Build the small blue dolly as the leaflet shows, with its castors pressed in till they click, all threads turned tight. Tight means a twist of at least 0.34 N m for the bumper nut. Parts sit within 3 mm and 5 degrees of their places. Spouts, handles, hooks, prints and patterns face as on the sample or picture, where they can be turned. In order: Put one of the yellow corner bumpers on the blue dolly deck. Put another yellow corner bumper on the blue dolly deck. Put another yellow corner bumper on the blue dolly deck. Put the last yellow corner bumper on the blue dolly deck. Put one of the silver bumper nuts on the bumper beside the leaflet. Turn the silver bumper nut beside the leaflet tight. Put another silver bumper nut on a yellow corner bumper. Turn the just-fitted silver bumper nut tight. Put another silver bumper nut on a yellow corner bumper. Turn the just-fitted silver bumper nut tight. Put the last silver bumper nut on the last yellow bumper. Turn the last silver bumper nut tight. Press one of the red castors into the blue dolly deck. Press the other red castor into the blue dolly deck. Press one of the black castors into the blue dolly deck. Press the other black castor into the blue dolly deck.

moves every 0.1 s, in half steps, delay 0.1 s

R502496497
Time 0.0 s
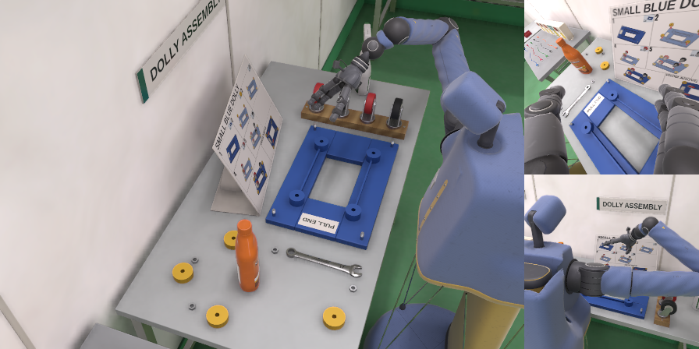C546 R541811636436561453471538588152t500408677i515590678m485590678e667806743

R502494497
R501488496e520488498
R501480496e520478498
R501470496e520468498
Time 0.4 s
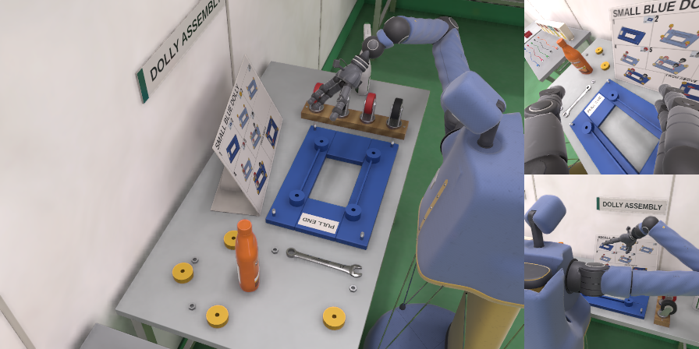C546 R541809636436561453471538588152t500408677i515590678m485590678e667804743

R502462497e520462498
R502454497e520456498
R501446496e517450498
R501446496e514452498
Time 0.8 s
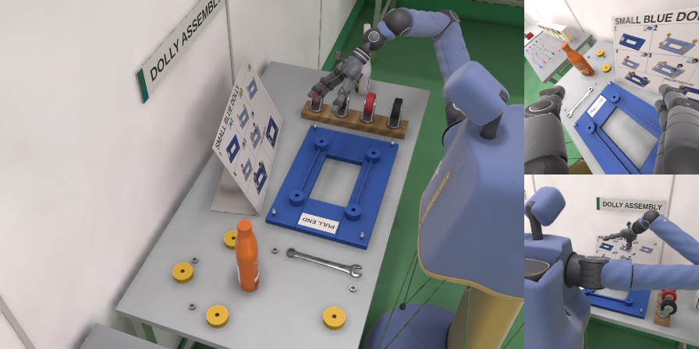C546 R541802637436561453471538588152t500408677i515590678m485590678e667798743

R501448496e517454498
R501456496e518458499
R502458497e518460499
R502456497e520456498
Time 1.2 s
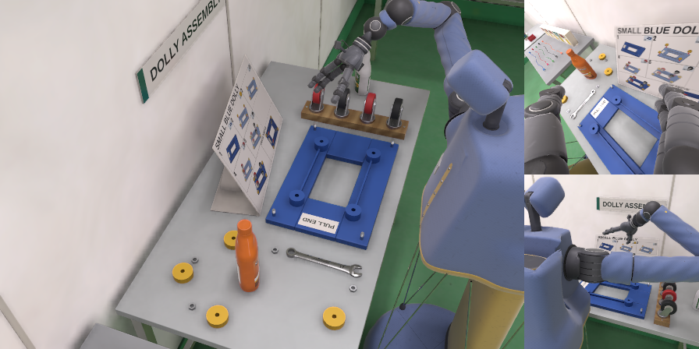C546 R541790637436561453472538588152t500408677i515590678m485590678e665787743

R501454496e522450497
R501452496e522450497
R501452496e522450497
R501452496e522450497
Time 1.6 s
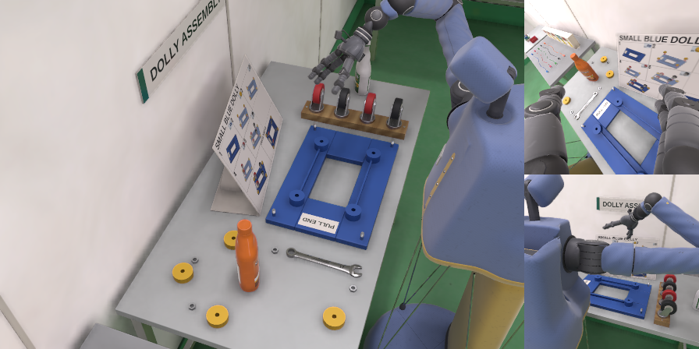C546 R541782637436561453472538588152t500408677i515590678m485590678e665780743

R501452496e522452497
R502458497e521460499
R504458495e521460499
R502456494e522452497
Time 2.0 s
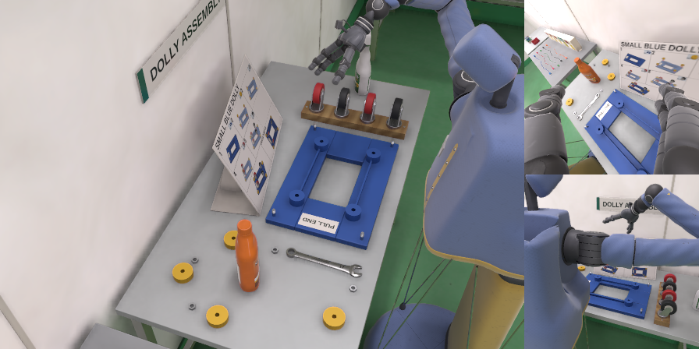C546 R541772637436561453472538588152t500408677i515590678m485590678e665769743

R501450496e522448497
R501452496e524450499
R501452496e524450499
R501450496e521452499
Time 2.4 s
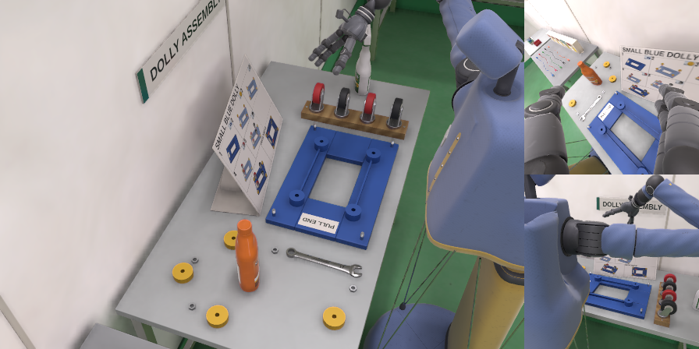C546 R541762636436561453471538588152t500408677i515590678m485590678e665758743

R502456497e522456497
R502454497e522456497
R502454494e524452499
R502456494e524454499
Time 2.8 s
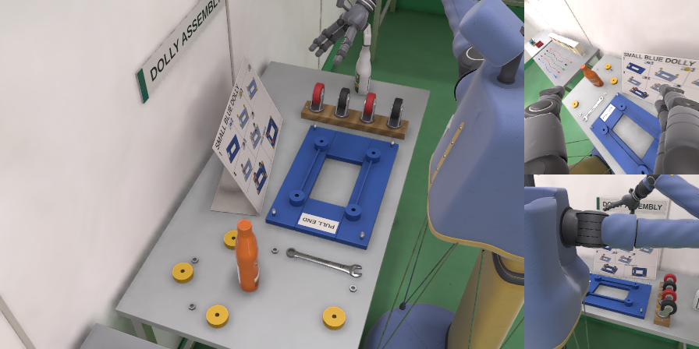C546 R541754637436561453471538588152t500408677i515590678m485590678e665752743

R502464494e527458498
R501470496e532456498
R502478497e532468498
Re530484498
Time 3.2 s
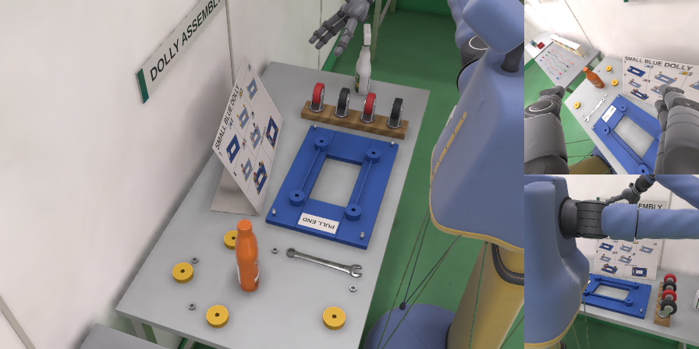C546 R541746636436561453471538588152t500408677i515590678m485590678e667741743

hold
hold
hold
hold
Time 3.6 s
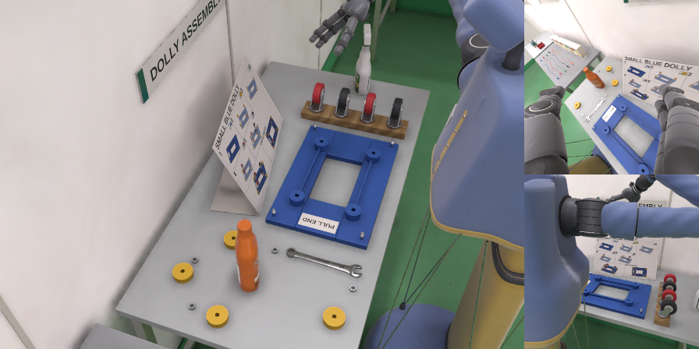C546 R541746637436561453471538588152t500408677i515590678m485590678e667741743

hold
R502496494
R501496493
R496494492
R494494488499498502500
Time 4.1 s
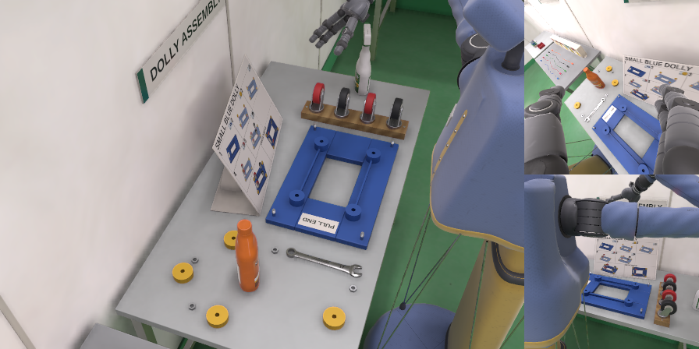C546 R541746636436561453471538588152t500408677i515590678m485590678e666741743

R491494485
R489494481497498500500
R486494479497498500500e497498500
R483492476499496502500e494494501
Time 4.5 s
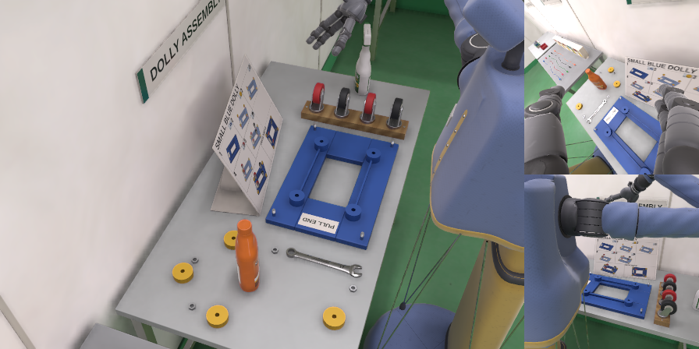C546 R538746633436560451470539587152t500408677i515590678m485590678e661742744

R481490472498496503500
R481490469496496502500
R479490465496496502500e477502500
R477490461496496502500e474498500
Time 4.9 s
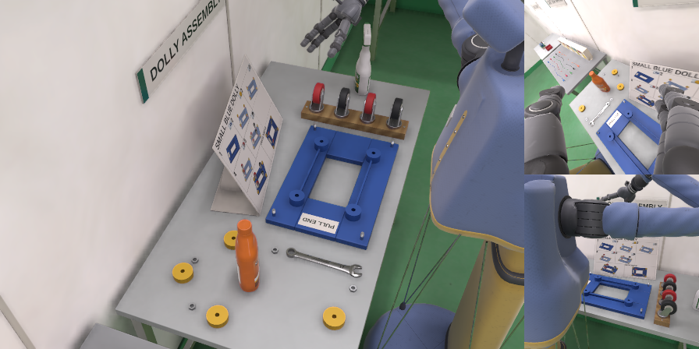C546 R534744627437558448467541585152t500408677i515590678m485590678e652743744

R475490457496494502500e470498499
R475490454497494500500e460496496
R473488453497494500500e455496495
R471488449499494502500e454490497
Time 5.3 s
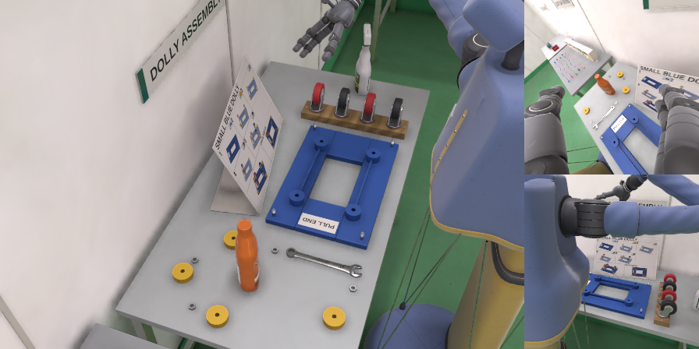C546 R528742618440556443463543582152t500408677i515590678m485590678e639741743

R472488445499494502500e451488494
R473488440499494502500e448486492
R471488436499492502500e443488491
R471488434499492502500e444480486
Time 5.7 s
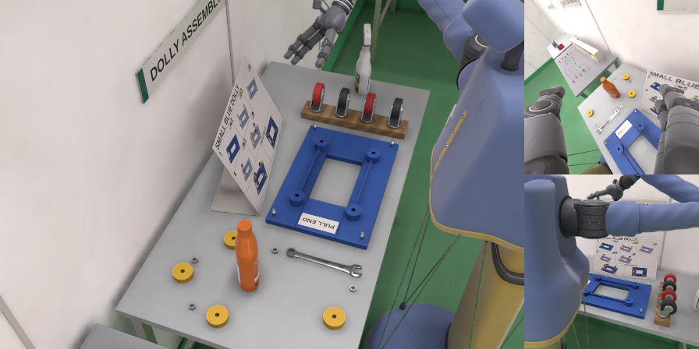C546 R521741607442555440458543580152t500408677i515590678m485590678e624737740

R472490432502494501500e443474485
R473490430502494501500e441470481
R475490429502494501500e439468477
R478492429503494502500e440464473
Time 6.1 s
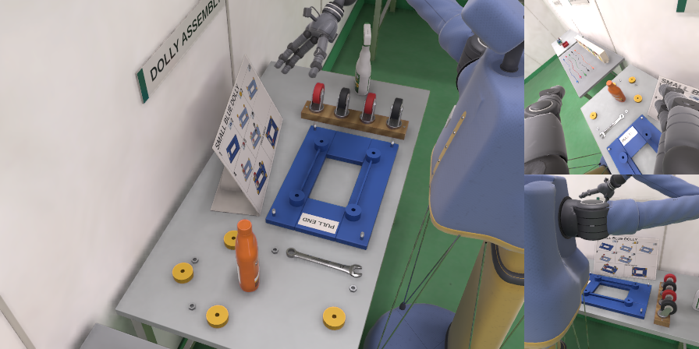C546 R514739592445556438454542578152t500408677i515590678m485590678e608729735

R479498427506494502500e440460470
R479496427507494501500e439454467
R479496427507494501500e442454467
R482500427507494501500e447450463
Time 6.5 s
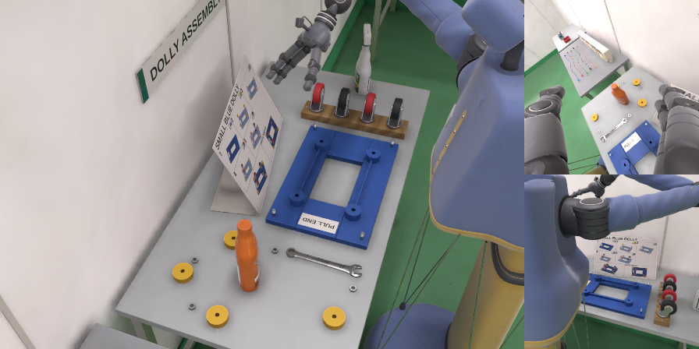C546 R509739577448558438450538578152t500408677i515590678m485590678e592718726

R485504429509496502500e451446461
R483504431510496503500e452442457
R484506434510496503500e455440451
R486508438510498503500e460440450
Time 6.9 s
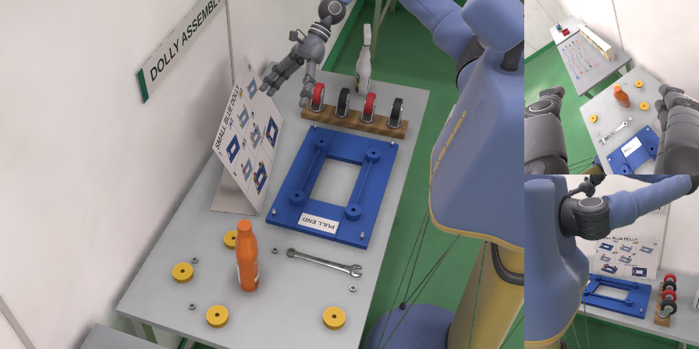C546 R506740564449561440447533578152t500408677i515590678m485590678e583708718

R488510442510498503500e466440450
R486510443512498504500e467440448
R485512448512500504500e469438445
R487514452513500503500e474438443
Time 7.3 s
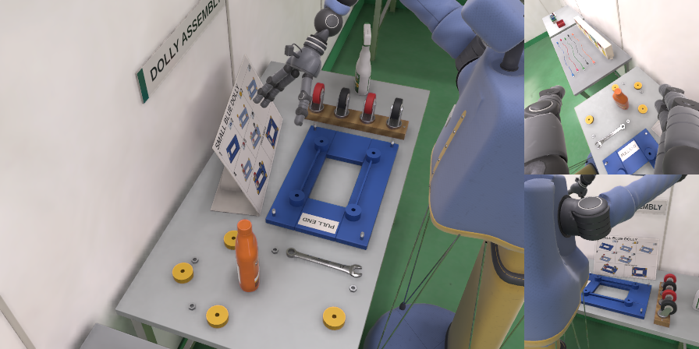C546 R501744551448566445445524580152t500408677i515590678m485590678e572689702

R488512457515500504500e479440445
R487512462513502506500e482442445
R486514466513502506500e485444445
R486514469513502506500e488448447
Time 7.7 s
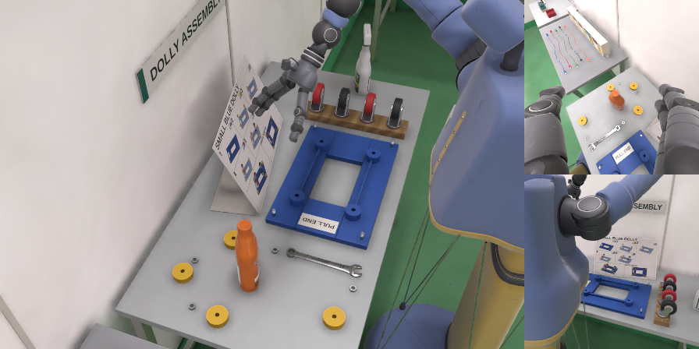C546 R498747544446569451445515582152t500408677i515590678m485590678e568679692

R486512473513502506500e491452450
R485510478512502507500e494452449
R485510480512502507500e497454452
R487510484511502506500e499460456
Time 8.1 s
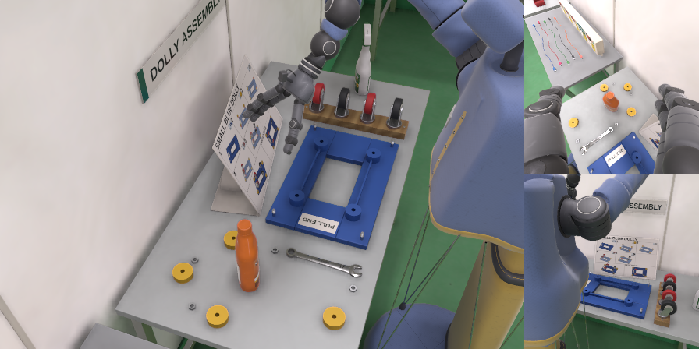C546 R495750539443571459446505584152t500408677i515590678m485590678e566667680

R487508487511504506500e500464459
R487506490509504505500e500466459
R490508490509502505500e501470463
R491504493509502505500e502474468
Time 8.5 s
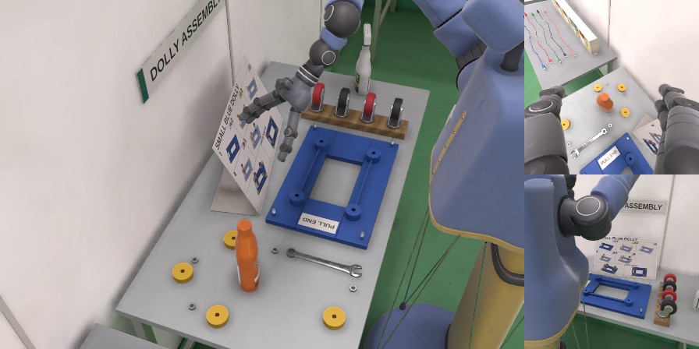C546 R491753537439571465448496585152t500408677i515590678m485590678e566655667

R489502494508502503500e501480473
R491502495508502503500e501482476
R494502495506502505500e501486480
R495502496e501490486
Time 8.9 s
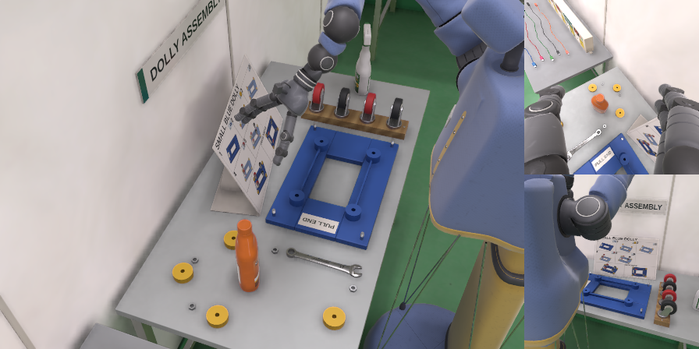C546 R489754537437571469449491585152t500408677i515590678m485590678e566652662

R498500496503500502500
hold
R502498497
hold
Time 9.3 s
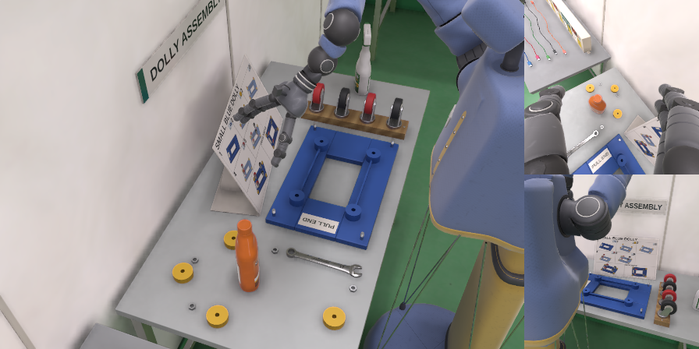C546 R488754537436571471449489585152t500408677i515590678m485590678e567649659

hold
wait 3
R503496492
hold
hold
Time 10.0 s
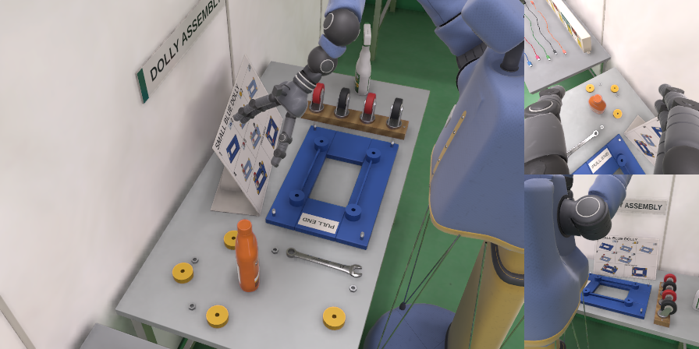C546 R488754536436571471449489585152t500408677i515590678m485590678e567649658

R504498495
hold
hold
B500502499
B500509495
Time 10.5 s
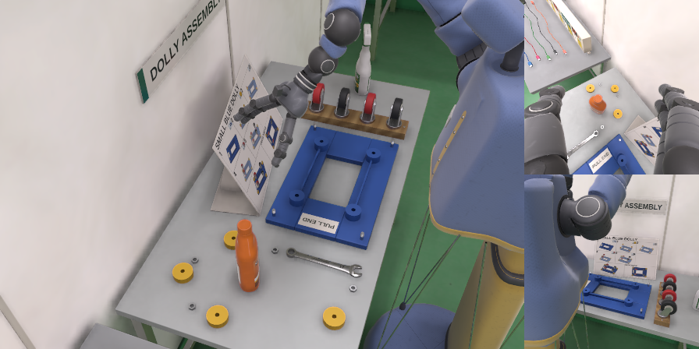C546 R488754536435571471449489585152t500408677i515590678m485590678e567649658

B499518490
B498528484
B498537479
B499545475
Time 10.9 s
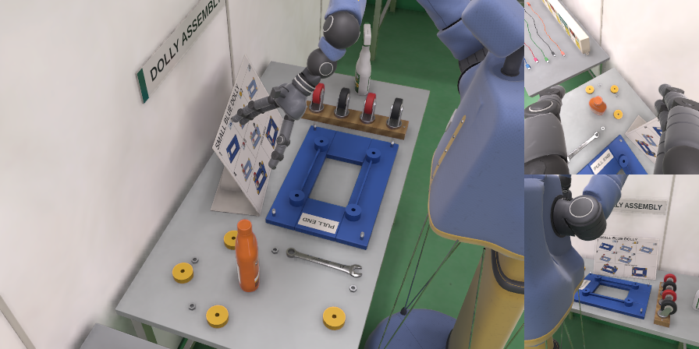C546 R486754533434571474453489587152t500408677i515590678m485590678e569649650

B499553471
B498559467
B498564464
B498566463
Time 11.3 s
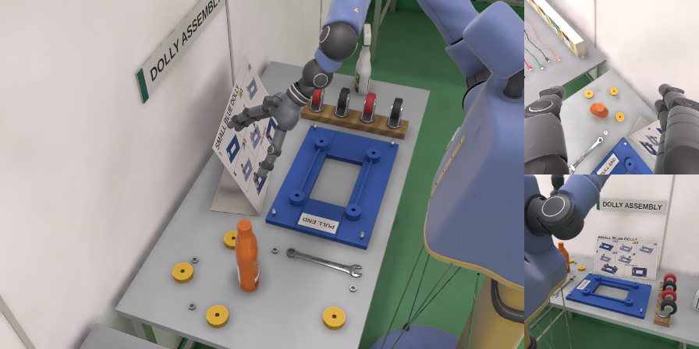C546 R480754525432571480461489592152t500408677i515590678m485590678e575649634

B498569462
B498569462
B498569462
B498567463
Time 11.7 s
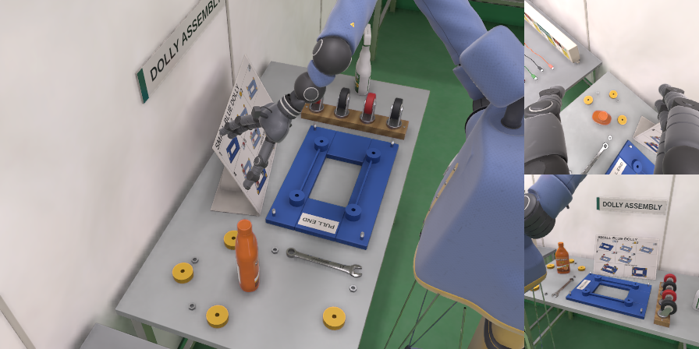C546 R473754517430571488472489595152t500408677i515590678m485590678e579649615

B499564464
B499557468
B498552471
B498544476
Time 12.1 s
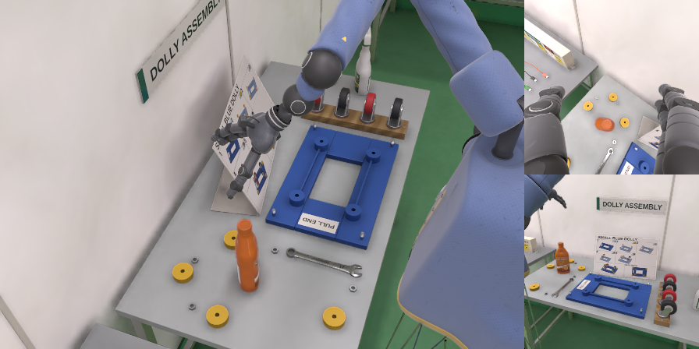C546 R465754511429571495482489598152t500408677i515590678m485590678e581649599

B499537480
B499527485
B499517490
hold
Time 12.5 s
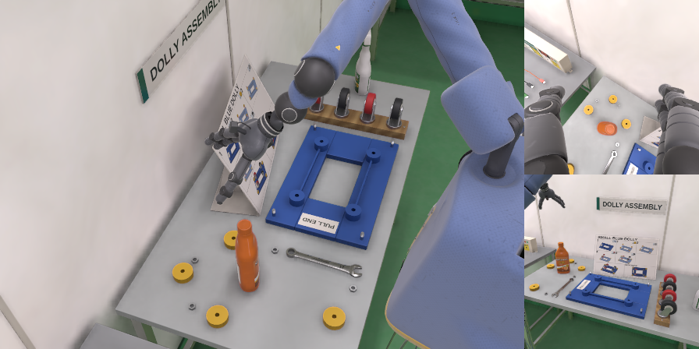C546 R461754508429571498486489598152t500408677i515590678m485590678e582649590

hold
hold
hold
hold
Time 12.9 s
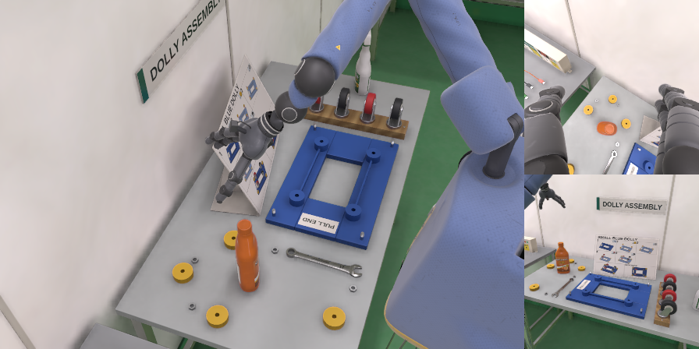C546 R462754509429571498487489598152t500408677i515590678m485590678e582649590

hold
hold
hold
hold
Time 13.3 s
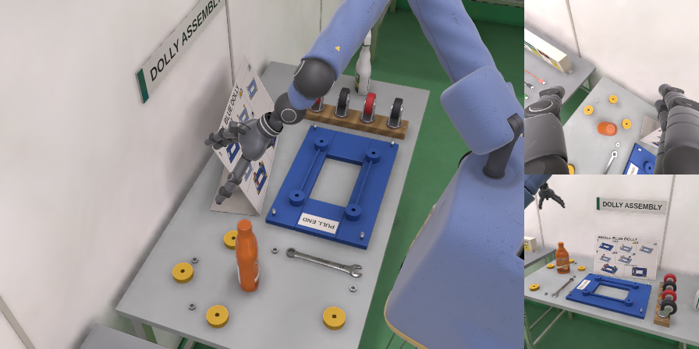C546 R461754508429571498486489598152t500408677i515590678m485590678e581649589

R496498486t500503500i500497500m500497500
R488500470t500512500i500489500m500489500
R477510449i500488500m500488500
R471526434t500510499i500489499m500489499
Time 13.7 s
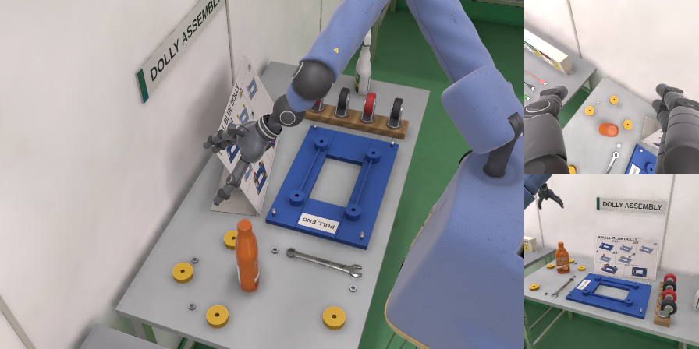C546 R459755503429571498486489598139t500418677i515580679m485580679e576649585

R471552436t500508499i500490499m500490499e428516456
R477576446t500507500i500489500m500489500e425530463
R484590459t500506500i500488500m500488500e426544474
R489596468t500506500i500488500m500488500e427554483
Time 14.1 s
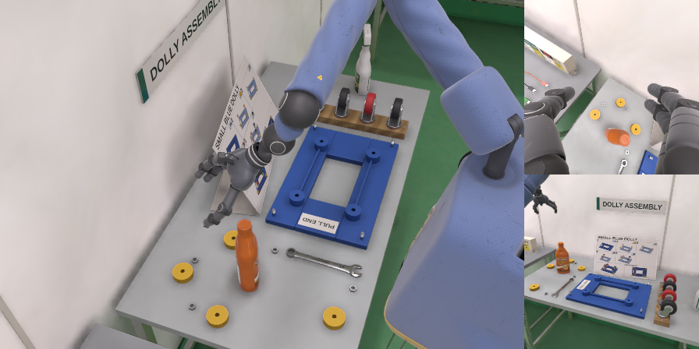C546 R454767492429571498487489598120t500426677i515569678m485569678e564651577

R491600475t500507500i500488500m500488500e429560487
R492600478t500508500i500488500m500488500e432562487
R493600479t500509500i500495500m500495500
R495598481t500509500i500496500m500496500
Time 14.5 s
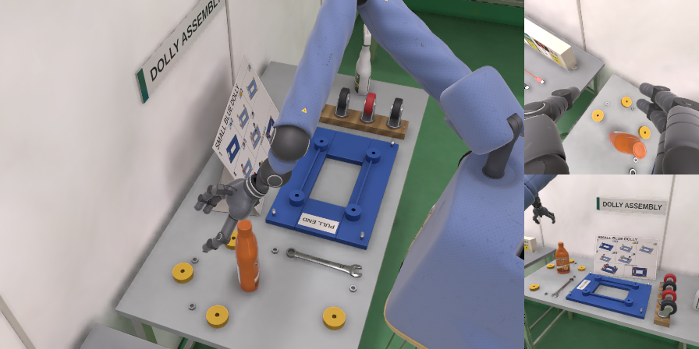C546 R451792487429571498487489598095t500436677i515554678m485554678e545666571

R497600485t500509500i500498500m500498500
R499602489t500500501i500497500m500497500e447574493
R499604489t500510500i500488499m500488499
R499602489t500503500i500499500m500499500
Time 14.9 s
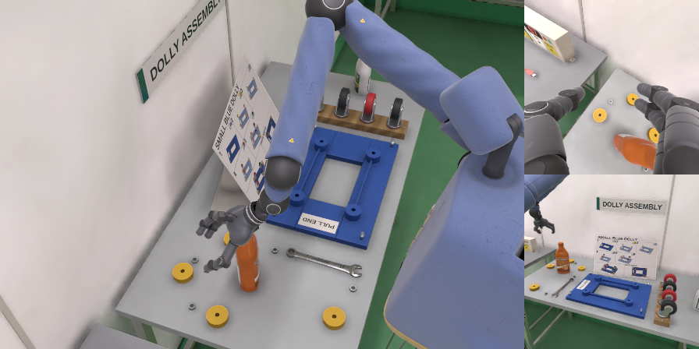C546 R450814485429571498486489598084t500443677i515550678m485550678e533682569

R500602490
R499600492t500500499e461582497
R501602493e464582494
R501600493
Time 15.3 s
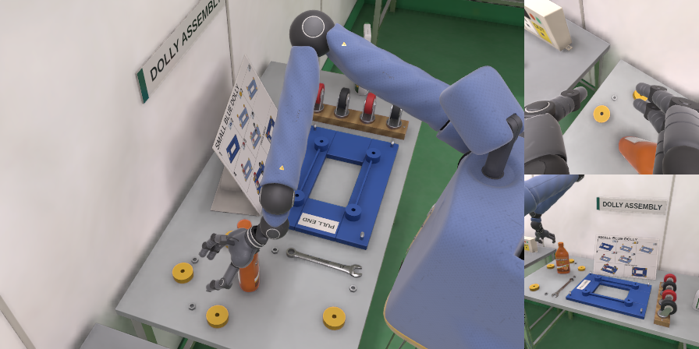C546 R450834484429571498486489598081t500447677i515550678m485550678e526695568

R502602494i500501500m500501500
R501602496
R501600496
R501596496
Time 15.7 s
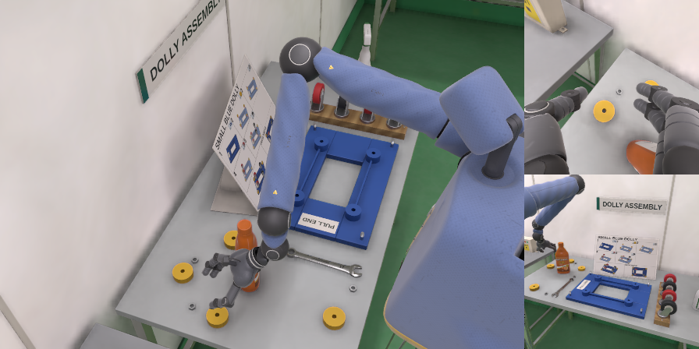C546 R450859483429571498487489598081t500447676i515551678m485551678e518718566

R501588496e497598520
R502580497500498500500e511618547
R504560498e520606552
R503536500e515564530
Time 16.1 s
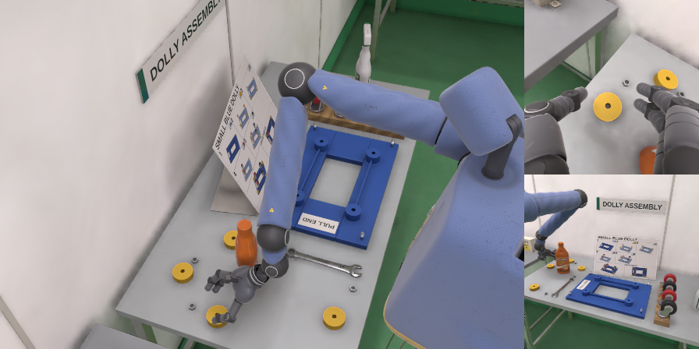C546 R450876483429571498486489598081t500447676i515551678m485551678e519740573

R501516498e506526512
Re501506506
hold
R501496496
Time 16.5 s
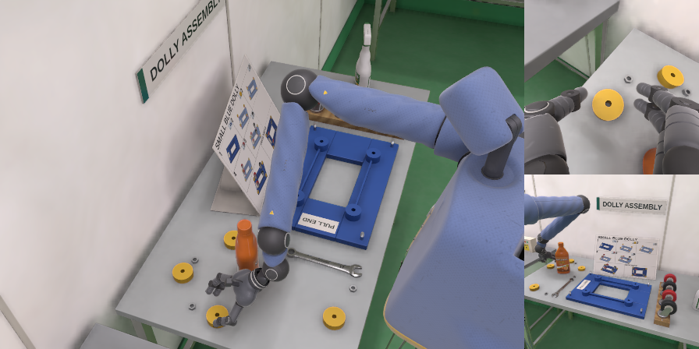C546 R450879483429571498486489598081t500447676i515551678m485551678e519744574

R501498498
R500510497
R498522496
R499538494
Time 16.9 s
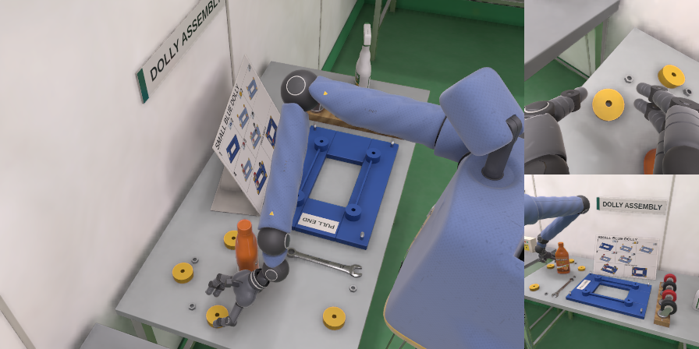C546 R450880483429571498486489598081t500447676i515551678m485551678e519744574

R499548494503500500500e503554502
R501540496e512560514
R501526498e515548517
R502518497
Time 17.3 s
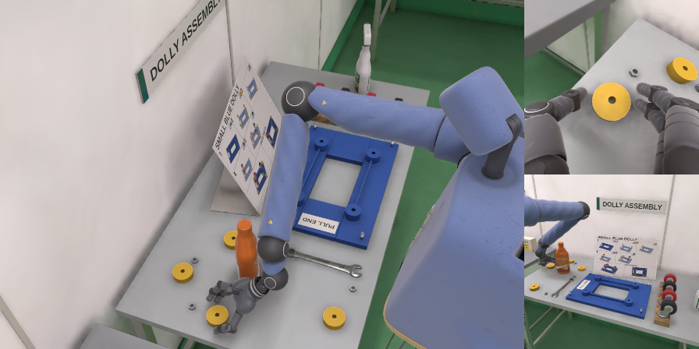C546 R449890483430571499486488598081t500447676i515551678m485551678e521756575

R502514497
hold
R500502497500500500500t500499501
hold
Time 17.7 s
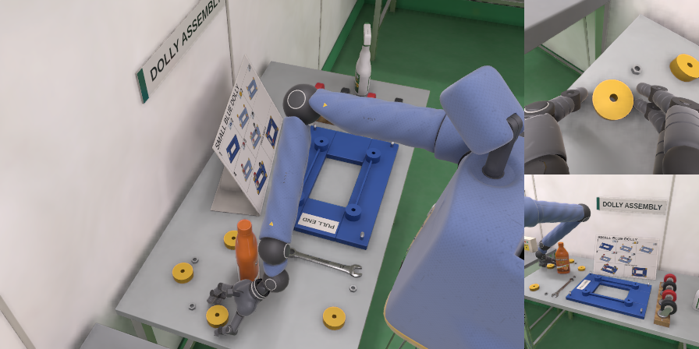C546 R449891482429571498486489598080t500448676i515551678m485551678e521757575

hold
R498500499t500498501
R498498499
Rt500508500i500492500m500492500
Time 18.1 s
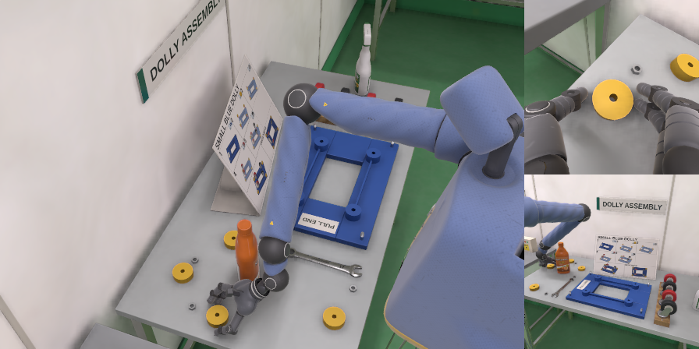C546 R449891483429571498486489598081t500447677i515551678m485551678e521757575

Rt500511500i500488500m500488500
Rt500511499i500489500m500489500
Rt500502499i500498500m500498500
Rt500506498i500497499m500496499
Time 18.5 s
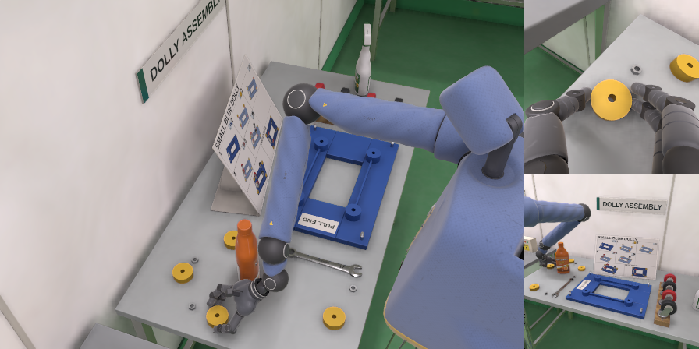C546 R449891483429571498486488598063t500456677i515541678m485543678e521757575

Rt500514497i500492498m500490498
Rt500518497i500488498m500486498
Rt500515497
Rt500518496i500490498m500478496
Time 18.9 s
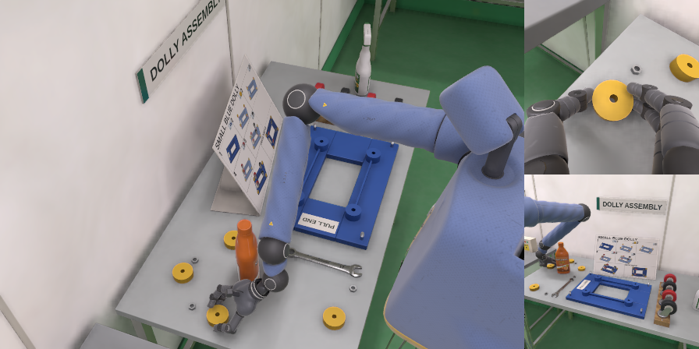C546 R449891483429571498486488598055t500461676i515533677m485544678e521757575

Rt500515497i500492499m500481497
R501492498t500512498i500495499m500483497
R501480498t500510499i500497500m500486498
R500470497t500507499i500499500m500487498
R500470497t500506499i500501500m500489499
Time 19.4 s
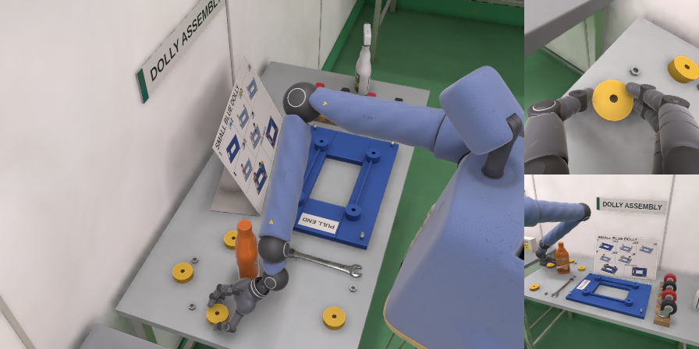C546 R449889483429571498486488598055t500460676i515532677m485544678e521756575

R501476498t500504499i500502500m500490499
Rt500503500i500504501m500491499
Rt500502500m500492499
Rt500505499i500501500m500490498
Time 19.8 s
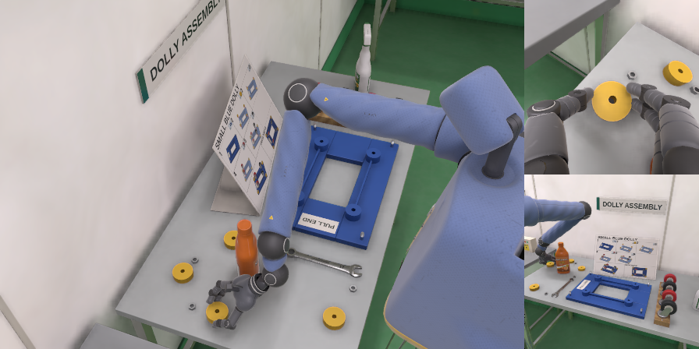C546 R449885483429571498486488598057t500459677i515534677m485543678e521753576

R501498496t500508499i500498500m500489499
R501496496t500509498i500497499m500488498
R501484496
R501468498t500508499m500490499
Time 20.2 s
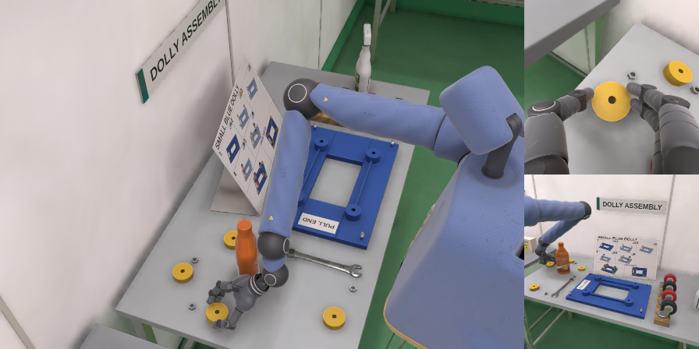C546 R449885483429571498486488598056t500459676i515533677m485543678e521753576

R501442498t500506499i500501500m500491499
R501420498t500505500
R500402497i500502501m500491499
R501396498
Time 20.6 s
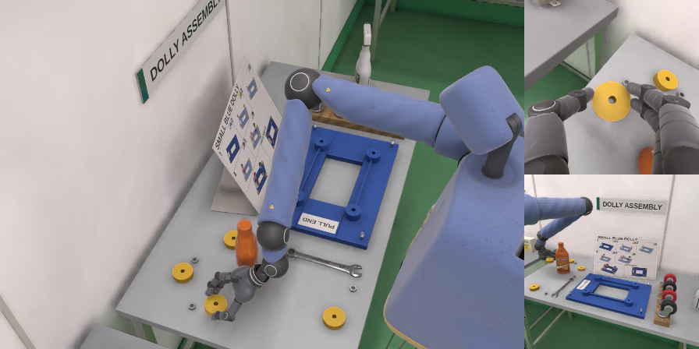C546 R449871483429571498486488598057t500459677i515533677m485543678e522746579

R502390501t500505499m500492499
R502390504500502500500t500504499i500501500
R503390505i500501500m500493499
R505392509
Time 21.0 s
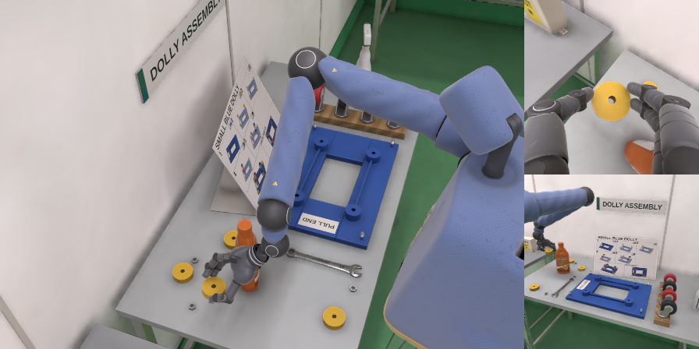C546 R450848484429571498486489598058t500458677i515535678m485543678e525731582

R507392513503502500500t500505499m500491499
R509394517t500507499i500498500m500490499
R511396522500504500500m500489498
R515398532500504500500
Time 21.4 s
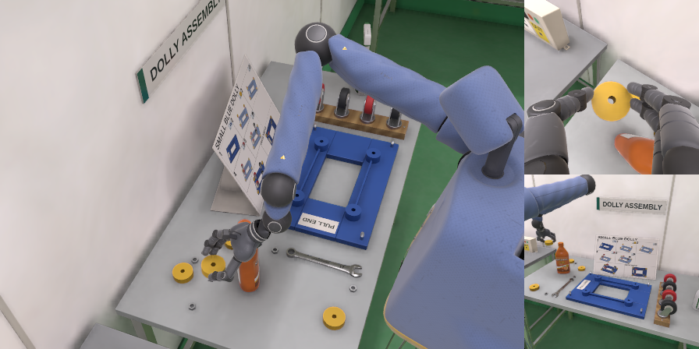C546 R452823489429571500488488599057t500458677i515534678m485542678e532709586

R524412547500504500500m500491499
R530426562500506500500t500505499i500501500m500492499
R537452575500508500500t500504499i500502500m500493499e569464558
R541480584501508498500i500503500m500493499e570482563
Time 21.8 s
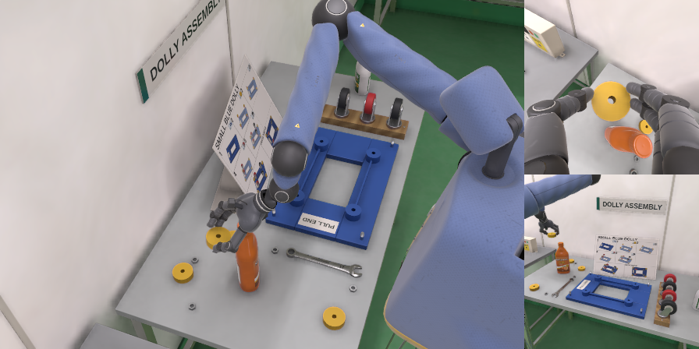C546 R458808503429570502492489599057t500458677i515534678m485542678e545697596

R543496590501508498500i500502500e575502572
R543498593500508500500t500507499i500499499m500491498e581510575
R545498592500508500500t500510498i500496499m500488498
R546498593500510500500t500512498i500495499m500487498
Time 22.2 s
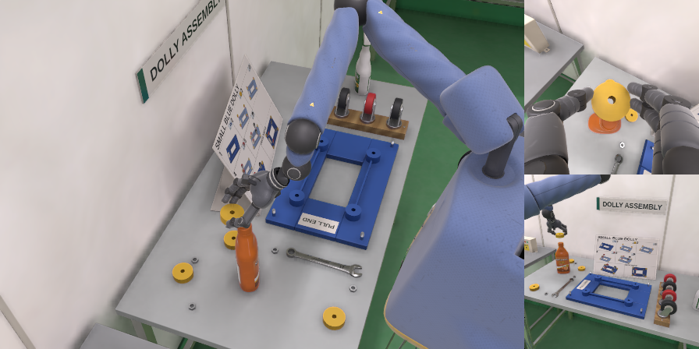C546 R467807521429571506497489599058t500458677i515535677m485542678e557697607

R546498593501510498500
R546498590503508500500t500510498i500499500m500489498e600518567
R543496590502508501500t500506499i500502500m500490498e607516562
R545500592500508500500t500504500i500503501m500491499e612526561
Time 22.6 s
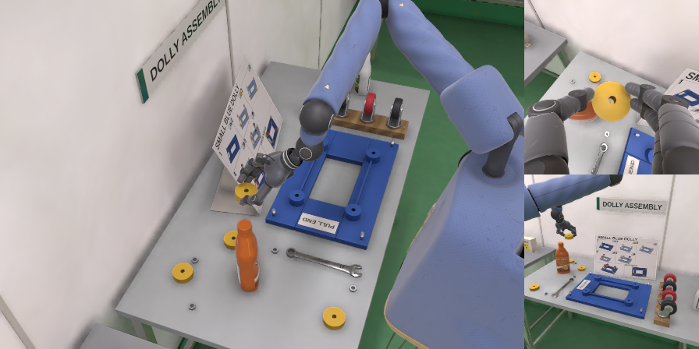C546 R476807542430570510503488599055t500460676i515531677m485543678e577700621

R544516586501508498500t500503500i500504501m500492499e605540558
R539536579501508498500e594556552
R532562566500508500500e575572544
R524582550500506500500t500505499m500491499e563584540
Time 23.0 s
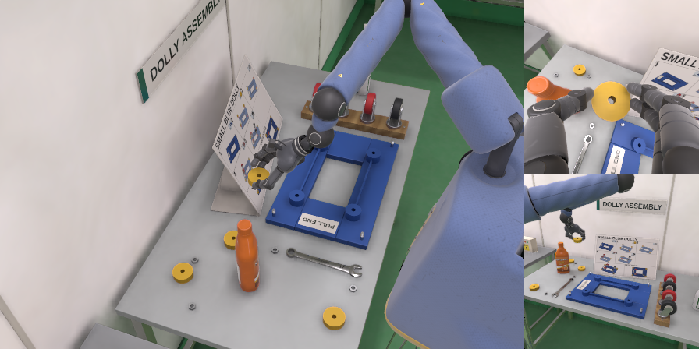C546 R485813561431571514509488599058t500458677i515535678m485543678e598707633

R518594535t500507499i500499500m500490499e546592532
R514598524502502501500e539594525
R512598514e532594520
R510600510500502500500t500506499m500491499e529594515
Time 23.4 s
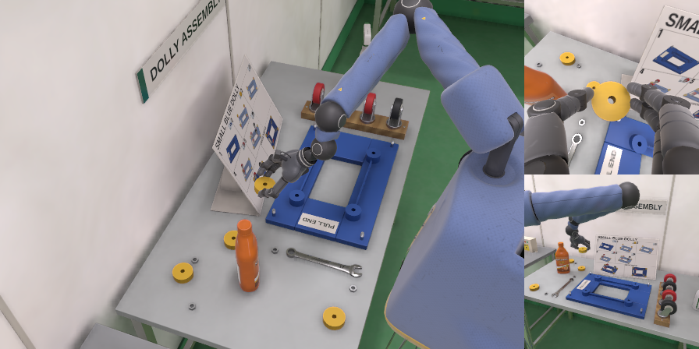C546 R489834570431571517511488599057t500459677i515535678m485543679e606724639

R508604506t500505499m500492499e524594511
R505602504t500504499i500501500e523590510
R503596500m500493499e518580504
R501584498e513568500
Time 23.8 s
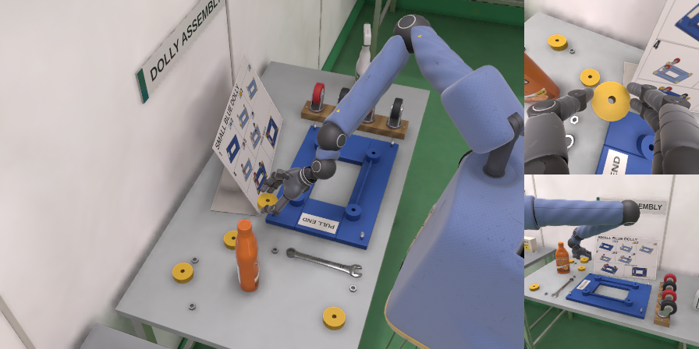C546 R490857572432571517512488599058t500458677i515535678m485543679e609743641

R502566497t500506499i500499500m500491498e511554499
R501542496t500508499i500498500m500489498e512536502
R499520494t500509499e506518499
Rt500508499
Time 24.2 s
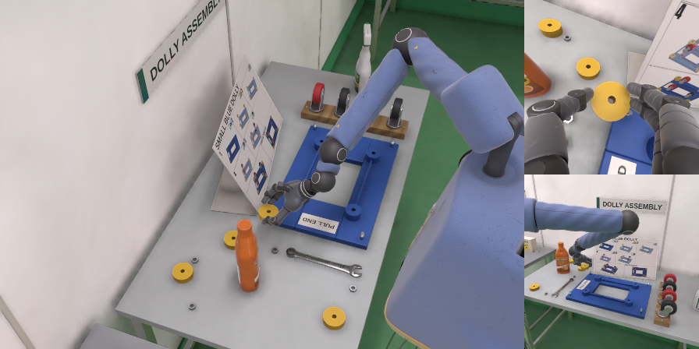C546 R490870572432571517512488599057t500459677i515534678m485542678e610755641

R501498496t500507499m500491499
Rt500505499i500502500m500492499
Rt500503499i500503500m500493499
Rm500494499
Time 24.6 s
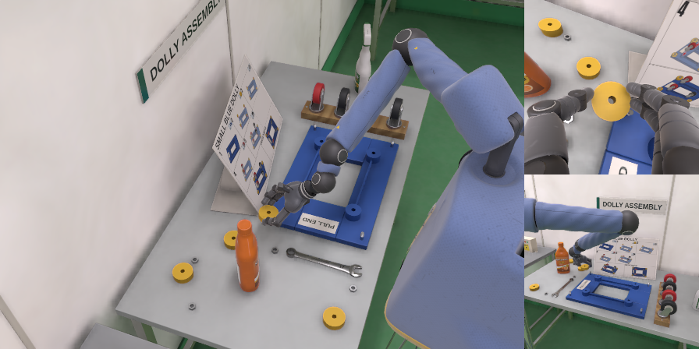C546 R490870572431571517512488599057t500458677i515534678m485543678e610755641

Rm500492499
R498496496t500508499i500498500m500490499
Rt500512498i500495499m500487498
R500496497t500514497i500493498m500486497
Rt500512498i500496499m500487498
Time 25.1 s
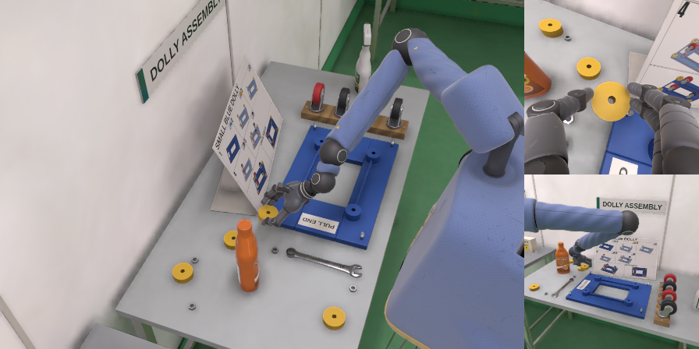C546 R490870572431571517512488599056t500459677i515533677m485542678e610755641

Rt500508499i500500501m500489498
R502496501t500504499i500504501m500491498
R505498509t500503500i500505501m500492499
R511500524501500496500t500502500
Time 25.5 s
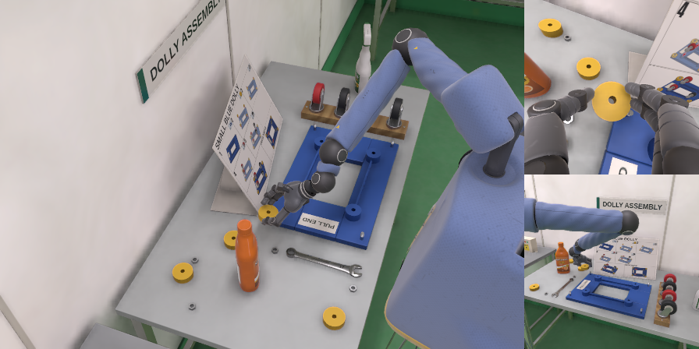C546 R490870572431571517512488599055t500459677i515532677m485543678e610755641

R518502542501500493500t500504500m500491499
R518502548501500493500t500508499i500499500m500490499
R517504539501500493500t500510498i500497499m500489498
R511506524
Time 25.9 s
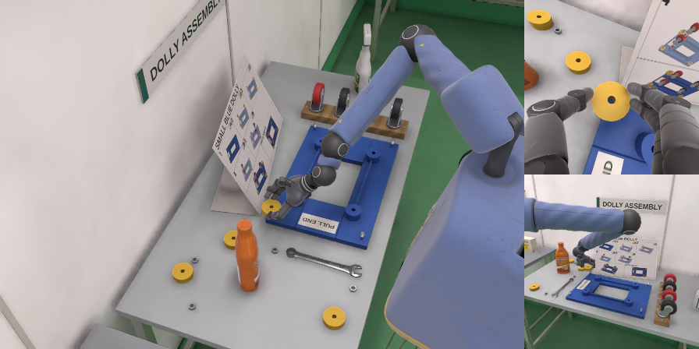C546 R493871582435574517511487599058t500458677i515535677m485542678e617752642

R505512509t500508499i500499500m500490499
R501512498501500498500t500506499m500491499
Rt500505500i500502501
Rt500504500m500492499
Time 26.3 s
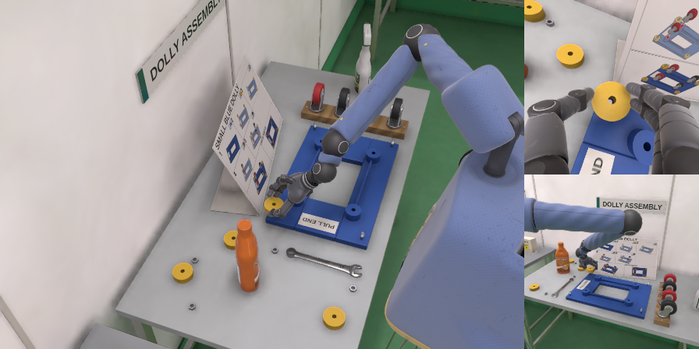C546 R494874584436575517511487599056t500459677i515533677m485543678e618753642

Rt500503500i500502501
Rt500503499i500502500m500493499
Rt500503499i500503500m500494499
R500498497
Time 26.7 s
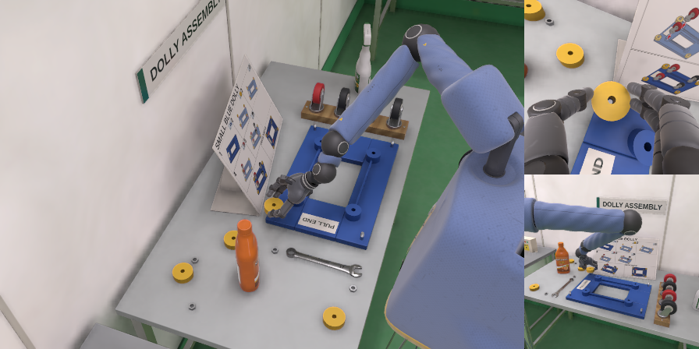C546 R494874584436575517511487599058t500458677i515535678m485543678e618753642

R500500497t500506499i500499500m500492499
R501504498t500509498i500496499m500489498e501502498
R501506498t500513498i500493499m500486498e500500500
R501508496
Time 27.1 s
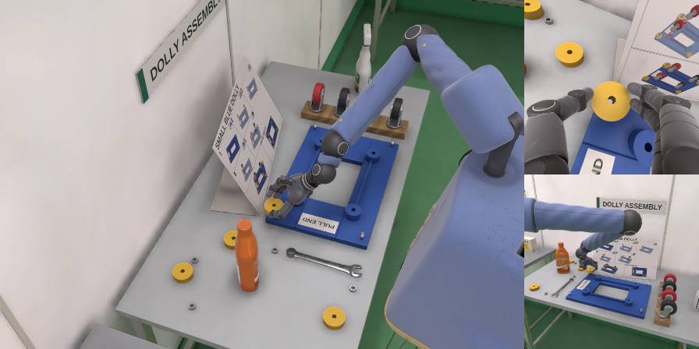C546 R494875584436575517511487599056t500459677i515533677m485542678e617753642

R501506496t500510498i500498499m500488498
Rt500506499i500502500m500489498
Rt500504499i500504500m500491498
Rt500503500i500504501m500492499
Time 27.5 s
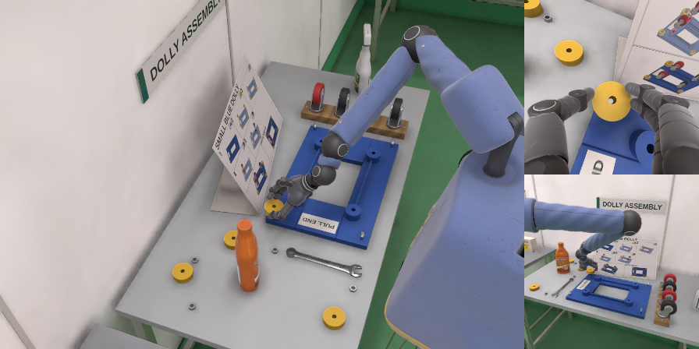C546 R494877584436575517511487599055t500460677i515532677m485543679e617753642

Rt500503500i500504501
R500500497t500506499i500501500m500490498
R500508497t500508499i500498500m500489499
R501516496t500509498m500489498
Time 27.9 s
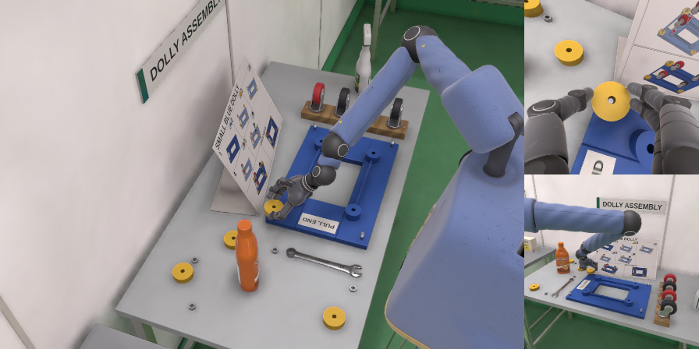C546 R494877584436575517511487599058t500458677i515535677m485542678e617754642

R502520497
R501520498t500508499m500490499
R501518498t500505499i500501500m500491499
R504512495t500504499i500502500m500492499
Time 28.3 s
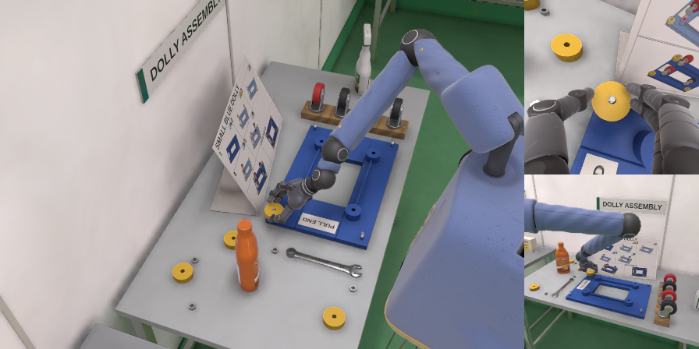C546 R494882584436575517511487599056t500459677i515533677m485543678e616757642

R506504492t500503500i500503501
R510500490
R513498490t500505499i500499500m500490498
R513498490t500503499i500499499m500494499
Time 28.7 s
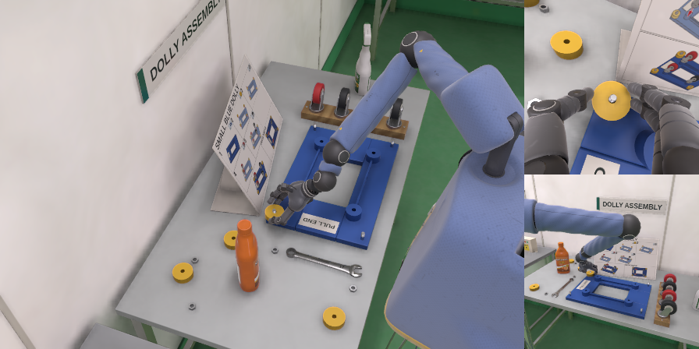C546 R495883583436575517511487598058t500458677i515536678m485543678e616758642

Rt500501500m500499500
Rt500499500i500502500m500502500
Rt500497500i500504500m500503500
Rt500496500i500505501m500504500
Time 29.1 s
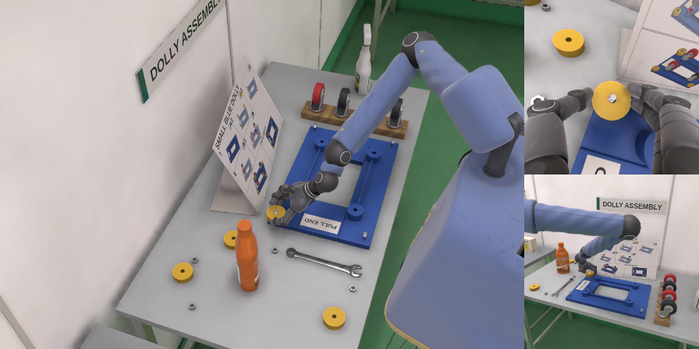C546 R497883583436575517511487599061t500457677i515536677m485545678e617759642

Rt500493500i500511501m500507500
Ri500510501m500504500
Ri500508500m500501500
hold
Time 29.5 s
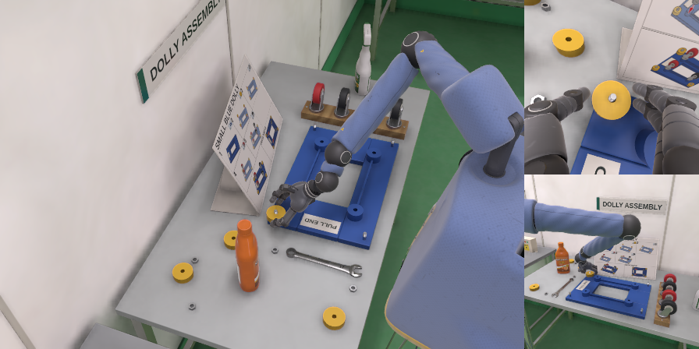C546 R497883583436575517511487599075t500450677i515546678m485550679e617758642

hold
hold
hold
R500484497
R498468496
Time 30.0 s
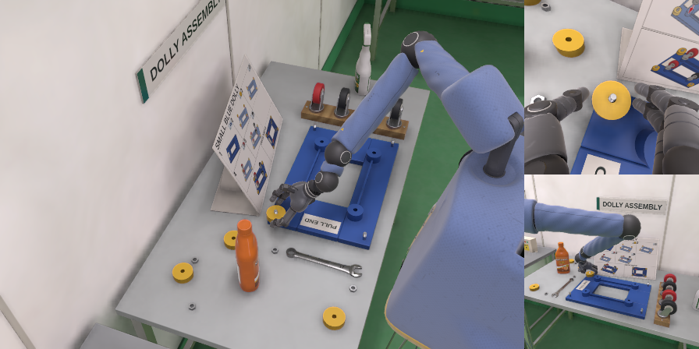C546 R497882583436575517511487599076t500450677i515548678m485549679e617758642

R490452490
R478448483t500497500i500504500m500502500e476464499
R458452472500500497500e448464495
R443464462498500496500i500503500e427472486
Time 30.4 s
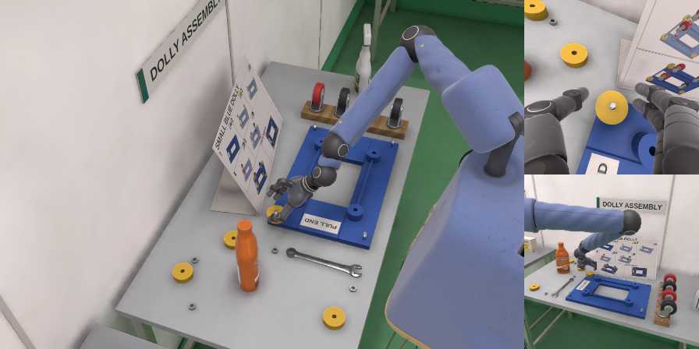C546 R492873580436575517511487599079t500448677i515550678m485550679e612751641

R426476452497502495500e405484475
R411484445498502493500
R406494441499500494500
R408504439499500494500
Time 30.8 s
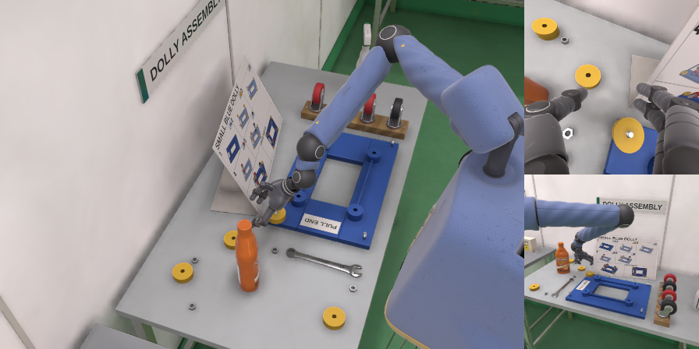C546 R476870570439577515511489599081t500447677i515551678m485551679e595749637

R418522445498500496500
R432534454498500496500
R461536472
R484530488
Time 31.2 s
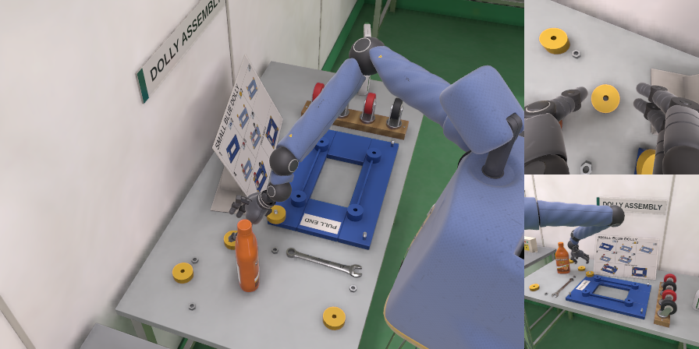C546 R459876560442580515511490599081t500447677i515551678m485551679e572754626

R498518496
hold
hold
R499508494e497504498
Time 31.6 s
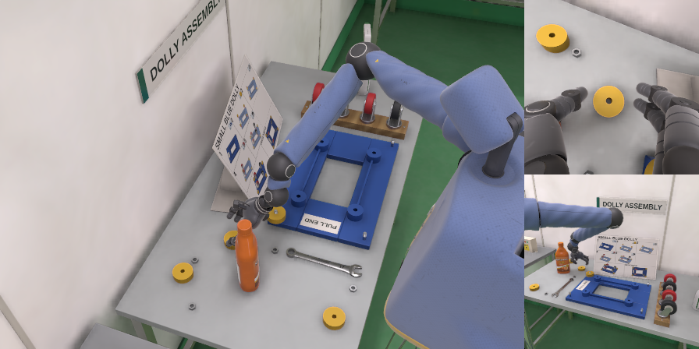C546 R459879560441580514511490599081t500447677i515551678m485551679e571756625

R498520496
R498534496
R497542498
R500536497
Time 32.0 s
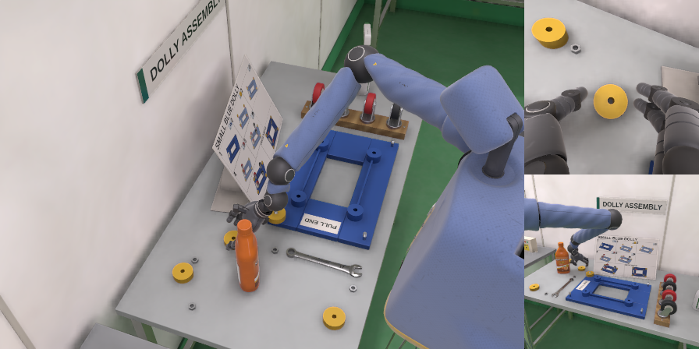C546 R458885559441580514510490599081t500447677i515551678m485551679e570758624

R502524497
R501514498
R500510497
hold
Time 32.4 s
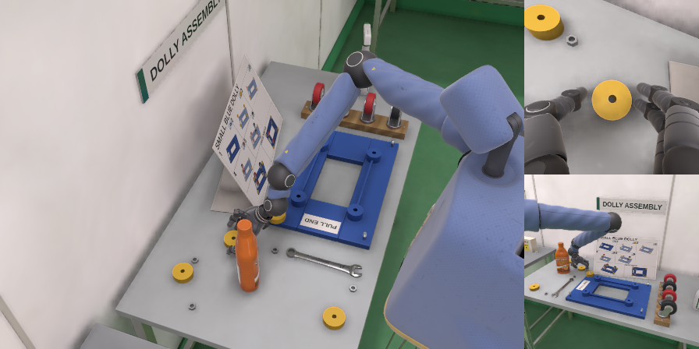C546 R458890559441580514511490599081t500447677i515551678m485551679e570763623

R501500496
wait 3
Rt500504500i500496500m500496500
R500498497t500512500i500488500m500488500
Ri500488500
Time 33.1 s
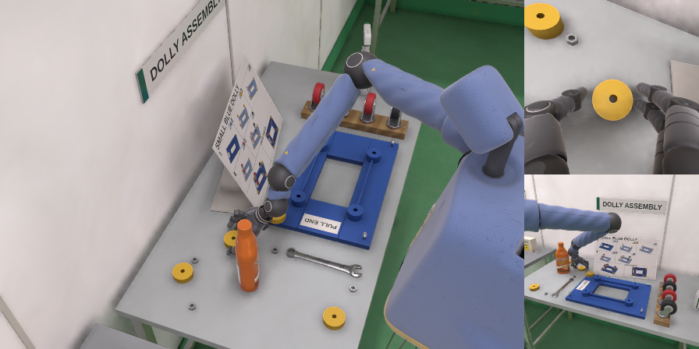C546 R458891559441580514511490599077t500449677i515549678m485549679e570763623

Rt500503499i500497499m500498499
Rt500506498i500496499m500496498
Rt500514497i500492499m500490498
Rt500518496i500488498m500486498
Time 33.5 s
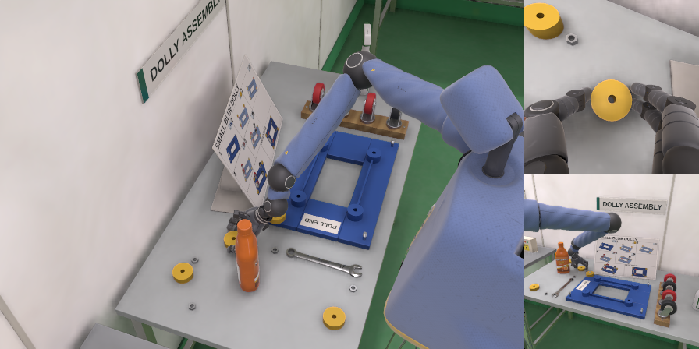C546 R458891559441580514511490599060t500459676i515539677m485543678e570764623

Rt500515497m500486498
R501494498t500518496i500490498m500479496
R501486498t500514497i500493499m500482497
R500474497t500512498i500496500m500484498
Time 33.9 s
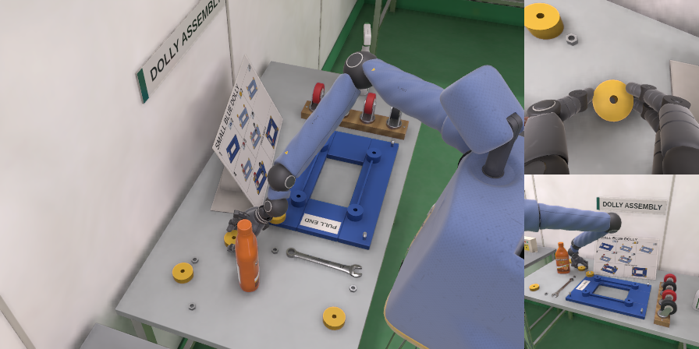C546 R458891559441580514511490599054t500461676i515532676m485544678e570763623

R500468497t500509499i500498500m500486498
R500470497t500506499i500501500m500488499
R501480496t500505499i500502500m500490499
Rt500503499i500503500m500491499
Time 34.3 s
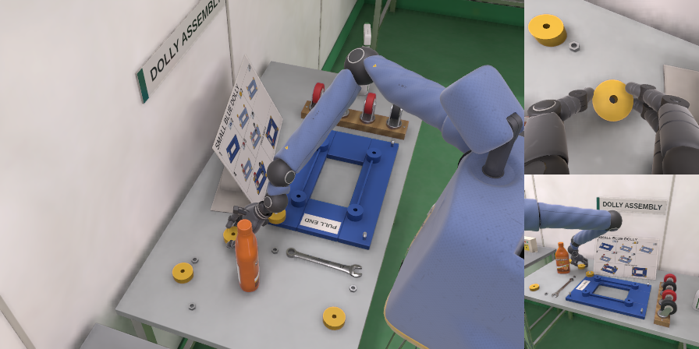C546 R458885559441580514510490599055t500460676i515533677m485544678e570760624

Rt500503500i500503501
R501498498t500504500i500501501m500489499
Rt500508499i500498500m500487498
Rt500511498i500496499m500487498
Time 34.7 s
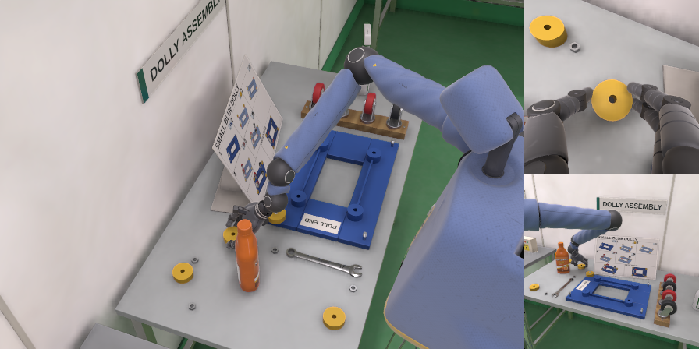C546 R458885559441580514511490599058t500458677i515535678m485543678e570760624

Rm500488498
R501498498t500509499i500499500m500490499
Rt500506499i500502500m500491499
Rt500504500i500503501m500492499
Rt500503500i500504501m500492499
Rt500502500m500493499
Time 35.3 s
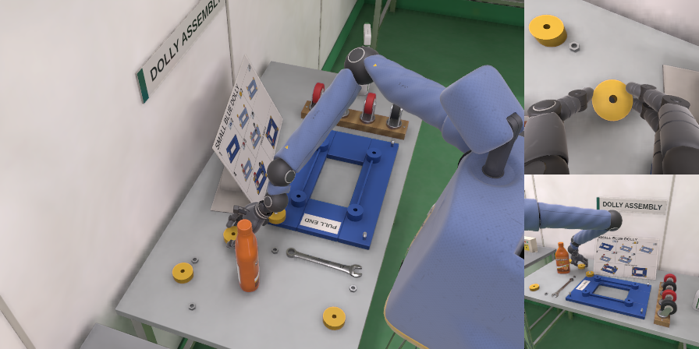C546 R459885559441580514511490599057t500459677i515534677m485543679e570760624

R502490497i500503500
R502478497t500504499i500501500m500493499
R513460506500504500500t500506499i500499500m500491499
R532446520500510500500t500509498i500497499m500489498
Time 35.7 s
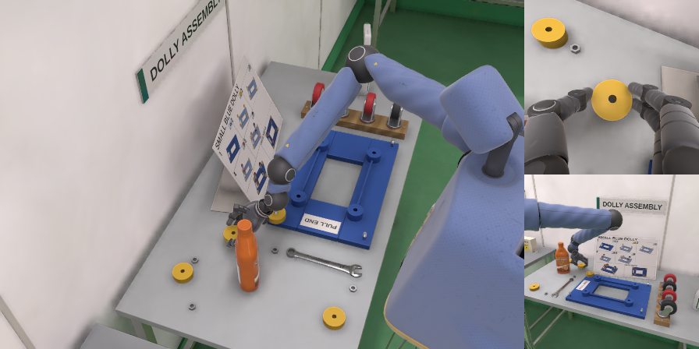C546 R459882559441580514511490599059t500458677i515537678m485543679e571759625

R554444535500516500500t500510498i500496499
R572458547500520500500t500509498e553472527
R583474553500524500500t500507499i500499500m500490499
R583486556501524498500t500506499i500501500m500491498
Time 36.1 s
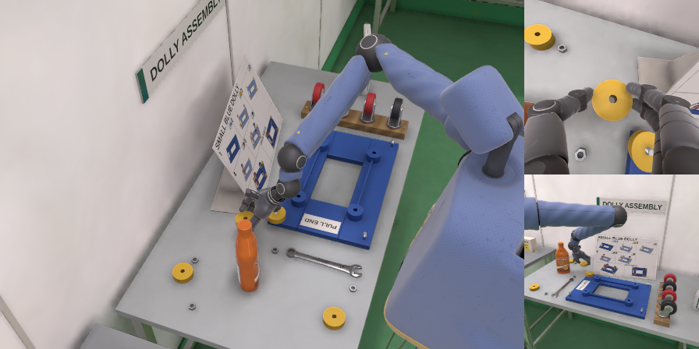C546 R472873569443579521523491597056t500459677i515533677m485543679e579752630

R583494556501524498500t500505500i500502501m500492499
R585498557501526498500t500504500i500503501
R585498557501526498500t500504499e558498520
R582498560501526498500e557492522
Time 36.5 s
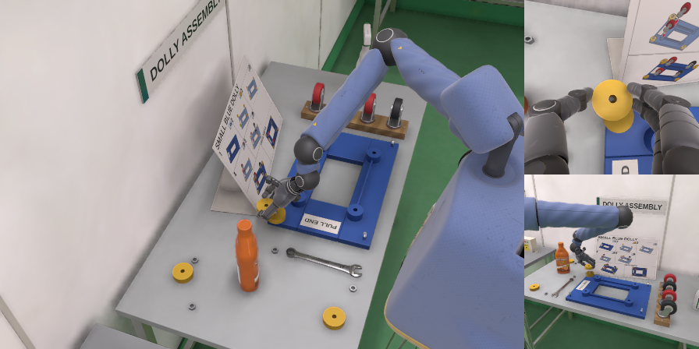C546 R492872584449579532542490590058t500459677i515535678m485543678e596751637

R577498567501526498500e559492519
R572498573501528498500t500506499i500499500m500491499e561496520
R566498578501528498500t500508498i500497499m500489498e562496519
R561498581501528498500t500509498m500488498e560496517
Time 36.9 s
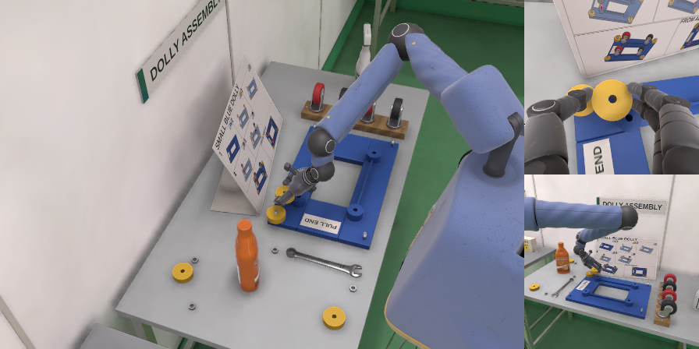C546 R506872598455580540557491582058t500459677i515535678m485543678e605750640

R557498586501528498500e560494514
R551496587500528500500t500508499m500490498e560492512
R546494587500528500500t500507499i500501500e554490509
R543496590501526498500t500506499e552496505
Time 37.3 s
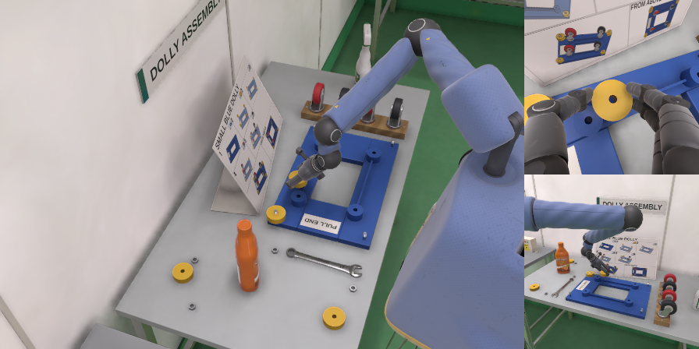C546 R518872617464580548572491569056t500459676i515533677m485543678e618748643

R539496592501526498500m500491499e546494506
R539496592501526498500m500490499
R535494594503526500500t500507499m500489498
R531494596503526500500i500499500m500488498
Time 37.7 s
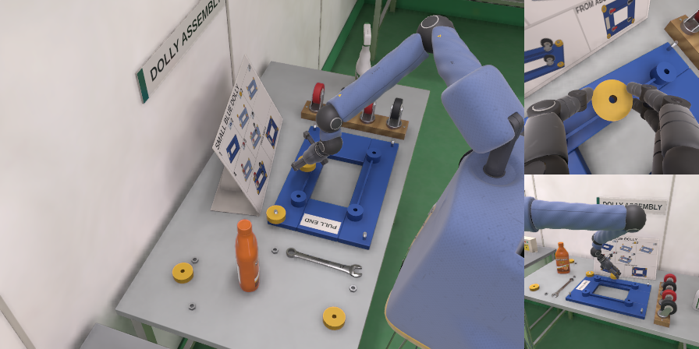C546 R527872638474580554584491554057t500459676i515534677m485543678e628746644

R528496596501526498500t500508499
R527496598500526500500e522494502
R527496598502526501500
R524494598503526500500t500507499m500490499
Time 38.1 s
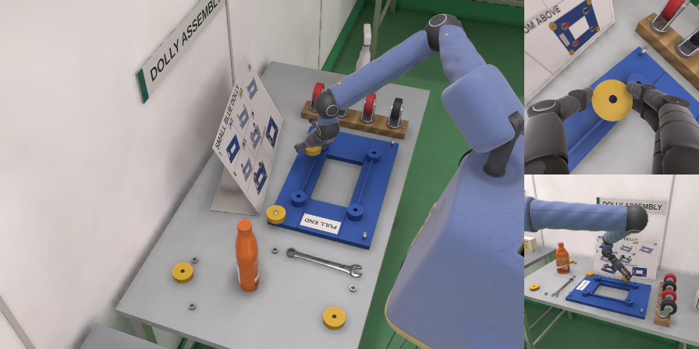C546 R533872660485580558593491537056t500459677i515533677m485543678e634746645

R522494594501524498500t500506499i500501500m500491499
R517494588500522500500t500505499
R514494570502518501500i500502501m500491499
R510494549503512500500
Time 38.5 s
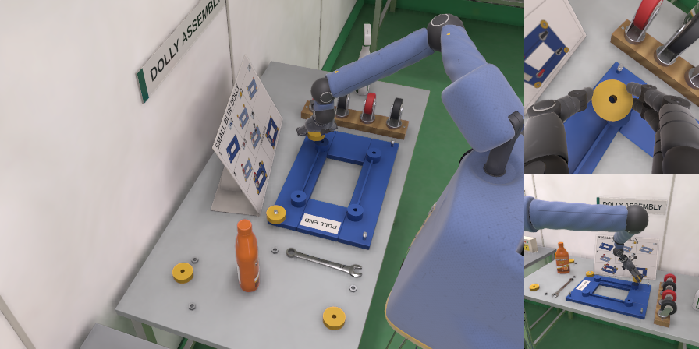C546 R538872682496580560598491519057t500459677i515534677m485543678e636746645

R506494525501508498500t500506499i500500501m500489498
R502496507i500499499
hold
R501496496m500491499
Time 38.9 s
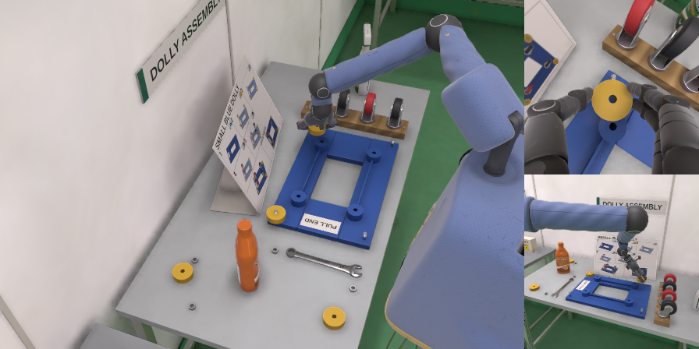C546 R539872686499580560598490515057t500459677i515534677m485543678e635746645

hold
Rt500507499m500489498
Rt500508499i500499500
Rm500488498
R498494496
Rt500507499m500490499
Ri500501501
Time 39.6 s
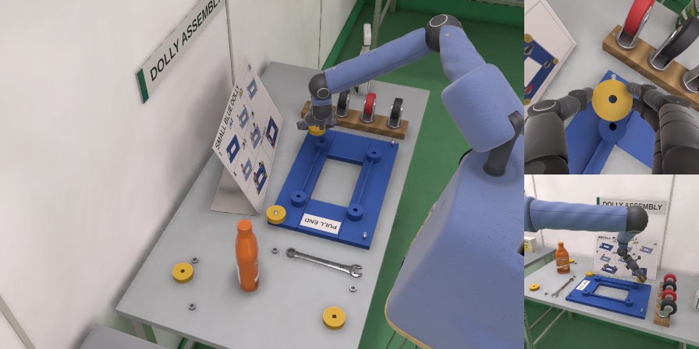C546 R539872686499580560598490515056t500459677i515533677m485543678e635746645

Rt500506499m500491499
R501496498t500505499i500502500m500491499
R501496508t500504499m500492499e497498500
R501498521
R499498543502500501500t500506499m500490498
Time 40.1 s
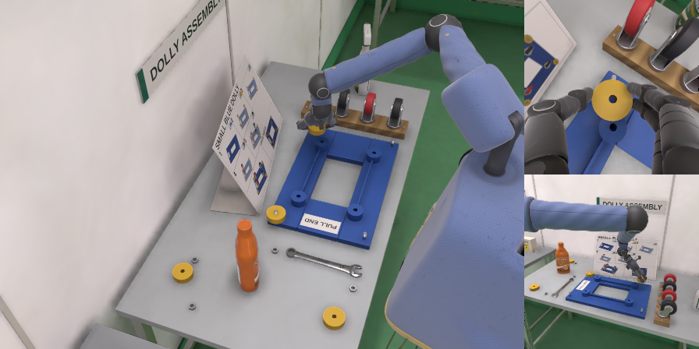C546 R539872687499580560598490515057t500459677i515535677m485543678e634746645

R498502557t500509499i500497500m500488498
R501504554t500511498i500496500m500486498
R499504540
R499508520t500509499i500499500m500488499
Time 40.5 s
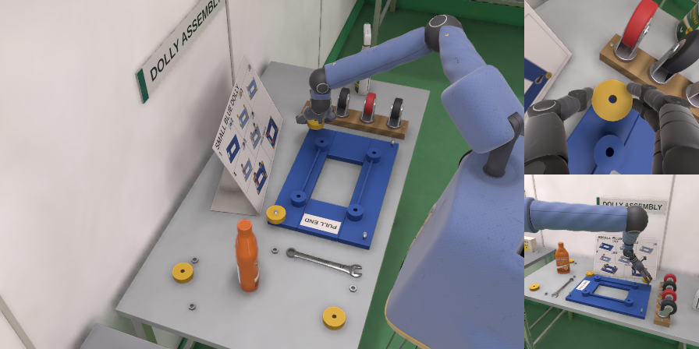C546 R538873699499580560598490515055t500459677i515532677m485543678e635747645

R500510503t500506499i500502500m500490499
Rt500504499i500503500m500491499
R501498496t500503500i500504501m500492499
Rt500502500m500493499
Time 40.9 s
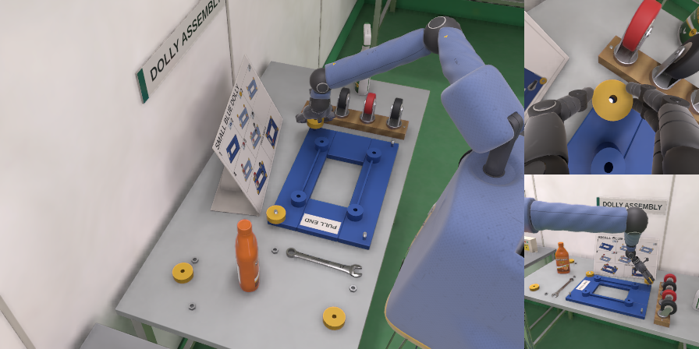C546 R538875701499580560598490515056t500459677i515533677m485543679e634748644

Rt500505499i500501500m500491498
Rt500507499i500499500m500490499
R498498496
Rt500508499m500490499
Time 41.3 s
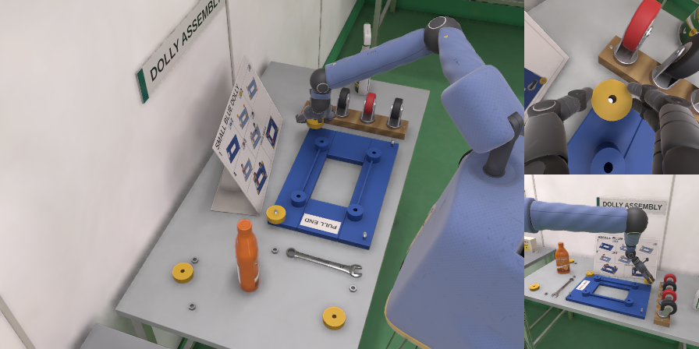C546 R538876701498580561598490515058t500459677i515535678m485543678e634748644

R498500496t500507499m500491499
R501504496t500505499
R502506497t500504499i500501500m500492499
R502506497t500503499i500502500m500493499
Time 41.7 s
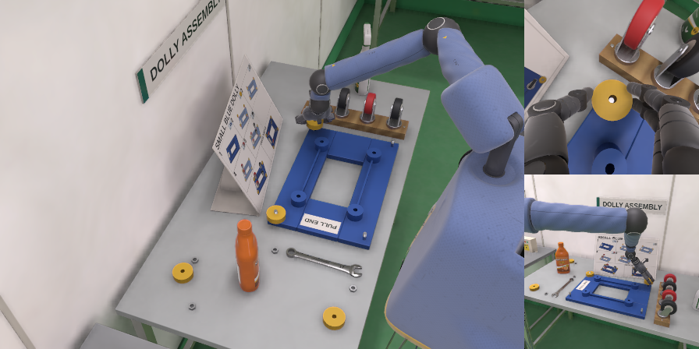C546 R538877701499580561598490515057t500459677i515534678m485543679e634749644

hold
Rt500505500i500501500m500492499
R500494497t500508498i500498499m500490498
Rt500512498i500495499m500487498
R500496497t500510498i500496499m500488498
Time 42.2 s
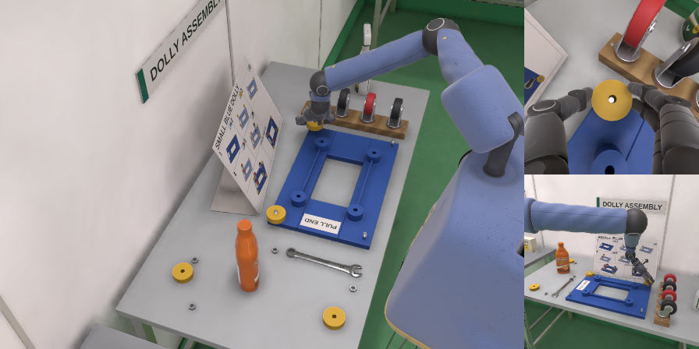C546 R538878701498580561598490515057t500459677i515535677m485543679e633749644

R500504497t500509499i500498500m500489498
R501512496t500507499i500501500m500490498
R501518496t500505500i500503501m500491499
R501518496t500503500i500504501m500492499
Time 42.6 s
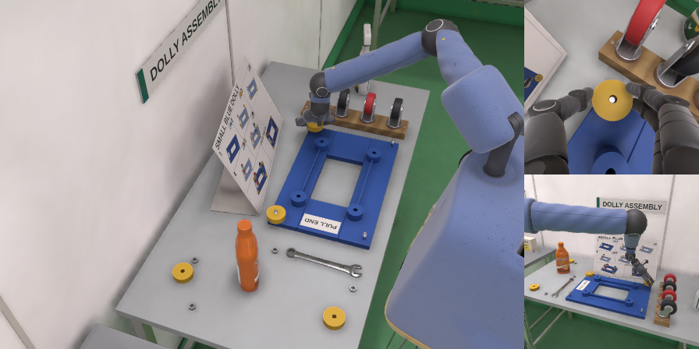C546 R538880701498580561598490515056t500459677i515533677m485543678e633750644

R501518496t500503500m500493499
R502514497t500502499m500495499
R501506498t500501500i500499500m500498500
Rt500500499m500501500
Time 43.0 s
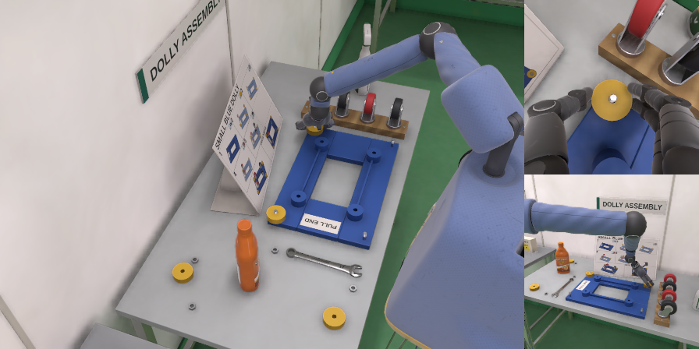C546 R538885701499580561598490515059t500458677i515536678m485543678e632753644

Rt500499500i500501500m500503500
Rt500497500i500503500m500504500
Rt500496500i500505500m500504500
Rt500493500i500511500m500506500
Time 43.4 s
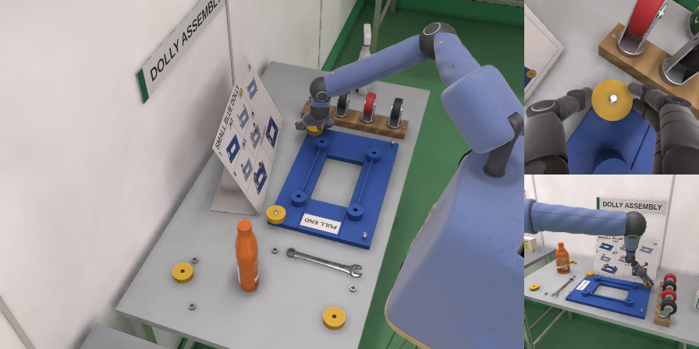C546 R538885701498580561598490515064t500455677i515538678m485547678e632753644

Rt500495500i500510500m500502500
R501496496i500508500
hold
hold
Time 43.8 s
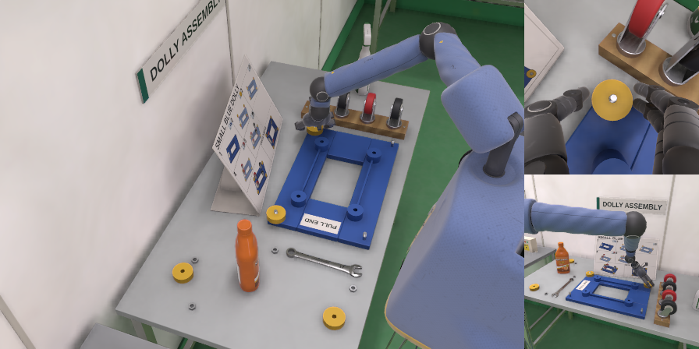C546 R538885701498580561598490515075t500451677i515547678m485549679e632753644

R500496497
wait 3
R501482496
R501468496e503484502
R500458487500504500500
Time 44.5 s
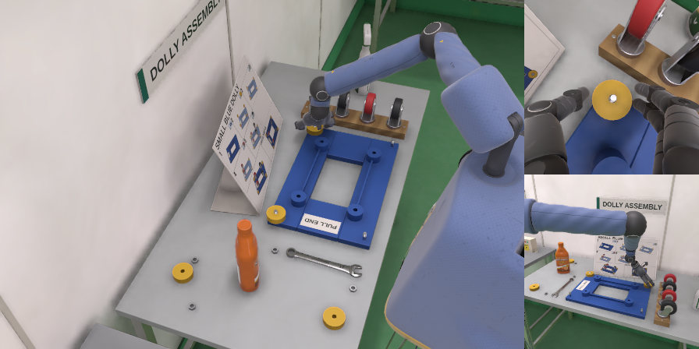C546 R538883701498580561598490515075t500450677i515548678m485549679e632752644

R500456474500510500500t500497500i500504501m500502500
R499462456500520500500
R498468442503528500500i500503500
R495478417502540497500
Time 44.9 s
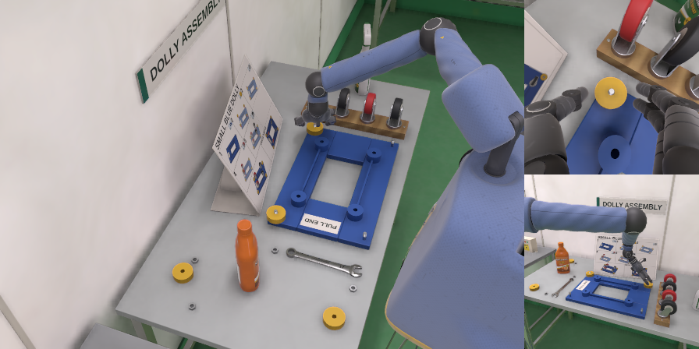C546 R538875694504580560599491505080t500448677i515551679m485550679e631749644

R496488399502548497500e386504483
R494494395501550498500e371482476
R496496402502548497500
R497496401501548496500
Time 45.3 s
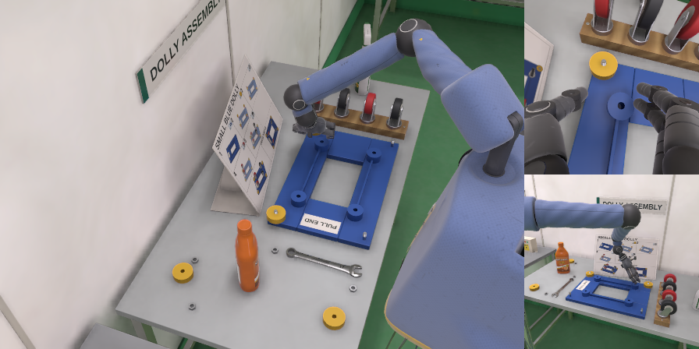C546 R538874675523579557596492473081t500448677i515552678m485551679e611747641

R498494399501550496500e345424444
R499492395501552496500e353430437
R499492392501554496500e373460438
R500496390501556496500e397482444
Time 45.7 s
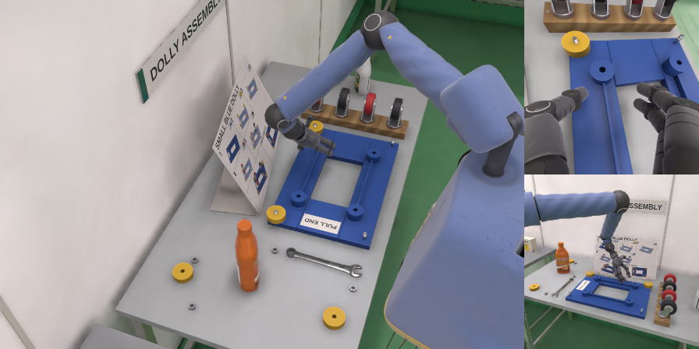C546 R538873653542578546581491441081t500448677i515552678m485551679e582733631

R497496391500556497500e413492449
R497498391498554496500e434496458
R500496390498554496500e446506465
R500498388500554497500e452504467
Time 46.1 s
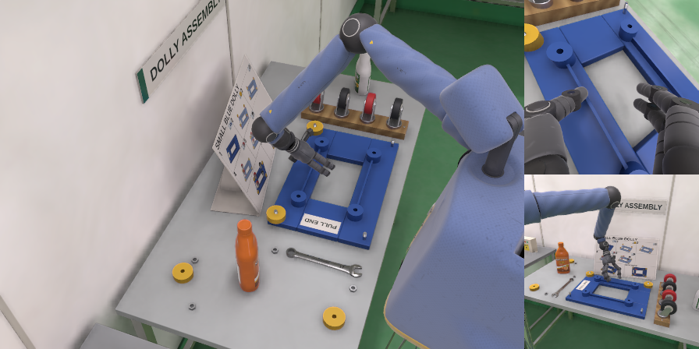C546 R538873630558577527552491415081t500448677i515552678m485551678e565729621

R499498389500554497500e453490466
R500498388498556499500e470490476
R500496390497556498500e499514502
R503498390497554498500e519528518
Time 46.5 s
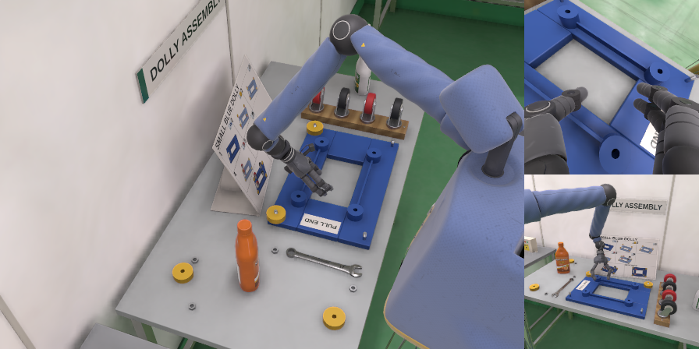C546 R539873606565576503515491402081t500448677i515552678m485551678e557726615

R502498392497554498500e519514515
R501500389497556498500e531518525
R500496388498556499500e551536538
R503498387497554498500e567548551
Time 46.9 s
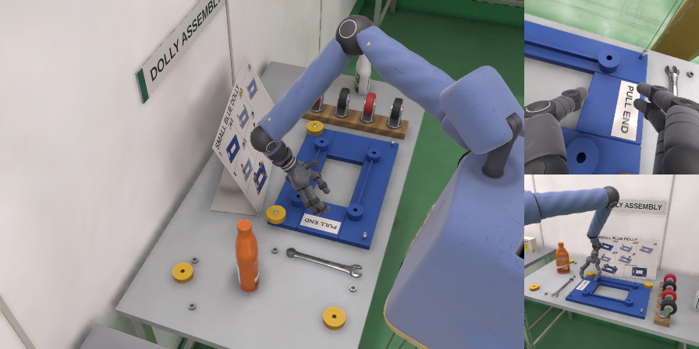C546 R539873583562575478476491403081t500448677i515552678m485551678e562729619

R504500388496554499500e580558553
R504498388496556499500e598576557
R504498388496554499500
R504500388497554500500
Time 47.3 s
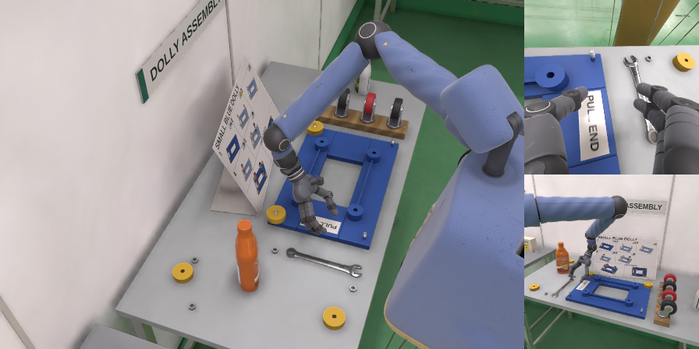C546 R540873557548574453438491422081t500448677i515552678m485551678e583745632

R503498387497556500500
R506498387494556501500
R506498387494554501500e598568524
R506498387496554502500e590562518
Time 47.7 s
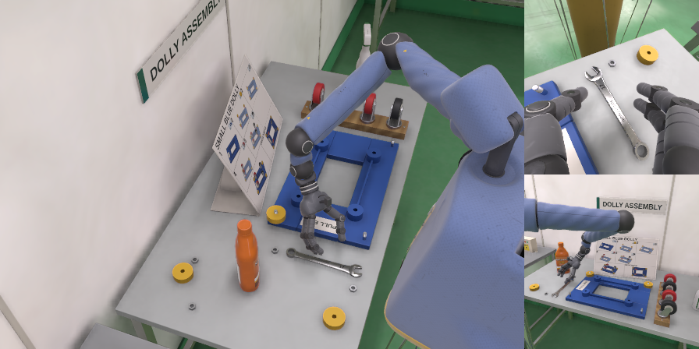C546 R540873536530573439415490448081t500448677i515552678m485551678e598756637

R504498386496556502500e585568512
R506498387496556502500e579568507
R506496387496556502500
R504496386496556502500
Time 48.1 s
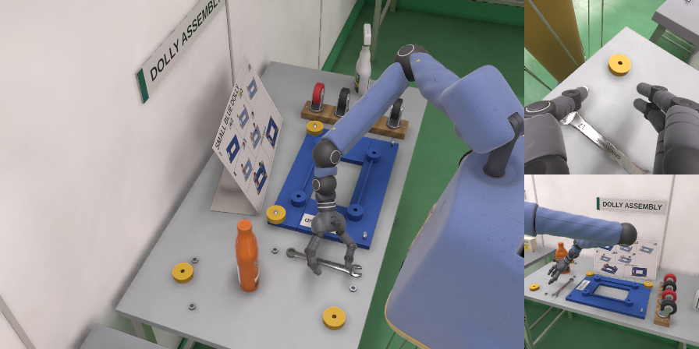C546 R540873512504573431402490484081t500448677i515552678m485551678e612769639

R504498386496554502500
R506504390496552502500e528582481
R506512395496550502500e518588474
R505520417498540503500e516582474
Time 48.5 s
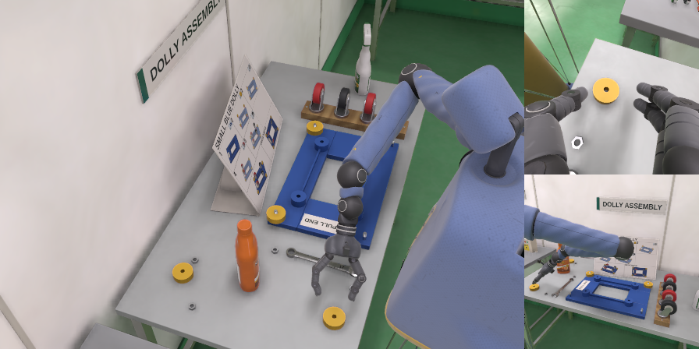C546 R541875487475571435404490526081t500448677i515552678m485551678e618790634

R503524451498524503500
R502520478499512502500
R501510493
hold
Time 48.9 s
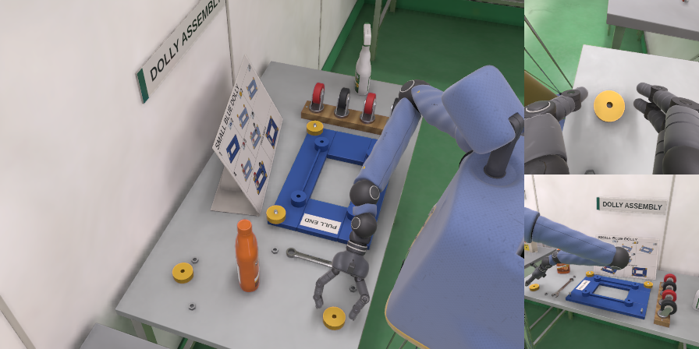C546 R541879481467571437408489537081t500448677i515552678m485551678e619798631

hold
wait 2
R501500496
hold
hold
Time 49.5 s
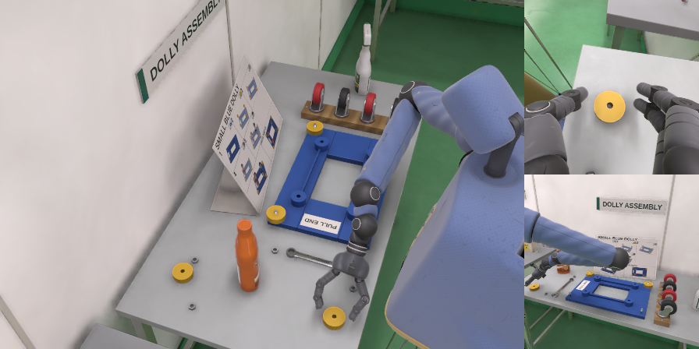C546 R541879481466570437408489537081t500448677i515552678m485551678e619799631

R500498497
hold
R500500497
R500510497
R498522499
R498538499
R498546499502500501500
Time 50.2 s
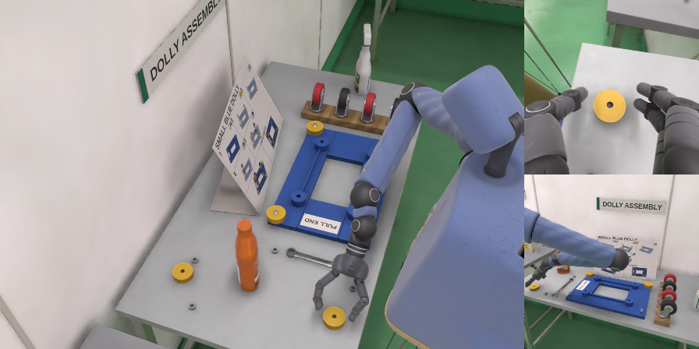C546 R541882481467570437408489537081t500448677i515552678m485551678e620802630

R500538497
R501526498
R501518498e506502499
R500512497
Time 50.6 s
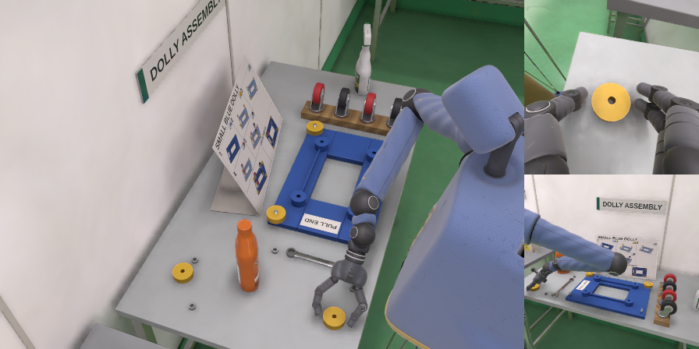C546 R541890481466571438408488537081t500448677i515552678m485551678e622806628

R500506497
hold
Rt500499500
hold
Rt500504500i500496500m500496500
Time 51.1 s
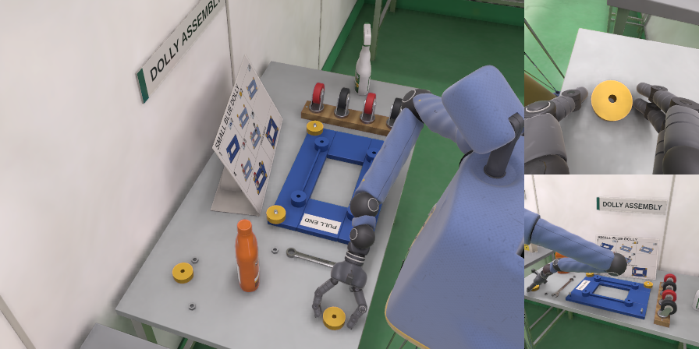C546 R541892481466570438408489537081t500448677i515552678m485551678e622806628

Rt500512500i500488500m500488500
Ri500488500
Rt500503500i500497500m500498500
Rt500507498i500495499m500494498
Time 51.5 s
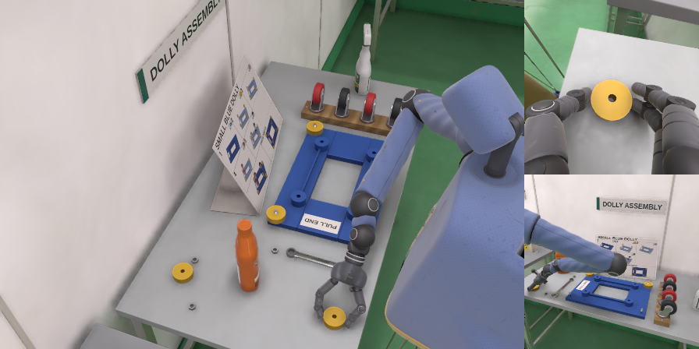C546 R541892481466571438408488537063t500457677i515541678m485543679e622806628

Rt500514496i500491498m500488497
Rt500519496i500487498m500485497
Rt500516496m500485497
R501496496t500518497i500490499m500479497
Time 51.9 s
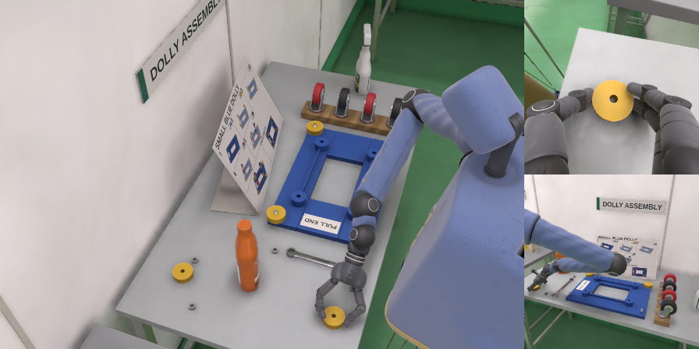C546 R540892481466571438408488537055t500461676i515533676m485544678e622806628

R501486496t500515497i500493499m500482497
R500476497t500512498i500496499m500484498
R500470497t500508499i500499500m500487499
R500472497t500505499i500501500m500489499
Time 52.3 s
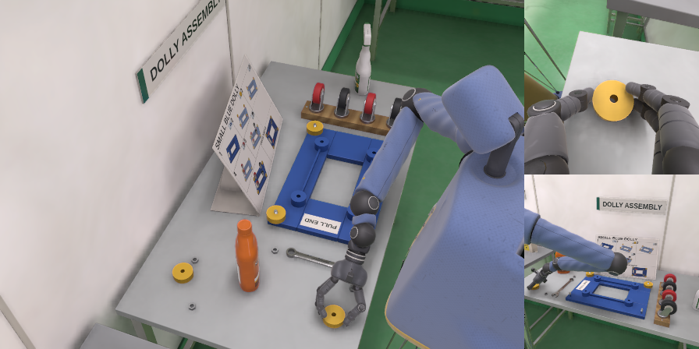C546 R540888481466571438408488537055t500461676i515532677m485544678e621804629

R501482498t500504500i500502500m500491499
Rt500503500i500504501
Rt500502500m500492499
Rt500504499m500491499
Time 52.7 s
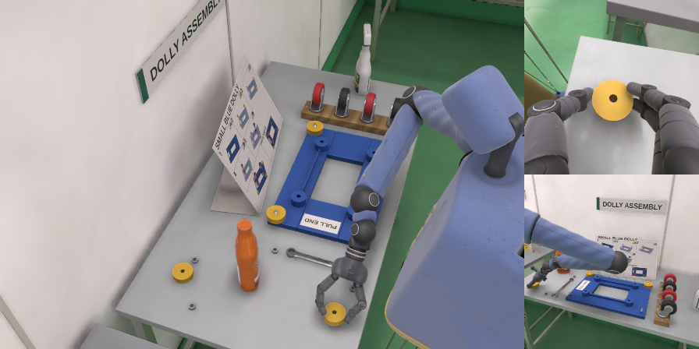C546 R541886481466571438408488537058t500459677i515536678m485543678e621803630

R500496497t500506499i500499500m500490499
R503490505t500508498i500498499m500489498
R509482517500502500500
R519476541500506500500t500508499e557462525
R530474562500508500500t500507499m500490499e588450531
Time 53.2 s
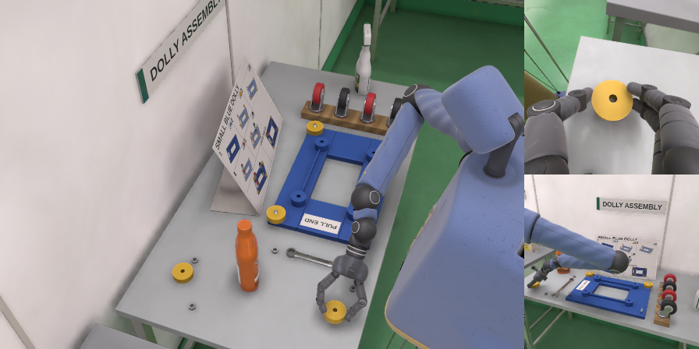C546 R541884483466571438408488537057t500459676i515534677m485543678e623802631

R539476579500510500500e612442530
R543480588500510500500e625438525
R540480591500512500500t500506499m500491499e627436517
R539480589500512500500i500501500e627434511
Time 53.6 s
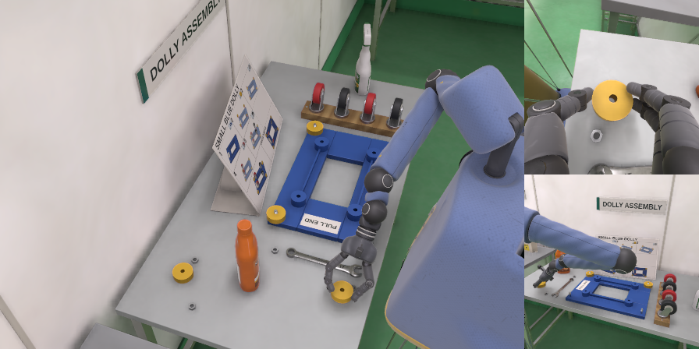C546 R549880500462571440411488544057t500459676i515534677m485543679e644790637

R540482588500510500500e623434503
R540482591500510500500m500490498e623432496
R542482589500512500500
R542482589500512500500t500507499i500499500m500489498
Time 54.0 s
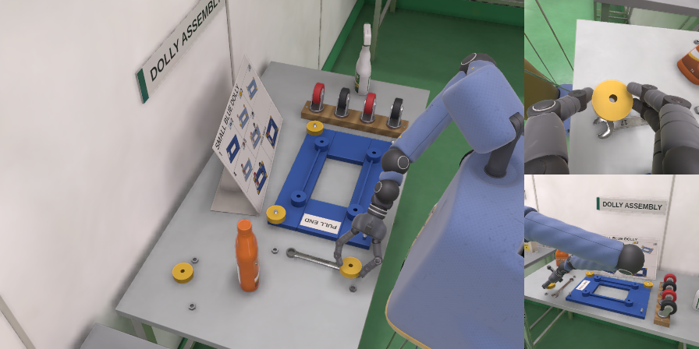C546 R559875523456570444415488552057t500459677i515535677m485543678e676773637

R538484584500510500500t500508499
R533484575500510500500i500498500m500488499
R523488554i500499500m500489499
R515492532501504498500t500507499m500490499
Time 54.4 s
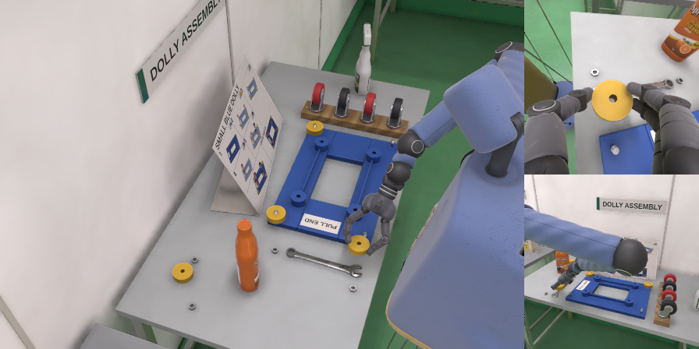C546 R567872541452570448420488559056t500459677i515533677m485543679e695763633

R504496514t500505499i500502500m500491498
Rt500504500m500492499
R500498497t500503500i500503501
Rt500505499i500501500m500491498
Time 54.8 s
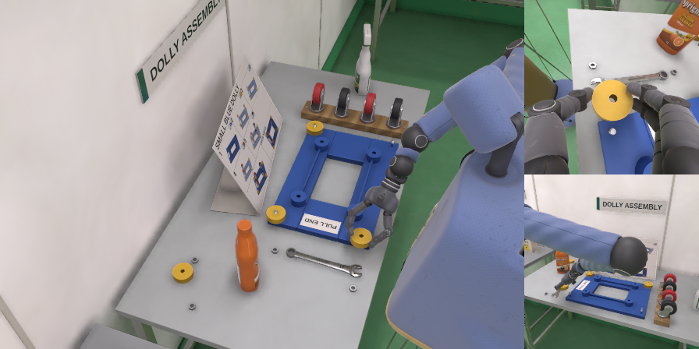C546 R568872544452571448420489559057t500459677i515535677m485543679e697762632

Rt500507498i500499500m500490498
hold
R503498502t500508499m500490499
R507498511t500509499i500498500m500489499
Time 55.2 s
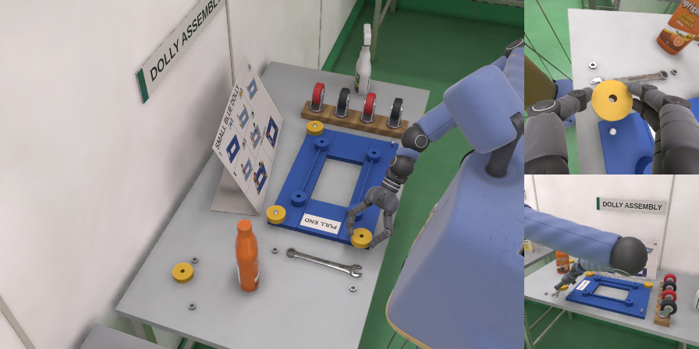C546 R568872544452571448420489559057t500459676i515535677m485543678e697762632

R514500524
R523504541t500508499
R524508547t500505499i500501500m500490499
R520508539t500503499i500503500m500491499
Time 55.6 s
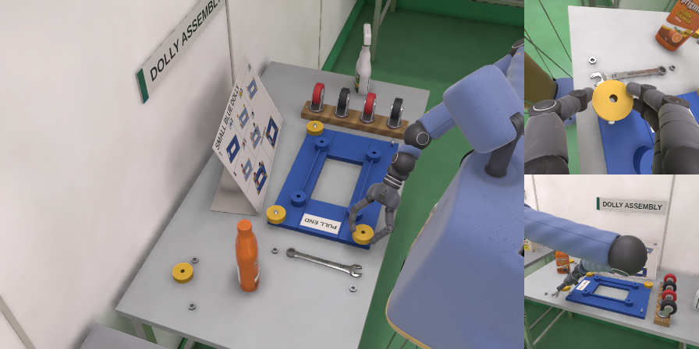C546 R571873550452571448420489559056t500460677i515533677m485544679e702760630

R511508522m500492499
R504512508t500503500i500503501m500493499
R501512498t500506499i500500501m500491498
Rt500509499i500497500m500488498
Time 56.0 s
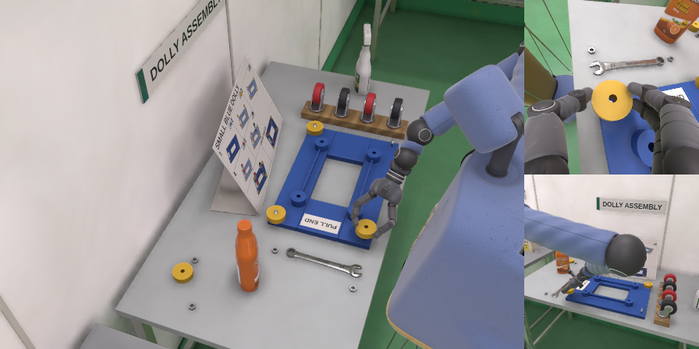C546 R573876556452571448420489559059t500458677i515536678m485543679e705759629

R502498497502502501500t500511498i500495499m500488498
hold
R501498496t500508499i500500499m500490499
Rt500505499i500502500m500492499
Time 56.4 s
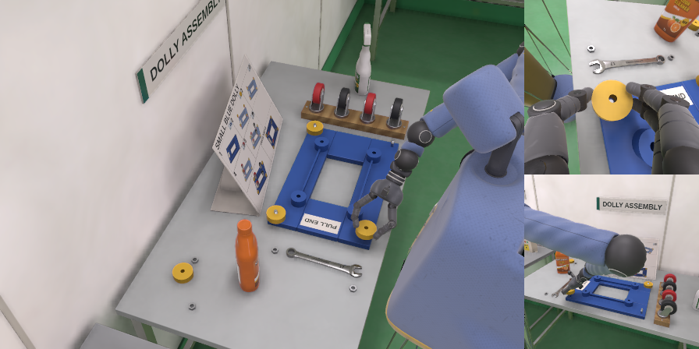C546 R574876556451571449421488560056t500459677i515532677m485543678e705758629

Rt500503500i500504501m500493499
Ri500504501m500493499
R500500497
R500504497t500505499i500501500m500491499
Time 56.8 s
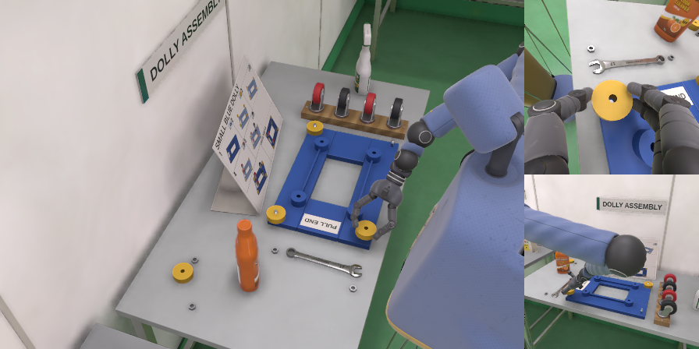C546 R573876556451571449421488560058t500458677i515536678m485543679e705759629

R500508497t500507499i500498500m500490499
R500508497t500509498i500497499m500489498
R500506497
Rt500507499m500491499
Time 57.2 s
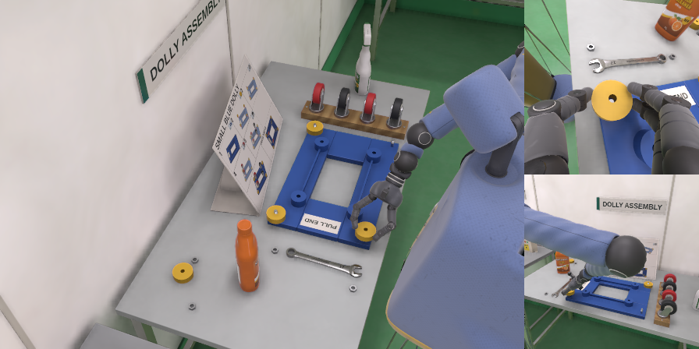C546 R573878556451570449421488560057t500459677i515534677m485543679e704760629

Rt500506499i500501500m500491499
Rt500505499m500492499
hold
R501502498
R501510498t500506499m500490498e496498502
R501516496t500507499i500499500m500489498
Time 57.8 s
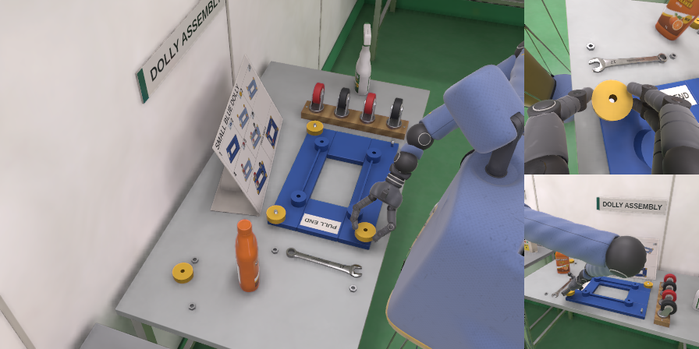C546 R573879556451571449421488560057t500459677i515535677m485543679e704760629

R498518496
R501520496
R502520497m500491499
R502514497t500504499m500495499
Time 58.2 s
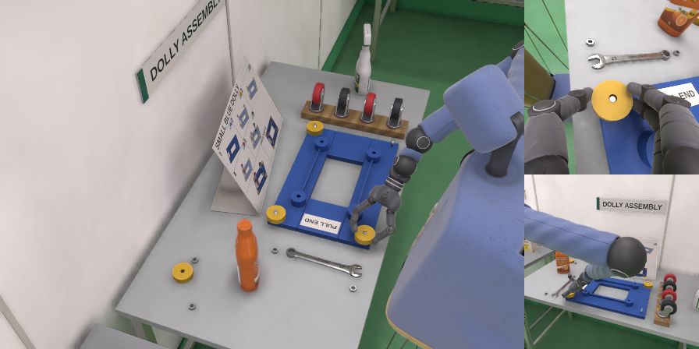C546 R573884556451570449421488560057t500459677i515534677m485543678e701762630

R500504497t500499500m500499500
R500498497t500498500i500502500m500501500
Rt500497500i500504500m500502500
Rt500497500i500505500m500504500
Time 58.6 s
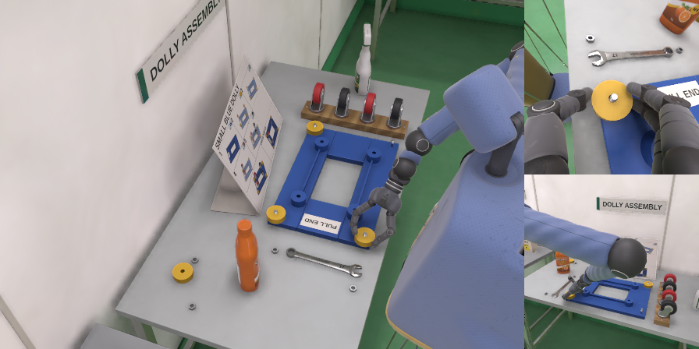C546 R573886556451571449421488560059t500457677i515534677m485544679e701762630

Rt500493500i500511501m500508500
Rt500494500i500510501m500505500
Rt500496500i500508501m500501500
Ri500504500
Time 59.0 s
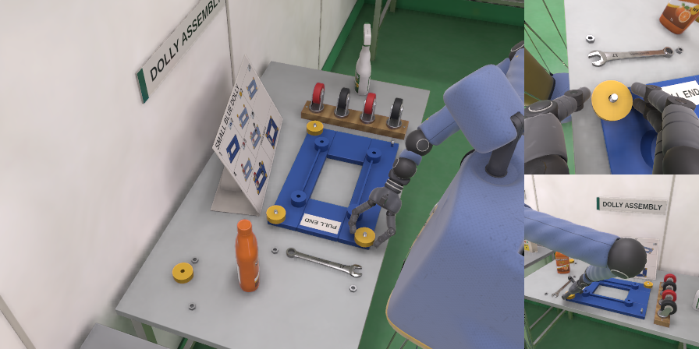C546 R573886556451571449421488560073t500451677i515544678m485550679e701762630

hold
hold
Ri500501500
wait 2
R500482497
R500462497
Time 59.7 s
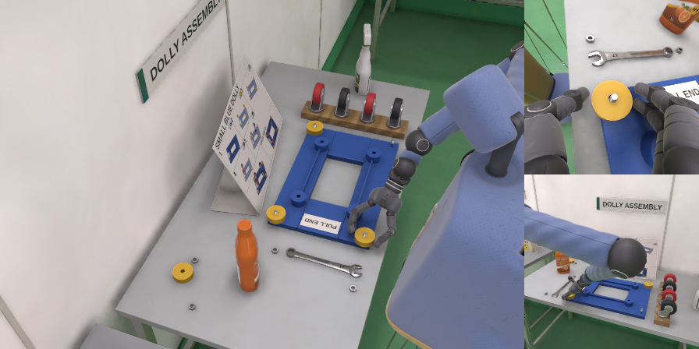C546 R573886556451571449421488560075t500450677i515548678m485549679e701762630

R500434497
R497404498
R490372497
R480346499t500497500i500504500m500503500
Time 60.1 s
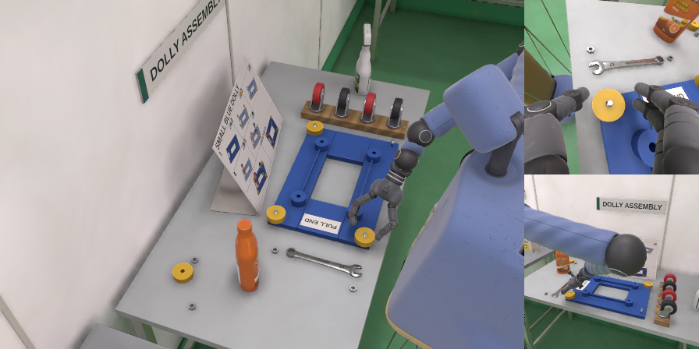C546 R573872556451571449421488560075t500450677i515548678m485549679e706757628

R469350501
R459362503498500499500i500503500
R447384506498502499500
R435406507e465488521
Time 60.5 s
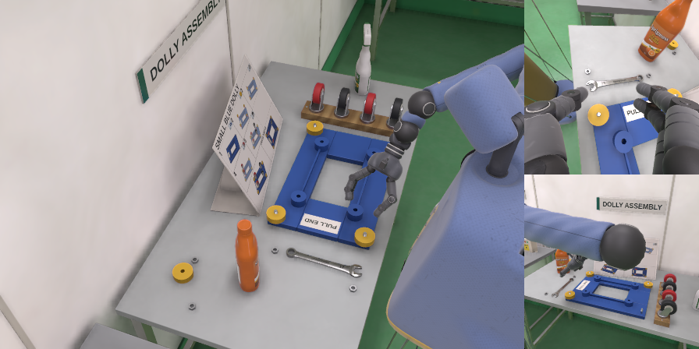C546 R567841557451571450421488560081t500448677i515551678m485551679e711750626

R419428509499502502500e442490531
R403444513499504502500
R395468516500504500500
R394488515500504500500
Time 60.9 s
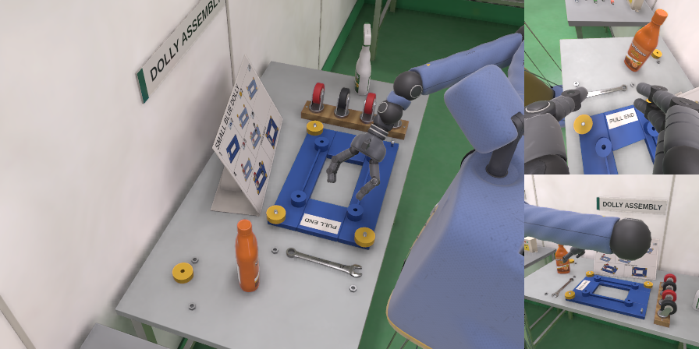C546 R548825560449571451423489563081t500448677i515551678m485551679e691749636

R392496514502506501500
R393498512502506501500
R393496509500506503500e406506522
R391498505502506501500
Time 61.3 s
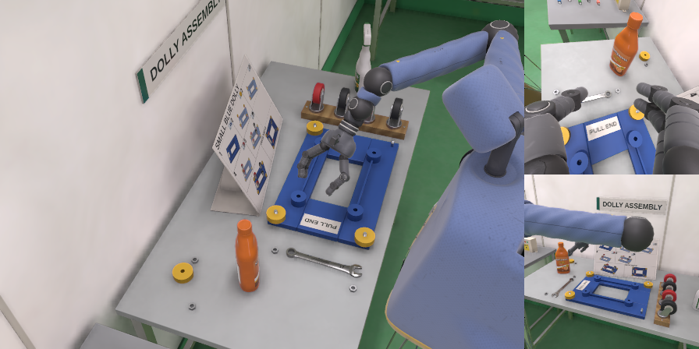C546 R524824564448571452425489565081t500448677i515551678m485552679e668751642

R392498498502506501500
R391498493502506501500
R392498488502508501500
R391496483502508501500e399504502
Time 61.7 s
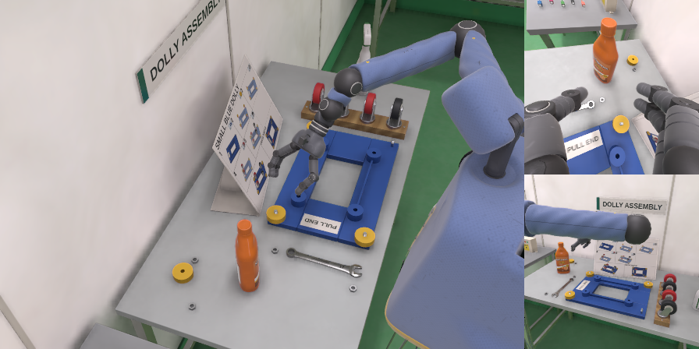C546 R501824564447571454427489568081t500448677i515551678m485552679e644753644

R395498475502506501500
R394498469502506501500
R396500464502506501500
R398498458500506503500e398506483
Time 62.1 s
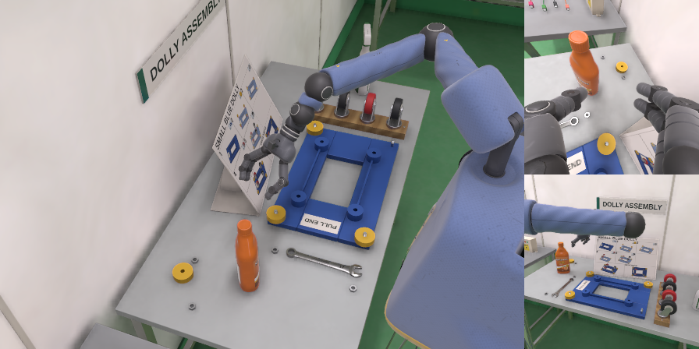C546 R477824559445571456430489571081t500448677i515551678m485552679e620754643

R400498452500506503500
R403496446502506501500
R406498441502508501500
R408498439502506501500e404506467
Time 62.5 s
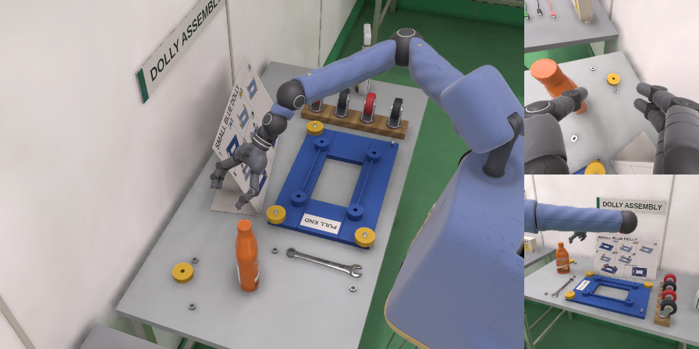C546 R458824550443571458432489573081t500448677i515551678m485552679e602755639

R408502439502506501500e403506461
R409508441502506501500e404508457
R415530443502506501500e415526456
R423550449502506501500e424538455
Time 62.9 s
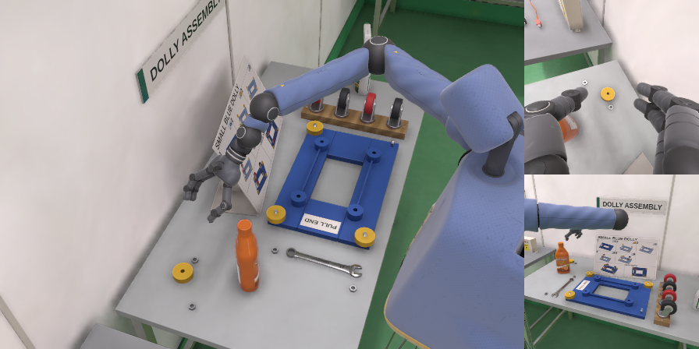C546 R438825538442571460435489575081t500448677i515551678m485552679e580756630

R437570457e441550458
R452590464502504501500e456562462
R464598474e469564468
R475608480e478568470
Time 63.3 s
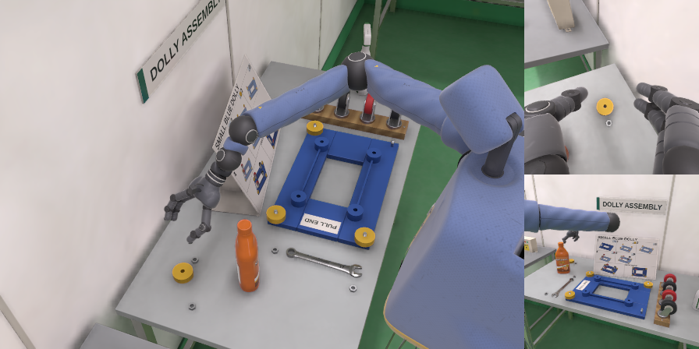C546 R422842528441571462438489577081t500448677i515551678m485552679e564768619

R484608488e486566473
R490608490500502503500
R496606492e508598473
R500596497e513592474
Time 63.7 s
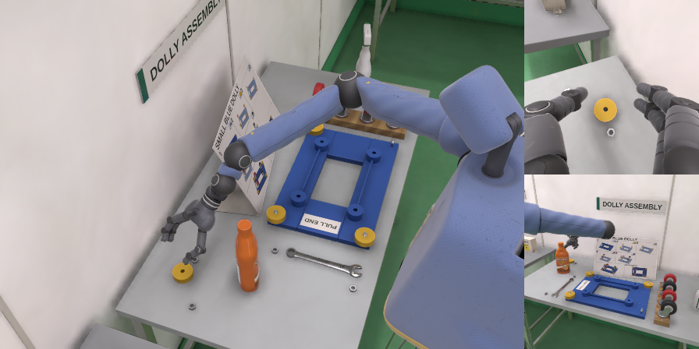C546 R418865525440571463438488578081t500448677i515551678m485552679e562784613

R503574500
R502546497
R502522497
R501506496
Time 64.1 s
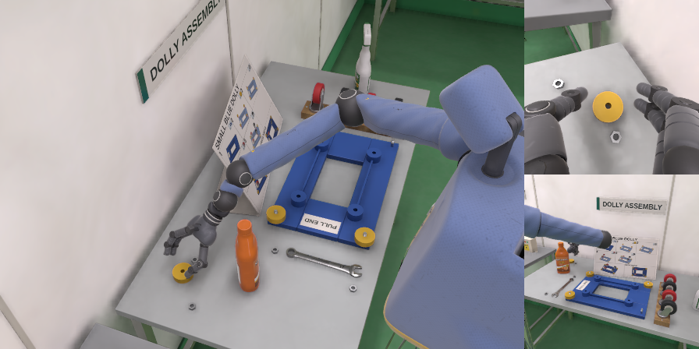C546 R418878526440570463438488578081t500448677i515551678m485552679e563792610

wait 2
R501498498
hold
R501498498
hold
R501498498
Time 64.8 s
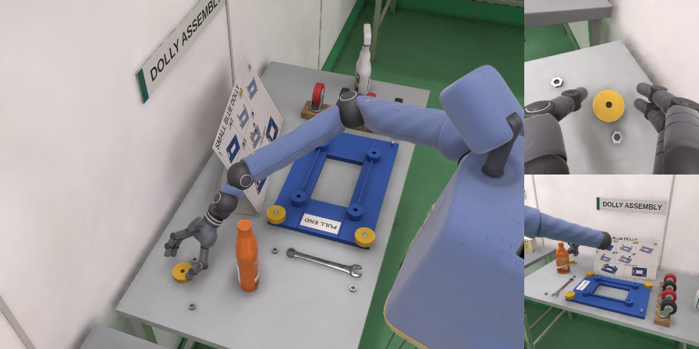C546 R418879526439570463439488578081t500448677i515551678m485552679e564793610

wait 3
R502508497
R502522497
R501538496e494518488
R500544497
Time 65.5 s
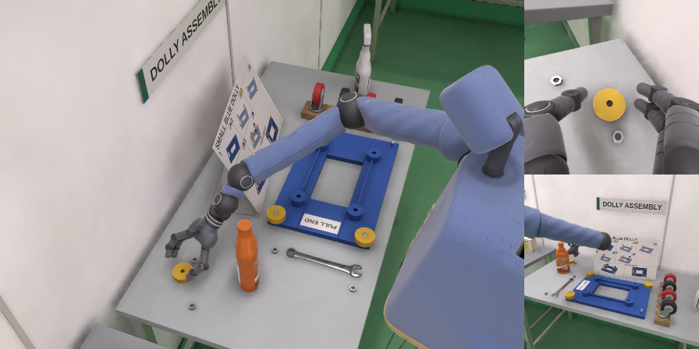C546 R418883526440570463438488578081t500448677i515551678m485552679e564795609

R500534497
R501522498
R501514498
R501512498
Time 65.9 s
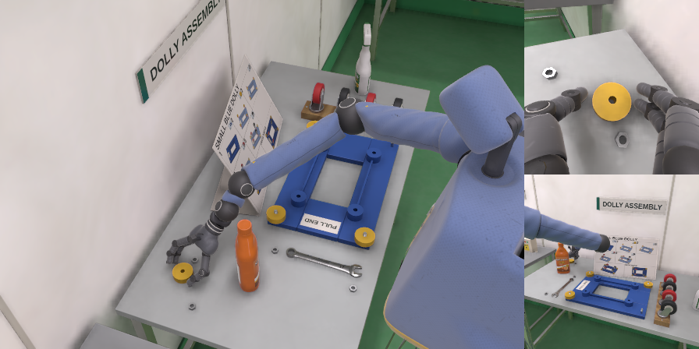C546 R418890526439570463438488578081t500448677i515551678m485552679e564798607

R500506497
hold
R500500497501500498500
Rt500499500
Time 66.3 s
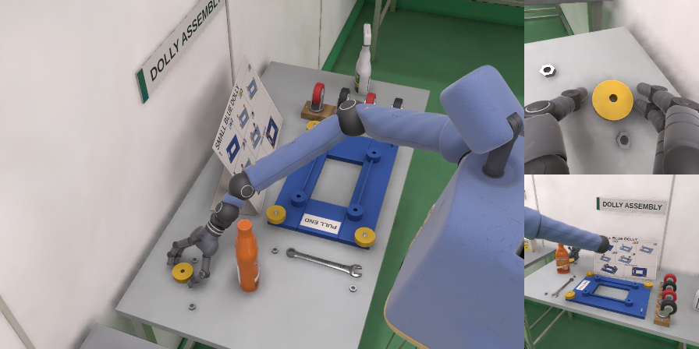C546 R418891526440570463438488578081t500448677i515551678m485552679e564799607

hold
Rt500504500i500496500m500496499
Rt500512500i500488500m500488499
Ri500488500
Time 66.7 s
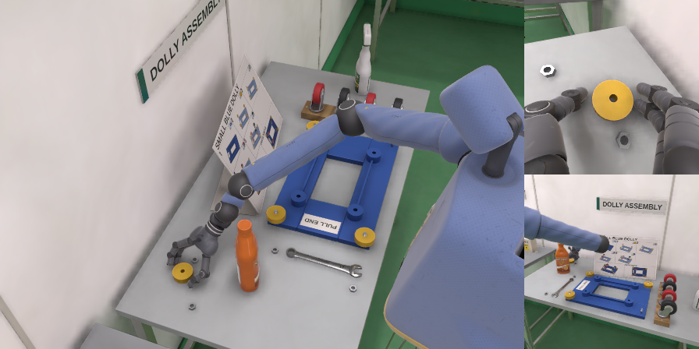C546 R418891526440571463438489578074t500451677i515547678m485547678e563799607

Rt500503500i500498500m500498500
Rt500505499i500497500m500496500
Rt500512497i500492498m500490498
Rt500518496i500487498m500486498
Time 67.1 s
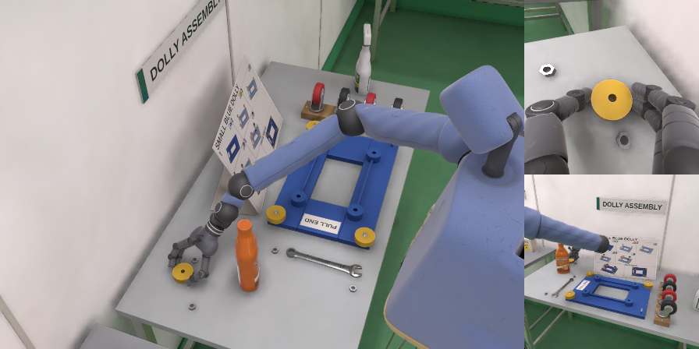C546 R418891526440571463438489578062t500457676i515542678m485543678e563799607

Rt500515497i500490498
R500496497t500519496i500489498m500480497
R500486497t500516497i500493499m500481497
R501474496t500513498i500495499m500484498
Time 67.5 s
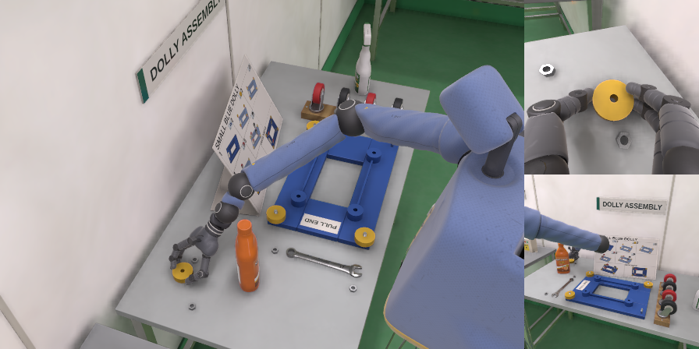C546 R418891526440571463438488578054t500461676i515533677m485544678e563799607

R502468497t500510499i500497500m500486499e497482508
R502472497t500507499i500499500m500488499
R501482498t500505499i500501500m500489499
Rt500504499i500502500m500491499
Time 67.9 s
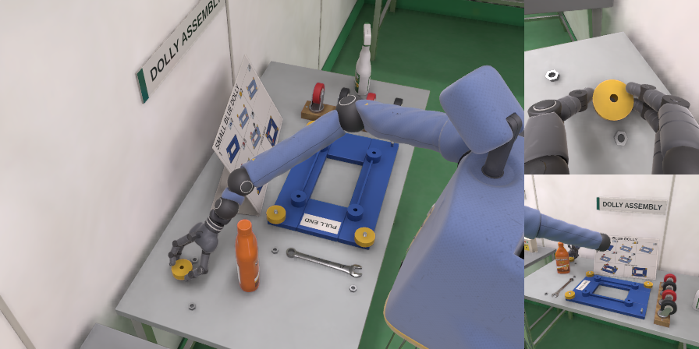C546 R418886526440571463438488578055t500460676i515533677m485544678e563795609

R500496497t500502500i500503501m500492499
Ri500503501
Rt500505499i500501500m500490498
Rt500507499i500499500m500490499
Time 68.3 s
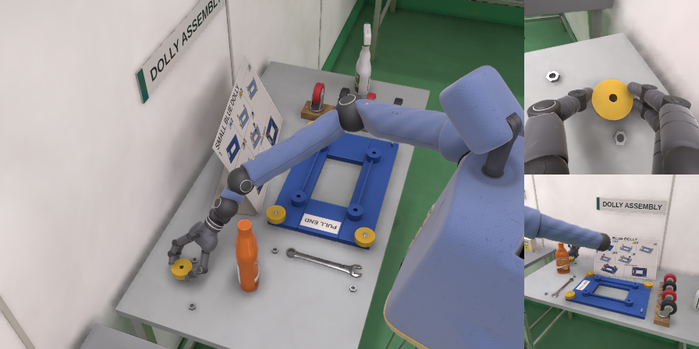C546 R418885526440571463438488578058t500459677i515535678m485543678e563795609

Rt500508499m500490499
Ri500498500
R498498496
Rt500505499i500501500m500491499
R501496496t500504499i500502500m500492499
Rt500502499i500503500m500493499
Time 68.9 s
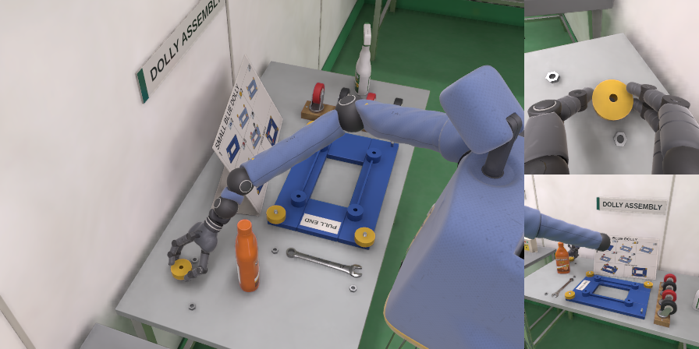C546 R418886525440571463438488578057t500459677i515534678m485544679e563795608

R501488498m500494499
R501474498t500505499i500500499m500491499
R501450498t500509498i500497499m500489498e500478510
R504426498t500514498i500493499m500486498e499462517
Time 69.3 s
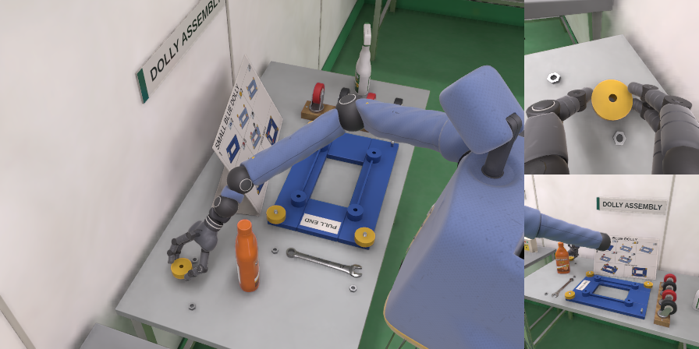C546 R418882526440571463438488578058t500458676i515536677m485543678e563793610

R506406502500502500500t500515497i500493499m500485497e503452522
R511394506t500513497e507448526
R521392512500504500500t500509498i500499500m500488498e516446531
R531396519500504500500t500507499i500501500m500490498e525446536
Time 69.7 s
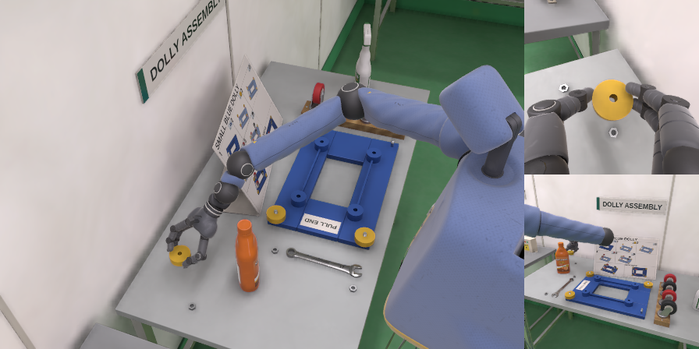C546 R419865527439571464439488579055t500460676i515532677m485543678e565785614

R545408530500506500500t500505500i500502501m500491499e537450540
R560424543500508497500t500503500i500503501m500492499
R573450553500510497500
R581474559500512500500i500502500e588492547
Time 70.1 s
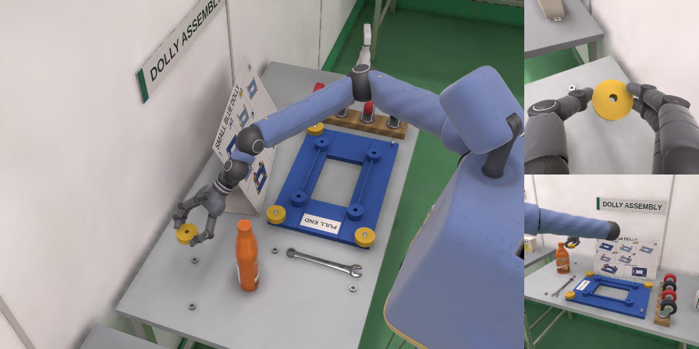C546 R429846534437571467444488582057t500459677i515534678m485543678e573774623

R587492561500514500500e595496545
R587498561500514500500m500491499e596496540
R587500561498514499500t500506499i500499500m500490499e603500538
R588500562498514499500t500507499i500498500e604496534
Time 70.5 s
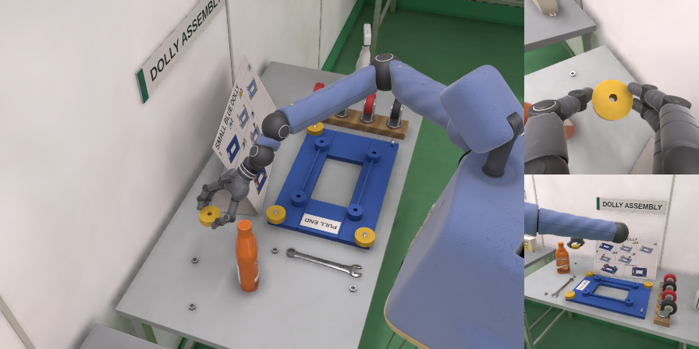C546 R449842550434570474453488588058t500459677i515535678m485543678e599772635

R588498562501512498500
R587496561501512498500
R587498561500514500500t500505499i500501500m500491499e614518517
R586498563500514500500t500504499i500502500m500492499e617524511
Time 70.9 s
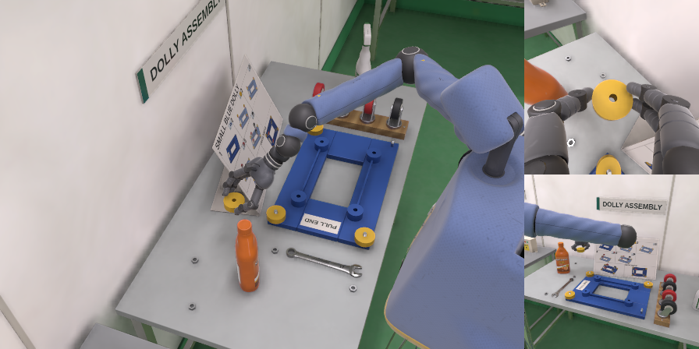C546 R468842564432571481462488592057t500459677i515534678m485543679e622773640

R587498561500514500500t500503499i500503500m500493499e616520505
R586496563500514500500e616508502
R585498560500514500500t500506499i500499500m500491499e612496500
R585498560500512500500t500510498i500496499m500489498e615490497
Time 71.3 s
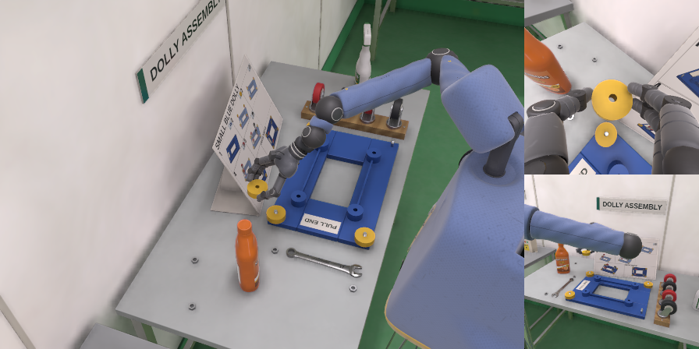C546 R485842577430571488471488595059t500458677i515536678m485543678e640775641

R586498563500512500500t500513498i500493499m500486498e615480494
R586498563501514498500i500495499e610470493
R587498564501514498500t500510499i500498500m500488498
R587496561500514500500t500507499i500501500m500490498
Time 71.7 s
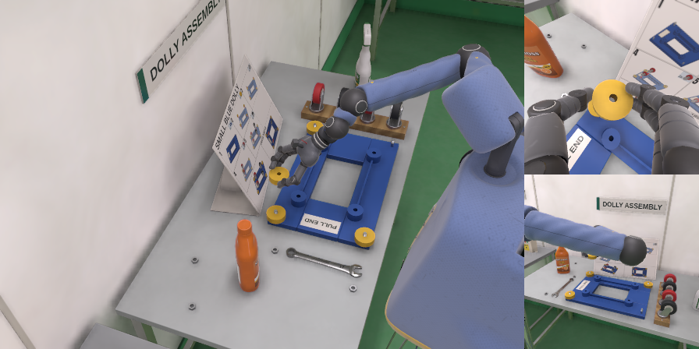C546 R503842591429571495481488597055t500460677i515532677m485543679e664771640

R587498561500514500500t500505499i500503500m500491498
R586496563500514500500t500503500m500492499
R586496563500514500500t500502500i500504501m500493499
R586496563500514500500t500504499i500502500m500492499
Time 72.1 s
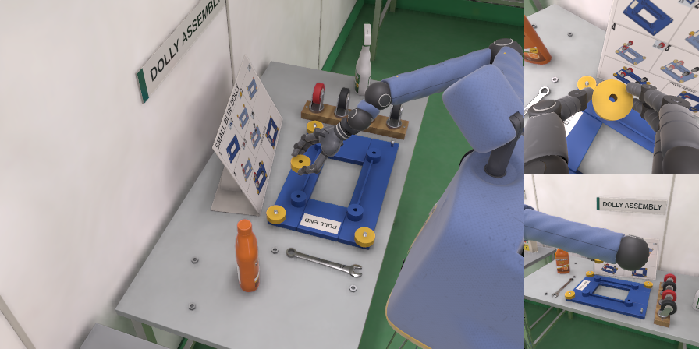C546 R522843606429571502491488599057t500459677i515534677m485543678e687764636

R587498561500514500500t500507498i500499500m500490498
R587498561500514500500t500508498m500489498
R586496563500514500500t500510498i500496499m500488498
R586496563501514498500
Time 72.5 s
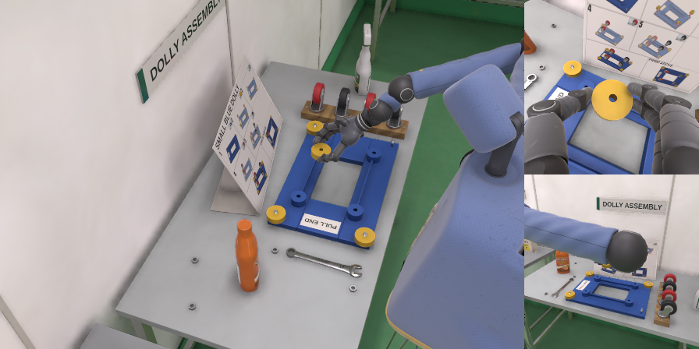C546 R543843622430571510503489599057t500459677i515535677m485543678e711752626

R584496562501514498500i500498500
R586496563500514500500t500508499m500489499
R587496564500514500500t500507499i500501501m500490499
R587496564502516501500t500506500i500502501m500491499e562456454
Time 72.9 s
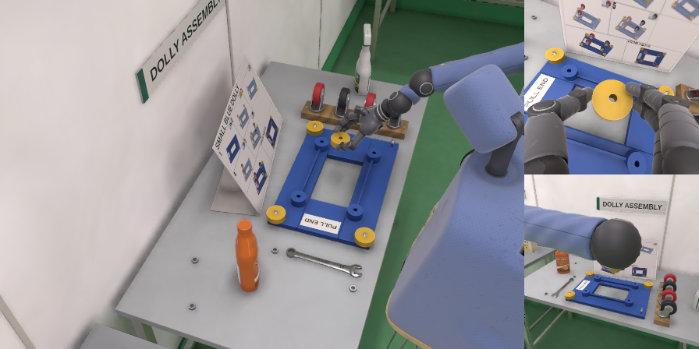C546 R562842637432571517513489599056t500459677i515532677m485543678e725741617

R587498561500514500500t500504500i500503501m500492499e556464455
R586496563500514500500t500503499i500503500
R586498563500514500500t500503499i500503500m500493499
R585500560501514498500t500503499m500494499
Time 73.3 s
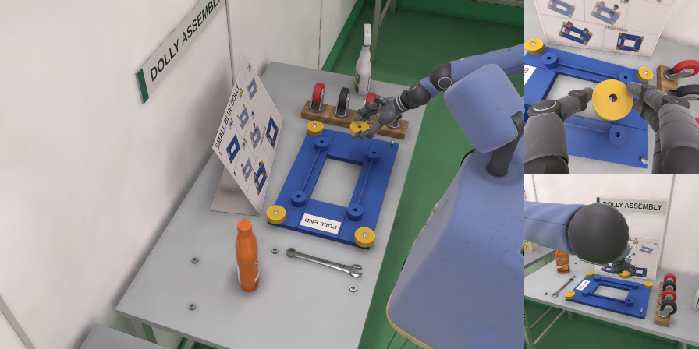C546 R580842651434571524523489597058t500459677i515535678m485543678e736733608

R586508563503514500500t500506499i500499500m500492499
R581524559500514500500t500509498i500496499m500489498
R570548550500512500500t500513498i500494499m500486498
R554572538501510498500
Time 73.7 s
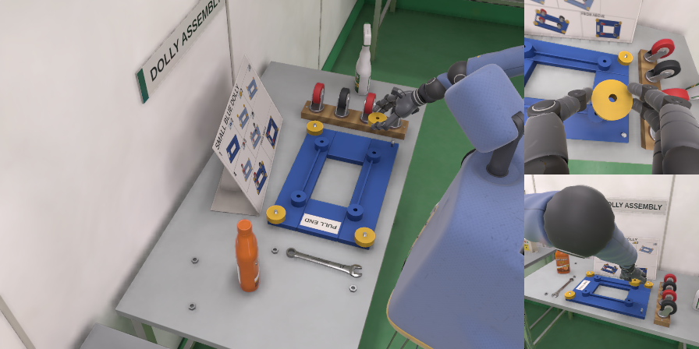C546 R598847665436571531533489594057t500459676i515534677m485543678e740728603

R536588526503508500500t500510498i500498499m500488498
R522592515t500507499i500501500m500489498
R512578504t500505499i500502500m500491498
R505552497t500503500i500503501m500492499
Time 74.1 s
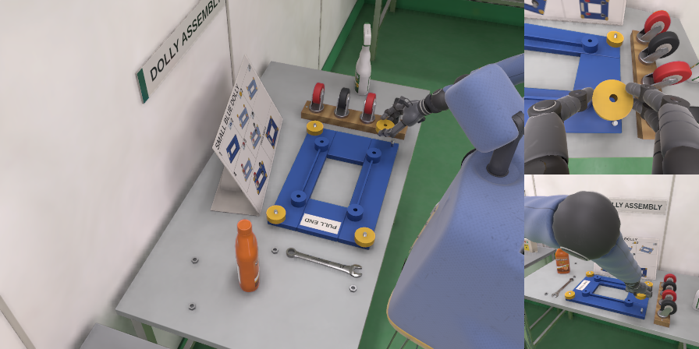C546 R605866671438571534537488592056t500460677i515532677m485544678e735733609

R501526496t500502500i500504501
R502508494t500504499i500502500
Rt500506499m500491499
Rt500508499i500498500m500490499
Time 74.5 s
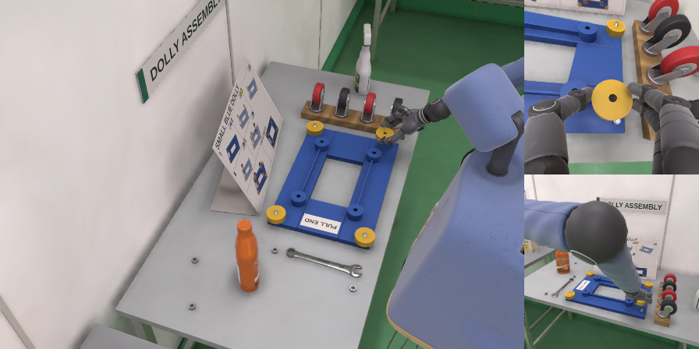C546 R606872671438571534537488592058t500458677i515536677m485543678e734735610

Rt500510498i500496499m500488498
hold
Rt500508499i500498500m500489499
R497496498t500506499i500501501m500490499
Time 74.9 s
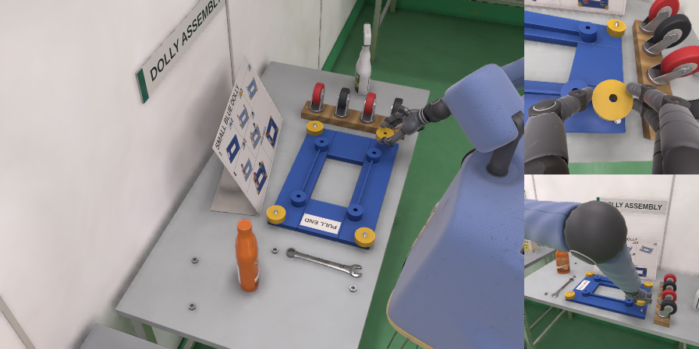C546 R606872671438571534537488592056t500460677i515533677m485543678e734735610

Rt500505499i500503501m500491499
Rt500503500m500492499
Rt500502500i500503500m500493499
hold
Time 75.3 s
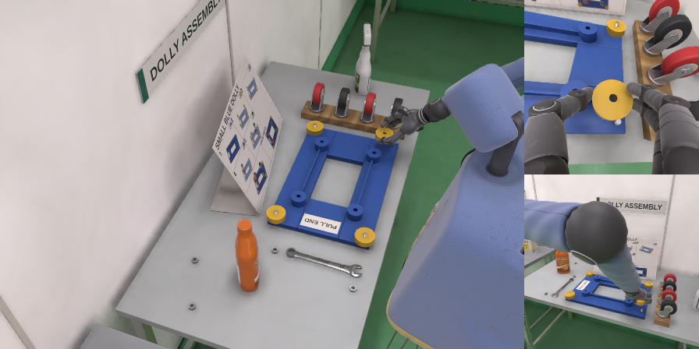C546 R605872671438571534537488592058t500459677i515535678m485543679e734735610

R502496497t500506499i500501500m500491499
R508496499t500508498i500498499m500490498
R518498499t500509498i500497499m500489498
R533500500
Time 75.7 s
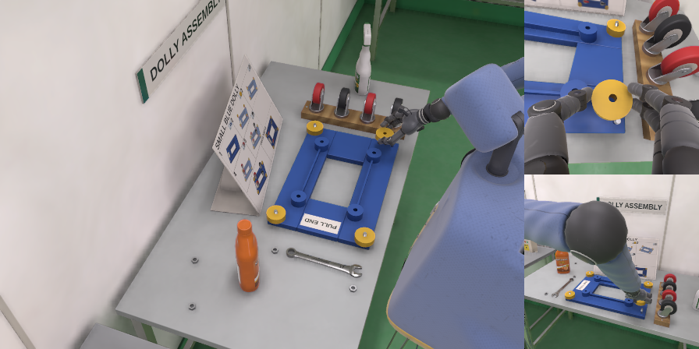C546 R606872671438571534537488592057t500459677i515535677m485543678e734734610

R544502502
R540504504t500507499m500490499e510496490
R529508502499500502500i500500501e508506493
R513510500t500506499e498506503
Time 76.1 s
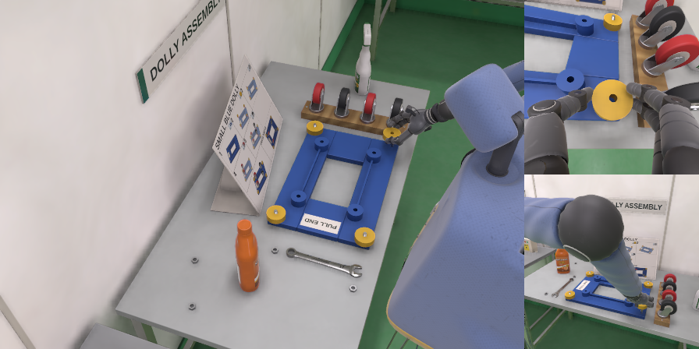C546 R614874672438571534537488592056t500459677i515533677m485543678e737733607

R504510498m500491498e490506510
R498506496t500505499i500501500e491510508
Rt500504499i500502500m500492499
hold
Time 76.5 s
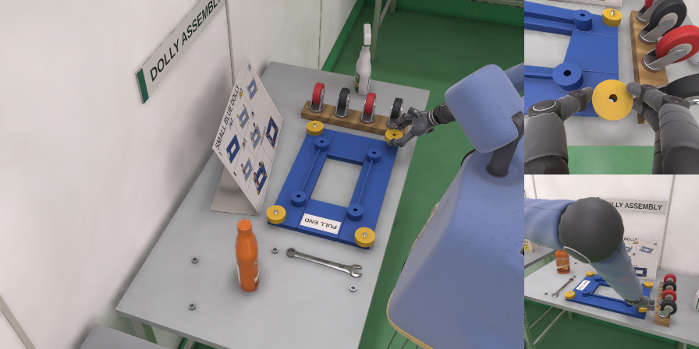C546 R615876673437570533537489592057t500459677i515534677m485543678e736733608

R502496497i500501500m500491499
Rt500508499i500498500m500489499
Rt500511498i500496499m500487498
Ri500496499
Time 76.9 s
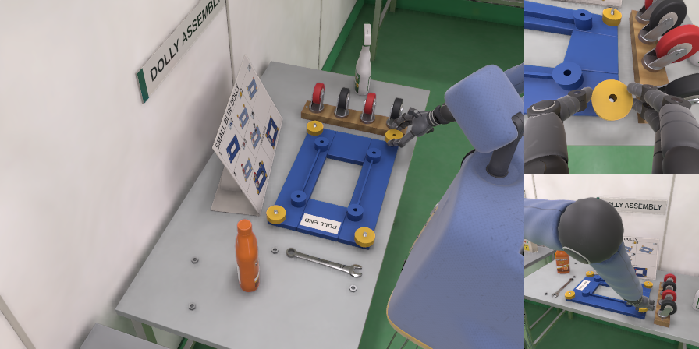C546 R616876673437570534537489592058t500459677i515535678m485543678e736733608

Rt500509498m500488498
R500500497t500507499i500501500m500490498
R500504497t500505500i500503501m500491499
R500506497t500504500m500492499
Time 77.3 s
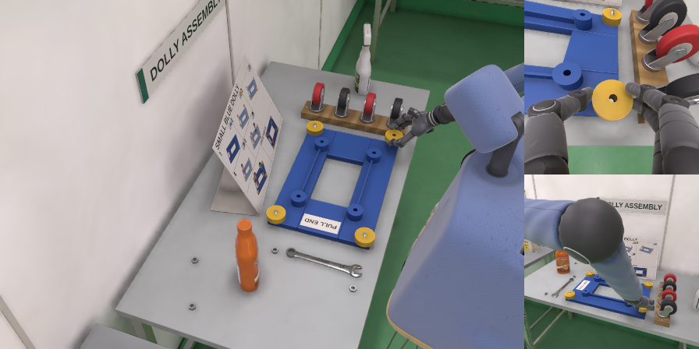C546 R615876673437571533537489592055t500459677i515532677m485543678e736734608

R500506497t500504500i500503501
Rt500504499m500493499
R501498498
Rm500492499
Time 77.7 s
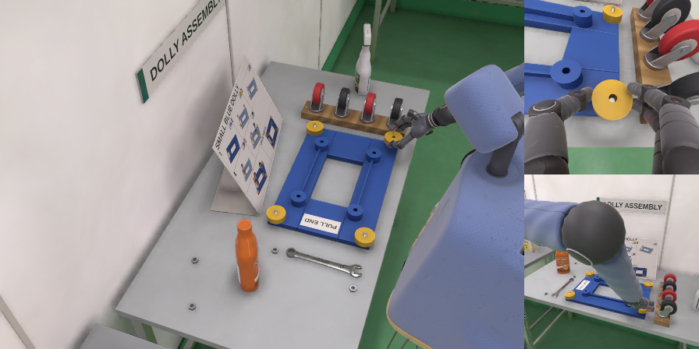C546 R615878673438571533537489592058t500459677i515535678m485543678e735735609

R501496496t500506499i500499500m500491499
Rt500508498i500498499m500490498
Rm500489498
R500498497t500507499m500490499
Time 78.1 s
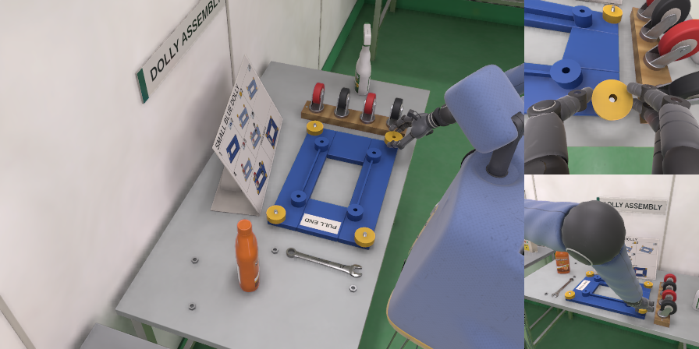C546 R615878672438571534537489592057t500459676i515534677m485543678e735735609

R500504497
R501512498
R501518498
R501520496
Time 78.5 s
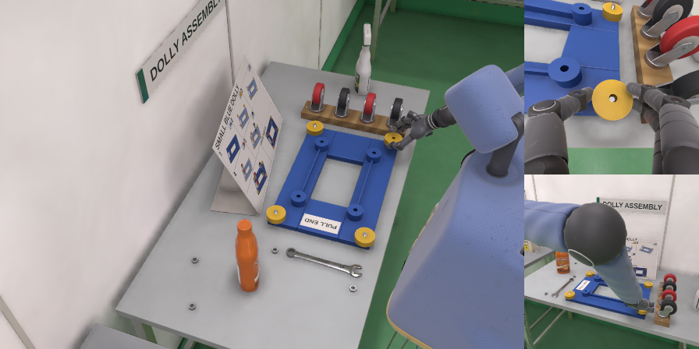C546 R615881673437570534537489592057t500459677i515534677m485543678e734736610

R499518494t500506499i500501500m500491498
R501516496t500504499m500493499
Rt500501500i500501500m500498500
Rt500499500m500501500
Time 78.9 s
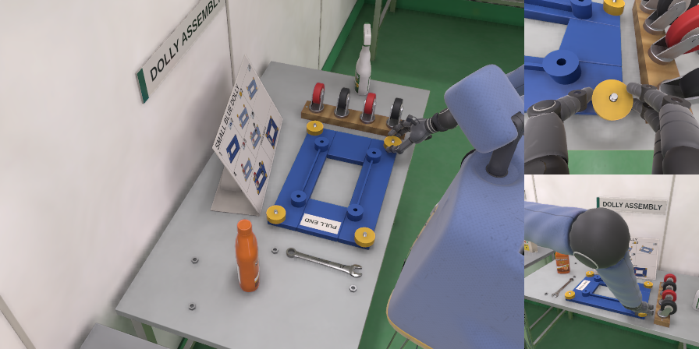C546 R615885673437570533537489592058t500459677i515534677m485544678e732738612

Rt500498500i500502500m500502500
R500496497t500497500i500503500m500503500
Rt500496500i500505500m500504500
Rt500493500i500511501m500506500
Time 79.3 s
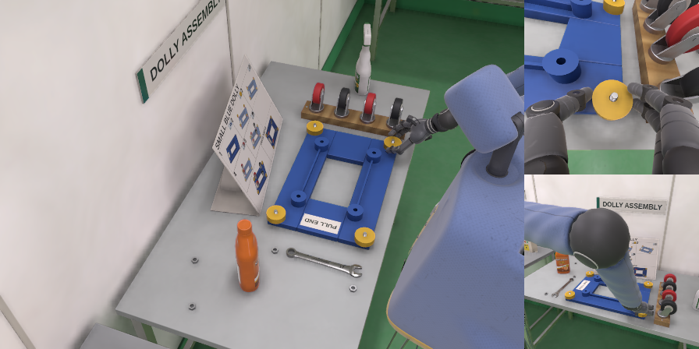C546 R615885672437570534537489592064t500456677i515537677m485547679e732738612

Ri500511501m500503500
Rm500500499
Rt500499500
Rm500499500
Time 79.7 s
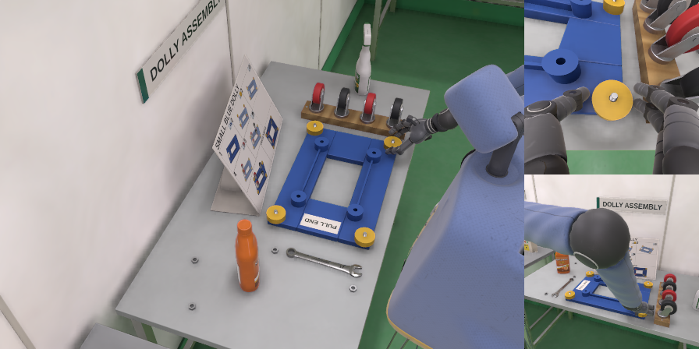C546 R615885673437571533537489592075t500450677i515547678m485548678e732738612

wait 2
R500486497
R500474497
R497464495
R495460491
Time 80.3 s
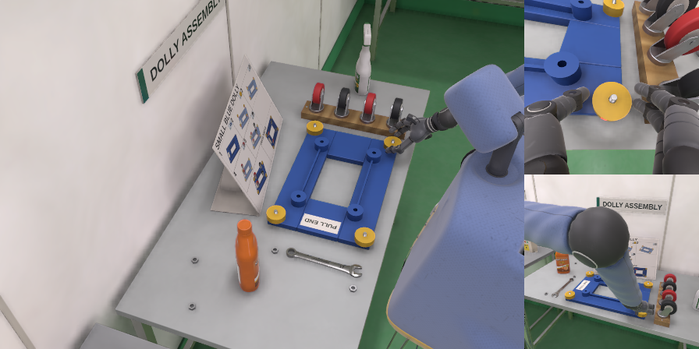C546 R615882673438571534537489592075t500450677i515548678m485549678e734736610

R487458487
R481458485
R475458477
R466452473
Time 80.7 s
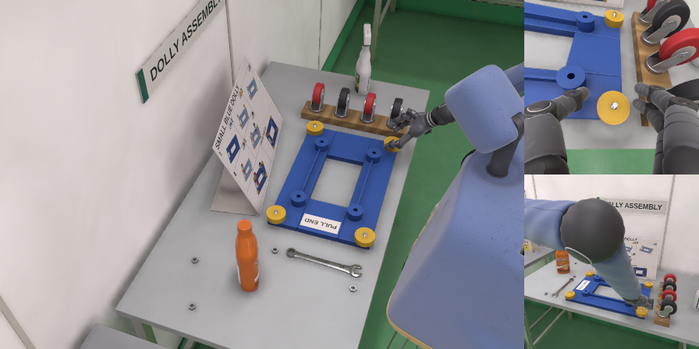C546 R612874670438571534537489592075t500450677i515548678m485549678e736733608

R458450466
R455450464
R465462470
R478474480
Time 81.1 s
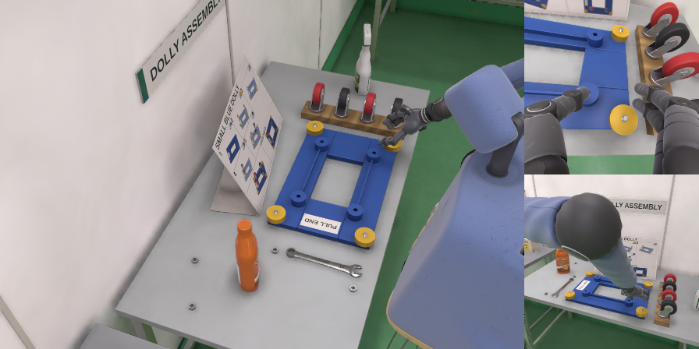C546 R603864663438570534537489592075t500450677i515548678m485549678e737731607

R490486490
hold
hold
hold
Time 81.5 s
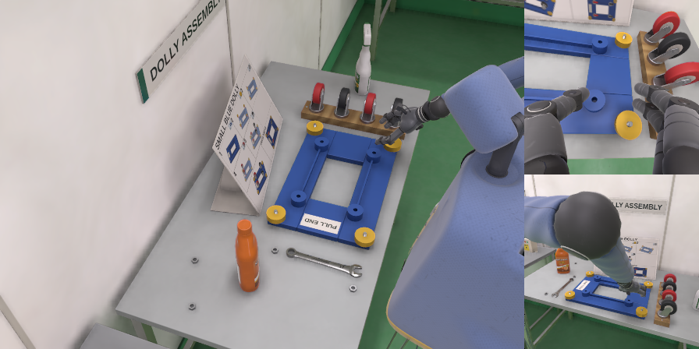C546 R601862662438571534537489592075t500450677i515548678m485549678e737731607

Ri500501500
Rt500494502i500507502m500506502
Rt500483504i500519503m500519503
Rt500466502i500533502m500530502
Rt500468499i500533499m500530499
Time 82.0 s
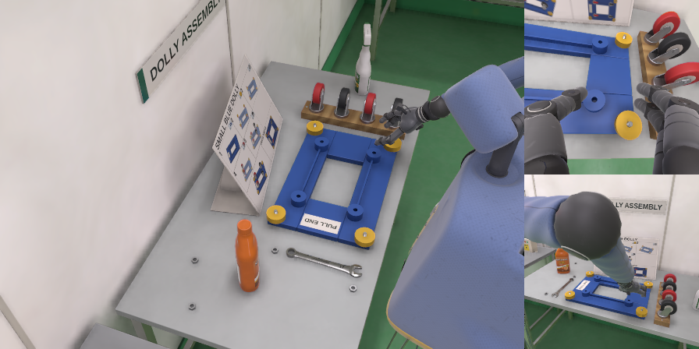C546 R601862662438570534537489592089t500443679i515555680m485556680e737731607

Rt500476496i500521497m500522497
Ri500512497m500513497
Rt500494498m500507498
Ri500503499
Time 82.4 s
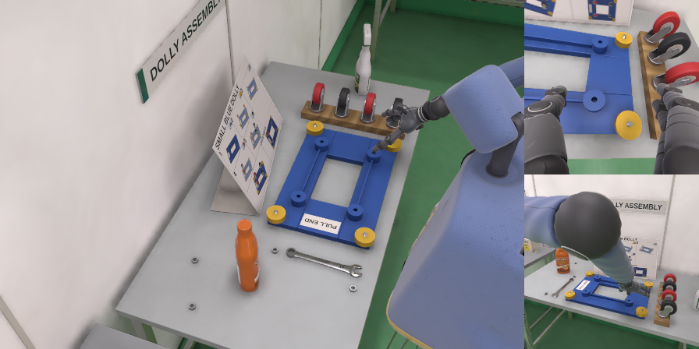C546 R601862662438570534537489592152t500410677i515587679m485587679e737731607

R498498496t500504500i500496500m500497500
R488498486500496497500t500513500i500488500m500488500
R476496476498490496500i500488500
R457494461497480495500t500510499i500489499m500490499
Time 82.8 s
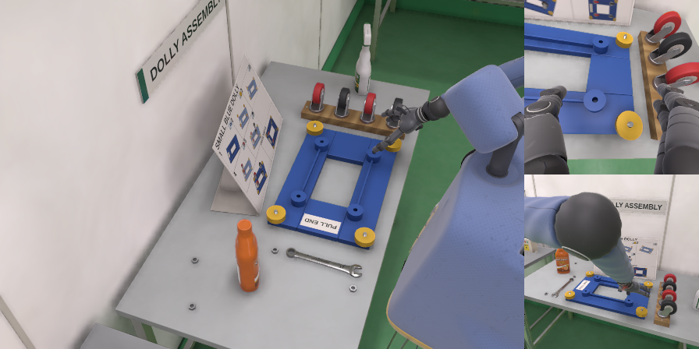C546 R600862660438571532535489593142t500417677i515582679m485582679e736732608

R443496447495472493500t500507499i500489499m500490499
R429496436495468491500t500506500i500489500m500489500
R424496429496464489500t500506500i500488500m500488500
R416496426496462489500t500507500i500487500m500488500
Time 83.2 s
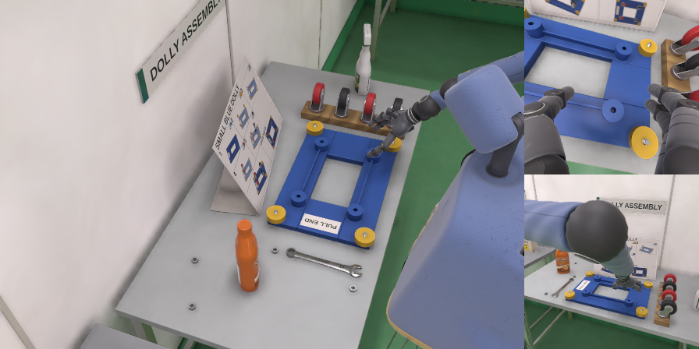C546 R587862649437576517514490599120t500426677i515568678m485569678e730738614

R416496428497462488500t500508500i500488500m500488500
R415496427497462488500t500508500i500488500m500488500
R416496428497464488500t500508500i500488499m500488500
R416496428499464489500t500509500i500488494m500488496e417552549
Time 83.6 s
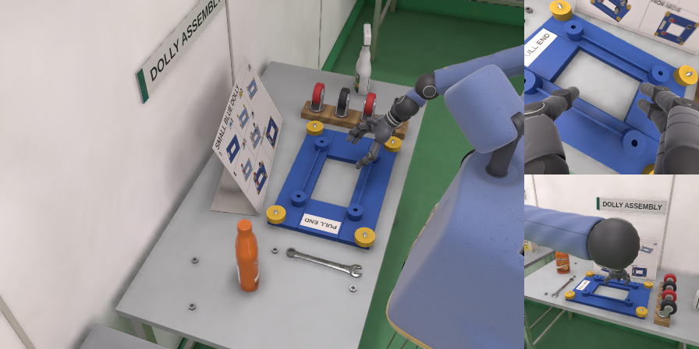C546 R571862635440580500489492599099t500434677i515555678m485556678e720746621

R415494427500462487500t500509500i500488489m500488491
R407494424503458487500t500510500i500487484m500487484
R409496425503460487500t500509500i500488488m500488486
R414498429503462487500t500512493i500489493m500489491
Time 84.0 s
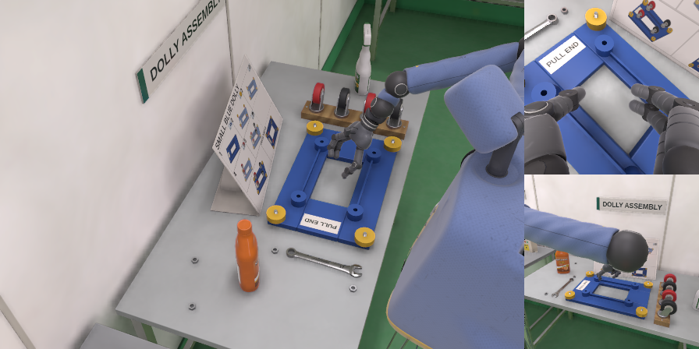C546 R553862620450585485462494592071t500445677i515538667m485539669e700757631

R411496429504462488500t500512488i500497498m500496497
R411496429504464488500t500512484i500496499m500496499e359534533
R412496430506464489500t500512488m500497500e354524527
R411496432507462491500t500509493e347522519
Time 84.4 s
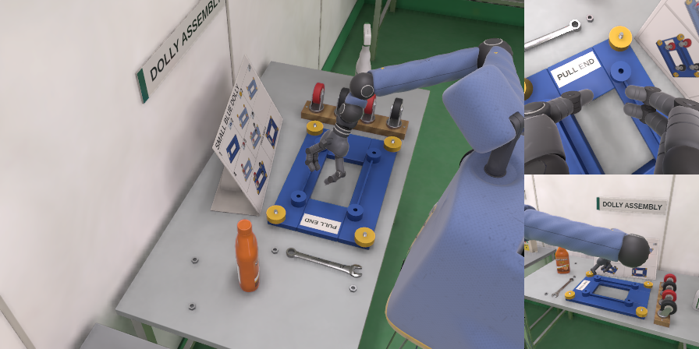C546 R534862605463589475437496578046t500461665i515529660m485530660e672766639

R409496431509462489500t500506499i500500501m500499500e345518512
R408496429509464489500t500497504i500497499m500497499e337512503
R407496434509464492500t500494502i500499500m500499500e341506494
R409496435511462493500t500503499e343500485
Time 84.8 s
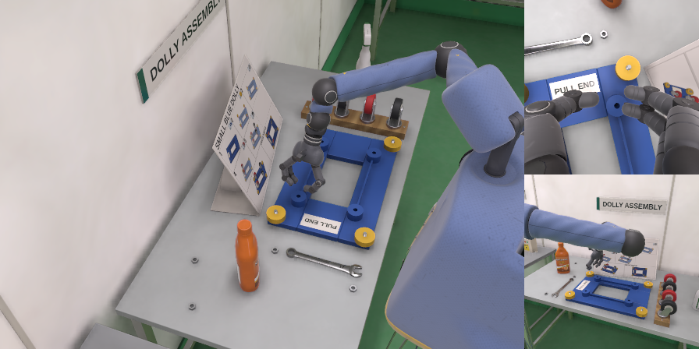C546 R512862588479593471416498555037t500467661i515527660m485527660e630770642

R409496435511462493500e345498477
R406496435512464494500e344474471
R404498437512464494500e339436464
R406496441512464497500e344406458
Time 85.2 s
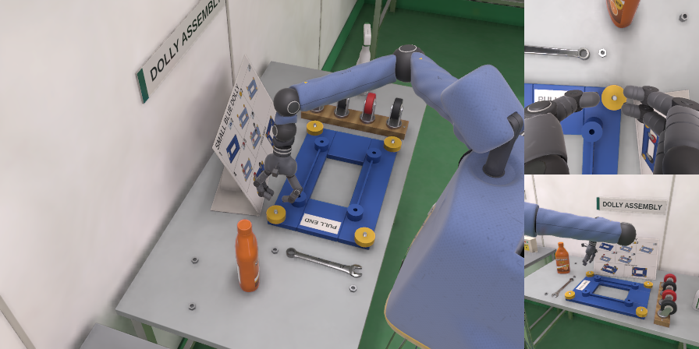C546 R493862575491596474404499529033t500471659i515526660m485527660e596763636

R405494445512464497500e351412446
R406494448511464499500e360446435
R403496446513464500500e368470426
R403498449513464500500e378478419
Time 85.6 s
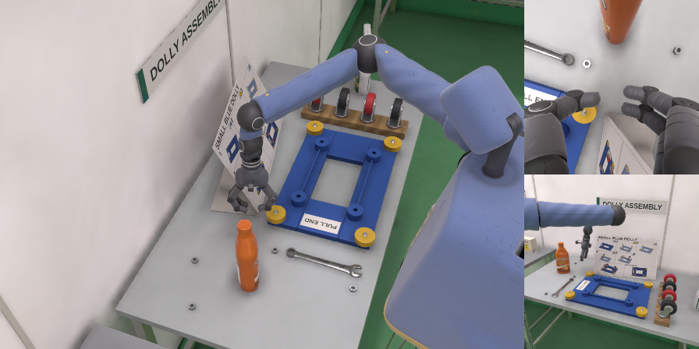C546 R475862565499598480400500505032t500471659i515526660m485527660e572751626

R401498447513464503500e379480414
R403496446513464503500e384456405
R407498447513466503500e392454401
R404502447512466504500e402474399
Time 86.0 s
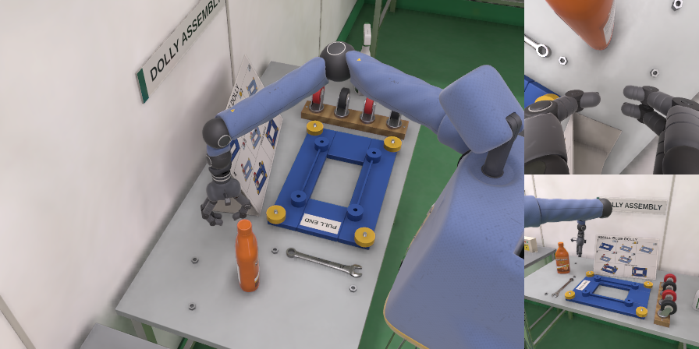C546 R451862553503599490403501475032t500471659i515526660m485527660e540741601

R409516451511466506500e416500400
R418540455511468506500e424520406
R430562462509474507500e438540415
R451582471506482505500e455556428
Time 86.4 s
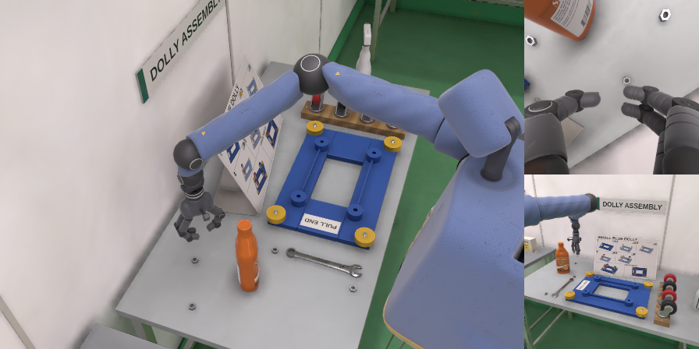C546 R434867544503600497411501455032t500471659i515526660m485527660e527741586

R474596482505490504500e468570447
R492578491502496504500e486558473
R500546497
R504524498
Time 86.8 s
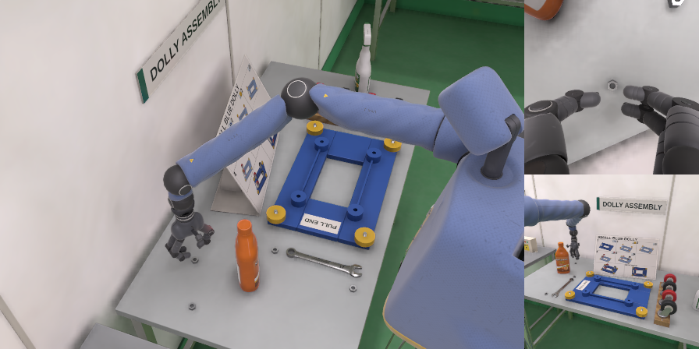C546 R426884540501600500416501446032t500471659i515526660m485527660e520752574

hold
hold
hold
hold
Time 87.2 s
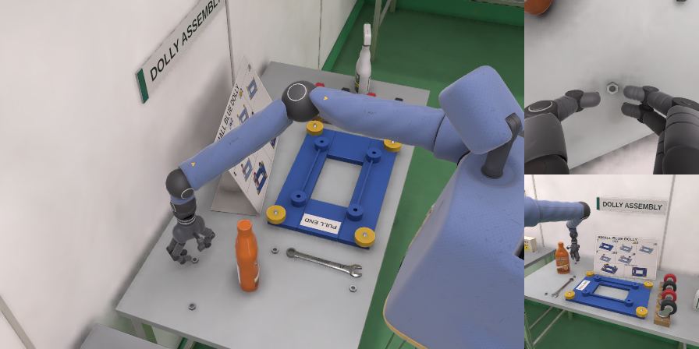C546 R426887540500600500416500446032t500471659i515526660m485527660e520754574

hold
R502498497
R504500498
hold
R502498497
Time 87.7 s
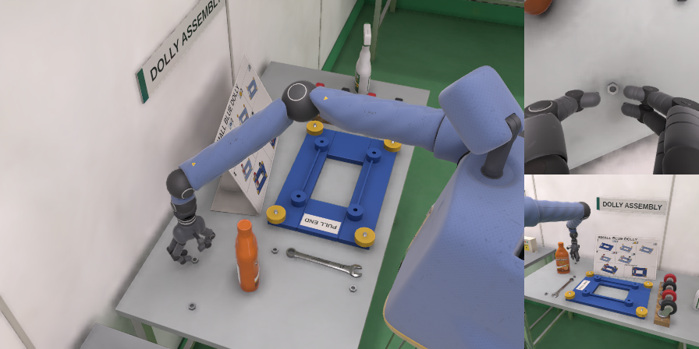C546 R427888540500600500416500446032t500471659i515526660m485527660e520754574

hold
hold
R501506496501498498500
R501518496
R499528494500498500500
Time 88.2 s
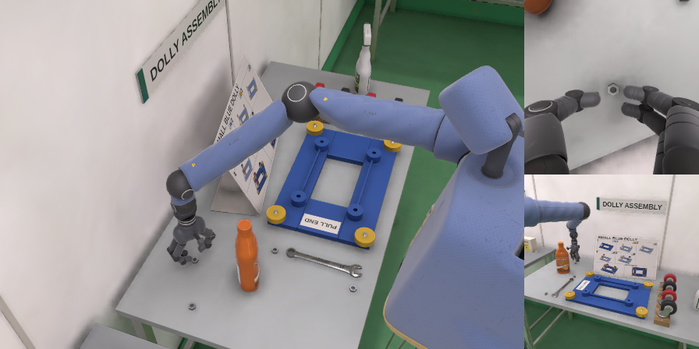C546 R427889540500600500416500446032t500471659i515526660m485527660e520755574

R501534496502498501500
R501530496
R501518496
R501512498500500500500
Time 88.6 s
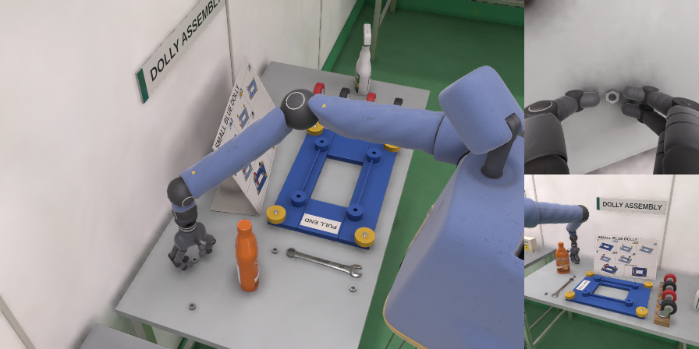C546 R427896540500600500417500445032t500471659i515526660m485527660e519760571

R501510498
hold
R502500497
hold
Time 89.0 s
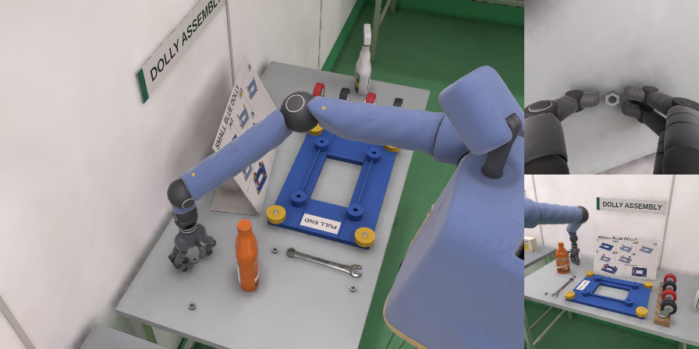C546 R427897540500600500417500445032t500472659i515526660m485526660e519761571

Rm500501500
Ri500501500
R500498497
R500496497
Ri500501501
R501498498t500504499i500496500m500496500
Rt500505499i500495500
Rt500505500i500495500m500495500
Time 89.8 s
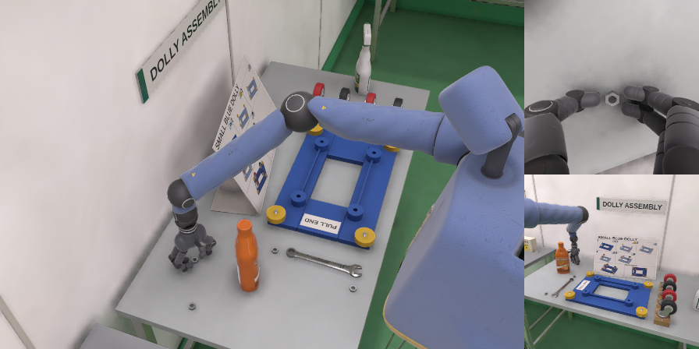C546 R427897540500600500417500445027t500475658i515524660m485525660e519761571

Ri500495500m500495500
Rt500502500i500495500m500495500
Rt500502500i500495500m500495500
Rt500503500i500495500m500495500
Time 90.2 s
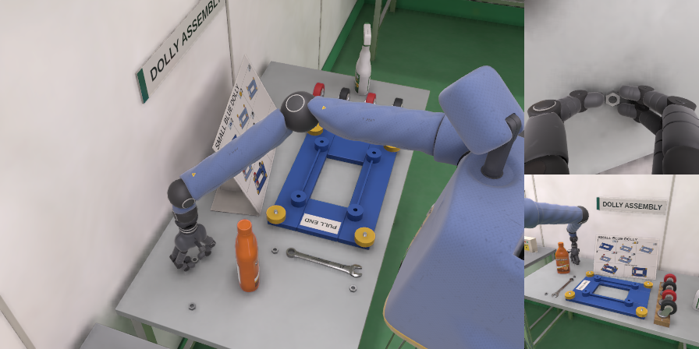C546 R427897540500600500417500445019t500478659i515519660m485520660e519761571

Rt500504500i500495500m500495500
Rt500504500i500495500m500495500
Rt500499500i500495500m500495500
Ri500495500m500501500
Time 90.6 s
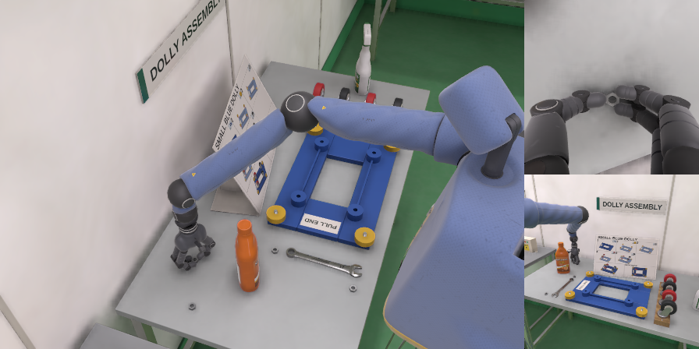C546 R427897540500600500417500445011t500480659i515514660m485514660e519761571

Ri500495500
Ri500495500
Rt500502499i500499499m500499499
Rt500504498i500499498m500497499
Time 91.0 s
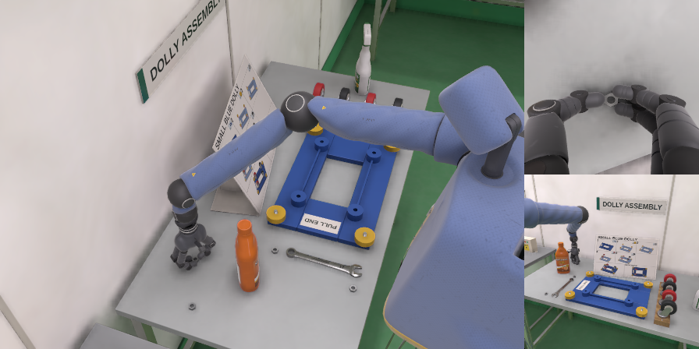C546 R427897540500600500417500445012t500478659i515510661m485516660e519761571

Rt500506498i500498498m500495499
Rm500496499
Rt500504499i500498499m500497499
Rt500503499
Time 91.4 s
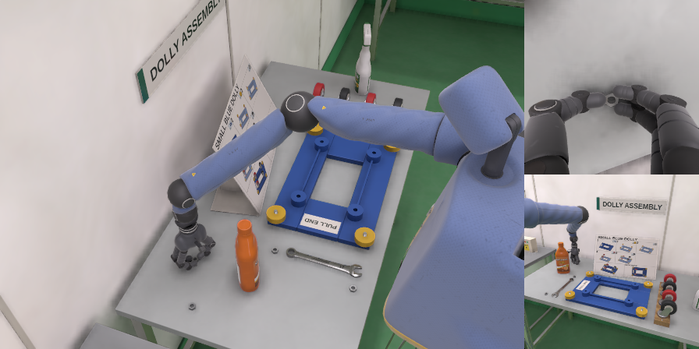C546 R427897540500600500417500445010t500480658i515511660m485515660e519761571

hold
hold
R500486497
R501470498
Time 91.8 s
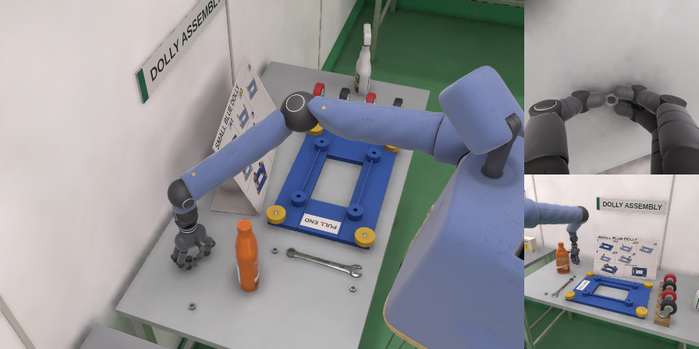C546 R427897540500600500417500445010t500480659i515511660m485515660e519761571

R503440500e503462510
R506416499500498500500t500503499i500497499m500496499e503444515
R512390504500492500500m500496498e512428527
R524382511498486499500t500504499i500496499e519420538
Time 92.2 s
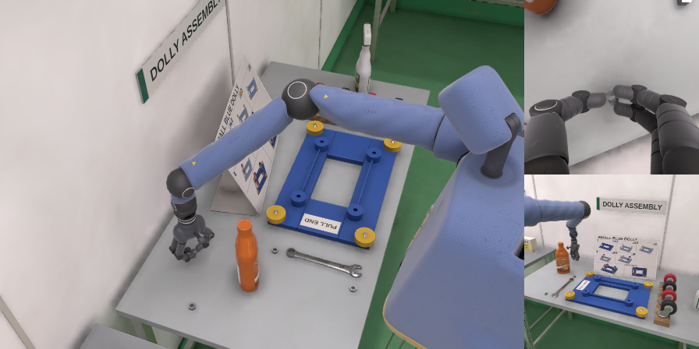C546 R427883540500600500417500444009t500481659i515511660m485514660e520753575

R537390521500476497500t500504498i500496498
R553412529500468497500m500495498
R569444539498458499500
R581470549498450499500
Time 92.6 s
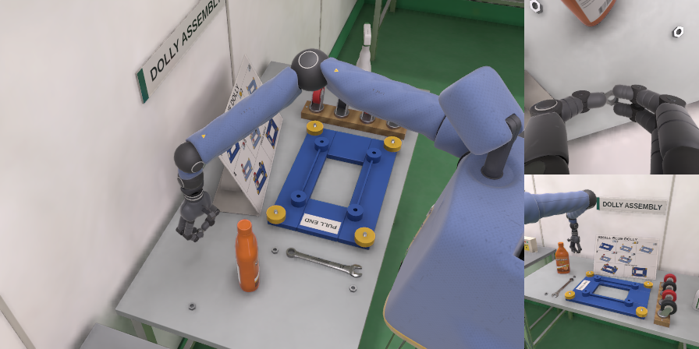C546 R436863546499600501430500429009t500481659i515511660m485514660e527735586

R587490551500446497500e556464562
R587496551500446497500e556466558
R590498551500446497500e559464554
R590498551500446497500
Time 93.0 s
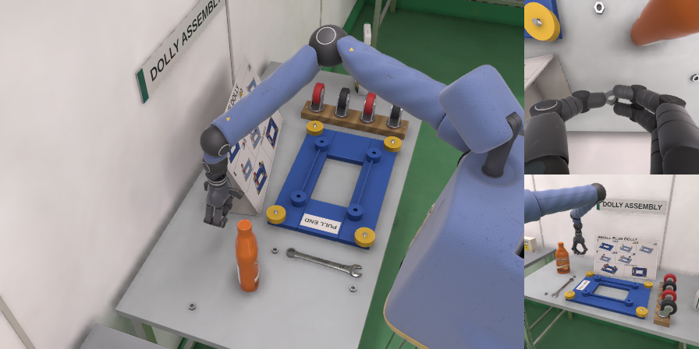C546 R457861559499600500468500405009t500481659i515511660m485514661e544723603

R590496551500444500500
R588498550498446499500
R589498552500446497500e564474545
R587504551501446498500e561472538
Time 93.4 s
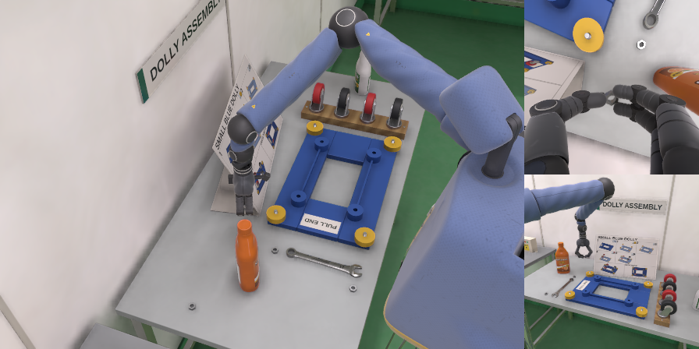C546 R476861571499600500509500400009t500481659i515511660m485514661e559717615

R581520546500450500500e565508547
R571538539498456499500e563542550
R552558531500466497500e538552535
R531568519501480498500e520564523
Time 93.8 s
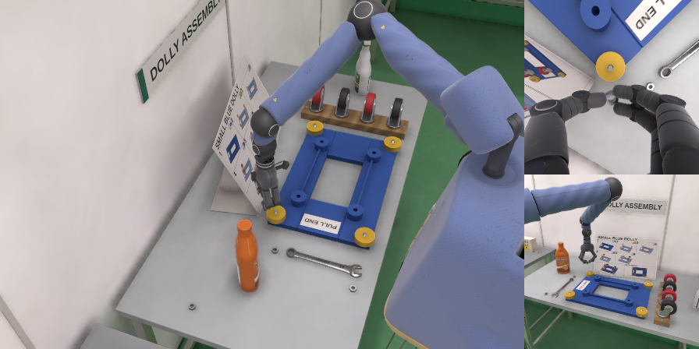C546 R491869581499600500541500409009t500481659i515511660m485514661e571721624

R513556506501492498500e514570518
R506536499i500497498m500496497e508554512
R502514497t500503499
R501502496502500501500
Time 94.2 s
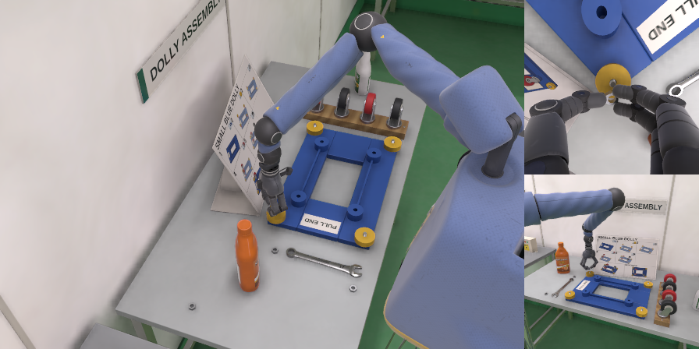C546 R493878582500600500544500410009t500481659i515511660m485514660e573731626

hold
Ri500498499
hold
hold
R498496496
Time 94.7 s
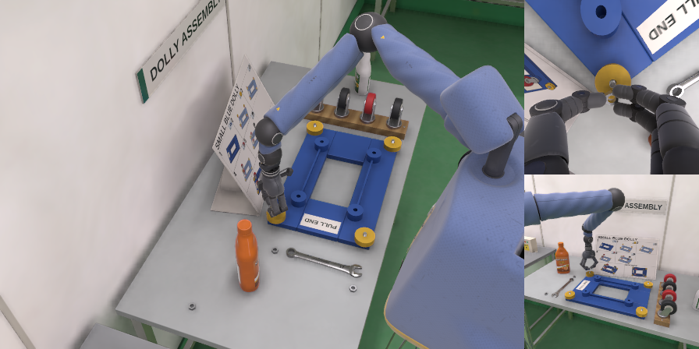C546 R493878582500600500544500410009t500481659i515511660m485514660e573731626

hold
hold
hold
R507500498
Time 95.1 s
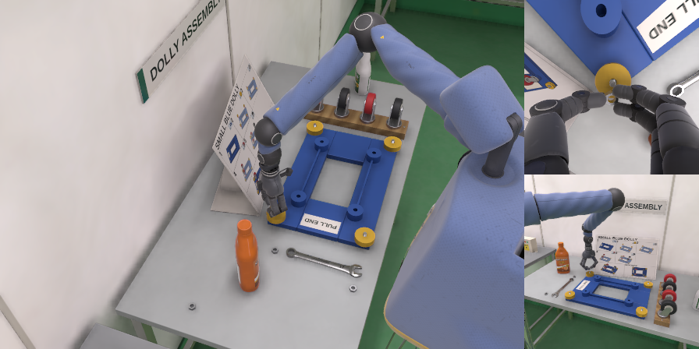C546 R493878582500600500544500410009t500481659i515511660m485514660e572731626

R514502501
R519506502500498500500e518518512
R519510502e520526513
R513514500e518536512
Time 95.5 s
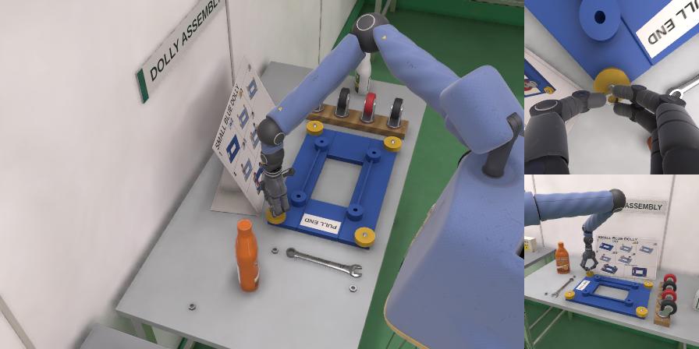C546 R496880583500600500545500411009t500481659i515511660m485514660e576734628

R506512499e511534509
R500506497
hold
R501502496
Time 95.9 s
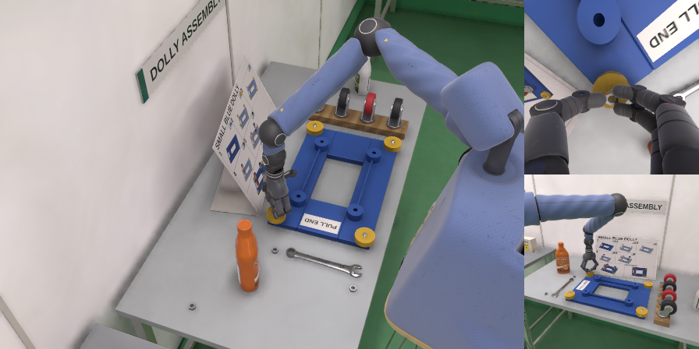C546 R496882583500600500545500411009t500481659i515511660m485514660e577737629

hold
hold
hold
R501496498
hold
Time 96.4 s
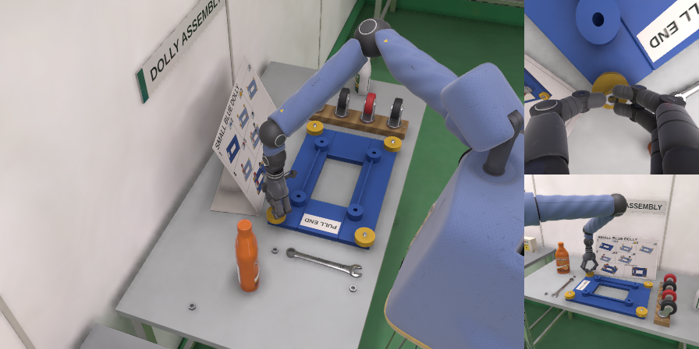C546 R497882583500600500545500411009t500481659i515511660m485514660e577738629

R502496497
hold
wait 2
R500498497
R498500499
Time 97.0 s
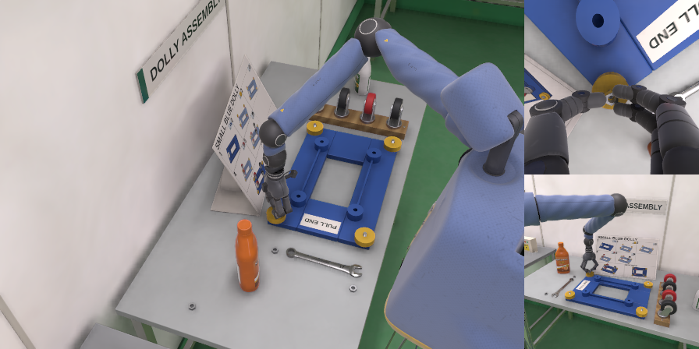C546 R497882583500600500545500411009t500481659i515511660m485514660e577738629

R498502499
R500504497
R501506496
R501506496
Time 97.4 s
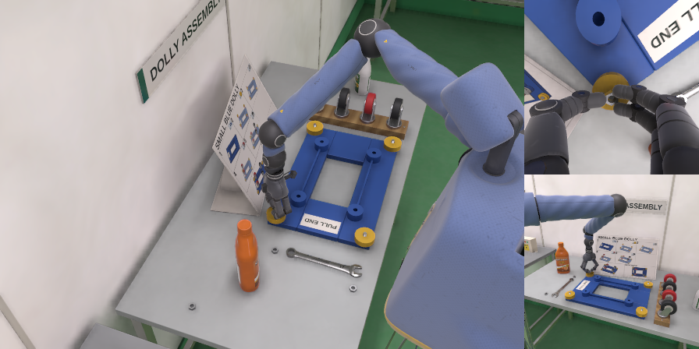C546 R497883583500600500545500411009t500480659i515511660m485514660e577739629

R500504497t500504498m500497499
R501504498
Ri500497498
Rt500505498m500496499
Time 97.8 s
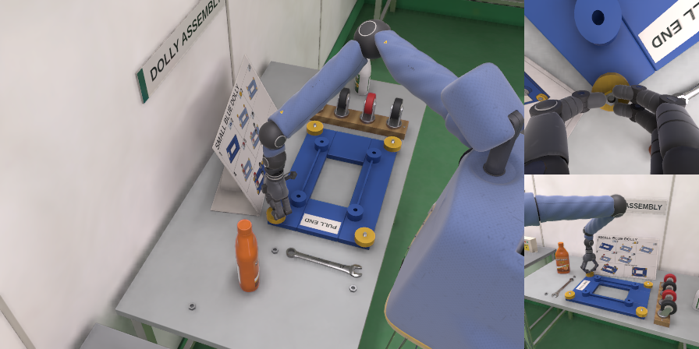C546 R497884583500600500545500411009t500481659i515511660m485514660e577739629

hold
hold
Rt500502499i500498499m500498499
Rt500499500i500499500m500499500
Rt500498500i500502500m500502500
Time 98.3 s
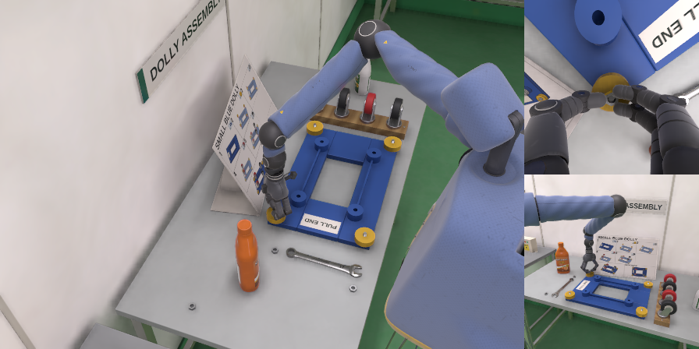C546 R497884583500600500545500411009t500480658i515511660m485514660e577739629

Rt500499500i500501500m500501500
R501502496t500499500i500502500m500502500
R501502496t500497500i500504500m500503500
R501502496t500491501i500515500m500511500
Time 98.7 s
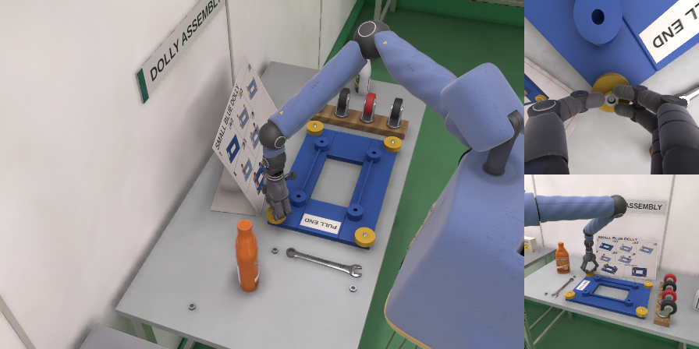C546 R497885583500600500545500411014t500478659i515513659m485516660e576740629

R500504497t500490501i500516500m500511500
R500502497t500496500i500509501m500507501
R500500497t500502499m500502500
Ri500499500
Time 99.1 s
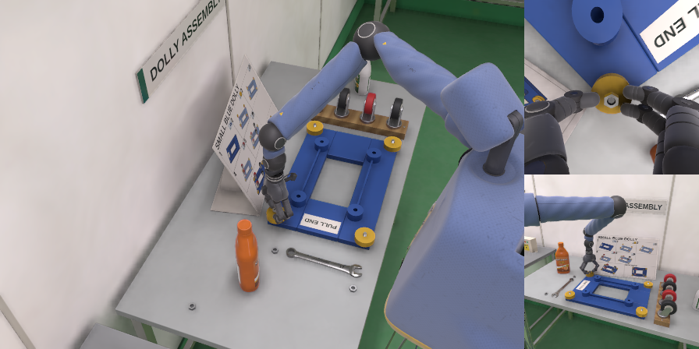C546 R496885583500600500545500411033t500471659i515526660m485525660e576740629

Rt500503500m500499500
Ri500499500
R502498497i500499500
R502496497
R500488497
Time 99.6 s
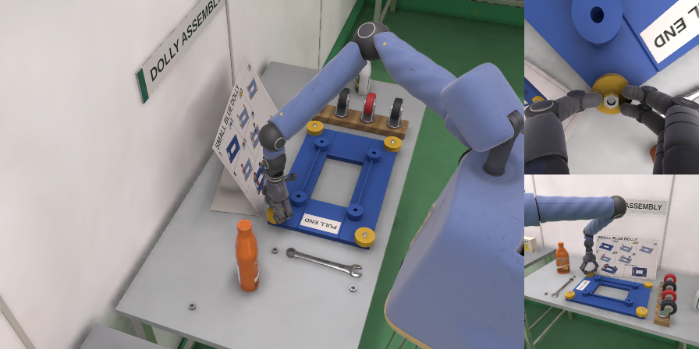C546 R497886583500600500545500411028t500474659i515525660m485524660e576740629

R500480497500496500500t500499500
R501482498500474500500t500501499i500499499m500498499
R503490500500448500500t500502500i500498500m500498500e495482496
R500498500500422500500t500502500i500499500e488476493
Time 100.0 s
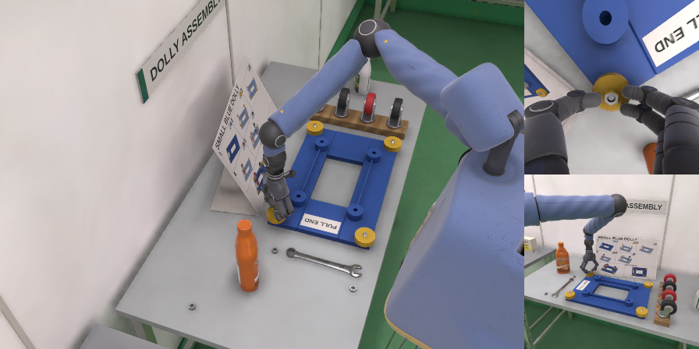C546 R497883583500600500556500417027t500474658i515524659m485524660e577738629

R498498499500406500500t500503499i500498500m500498500
R497494498500400500500t500500499i500500501m500499500e482466488
R500500497500400500500t500500501i500499500
R500494497500398500500t500499501m500501500e477464484
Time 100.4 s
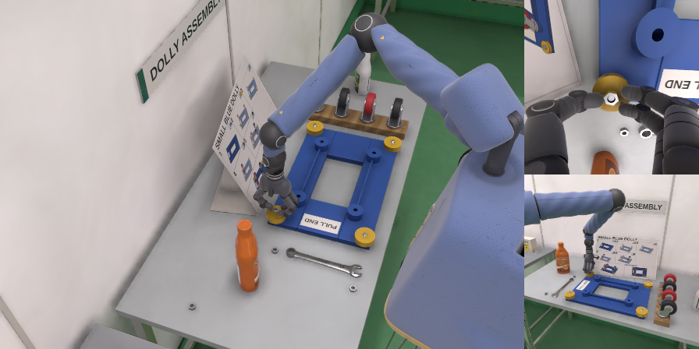C546 R496883584500600500596500472024t500476658i515523660m485522660e573732627

R501496496500398500500
R498496496499398502500e477466481
R501500496500398500500
R500494497500398500500
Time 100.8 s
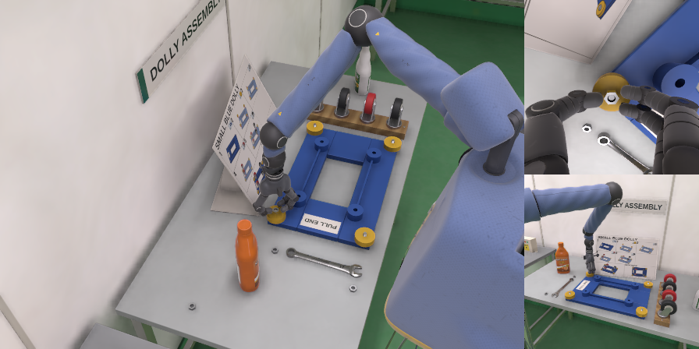C546 R496883583500600500584500555024t500476659i515523660m485523660e567722621

R501496496500398500500e475468477
R502498497500400500500
R502498497500400500500e471466472
R502496497500400500500
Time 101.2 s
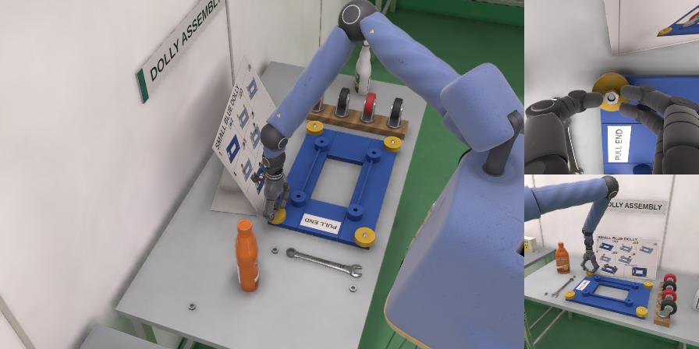C546 R496883583500600500523500597024t500476659i515523660m485523660e561714616

R501496496500402500500
R501496498498406499500t500505500i500495500m500495500e490490490
R501498498498420499500e515520517
R503498500500440500500t500505500m500495500e524532527
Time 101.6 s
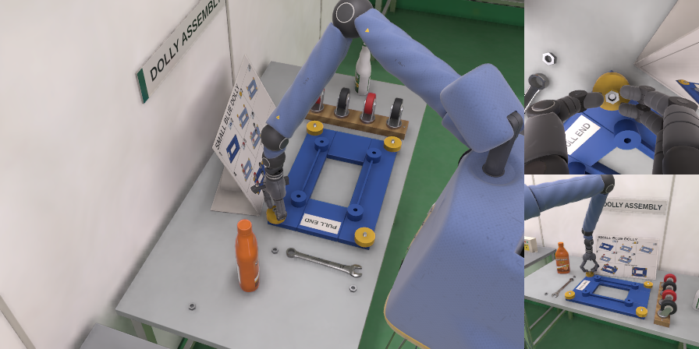C546 R496883583501600500462500593020t500478659i515520660m485521660e558710612

R501498498500466500500t500503500i500495500m500495500
Rt500503500m500495500
R498496496t500498500i500495500m500495500
Ri500501500m500495500
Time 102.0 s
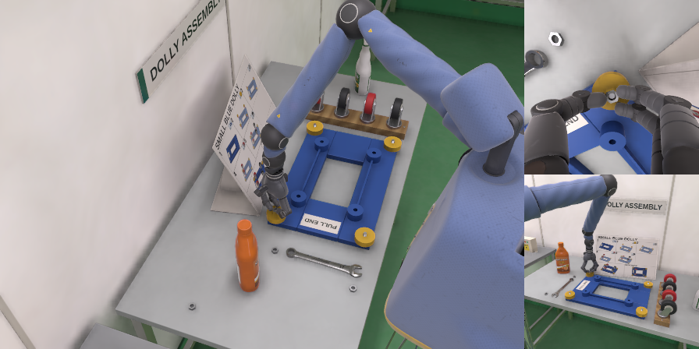C546 R497883583501600500443501582012t500481659i515516660m485515660e560713615

Ri500501500m500495500
R502498497500506500500m500495500e507516511
R501498496500520500500m500495500e526538528
R501498496502538501500t500503499i500498499m500499499e544568545
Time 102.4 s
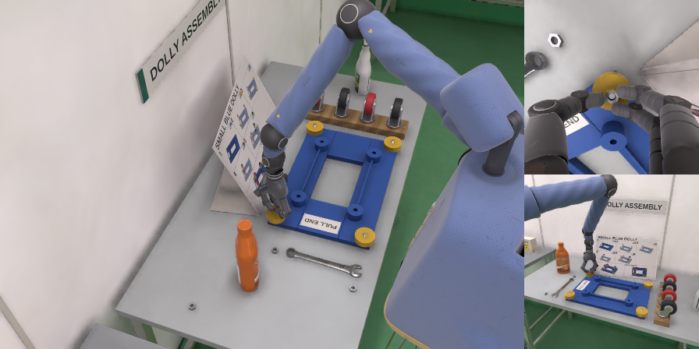C546 R497883583501600500446501584011t500479659i515516660m485510661e561714616

R501500496502558501500t500506498i500496499m500498498e542572541
R498498496500576500500t500507498i500495498m500497497
R498498496500592500500
R497498495500600500500
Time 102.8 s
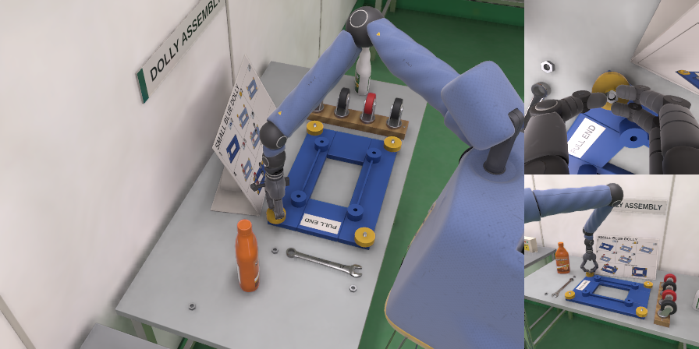C546 R497883583500600499490501600009t500481658i515515660m485510660e569725623

R497498498502602501500
R497498498502602501500e520538513
R497498498501600498500
R498498499501600498500
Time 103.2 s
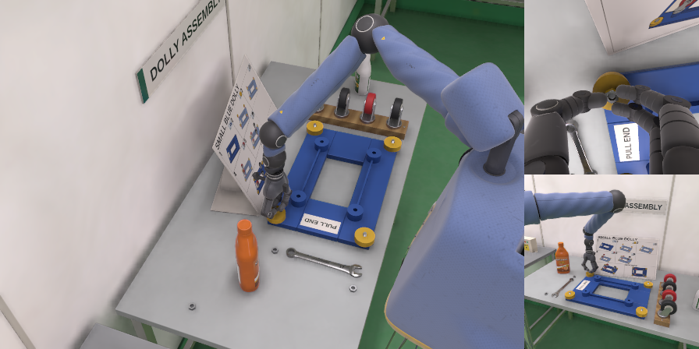C546 R496883583500600499568500573009t500482659i515516660m485511660e575735628

R497498500500600500500
R499498502502598501500e517532511
R500500500502600501500
R500500500501600498500
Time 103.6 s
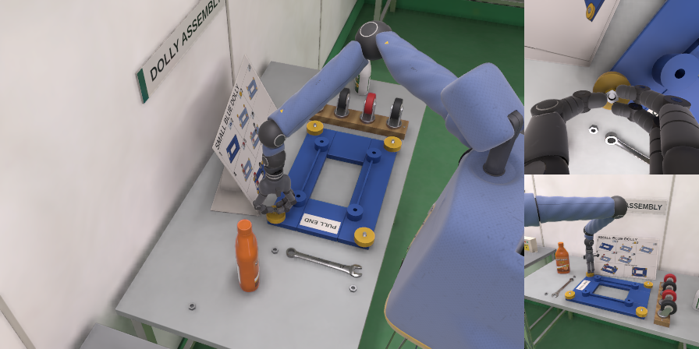C546 R496883583499600500600501508009t500482659i515515660m485511660e578742630

R501500498500598500500e515534507
R501500498500598500500
R503500500500600500500
R503500500501598498500e510532503
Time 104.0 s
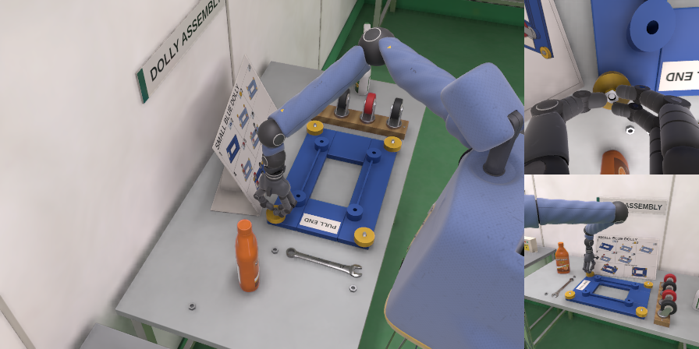C546 R496883583499600500579500439009t500482659i515515660m485511660e582749631

R504500498501592498500e506512502
R504500498500590500500
R504500498500592500500e510522503
R506498499500596500500
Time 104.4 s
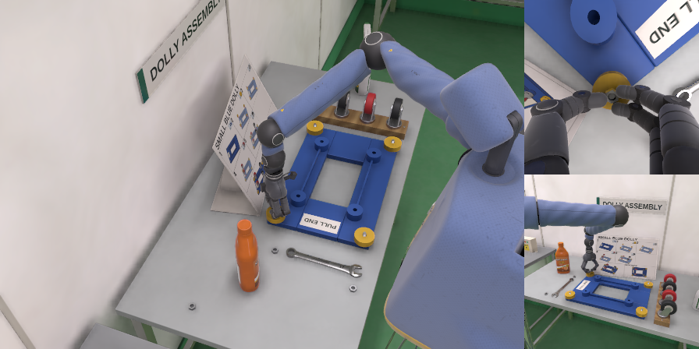C546 R496883584499600500522500402009t500482659i515515660m485511660e583752632

R507500498501598498500e507526501
R505500497501600498500
R505500497500598500500
R505500497500598500500e512530502
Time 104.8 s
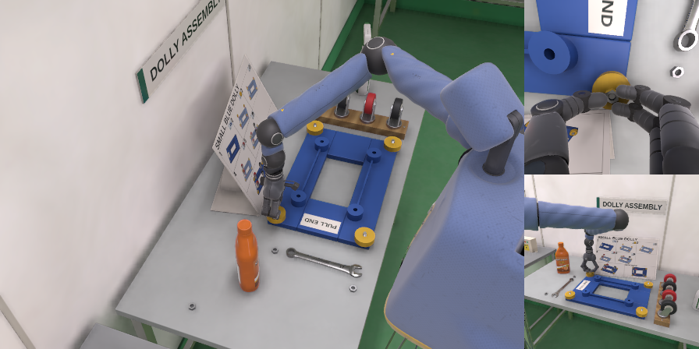C546 R496883584500600500451500413009t500482659i515516660m485511660e585758632

R505500497500600500500
R504500495500598500500t500504497m500497499
R502500494500598500500e508528499
R502500494501600498500
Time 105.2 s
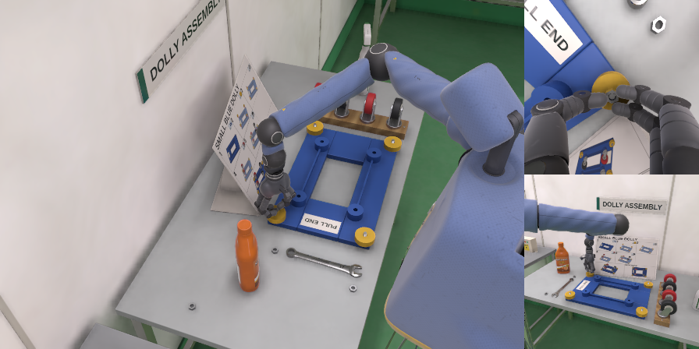C546 R497883584500600500405500469009t500482658i515516660m485511660e587764632

R502498494501598498500
R501498493500598500500e508524499
R499498494500600500500
R499498494500596500500t500503498i500497498m500498499e500512497
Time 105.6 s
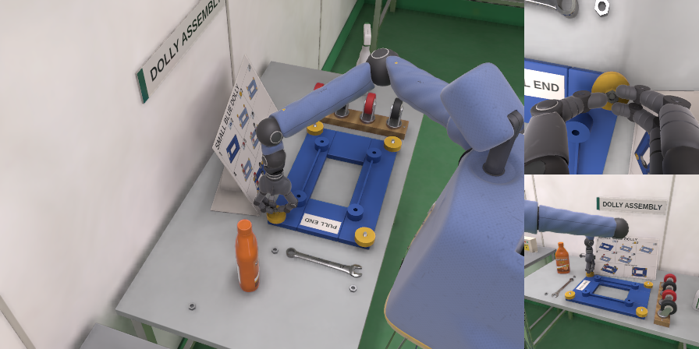C546 R497883584501600500409501541009t500482658i515515660m485511660e588769632

R498498493502584501500t500501500i500499500m500499500e490480500
R498498493502566501500t500499500i500501500m500501500e482454501
R498498493500536500500t500498500i500503500m500503500
Rt500496500i500505500m500504500
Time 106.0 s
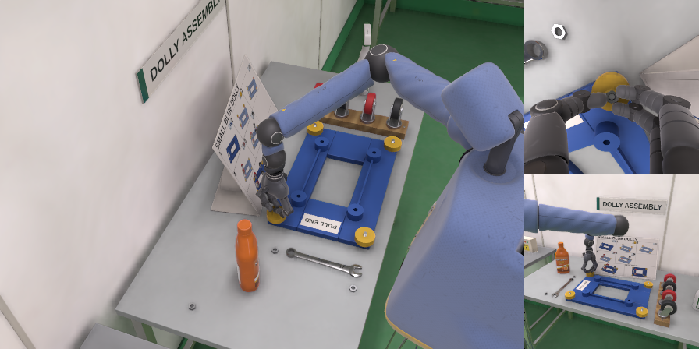C546 R497883584500600500437500578010t500481659i515516660m485512660e587764632

R501500496t500495500i500505500m500505500
Rt500495500i500506500m500512499
hold
Rm500506500
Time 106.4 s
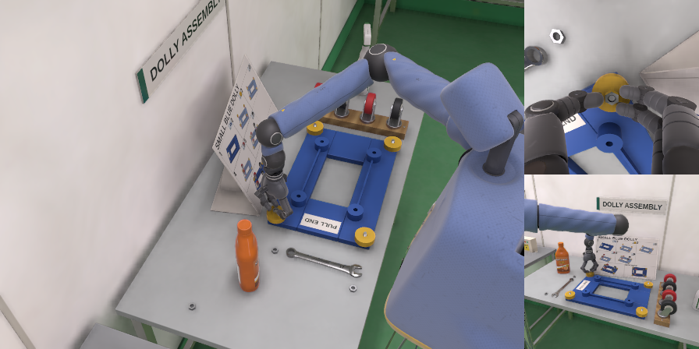C546 R496883583501600500439501579025t500475658i515522660m485523660e586763632

hold
R501496498500486500500t500501500i500499500m500498500e497490500
R502496497500460500500i500499500
R502496497500432500500m500499500
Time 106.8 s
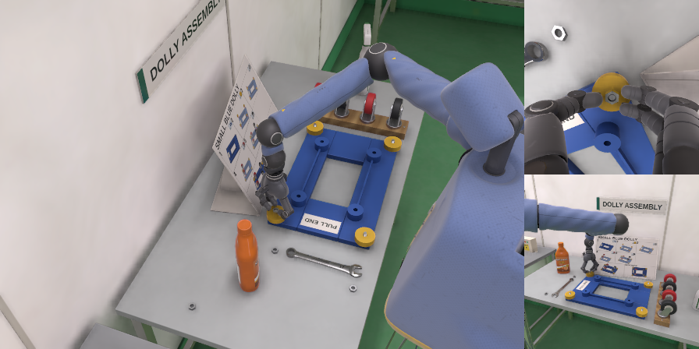C546 R497883583501600500428501570025t500475658i515523660m485523660e586761632

R502498497500414500500
R501498498500402500500e494478501
R500496497500400500500
R501496498500400500500e487470497
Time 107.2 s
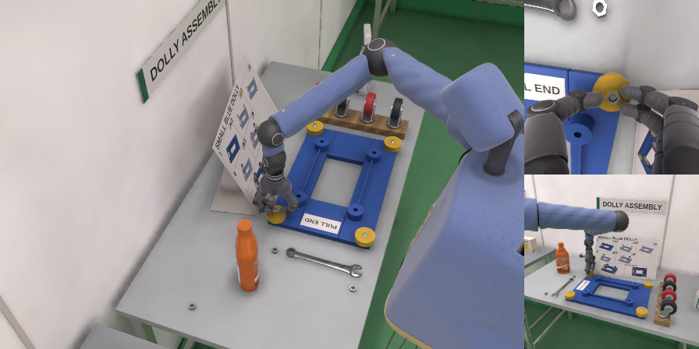C546 R497883583500600500400500508024t500476658i515523660m485523660e584757632

R501496498500400500500
R500496497500400500500
R500498497500400500500e491472498
R500498497500400500500
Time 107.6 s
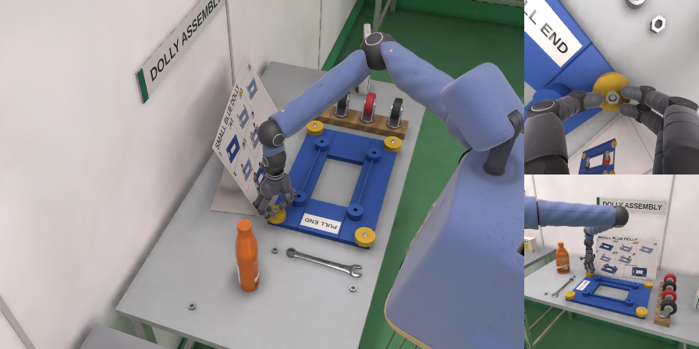C546 R497884584500600501422500438024t500476658i515523660m485523660e582750631

R498496499500400500500
R501496498498398499500
R500496497500400500500
R500496497500400500500e482466494
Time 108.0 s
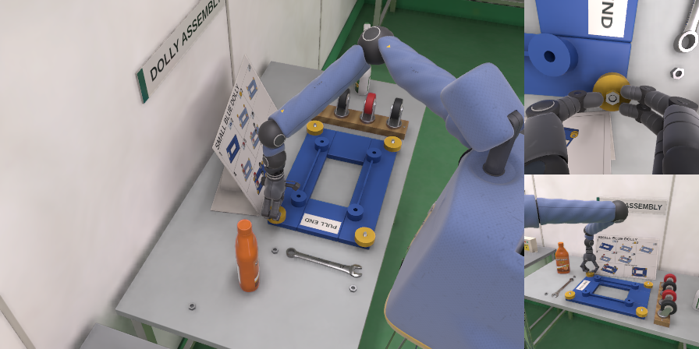C546 R497883584500600500485500401024t500476658i515523660m485523660e580745630

R500498497500400500500
R498496496500400500500e482464491
R502498497500400500500
R500496497500400500500e485470490
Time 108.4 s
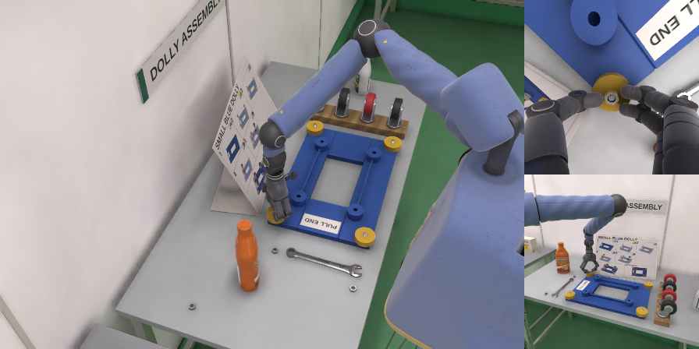C546 R497883584500600500557500418024t500476658i515523660m485523660e576736628

R500496497500400500500
R500496497500400500500e482468488
R500496497500400500500
R501498496500398500500e475466483
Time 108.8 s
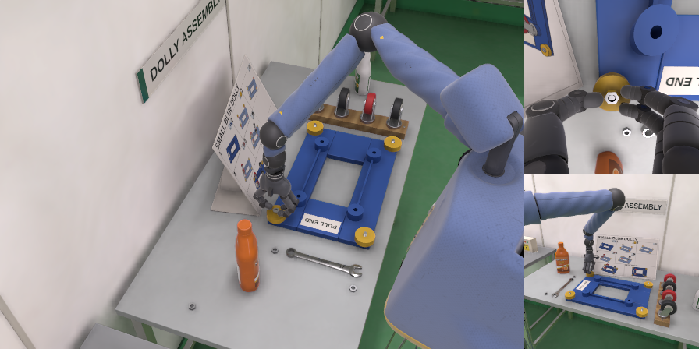C546 R496883583500600500598500478024t500476658i515523660m485523660e571729625

R501498496500400500500
R500494497499400502500
R502498497500400500500e478466480
R502496497500400500500
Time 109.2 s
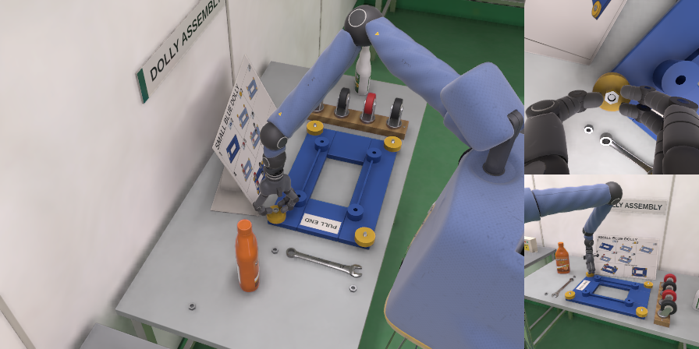C546 R496884583500600500586500551024t500476658i515523660m485523660e567721621

R501496496500396500500
R501496496500400500500t500504500i500495500m500495500
R501496496500414500500e500508503
R502498497500436500500t500504500i500495500m500495500e524538524
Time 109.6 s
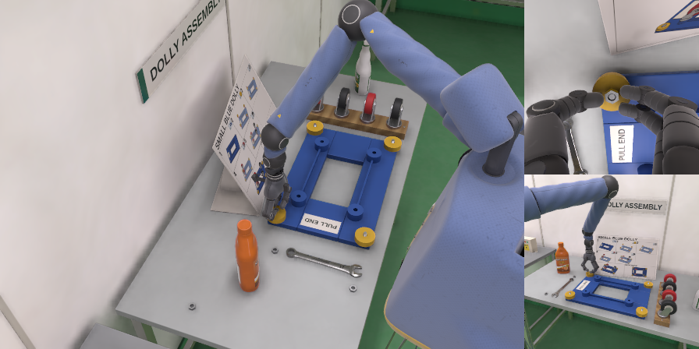C546 R496883583500600500532500595018t500479658i515519660m485520660e563716618

R503500500498466499500t500503500i500495500m500495500e526542526
R501498498500490500500t500503500i500495500m500495500e518528516
Rt500503500i500495500m500495500e507516508
Rt500499500i500495500m500495500
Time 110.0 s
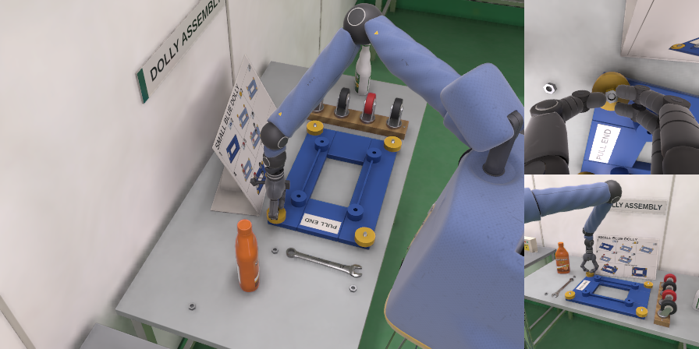C546 R497883583500600499517501599012t500481659i515515660m485515660e567721621

Ri500500499m500495500
R501498496500506500500i500500499m500495500
R501498496500520500500t500501500i500498499m500498500
R500498497500538500500t500503499i500496499m500499499
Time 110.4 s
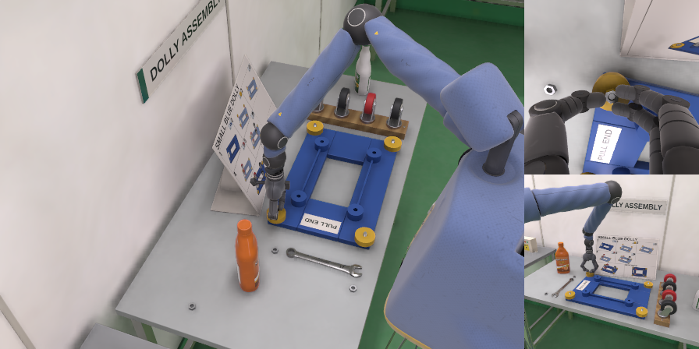C546 R497883583500600500523500597010t500480659i515515661m485511661e568723622

R500498497500560500500t500505498i500495498m500498498
R501498496500578500500t500505497i500495497m500497497
R500498497500590500500m500496497e519534515
R500498497500596500500t500505497i500494497m500495497
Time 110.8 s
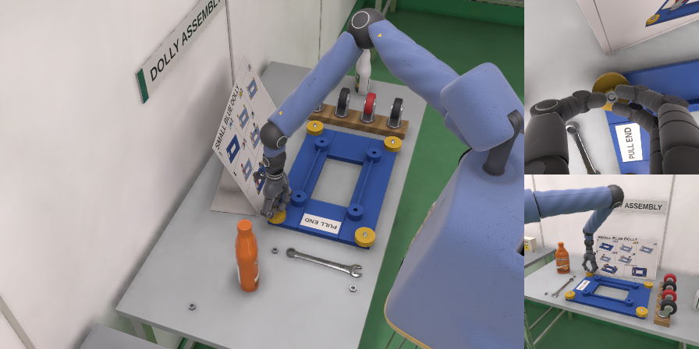C546 R497883583500600499570501572009t500481658i515514660m485511660e571729625

R500498497501600498500t500505498
R500498497501602498500
R498498499500602500500e517536511
R498498499502600501500
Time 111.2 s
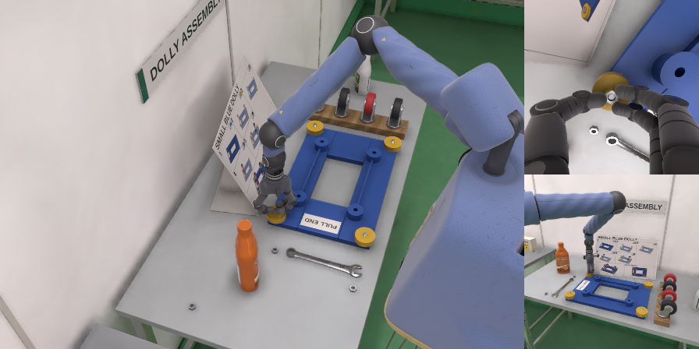C546 R496883583500600499600500505009t500481658i515514661m485511661e576736628

R500498500503600500500
R500498500500600500500
R500498500500602500500e518538509
R503498500500600500500
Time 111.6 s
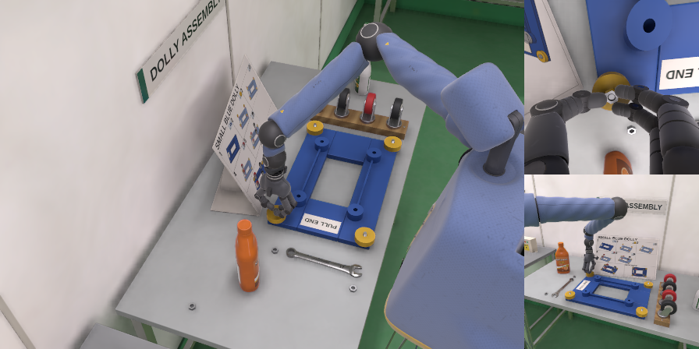C546 R496883583499600500576500435009t500481659i515514661m485511661e579744630

R503498500500600500500e513532506
R503498500500600500500
R503498500501600498500
R504498498501600498500e510528503
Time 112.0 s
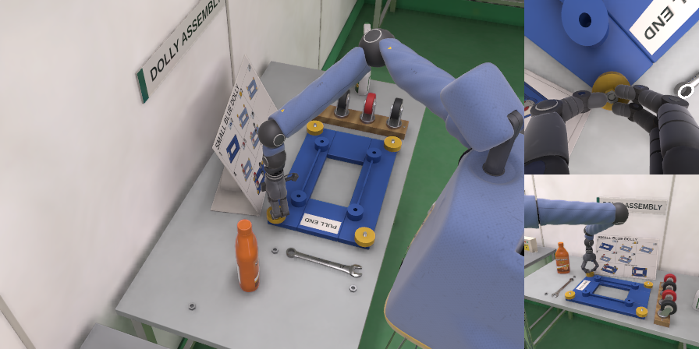C546 R496883583499600500521500402008t500481659i515514661m485511661e581748631

R504498498500600500500
R504498498500600500500
R504498498500602500500e513530503
R505498497501600498500
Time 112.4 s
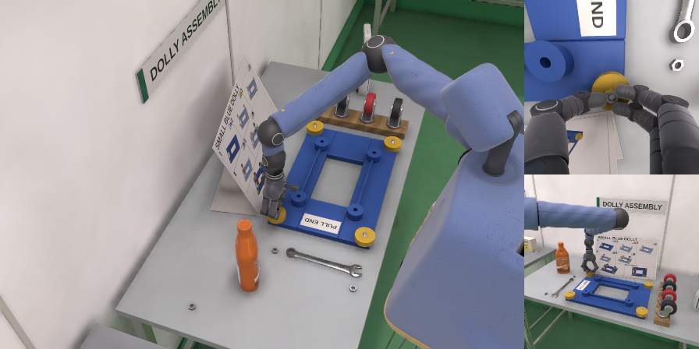C546 R496883584500600500441500419008t500482659i515514661m485512661e585756632

R505498497501598498500
R504498495500596500500e512528502
R504498495500598500500
R504498495500598500500e510524500
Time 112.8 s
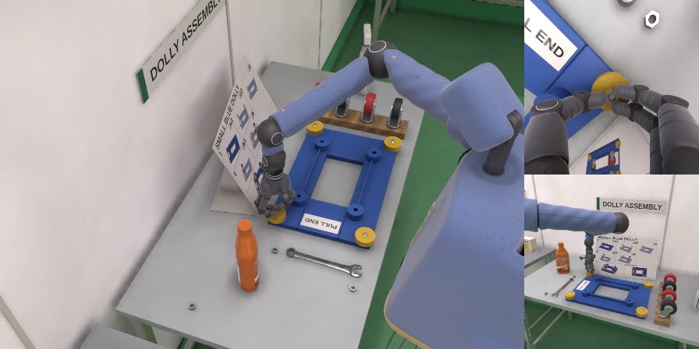C546 R497883584500600500404500471008t500482659i515514661m485512661e586760632

R504498495501596498500
R501498496501594498500
R501498496502596501500m500496498e510524500
R501498496502588501500t500502499i500497499m500498499e502498501
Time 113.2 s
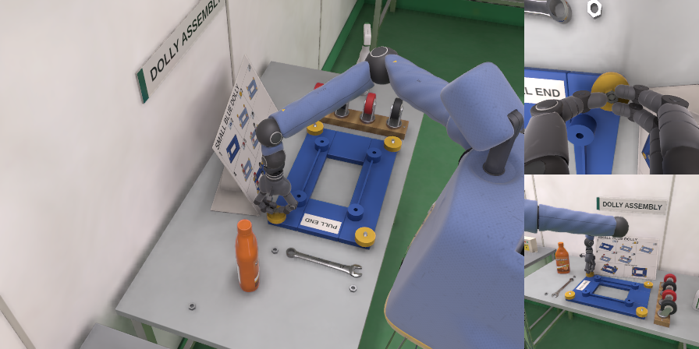C546 R497883583500600500413500549008t500482659i515514661m485511661e588767632

R501498496500578500500t500499500i500501500m500501500e494484501
R499498494500554500500t500498500i500502500m500502500
Rt500497500i500504500m500503500
R501498496t500496500i500505500m500504500
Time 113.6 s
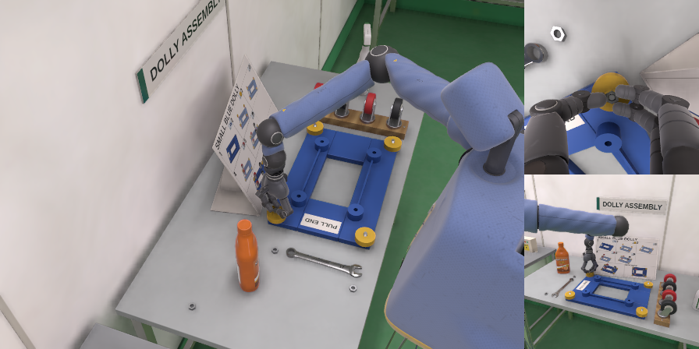C546 R497884583500600500439500579012t500480659i515516661m485514661e587765632

Rt500492500i500509500m500512500
R500498497500500500500t500496500m500510500
Ri500504499m500507499
Rt500503500i500499499m500500499
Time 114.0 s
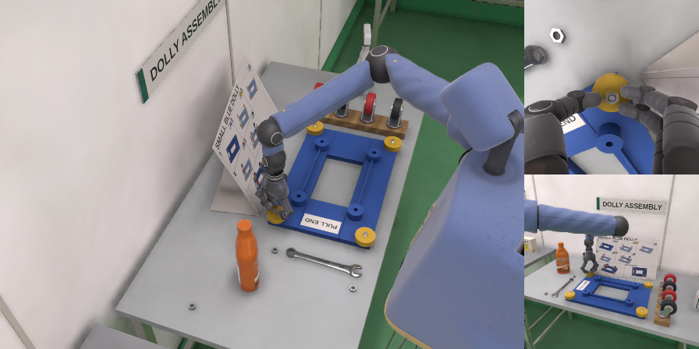C546 R497884583500600500439500579027t500474659i515524661m485523661e587765632

R502496497500482500500t500501500i500499499m500499499
R502496497500452500500t500501500m500499500
R502496497500426500500e494482501
R501496498500410500500
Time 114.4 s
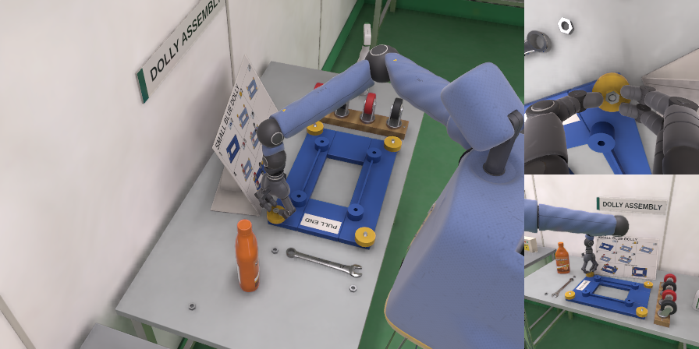C546 R497884583500600500422501563024t500476659i515522660m485523660e587764632

R500498497500402500500e490474500
R501498498500400500500
R501496498500402500500
R501498498500402500500e493476499
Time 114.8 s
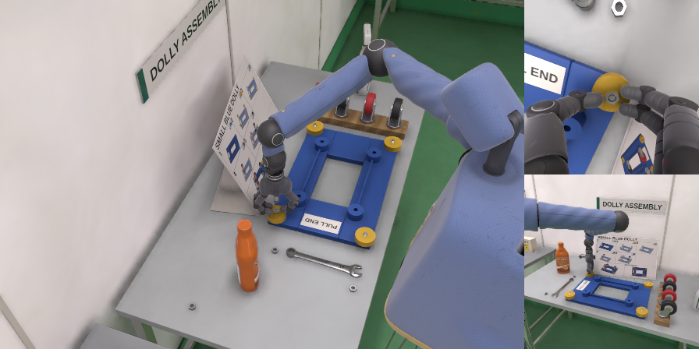C546 R497884583500600500401500486024t500476659i515522660m485523660e585758632

R500496497500400500500
R500496497500400500500e487470497
R500498497500400500500
R498496499500400500500
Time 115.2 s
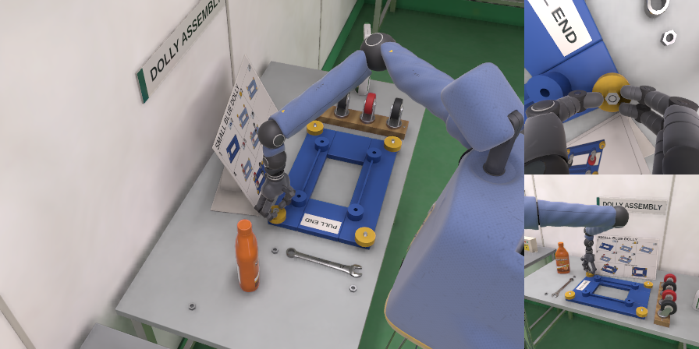C546 R497884583500600500436500423024t500476659i515522660m485523660e582751631

R500496497500400500500e488472496
R501498498500402500500
R500496497500400500500
R500496497500400500500e487474494
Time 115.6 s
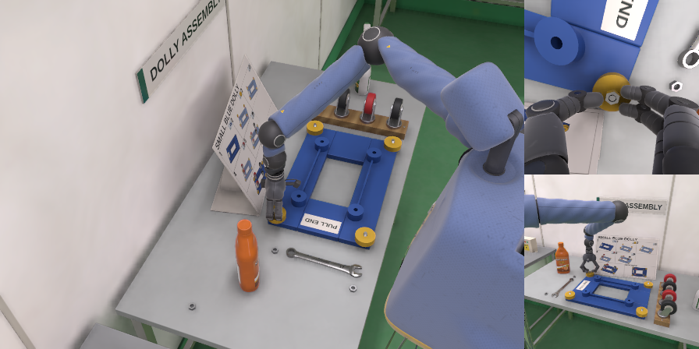C546 R497884584500600500505500400024t500476659i515522660m485523660e580745630

R501496496500400500500
R500496497500402500500e487466494
R500498497500402500500
R500496497500402500500
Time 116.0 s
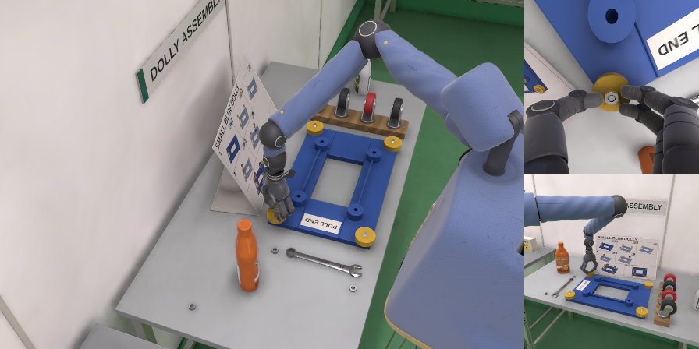C546 R497884584500600500571501430024t500476659i515522660m485523660e576738628

R501498496500400500500e485474490
R500496497500400500500
R500496497500402500500e478466485
R500496497500400500500
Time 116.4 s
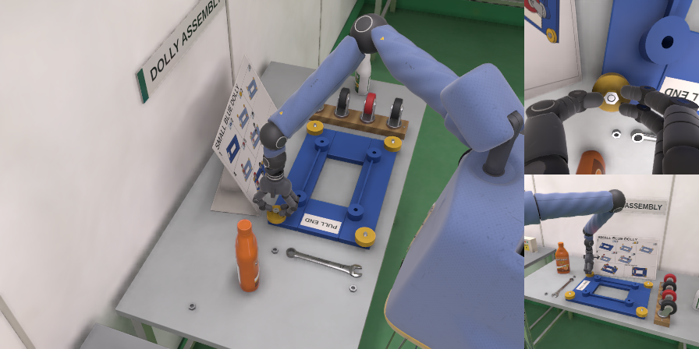C546 R497884583500600500599500487024t500476659i515522660m485523660e573733627

R501496496500398500500
R501496496498398499500e478468483
R502496497498396499500
R501496496499396502500e476462479
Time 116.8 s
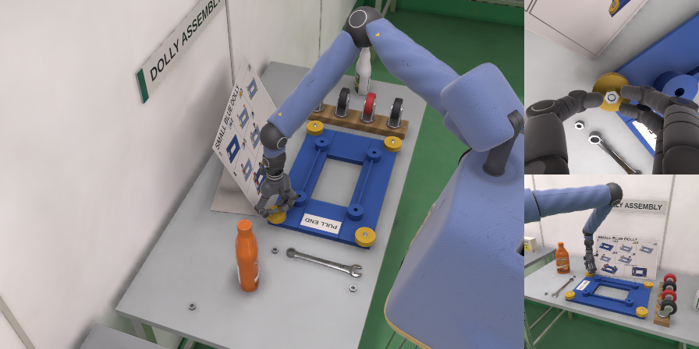C546 R497884583500600500580500560024t500476659i515522660m485523660e568725623

R502498497499402502500t500505500i500495500m500495500e486484489
R501496498500416500500e505518507
R502498497500438500500m500495500
R502498497500470500500t500503500i500495500m500495500e505510504
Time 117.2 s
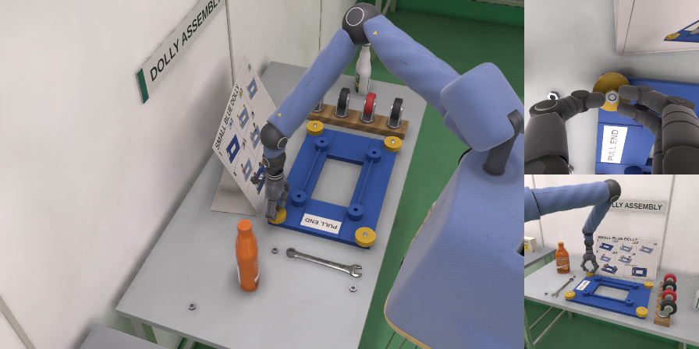C546 R497884583500600499522501598015t500480659i515518660m485518660e566721621

R500496497t500503500i500495500m500495500
Rt500503500i500495500m500495500
Rt500498500i500501500m500495500
Ri500501500m500495500
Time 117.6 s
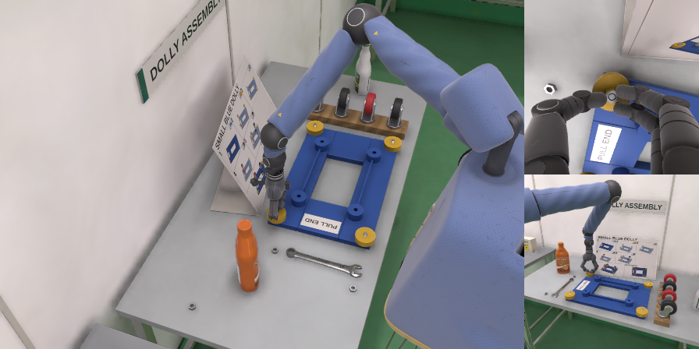C546 R497884583500600499518501598010t500482659i515515661m485513660e566721621

R500498497500506500500m500495500
R500498497500522500500t500502499i500499499m500500499
R500498497502544501500t500505498i500497498m500499498
R498498496502564501500t500507497i500495498m500498497
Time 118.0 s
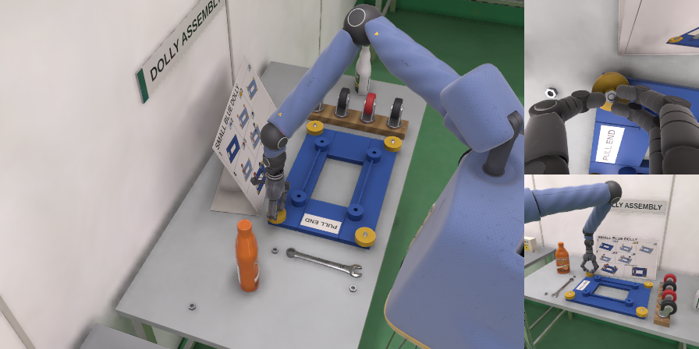C546 R497884583500600499529501596010t500481659i515516660m485510660e567722622

R500498497500580500500m500496498
R500498497500592500500
R500498497501598498500e520536516
R498498499500598500500
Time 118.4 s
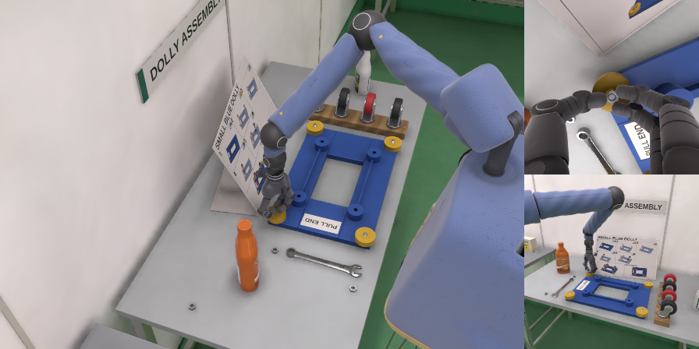C546 R497884583500600499579501561009t500482659i515515660m485511660e572729625

R498498499500602500500e517536514
R500498500500602500500
R500498500501600498500
R501500498501600498500
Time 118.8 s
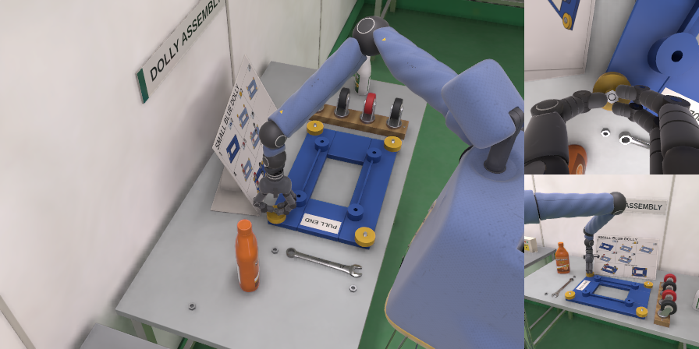C546 R496883583499600499600500491009t500482658i515515660m485511661e575736628

R501500498500600500500e515534510
R503500500502602501500
R504500498501600498500
R504500498500600500500
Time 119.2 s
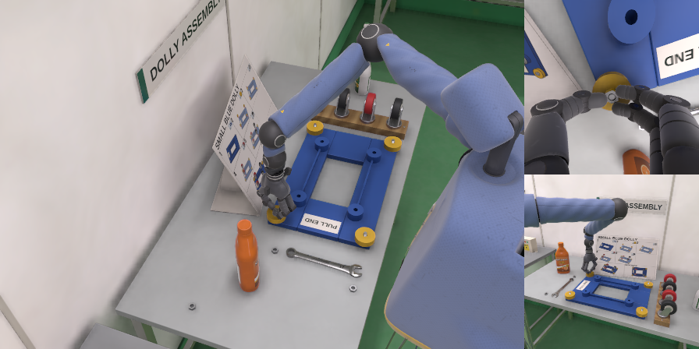C546 R496884583499600500567501425009t500482658i515515660m485511660e579743630

R504500498500600500500e512534504
R504500498500600500500
R505500497500600500500
R505500497501600498500e509528502
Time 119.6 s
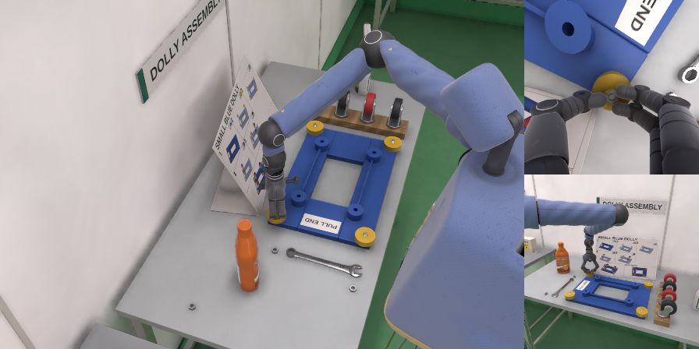C546 R496884584499600500489500401009t500482658i515515660m485511660e583752632

R505500497501600498500
R505500497500600500500
R505498497500600500500e512532502
R504500495500600500500
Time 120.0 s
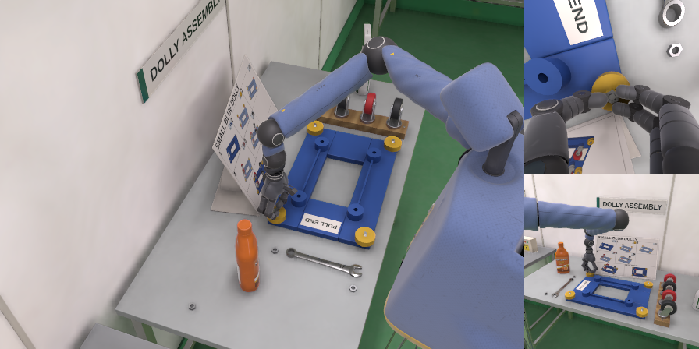C546 R497884584500600500431500428009t500482658i515515660m485512660e585756632

R504500495500600500500e510530500
R504498495500600500500
R502498494501600498500e504524498
R502500494501598498500
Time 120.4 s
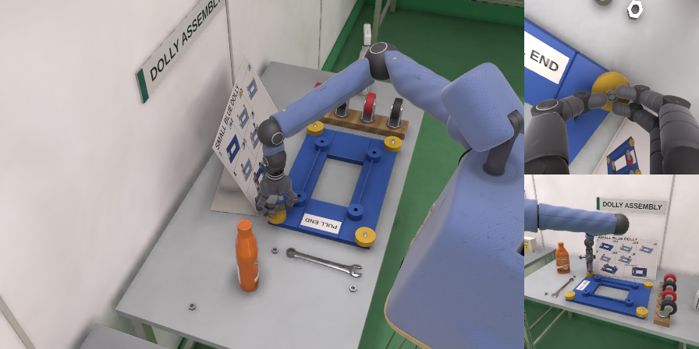C546 R497884584500600500400500494009t500482658i515515660m485512661e587762632

R501500493500596500500
R502498494500594500500i500495498e510520500
R501498493500584500500t500502498i500498498m500499498e499488502
R499500494500570500500t500497500i500504499m500507499e494484501
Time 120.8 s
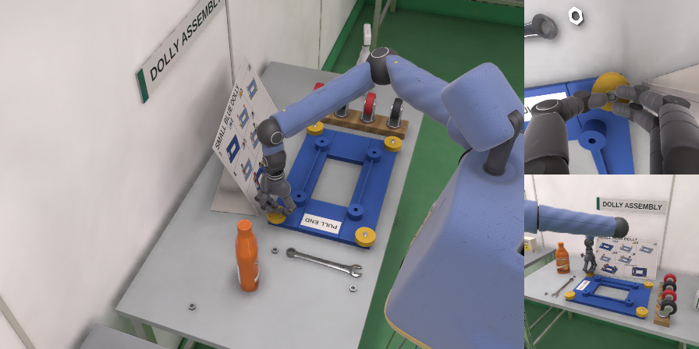C546 R497884583501600500421501561009t500482658i515515660m485512660e588766632

R499498494500542500500t500493500i500508500m500511500
Rt500493501i500509501m500512501
Ri500506501m500507501
Rm500503500
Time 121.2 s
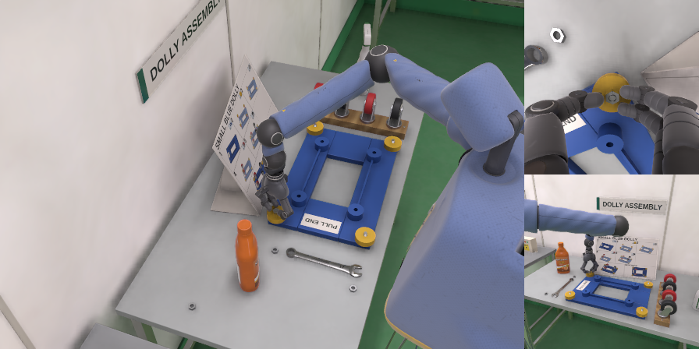C546 R497884583500600499439501579025t500476659i515523660m485523660e587764632

hold
hold
R502498497500472500500t500501500i500499500m500499500
R502498497500442500500
R500496497500422500500e494482501
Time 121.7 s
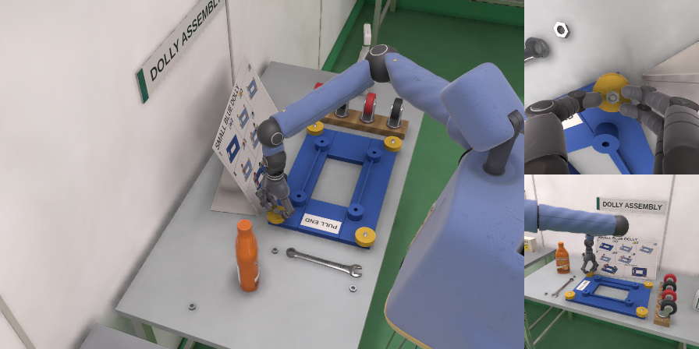C546 R497884583501600499428501570026t500475659i515524660m485523660e587764632

R500496497500410500500
R501498498500404500500e490474500
R503498500500404500500
R501496498500404500500
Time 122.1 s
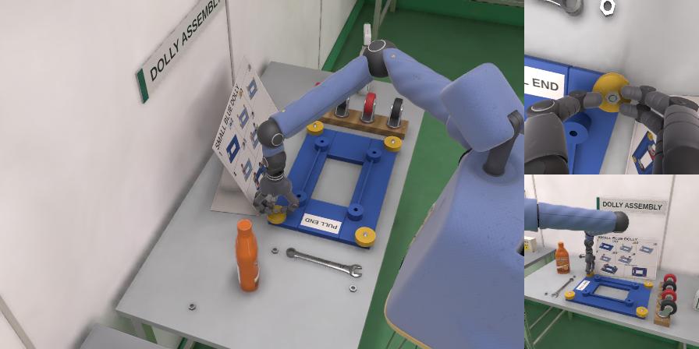C546 R497884583501600500400501501024t500476659i515523660m485523660e585758632

R500496497500402500500e493474499
R500498497500400500500
R500498497500400500500
R500498497500400500500e491474498
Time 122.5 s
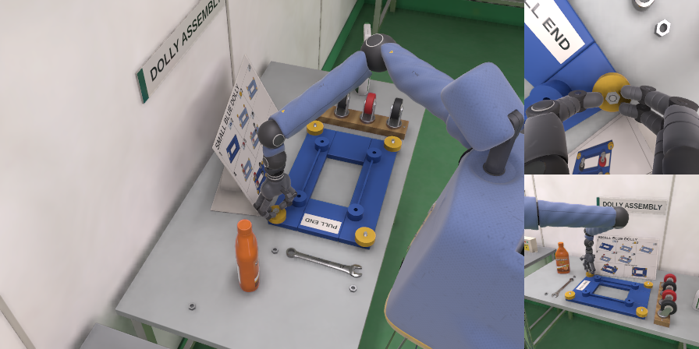C546 R497884584500600500425501433024t500476659i515523660m485523660e583753631

R500496497500398500500
R500496497500398500500e488472496
R501496498500398500500
R500496497500400500500e484468495
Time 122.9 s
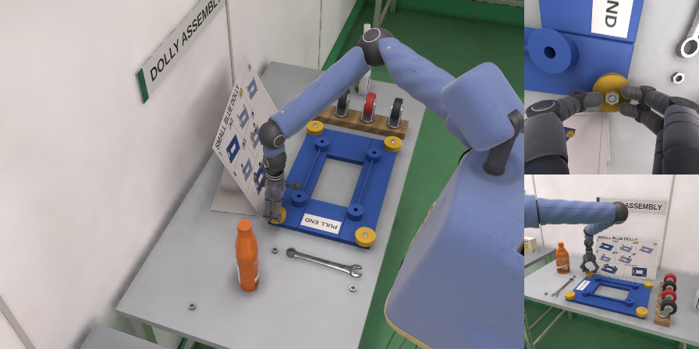C546 R497884584500600501492501400024t500476659i515523660m485523660e580746630

R500498497500400500500
R500496497500398500500
R500494497500398500500e485468493
R501498496498400499500
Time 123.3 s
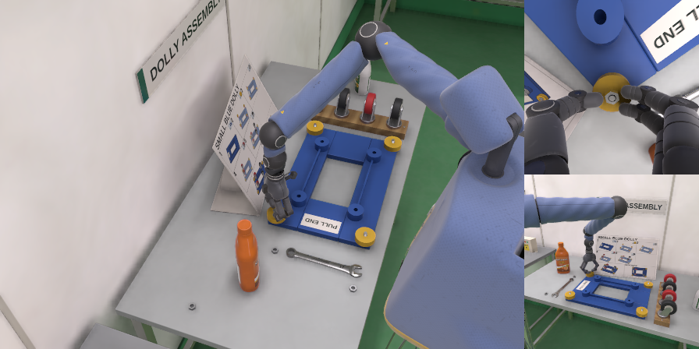C546 R497884584500600500562501422024t500476659i515523660m485523660e577739629

R498498496500402500500e482468488
R501500496500400500500
R501494498500398500500e482466488
R500492497499398502500
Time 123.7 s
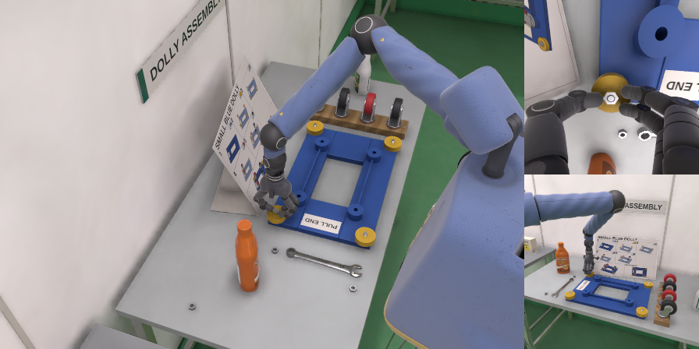C546 R497884584500600500599500485024t500476659i515523660m485523660e572731626

R501498496500400500500
R502500497500402500500e477472481
R500494497500400500500
R501496496500400500500
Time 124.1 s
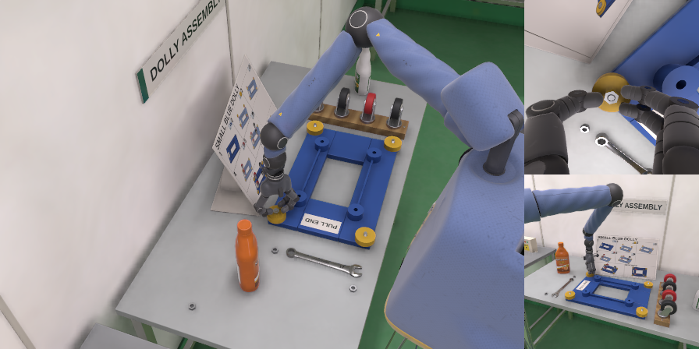C546 R497884583500600500587500549024t500476659i515523660m485523660e569725623

R501496496500400500500e476466479
R501498496500406500500t500505500i500495500m500495500e484484488
R502496497500418500500e510518510
R502498497498442499500i500495500m500495500e524542524
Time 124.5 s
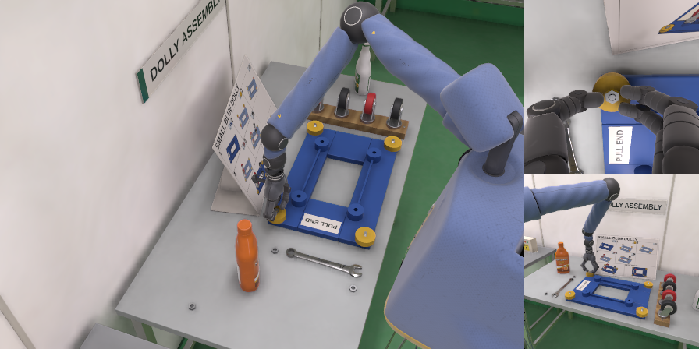C546 R497884583500600500528500596018t500479659i515520660m485519660e565720620

R503500500500472500500t500503500i500495500m500495500e522540520
Rt500503500i500495500m500495500
R501498496500500500500t500499500i500495500m500495500
Ri500498500m500495500
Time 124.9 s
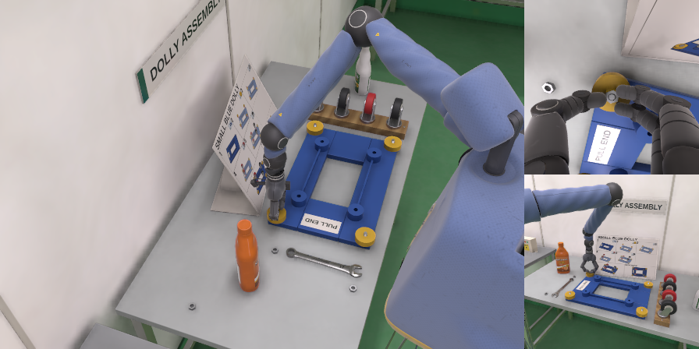C546 R497884583500600500515500599011t500481659i515515661m485515660e568724623

Ri500500499m500495499
R501498496500508500500m500495499
R501496496500524500500t500502499i500498499m500499499
R500496497500544500500t500504498i500496499m500499499
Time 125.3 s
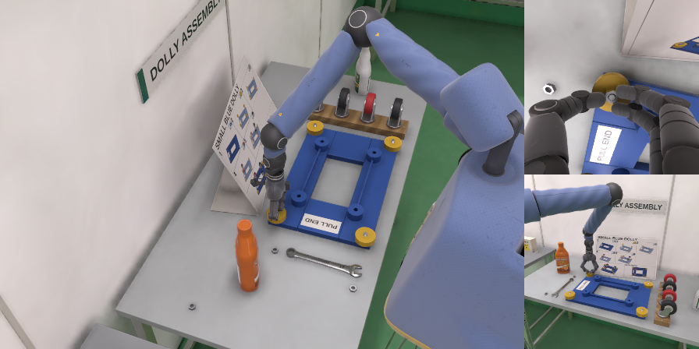C546 R497884583500600499520500598011t500480659i515515660m485510660e568725623

R500498497500564500500t500506497i500494498m500497498
R500498497500580500500
R500498497503592500500t500505498m500496498
R500498497503598500500
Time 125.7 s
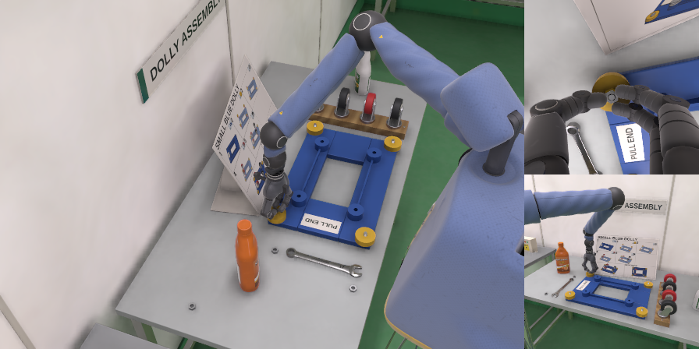C546 R497884583500600500572500570009t500481658i515514661m485511660e573732626

R500498497500602500500
R498498499500602500500
R500498500500600500500
R500498500500600500500
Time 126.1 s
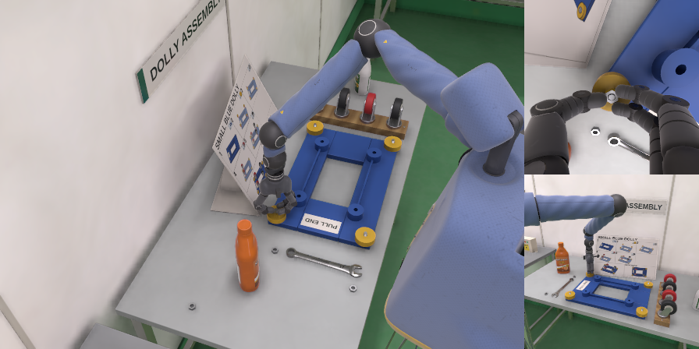C546 R497884583500600499600500502008t500482659i515514661m485511660e578741629

R500498500500602500500e511528506
R500498500501602498500
R501498498501600498500
R503498500500600500500e512534504
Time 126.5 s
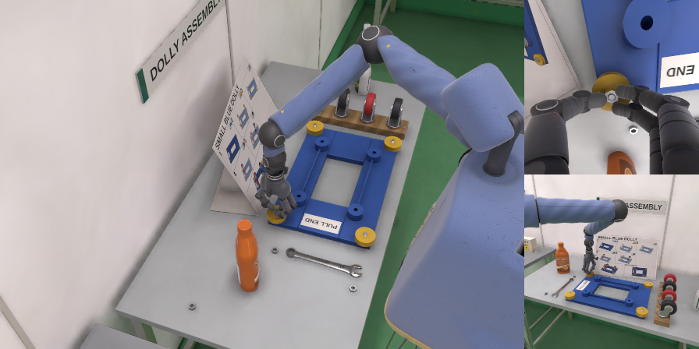C546 R497884583500600500580500440008t500482659i515514661m485511660e580745630

R503498500500600500500
R503498500500600500500
R504498498503598500500e509530502
R504498498501596498500
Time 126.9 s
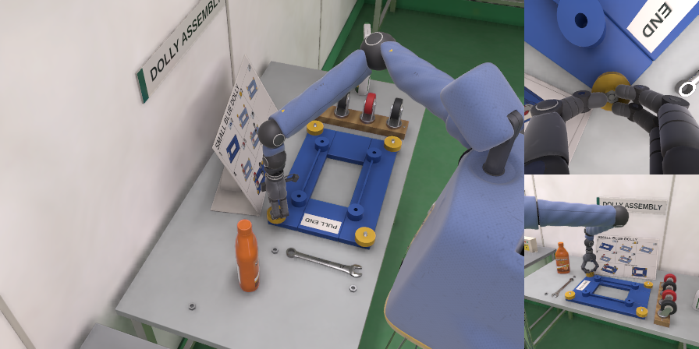C546 R496884583499600500518500402008t500482659i515515661m485511660e583752631

R504498498500596500500
R504498498500598500500e513528503
R504498498500598500500
R505498497501596498500
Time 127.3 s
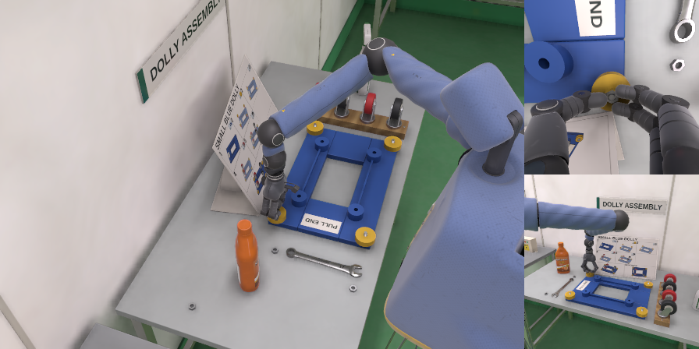C546 R497884584500600500440500420008t500482659i515515661m485511661e586759632

R505498497501596498500e506524499
R502498497500598500500
R501498496502596501500
R501498496502598501500e508524499
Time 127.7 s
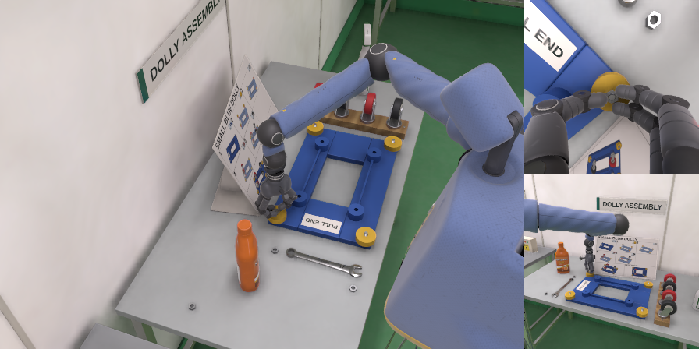C546 R497884584500600500404500470008t500482659i515515661m485511660e587763632

R501498496500596500500
R501498496500596500500i500494497
R499498494500596500500e507526498
R499498494500592500500t500503499i500497499m500498499e494498498
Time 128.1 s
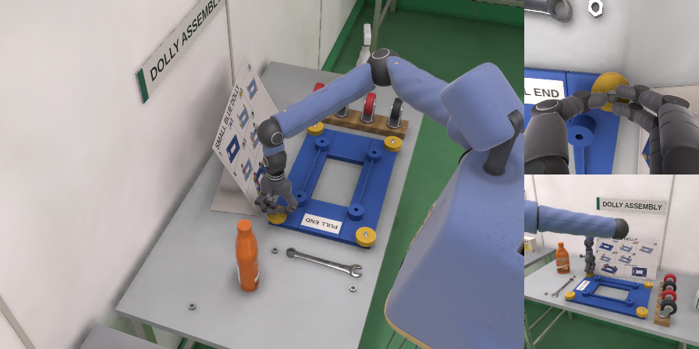C546 R497884583500600500413500549008t500482659i515514661m485511661e589769632

R499498494500580500500t500501500i500501500m500500501e490482500
R499498494500558500500t500499500i500502500m500501500
R500500497500528500500t500498499i500504500m500502499
Rt500496499i500505500m500503499
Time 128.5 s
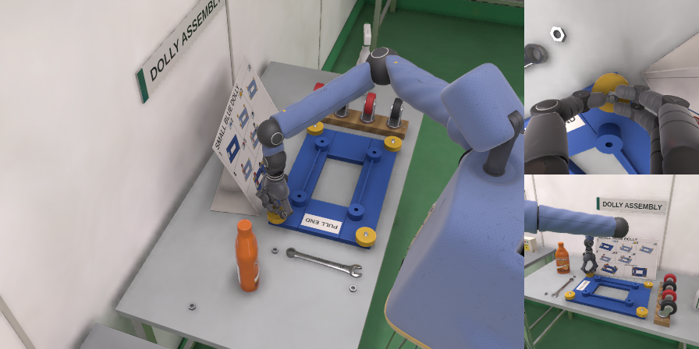C546 R497884583500600500440501580011t500481659i515515661m485514662e588767632

Rt500491501i500509500m500510499
Rt500493500
R501496496t500498500i500504500
Ri500501499
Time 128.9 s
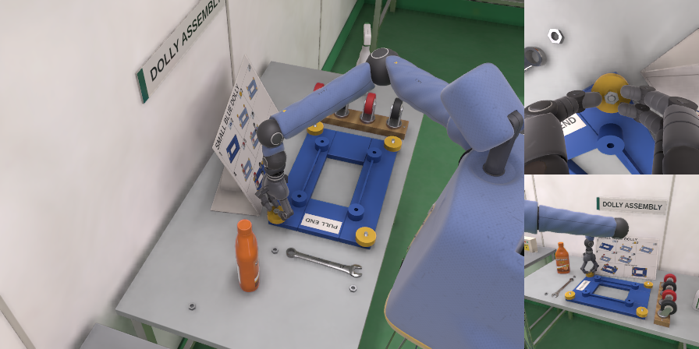C546 R497884583500600500441501581027t500473659i515523661m485522660e588767632

hold
R500498497500494500500
R501500496500470500500
R502502494500442500500
R502500491500420500500e488480498
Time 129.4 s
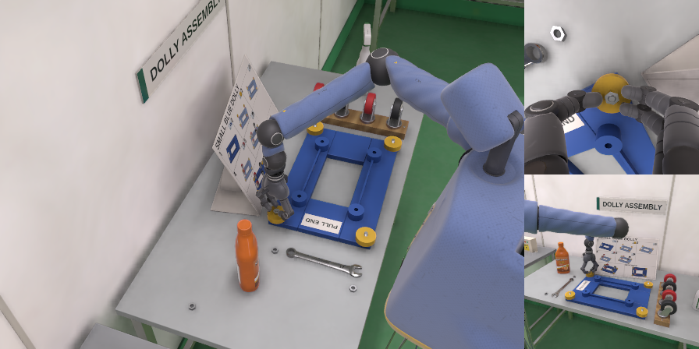C546 R497885583500600499433501575026t500475659i515523660m485524660e588767632

R503498490500408500500e490476500
R503496492500404500500e490476500
R505498494500404500500e494480501
R507496495500406500500e494478501
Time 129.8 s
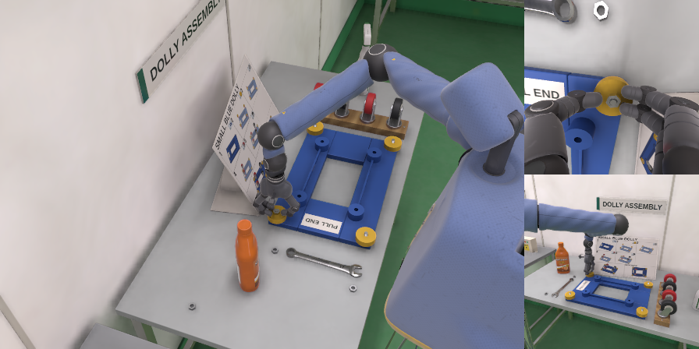C546 R498885582500600500400500510026t500475659i515523660m485524660e585761632

R507496498500416500500
R506498499500434500500
R501498498500464500500
R501496498500488500500
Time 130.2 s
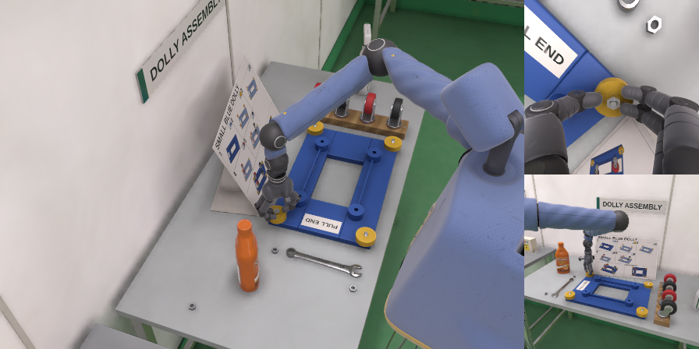C546 R499885582500600500409500459026t500475659i515523660m485524660e585758632

hold
hold
R500498497
R498498499t500505500i500496500m500496500
Rt500506500i500495500m500495500
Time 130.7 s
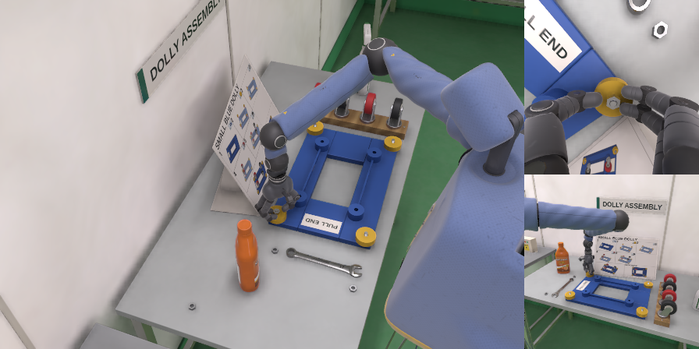C546 R499885582500600500411500454026t500475659i515523660m485524660e585758632

Rm500495500
Rt500503500i500495500m500500499
Rt500503500i500495500m500501499
Ri500495500
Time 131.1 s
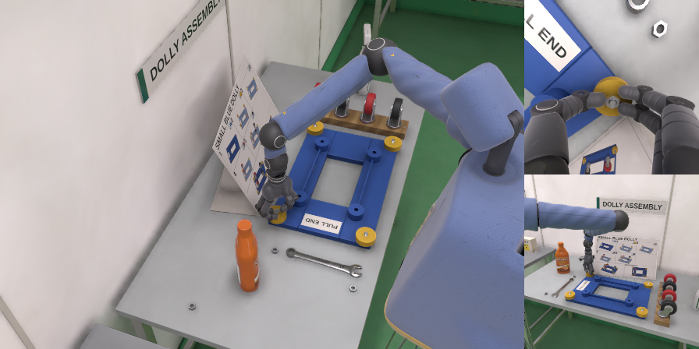C546 R498885582500600500411500454016t500481659i515518660m485521660e585758632

Rt500503500i500495500
Rt500504500i500495500
Rt500499499i500495500
Ri500495500
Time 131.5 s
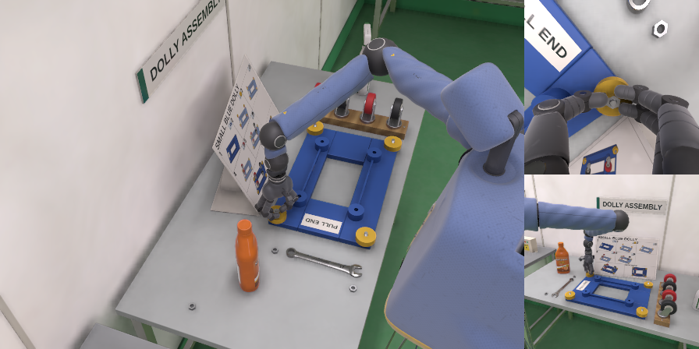C546 R499885582500600500411500454011t500484659i515512660m485522660e585758632

Rt500503498i500498499m500497499
Rt500511494i500494495m500491496
Rt500516491i500491493m500487494
Rt500512494i500493496m500490496
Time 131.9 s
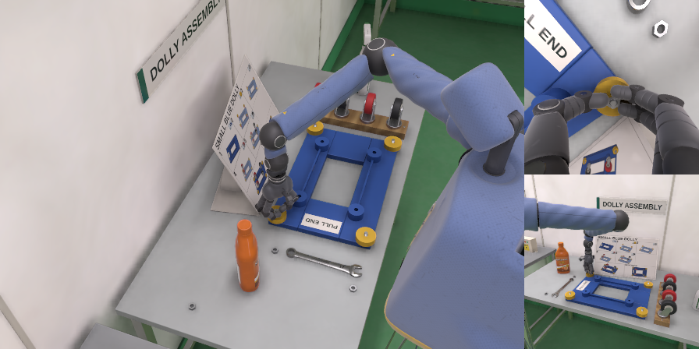C546 R499885582500600500411500454005t500485658i515504656m485521660e585758632

Rt500512493m500488495
Rt500513492i500498500m500487494
Rt500514492i500497500m500486494
Rm500485494
Rt500515491i500497499m500484493
Rt500516490i500496498
Rm500482492
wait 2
Rt500517489i500496497m500481491
hold
Rt500518488i500495497
hold
Rt500519487i500494496m500479490
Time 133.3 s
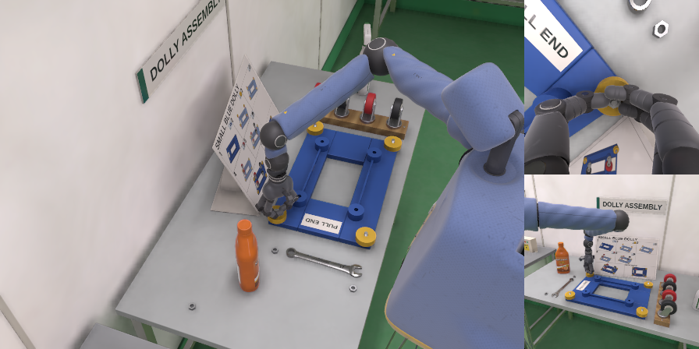C546 R499885582500600500411500454001t500486658i515499655m485522661e585757632

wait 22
R497502495500502500500
R497504495500504500500
R497504495500508500500
R497504495500512500500
R497504495500518500500
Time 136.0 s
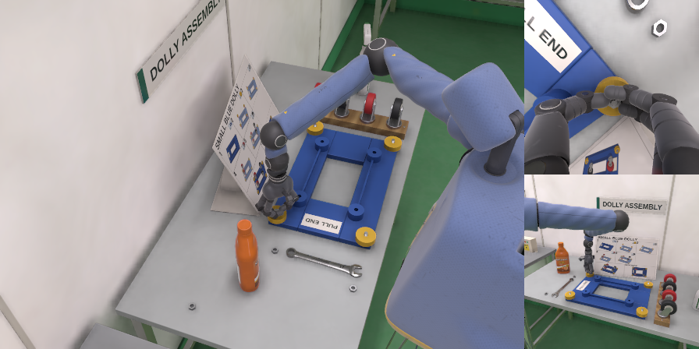C546 R499885582500600500409500458001t500486658i515499655m485522661e585758632

R497504495500522500500
R497504495500524500500
R497504495500524500500e497508498
R497504495501522498500
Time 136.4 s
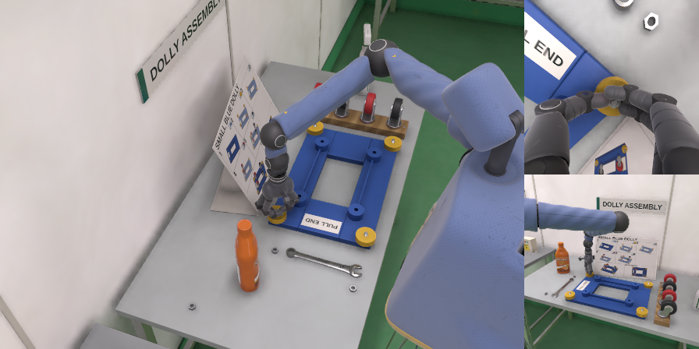C546 R499885582500600500405500470001t500486658i515499655m485522661e586759632

R495504493501522498500
R494504495500524500500
R497504495500524500500
R498504496500524500500
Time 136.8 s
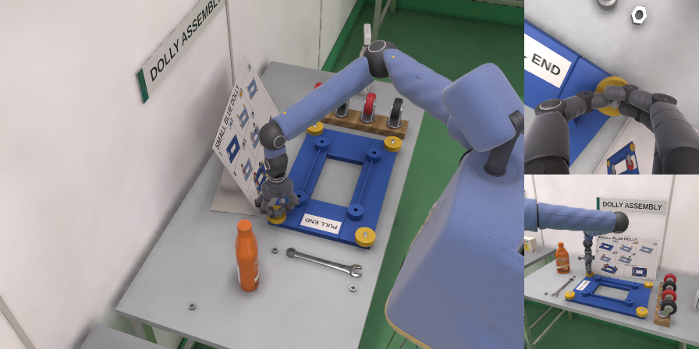C546 R498885582500600500401500486001t500486658i515498655m485522661e585760632

R498504496500526500500
R498504496500526500500
R498504496500526500500
R498504496498524499500t500519488m500477488
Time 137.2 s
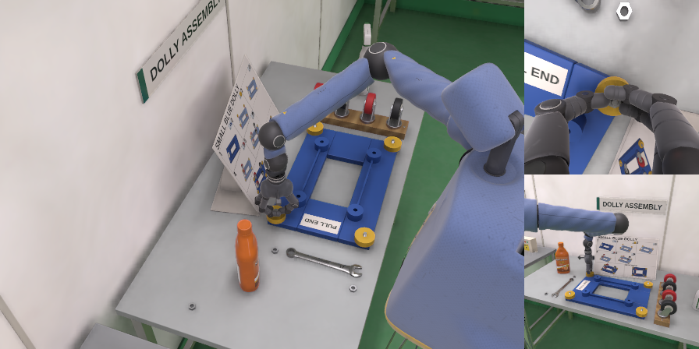C546 R498885582500600500400500502002t500486658i515498655m485523661e586762632

R498504496500524497500e497506498
R500504497501522498500
R500504497500518500500
hold
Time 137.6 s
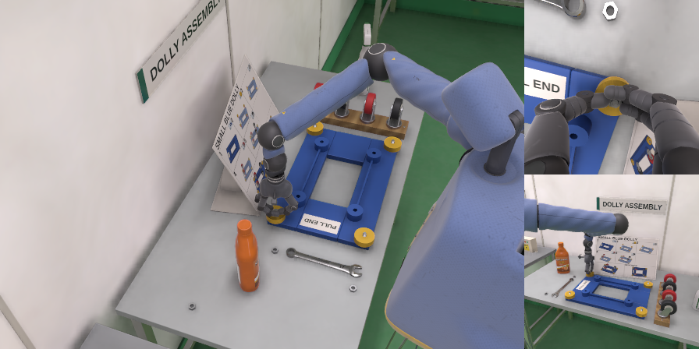C546 R497885582500600500402500519002t500486658i515499655m485524662e586762632

hold
R500502497t500514492i500495497m500481491
R500500497t500505497i500498499m500493497
Rt500499500i500501500m500501500
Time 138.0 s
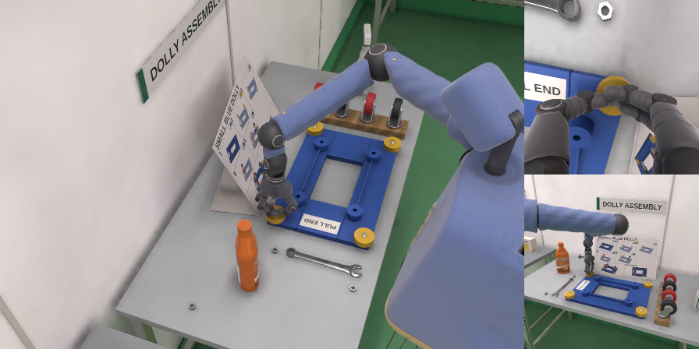C546 R497885582500600500402500522002t500487658i515499655m485524662e586763632

Rt500498500i500502500m500502500
Rt500496500i500504500m500504500
Rt500495500i500505500m500505500
Rt500489500i500520503m500509499
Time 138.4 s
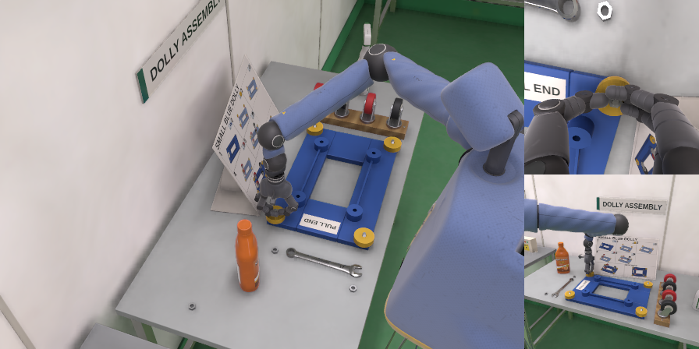C546 R497885582500600500402500522009t500483658i515502655m485526662e586763632

Rt500492500i500520504m500509499
Ri500517503m500505498
Ri500508502m500499499
R500496497501498498500i500504501m500495499
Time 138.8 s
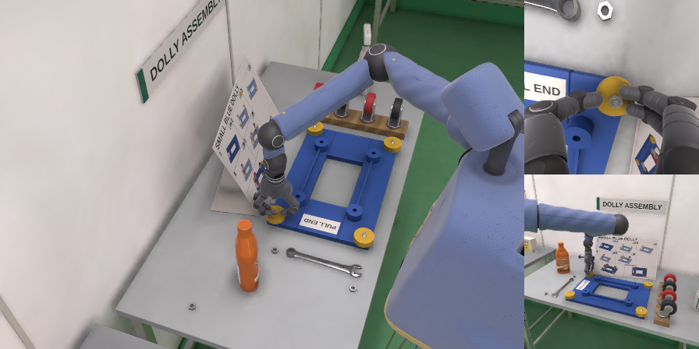C546 R497885582500600500402500522030t500475658i515521659m485534660e586763632

R498496496501488498500m500493500
R494496495500476500500m500492500
R497498498500464500500
R501498498500456500500t500503500i500496500m500497500
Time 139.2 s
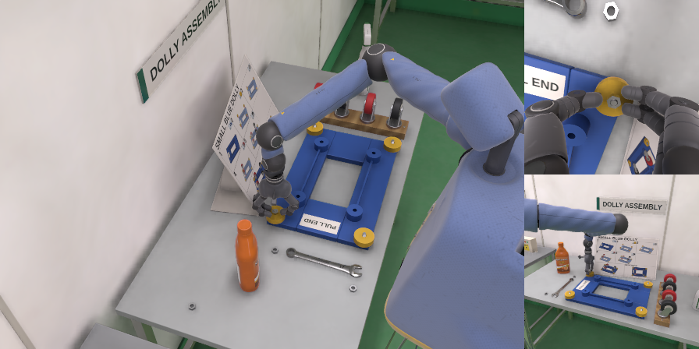C546 R496885581501600500400501510027t500475658i515524660m485526660e585762631

R504498498500460500500m500495500e499488502
R502496497500468500500t500503500i500495500m500495500
R500496497500482500500t500503500i500495500m500495500
R501498496500494500500t500503500i500496500m500501500
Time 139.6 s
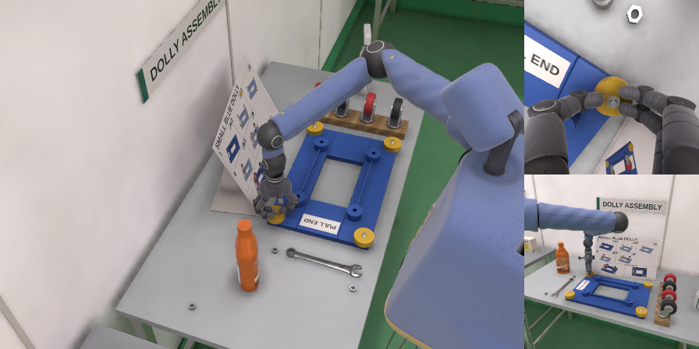C546 R497885582501600500402501483020t500478658i515519660m485521660e584760631

Rt500503500i500495500
Rt500503500i500495500
Rt500504500
Rt500504500i500495500m500501500
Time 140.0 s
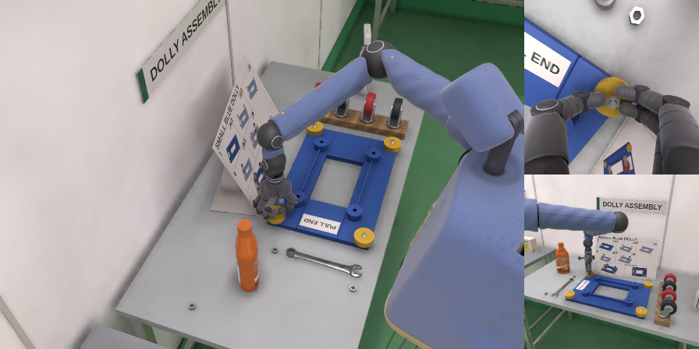C546 R497885581501600500402501482013t500482659i515513660m485523660e584760631

Rt500504500i500495500
Rt500499500
Rt500502498i500499499m500497499
hold
Ri500500499m500497499
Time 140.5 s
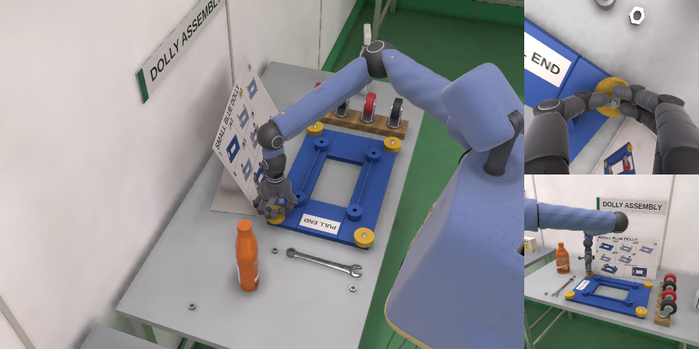C546 R497885581501600500402501482008t500484658i515509659m485522659e584760631

hold
hold
hold
hold
hold
hold
hold
hold
hold
hold
Rm500498499
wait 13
R500498497500510500500
R500500497500518500500
R500500497502514501500
hold
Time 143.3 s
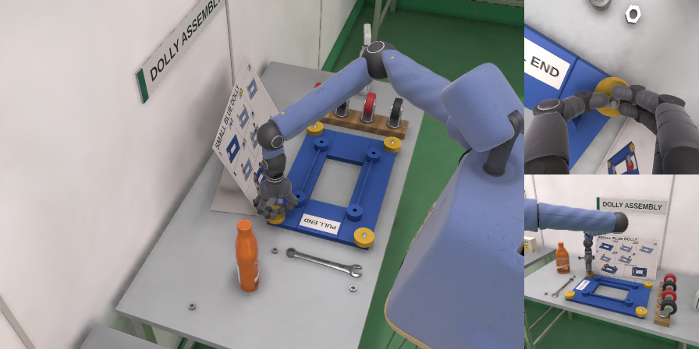C546 R497885581500600500401500490008t500484657i515509659m485522659e585761631

hold
R498500496500508500500
R498500496500514500500
R500500497500510500500
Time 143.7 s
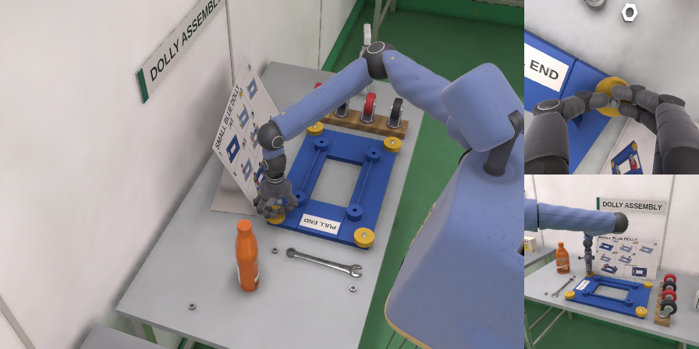C546 R497885581500600500400500493008t500484657i515509659m485522659e585761631

R500500497500504500500
hold
hold
R498498499500508500500
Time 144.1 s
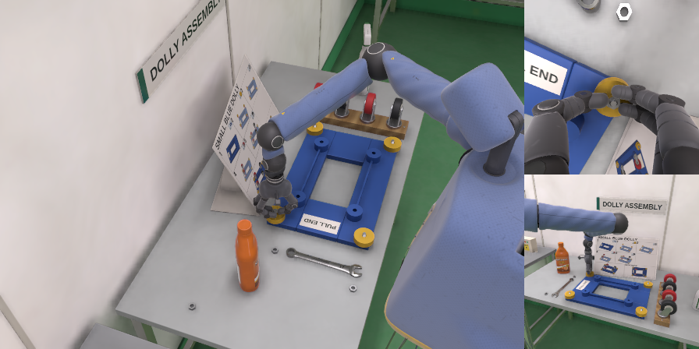C546 R497885581500600500400500498009t500484657i515509659m485522659e585761631

R498498499500514500500
R500500497500512500500
R500500497t500503499i500499500
Rm500497500
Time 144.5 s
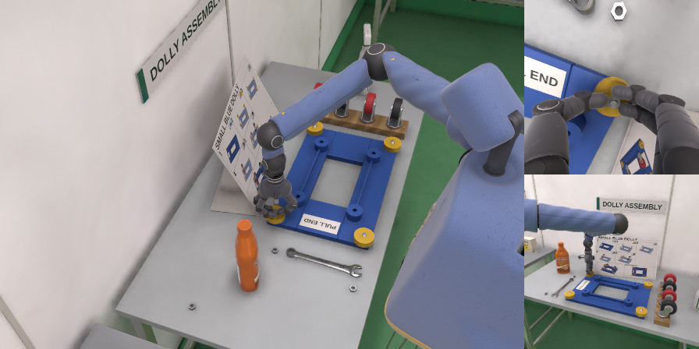C546 R497885581500600500400500504009t500484658i515509659m485522659e585762631

Rt500504499i500498500
Rm500496499
Rt500505498i500499499
Ri500499499m500495498
Rt500506497i500499499
Ri500499499m500494498
Ri500498499
Rt500507497
Rm500493497
hold
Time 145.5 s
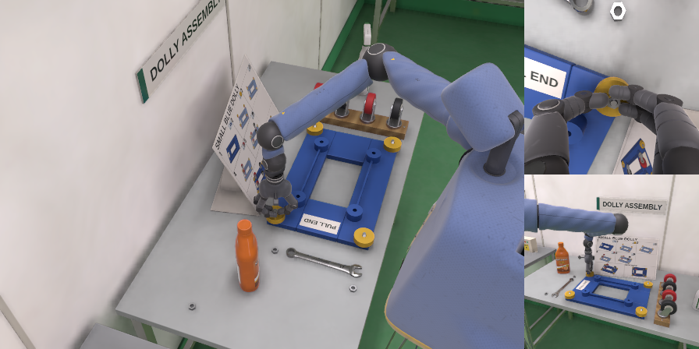C546 R497885581500600500400500505007t500484658i515505657m485522660e585762631

Rt500508496i500499500m500492497
hold
Rt500509495i500498499m500491496
hold
hold
Rt500510494i500498499m500490496
hold
Rt500512494i500497499m500488495
hold
Rt500513493i500498499m500487495
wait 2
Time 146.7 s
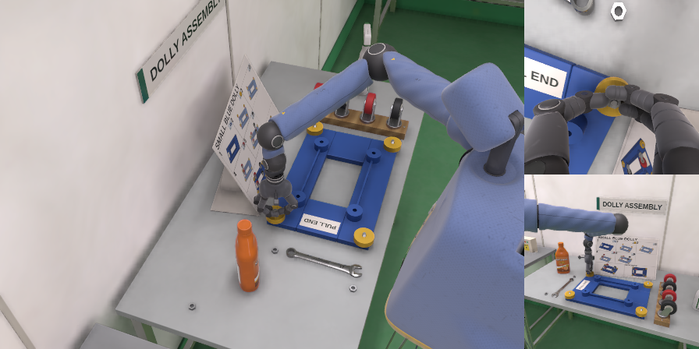C546 R497885581500600500400500505003t500485658i515499655m485523660e585762631

Rt500514492i500498499m500485494
hold
hold
Rt500515491i500498499m500484493
hold
Rt500516490i500497498m500483492
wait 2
Rt500509495i500499499m500491496
Rt500500501i500501500m500499500
Rt500498500i500502500m500501500
Rt500497500i500503500m500503500
Rt500496500i500504500m500505500
Rt500492500i500513502m500508500
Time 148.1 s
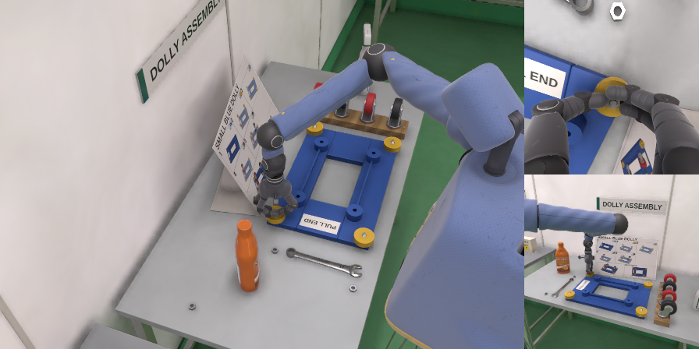C546 R496885581500600500400500505009t500482658i515502655m485525660e585762631

Rt500490501i500519504m500506500
Rt500493500i500518504m500502500
Rt500498500
Ri500506502m500499500
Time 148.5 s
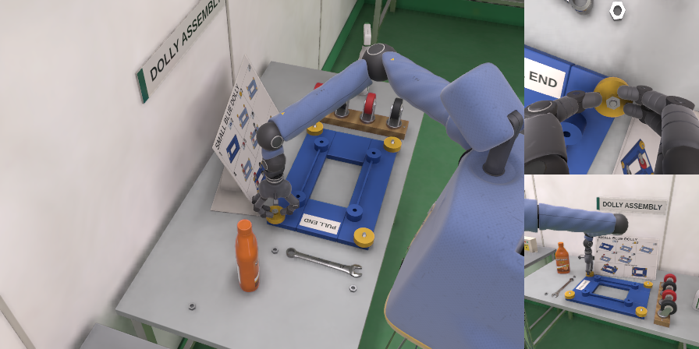C546 R497885581500600500400500505028t500474658i515520659m485530660e585762631

Ri500503501m500497500
Rm500495500
Rm500495500
hold
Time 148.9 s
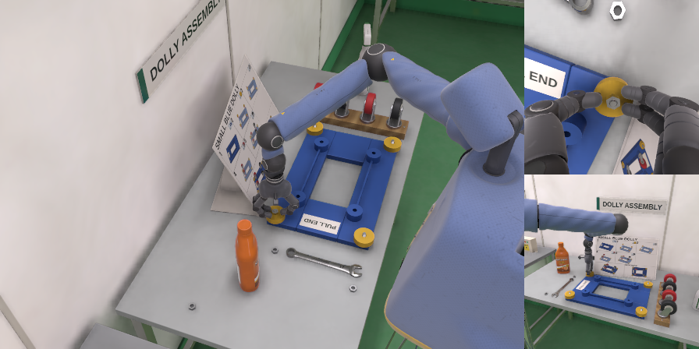C546 R497885581500600500400500505027t500474658i515524660m485525660e585762631

hold
R500496497500488500500
R501496496500472500500e497490500
R502496497500460500500
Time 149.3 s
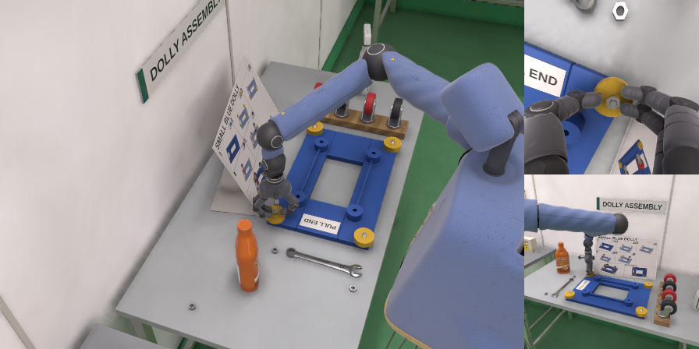C546 R497885581500600500400500495027t500474658i515524660m485524660e584761631

R504496498500456500500t500503500i500496500m500496500
R504496498500460500500t500504500i500495500m500495500
R504498498500468500500t500504500m500495500
R502498497500480500500t500504500i500495500m500501500
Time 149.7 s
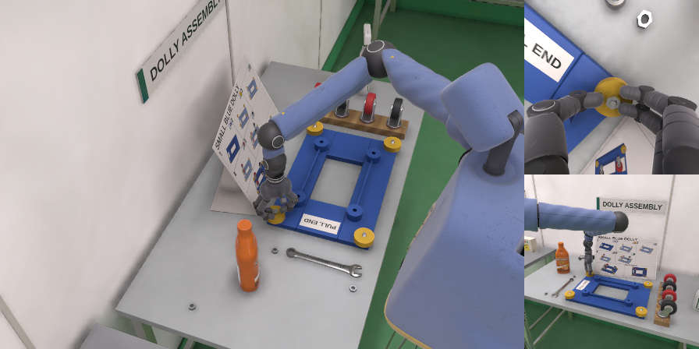C546 R497885582500600500405500469021t500477658i515520660m485521660e584759631

Rt500503500i500495500m500501500
Rt500503500i500495500
Rt500503500i500495500
Rt500504500i500495500
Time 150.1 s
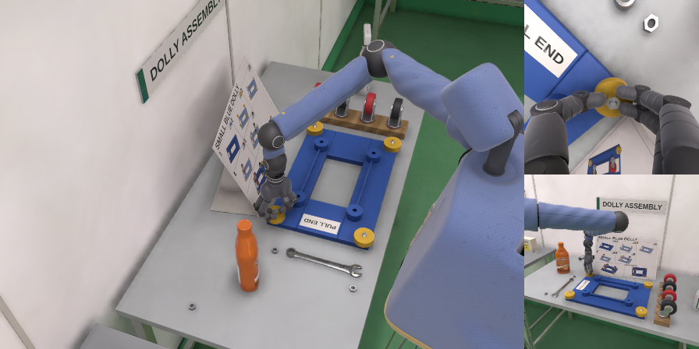C546 R497885582500600500407500463014t500481659i515514660m485522660e584759631

Rt500504500i500495500
Rt500504500i500495500
Rt500499500i500500499m500499500
Rt500505496i500496497m500493497
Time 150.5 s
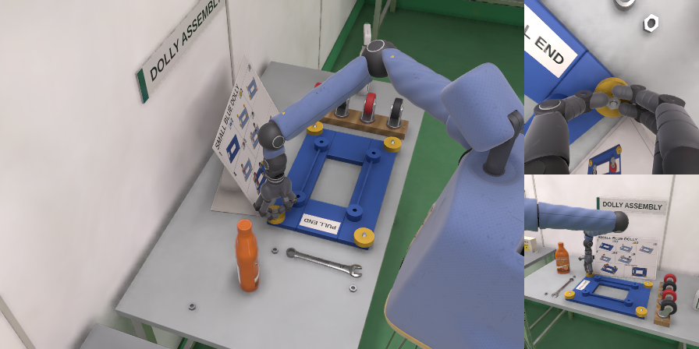C546 R497885582500600500407500464008t500484659i515509660m485522660e584759631

Rt500512491i500491494m500487494
Rt500515490i500489494m500486493
Rt500515490i500491495m500485493
Rt500517489m500483492
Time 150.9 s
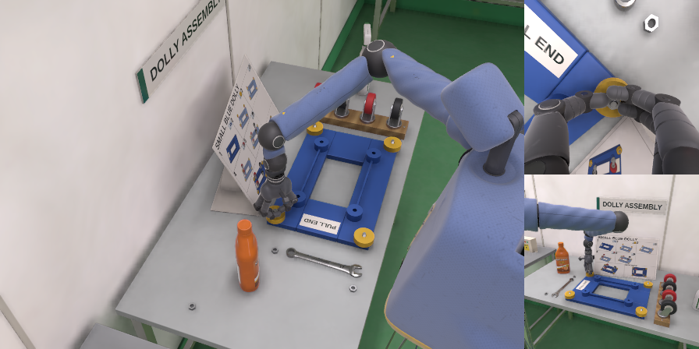C546 R498885582500600500407500464003t500485658i515501654m485521660e585759631

Rm500483491
Rt500519488i500494498m500480491
hold
Rm500479490
Rt500520487i500494497m500478490
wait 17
R498502496500502500500i500494496m500477489
R498502496500504500500
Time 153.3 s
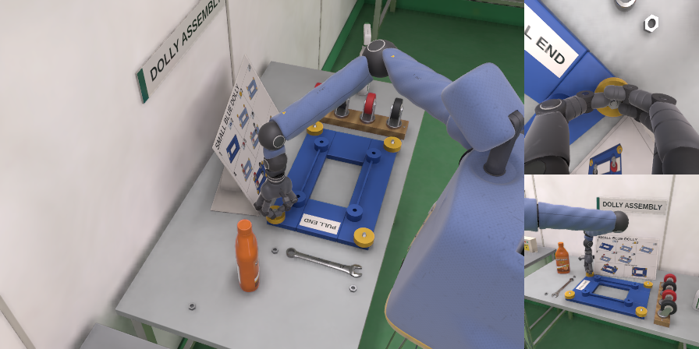C546 R498885582500600500407500464001t500486659i515498655m485522661e585759632

R498502496500508500500e492498497
R498502496501514498500e492500497
R497502495500518500500
R497502495500522500500
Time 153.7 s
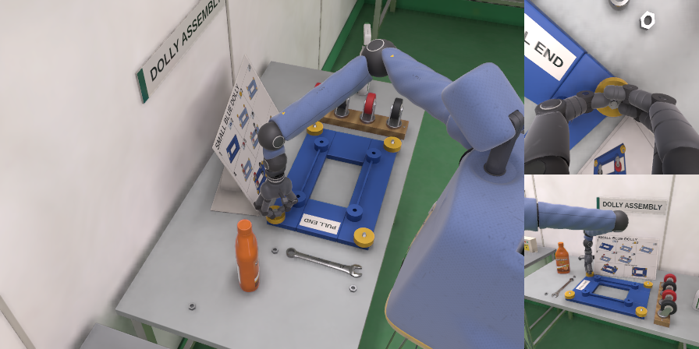C546 R497885582500600500404500472001t500486659i515498655m485522661e584759631

R495502496500524500500
R495502496500524500500
R497502495500522500500
R498502496500518500500
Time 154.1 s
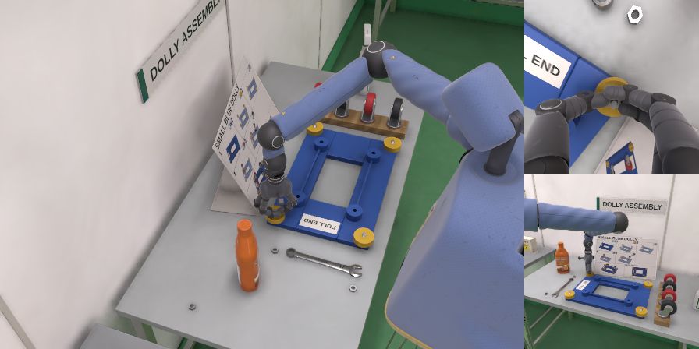C546 R497885581500600500401500488001t500486659i515498655m485522662e584760631

hold
hold
Rt500516490i500495496m500482491
Rt500505497i500498499m500493498
Rt500499500i500501500m500501500
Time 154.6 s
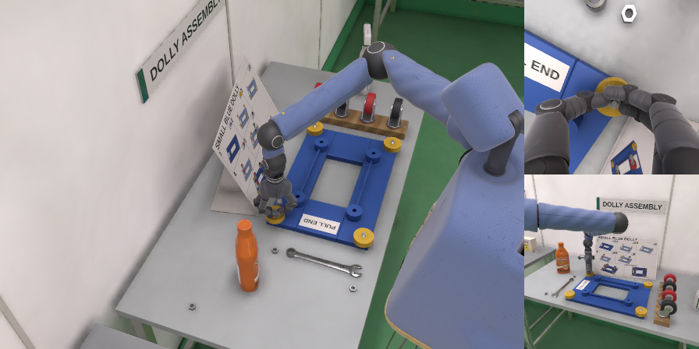C546 R497885581500600500400500491001t500486659i515498655m485522662e585761631

Rt500498500i500502500m500502500
Rt500497500i500504500m500503500
R500502497t500495500i500505500m500504500
Rt500488502i500520503m500511500
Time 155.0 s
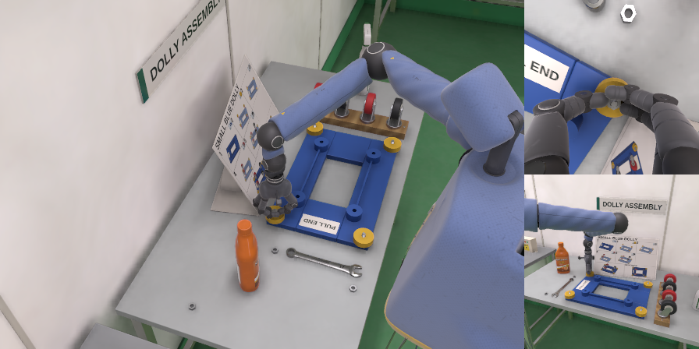C546 R497885581500600500400500492008t500483659i515501655m485524661e584761631

Rt500490500i500521504m500511500
Rt500494499m500511499
Rt500497499i500509502m500507499
Rt500500499
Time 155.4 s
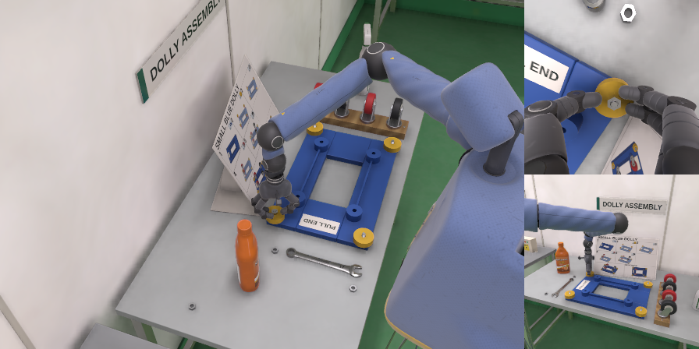C546 R497886581500600500400500492032t500474658i515521659m485535659e584761631

Rt500501500m500502500
Rm500500501
Rm500499501
Rm500498501
Rm500497500
Rm500497500
Rm500497500
R501492498
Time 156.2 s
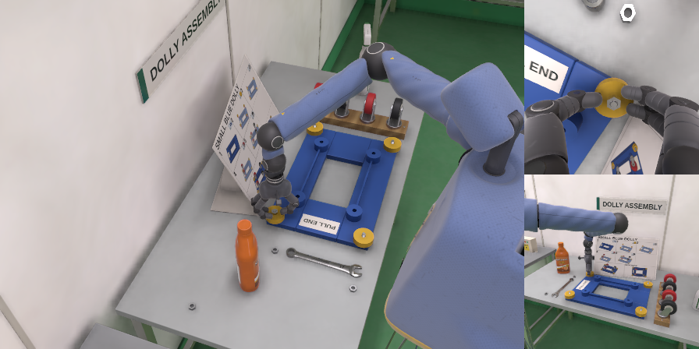C546 R497886581500600500400500492032t500474658i515523660m485534660e584761631

R502480497m500498500
R502470494500498500500m500497500
R506468489500490500500m500496500
R515474478501478498500t500497500i500504500m500498500
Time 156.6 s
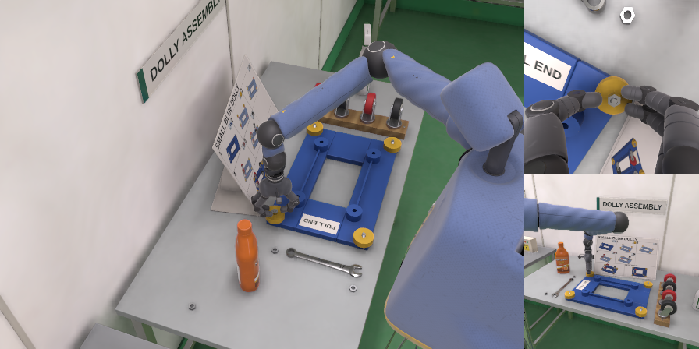C546 R497881581500600500400500491030t500475658i515523660m485531660e585758632

R525482469501464498500m500497500e499482502
R530488460500450500500e499480502
R534490453500442500500e505488504
R534496451500440500500e500498500
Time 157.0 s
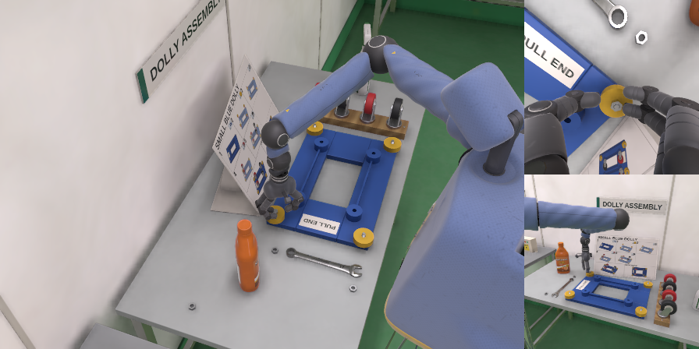C546 R502878574500600501408500461033t500472658i515527660m485528660e585755632

R524496450500438500500e491498495
R513498452498438499500e479492491
R502498453498438499500
R489498453500438500500
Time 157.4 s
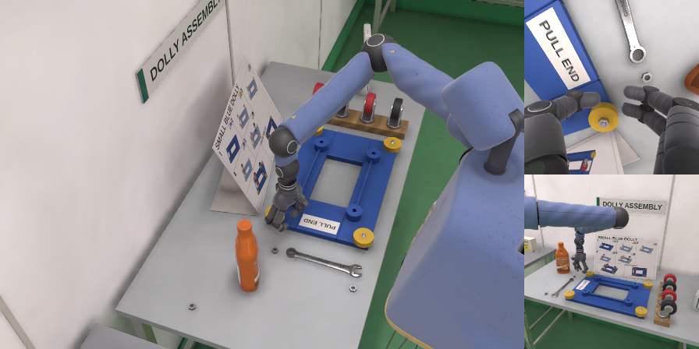C546 R507878564500600500435500424033t500472658i515527660m485527660e581753630

R479496455501440498500
R470500454501440498500
R464504456500438500500e450492473
R461516459500442500500
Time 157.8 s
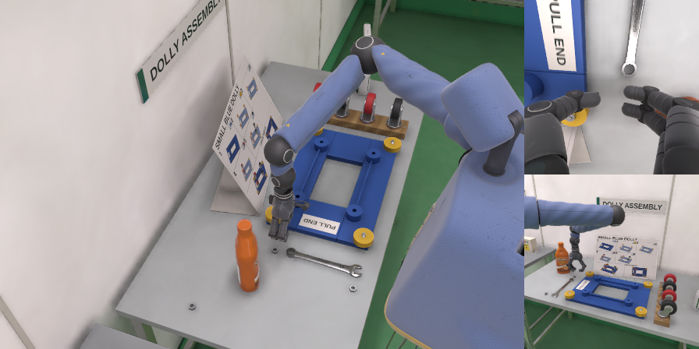C546 R501878555500600501476501403033t500472658i515527660m485527660e570752625

R465530464500450500500
R474536474500464500500
R488534486499482502500
R498522493499494502500
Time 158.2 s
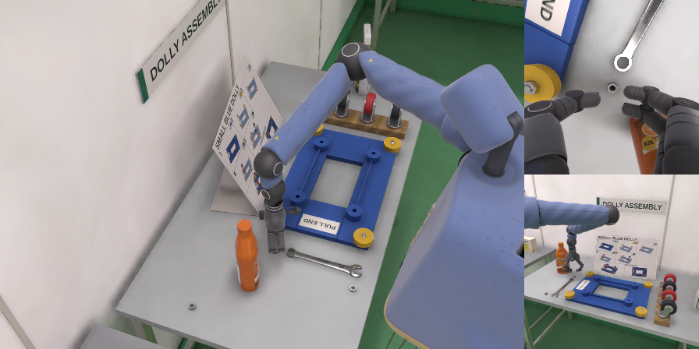C546 R495884549500600501507501400033t500472658i515527660m485527660e563754620

R502510497
hold
R500496497
hold
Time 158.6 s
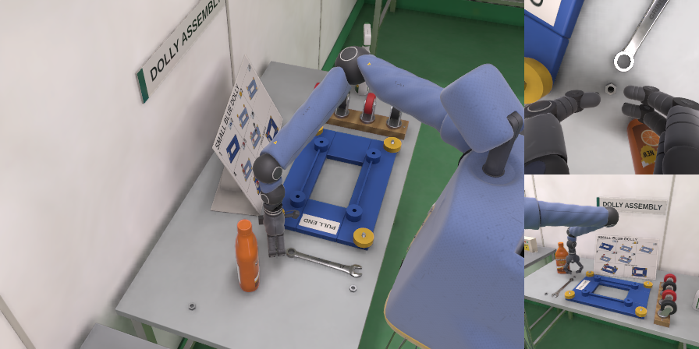C546 R495888548500600500510500400033t500472658i515527660m485527660e562756620

hold
R500508500500504500500
R502518501500506500500
R503530502500506500500
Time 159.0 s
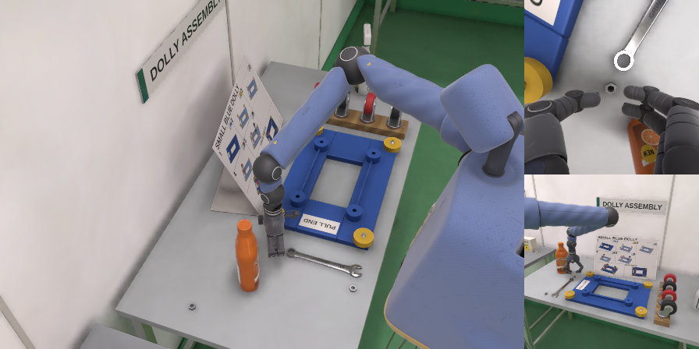C546 R495888549500600500509500400033t500472658i515527660m485527660e563757620

R502534501502506501500e499524494
R501530498e498516496
R500518497
R502514497
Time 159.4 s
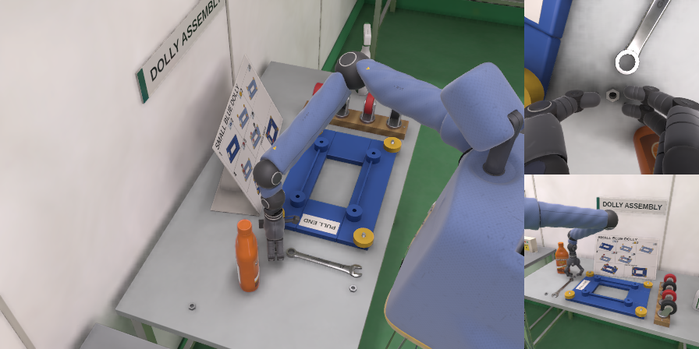C546 R495895549500600500505500400033t500472658i515527660m485527660e562761619

R500508497500500500500
R500506497
hold
Ri500500501m500500501
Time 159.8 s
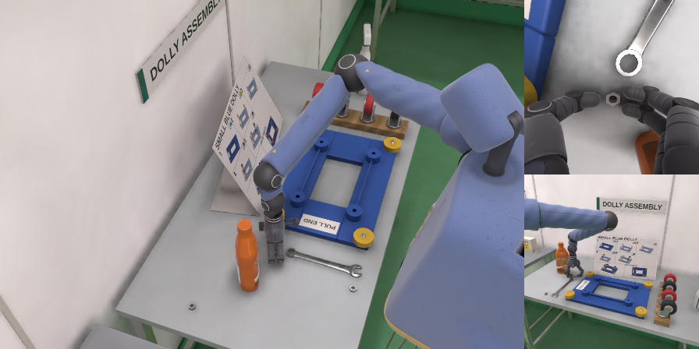C546 R495898549500600500505500400033t500472658i515527659m485527659e562762618

hold
Rt500505501i500497501m500497501
Rt500505500i500496500m500496500
Ri500495500m500495500
Rt500503500i500495500m500495500
Ri500496500m500496500
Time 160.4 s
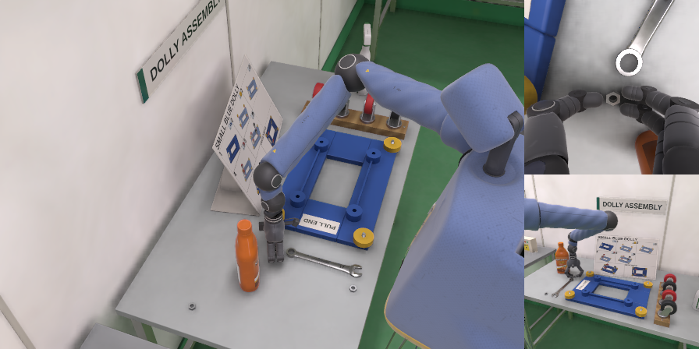C546 R495898549500600500505500400025t500476658i515523660m485524660e562762618

Rt500502500i500496500m500496500
Rt500503500i500496500m500496500
Ri500496501m500496501
Rt500503501i500496501m500496501
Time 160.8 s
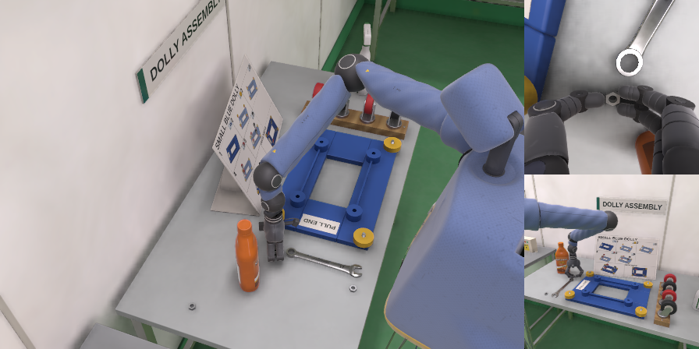C546 R495898549500600500505500400016t500479658i515518659m485518659e562762618

Rt500504501i500496501m500496501
Rt500499500i500495500m500495500
Ri500495500m500495500
Ri500494500m500494500
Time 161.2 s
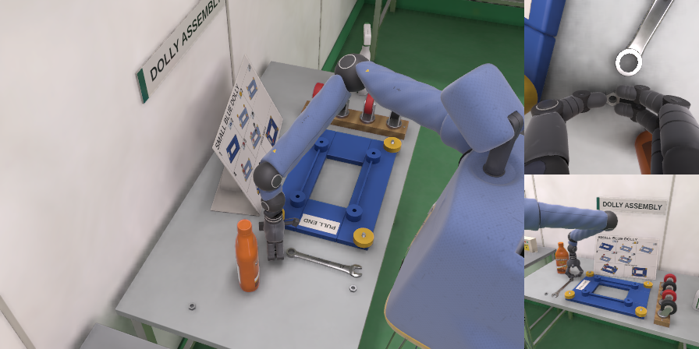C546 R495897549500600500505500400011t500480659i515514660m485514660e562762618

Ri500495500m500495500
Ri500495500m500495500
Rt500504499i500499499m500499499
Rt500506498i500498498m500498498
Rt500507497
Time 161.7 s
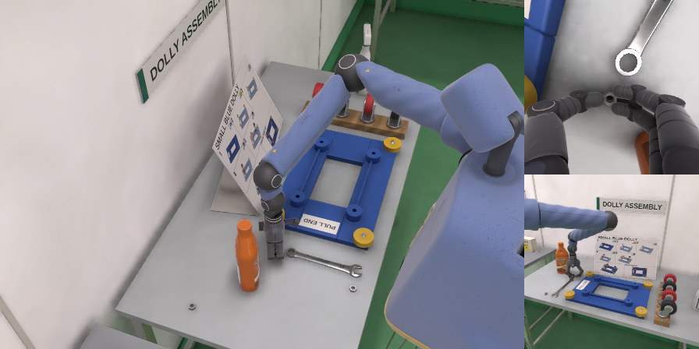C546 R495897549500600500505500400010t500478659i515511661m485511661e562762618

Ri500497498m500497498
Ri500496498m500496498
Rt500505498
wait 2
R502488497
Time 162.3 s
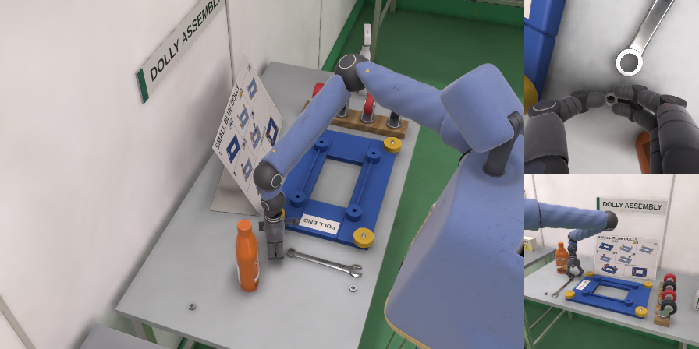C546 R495897549500600500505500400010t500479658i515511660m485512660e562762618

R504474495
R508462493500494500500
R517456491501488498500
R533458488501476498500
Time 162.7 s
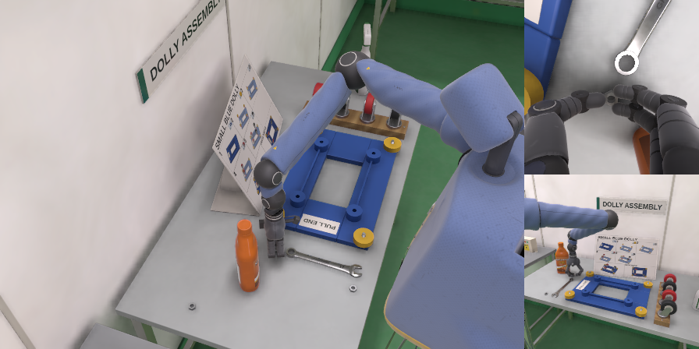C546 R495893549499600500507500400010t500479658i515512660m485512660e563760619

R548466482500464500500
R565476475500452500500e520474516
R576480471500442500500e520472516
R580484469498438499500
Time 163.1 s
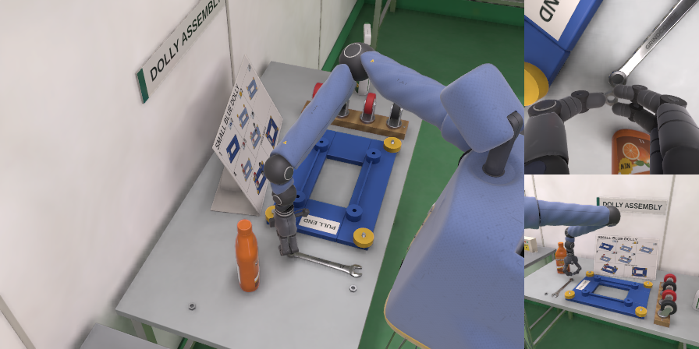C546 R505886546499600501532501405010t500479658i515512660m485512660e566753622

R582486473500438497500
R583488479500436497500
R582490486500436500500
R583488495500438500500e541486522
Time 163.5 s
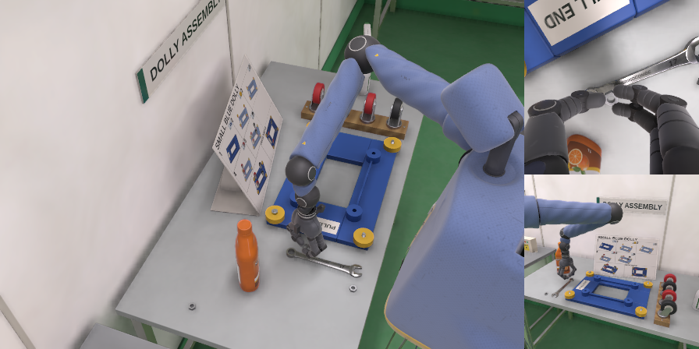C546 R523884541499600500571501430010t500479658i515512660m485512660e570750625

R583488502500438497500e541482522
R582488506500436497500e550486527
R581490508498438499500e560490530
R581486513500438500500
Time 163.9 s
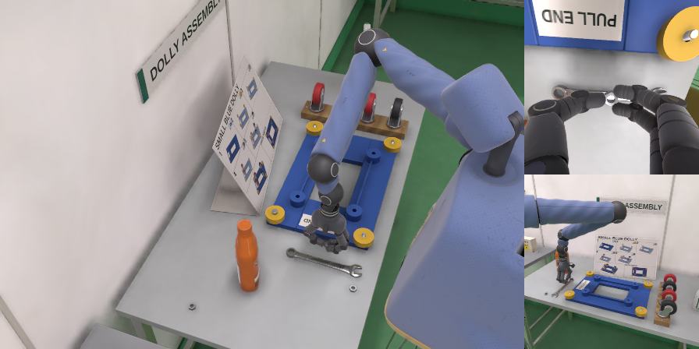C546 R543881542499600500597501476010t500479658i515512660m485512660e582746632

R582488516500438500500
R582488519501436498500
R581490521501436498500e604524536
R575490521498440499500e618528532
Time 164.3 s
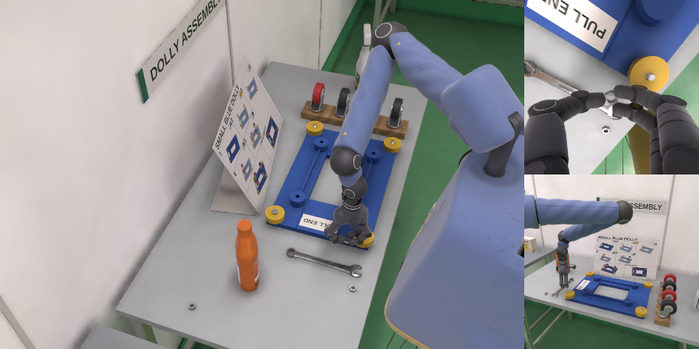C546 R560879547499600500597501523010t500479658i515512660m485512660e599747638

R571490523498444499500
R555492518501456498500
R535494510501472498500
R516496502501486498500
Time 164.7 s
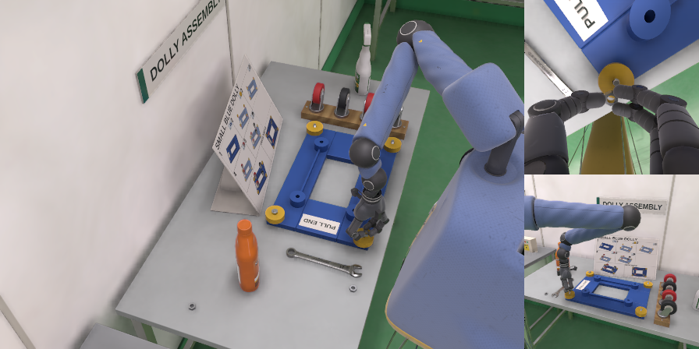C546 R574878552500600499583501556010t500479658i515512660m485512660e615748642

hold
hold
R495500503
R488502511
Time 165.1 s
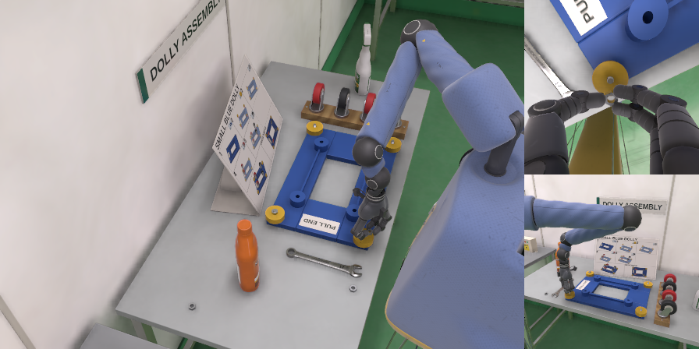C546 R575878552500600500581500559010t500479658i515512660m485512660e615748642

R482508516
R480512515
R487514507502500501500
R494514501
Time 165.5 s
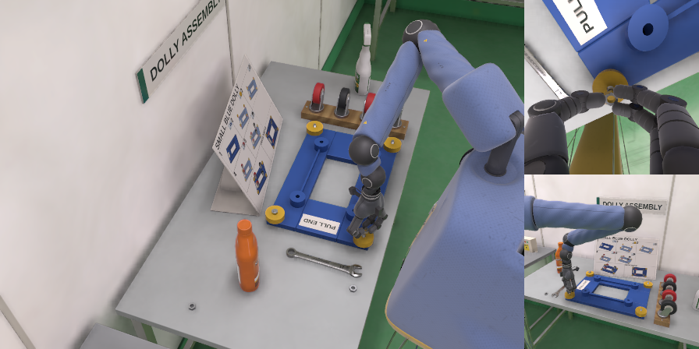C546 R572880556500600499581500559010t500479658i515512660m485512660e617749642

R500508497
hold
hold
hold
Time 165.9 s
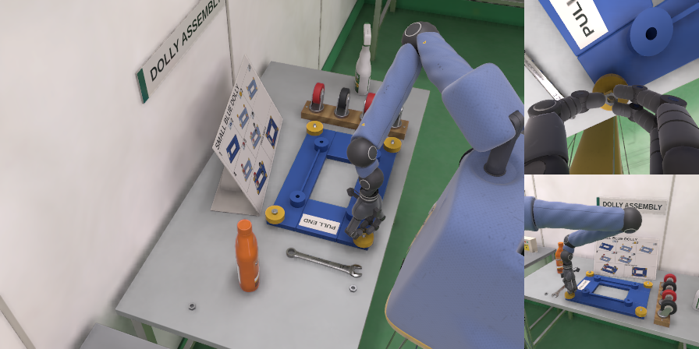C546 R571882556500600500581500559010t500479658i515512660m485512660e617750642

hold
R501498496
R499500494
R501502496
R501504496
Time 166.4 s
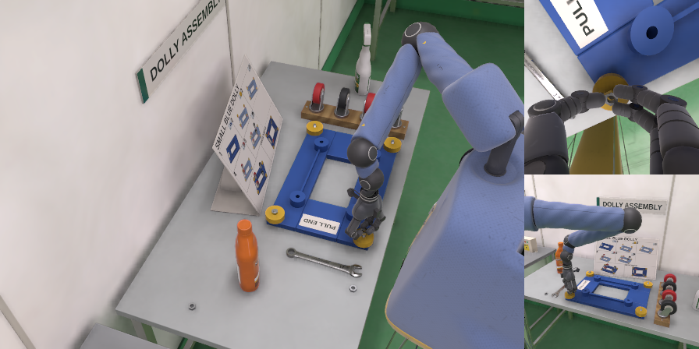C546 R571883556500600500581500559010t500479658i515512660m485512660e617751642

R500506497e507500501
R500506497
R500506497
R500506497
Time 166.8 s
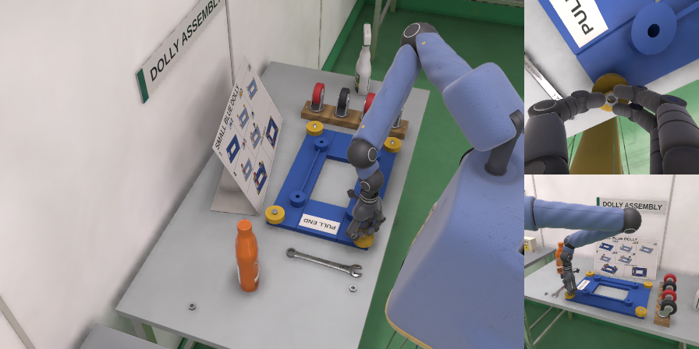C546 R571884556500600500581500559009t500480658i515511660m485512660e616751642

R498502499t500504499i500495497m500495497
hold
hold
hold
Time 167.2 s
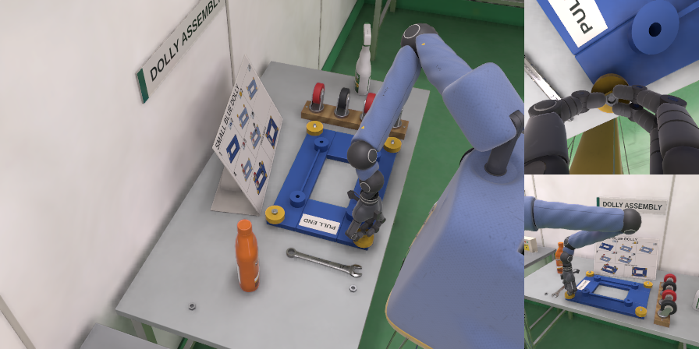C546 R571885556499600500581500559009t500480658i515511660m485512660e616752642

R498500499
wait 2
Rt500502500i500498500m500497499
Rt500500499i500499500m500499500
Rt500498500i500502500m500502500
Rt500499500i500501500m500501500
Rt500499500i500502500m500502500
R498502499t500497500i500503500m500503500
R500504497t500490502i500514500m500514500
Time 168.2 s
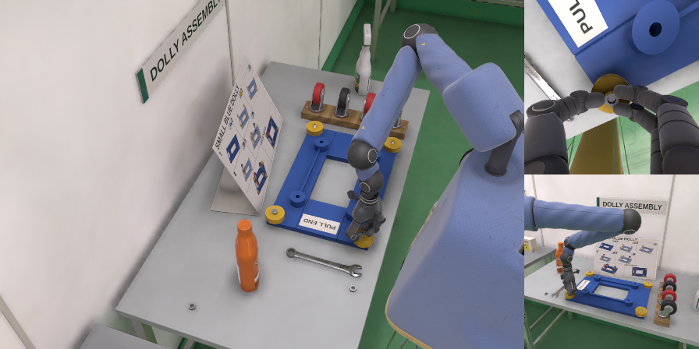C546 R571885556500600500581500559012t500478658i515513660m485513660e616752642

R500504497t500491501i500515500m500515500
R500502497t500497500i500510500m500513499
Rt500502500i500502501m500503500
Rt500493503i500498500m500497500
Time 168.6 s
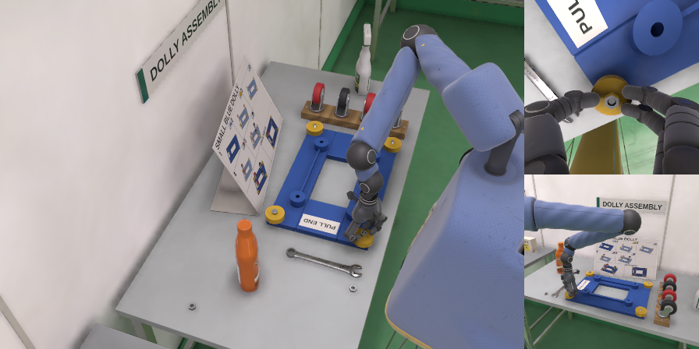C546 R571886556500600500581500559033t500471658i515526660m485528660e616753642

Rt500500499i500495499m500493499
Rt500502498m500493499
Ri500496498m500495498
Rt500503501i500502501m500502501
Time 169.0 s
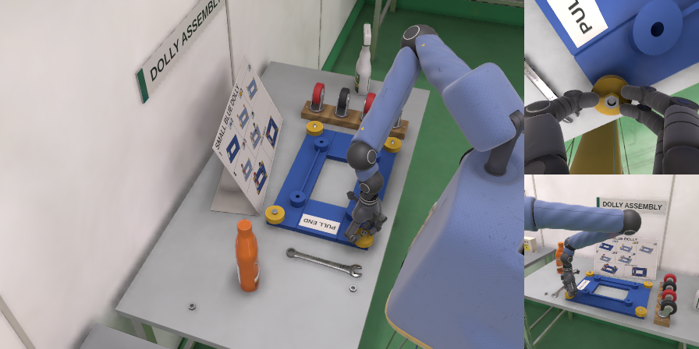C546 R571886556500600500581500559029t500471658i515522659m485522659e616753642

hold
R501500496t500501501
R501502496
R501504498i500502500
Ri500502501m500502501
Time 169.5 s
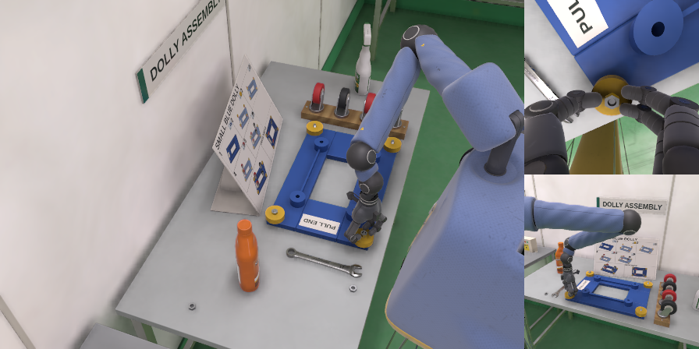C546 R571886556500600500581500559027t500474658i515523659m485524659e616753642

hold
hold
R501492496t500500501
R501484496500496500500
R501484496500474500500t500502500i500499500m500498500
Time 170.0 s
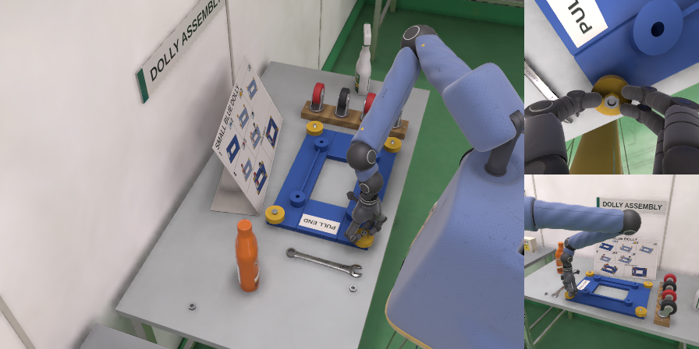C546 R571886556500600500581500559028t500474658i515524660m485524660e616753642

R501492496500450500500t500504498i500496498m500496498
R501496496500428500500t500501499i500499499m500499499e504490501
R499498494500412500500t500502499i500498499m500499499
R499498494500406500500t500499501i500500501m500500501
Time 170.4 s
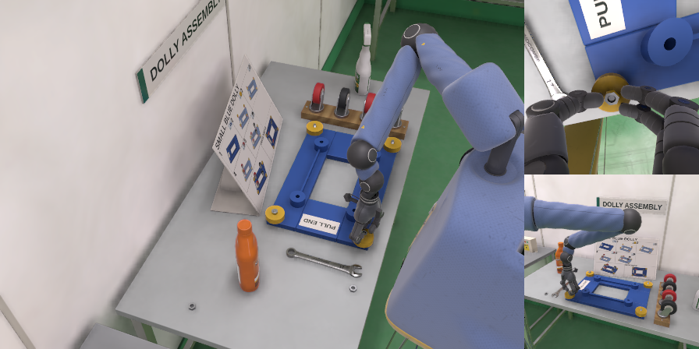C546 R571884555500600500557500583023t500477657i515523659m485522659e616751642

R502498494500406500500t500500501
R502498494500416500500t500504501i500496501m500496501e526520506
R502498497500432500500m500495500
R501498498500460500500t500504500i500495500m500495500
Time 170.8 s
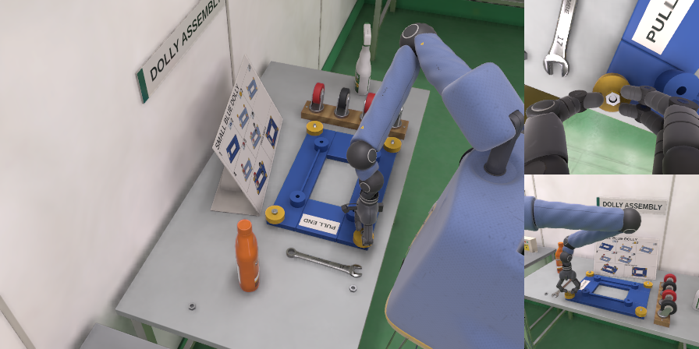C546 R571884555500600500487500599020t500478659i515521660m485521660e617753642

R500498497500486500500t500503500i500495500m500495500
Rt500503500i500495500m500495500
Rt500498500i500495500m500495500
Ri500495500m500501500
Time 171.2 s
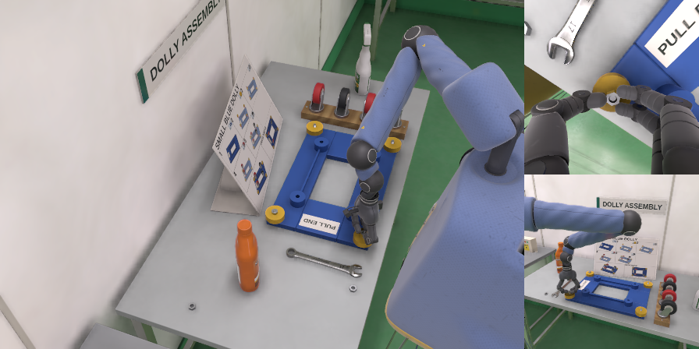C546 R571884555500600500475500597011t500482659i515515660m485516661e617753642

Rt500499500i500499500m500499500
R501498496500514500500t500503499i500499499m500498499
R501498496500532500500t500505498i500498498m500496498
R501498496500552500500t500503499i500499499m500497499
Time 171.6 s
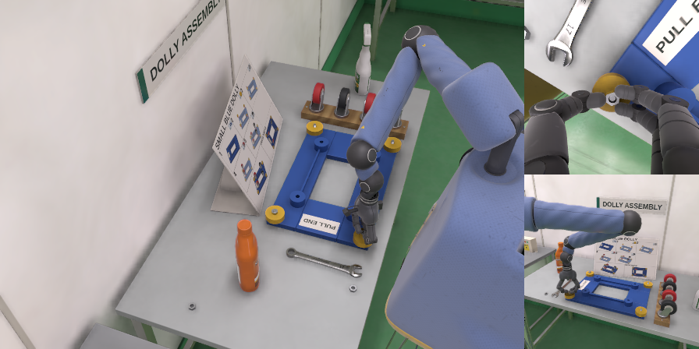C546 R571884555500600499486501599010t500481658i515514660m485515660e617754642

R501498496500570500500t500502499i500498499
R501498496502586501500t500503499m500496498
R500498497503596500500i500497498e509506502
R501498496501598498500
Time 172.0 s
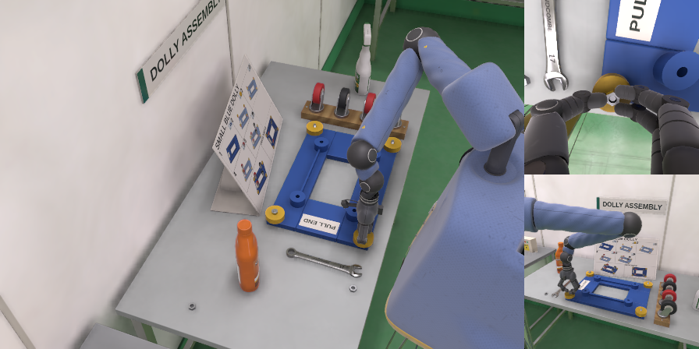C546 R571884555499600500536500593010t500482658i515514660m485515660e619755642

R501498496500598500500t500504498i500497498m500496498e514502501
R501498496500598500500
R501498496500598500500i500496498m500495498
R501498496500596500500e513502500
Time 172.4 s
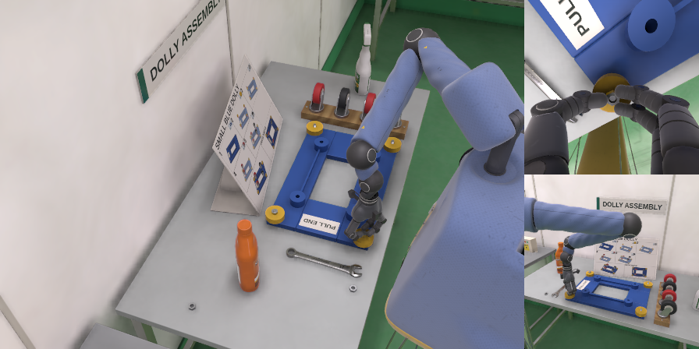C546 R571884555500600500593500537010t500482658i515514660m485515660e620757642

R501498496501598498500
R501498496501598498500
R501496496502598501500e514504501
R501498496502598501500
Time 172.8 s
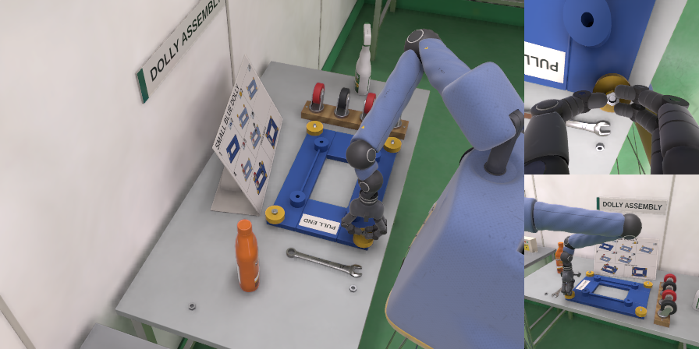C546 R571884556500600500594500466009t500482658i515514660m485515660e620757642

R501498496501598498500
R501498496501598498500e510502503
R499498494500598500500
R499498494500598500500
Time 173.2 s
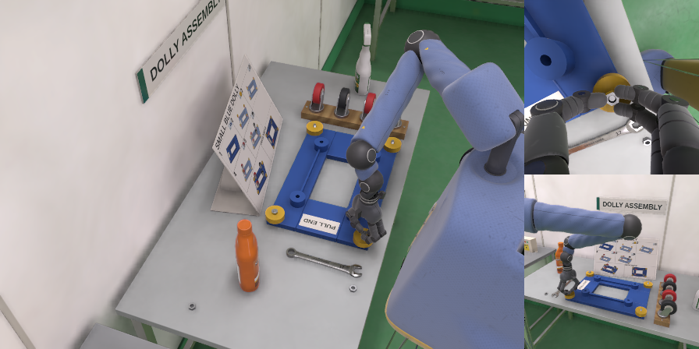C546 R571884556500600500548500412009t500482658i515513660m485514660e620758642

R501498496500598500500e514502501
R501498496501598498500
R501498496501598498500
R501498496502598501500e517504501
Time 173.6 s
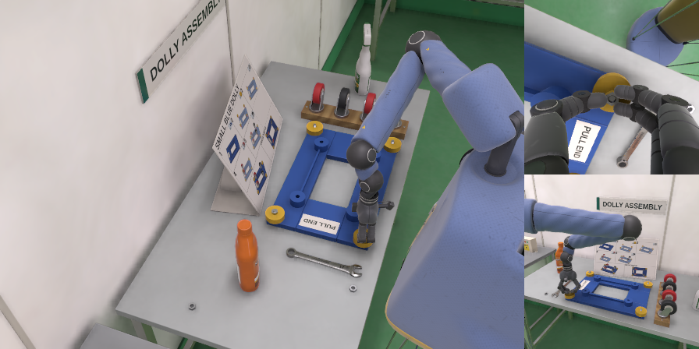C546 R571884556501600500477500403009t500482658i515513660m485514660e621759642

R501498496502598501500
R501498496501598498500
R501498496501598498500e505494504
R499498494500592500500e503486502
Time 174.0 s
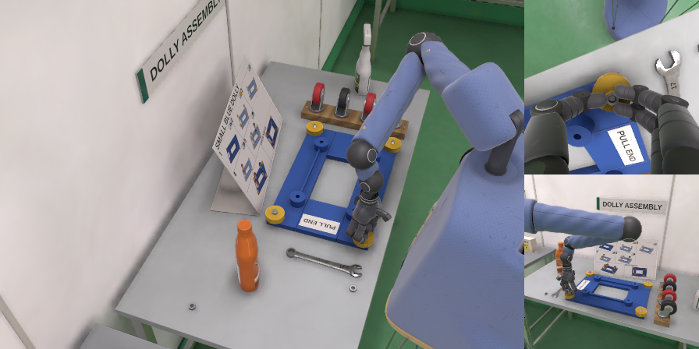C546 R571884556500600500424500436009t500482658i515513660m485514660e622760642

R501498496500590500500
R501498496500590500500e514500501
R501498496500594500500
R499498494500592500500t500503499i500498499m500497499
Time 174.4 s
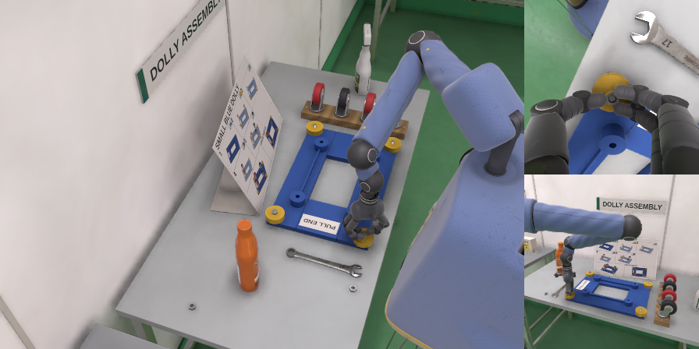C546 R571884555500600500400500498009t500482658i515513660m485514660e621758642

R499498494500586500500t500501500i500499500m500499500e513504500
R501498496501570498500t500499500i500501500m500501500
R501498496501538498500t500497500i500503500m500502500
R501498496500512500500t500496500i500504500m500504500
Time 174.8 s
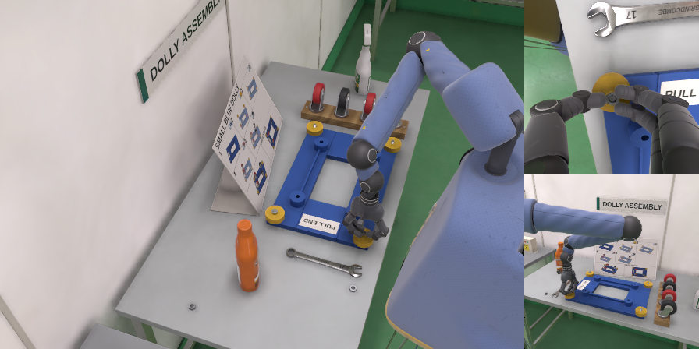C546 R571884555500600500415500553012t500480658i515514660m485516661e621759642

R500498497t500495500i500506500m500506500
Rt500496500i500508500m500509500
Rm500506500
hold
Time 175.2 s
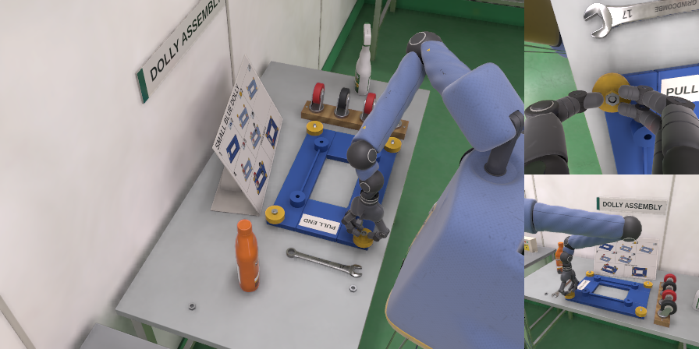C546 R571885555500600499416500554023t500476658i515521660m485522660e622759642

R500498497500492500500t500500501i500501500m500499499
R501498498500468500500t500501500
R501498498500440500500t500501500m500499500
R501496498500420500500e509494502
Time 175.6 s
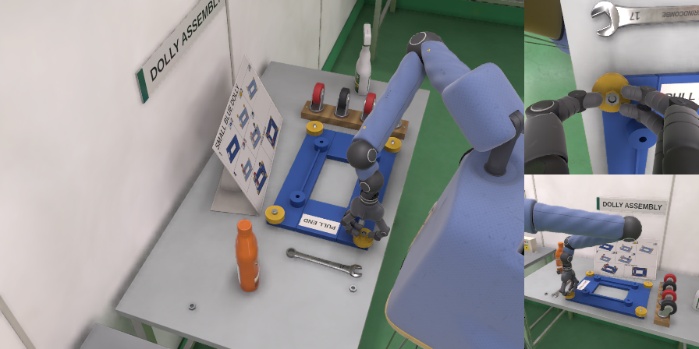C546 R571885555500600499406500533024t500476658i515523660m485523660e622760642

R501496498500410500500
R500498497500404500500e505490504
R501498496500404500500
R500498497500404500500
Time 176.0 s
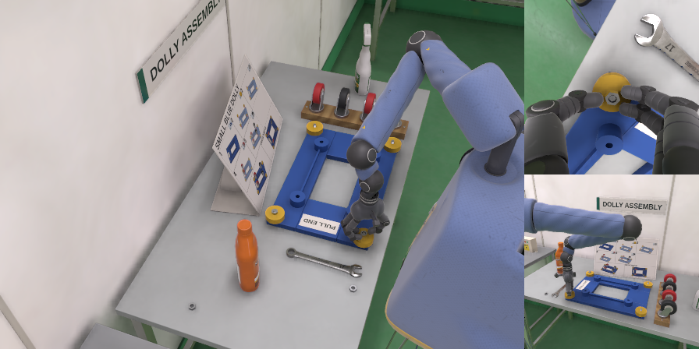C546 R572884555501600500406500465024t500476658i515523660m485523660e621758642

R500498497500406500500e509494505
R501498498499406502500
R500496497499406502500e510492500
R500498497500404500500
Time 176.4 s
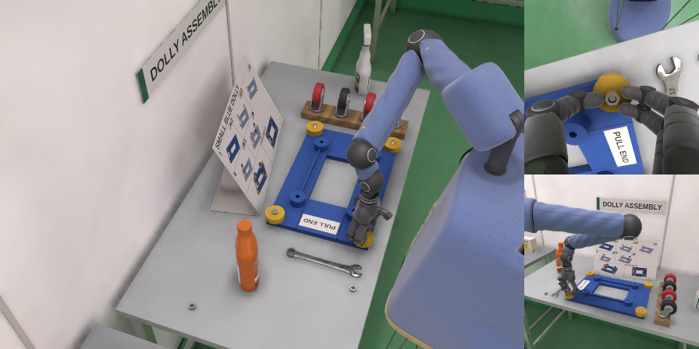C546 R572885556500600500444500417024t500476658i515523660m485523660e621757642

R498498499502404501500
R500498497500406500500e506494502
R500496497500406500500
R498496496500404500500
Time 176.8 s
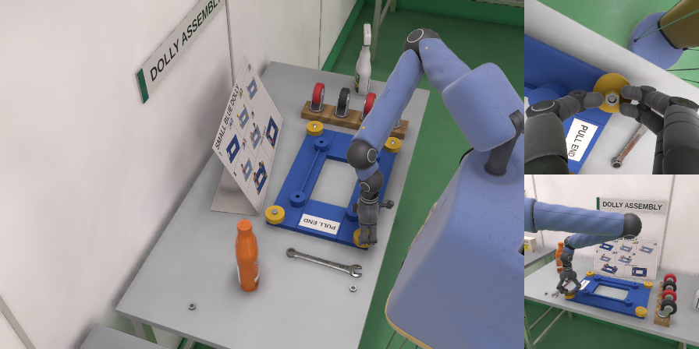C546 R571885556500600500511500401024t500476658i515523660m485523660e620757642

R498498496500404500500e508496503
R500498497500406500500
R501498496500406500500e508494503
R501498496499406502500
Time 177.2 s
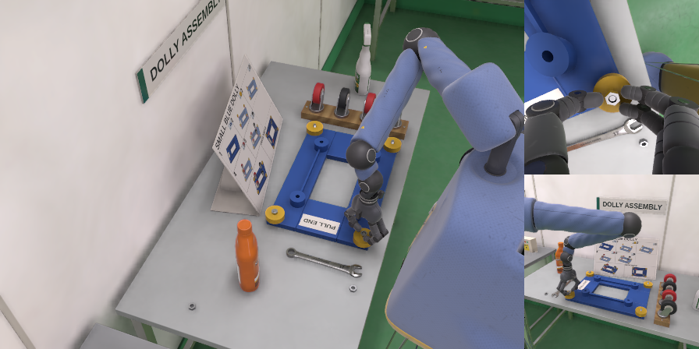C546 R571885556500600500579500439024t500476658i515523660m485523660e618755642

R498498496499404502500e508494499
R501498496500406500500
R501496496502406501500
R501496496499406502500e512492502
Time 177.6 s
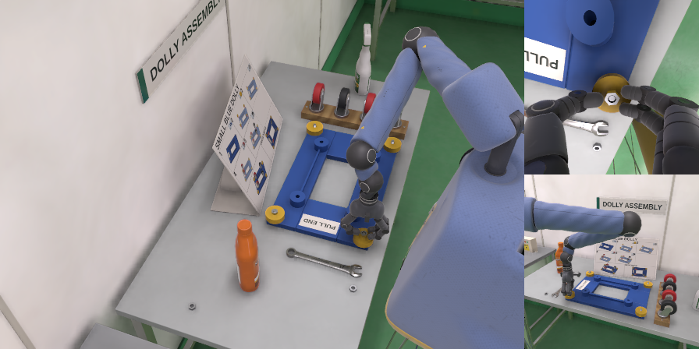C546 R571884555500600500600500505024t500476658i515523660m485523660e618755642

R501498496500404500500
R500498497500404500500
R500498497500406500500e515498504
R501498496500406500500
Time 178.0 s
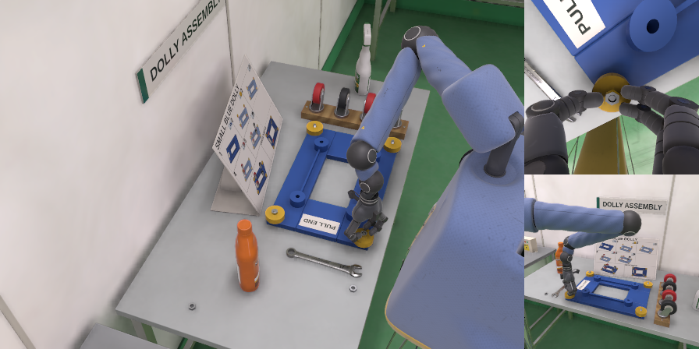C546 R571885555500600500573500569024t500476658i515523660m485523660e617754642

R501498496500404500500e506492502
R502498497499406502500i500499500m500499500
R501496498499412502500t500504500i500495500m500495500
R502498497500420500500e507496501
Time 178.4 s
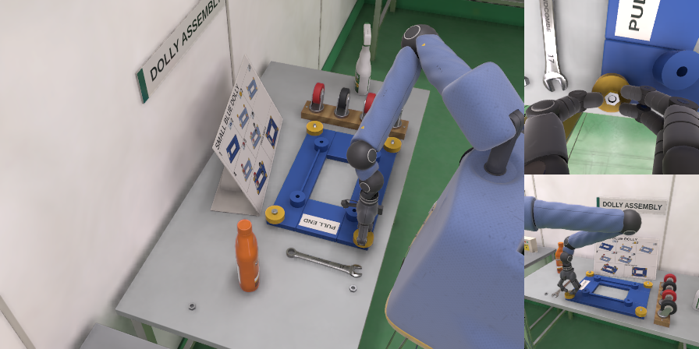C546 R571884555500600499512501599022t500477658i515522660m485522660e617753642

R501498496500444500500t500504500i500495500m500495500
R498498496500476500500t500503500i500495500m500495500
R500496497t500503500i500495500m500495500
Rt500498500i500495500m500495500
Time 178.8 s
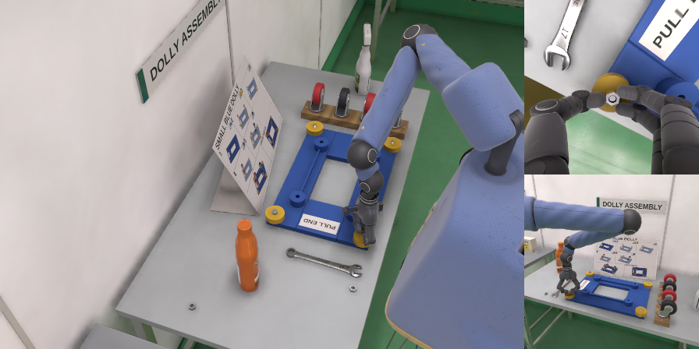C546 R571885555500600500487500599013t500481659i515516660m485516660e616752642

Rt500498500i500495500m500500499
Rt500501499i500499499m500499499
R501498496500510500500t500504498i500498498m500498498
R501498496500526500500t500506497i500497497m500496498
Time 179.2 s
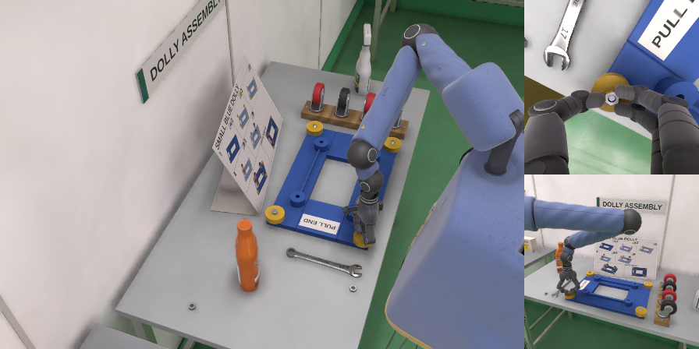C546 R571884555500600499490501600011t500481658i515514660m485515660e617752642

R501498496500548500500t500503499i500498499m500497499
R500498497500568500500i500497499m500497499e510500500
R500498497501580498500t500503500
R500498497501590498500t500503499m500496498
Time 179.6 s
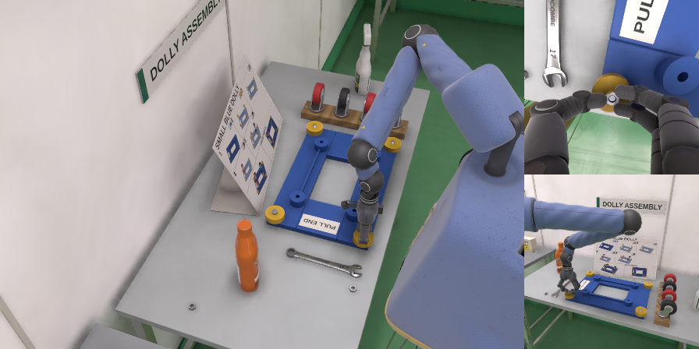C546 R571885555500600499528501596009t500482658i515514660m485514660e617753642

R500498497500596500500t500504499i500496498
R500500497502596501500e514504501
R500500497503596500500m500495498
R500500497501596498500
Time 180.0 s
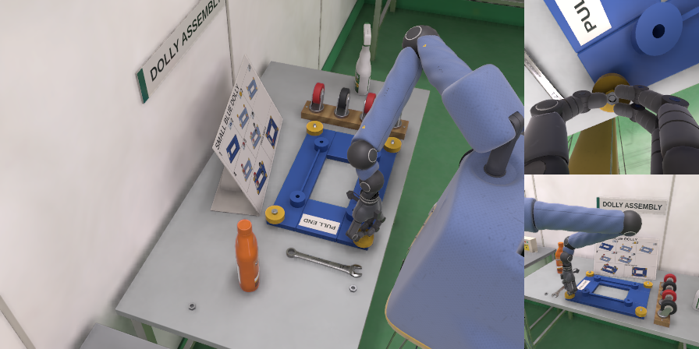C546 R571884555500600500588500548009t500482658i515514660m485514660e617754642

R500500497500596500500e516504502
R501500498500596500500
R501500498500596500500
R500500497501596498500e510504503
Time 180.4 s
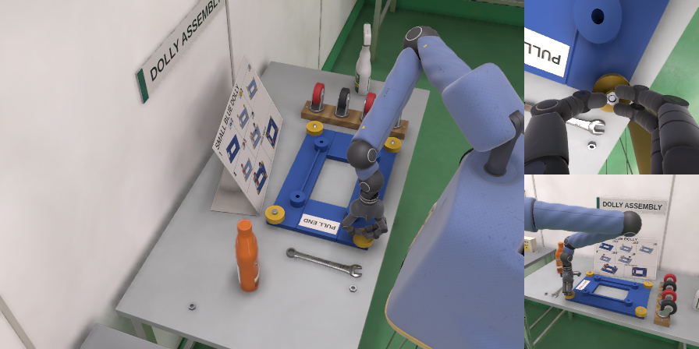C546 R571884556500600500599500487009t500482658i515514660m485514660e618754642

R501500498501596498500
R500500497501594498500
R501500498502596501500e516508500
R501500498502596501500
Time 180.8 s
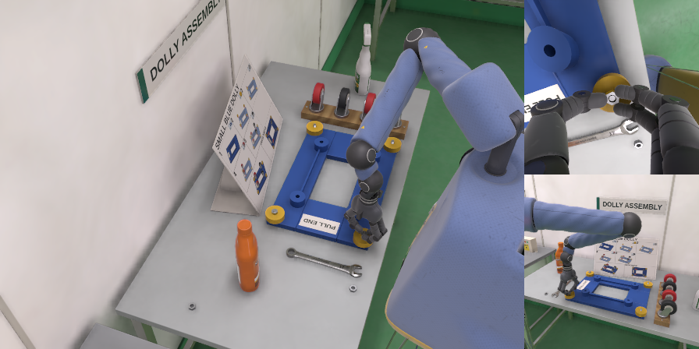C546 R571884556500600500559500420009t500482658i515514660m485514660e619756642

R501500498501596498500e510502503
R501500498501596498500
R501500496500596500500
R502500497500596500500e519504502
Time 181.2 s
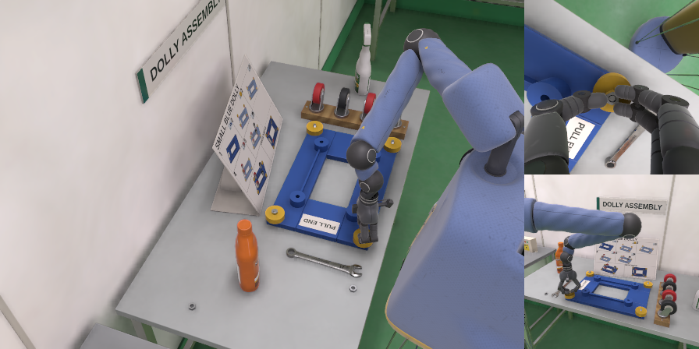C546 R571885556500600500492500400009t500482658i515513660m485514660e620757642

R502500497500596500500
R501500496501596498500
R501500496501596498500e510502503
R501500496500596500500
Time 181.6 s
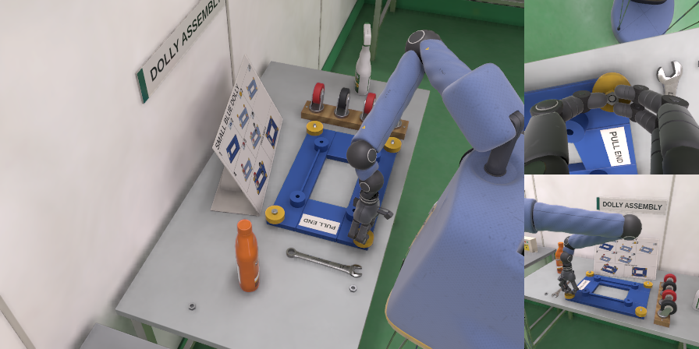C546 R571885556500600500429500430009t500482658i515513660m485514660e620758642

R501500496500596500500
R502500497500596500500e517504501
R501500496501598498500
R501500496501598498500
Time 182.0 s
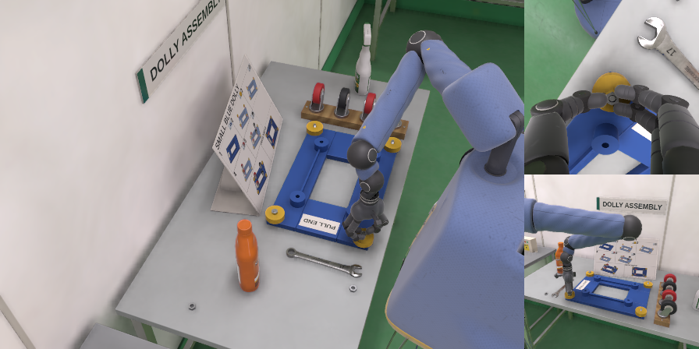C546 R571885555500600500401500485009t500482658i515514660m485514660e621758642

R501500496500594500500t500503499i500497499m500497499e519504502
R501500496500582500500t500501500i500499500m500499500
R501500496500564500500t500499500i500501500m500501500
R501500496500534500500t500497500i500503500m500503500
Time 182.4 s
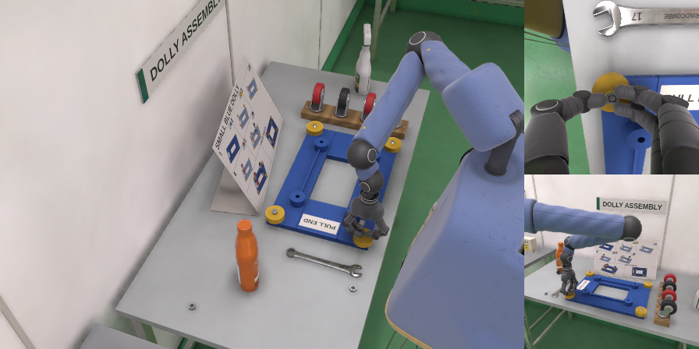C546 R571885555500600499415500552010t500482658i515514660m485514660e622759642

Rt500496500i500504500m500504500
Rt500494500i500508500m500507500
Ri500510500m500508500
Ri500507500m500506500
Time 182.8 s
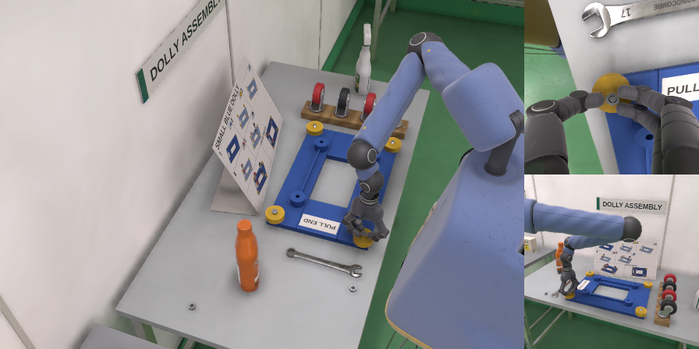C546 R571885555500600499417500556022t500476658i515521660m485521660e622760642

Ri500503500m500503500
R500496497500492500500t500501501i500499500m500499500
R501496498500466500500m500499500
R501498498500438500500e509494502
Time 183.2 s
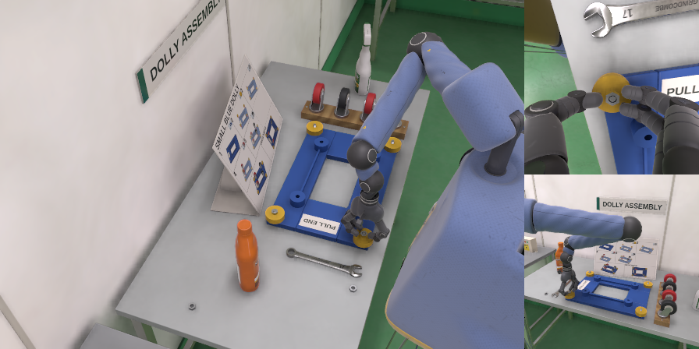C546 R571885555500600499414501551025t500475659i515524660m485523660e622760642

R501498498500418500500
R500498497500408500500
R500498497500406500500e506494502
R501498498500406500500
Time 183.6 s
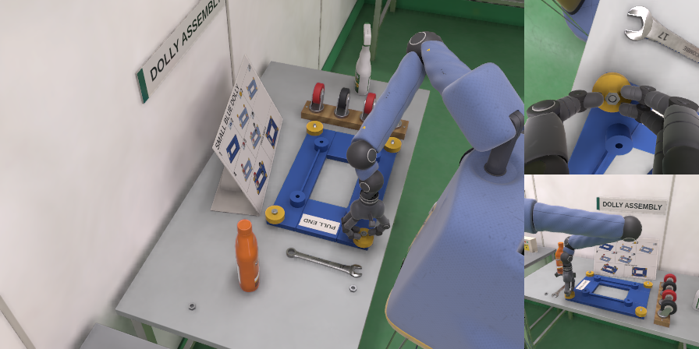C546 R572885556501600500401501483024t500476659i515523660m485523660e621759642

R500498497500406500500e508494503
R500498497499406502500
R500496497499406502500e510494500
R501498498500406500500
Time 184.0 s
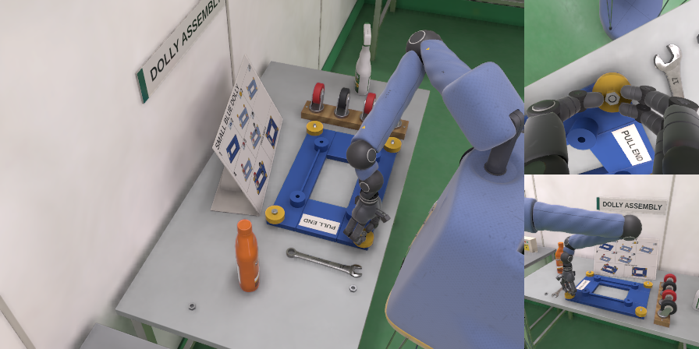C546 R571885556500600499429500429024t500476659i515523660m485523660e621758642

R500498497502406501500e502492501
R500496497502406501500
R500496497500406500500
R500498497500406500500e509496502
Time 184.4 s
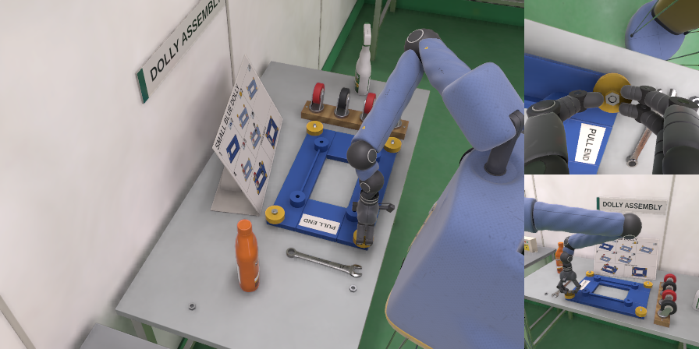C546 R571885556500600500492500400024t500476659i515523660m485523660e620757642

R500498497500406500500
R498498496500404500500
R498498496500406500500e506494502
R500498497500406500500
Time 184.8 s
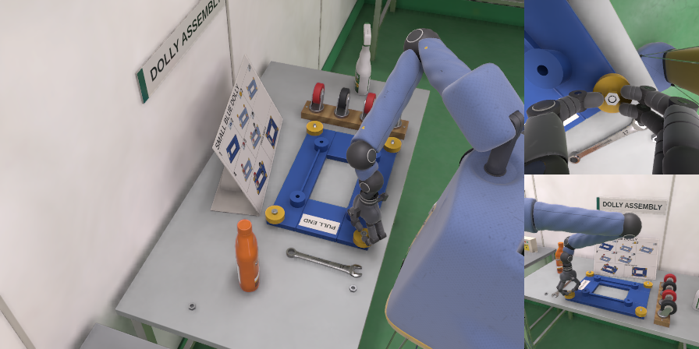C546 R571885556500600500559500419024t500476659i515523660m485523660e619756642

R498496496500404500500e508494503
R501498496500406500500
R501498496499406502500e512492502
R501498496499406502500
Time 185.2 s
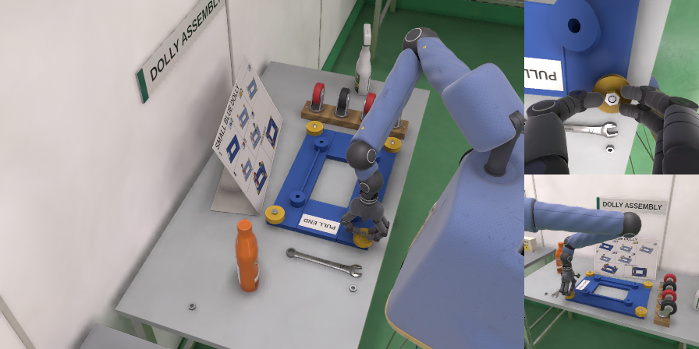C546 R571885556500600500597500476024t500476659i515523660m485523660e618755642

R501496496500404500500
R501496496500404500500e506494499
R498498496500404500500
R500498497500406500500
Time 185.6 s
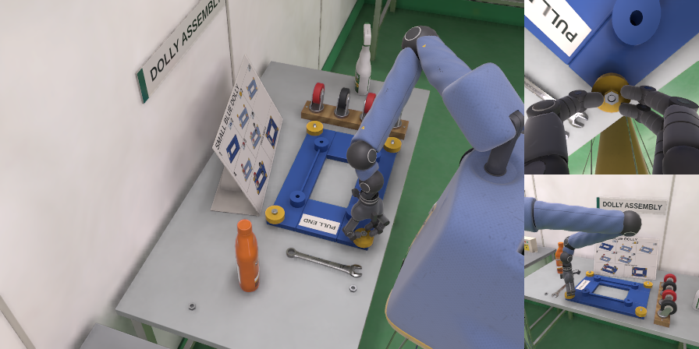C546 R571885555500600500589500546024t500476659i515523660m485523660e617754642

R502498497500406500500e513496506
R502498497499406502500
R501498496499406502500t500501500i500498500m500499500e513494503
R501498496500414500500t500504500i500495500m500495500
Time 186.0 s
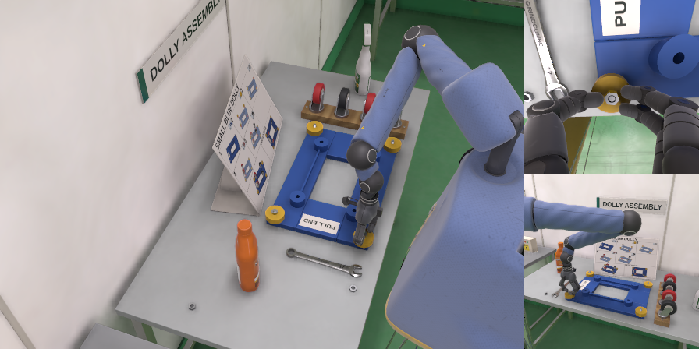C546 R571885555500600500529501596023t500476659i515522660m485523660e617753642

R501496496500424500500i500495500
R500496497500448500500t500504499i500495500m500495500
Rt500504500i500495500m500495500
R500498497500496500500i500495500m500495500
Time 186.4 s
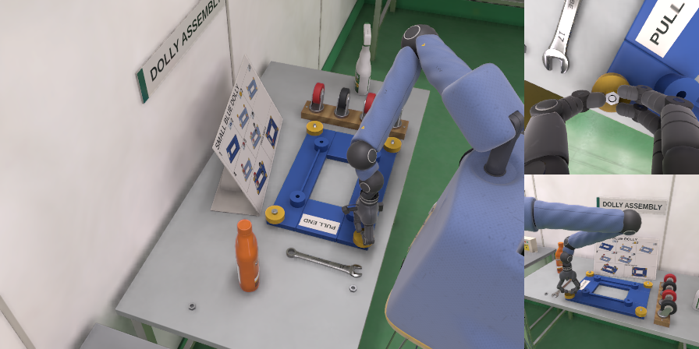C546 R571885555500600500491500600013t500481659i515516660m485517660e616753642

Rt500498500i500495500m500495500
Ri500495500m500499500
Rt500501498i500499499
R501500496500512500500t500505498i500499498m500498498e509496502
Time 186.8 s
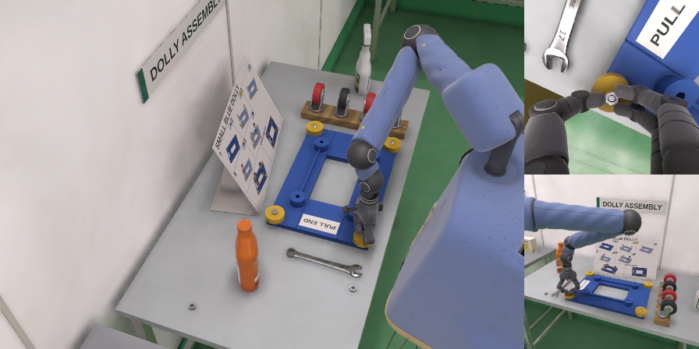C546 R571885555500600500491500600011t500479659i515513661m485514660e617753642

R501500496500528500500t500506498i500498498m500497498
R501498496500550500500t500504499
R500498497500568500500m500497499
R501498498501582498500e512504502
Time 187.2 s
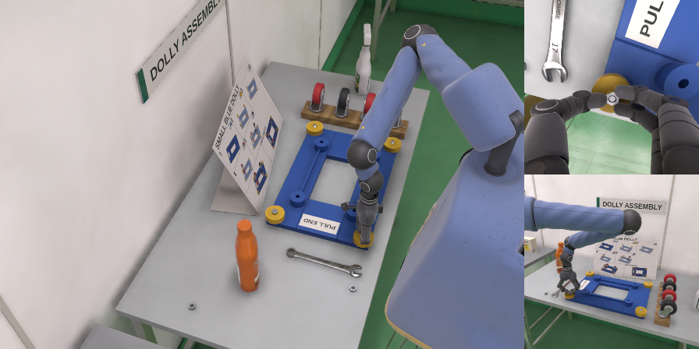C546 R571885555500600499525501597010t500482658i515513660m485515660e618753642

R501498498501592498500t500504498i500496498m500496498
R500498497503594500500e510506503
R500498497502594501500e513502503
R500498497500596500500
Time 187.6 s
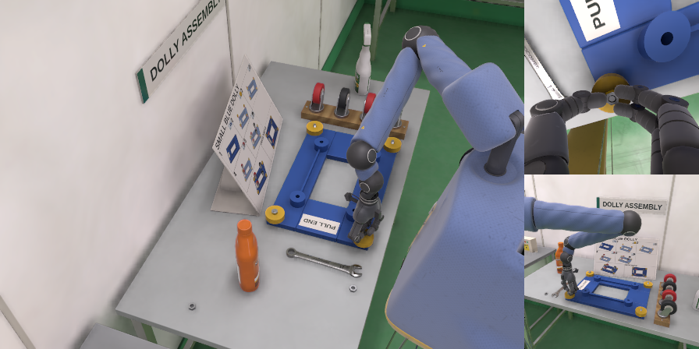C546 R571885555500600500575500566009t500482658i515513660m485514660e617754642

R500498497500596500500
R500498497501594498500e512504504
R500498497501594498500
R500498497501594498500e510500503
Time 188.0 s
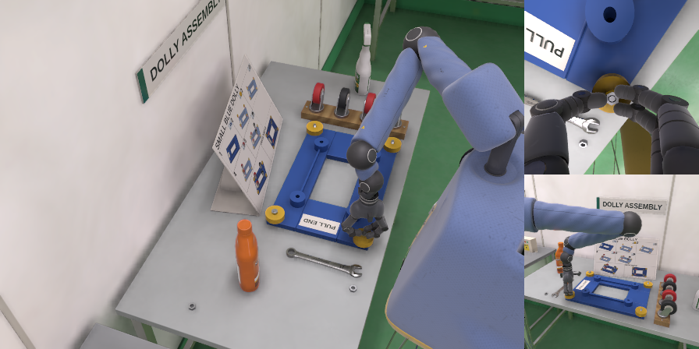C546 R571885556500600500600500491009t500482658i515513660m485514660e618755642

R501498498502594501500
R501500498502596501500
R501500498500596500500e514502501
R501498498501594498500
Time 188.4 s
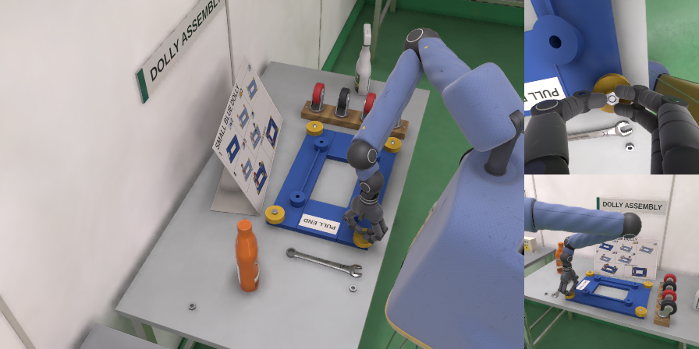C546 R571885556499600500576501435009t500482658i515513660m485514660e619756642

R501498498501594498500
R500500497500596500500
R501500498500596500500e519504502
R501498498500594500500
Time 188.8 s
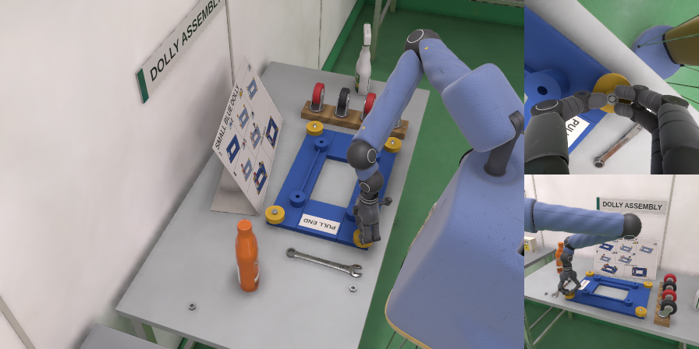C546 R571885556500600500506500400009t500482658i515513660m485515660e620757642

R500500497501594498500
R500500497501594498500e512506502
R500498497500596500500
R500500497500596500500e517502501
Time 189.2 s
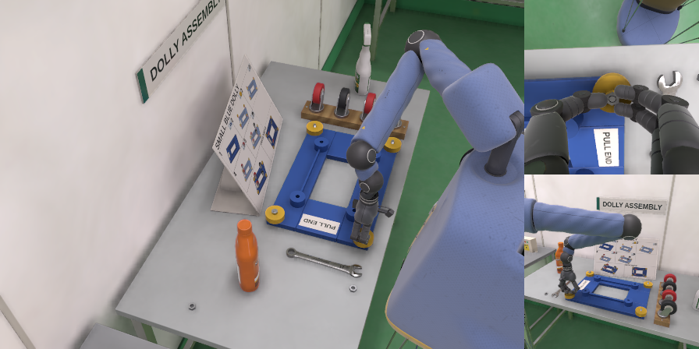C546 R571885556501600500447500415009t500482658i515513660m485515660e620758642

R501500498500596500500
R500498497501596498500
R500498497501596498500e512504502
R500500497500594500500
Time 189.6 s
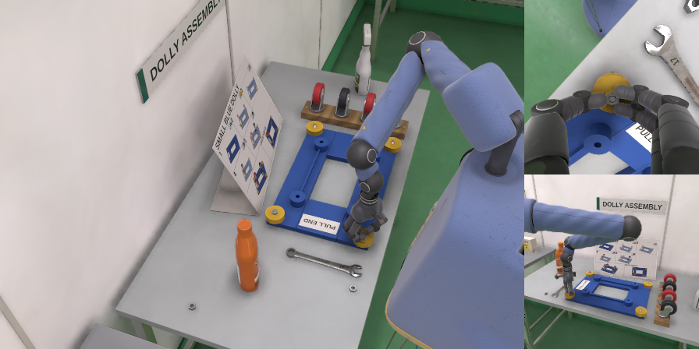C546 R571885555501600500404501470009t500482658i515513660m485515660e621759642

R500500497502594501500e516504502
R501498498502592501500t500503499i500498499m500497499
R500498497500580500500t500501500i500499500m500499500
R501500498500562500500t500499500i500501500m500501500e513500500
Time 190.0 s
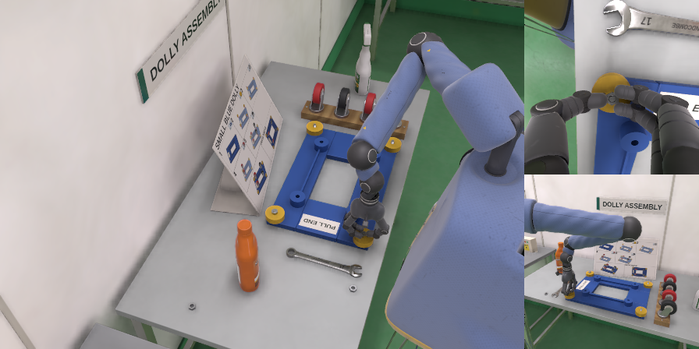C546 R571885555500600500410500543009t500482658i515513660m485515660e623760642

R501500498500532500500t500497500i500503500m500503500
Rt500496500i500504500m500505500
R501498498500500500500t500493501i500509500m500507500
Rt500494501i500511500m500507500
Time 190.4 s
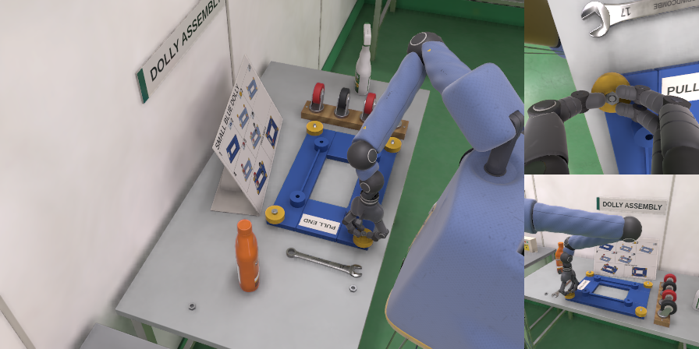C546 R572885556500600500417500556018t500478658i515518660m485519660e623760642

Rt500497501i500508500
Ri500503500
hold
Ri500499500
R499498494
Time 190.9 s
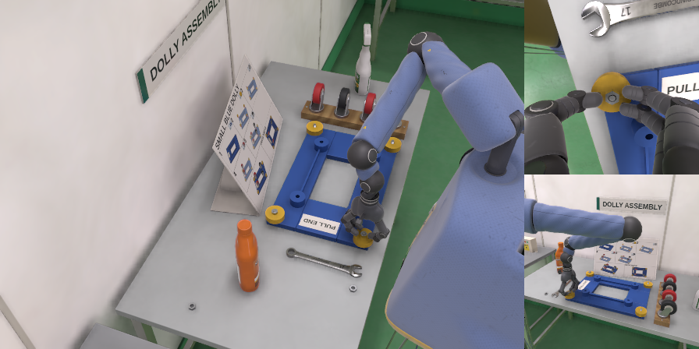C546 R572885556500600499417500556027t500475659i515525660m485524660e623760642

hold
hold
hold
R501498498500474500500t500501500m500499500
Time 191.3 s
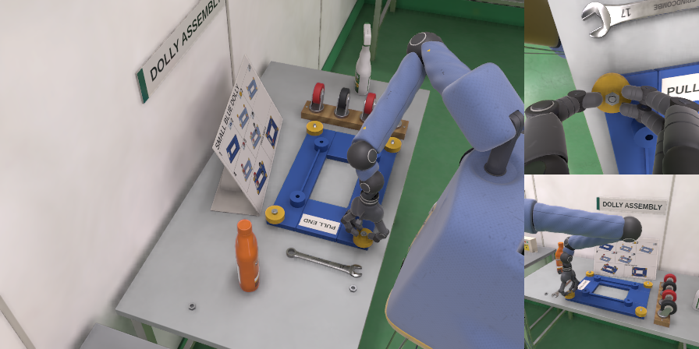C546 R571885555500600499417500556027t500475659i515524660m485524660e622760642

R501498498500444500500t500503498i500498499m500498499
R501498498500424500500t500501500i500499500m500499500e507494501
R500498497500412500500
R500496497500404500500
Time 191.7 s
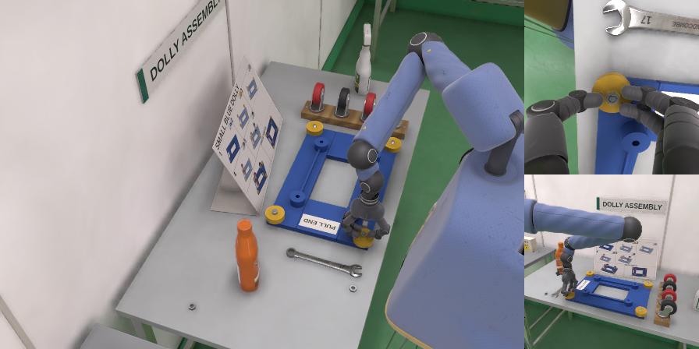C546 R572885556500600499401500515024t500476658i515523660m485523660e622759642

R500498497500402500500e506494502
R501498498500402500500
R500498497500402500500
R500496497500402500500e506494502
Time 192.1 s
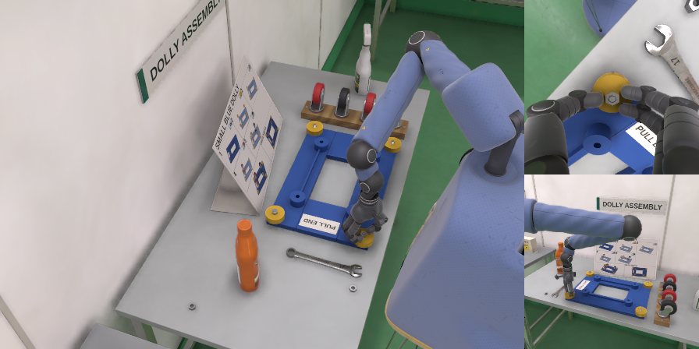C546 R571885556501600500416500446024t500476659i515523660m485523660e621759642

R500498497500402500500
R500498497500402500500e508494503
R500498497500404500500
R500496497499404502500e510492500
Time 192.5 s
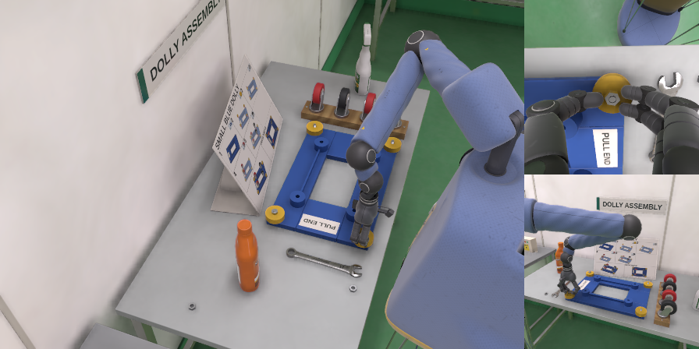C546 R571885556501600500474500403024t500476659i515523660m485523660e620758642

R500498497499404502500
R500498497500402500500e505490504
R500498497502402501500
R498496496502404501500i500499500m500499500
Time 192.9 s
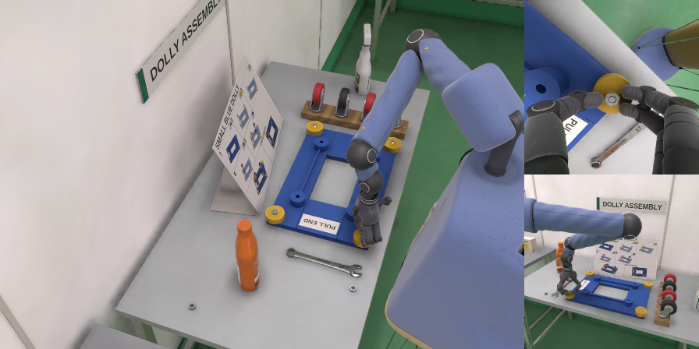C546 R571885556500600500544500410024t500476659i515523660m485523660e619756642

R499498494500412500500t500504500i500495500m500495500e508496503
R501498496500424500500
R500498497500450500500t500504500i500495500m500495500
R500496497500478500500t500503500i500495500m500495500
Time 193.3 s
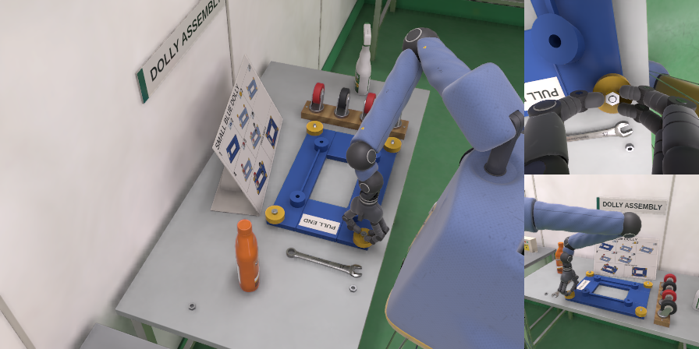C546 R571885556500600500588500452017t500479659i515519660m485519660e618756642

Rt500503500i500495500m500495500
R501498496t500504500i500495500m500495500
Rt500499500i500495500m500501500
Rt500500499i500499500m500499500
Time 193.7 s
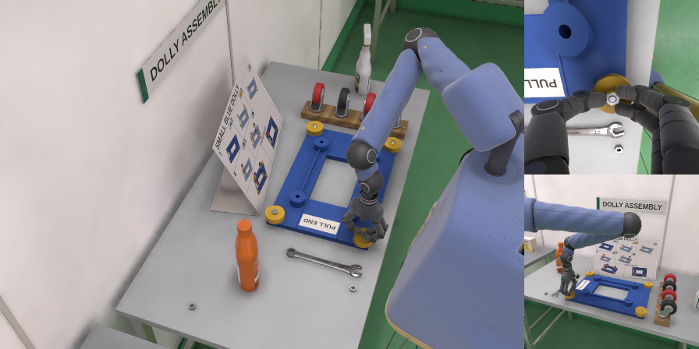C546 R571885556500600500590500456011t500481659i515514660m485515660e618756642

R500498497500512500500t500502498i500499499m500498499
R500498497500528500500t500505497i500498498m500496498
R500498497500548500500t500504498e513502500
R502498497500566500500
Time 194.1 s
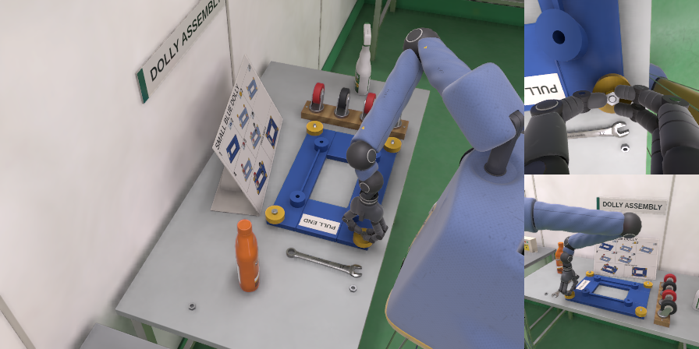C546 R571885556500600500580500439009t500482658i515514660m485515660e619756642

R502498497500580500500e514500501
R502498497501590498500t500504499i500497498m500496498
R500498497501594498500i500496498m500495498
R500498497500596500500i500497499m500496499e517504501
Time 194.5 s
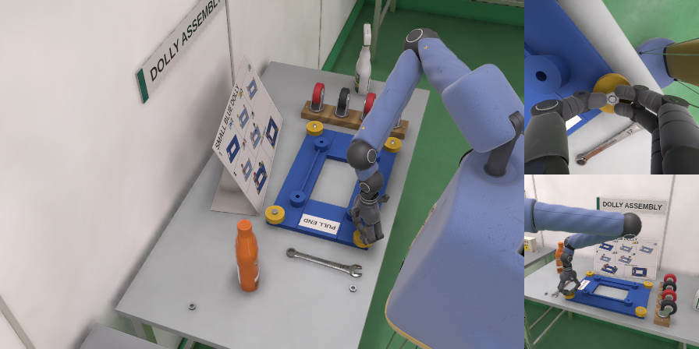C546 R571885556500600500528500404009t500482658i515513660m485515660e619757642

R502498497500598500500
R502500497501596498500t500504498m500496498
R501500496501596498500e512506502
R501500496501596498500
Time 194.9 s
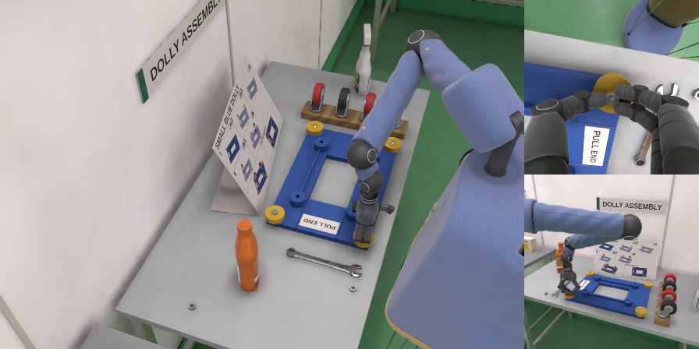C546 R571885556500600500457500410009t500482658i515513660m485514660e620758642

R501500496500596500500e517502501
R501500496502594501500
R501500496503596500500
R500500497501596498500e513506503
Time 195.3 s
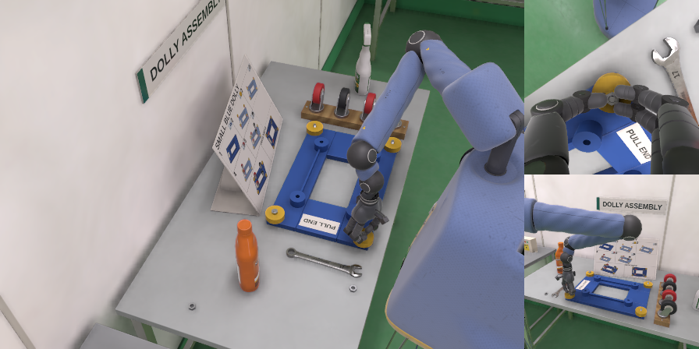C546 R571885556500600500413500452009t500482658i515513660m485515660e621758642

R500500497500596500500
R501500496500596500500e519506502
R502500497500592500500t500503499i500498499m500497499
R500500497500582500500t500501500i500499500m500499500e514502501
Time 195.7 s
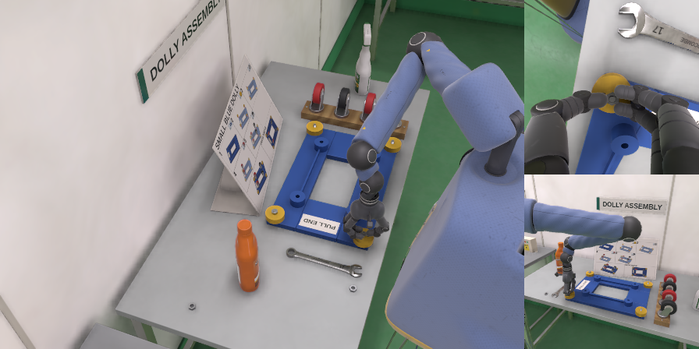C546 R571885555500600500402500521009t500482658i515513660m485515660e622760642

R500500497501564498500t500499500i500501500m500501500
R500500497501534498500t500497500i500503500m500503500
Rt500496500i500504500m500504500
R501498498t500494500i500508500m500507500
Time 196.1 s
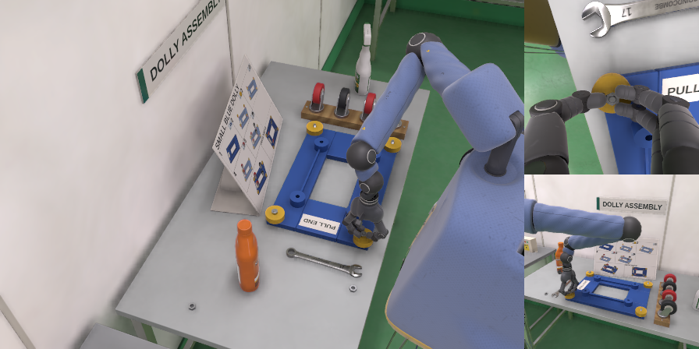C546 R571885555500600500417501556012t500480658i515515660m485516660e621760642

R501496498500500500500t500494500i500509500m500507500
Rt500497500
Ri500503500
R501498496500492500500
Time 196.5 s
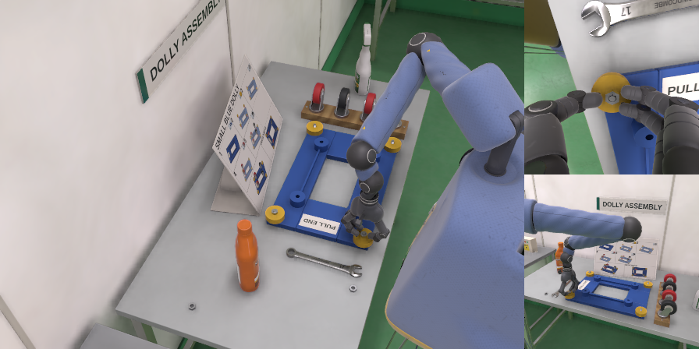C546 R572885555500600500417501556026t500475658i515524660m485523660e622760642

R501500496500466500500
R501500496500440500500e509498502
R501498496499420502500
R502498494499408502500e510496500
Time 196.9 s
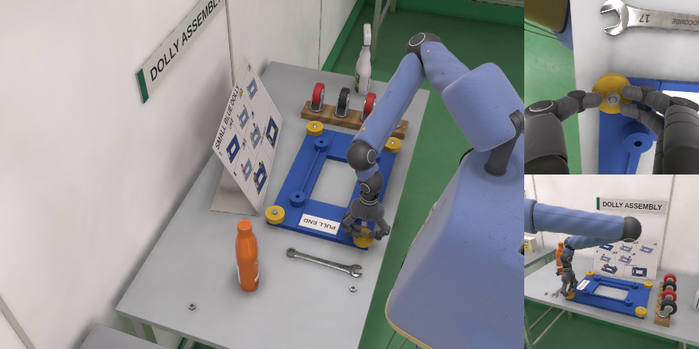C546 R572886555500600499402500519026t500475658i515524660m485524660e622760642

R504498495500404500500
R504496495502404501500e504494501
R502498497500402500500
R504498498500402500500e510492503
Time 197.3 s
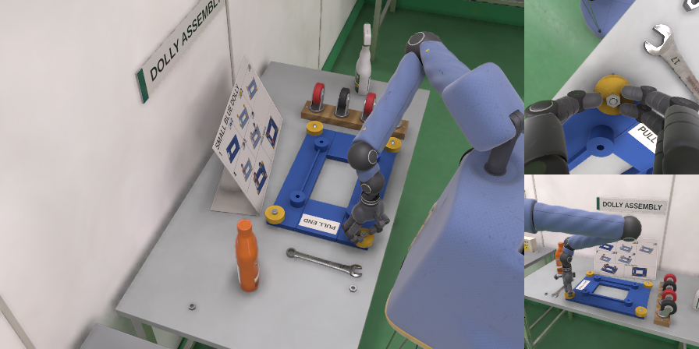C546 R572885555500600500409500458026t500475658i515524660m485524660e621759642

R506498499500402500500
R504496501500406500500
R504498501500406500500e518496504
R503498502500408500500
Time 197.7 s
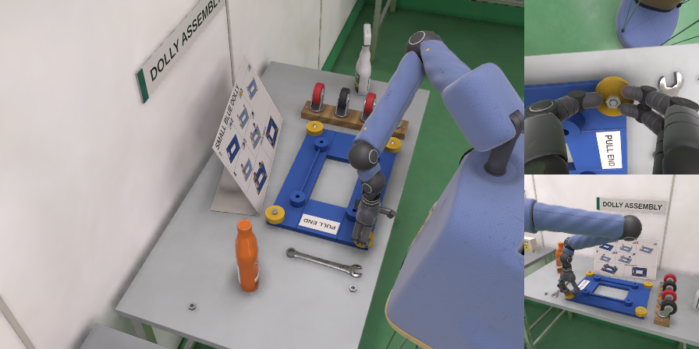C546 R573886556500600500459500409026t500475658i515524660m485524660e621759642

R500498503500406500500e515492504
R499498504500406500500
R498498503500406500500e513492503
R496498502500408500500
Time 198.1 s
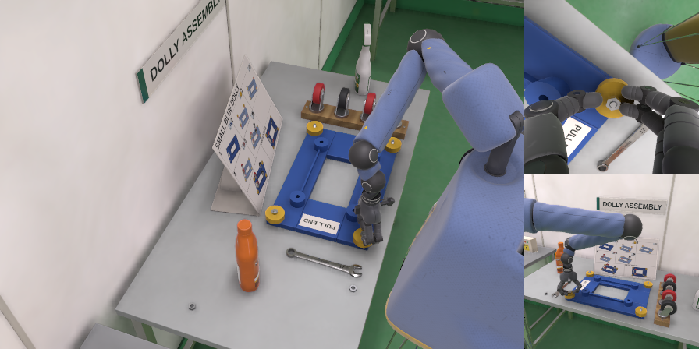C546 R573886557500600500536500407026t500475658i515524660m485524660e622757643

R493496499500406500500e508494503
R493498499499408502500e510494500
R493498499499416502500
R496498499500426500500
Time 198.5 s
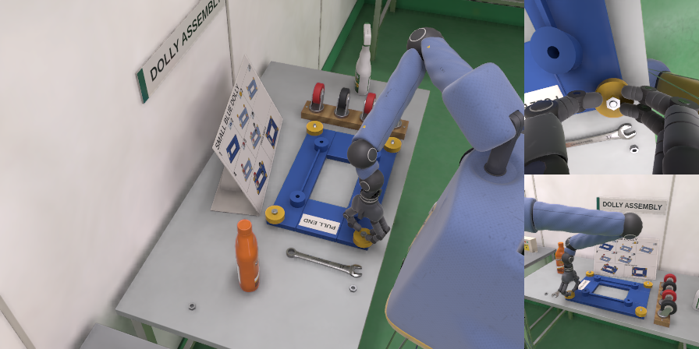C546 R571886558500600500586500450026t500475658i515524660m485524660e622756643

R497496498500452500500e504492501
R500498497502480501500
R501498496
R501498496500500500500
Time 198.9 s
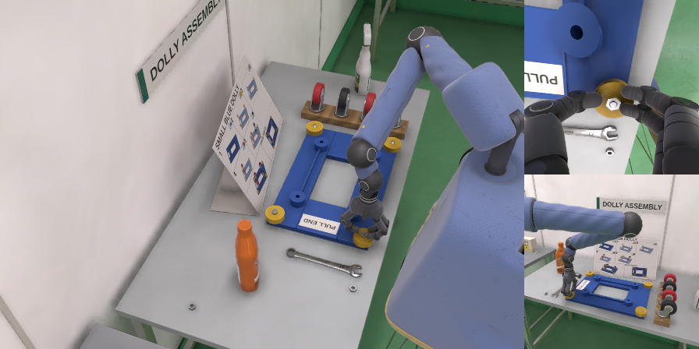C546 R571886558500600500595500470026t500475658i515524660m485524660e620755643

hold
hold
hold
Rt500503500i500499500m500498499
R498498496t500506500i500495500m500495499
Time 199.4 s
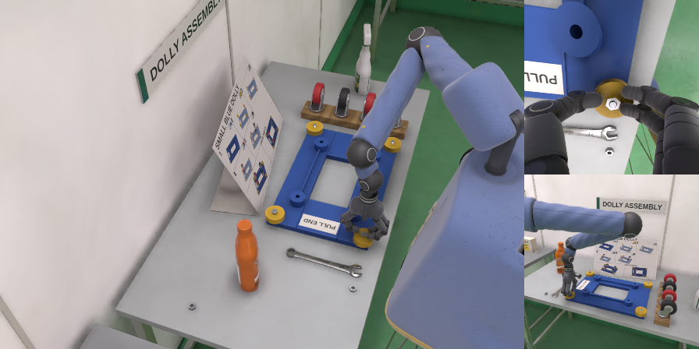C546 R571886558500600500595500470026t500475658i515524660m485524660e621755643

Rm500495500
Ri500495500m500499500
Rt500502500i500495500m500501500
Rt500502500i500495500
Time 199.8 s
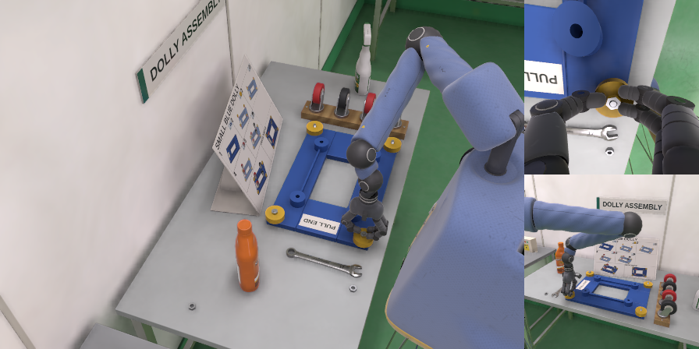C546 R571886558500600500595500470017t500480658i515518660m485522660e620755642

Rt500503500i500495500
Rt500503500i500495500
Rt500503500i500495500
Rt500503500i500495500
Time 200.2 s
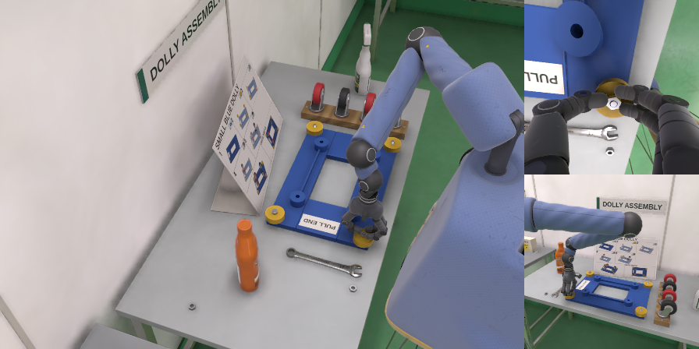C546 R571886558500600500595500470012t500483658i515513660m485523660e620755642

Rt500498500i500495500
Rt500503498i500497498m500496498
Rt500510494i500493495m500490496
Rt500516490i500489492m500485493
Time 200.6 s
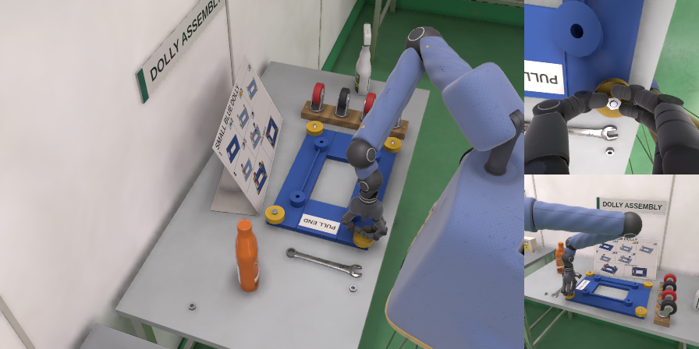C546 R571886558500600500595500470008t500484658i515507659m485522660e620755642

Ri500491494
Rt500516489i500494496m500484492
Ri500497498
Rt500518488i500494498m500481491
hold
Rt500518488m500480491
R502498497t500519488i500494497
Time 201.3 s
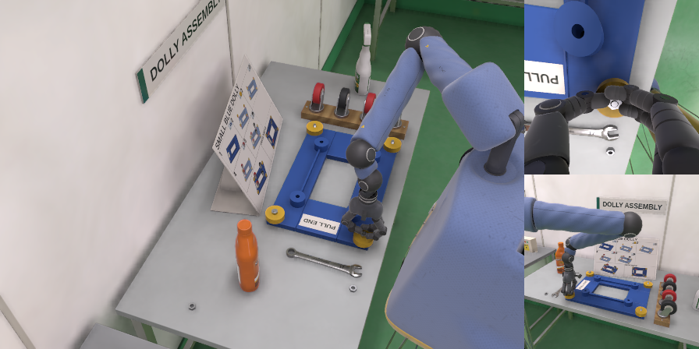C546 R571886558500600500595500470001t500486658i515499655m485522660e620755642

R502498497500502500500
R504498495500504500500
R505498497500508500500t500519487i500493496m500478490
R505500497500512500500
R505500497501516498500
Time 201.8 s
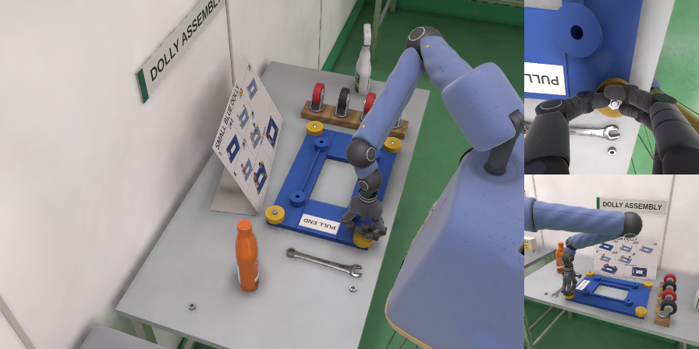C546 R571885558500600500594500467001t500487659i515498655m485523661e621755643

R504500495501520498500
R504500495500524500500
R505500497500526500500
R507500495500528500500
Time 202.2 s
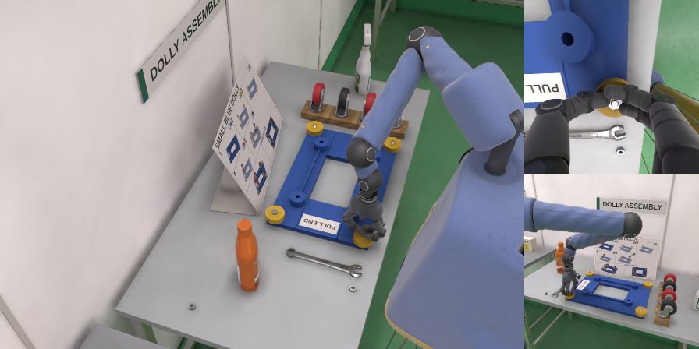C546 R571885558500600500587500451001t500487659i515498656m485523661e622755643

R505500494500528500500
R505500494500528500500
R505500494501528498500e503498502
R505500494501528498500
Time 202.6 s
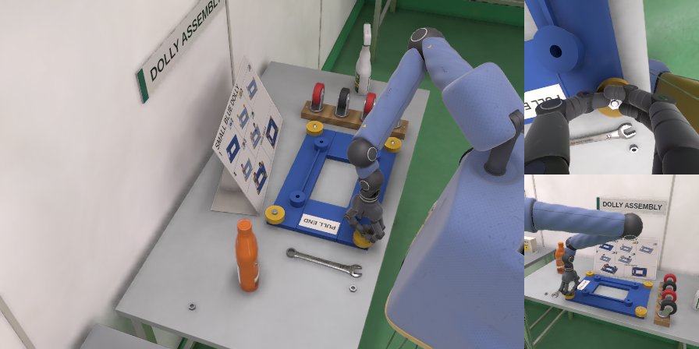C546 R571885558500600500577500436001t500487659i515498656m485522661e623756643

R505500494500528500500
R505500494500528500500
R505500494500528500500
R503500492501528498500
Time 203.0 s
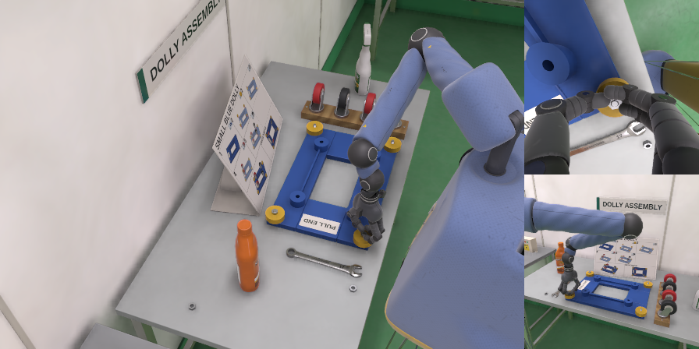C546 R572885558500600500560500420001t500487659i515498656m485522661e623756643

R503500492501530498500
R503500492500530500500
R503500492500528500500e510502500
R503500492500528500500e506498499
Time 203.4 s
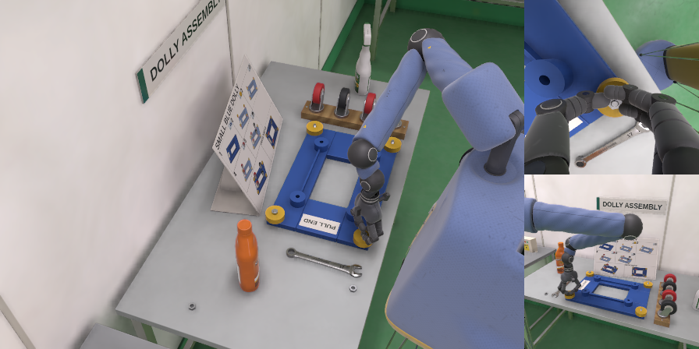C546 R572885558500600500541500409001t500487659i515498656m485522661e623757643

R502500491500528500500
R502500491500526500500
R502498491500524500500
R502498491501520498500
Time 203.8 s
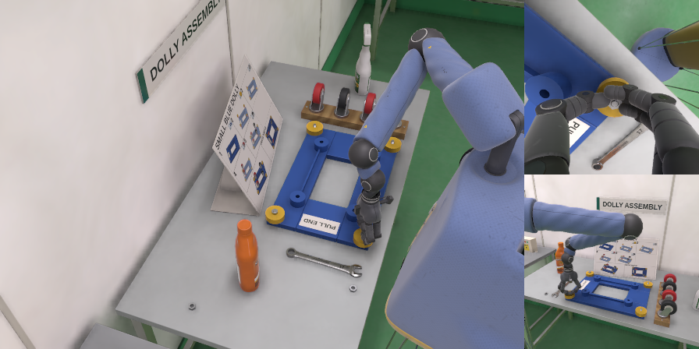C546 R573885557500600500525500403001t500487659i515498656m485522661e623757643

R502500491501516498500
R501500493500512500500
R501500493500510500500
hold
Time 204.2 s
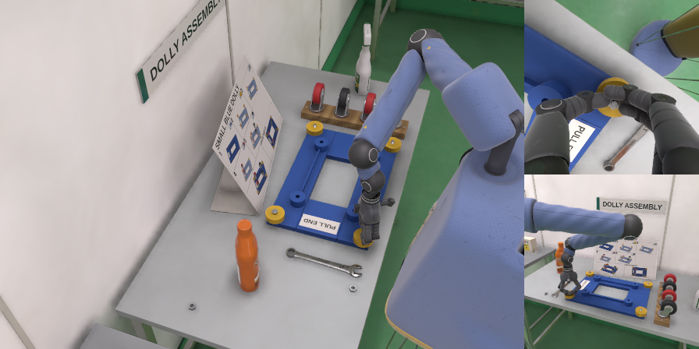C546 R573885557500600500512500401001t500487659i515498656m485522661e623757643

hold
R501502493500504500500
R501504493500508500500
R501504493500512500500
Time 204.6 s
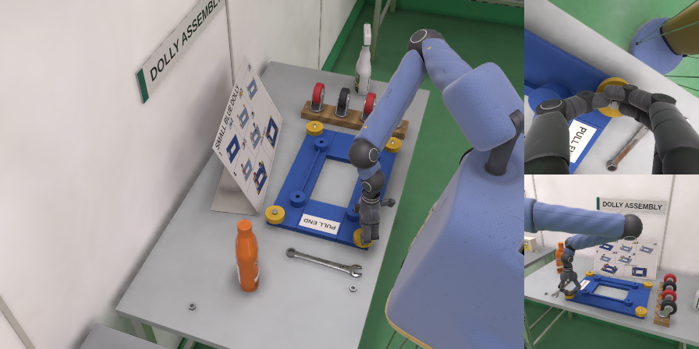C546 R573885557500600500509500400001t500487659i515498656m485522661e623757643

R502504491500514500500
R500504490500518500500t500520487m500477489
R500504490501524498500
R500504490501526498500e497502500
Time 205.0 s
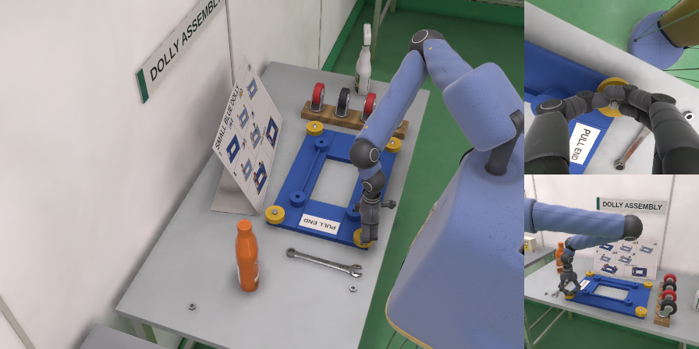C546 R573885557500600500496500400001t500487659i515498656m485522661e623758643

R500504490500524500500e503500500
R500504490500524500500
R500504490500526500500
R499504492500526497500
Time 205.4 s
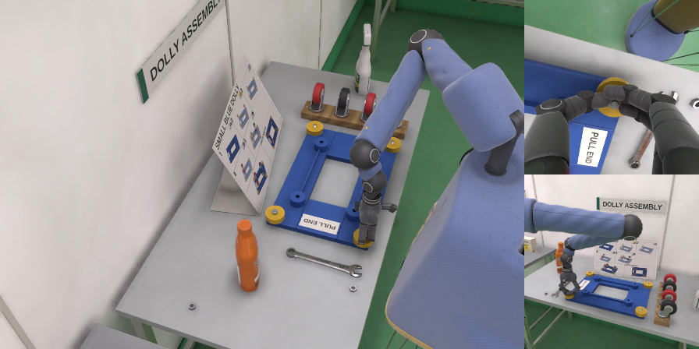C546 R573885556500600500479500402001t500487659i515498656m485522661e622758643

R499504492500526497500
R499504492500526500500
R499504492500526500500
R499504492500524500500
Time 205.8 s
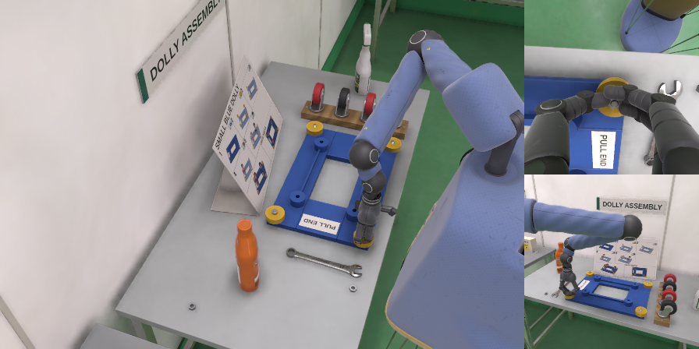C546 R574886556500600500459500409001t500487659i515498656m485522661e622758642

R497504490500524500500
R497504490500526500500
R497502490501526498500
R497502490500526497500e499498502
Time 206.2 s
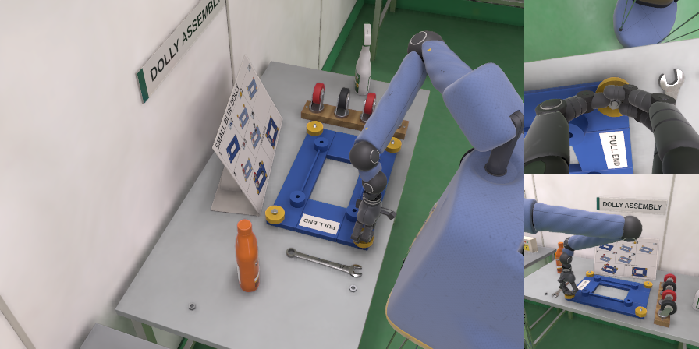C546 R573886555500600500442500418001t500487659i515498656m485522661e621759642

R497504490498526499500
R498504493500522500500
R499502494500516500500
hold
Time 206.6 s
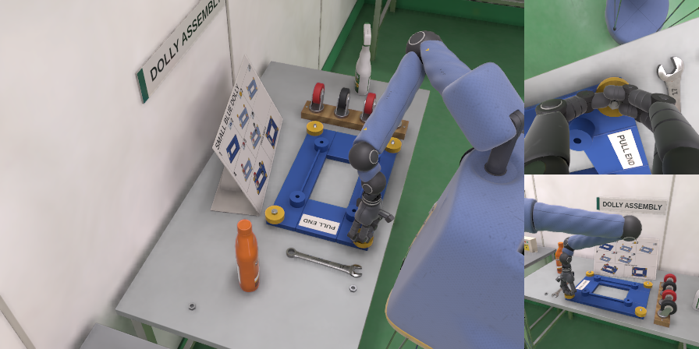C546 R573886555500600500431500428001t500487659i515498656m485522661e621759642

hold
R499504494500506500500
R499504494500510500500
R499504494500512500500
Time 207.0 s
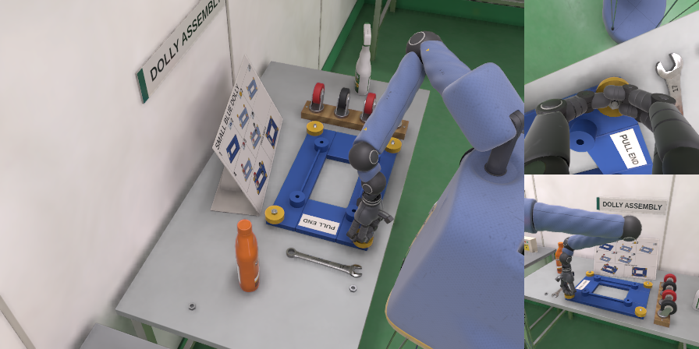C546 R573886555500600500426500432001t500487659i515498656m485523661e621759642

R501502496501516498500
R499502494501520498500
R499504494498524499500
R499504494498526499500
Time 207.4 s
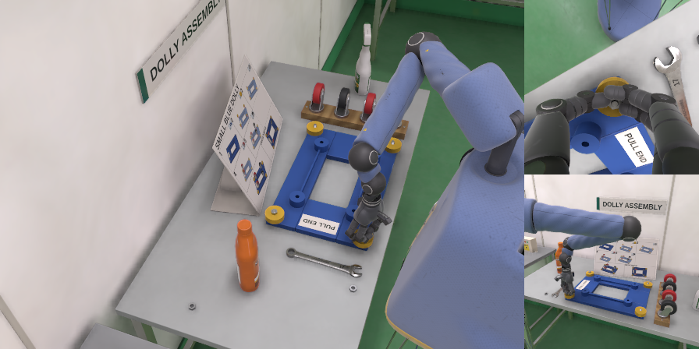C546 R573885554500600500419500442001t500487659i515498656m485523661e621760642

R499504494500528500500e504498501
R499504494500528500500
R498504496501528498500
R498504496501528498500
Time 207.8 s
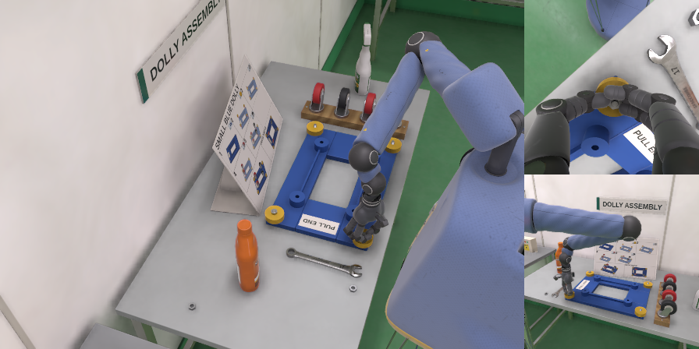C546 R573886554500600500409500459001t500487659i515498656m485523661e620759642

R498502496500528500500
R498502496500526500500
R498502496500526500500
R498502496498528499500
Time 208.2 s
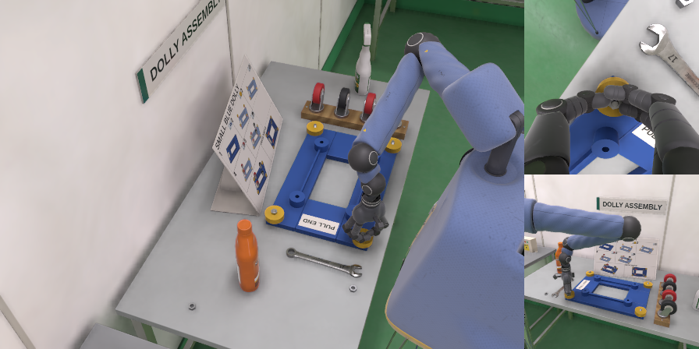C546 R572886554500600500403500475001t500487659i515498656m485523661e620760642

R498502496498528499500
R498502496500528500500
R498502496500528500500
R498502496501528498500e503500502
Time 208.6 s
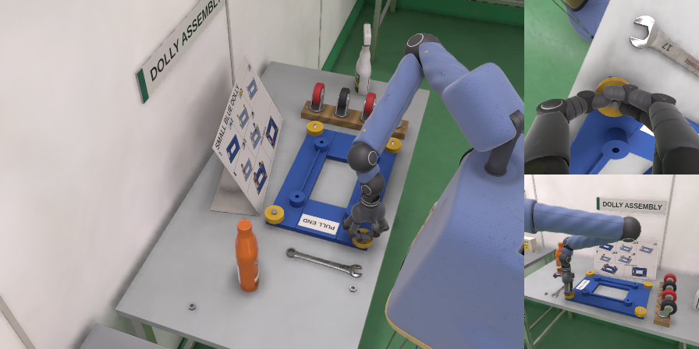C546 R572886553500600500400500497000t500487659i515498656m485523661e620761642

R498502496501530498500
R498502496500530500500
R498502496500528500500
R500504497500524500500
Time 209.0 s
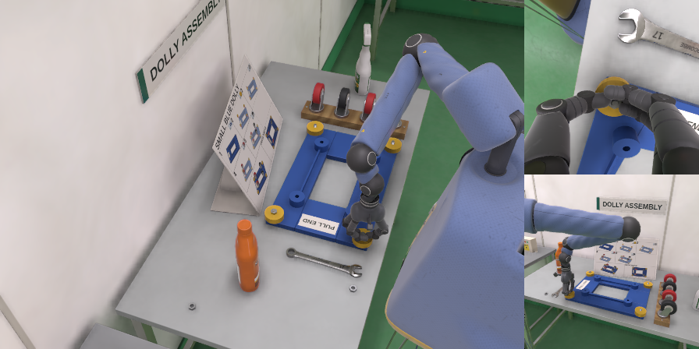C546 R571885553500600500401500517001t500487659i515498656m485523661e619761642

R500504497500520500500i500493495m500476488
hold
hold
hold
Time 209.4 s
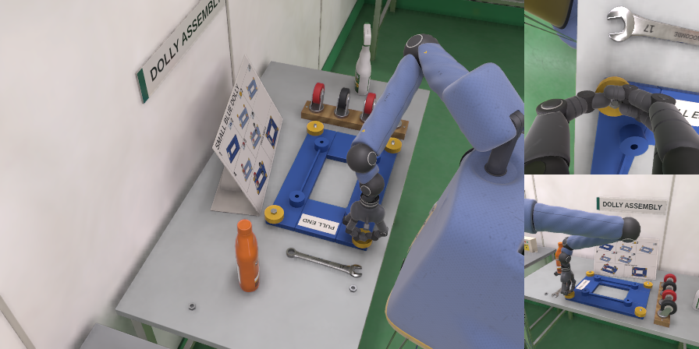C546 R571885553500600500404500527001t500487659i515498656m485523661e619761642

Rt500510494i500496497m500487494
Rt500499500i500499500m500499500
Rt500498500i500502500m500501500
Rt500497500i500503500m500503500
Rt500497500i500505500m500504500
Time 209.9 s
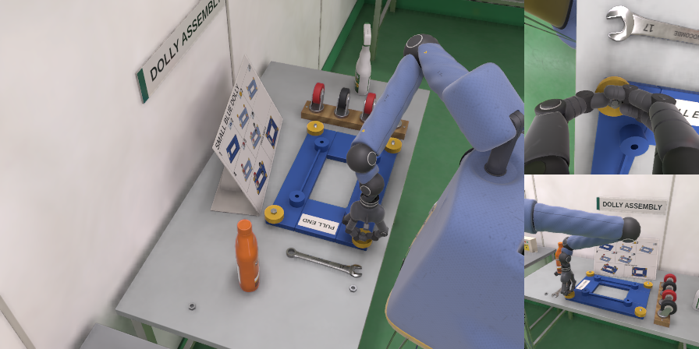C546 R571886553500600500404500527004t500485659i515499656m485524661e619761642

Rt500492500i500513501m500508500
R501500496t500488500i500521503m500512500
Rt500490501i500519503m500512500
Rt500493501i500513503m500509500
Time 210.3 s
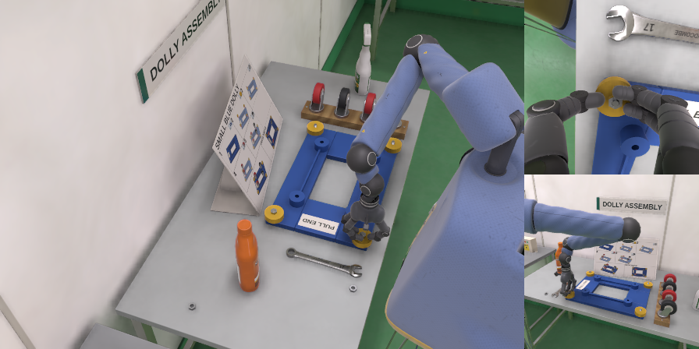C546 R571886553500600500404500528028t500475659i515517658m485534660e619761642

Rt500496500
Rt500498500i500503501
Rt500501500m500497501
Rt500503500m500488501
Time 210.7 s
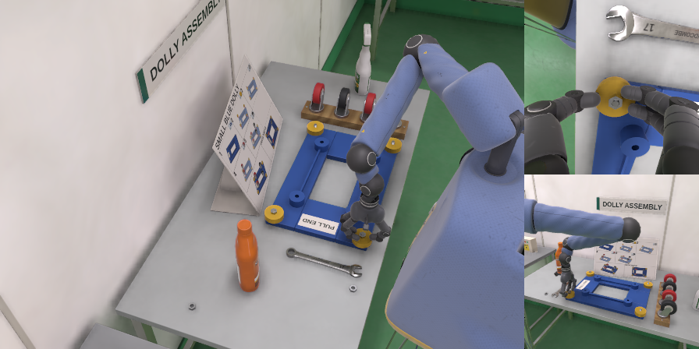C546 R571886553500600500404500528036t500472659i515523660m485537659e619762642

Rt500507497i500496498m500493499
Rt500513494i500490496m500490497
Rt500518490i500485493m500488494
Rt500514493
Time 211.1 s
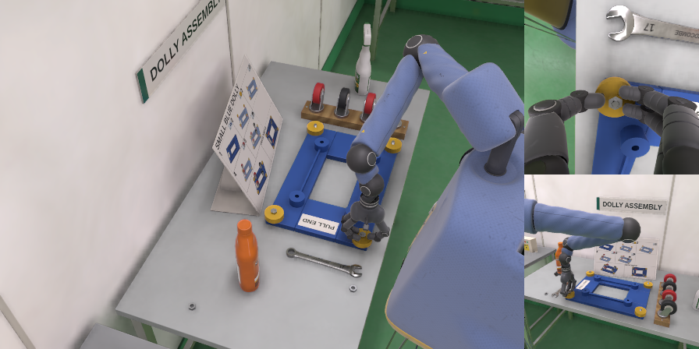C546 R571886553500600500404500528018t500482655i515517657m485527658e619762642

R500492497t500490505i500509504m500499503
R500482497t500486507m500499504
R499472492t500485506m500499504e502478504
R497470485500498500500t500495502
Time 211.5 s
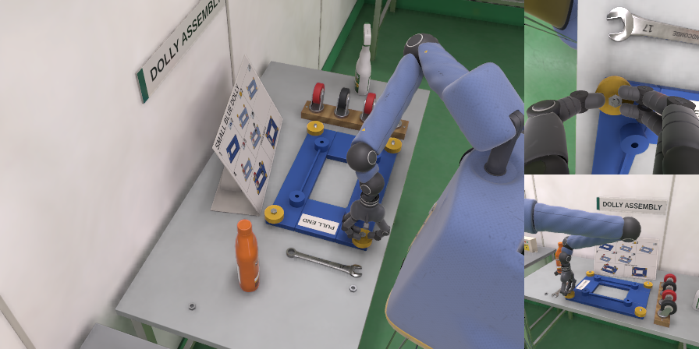C546 R571884553500600500404500528024t500476658i515521659m485524660e619761642

R493474477500494500500t500497500i500505501m500503500
R492482465500490500500t500499499i500504500m500503499
R486488450501484498500
R481492431501478498500
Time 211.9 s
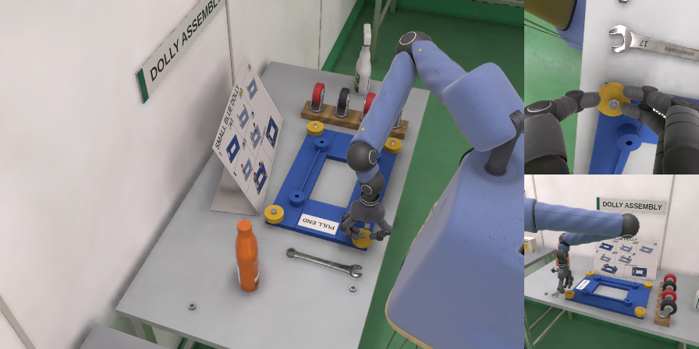C546 R569879546500600500402500520032t500472658i515526660m485526660e608758640

R476494415500474500500e386514463
R476496405500470500500e372516449
R474498400500470500500
R474504398500468500500
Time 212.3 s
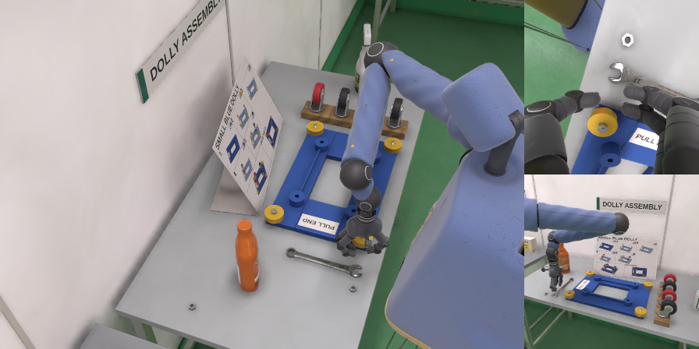C546 R565879529500600500400500502033t500471658i515527660m485527660e586761632

R477516407500470500500e384518428
R478530419500474500500e392504427
R485536442500482500500e433512449
R494532469e481522482
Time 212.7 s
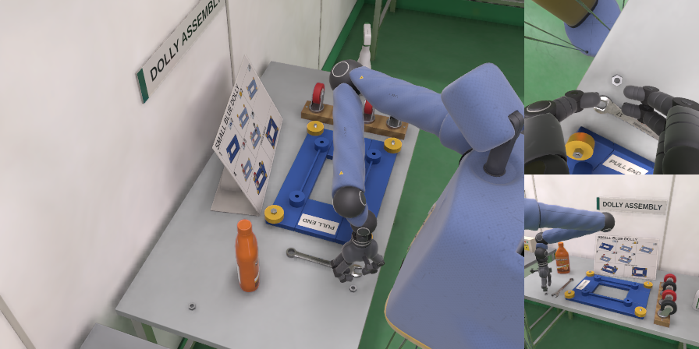C546 R559884511500600500402500481033t500471658i515527660m485527660e558765614

R500520490
R501508498
R501502498
hold
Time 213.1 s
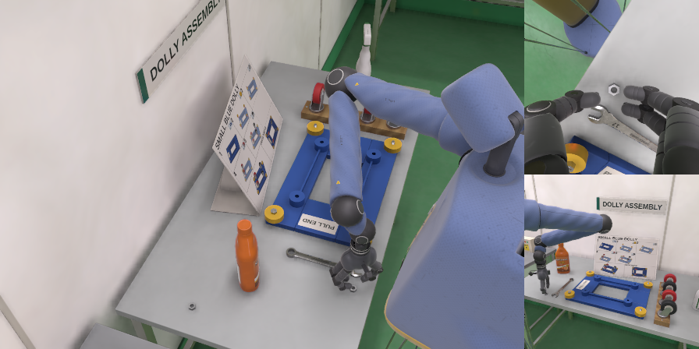C546 R559888509500600500402500480033t500471658i515527660m485527660e554769611

hold
R498506496
R497516498
R497528498
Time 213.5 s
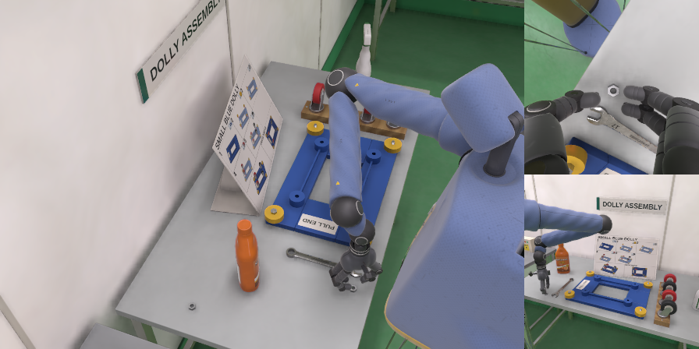C546 R559889509500600500402500480033t500471658i515527660m485527660e554769611

R498534496
R500530497
R501520498
R500514497
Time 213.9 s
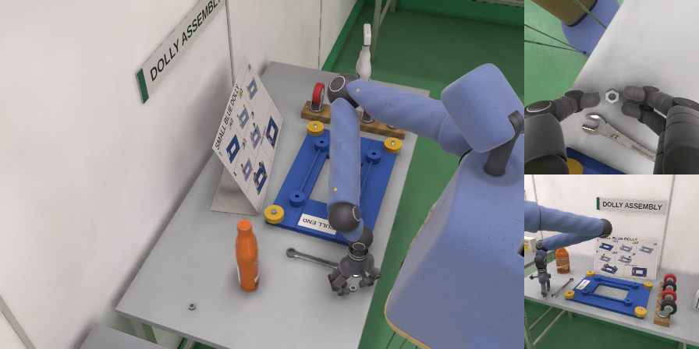C546 R558896509500600500402500480033t500471658i515527660m485527660e556775611

R501510496
R501504496
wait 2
R501500498
hold
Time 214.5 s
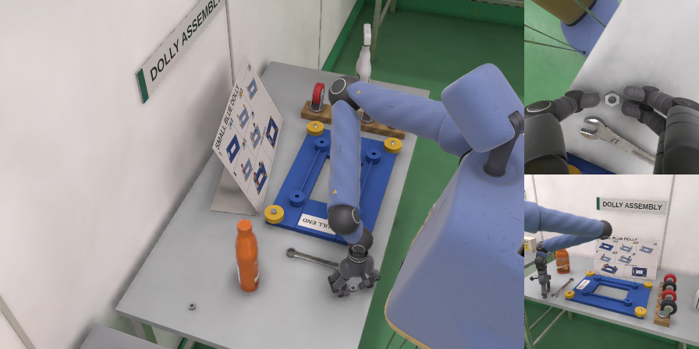C546 R558898509500600500402500480033t500471658i515527660m485527660e557777611

R500498497
R500496497i500500501
hold
R501498498
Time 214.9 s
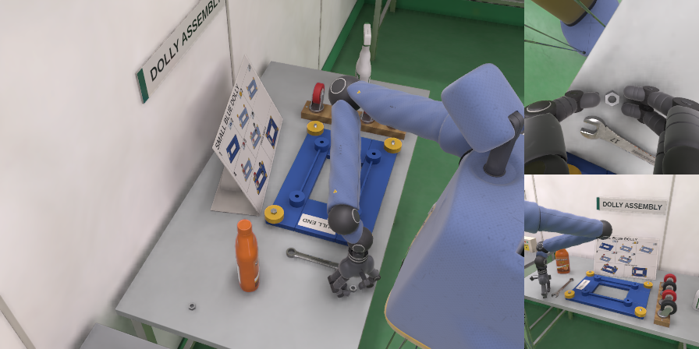C546 R558898509500600500402500480033t500471658i515527660m485527660e557777611

Rt500505500i500496499m500496500
Ri500495499m500495500
Ri500495500m500495500
Rt500503500i500495500m500495500
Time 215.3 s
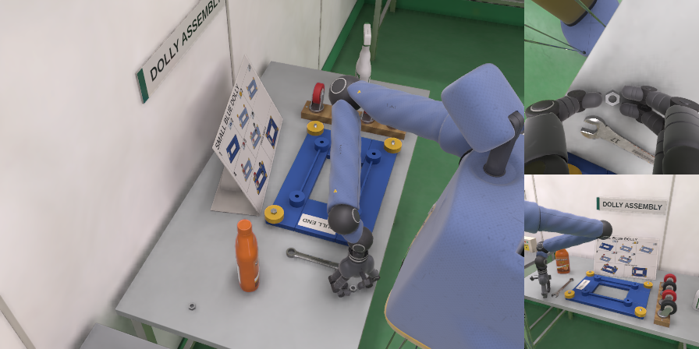C546 R558898509500600500402500480024t500476658i515523660m485523660e557777611

Ri500495500m500495500
Rt500503500i500495500m500495500
Rt500503500i500495500m500495500
Rt500504500i500495500m500495500
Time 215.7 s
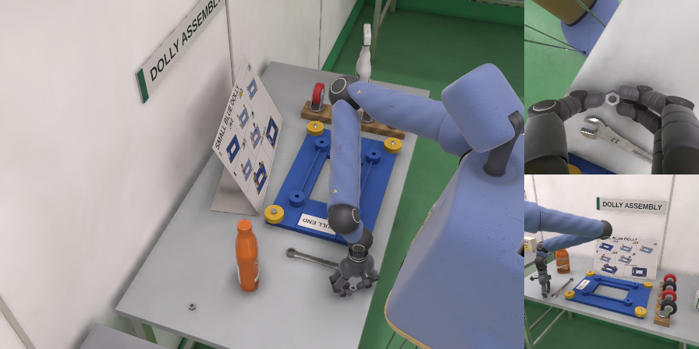C546 R558898509500600500402500480017t500478658i515518660m485518660e557777611

Rt500504500i500495500m500495500
Rt500499500i500495500m500495500
Ri500495500m500501500
Ri500495500
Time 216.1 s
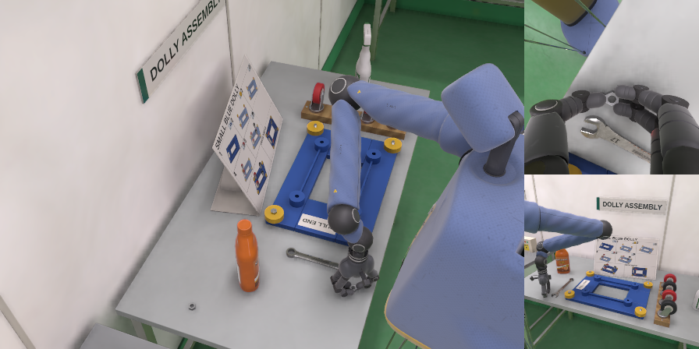C546 R558898509500600500402500480012t500479659i515513661m485513660e557777611

Ri500494500
Rt500503499i500499499m500498499
Rt500505498i500499498m500495498
Rt500506497i500498497
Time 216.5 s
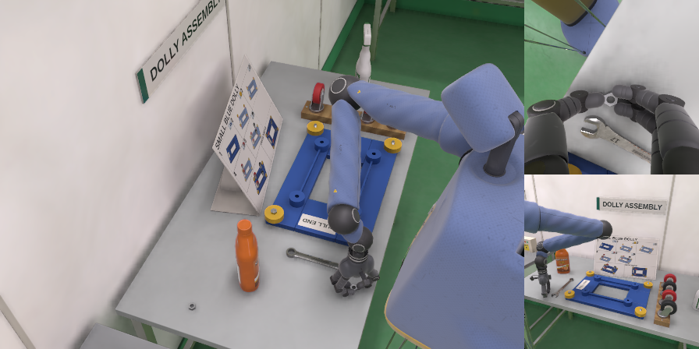C546 R558898509500600500402500480011t500479658i515511660m485514660e557777611

Rt500505498i500498498m500496499
Rt500503499m500497499
hold
hold
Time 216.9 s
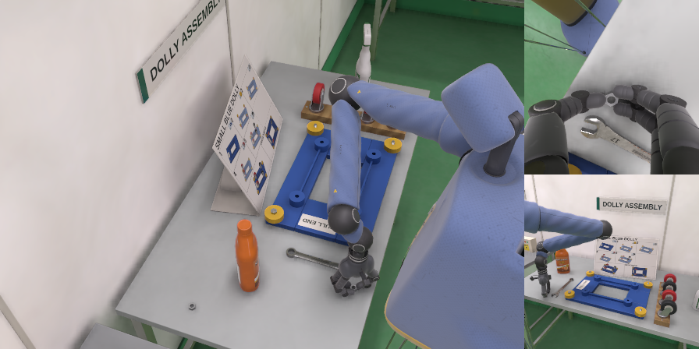C546 R558898509500600500402500480010t500480658i515511660m485514660e557777611

R500486497
R501472498e498472509
R506462505500494500500
R514458514500488500500
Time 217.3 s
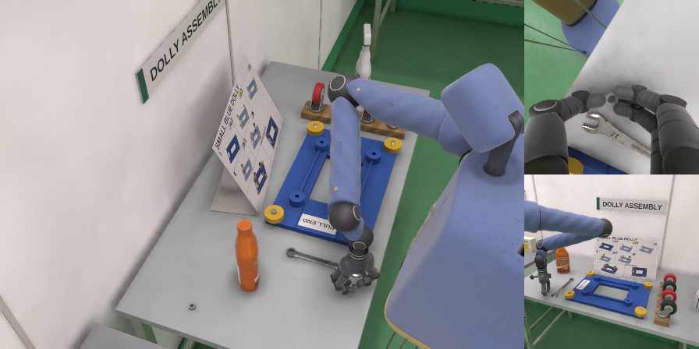C546 R558894509500600500402500479009t500480658i515511660m485514660e556775611

R526464526500480500500
R535474536501470498500
R549480554501458498500t500503499i500497499m500496498
R561482568500446500500t500504499e614472575
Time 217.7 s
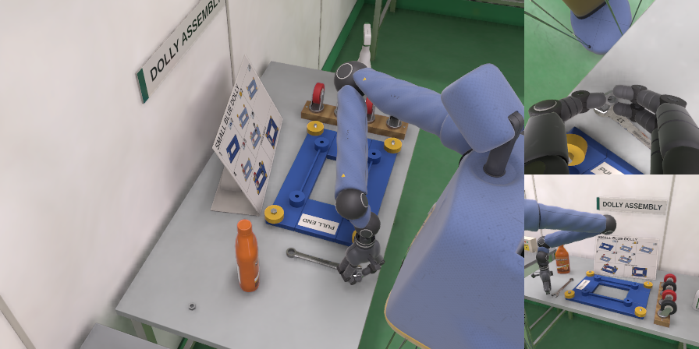C546 R564887516500600500408500461009t500480658i515511660m485514660e562768617

R567488573500442500500m500495498e633474580
R565492572500444500500i500496498e644476573
R547494550501460498500t500504498e607482552
R526496526501478498500e559480529
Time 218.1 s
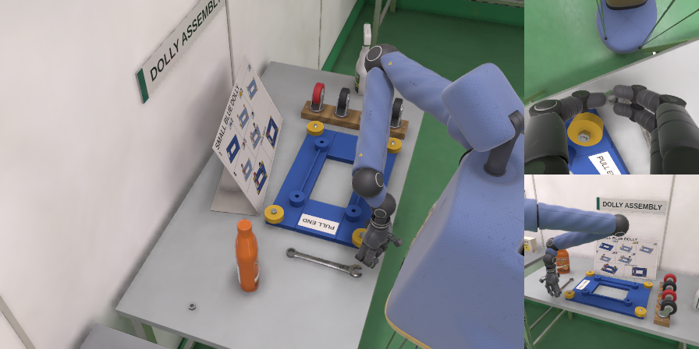C546 R578885533500600500430500428009t500480659i515511660m485513660e587763632

R513498510501486498500i500497499e529480515
R508496509501488498500t500503499i500498499m500496498e532484515
R510496510501490498500e542492518
R514498511500490500500e548492520
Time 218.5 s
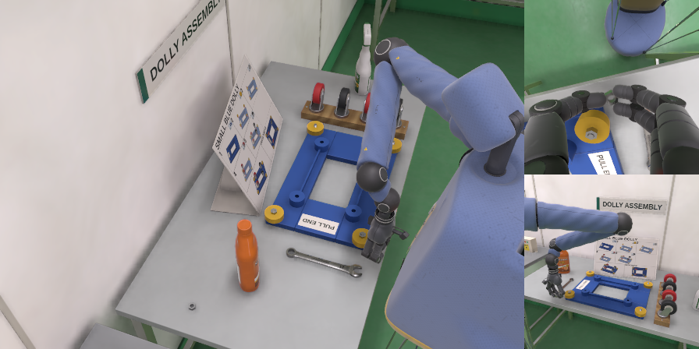C546 R581885536501600500439500421009t500480659i515511661m485513660e594760635

R516498512500490500500e543490516
R514496511500488500500e536484513
R512496507500488500500e514462511
R510500500500488500500e468428498
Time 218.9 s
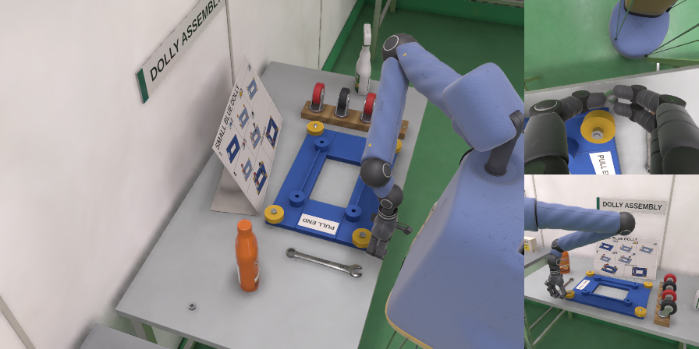C546 R584885540500600500446500416009t500480659i515511661m485513660e601758638

R509498507500488500500e434390483
R514494527500484500500t500504498i500497498e471394495
R531494545500474500500m500495497e574442526
R542490554500464500500e648484546
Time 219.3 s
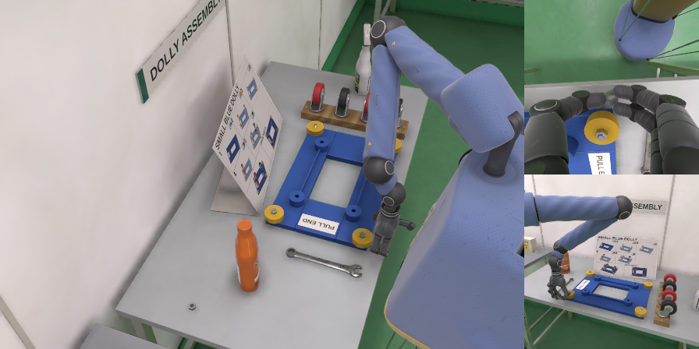C546 R587885544500600500456500410009t500480659i515511660m485513660e590740635

R549496557498460499500e670502546
R544494558500458500500e666496532
R534494557502456501500e662496521
R531496558500454500500e667498512
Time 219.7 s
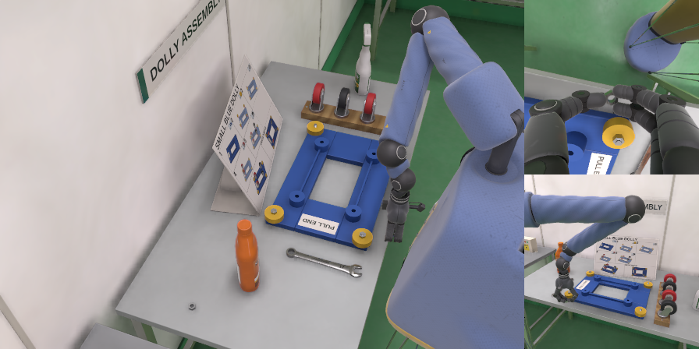C546 R597884557500600500484500401009t500480659i515511660m485513660e622737643

R530494562501452498500e670496502
R531494568502452501500e671496490
R533494575502448501500e665500483
R533496580500444500500
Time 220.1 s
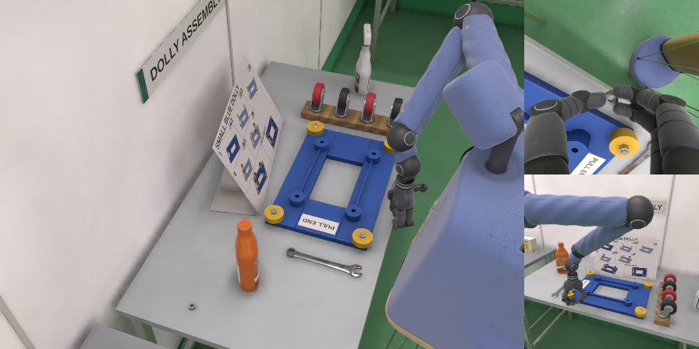C546 R604884574500600500525500403009t500480659i515511660m485513660e664737643

R528492586500442500500
R523496587502442501500e639522460
R520494587503442500500e630540455
R523494593503440500500e618542451
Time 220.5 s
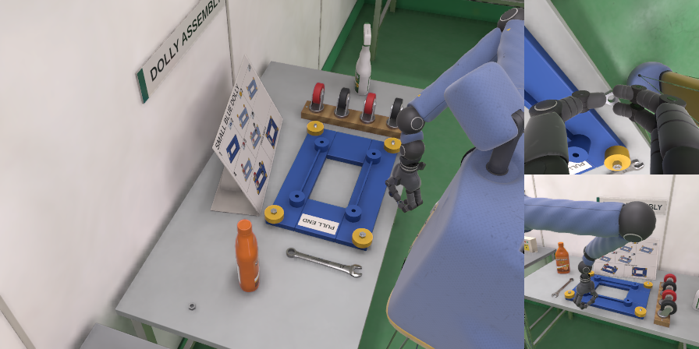C546 R610883594500600499563499422009t500480659i515511660m485513660e694741635

R523494600503438500500e597532455
R519494605503436500500e577524461
R518492603503436500500e554512471
R516494605502434501500
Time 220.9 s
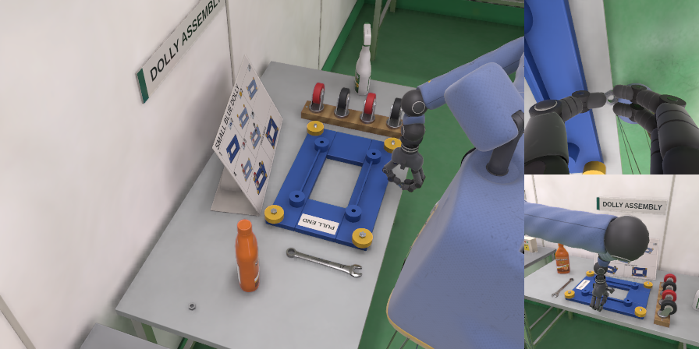C546 R615882616500600499591500459009t500480659i515511660m485513660e710746627

R512494607502434501500
R509492607503436500500
R508492606503436500500
R507492607502434501500
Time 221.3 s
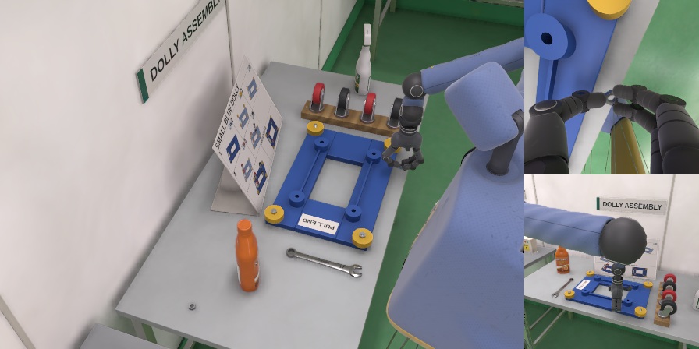C546 R617881640500600499600500506009t500480659i515511660m485513660e712746626

R508492606502436501500
R506492602503440500500
R504494588503448500500
R499494566503460500500
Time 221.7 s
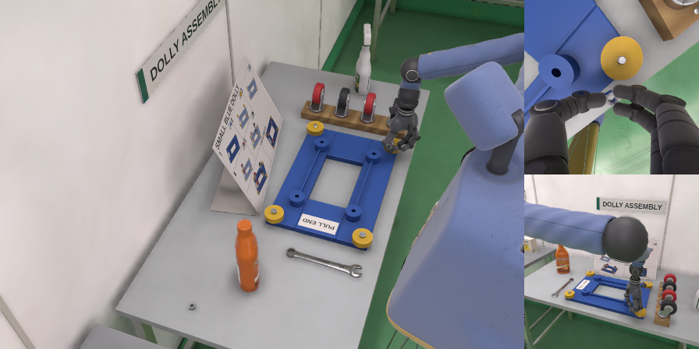C546 R618880660500600499590500544009t500480659i515511660m485513660e710745627

R501494544503472500500e484494510
R502494520503486500500e489496507
R500494503502496501500i500498499e498496503
Rt500503498m500496497
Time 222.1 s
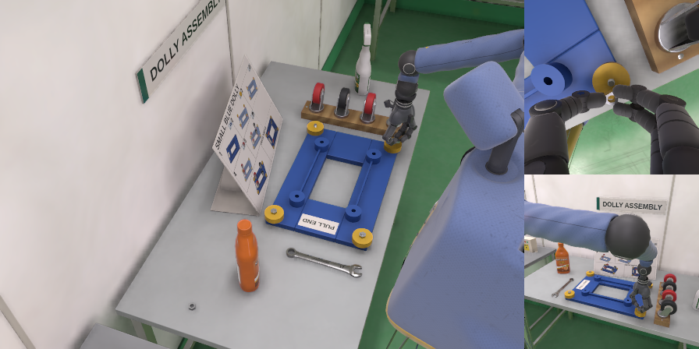C546 R618879669500600499581500559009t500480659i515511660m485513660e707744628

hold
R500498497
R495500503t500503499
R491500508
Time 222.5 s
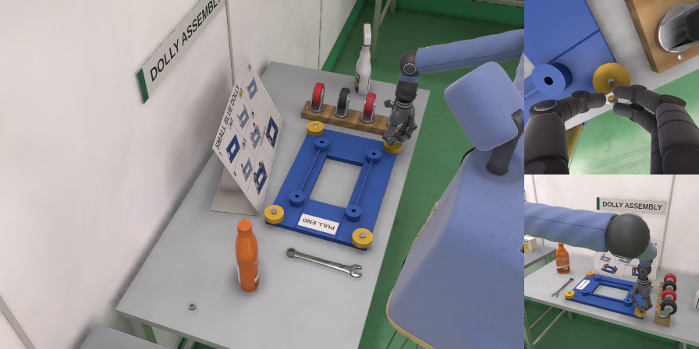C546 R618879669500600500581500559009t500480658i515511660m485513660e707744628

R486500512
R484502513
R491504508
R496506502
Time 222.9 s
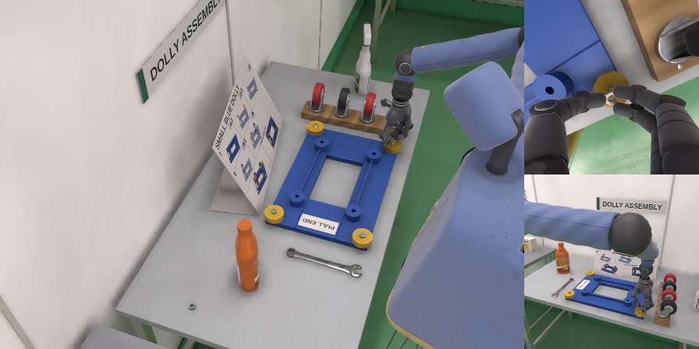C546 R615881672500600499581500559009t500480659i515511660m485513660e703744631

R500504497
hold
hold
R501498496
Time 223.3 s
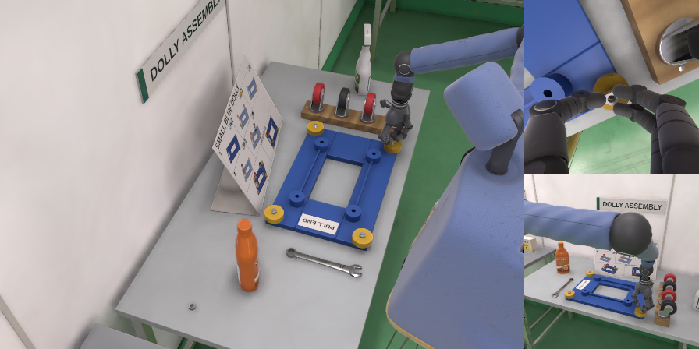C546 R615882672500600500581500559009t500480659i515511660m485513660e702744631

hold
R501502496m500497499
R501504496t500504498i500497498m500496499
R501506496t500505498
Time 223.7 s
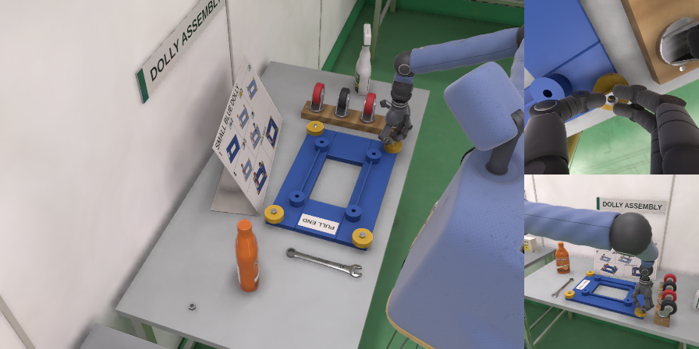C546 R615882672500600500581500559009t500480658i515511660m485513660e702744631

R502510497
R502510497
R500508497t500503499
Rt500504498
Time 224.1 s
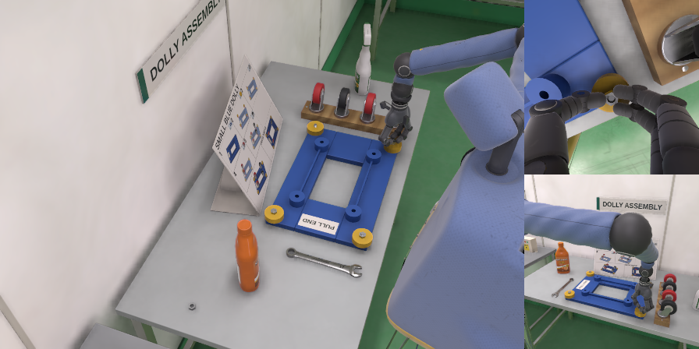C546 R615884672500600500581500559009t500480659i515511660m485513660e702744631

Rm500495498
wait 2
Rt500502499i500498500m500498499
R501502496500498500500t500501500i500500501m500500501
Rt500499500i500502500m500502500
Ri500501500m500501500
Rt500498500i500502500m500502500
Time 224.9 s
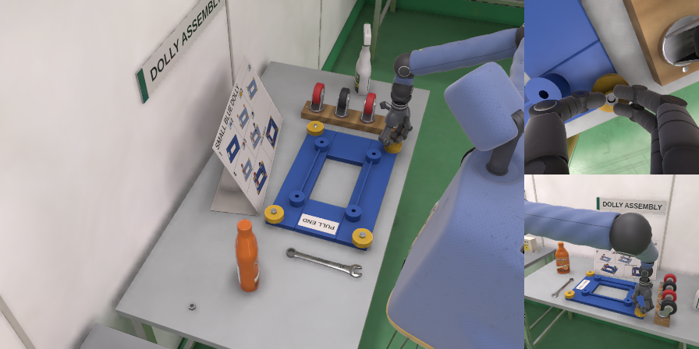C546 R615884672500600500580500560010t500480658i515512660m485514660e702744631

R500500497t500497500i500503500m500503500
R500500497t500490501i500514500m500512500
R501500496t500492500i500515500m500513500
R501500496t500498500i500509500m500509500
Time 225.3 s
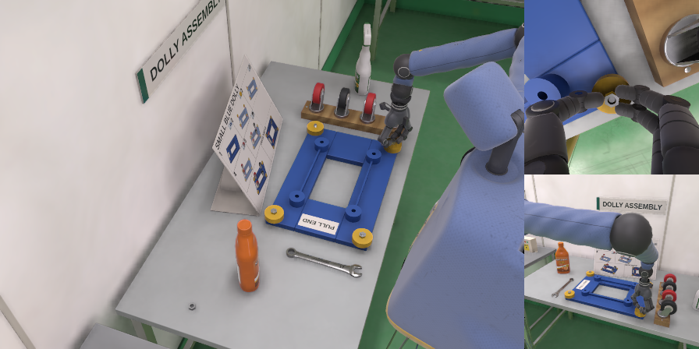C546 R615885672500600500580500560019t500475659i515517660m485518660e701745631

Ri500502500m500502500
R500498497
Rm500498500
Rt500501500
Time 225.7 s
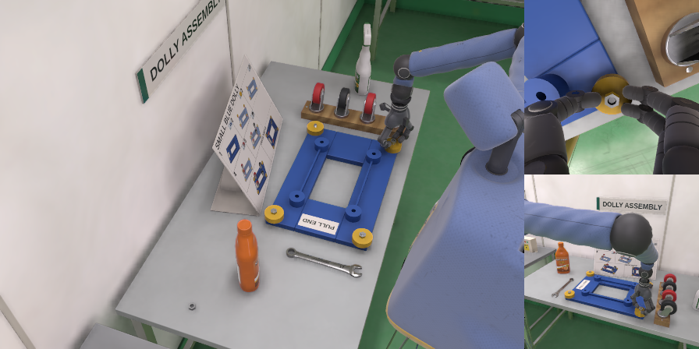C546 R615886672500600500580500560029t500474659i515525660m485525660e701745632

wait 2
R501498498
R501500498
hold
R500500497i500500501
hold
Rm500500501
hold
R501492496i500500501
R501484496
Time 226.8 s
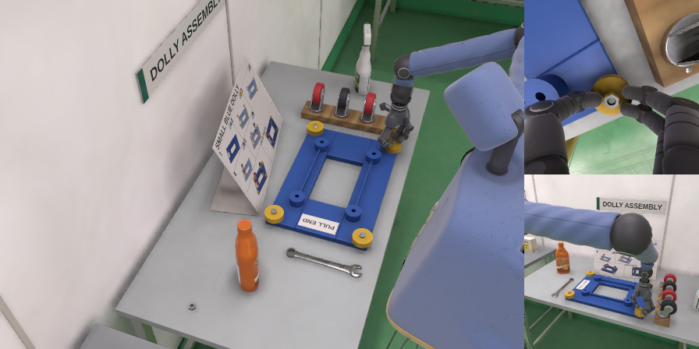C546 R615886672500600500580500560028t500474658i515525660m485524660e701745632

R499484494500494500500t500502499i500498499m500498499
R498490493500488500500t500504499i500497499m500497499
R498496493500486500500t500505500i500495500m500495500
R499498494500486500500m500495500
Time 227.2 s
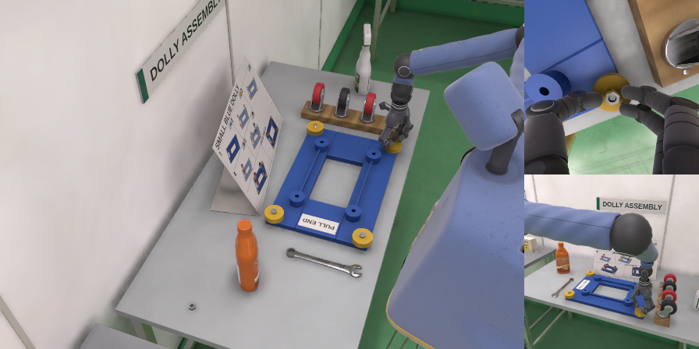C546 R615884671500600500576500565022t500477658i515522660m485522660e702744631

R501496496502490501500t500503501i500496501m500495501
R500496497t500502500i500495500m500495500
R500496497500500500500t500503500i500495500m500495500
Rt500503500i500495500m500495500
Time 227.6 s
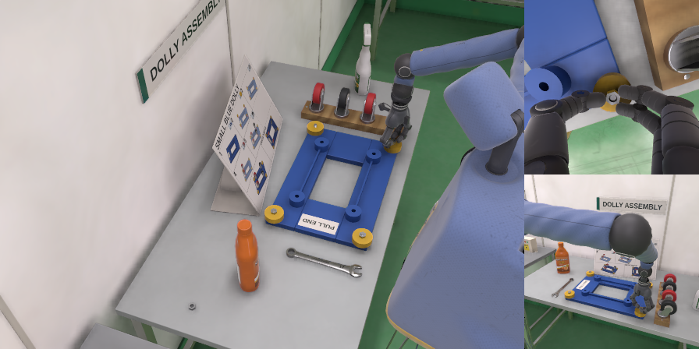C546 R615884671500600500573500569013t500481658i515517660m485516660e702745631

Rt500504500i500498500m500495500
R500496497500502500500t500499500i500500499m500495500
R501498496500516500500m500494499
R500498497500534500500m500494499
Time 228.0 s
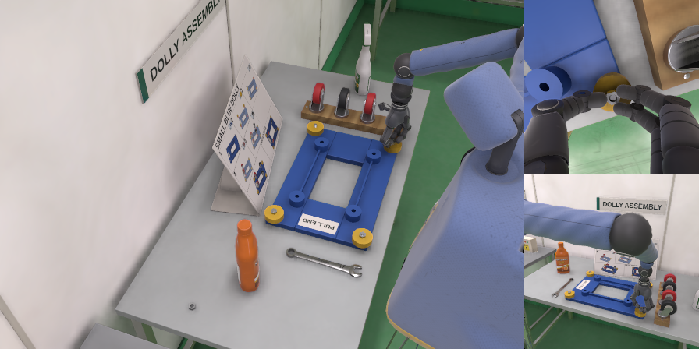C546 R615884671500600500576500565011t500481659i515516660m485513661e702745631

R500498497500554500500t500502500i500499500m500499499
R500496497501572498500t500504498i500498499m500499498
R500498497501586498500t500506498i500496499m500497498e495498503
R500498497500592500500t500506497i500496498m500496498
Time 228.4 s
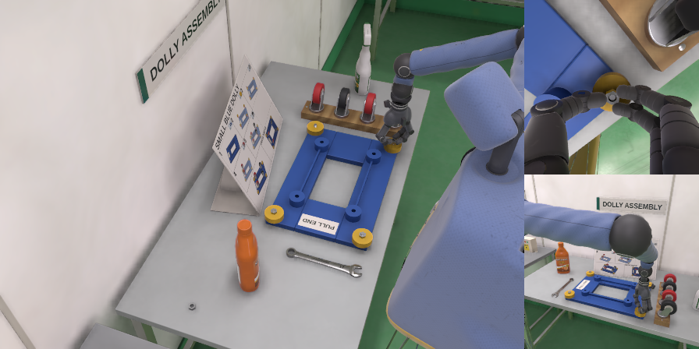C546 R615884672500600500598500520010t500482658i515516660m485512660e702745631

R500496497500596500500
R501498498500598500500i500495498
R501498498501598498500
R502498497501596498500
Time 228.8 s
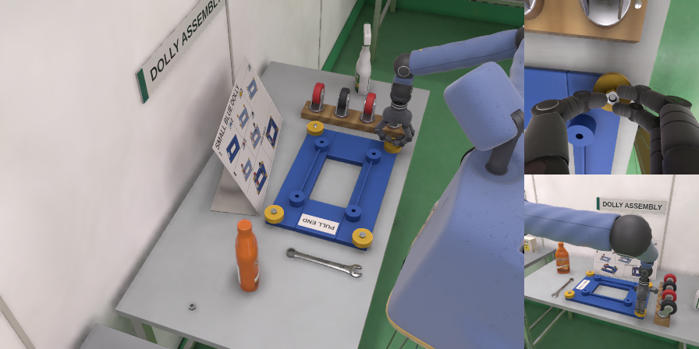C546 R615884672500600500587500450009t500482658i515516660m485512660e702746631

R502496497500596500500e493500505
R502498497500598500500
R502498497500598500500
R502496497500596500500
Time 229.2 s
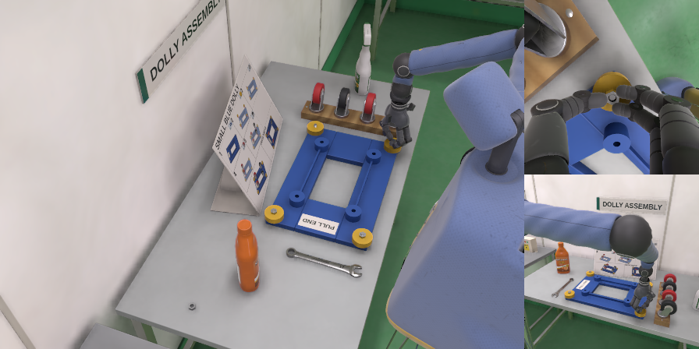C546 R615884672500600500540500409009t500482658i515516660m485511660e702745631

R504496495501596498500
R504498495501598498500
R504498495500598500500e499498502
R502496494500598500500
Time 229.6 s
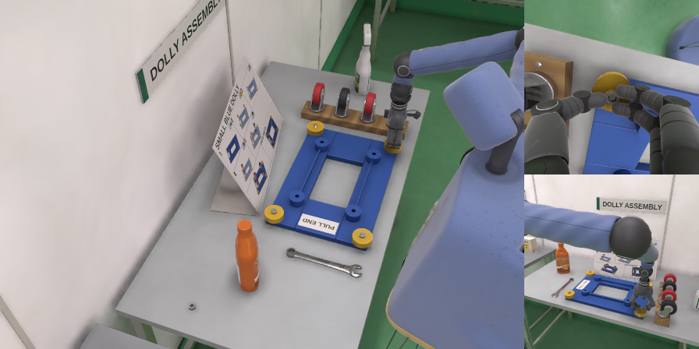C546 R615884672500600500470500405009t500482658i515516660m485512660e702747631

R502496494500598500500
R502498494500596500500
R502498494500596500500
R502496494501598498500
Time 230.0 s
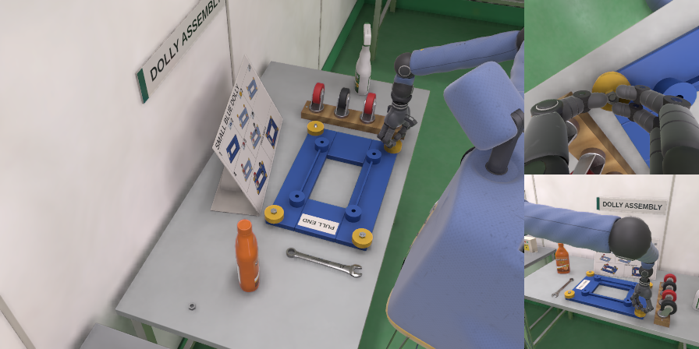C546 R615884672500600500410499457009t500482658i515516660m485512661e703747630

R501496493501596498500e495500503
R499498494500596500500
R499498494500596500500
R499496494500596500500
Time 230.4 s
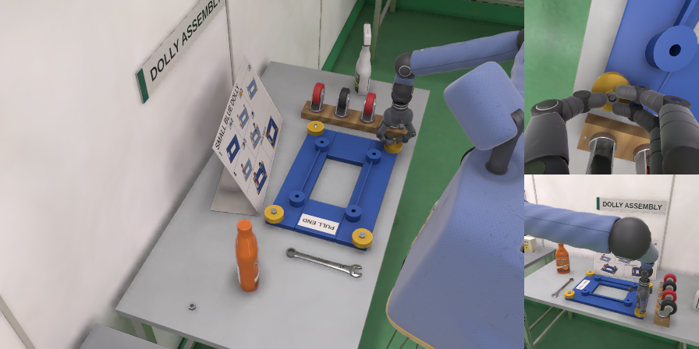C546 R616884672500600500404500528009t500482658i515516660m485512661e703747630

R498498493500596500500
R498498493500598500500
R497496495500596500500e493496505
R497496495500598500500
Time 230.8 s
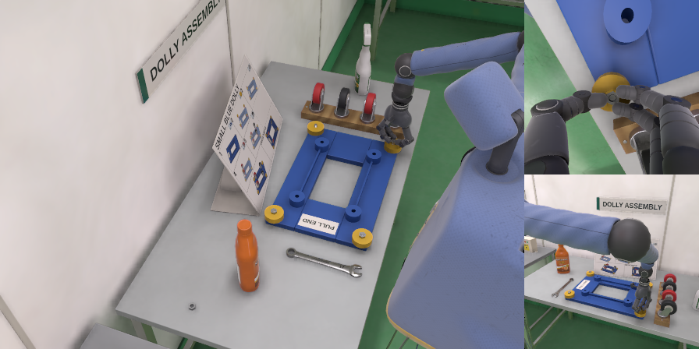C546 R616884671500600500446500584009t500482658i515516660m485512661e704747630

R495498496500598500500
R495498496500590500500t500503499i500497499m500498499
R495496496500580500500t500501500i500499500m500499500
R497496498500558500500t500499500i500501500m500501500
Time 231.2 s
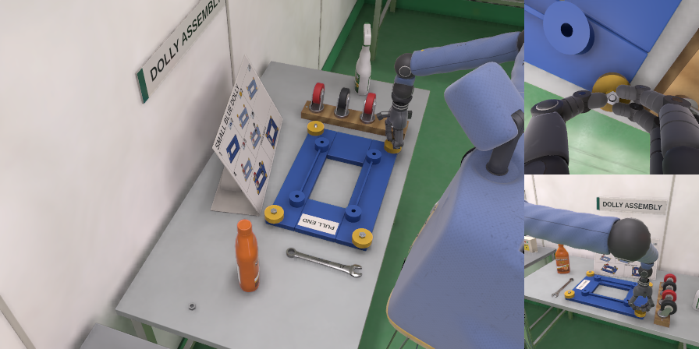C546 R616884671500600500510500599009t500482658i515516661m485512661e704748630

R497498498500528500500t500497500i500503500m500503500
Rt500496500i500505500m500504500
Rt500492500i500508500m500511500
Rt500494500i500506500m500512499
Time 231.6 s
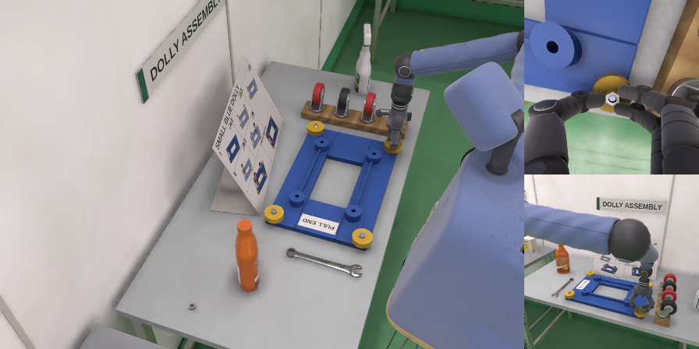C546 R615884671500600499522501597019t500477659i515520660m485517661e703748630

Rt500497500m500510499
Rm500503499
Rt500501500m500499500
hold
hold
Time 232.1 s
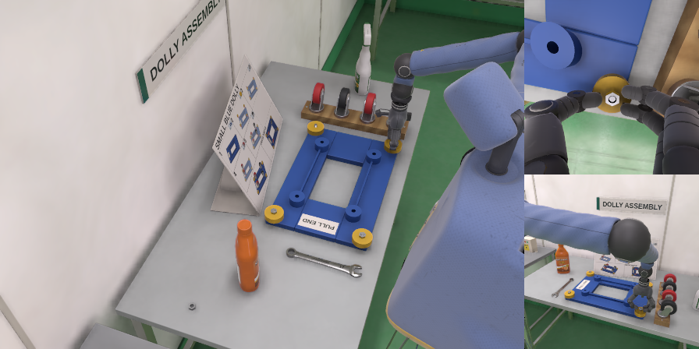C546 R615884671500600500522501598027t500475658i515524661m485524660e703748630

R501494498
hold
hold
hold
R501498496502472501500t500501500i500498499m500499500
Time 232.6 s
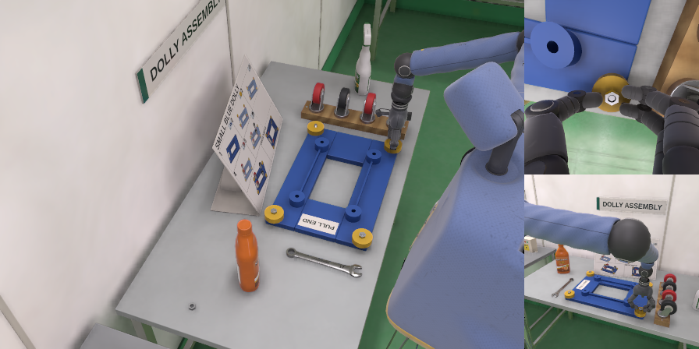C546 R615884671500600500522501598026t500475658i515524661m485524660e704748630

R502498494502440501500t500503499i500497499m500498499
R502496494500420500500t500501500i500499500m500499500
R501496496500412500500e495496503
R500496497500406500500
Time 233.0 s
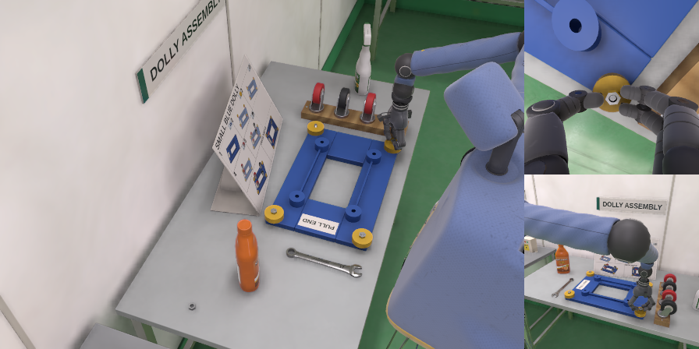C546 R615884671499600500477500597023t500477658i515522660m485523660e704748630

R500496497500404500500
R502498497500406500500
R501496498500406500500
R501496498500406500500
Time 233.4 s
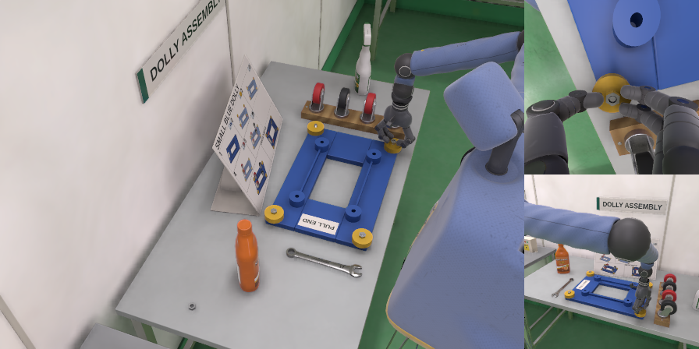C546 R616884671500600499419500559024t500476658i515523660m485523660e704747630

R500496497500406500500e495494503
R501496496500406500500
R500496497502406501500
R501498498500406500500
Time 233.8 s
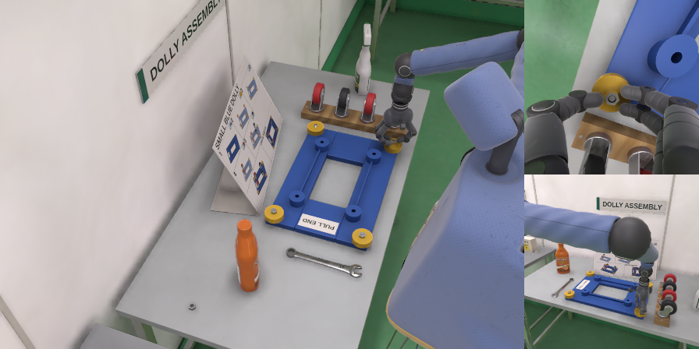C546 R616884671500600500401500484024t500476658i515523660m485523660e704747630

R501496498500406500500
R500496497500404500500
R500496497500404500500e495494503
R498496499500402500500
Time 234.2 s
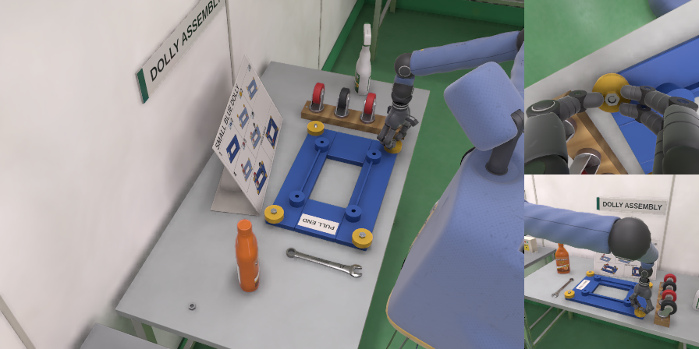C546 R616884671500600499436500424024t500476658i515523660m485523660e703746631

R497496498500402500500
R501498496500402500500
R500496497502402501500
R500496497502402501500e493496505
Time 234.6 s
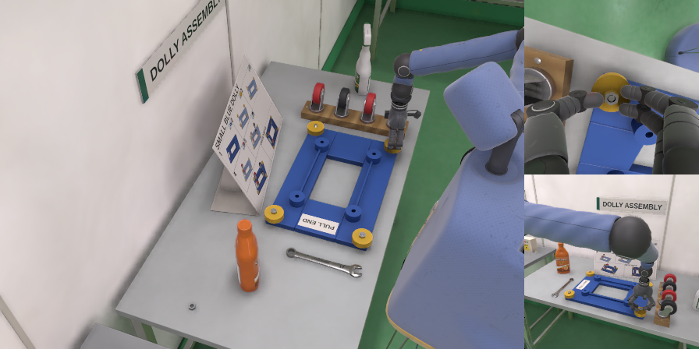C546 R615884672500600500503500400024t500476658i515523660m485523660e703746631

R501496496500402500500
R498496496500402500500
R501498496500402500500
R500496497500400500500
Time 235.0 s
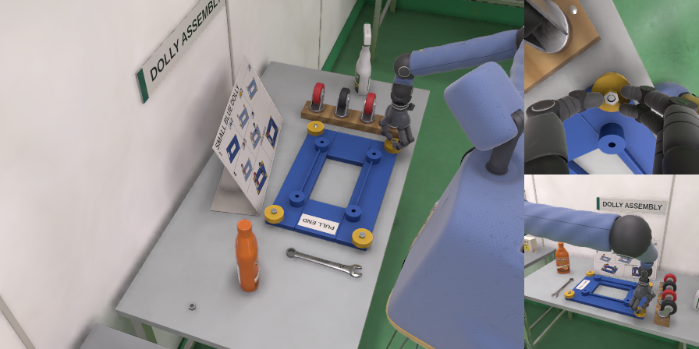C546 R615884671500600500563500422024t500476658i515523660m485523660e702746631

R500496497500402500500
R499496494500402500500e493494505
R499496494500402500500
R500494497499404502500t500504500i500495500m500495500
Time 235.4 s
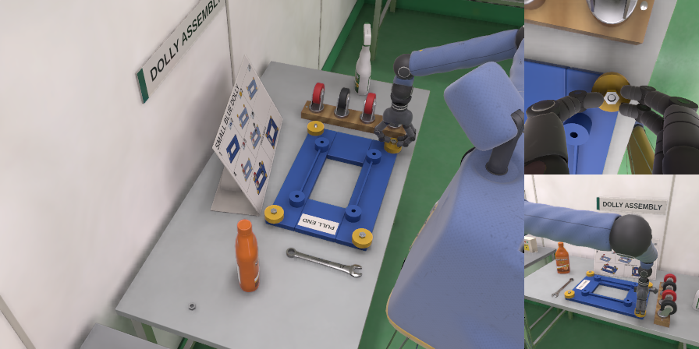C546 R615884671500600500600500493024t500476658i515523660m485523660e702745631

R501498496499414502500
R501498496500432500500i500495500m500495500
R501498496500460500500t500503500i500495500m500495500
Rt500503500i500495500m500495500
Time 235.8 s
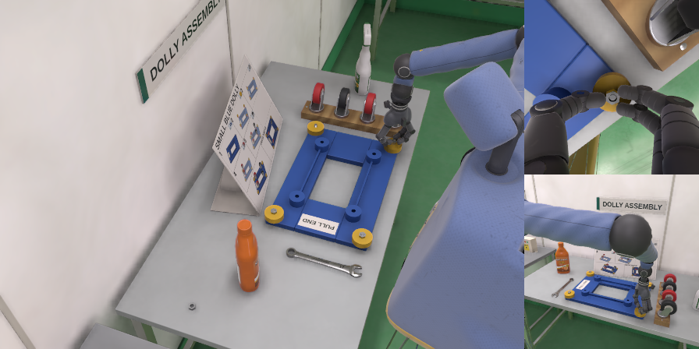C546 R615884671500600500591500542014t500480658i515517660m485517660e702745631

Rt500503500i500499500m500495500
Rt500498500m500495500
Rm500495500
R500496497502504501500i500500499m500495500
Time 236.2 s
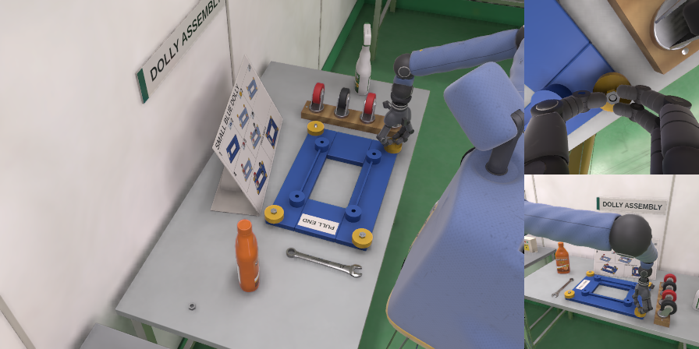C546 R615884671500600500591500542011t500481659i515517661m485513660e702745631

R500496497502518501500m500495500
R500496497500536500500t500503499i500498499m500499499
R500496497500556500500t500505499i500496499m500498498e489500507
R497496498500574500500t500506498i500495498m500498497
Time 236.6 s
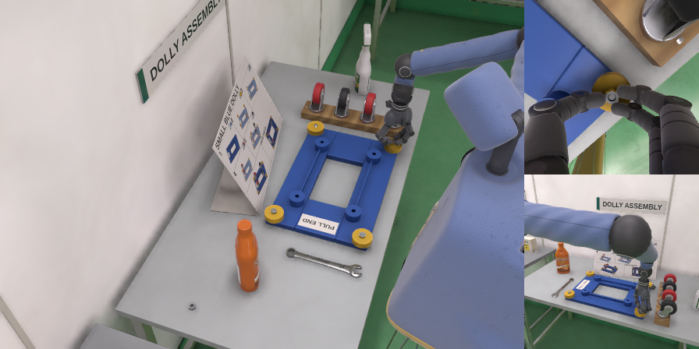C546 R615884671500600500598500518010t500481658i515516660m485510660e703745631

R498496499501586498500m500497497
R501498498501592498500t500505498i500494497m500495497
R501498498500596500500
R501496498500594500500e495502503
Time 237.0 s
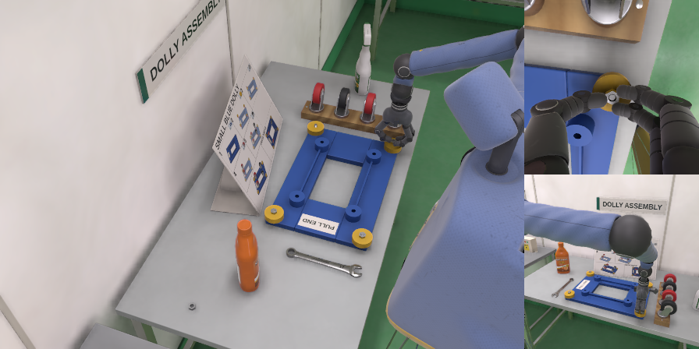C546 R615884671500600500588500453009t500482658i515516660m485511660e702746631

R502498497500594500500
R502498497500596500500
R502496497500594500500
R502496497501594498500e495500503
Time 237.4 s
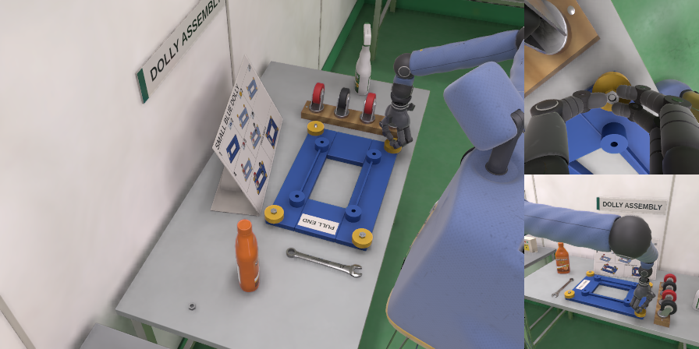C546 R615884672500600500545500411009t500482658i515516660m485511660e703746631

R504498495501594498500
R504498495500596500500
R504498495500596500500
R504498495500594500500
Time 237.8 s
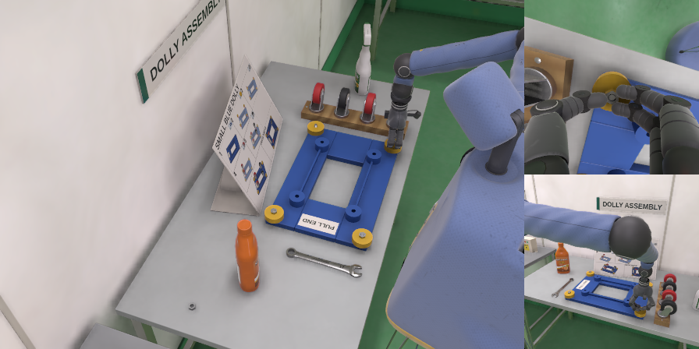C546 R615884672500600500467500406009t500482658i515516660m485511660e703746631

R504498495500594500500e493500505
R504498495498596499500m500496498
R502496494500594500500
R502496494500594500500
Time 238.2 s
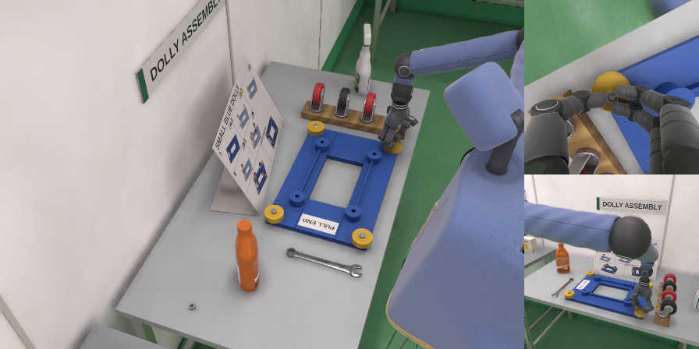C546 R615884672500600500418500442009t500482658i515516660m485511660e703746631

R502498494500594500500
R501498493500594500500
R501496493500596500500
R501498493500596500500e493498505
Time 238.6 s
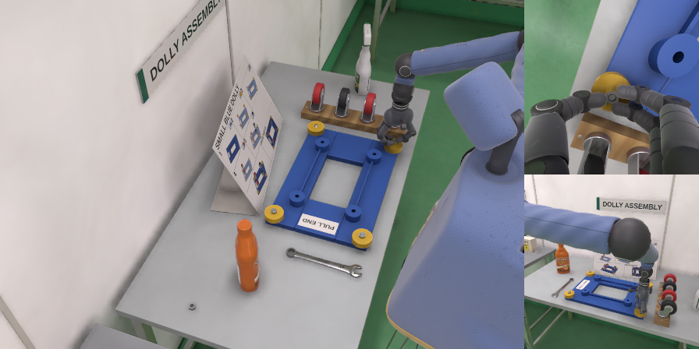C546 R616884672500600500400500509009t500482658i515516660m485511660e704747630

R499498494500594500500
R498496493500594500500
R498496493500594500500
R497498495500596500500
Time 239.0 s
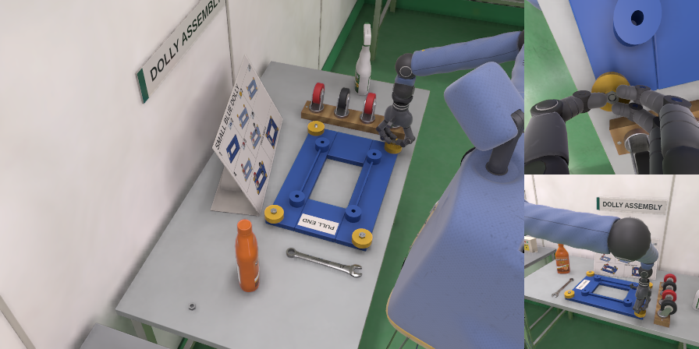C546 R616884671500600500437500577009t500482658i515516660m485511660e704747630

R497498495500594500500
R497496495500594500500t500504498m500497499
R495496496500586500500t500502499i500497499m500499499
R495498496500574500500t500499500i500501500m500501500
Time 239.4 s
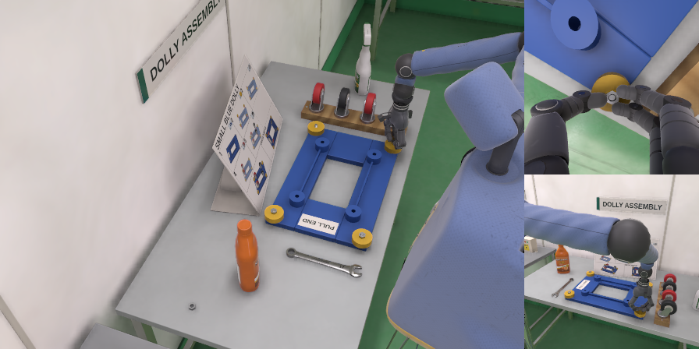C546 R616884671500600500500500600009t500482658i515516660m485511661e704748630

R495498496500550500500t500498500i500502500m500502500e491500505
Rt500497500i500503500m500503500
Rt500496500i500504500m500504500
Rt500494500i500507500m500512500
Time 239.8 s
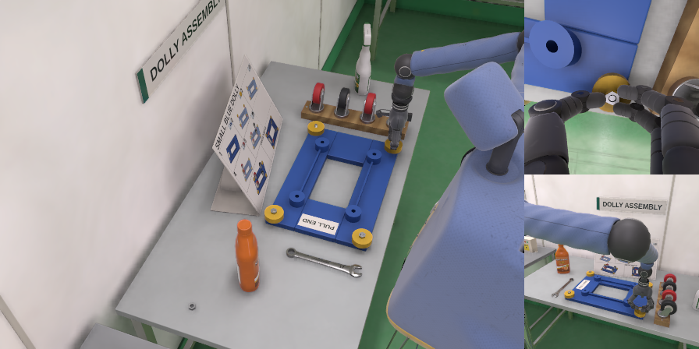C546 R616884671500600500522500597015t500479658i515519660m485514661e704748630

Rt500496500i500505500m500513499
Rm500509499
Rt500501500i500500499m500501500
R502496497502480501500t500501500
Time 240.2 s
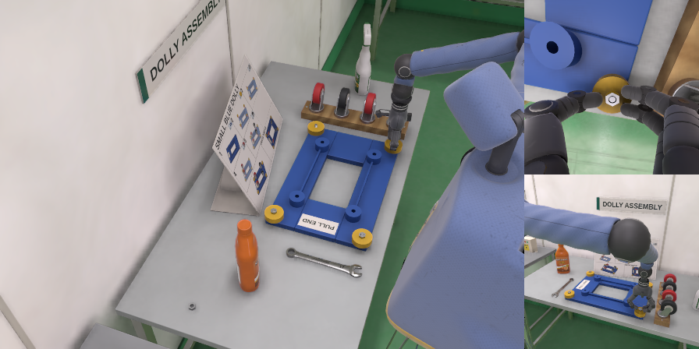C546 R615884671500600500522500598027t500475658i515523660m485525660e704748630

R504496495502450501500i500499500
R504496495500426500500
R501496496500412500500
R500496497500406500500m500499500e495496503
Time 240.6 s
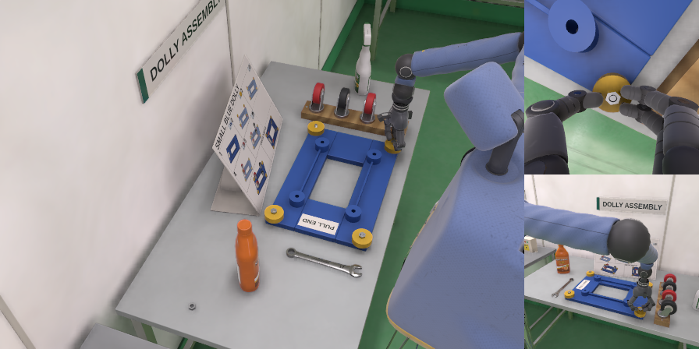C546 R616884671500600500481500598025t500476658i515523660m485523660e704748630

R501496498500404500500
R501496498500404500500
R502498497500406500500
R501496498500406500500
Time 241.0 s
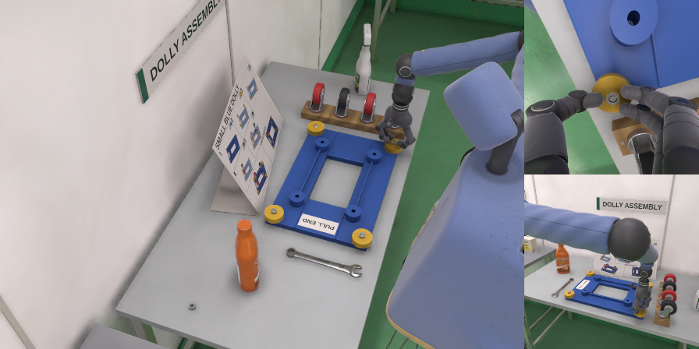C546 R616884671500600500422500562024t500476658i515522660m485523660e704747630

R501496498500404500500
R500496497500404500500e493492505
R500496497500404500500
R498494499502404501500
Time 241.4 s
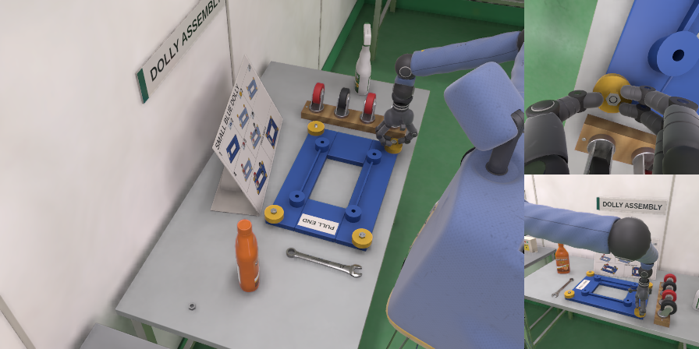C546 R616884671500600500401500488024t500476658i515522660m485523660e703746630

R501498496500404500500
R501498496500404500500
R500496497500404500500
R500496497500404500500
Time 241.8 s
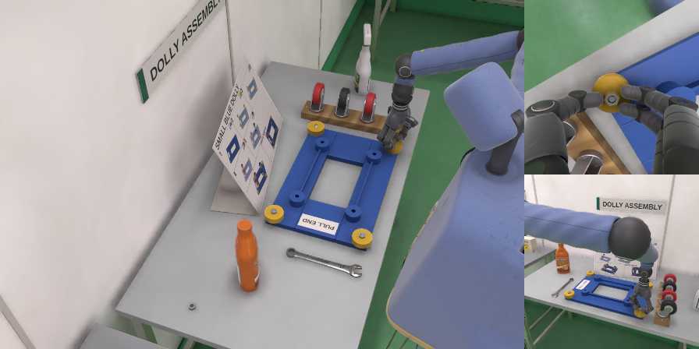C546 R616884671500600500427500432024t500476658i515522660m485523660e703747630

R500496497500406500500e491498505
R500496497500406500500
R498496499502404501500
R500498497502404501500
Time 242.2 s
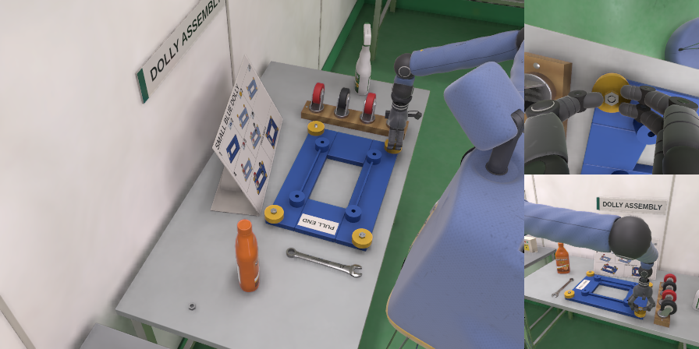C546 R616884671500600500498500400024t500476658i515522660m485523660e703746631

R500496497500404500500e495496503
R498496496500406500500
R498496496500406500500
R501496496500406500500
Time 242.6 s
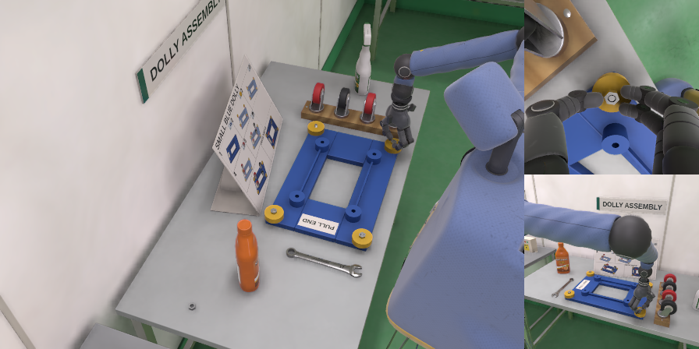C546 R616884671500600500564500423024t500476658i515522660m485523660e703746631

R500496497500406500500
R501496496500406500500e493494505
R501498496500404500500
R498496496500404503500
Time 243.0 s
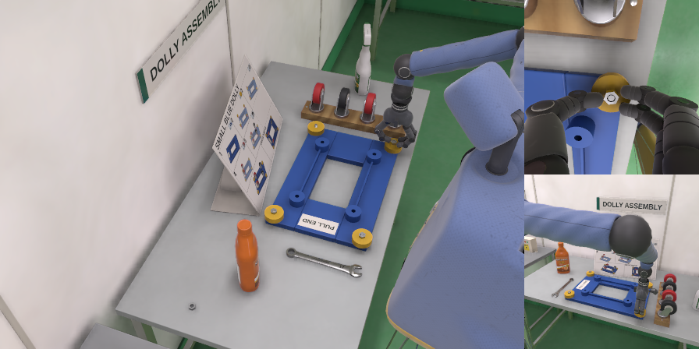C546 R616884671501600500597499474024t500476658i515522660m485523660e702745631

R501498496499408502500t500505500i500495500m500495500
R501496496500416500500
R500496497500432500500i500495500m500495500
R500496497500464500500t500503500i500495500m500495500
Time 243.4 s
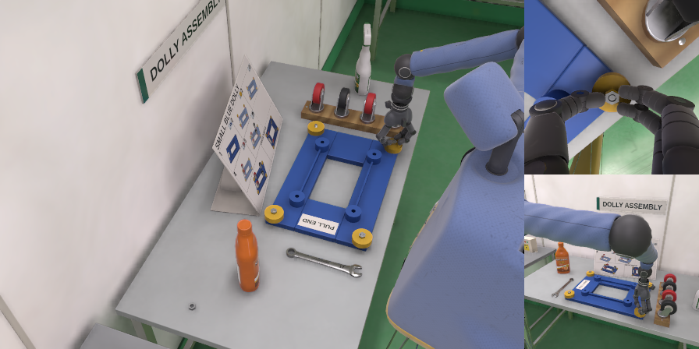C546 R616884671500600500592500538016t500480658i515519660m485519660e703745631

Rt500498500i500495500m500495500
Ri500495500m500495500
R501496496502500501500i500499500m500495500
Ri500500499m500495499
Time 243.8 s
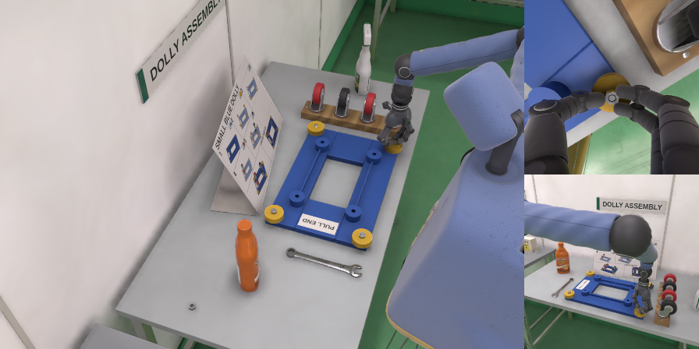C546 R616884671500600500588500547012t500479658i515515661m485513660e703745631

R499496494500504500500m500494499
R498496496500520500500t500502500i500498499m500499499
R498496496500540500500t500504499i500496499m500499499e489498507
R500496497500560500500t500506498i500495498m500498498
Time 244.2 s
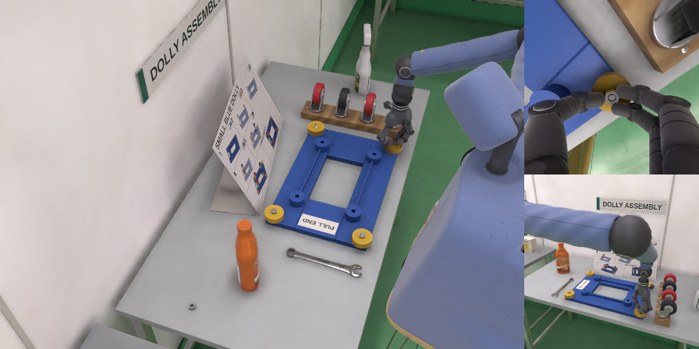C546 R616884671500600500594500534011t500480658i515515660m485511660e703745631

R500496497500576500500i500494498m500497498
R500498497500588500500t500504498i500494497m500495497
R500498497501594498500
R500498497501596498500
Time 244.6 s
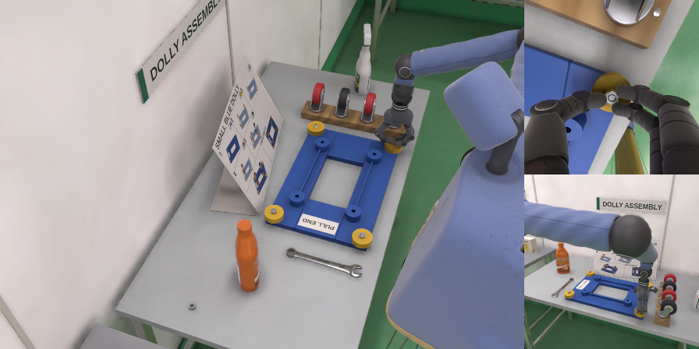C546 R615884671500600500596500472009t500481658i515515661m485511660e703746631

R501498498500596500500m500495498e493498505
R501498498500596500500
R501496498500596500500
R501496498500596500500
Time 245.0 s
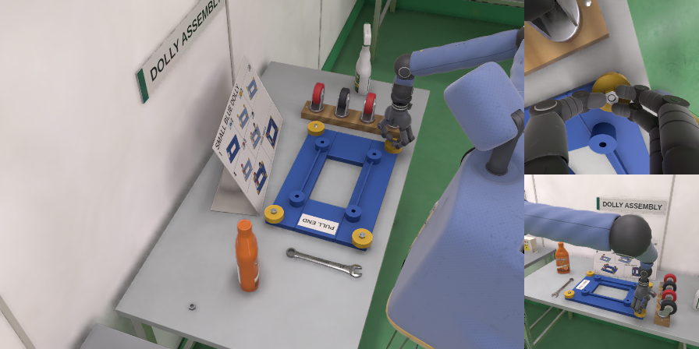C546 R615884671500600500561500421009t500481658i515515661m485511660e702745631

R504498498500594500500
R504498498501596498500
R504498498501596498500
R504498498500596500500e493500505
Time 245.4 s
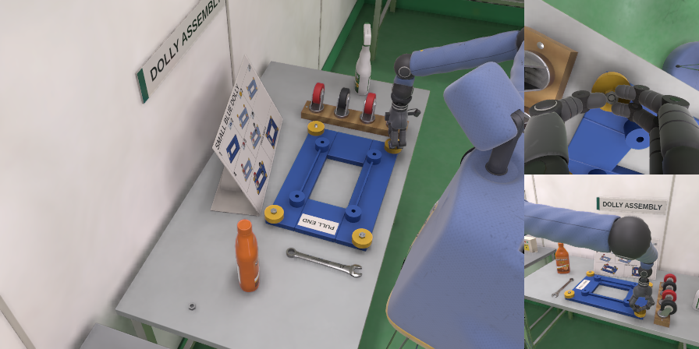C546 R615884671500600500495500400009t500481658i515514661m485511660e703746631

R505498497500596500500
R505498497500596500500
R504498495498596499500
R504498495498596499500
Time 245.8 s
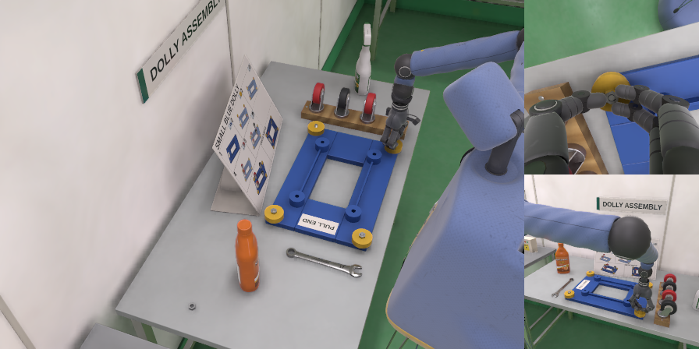C546 R615884671500600500431500428009t500481658i515514661m485511660e703746630

R505498494500596500500
R505498494501596498500
R505498494501596498500e493498505
R502498494500594500500
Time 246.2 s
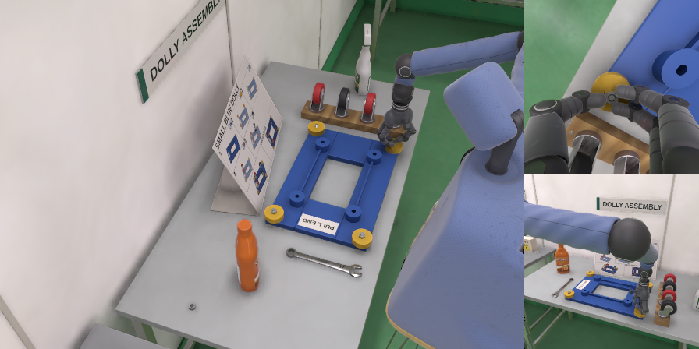C546 R616884671500600500400500500009t500481658i515514661m485511660e704747630

R502498494500596500500
R502498494500596500500
R501498493500596500500
R501496493500596500500
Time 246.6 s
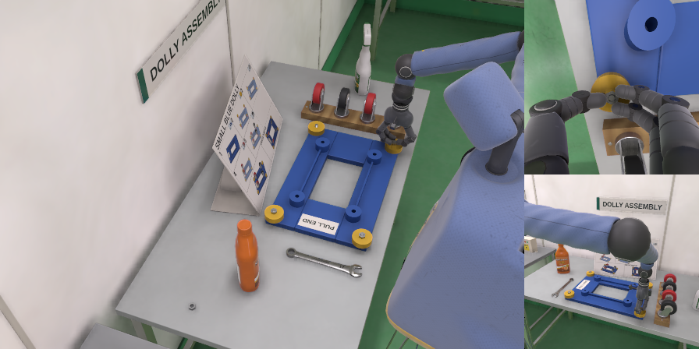C546 R616884671500600500419500558009t500481658i515514661m485511660e704747630

R499496494500596500500
R499498494500596500500e495500503
R498498493500594500500t500503500m500496498
R497498495500586500500t500501500i500498499m500498499
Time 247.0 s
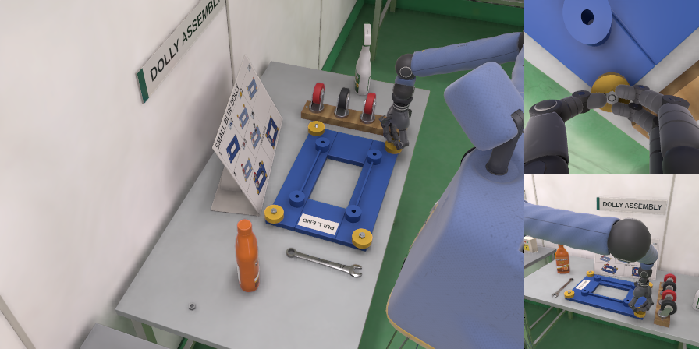C546 R616884671500600500477500597009t500481658i515514661m485511660e704748630

R497498495500574500500t500499500i500501500m500501500
R498498496500548500500t500498500i500502500m500502500
Rt500496500i500503500m500503500
Rt500495500i500505500m500504500
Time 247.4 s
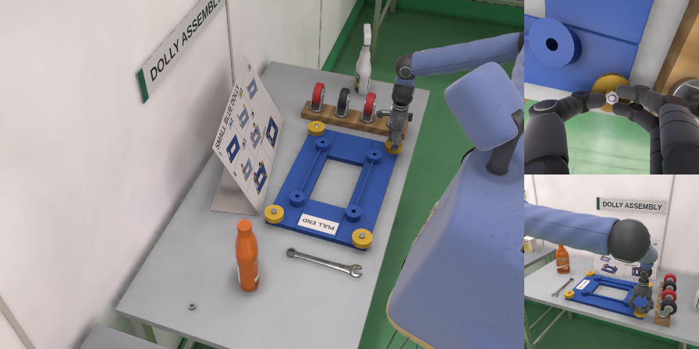C546 R616885671500600500522500597013t500479658i515516661m485513660e704748630

R498496496t500494500i500509500m500513500
Rt500497500i500507499m500514499
R500496497i500504499m500509499
R501496498500498500500t500501501i500500499m500501500
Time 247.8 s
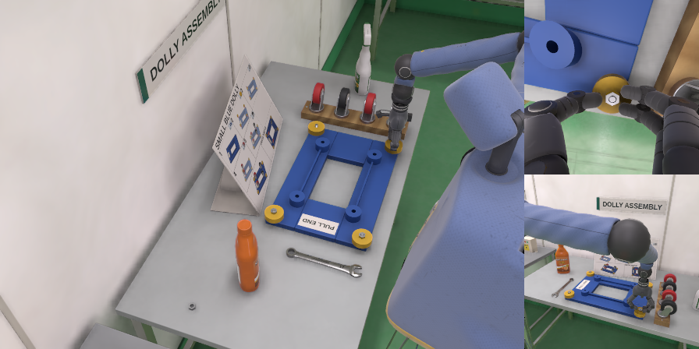C546 R616885671500600500522500598028t500474658i515524660m485525660e704748630

R502496497500478500500i500499500
R504496495502450501500
R504496495502424501500m500498500
R502496497500412500500m500499500e495496503
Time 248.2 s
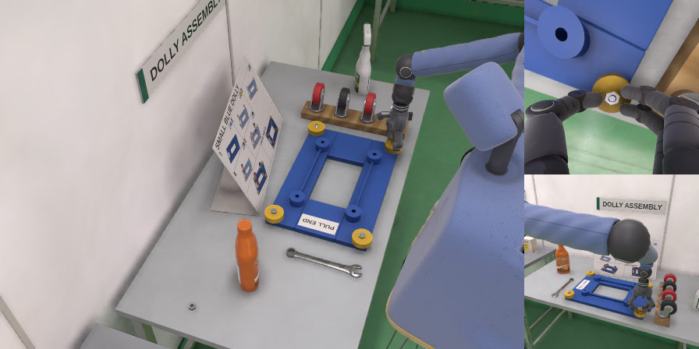C546 R616885670499600500488500599025t500475659i515523660m485523660e705748630

R501498496500406500500
R500496497500404500500
R502498497500406500500
R501496498500406500500
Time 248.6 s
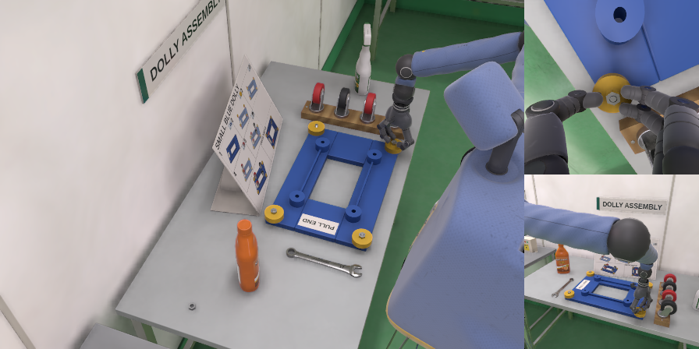C546 R616885670500600500433500574025t500475659i515523660m485523660e705747630

R501496498500404500500
R500496497500404500500e493494505
R500496497500404500500
R498494499500408500500t500505500i500495500m500495500
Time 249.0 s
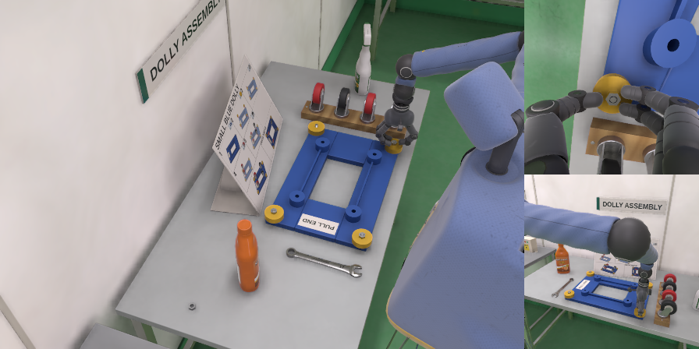C546 R616885671500600500400500504025t500475659i515523660m485523660e704747630

R501498498500416500500
R501498498500434500500i500495500m500495500
R501496496500464500500t500503500i500495500m500495500
Rt500503500i500495500m500495500
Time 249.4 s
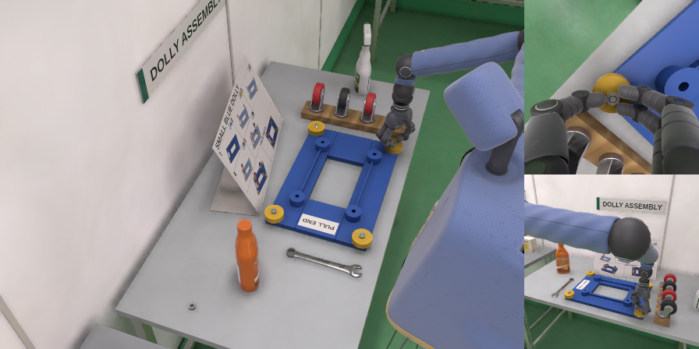C546 R616885671500600499410500457014t500480659i515517660m485517660e704747630

R500496497t500503500i500495500m500495500
Rt500499500i500495500m500500499
Ri500495500m500501499
R501498496500504500500t500502499i500499500m500498499
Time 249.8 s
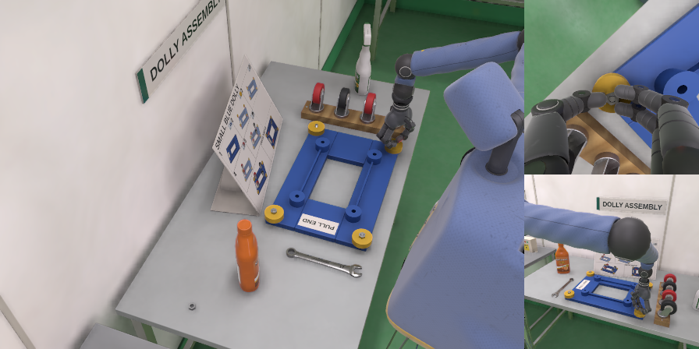C546 R616884671500600499410500457011t500480659i515513661m485516660e704747630

R502498497500518500500t500504498i500499498m500496499
R502498497500536500500t500505498i500499498m500495499
R501498496500556500500
R501496496501570498500i500497498m500495498
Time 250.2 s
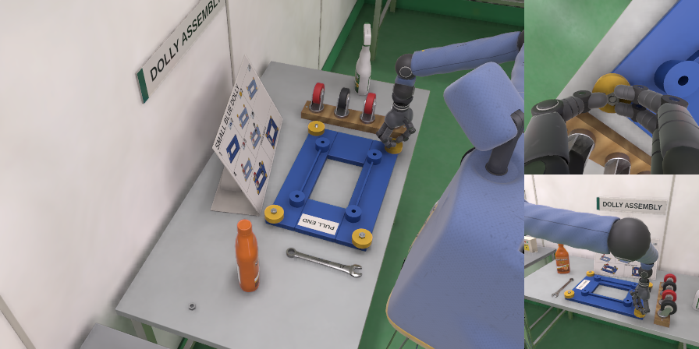C546 R616885671500600499403500475009t500482658i515513660m485516661e704747630

R501496496501584498500t500504498e495498503
R500498497500592500500m500494497
R500498497500596500500
R500498497500598500500i500496498m500493497
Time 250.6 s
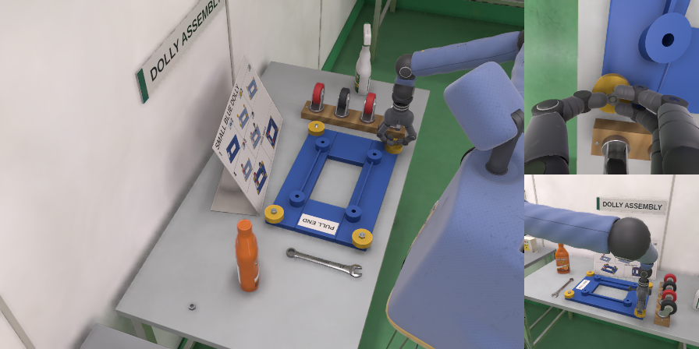C546 R616885670500600499411500546009t500483658i515513660m485516661e704747630

R500498497500596500500
R501498498500596500500
R502498497501596498500e499498502
R502498497501596498500
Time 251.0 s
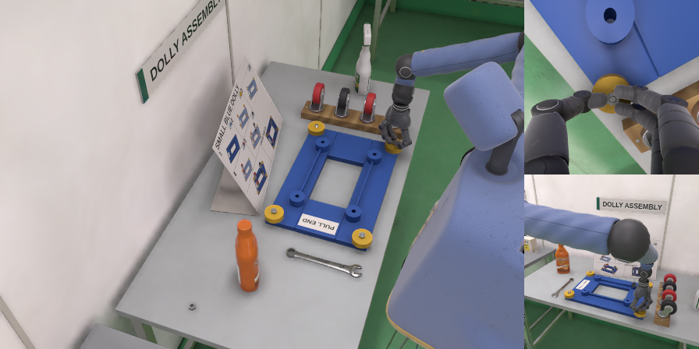C546 R616885670500600499455500589009t500483658i515512660m485516661e704748630

R502498497500590500500t500502499i500498499m500496498
R502498497500578500500t500501500i500499500m500499500
R502498497500556500500t500499500i500501500m500501500
Rt500497500i500503500m500503500
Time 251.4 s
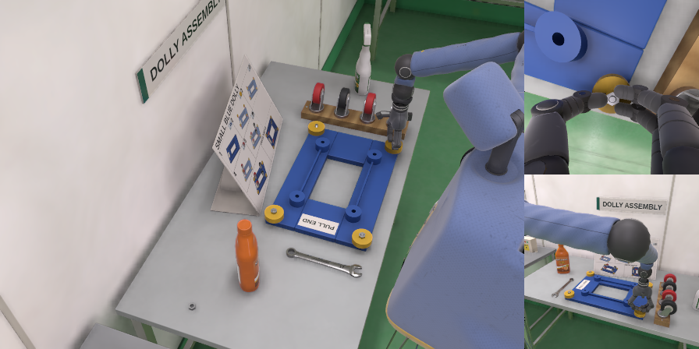C546 R616885671500600500519500598009t500482658i515513660m485516661e704748630

R502498497500506500500t500496500i500505500m500505500
Rt500492500i500510500m500508500
R501496496t500494500i500511500
Rt500497500i500508500m500504499
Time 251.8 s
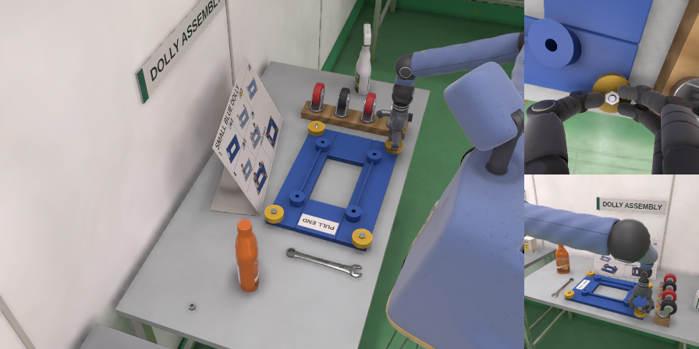C546 R616885670500600499522501598024t500475658i515521660m485523661e704748630

Ri500503500m500501499
hold
Ri500499500
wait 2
R498498496502472501500
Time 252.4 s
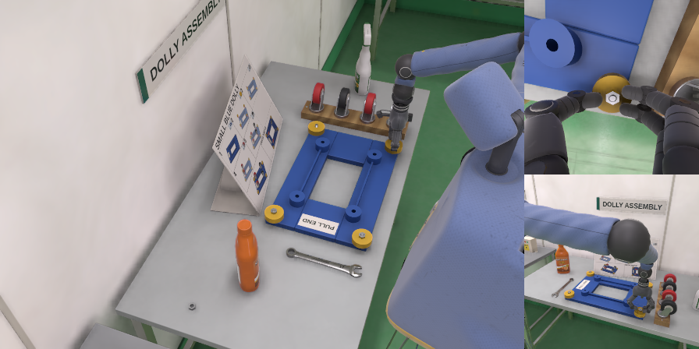C546 R616885670500600500522500598026t500475658i515524660m485524660e704748630

R498498496502440501500
R498498496500418500500e489494507
R498498496500406500500
R498496496500404500500
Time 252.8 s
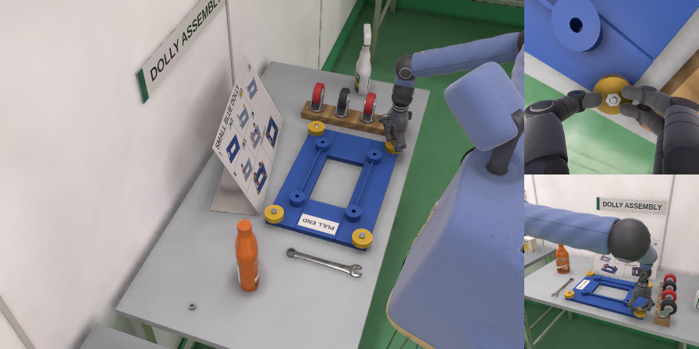C546 R615885670499600500467500594026t500475658i515524660m485524660e704747630

R502496494500402500500
R502496494500402500500
R504496495500404500500
R504496495500406500500
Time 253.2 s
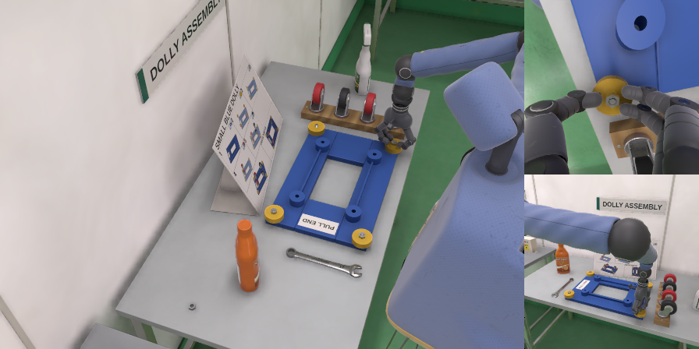C546 R616885670500600500417500556026t500475658i515524660m485524660e704747630

R504496495500406500500
R504498495500406500500e495498503
R505498497500406500500
R506496499502406501500
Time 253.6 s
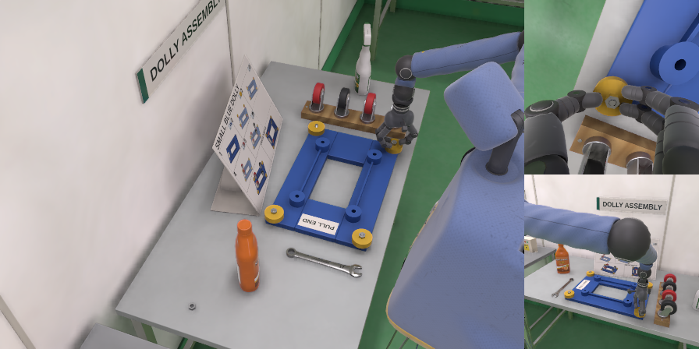C546 R616885670500600500402500480026t500475658i515524660m485524660e704747630

R507496498500406500500
R506496499500406500500
R503496502500406500500e493494505
R503496502500406500500
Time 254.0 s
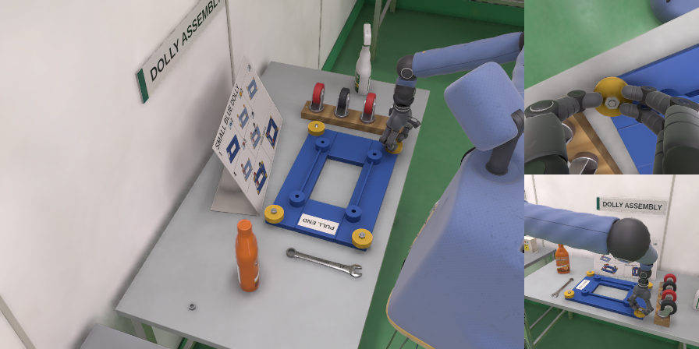C546 R618885670500600500431500427026t500475658i515524660m485524660e705747630

R502496504500406500500
R502498504500406500500
R499496504500406500500
R498496503500406500500
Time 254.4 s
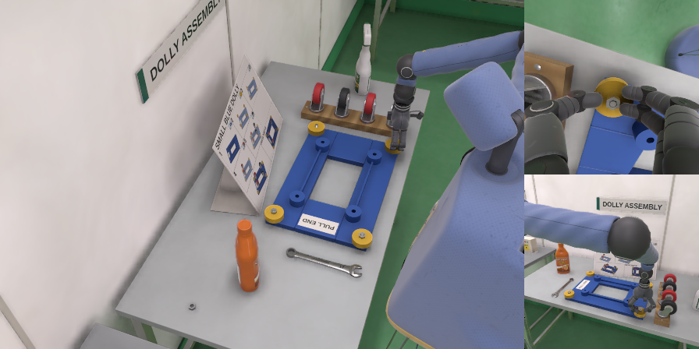C546 R618885672501600500503500400026t500475658i515524660m485524660e704746630

R496496502500404500500e491496505
R494496501502404501500
R493496502500404503500
R494496501500410500500
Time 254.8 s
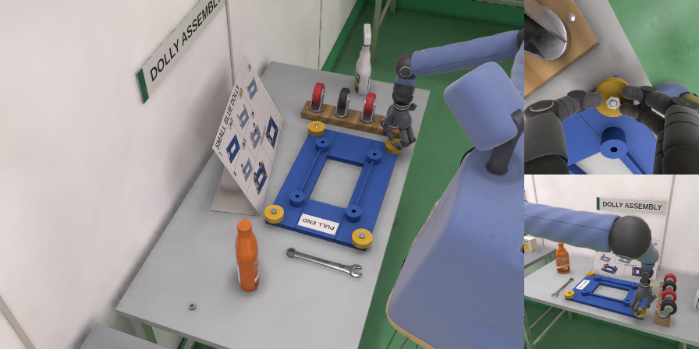C546 R617885673500600500568500426026t500475658i515524660m485524660e703746631

R494496498500422500500
R497498498500452500500
R500498497
hold
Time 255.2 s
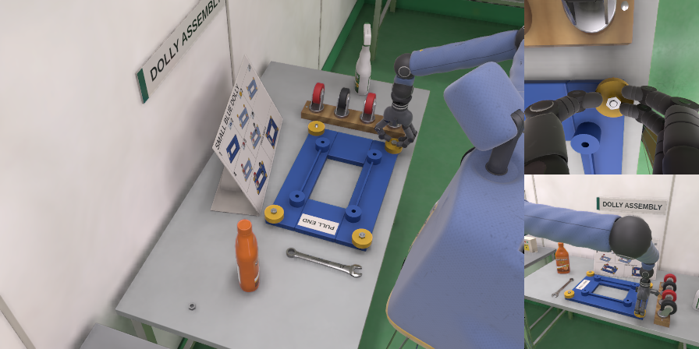C546 R616885673500600500590500457026t500475658i515524660m485524660e702746631

hold
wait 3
Rt500504500i500496500m500496500
Rt500505500i500495500m500495500
Rm500495500
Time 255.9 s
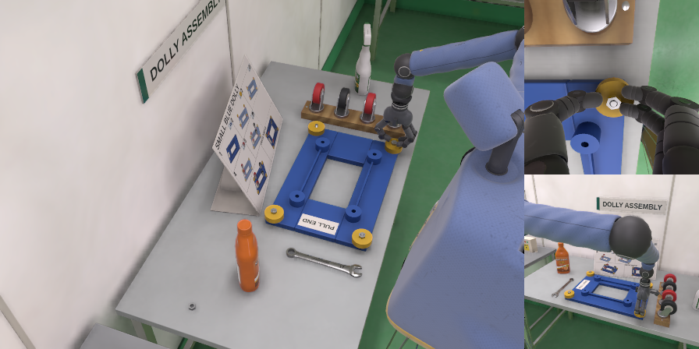C546 R616885673500600500590500457023t500477658i515522660m485522660e702746631

Rt500503500i500495500m500501500
Rt500503500i500495500
Ri500495500
Rt500503500i500495500
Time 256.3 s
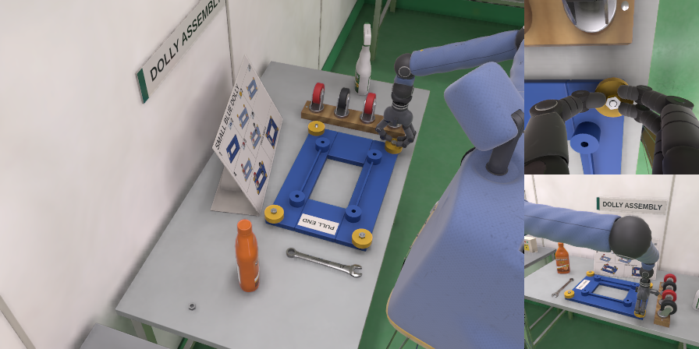C546 R616885673500600500590500457016t500481658i515516660m485522660e702746631

Rt500503500i500495500
Rt500503500i500495500
Rt500503500i500495500
Rt500499500i500495500
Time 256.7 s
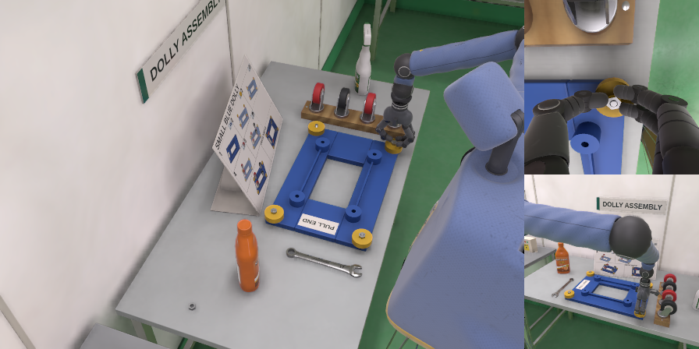C546 R616885673500600500590500457010t500484658i515511660m485523660e702746631

Rt500505496i500496497m500494497
Rt500512492i500492494m500488494
Rt500517489i500489492m500484492
hold
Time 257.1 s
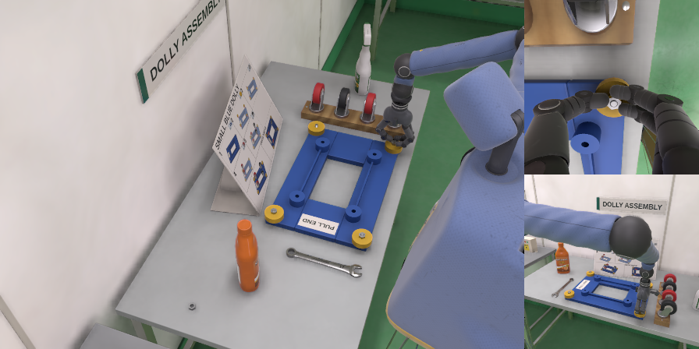C546 R616885673500600500590500457006t500485657i515505657m485522660e702746631

Rt500518489i500493497m500482492
R502496497500498500500m500481492
Rt500518488i500494497m500480491
Rt500519488i500494497m500479491
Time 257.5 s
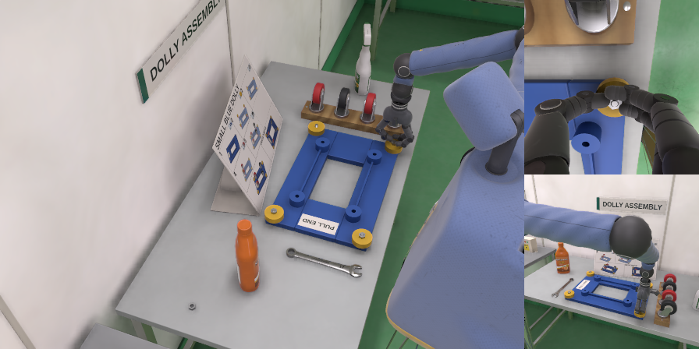C546 R616885673500600500590500457002t500487658i515499655m485523660e702746631

Ri500493496m500479490
R504498495500502500500
R504498495500508500500t500519487i500493496m500478489e495496503
R504498495500516500500
R507498495500526500500
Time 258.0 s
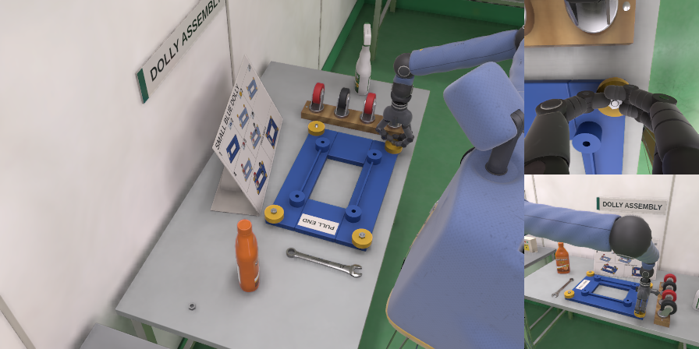C546 R616885673500600500589500454001t500487659i515499656m485523661e702745631

R507498495500536500500
R507498495501548498500
R507498495501556498500
R506498492500564500500
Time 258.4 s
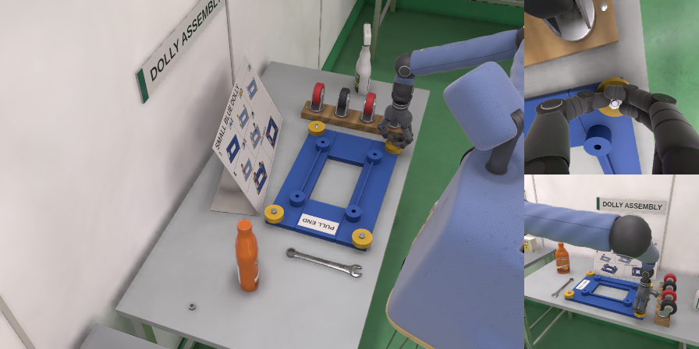C546 R616885673500600500575500434001t500487659i515498656m485523661e702746631

R507500491500572500500
R506498489500576500500
R503498490500578500500
R503500490501578498500e493498505
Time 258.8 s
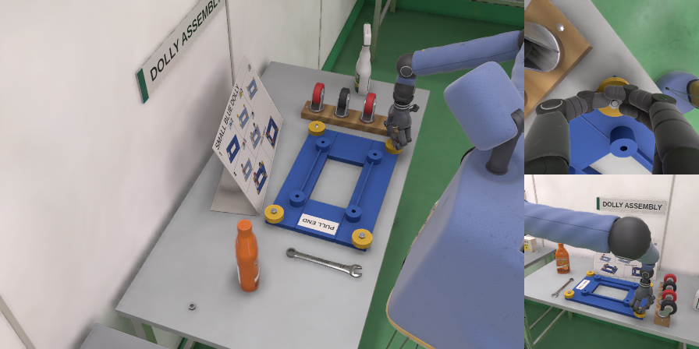C546 R618885672500600500526500403001t500487659i515498656m485523661e705747630

R502498488501578498500
R500498487500576500500
R498500486500576500500
R497500488500578500500
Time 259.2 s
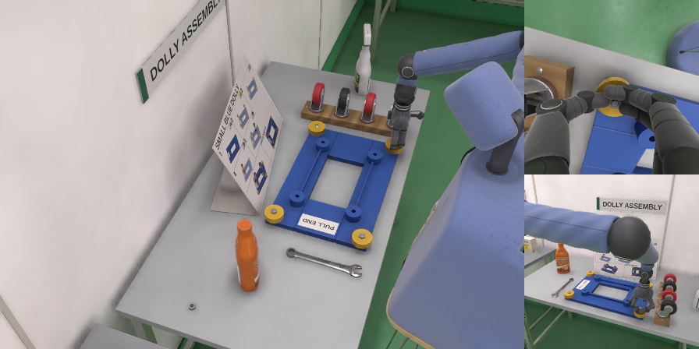C546 R618885671500600500476500403001t500487659i515498656m485523661e705746630

R494500488500578500500
R494498488498576499500
R493500489498576499500
R492500491500576500500
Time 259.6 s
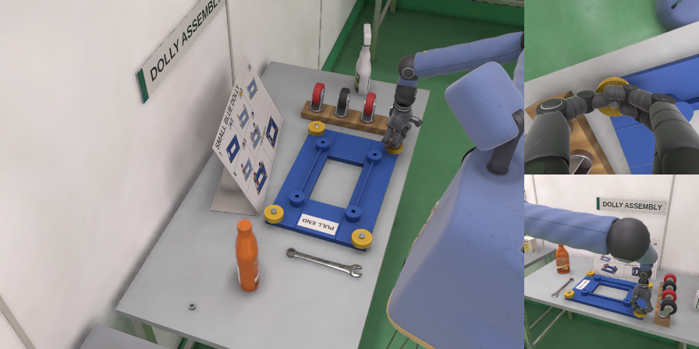C546 R618885670500600500427500432001t500487659i515498656m485523661e705747629

R492500491500578500500e493496505
R491500493500578500500
R491500493500576500500
R492500494500568500500
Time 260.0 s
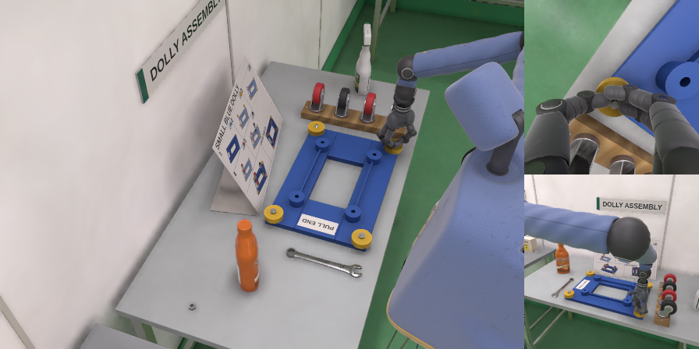C546 R617885669500600500402500482001t500487659i515498656m485523661e705747630

R492498497500560500500
R492498497500550500500
R494500498500542500500
R494498498500532500500
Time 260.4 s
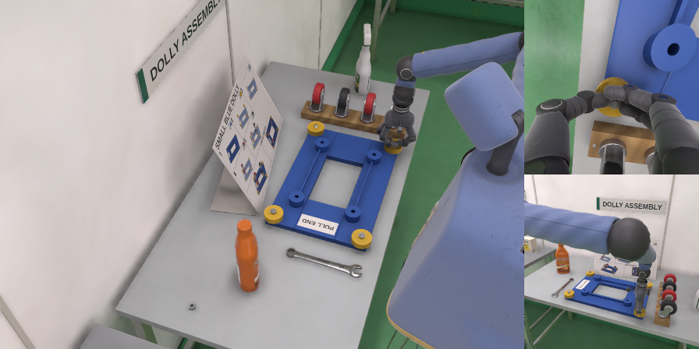C546 R616885668500600500405500530001t500487659i515498656m485523661e704747630

R496498499500522500500
R496498499500512500500
hold
hold
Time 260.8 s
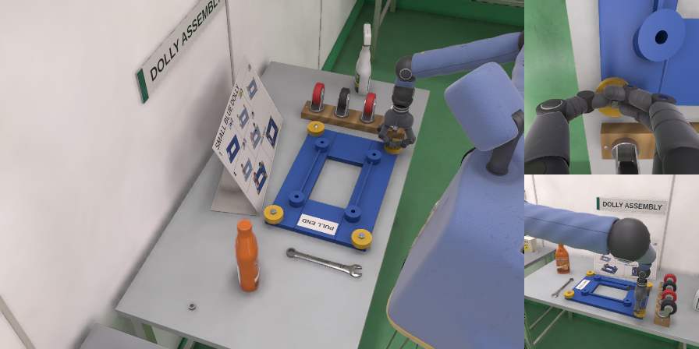C546 R616885668500600500410500543001t500487659i515498656m485523661e704747630

hold
hold
hold
R500500497500504500500
R500502497500508500500
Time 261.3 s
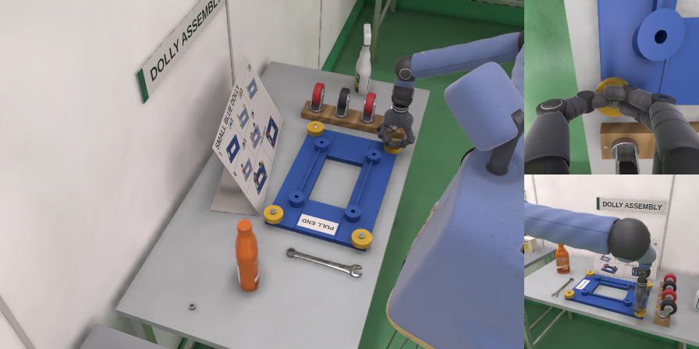C546 R615885669500600500410500544001t500487659i515498656m485523661e704747630

R500502497500512500500
R500502497500514500500i500493495m500477488
R500502497500520500500
R500502497500524500500
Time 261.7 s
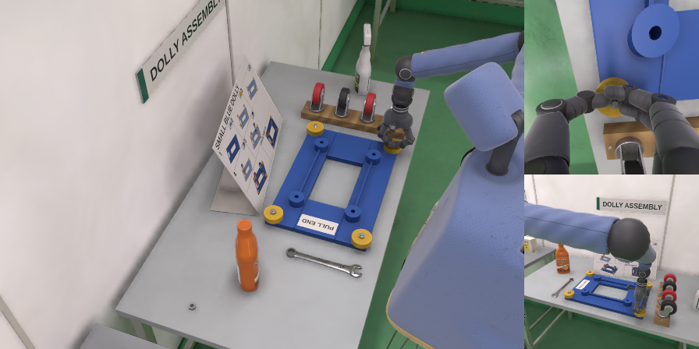C546 R615885669500600500414500552001t500487659i515498656m485523661e704747630

R498502499500526500500
R498502499500526500500
R498502499500526500500
R498502499500526500500
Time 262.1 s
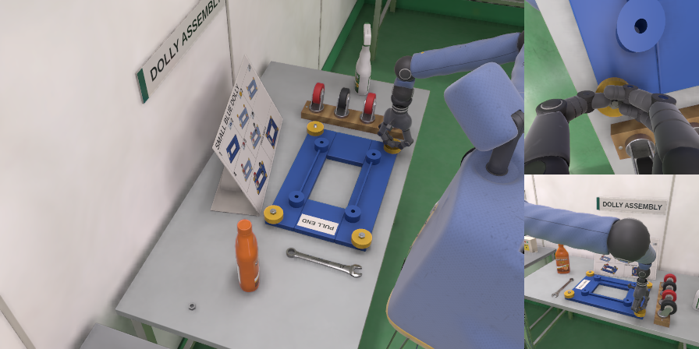C546 R615885669499600500426500567001t500487659i515498656m485523661e704748630

R498502499500526500500
R498502499498526499500
R498502499498526499500
R498502499500526500500e495496503
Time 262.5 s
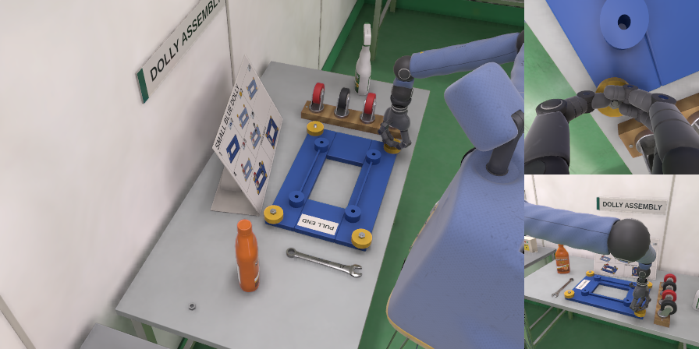C546 R614885669500600500441500581001t500487659i515498656m485523661e703748631

R500502497500526500500
R500502497500528500500
R500500500500528500500
R500500500500526500500
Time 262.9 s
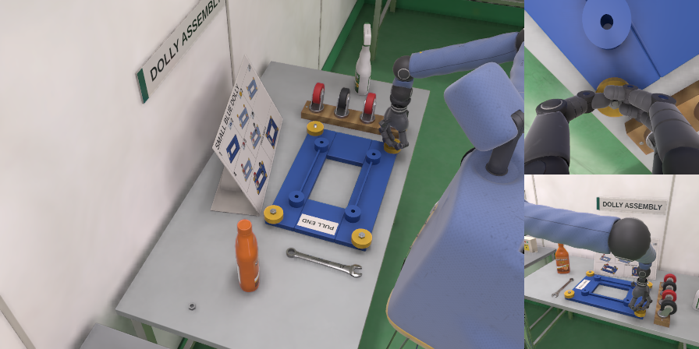C546 R614885669500600500457500591001t500487659i515498656m485523661e703748631

R498502499500526500500
R498502499500528500500
R498502499500524500500
R501502498500518500500
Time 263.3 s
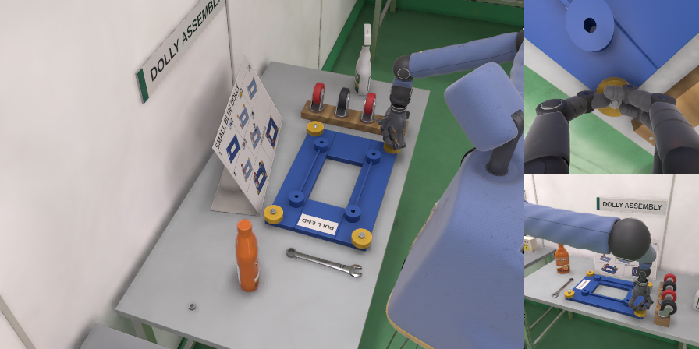C546 R614885669500600500474500596001t500487659i515498656m485523661e702748631

R501502498500512500500
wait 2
Rt500515491i500495496m500481491
Rt500505498i500498499m500493498
Rt500499500i500501500m500501500
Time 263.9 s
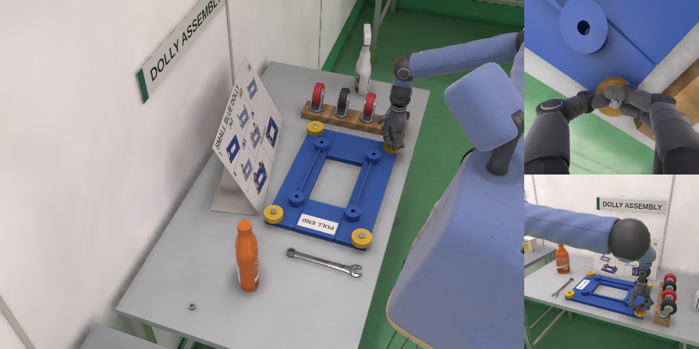C546 R614885670500600500478500597001t500487659i515498656m485523661e703748631

Rt500498500i500502500m500502500
Rt500496500i500504500m500503500
Rt500496500i500505500m500504500
Rt500488500i500518502m500511500
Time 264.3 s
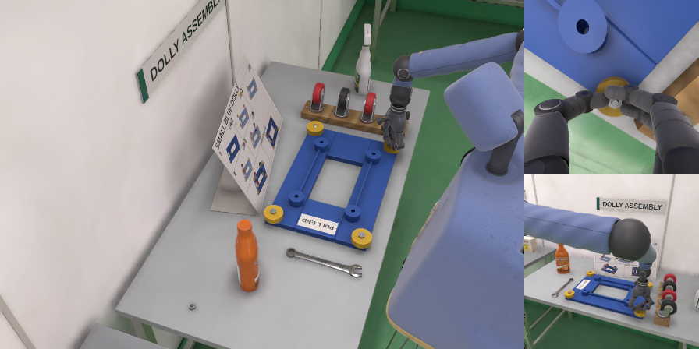C546 R614886670500600500479500598006t500484659i515501656m485525660e702748631

Rt500488501i500521503m500512500
Rt500489501i500518503m500512500
Ri500511503m500508501
hold
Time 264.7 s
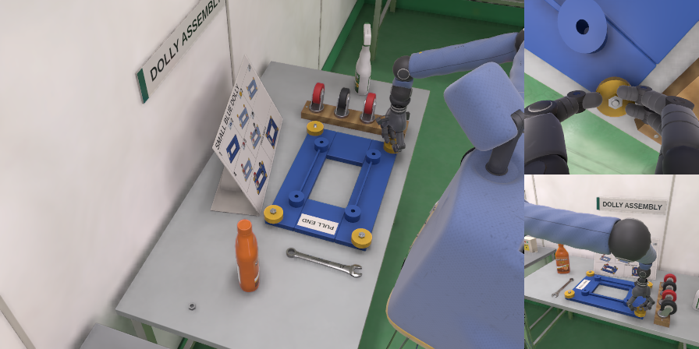C546 R614886670500600500479500598033t500472658i515521659m485536659e702748631

Rt500500501i500502501m500498501
Rt500503500m500488501
Rt500509497i500496498m500493499
Rt500515494i500490496m500490497
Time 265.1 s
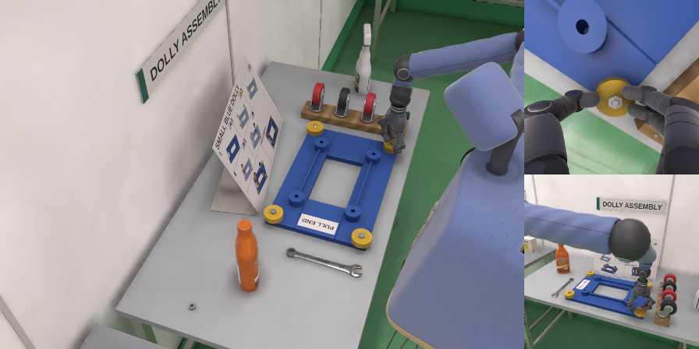C546 R614886670500600500479500598035t500472659i515524660m485534660e703748631

R500496497t500519490i500485493m500489495
R500482497t500515492m500489495
R498464496t500489505i500509504m500499503
R497434498t500486506i500513506m500499503
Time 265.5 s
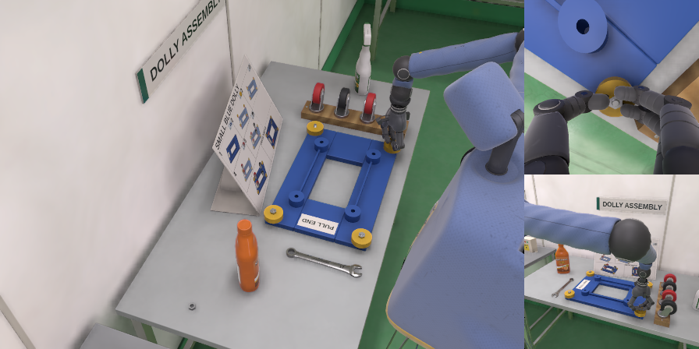C546 R614884670500600500479500598005t500489651i515510654m485523657e704747630

R498444496t500486507
R499474494t500495502
R500496497
hold
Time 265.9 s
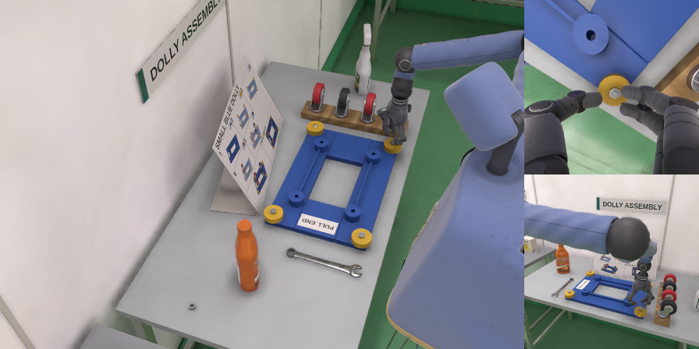C546 R614876669500600500479500598027t500474659i515523660m485524660e706746629

R500494497t500502500i500499500m500498500
R501480496
R499462494
R498436493500498500500
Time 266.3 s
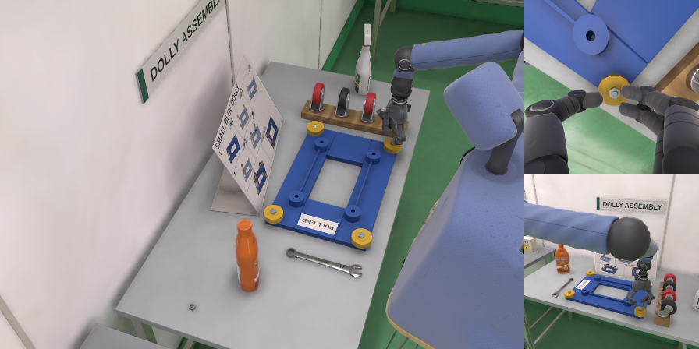C546 R613875669500600500479500598025t500476659i515523660m485523660e706746629

R490414490500496500500
R478402485500494500500
R468402480500490500500t500495500i500504500m500505500
R452412470498486499500
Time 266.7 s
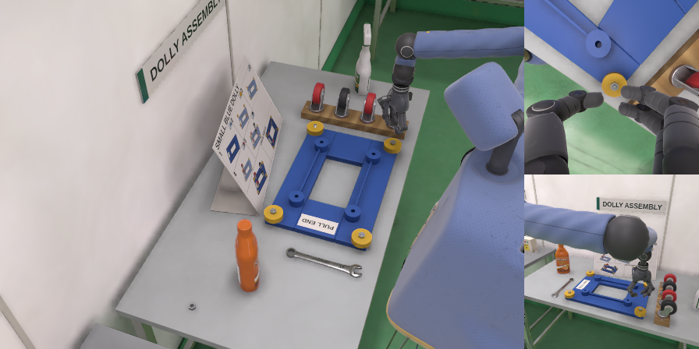C546 R611856667499600501475499597024t500476659i515523660m485522660e709744628

R436424462498480499500
R419446454500474497500t500499500e444486529
R410466446500472497500e430480534
R407482444498472499500e423482533
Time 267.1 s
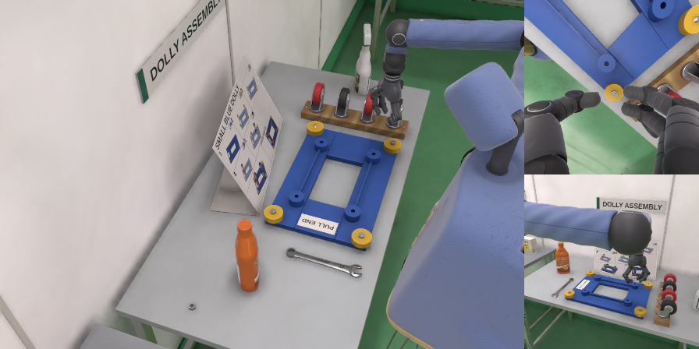C546 R599843661499600500463499593033t500471659i515526660m485527660e702742631

R408492442498470499500e420480531
R409498441500470500500e416466528
R406496441499470502500e409448525
R408494442499470502500e409452522
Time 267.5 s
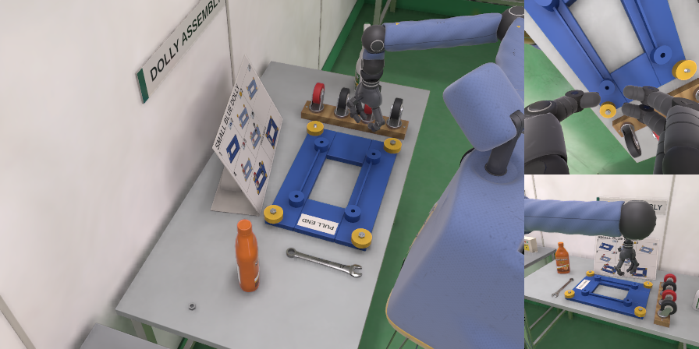C546 R579841649500600500443500583033t500472659i515526660m485527660e684736638

R408496445500470500500e405472519
R408498442499470502500e404478515
R410498443499472502500e403466510
R410494443499470502500e401464506
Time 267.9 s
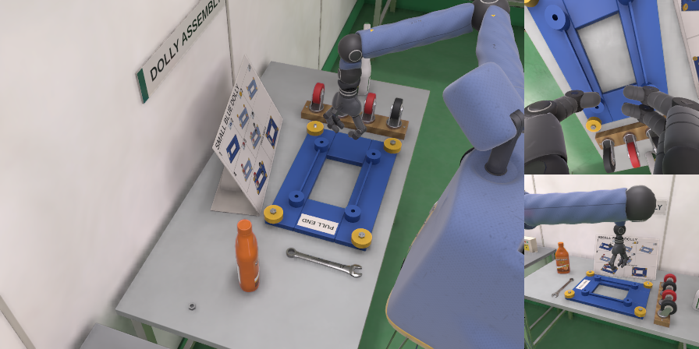C546 R556841636500600500425500566033t500472659i515526660m485527660e657725643

R409496441500470500500e399480504
R412498438500470500500e402490501
R413496436499470502500e406490497
R414496434500470503500e408492493
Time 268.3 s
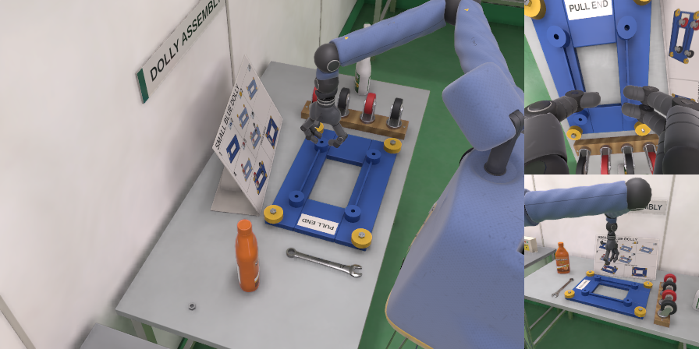C546 R539841625501600500413501550033t500472659i515526660m485527660e639721643

R415496433500470503500e406494489
R417496431499470502500e406498487
R418496433500470500500e404498483
R419496428500470500500e407494479
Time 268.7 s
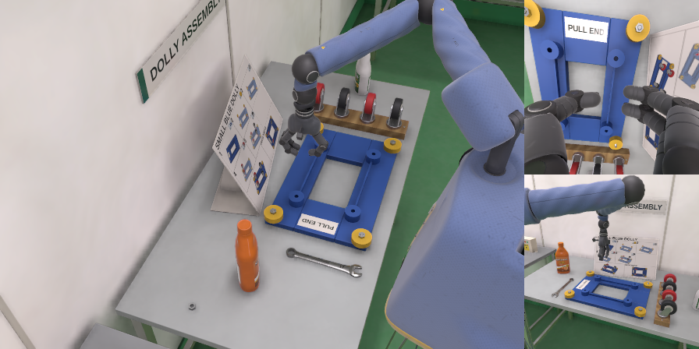C546 R518841609500600500403500526033t500472659i515526660m485527660e612718639

R420496427499470502500e406498474
R422498425500470503500e408498471
R426498423500470503500e411498468
R425496420500470500500
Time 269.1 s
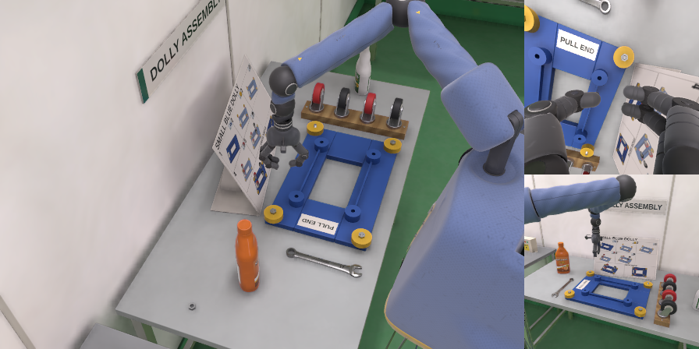C546 R500841594500600500400500503033t500472659i515526660m485527660e591716633

R427496422500470500500
R429498418499470502500e416500458
R431496417500470503500
R432494415500470503500
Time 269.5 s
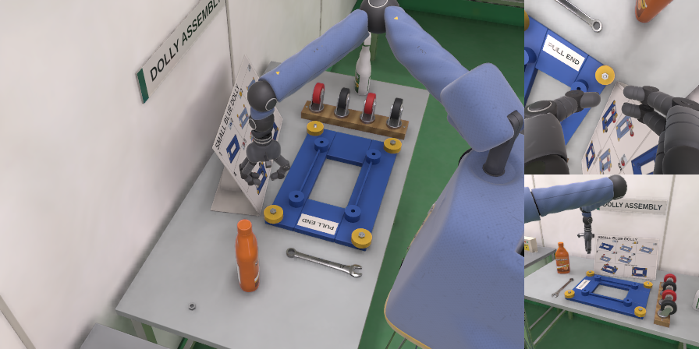C546 R485841577500600499402500481033t500472659i515526660m485527660e572715623

R433496414500470500500e419502448
R436498413500470500500e420500444
R439498413500470500500e424502442
R441498410499470502500e426502439
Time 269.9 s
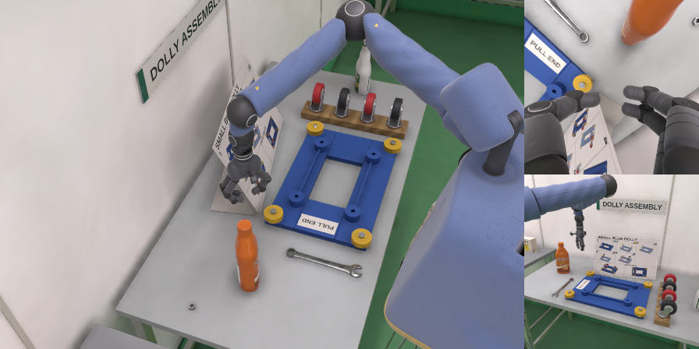C546 R470841558501600500409500459033t500472659i515526660m485527660e554714610

R441498407500470503500e427502434
R440496409500470503500e429502431
R441498407500470500500e430504427
R441498410500472500500e433502424
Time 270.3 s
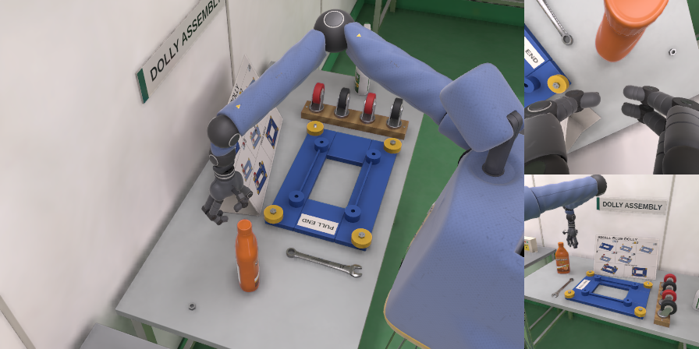C546 R459841541500600500419500442033t500472659i515526660m485527660e542714599

R441498410500472503500e435502421
R441496407500470503500
R442500408500470500500
R443510411500472500500
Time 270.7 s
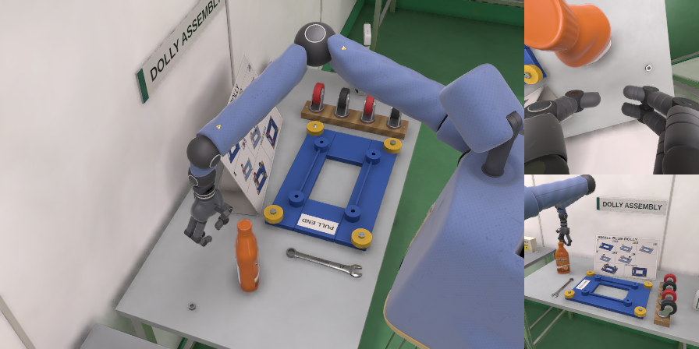C546 R444841520500600500436500423033t500472659i515526660m485527660e525714577

R445526415500474503500
R452550426500476503500
R460570438500478503500
R470584451499484502500
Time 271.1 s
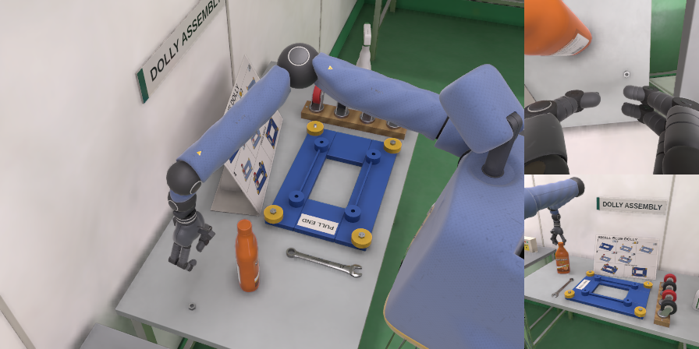C546 R433849503501600500452500413033t500472659i515526660m485527660e514722560

R479594463499488502500
R486600476500492503500
R492604484
R497598490500498503500e487572474
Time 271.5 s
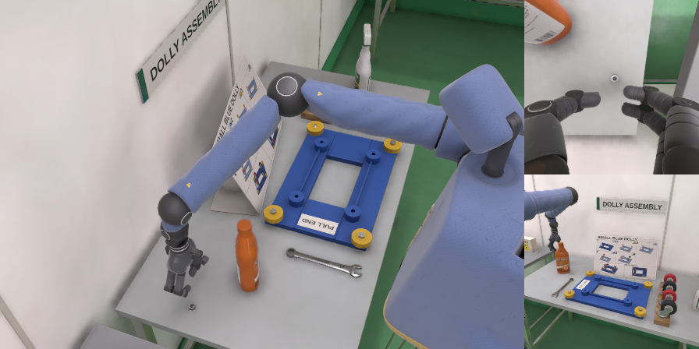C546 R428870495501600500459500409033t500472659i515526660m485527660e509738551

R500588497
R501562498
R504540498
R503516500
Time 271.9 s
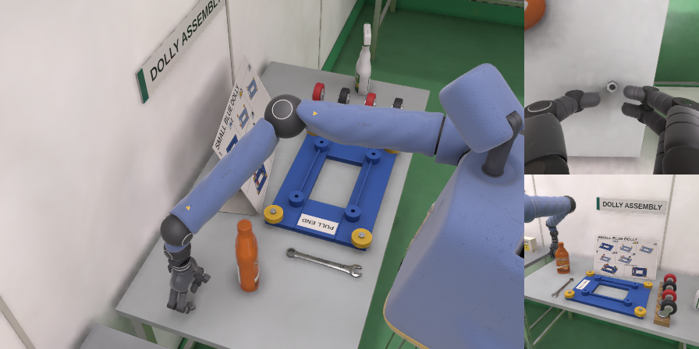C546 R428886494501600500460500408033t500472659i515526660m485527660e508747548

hold
hold
hold
hold
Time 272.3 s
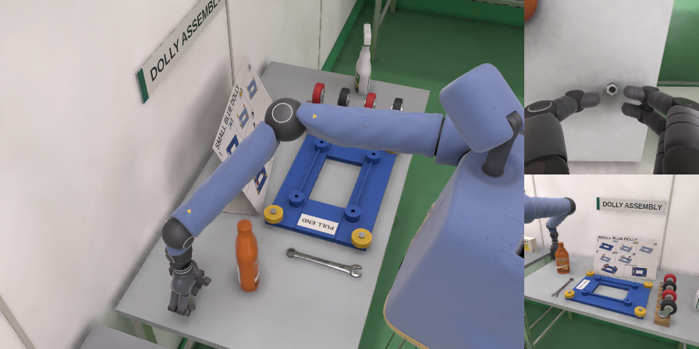C546 R428888494500600500460500409033t500472659i515526660m485527660e508749548

hold
R504498501
hold
hold
R501500498
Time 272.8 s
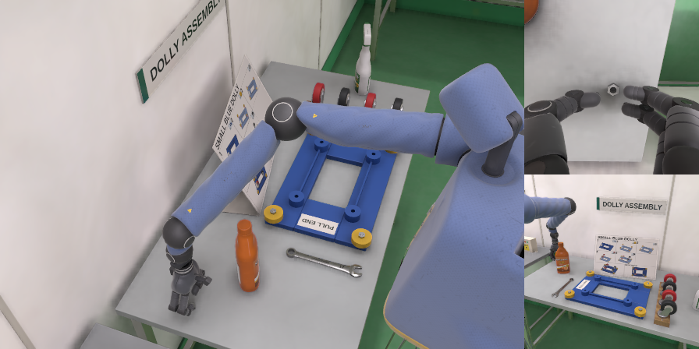C546 R428888495500600500460500409033t500472659i515526660m485527660e508749549

R502508497500502500500
R502518497501506498500
R502528497501508498500
R500534497502508501500
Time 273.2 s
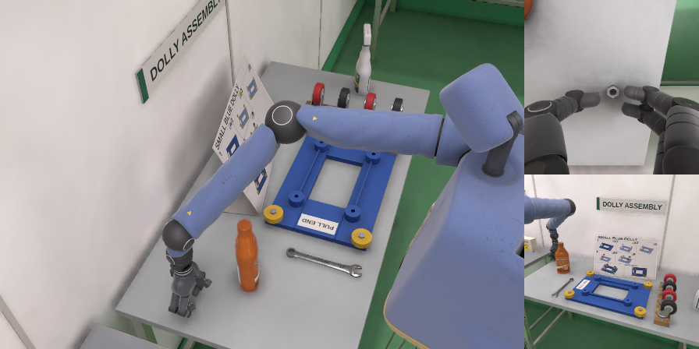C546 R428892494501600500456500410033t500472659i515526660m485527660e508752547

R501528498e499536494
R503518500e503536502
R503512500e503534502
R500508500e504530501
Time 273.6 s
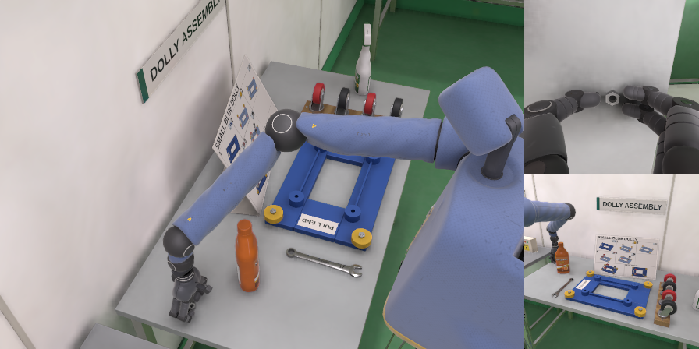C546 R428897494500600500455500411033t500472659i515526660m485527660e508758547

R501506498500500500500e502522497
Ri500501501e501514496
hold
hold
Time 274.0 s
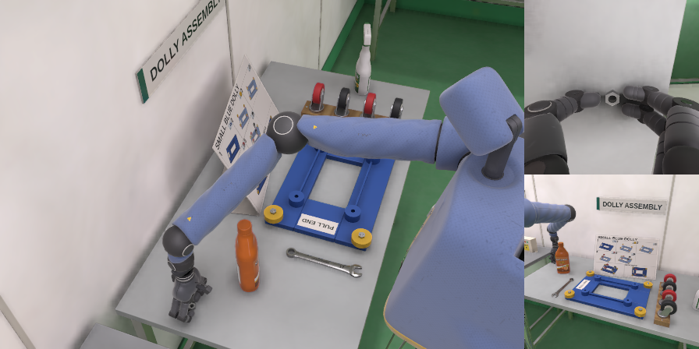C546 R428898494500600500455500411032t500472658i515526659m485527659e509761548

R503502500m500501501
R503498500t500504500i500497501m500497501
Rt500505501i500496501m500496501
Rt500505500i500495500m500495500
Rt500503500i500495500m500495500
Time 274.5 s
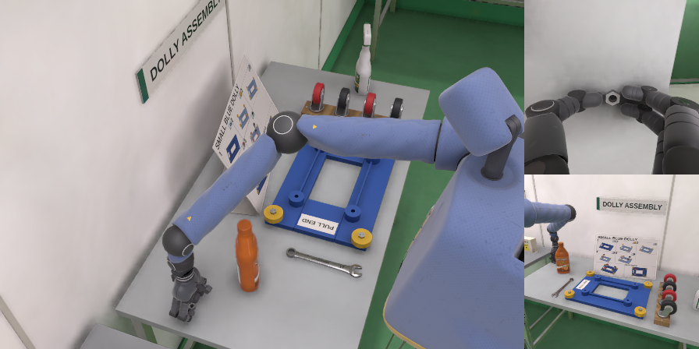C546 R428897494500600500455500411025t500476659i515524660m485524660e509760548

Rt500502500i500495500m500495500
Rt500502500i500495500m500495500
Rt500503500i500495500m500495500
Rt500504500i500495500m500495500
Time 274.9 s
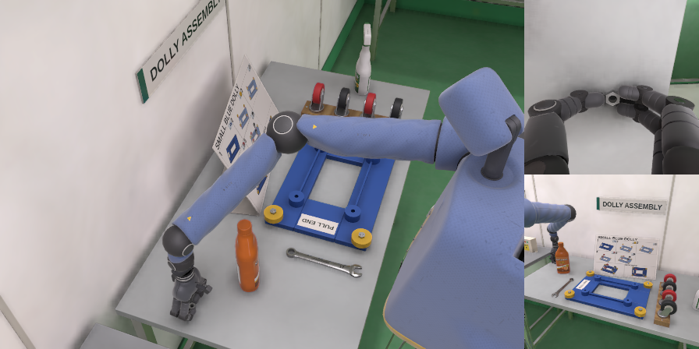C546 R428897495500600500455500411016t500479659i515517660m485517660e509760548

Rt500504500i500495500m500495500
Rt500499500i500495500m500495500
Ri500495500m500501500
Ri500495500
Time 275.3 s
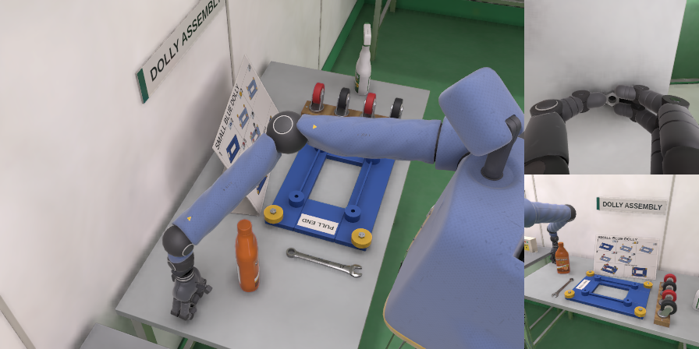C546 R428897494500600500455500411012t500479659i515513660m485514660e509760548

Ri500495500
Rt500502500i500498500m500499500
Rt500504499i500499499m500498499
Rt500506498i500498499m500496499
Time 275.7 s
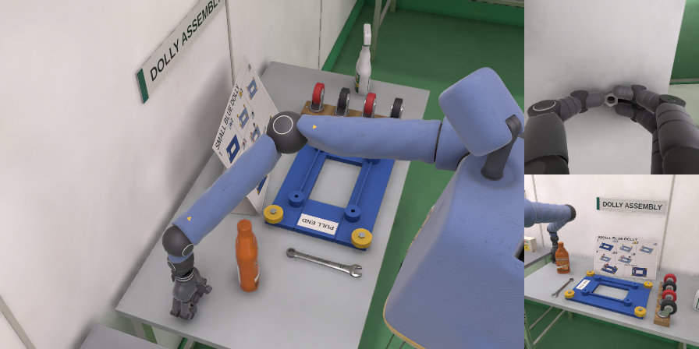C546 R428897494500600500455500411011t500479659i515511660m485515660e509760548

Ri500497498
Rt500505498m500496499
Ri500496498
Rm500496498
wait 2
R501486498
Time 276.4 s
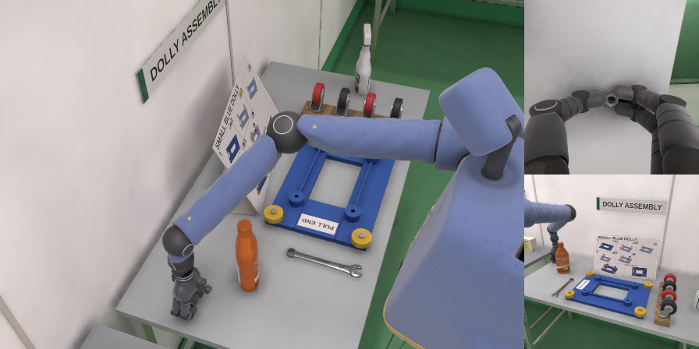C546 R428897494500600500455500411010t500480659i515511660m485515660e509760548

R501466498
R503434500t500503499i500497499m500497499
R504404501e499440517
R507374508i500497498e504418527
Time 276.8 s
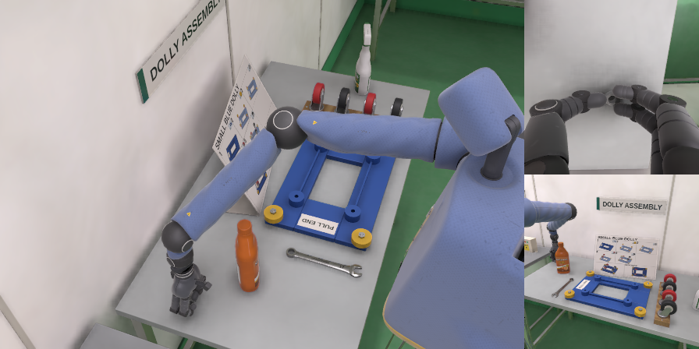C546 R428888495500600500455500411009t500481659i515511660m485514660e509752552

R509356517e511406537
R514360527t500504498i500496497m500496498e517410539
R523382536e522428543
R530402552500502497500i500496498e531438555
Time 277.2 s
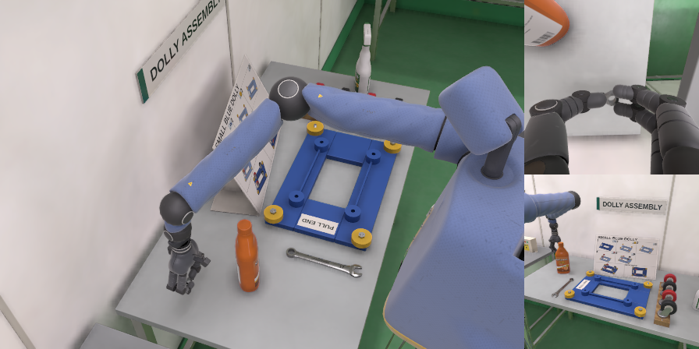C546 R430863498499600500455500411009t500481659i515511660m485514660e512736559

R536422567e539448567
R545452579e544466573
R550474591e549482580
R553492594500502497500e552492579
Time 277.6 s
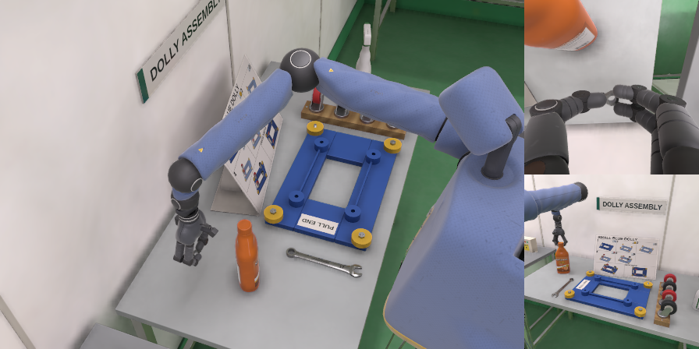C546 R439846514499600500454500411009t500481659i515511660m485514660e524723578

R553498594m500497498e555498579
R552498592500502500500t500503499i500497498e557498576
R552498592e556494568
R552498592501502498500e557492563
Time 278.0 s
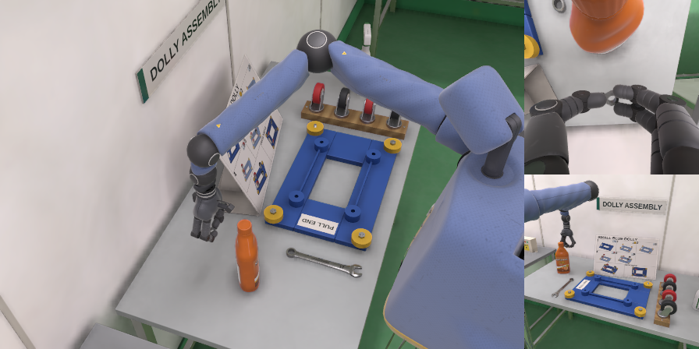C546 R448846533499600500453500412009t500481659i515511660m485514660e533722591

R553498594
R552498592
R550498591500502500500
R552498592e566494555
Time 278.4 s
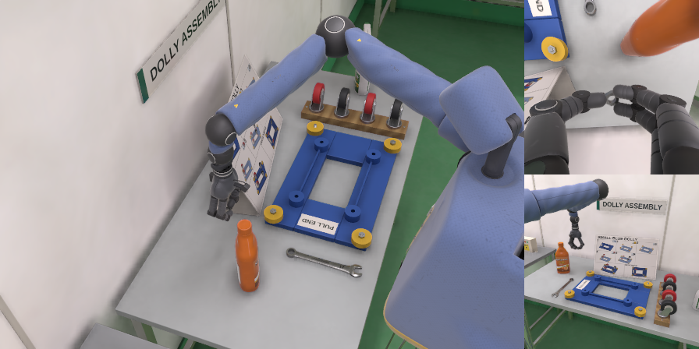C546 R459846554500600500452500412009t500481659i515511660m485514660e547720606

R553498594500502497500
R552496592
R550496591501502498500
R550498591e568496543
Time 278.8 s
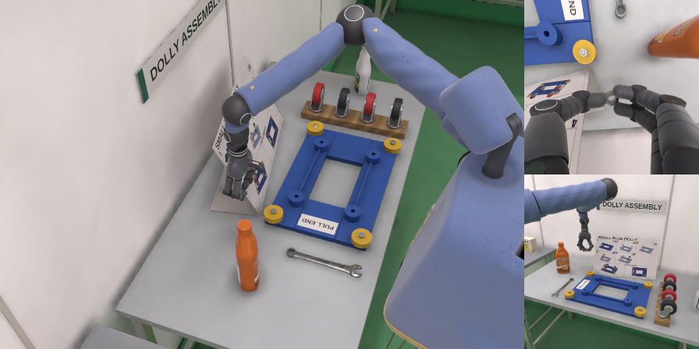C546 R472846577500600500451500413009t500481659i515511660m485514660e566719620

R552498592e567498541
R552496592500502500500e569502539
R552498592e567502535
R552498592501502498500e565500531
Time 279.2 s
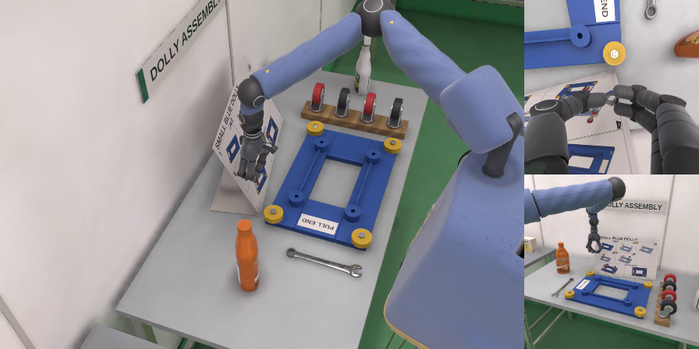C546 R483846598500600500450500414009t500481659i515511660m485514660e581718629

R552496592503502500500e560504527
R551496594e561502526
R552498592500502500500e558504523
R552498589e555506521
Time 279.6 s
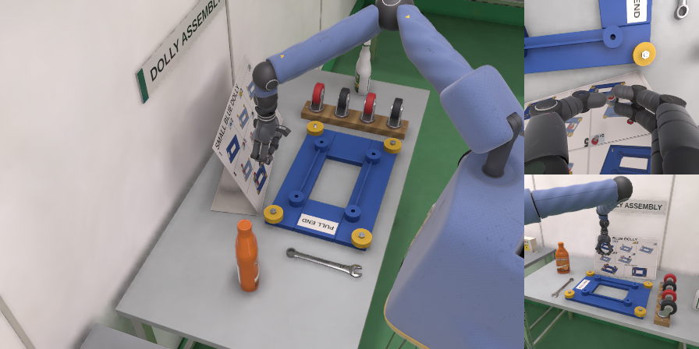C546 R494846619500600500449500414009t500481659i515511660m485514660e596718634

R552496592501502498500e555502518
R552496592e549506516
R551496594503502500500e547508514
R551498594e544504512
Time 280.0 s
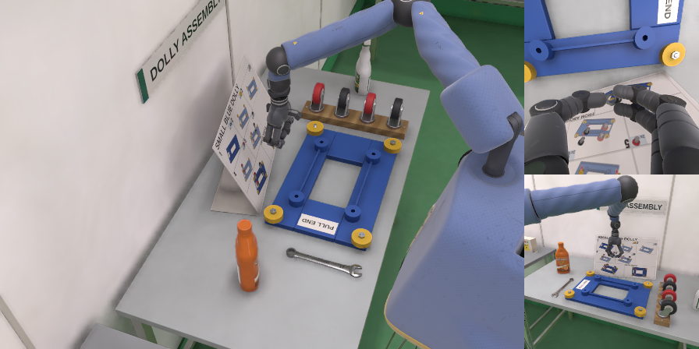C546 R505846640500600500448500415009t500481659i515511660m485514660e608718638

R552496592e538506510
R552496592500502500500e538510510
R552498589e532510508
R552496592503502500500e528510507
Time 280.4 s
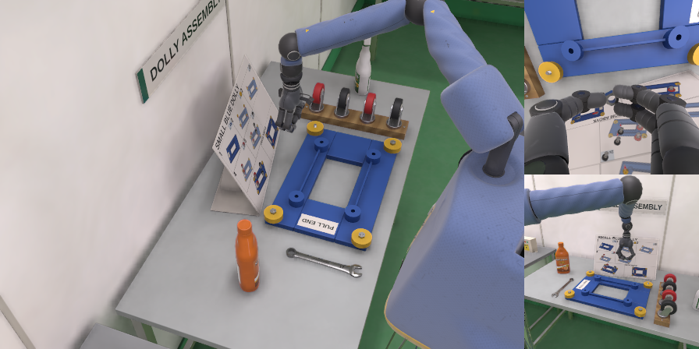C546 R516846661500600499447499415009t500481659i515511660m485514660e617718640

R550496591503502500500e519508505
R549500593e519526508
R549508590e515544510
R548532581501502498500e505546507
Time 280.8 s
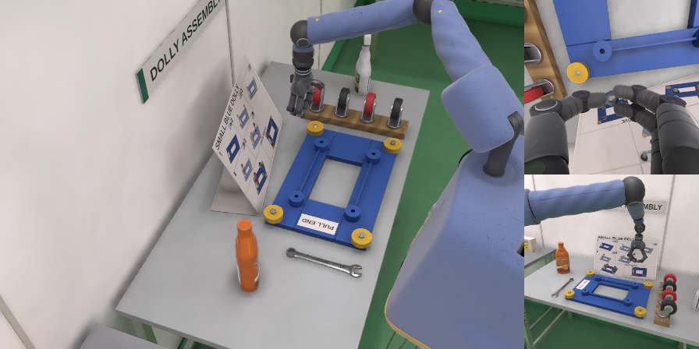C546 R525846679500600500446500416009t500481659i515511660m485514660e622720641

R541554574e489546504
R531576555e478552503
R520588536
R512594520t500504498i500496497m500496498e479578504
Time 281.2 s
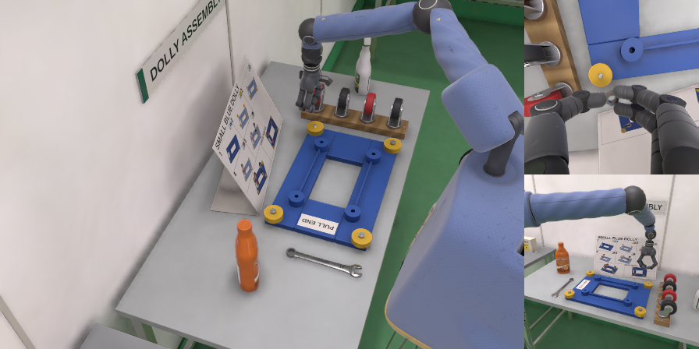C546 R535860696501600499445500416009t500481659i515511660m485514660e620732643

R508586509e482578501
R504566501
R501540496i500496498
R499514494
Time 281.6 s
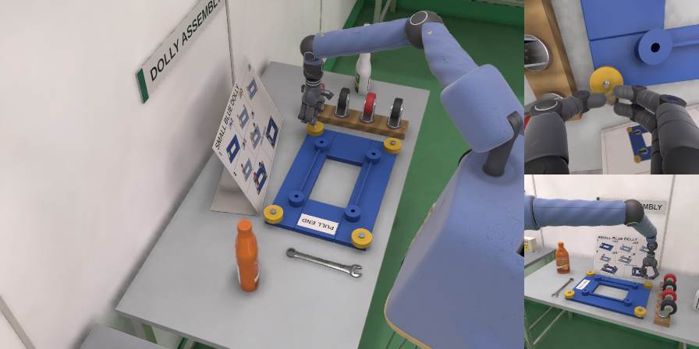C546 R536877699501600499445500416009t500481659i515511660m485514660e618743643

R499502494t500502499i500497498m500497498
hold
hold
hold
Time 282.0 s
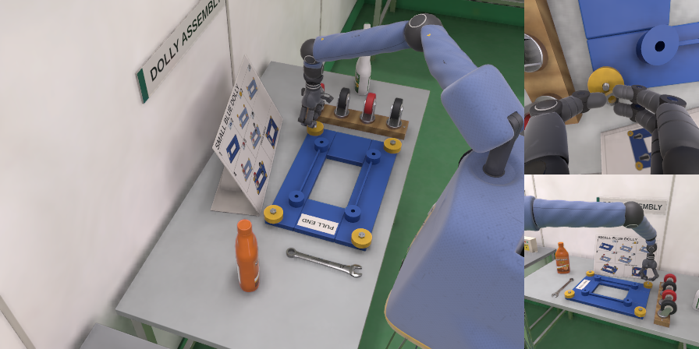C546 R536879699501600500445500416009t500481659i515511660m485514660e619744643

hold
hold
R499494494
hold
hold
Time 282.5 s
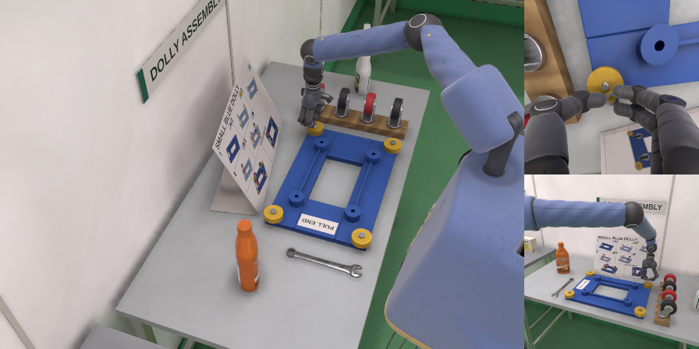C546 R536879699501600500445500416009t500481659i515511660m485514660e619744643

hold
R507498498
R514500501502502501500
R520504503
R522506502
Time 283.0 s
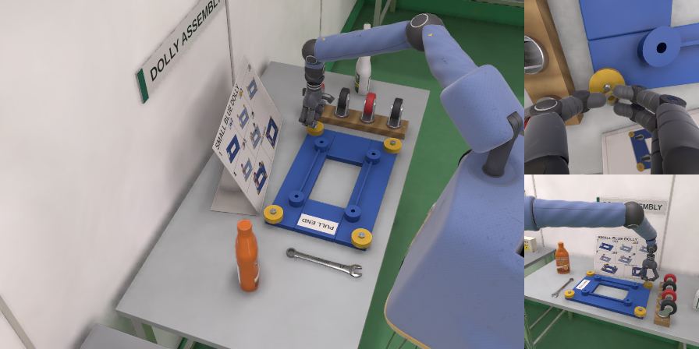C546 R537879699500600501444501417009t500481659i515511660m485514660e620744643

R513508500
R504508498
R499504494
R499500494
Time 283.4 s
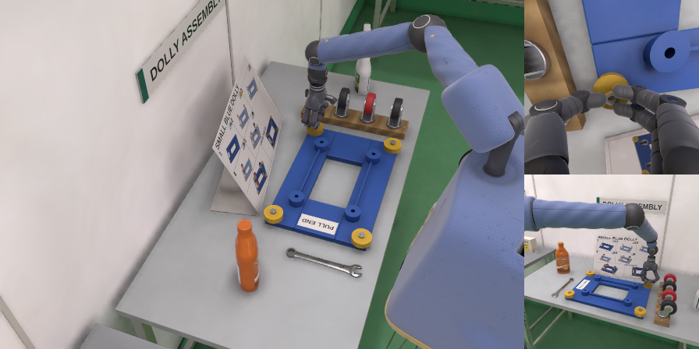C546 R540882700500600500445500417009t500481659i515511660m485514660e622745643

hold
hold
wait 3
R501498498
R501500498
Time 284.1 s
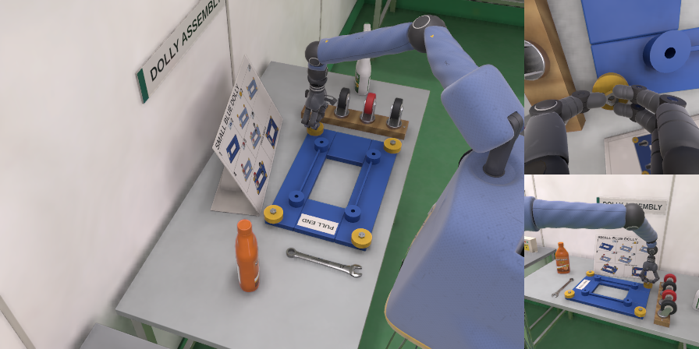C546 R539882700500600501444500417009t500481659i515511660m485514660e622745643

R500502497
R501504496
R502506497t500503499
R501504498
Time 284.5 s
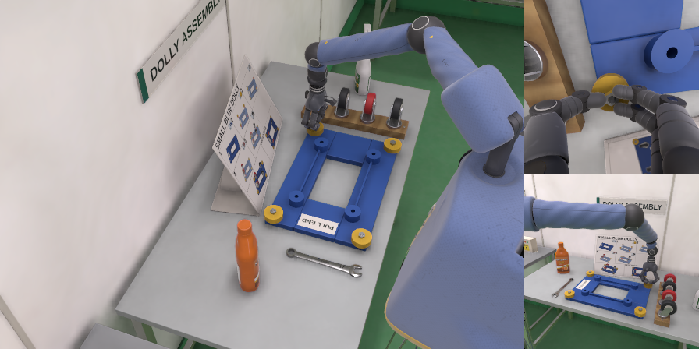C546 R539884700500600500445500417009t500480659i515510659m485514660e621746643

R501502498i500498499m500497499
hold
R502502497t500504498
Rt500505498i500497499m500496499
R502502497500500500500
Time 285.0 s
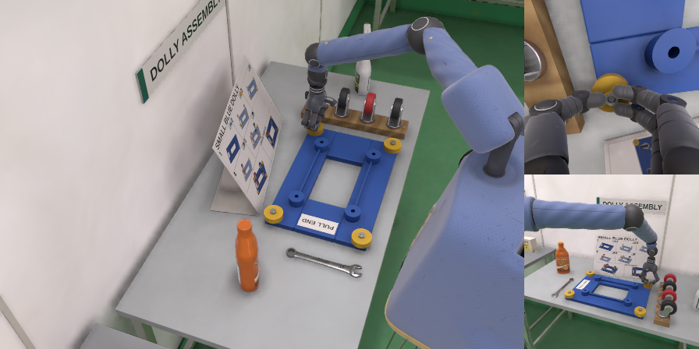C546 R539884700500600500444500417009t500480659i515510659m485514659e621747643

Rt500503499i500498500m500497499
Rt500501500i500499500m500499500
Rt500499500i500501500m500501500
Rt500498500i500502500m500502500
R501500496t500499500i500501500m500501500
R501500496t500498500i500502500m500501500
Rt500494500i500509500m500507500
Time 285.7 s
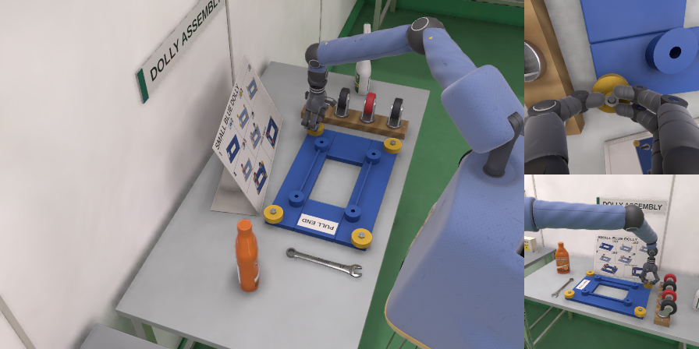C546 R540884700500600500444500417013t500479659i515512659m485516659e621747643

R501500496t500491501i500515501m500510501
R500502497t500496500m500510501
R500502497i500506501m500504501
Rt500502499
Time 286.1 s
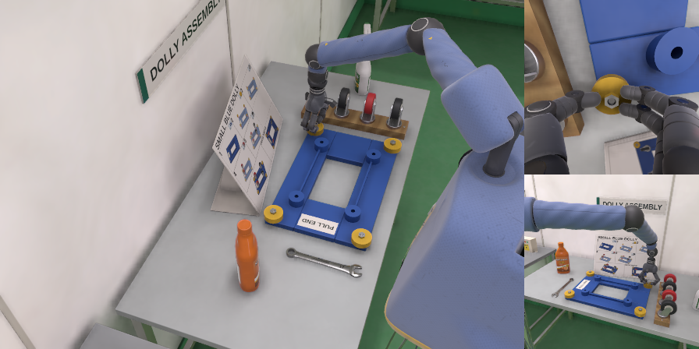C546 R539885700500600500444500417030t500472659i515524660m485524660e621747643

Ri500499500m500499500
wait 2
R502490497
R502484497500496500500t500502500i500498500m500497500
R500484497500474500500t500501500i500499500m500499500
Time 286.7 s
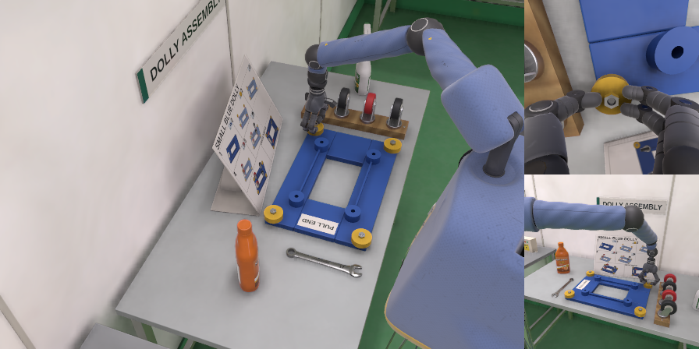C546 R540885700500600500445500417029t500474658i515525660m485525660e621747643

R500490497500448500500t500503499i500497499m500497499
R500494497500430500500t500499500i500499500m500499500e481502498
R501496498500420500500t500502499i500498499m500498499
R501498498500414500500t500500501i500500501m500500501
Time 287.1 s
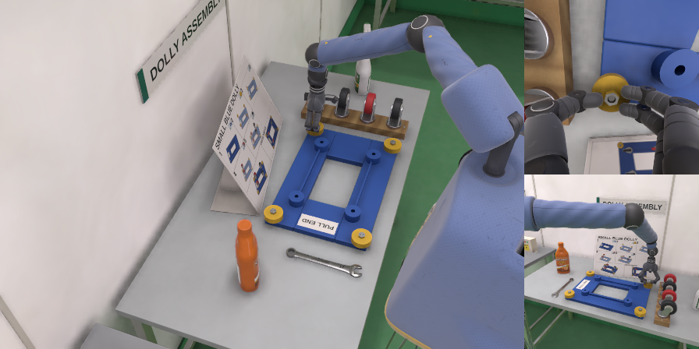C546 R539884700500600500482500402025t500475658i515523659m485522660e620745643

R500496500500402500500
R500494497500396500500
R500494497500392500500
R500496497500392500500e462476493
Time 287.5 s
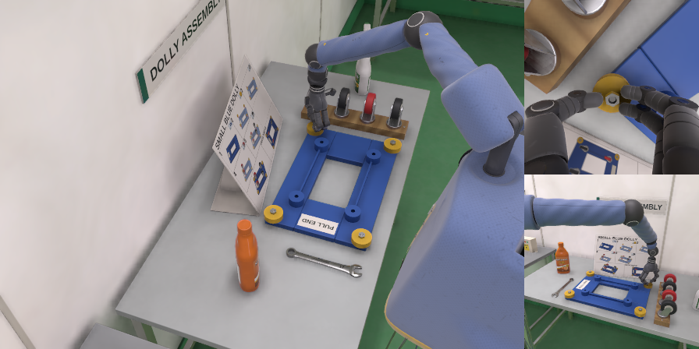C546 R539884700500600500553500415025t500475659i515523660m485523660e616739642

R501496496500392500500
R498494496500396500500
R500496497499398502500
R501496496499402502500
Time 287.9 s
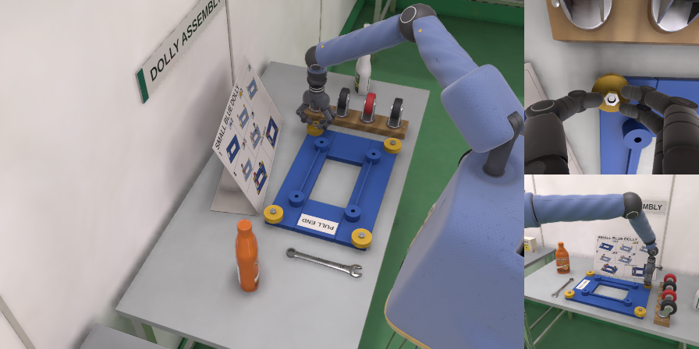C546 R539884700500600499597500478025t500475659i515523660m485523660e610732641

R501496496500402500500
R501494496502402501500
R502496494500404500500
R502496497500404500500t500503500i500497500m500497500
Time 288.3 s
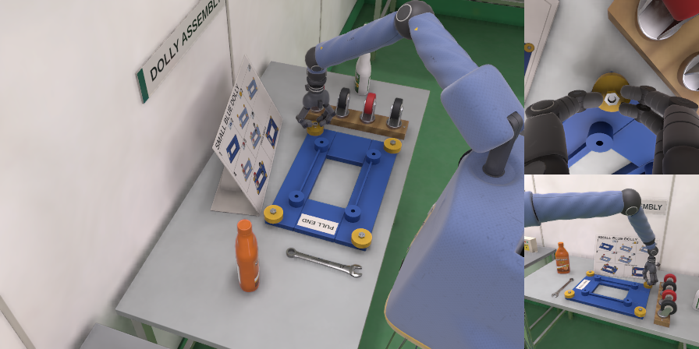C546 R539884700500600500587500549025t500475659i515523660m485523660e609731640

R501498496500414500500t500505500i500495500m500494500e499524502
R501498496500428500500t500505500i500495500e511534506
R501496496500456500500t500504500i500495500m500494500e505532504
Rt500498500i500495500m500494500e499526502
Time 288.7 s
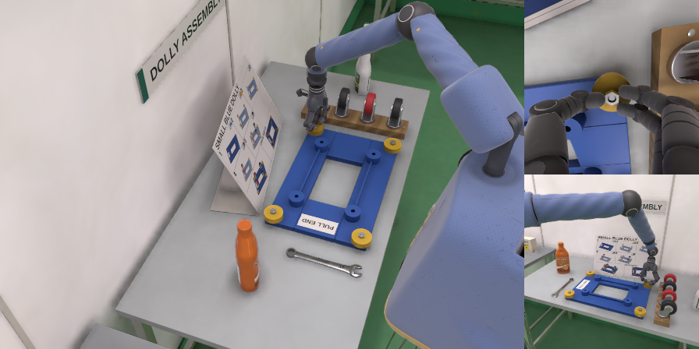C546 R539884700500600500545500589015t500480659i515518660m485517661e612733641

R500496497500498500500i500495500m500494500
Ri500495500m500499500
R500496497i500494500
Rt500501500i500499499m500499499
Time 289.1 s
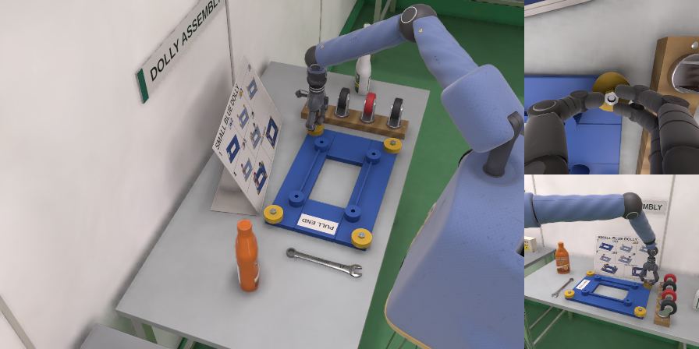C546 R539884700500600500542500591013t500478659i515513661m485513661e613735641

R501496496500514500500t500503499i500499498m500497498
R501496496500530500500t500505498i500498498m500495498
R501496496500550500500
R500496497500570500500
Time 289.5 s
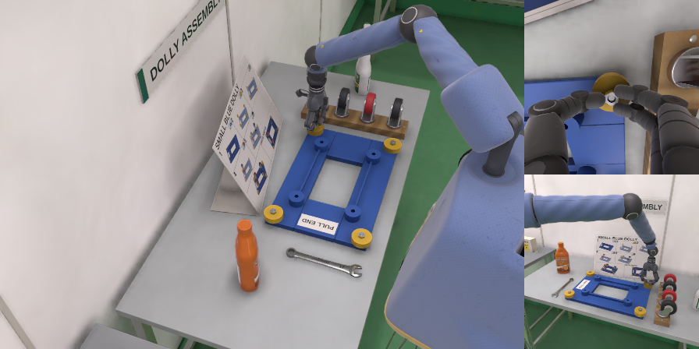C546 R539884700500600499555500583010t500480658i515513660m485513660e614737642

R500496497500588500500t500503499i500497498
R500496497500600500500t500504498
R500496497503606500500i500496498m500495497
R498496499503610500500t500505498i500495498m500494497
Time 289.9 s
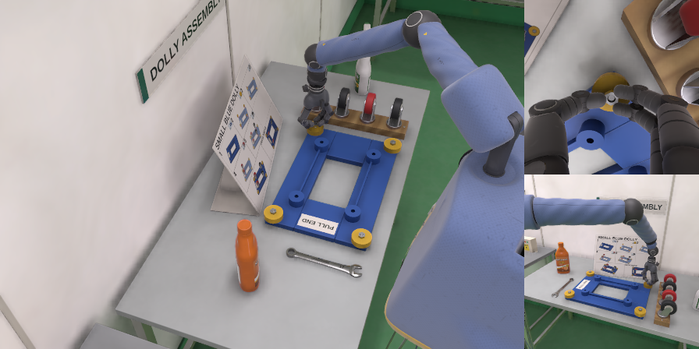C546 R539884700500600499592500540009t500481658i515512660m485513661e617741643

R498498499500606500500t500504499m500493497
R498498499500604500500
R498498499500604500500
R500498500500604500500e497534498
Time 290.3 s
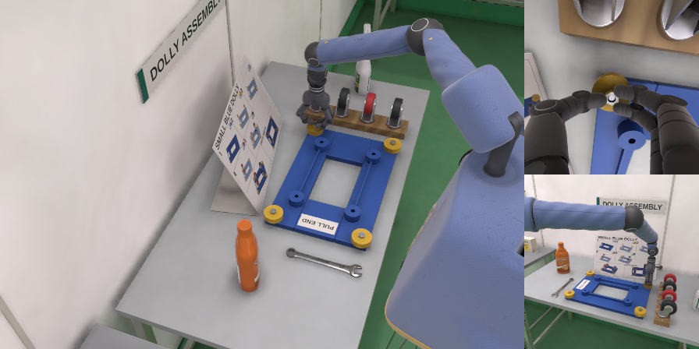C546 R539884700500600500588500453009t500481658i515512660m485513661e622750643

R500498500500602500500
R500498500503602500500
R500498500503604500500
R500498500500602500500
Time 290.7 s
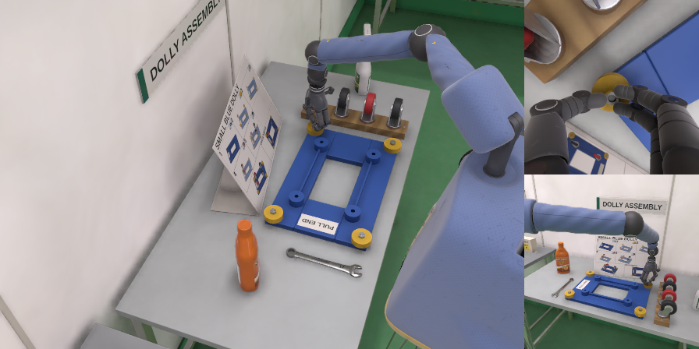C546 R539884700500600500531500405009t500481658i515512661m485513661e624756643

R500498500500604500500e492526494
R500498500500604500500
R500498500502602501500
R500498500502602501500
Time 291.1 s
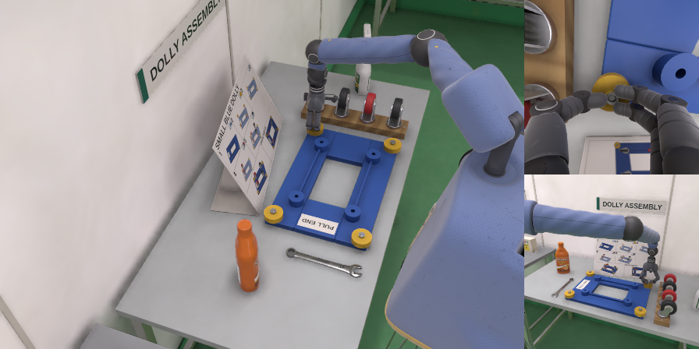C546 R539884700500600500456500410009t500482658i515513661m485513661e626761643

R501498498500602500500
R501498498500600500500t500503499m500492495e488522496
R501498498500598500500
R501496498500598500500
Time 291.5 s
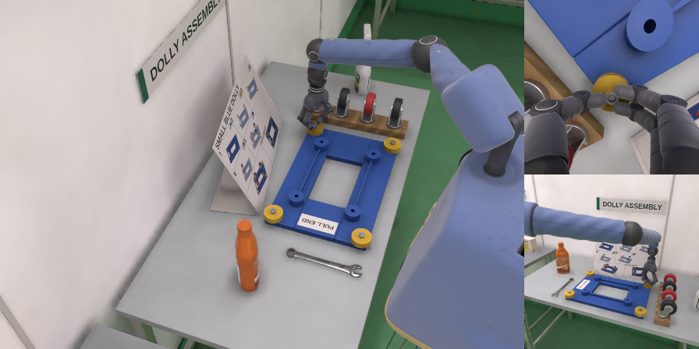C546 R539884700500600500406500465009t500481658i515512661m485513661e627765642

R501496498500598500500
R501496498501598498500
R501496498501600498500
R500496497502600501500e488518496
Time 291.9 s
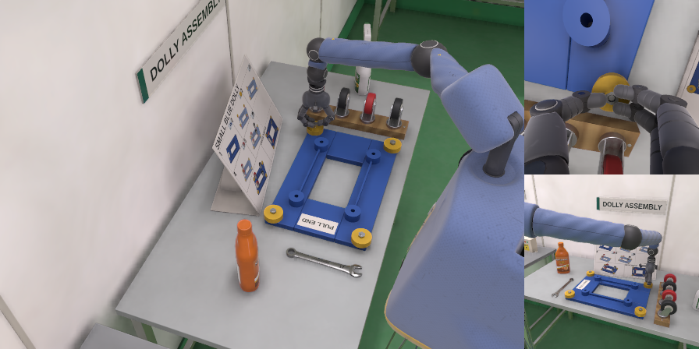C546 R539884700500600500404500528009t500481658i515512661m485513661e627768642

R501496496502598501500
R501496496502598501500
R501496496500598500500
R498496496500598500500
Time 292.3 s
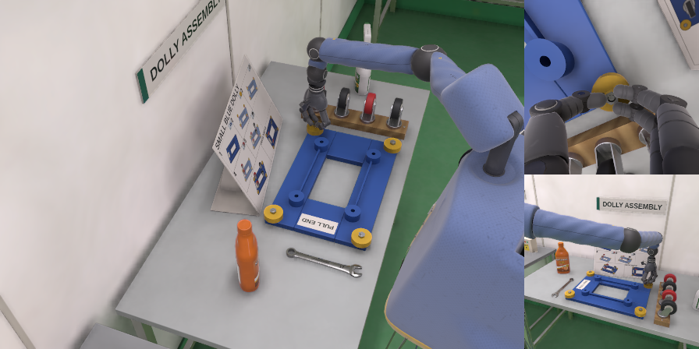C546 R539884700500600500448500585009t500481658i515512661m485513661e628772641

R498496496502600501500t500503499i500496498m500494496
R498496496502588501500t500501499i500499499m500497498e488514496
R498496496500574500500t500499500i500501500m500501500
R498496496500546500500t500498500i500502500m500502500
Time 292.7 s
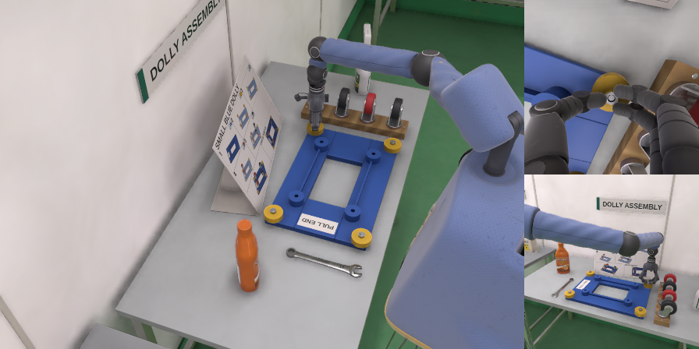C546 R539884700500600500516500599009t500481658i515512661m485513661e627776640

Rt500497500i500504500m500503500
Rt500496500i500505500m500504500
Rt500493500i500511500m500511499
Rt500497500i500509500
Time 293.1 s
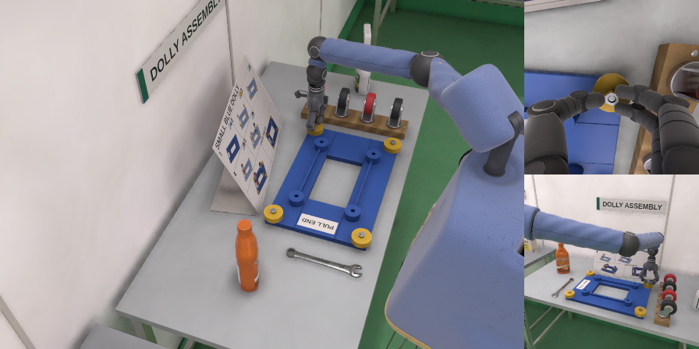C546 R539884700500600499536500593015t500478658i515515661m485516661e627776640

Rm500506499
Rm500501500
hold
R501496496500490500500t500501501i500499500m500498500
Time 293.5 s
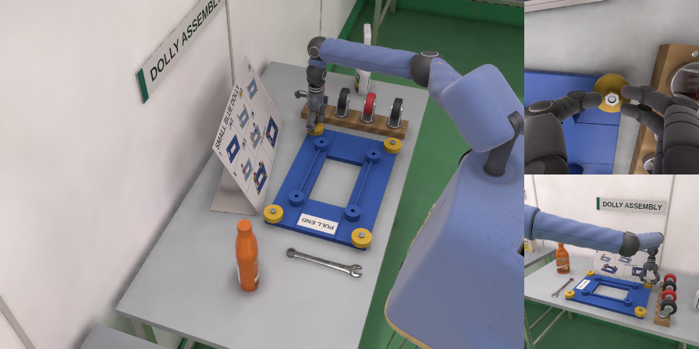C546 R539884700500600499535500593027t500475658i515524661m485524660e627776640

R502496494500466500500
R505496494500438500500t500501500
R504496495500416500500
R502494497500404500500e492486501
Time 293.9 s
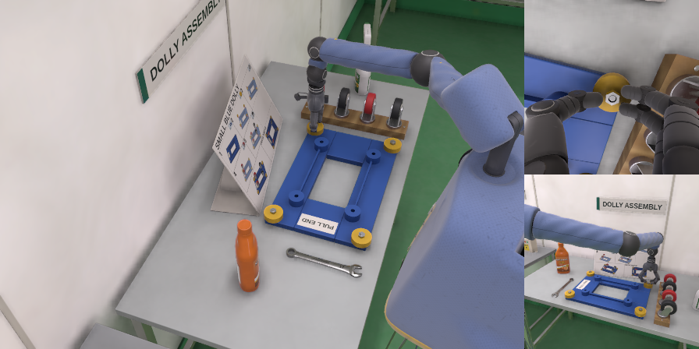C546 R540884700501600499503500600025t500475659i515523661m485523660e628775640

R502494497500400500500
R502496497500398500500
R500496497500398500500e486484502
R500496497500400500500
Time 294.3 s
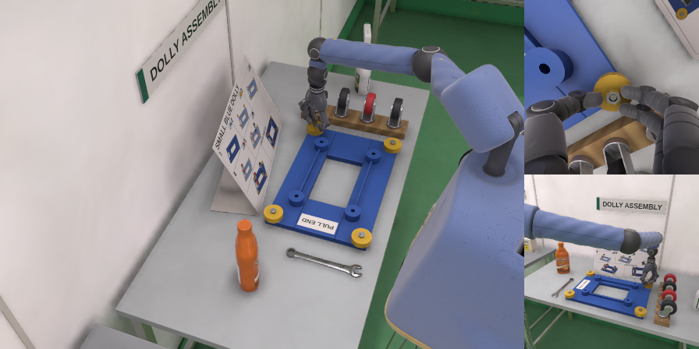C546 R540884700500600500434500575024t500476659i515523661m485523660e628771641

R502496497500398500500
R502496497500400500500
R502496497500400500500e483486502
R500496497500400500500
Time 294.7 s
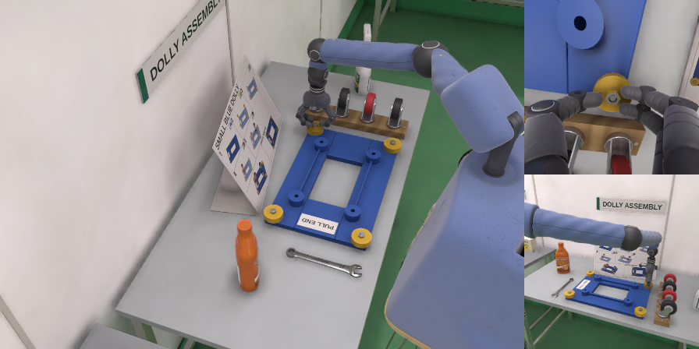C546 R540884700500600500401500510024t500476659i515523661m485523660e628767642

R500496497500398500500
R500496497500398500500
R500494497500398500500e479480501
R501496496500398500500
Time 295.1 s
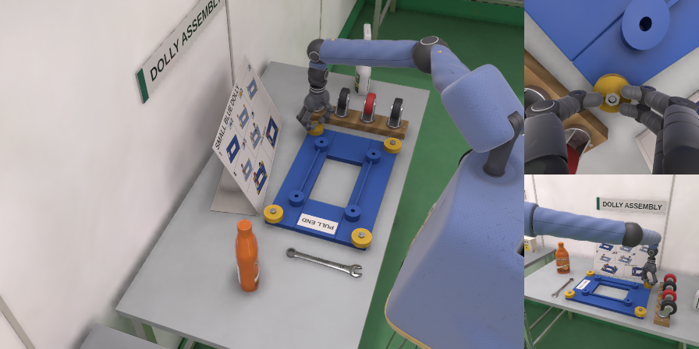C546 R540884700500600500416500446024t500476659i515523661m485523660e628764642

R500494497500398500500
R501498498500400500500
R500496497500400500500
R501496496500398500500e478478498
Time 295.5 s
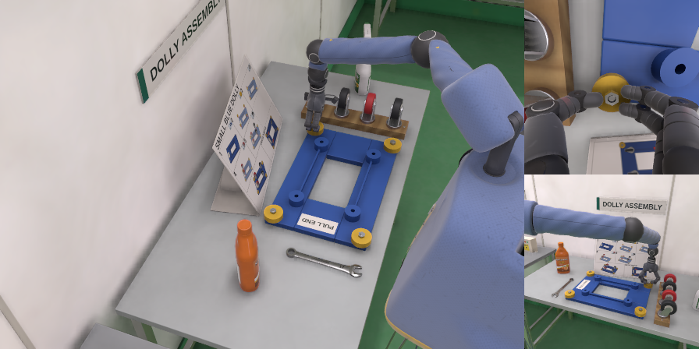C546 R540884700499600500485500401024t500476659i515523661m485523660e625758643

R498494496500400500500
R500494497500400500500
R501496496500398500500
R501496496502396501500
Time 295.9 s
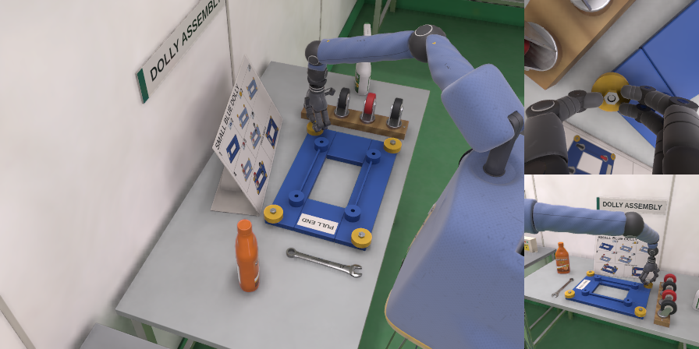C546 R539884700500600499548499412024t500476659i515523661m485523660e623754643

R501496496500396500500
R501496496500396500500
R501496496500394500500e470476496
R501496496500398500500t500504500i500494500m500495500
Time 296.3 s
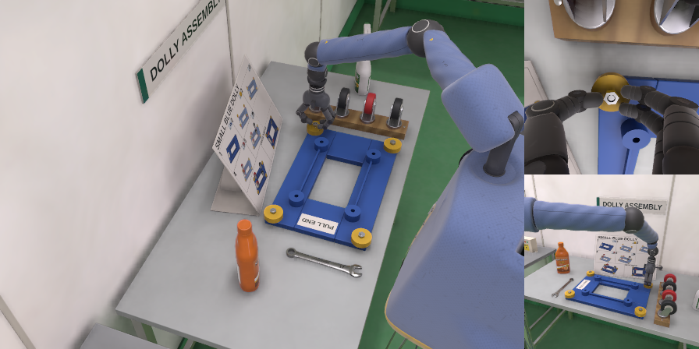C546 R539884700500600499596500472024t500476659i515523661m485523660e621749643

R499494494500412500500e482502496
R502496494500432500500t500504500i500494500m500495500
R504498495500464500500t500503500i500494499m500495500
R502496497500488500500t500499500i500494500m500495500
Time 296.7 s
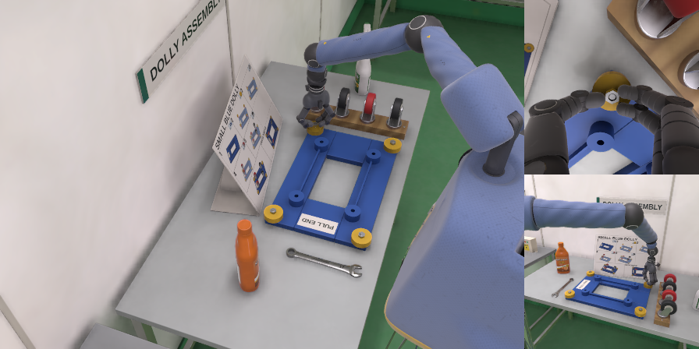C546 R539884700500600500592500540015t500479659i515517661m485518660e619745643

Rt500498500i500498500m500495500
R501498496i500500499m500495500
Rm500495500
R499496494500504500500m500495500
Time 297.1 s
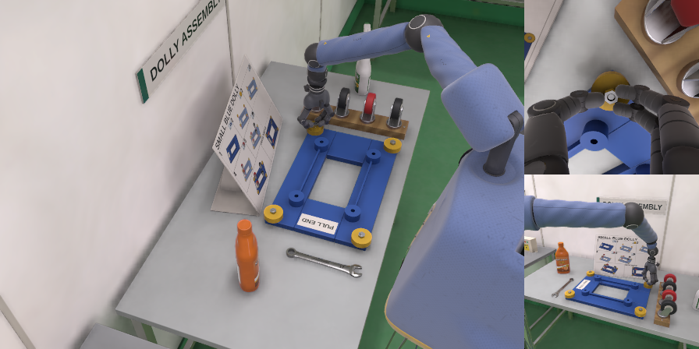C546 R539884700500600499591500541013t500478659i515515660m485512660e619745643

R500496497500520500500t500503500i500499500m500500499
R500496497502538501500t500505499i500497499m500499499
R500496497502560501500t500506498i500495499m500498498
R502496497500578500500t500504498i500496498e496526499
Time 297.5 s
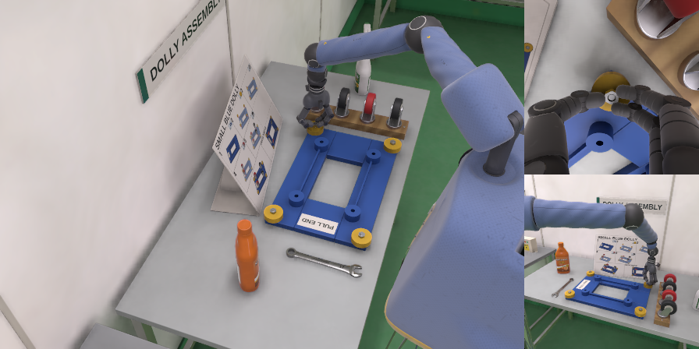C546 R539884700500600500596500528011t500480659i515515660m485510660e620746643

R502496497500592500500i500496498
R501496498500598500500t500504498i500496498m500497498
R501496498500602500500t500506498i500495498m500496498e497532498
R501496498500602500500
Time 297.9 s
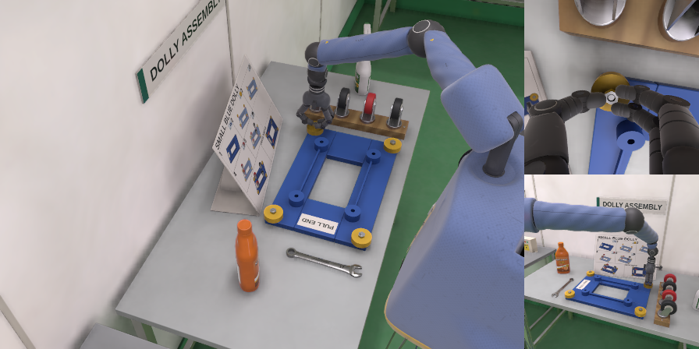C546 R539884700500600499593500464010t500480658i515515660m485510660e622750643

R501496498501602498500t500505498
R504496498501604498500
R504496498500604500500
R504496498502602501500e500528497
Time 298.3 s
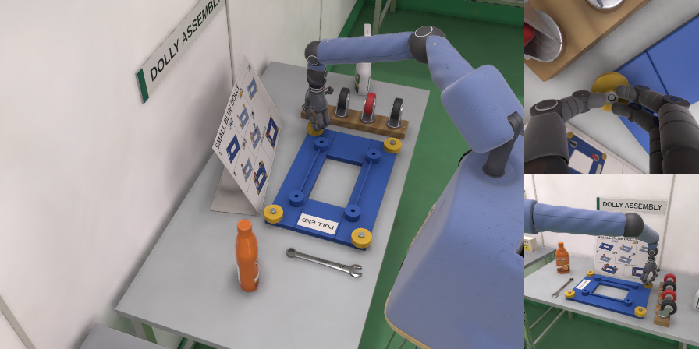C546 R539884700500600500542500409009t500481659i515515661m485511660e624756643

R504496498502602501500
R504496495500604500500
R502496497500604500500
R501496496500604500500e488524496
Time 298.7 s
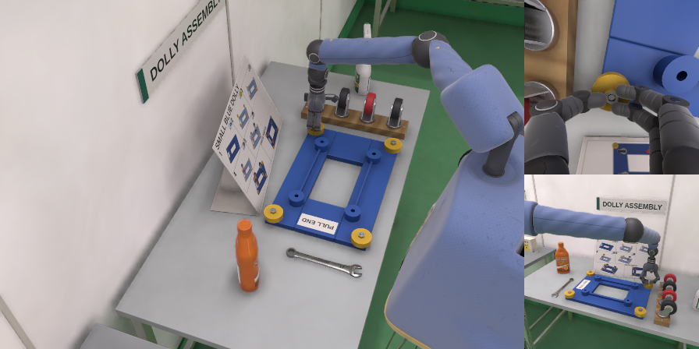C546 R540884700499600500468500405009t500481659i515515661m485511661e627761643

R502496494500602500500
R502496494500602500500
R502496494500600500500
R501496493500598500500
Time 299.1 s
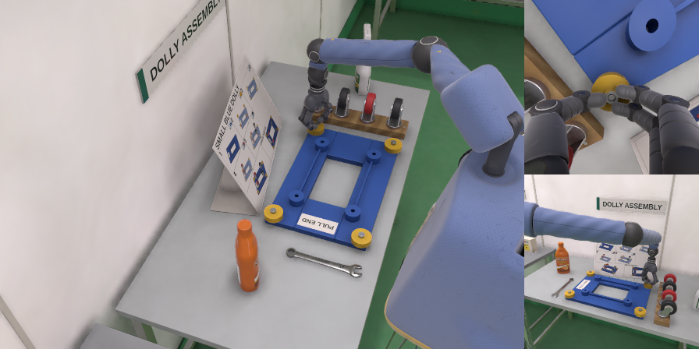C546 R540884700500600500407500463009t500481659i515515661m485511661e628766642

R501496493500598500500i500494497
R499496492500598500500e487520494
R499496492500598500500
R496496492501598498500
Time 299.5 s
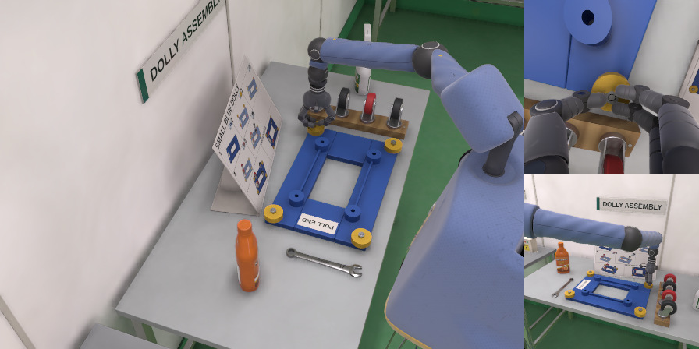C546 R540884700500600500406500535009t500481658i515515661m485511661e628770642

R496496492502598501500
R496496492502598501500
R498496493500598500500e482518494
R495496493500598500500
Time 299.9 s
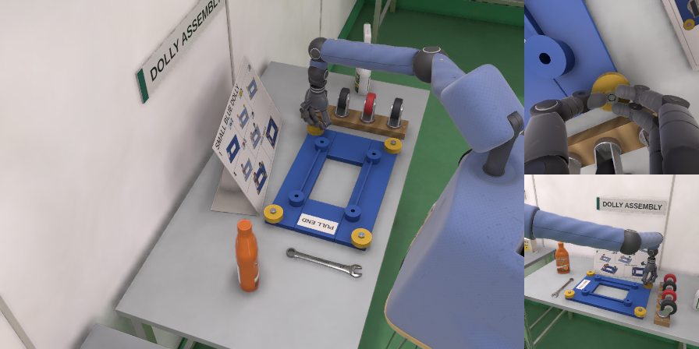C546 R540884700500600500446500584009t500481658i515515661m485511661e629774641

R495496493502598501500
R495496493502594501500t500502499i500496498m500497498
R495496493500582500500t500501500i500499500m500499500
R495496496500562500500t500499500i500501500m500501500
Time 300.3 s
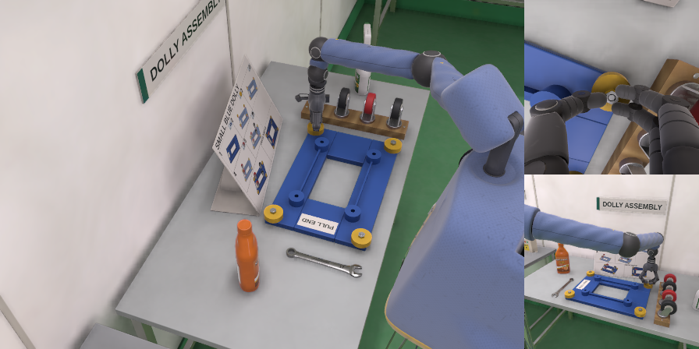C546 R540884700500600500523500597009t500481658i515515661m485511661e628778640

R495496496502534501500t500497500i500503500m500503500
Rt500495500i500505500m500504500
Rt500494500i500507500m500509499
R498496496500498500500t500495500i500507499m500513499
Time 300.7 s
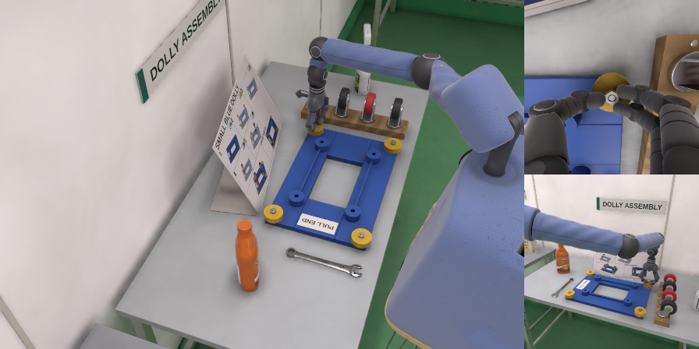C546 R540884700500600500544500590016t500478659i515518661m485514661e628779640

Rt500498500m500511499
Rm500505499
Ri500501500m500499500
Rm500498500
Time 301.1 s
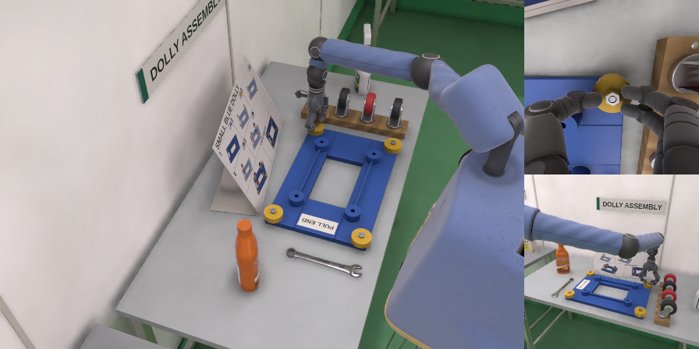C546 R539884700500600500543500590027t500474658i515524660m485525660e628779640

hold
hold
R504494495500470500500t500501500i500499500e489492501
R505494494500438500500t500503499i500498499m500498499
R504494495500418500500t500501500i500499500m500499500
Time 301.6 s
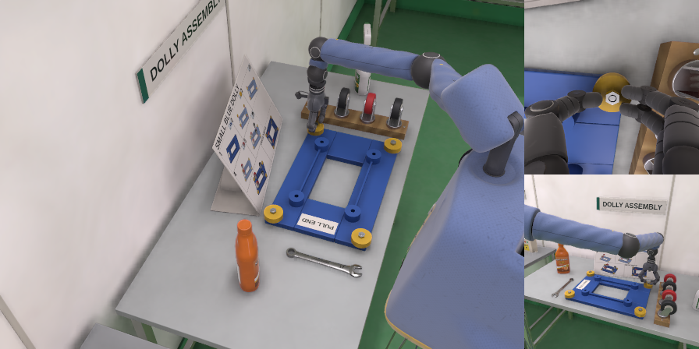C546 R540884700500600500529500596026t500475659i515524660m485524660e628778640

R504496495500408500500t500502499i500498499m500498499
R502496497500400500500t500500501i500500501m500500501
R501496496500400500500e483484505
R500496497500400500500
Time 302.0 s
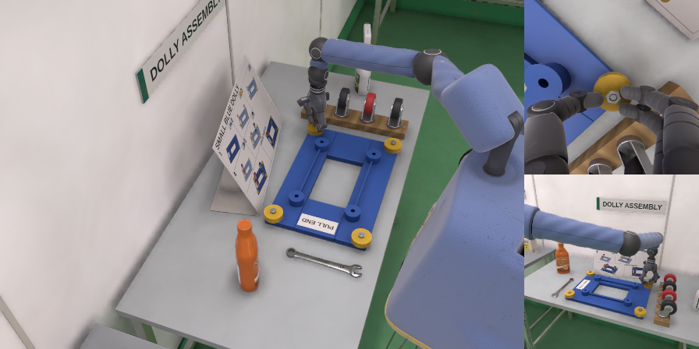C546 R540884700500600500461500592023t500477658i515522660m485522660e629775641

R501496496500400500500
R502496497500400500500
R502496497498400499500
R501496498500402500500e483484502
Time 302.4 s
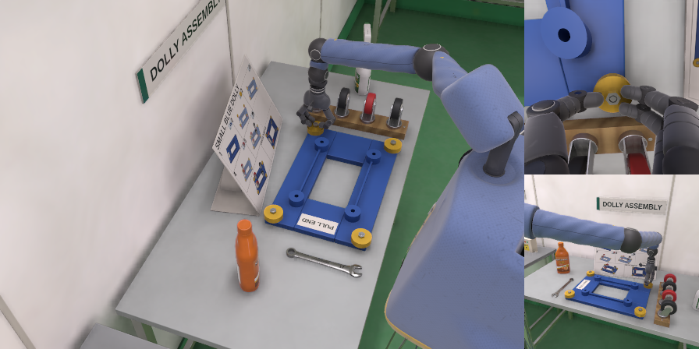C546 R541884700500600500405500532024t500476659i515523661m485523660e629770642

R500496497500402500500
R501496498500400500500
R500496497500400500500
R501494498500400500500
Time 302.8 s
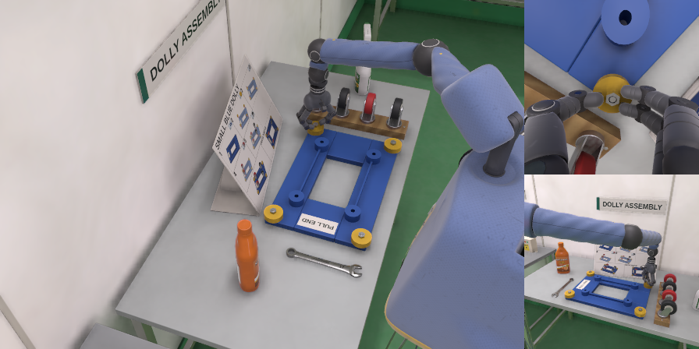C546 R540884700500600500408500460024t500476659i515523661m485523660e628766642

R501496496500402500500e484482500
R500496497500402500500
R500496497500402500500
R500494497500400500500
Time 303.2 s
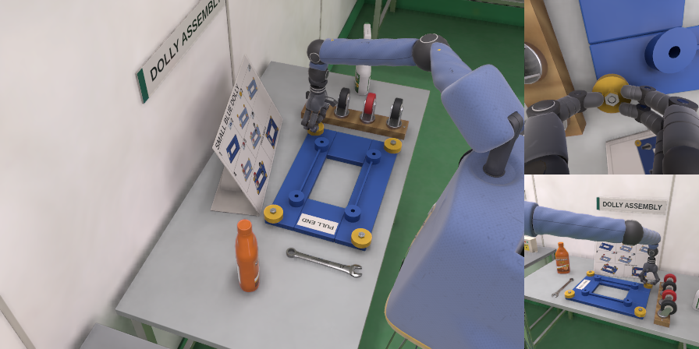C546 R540884700500600500459500409024t500476659i515523661m485523660e627761643

R501496496500400500500
R501496496500400500500e481480498
R501496496500400500500
R498494496500398500500
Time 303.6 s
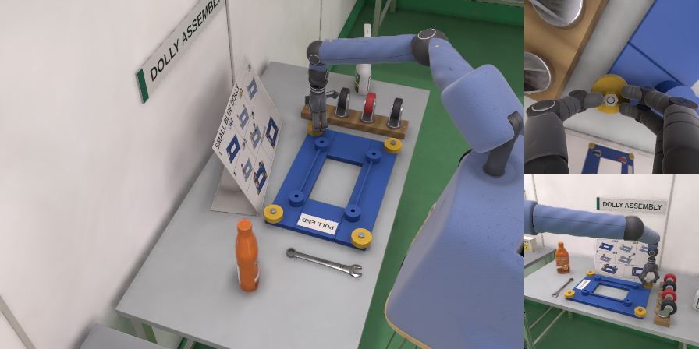C546 R540884700500600500532500405024t500476659i515523661m485523660e625756643

R499496494500396500500
R500496497500396500500
R502496497500396500500e477480497
R501496496500396500500
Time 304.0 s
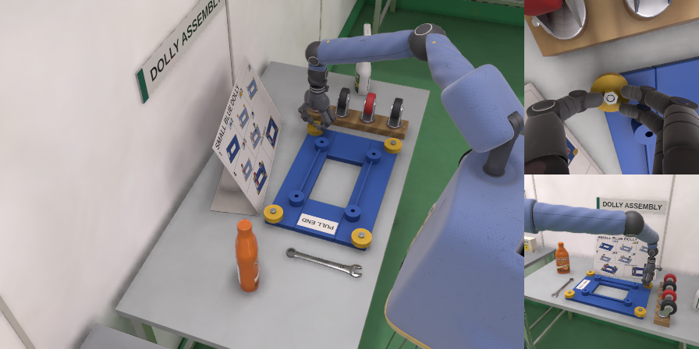C546 R540884700500600499585500447024t500476659i515523661m485523660e624753643

R501496496500398500500t500503500i500496500m500496500
R501496496500410500500t500500499i500494500m500495500
R501496496499424502500m500495500
R502496494500452500500t500499500i500494500m500495500
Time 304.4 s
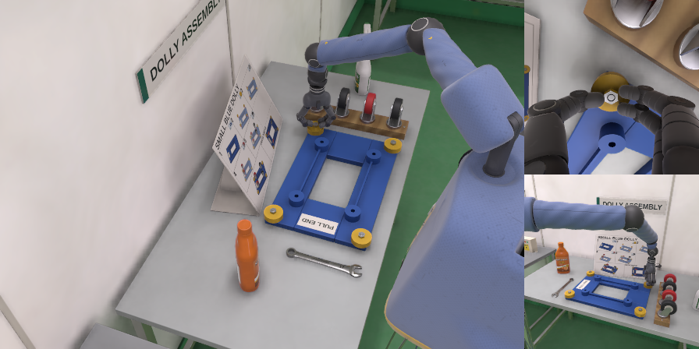C546 R540884700500600499598500521019t500477658i515518661m485519660e621746643

Ri500494499m500495499
Ri500494499m500495499
Ri500499499m500495500
Rm500495500
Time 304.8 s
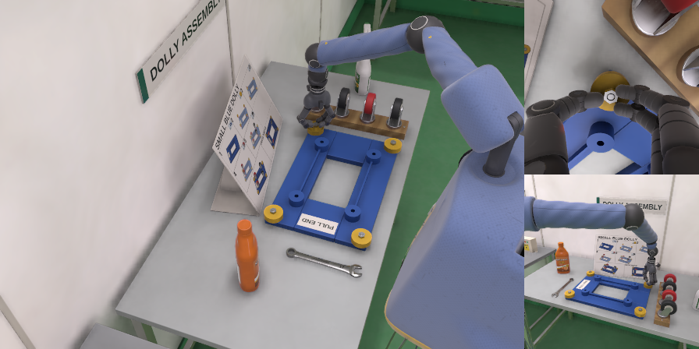C546 R540884700500600500596500529014t500477659i515514661m485513660e620746643

R500496497500502500500m500495500
R500496497500516500500m500495500
R501496496500532500500t500504499i500497499m500500499e488514498
R501496496500554500500t500506498i500496499m500499499
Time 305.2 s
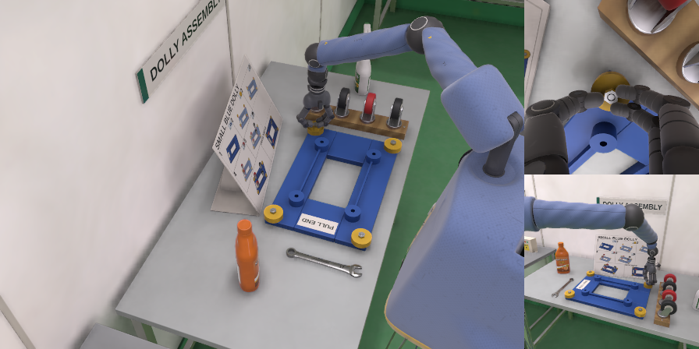C546 R540884700500600499598500517012t500477659i515515660m485508660e621746643

R500496497502572501500t500507497i500495498m500499498
R500496497502588501500t500505498m500497498
R501498498500600500500t500505498i500494497m500496498
R501496498500604500500
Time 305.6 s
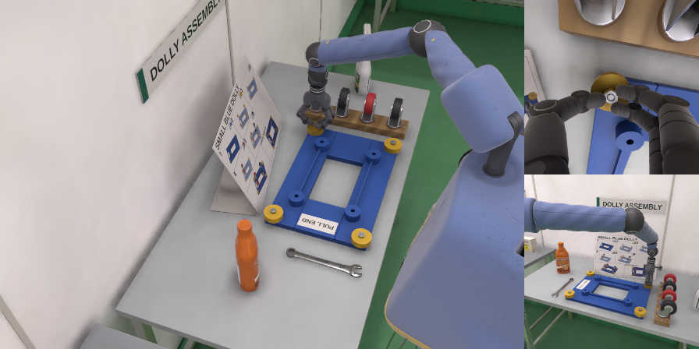C546 R540884700500600500590500456009t500480658i515515661m485509660e623751643

R501496498500604500500i500493497e498528496
R504498498500604500500
R504498498500602500500
R506498499501600498500
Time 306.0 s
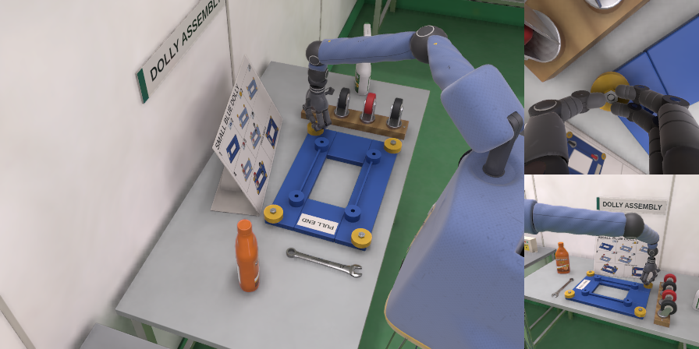C546 R540884700499600500534500406009t500480658i515514661m485509660e626757643

R504496498500600500500
R504496498500602500500
R504498498500602500500
R504498495500600500500e494522495
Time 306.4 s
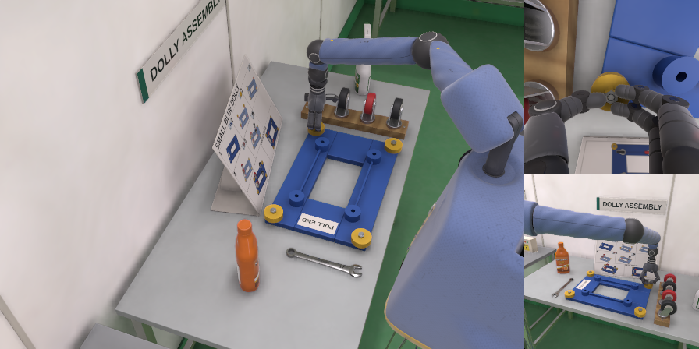C546 R540884700500600500460500408009t500480658i515514661m485509660e627762643

R504496495500600500500
R504496495500600500500
R502496494501602498500
R502496494501600498500
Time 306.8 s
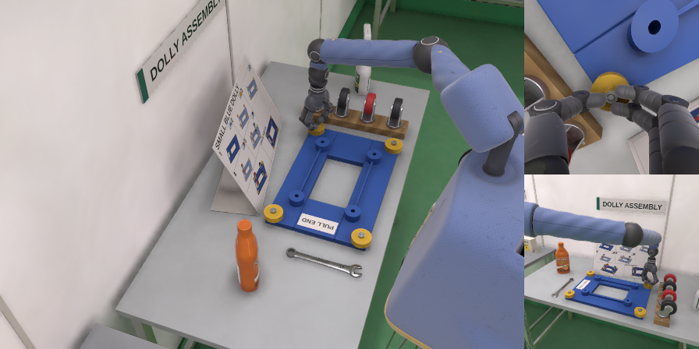C546 R540884700500600500413500451009t500480658i515514661m485509660e628765642

R502496491500600500500
R502496491502600501500e490522497
R502496491500600500500e489518494
R499496492500600500500e485522493
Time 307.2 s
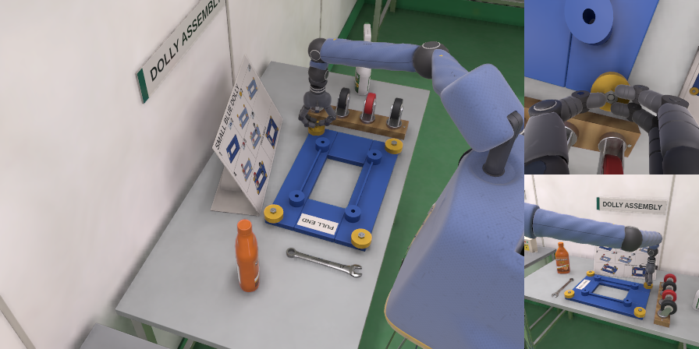C546 R541884700500600501403500524009t500480658i515514661m485510660e629769642

R499496492500600500500
R496496492500600500500
R496496492502600501500
R496496492502600501500
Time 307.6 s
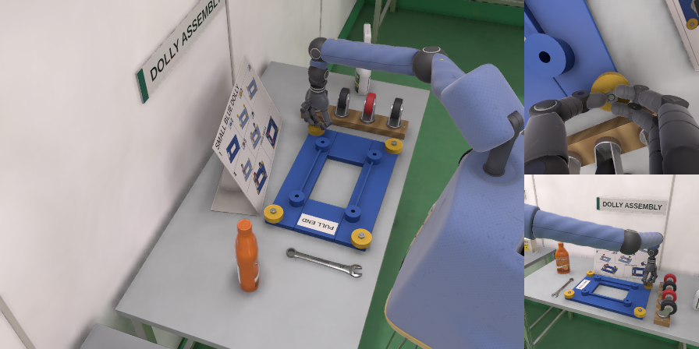C546 R541884700501600500453500588009t500480658i515514661m485510660e629774641

R496496492500600500500e482518494
R495496493500598500500t500503499e482514494
R494496495502588501500t500501500i500498499m500498499e484514495
R497496495502574501500t500499500i500501500m500501500
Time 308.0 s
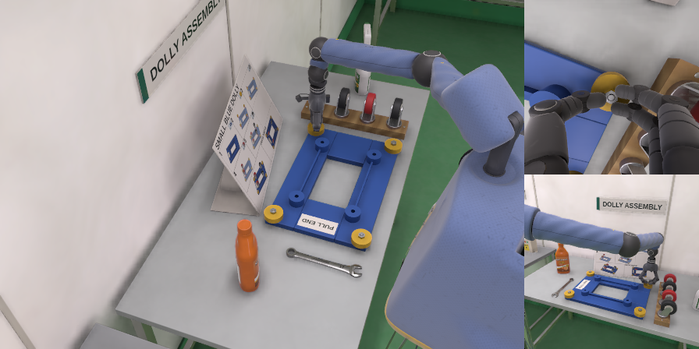C546 R541884700500600500523500597009t500480658i515514661m485510660e629777640

R497496495500548500500t500498500i500502500m500502500
Rt500496500i500504500m500504500
Rt500495500i500505500m500504500
Rt500493500i500509500m500513500
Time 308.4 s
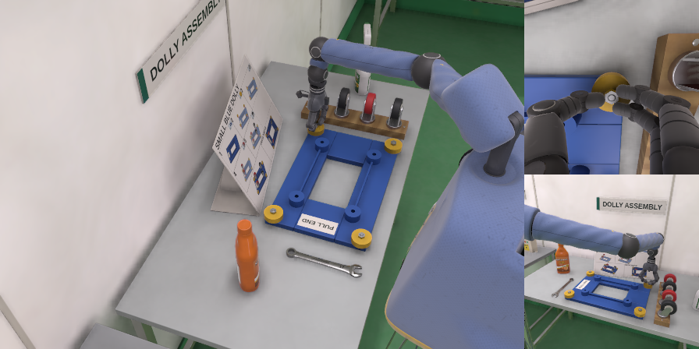C546 R540885700501600499543500590014t500478658i515517661m485513661e628778640

Rt500498500i500507499m500514499
Ri500504499m500509499
Rm500502499
R501496496500490500500m500499500
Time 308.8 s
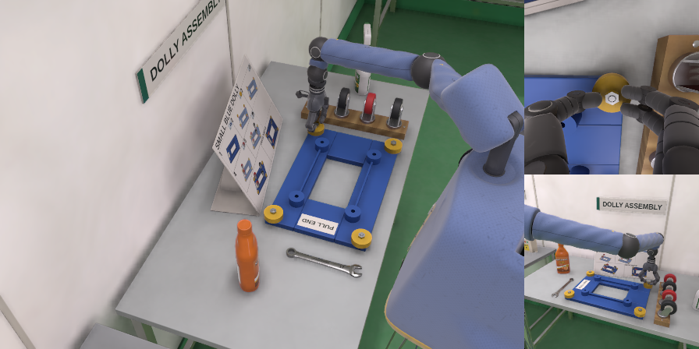C546 R540885699501600499542500591027t500475658i515524660m485525660e628778640

R501498496500464500500
R501498493500436500500
R501496493500416500500
R501496496500406500500
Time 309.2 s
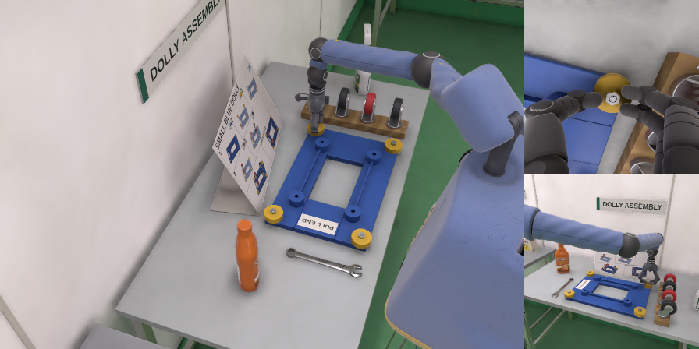C546 R540885699501600500502500600026t500475658i515524660m485524660e628777640

R502496497500402500500e490484503
R502496494500402500500
R502494494500402500500
R501496493500402500500
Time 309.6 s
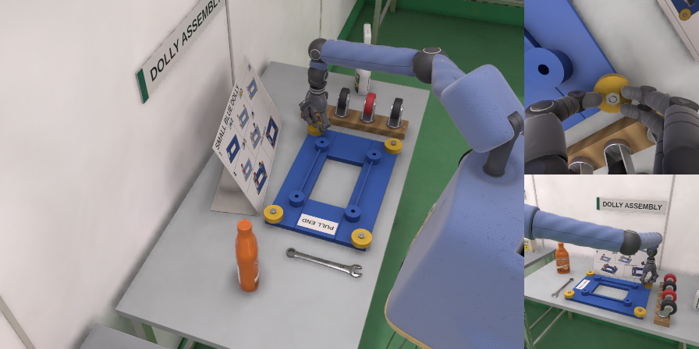C546 R540885699500600500434500575026t500475658i515524660m485524660e629773641

R502496494500402500500
R504496495500402500500e490484503
R507496495500402500500
R505496497500402500500
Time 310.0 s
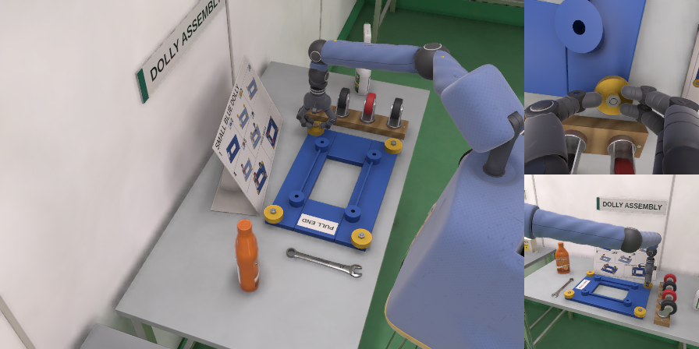C546 R541885698500600501401500512026t500475658i515524660m485524660e630769642

R505496497498402499500
R504496498500402500500e485484503
R506496499500402500500
R507496501500402500500
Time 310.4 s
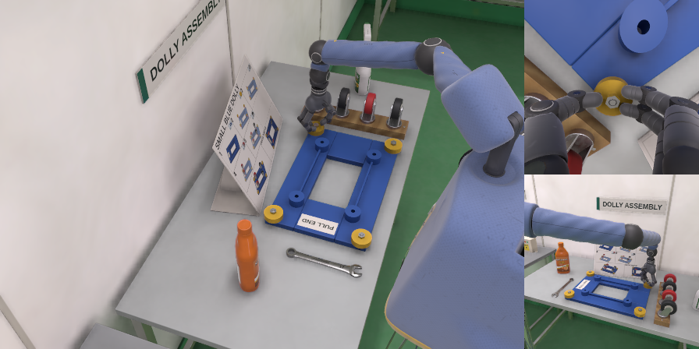C546 R542885699500600500418500443026t500475658i515524660m485524660e630765643

R504494501500400500500
R504496501500402500500
R502496501500402500500e477480500
R500496503500400500500
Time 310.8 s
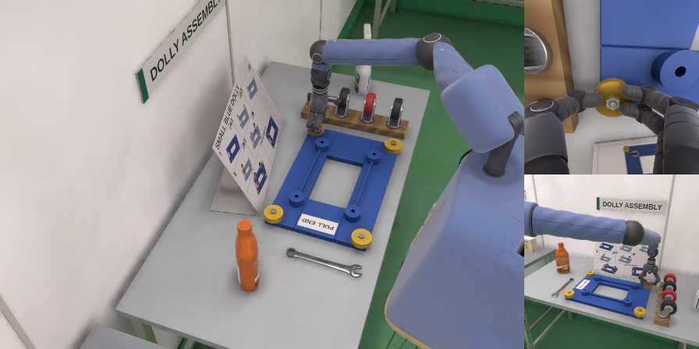C546 R543885700500600500469500405026t500475658i515524660m485524660e630762643

R499494504500402500500
R499498504500402500500
R496496502500400500500
R494496501502400501500
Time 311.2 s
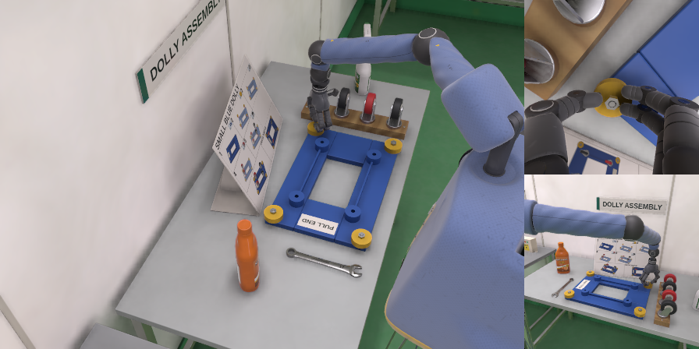C546 R542885701500600499550499413026t500475658i515524660m485524660e626756643

R493494499502398501500
R494494498500398500500e464480497
R492496497500396500500
R492496497500394500500
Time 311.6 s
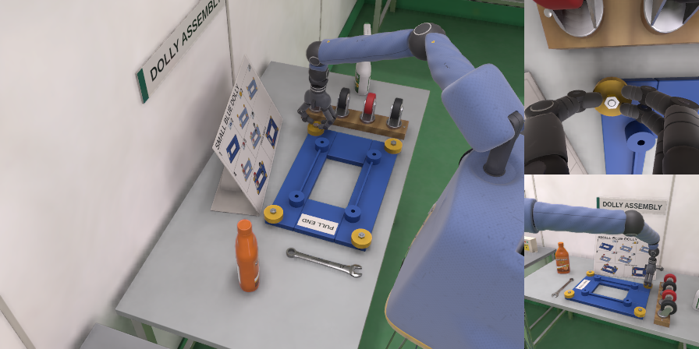C546 R540885702500600499596500472026t500475658i515524660m485524660e622751643

R494496495500396500500
R495496493500410500500
R498494493500432500500e484504495
R499496494500462500500
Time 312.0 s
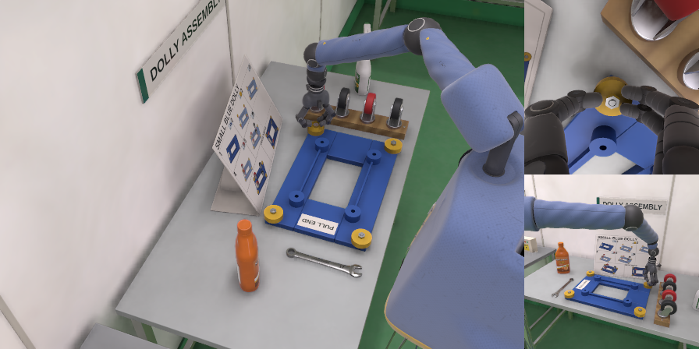C546 R539885701500600499593500537026t500475658i515524660m485524660e618747643

hold
hold
hold
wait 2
R498496496
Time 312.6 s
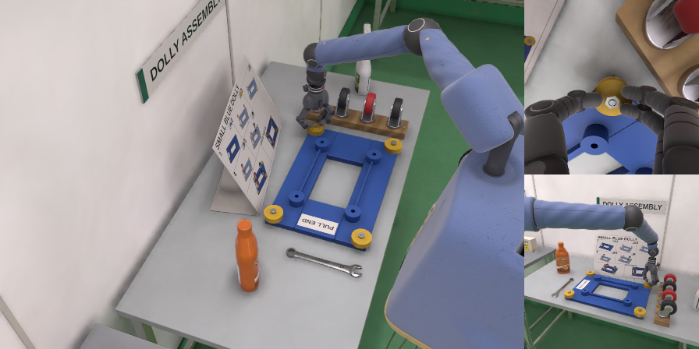C546 R539885701500600499591500542026t500475658i515524660m485524660e618747643

Rt500504500i500496500m500496500
R498496496t500505500i500495500m500495500
Ri500495500m500495500
Rt500503500i500495500m500501500
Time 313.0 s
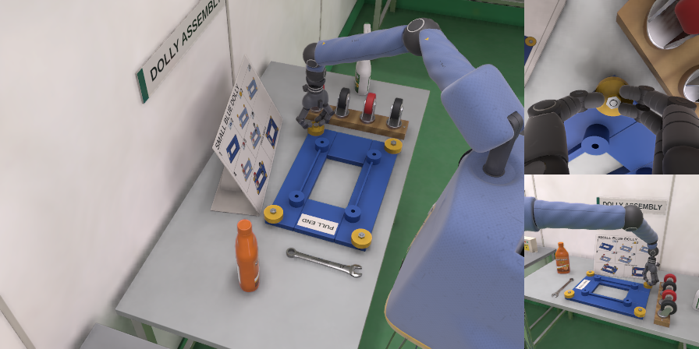C546 R538885701500600499591500542019t500479658i515519660m485521660e618747643

Rt500503500i500495500m500501500
Ri500495500
Rt500503500i500495500
Rt500503500i500495500
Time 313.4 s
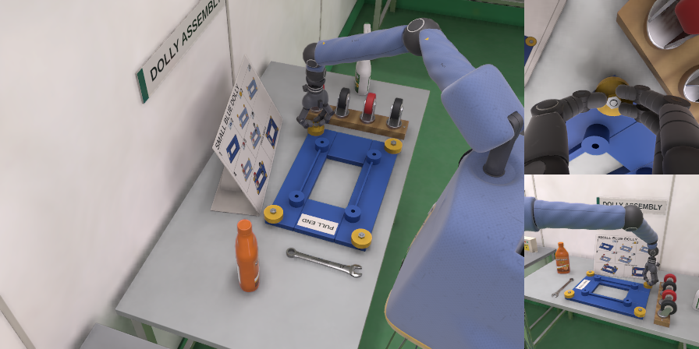C546 R538885701500600499591500542013t500482659i515514660m485522660e618747643

Rt500504500i500495500
Ri500495500
Rt500504500i500496500
Rt500502498i500498498m500496498
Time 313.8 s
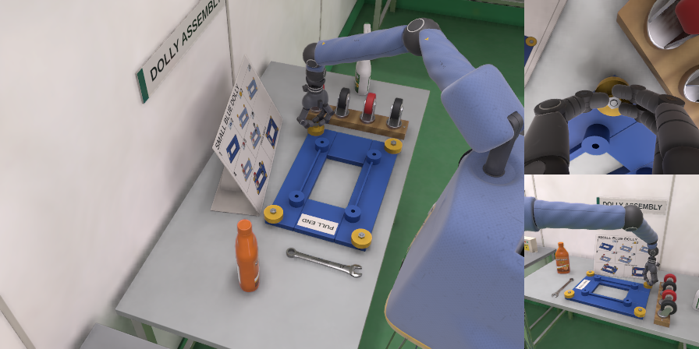C546 R538885701500600499591500542008t500485659i515509660m485522660e618747643

Rt500509494i500493495m500490496
Rt500515489i500488492m500484493
Rt500517488i500488493m500483492
Rt500518487i500491495m500481491
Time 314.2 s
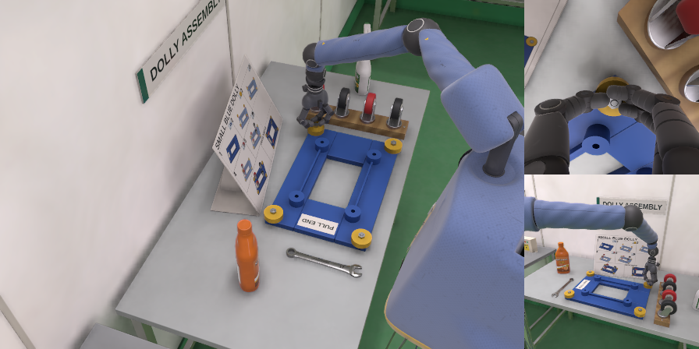C546 R538885701500600499591500542002t500486658i515500655m485522660e618747643

Rt500519487m500480491
Ri500494497
Ri500493497
Rt500519487i500493496m500479490
R504498498502502501500
R504498498502516501500
R506498499500534500500
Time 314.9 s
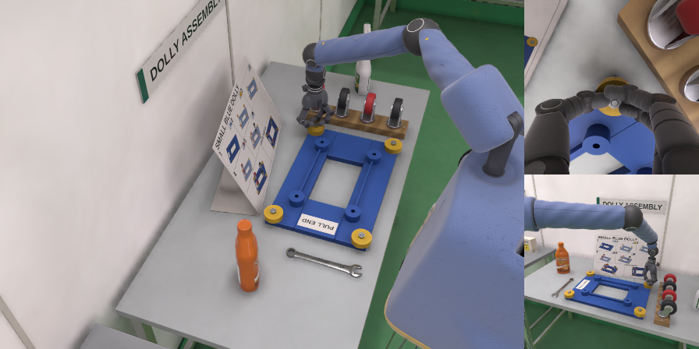C546 R538885701500600500592500540001t500487659i515498656m485522661e619748643

R507498501500556500500
R508498499500576500500
R511498499500590500500
R512498497500598500500
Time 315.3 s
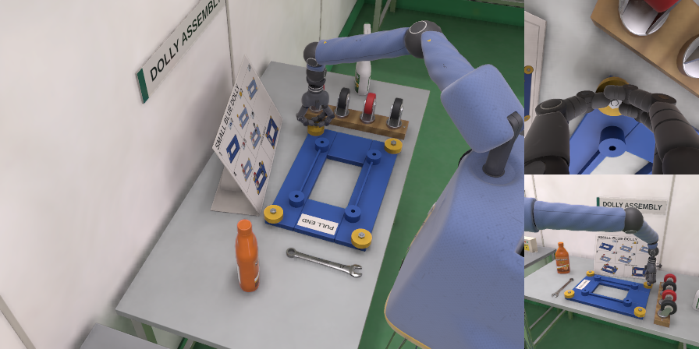C546 R538885702500600500600500504001t500487659i515498656m485522661e620751643

R511498496500600500500
R511498493500604500500
R510498490501604498500
R509498489501602498500t500520486i500493495m500478490
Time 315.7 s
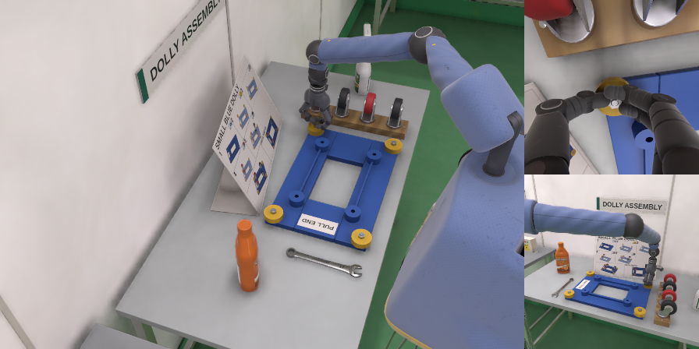C546 R541885702499600500570500429001t500487659i515498656m485522661e625758643

R507498488500602500500e502526497
R506498487500602500500
R504498485500600500500
R502498484500596500500
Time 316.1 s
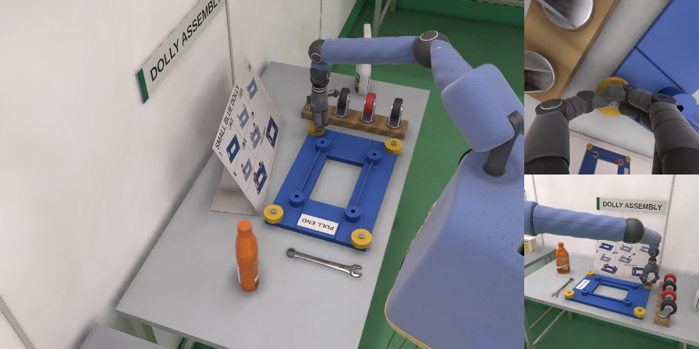C546 R542885701500600500502500400001t500486659i515498656m485522661e629762643

R500498484500596500500
R498498486500598500500
R496498486500598500500e491522495
R494498485500598500500e488520496
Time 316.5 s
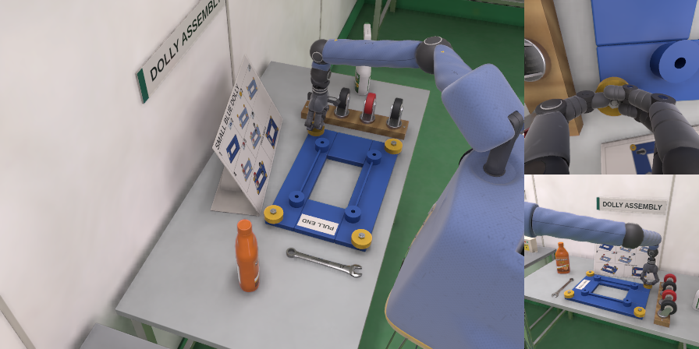C546 R542885699500600500436500423001t500487659i515498656m485522661e631766642

R493498487500596500500
R492498488500598500500
R490498490500598500500
R489498491500600500500
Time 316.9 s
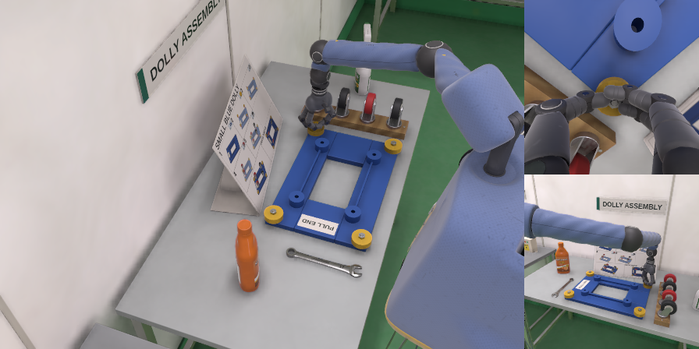C546 R542885698500600500403500475001t500487659i515498656m485522661e631769642

R489498494500602500500
R490498497500602500500e474520494
R490498500500598500500e474500497
R492498501500588500500e474482500
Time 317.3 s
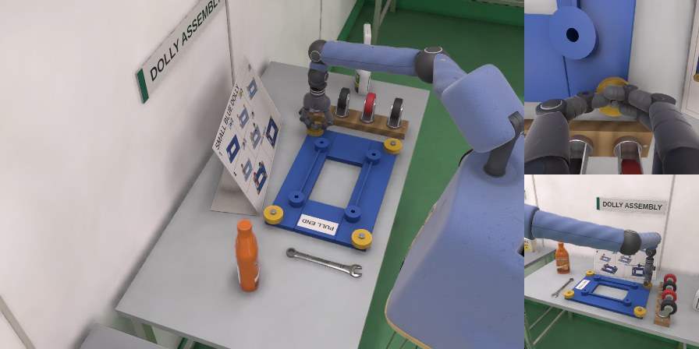C546 R540885697500600500417500556001t500487659i515498656m485522661e629773641

R493498502500572500500
R493498502500554500500e477502497
R496496502500534500500
R498496499500516500500
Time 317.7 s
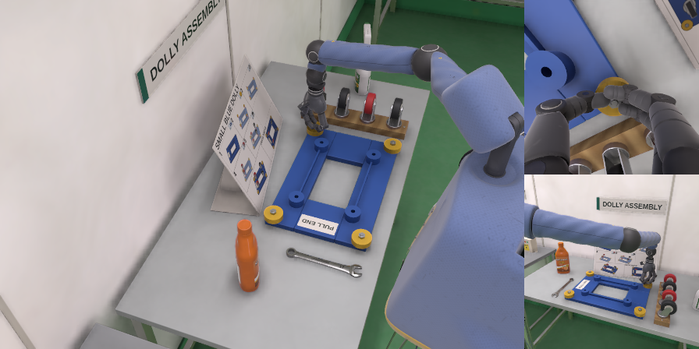C546 R538885697500600500450500586001t500487659i515498656m485522661e627771641

hold
R501496498
hold
R501498498500502500500
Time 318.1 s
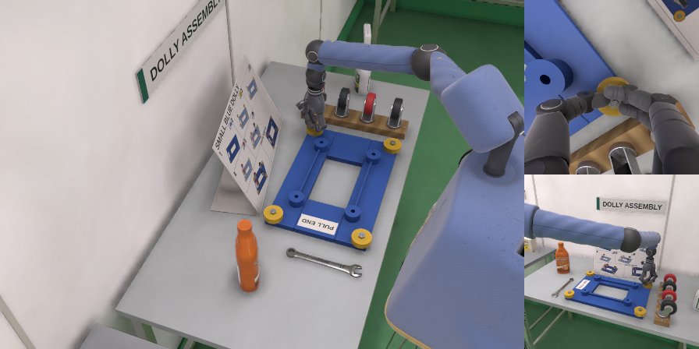C546 R538885698500600500456500590001t500487659i515498656m485522661e627771641

R500500497500506500500
R500500497500510500500
R500500497500514500500
R500500500500518500500
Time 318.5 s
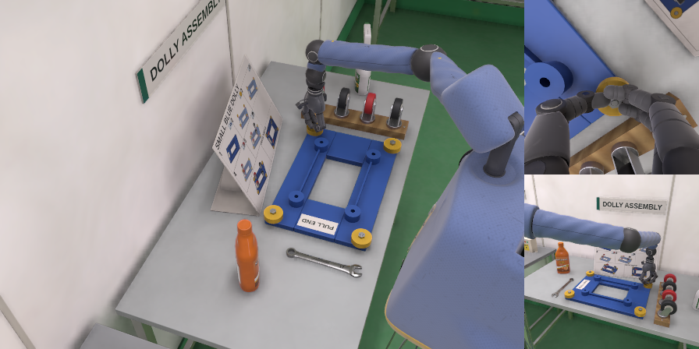C546 R538885698500600500461500592001t500487659i515498656m485522661e627771641

R500500500500522500500
R500500500500524500500
R501500498500526500500
R501500498500526500500
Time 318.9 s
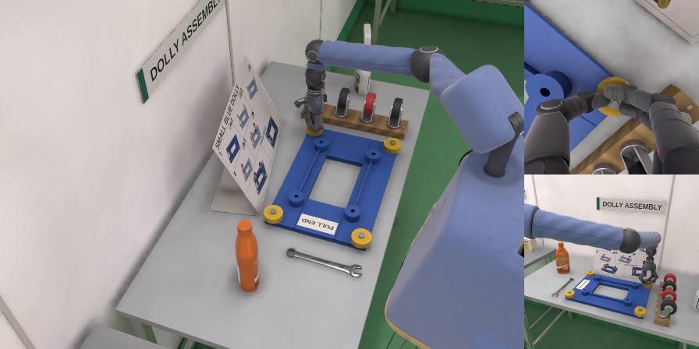C546 R538885698500600500478500598001t500487659i515498656m485522661e627773641

R500500500500526500500
R500500500500526500500t500521486i500492495m500477489
R500500500500526500500
R500500500500526500500
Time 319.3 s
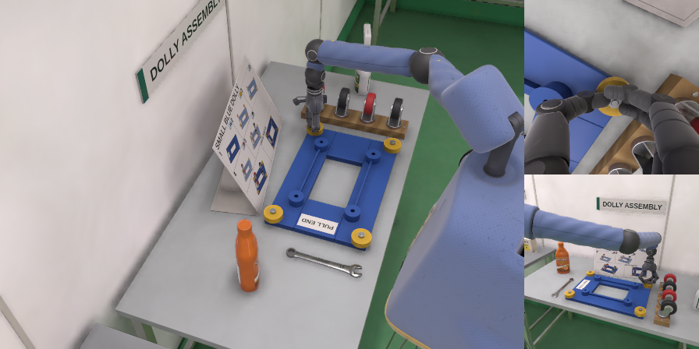C546 R538885698501600500497500600000t500487659i515498656m485522662e626774640

R501500498500528500500
R501500498500528500500
R501500498500526500500
R501500498500526500500
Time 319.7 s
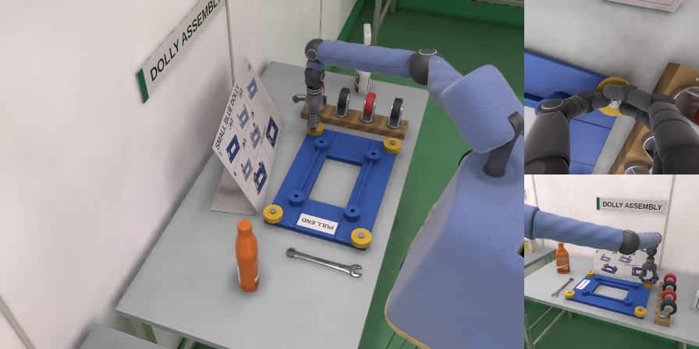C546 R537885699501600500516500599000t500487660i515498656m485522662e625775640

R501500498500528500500e488504496
R501500498500528500500
R501500498500526500500
R501502498499524502500m500476487
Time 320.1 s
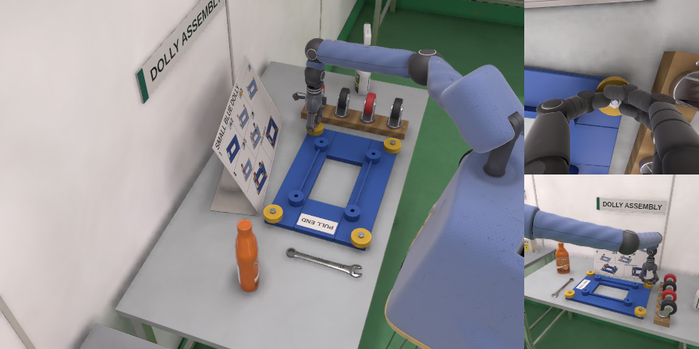C546 R537885699501600500533500594000t500488659i515498656m485523662e625775640

R501502498499522502500
R501502498500516500500
hold
hold
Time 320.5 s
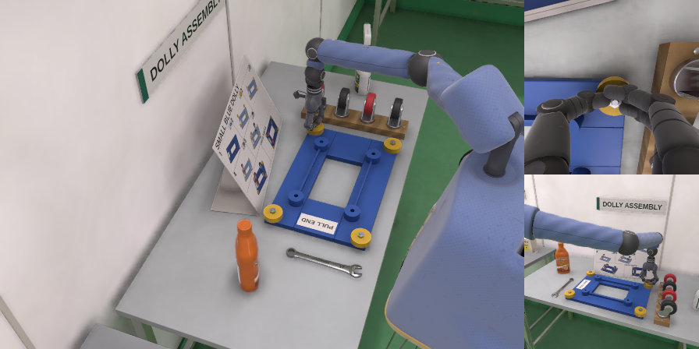C546 R538885700501600499542500591000t500488659i515498656m485523662e625776640

Rt500514491i500494496m500482492
Rt500504498i500498499m500494498
Rt500499500i500501500m500501500
Rt500498500i500502500m500502500
Rt500496500i500504500m500504500
Rt500495500i500506500m500505500
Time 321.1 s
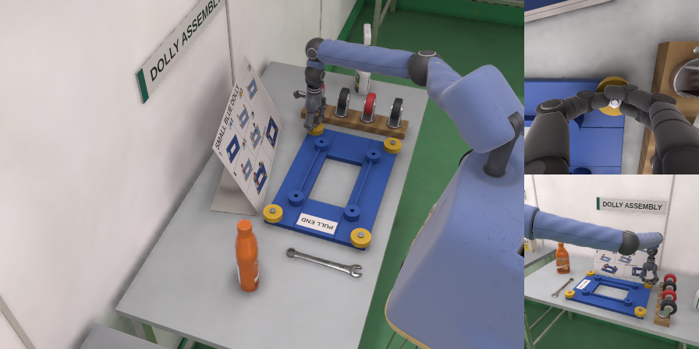C546 R538885700501600499543500590003t500486659i515499657m485524662e625776640

Rt500487500i500518502m500511499
Rt500489499i500521503m500512499
Rt500494499i500518503m500510499
Rm500506499
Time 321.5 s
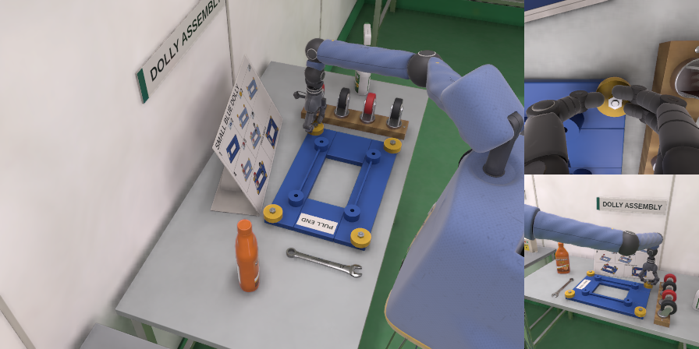C546 R537886700501600499543500590025t500475659i515514658m485533661e625776640

Rt500501500m500499500
Rm500494500
Rm500491500
Rm500491500
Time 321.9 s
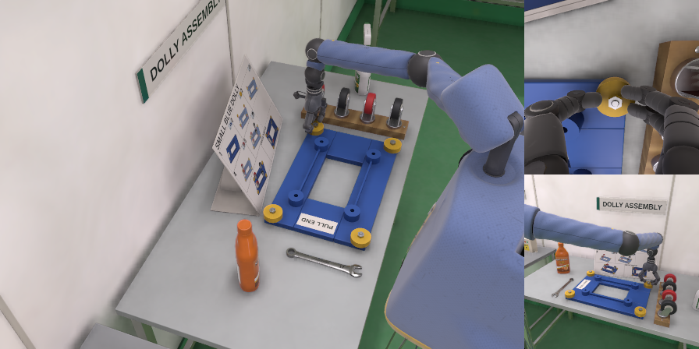C546 R537886700501600499544500590032t500474659i515523660m485534660e625776640

Rm500492500
R501492496t500492500i500509500m500502500
R501480496m500505500
R501466496502498501500t500493500
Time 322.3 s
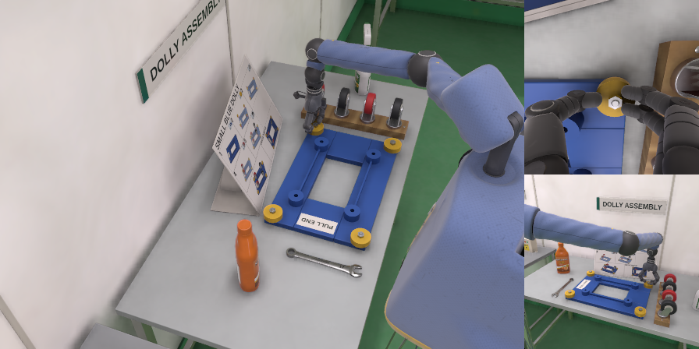C546 R538885700501600499544500590030t500473659i515525660m485527660e625776640

R502454494500494500500
R502448491500486500500
R503446487500472500500e501460508
R504446482500458500500e503440512
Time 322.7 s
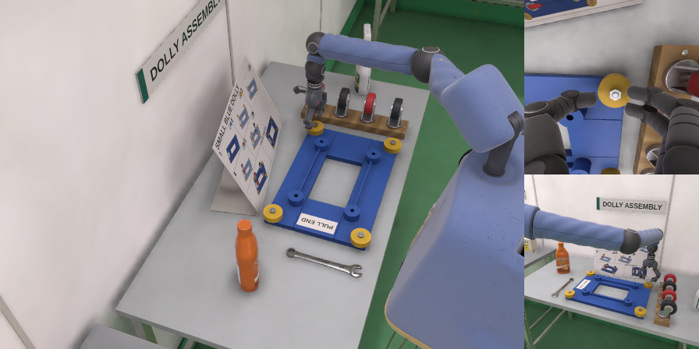C546 R538877699500600500539500592043t500466659i515532660m485532660e628772641

R505446478498446499500e501428511
R507450475498440499500e503426510
R506452474498436499500e503424505
R506454474498436499500e498420503
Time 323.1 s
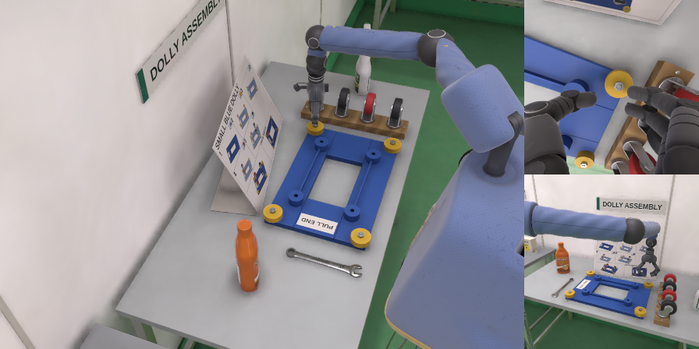C546 R538867696500600500502500600044t500466659i515532660m485532660e632757644

R507456475498436499500
R506456477499436502500
R507462475497438500500e494422498
R506462477498444499500e490418497
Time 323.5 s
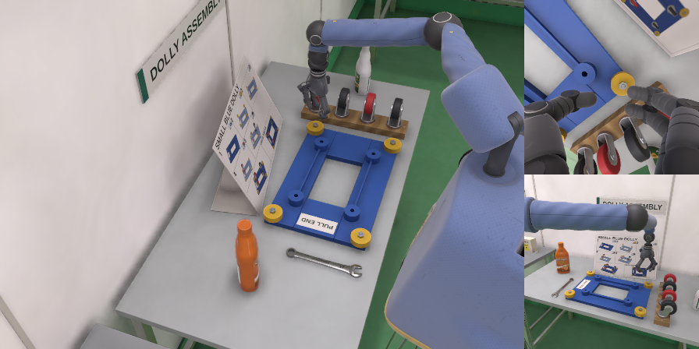C546 R540857690500600500451500587044t500466659i515532660m485532660e635740645

R503462480500452500500e490442497
R504474485500470500500
R503492492498488499500
hold
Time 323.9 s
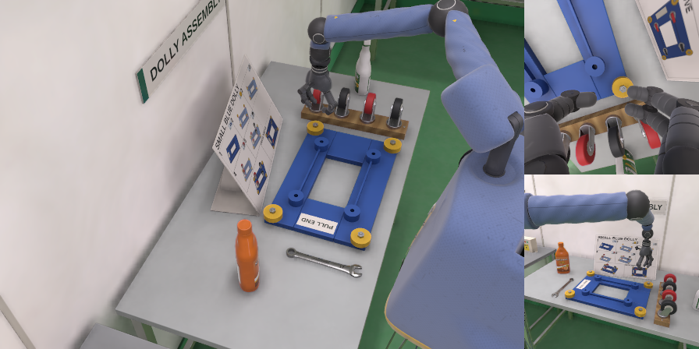C546 R540851687500600501428500569044t500466659i515532660m485532660e636732644

R500498497500500500500
hold
hold
hold
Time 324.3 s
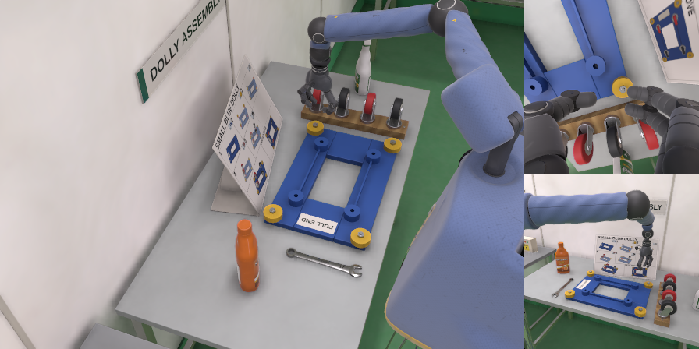C546 R540852688500600500427500569044t500466659i515532660m485532660e636732644

hold
Rt500497503i500503503m500503503
Rt500488512i500517513m500517513
Rt500463520i500538519m500538519
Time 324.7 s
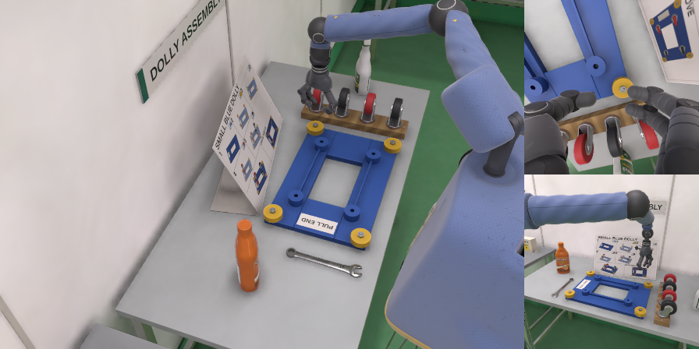C546 R540852687500600500428500569048t500464661i515534662m485534662e636732644

Rt500452514i500547514m500547514
Rt500463506i500539505m500539505
Rt500478498
Rt500489498i500509499m500509499
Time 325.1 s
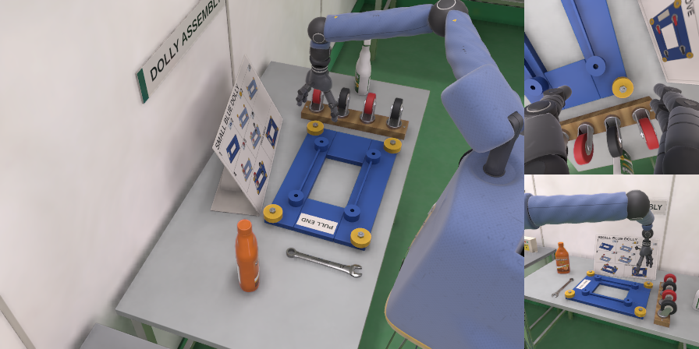C546 R540852688500600500428500569151t500414678i515588679m485588679e636732644

hold
hold
hold
Re484486498
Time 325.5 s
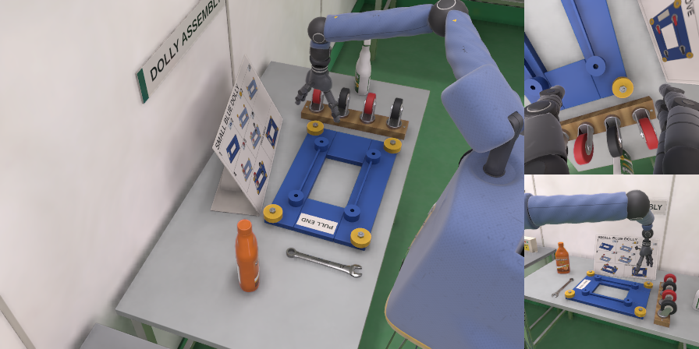C546 R540852688500600500428500569152t500408676i515591678m485591678e636732644

Re478468495
Re475468496
Re474466494
Re472464493
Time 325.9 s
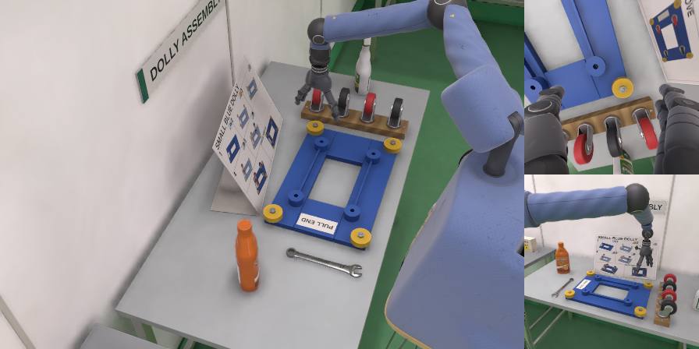C546 R540851687500600500428500569152t500408676i515591678m485591678e633726643

Re471464492
R501496496e473466492
Re471472492
R501496496e469470491
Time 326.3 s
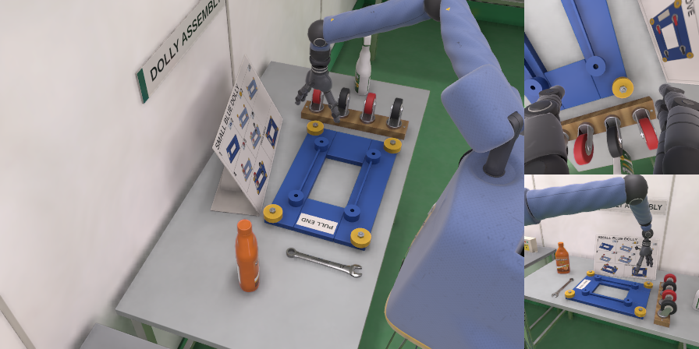C546 R540852687500600500427500569152t500408676i515591678m485591678e628715641

Re477484494
hold
R502496497
hold
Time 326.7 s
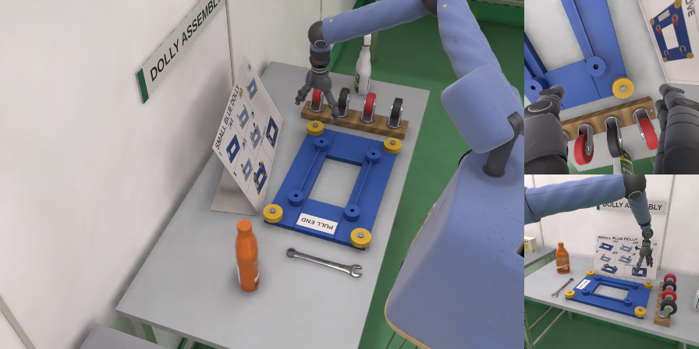C546 R540852687500600500428500569152t500408676i515591678m485591678e627712640

hold
R501492496
R501486496e499518504
R500478497e503520505
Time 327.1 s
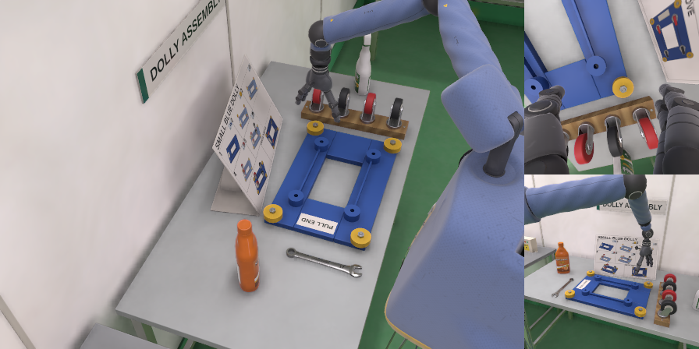C546 R540850687500600500427500569152t500408676i515591678m485591678e628712641

R500474500e500512503
R496462505500498500500e499508502
R495454509t500505500i500496500m500495500e502518504
R494456518500496500500t500512500i500488500m500488500e492520504
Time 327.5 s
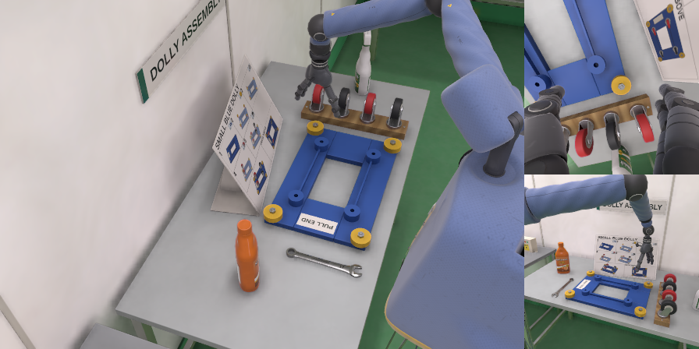C546 R540845689500600500427500568152t500408676i515591678m485591678e630713641

R490460528500494500500t500512500i500489500e480518502
R486466537501492498500t500510500i500490499m500490499e468524502
R485474544501490498500t500507499i500489499m500490499e458530502
R483484550500490500500t500506500i500489500m500489500e446522498
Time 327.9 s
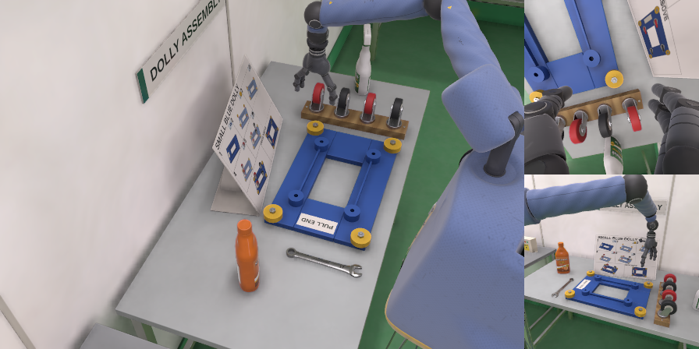C546 R537837697500600500423500564128t500423677i515574678m485574678e627717641

R483490550500490500500t500506500i500488500m500489500e438516494
R483492550503490500500t500507500i500488500m500488500
R489496550503490500500t500507500i500488500m500489500
R493496553503488500500t500508500i500488500m500488500
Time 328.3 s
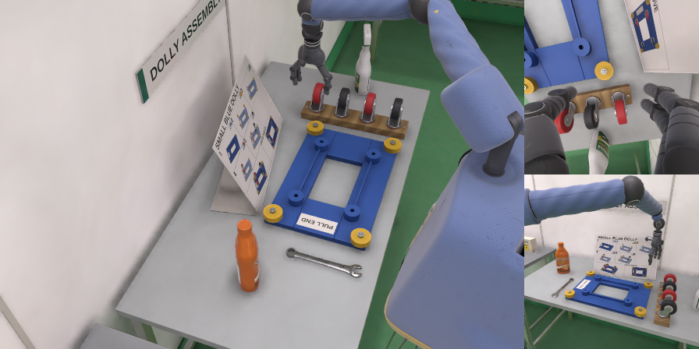C546 R533836709500600500418501558106t500432677i515560678m485560678e616719640

R498494554502488501500t500508500i500488500m500488500
R505496552500488500500t500509500i500488500m500488500
R509494553503488500500t500509500i500488500m500488500
R514496550503490500500t500509500i500489500m500488500e432546487
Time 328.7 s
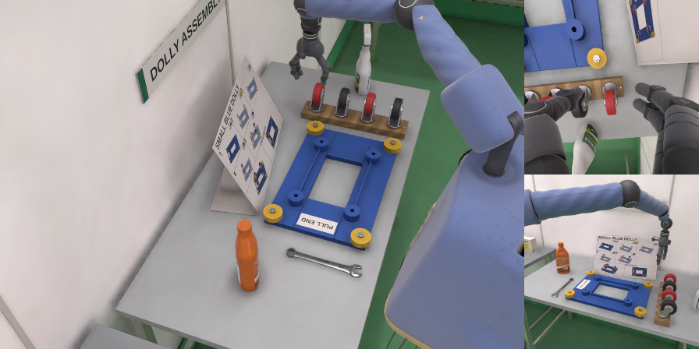C546 R533836720500600499414501551085t500440677i515547678m485548678e607722639

R523496549503490500500t500509500i500495500m500495500e434556486
R528496545501488498500t500511500i500496500m500495500e428556484
R532496543501488498500t500512500
R529498538502490501500t500501500i500499500m500498500
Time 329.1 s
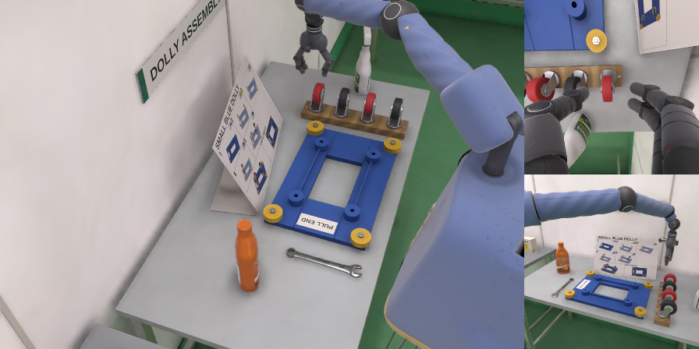C546 R538836732501600499410501543065t500452677i515540678m485540678e597728637

R528502532502492501500t500507499i500492499m500492499e428584478
R523502516503494500500t500505500i500499500m500499500e435584479
R508498499t500512498i500493498m500493498e457558484
Rt500502500i500503500m500503500e482526496
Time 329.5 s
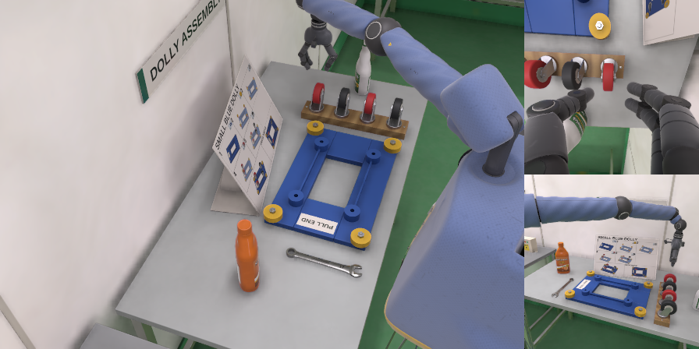C546 R542837739500600500408500538053t500460676i515535678m485535678e585740633

R506496487
Ri500504501
hold
hold
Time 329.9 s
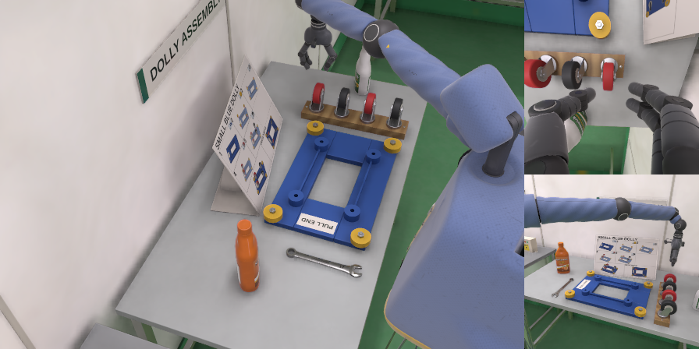C546 R542837739500600500408500538054t500461676i515537678m485537678e584742632

R504506485e502510501
R506516482e515506504
R509534476500498500500e520512511
R510552472500496500500
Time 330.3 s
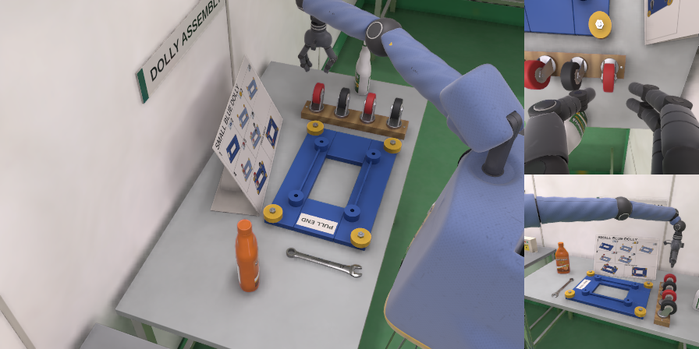C546 R542841738500600500407500538054t500461676i515538678m485537678e588740634

R509564469502496501500
R507568472
R507566478
R504564482500498500500
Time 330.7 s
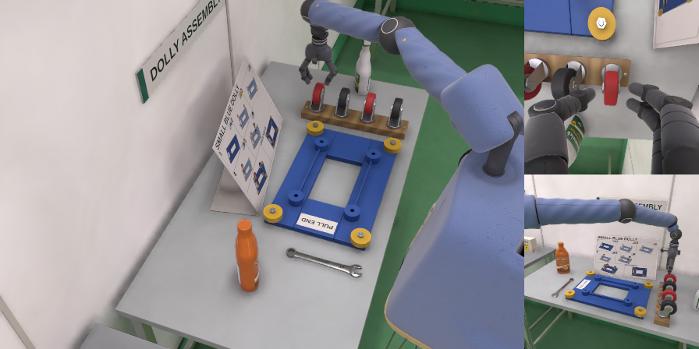C546 R543856734500600500407500536054t500461676i515538678m485537678e597744638

R501560486
R500560487
R504556488
R506548489
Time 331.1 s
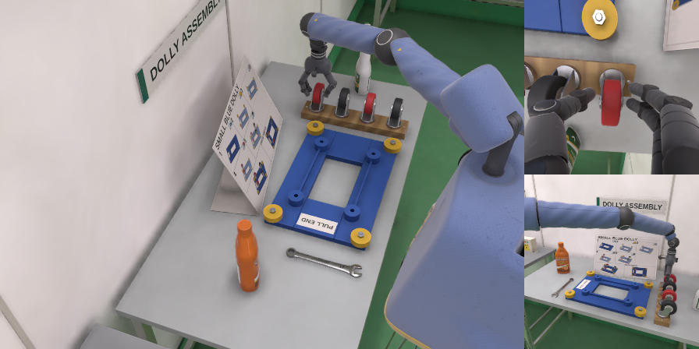C546 R543868733500600500406500535054t500461676i515538678m485537678e594752636

R506538489
R503526490
R503512490e476534486
hold
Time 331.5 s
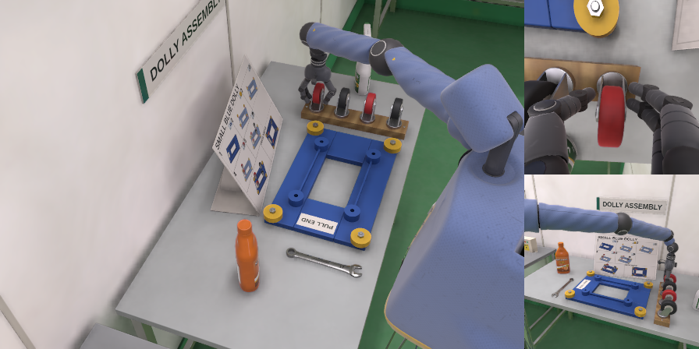C546 R543877733500600500406500535054t500461676i515538678m485537678e591760634

hold
hold
hold
R507498488
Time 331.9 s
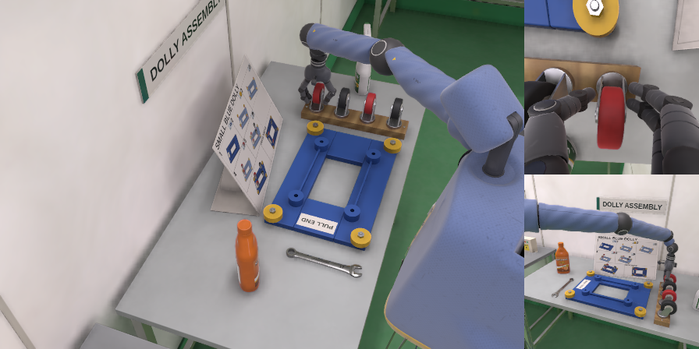C546 R543877733500600500406500535054t500461676i515538678m485537678e591759634

R507498485
R508496486
R507496488
hold
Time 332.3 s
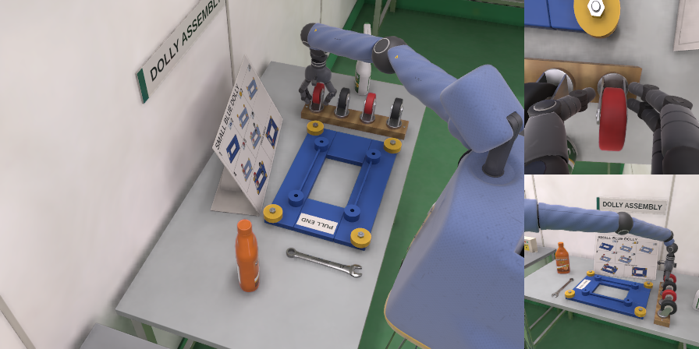C546 R543877733500600500406500535054t500461676i515538678m485537678e593758635

hold
R505498491
R505500494t500504500i500496500m500496500
Ri500495500
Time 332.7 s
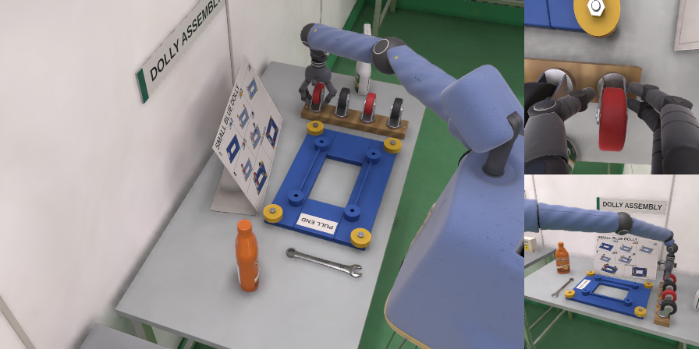C546 R543877733500600500406500535054t500461676i515538678m485537678e593759635

Rt500504500m500495500
Rt500504500i500495500m500495500
Rt500504500i500496500m500496500
Rt500504500i500496500m500500501
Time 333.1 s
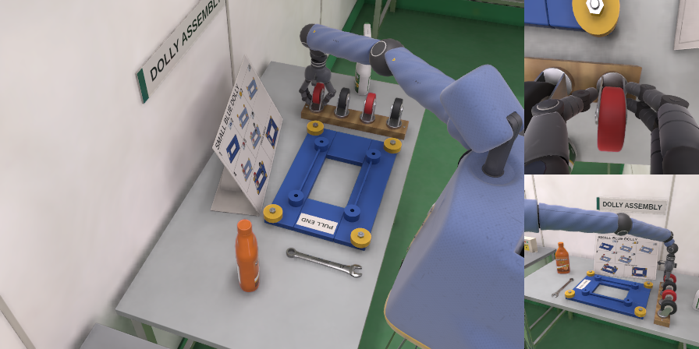C546 R543878733500600500406500535042t500467676i515531678m485532678e591760634

Rt500501500i500495500m500501500
Rt500511497i500492498m500491498
Rt500523492i500483494m500481494
Rt500532486i500476491m500475491
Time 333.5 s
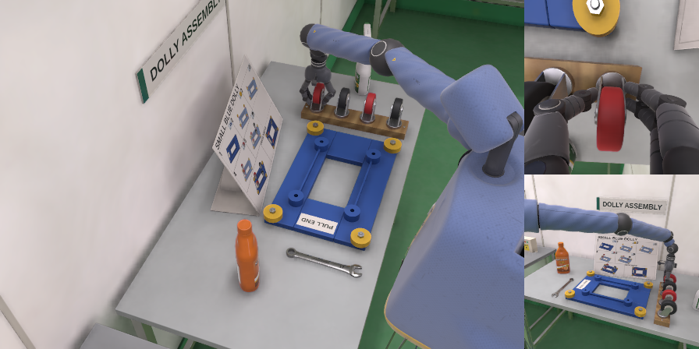C546 R543878733500600500406500535039t500469676i515530678m485530678e591760634

Rt500531487m500476492
Rt500532487i500475492m500476492
hold
hold
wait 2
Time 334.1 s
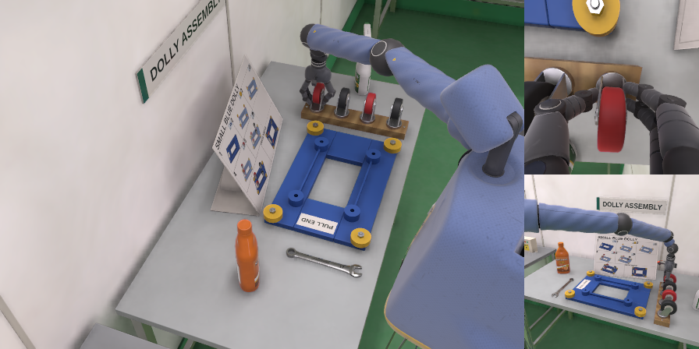C546 R543878733500600500406500535036t500470676i515529678m485529677e591760634

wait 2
R504482488
R506466487
R506444487
R506432482
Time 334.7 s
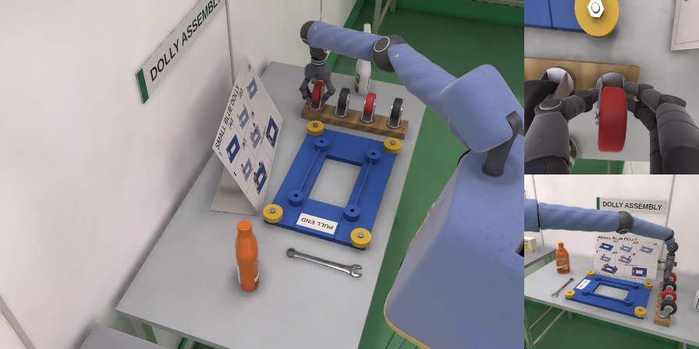C546 R543874733500600500406500535036t500471676i515529678m485530678e593757635

R500438462499502502500
R494452437
R487468413
R481478398
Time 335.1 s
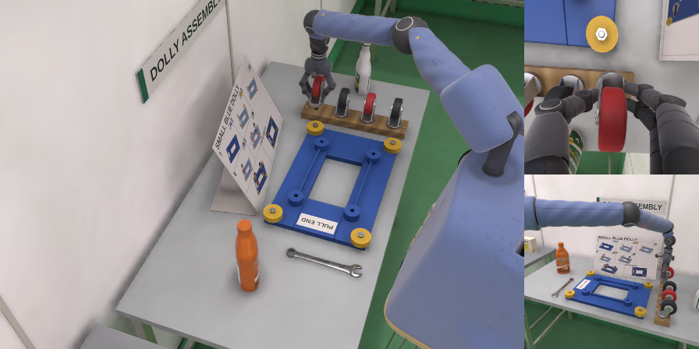C546 R541862722499600501407499536036t500471675i515529678m485530678e613742642

R477488390
R476494389
R477496390
R477494390
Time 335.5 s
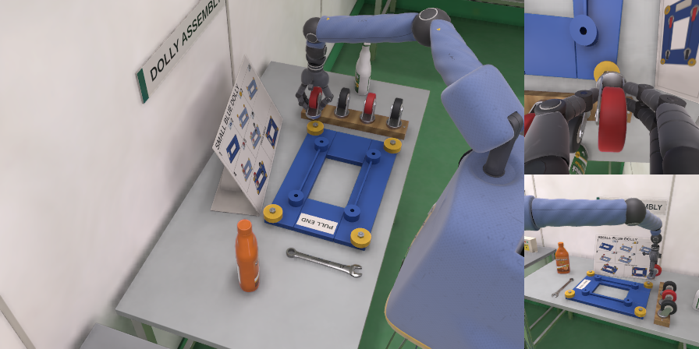C546 R536861699500600501407499536036t500471675i515529678m485530678e627740644

R477494390e514502501
R477494390e507500501
R475494390498502499500e497502500
R475496390e494508501
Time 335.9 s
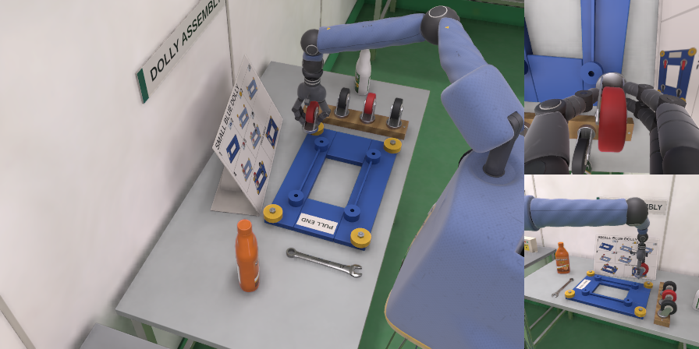C546 R532860679500600501407499536036t500471675i515529678m485530678e631739644

R476498389e494508501
R477496390499500502500e493504499
R478494393e484502498
R477494390
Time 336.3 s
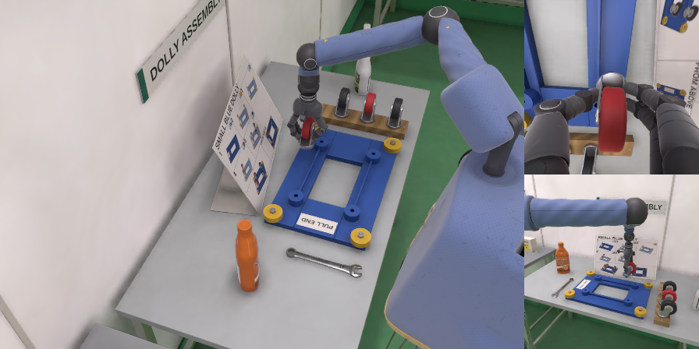C546 R527860653499600502407499537036t500471675i515529678m485530678e630739644

R477494390
R477494390498502499500
R479496391e464504497
R478496393t500530488i500474491m500475492
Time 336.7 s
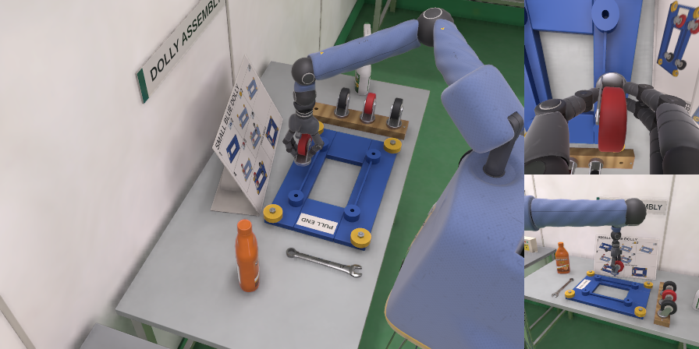C546 R523860633500600501407499538036t500471675i515529678m485530678e626740644

R476494395e458500495
R481496405e455492492
R486494430e467490494
R492494455e478496495
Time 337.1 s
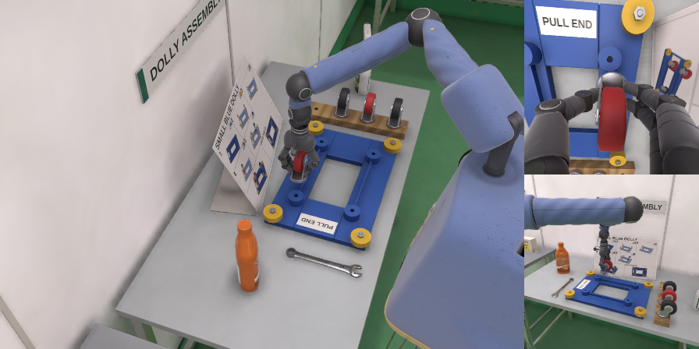C546 R518860611500600501407499538036t500471676i515529678m485530678e615738642

R499496479
R499492494
hold
hold
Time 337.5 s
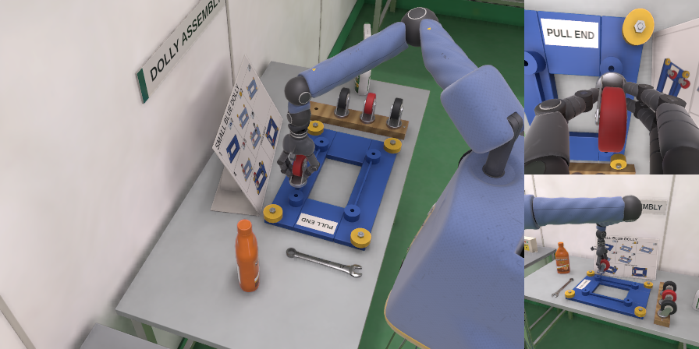C546 R517860609500600501407500537036t500471676i515529678m485530678e614738642

hold
hold
R498496499
R497496500
R497496500
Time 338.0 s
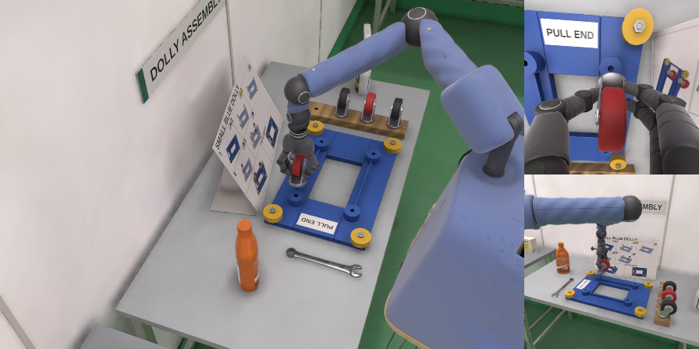C546 R517860609500600501407500537036t500471676i515529678m485530678e614738642

hold
hold
hold
R500496484
R497500472
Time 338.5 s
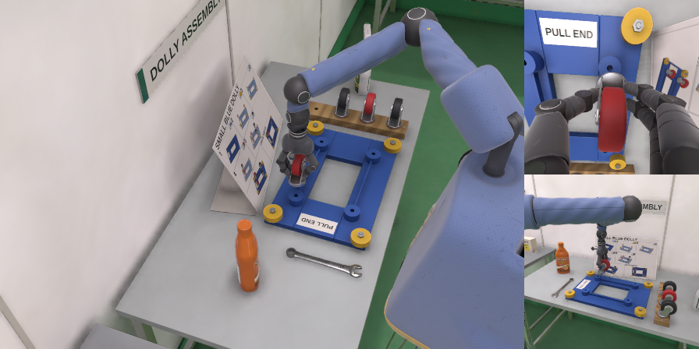C546 R517860610500600501407500537036t500471676i515529678m485530678e613738642

R494508462
R495512458
R498516470
R501516486
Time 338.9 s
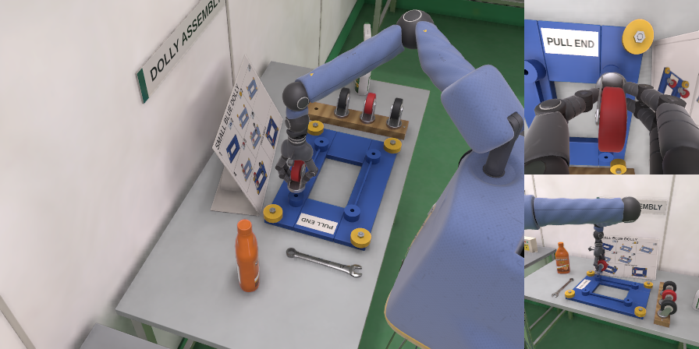C546 R516863602500600501407500537036t500471676i515529678m485530678e609741641

R501514496
R500512497
R501512496
R501510496
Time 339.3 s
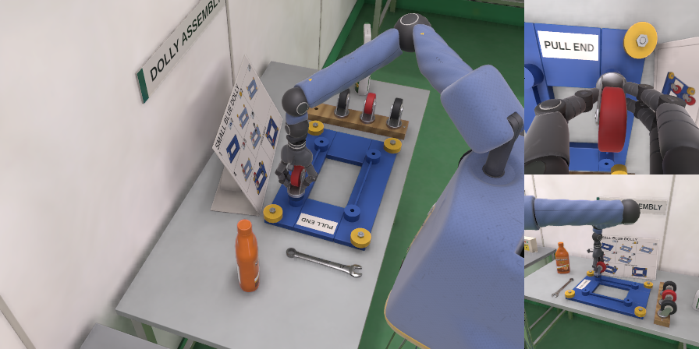C546 R516867602500600501407500538036t500471676i515529678m485530678e609743641

hold
hold
hold
R502500497
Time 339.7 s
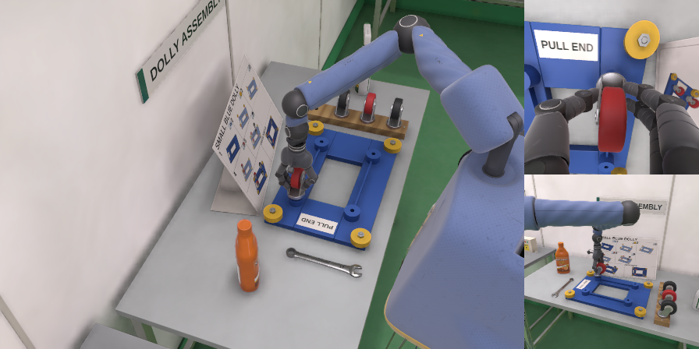C546 R516868602500600501407499537036t500471676i515529678m485530678e609744641

R502506497
R501512496e496506499
R501512496500500500500
R500512497
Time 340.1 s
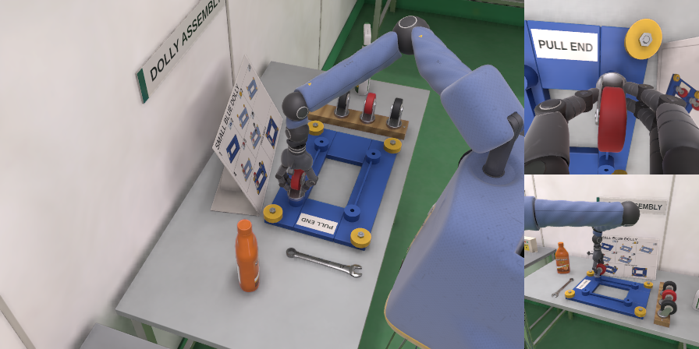C546 R516871602499600501407499537036t500471676i515529678m485530678e608745641

R501512496
R501518496
R500524497
R500530497
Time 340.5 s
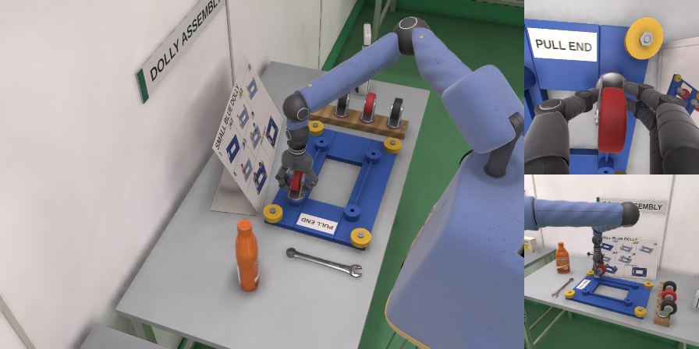C546 R516872602499600501407498537036t500471675i515529677m485530678e608745641

R501532496
Ri500476492
hold
hold
R504524495
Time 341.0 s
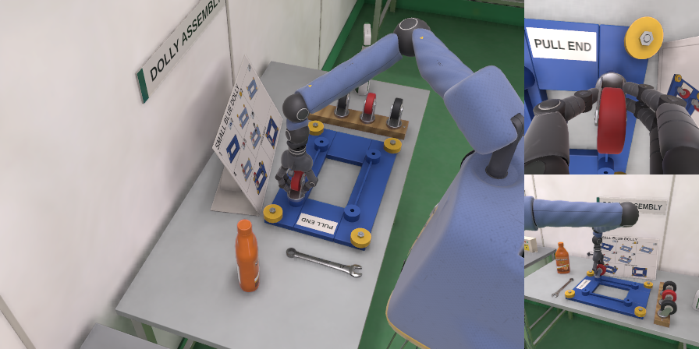C546 R515872602499600501407499537036t500470675i515529677m485529677e608746641

R504518495
R502510494
R502502494
R502494494
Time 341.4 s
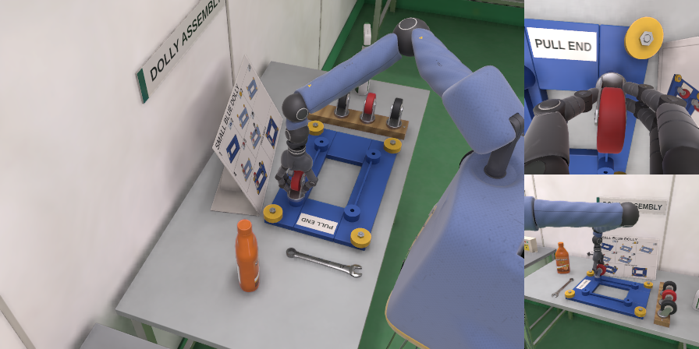C546 R515872602499600501407499537036t500470675i515529677m485529677e608746641

R502490494
R501490496
R501490496
hold
hold
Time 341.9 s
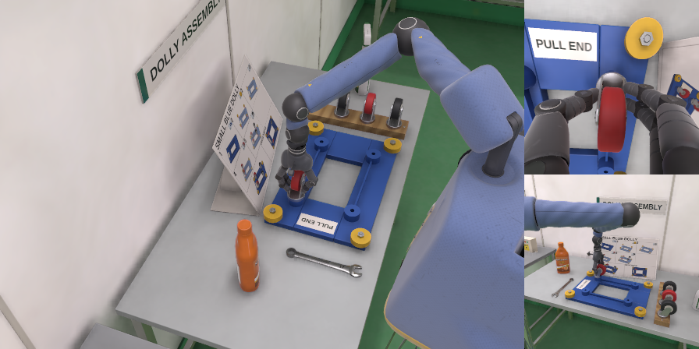C546 R516872602499600501407499537036t500471676i515529677m485530678e609746641

R501494496e498496503
R501498496t500523491i500481494m500480494e496498499
Rt500508498i500493499m500493499
Rt500499500i500501500m500501500
Rt500498500i500502500m500502500
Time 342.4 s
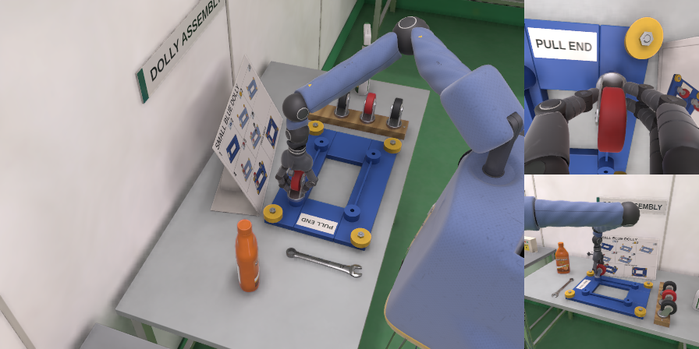C546 R516872602499600501407499537038t500470676i515530678m485531678e608745641

Rt500497500i500503500m500503500
Rt500496500i500503500m500503500
Rt500492500i500507500m500507500
Rm500506500
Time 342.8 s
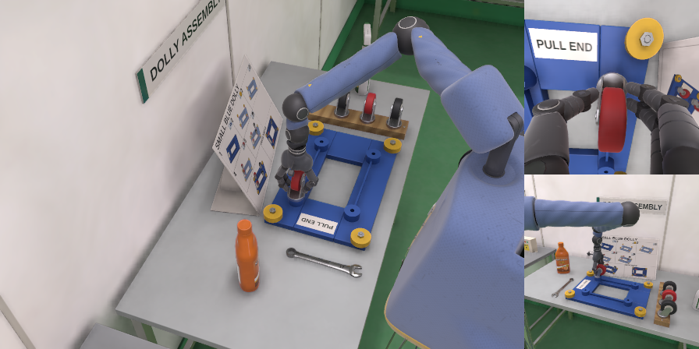C546 R516872602499600501407499537046t500466676i515534678m485534678e608745641

Rm500504500
Rt500498501
hold
hold
R500482497
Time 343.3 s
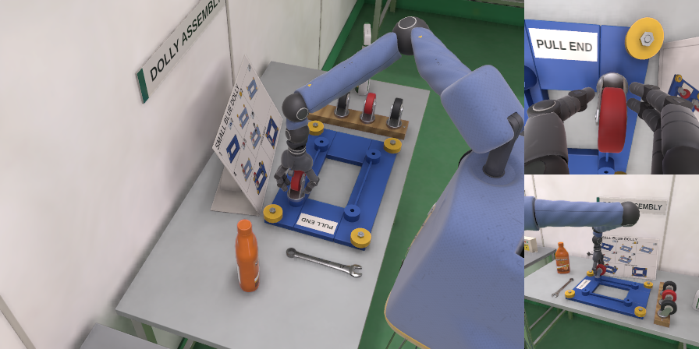C546 R516872602500600501407499537057t500459677i515539678m485539678e608745641

R500464497
R500436497
R501416496e513452503
R502418497e502430497
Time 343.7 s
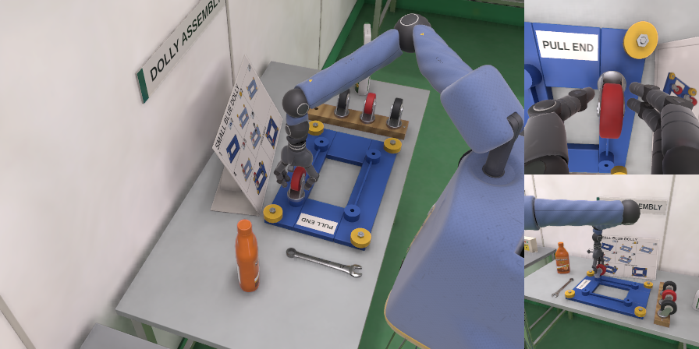C546 R515862602499600501407499537057t500459677i515539678m485539678e610738641

R504430501t500501500m500499500e507436498
R516452518i500499500e524460501
R532470543
R550484565500498500500
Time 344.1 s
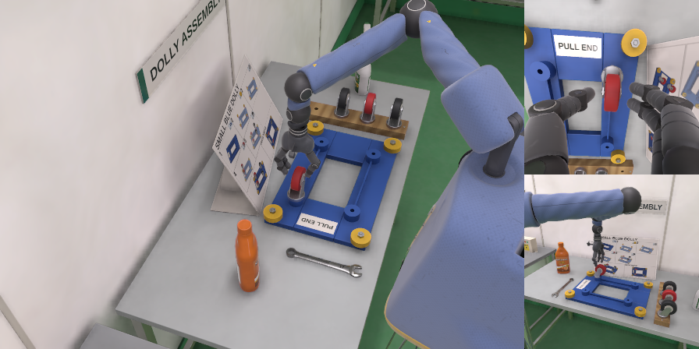C546 R518850605499600501407499537056t500460677i515539678m485539678e616728641

R562490580
R567494586e587500510
R565496585e577498505
R562496583501498498500
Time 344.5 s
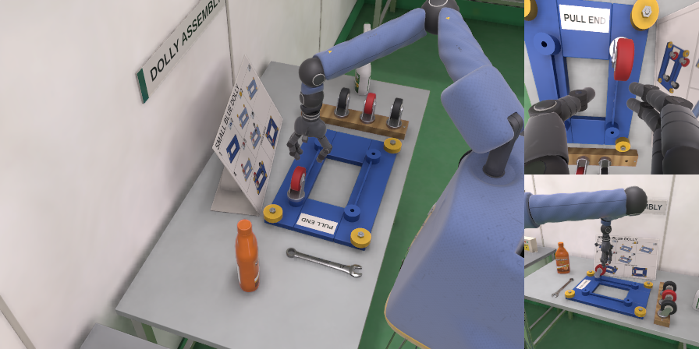C546 R529848620499600501407499537056t500460677i515538678m485538678e630728643

R564496584
R564498584
R565498585500498500500e568506498
R564498587e559502496
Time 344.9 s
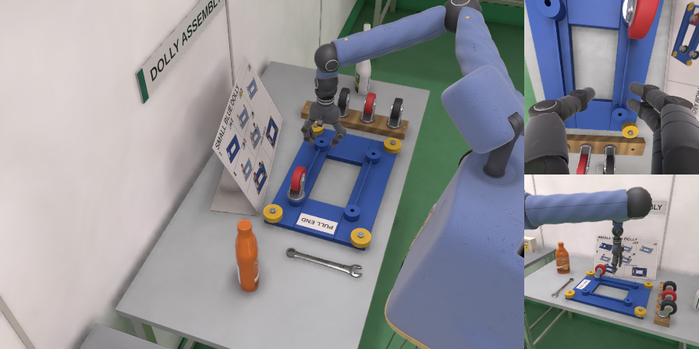C546 R543848639499600501407499536056t500460677i515538678m485538678e647729644

R564496587e555504495
R564496584
R564496584
R565498585501498498500
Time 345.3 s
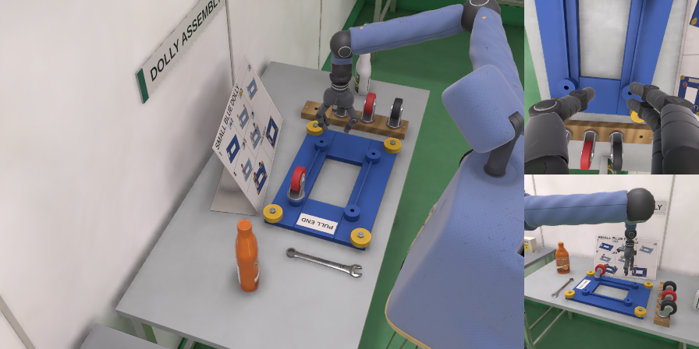C546 R559848661499600500406499535055t500460677i515538678m485538678e663731643

R565498585e535504495
R564496587e529504495
R562494585503498500500e524506496
R565496585e518506496
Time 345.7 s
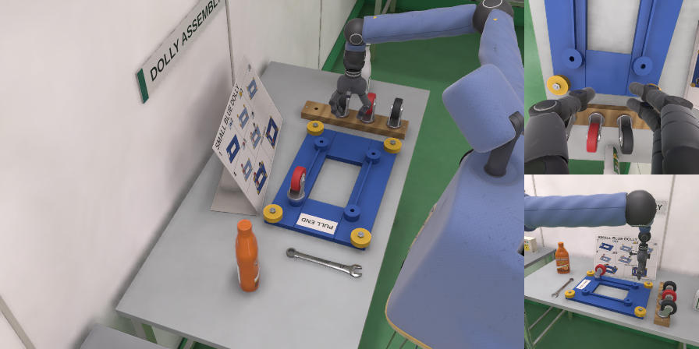C546 R572848681499600500406500534055t500460677i515538678m485538678e671732641

R565498585e512502497
R564498584
R565500585
R561508581501498498500
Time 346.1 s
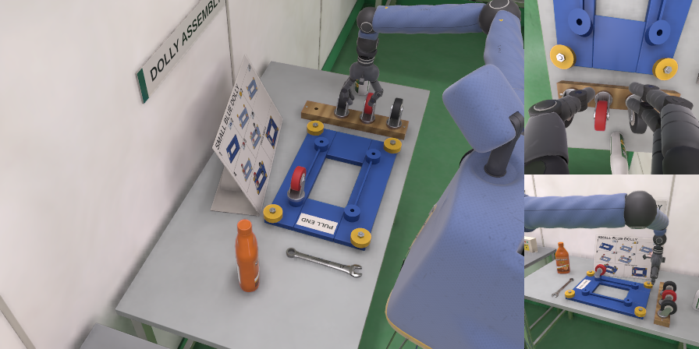C546 R586849700499600500406499533055t500460677i515538678m485538678e674732640

R554516571
R535520546
R518520519
R505512504
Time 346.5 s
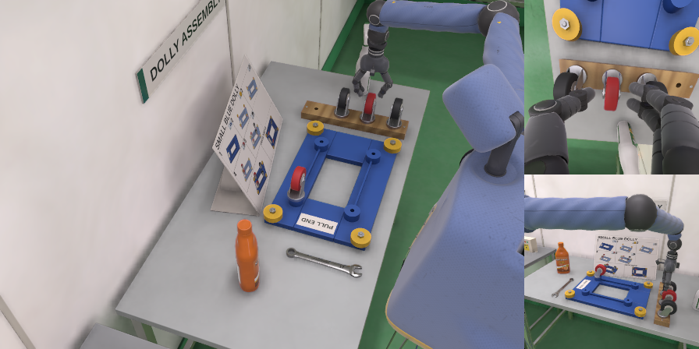C546 R596853713500600499405500532055t500460677i515538678m485538678e673735641

hold
hold
hold
R500508497502504501500e488502503
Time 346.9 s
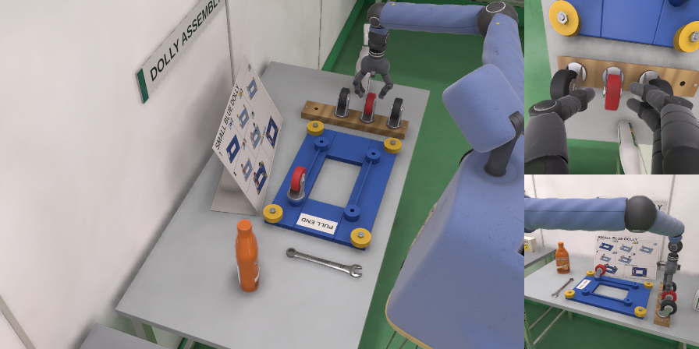C546 R596854714500600500405500532055t500460677i515538678m485538678e673735641

R497520500502506501500
R497532500500506500500
R498544499
R500548497
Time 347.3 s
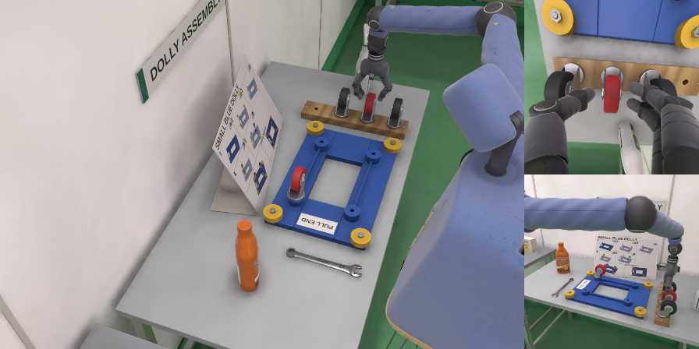C546 R596859714500600500406500535055t500460677i515538678m485538678e671736642

R501548496
R501548496
R501546496
R501538496e476518504
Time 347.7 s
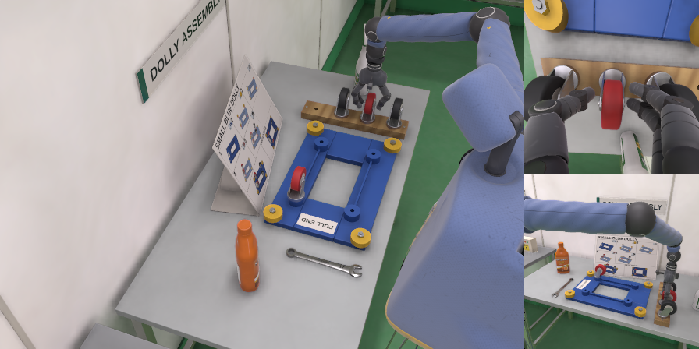C546 R596870715500600500407500536055t500460677i515538678m485538678e668740642

R501526496e478510503
R501510496e486512504
Re489508504
hold
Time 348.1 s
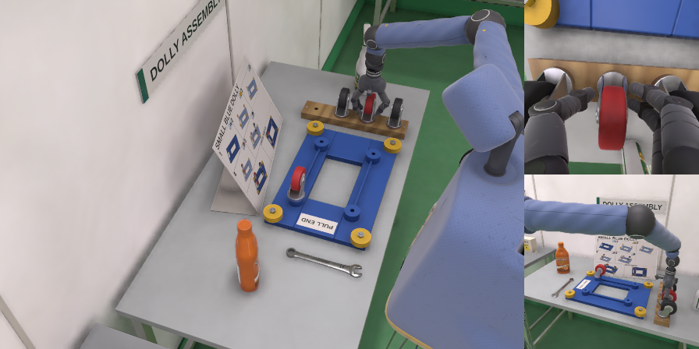C546 R596877714500600500407500536055t500460677i515538678m485538678e666742643

Rt500505500i500496500m500495500
Rt500506500i500495500
Rt500506500m500495500
Rt500506500i500495500m500495500
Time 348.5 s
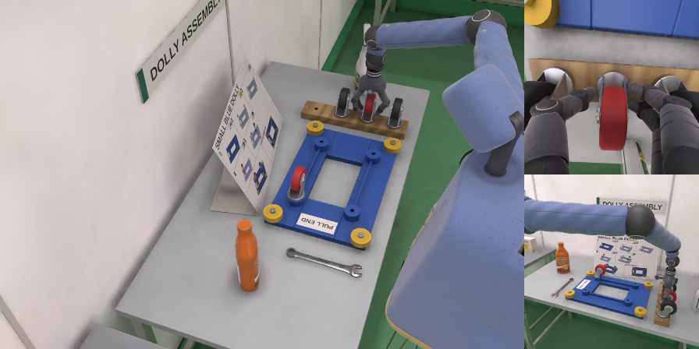C546 R596877714500600500407500536049t500464677i515536678m485535678e666742643

R500496497t500506500i500495500m500495500
Rt500506500i500495500m500499500
Rt500506498i500497499m500496499
Rt500518494i500487497m500486496
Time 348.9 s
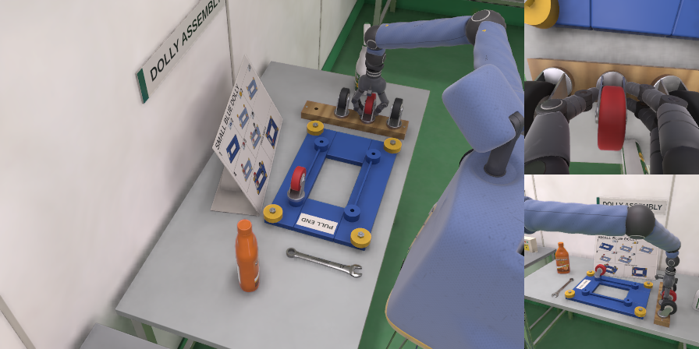C546 R596877714500600500407500536040t500470677i515532678m485532678e666742643

Rt500529488i500478493m500476492
Rt500532486i500475492m500473491
Rt500533486i500474491m500473491
Rt500532486
hold
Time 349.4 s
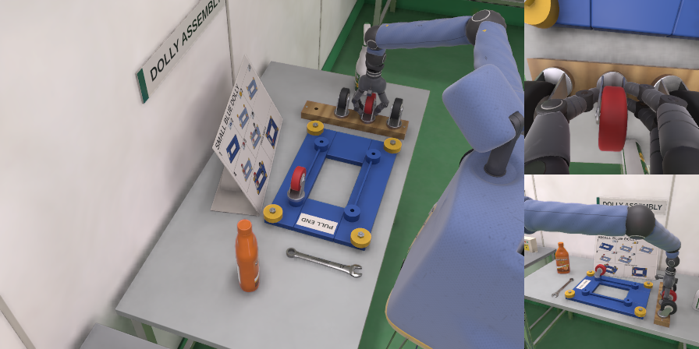C546 R596877714500600500407500536037t500471676i515531678m485531678e666742643

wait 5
R501482496
R501466496
R499444494
R497430488
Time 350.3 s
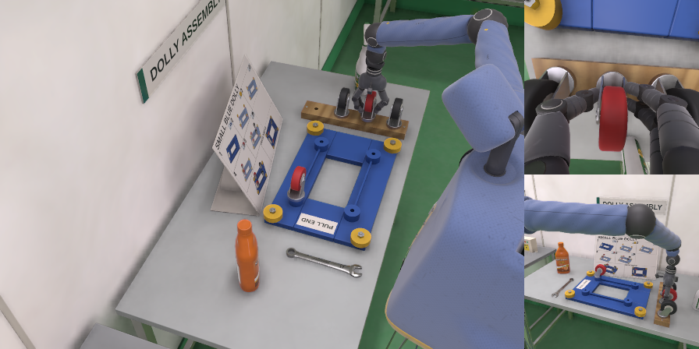C546 R596872714500600500407500535037t500471676i515531678m485531678e668740642

R493436467
R488450442
R482468419e528490494
R477480403e529494492
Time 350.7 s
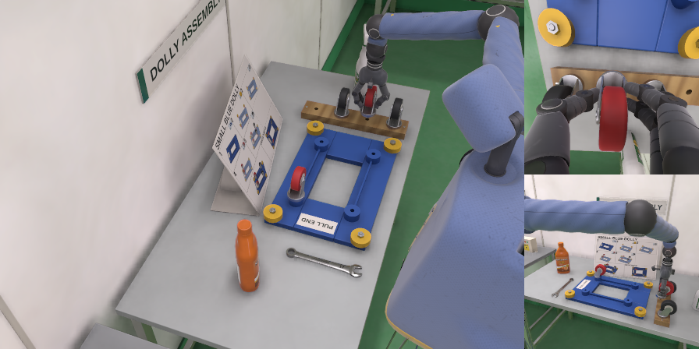C546 R594862706500600501407499536037t500471676i515531678m485531678e674738641

R475488393e526500493
R476494389e519504495
R475492390
R476496389497502500500
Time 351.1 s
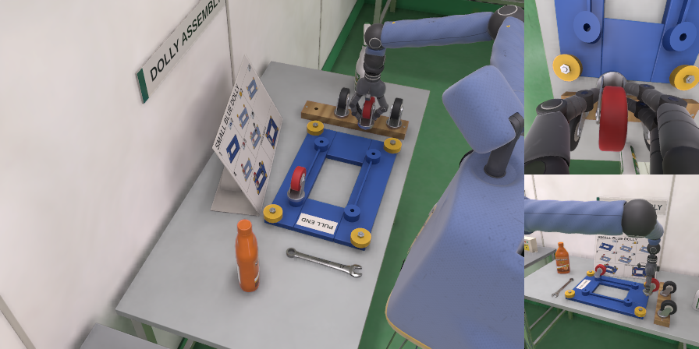C546 R588860681500600501407499536037t500471676i515531678m485531678e682737639

R476496389
R475496390e503502500
R476496392e499498502
R475496390e488500503
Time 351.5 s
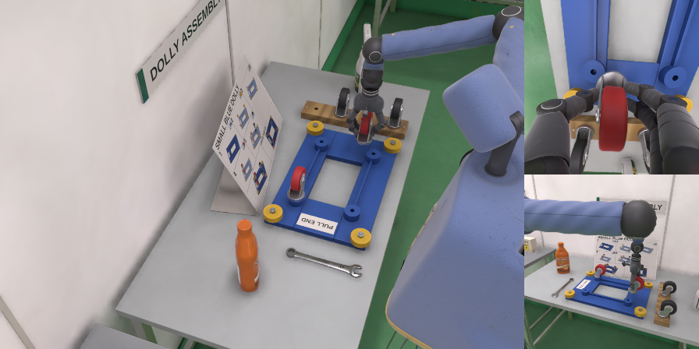C546 R583860658500600501407499536037t500471676i515531678m485531678e684737638

R476496389e489502504
R475494390e481502505
R475492390e477500507
R475496393e473498509
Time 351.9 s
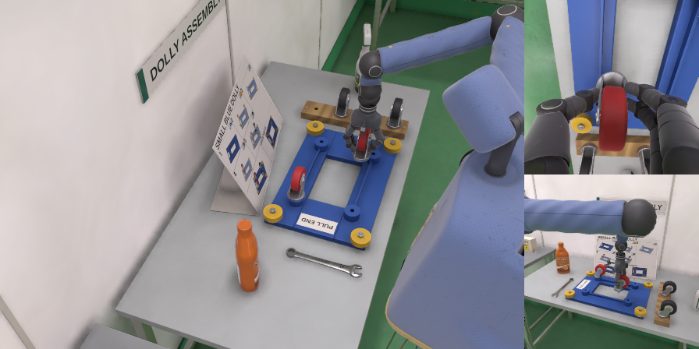C546 R578860635500600501407499536037t500471676i515531678m485531678e679737640

R476496392
R476496392
R476494392500502500500
R476494392e447498512
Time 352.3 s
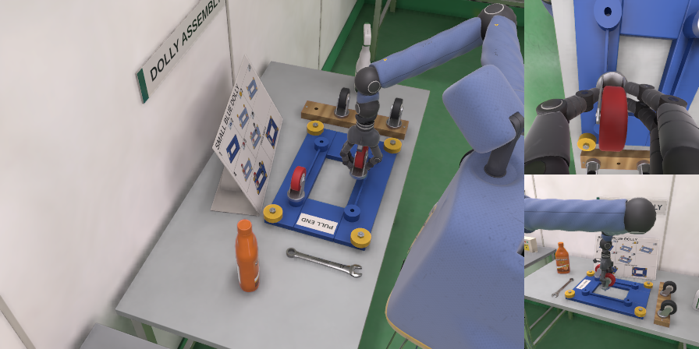C546 R573860615500600501407499537037t500471676i515531678m485531678e672737641

R477494397e440492511
R479494407e444498509
R485496429e457498506
R492498455
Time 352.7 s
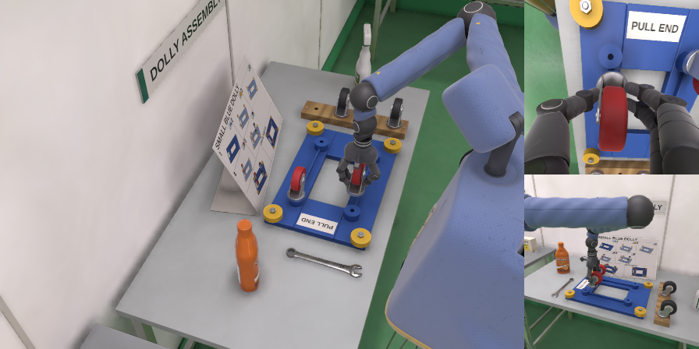C546 R568860595499600501407499537037t500471676i515531678m485531678e657736644

R496494479
hold
hold
R500496497499500502500
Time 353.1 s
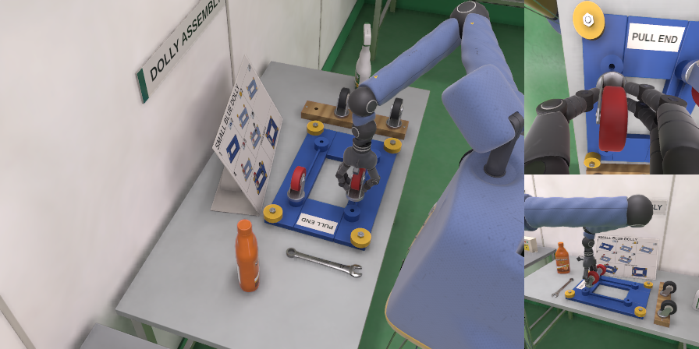C546 R568860591499600501407499537037t500471676i515531678m485531678e652735644

hold
hold
R498498486
R496502473
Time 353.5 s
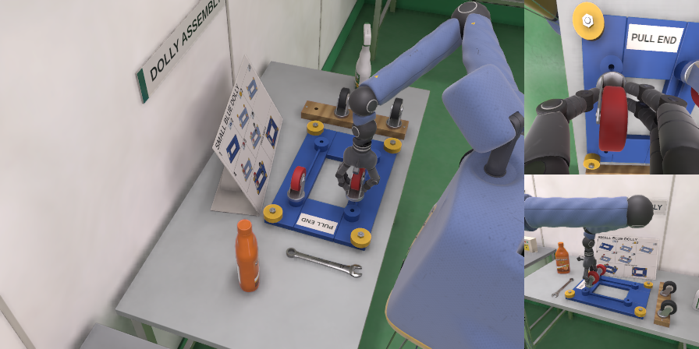C546 R567860591499600500407499537037t500471676i515531678m485531678e653736644

R491506463
R490512458
R492516471
R497516488
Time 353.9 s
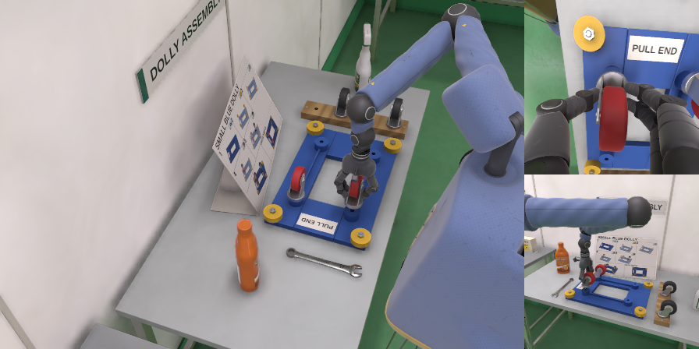C546 R565863584499600500407499537037t500471676i515531678m485531678e646737645

R500514497
R501512496
R501510496
R501508496e503502500
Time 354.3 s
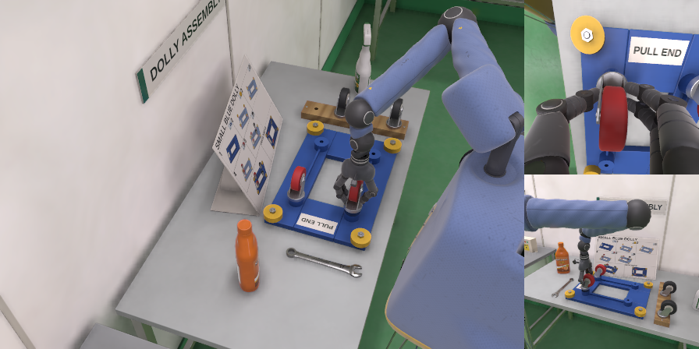C546 R565868583499600500407499537037t500471676i515531678m485531678e644740645

hold
R500498497
hold
hold
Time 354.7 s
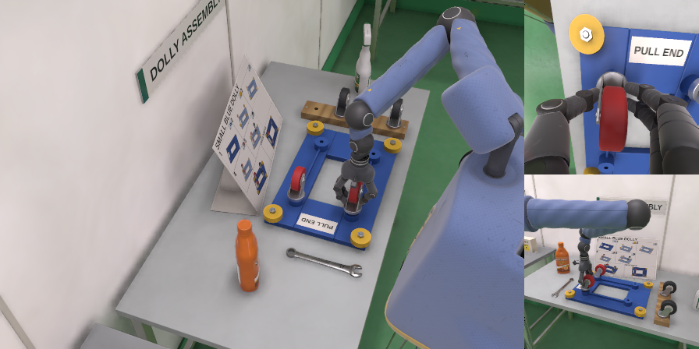C546 R565869583499600500407499537037t500471676i515531678m485531678e643740645

R501500496
R500508497
R500512497
R500514497
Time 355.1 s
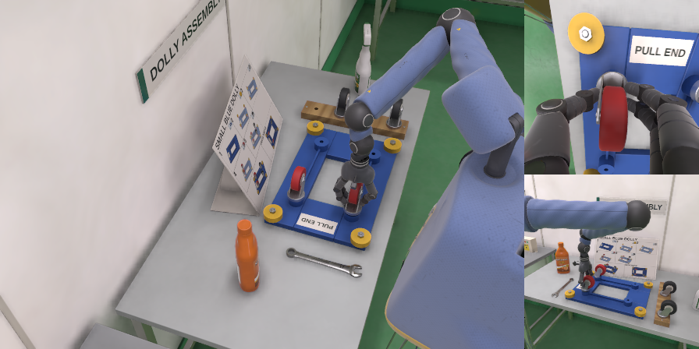C546 R565871583499600500407499537037t500471676i515531678m485531678e643741645

R500514497
R502514497
R502520497
R501526498
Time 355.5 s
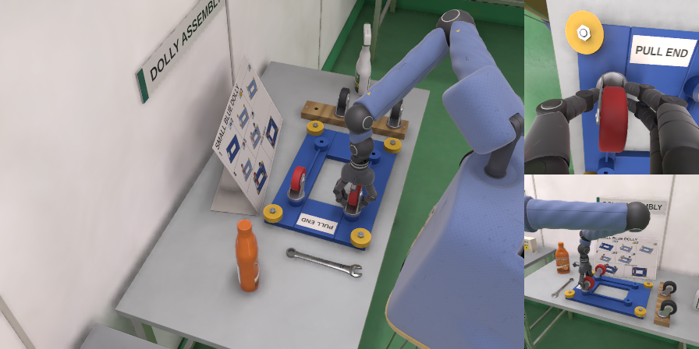C546 R565872583498600500407498537036t500472676i515531677m485531678e643742645

hold
hold
R501518498
R501512498
R501504498
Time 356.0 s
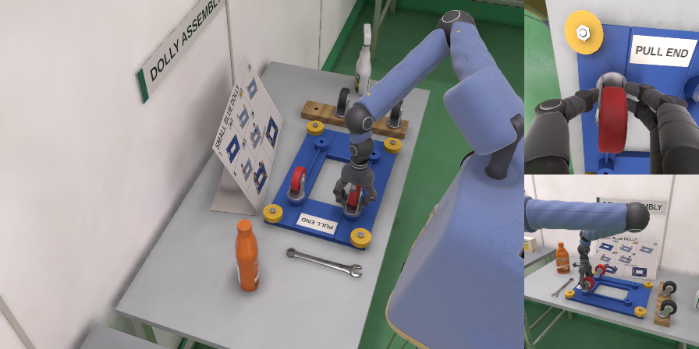C546 R565872583498600500407498537036t500471675i515530677m485530677e643743645

R502498497
R502492497
R502488497
hold
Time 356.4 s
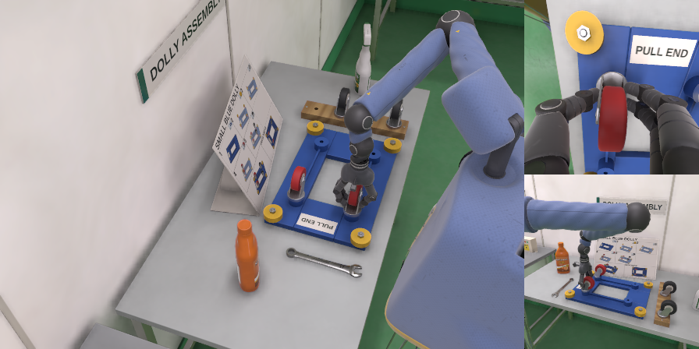C546 R565872583499600500407499537037t500471676i515530677m485530678e643743645

hold
R501492498
R501496498t500525491i500481495m500480494
Rt500509498i500493499m500493499
Rt500499500i500501500m500501500
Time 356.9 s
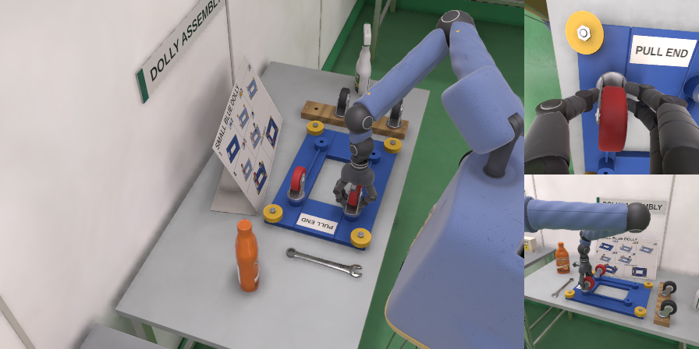C546 R565872583498600500407498537038t500471676i515531678m485531678e643743645

Rt500498500i500502500m500502500
Rt500497500i500503500m500503500
Rt500496500i500503500m500503500
Rt500491500i500507500m500506500
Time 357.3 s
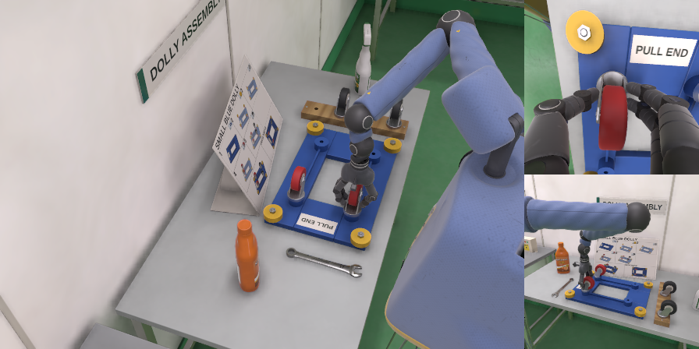C546 R565872583499600500407499537043t500468676i515534678m485534678e643743645

Rt500493500i500505500
Rt500495500i500503500
hold
hold
hold
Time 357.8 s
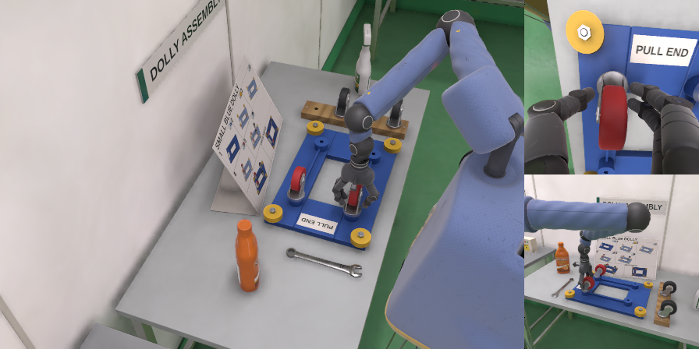C546 R565872583499600500407499537056t500460676i515539678m485539678e643743645

R501486496e504490501
R501468496e506480499
R498440496e517470498
R500422497e525462497
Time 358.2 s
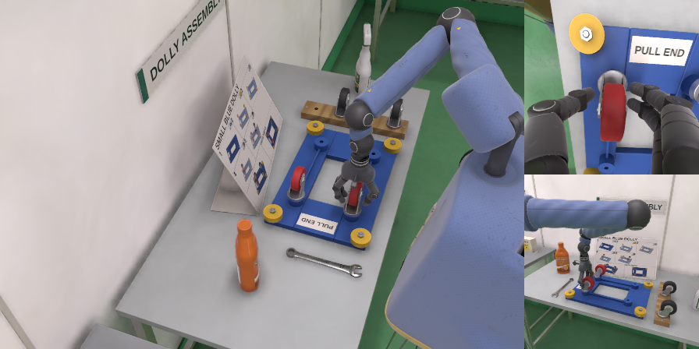C546 R565865583499600500407499537056t500460676i515539678m485539678e644738645

R500418497
R500428500m500499500
R502450517t500504500i500497500m500497500
R502468540t500500501i500499500m500499500
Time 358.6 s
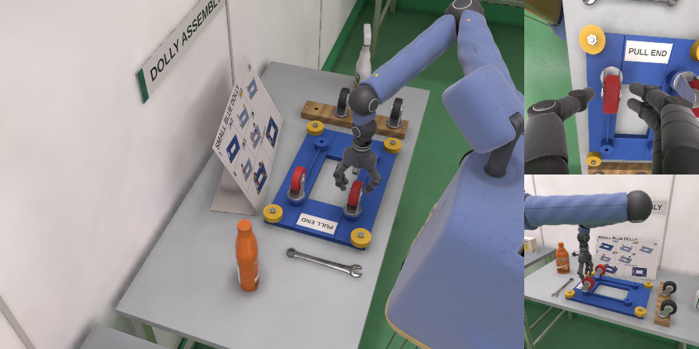C546 R565852584498600500407498537056t500460676i515539678m485539678e647732644

R502482568t500500501
R503488589501498498500t500499500e562498493
R504494598e563500494
R503496599e552504493
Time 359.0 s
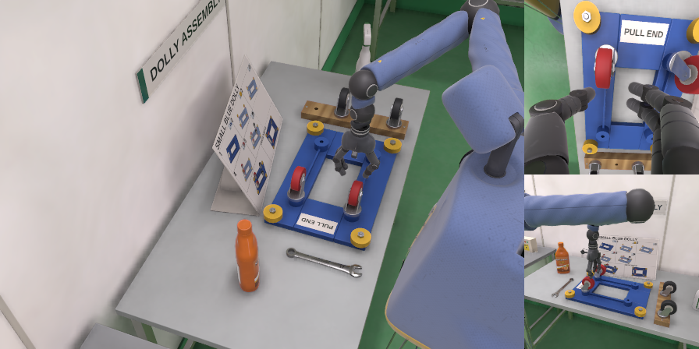C546 R566848600499600500407499536054t500461677i515538678m485538678e658730643

R505498603e549506493
R504498601e543508494
R504498601e531506494
R503498602503498500500e524504496
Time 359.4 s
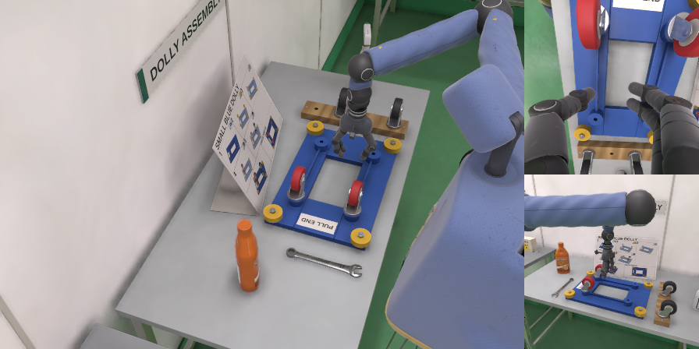C546 R567849626500600500407500536054t500461677i515538678m485538678e669731642

R503496602e518502496
R503496602
R503496599
R504498601
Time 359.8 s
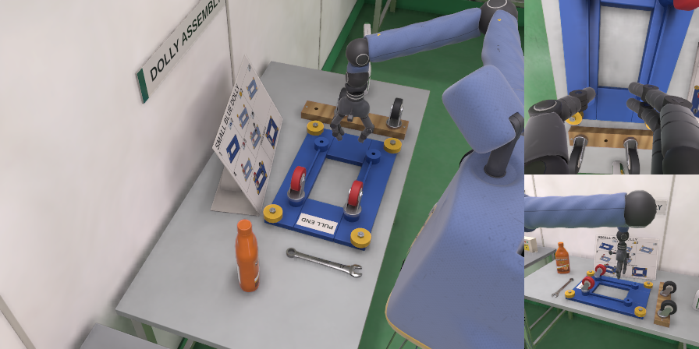C546 R567848646500600500406500535054t500461677i515538678m485538678e671731641

R504498601e493498502
R503496602503498500500e482496504
R503494602e476496504
R504496601e473500504
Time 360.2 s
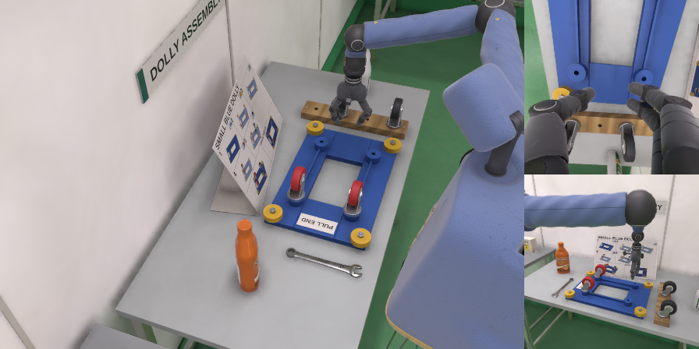C546 R568848668500600500406500535054t500461677i515538678m485538678e670731641

R503496602e467502507
R504496601e458504508
R503496602503498500500e451498507
R504498601
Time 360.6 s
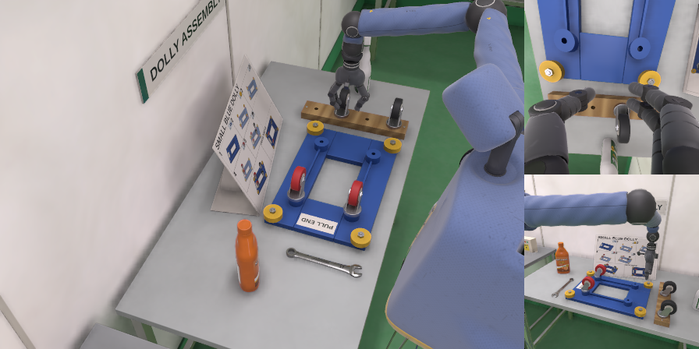C546 R569848691500600499406500534054t500461677i515538678m485538678e663730642

R503498602
R504502601
R502508594
R502514581
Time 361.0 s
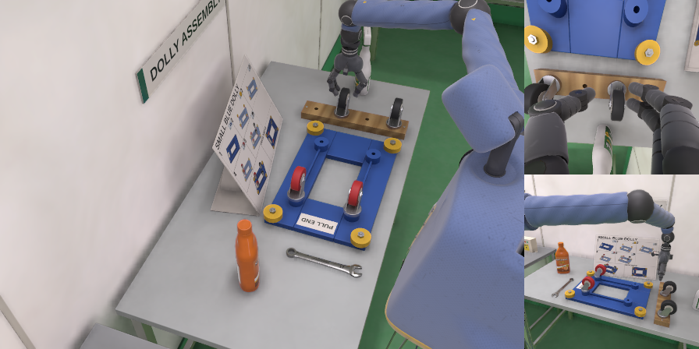C546 R570850716500600499406500534054t500461677i515538678m485538678e648732644

R503520551e432518502
R501520524503498500500e453516501
R499510504
R501502496503500500500
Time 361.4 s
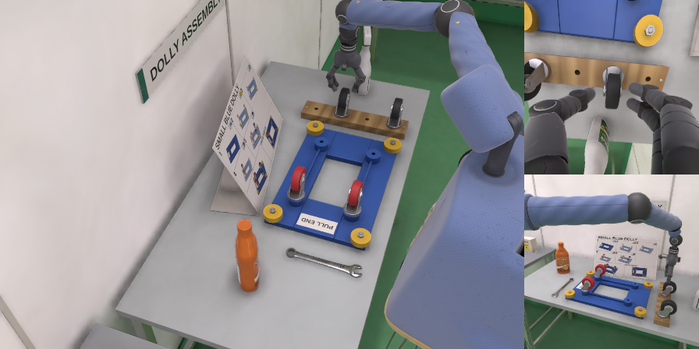C546 R570854724500600499406500533054t500461677i515538678m485538678e641734644

hold
hold
R497506498500504500500
R494520498500506500500
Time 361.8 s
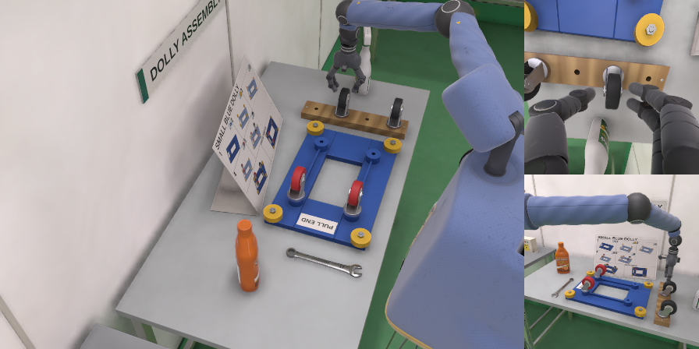C546 R570855724500600500406500534054t500461677i515538678m485538678e640734644

R495534496
R498544496500502500500
R501548496
R501550496
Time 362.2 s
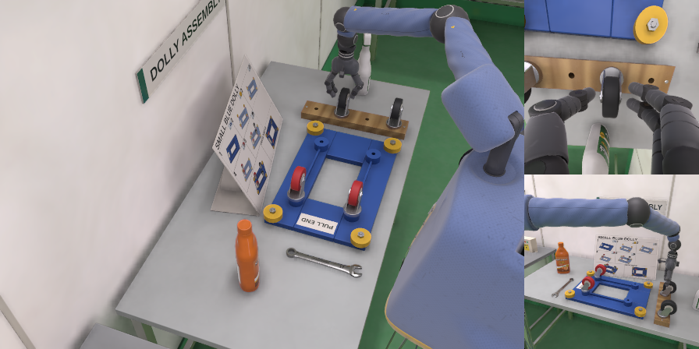C546 R569863724500600500407500536054t500461677i515538678m485538678e638738645

R501548496
R501546496
R501536496
R501526496
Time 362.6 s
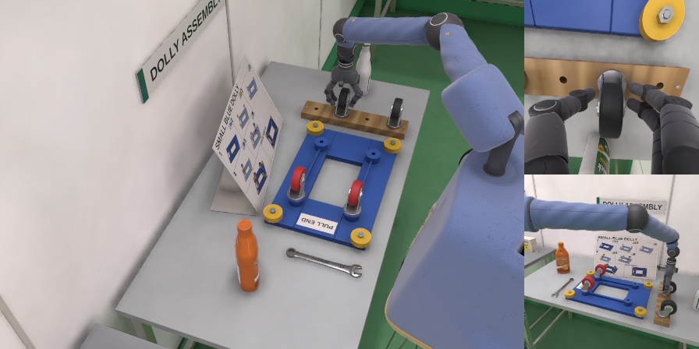C546 R569874724500600500407500536054t500461677i515538678m485538678e635745645

R501512496
R501500496
hold
Rt500504500i500496500m500495500
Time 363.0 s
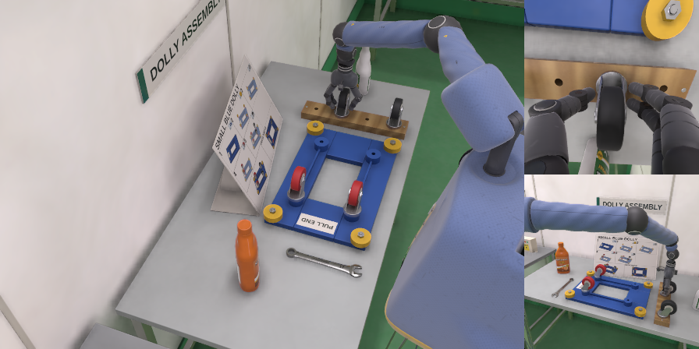C546 R569877724500600500407500536054t500461677i515538678m485538678e634747645

Rt500505500i500495500
Rt500505500i500495500m500495500
Rt500505500i500495500m500495500
Rt500505500i500495500m500495500
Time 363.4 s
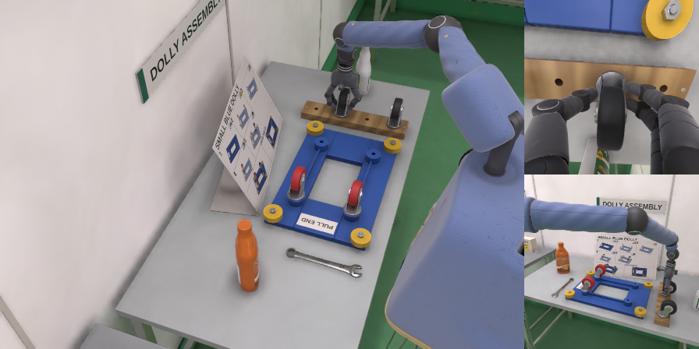C546 R569877724500600500407500536043t500466677i515532678m485532678e634747645

Rt500505500i500495500m500495500
Rt500501500i500499500m500499500
Rt500513496i500491497m500490497
Rt500525491i500482494m500481494
Rt500533486i500475491m500474491
hold
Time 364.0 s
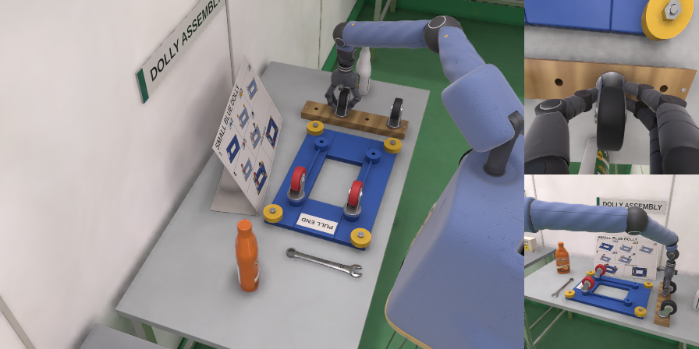C546 R569877724500600500407500536037t500470676i515529678m485530678e635747645

Ri500474492m500474491
hold
hold
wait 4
R501482496e486496499
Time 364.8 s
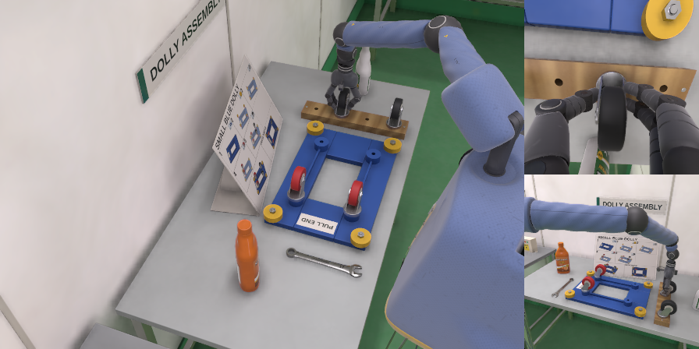C546 R569877724500600500407500536037t500470676i515529678m485530678e635747645

R501464496e487486500
R499442494
R497428488
R488436467
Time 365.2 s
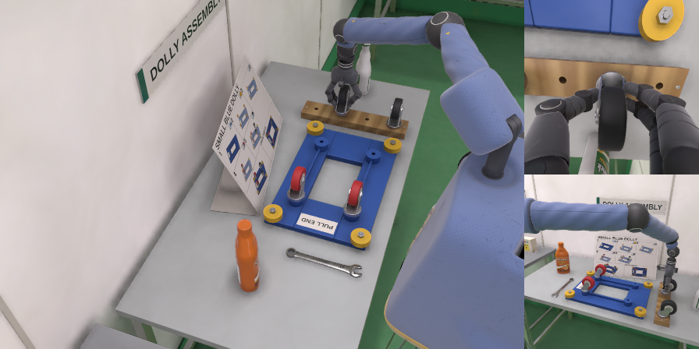C546 R569870724500600500407500536037t500470676i515529678m485530678e638741645

R477452446500502500500
R461470423
R452480409e507492501
R449488401500500500500e504494501
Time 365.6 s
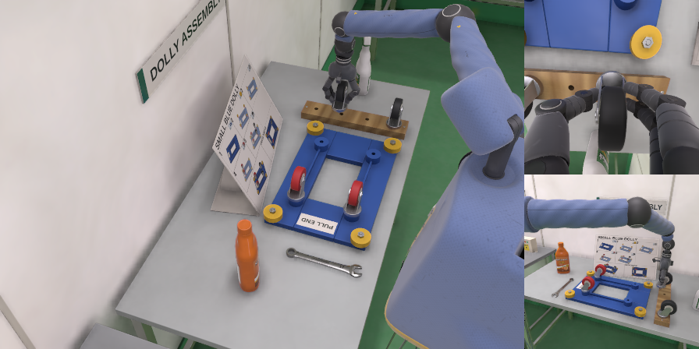C546 R564861714500600501407499537037t500470676i515529678m485530678e643737645

R450492399e497498500
R455496403e490504500
R458494411e487504500
R468494434499502502500e492504501
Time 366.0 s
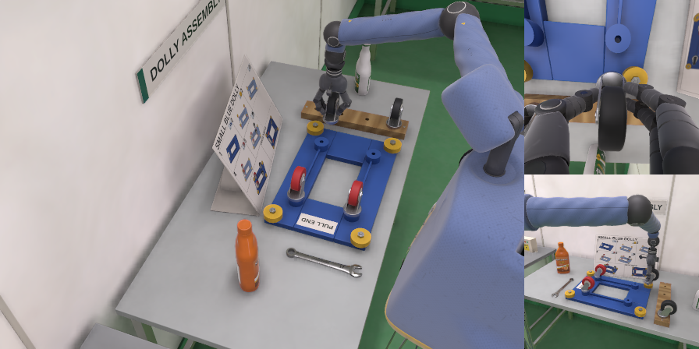C546 R552860691500600501407499537037t500470676i515529678m485530678e645735644

R480494458e492504501
R491496480
hold
hold
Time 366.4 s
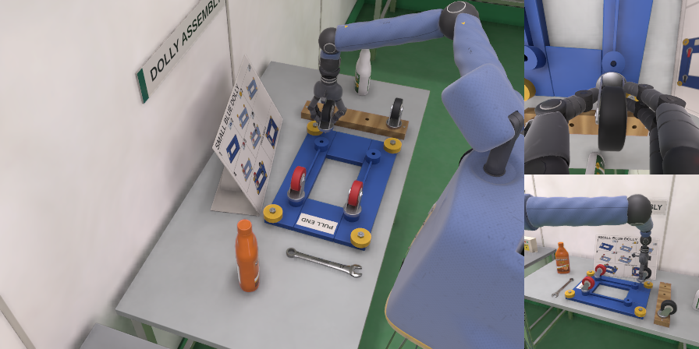C546 R548861684499600501407499538037t500470676i515529678m485530678e644735645

hold
R497496485
R490498471
R484502456
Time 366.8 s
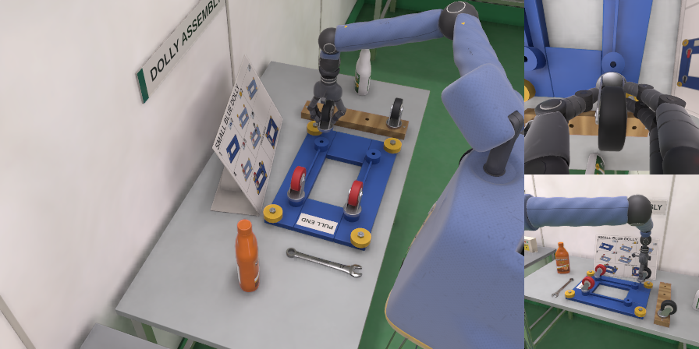C546 R548861682499600501407499538037t500470676i515529678m485530678e644736645

R480508451
R486514463
R494516482
R499514494
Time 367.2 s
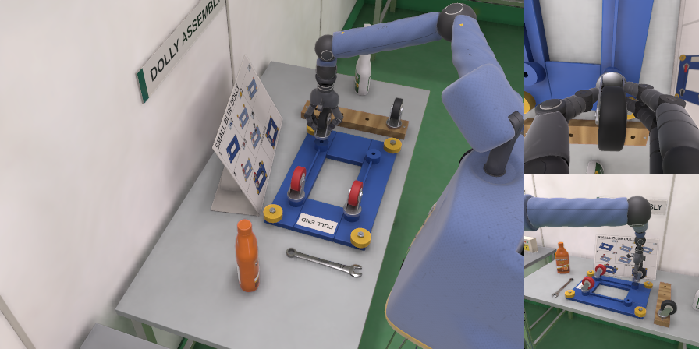C546 R544863675499600501407499537037t500470676i515529678m485530678e643737645

R500510497e487502500
R501508496e490504500
R501506496
R502502497
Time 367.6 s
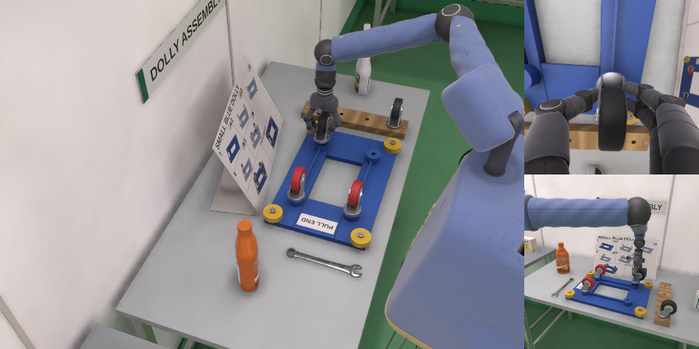C546 R544868674499600501407499538037t500470676i515529678m485530678e642739645

hold
hold
R500496497503500500500
hold
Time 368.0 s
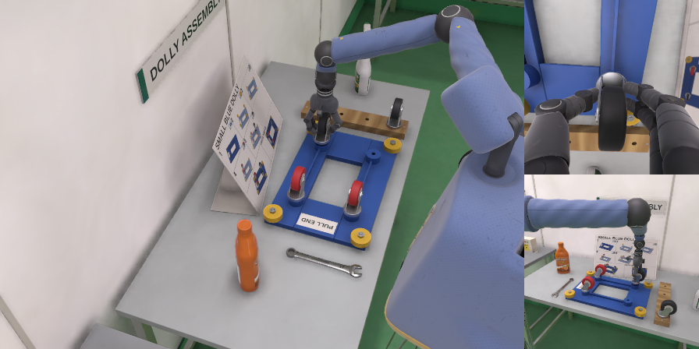C546 R544868675499600501407499538037t500470676i515529678m485530678e642739645

R501494496
hold
R501498496
R500504497
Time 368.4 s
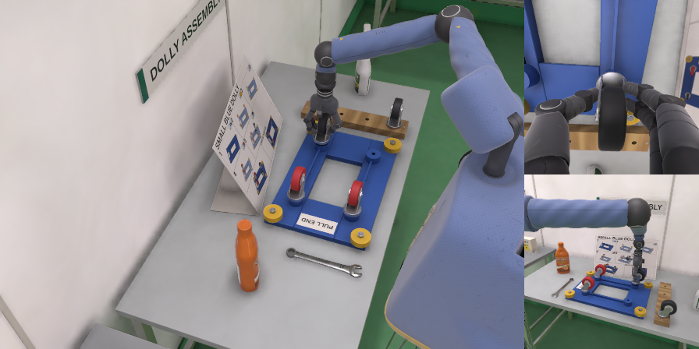C546 R544868674499600502407499537037t500470676i515529678m485530678e642739645

R500508497
R500512497
R502514497
R502514497
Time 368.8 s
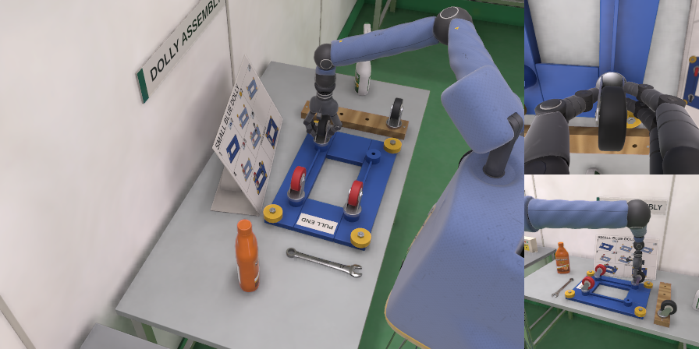C546 R544871675499600502407499537036t500470676i515529678m485530678e641740645

R501518496
R501524496
R502526497
hold
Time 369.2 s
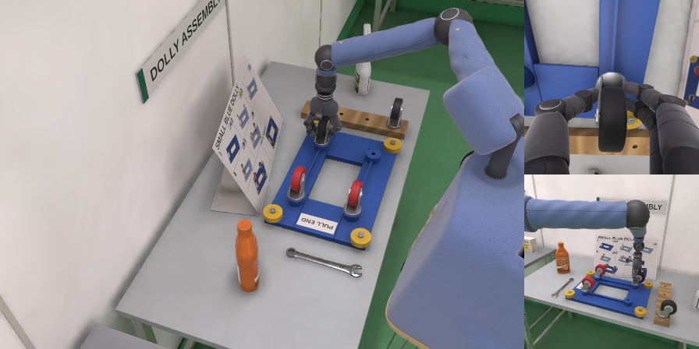C546 R544872675499600502407498538036t500470675i515529677m485529678e641741645

hold
R501518496
R501512496
R501504496
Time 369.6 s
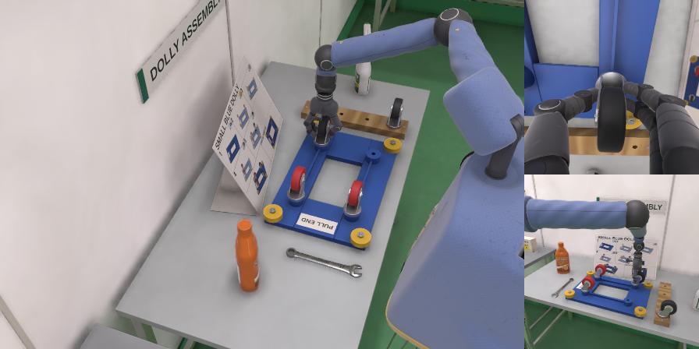C546 R544872675499600502407498538036t500470675i515529677m485529677e640741645

R501498496
R501492496
R501488496
R501486496e493494499
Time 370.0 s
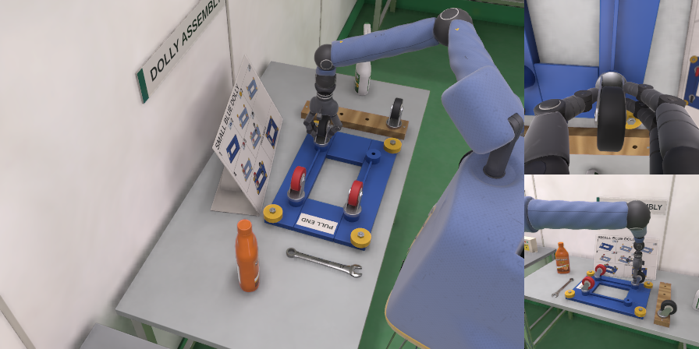C546 R544872675499600501407499537037t500470676i515529678m485529678e641741645

hold
hold
hold
R501490496
R501496496t500525491i500481494m500480494
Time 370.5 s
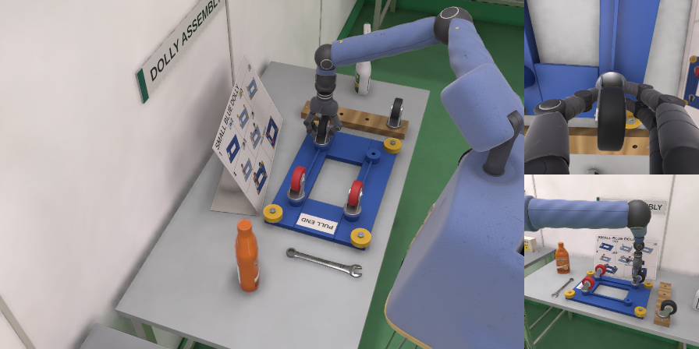C546 R544872675499600502407498537037t500470676i515529678m485529678e641740645

Rt500509498i500493499m500493499
Rt500499500i500501500m500501500
Rt500498500i500502500m500502500
Rt500497500i500503500m500503500
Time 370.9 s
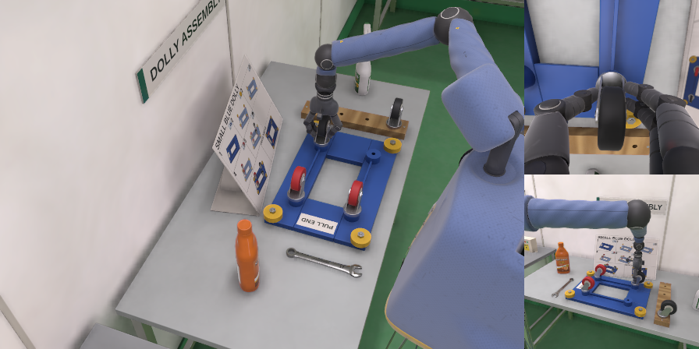C546 R544871675499600502407498537041t500467676i515531678m485531679e641740645

Rt500496500i500504500m500503500
Rt500492500i500508500m500507500
Rt500494500
hold
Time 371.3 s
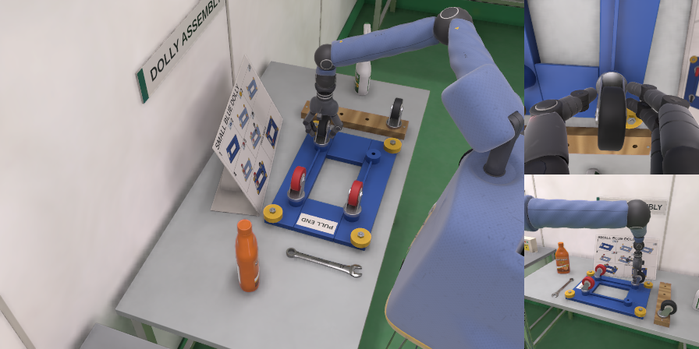C546 R544871675499600502407499537052t500462676i515536678m485536679e641740645

hold
hold
hold
R500484497
R500466497
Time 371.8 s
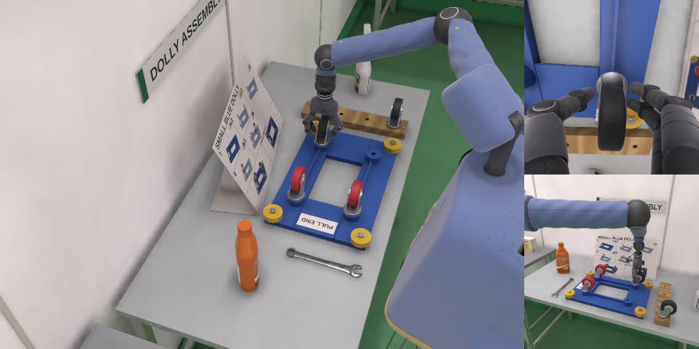C546 R544871675499600502407499537057t500460676i515539678m485539679e641740645

R500438497
R501420496e504468498
R499418494
R502428497i500499499m500498499
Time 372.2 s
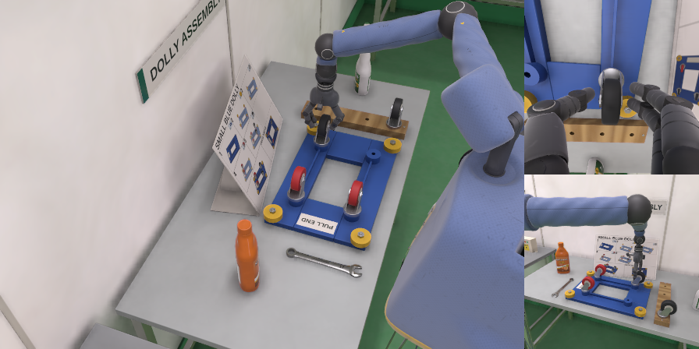C546 R544856674499600502407498537057t500460676i515540678m485539679e644733644

R519448505498498499500t500503500i500497499m500496499
R540468511t500500501i500499500m500499500
R567482522
R586486530t500499500e565502495
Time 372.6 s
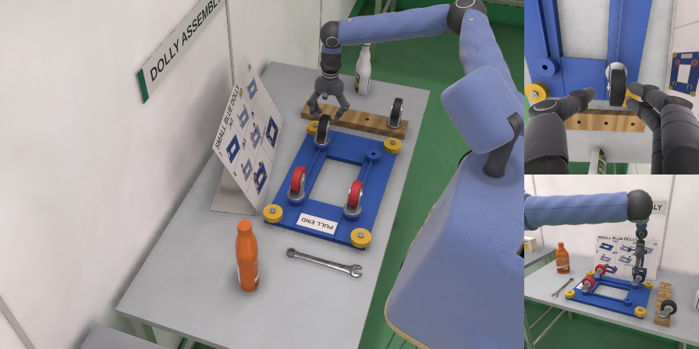C546 R550849677499600501407499537054t500461677i515538678m485537678e649731644

R598492531500498500500e570500492
R600494531
R598496531498498499500
R598496534
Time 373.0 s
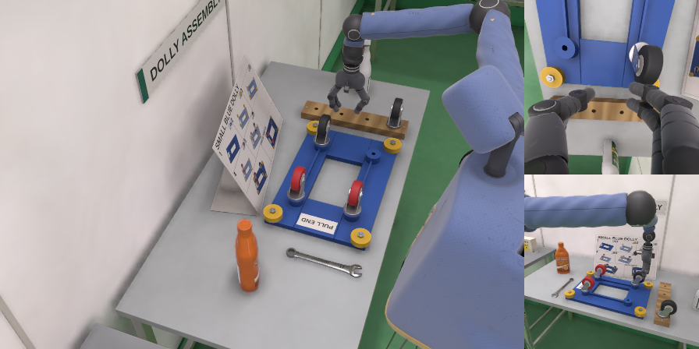C546 R574848686499600501406499535055t500460676i515538678m485537678e670732641

R596498533500498497500
R596498533501498498500e561508484
R598496534
R599496533
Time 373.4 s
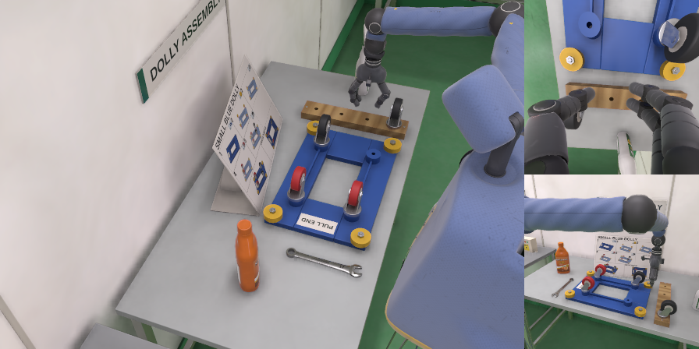C546 R592848693499600501406499534055t500460676i515538678m485537678e682734639

R599498533500498500500
R596502533
R590512531500498497500
R577518525
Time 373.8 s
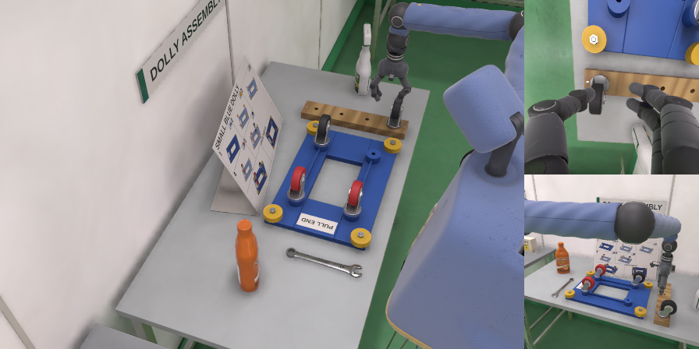C546 R615849701499600500406499533055t500460676i515538678m485537678e697738633

R552522515
R526520506e500502500
R508512499e492498504
Re492498504
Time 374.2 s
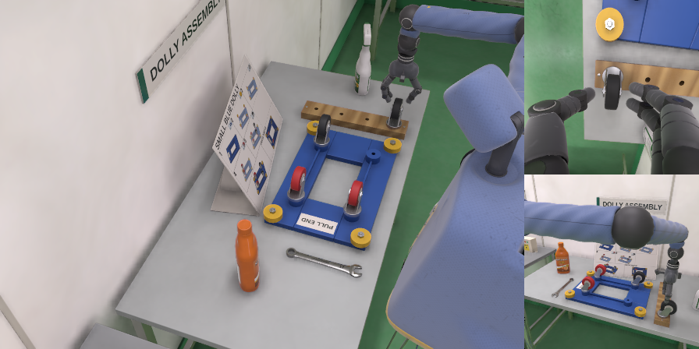C546 R623854704500600500405500533055t500460676i515538678m485537678e700739632

hold
hold
R500506497502502501500
R497520500502504501500
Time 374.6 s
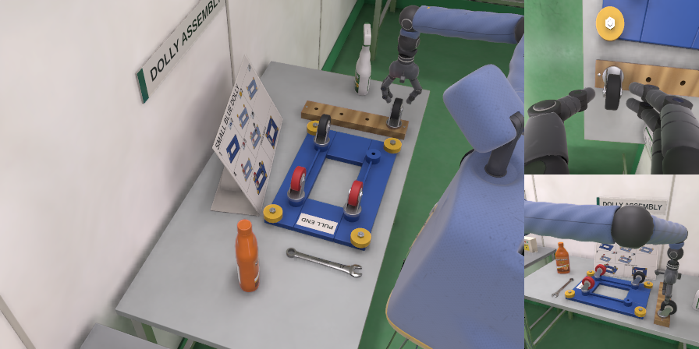C546 R623854704500600500406500533055t500460676i515538678m485537678e700739632

R497534500500504500500
R498544499500504500500
R500548497
R504548495
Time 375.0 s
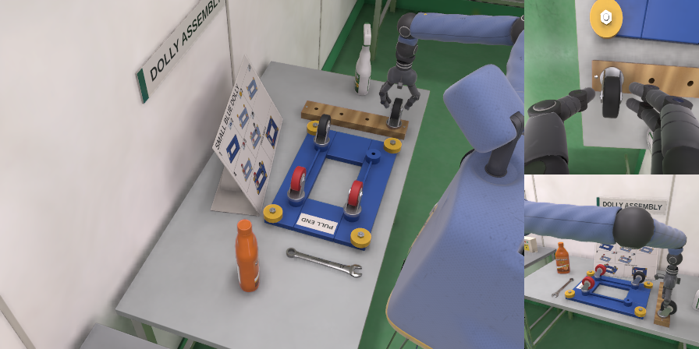C546 R622865705500600500407500536055t500460676i515538678m485537678e697741633

R501546496
R501546496
R501538496e478502511
R501526496e479502507
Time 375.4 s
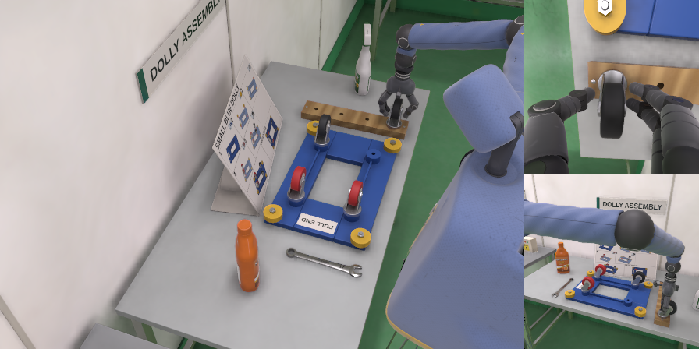C546 R622874705500600500407500536055t500460676i515538678m485537678e695743634

R500510497
hold
hold
Rt500504500i500496500m500495500
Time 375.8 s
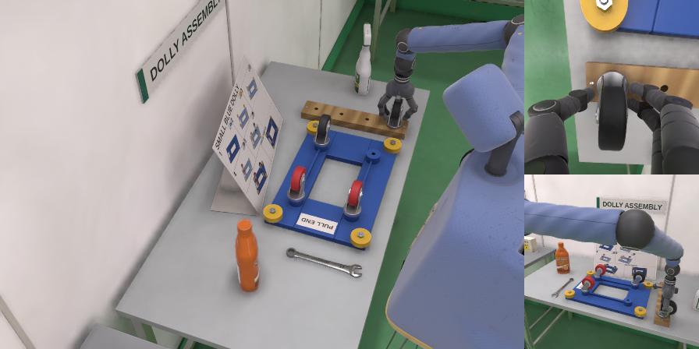C546 R622877705500600500407500536055t500460676i515538678m485537678e694743635

Rt500505500i500495500
Ri500495500m500494500
Rt500505500i500495500m500494500
Rt500505500i500495500m500499500
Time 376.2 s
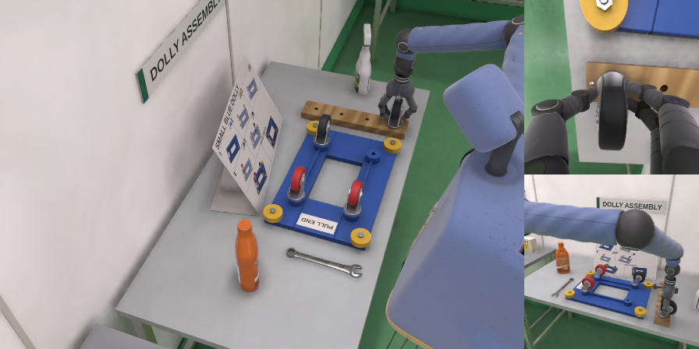C546 R622877705500600501407500536046t500465676i515534678m485533678e694743635

R501496496t500505500i500495500
Rt500499500i500499500
Rt500511497i500491498m500489498
Rt500523492i500482494m500479494
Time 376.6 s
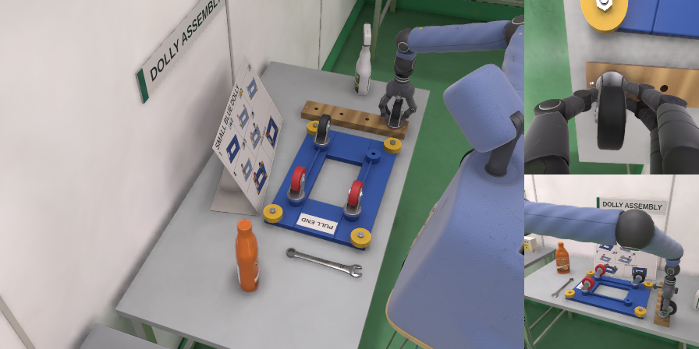C546 R622877705500600501407500536042t500467677i515531678m485532678e694743635

Rt500532487i500474491m500473491
hold
Rt500532487m500474491
hold
Ri500475491
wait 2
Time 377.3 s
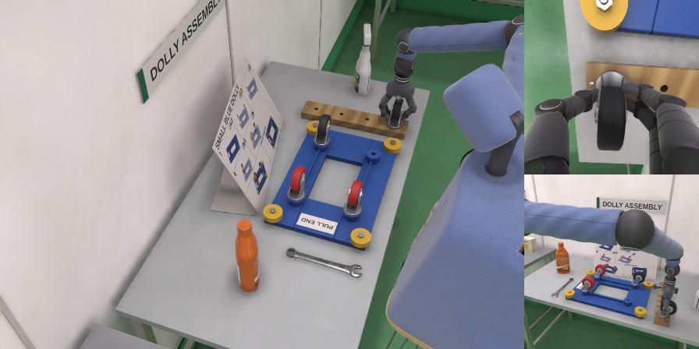C546 R622877705500600501407499536037t500470676i515529678m485529678e694743635

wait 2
R500484497
R500468497
R501450496
R497438490
R489436478
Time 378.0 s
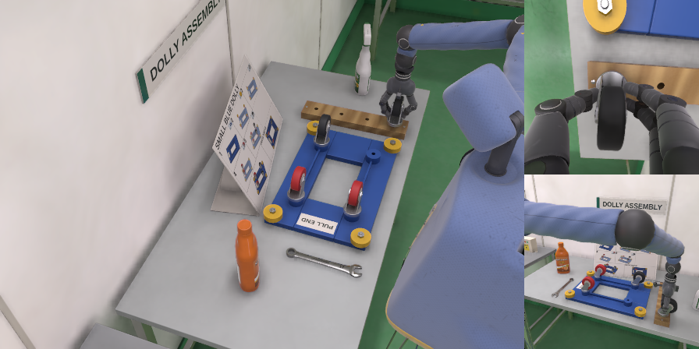C546 R622870705499600501407499536037t500470676i515529678m485529678e697742633

R480448461
R465462441
R457476425
R453484417e498494499
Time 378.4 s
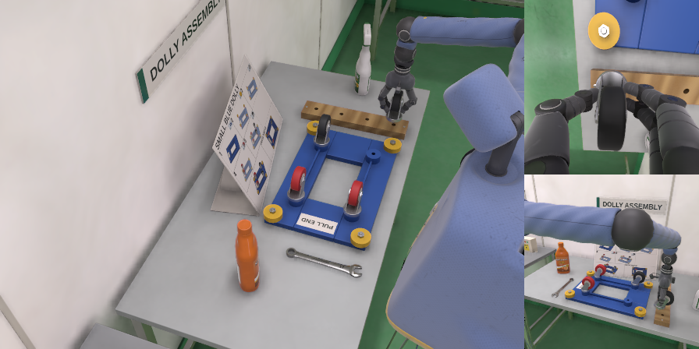C546 R617861696500600501407499536037t500470676i515529678m485529678e701741632

R451492410
R450492409499502502500
R451494410
R455494416
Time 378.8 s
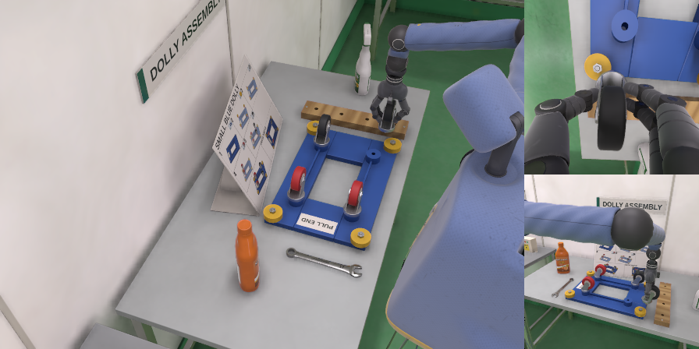C546 R606860677500600501407499536037t500470676i515529678m485529678e700741632

R459494426500500500500
R469494445
R480496464e486494504
R494496482
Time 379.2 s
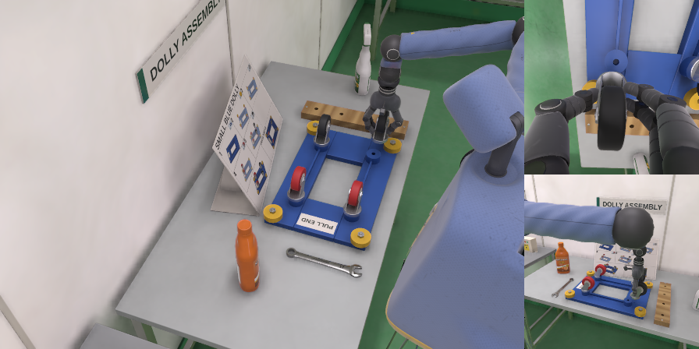C546 R599860664500600502407499537037t500470676i515529678m485529678e698740633

hold
hold
hold
R493498487
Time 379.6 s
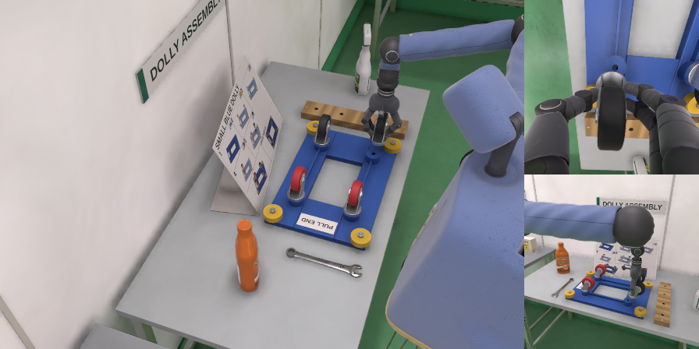C546 R598860663500600501407499536037t500470676i515529678m485529678e698740633

R486500476
R479506468
R479510465502500501500
R486514473
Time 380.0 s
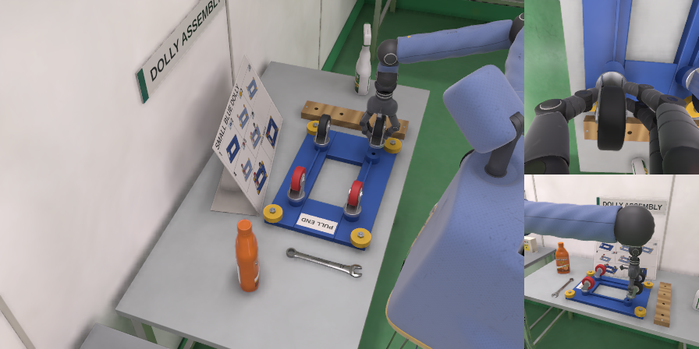C546 R595862658500600501407499537037t500470676i515529678m485529678e695740634

R496514486
R501514496
R502512497
R500510497
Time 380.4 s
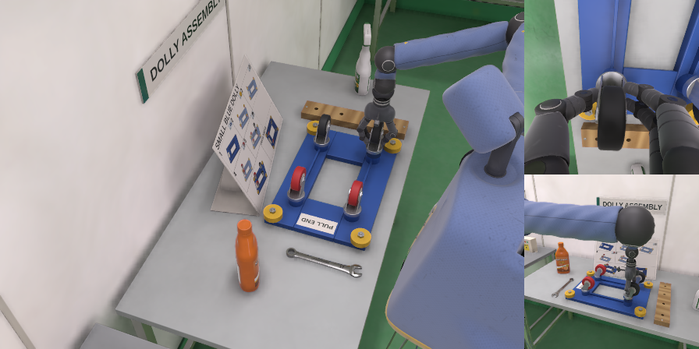C546 R594866656499600502407499536037t500470676i515529678m485529678e694741635

R500506497
R500502497
hold
hold
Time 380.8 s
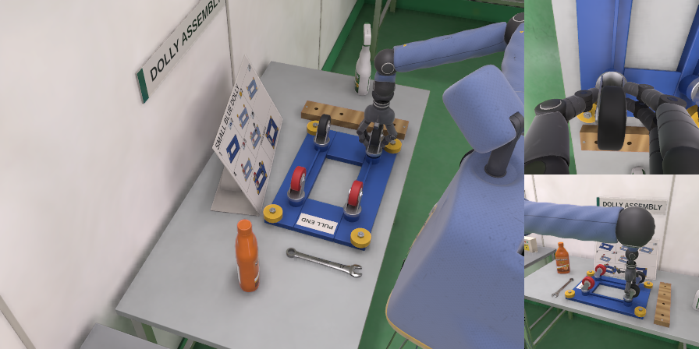C546 R593868656499600502407499536037t500470676i515529678m485529678e693741635

hold
R500500497
R500506497
R501512496
R501514496
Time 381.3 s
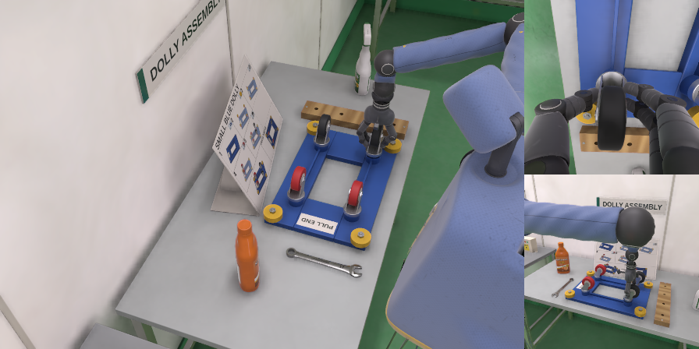C546 R594869656499600502407499536037t500470676i515529678m485529678e692741635

R500514497
R500514497e490500503
R500520497e488500503
R500524497
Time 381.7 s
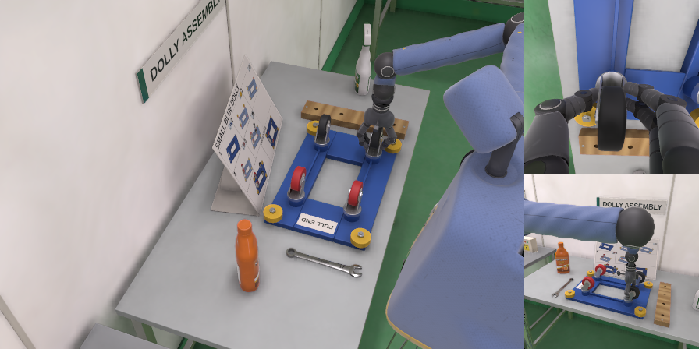C546 R594872656499600502407498537036t500470676i515529677m485529678e691741636

R500524497
hold
R501522496
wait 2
R501516496
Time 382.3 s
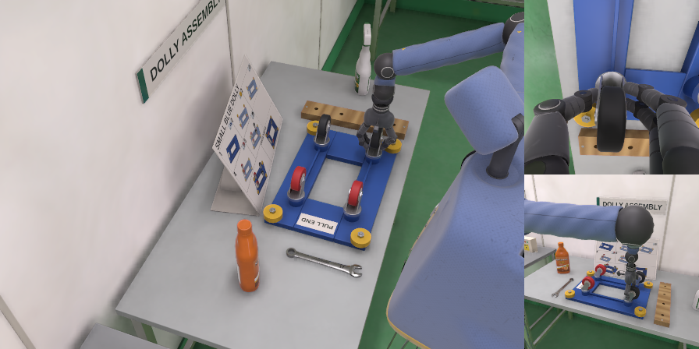C546 R594872656499600502407499537036t500470675i515529677m485529678e691741636

R500512497
R500504497
R501498496
R501494496
R500490497
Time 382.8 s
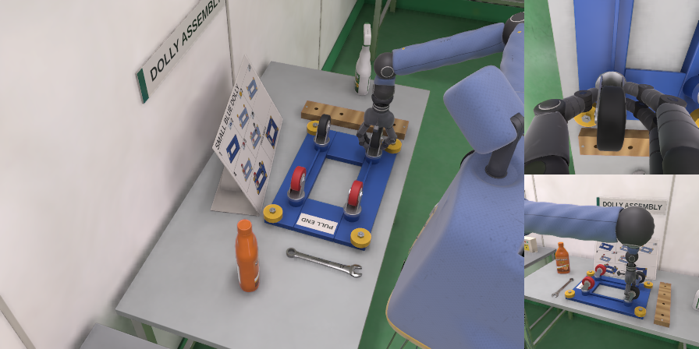C546 R594872656499600502407499536037t500470675i515529677m485529678e691741636

R498488496
hold
hold
R500492497
R500496497t500525491i500481494m500480493
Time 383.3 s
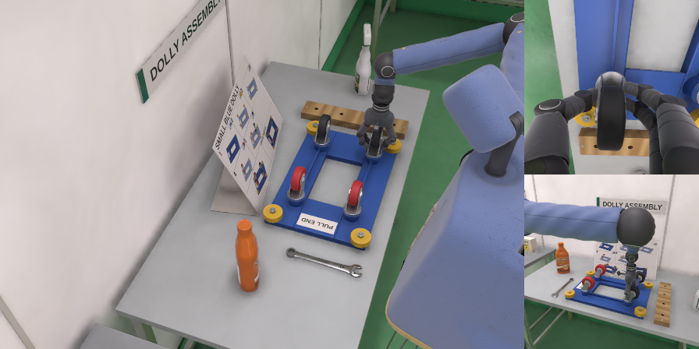C546 R594872656499600502407499536037t500470676i515529677m485529678e692741635

Rt500508498i500493499m500493499
R500496497t500499500i500501500m500501500
Rt500498500i500502500m500502500
R501498496501502498500t500497500i500503500m500503500
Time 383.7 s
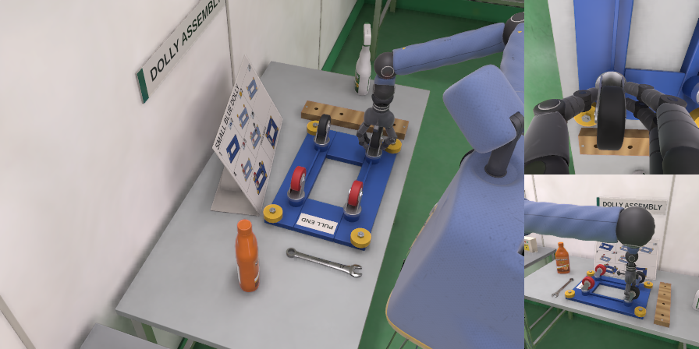C546 R594871656499600502407498536040t500467676i515530678m485530678e692741635

Rt500497500i500504500m500504500
R500498497500500500500t500492500i500507500m500508500
Rt500494500
hold
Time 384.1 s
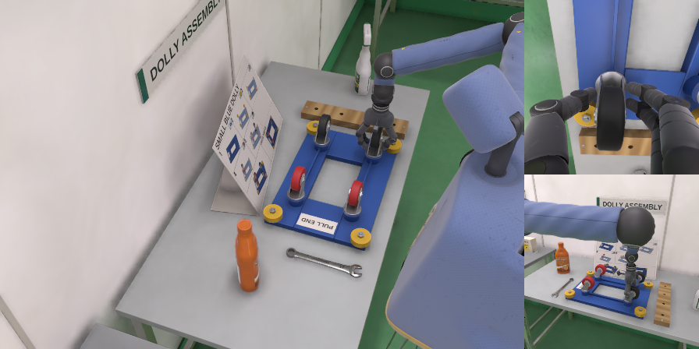C546 R593872656499600502407499537052t500462676i515536678m485536678e692741636

Ri500502500
R501496496
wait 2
R500486497
R500474497
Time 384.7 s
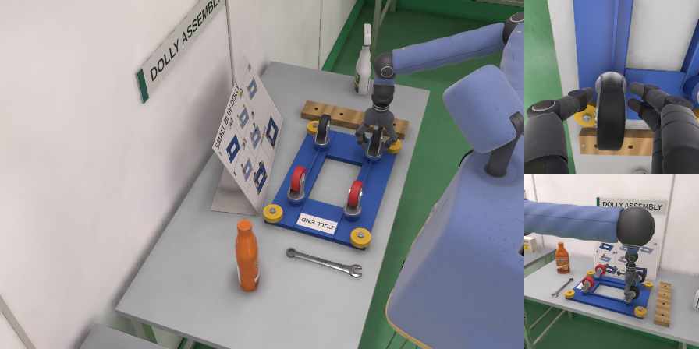C546 R594871656499600502407499537057t500460676i515538678m485539678e692741636

R500452497
R501430496
R501414496
R501406493t500495501i500505501m500504500e519482492
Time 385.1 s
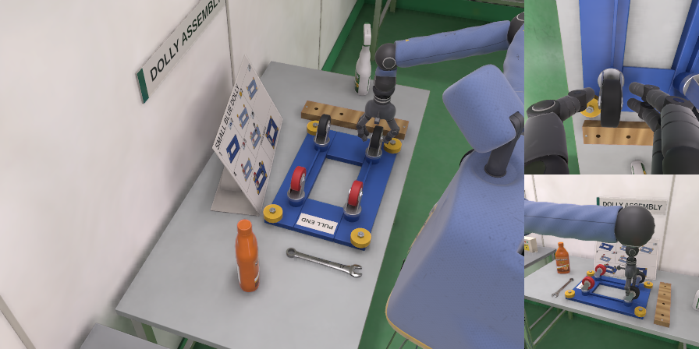C546 R594860656499600502407498537057t500460676i515538678m485539678e695740634

R503406480t500493501i500507501m500506500e519484492
R509414466i500506500e519486489
R510440465t500497500e519496492
R508460471e512502494
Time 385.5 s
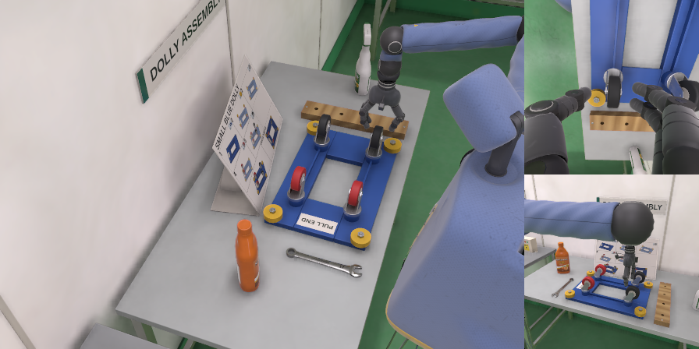C546 R595842652499600502407498537068t500453677i515545678m485544678e700737632

R508474473e507496495
R506476474e509488495
R506476474e509490495
R506478477e509486495
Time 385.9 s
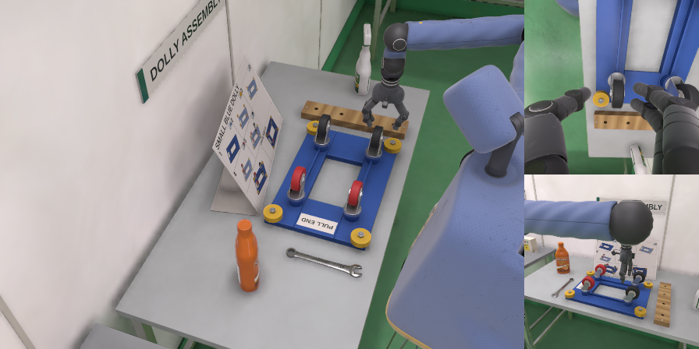C546 R597836647499600502407498537069t500453677i515545678m485545678e703736631

R505486481e505490497
Re504494498
hold
hold
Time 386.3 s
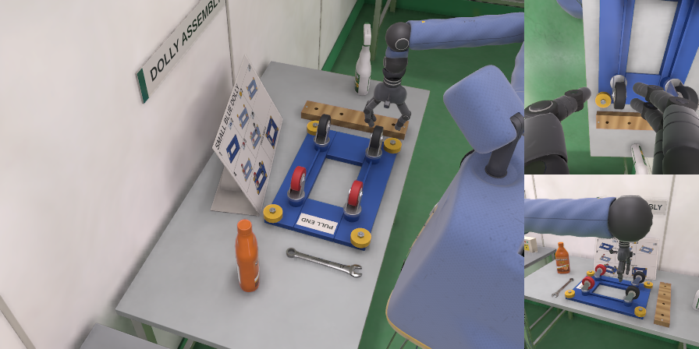C546 R597834644499600502407499537069t500453677i515545678m485545678e704733630

hold
hold
R501496496
hold
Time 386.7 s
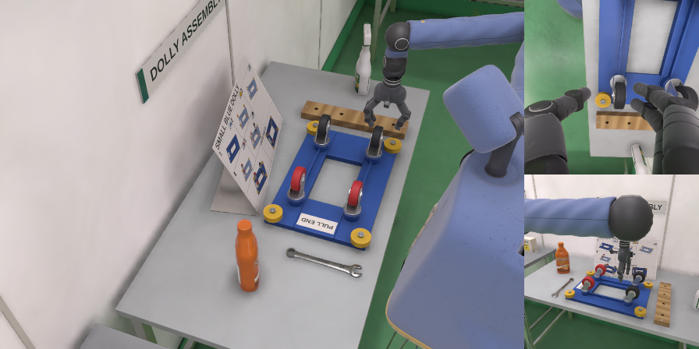C546 R597834644499600502407499537069t500453677i515545678m485545678e703733630

hold
hold
hold
hold
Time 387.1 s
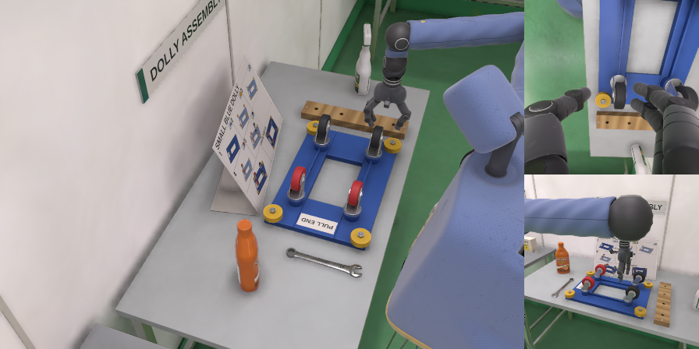C546 R597834644499600502407499537069t500453677i515545678m485545678e703733630

done
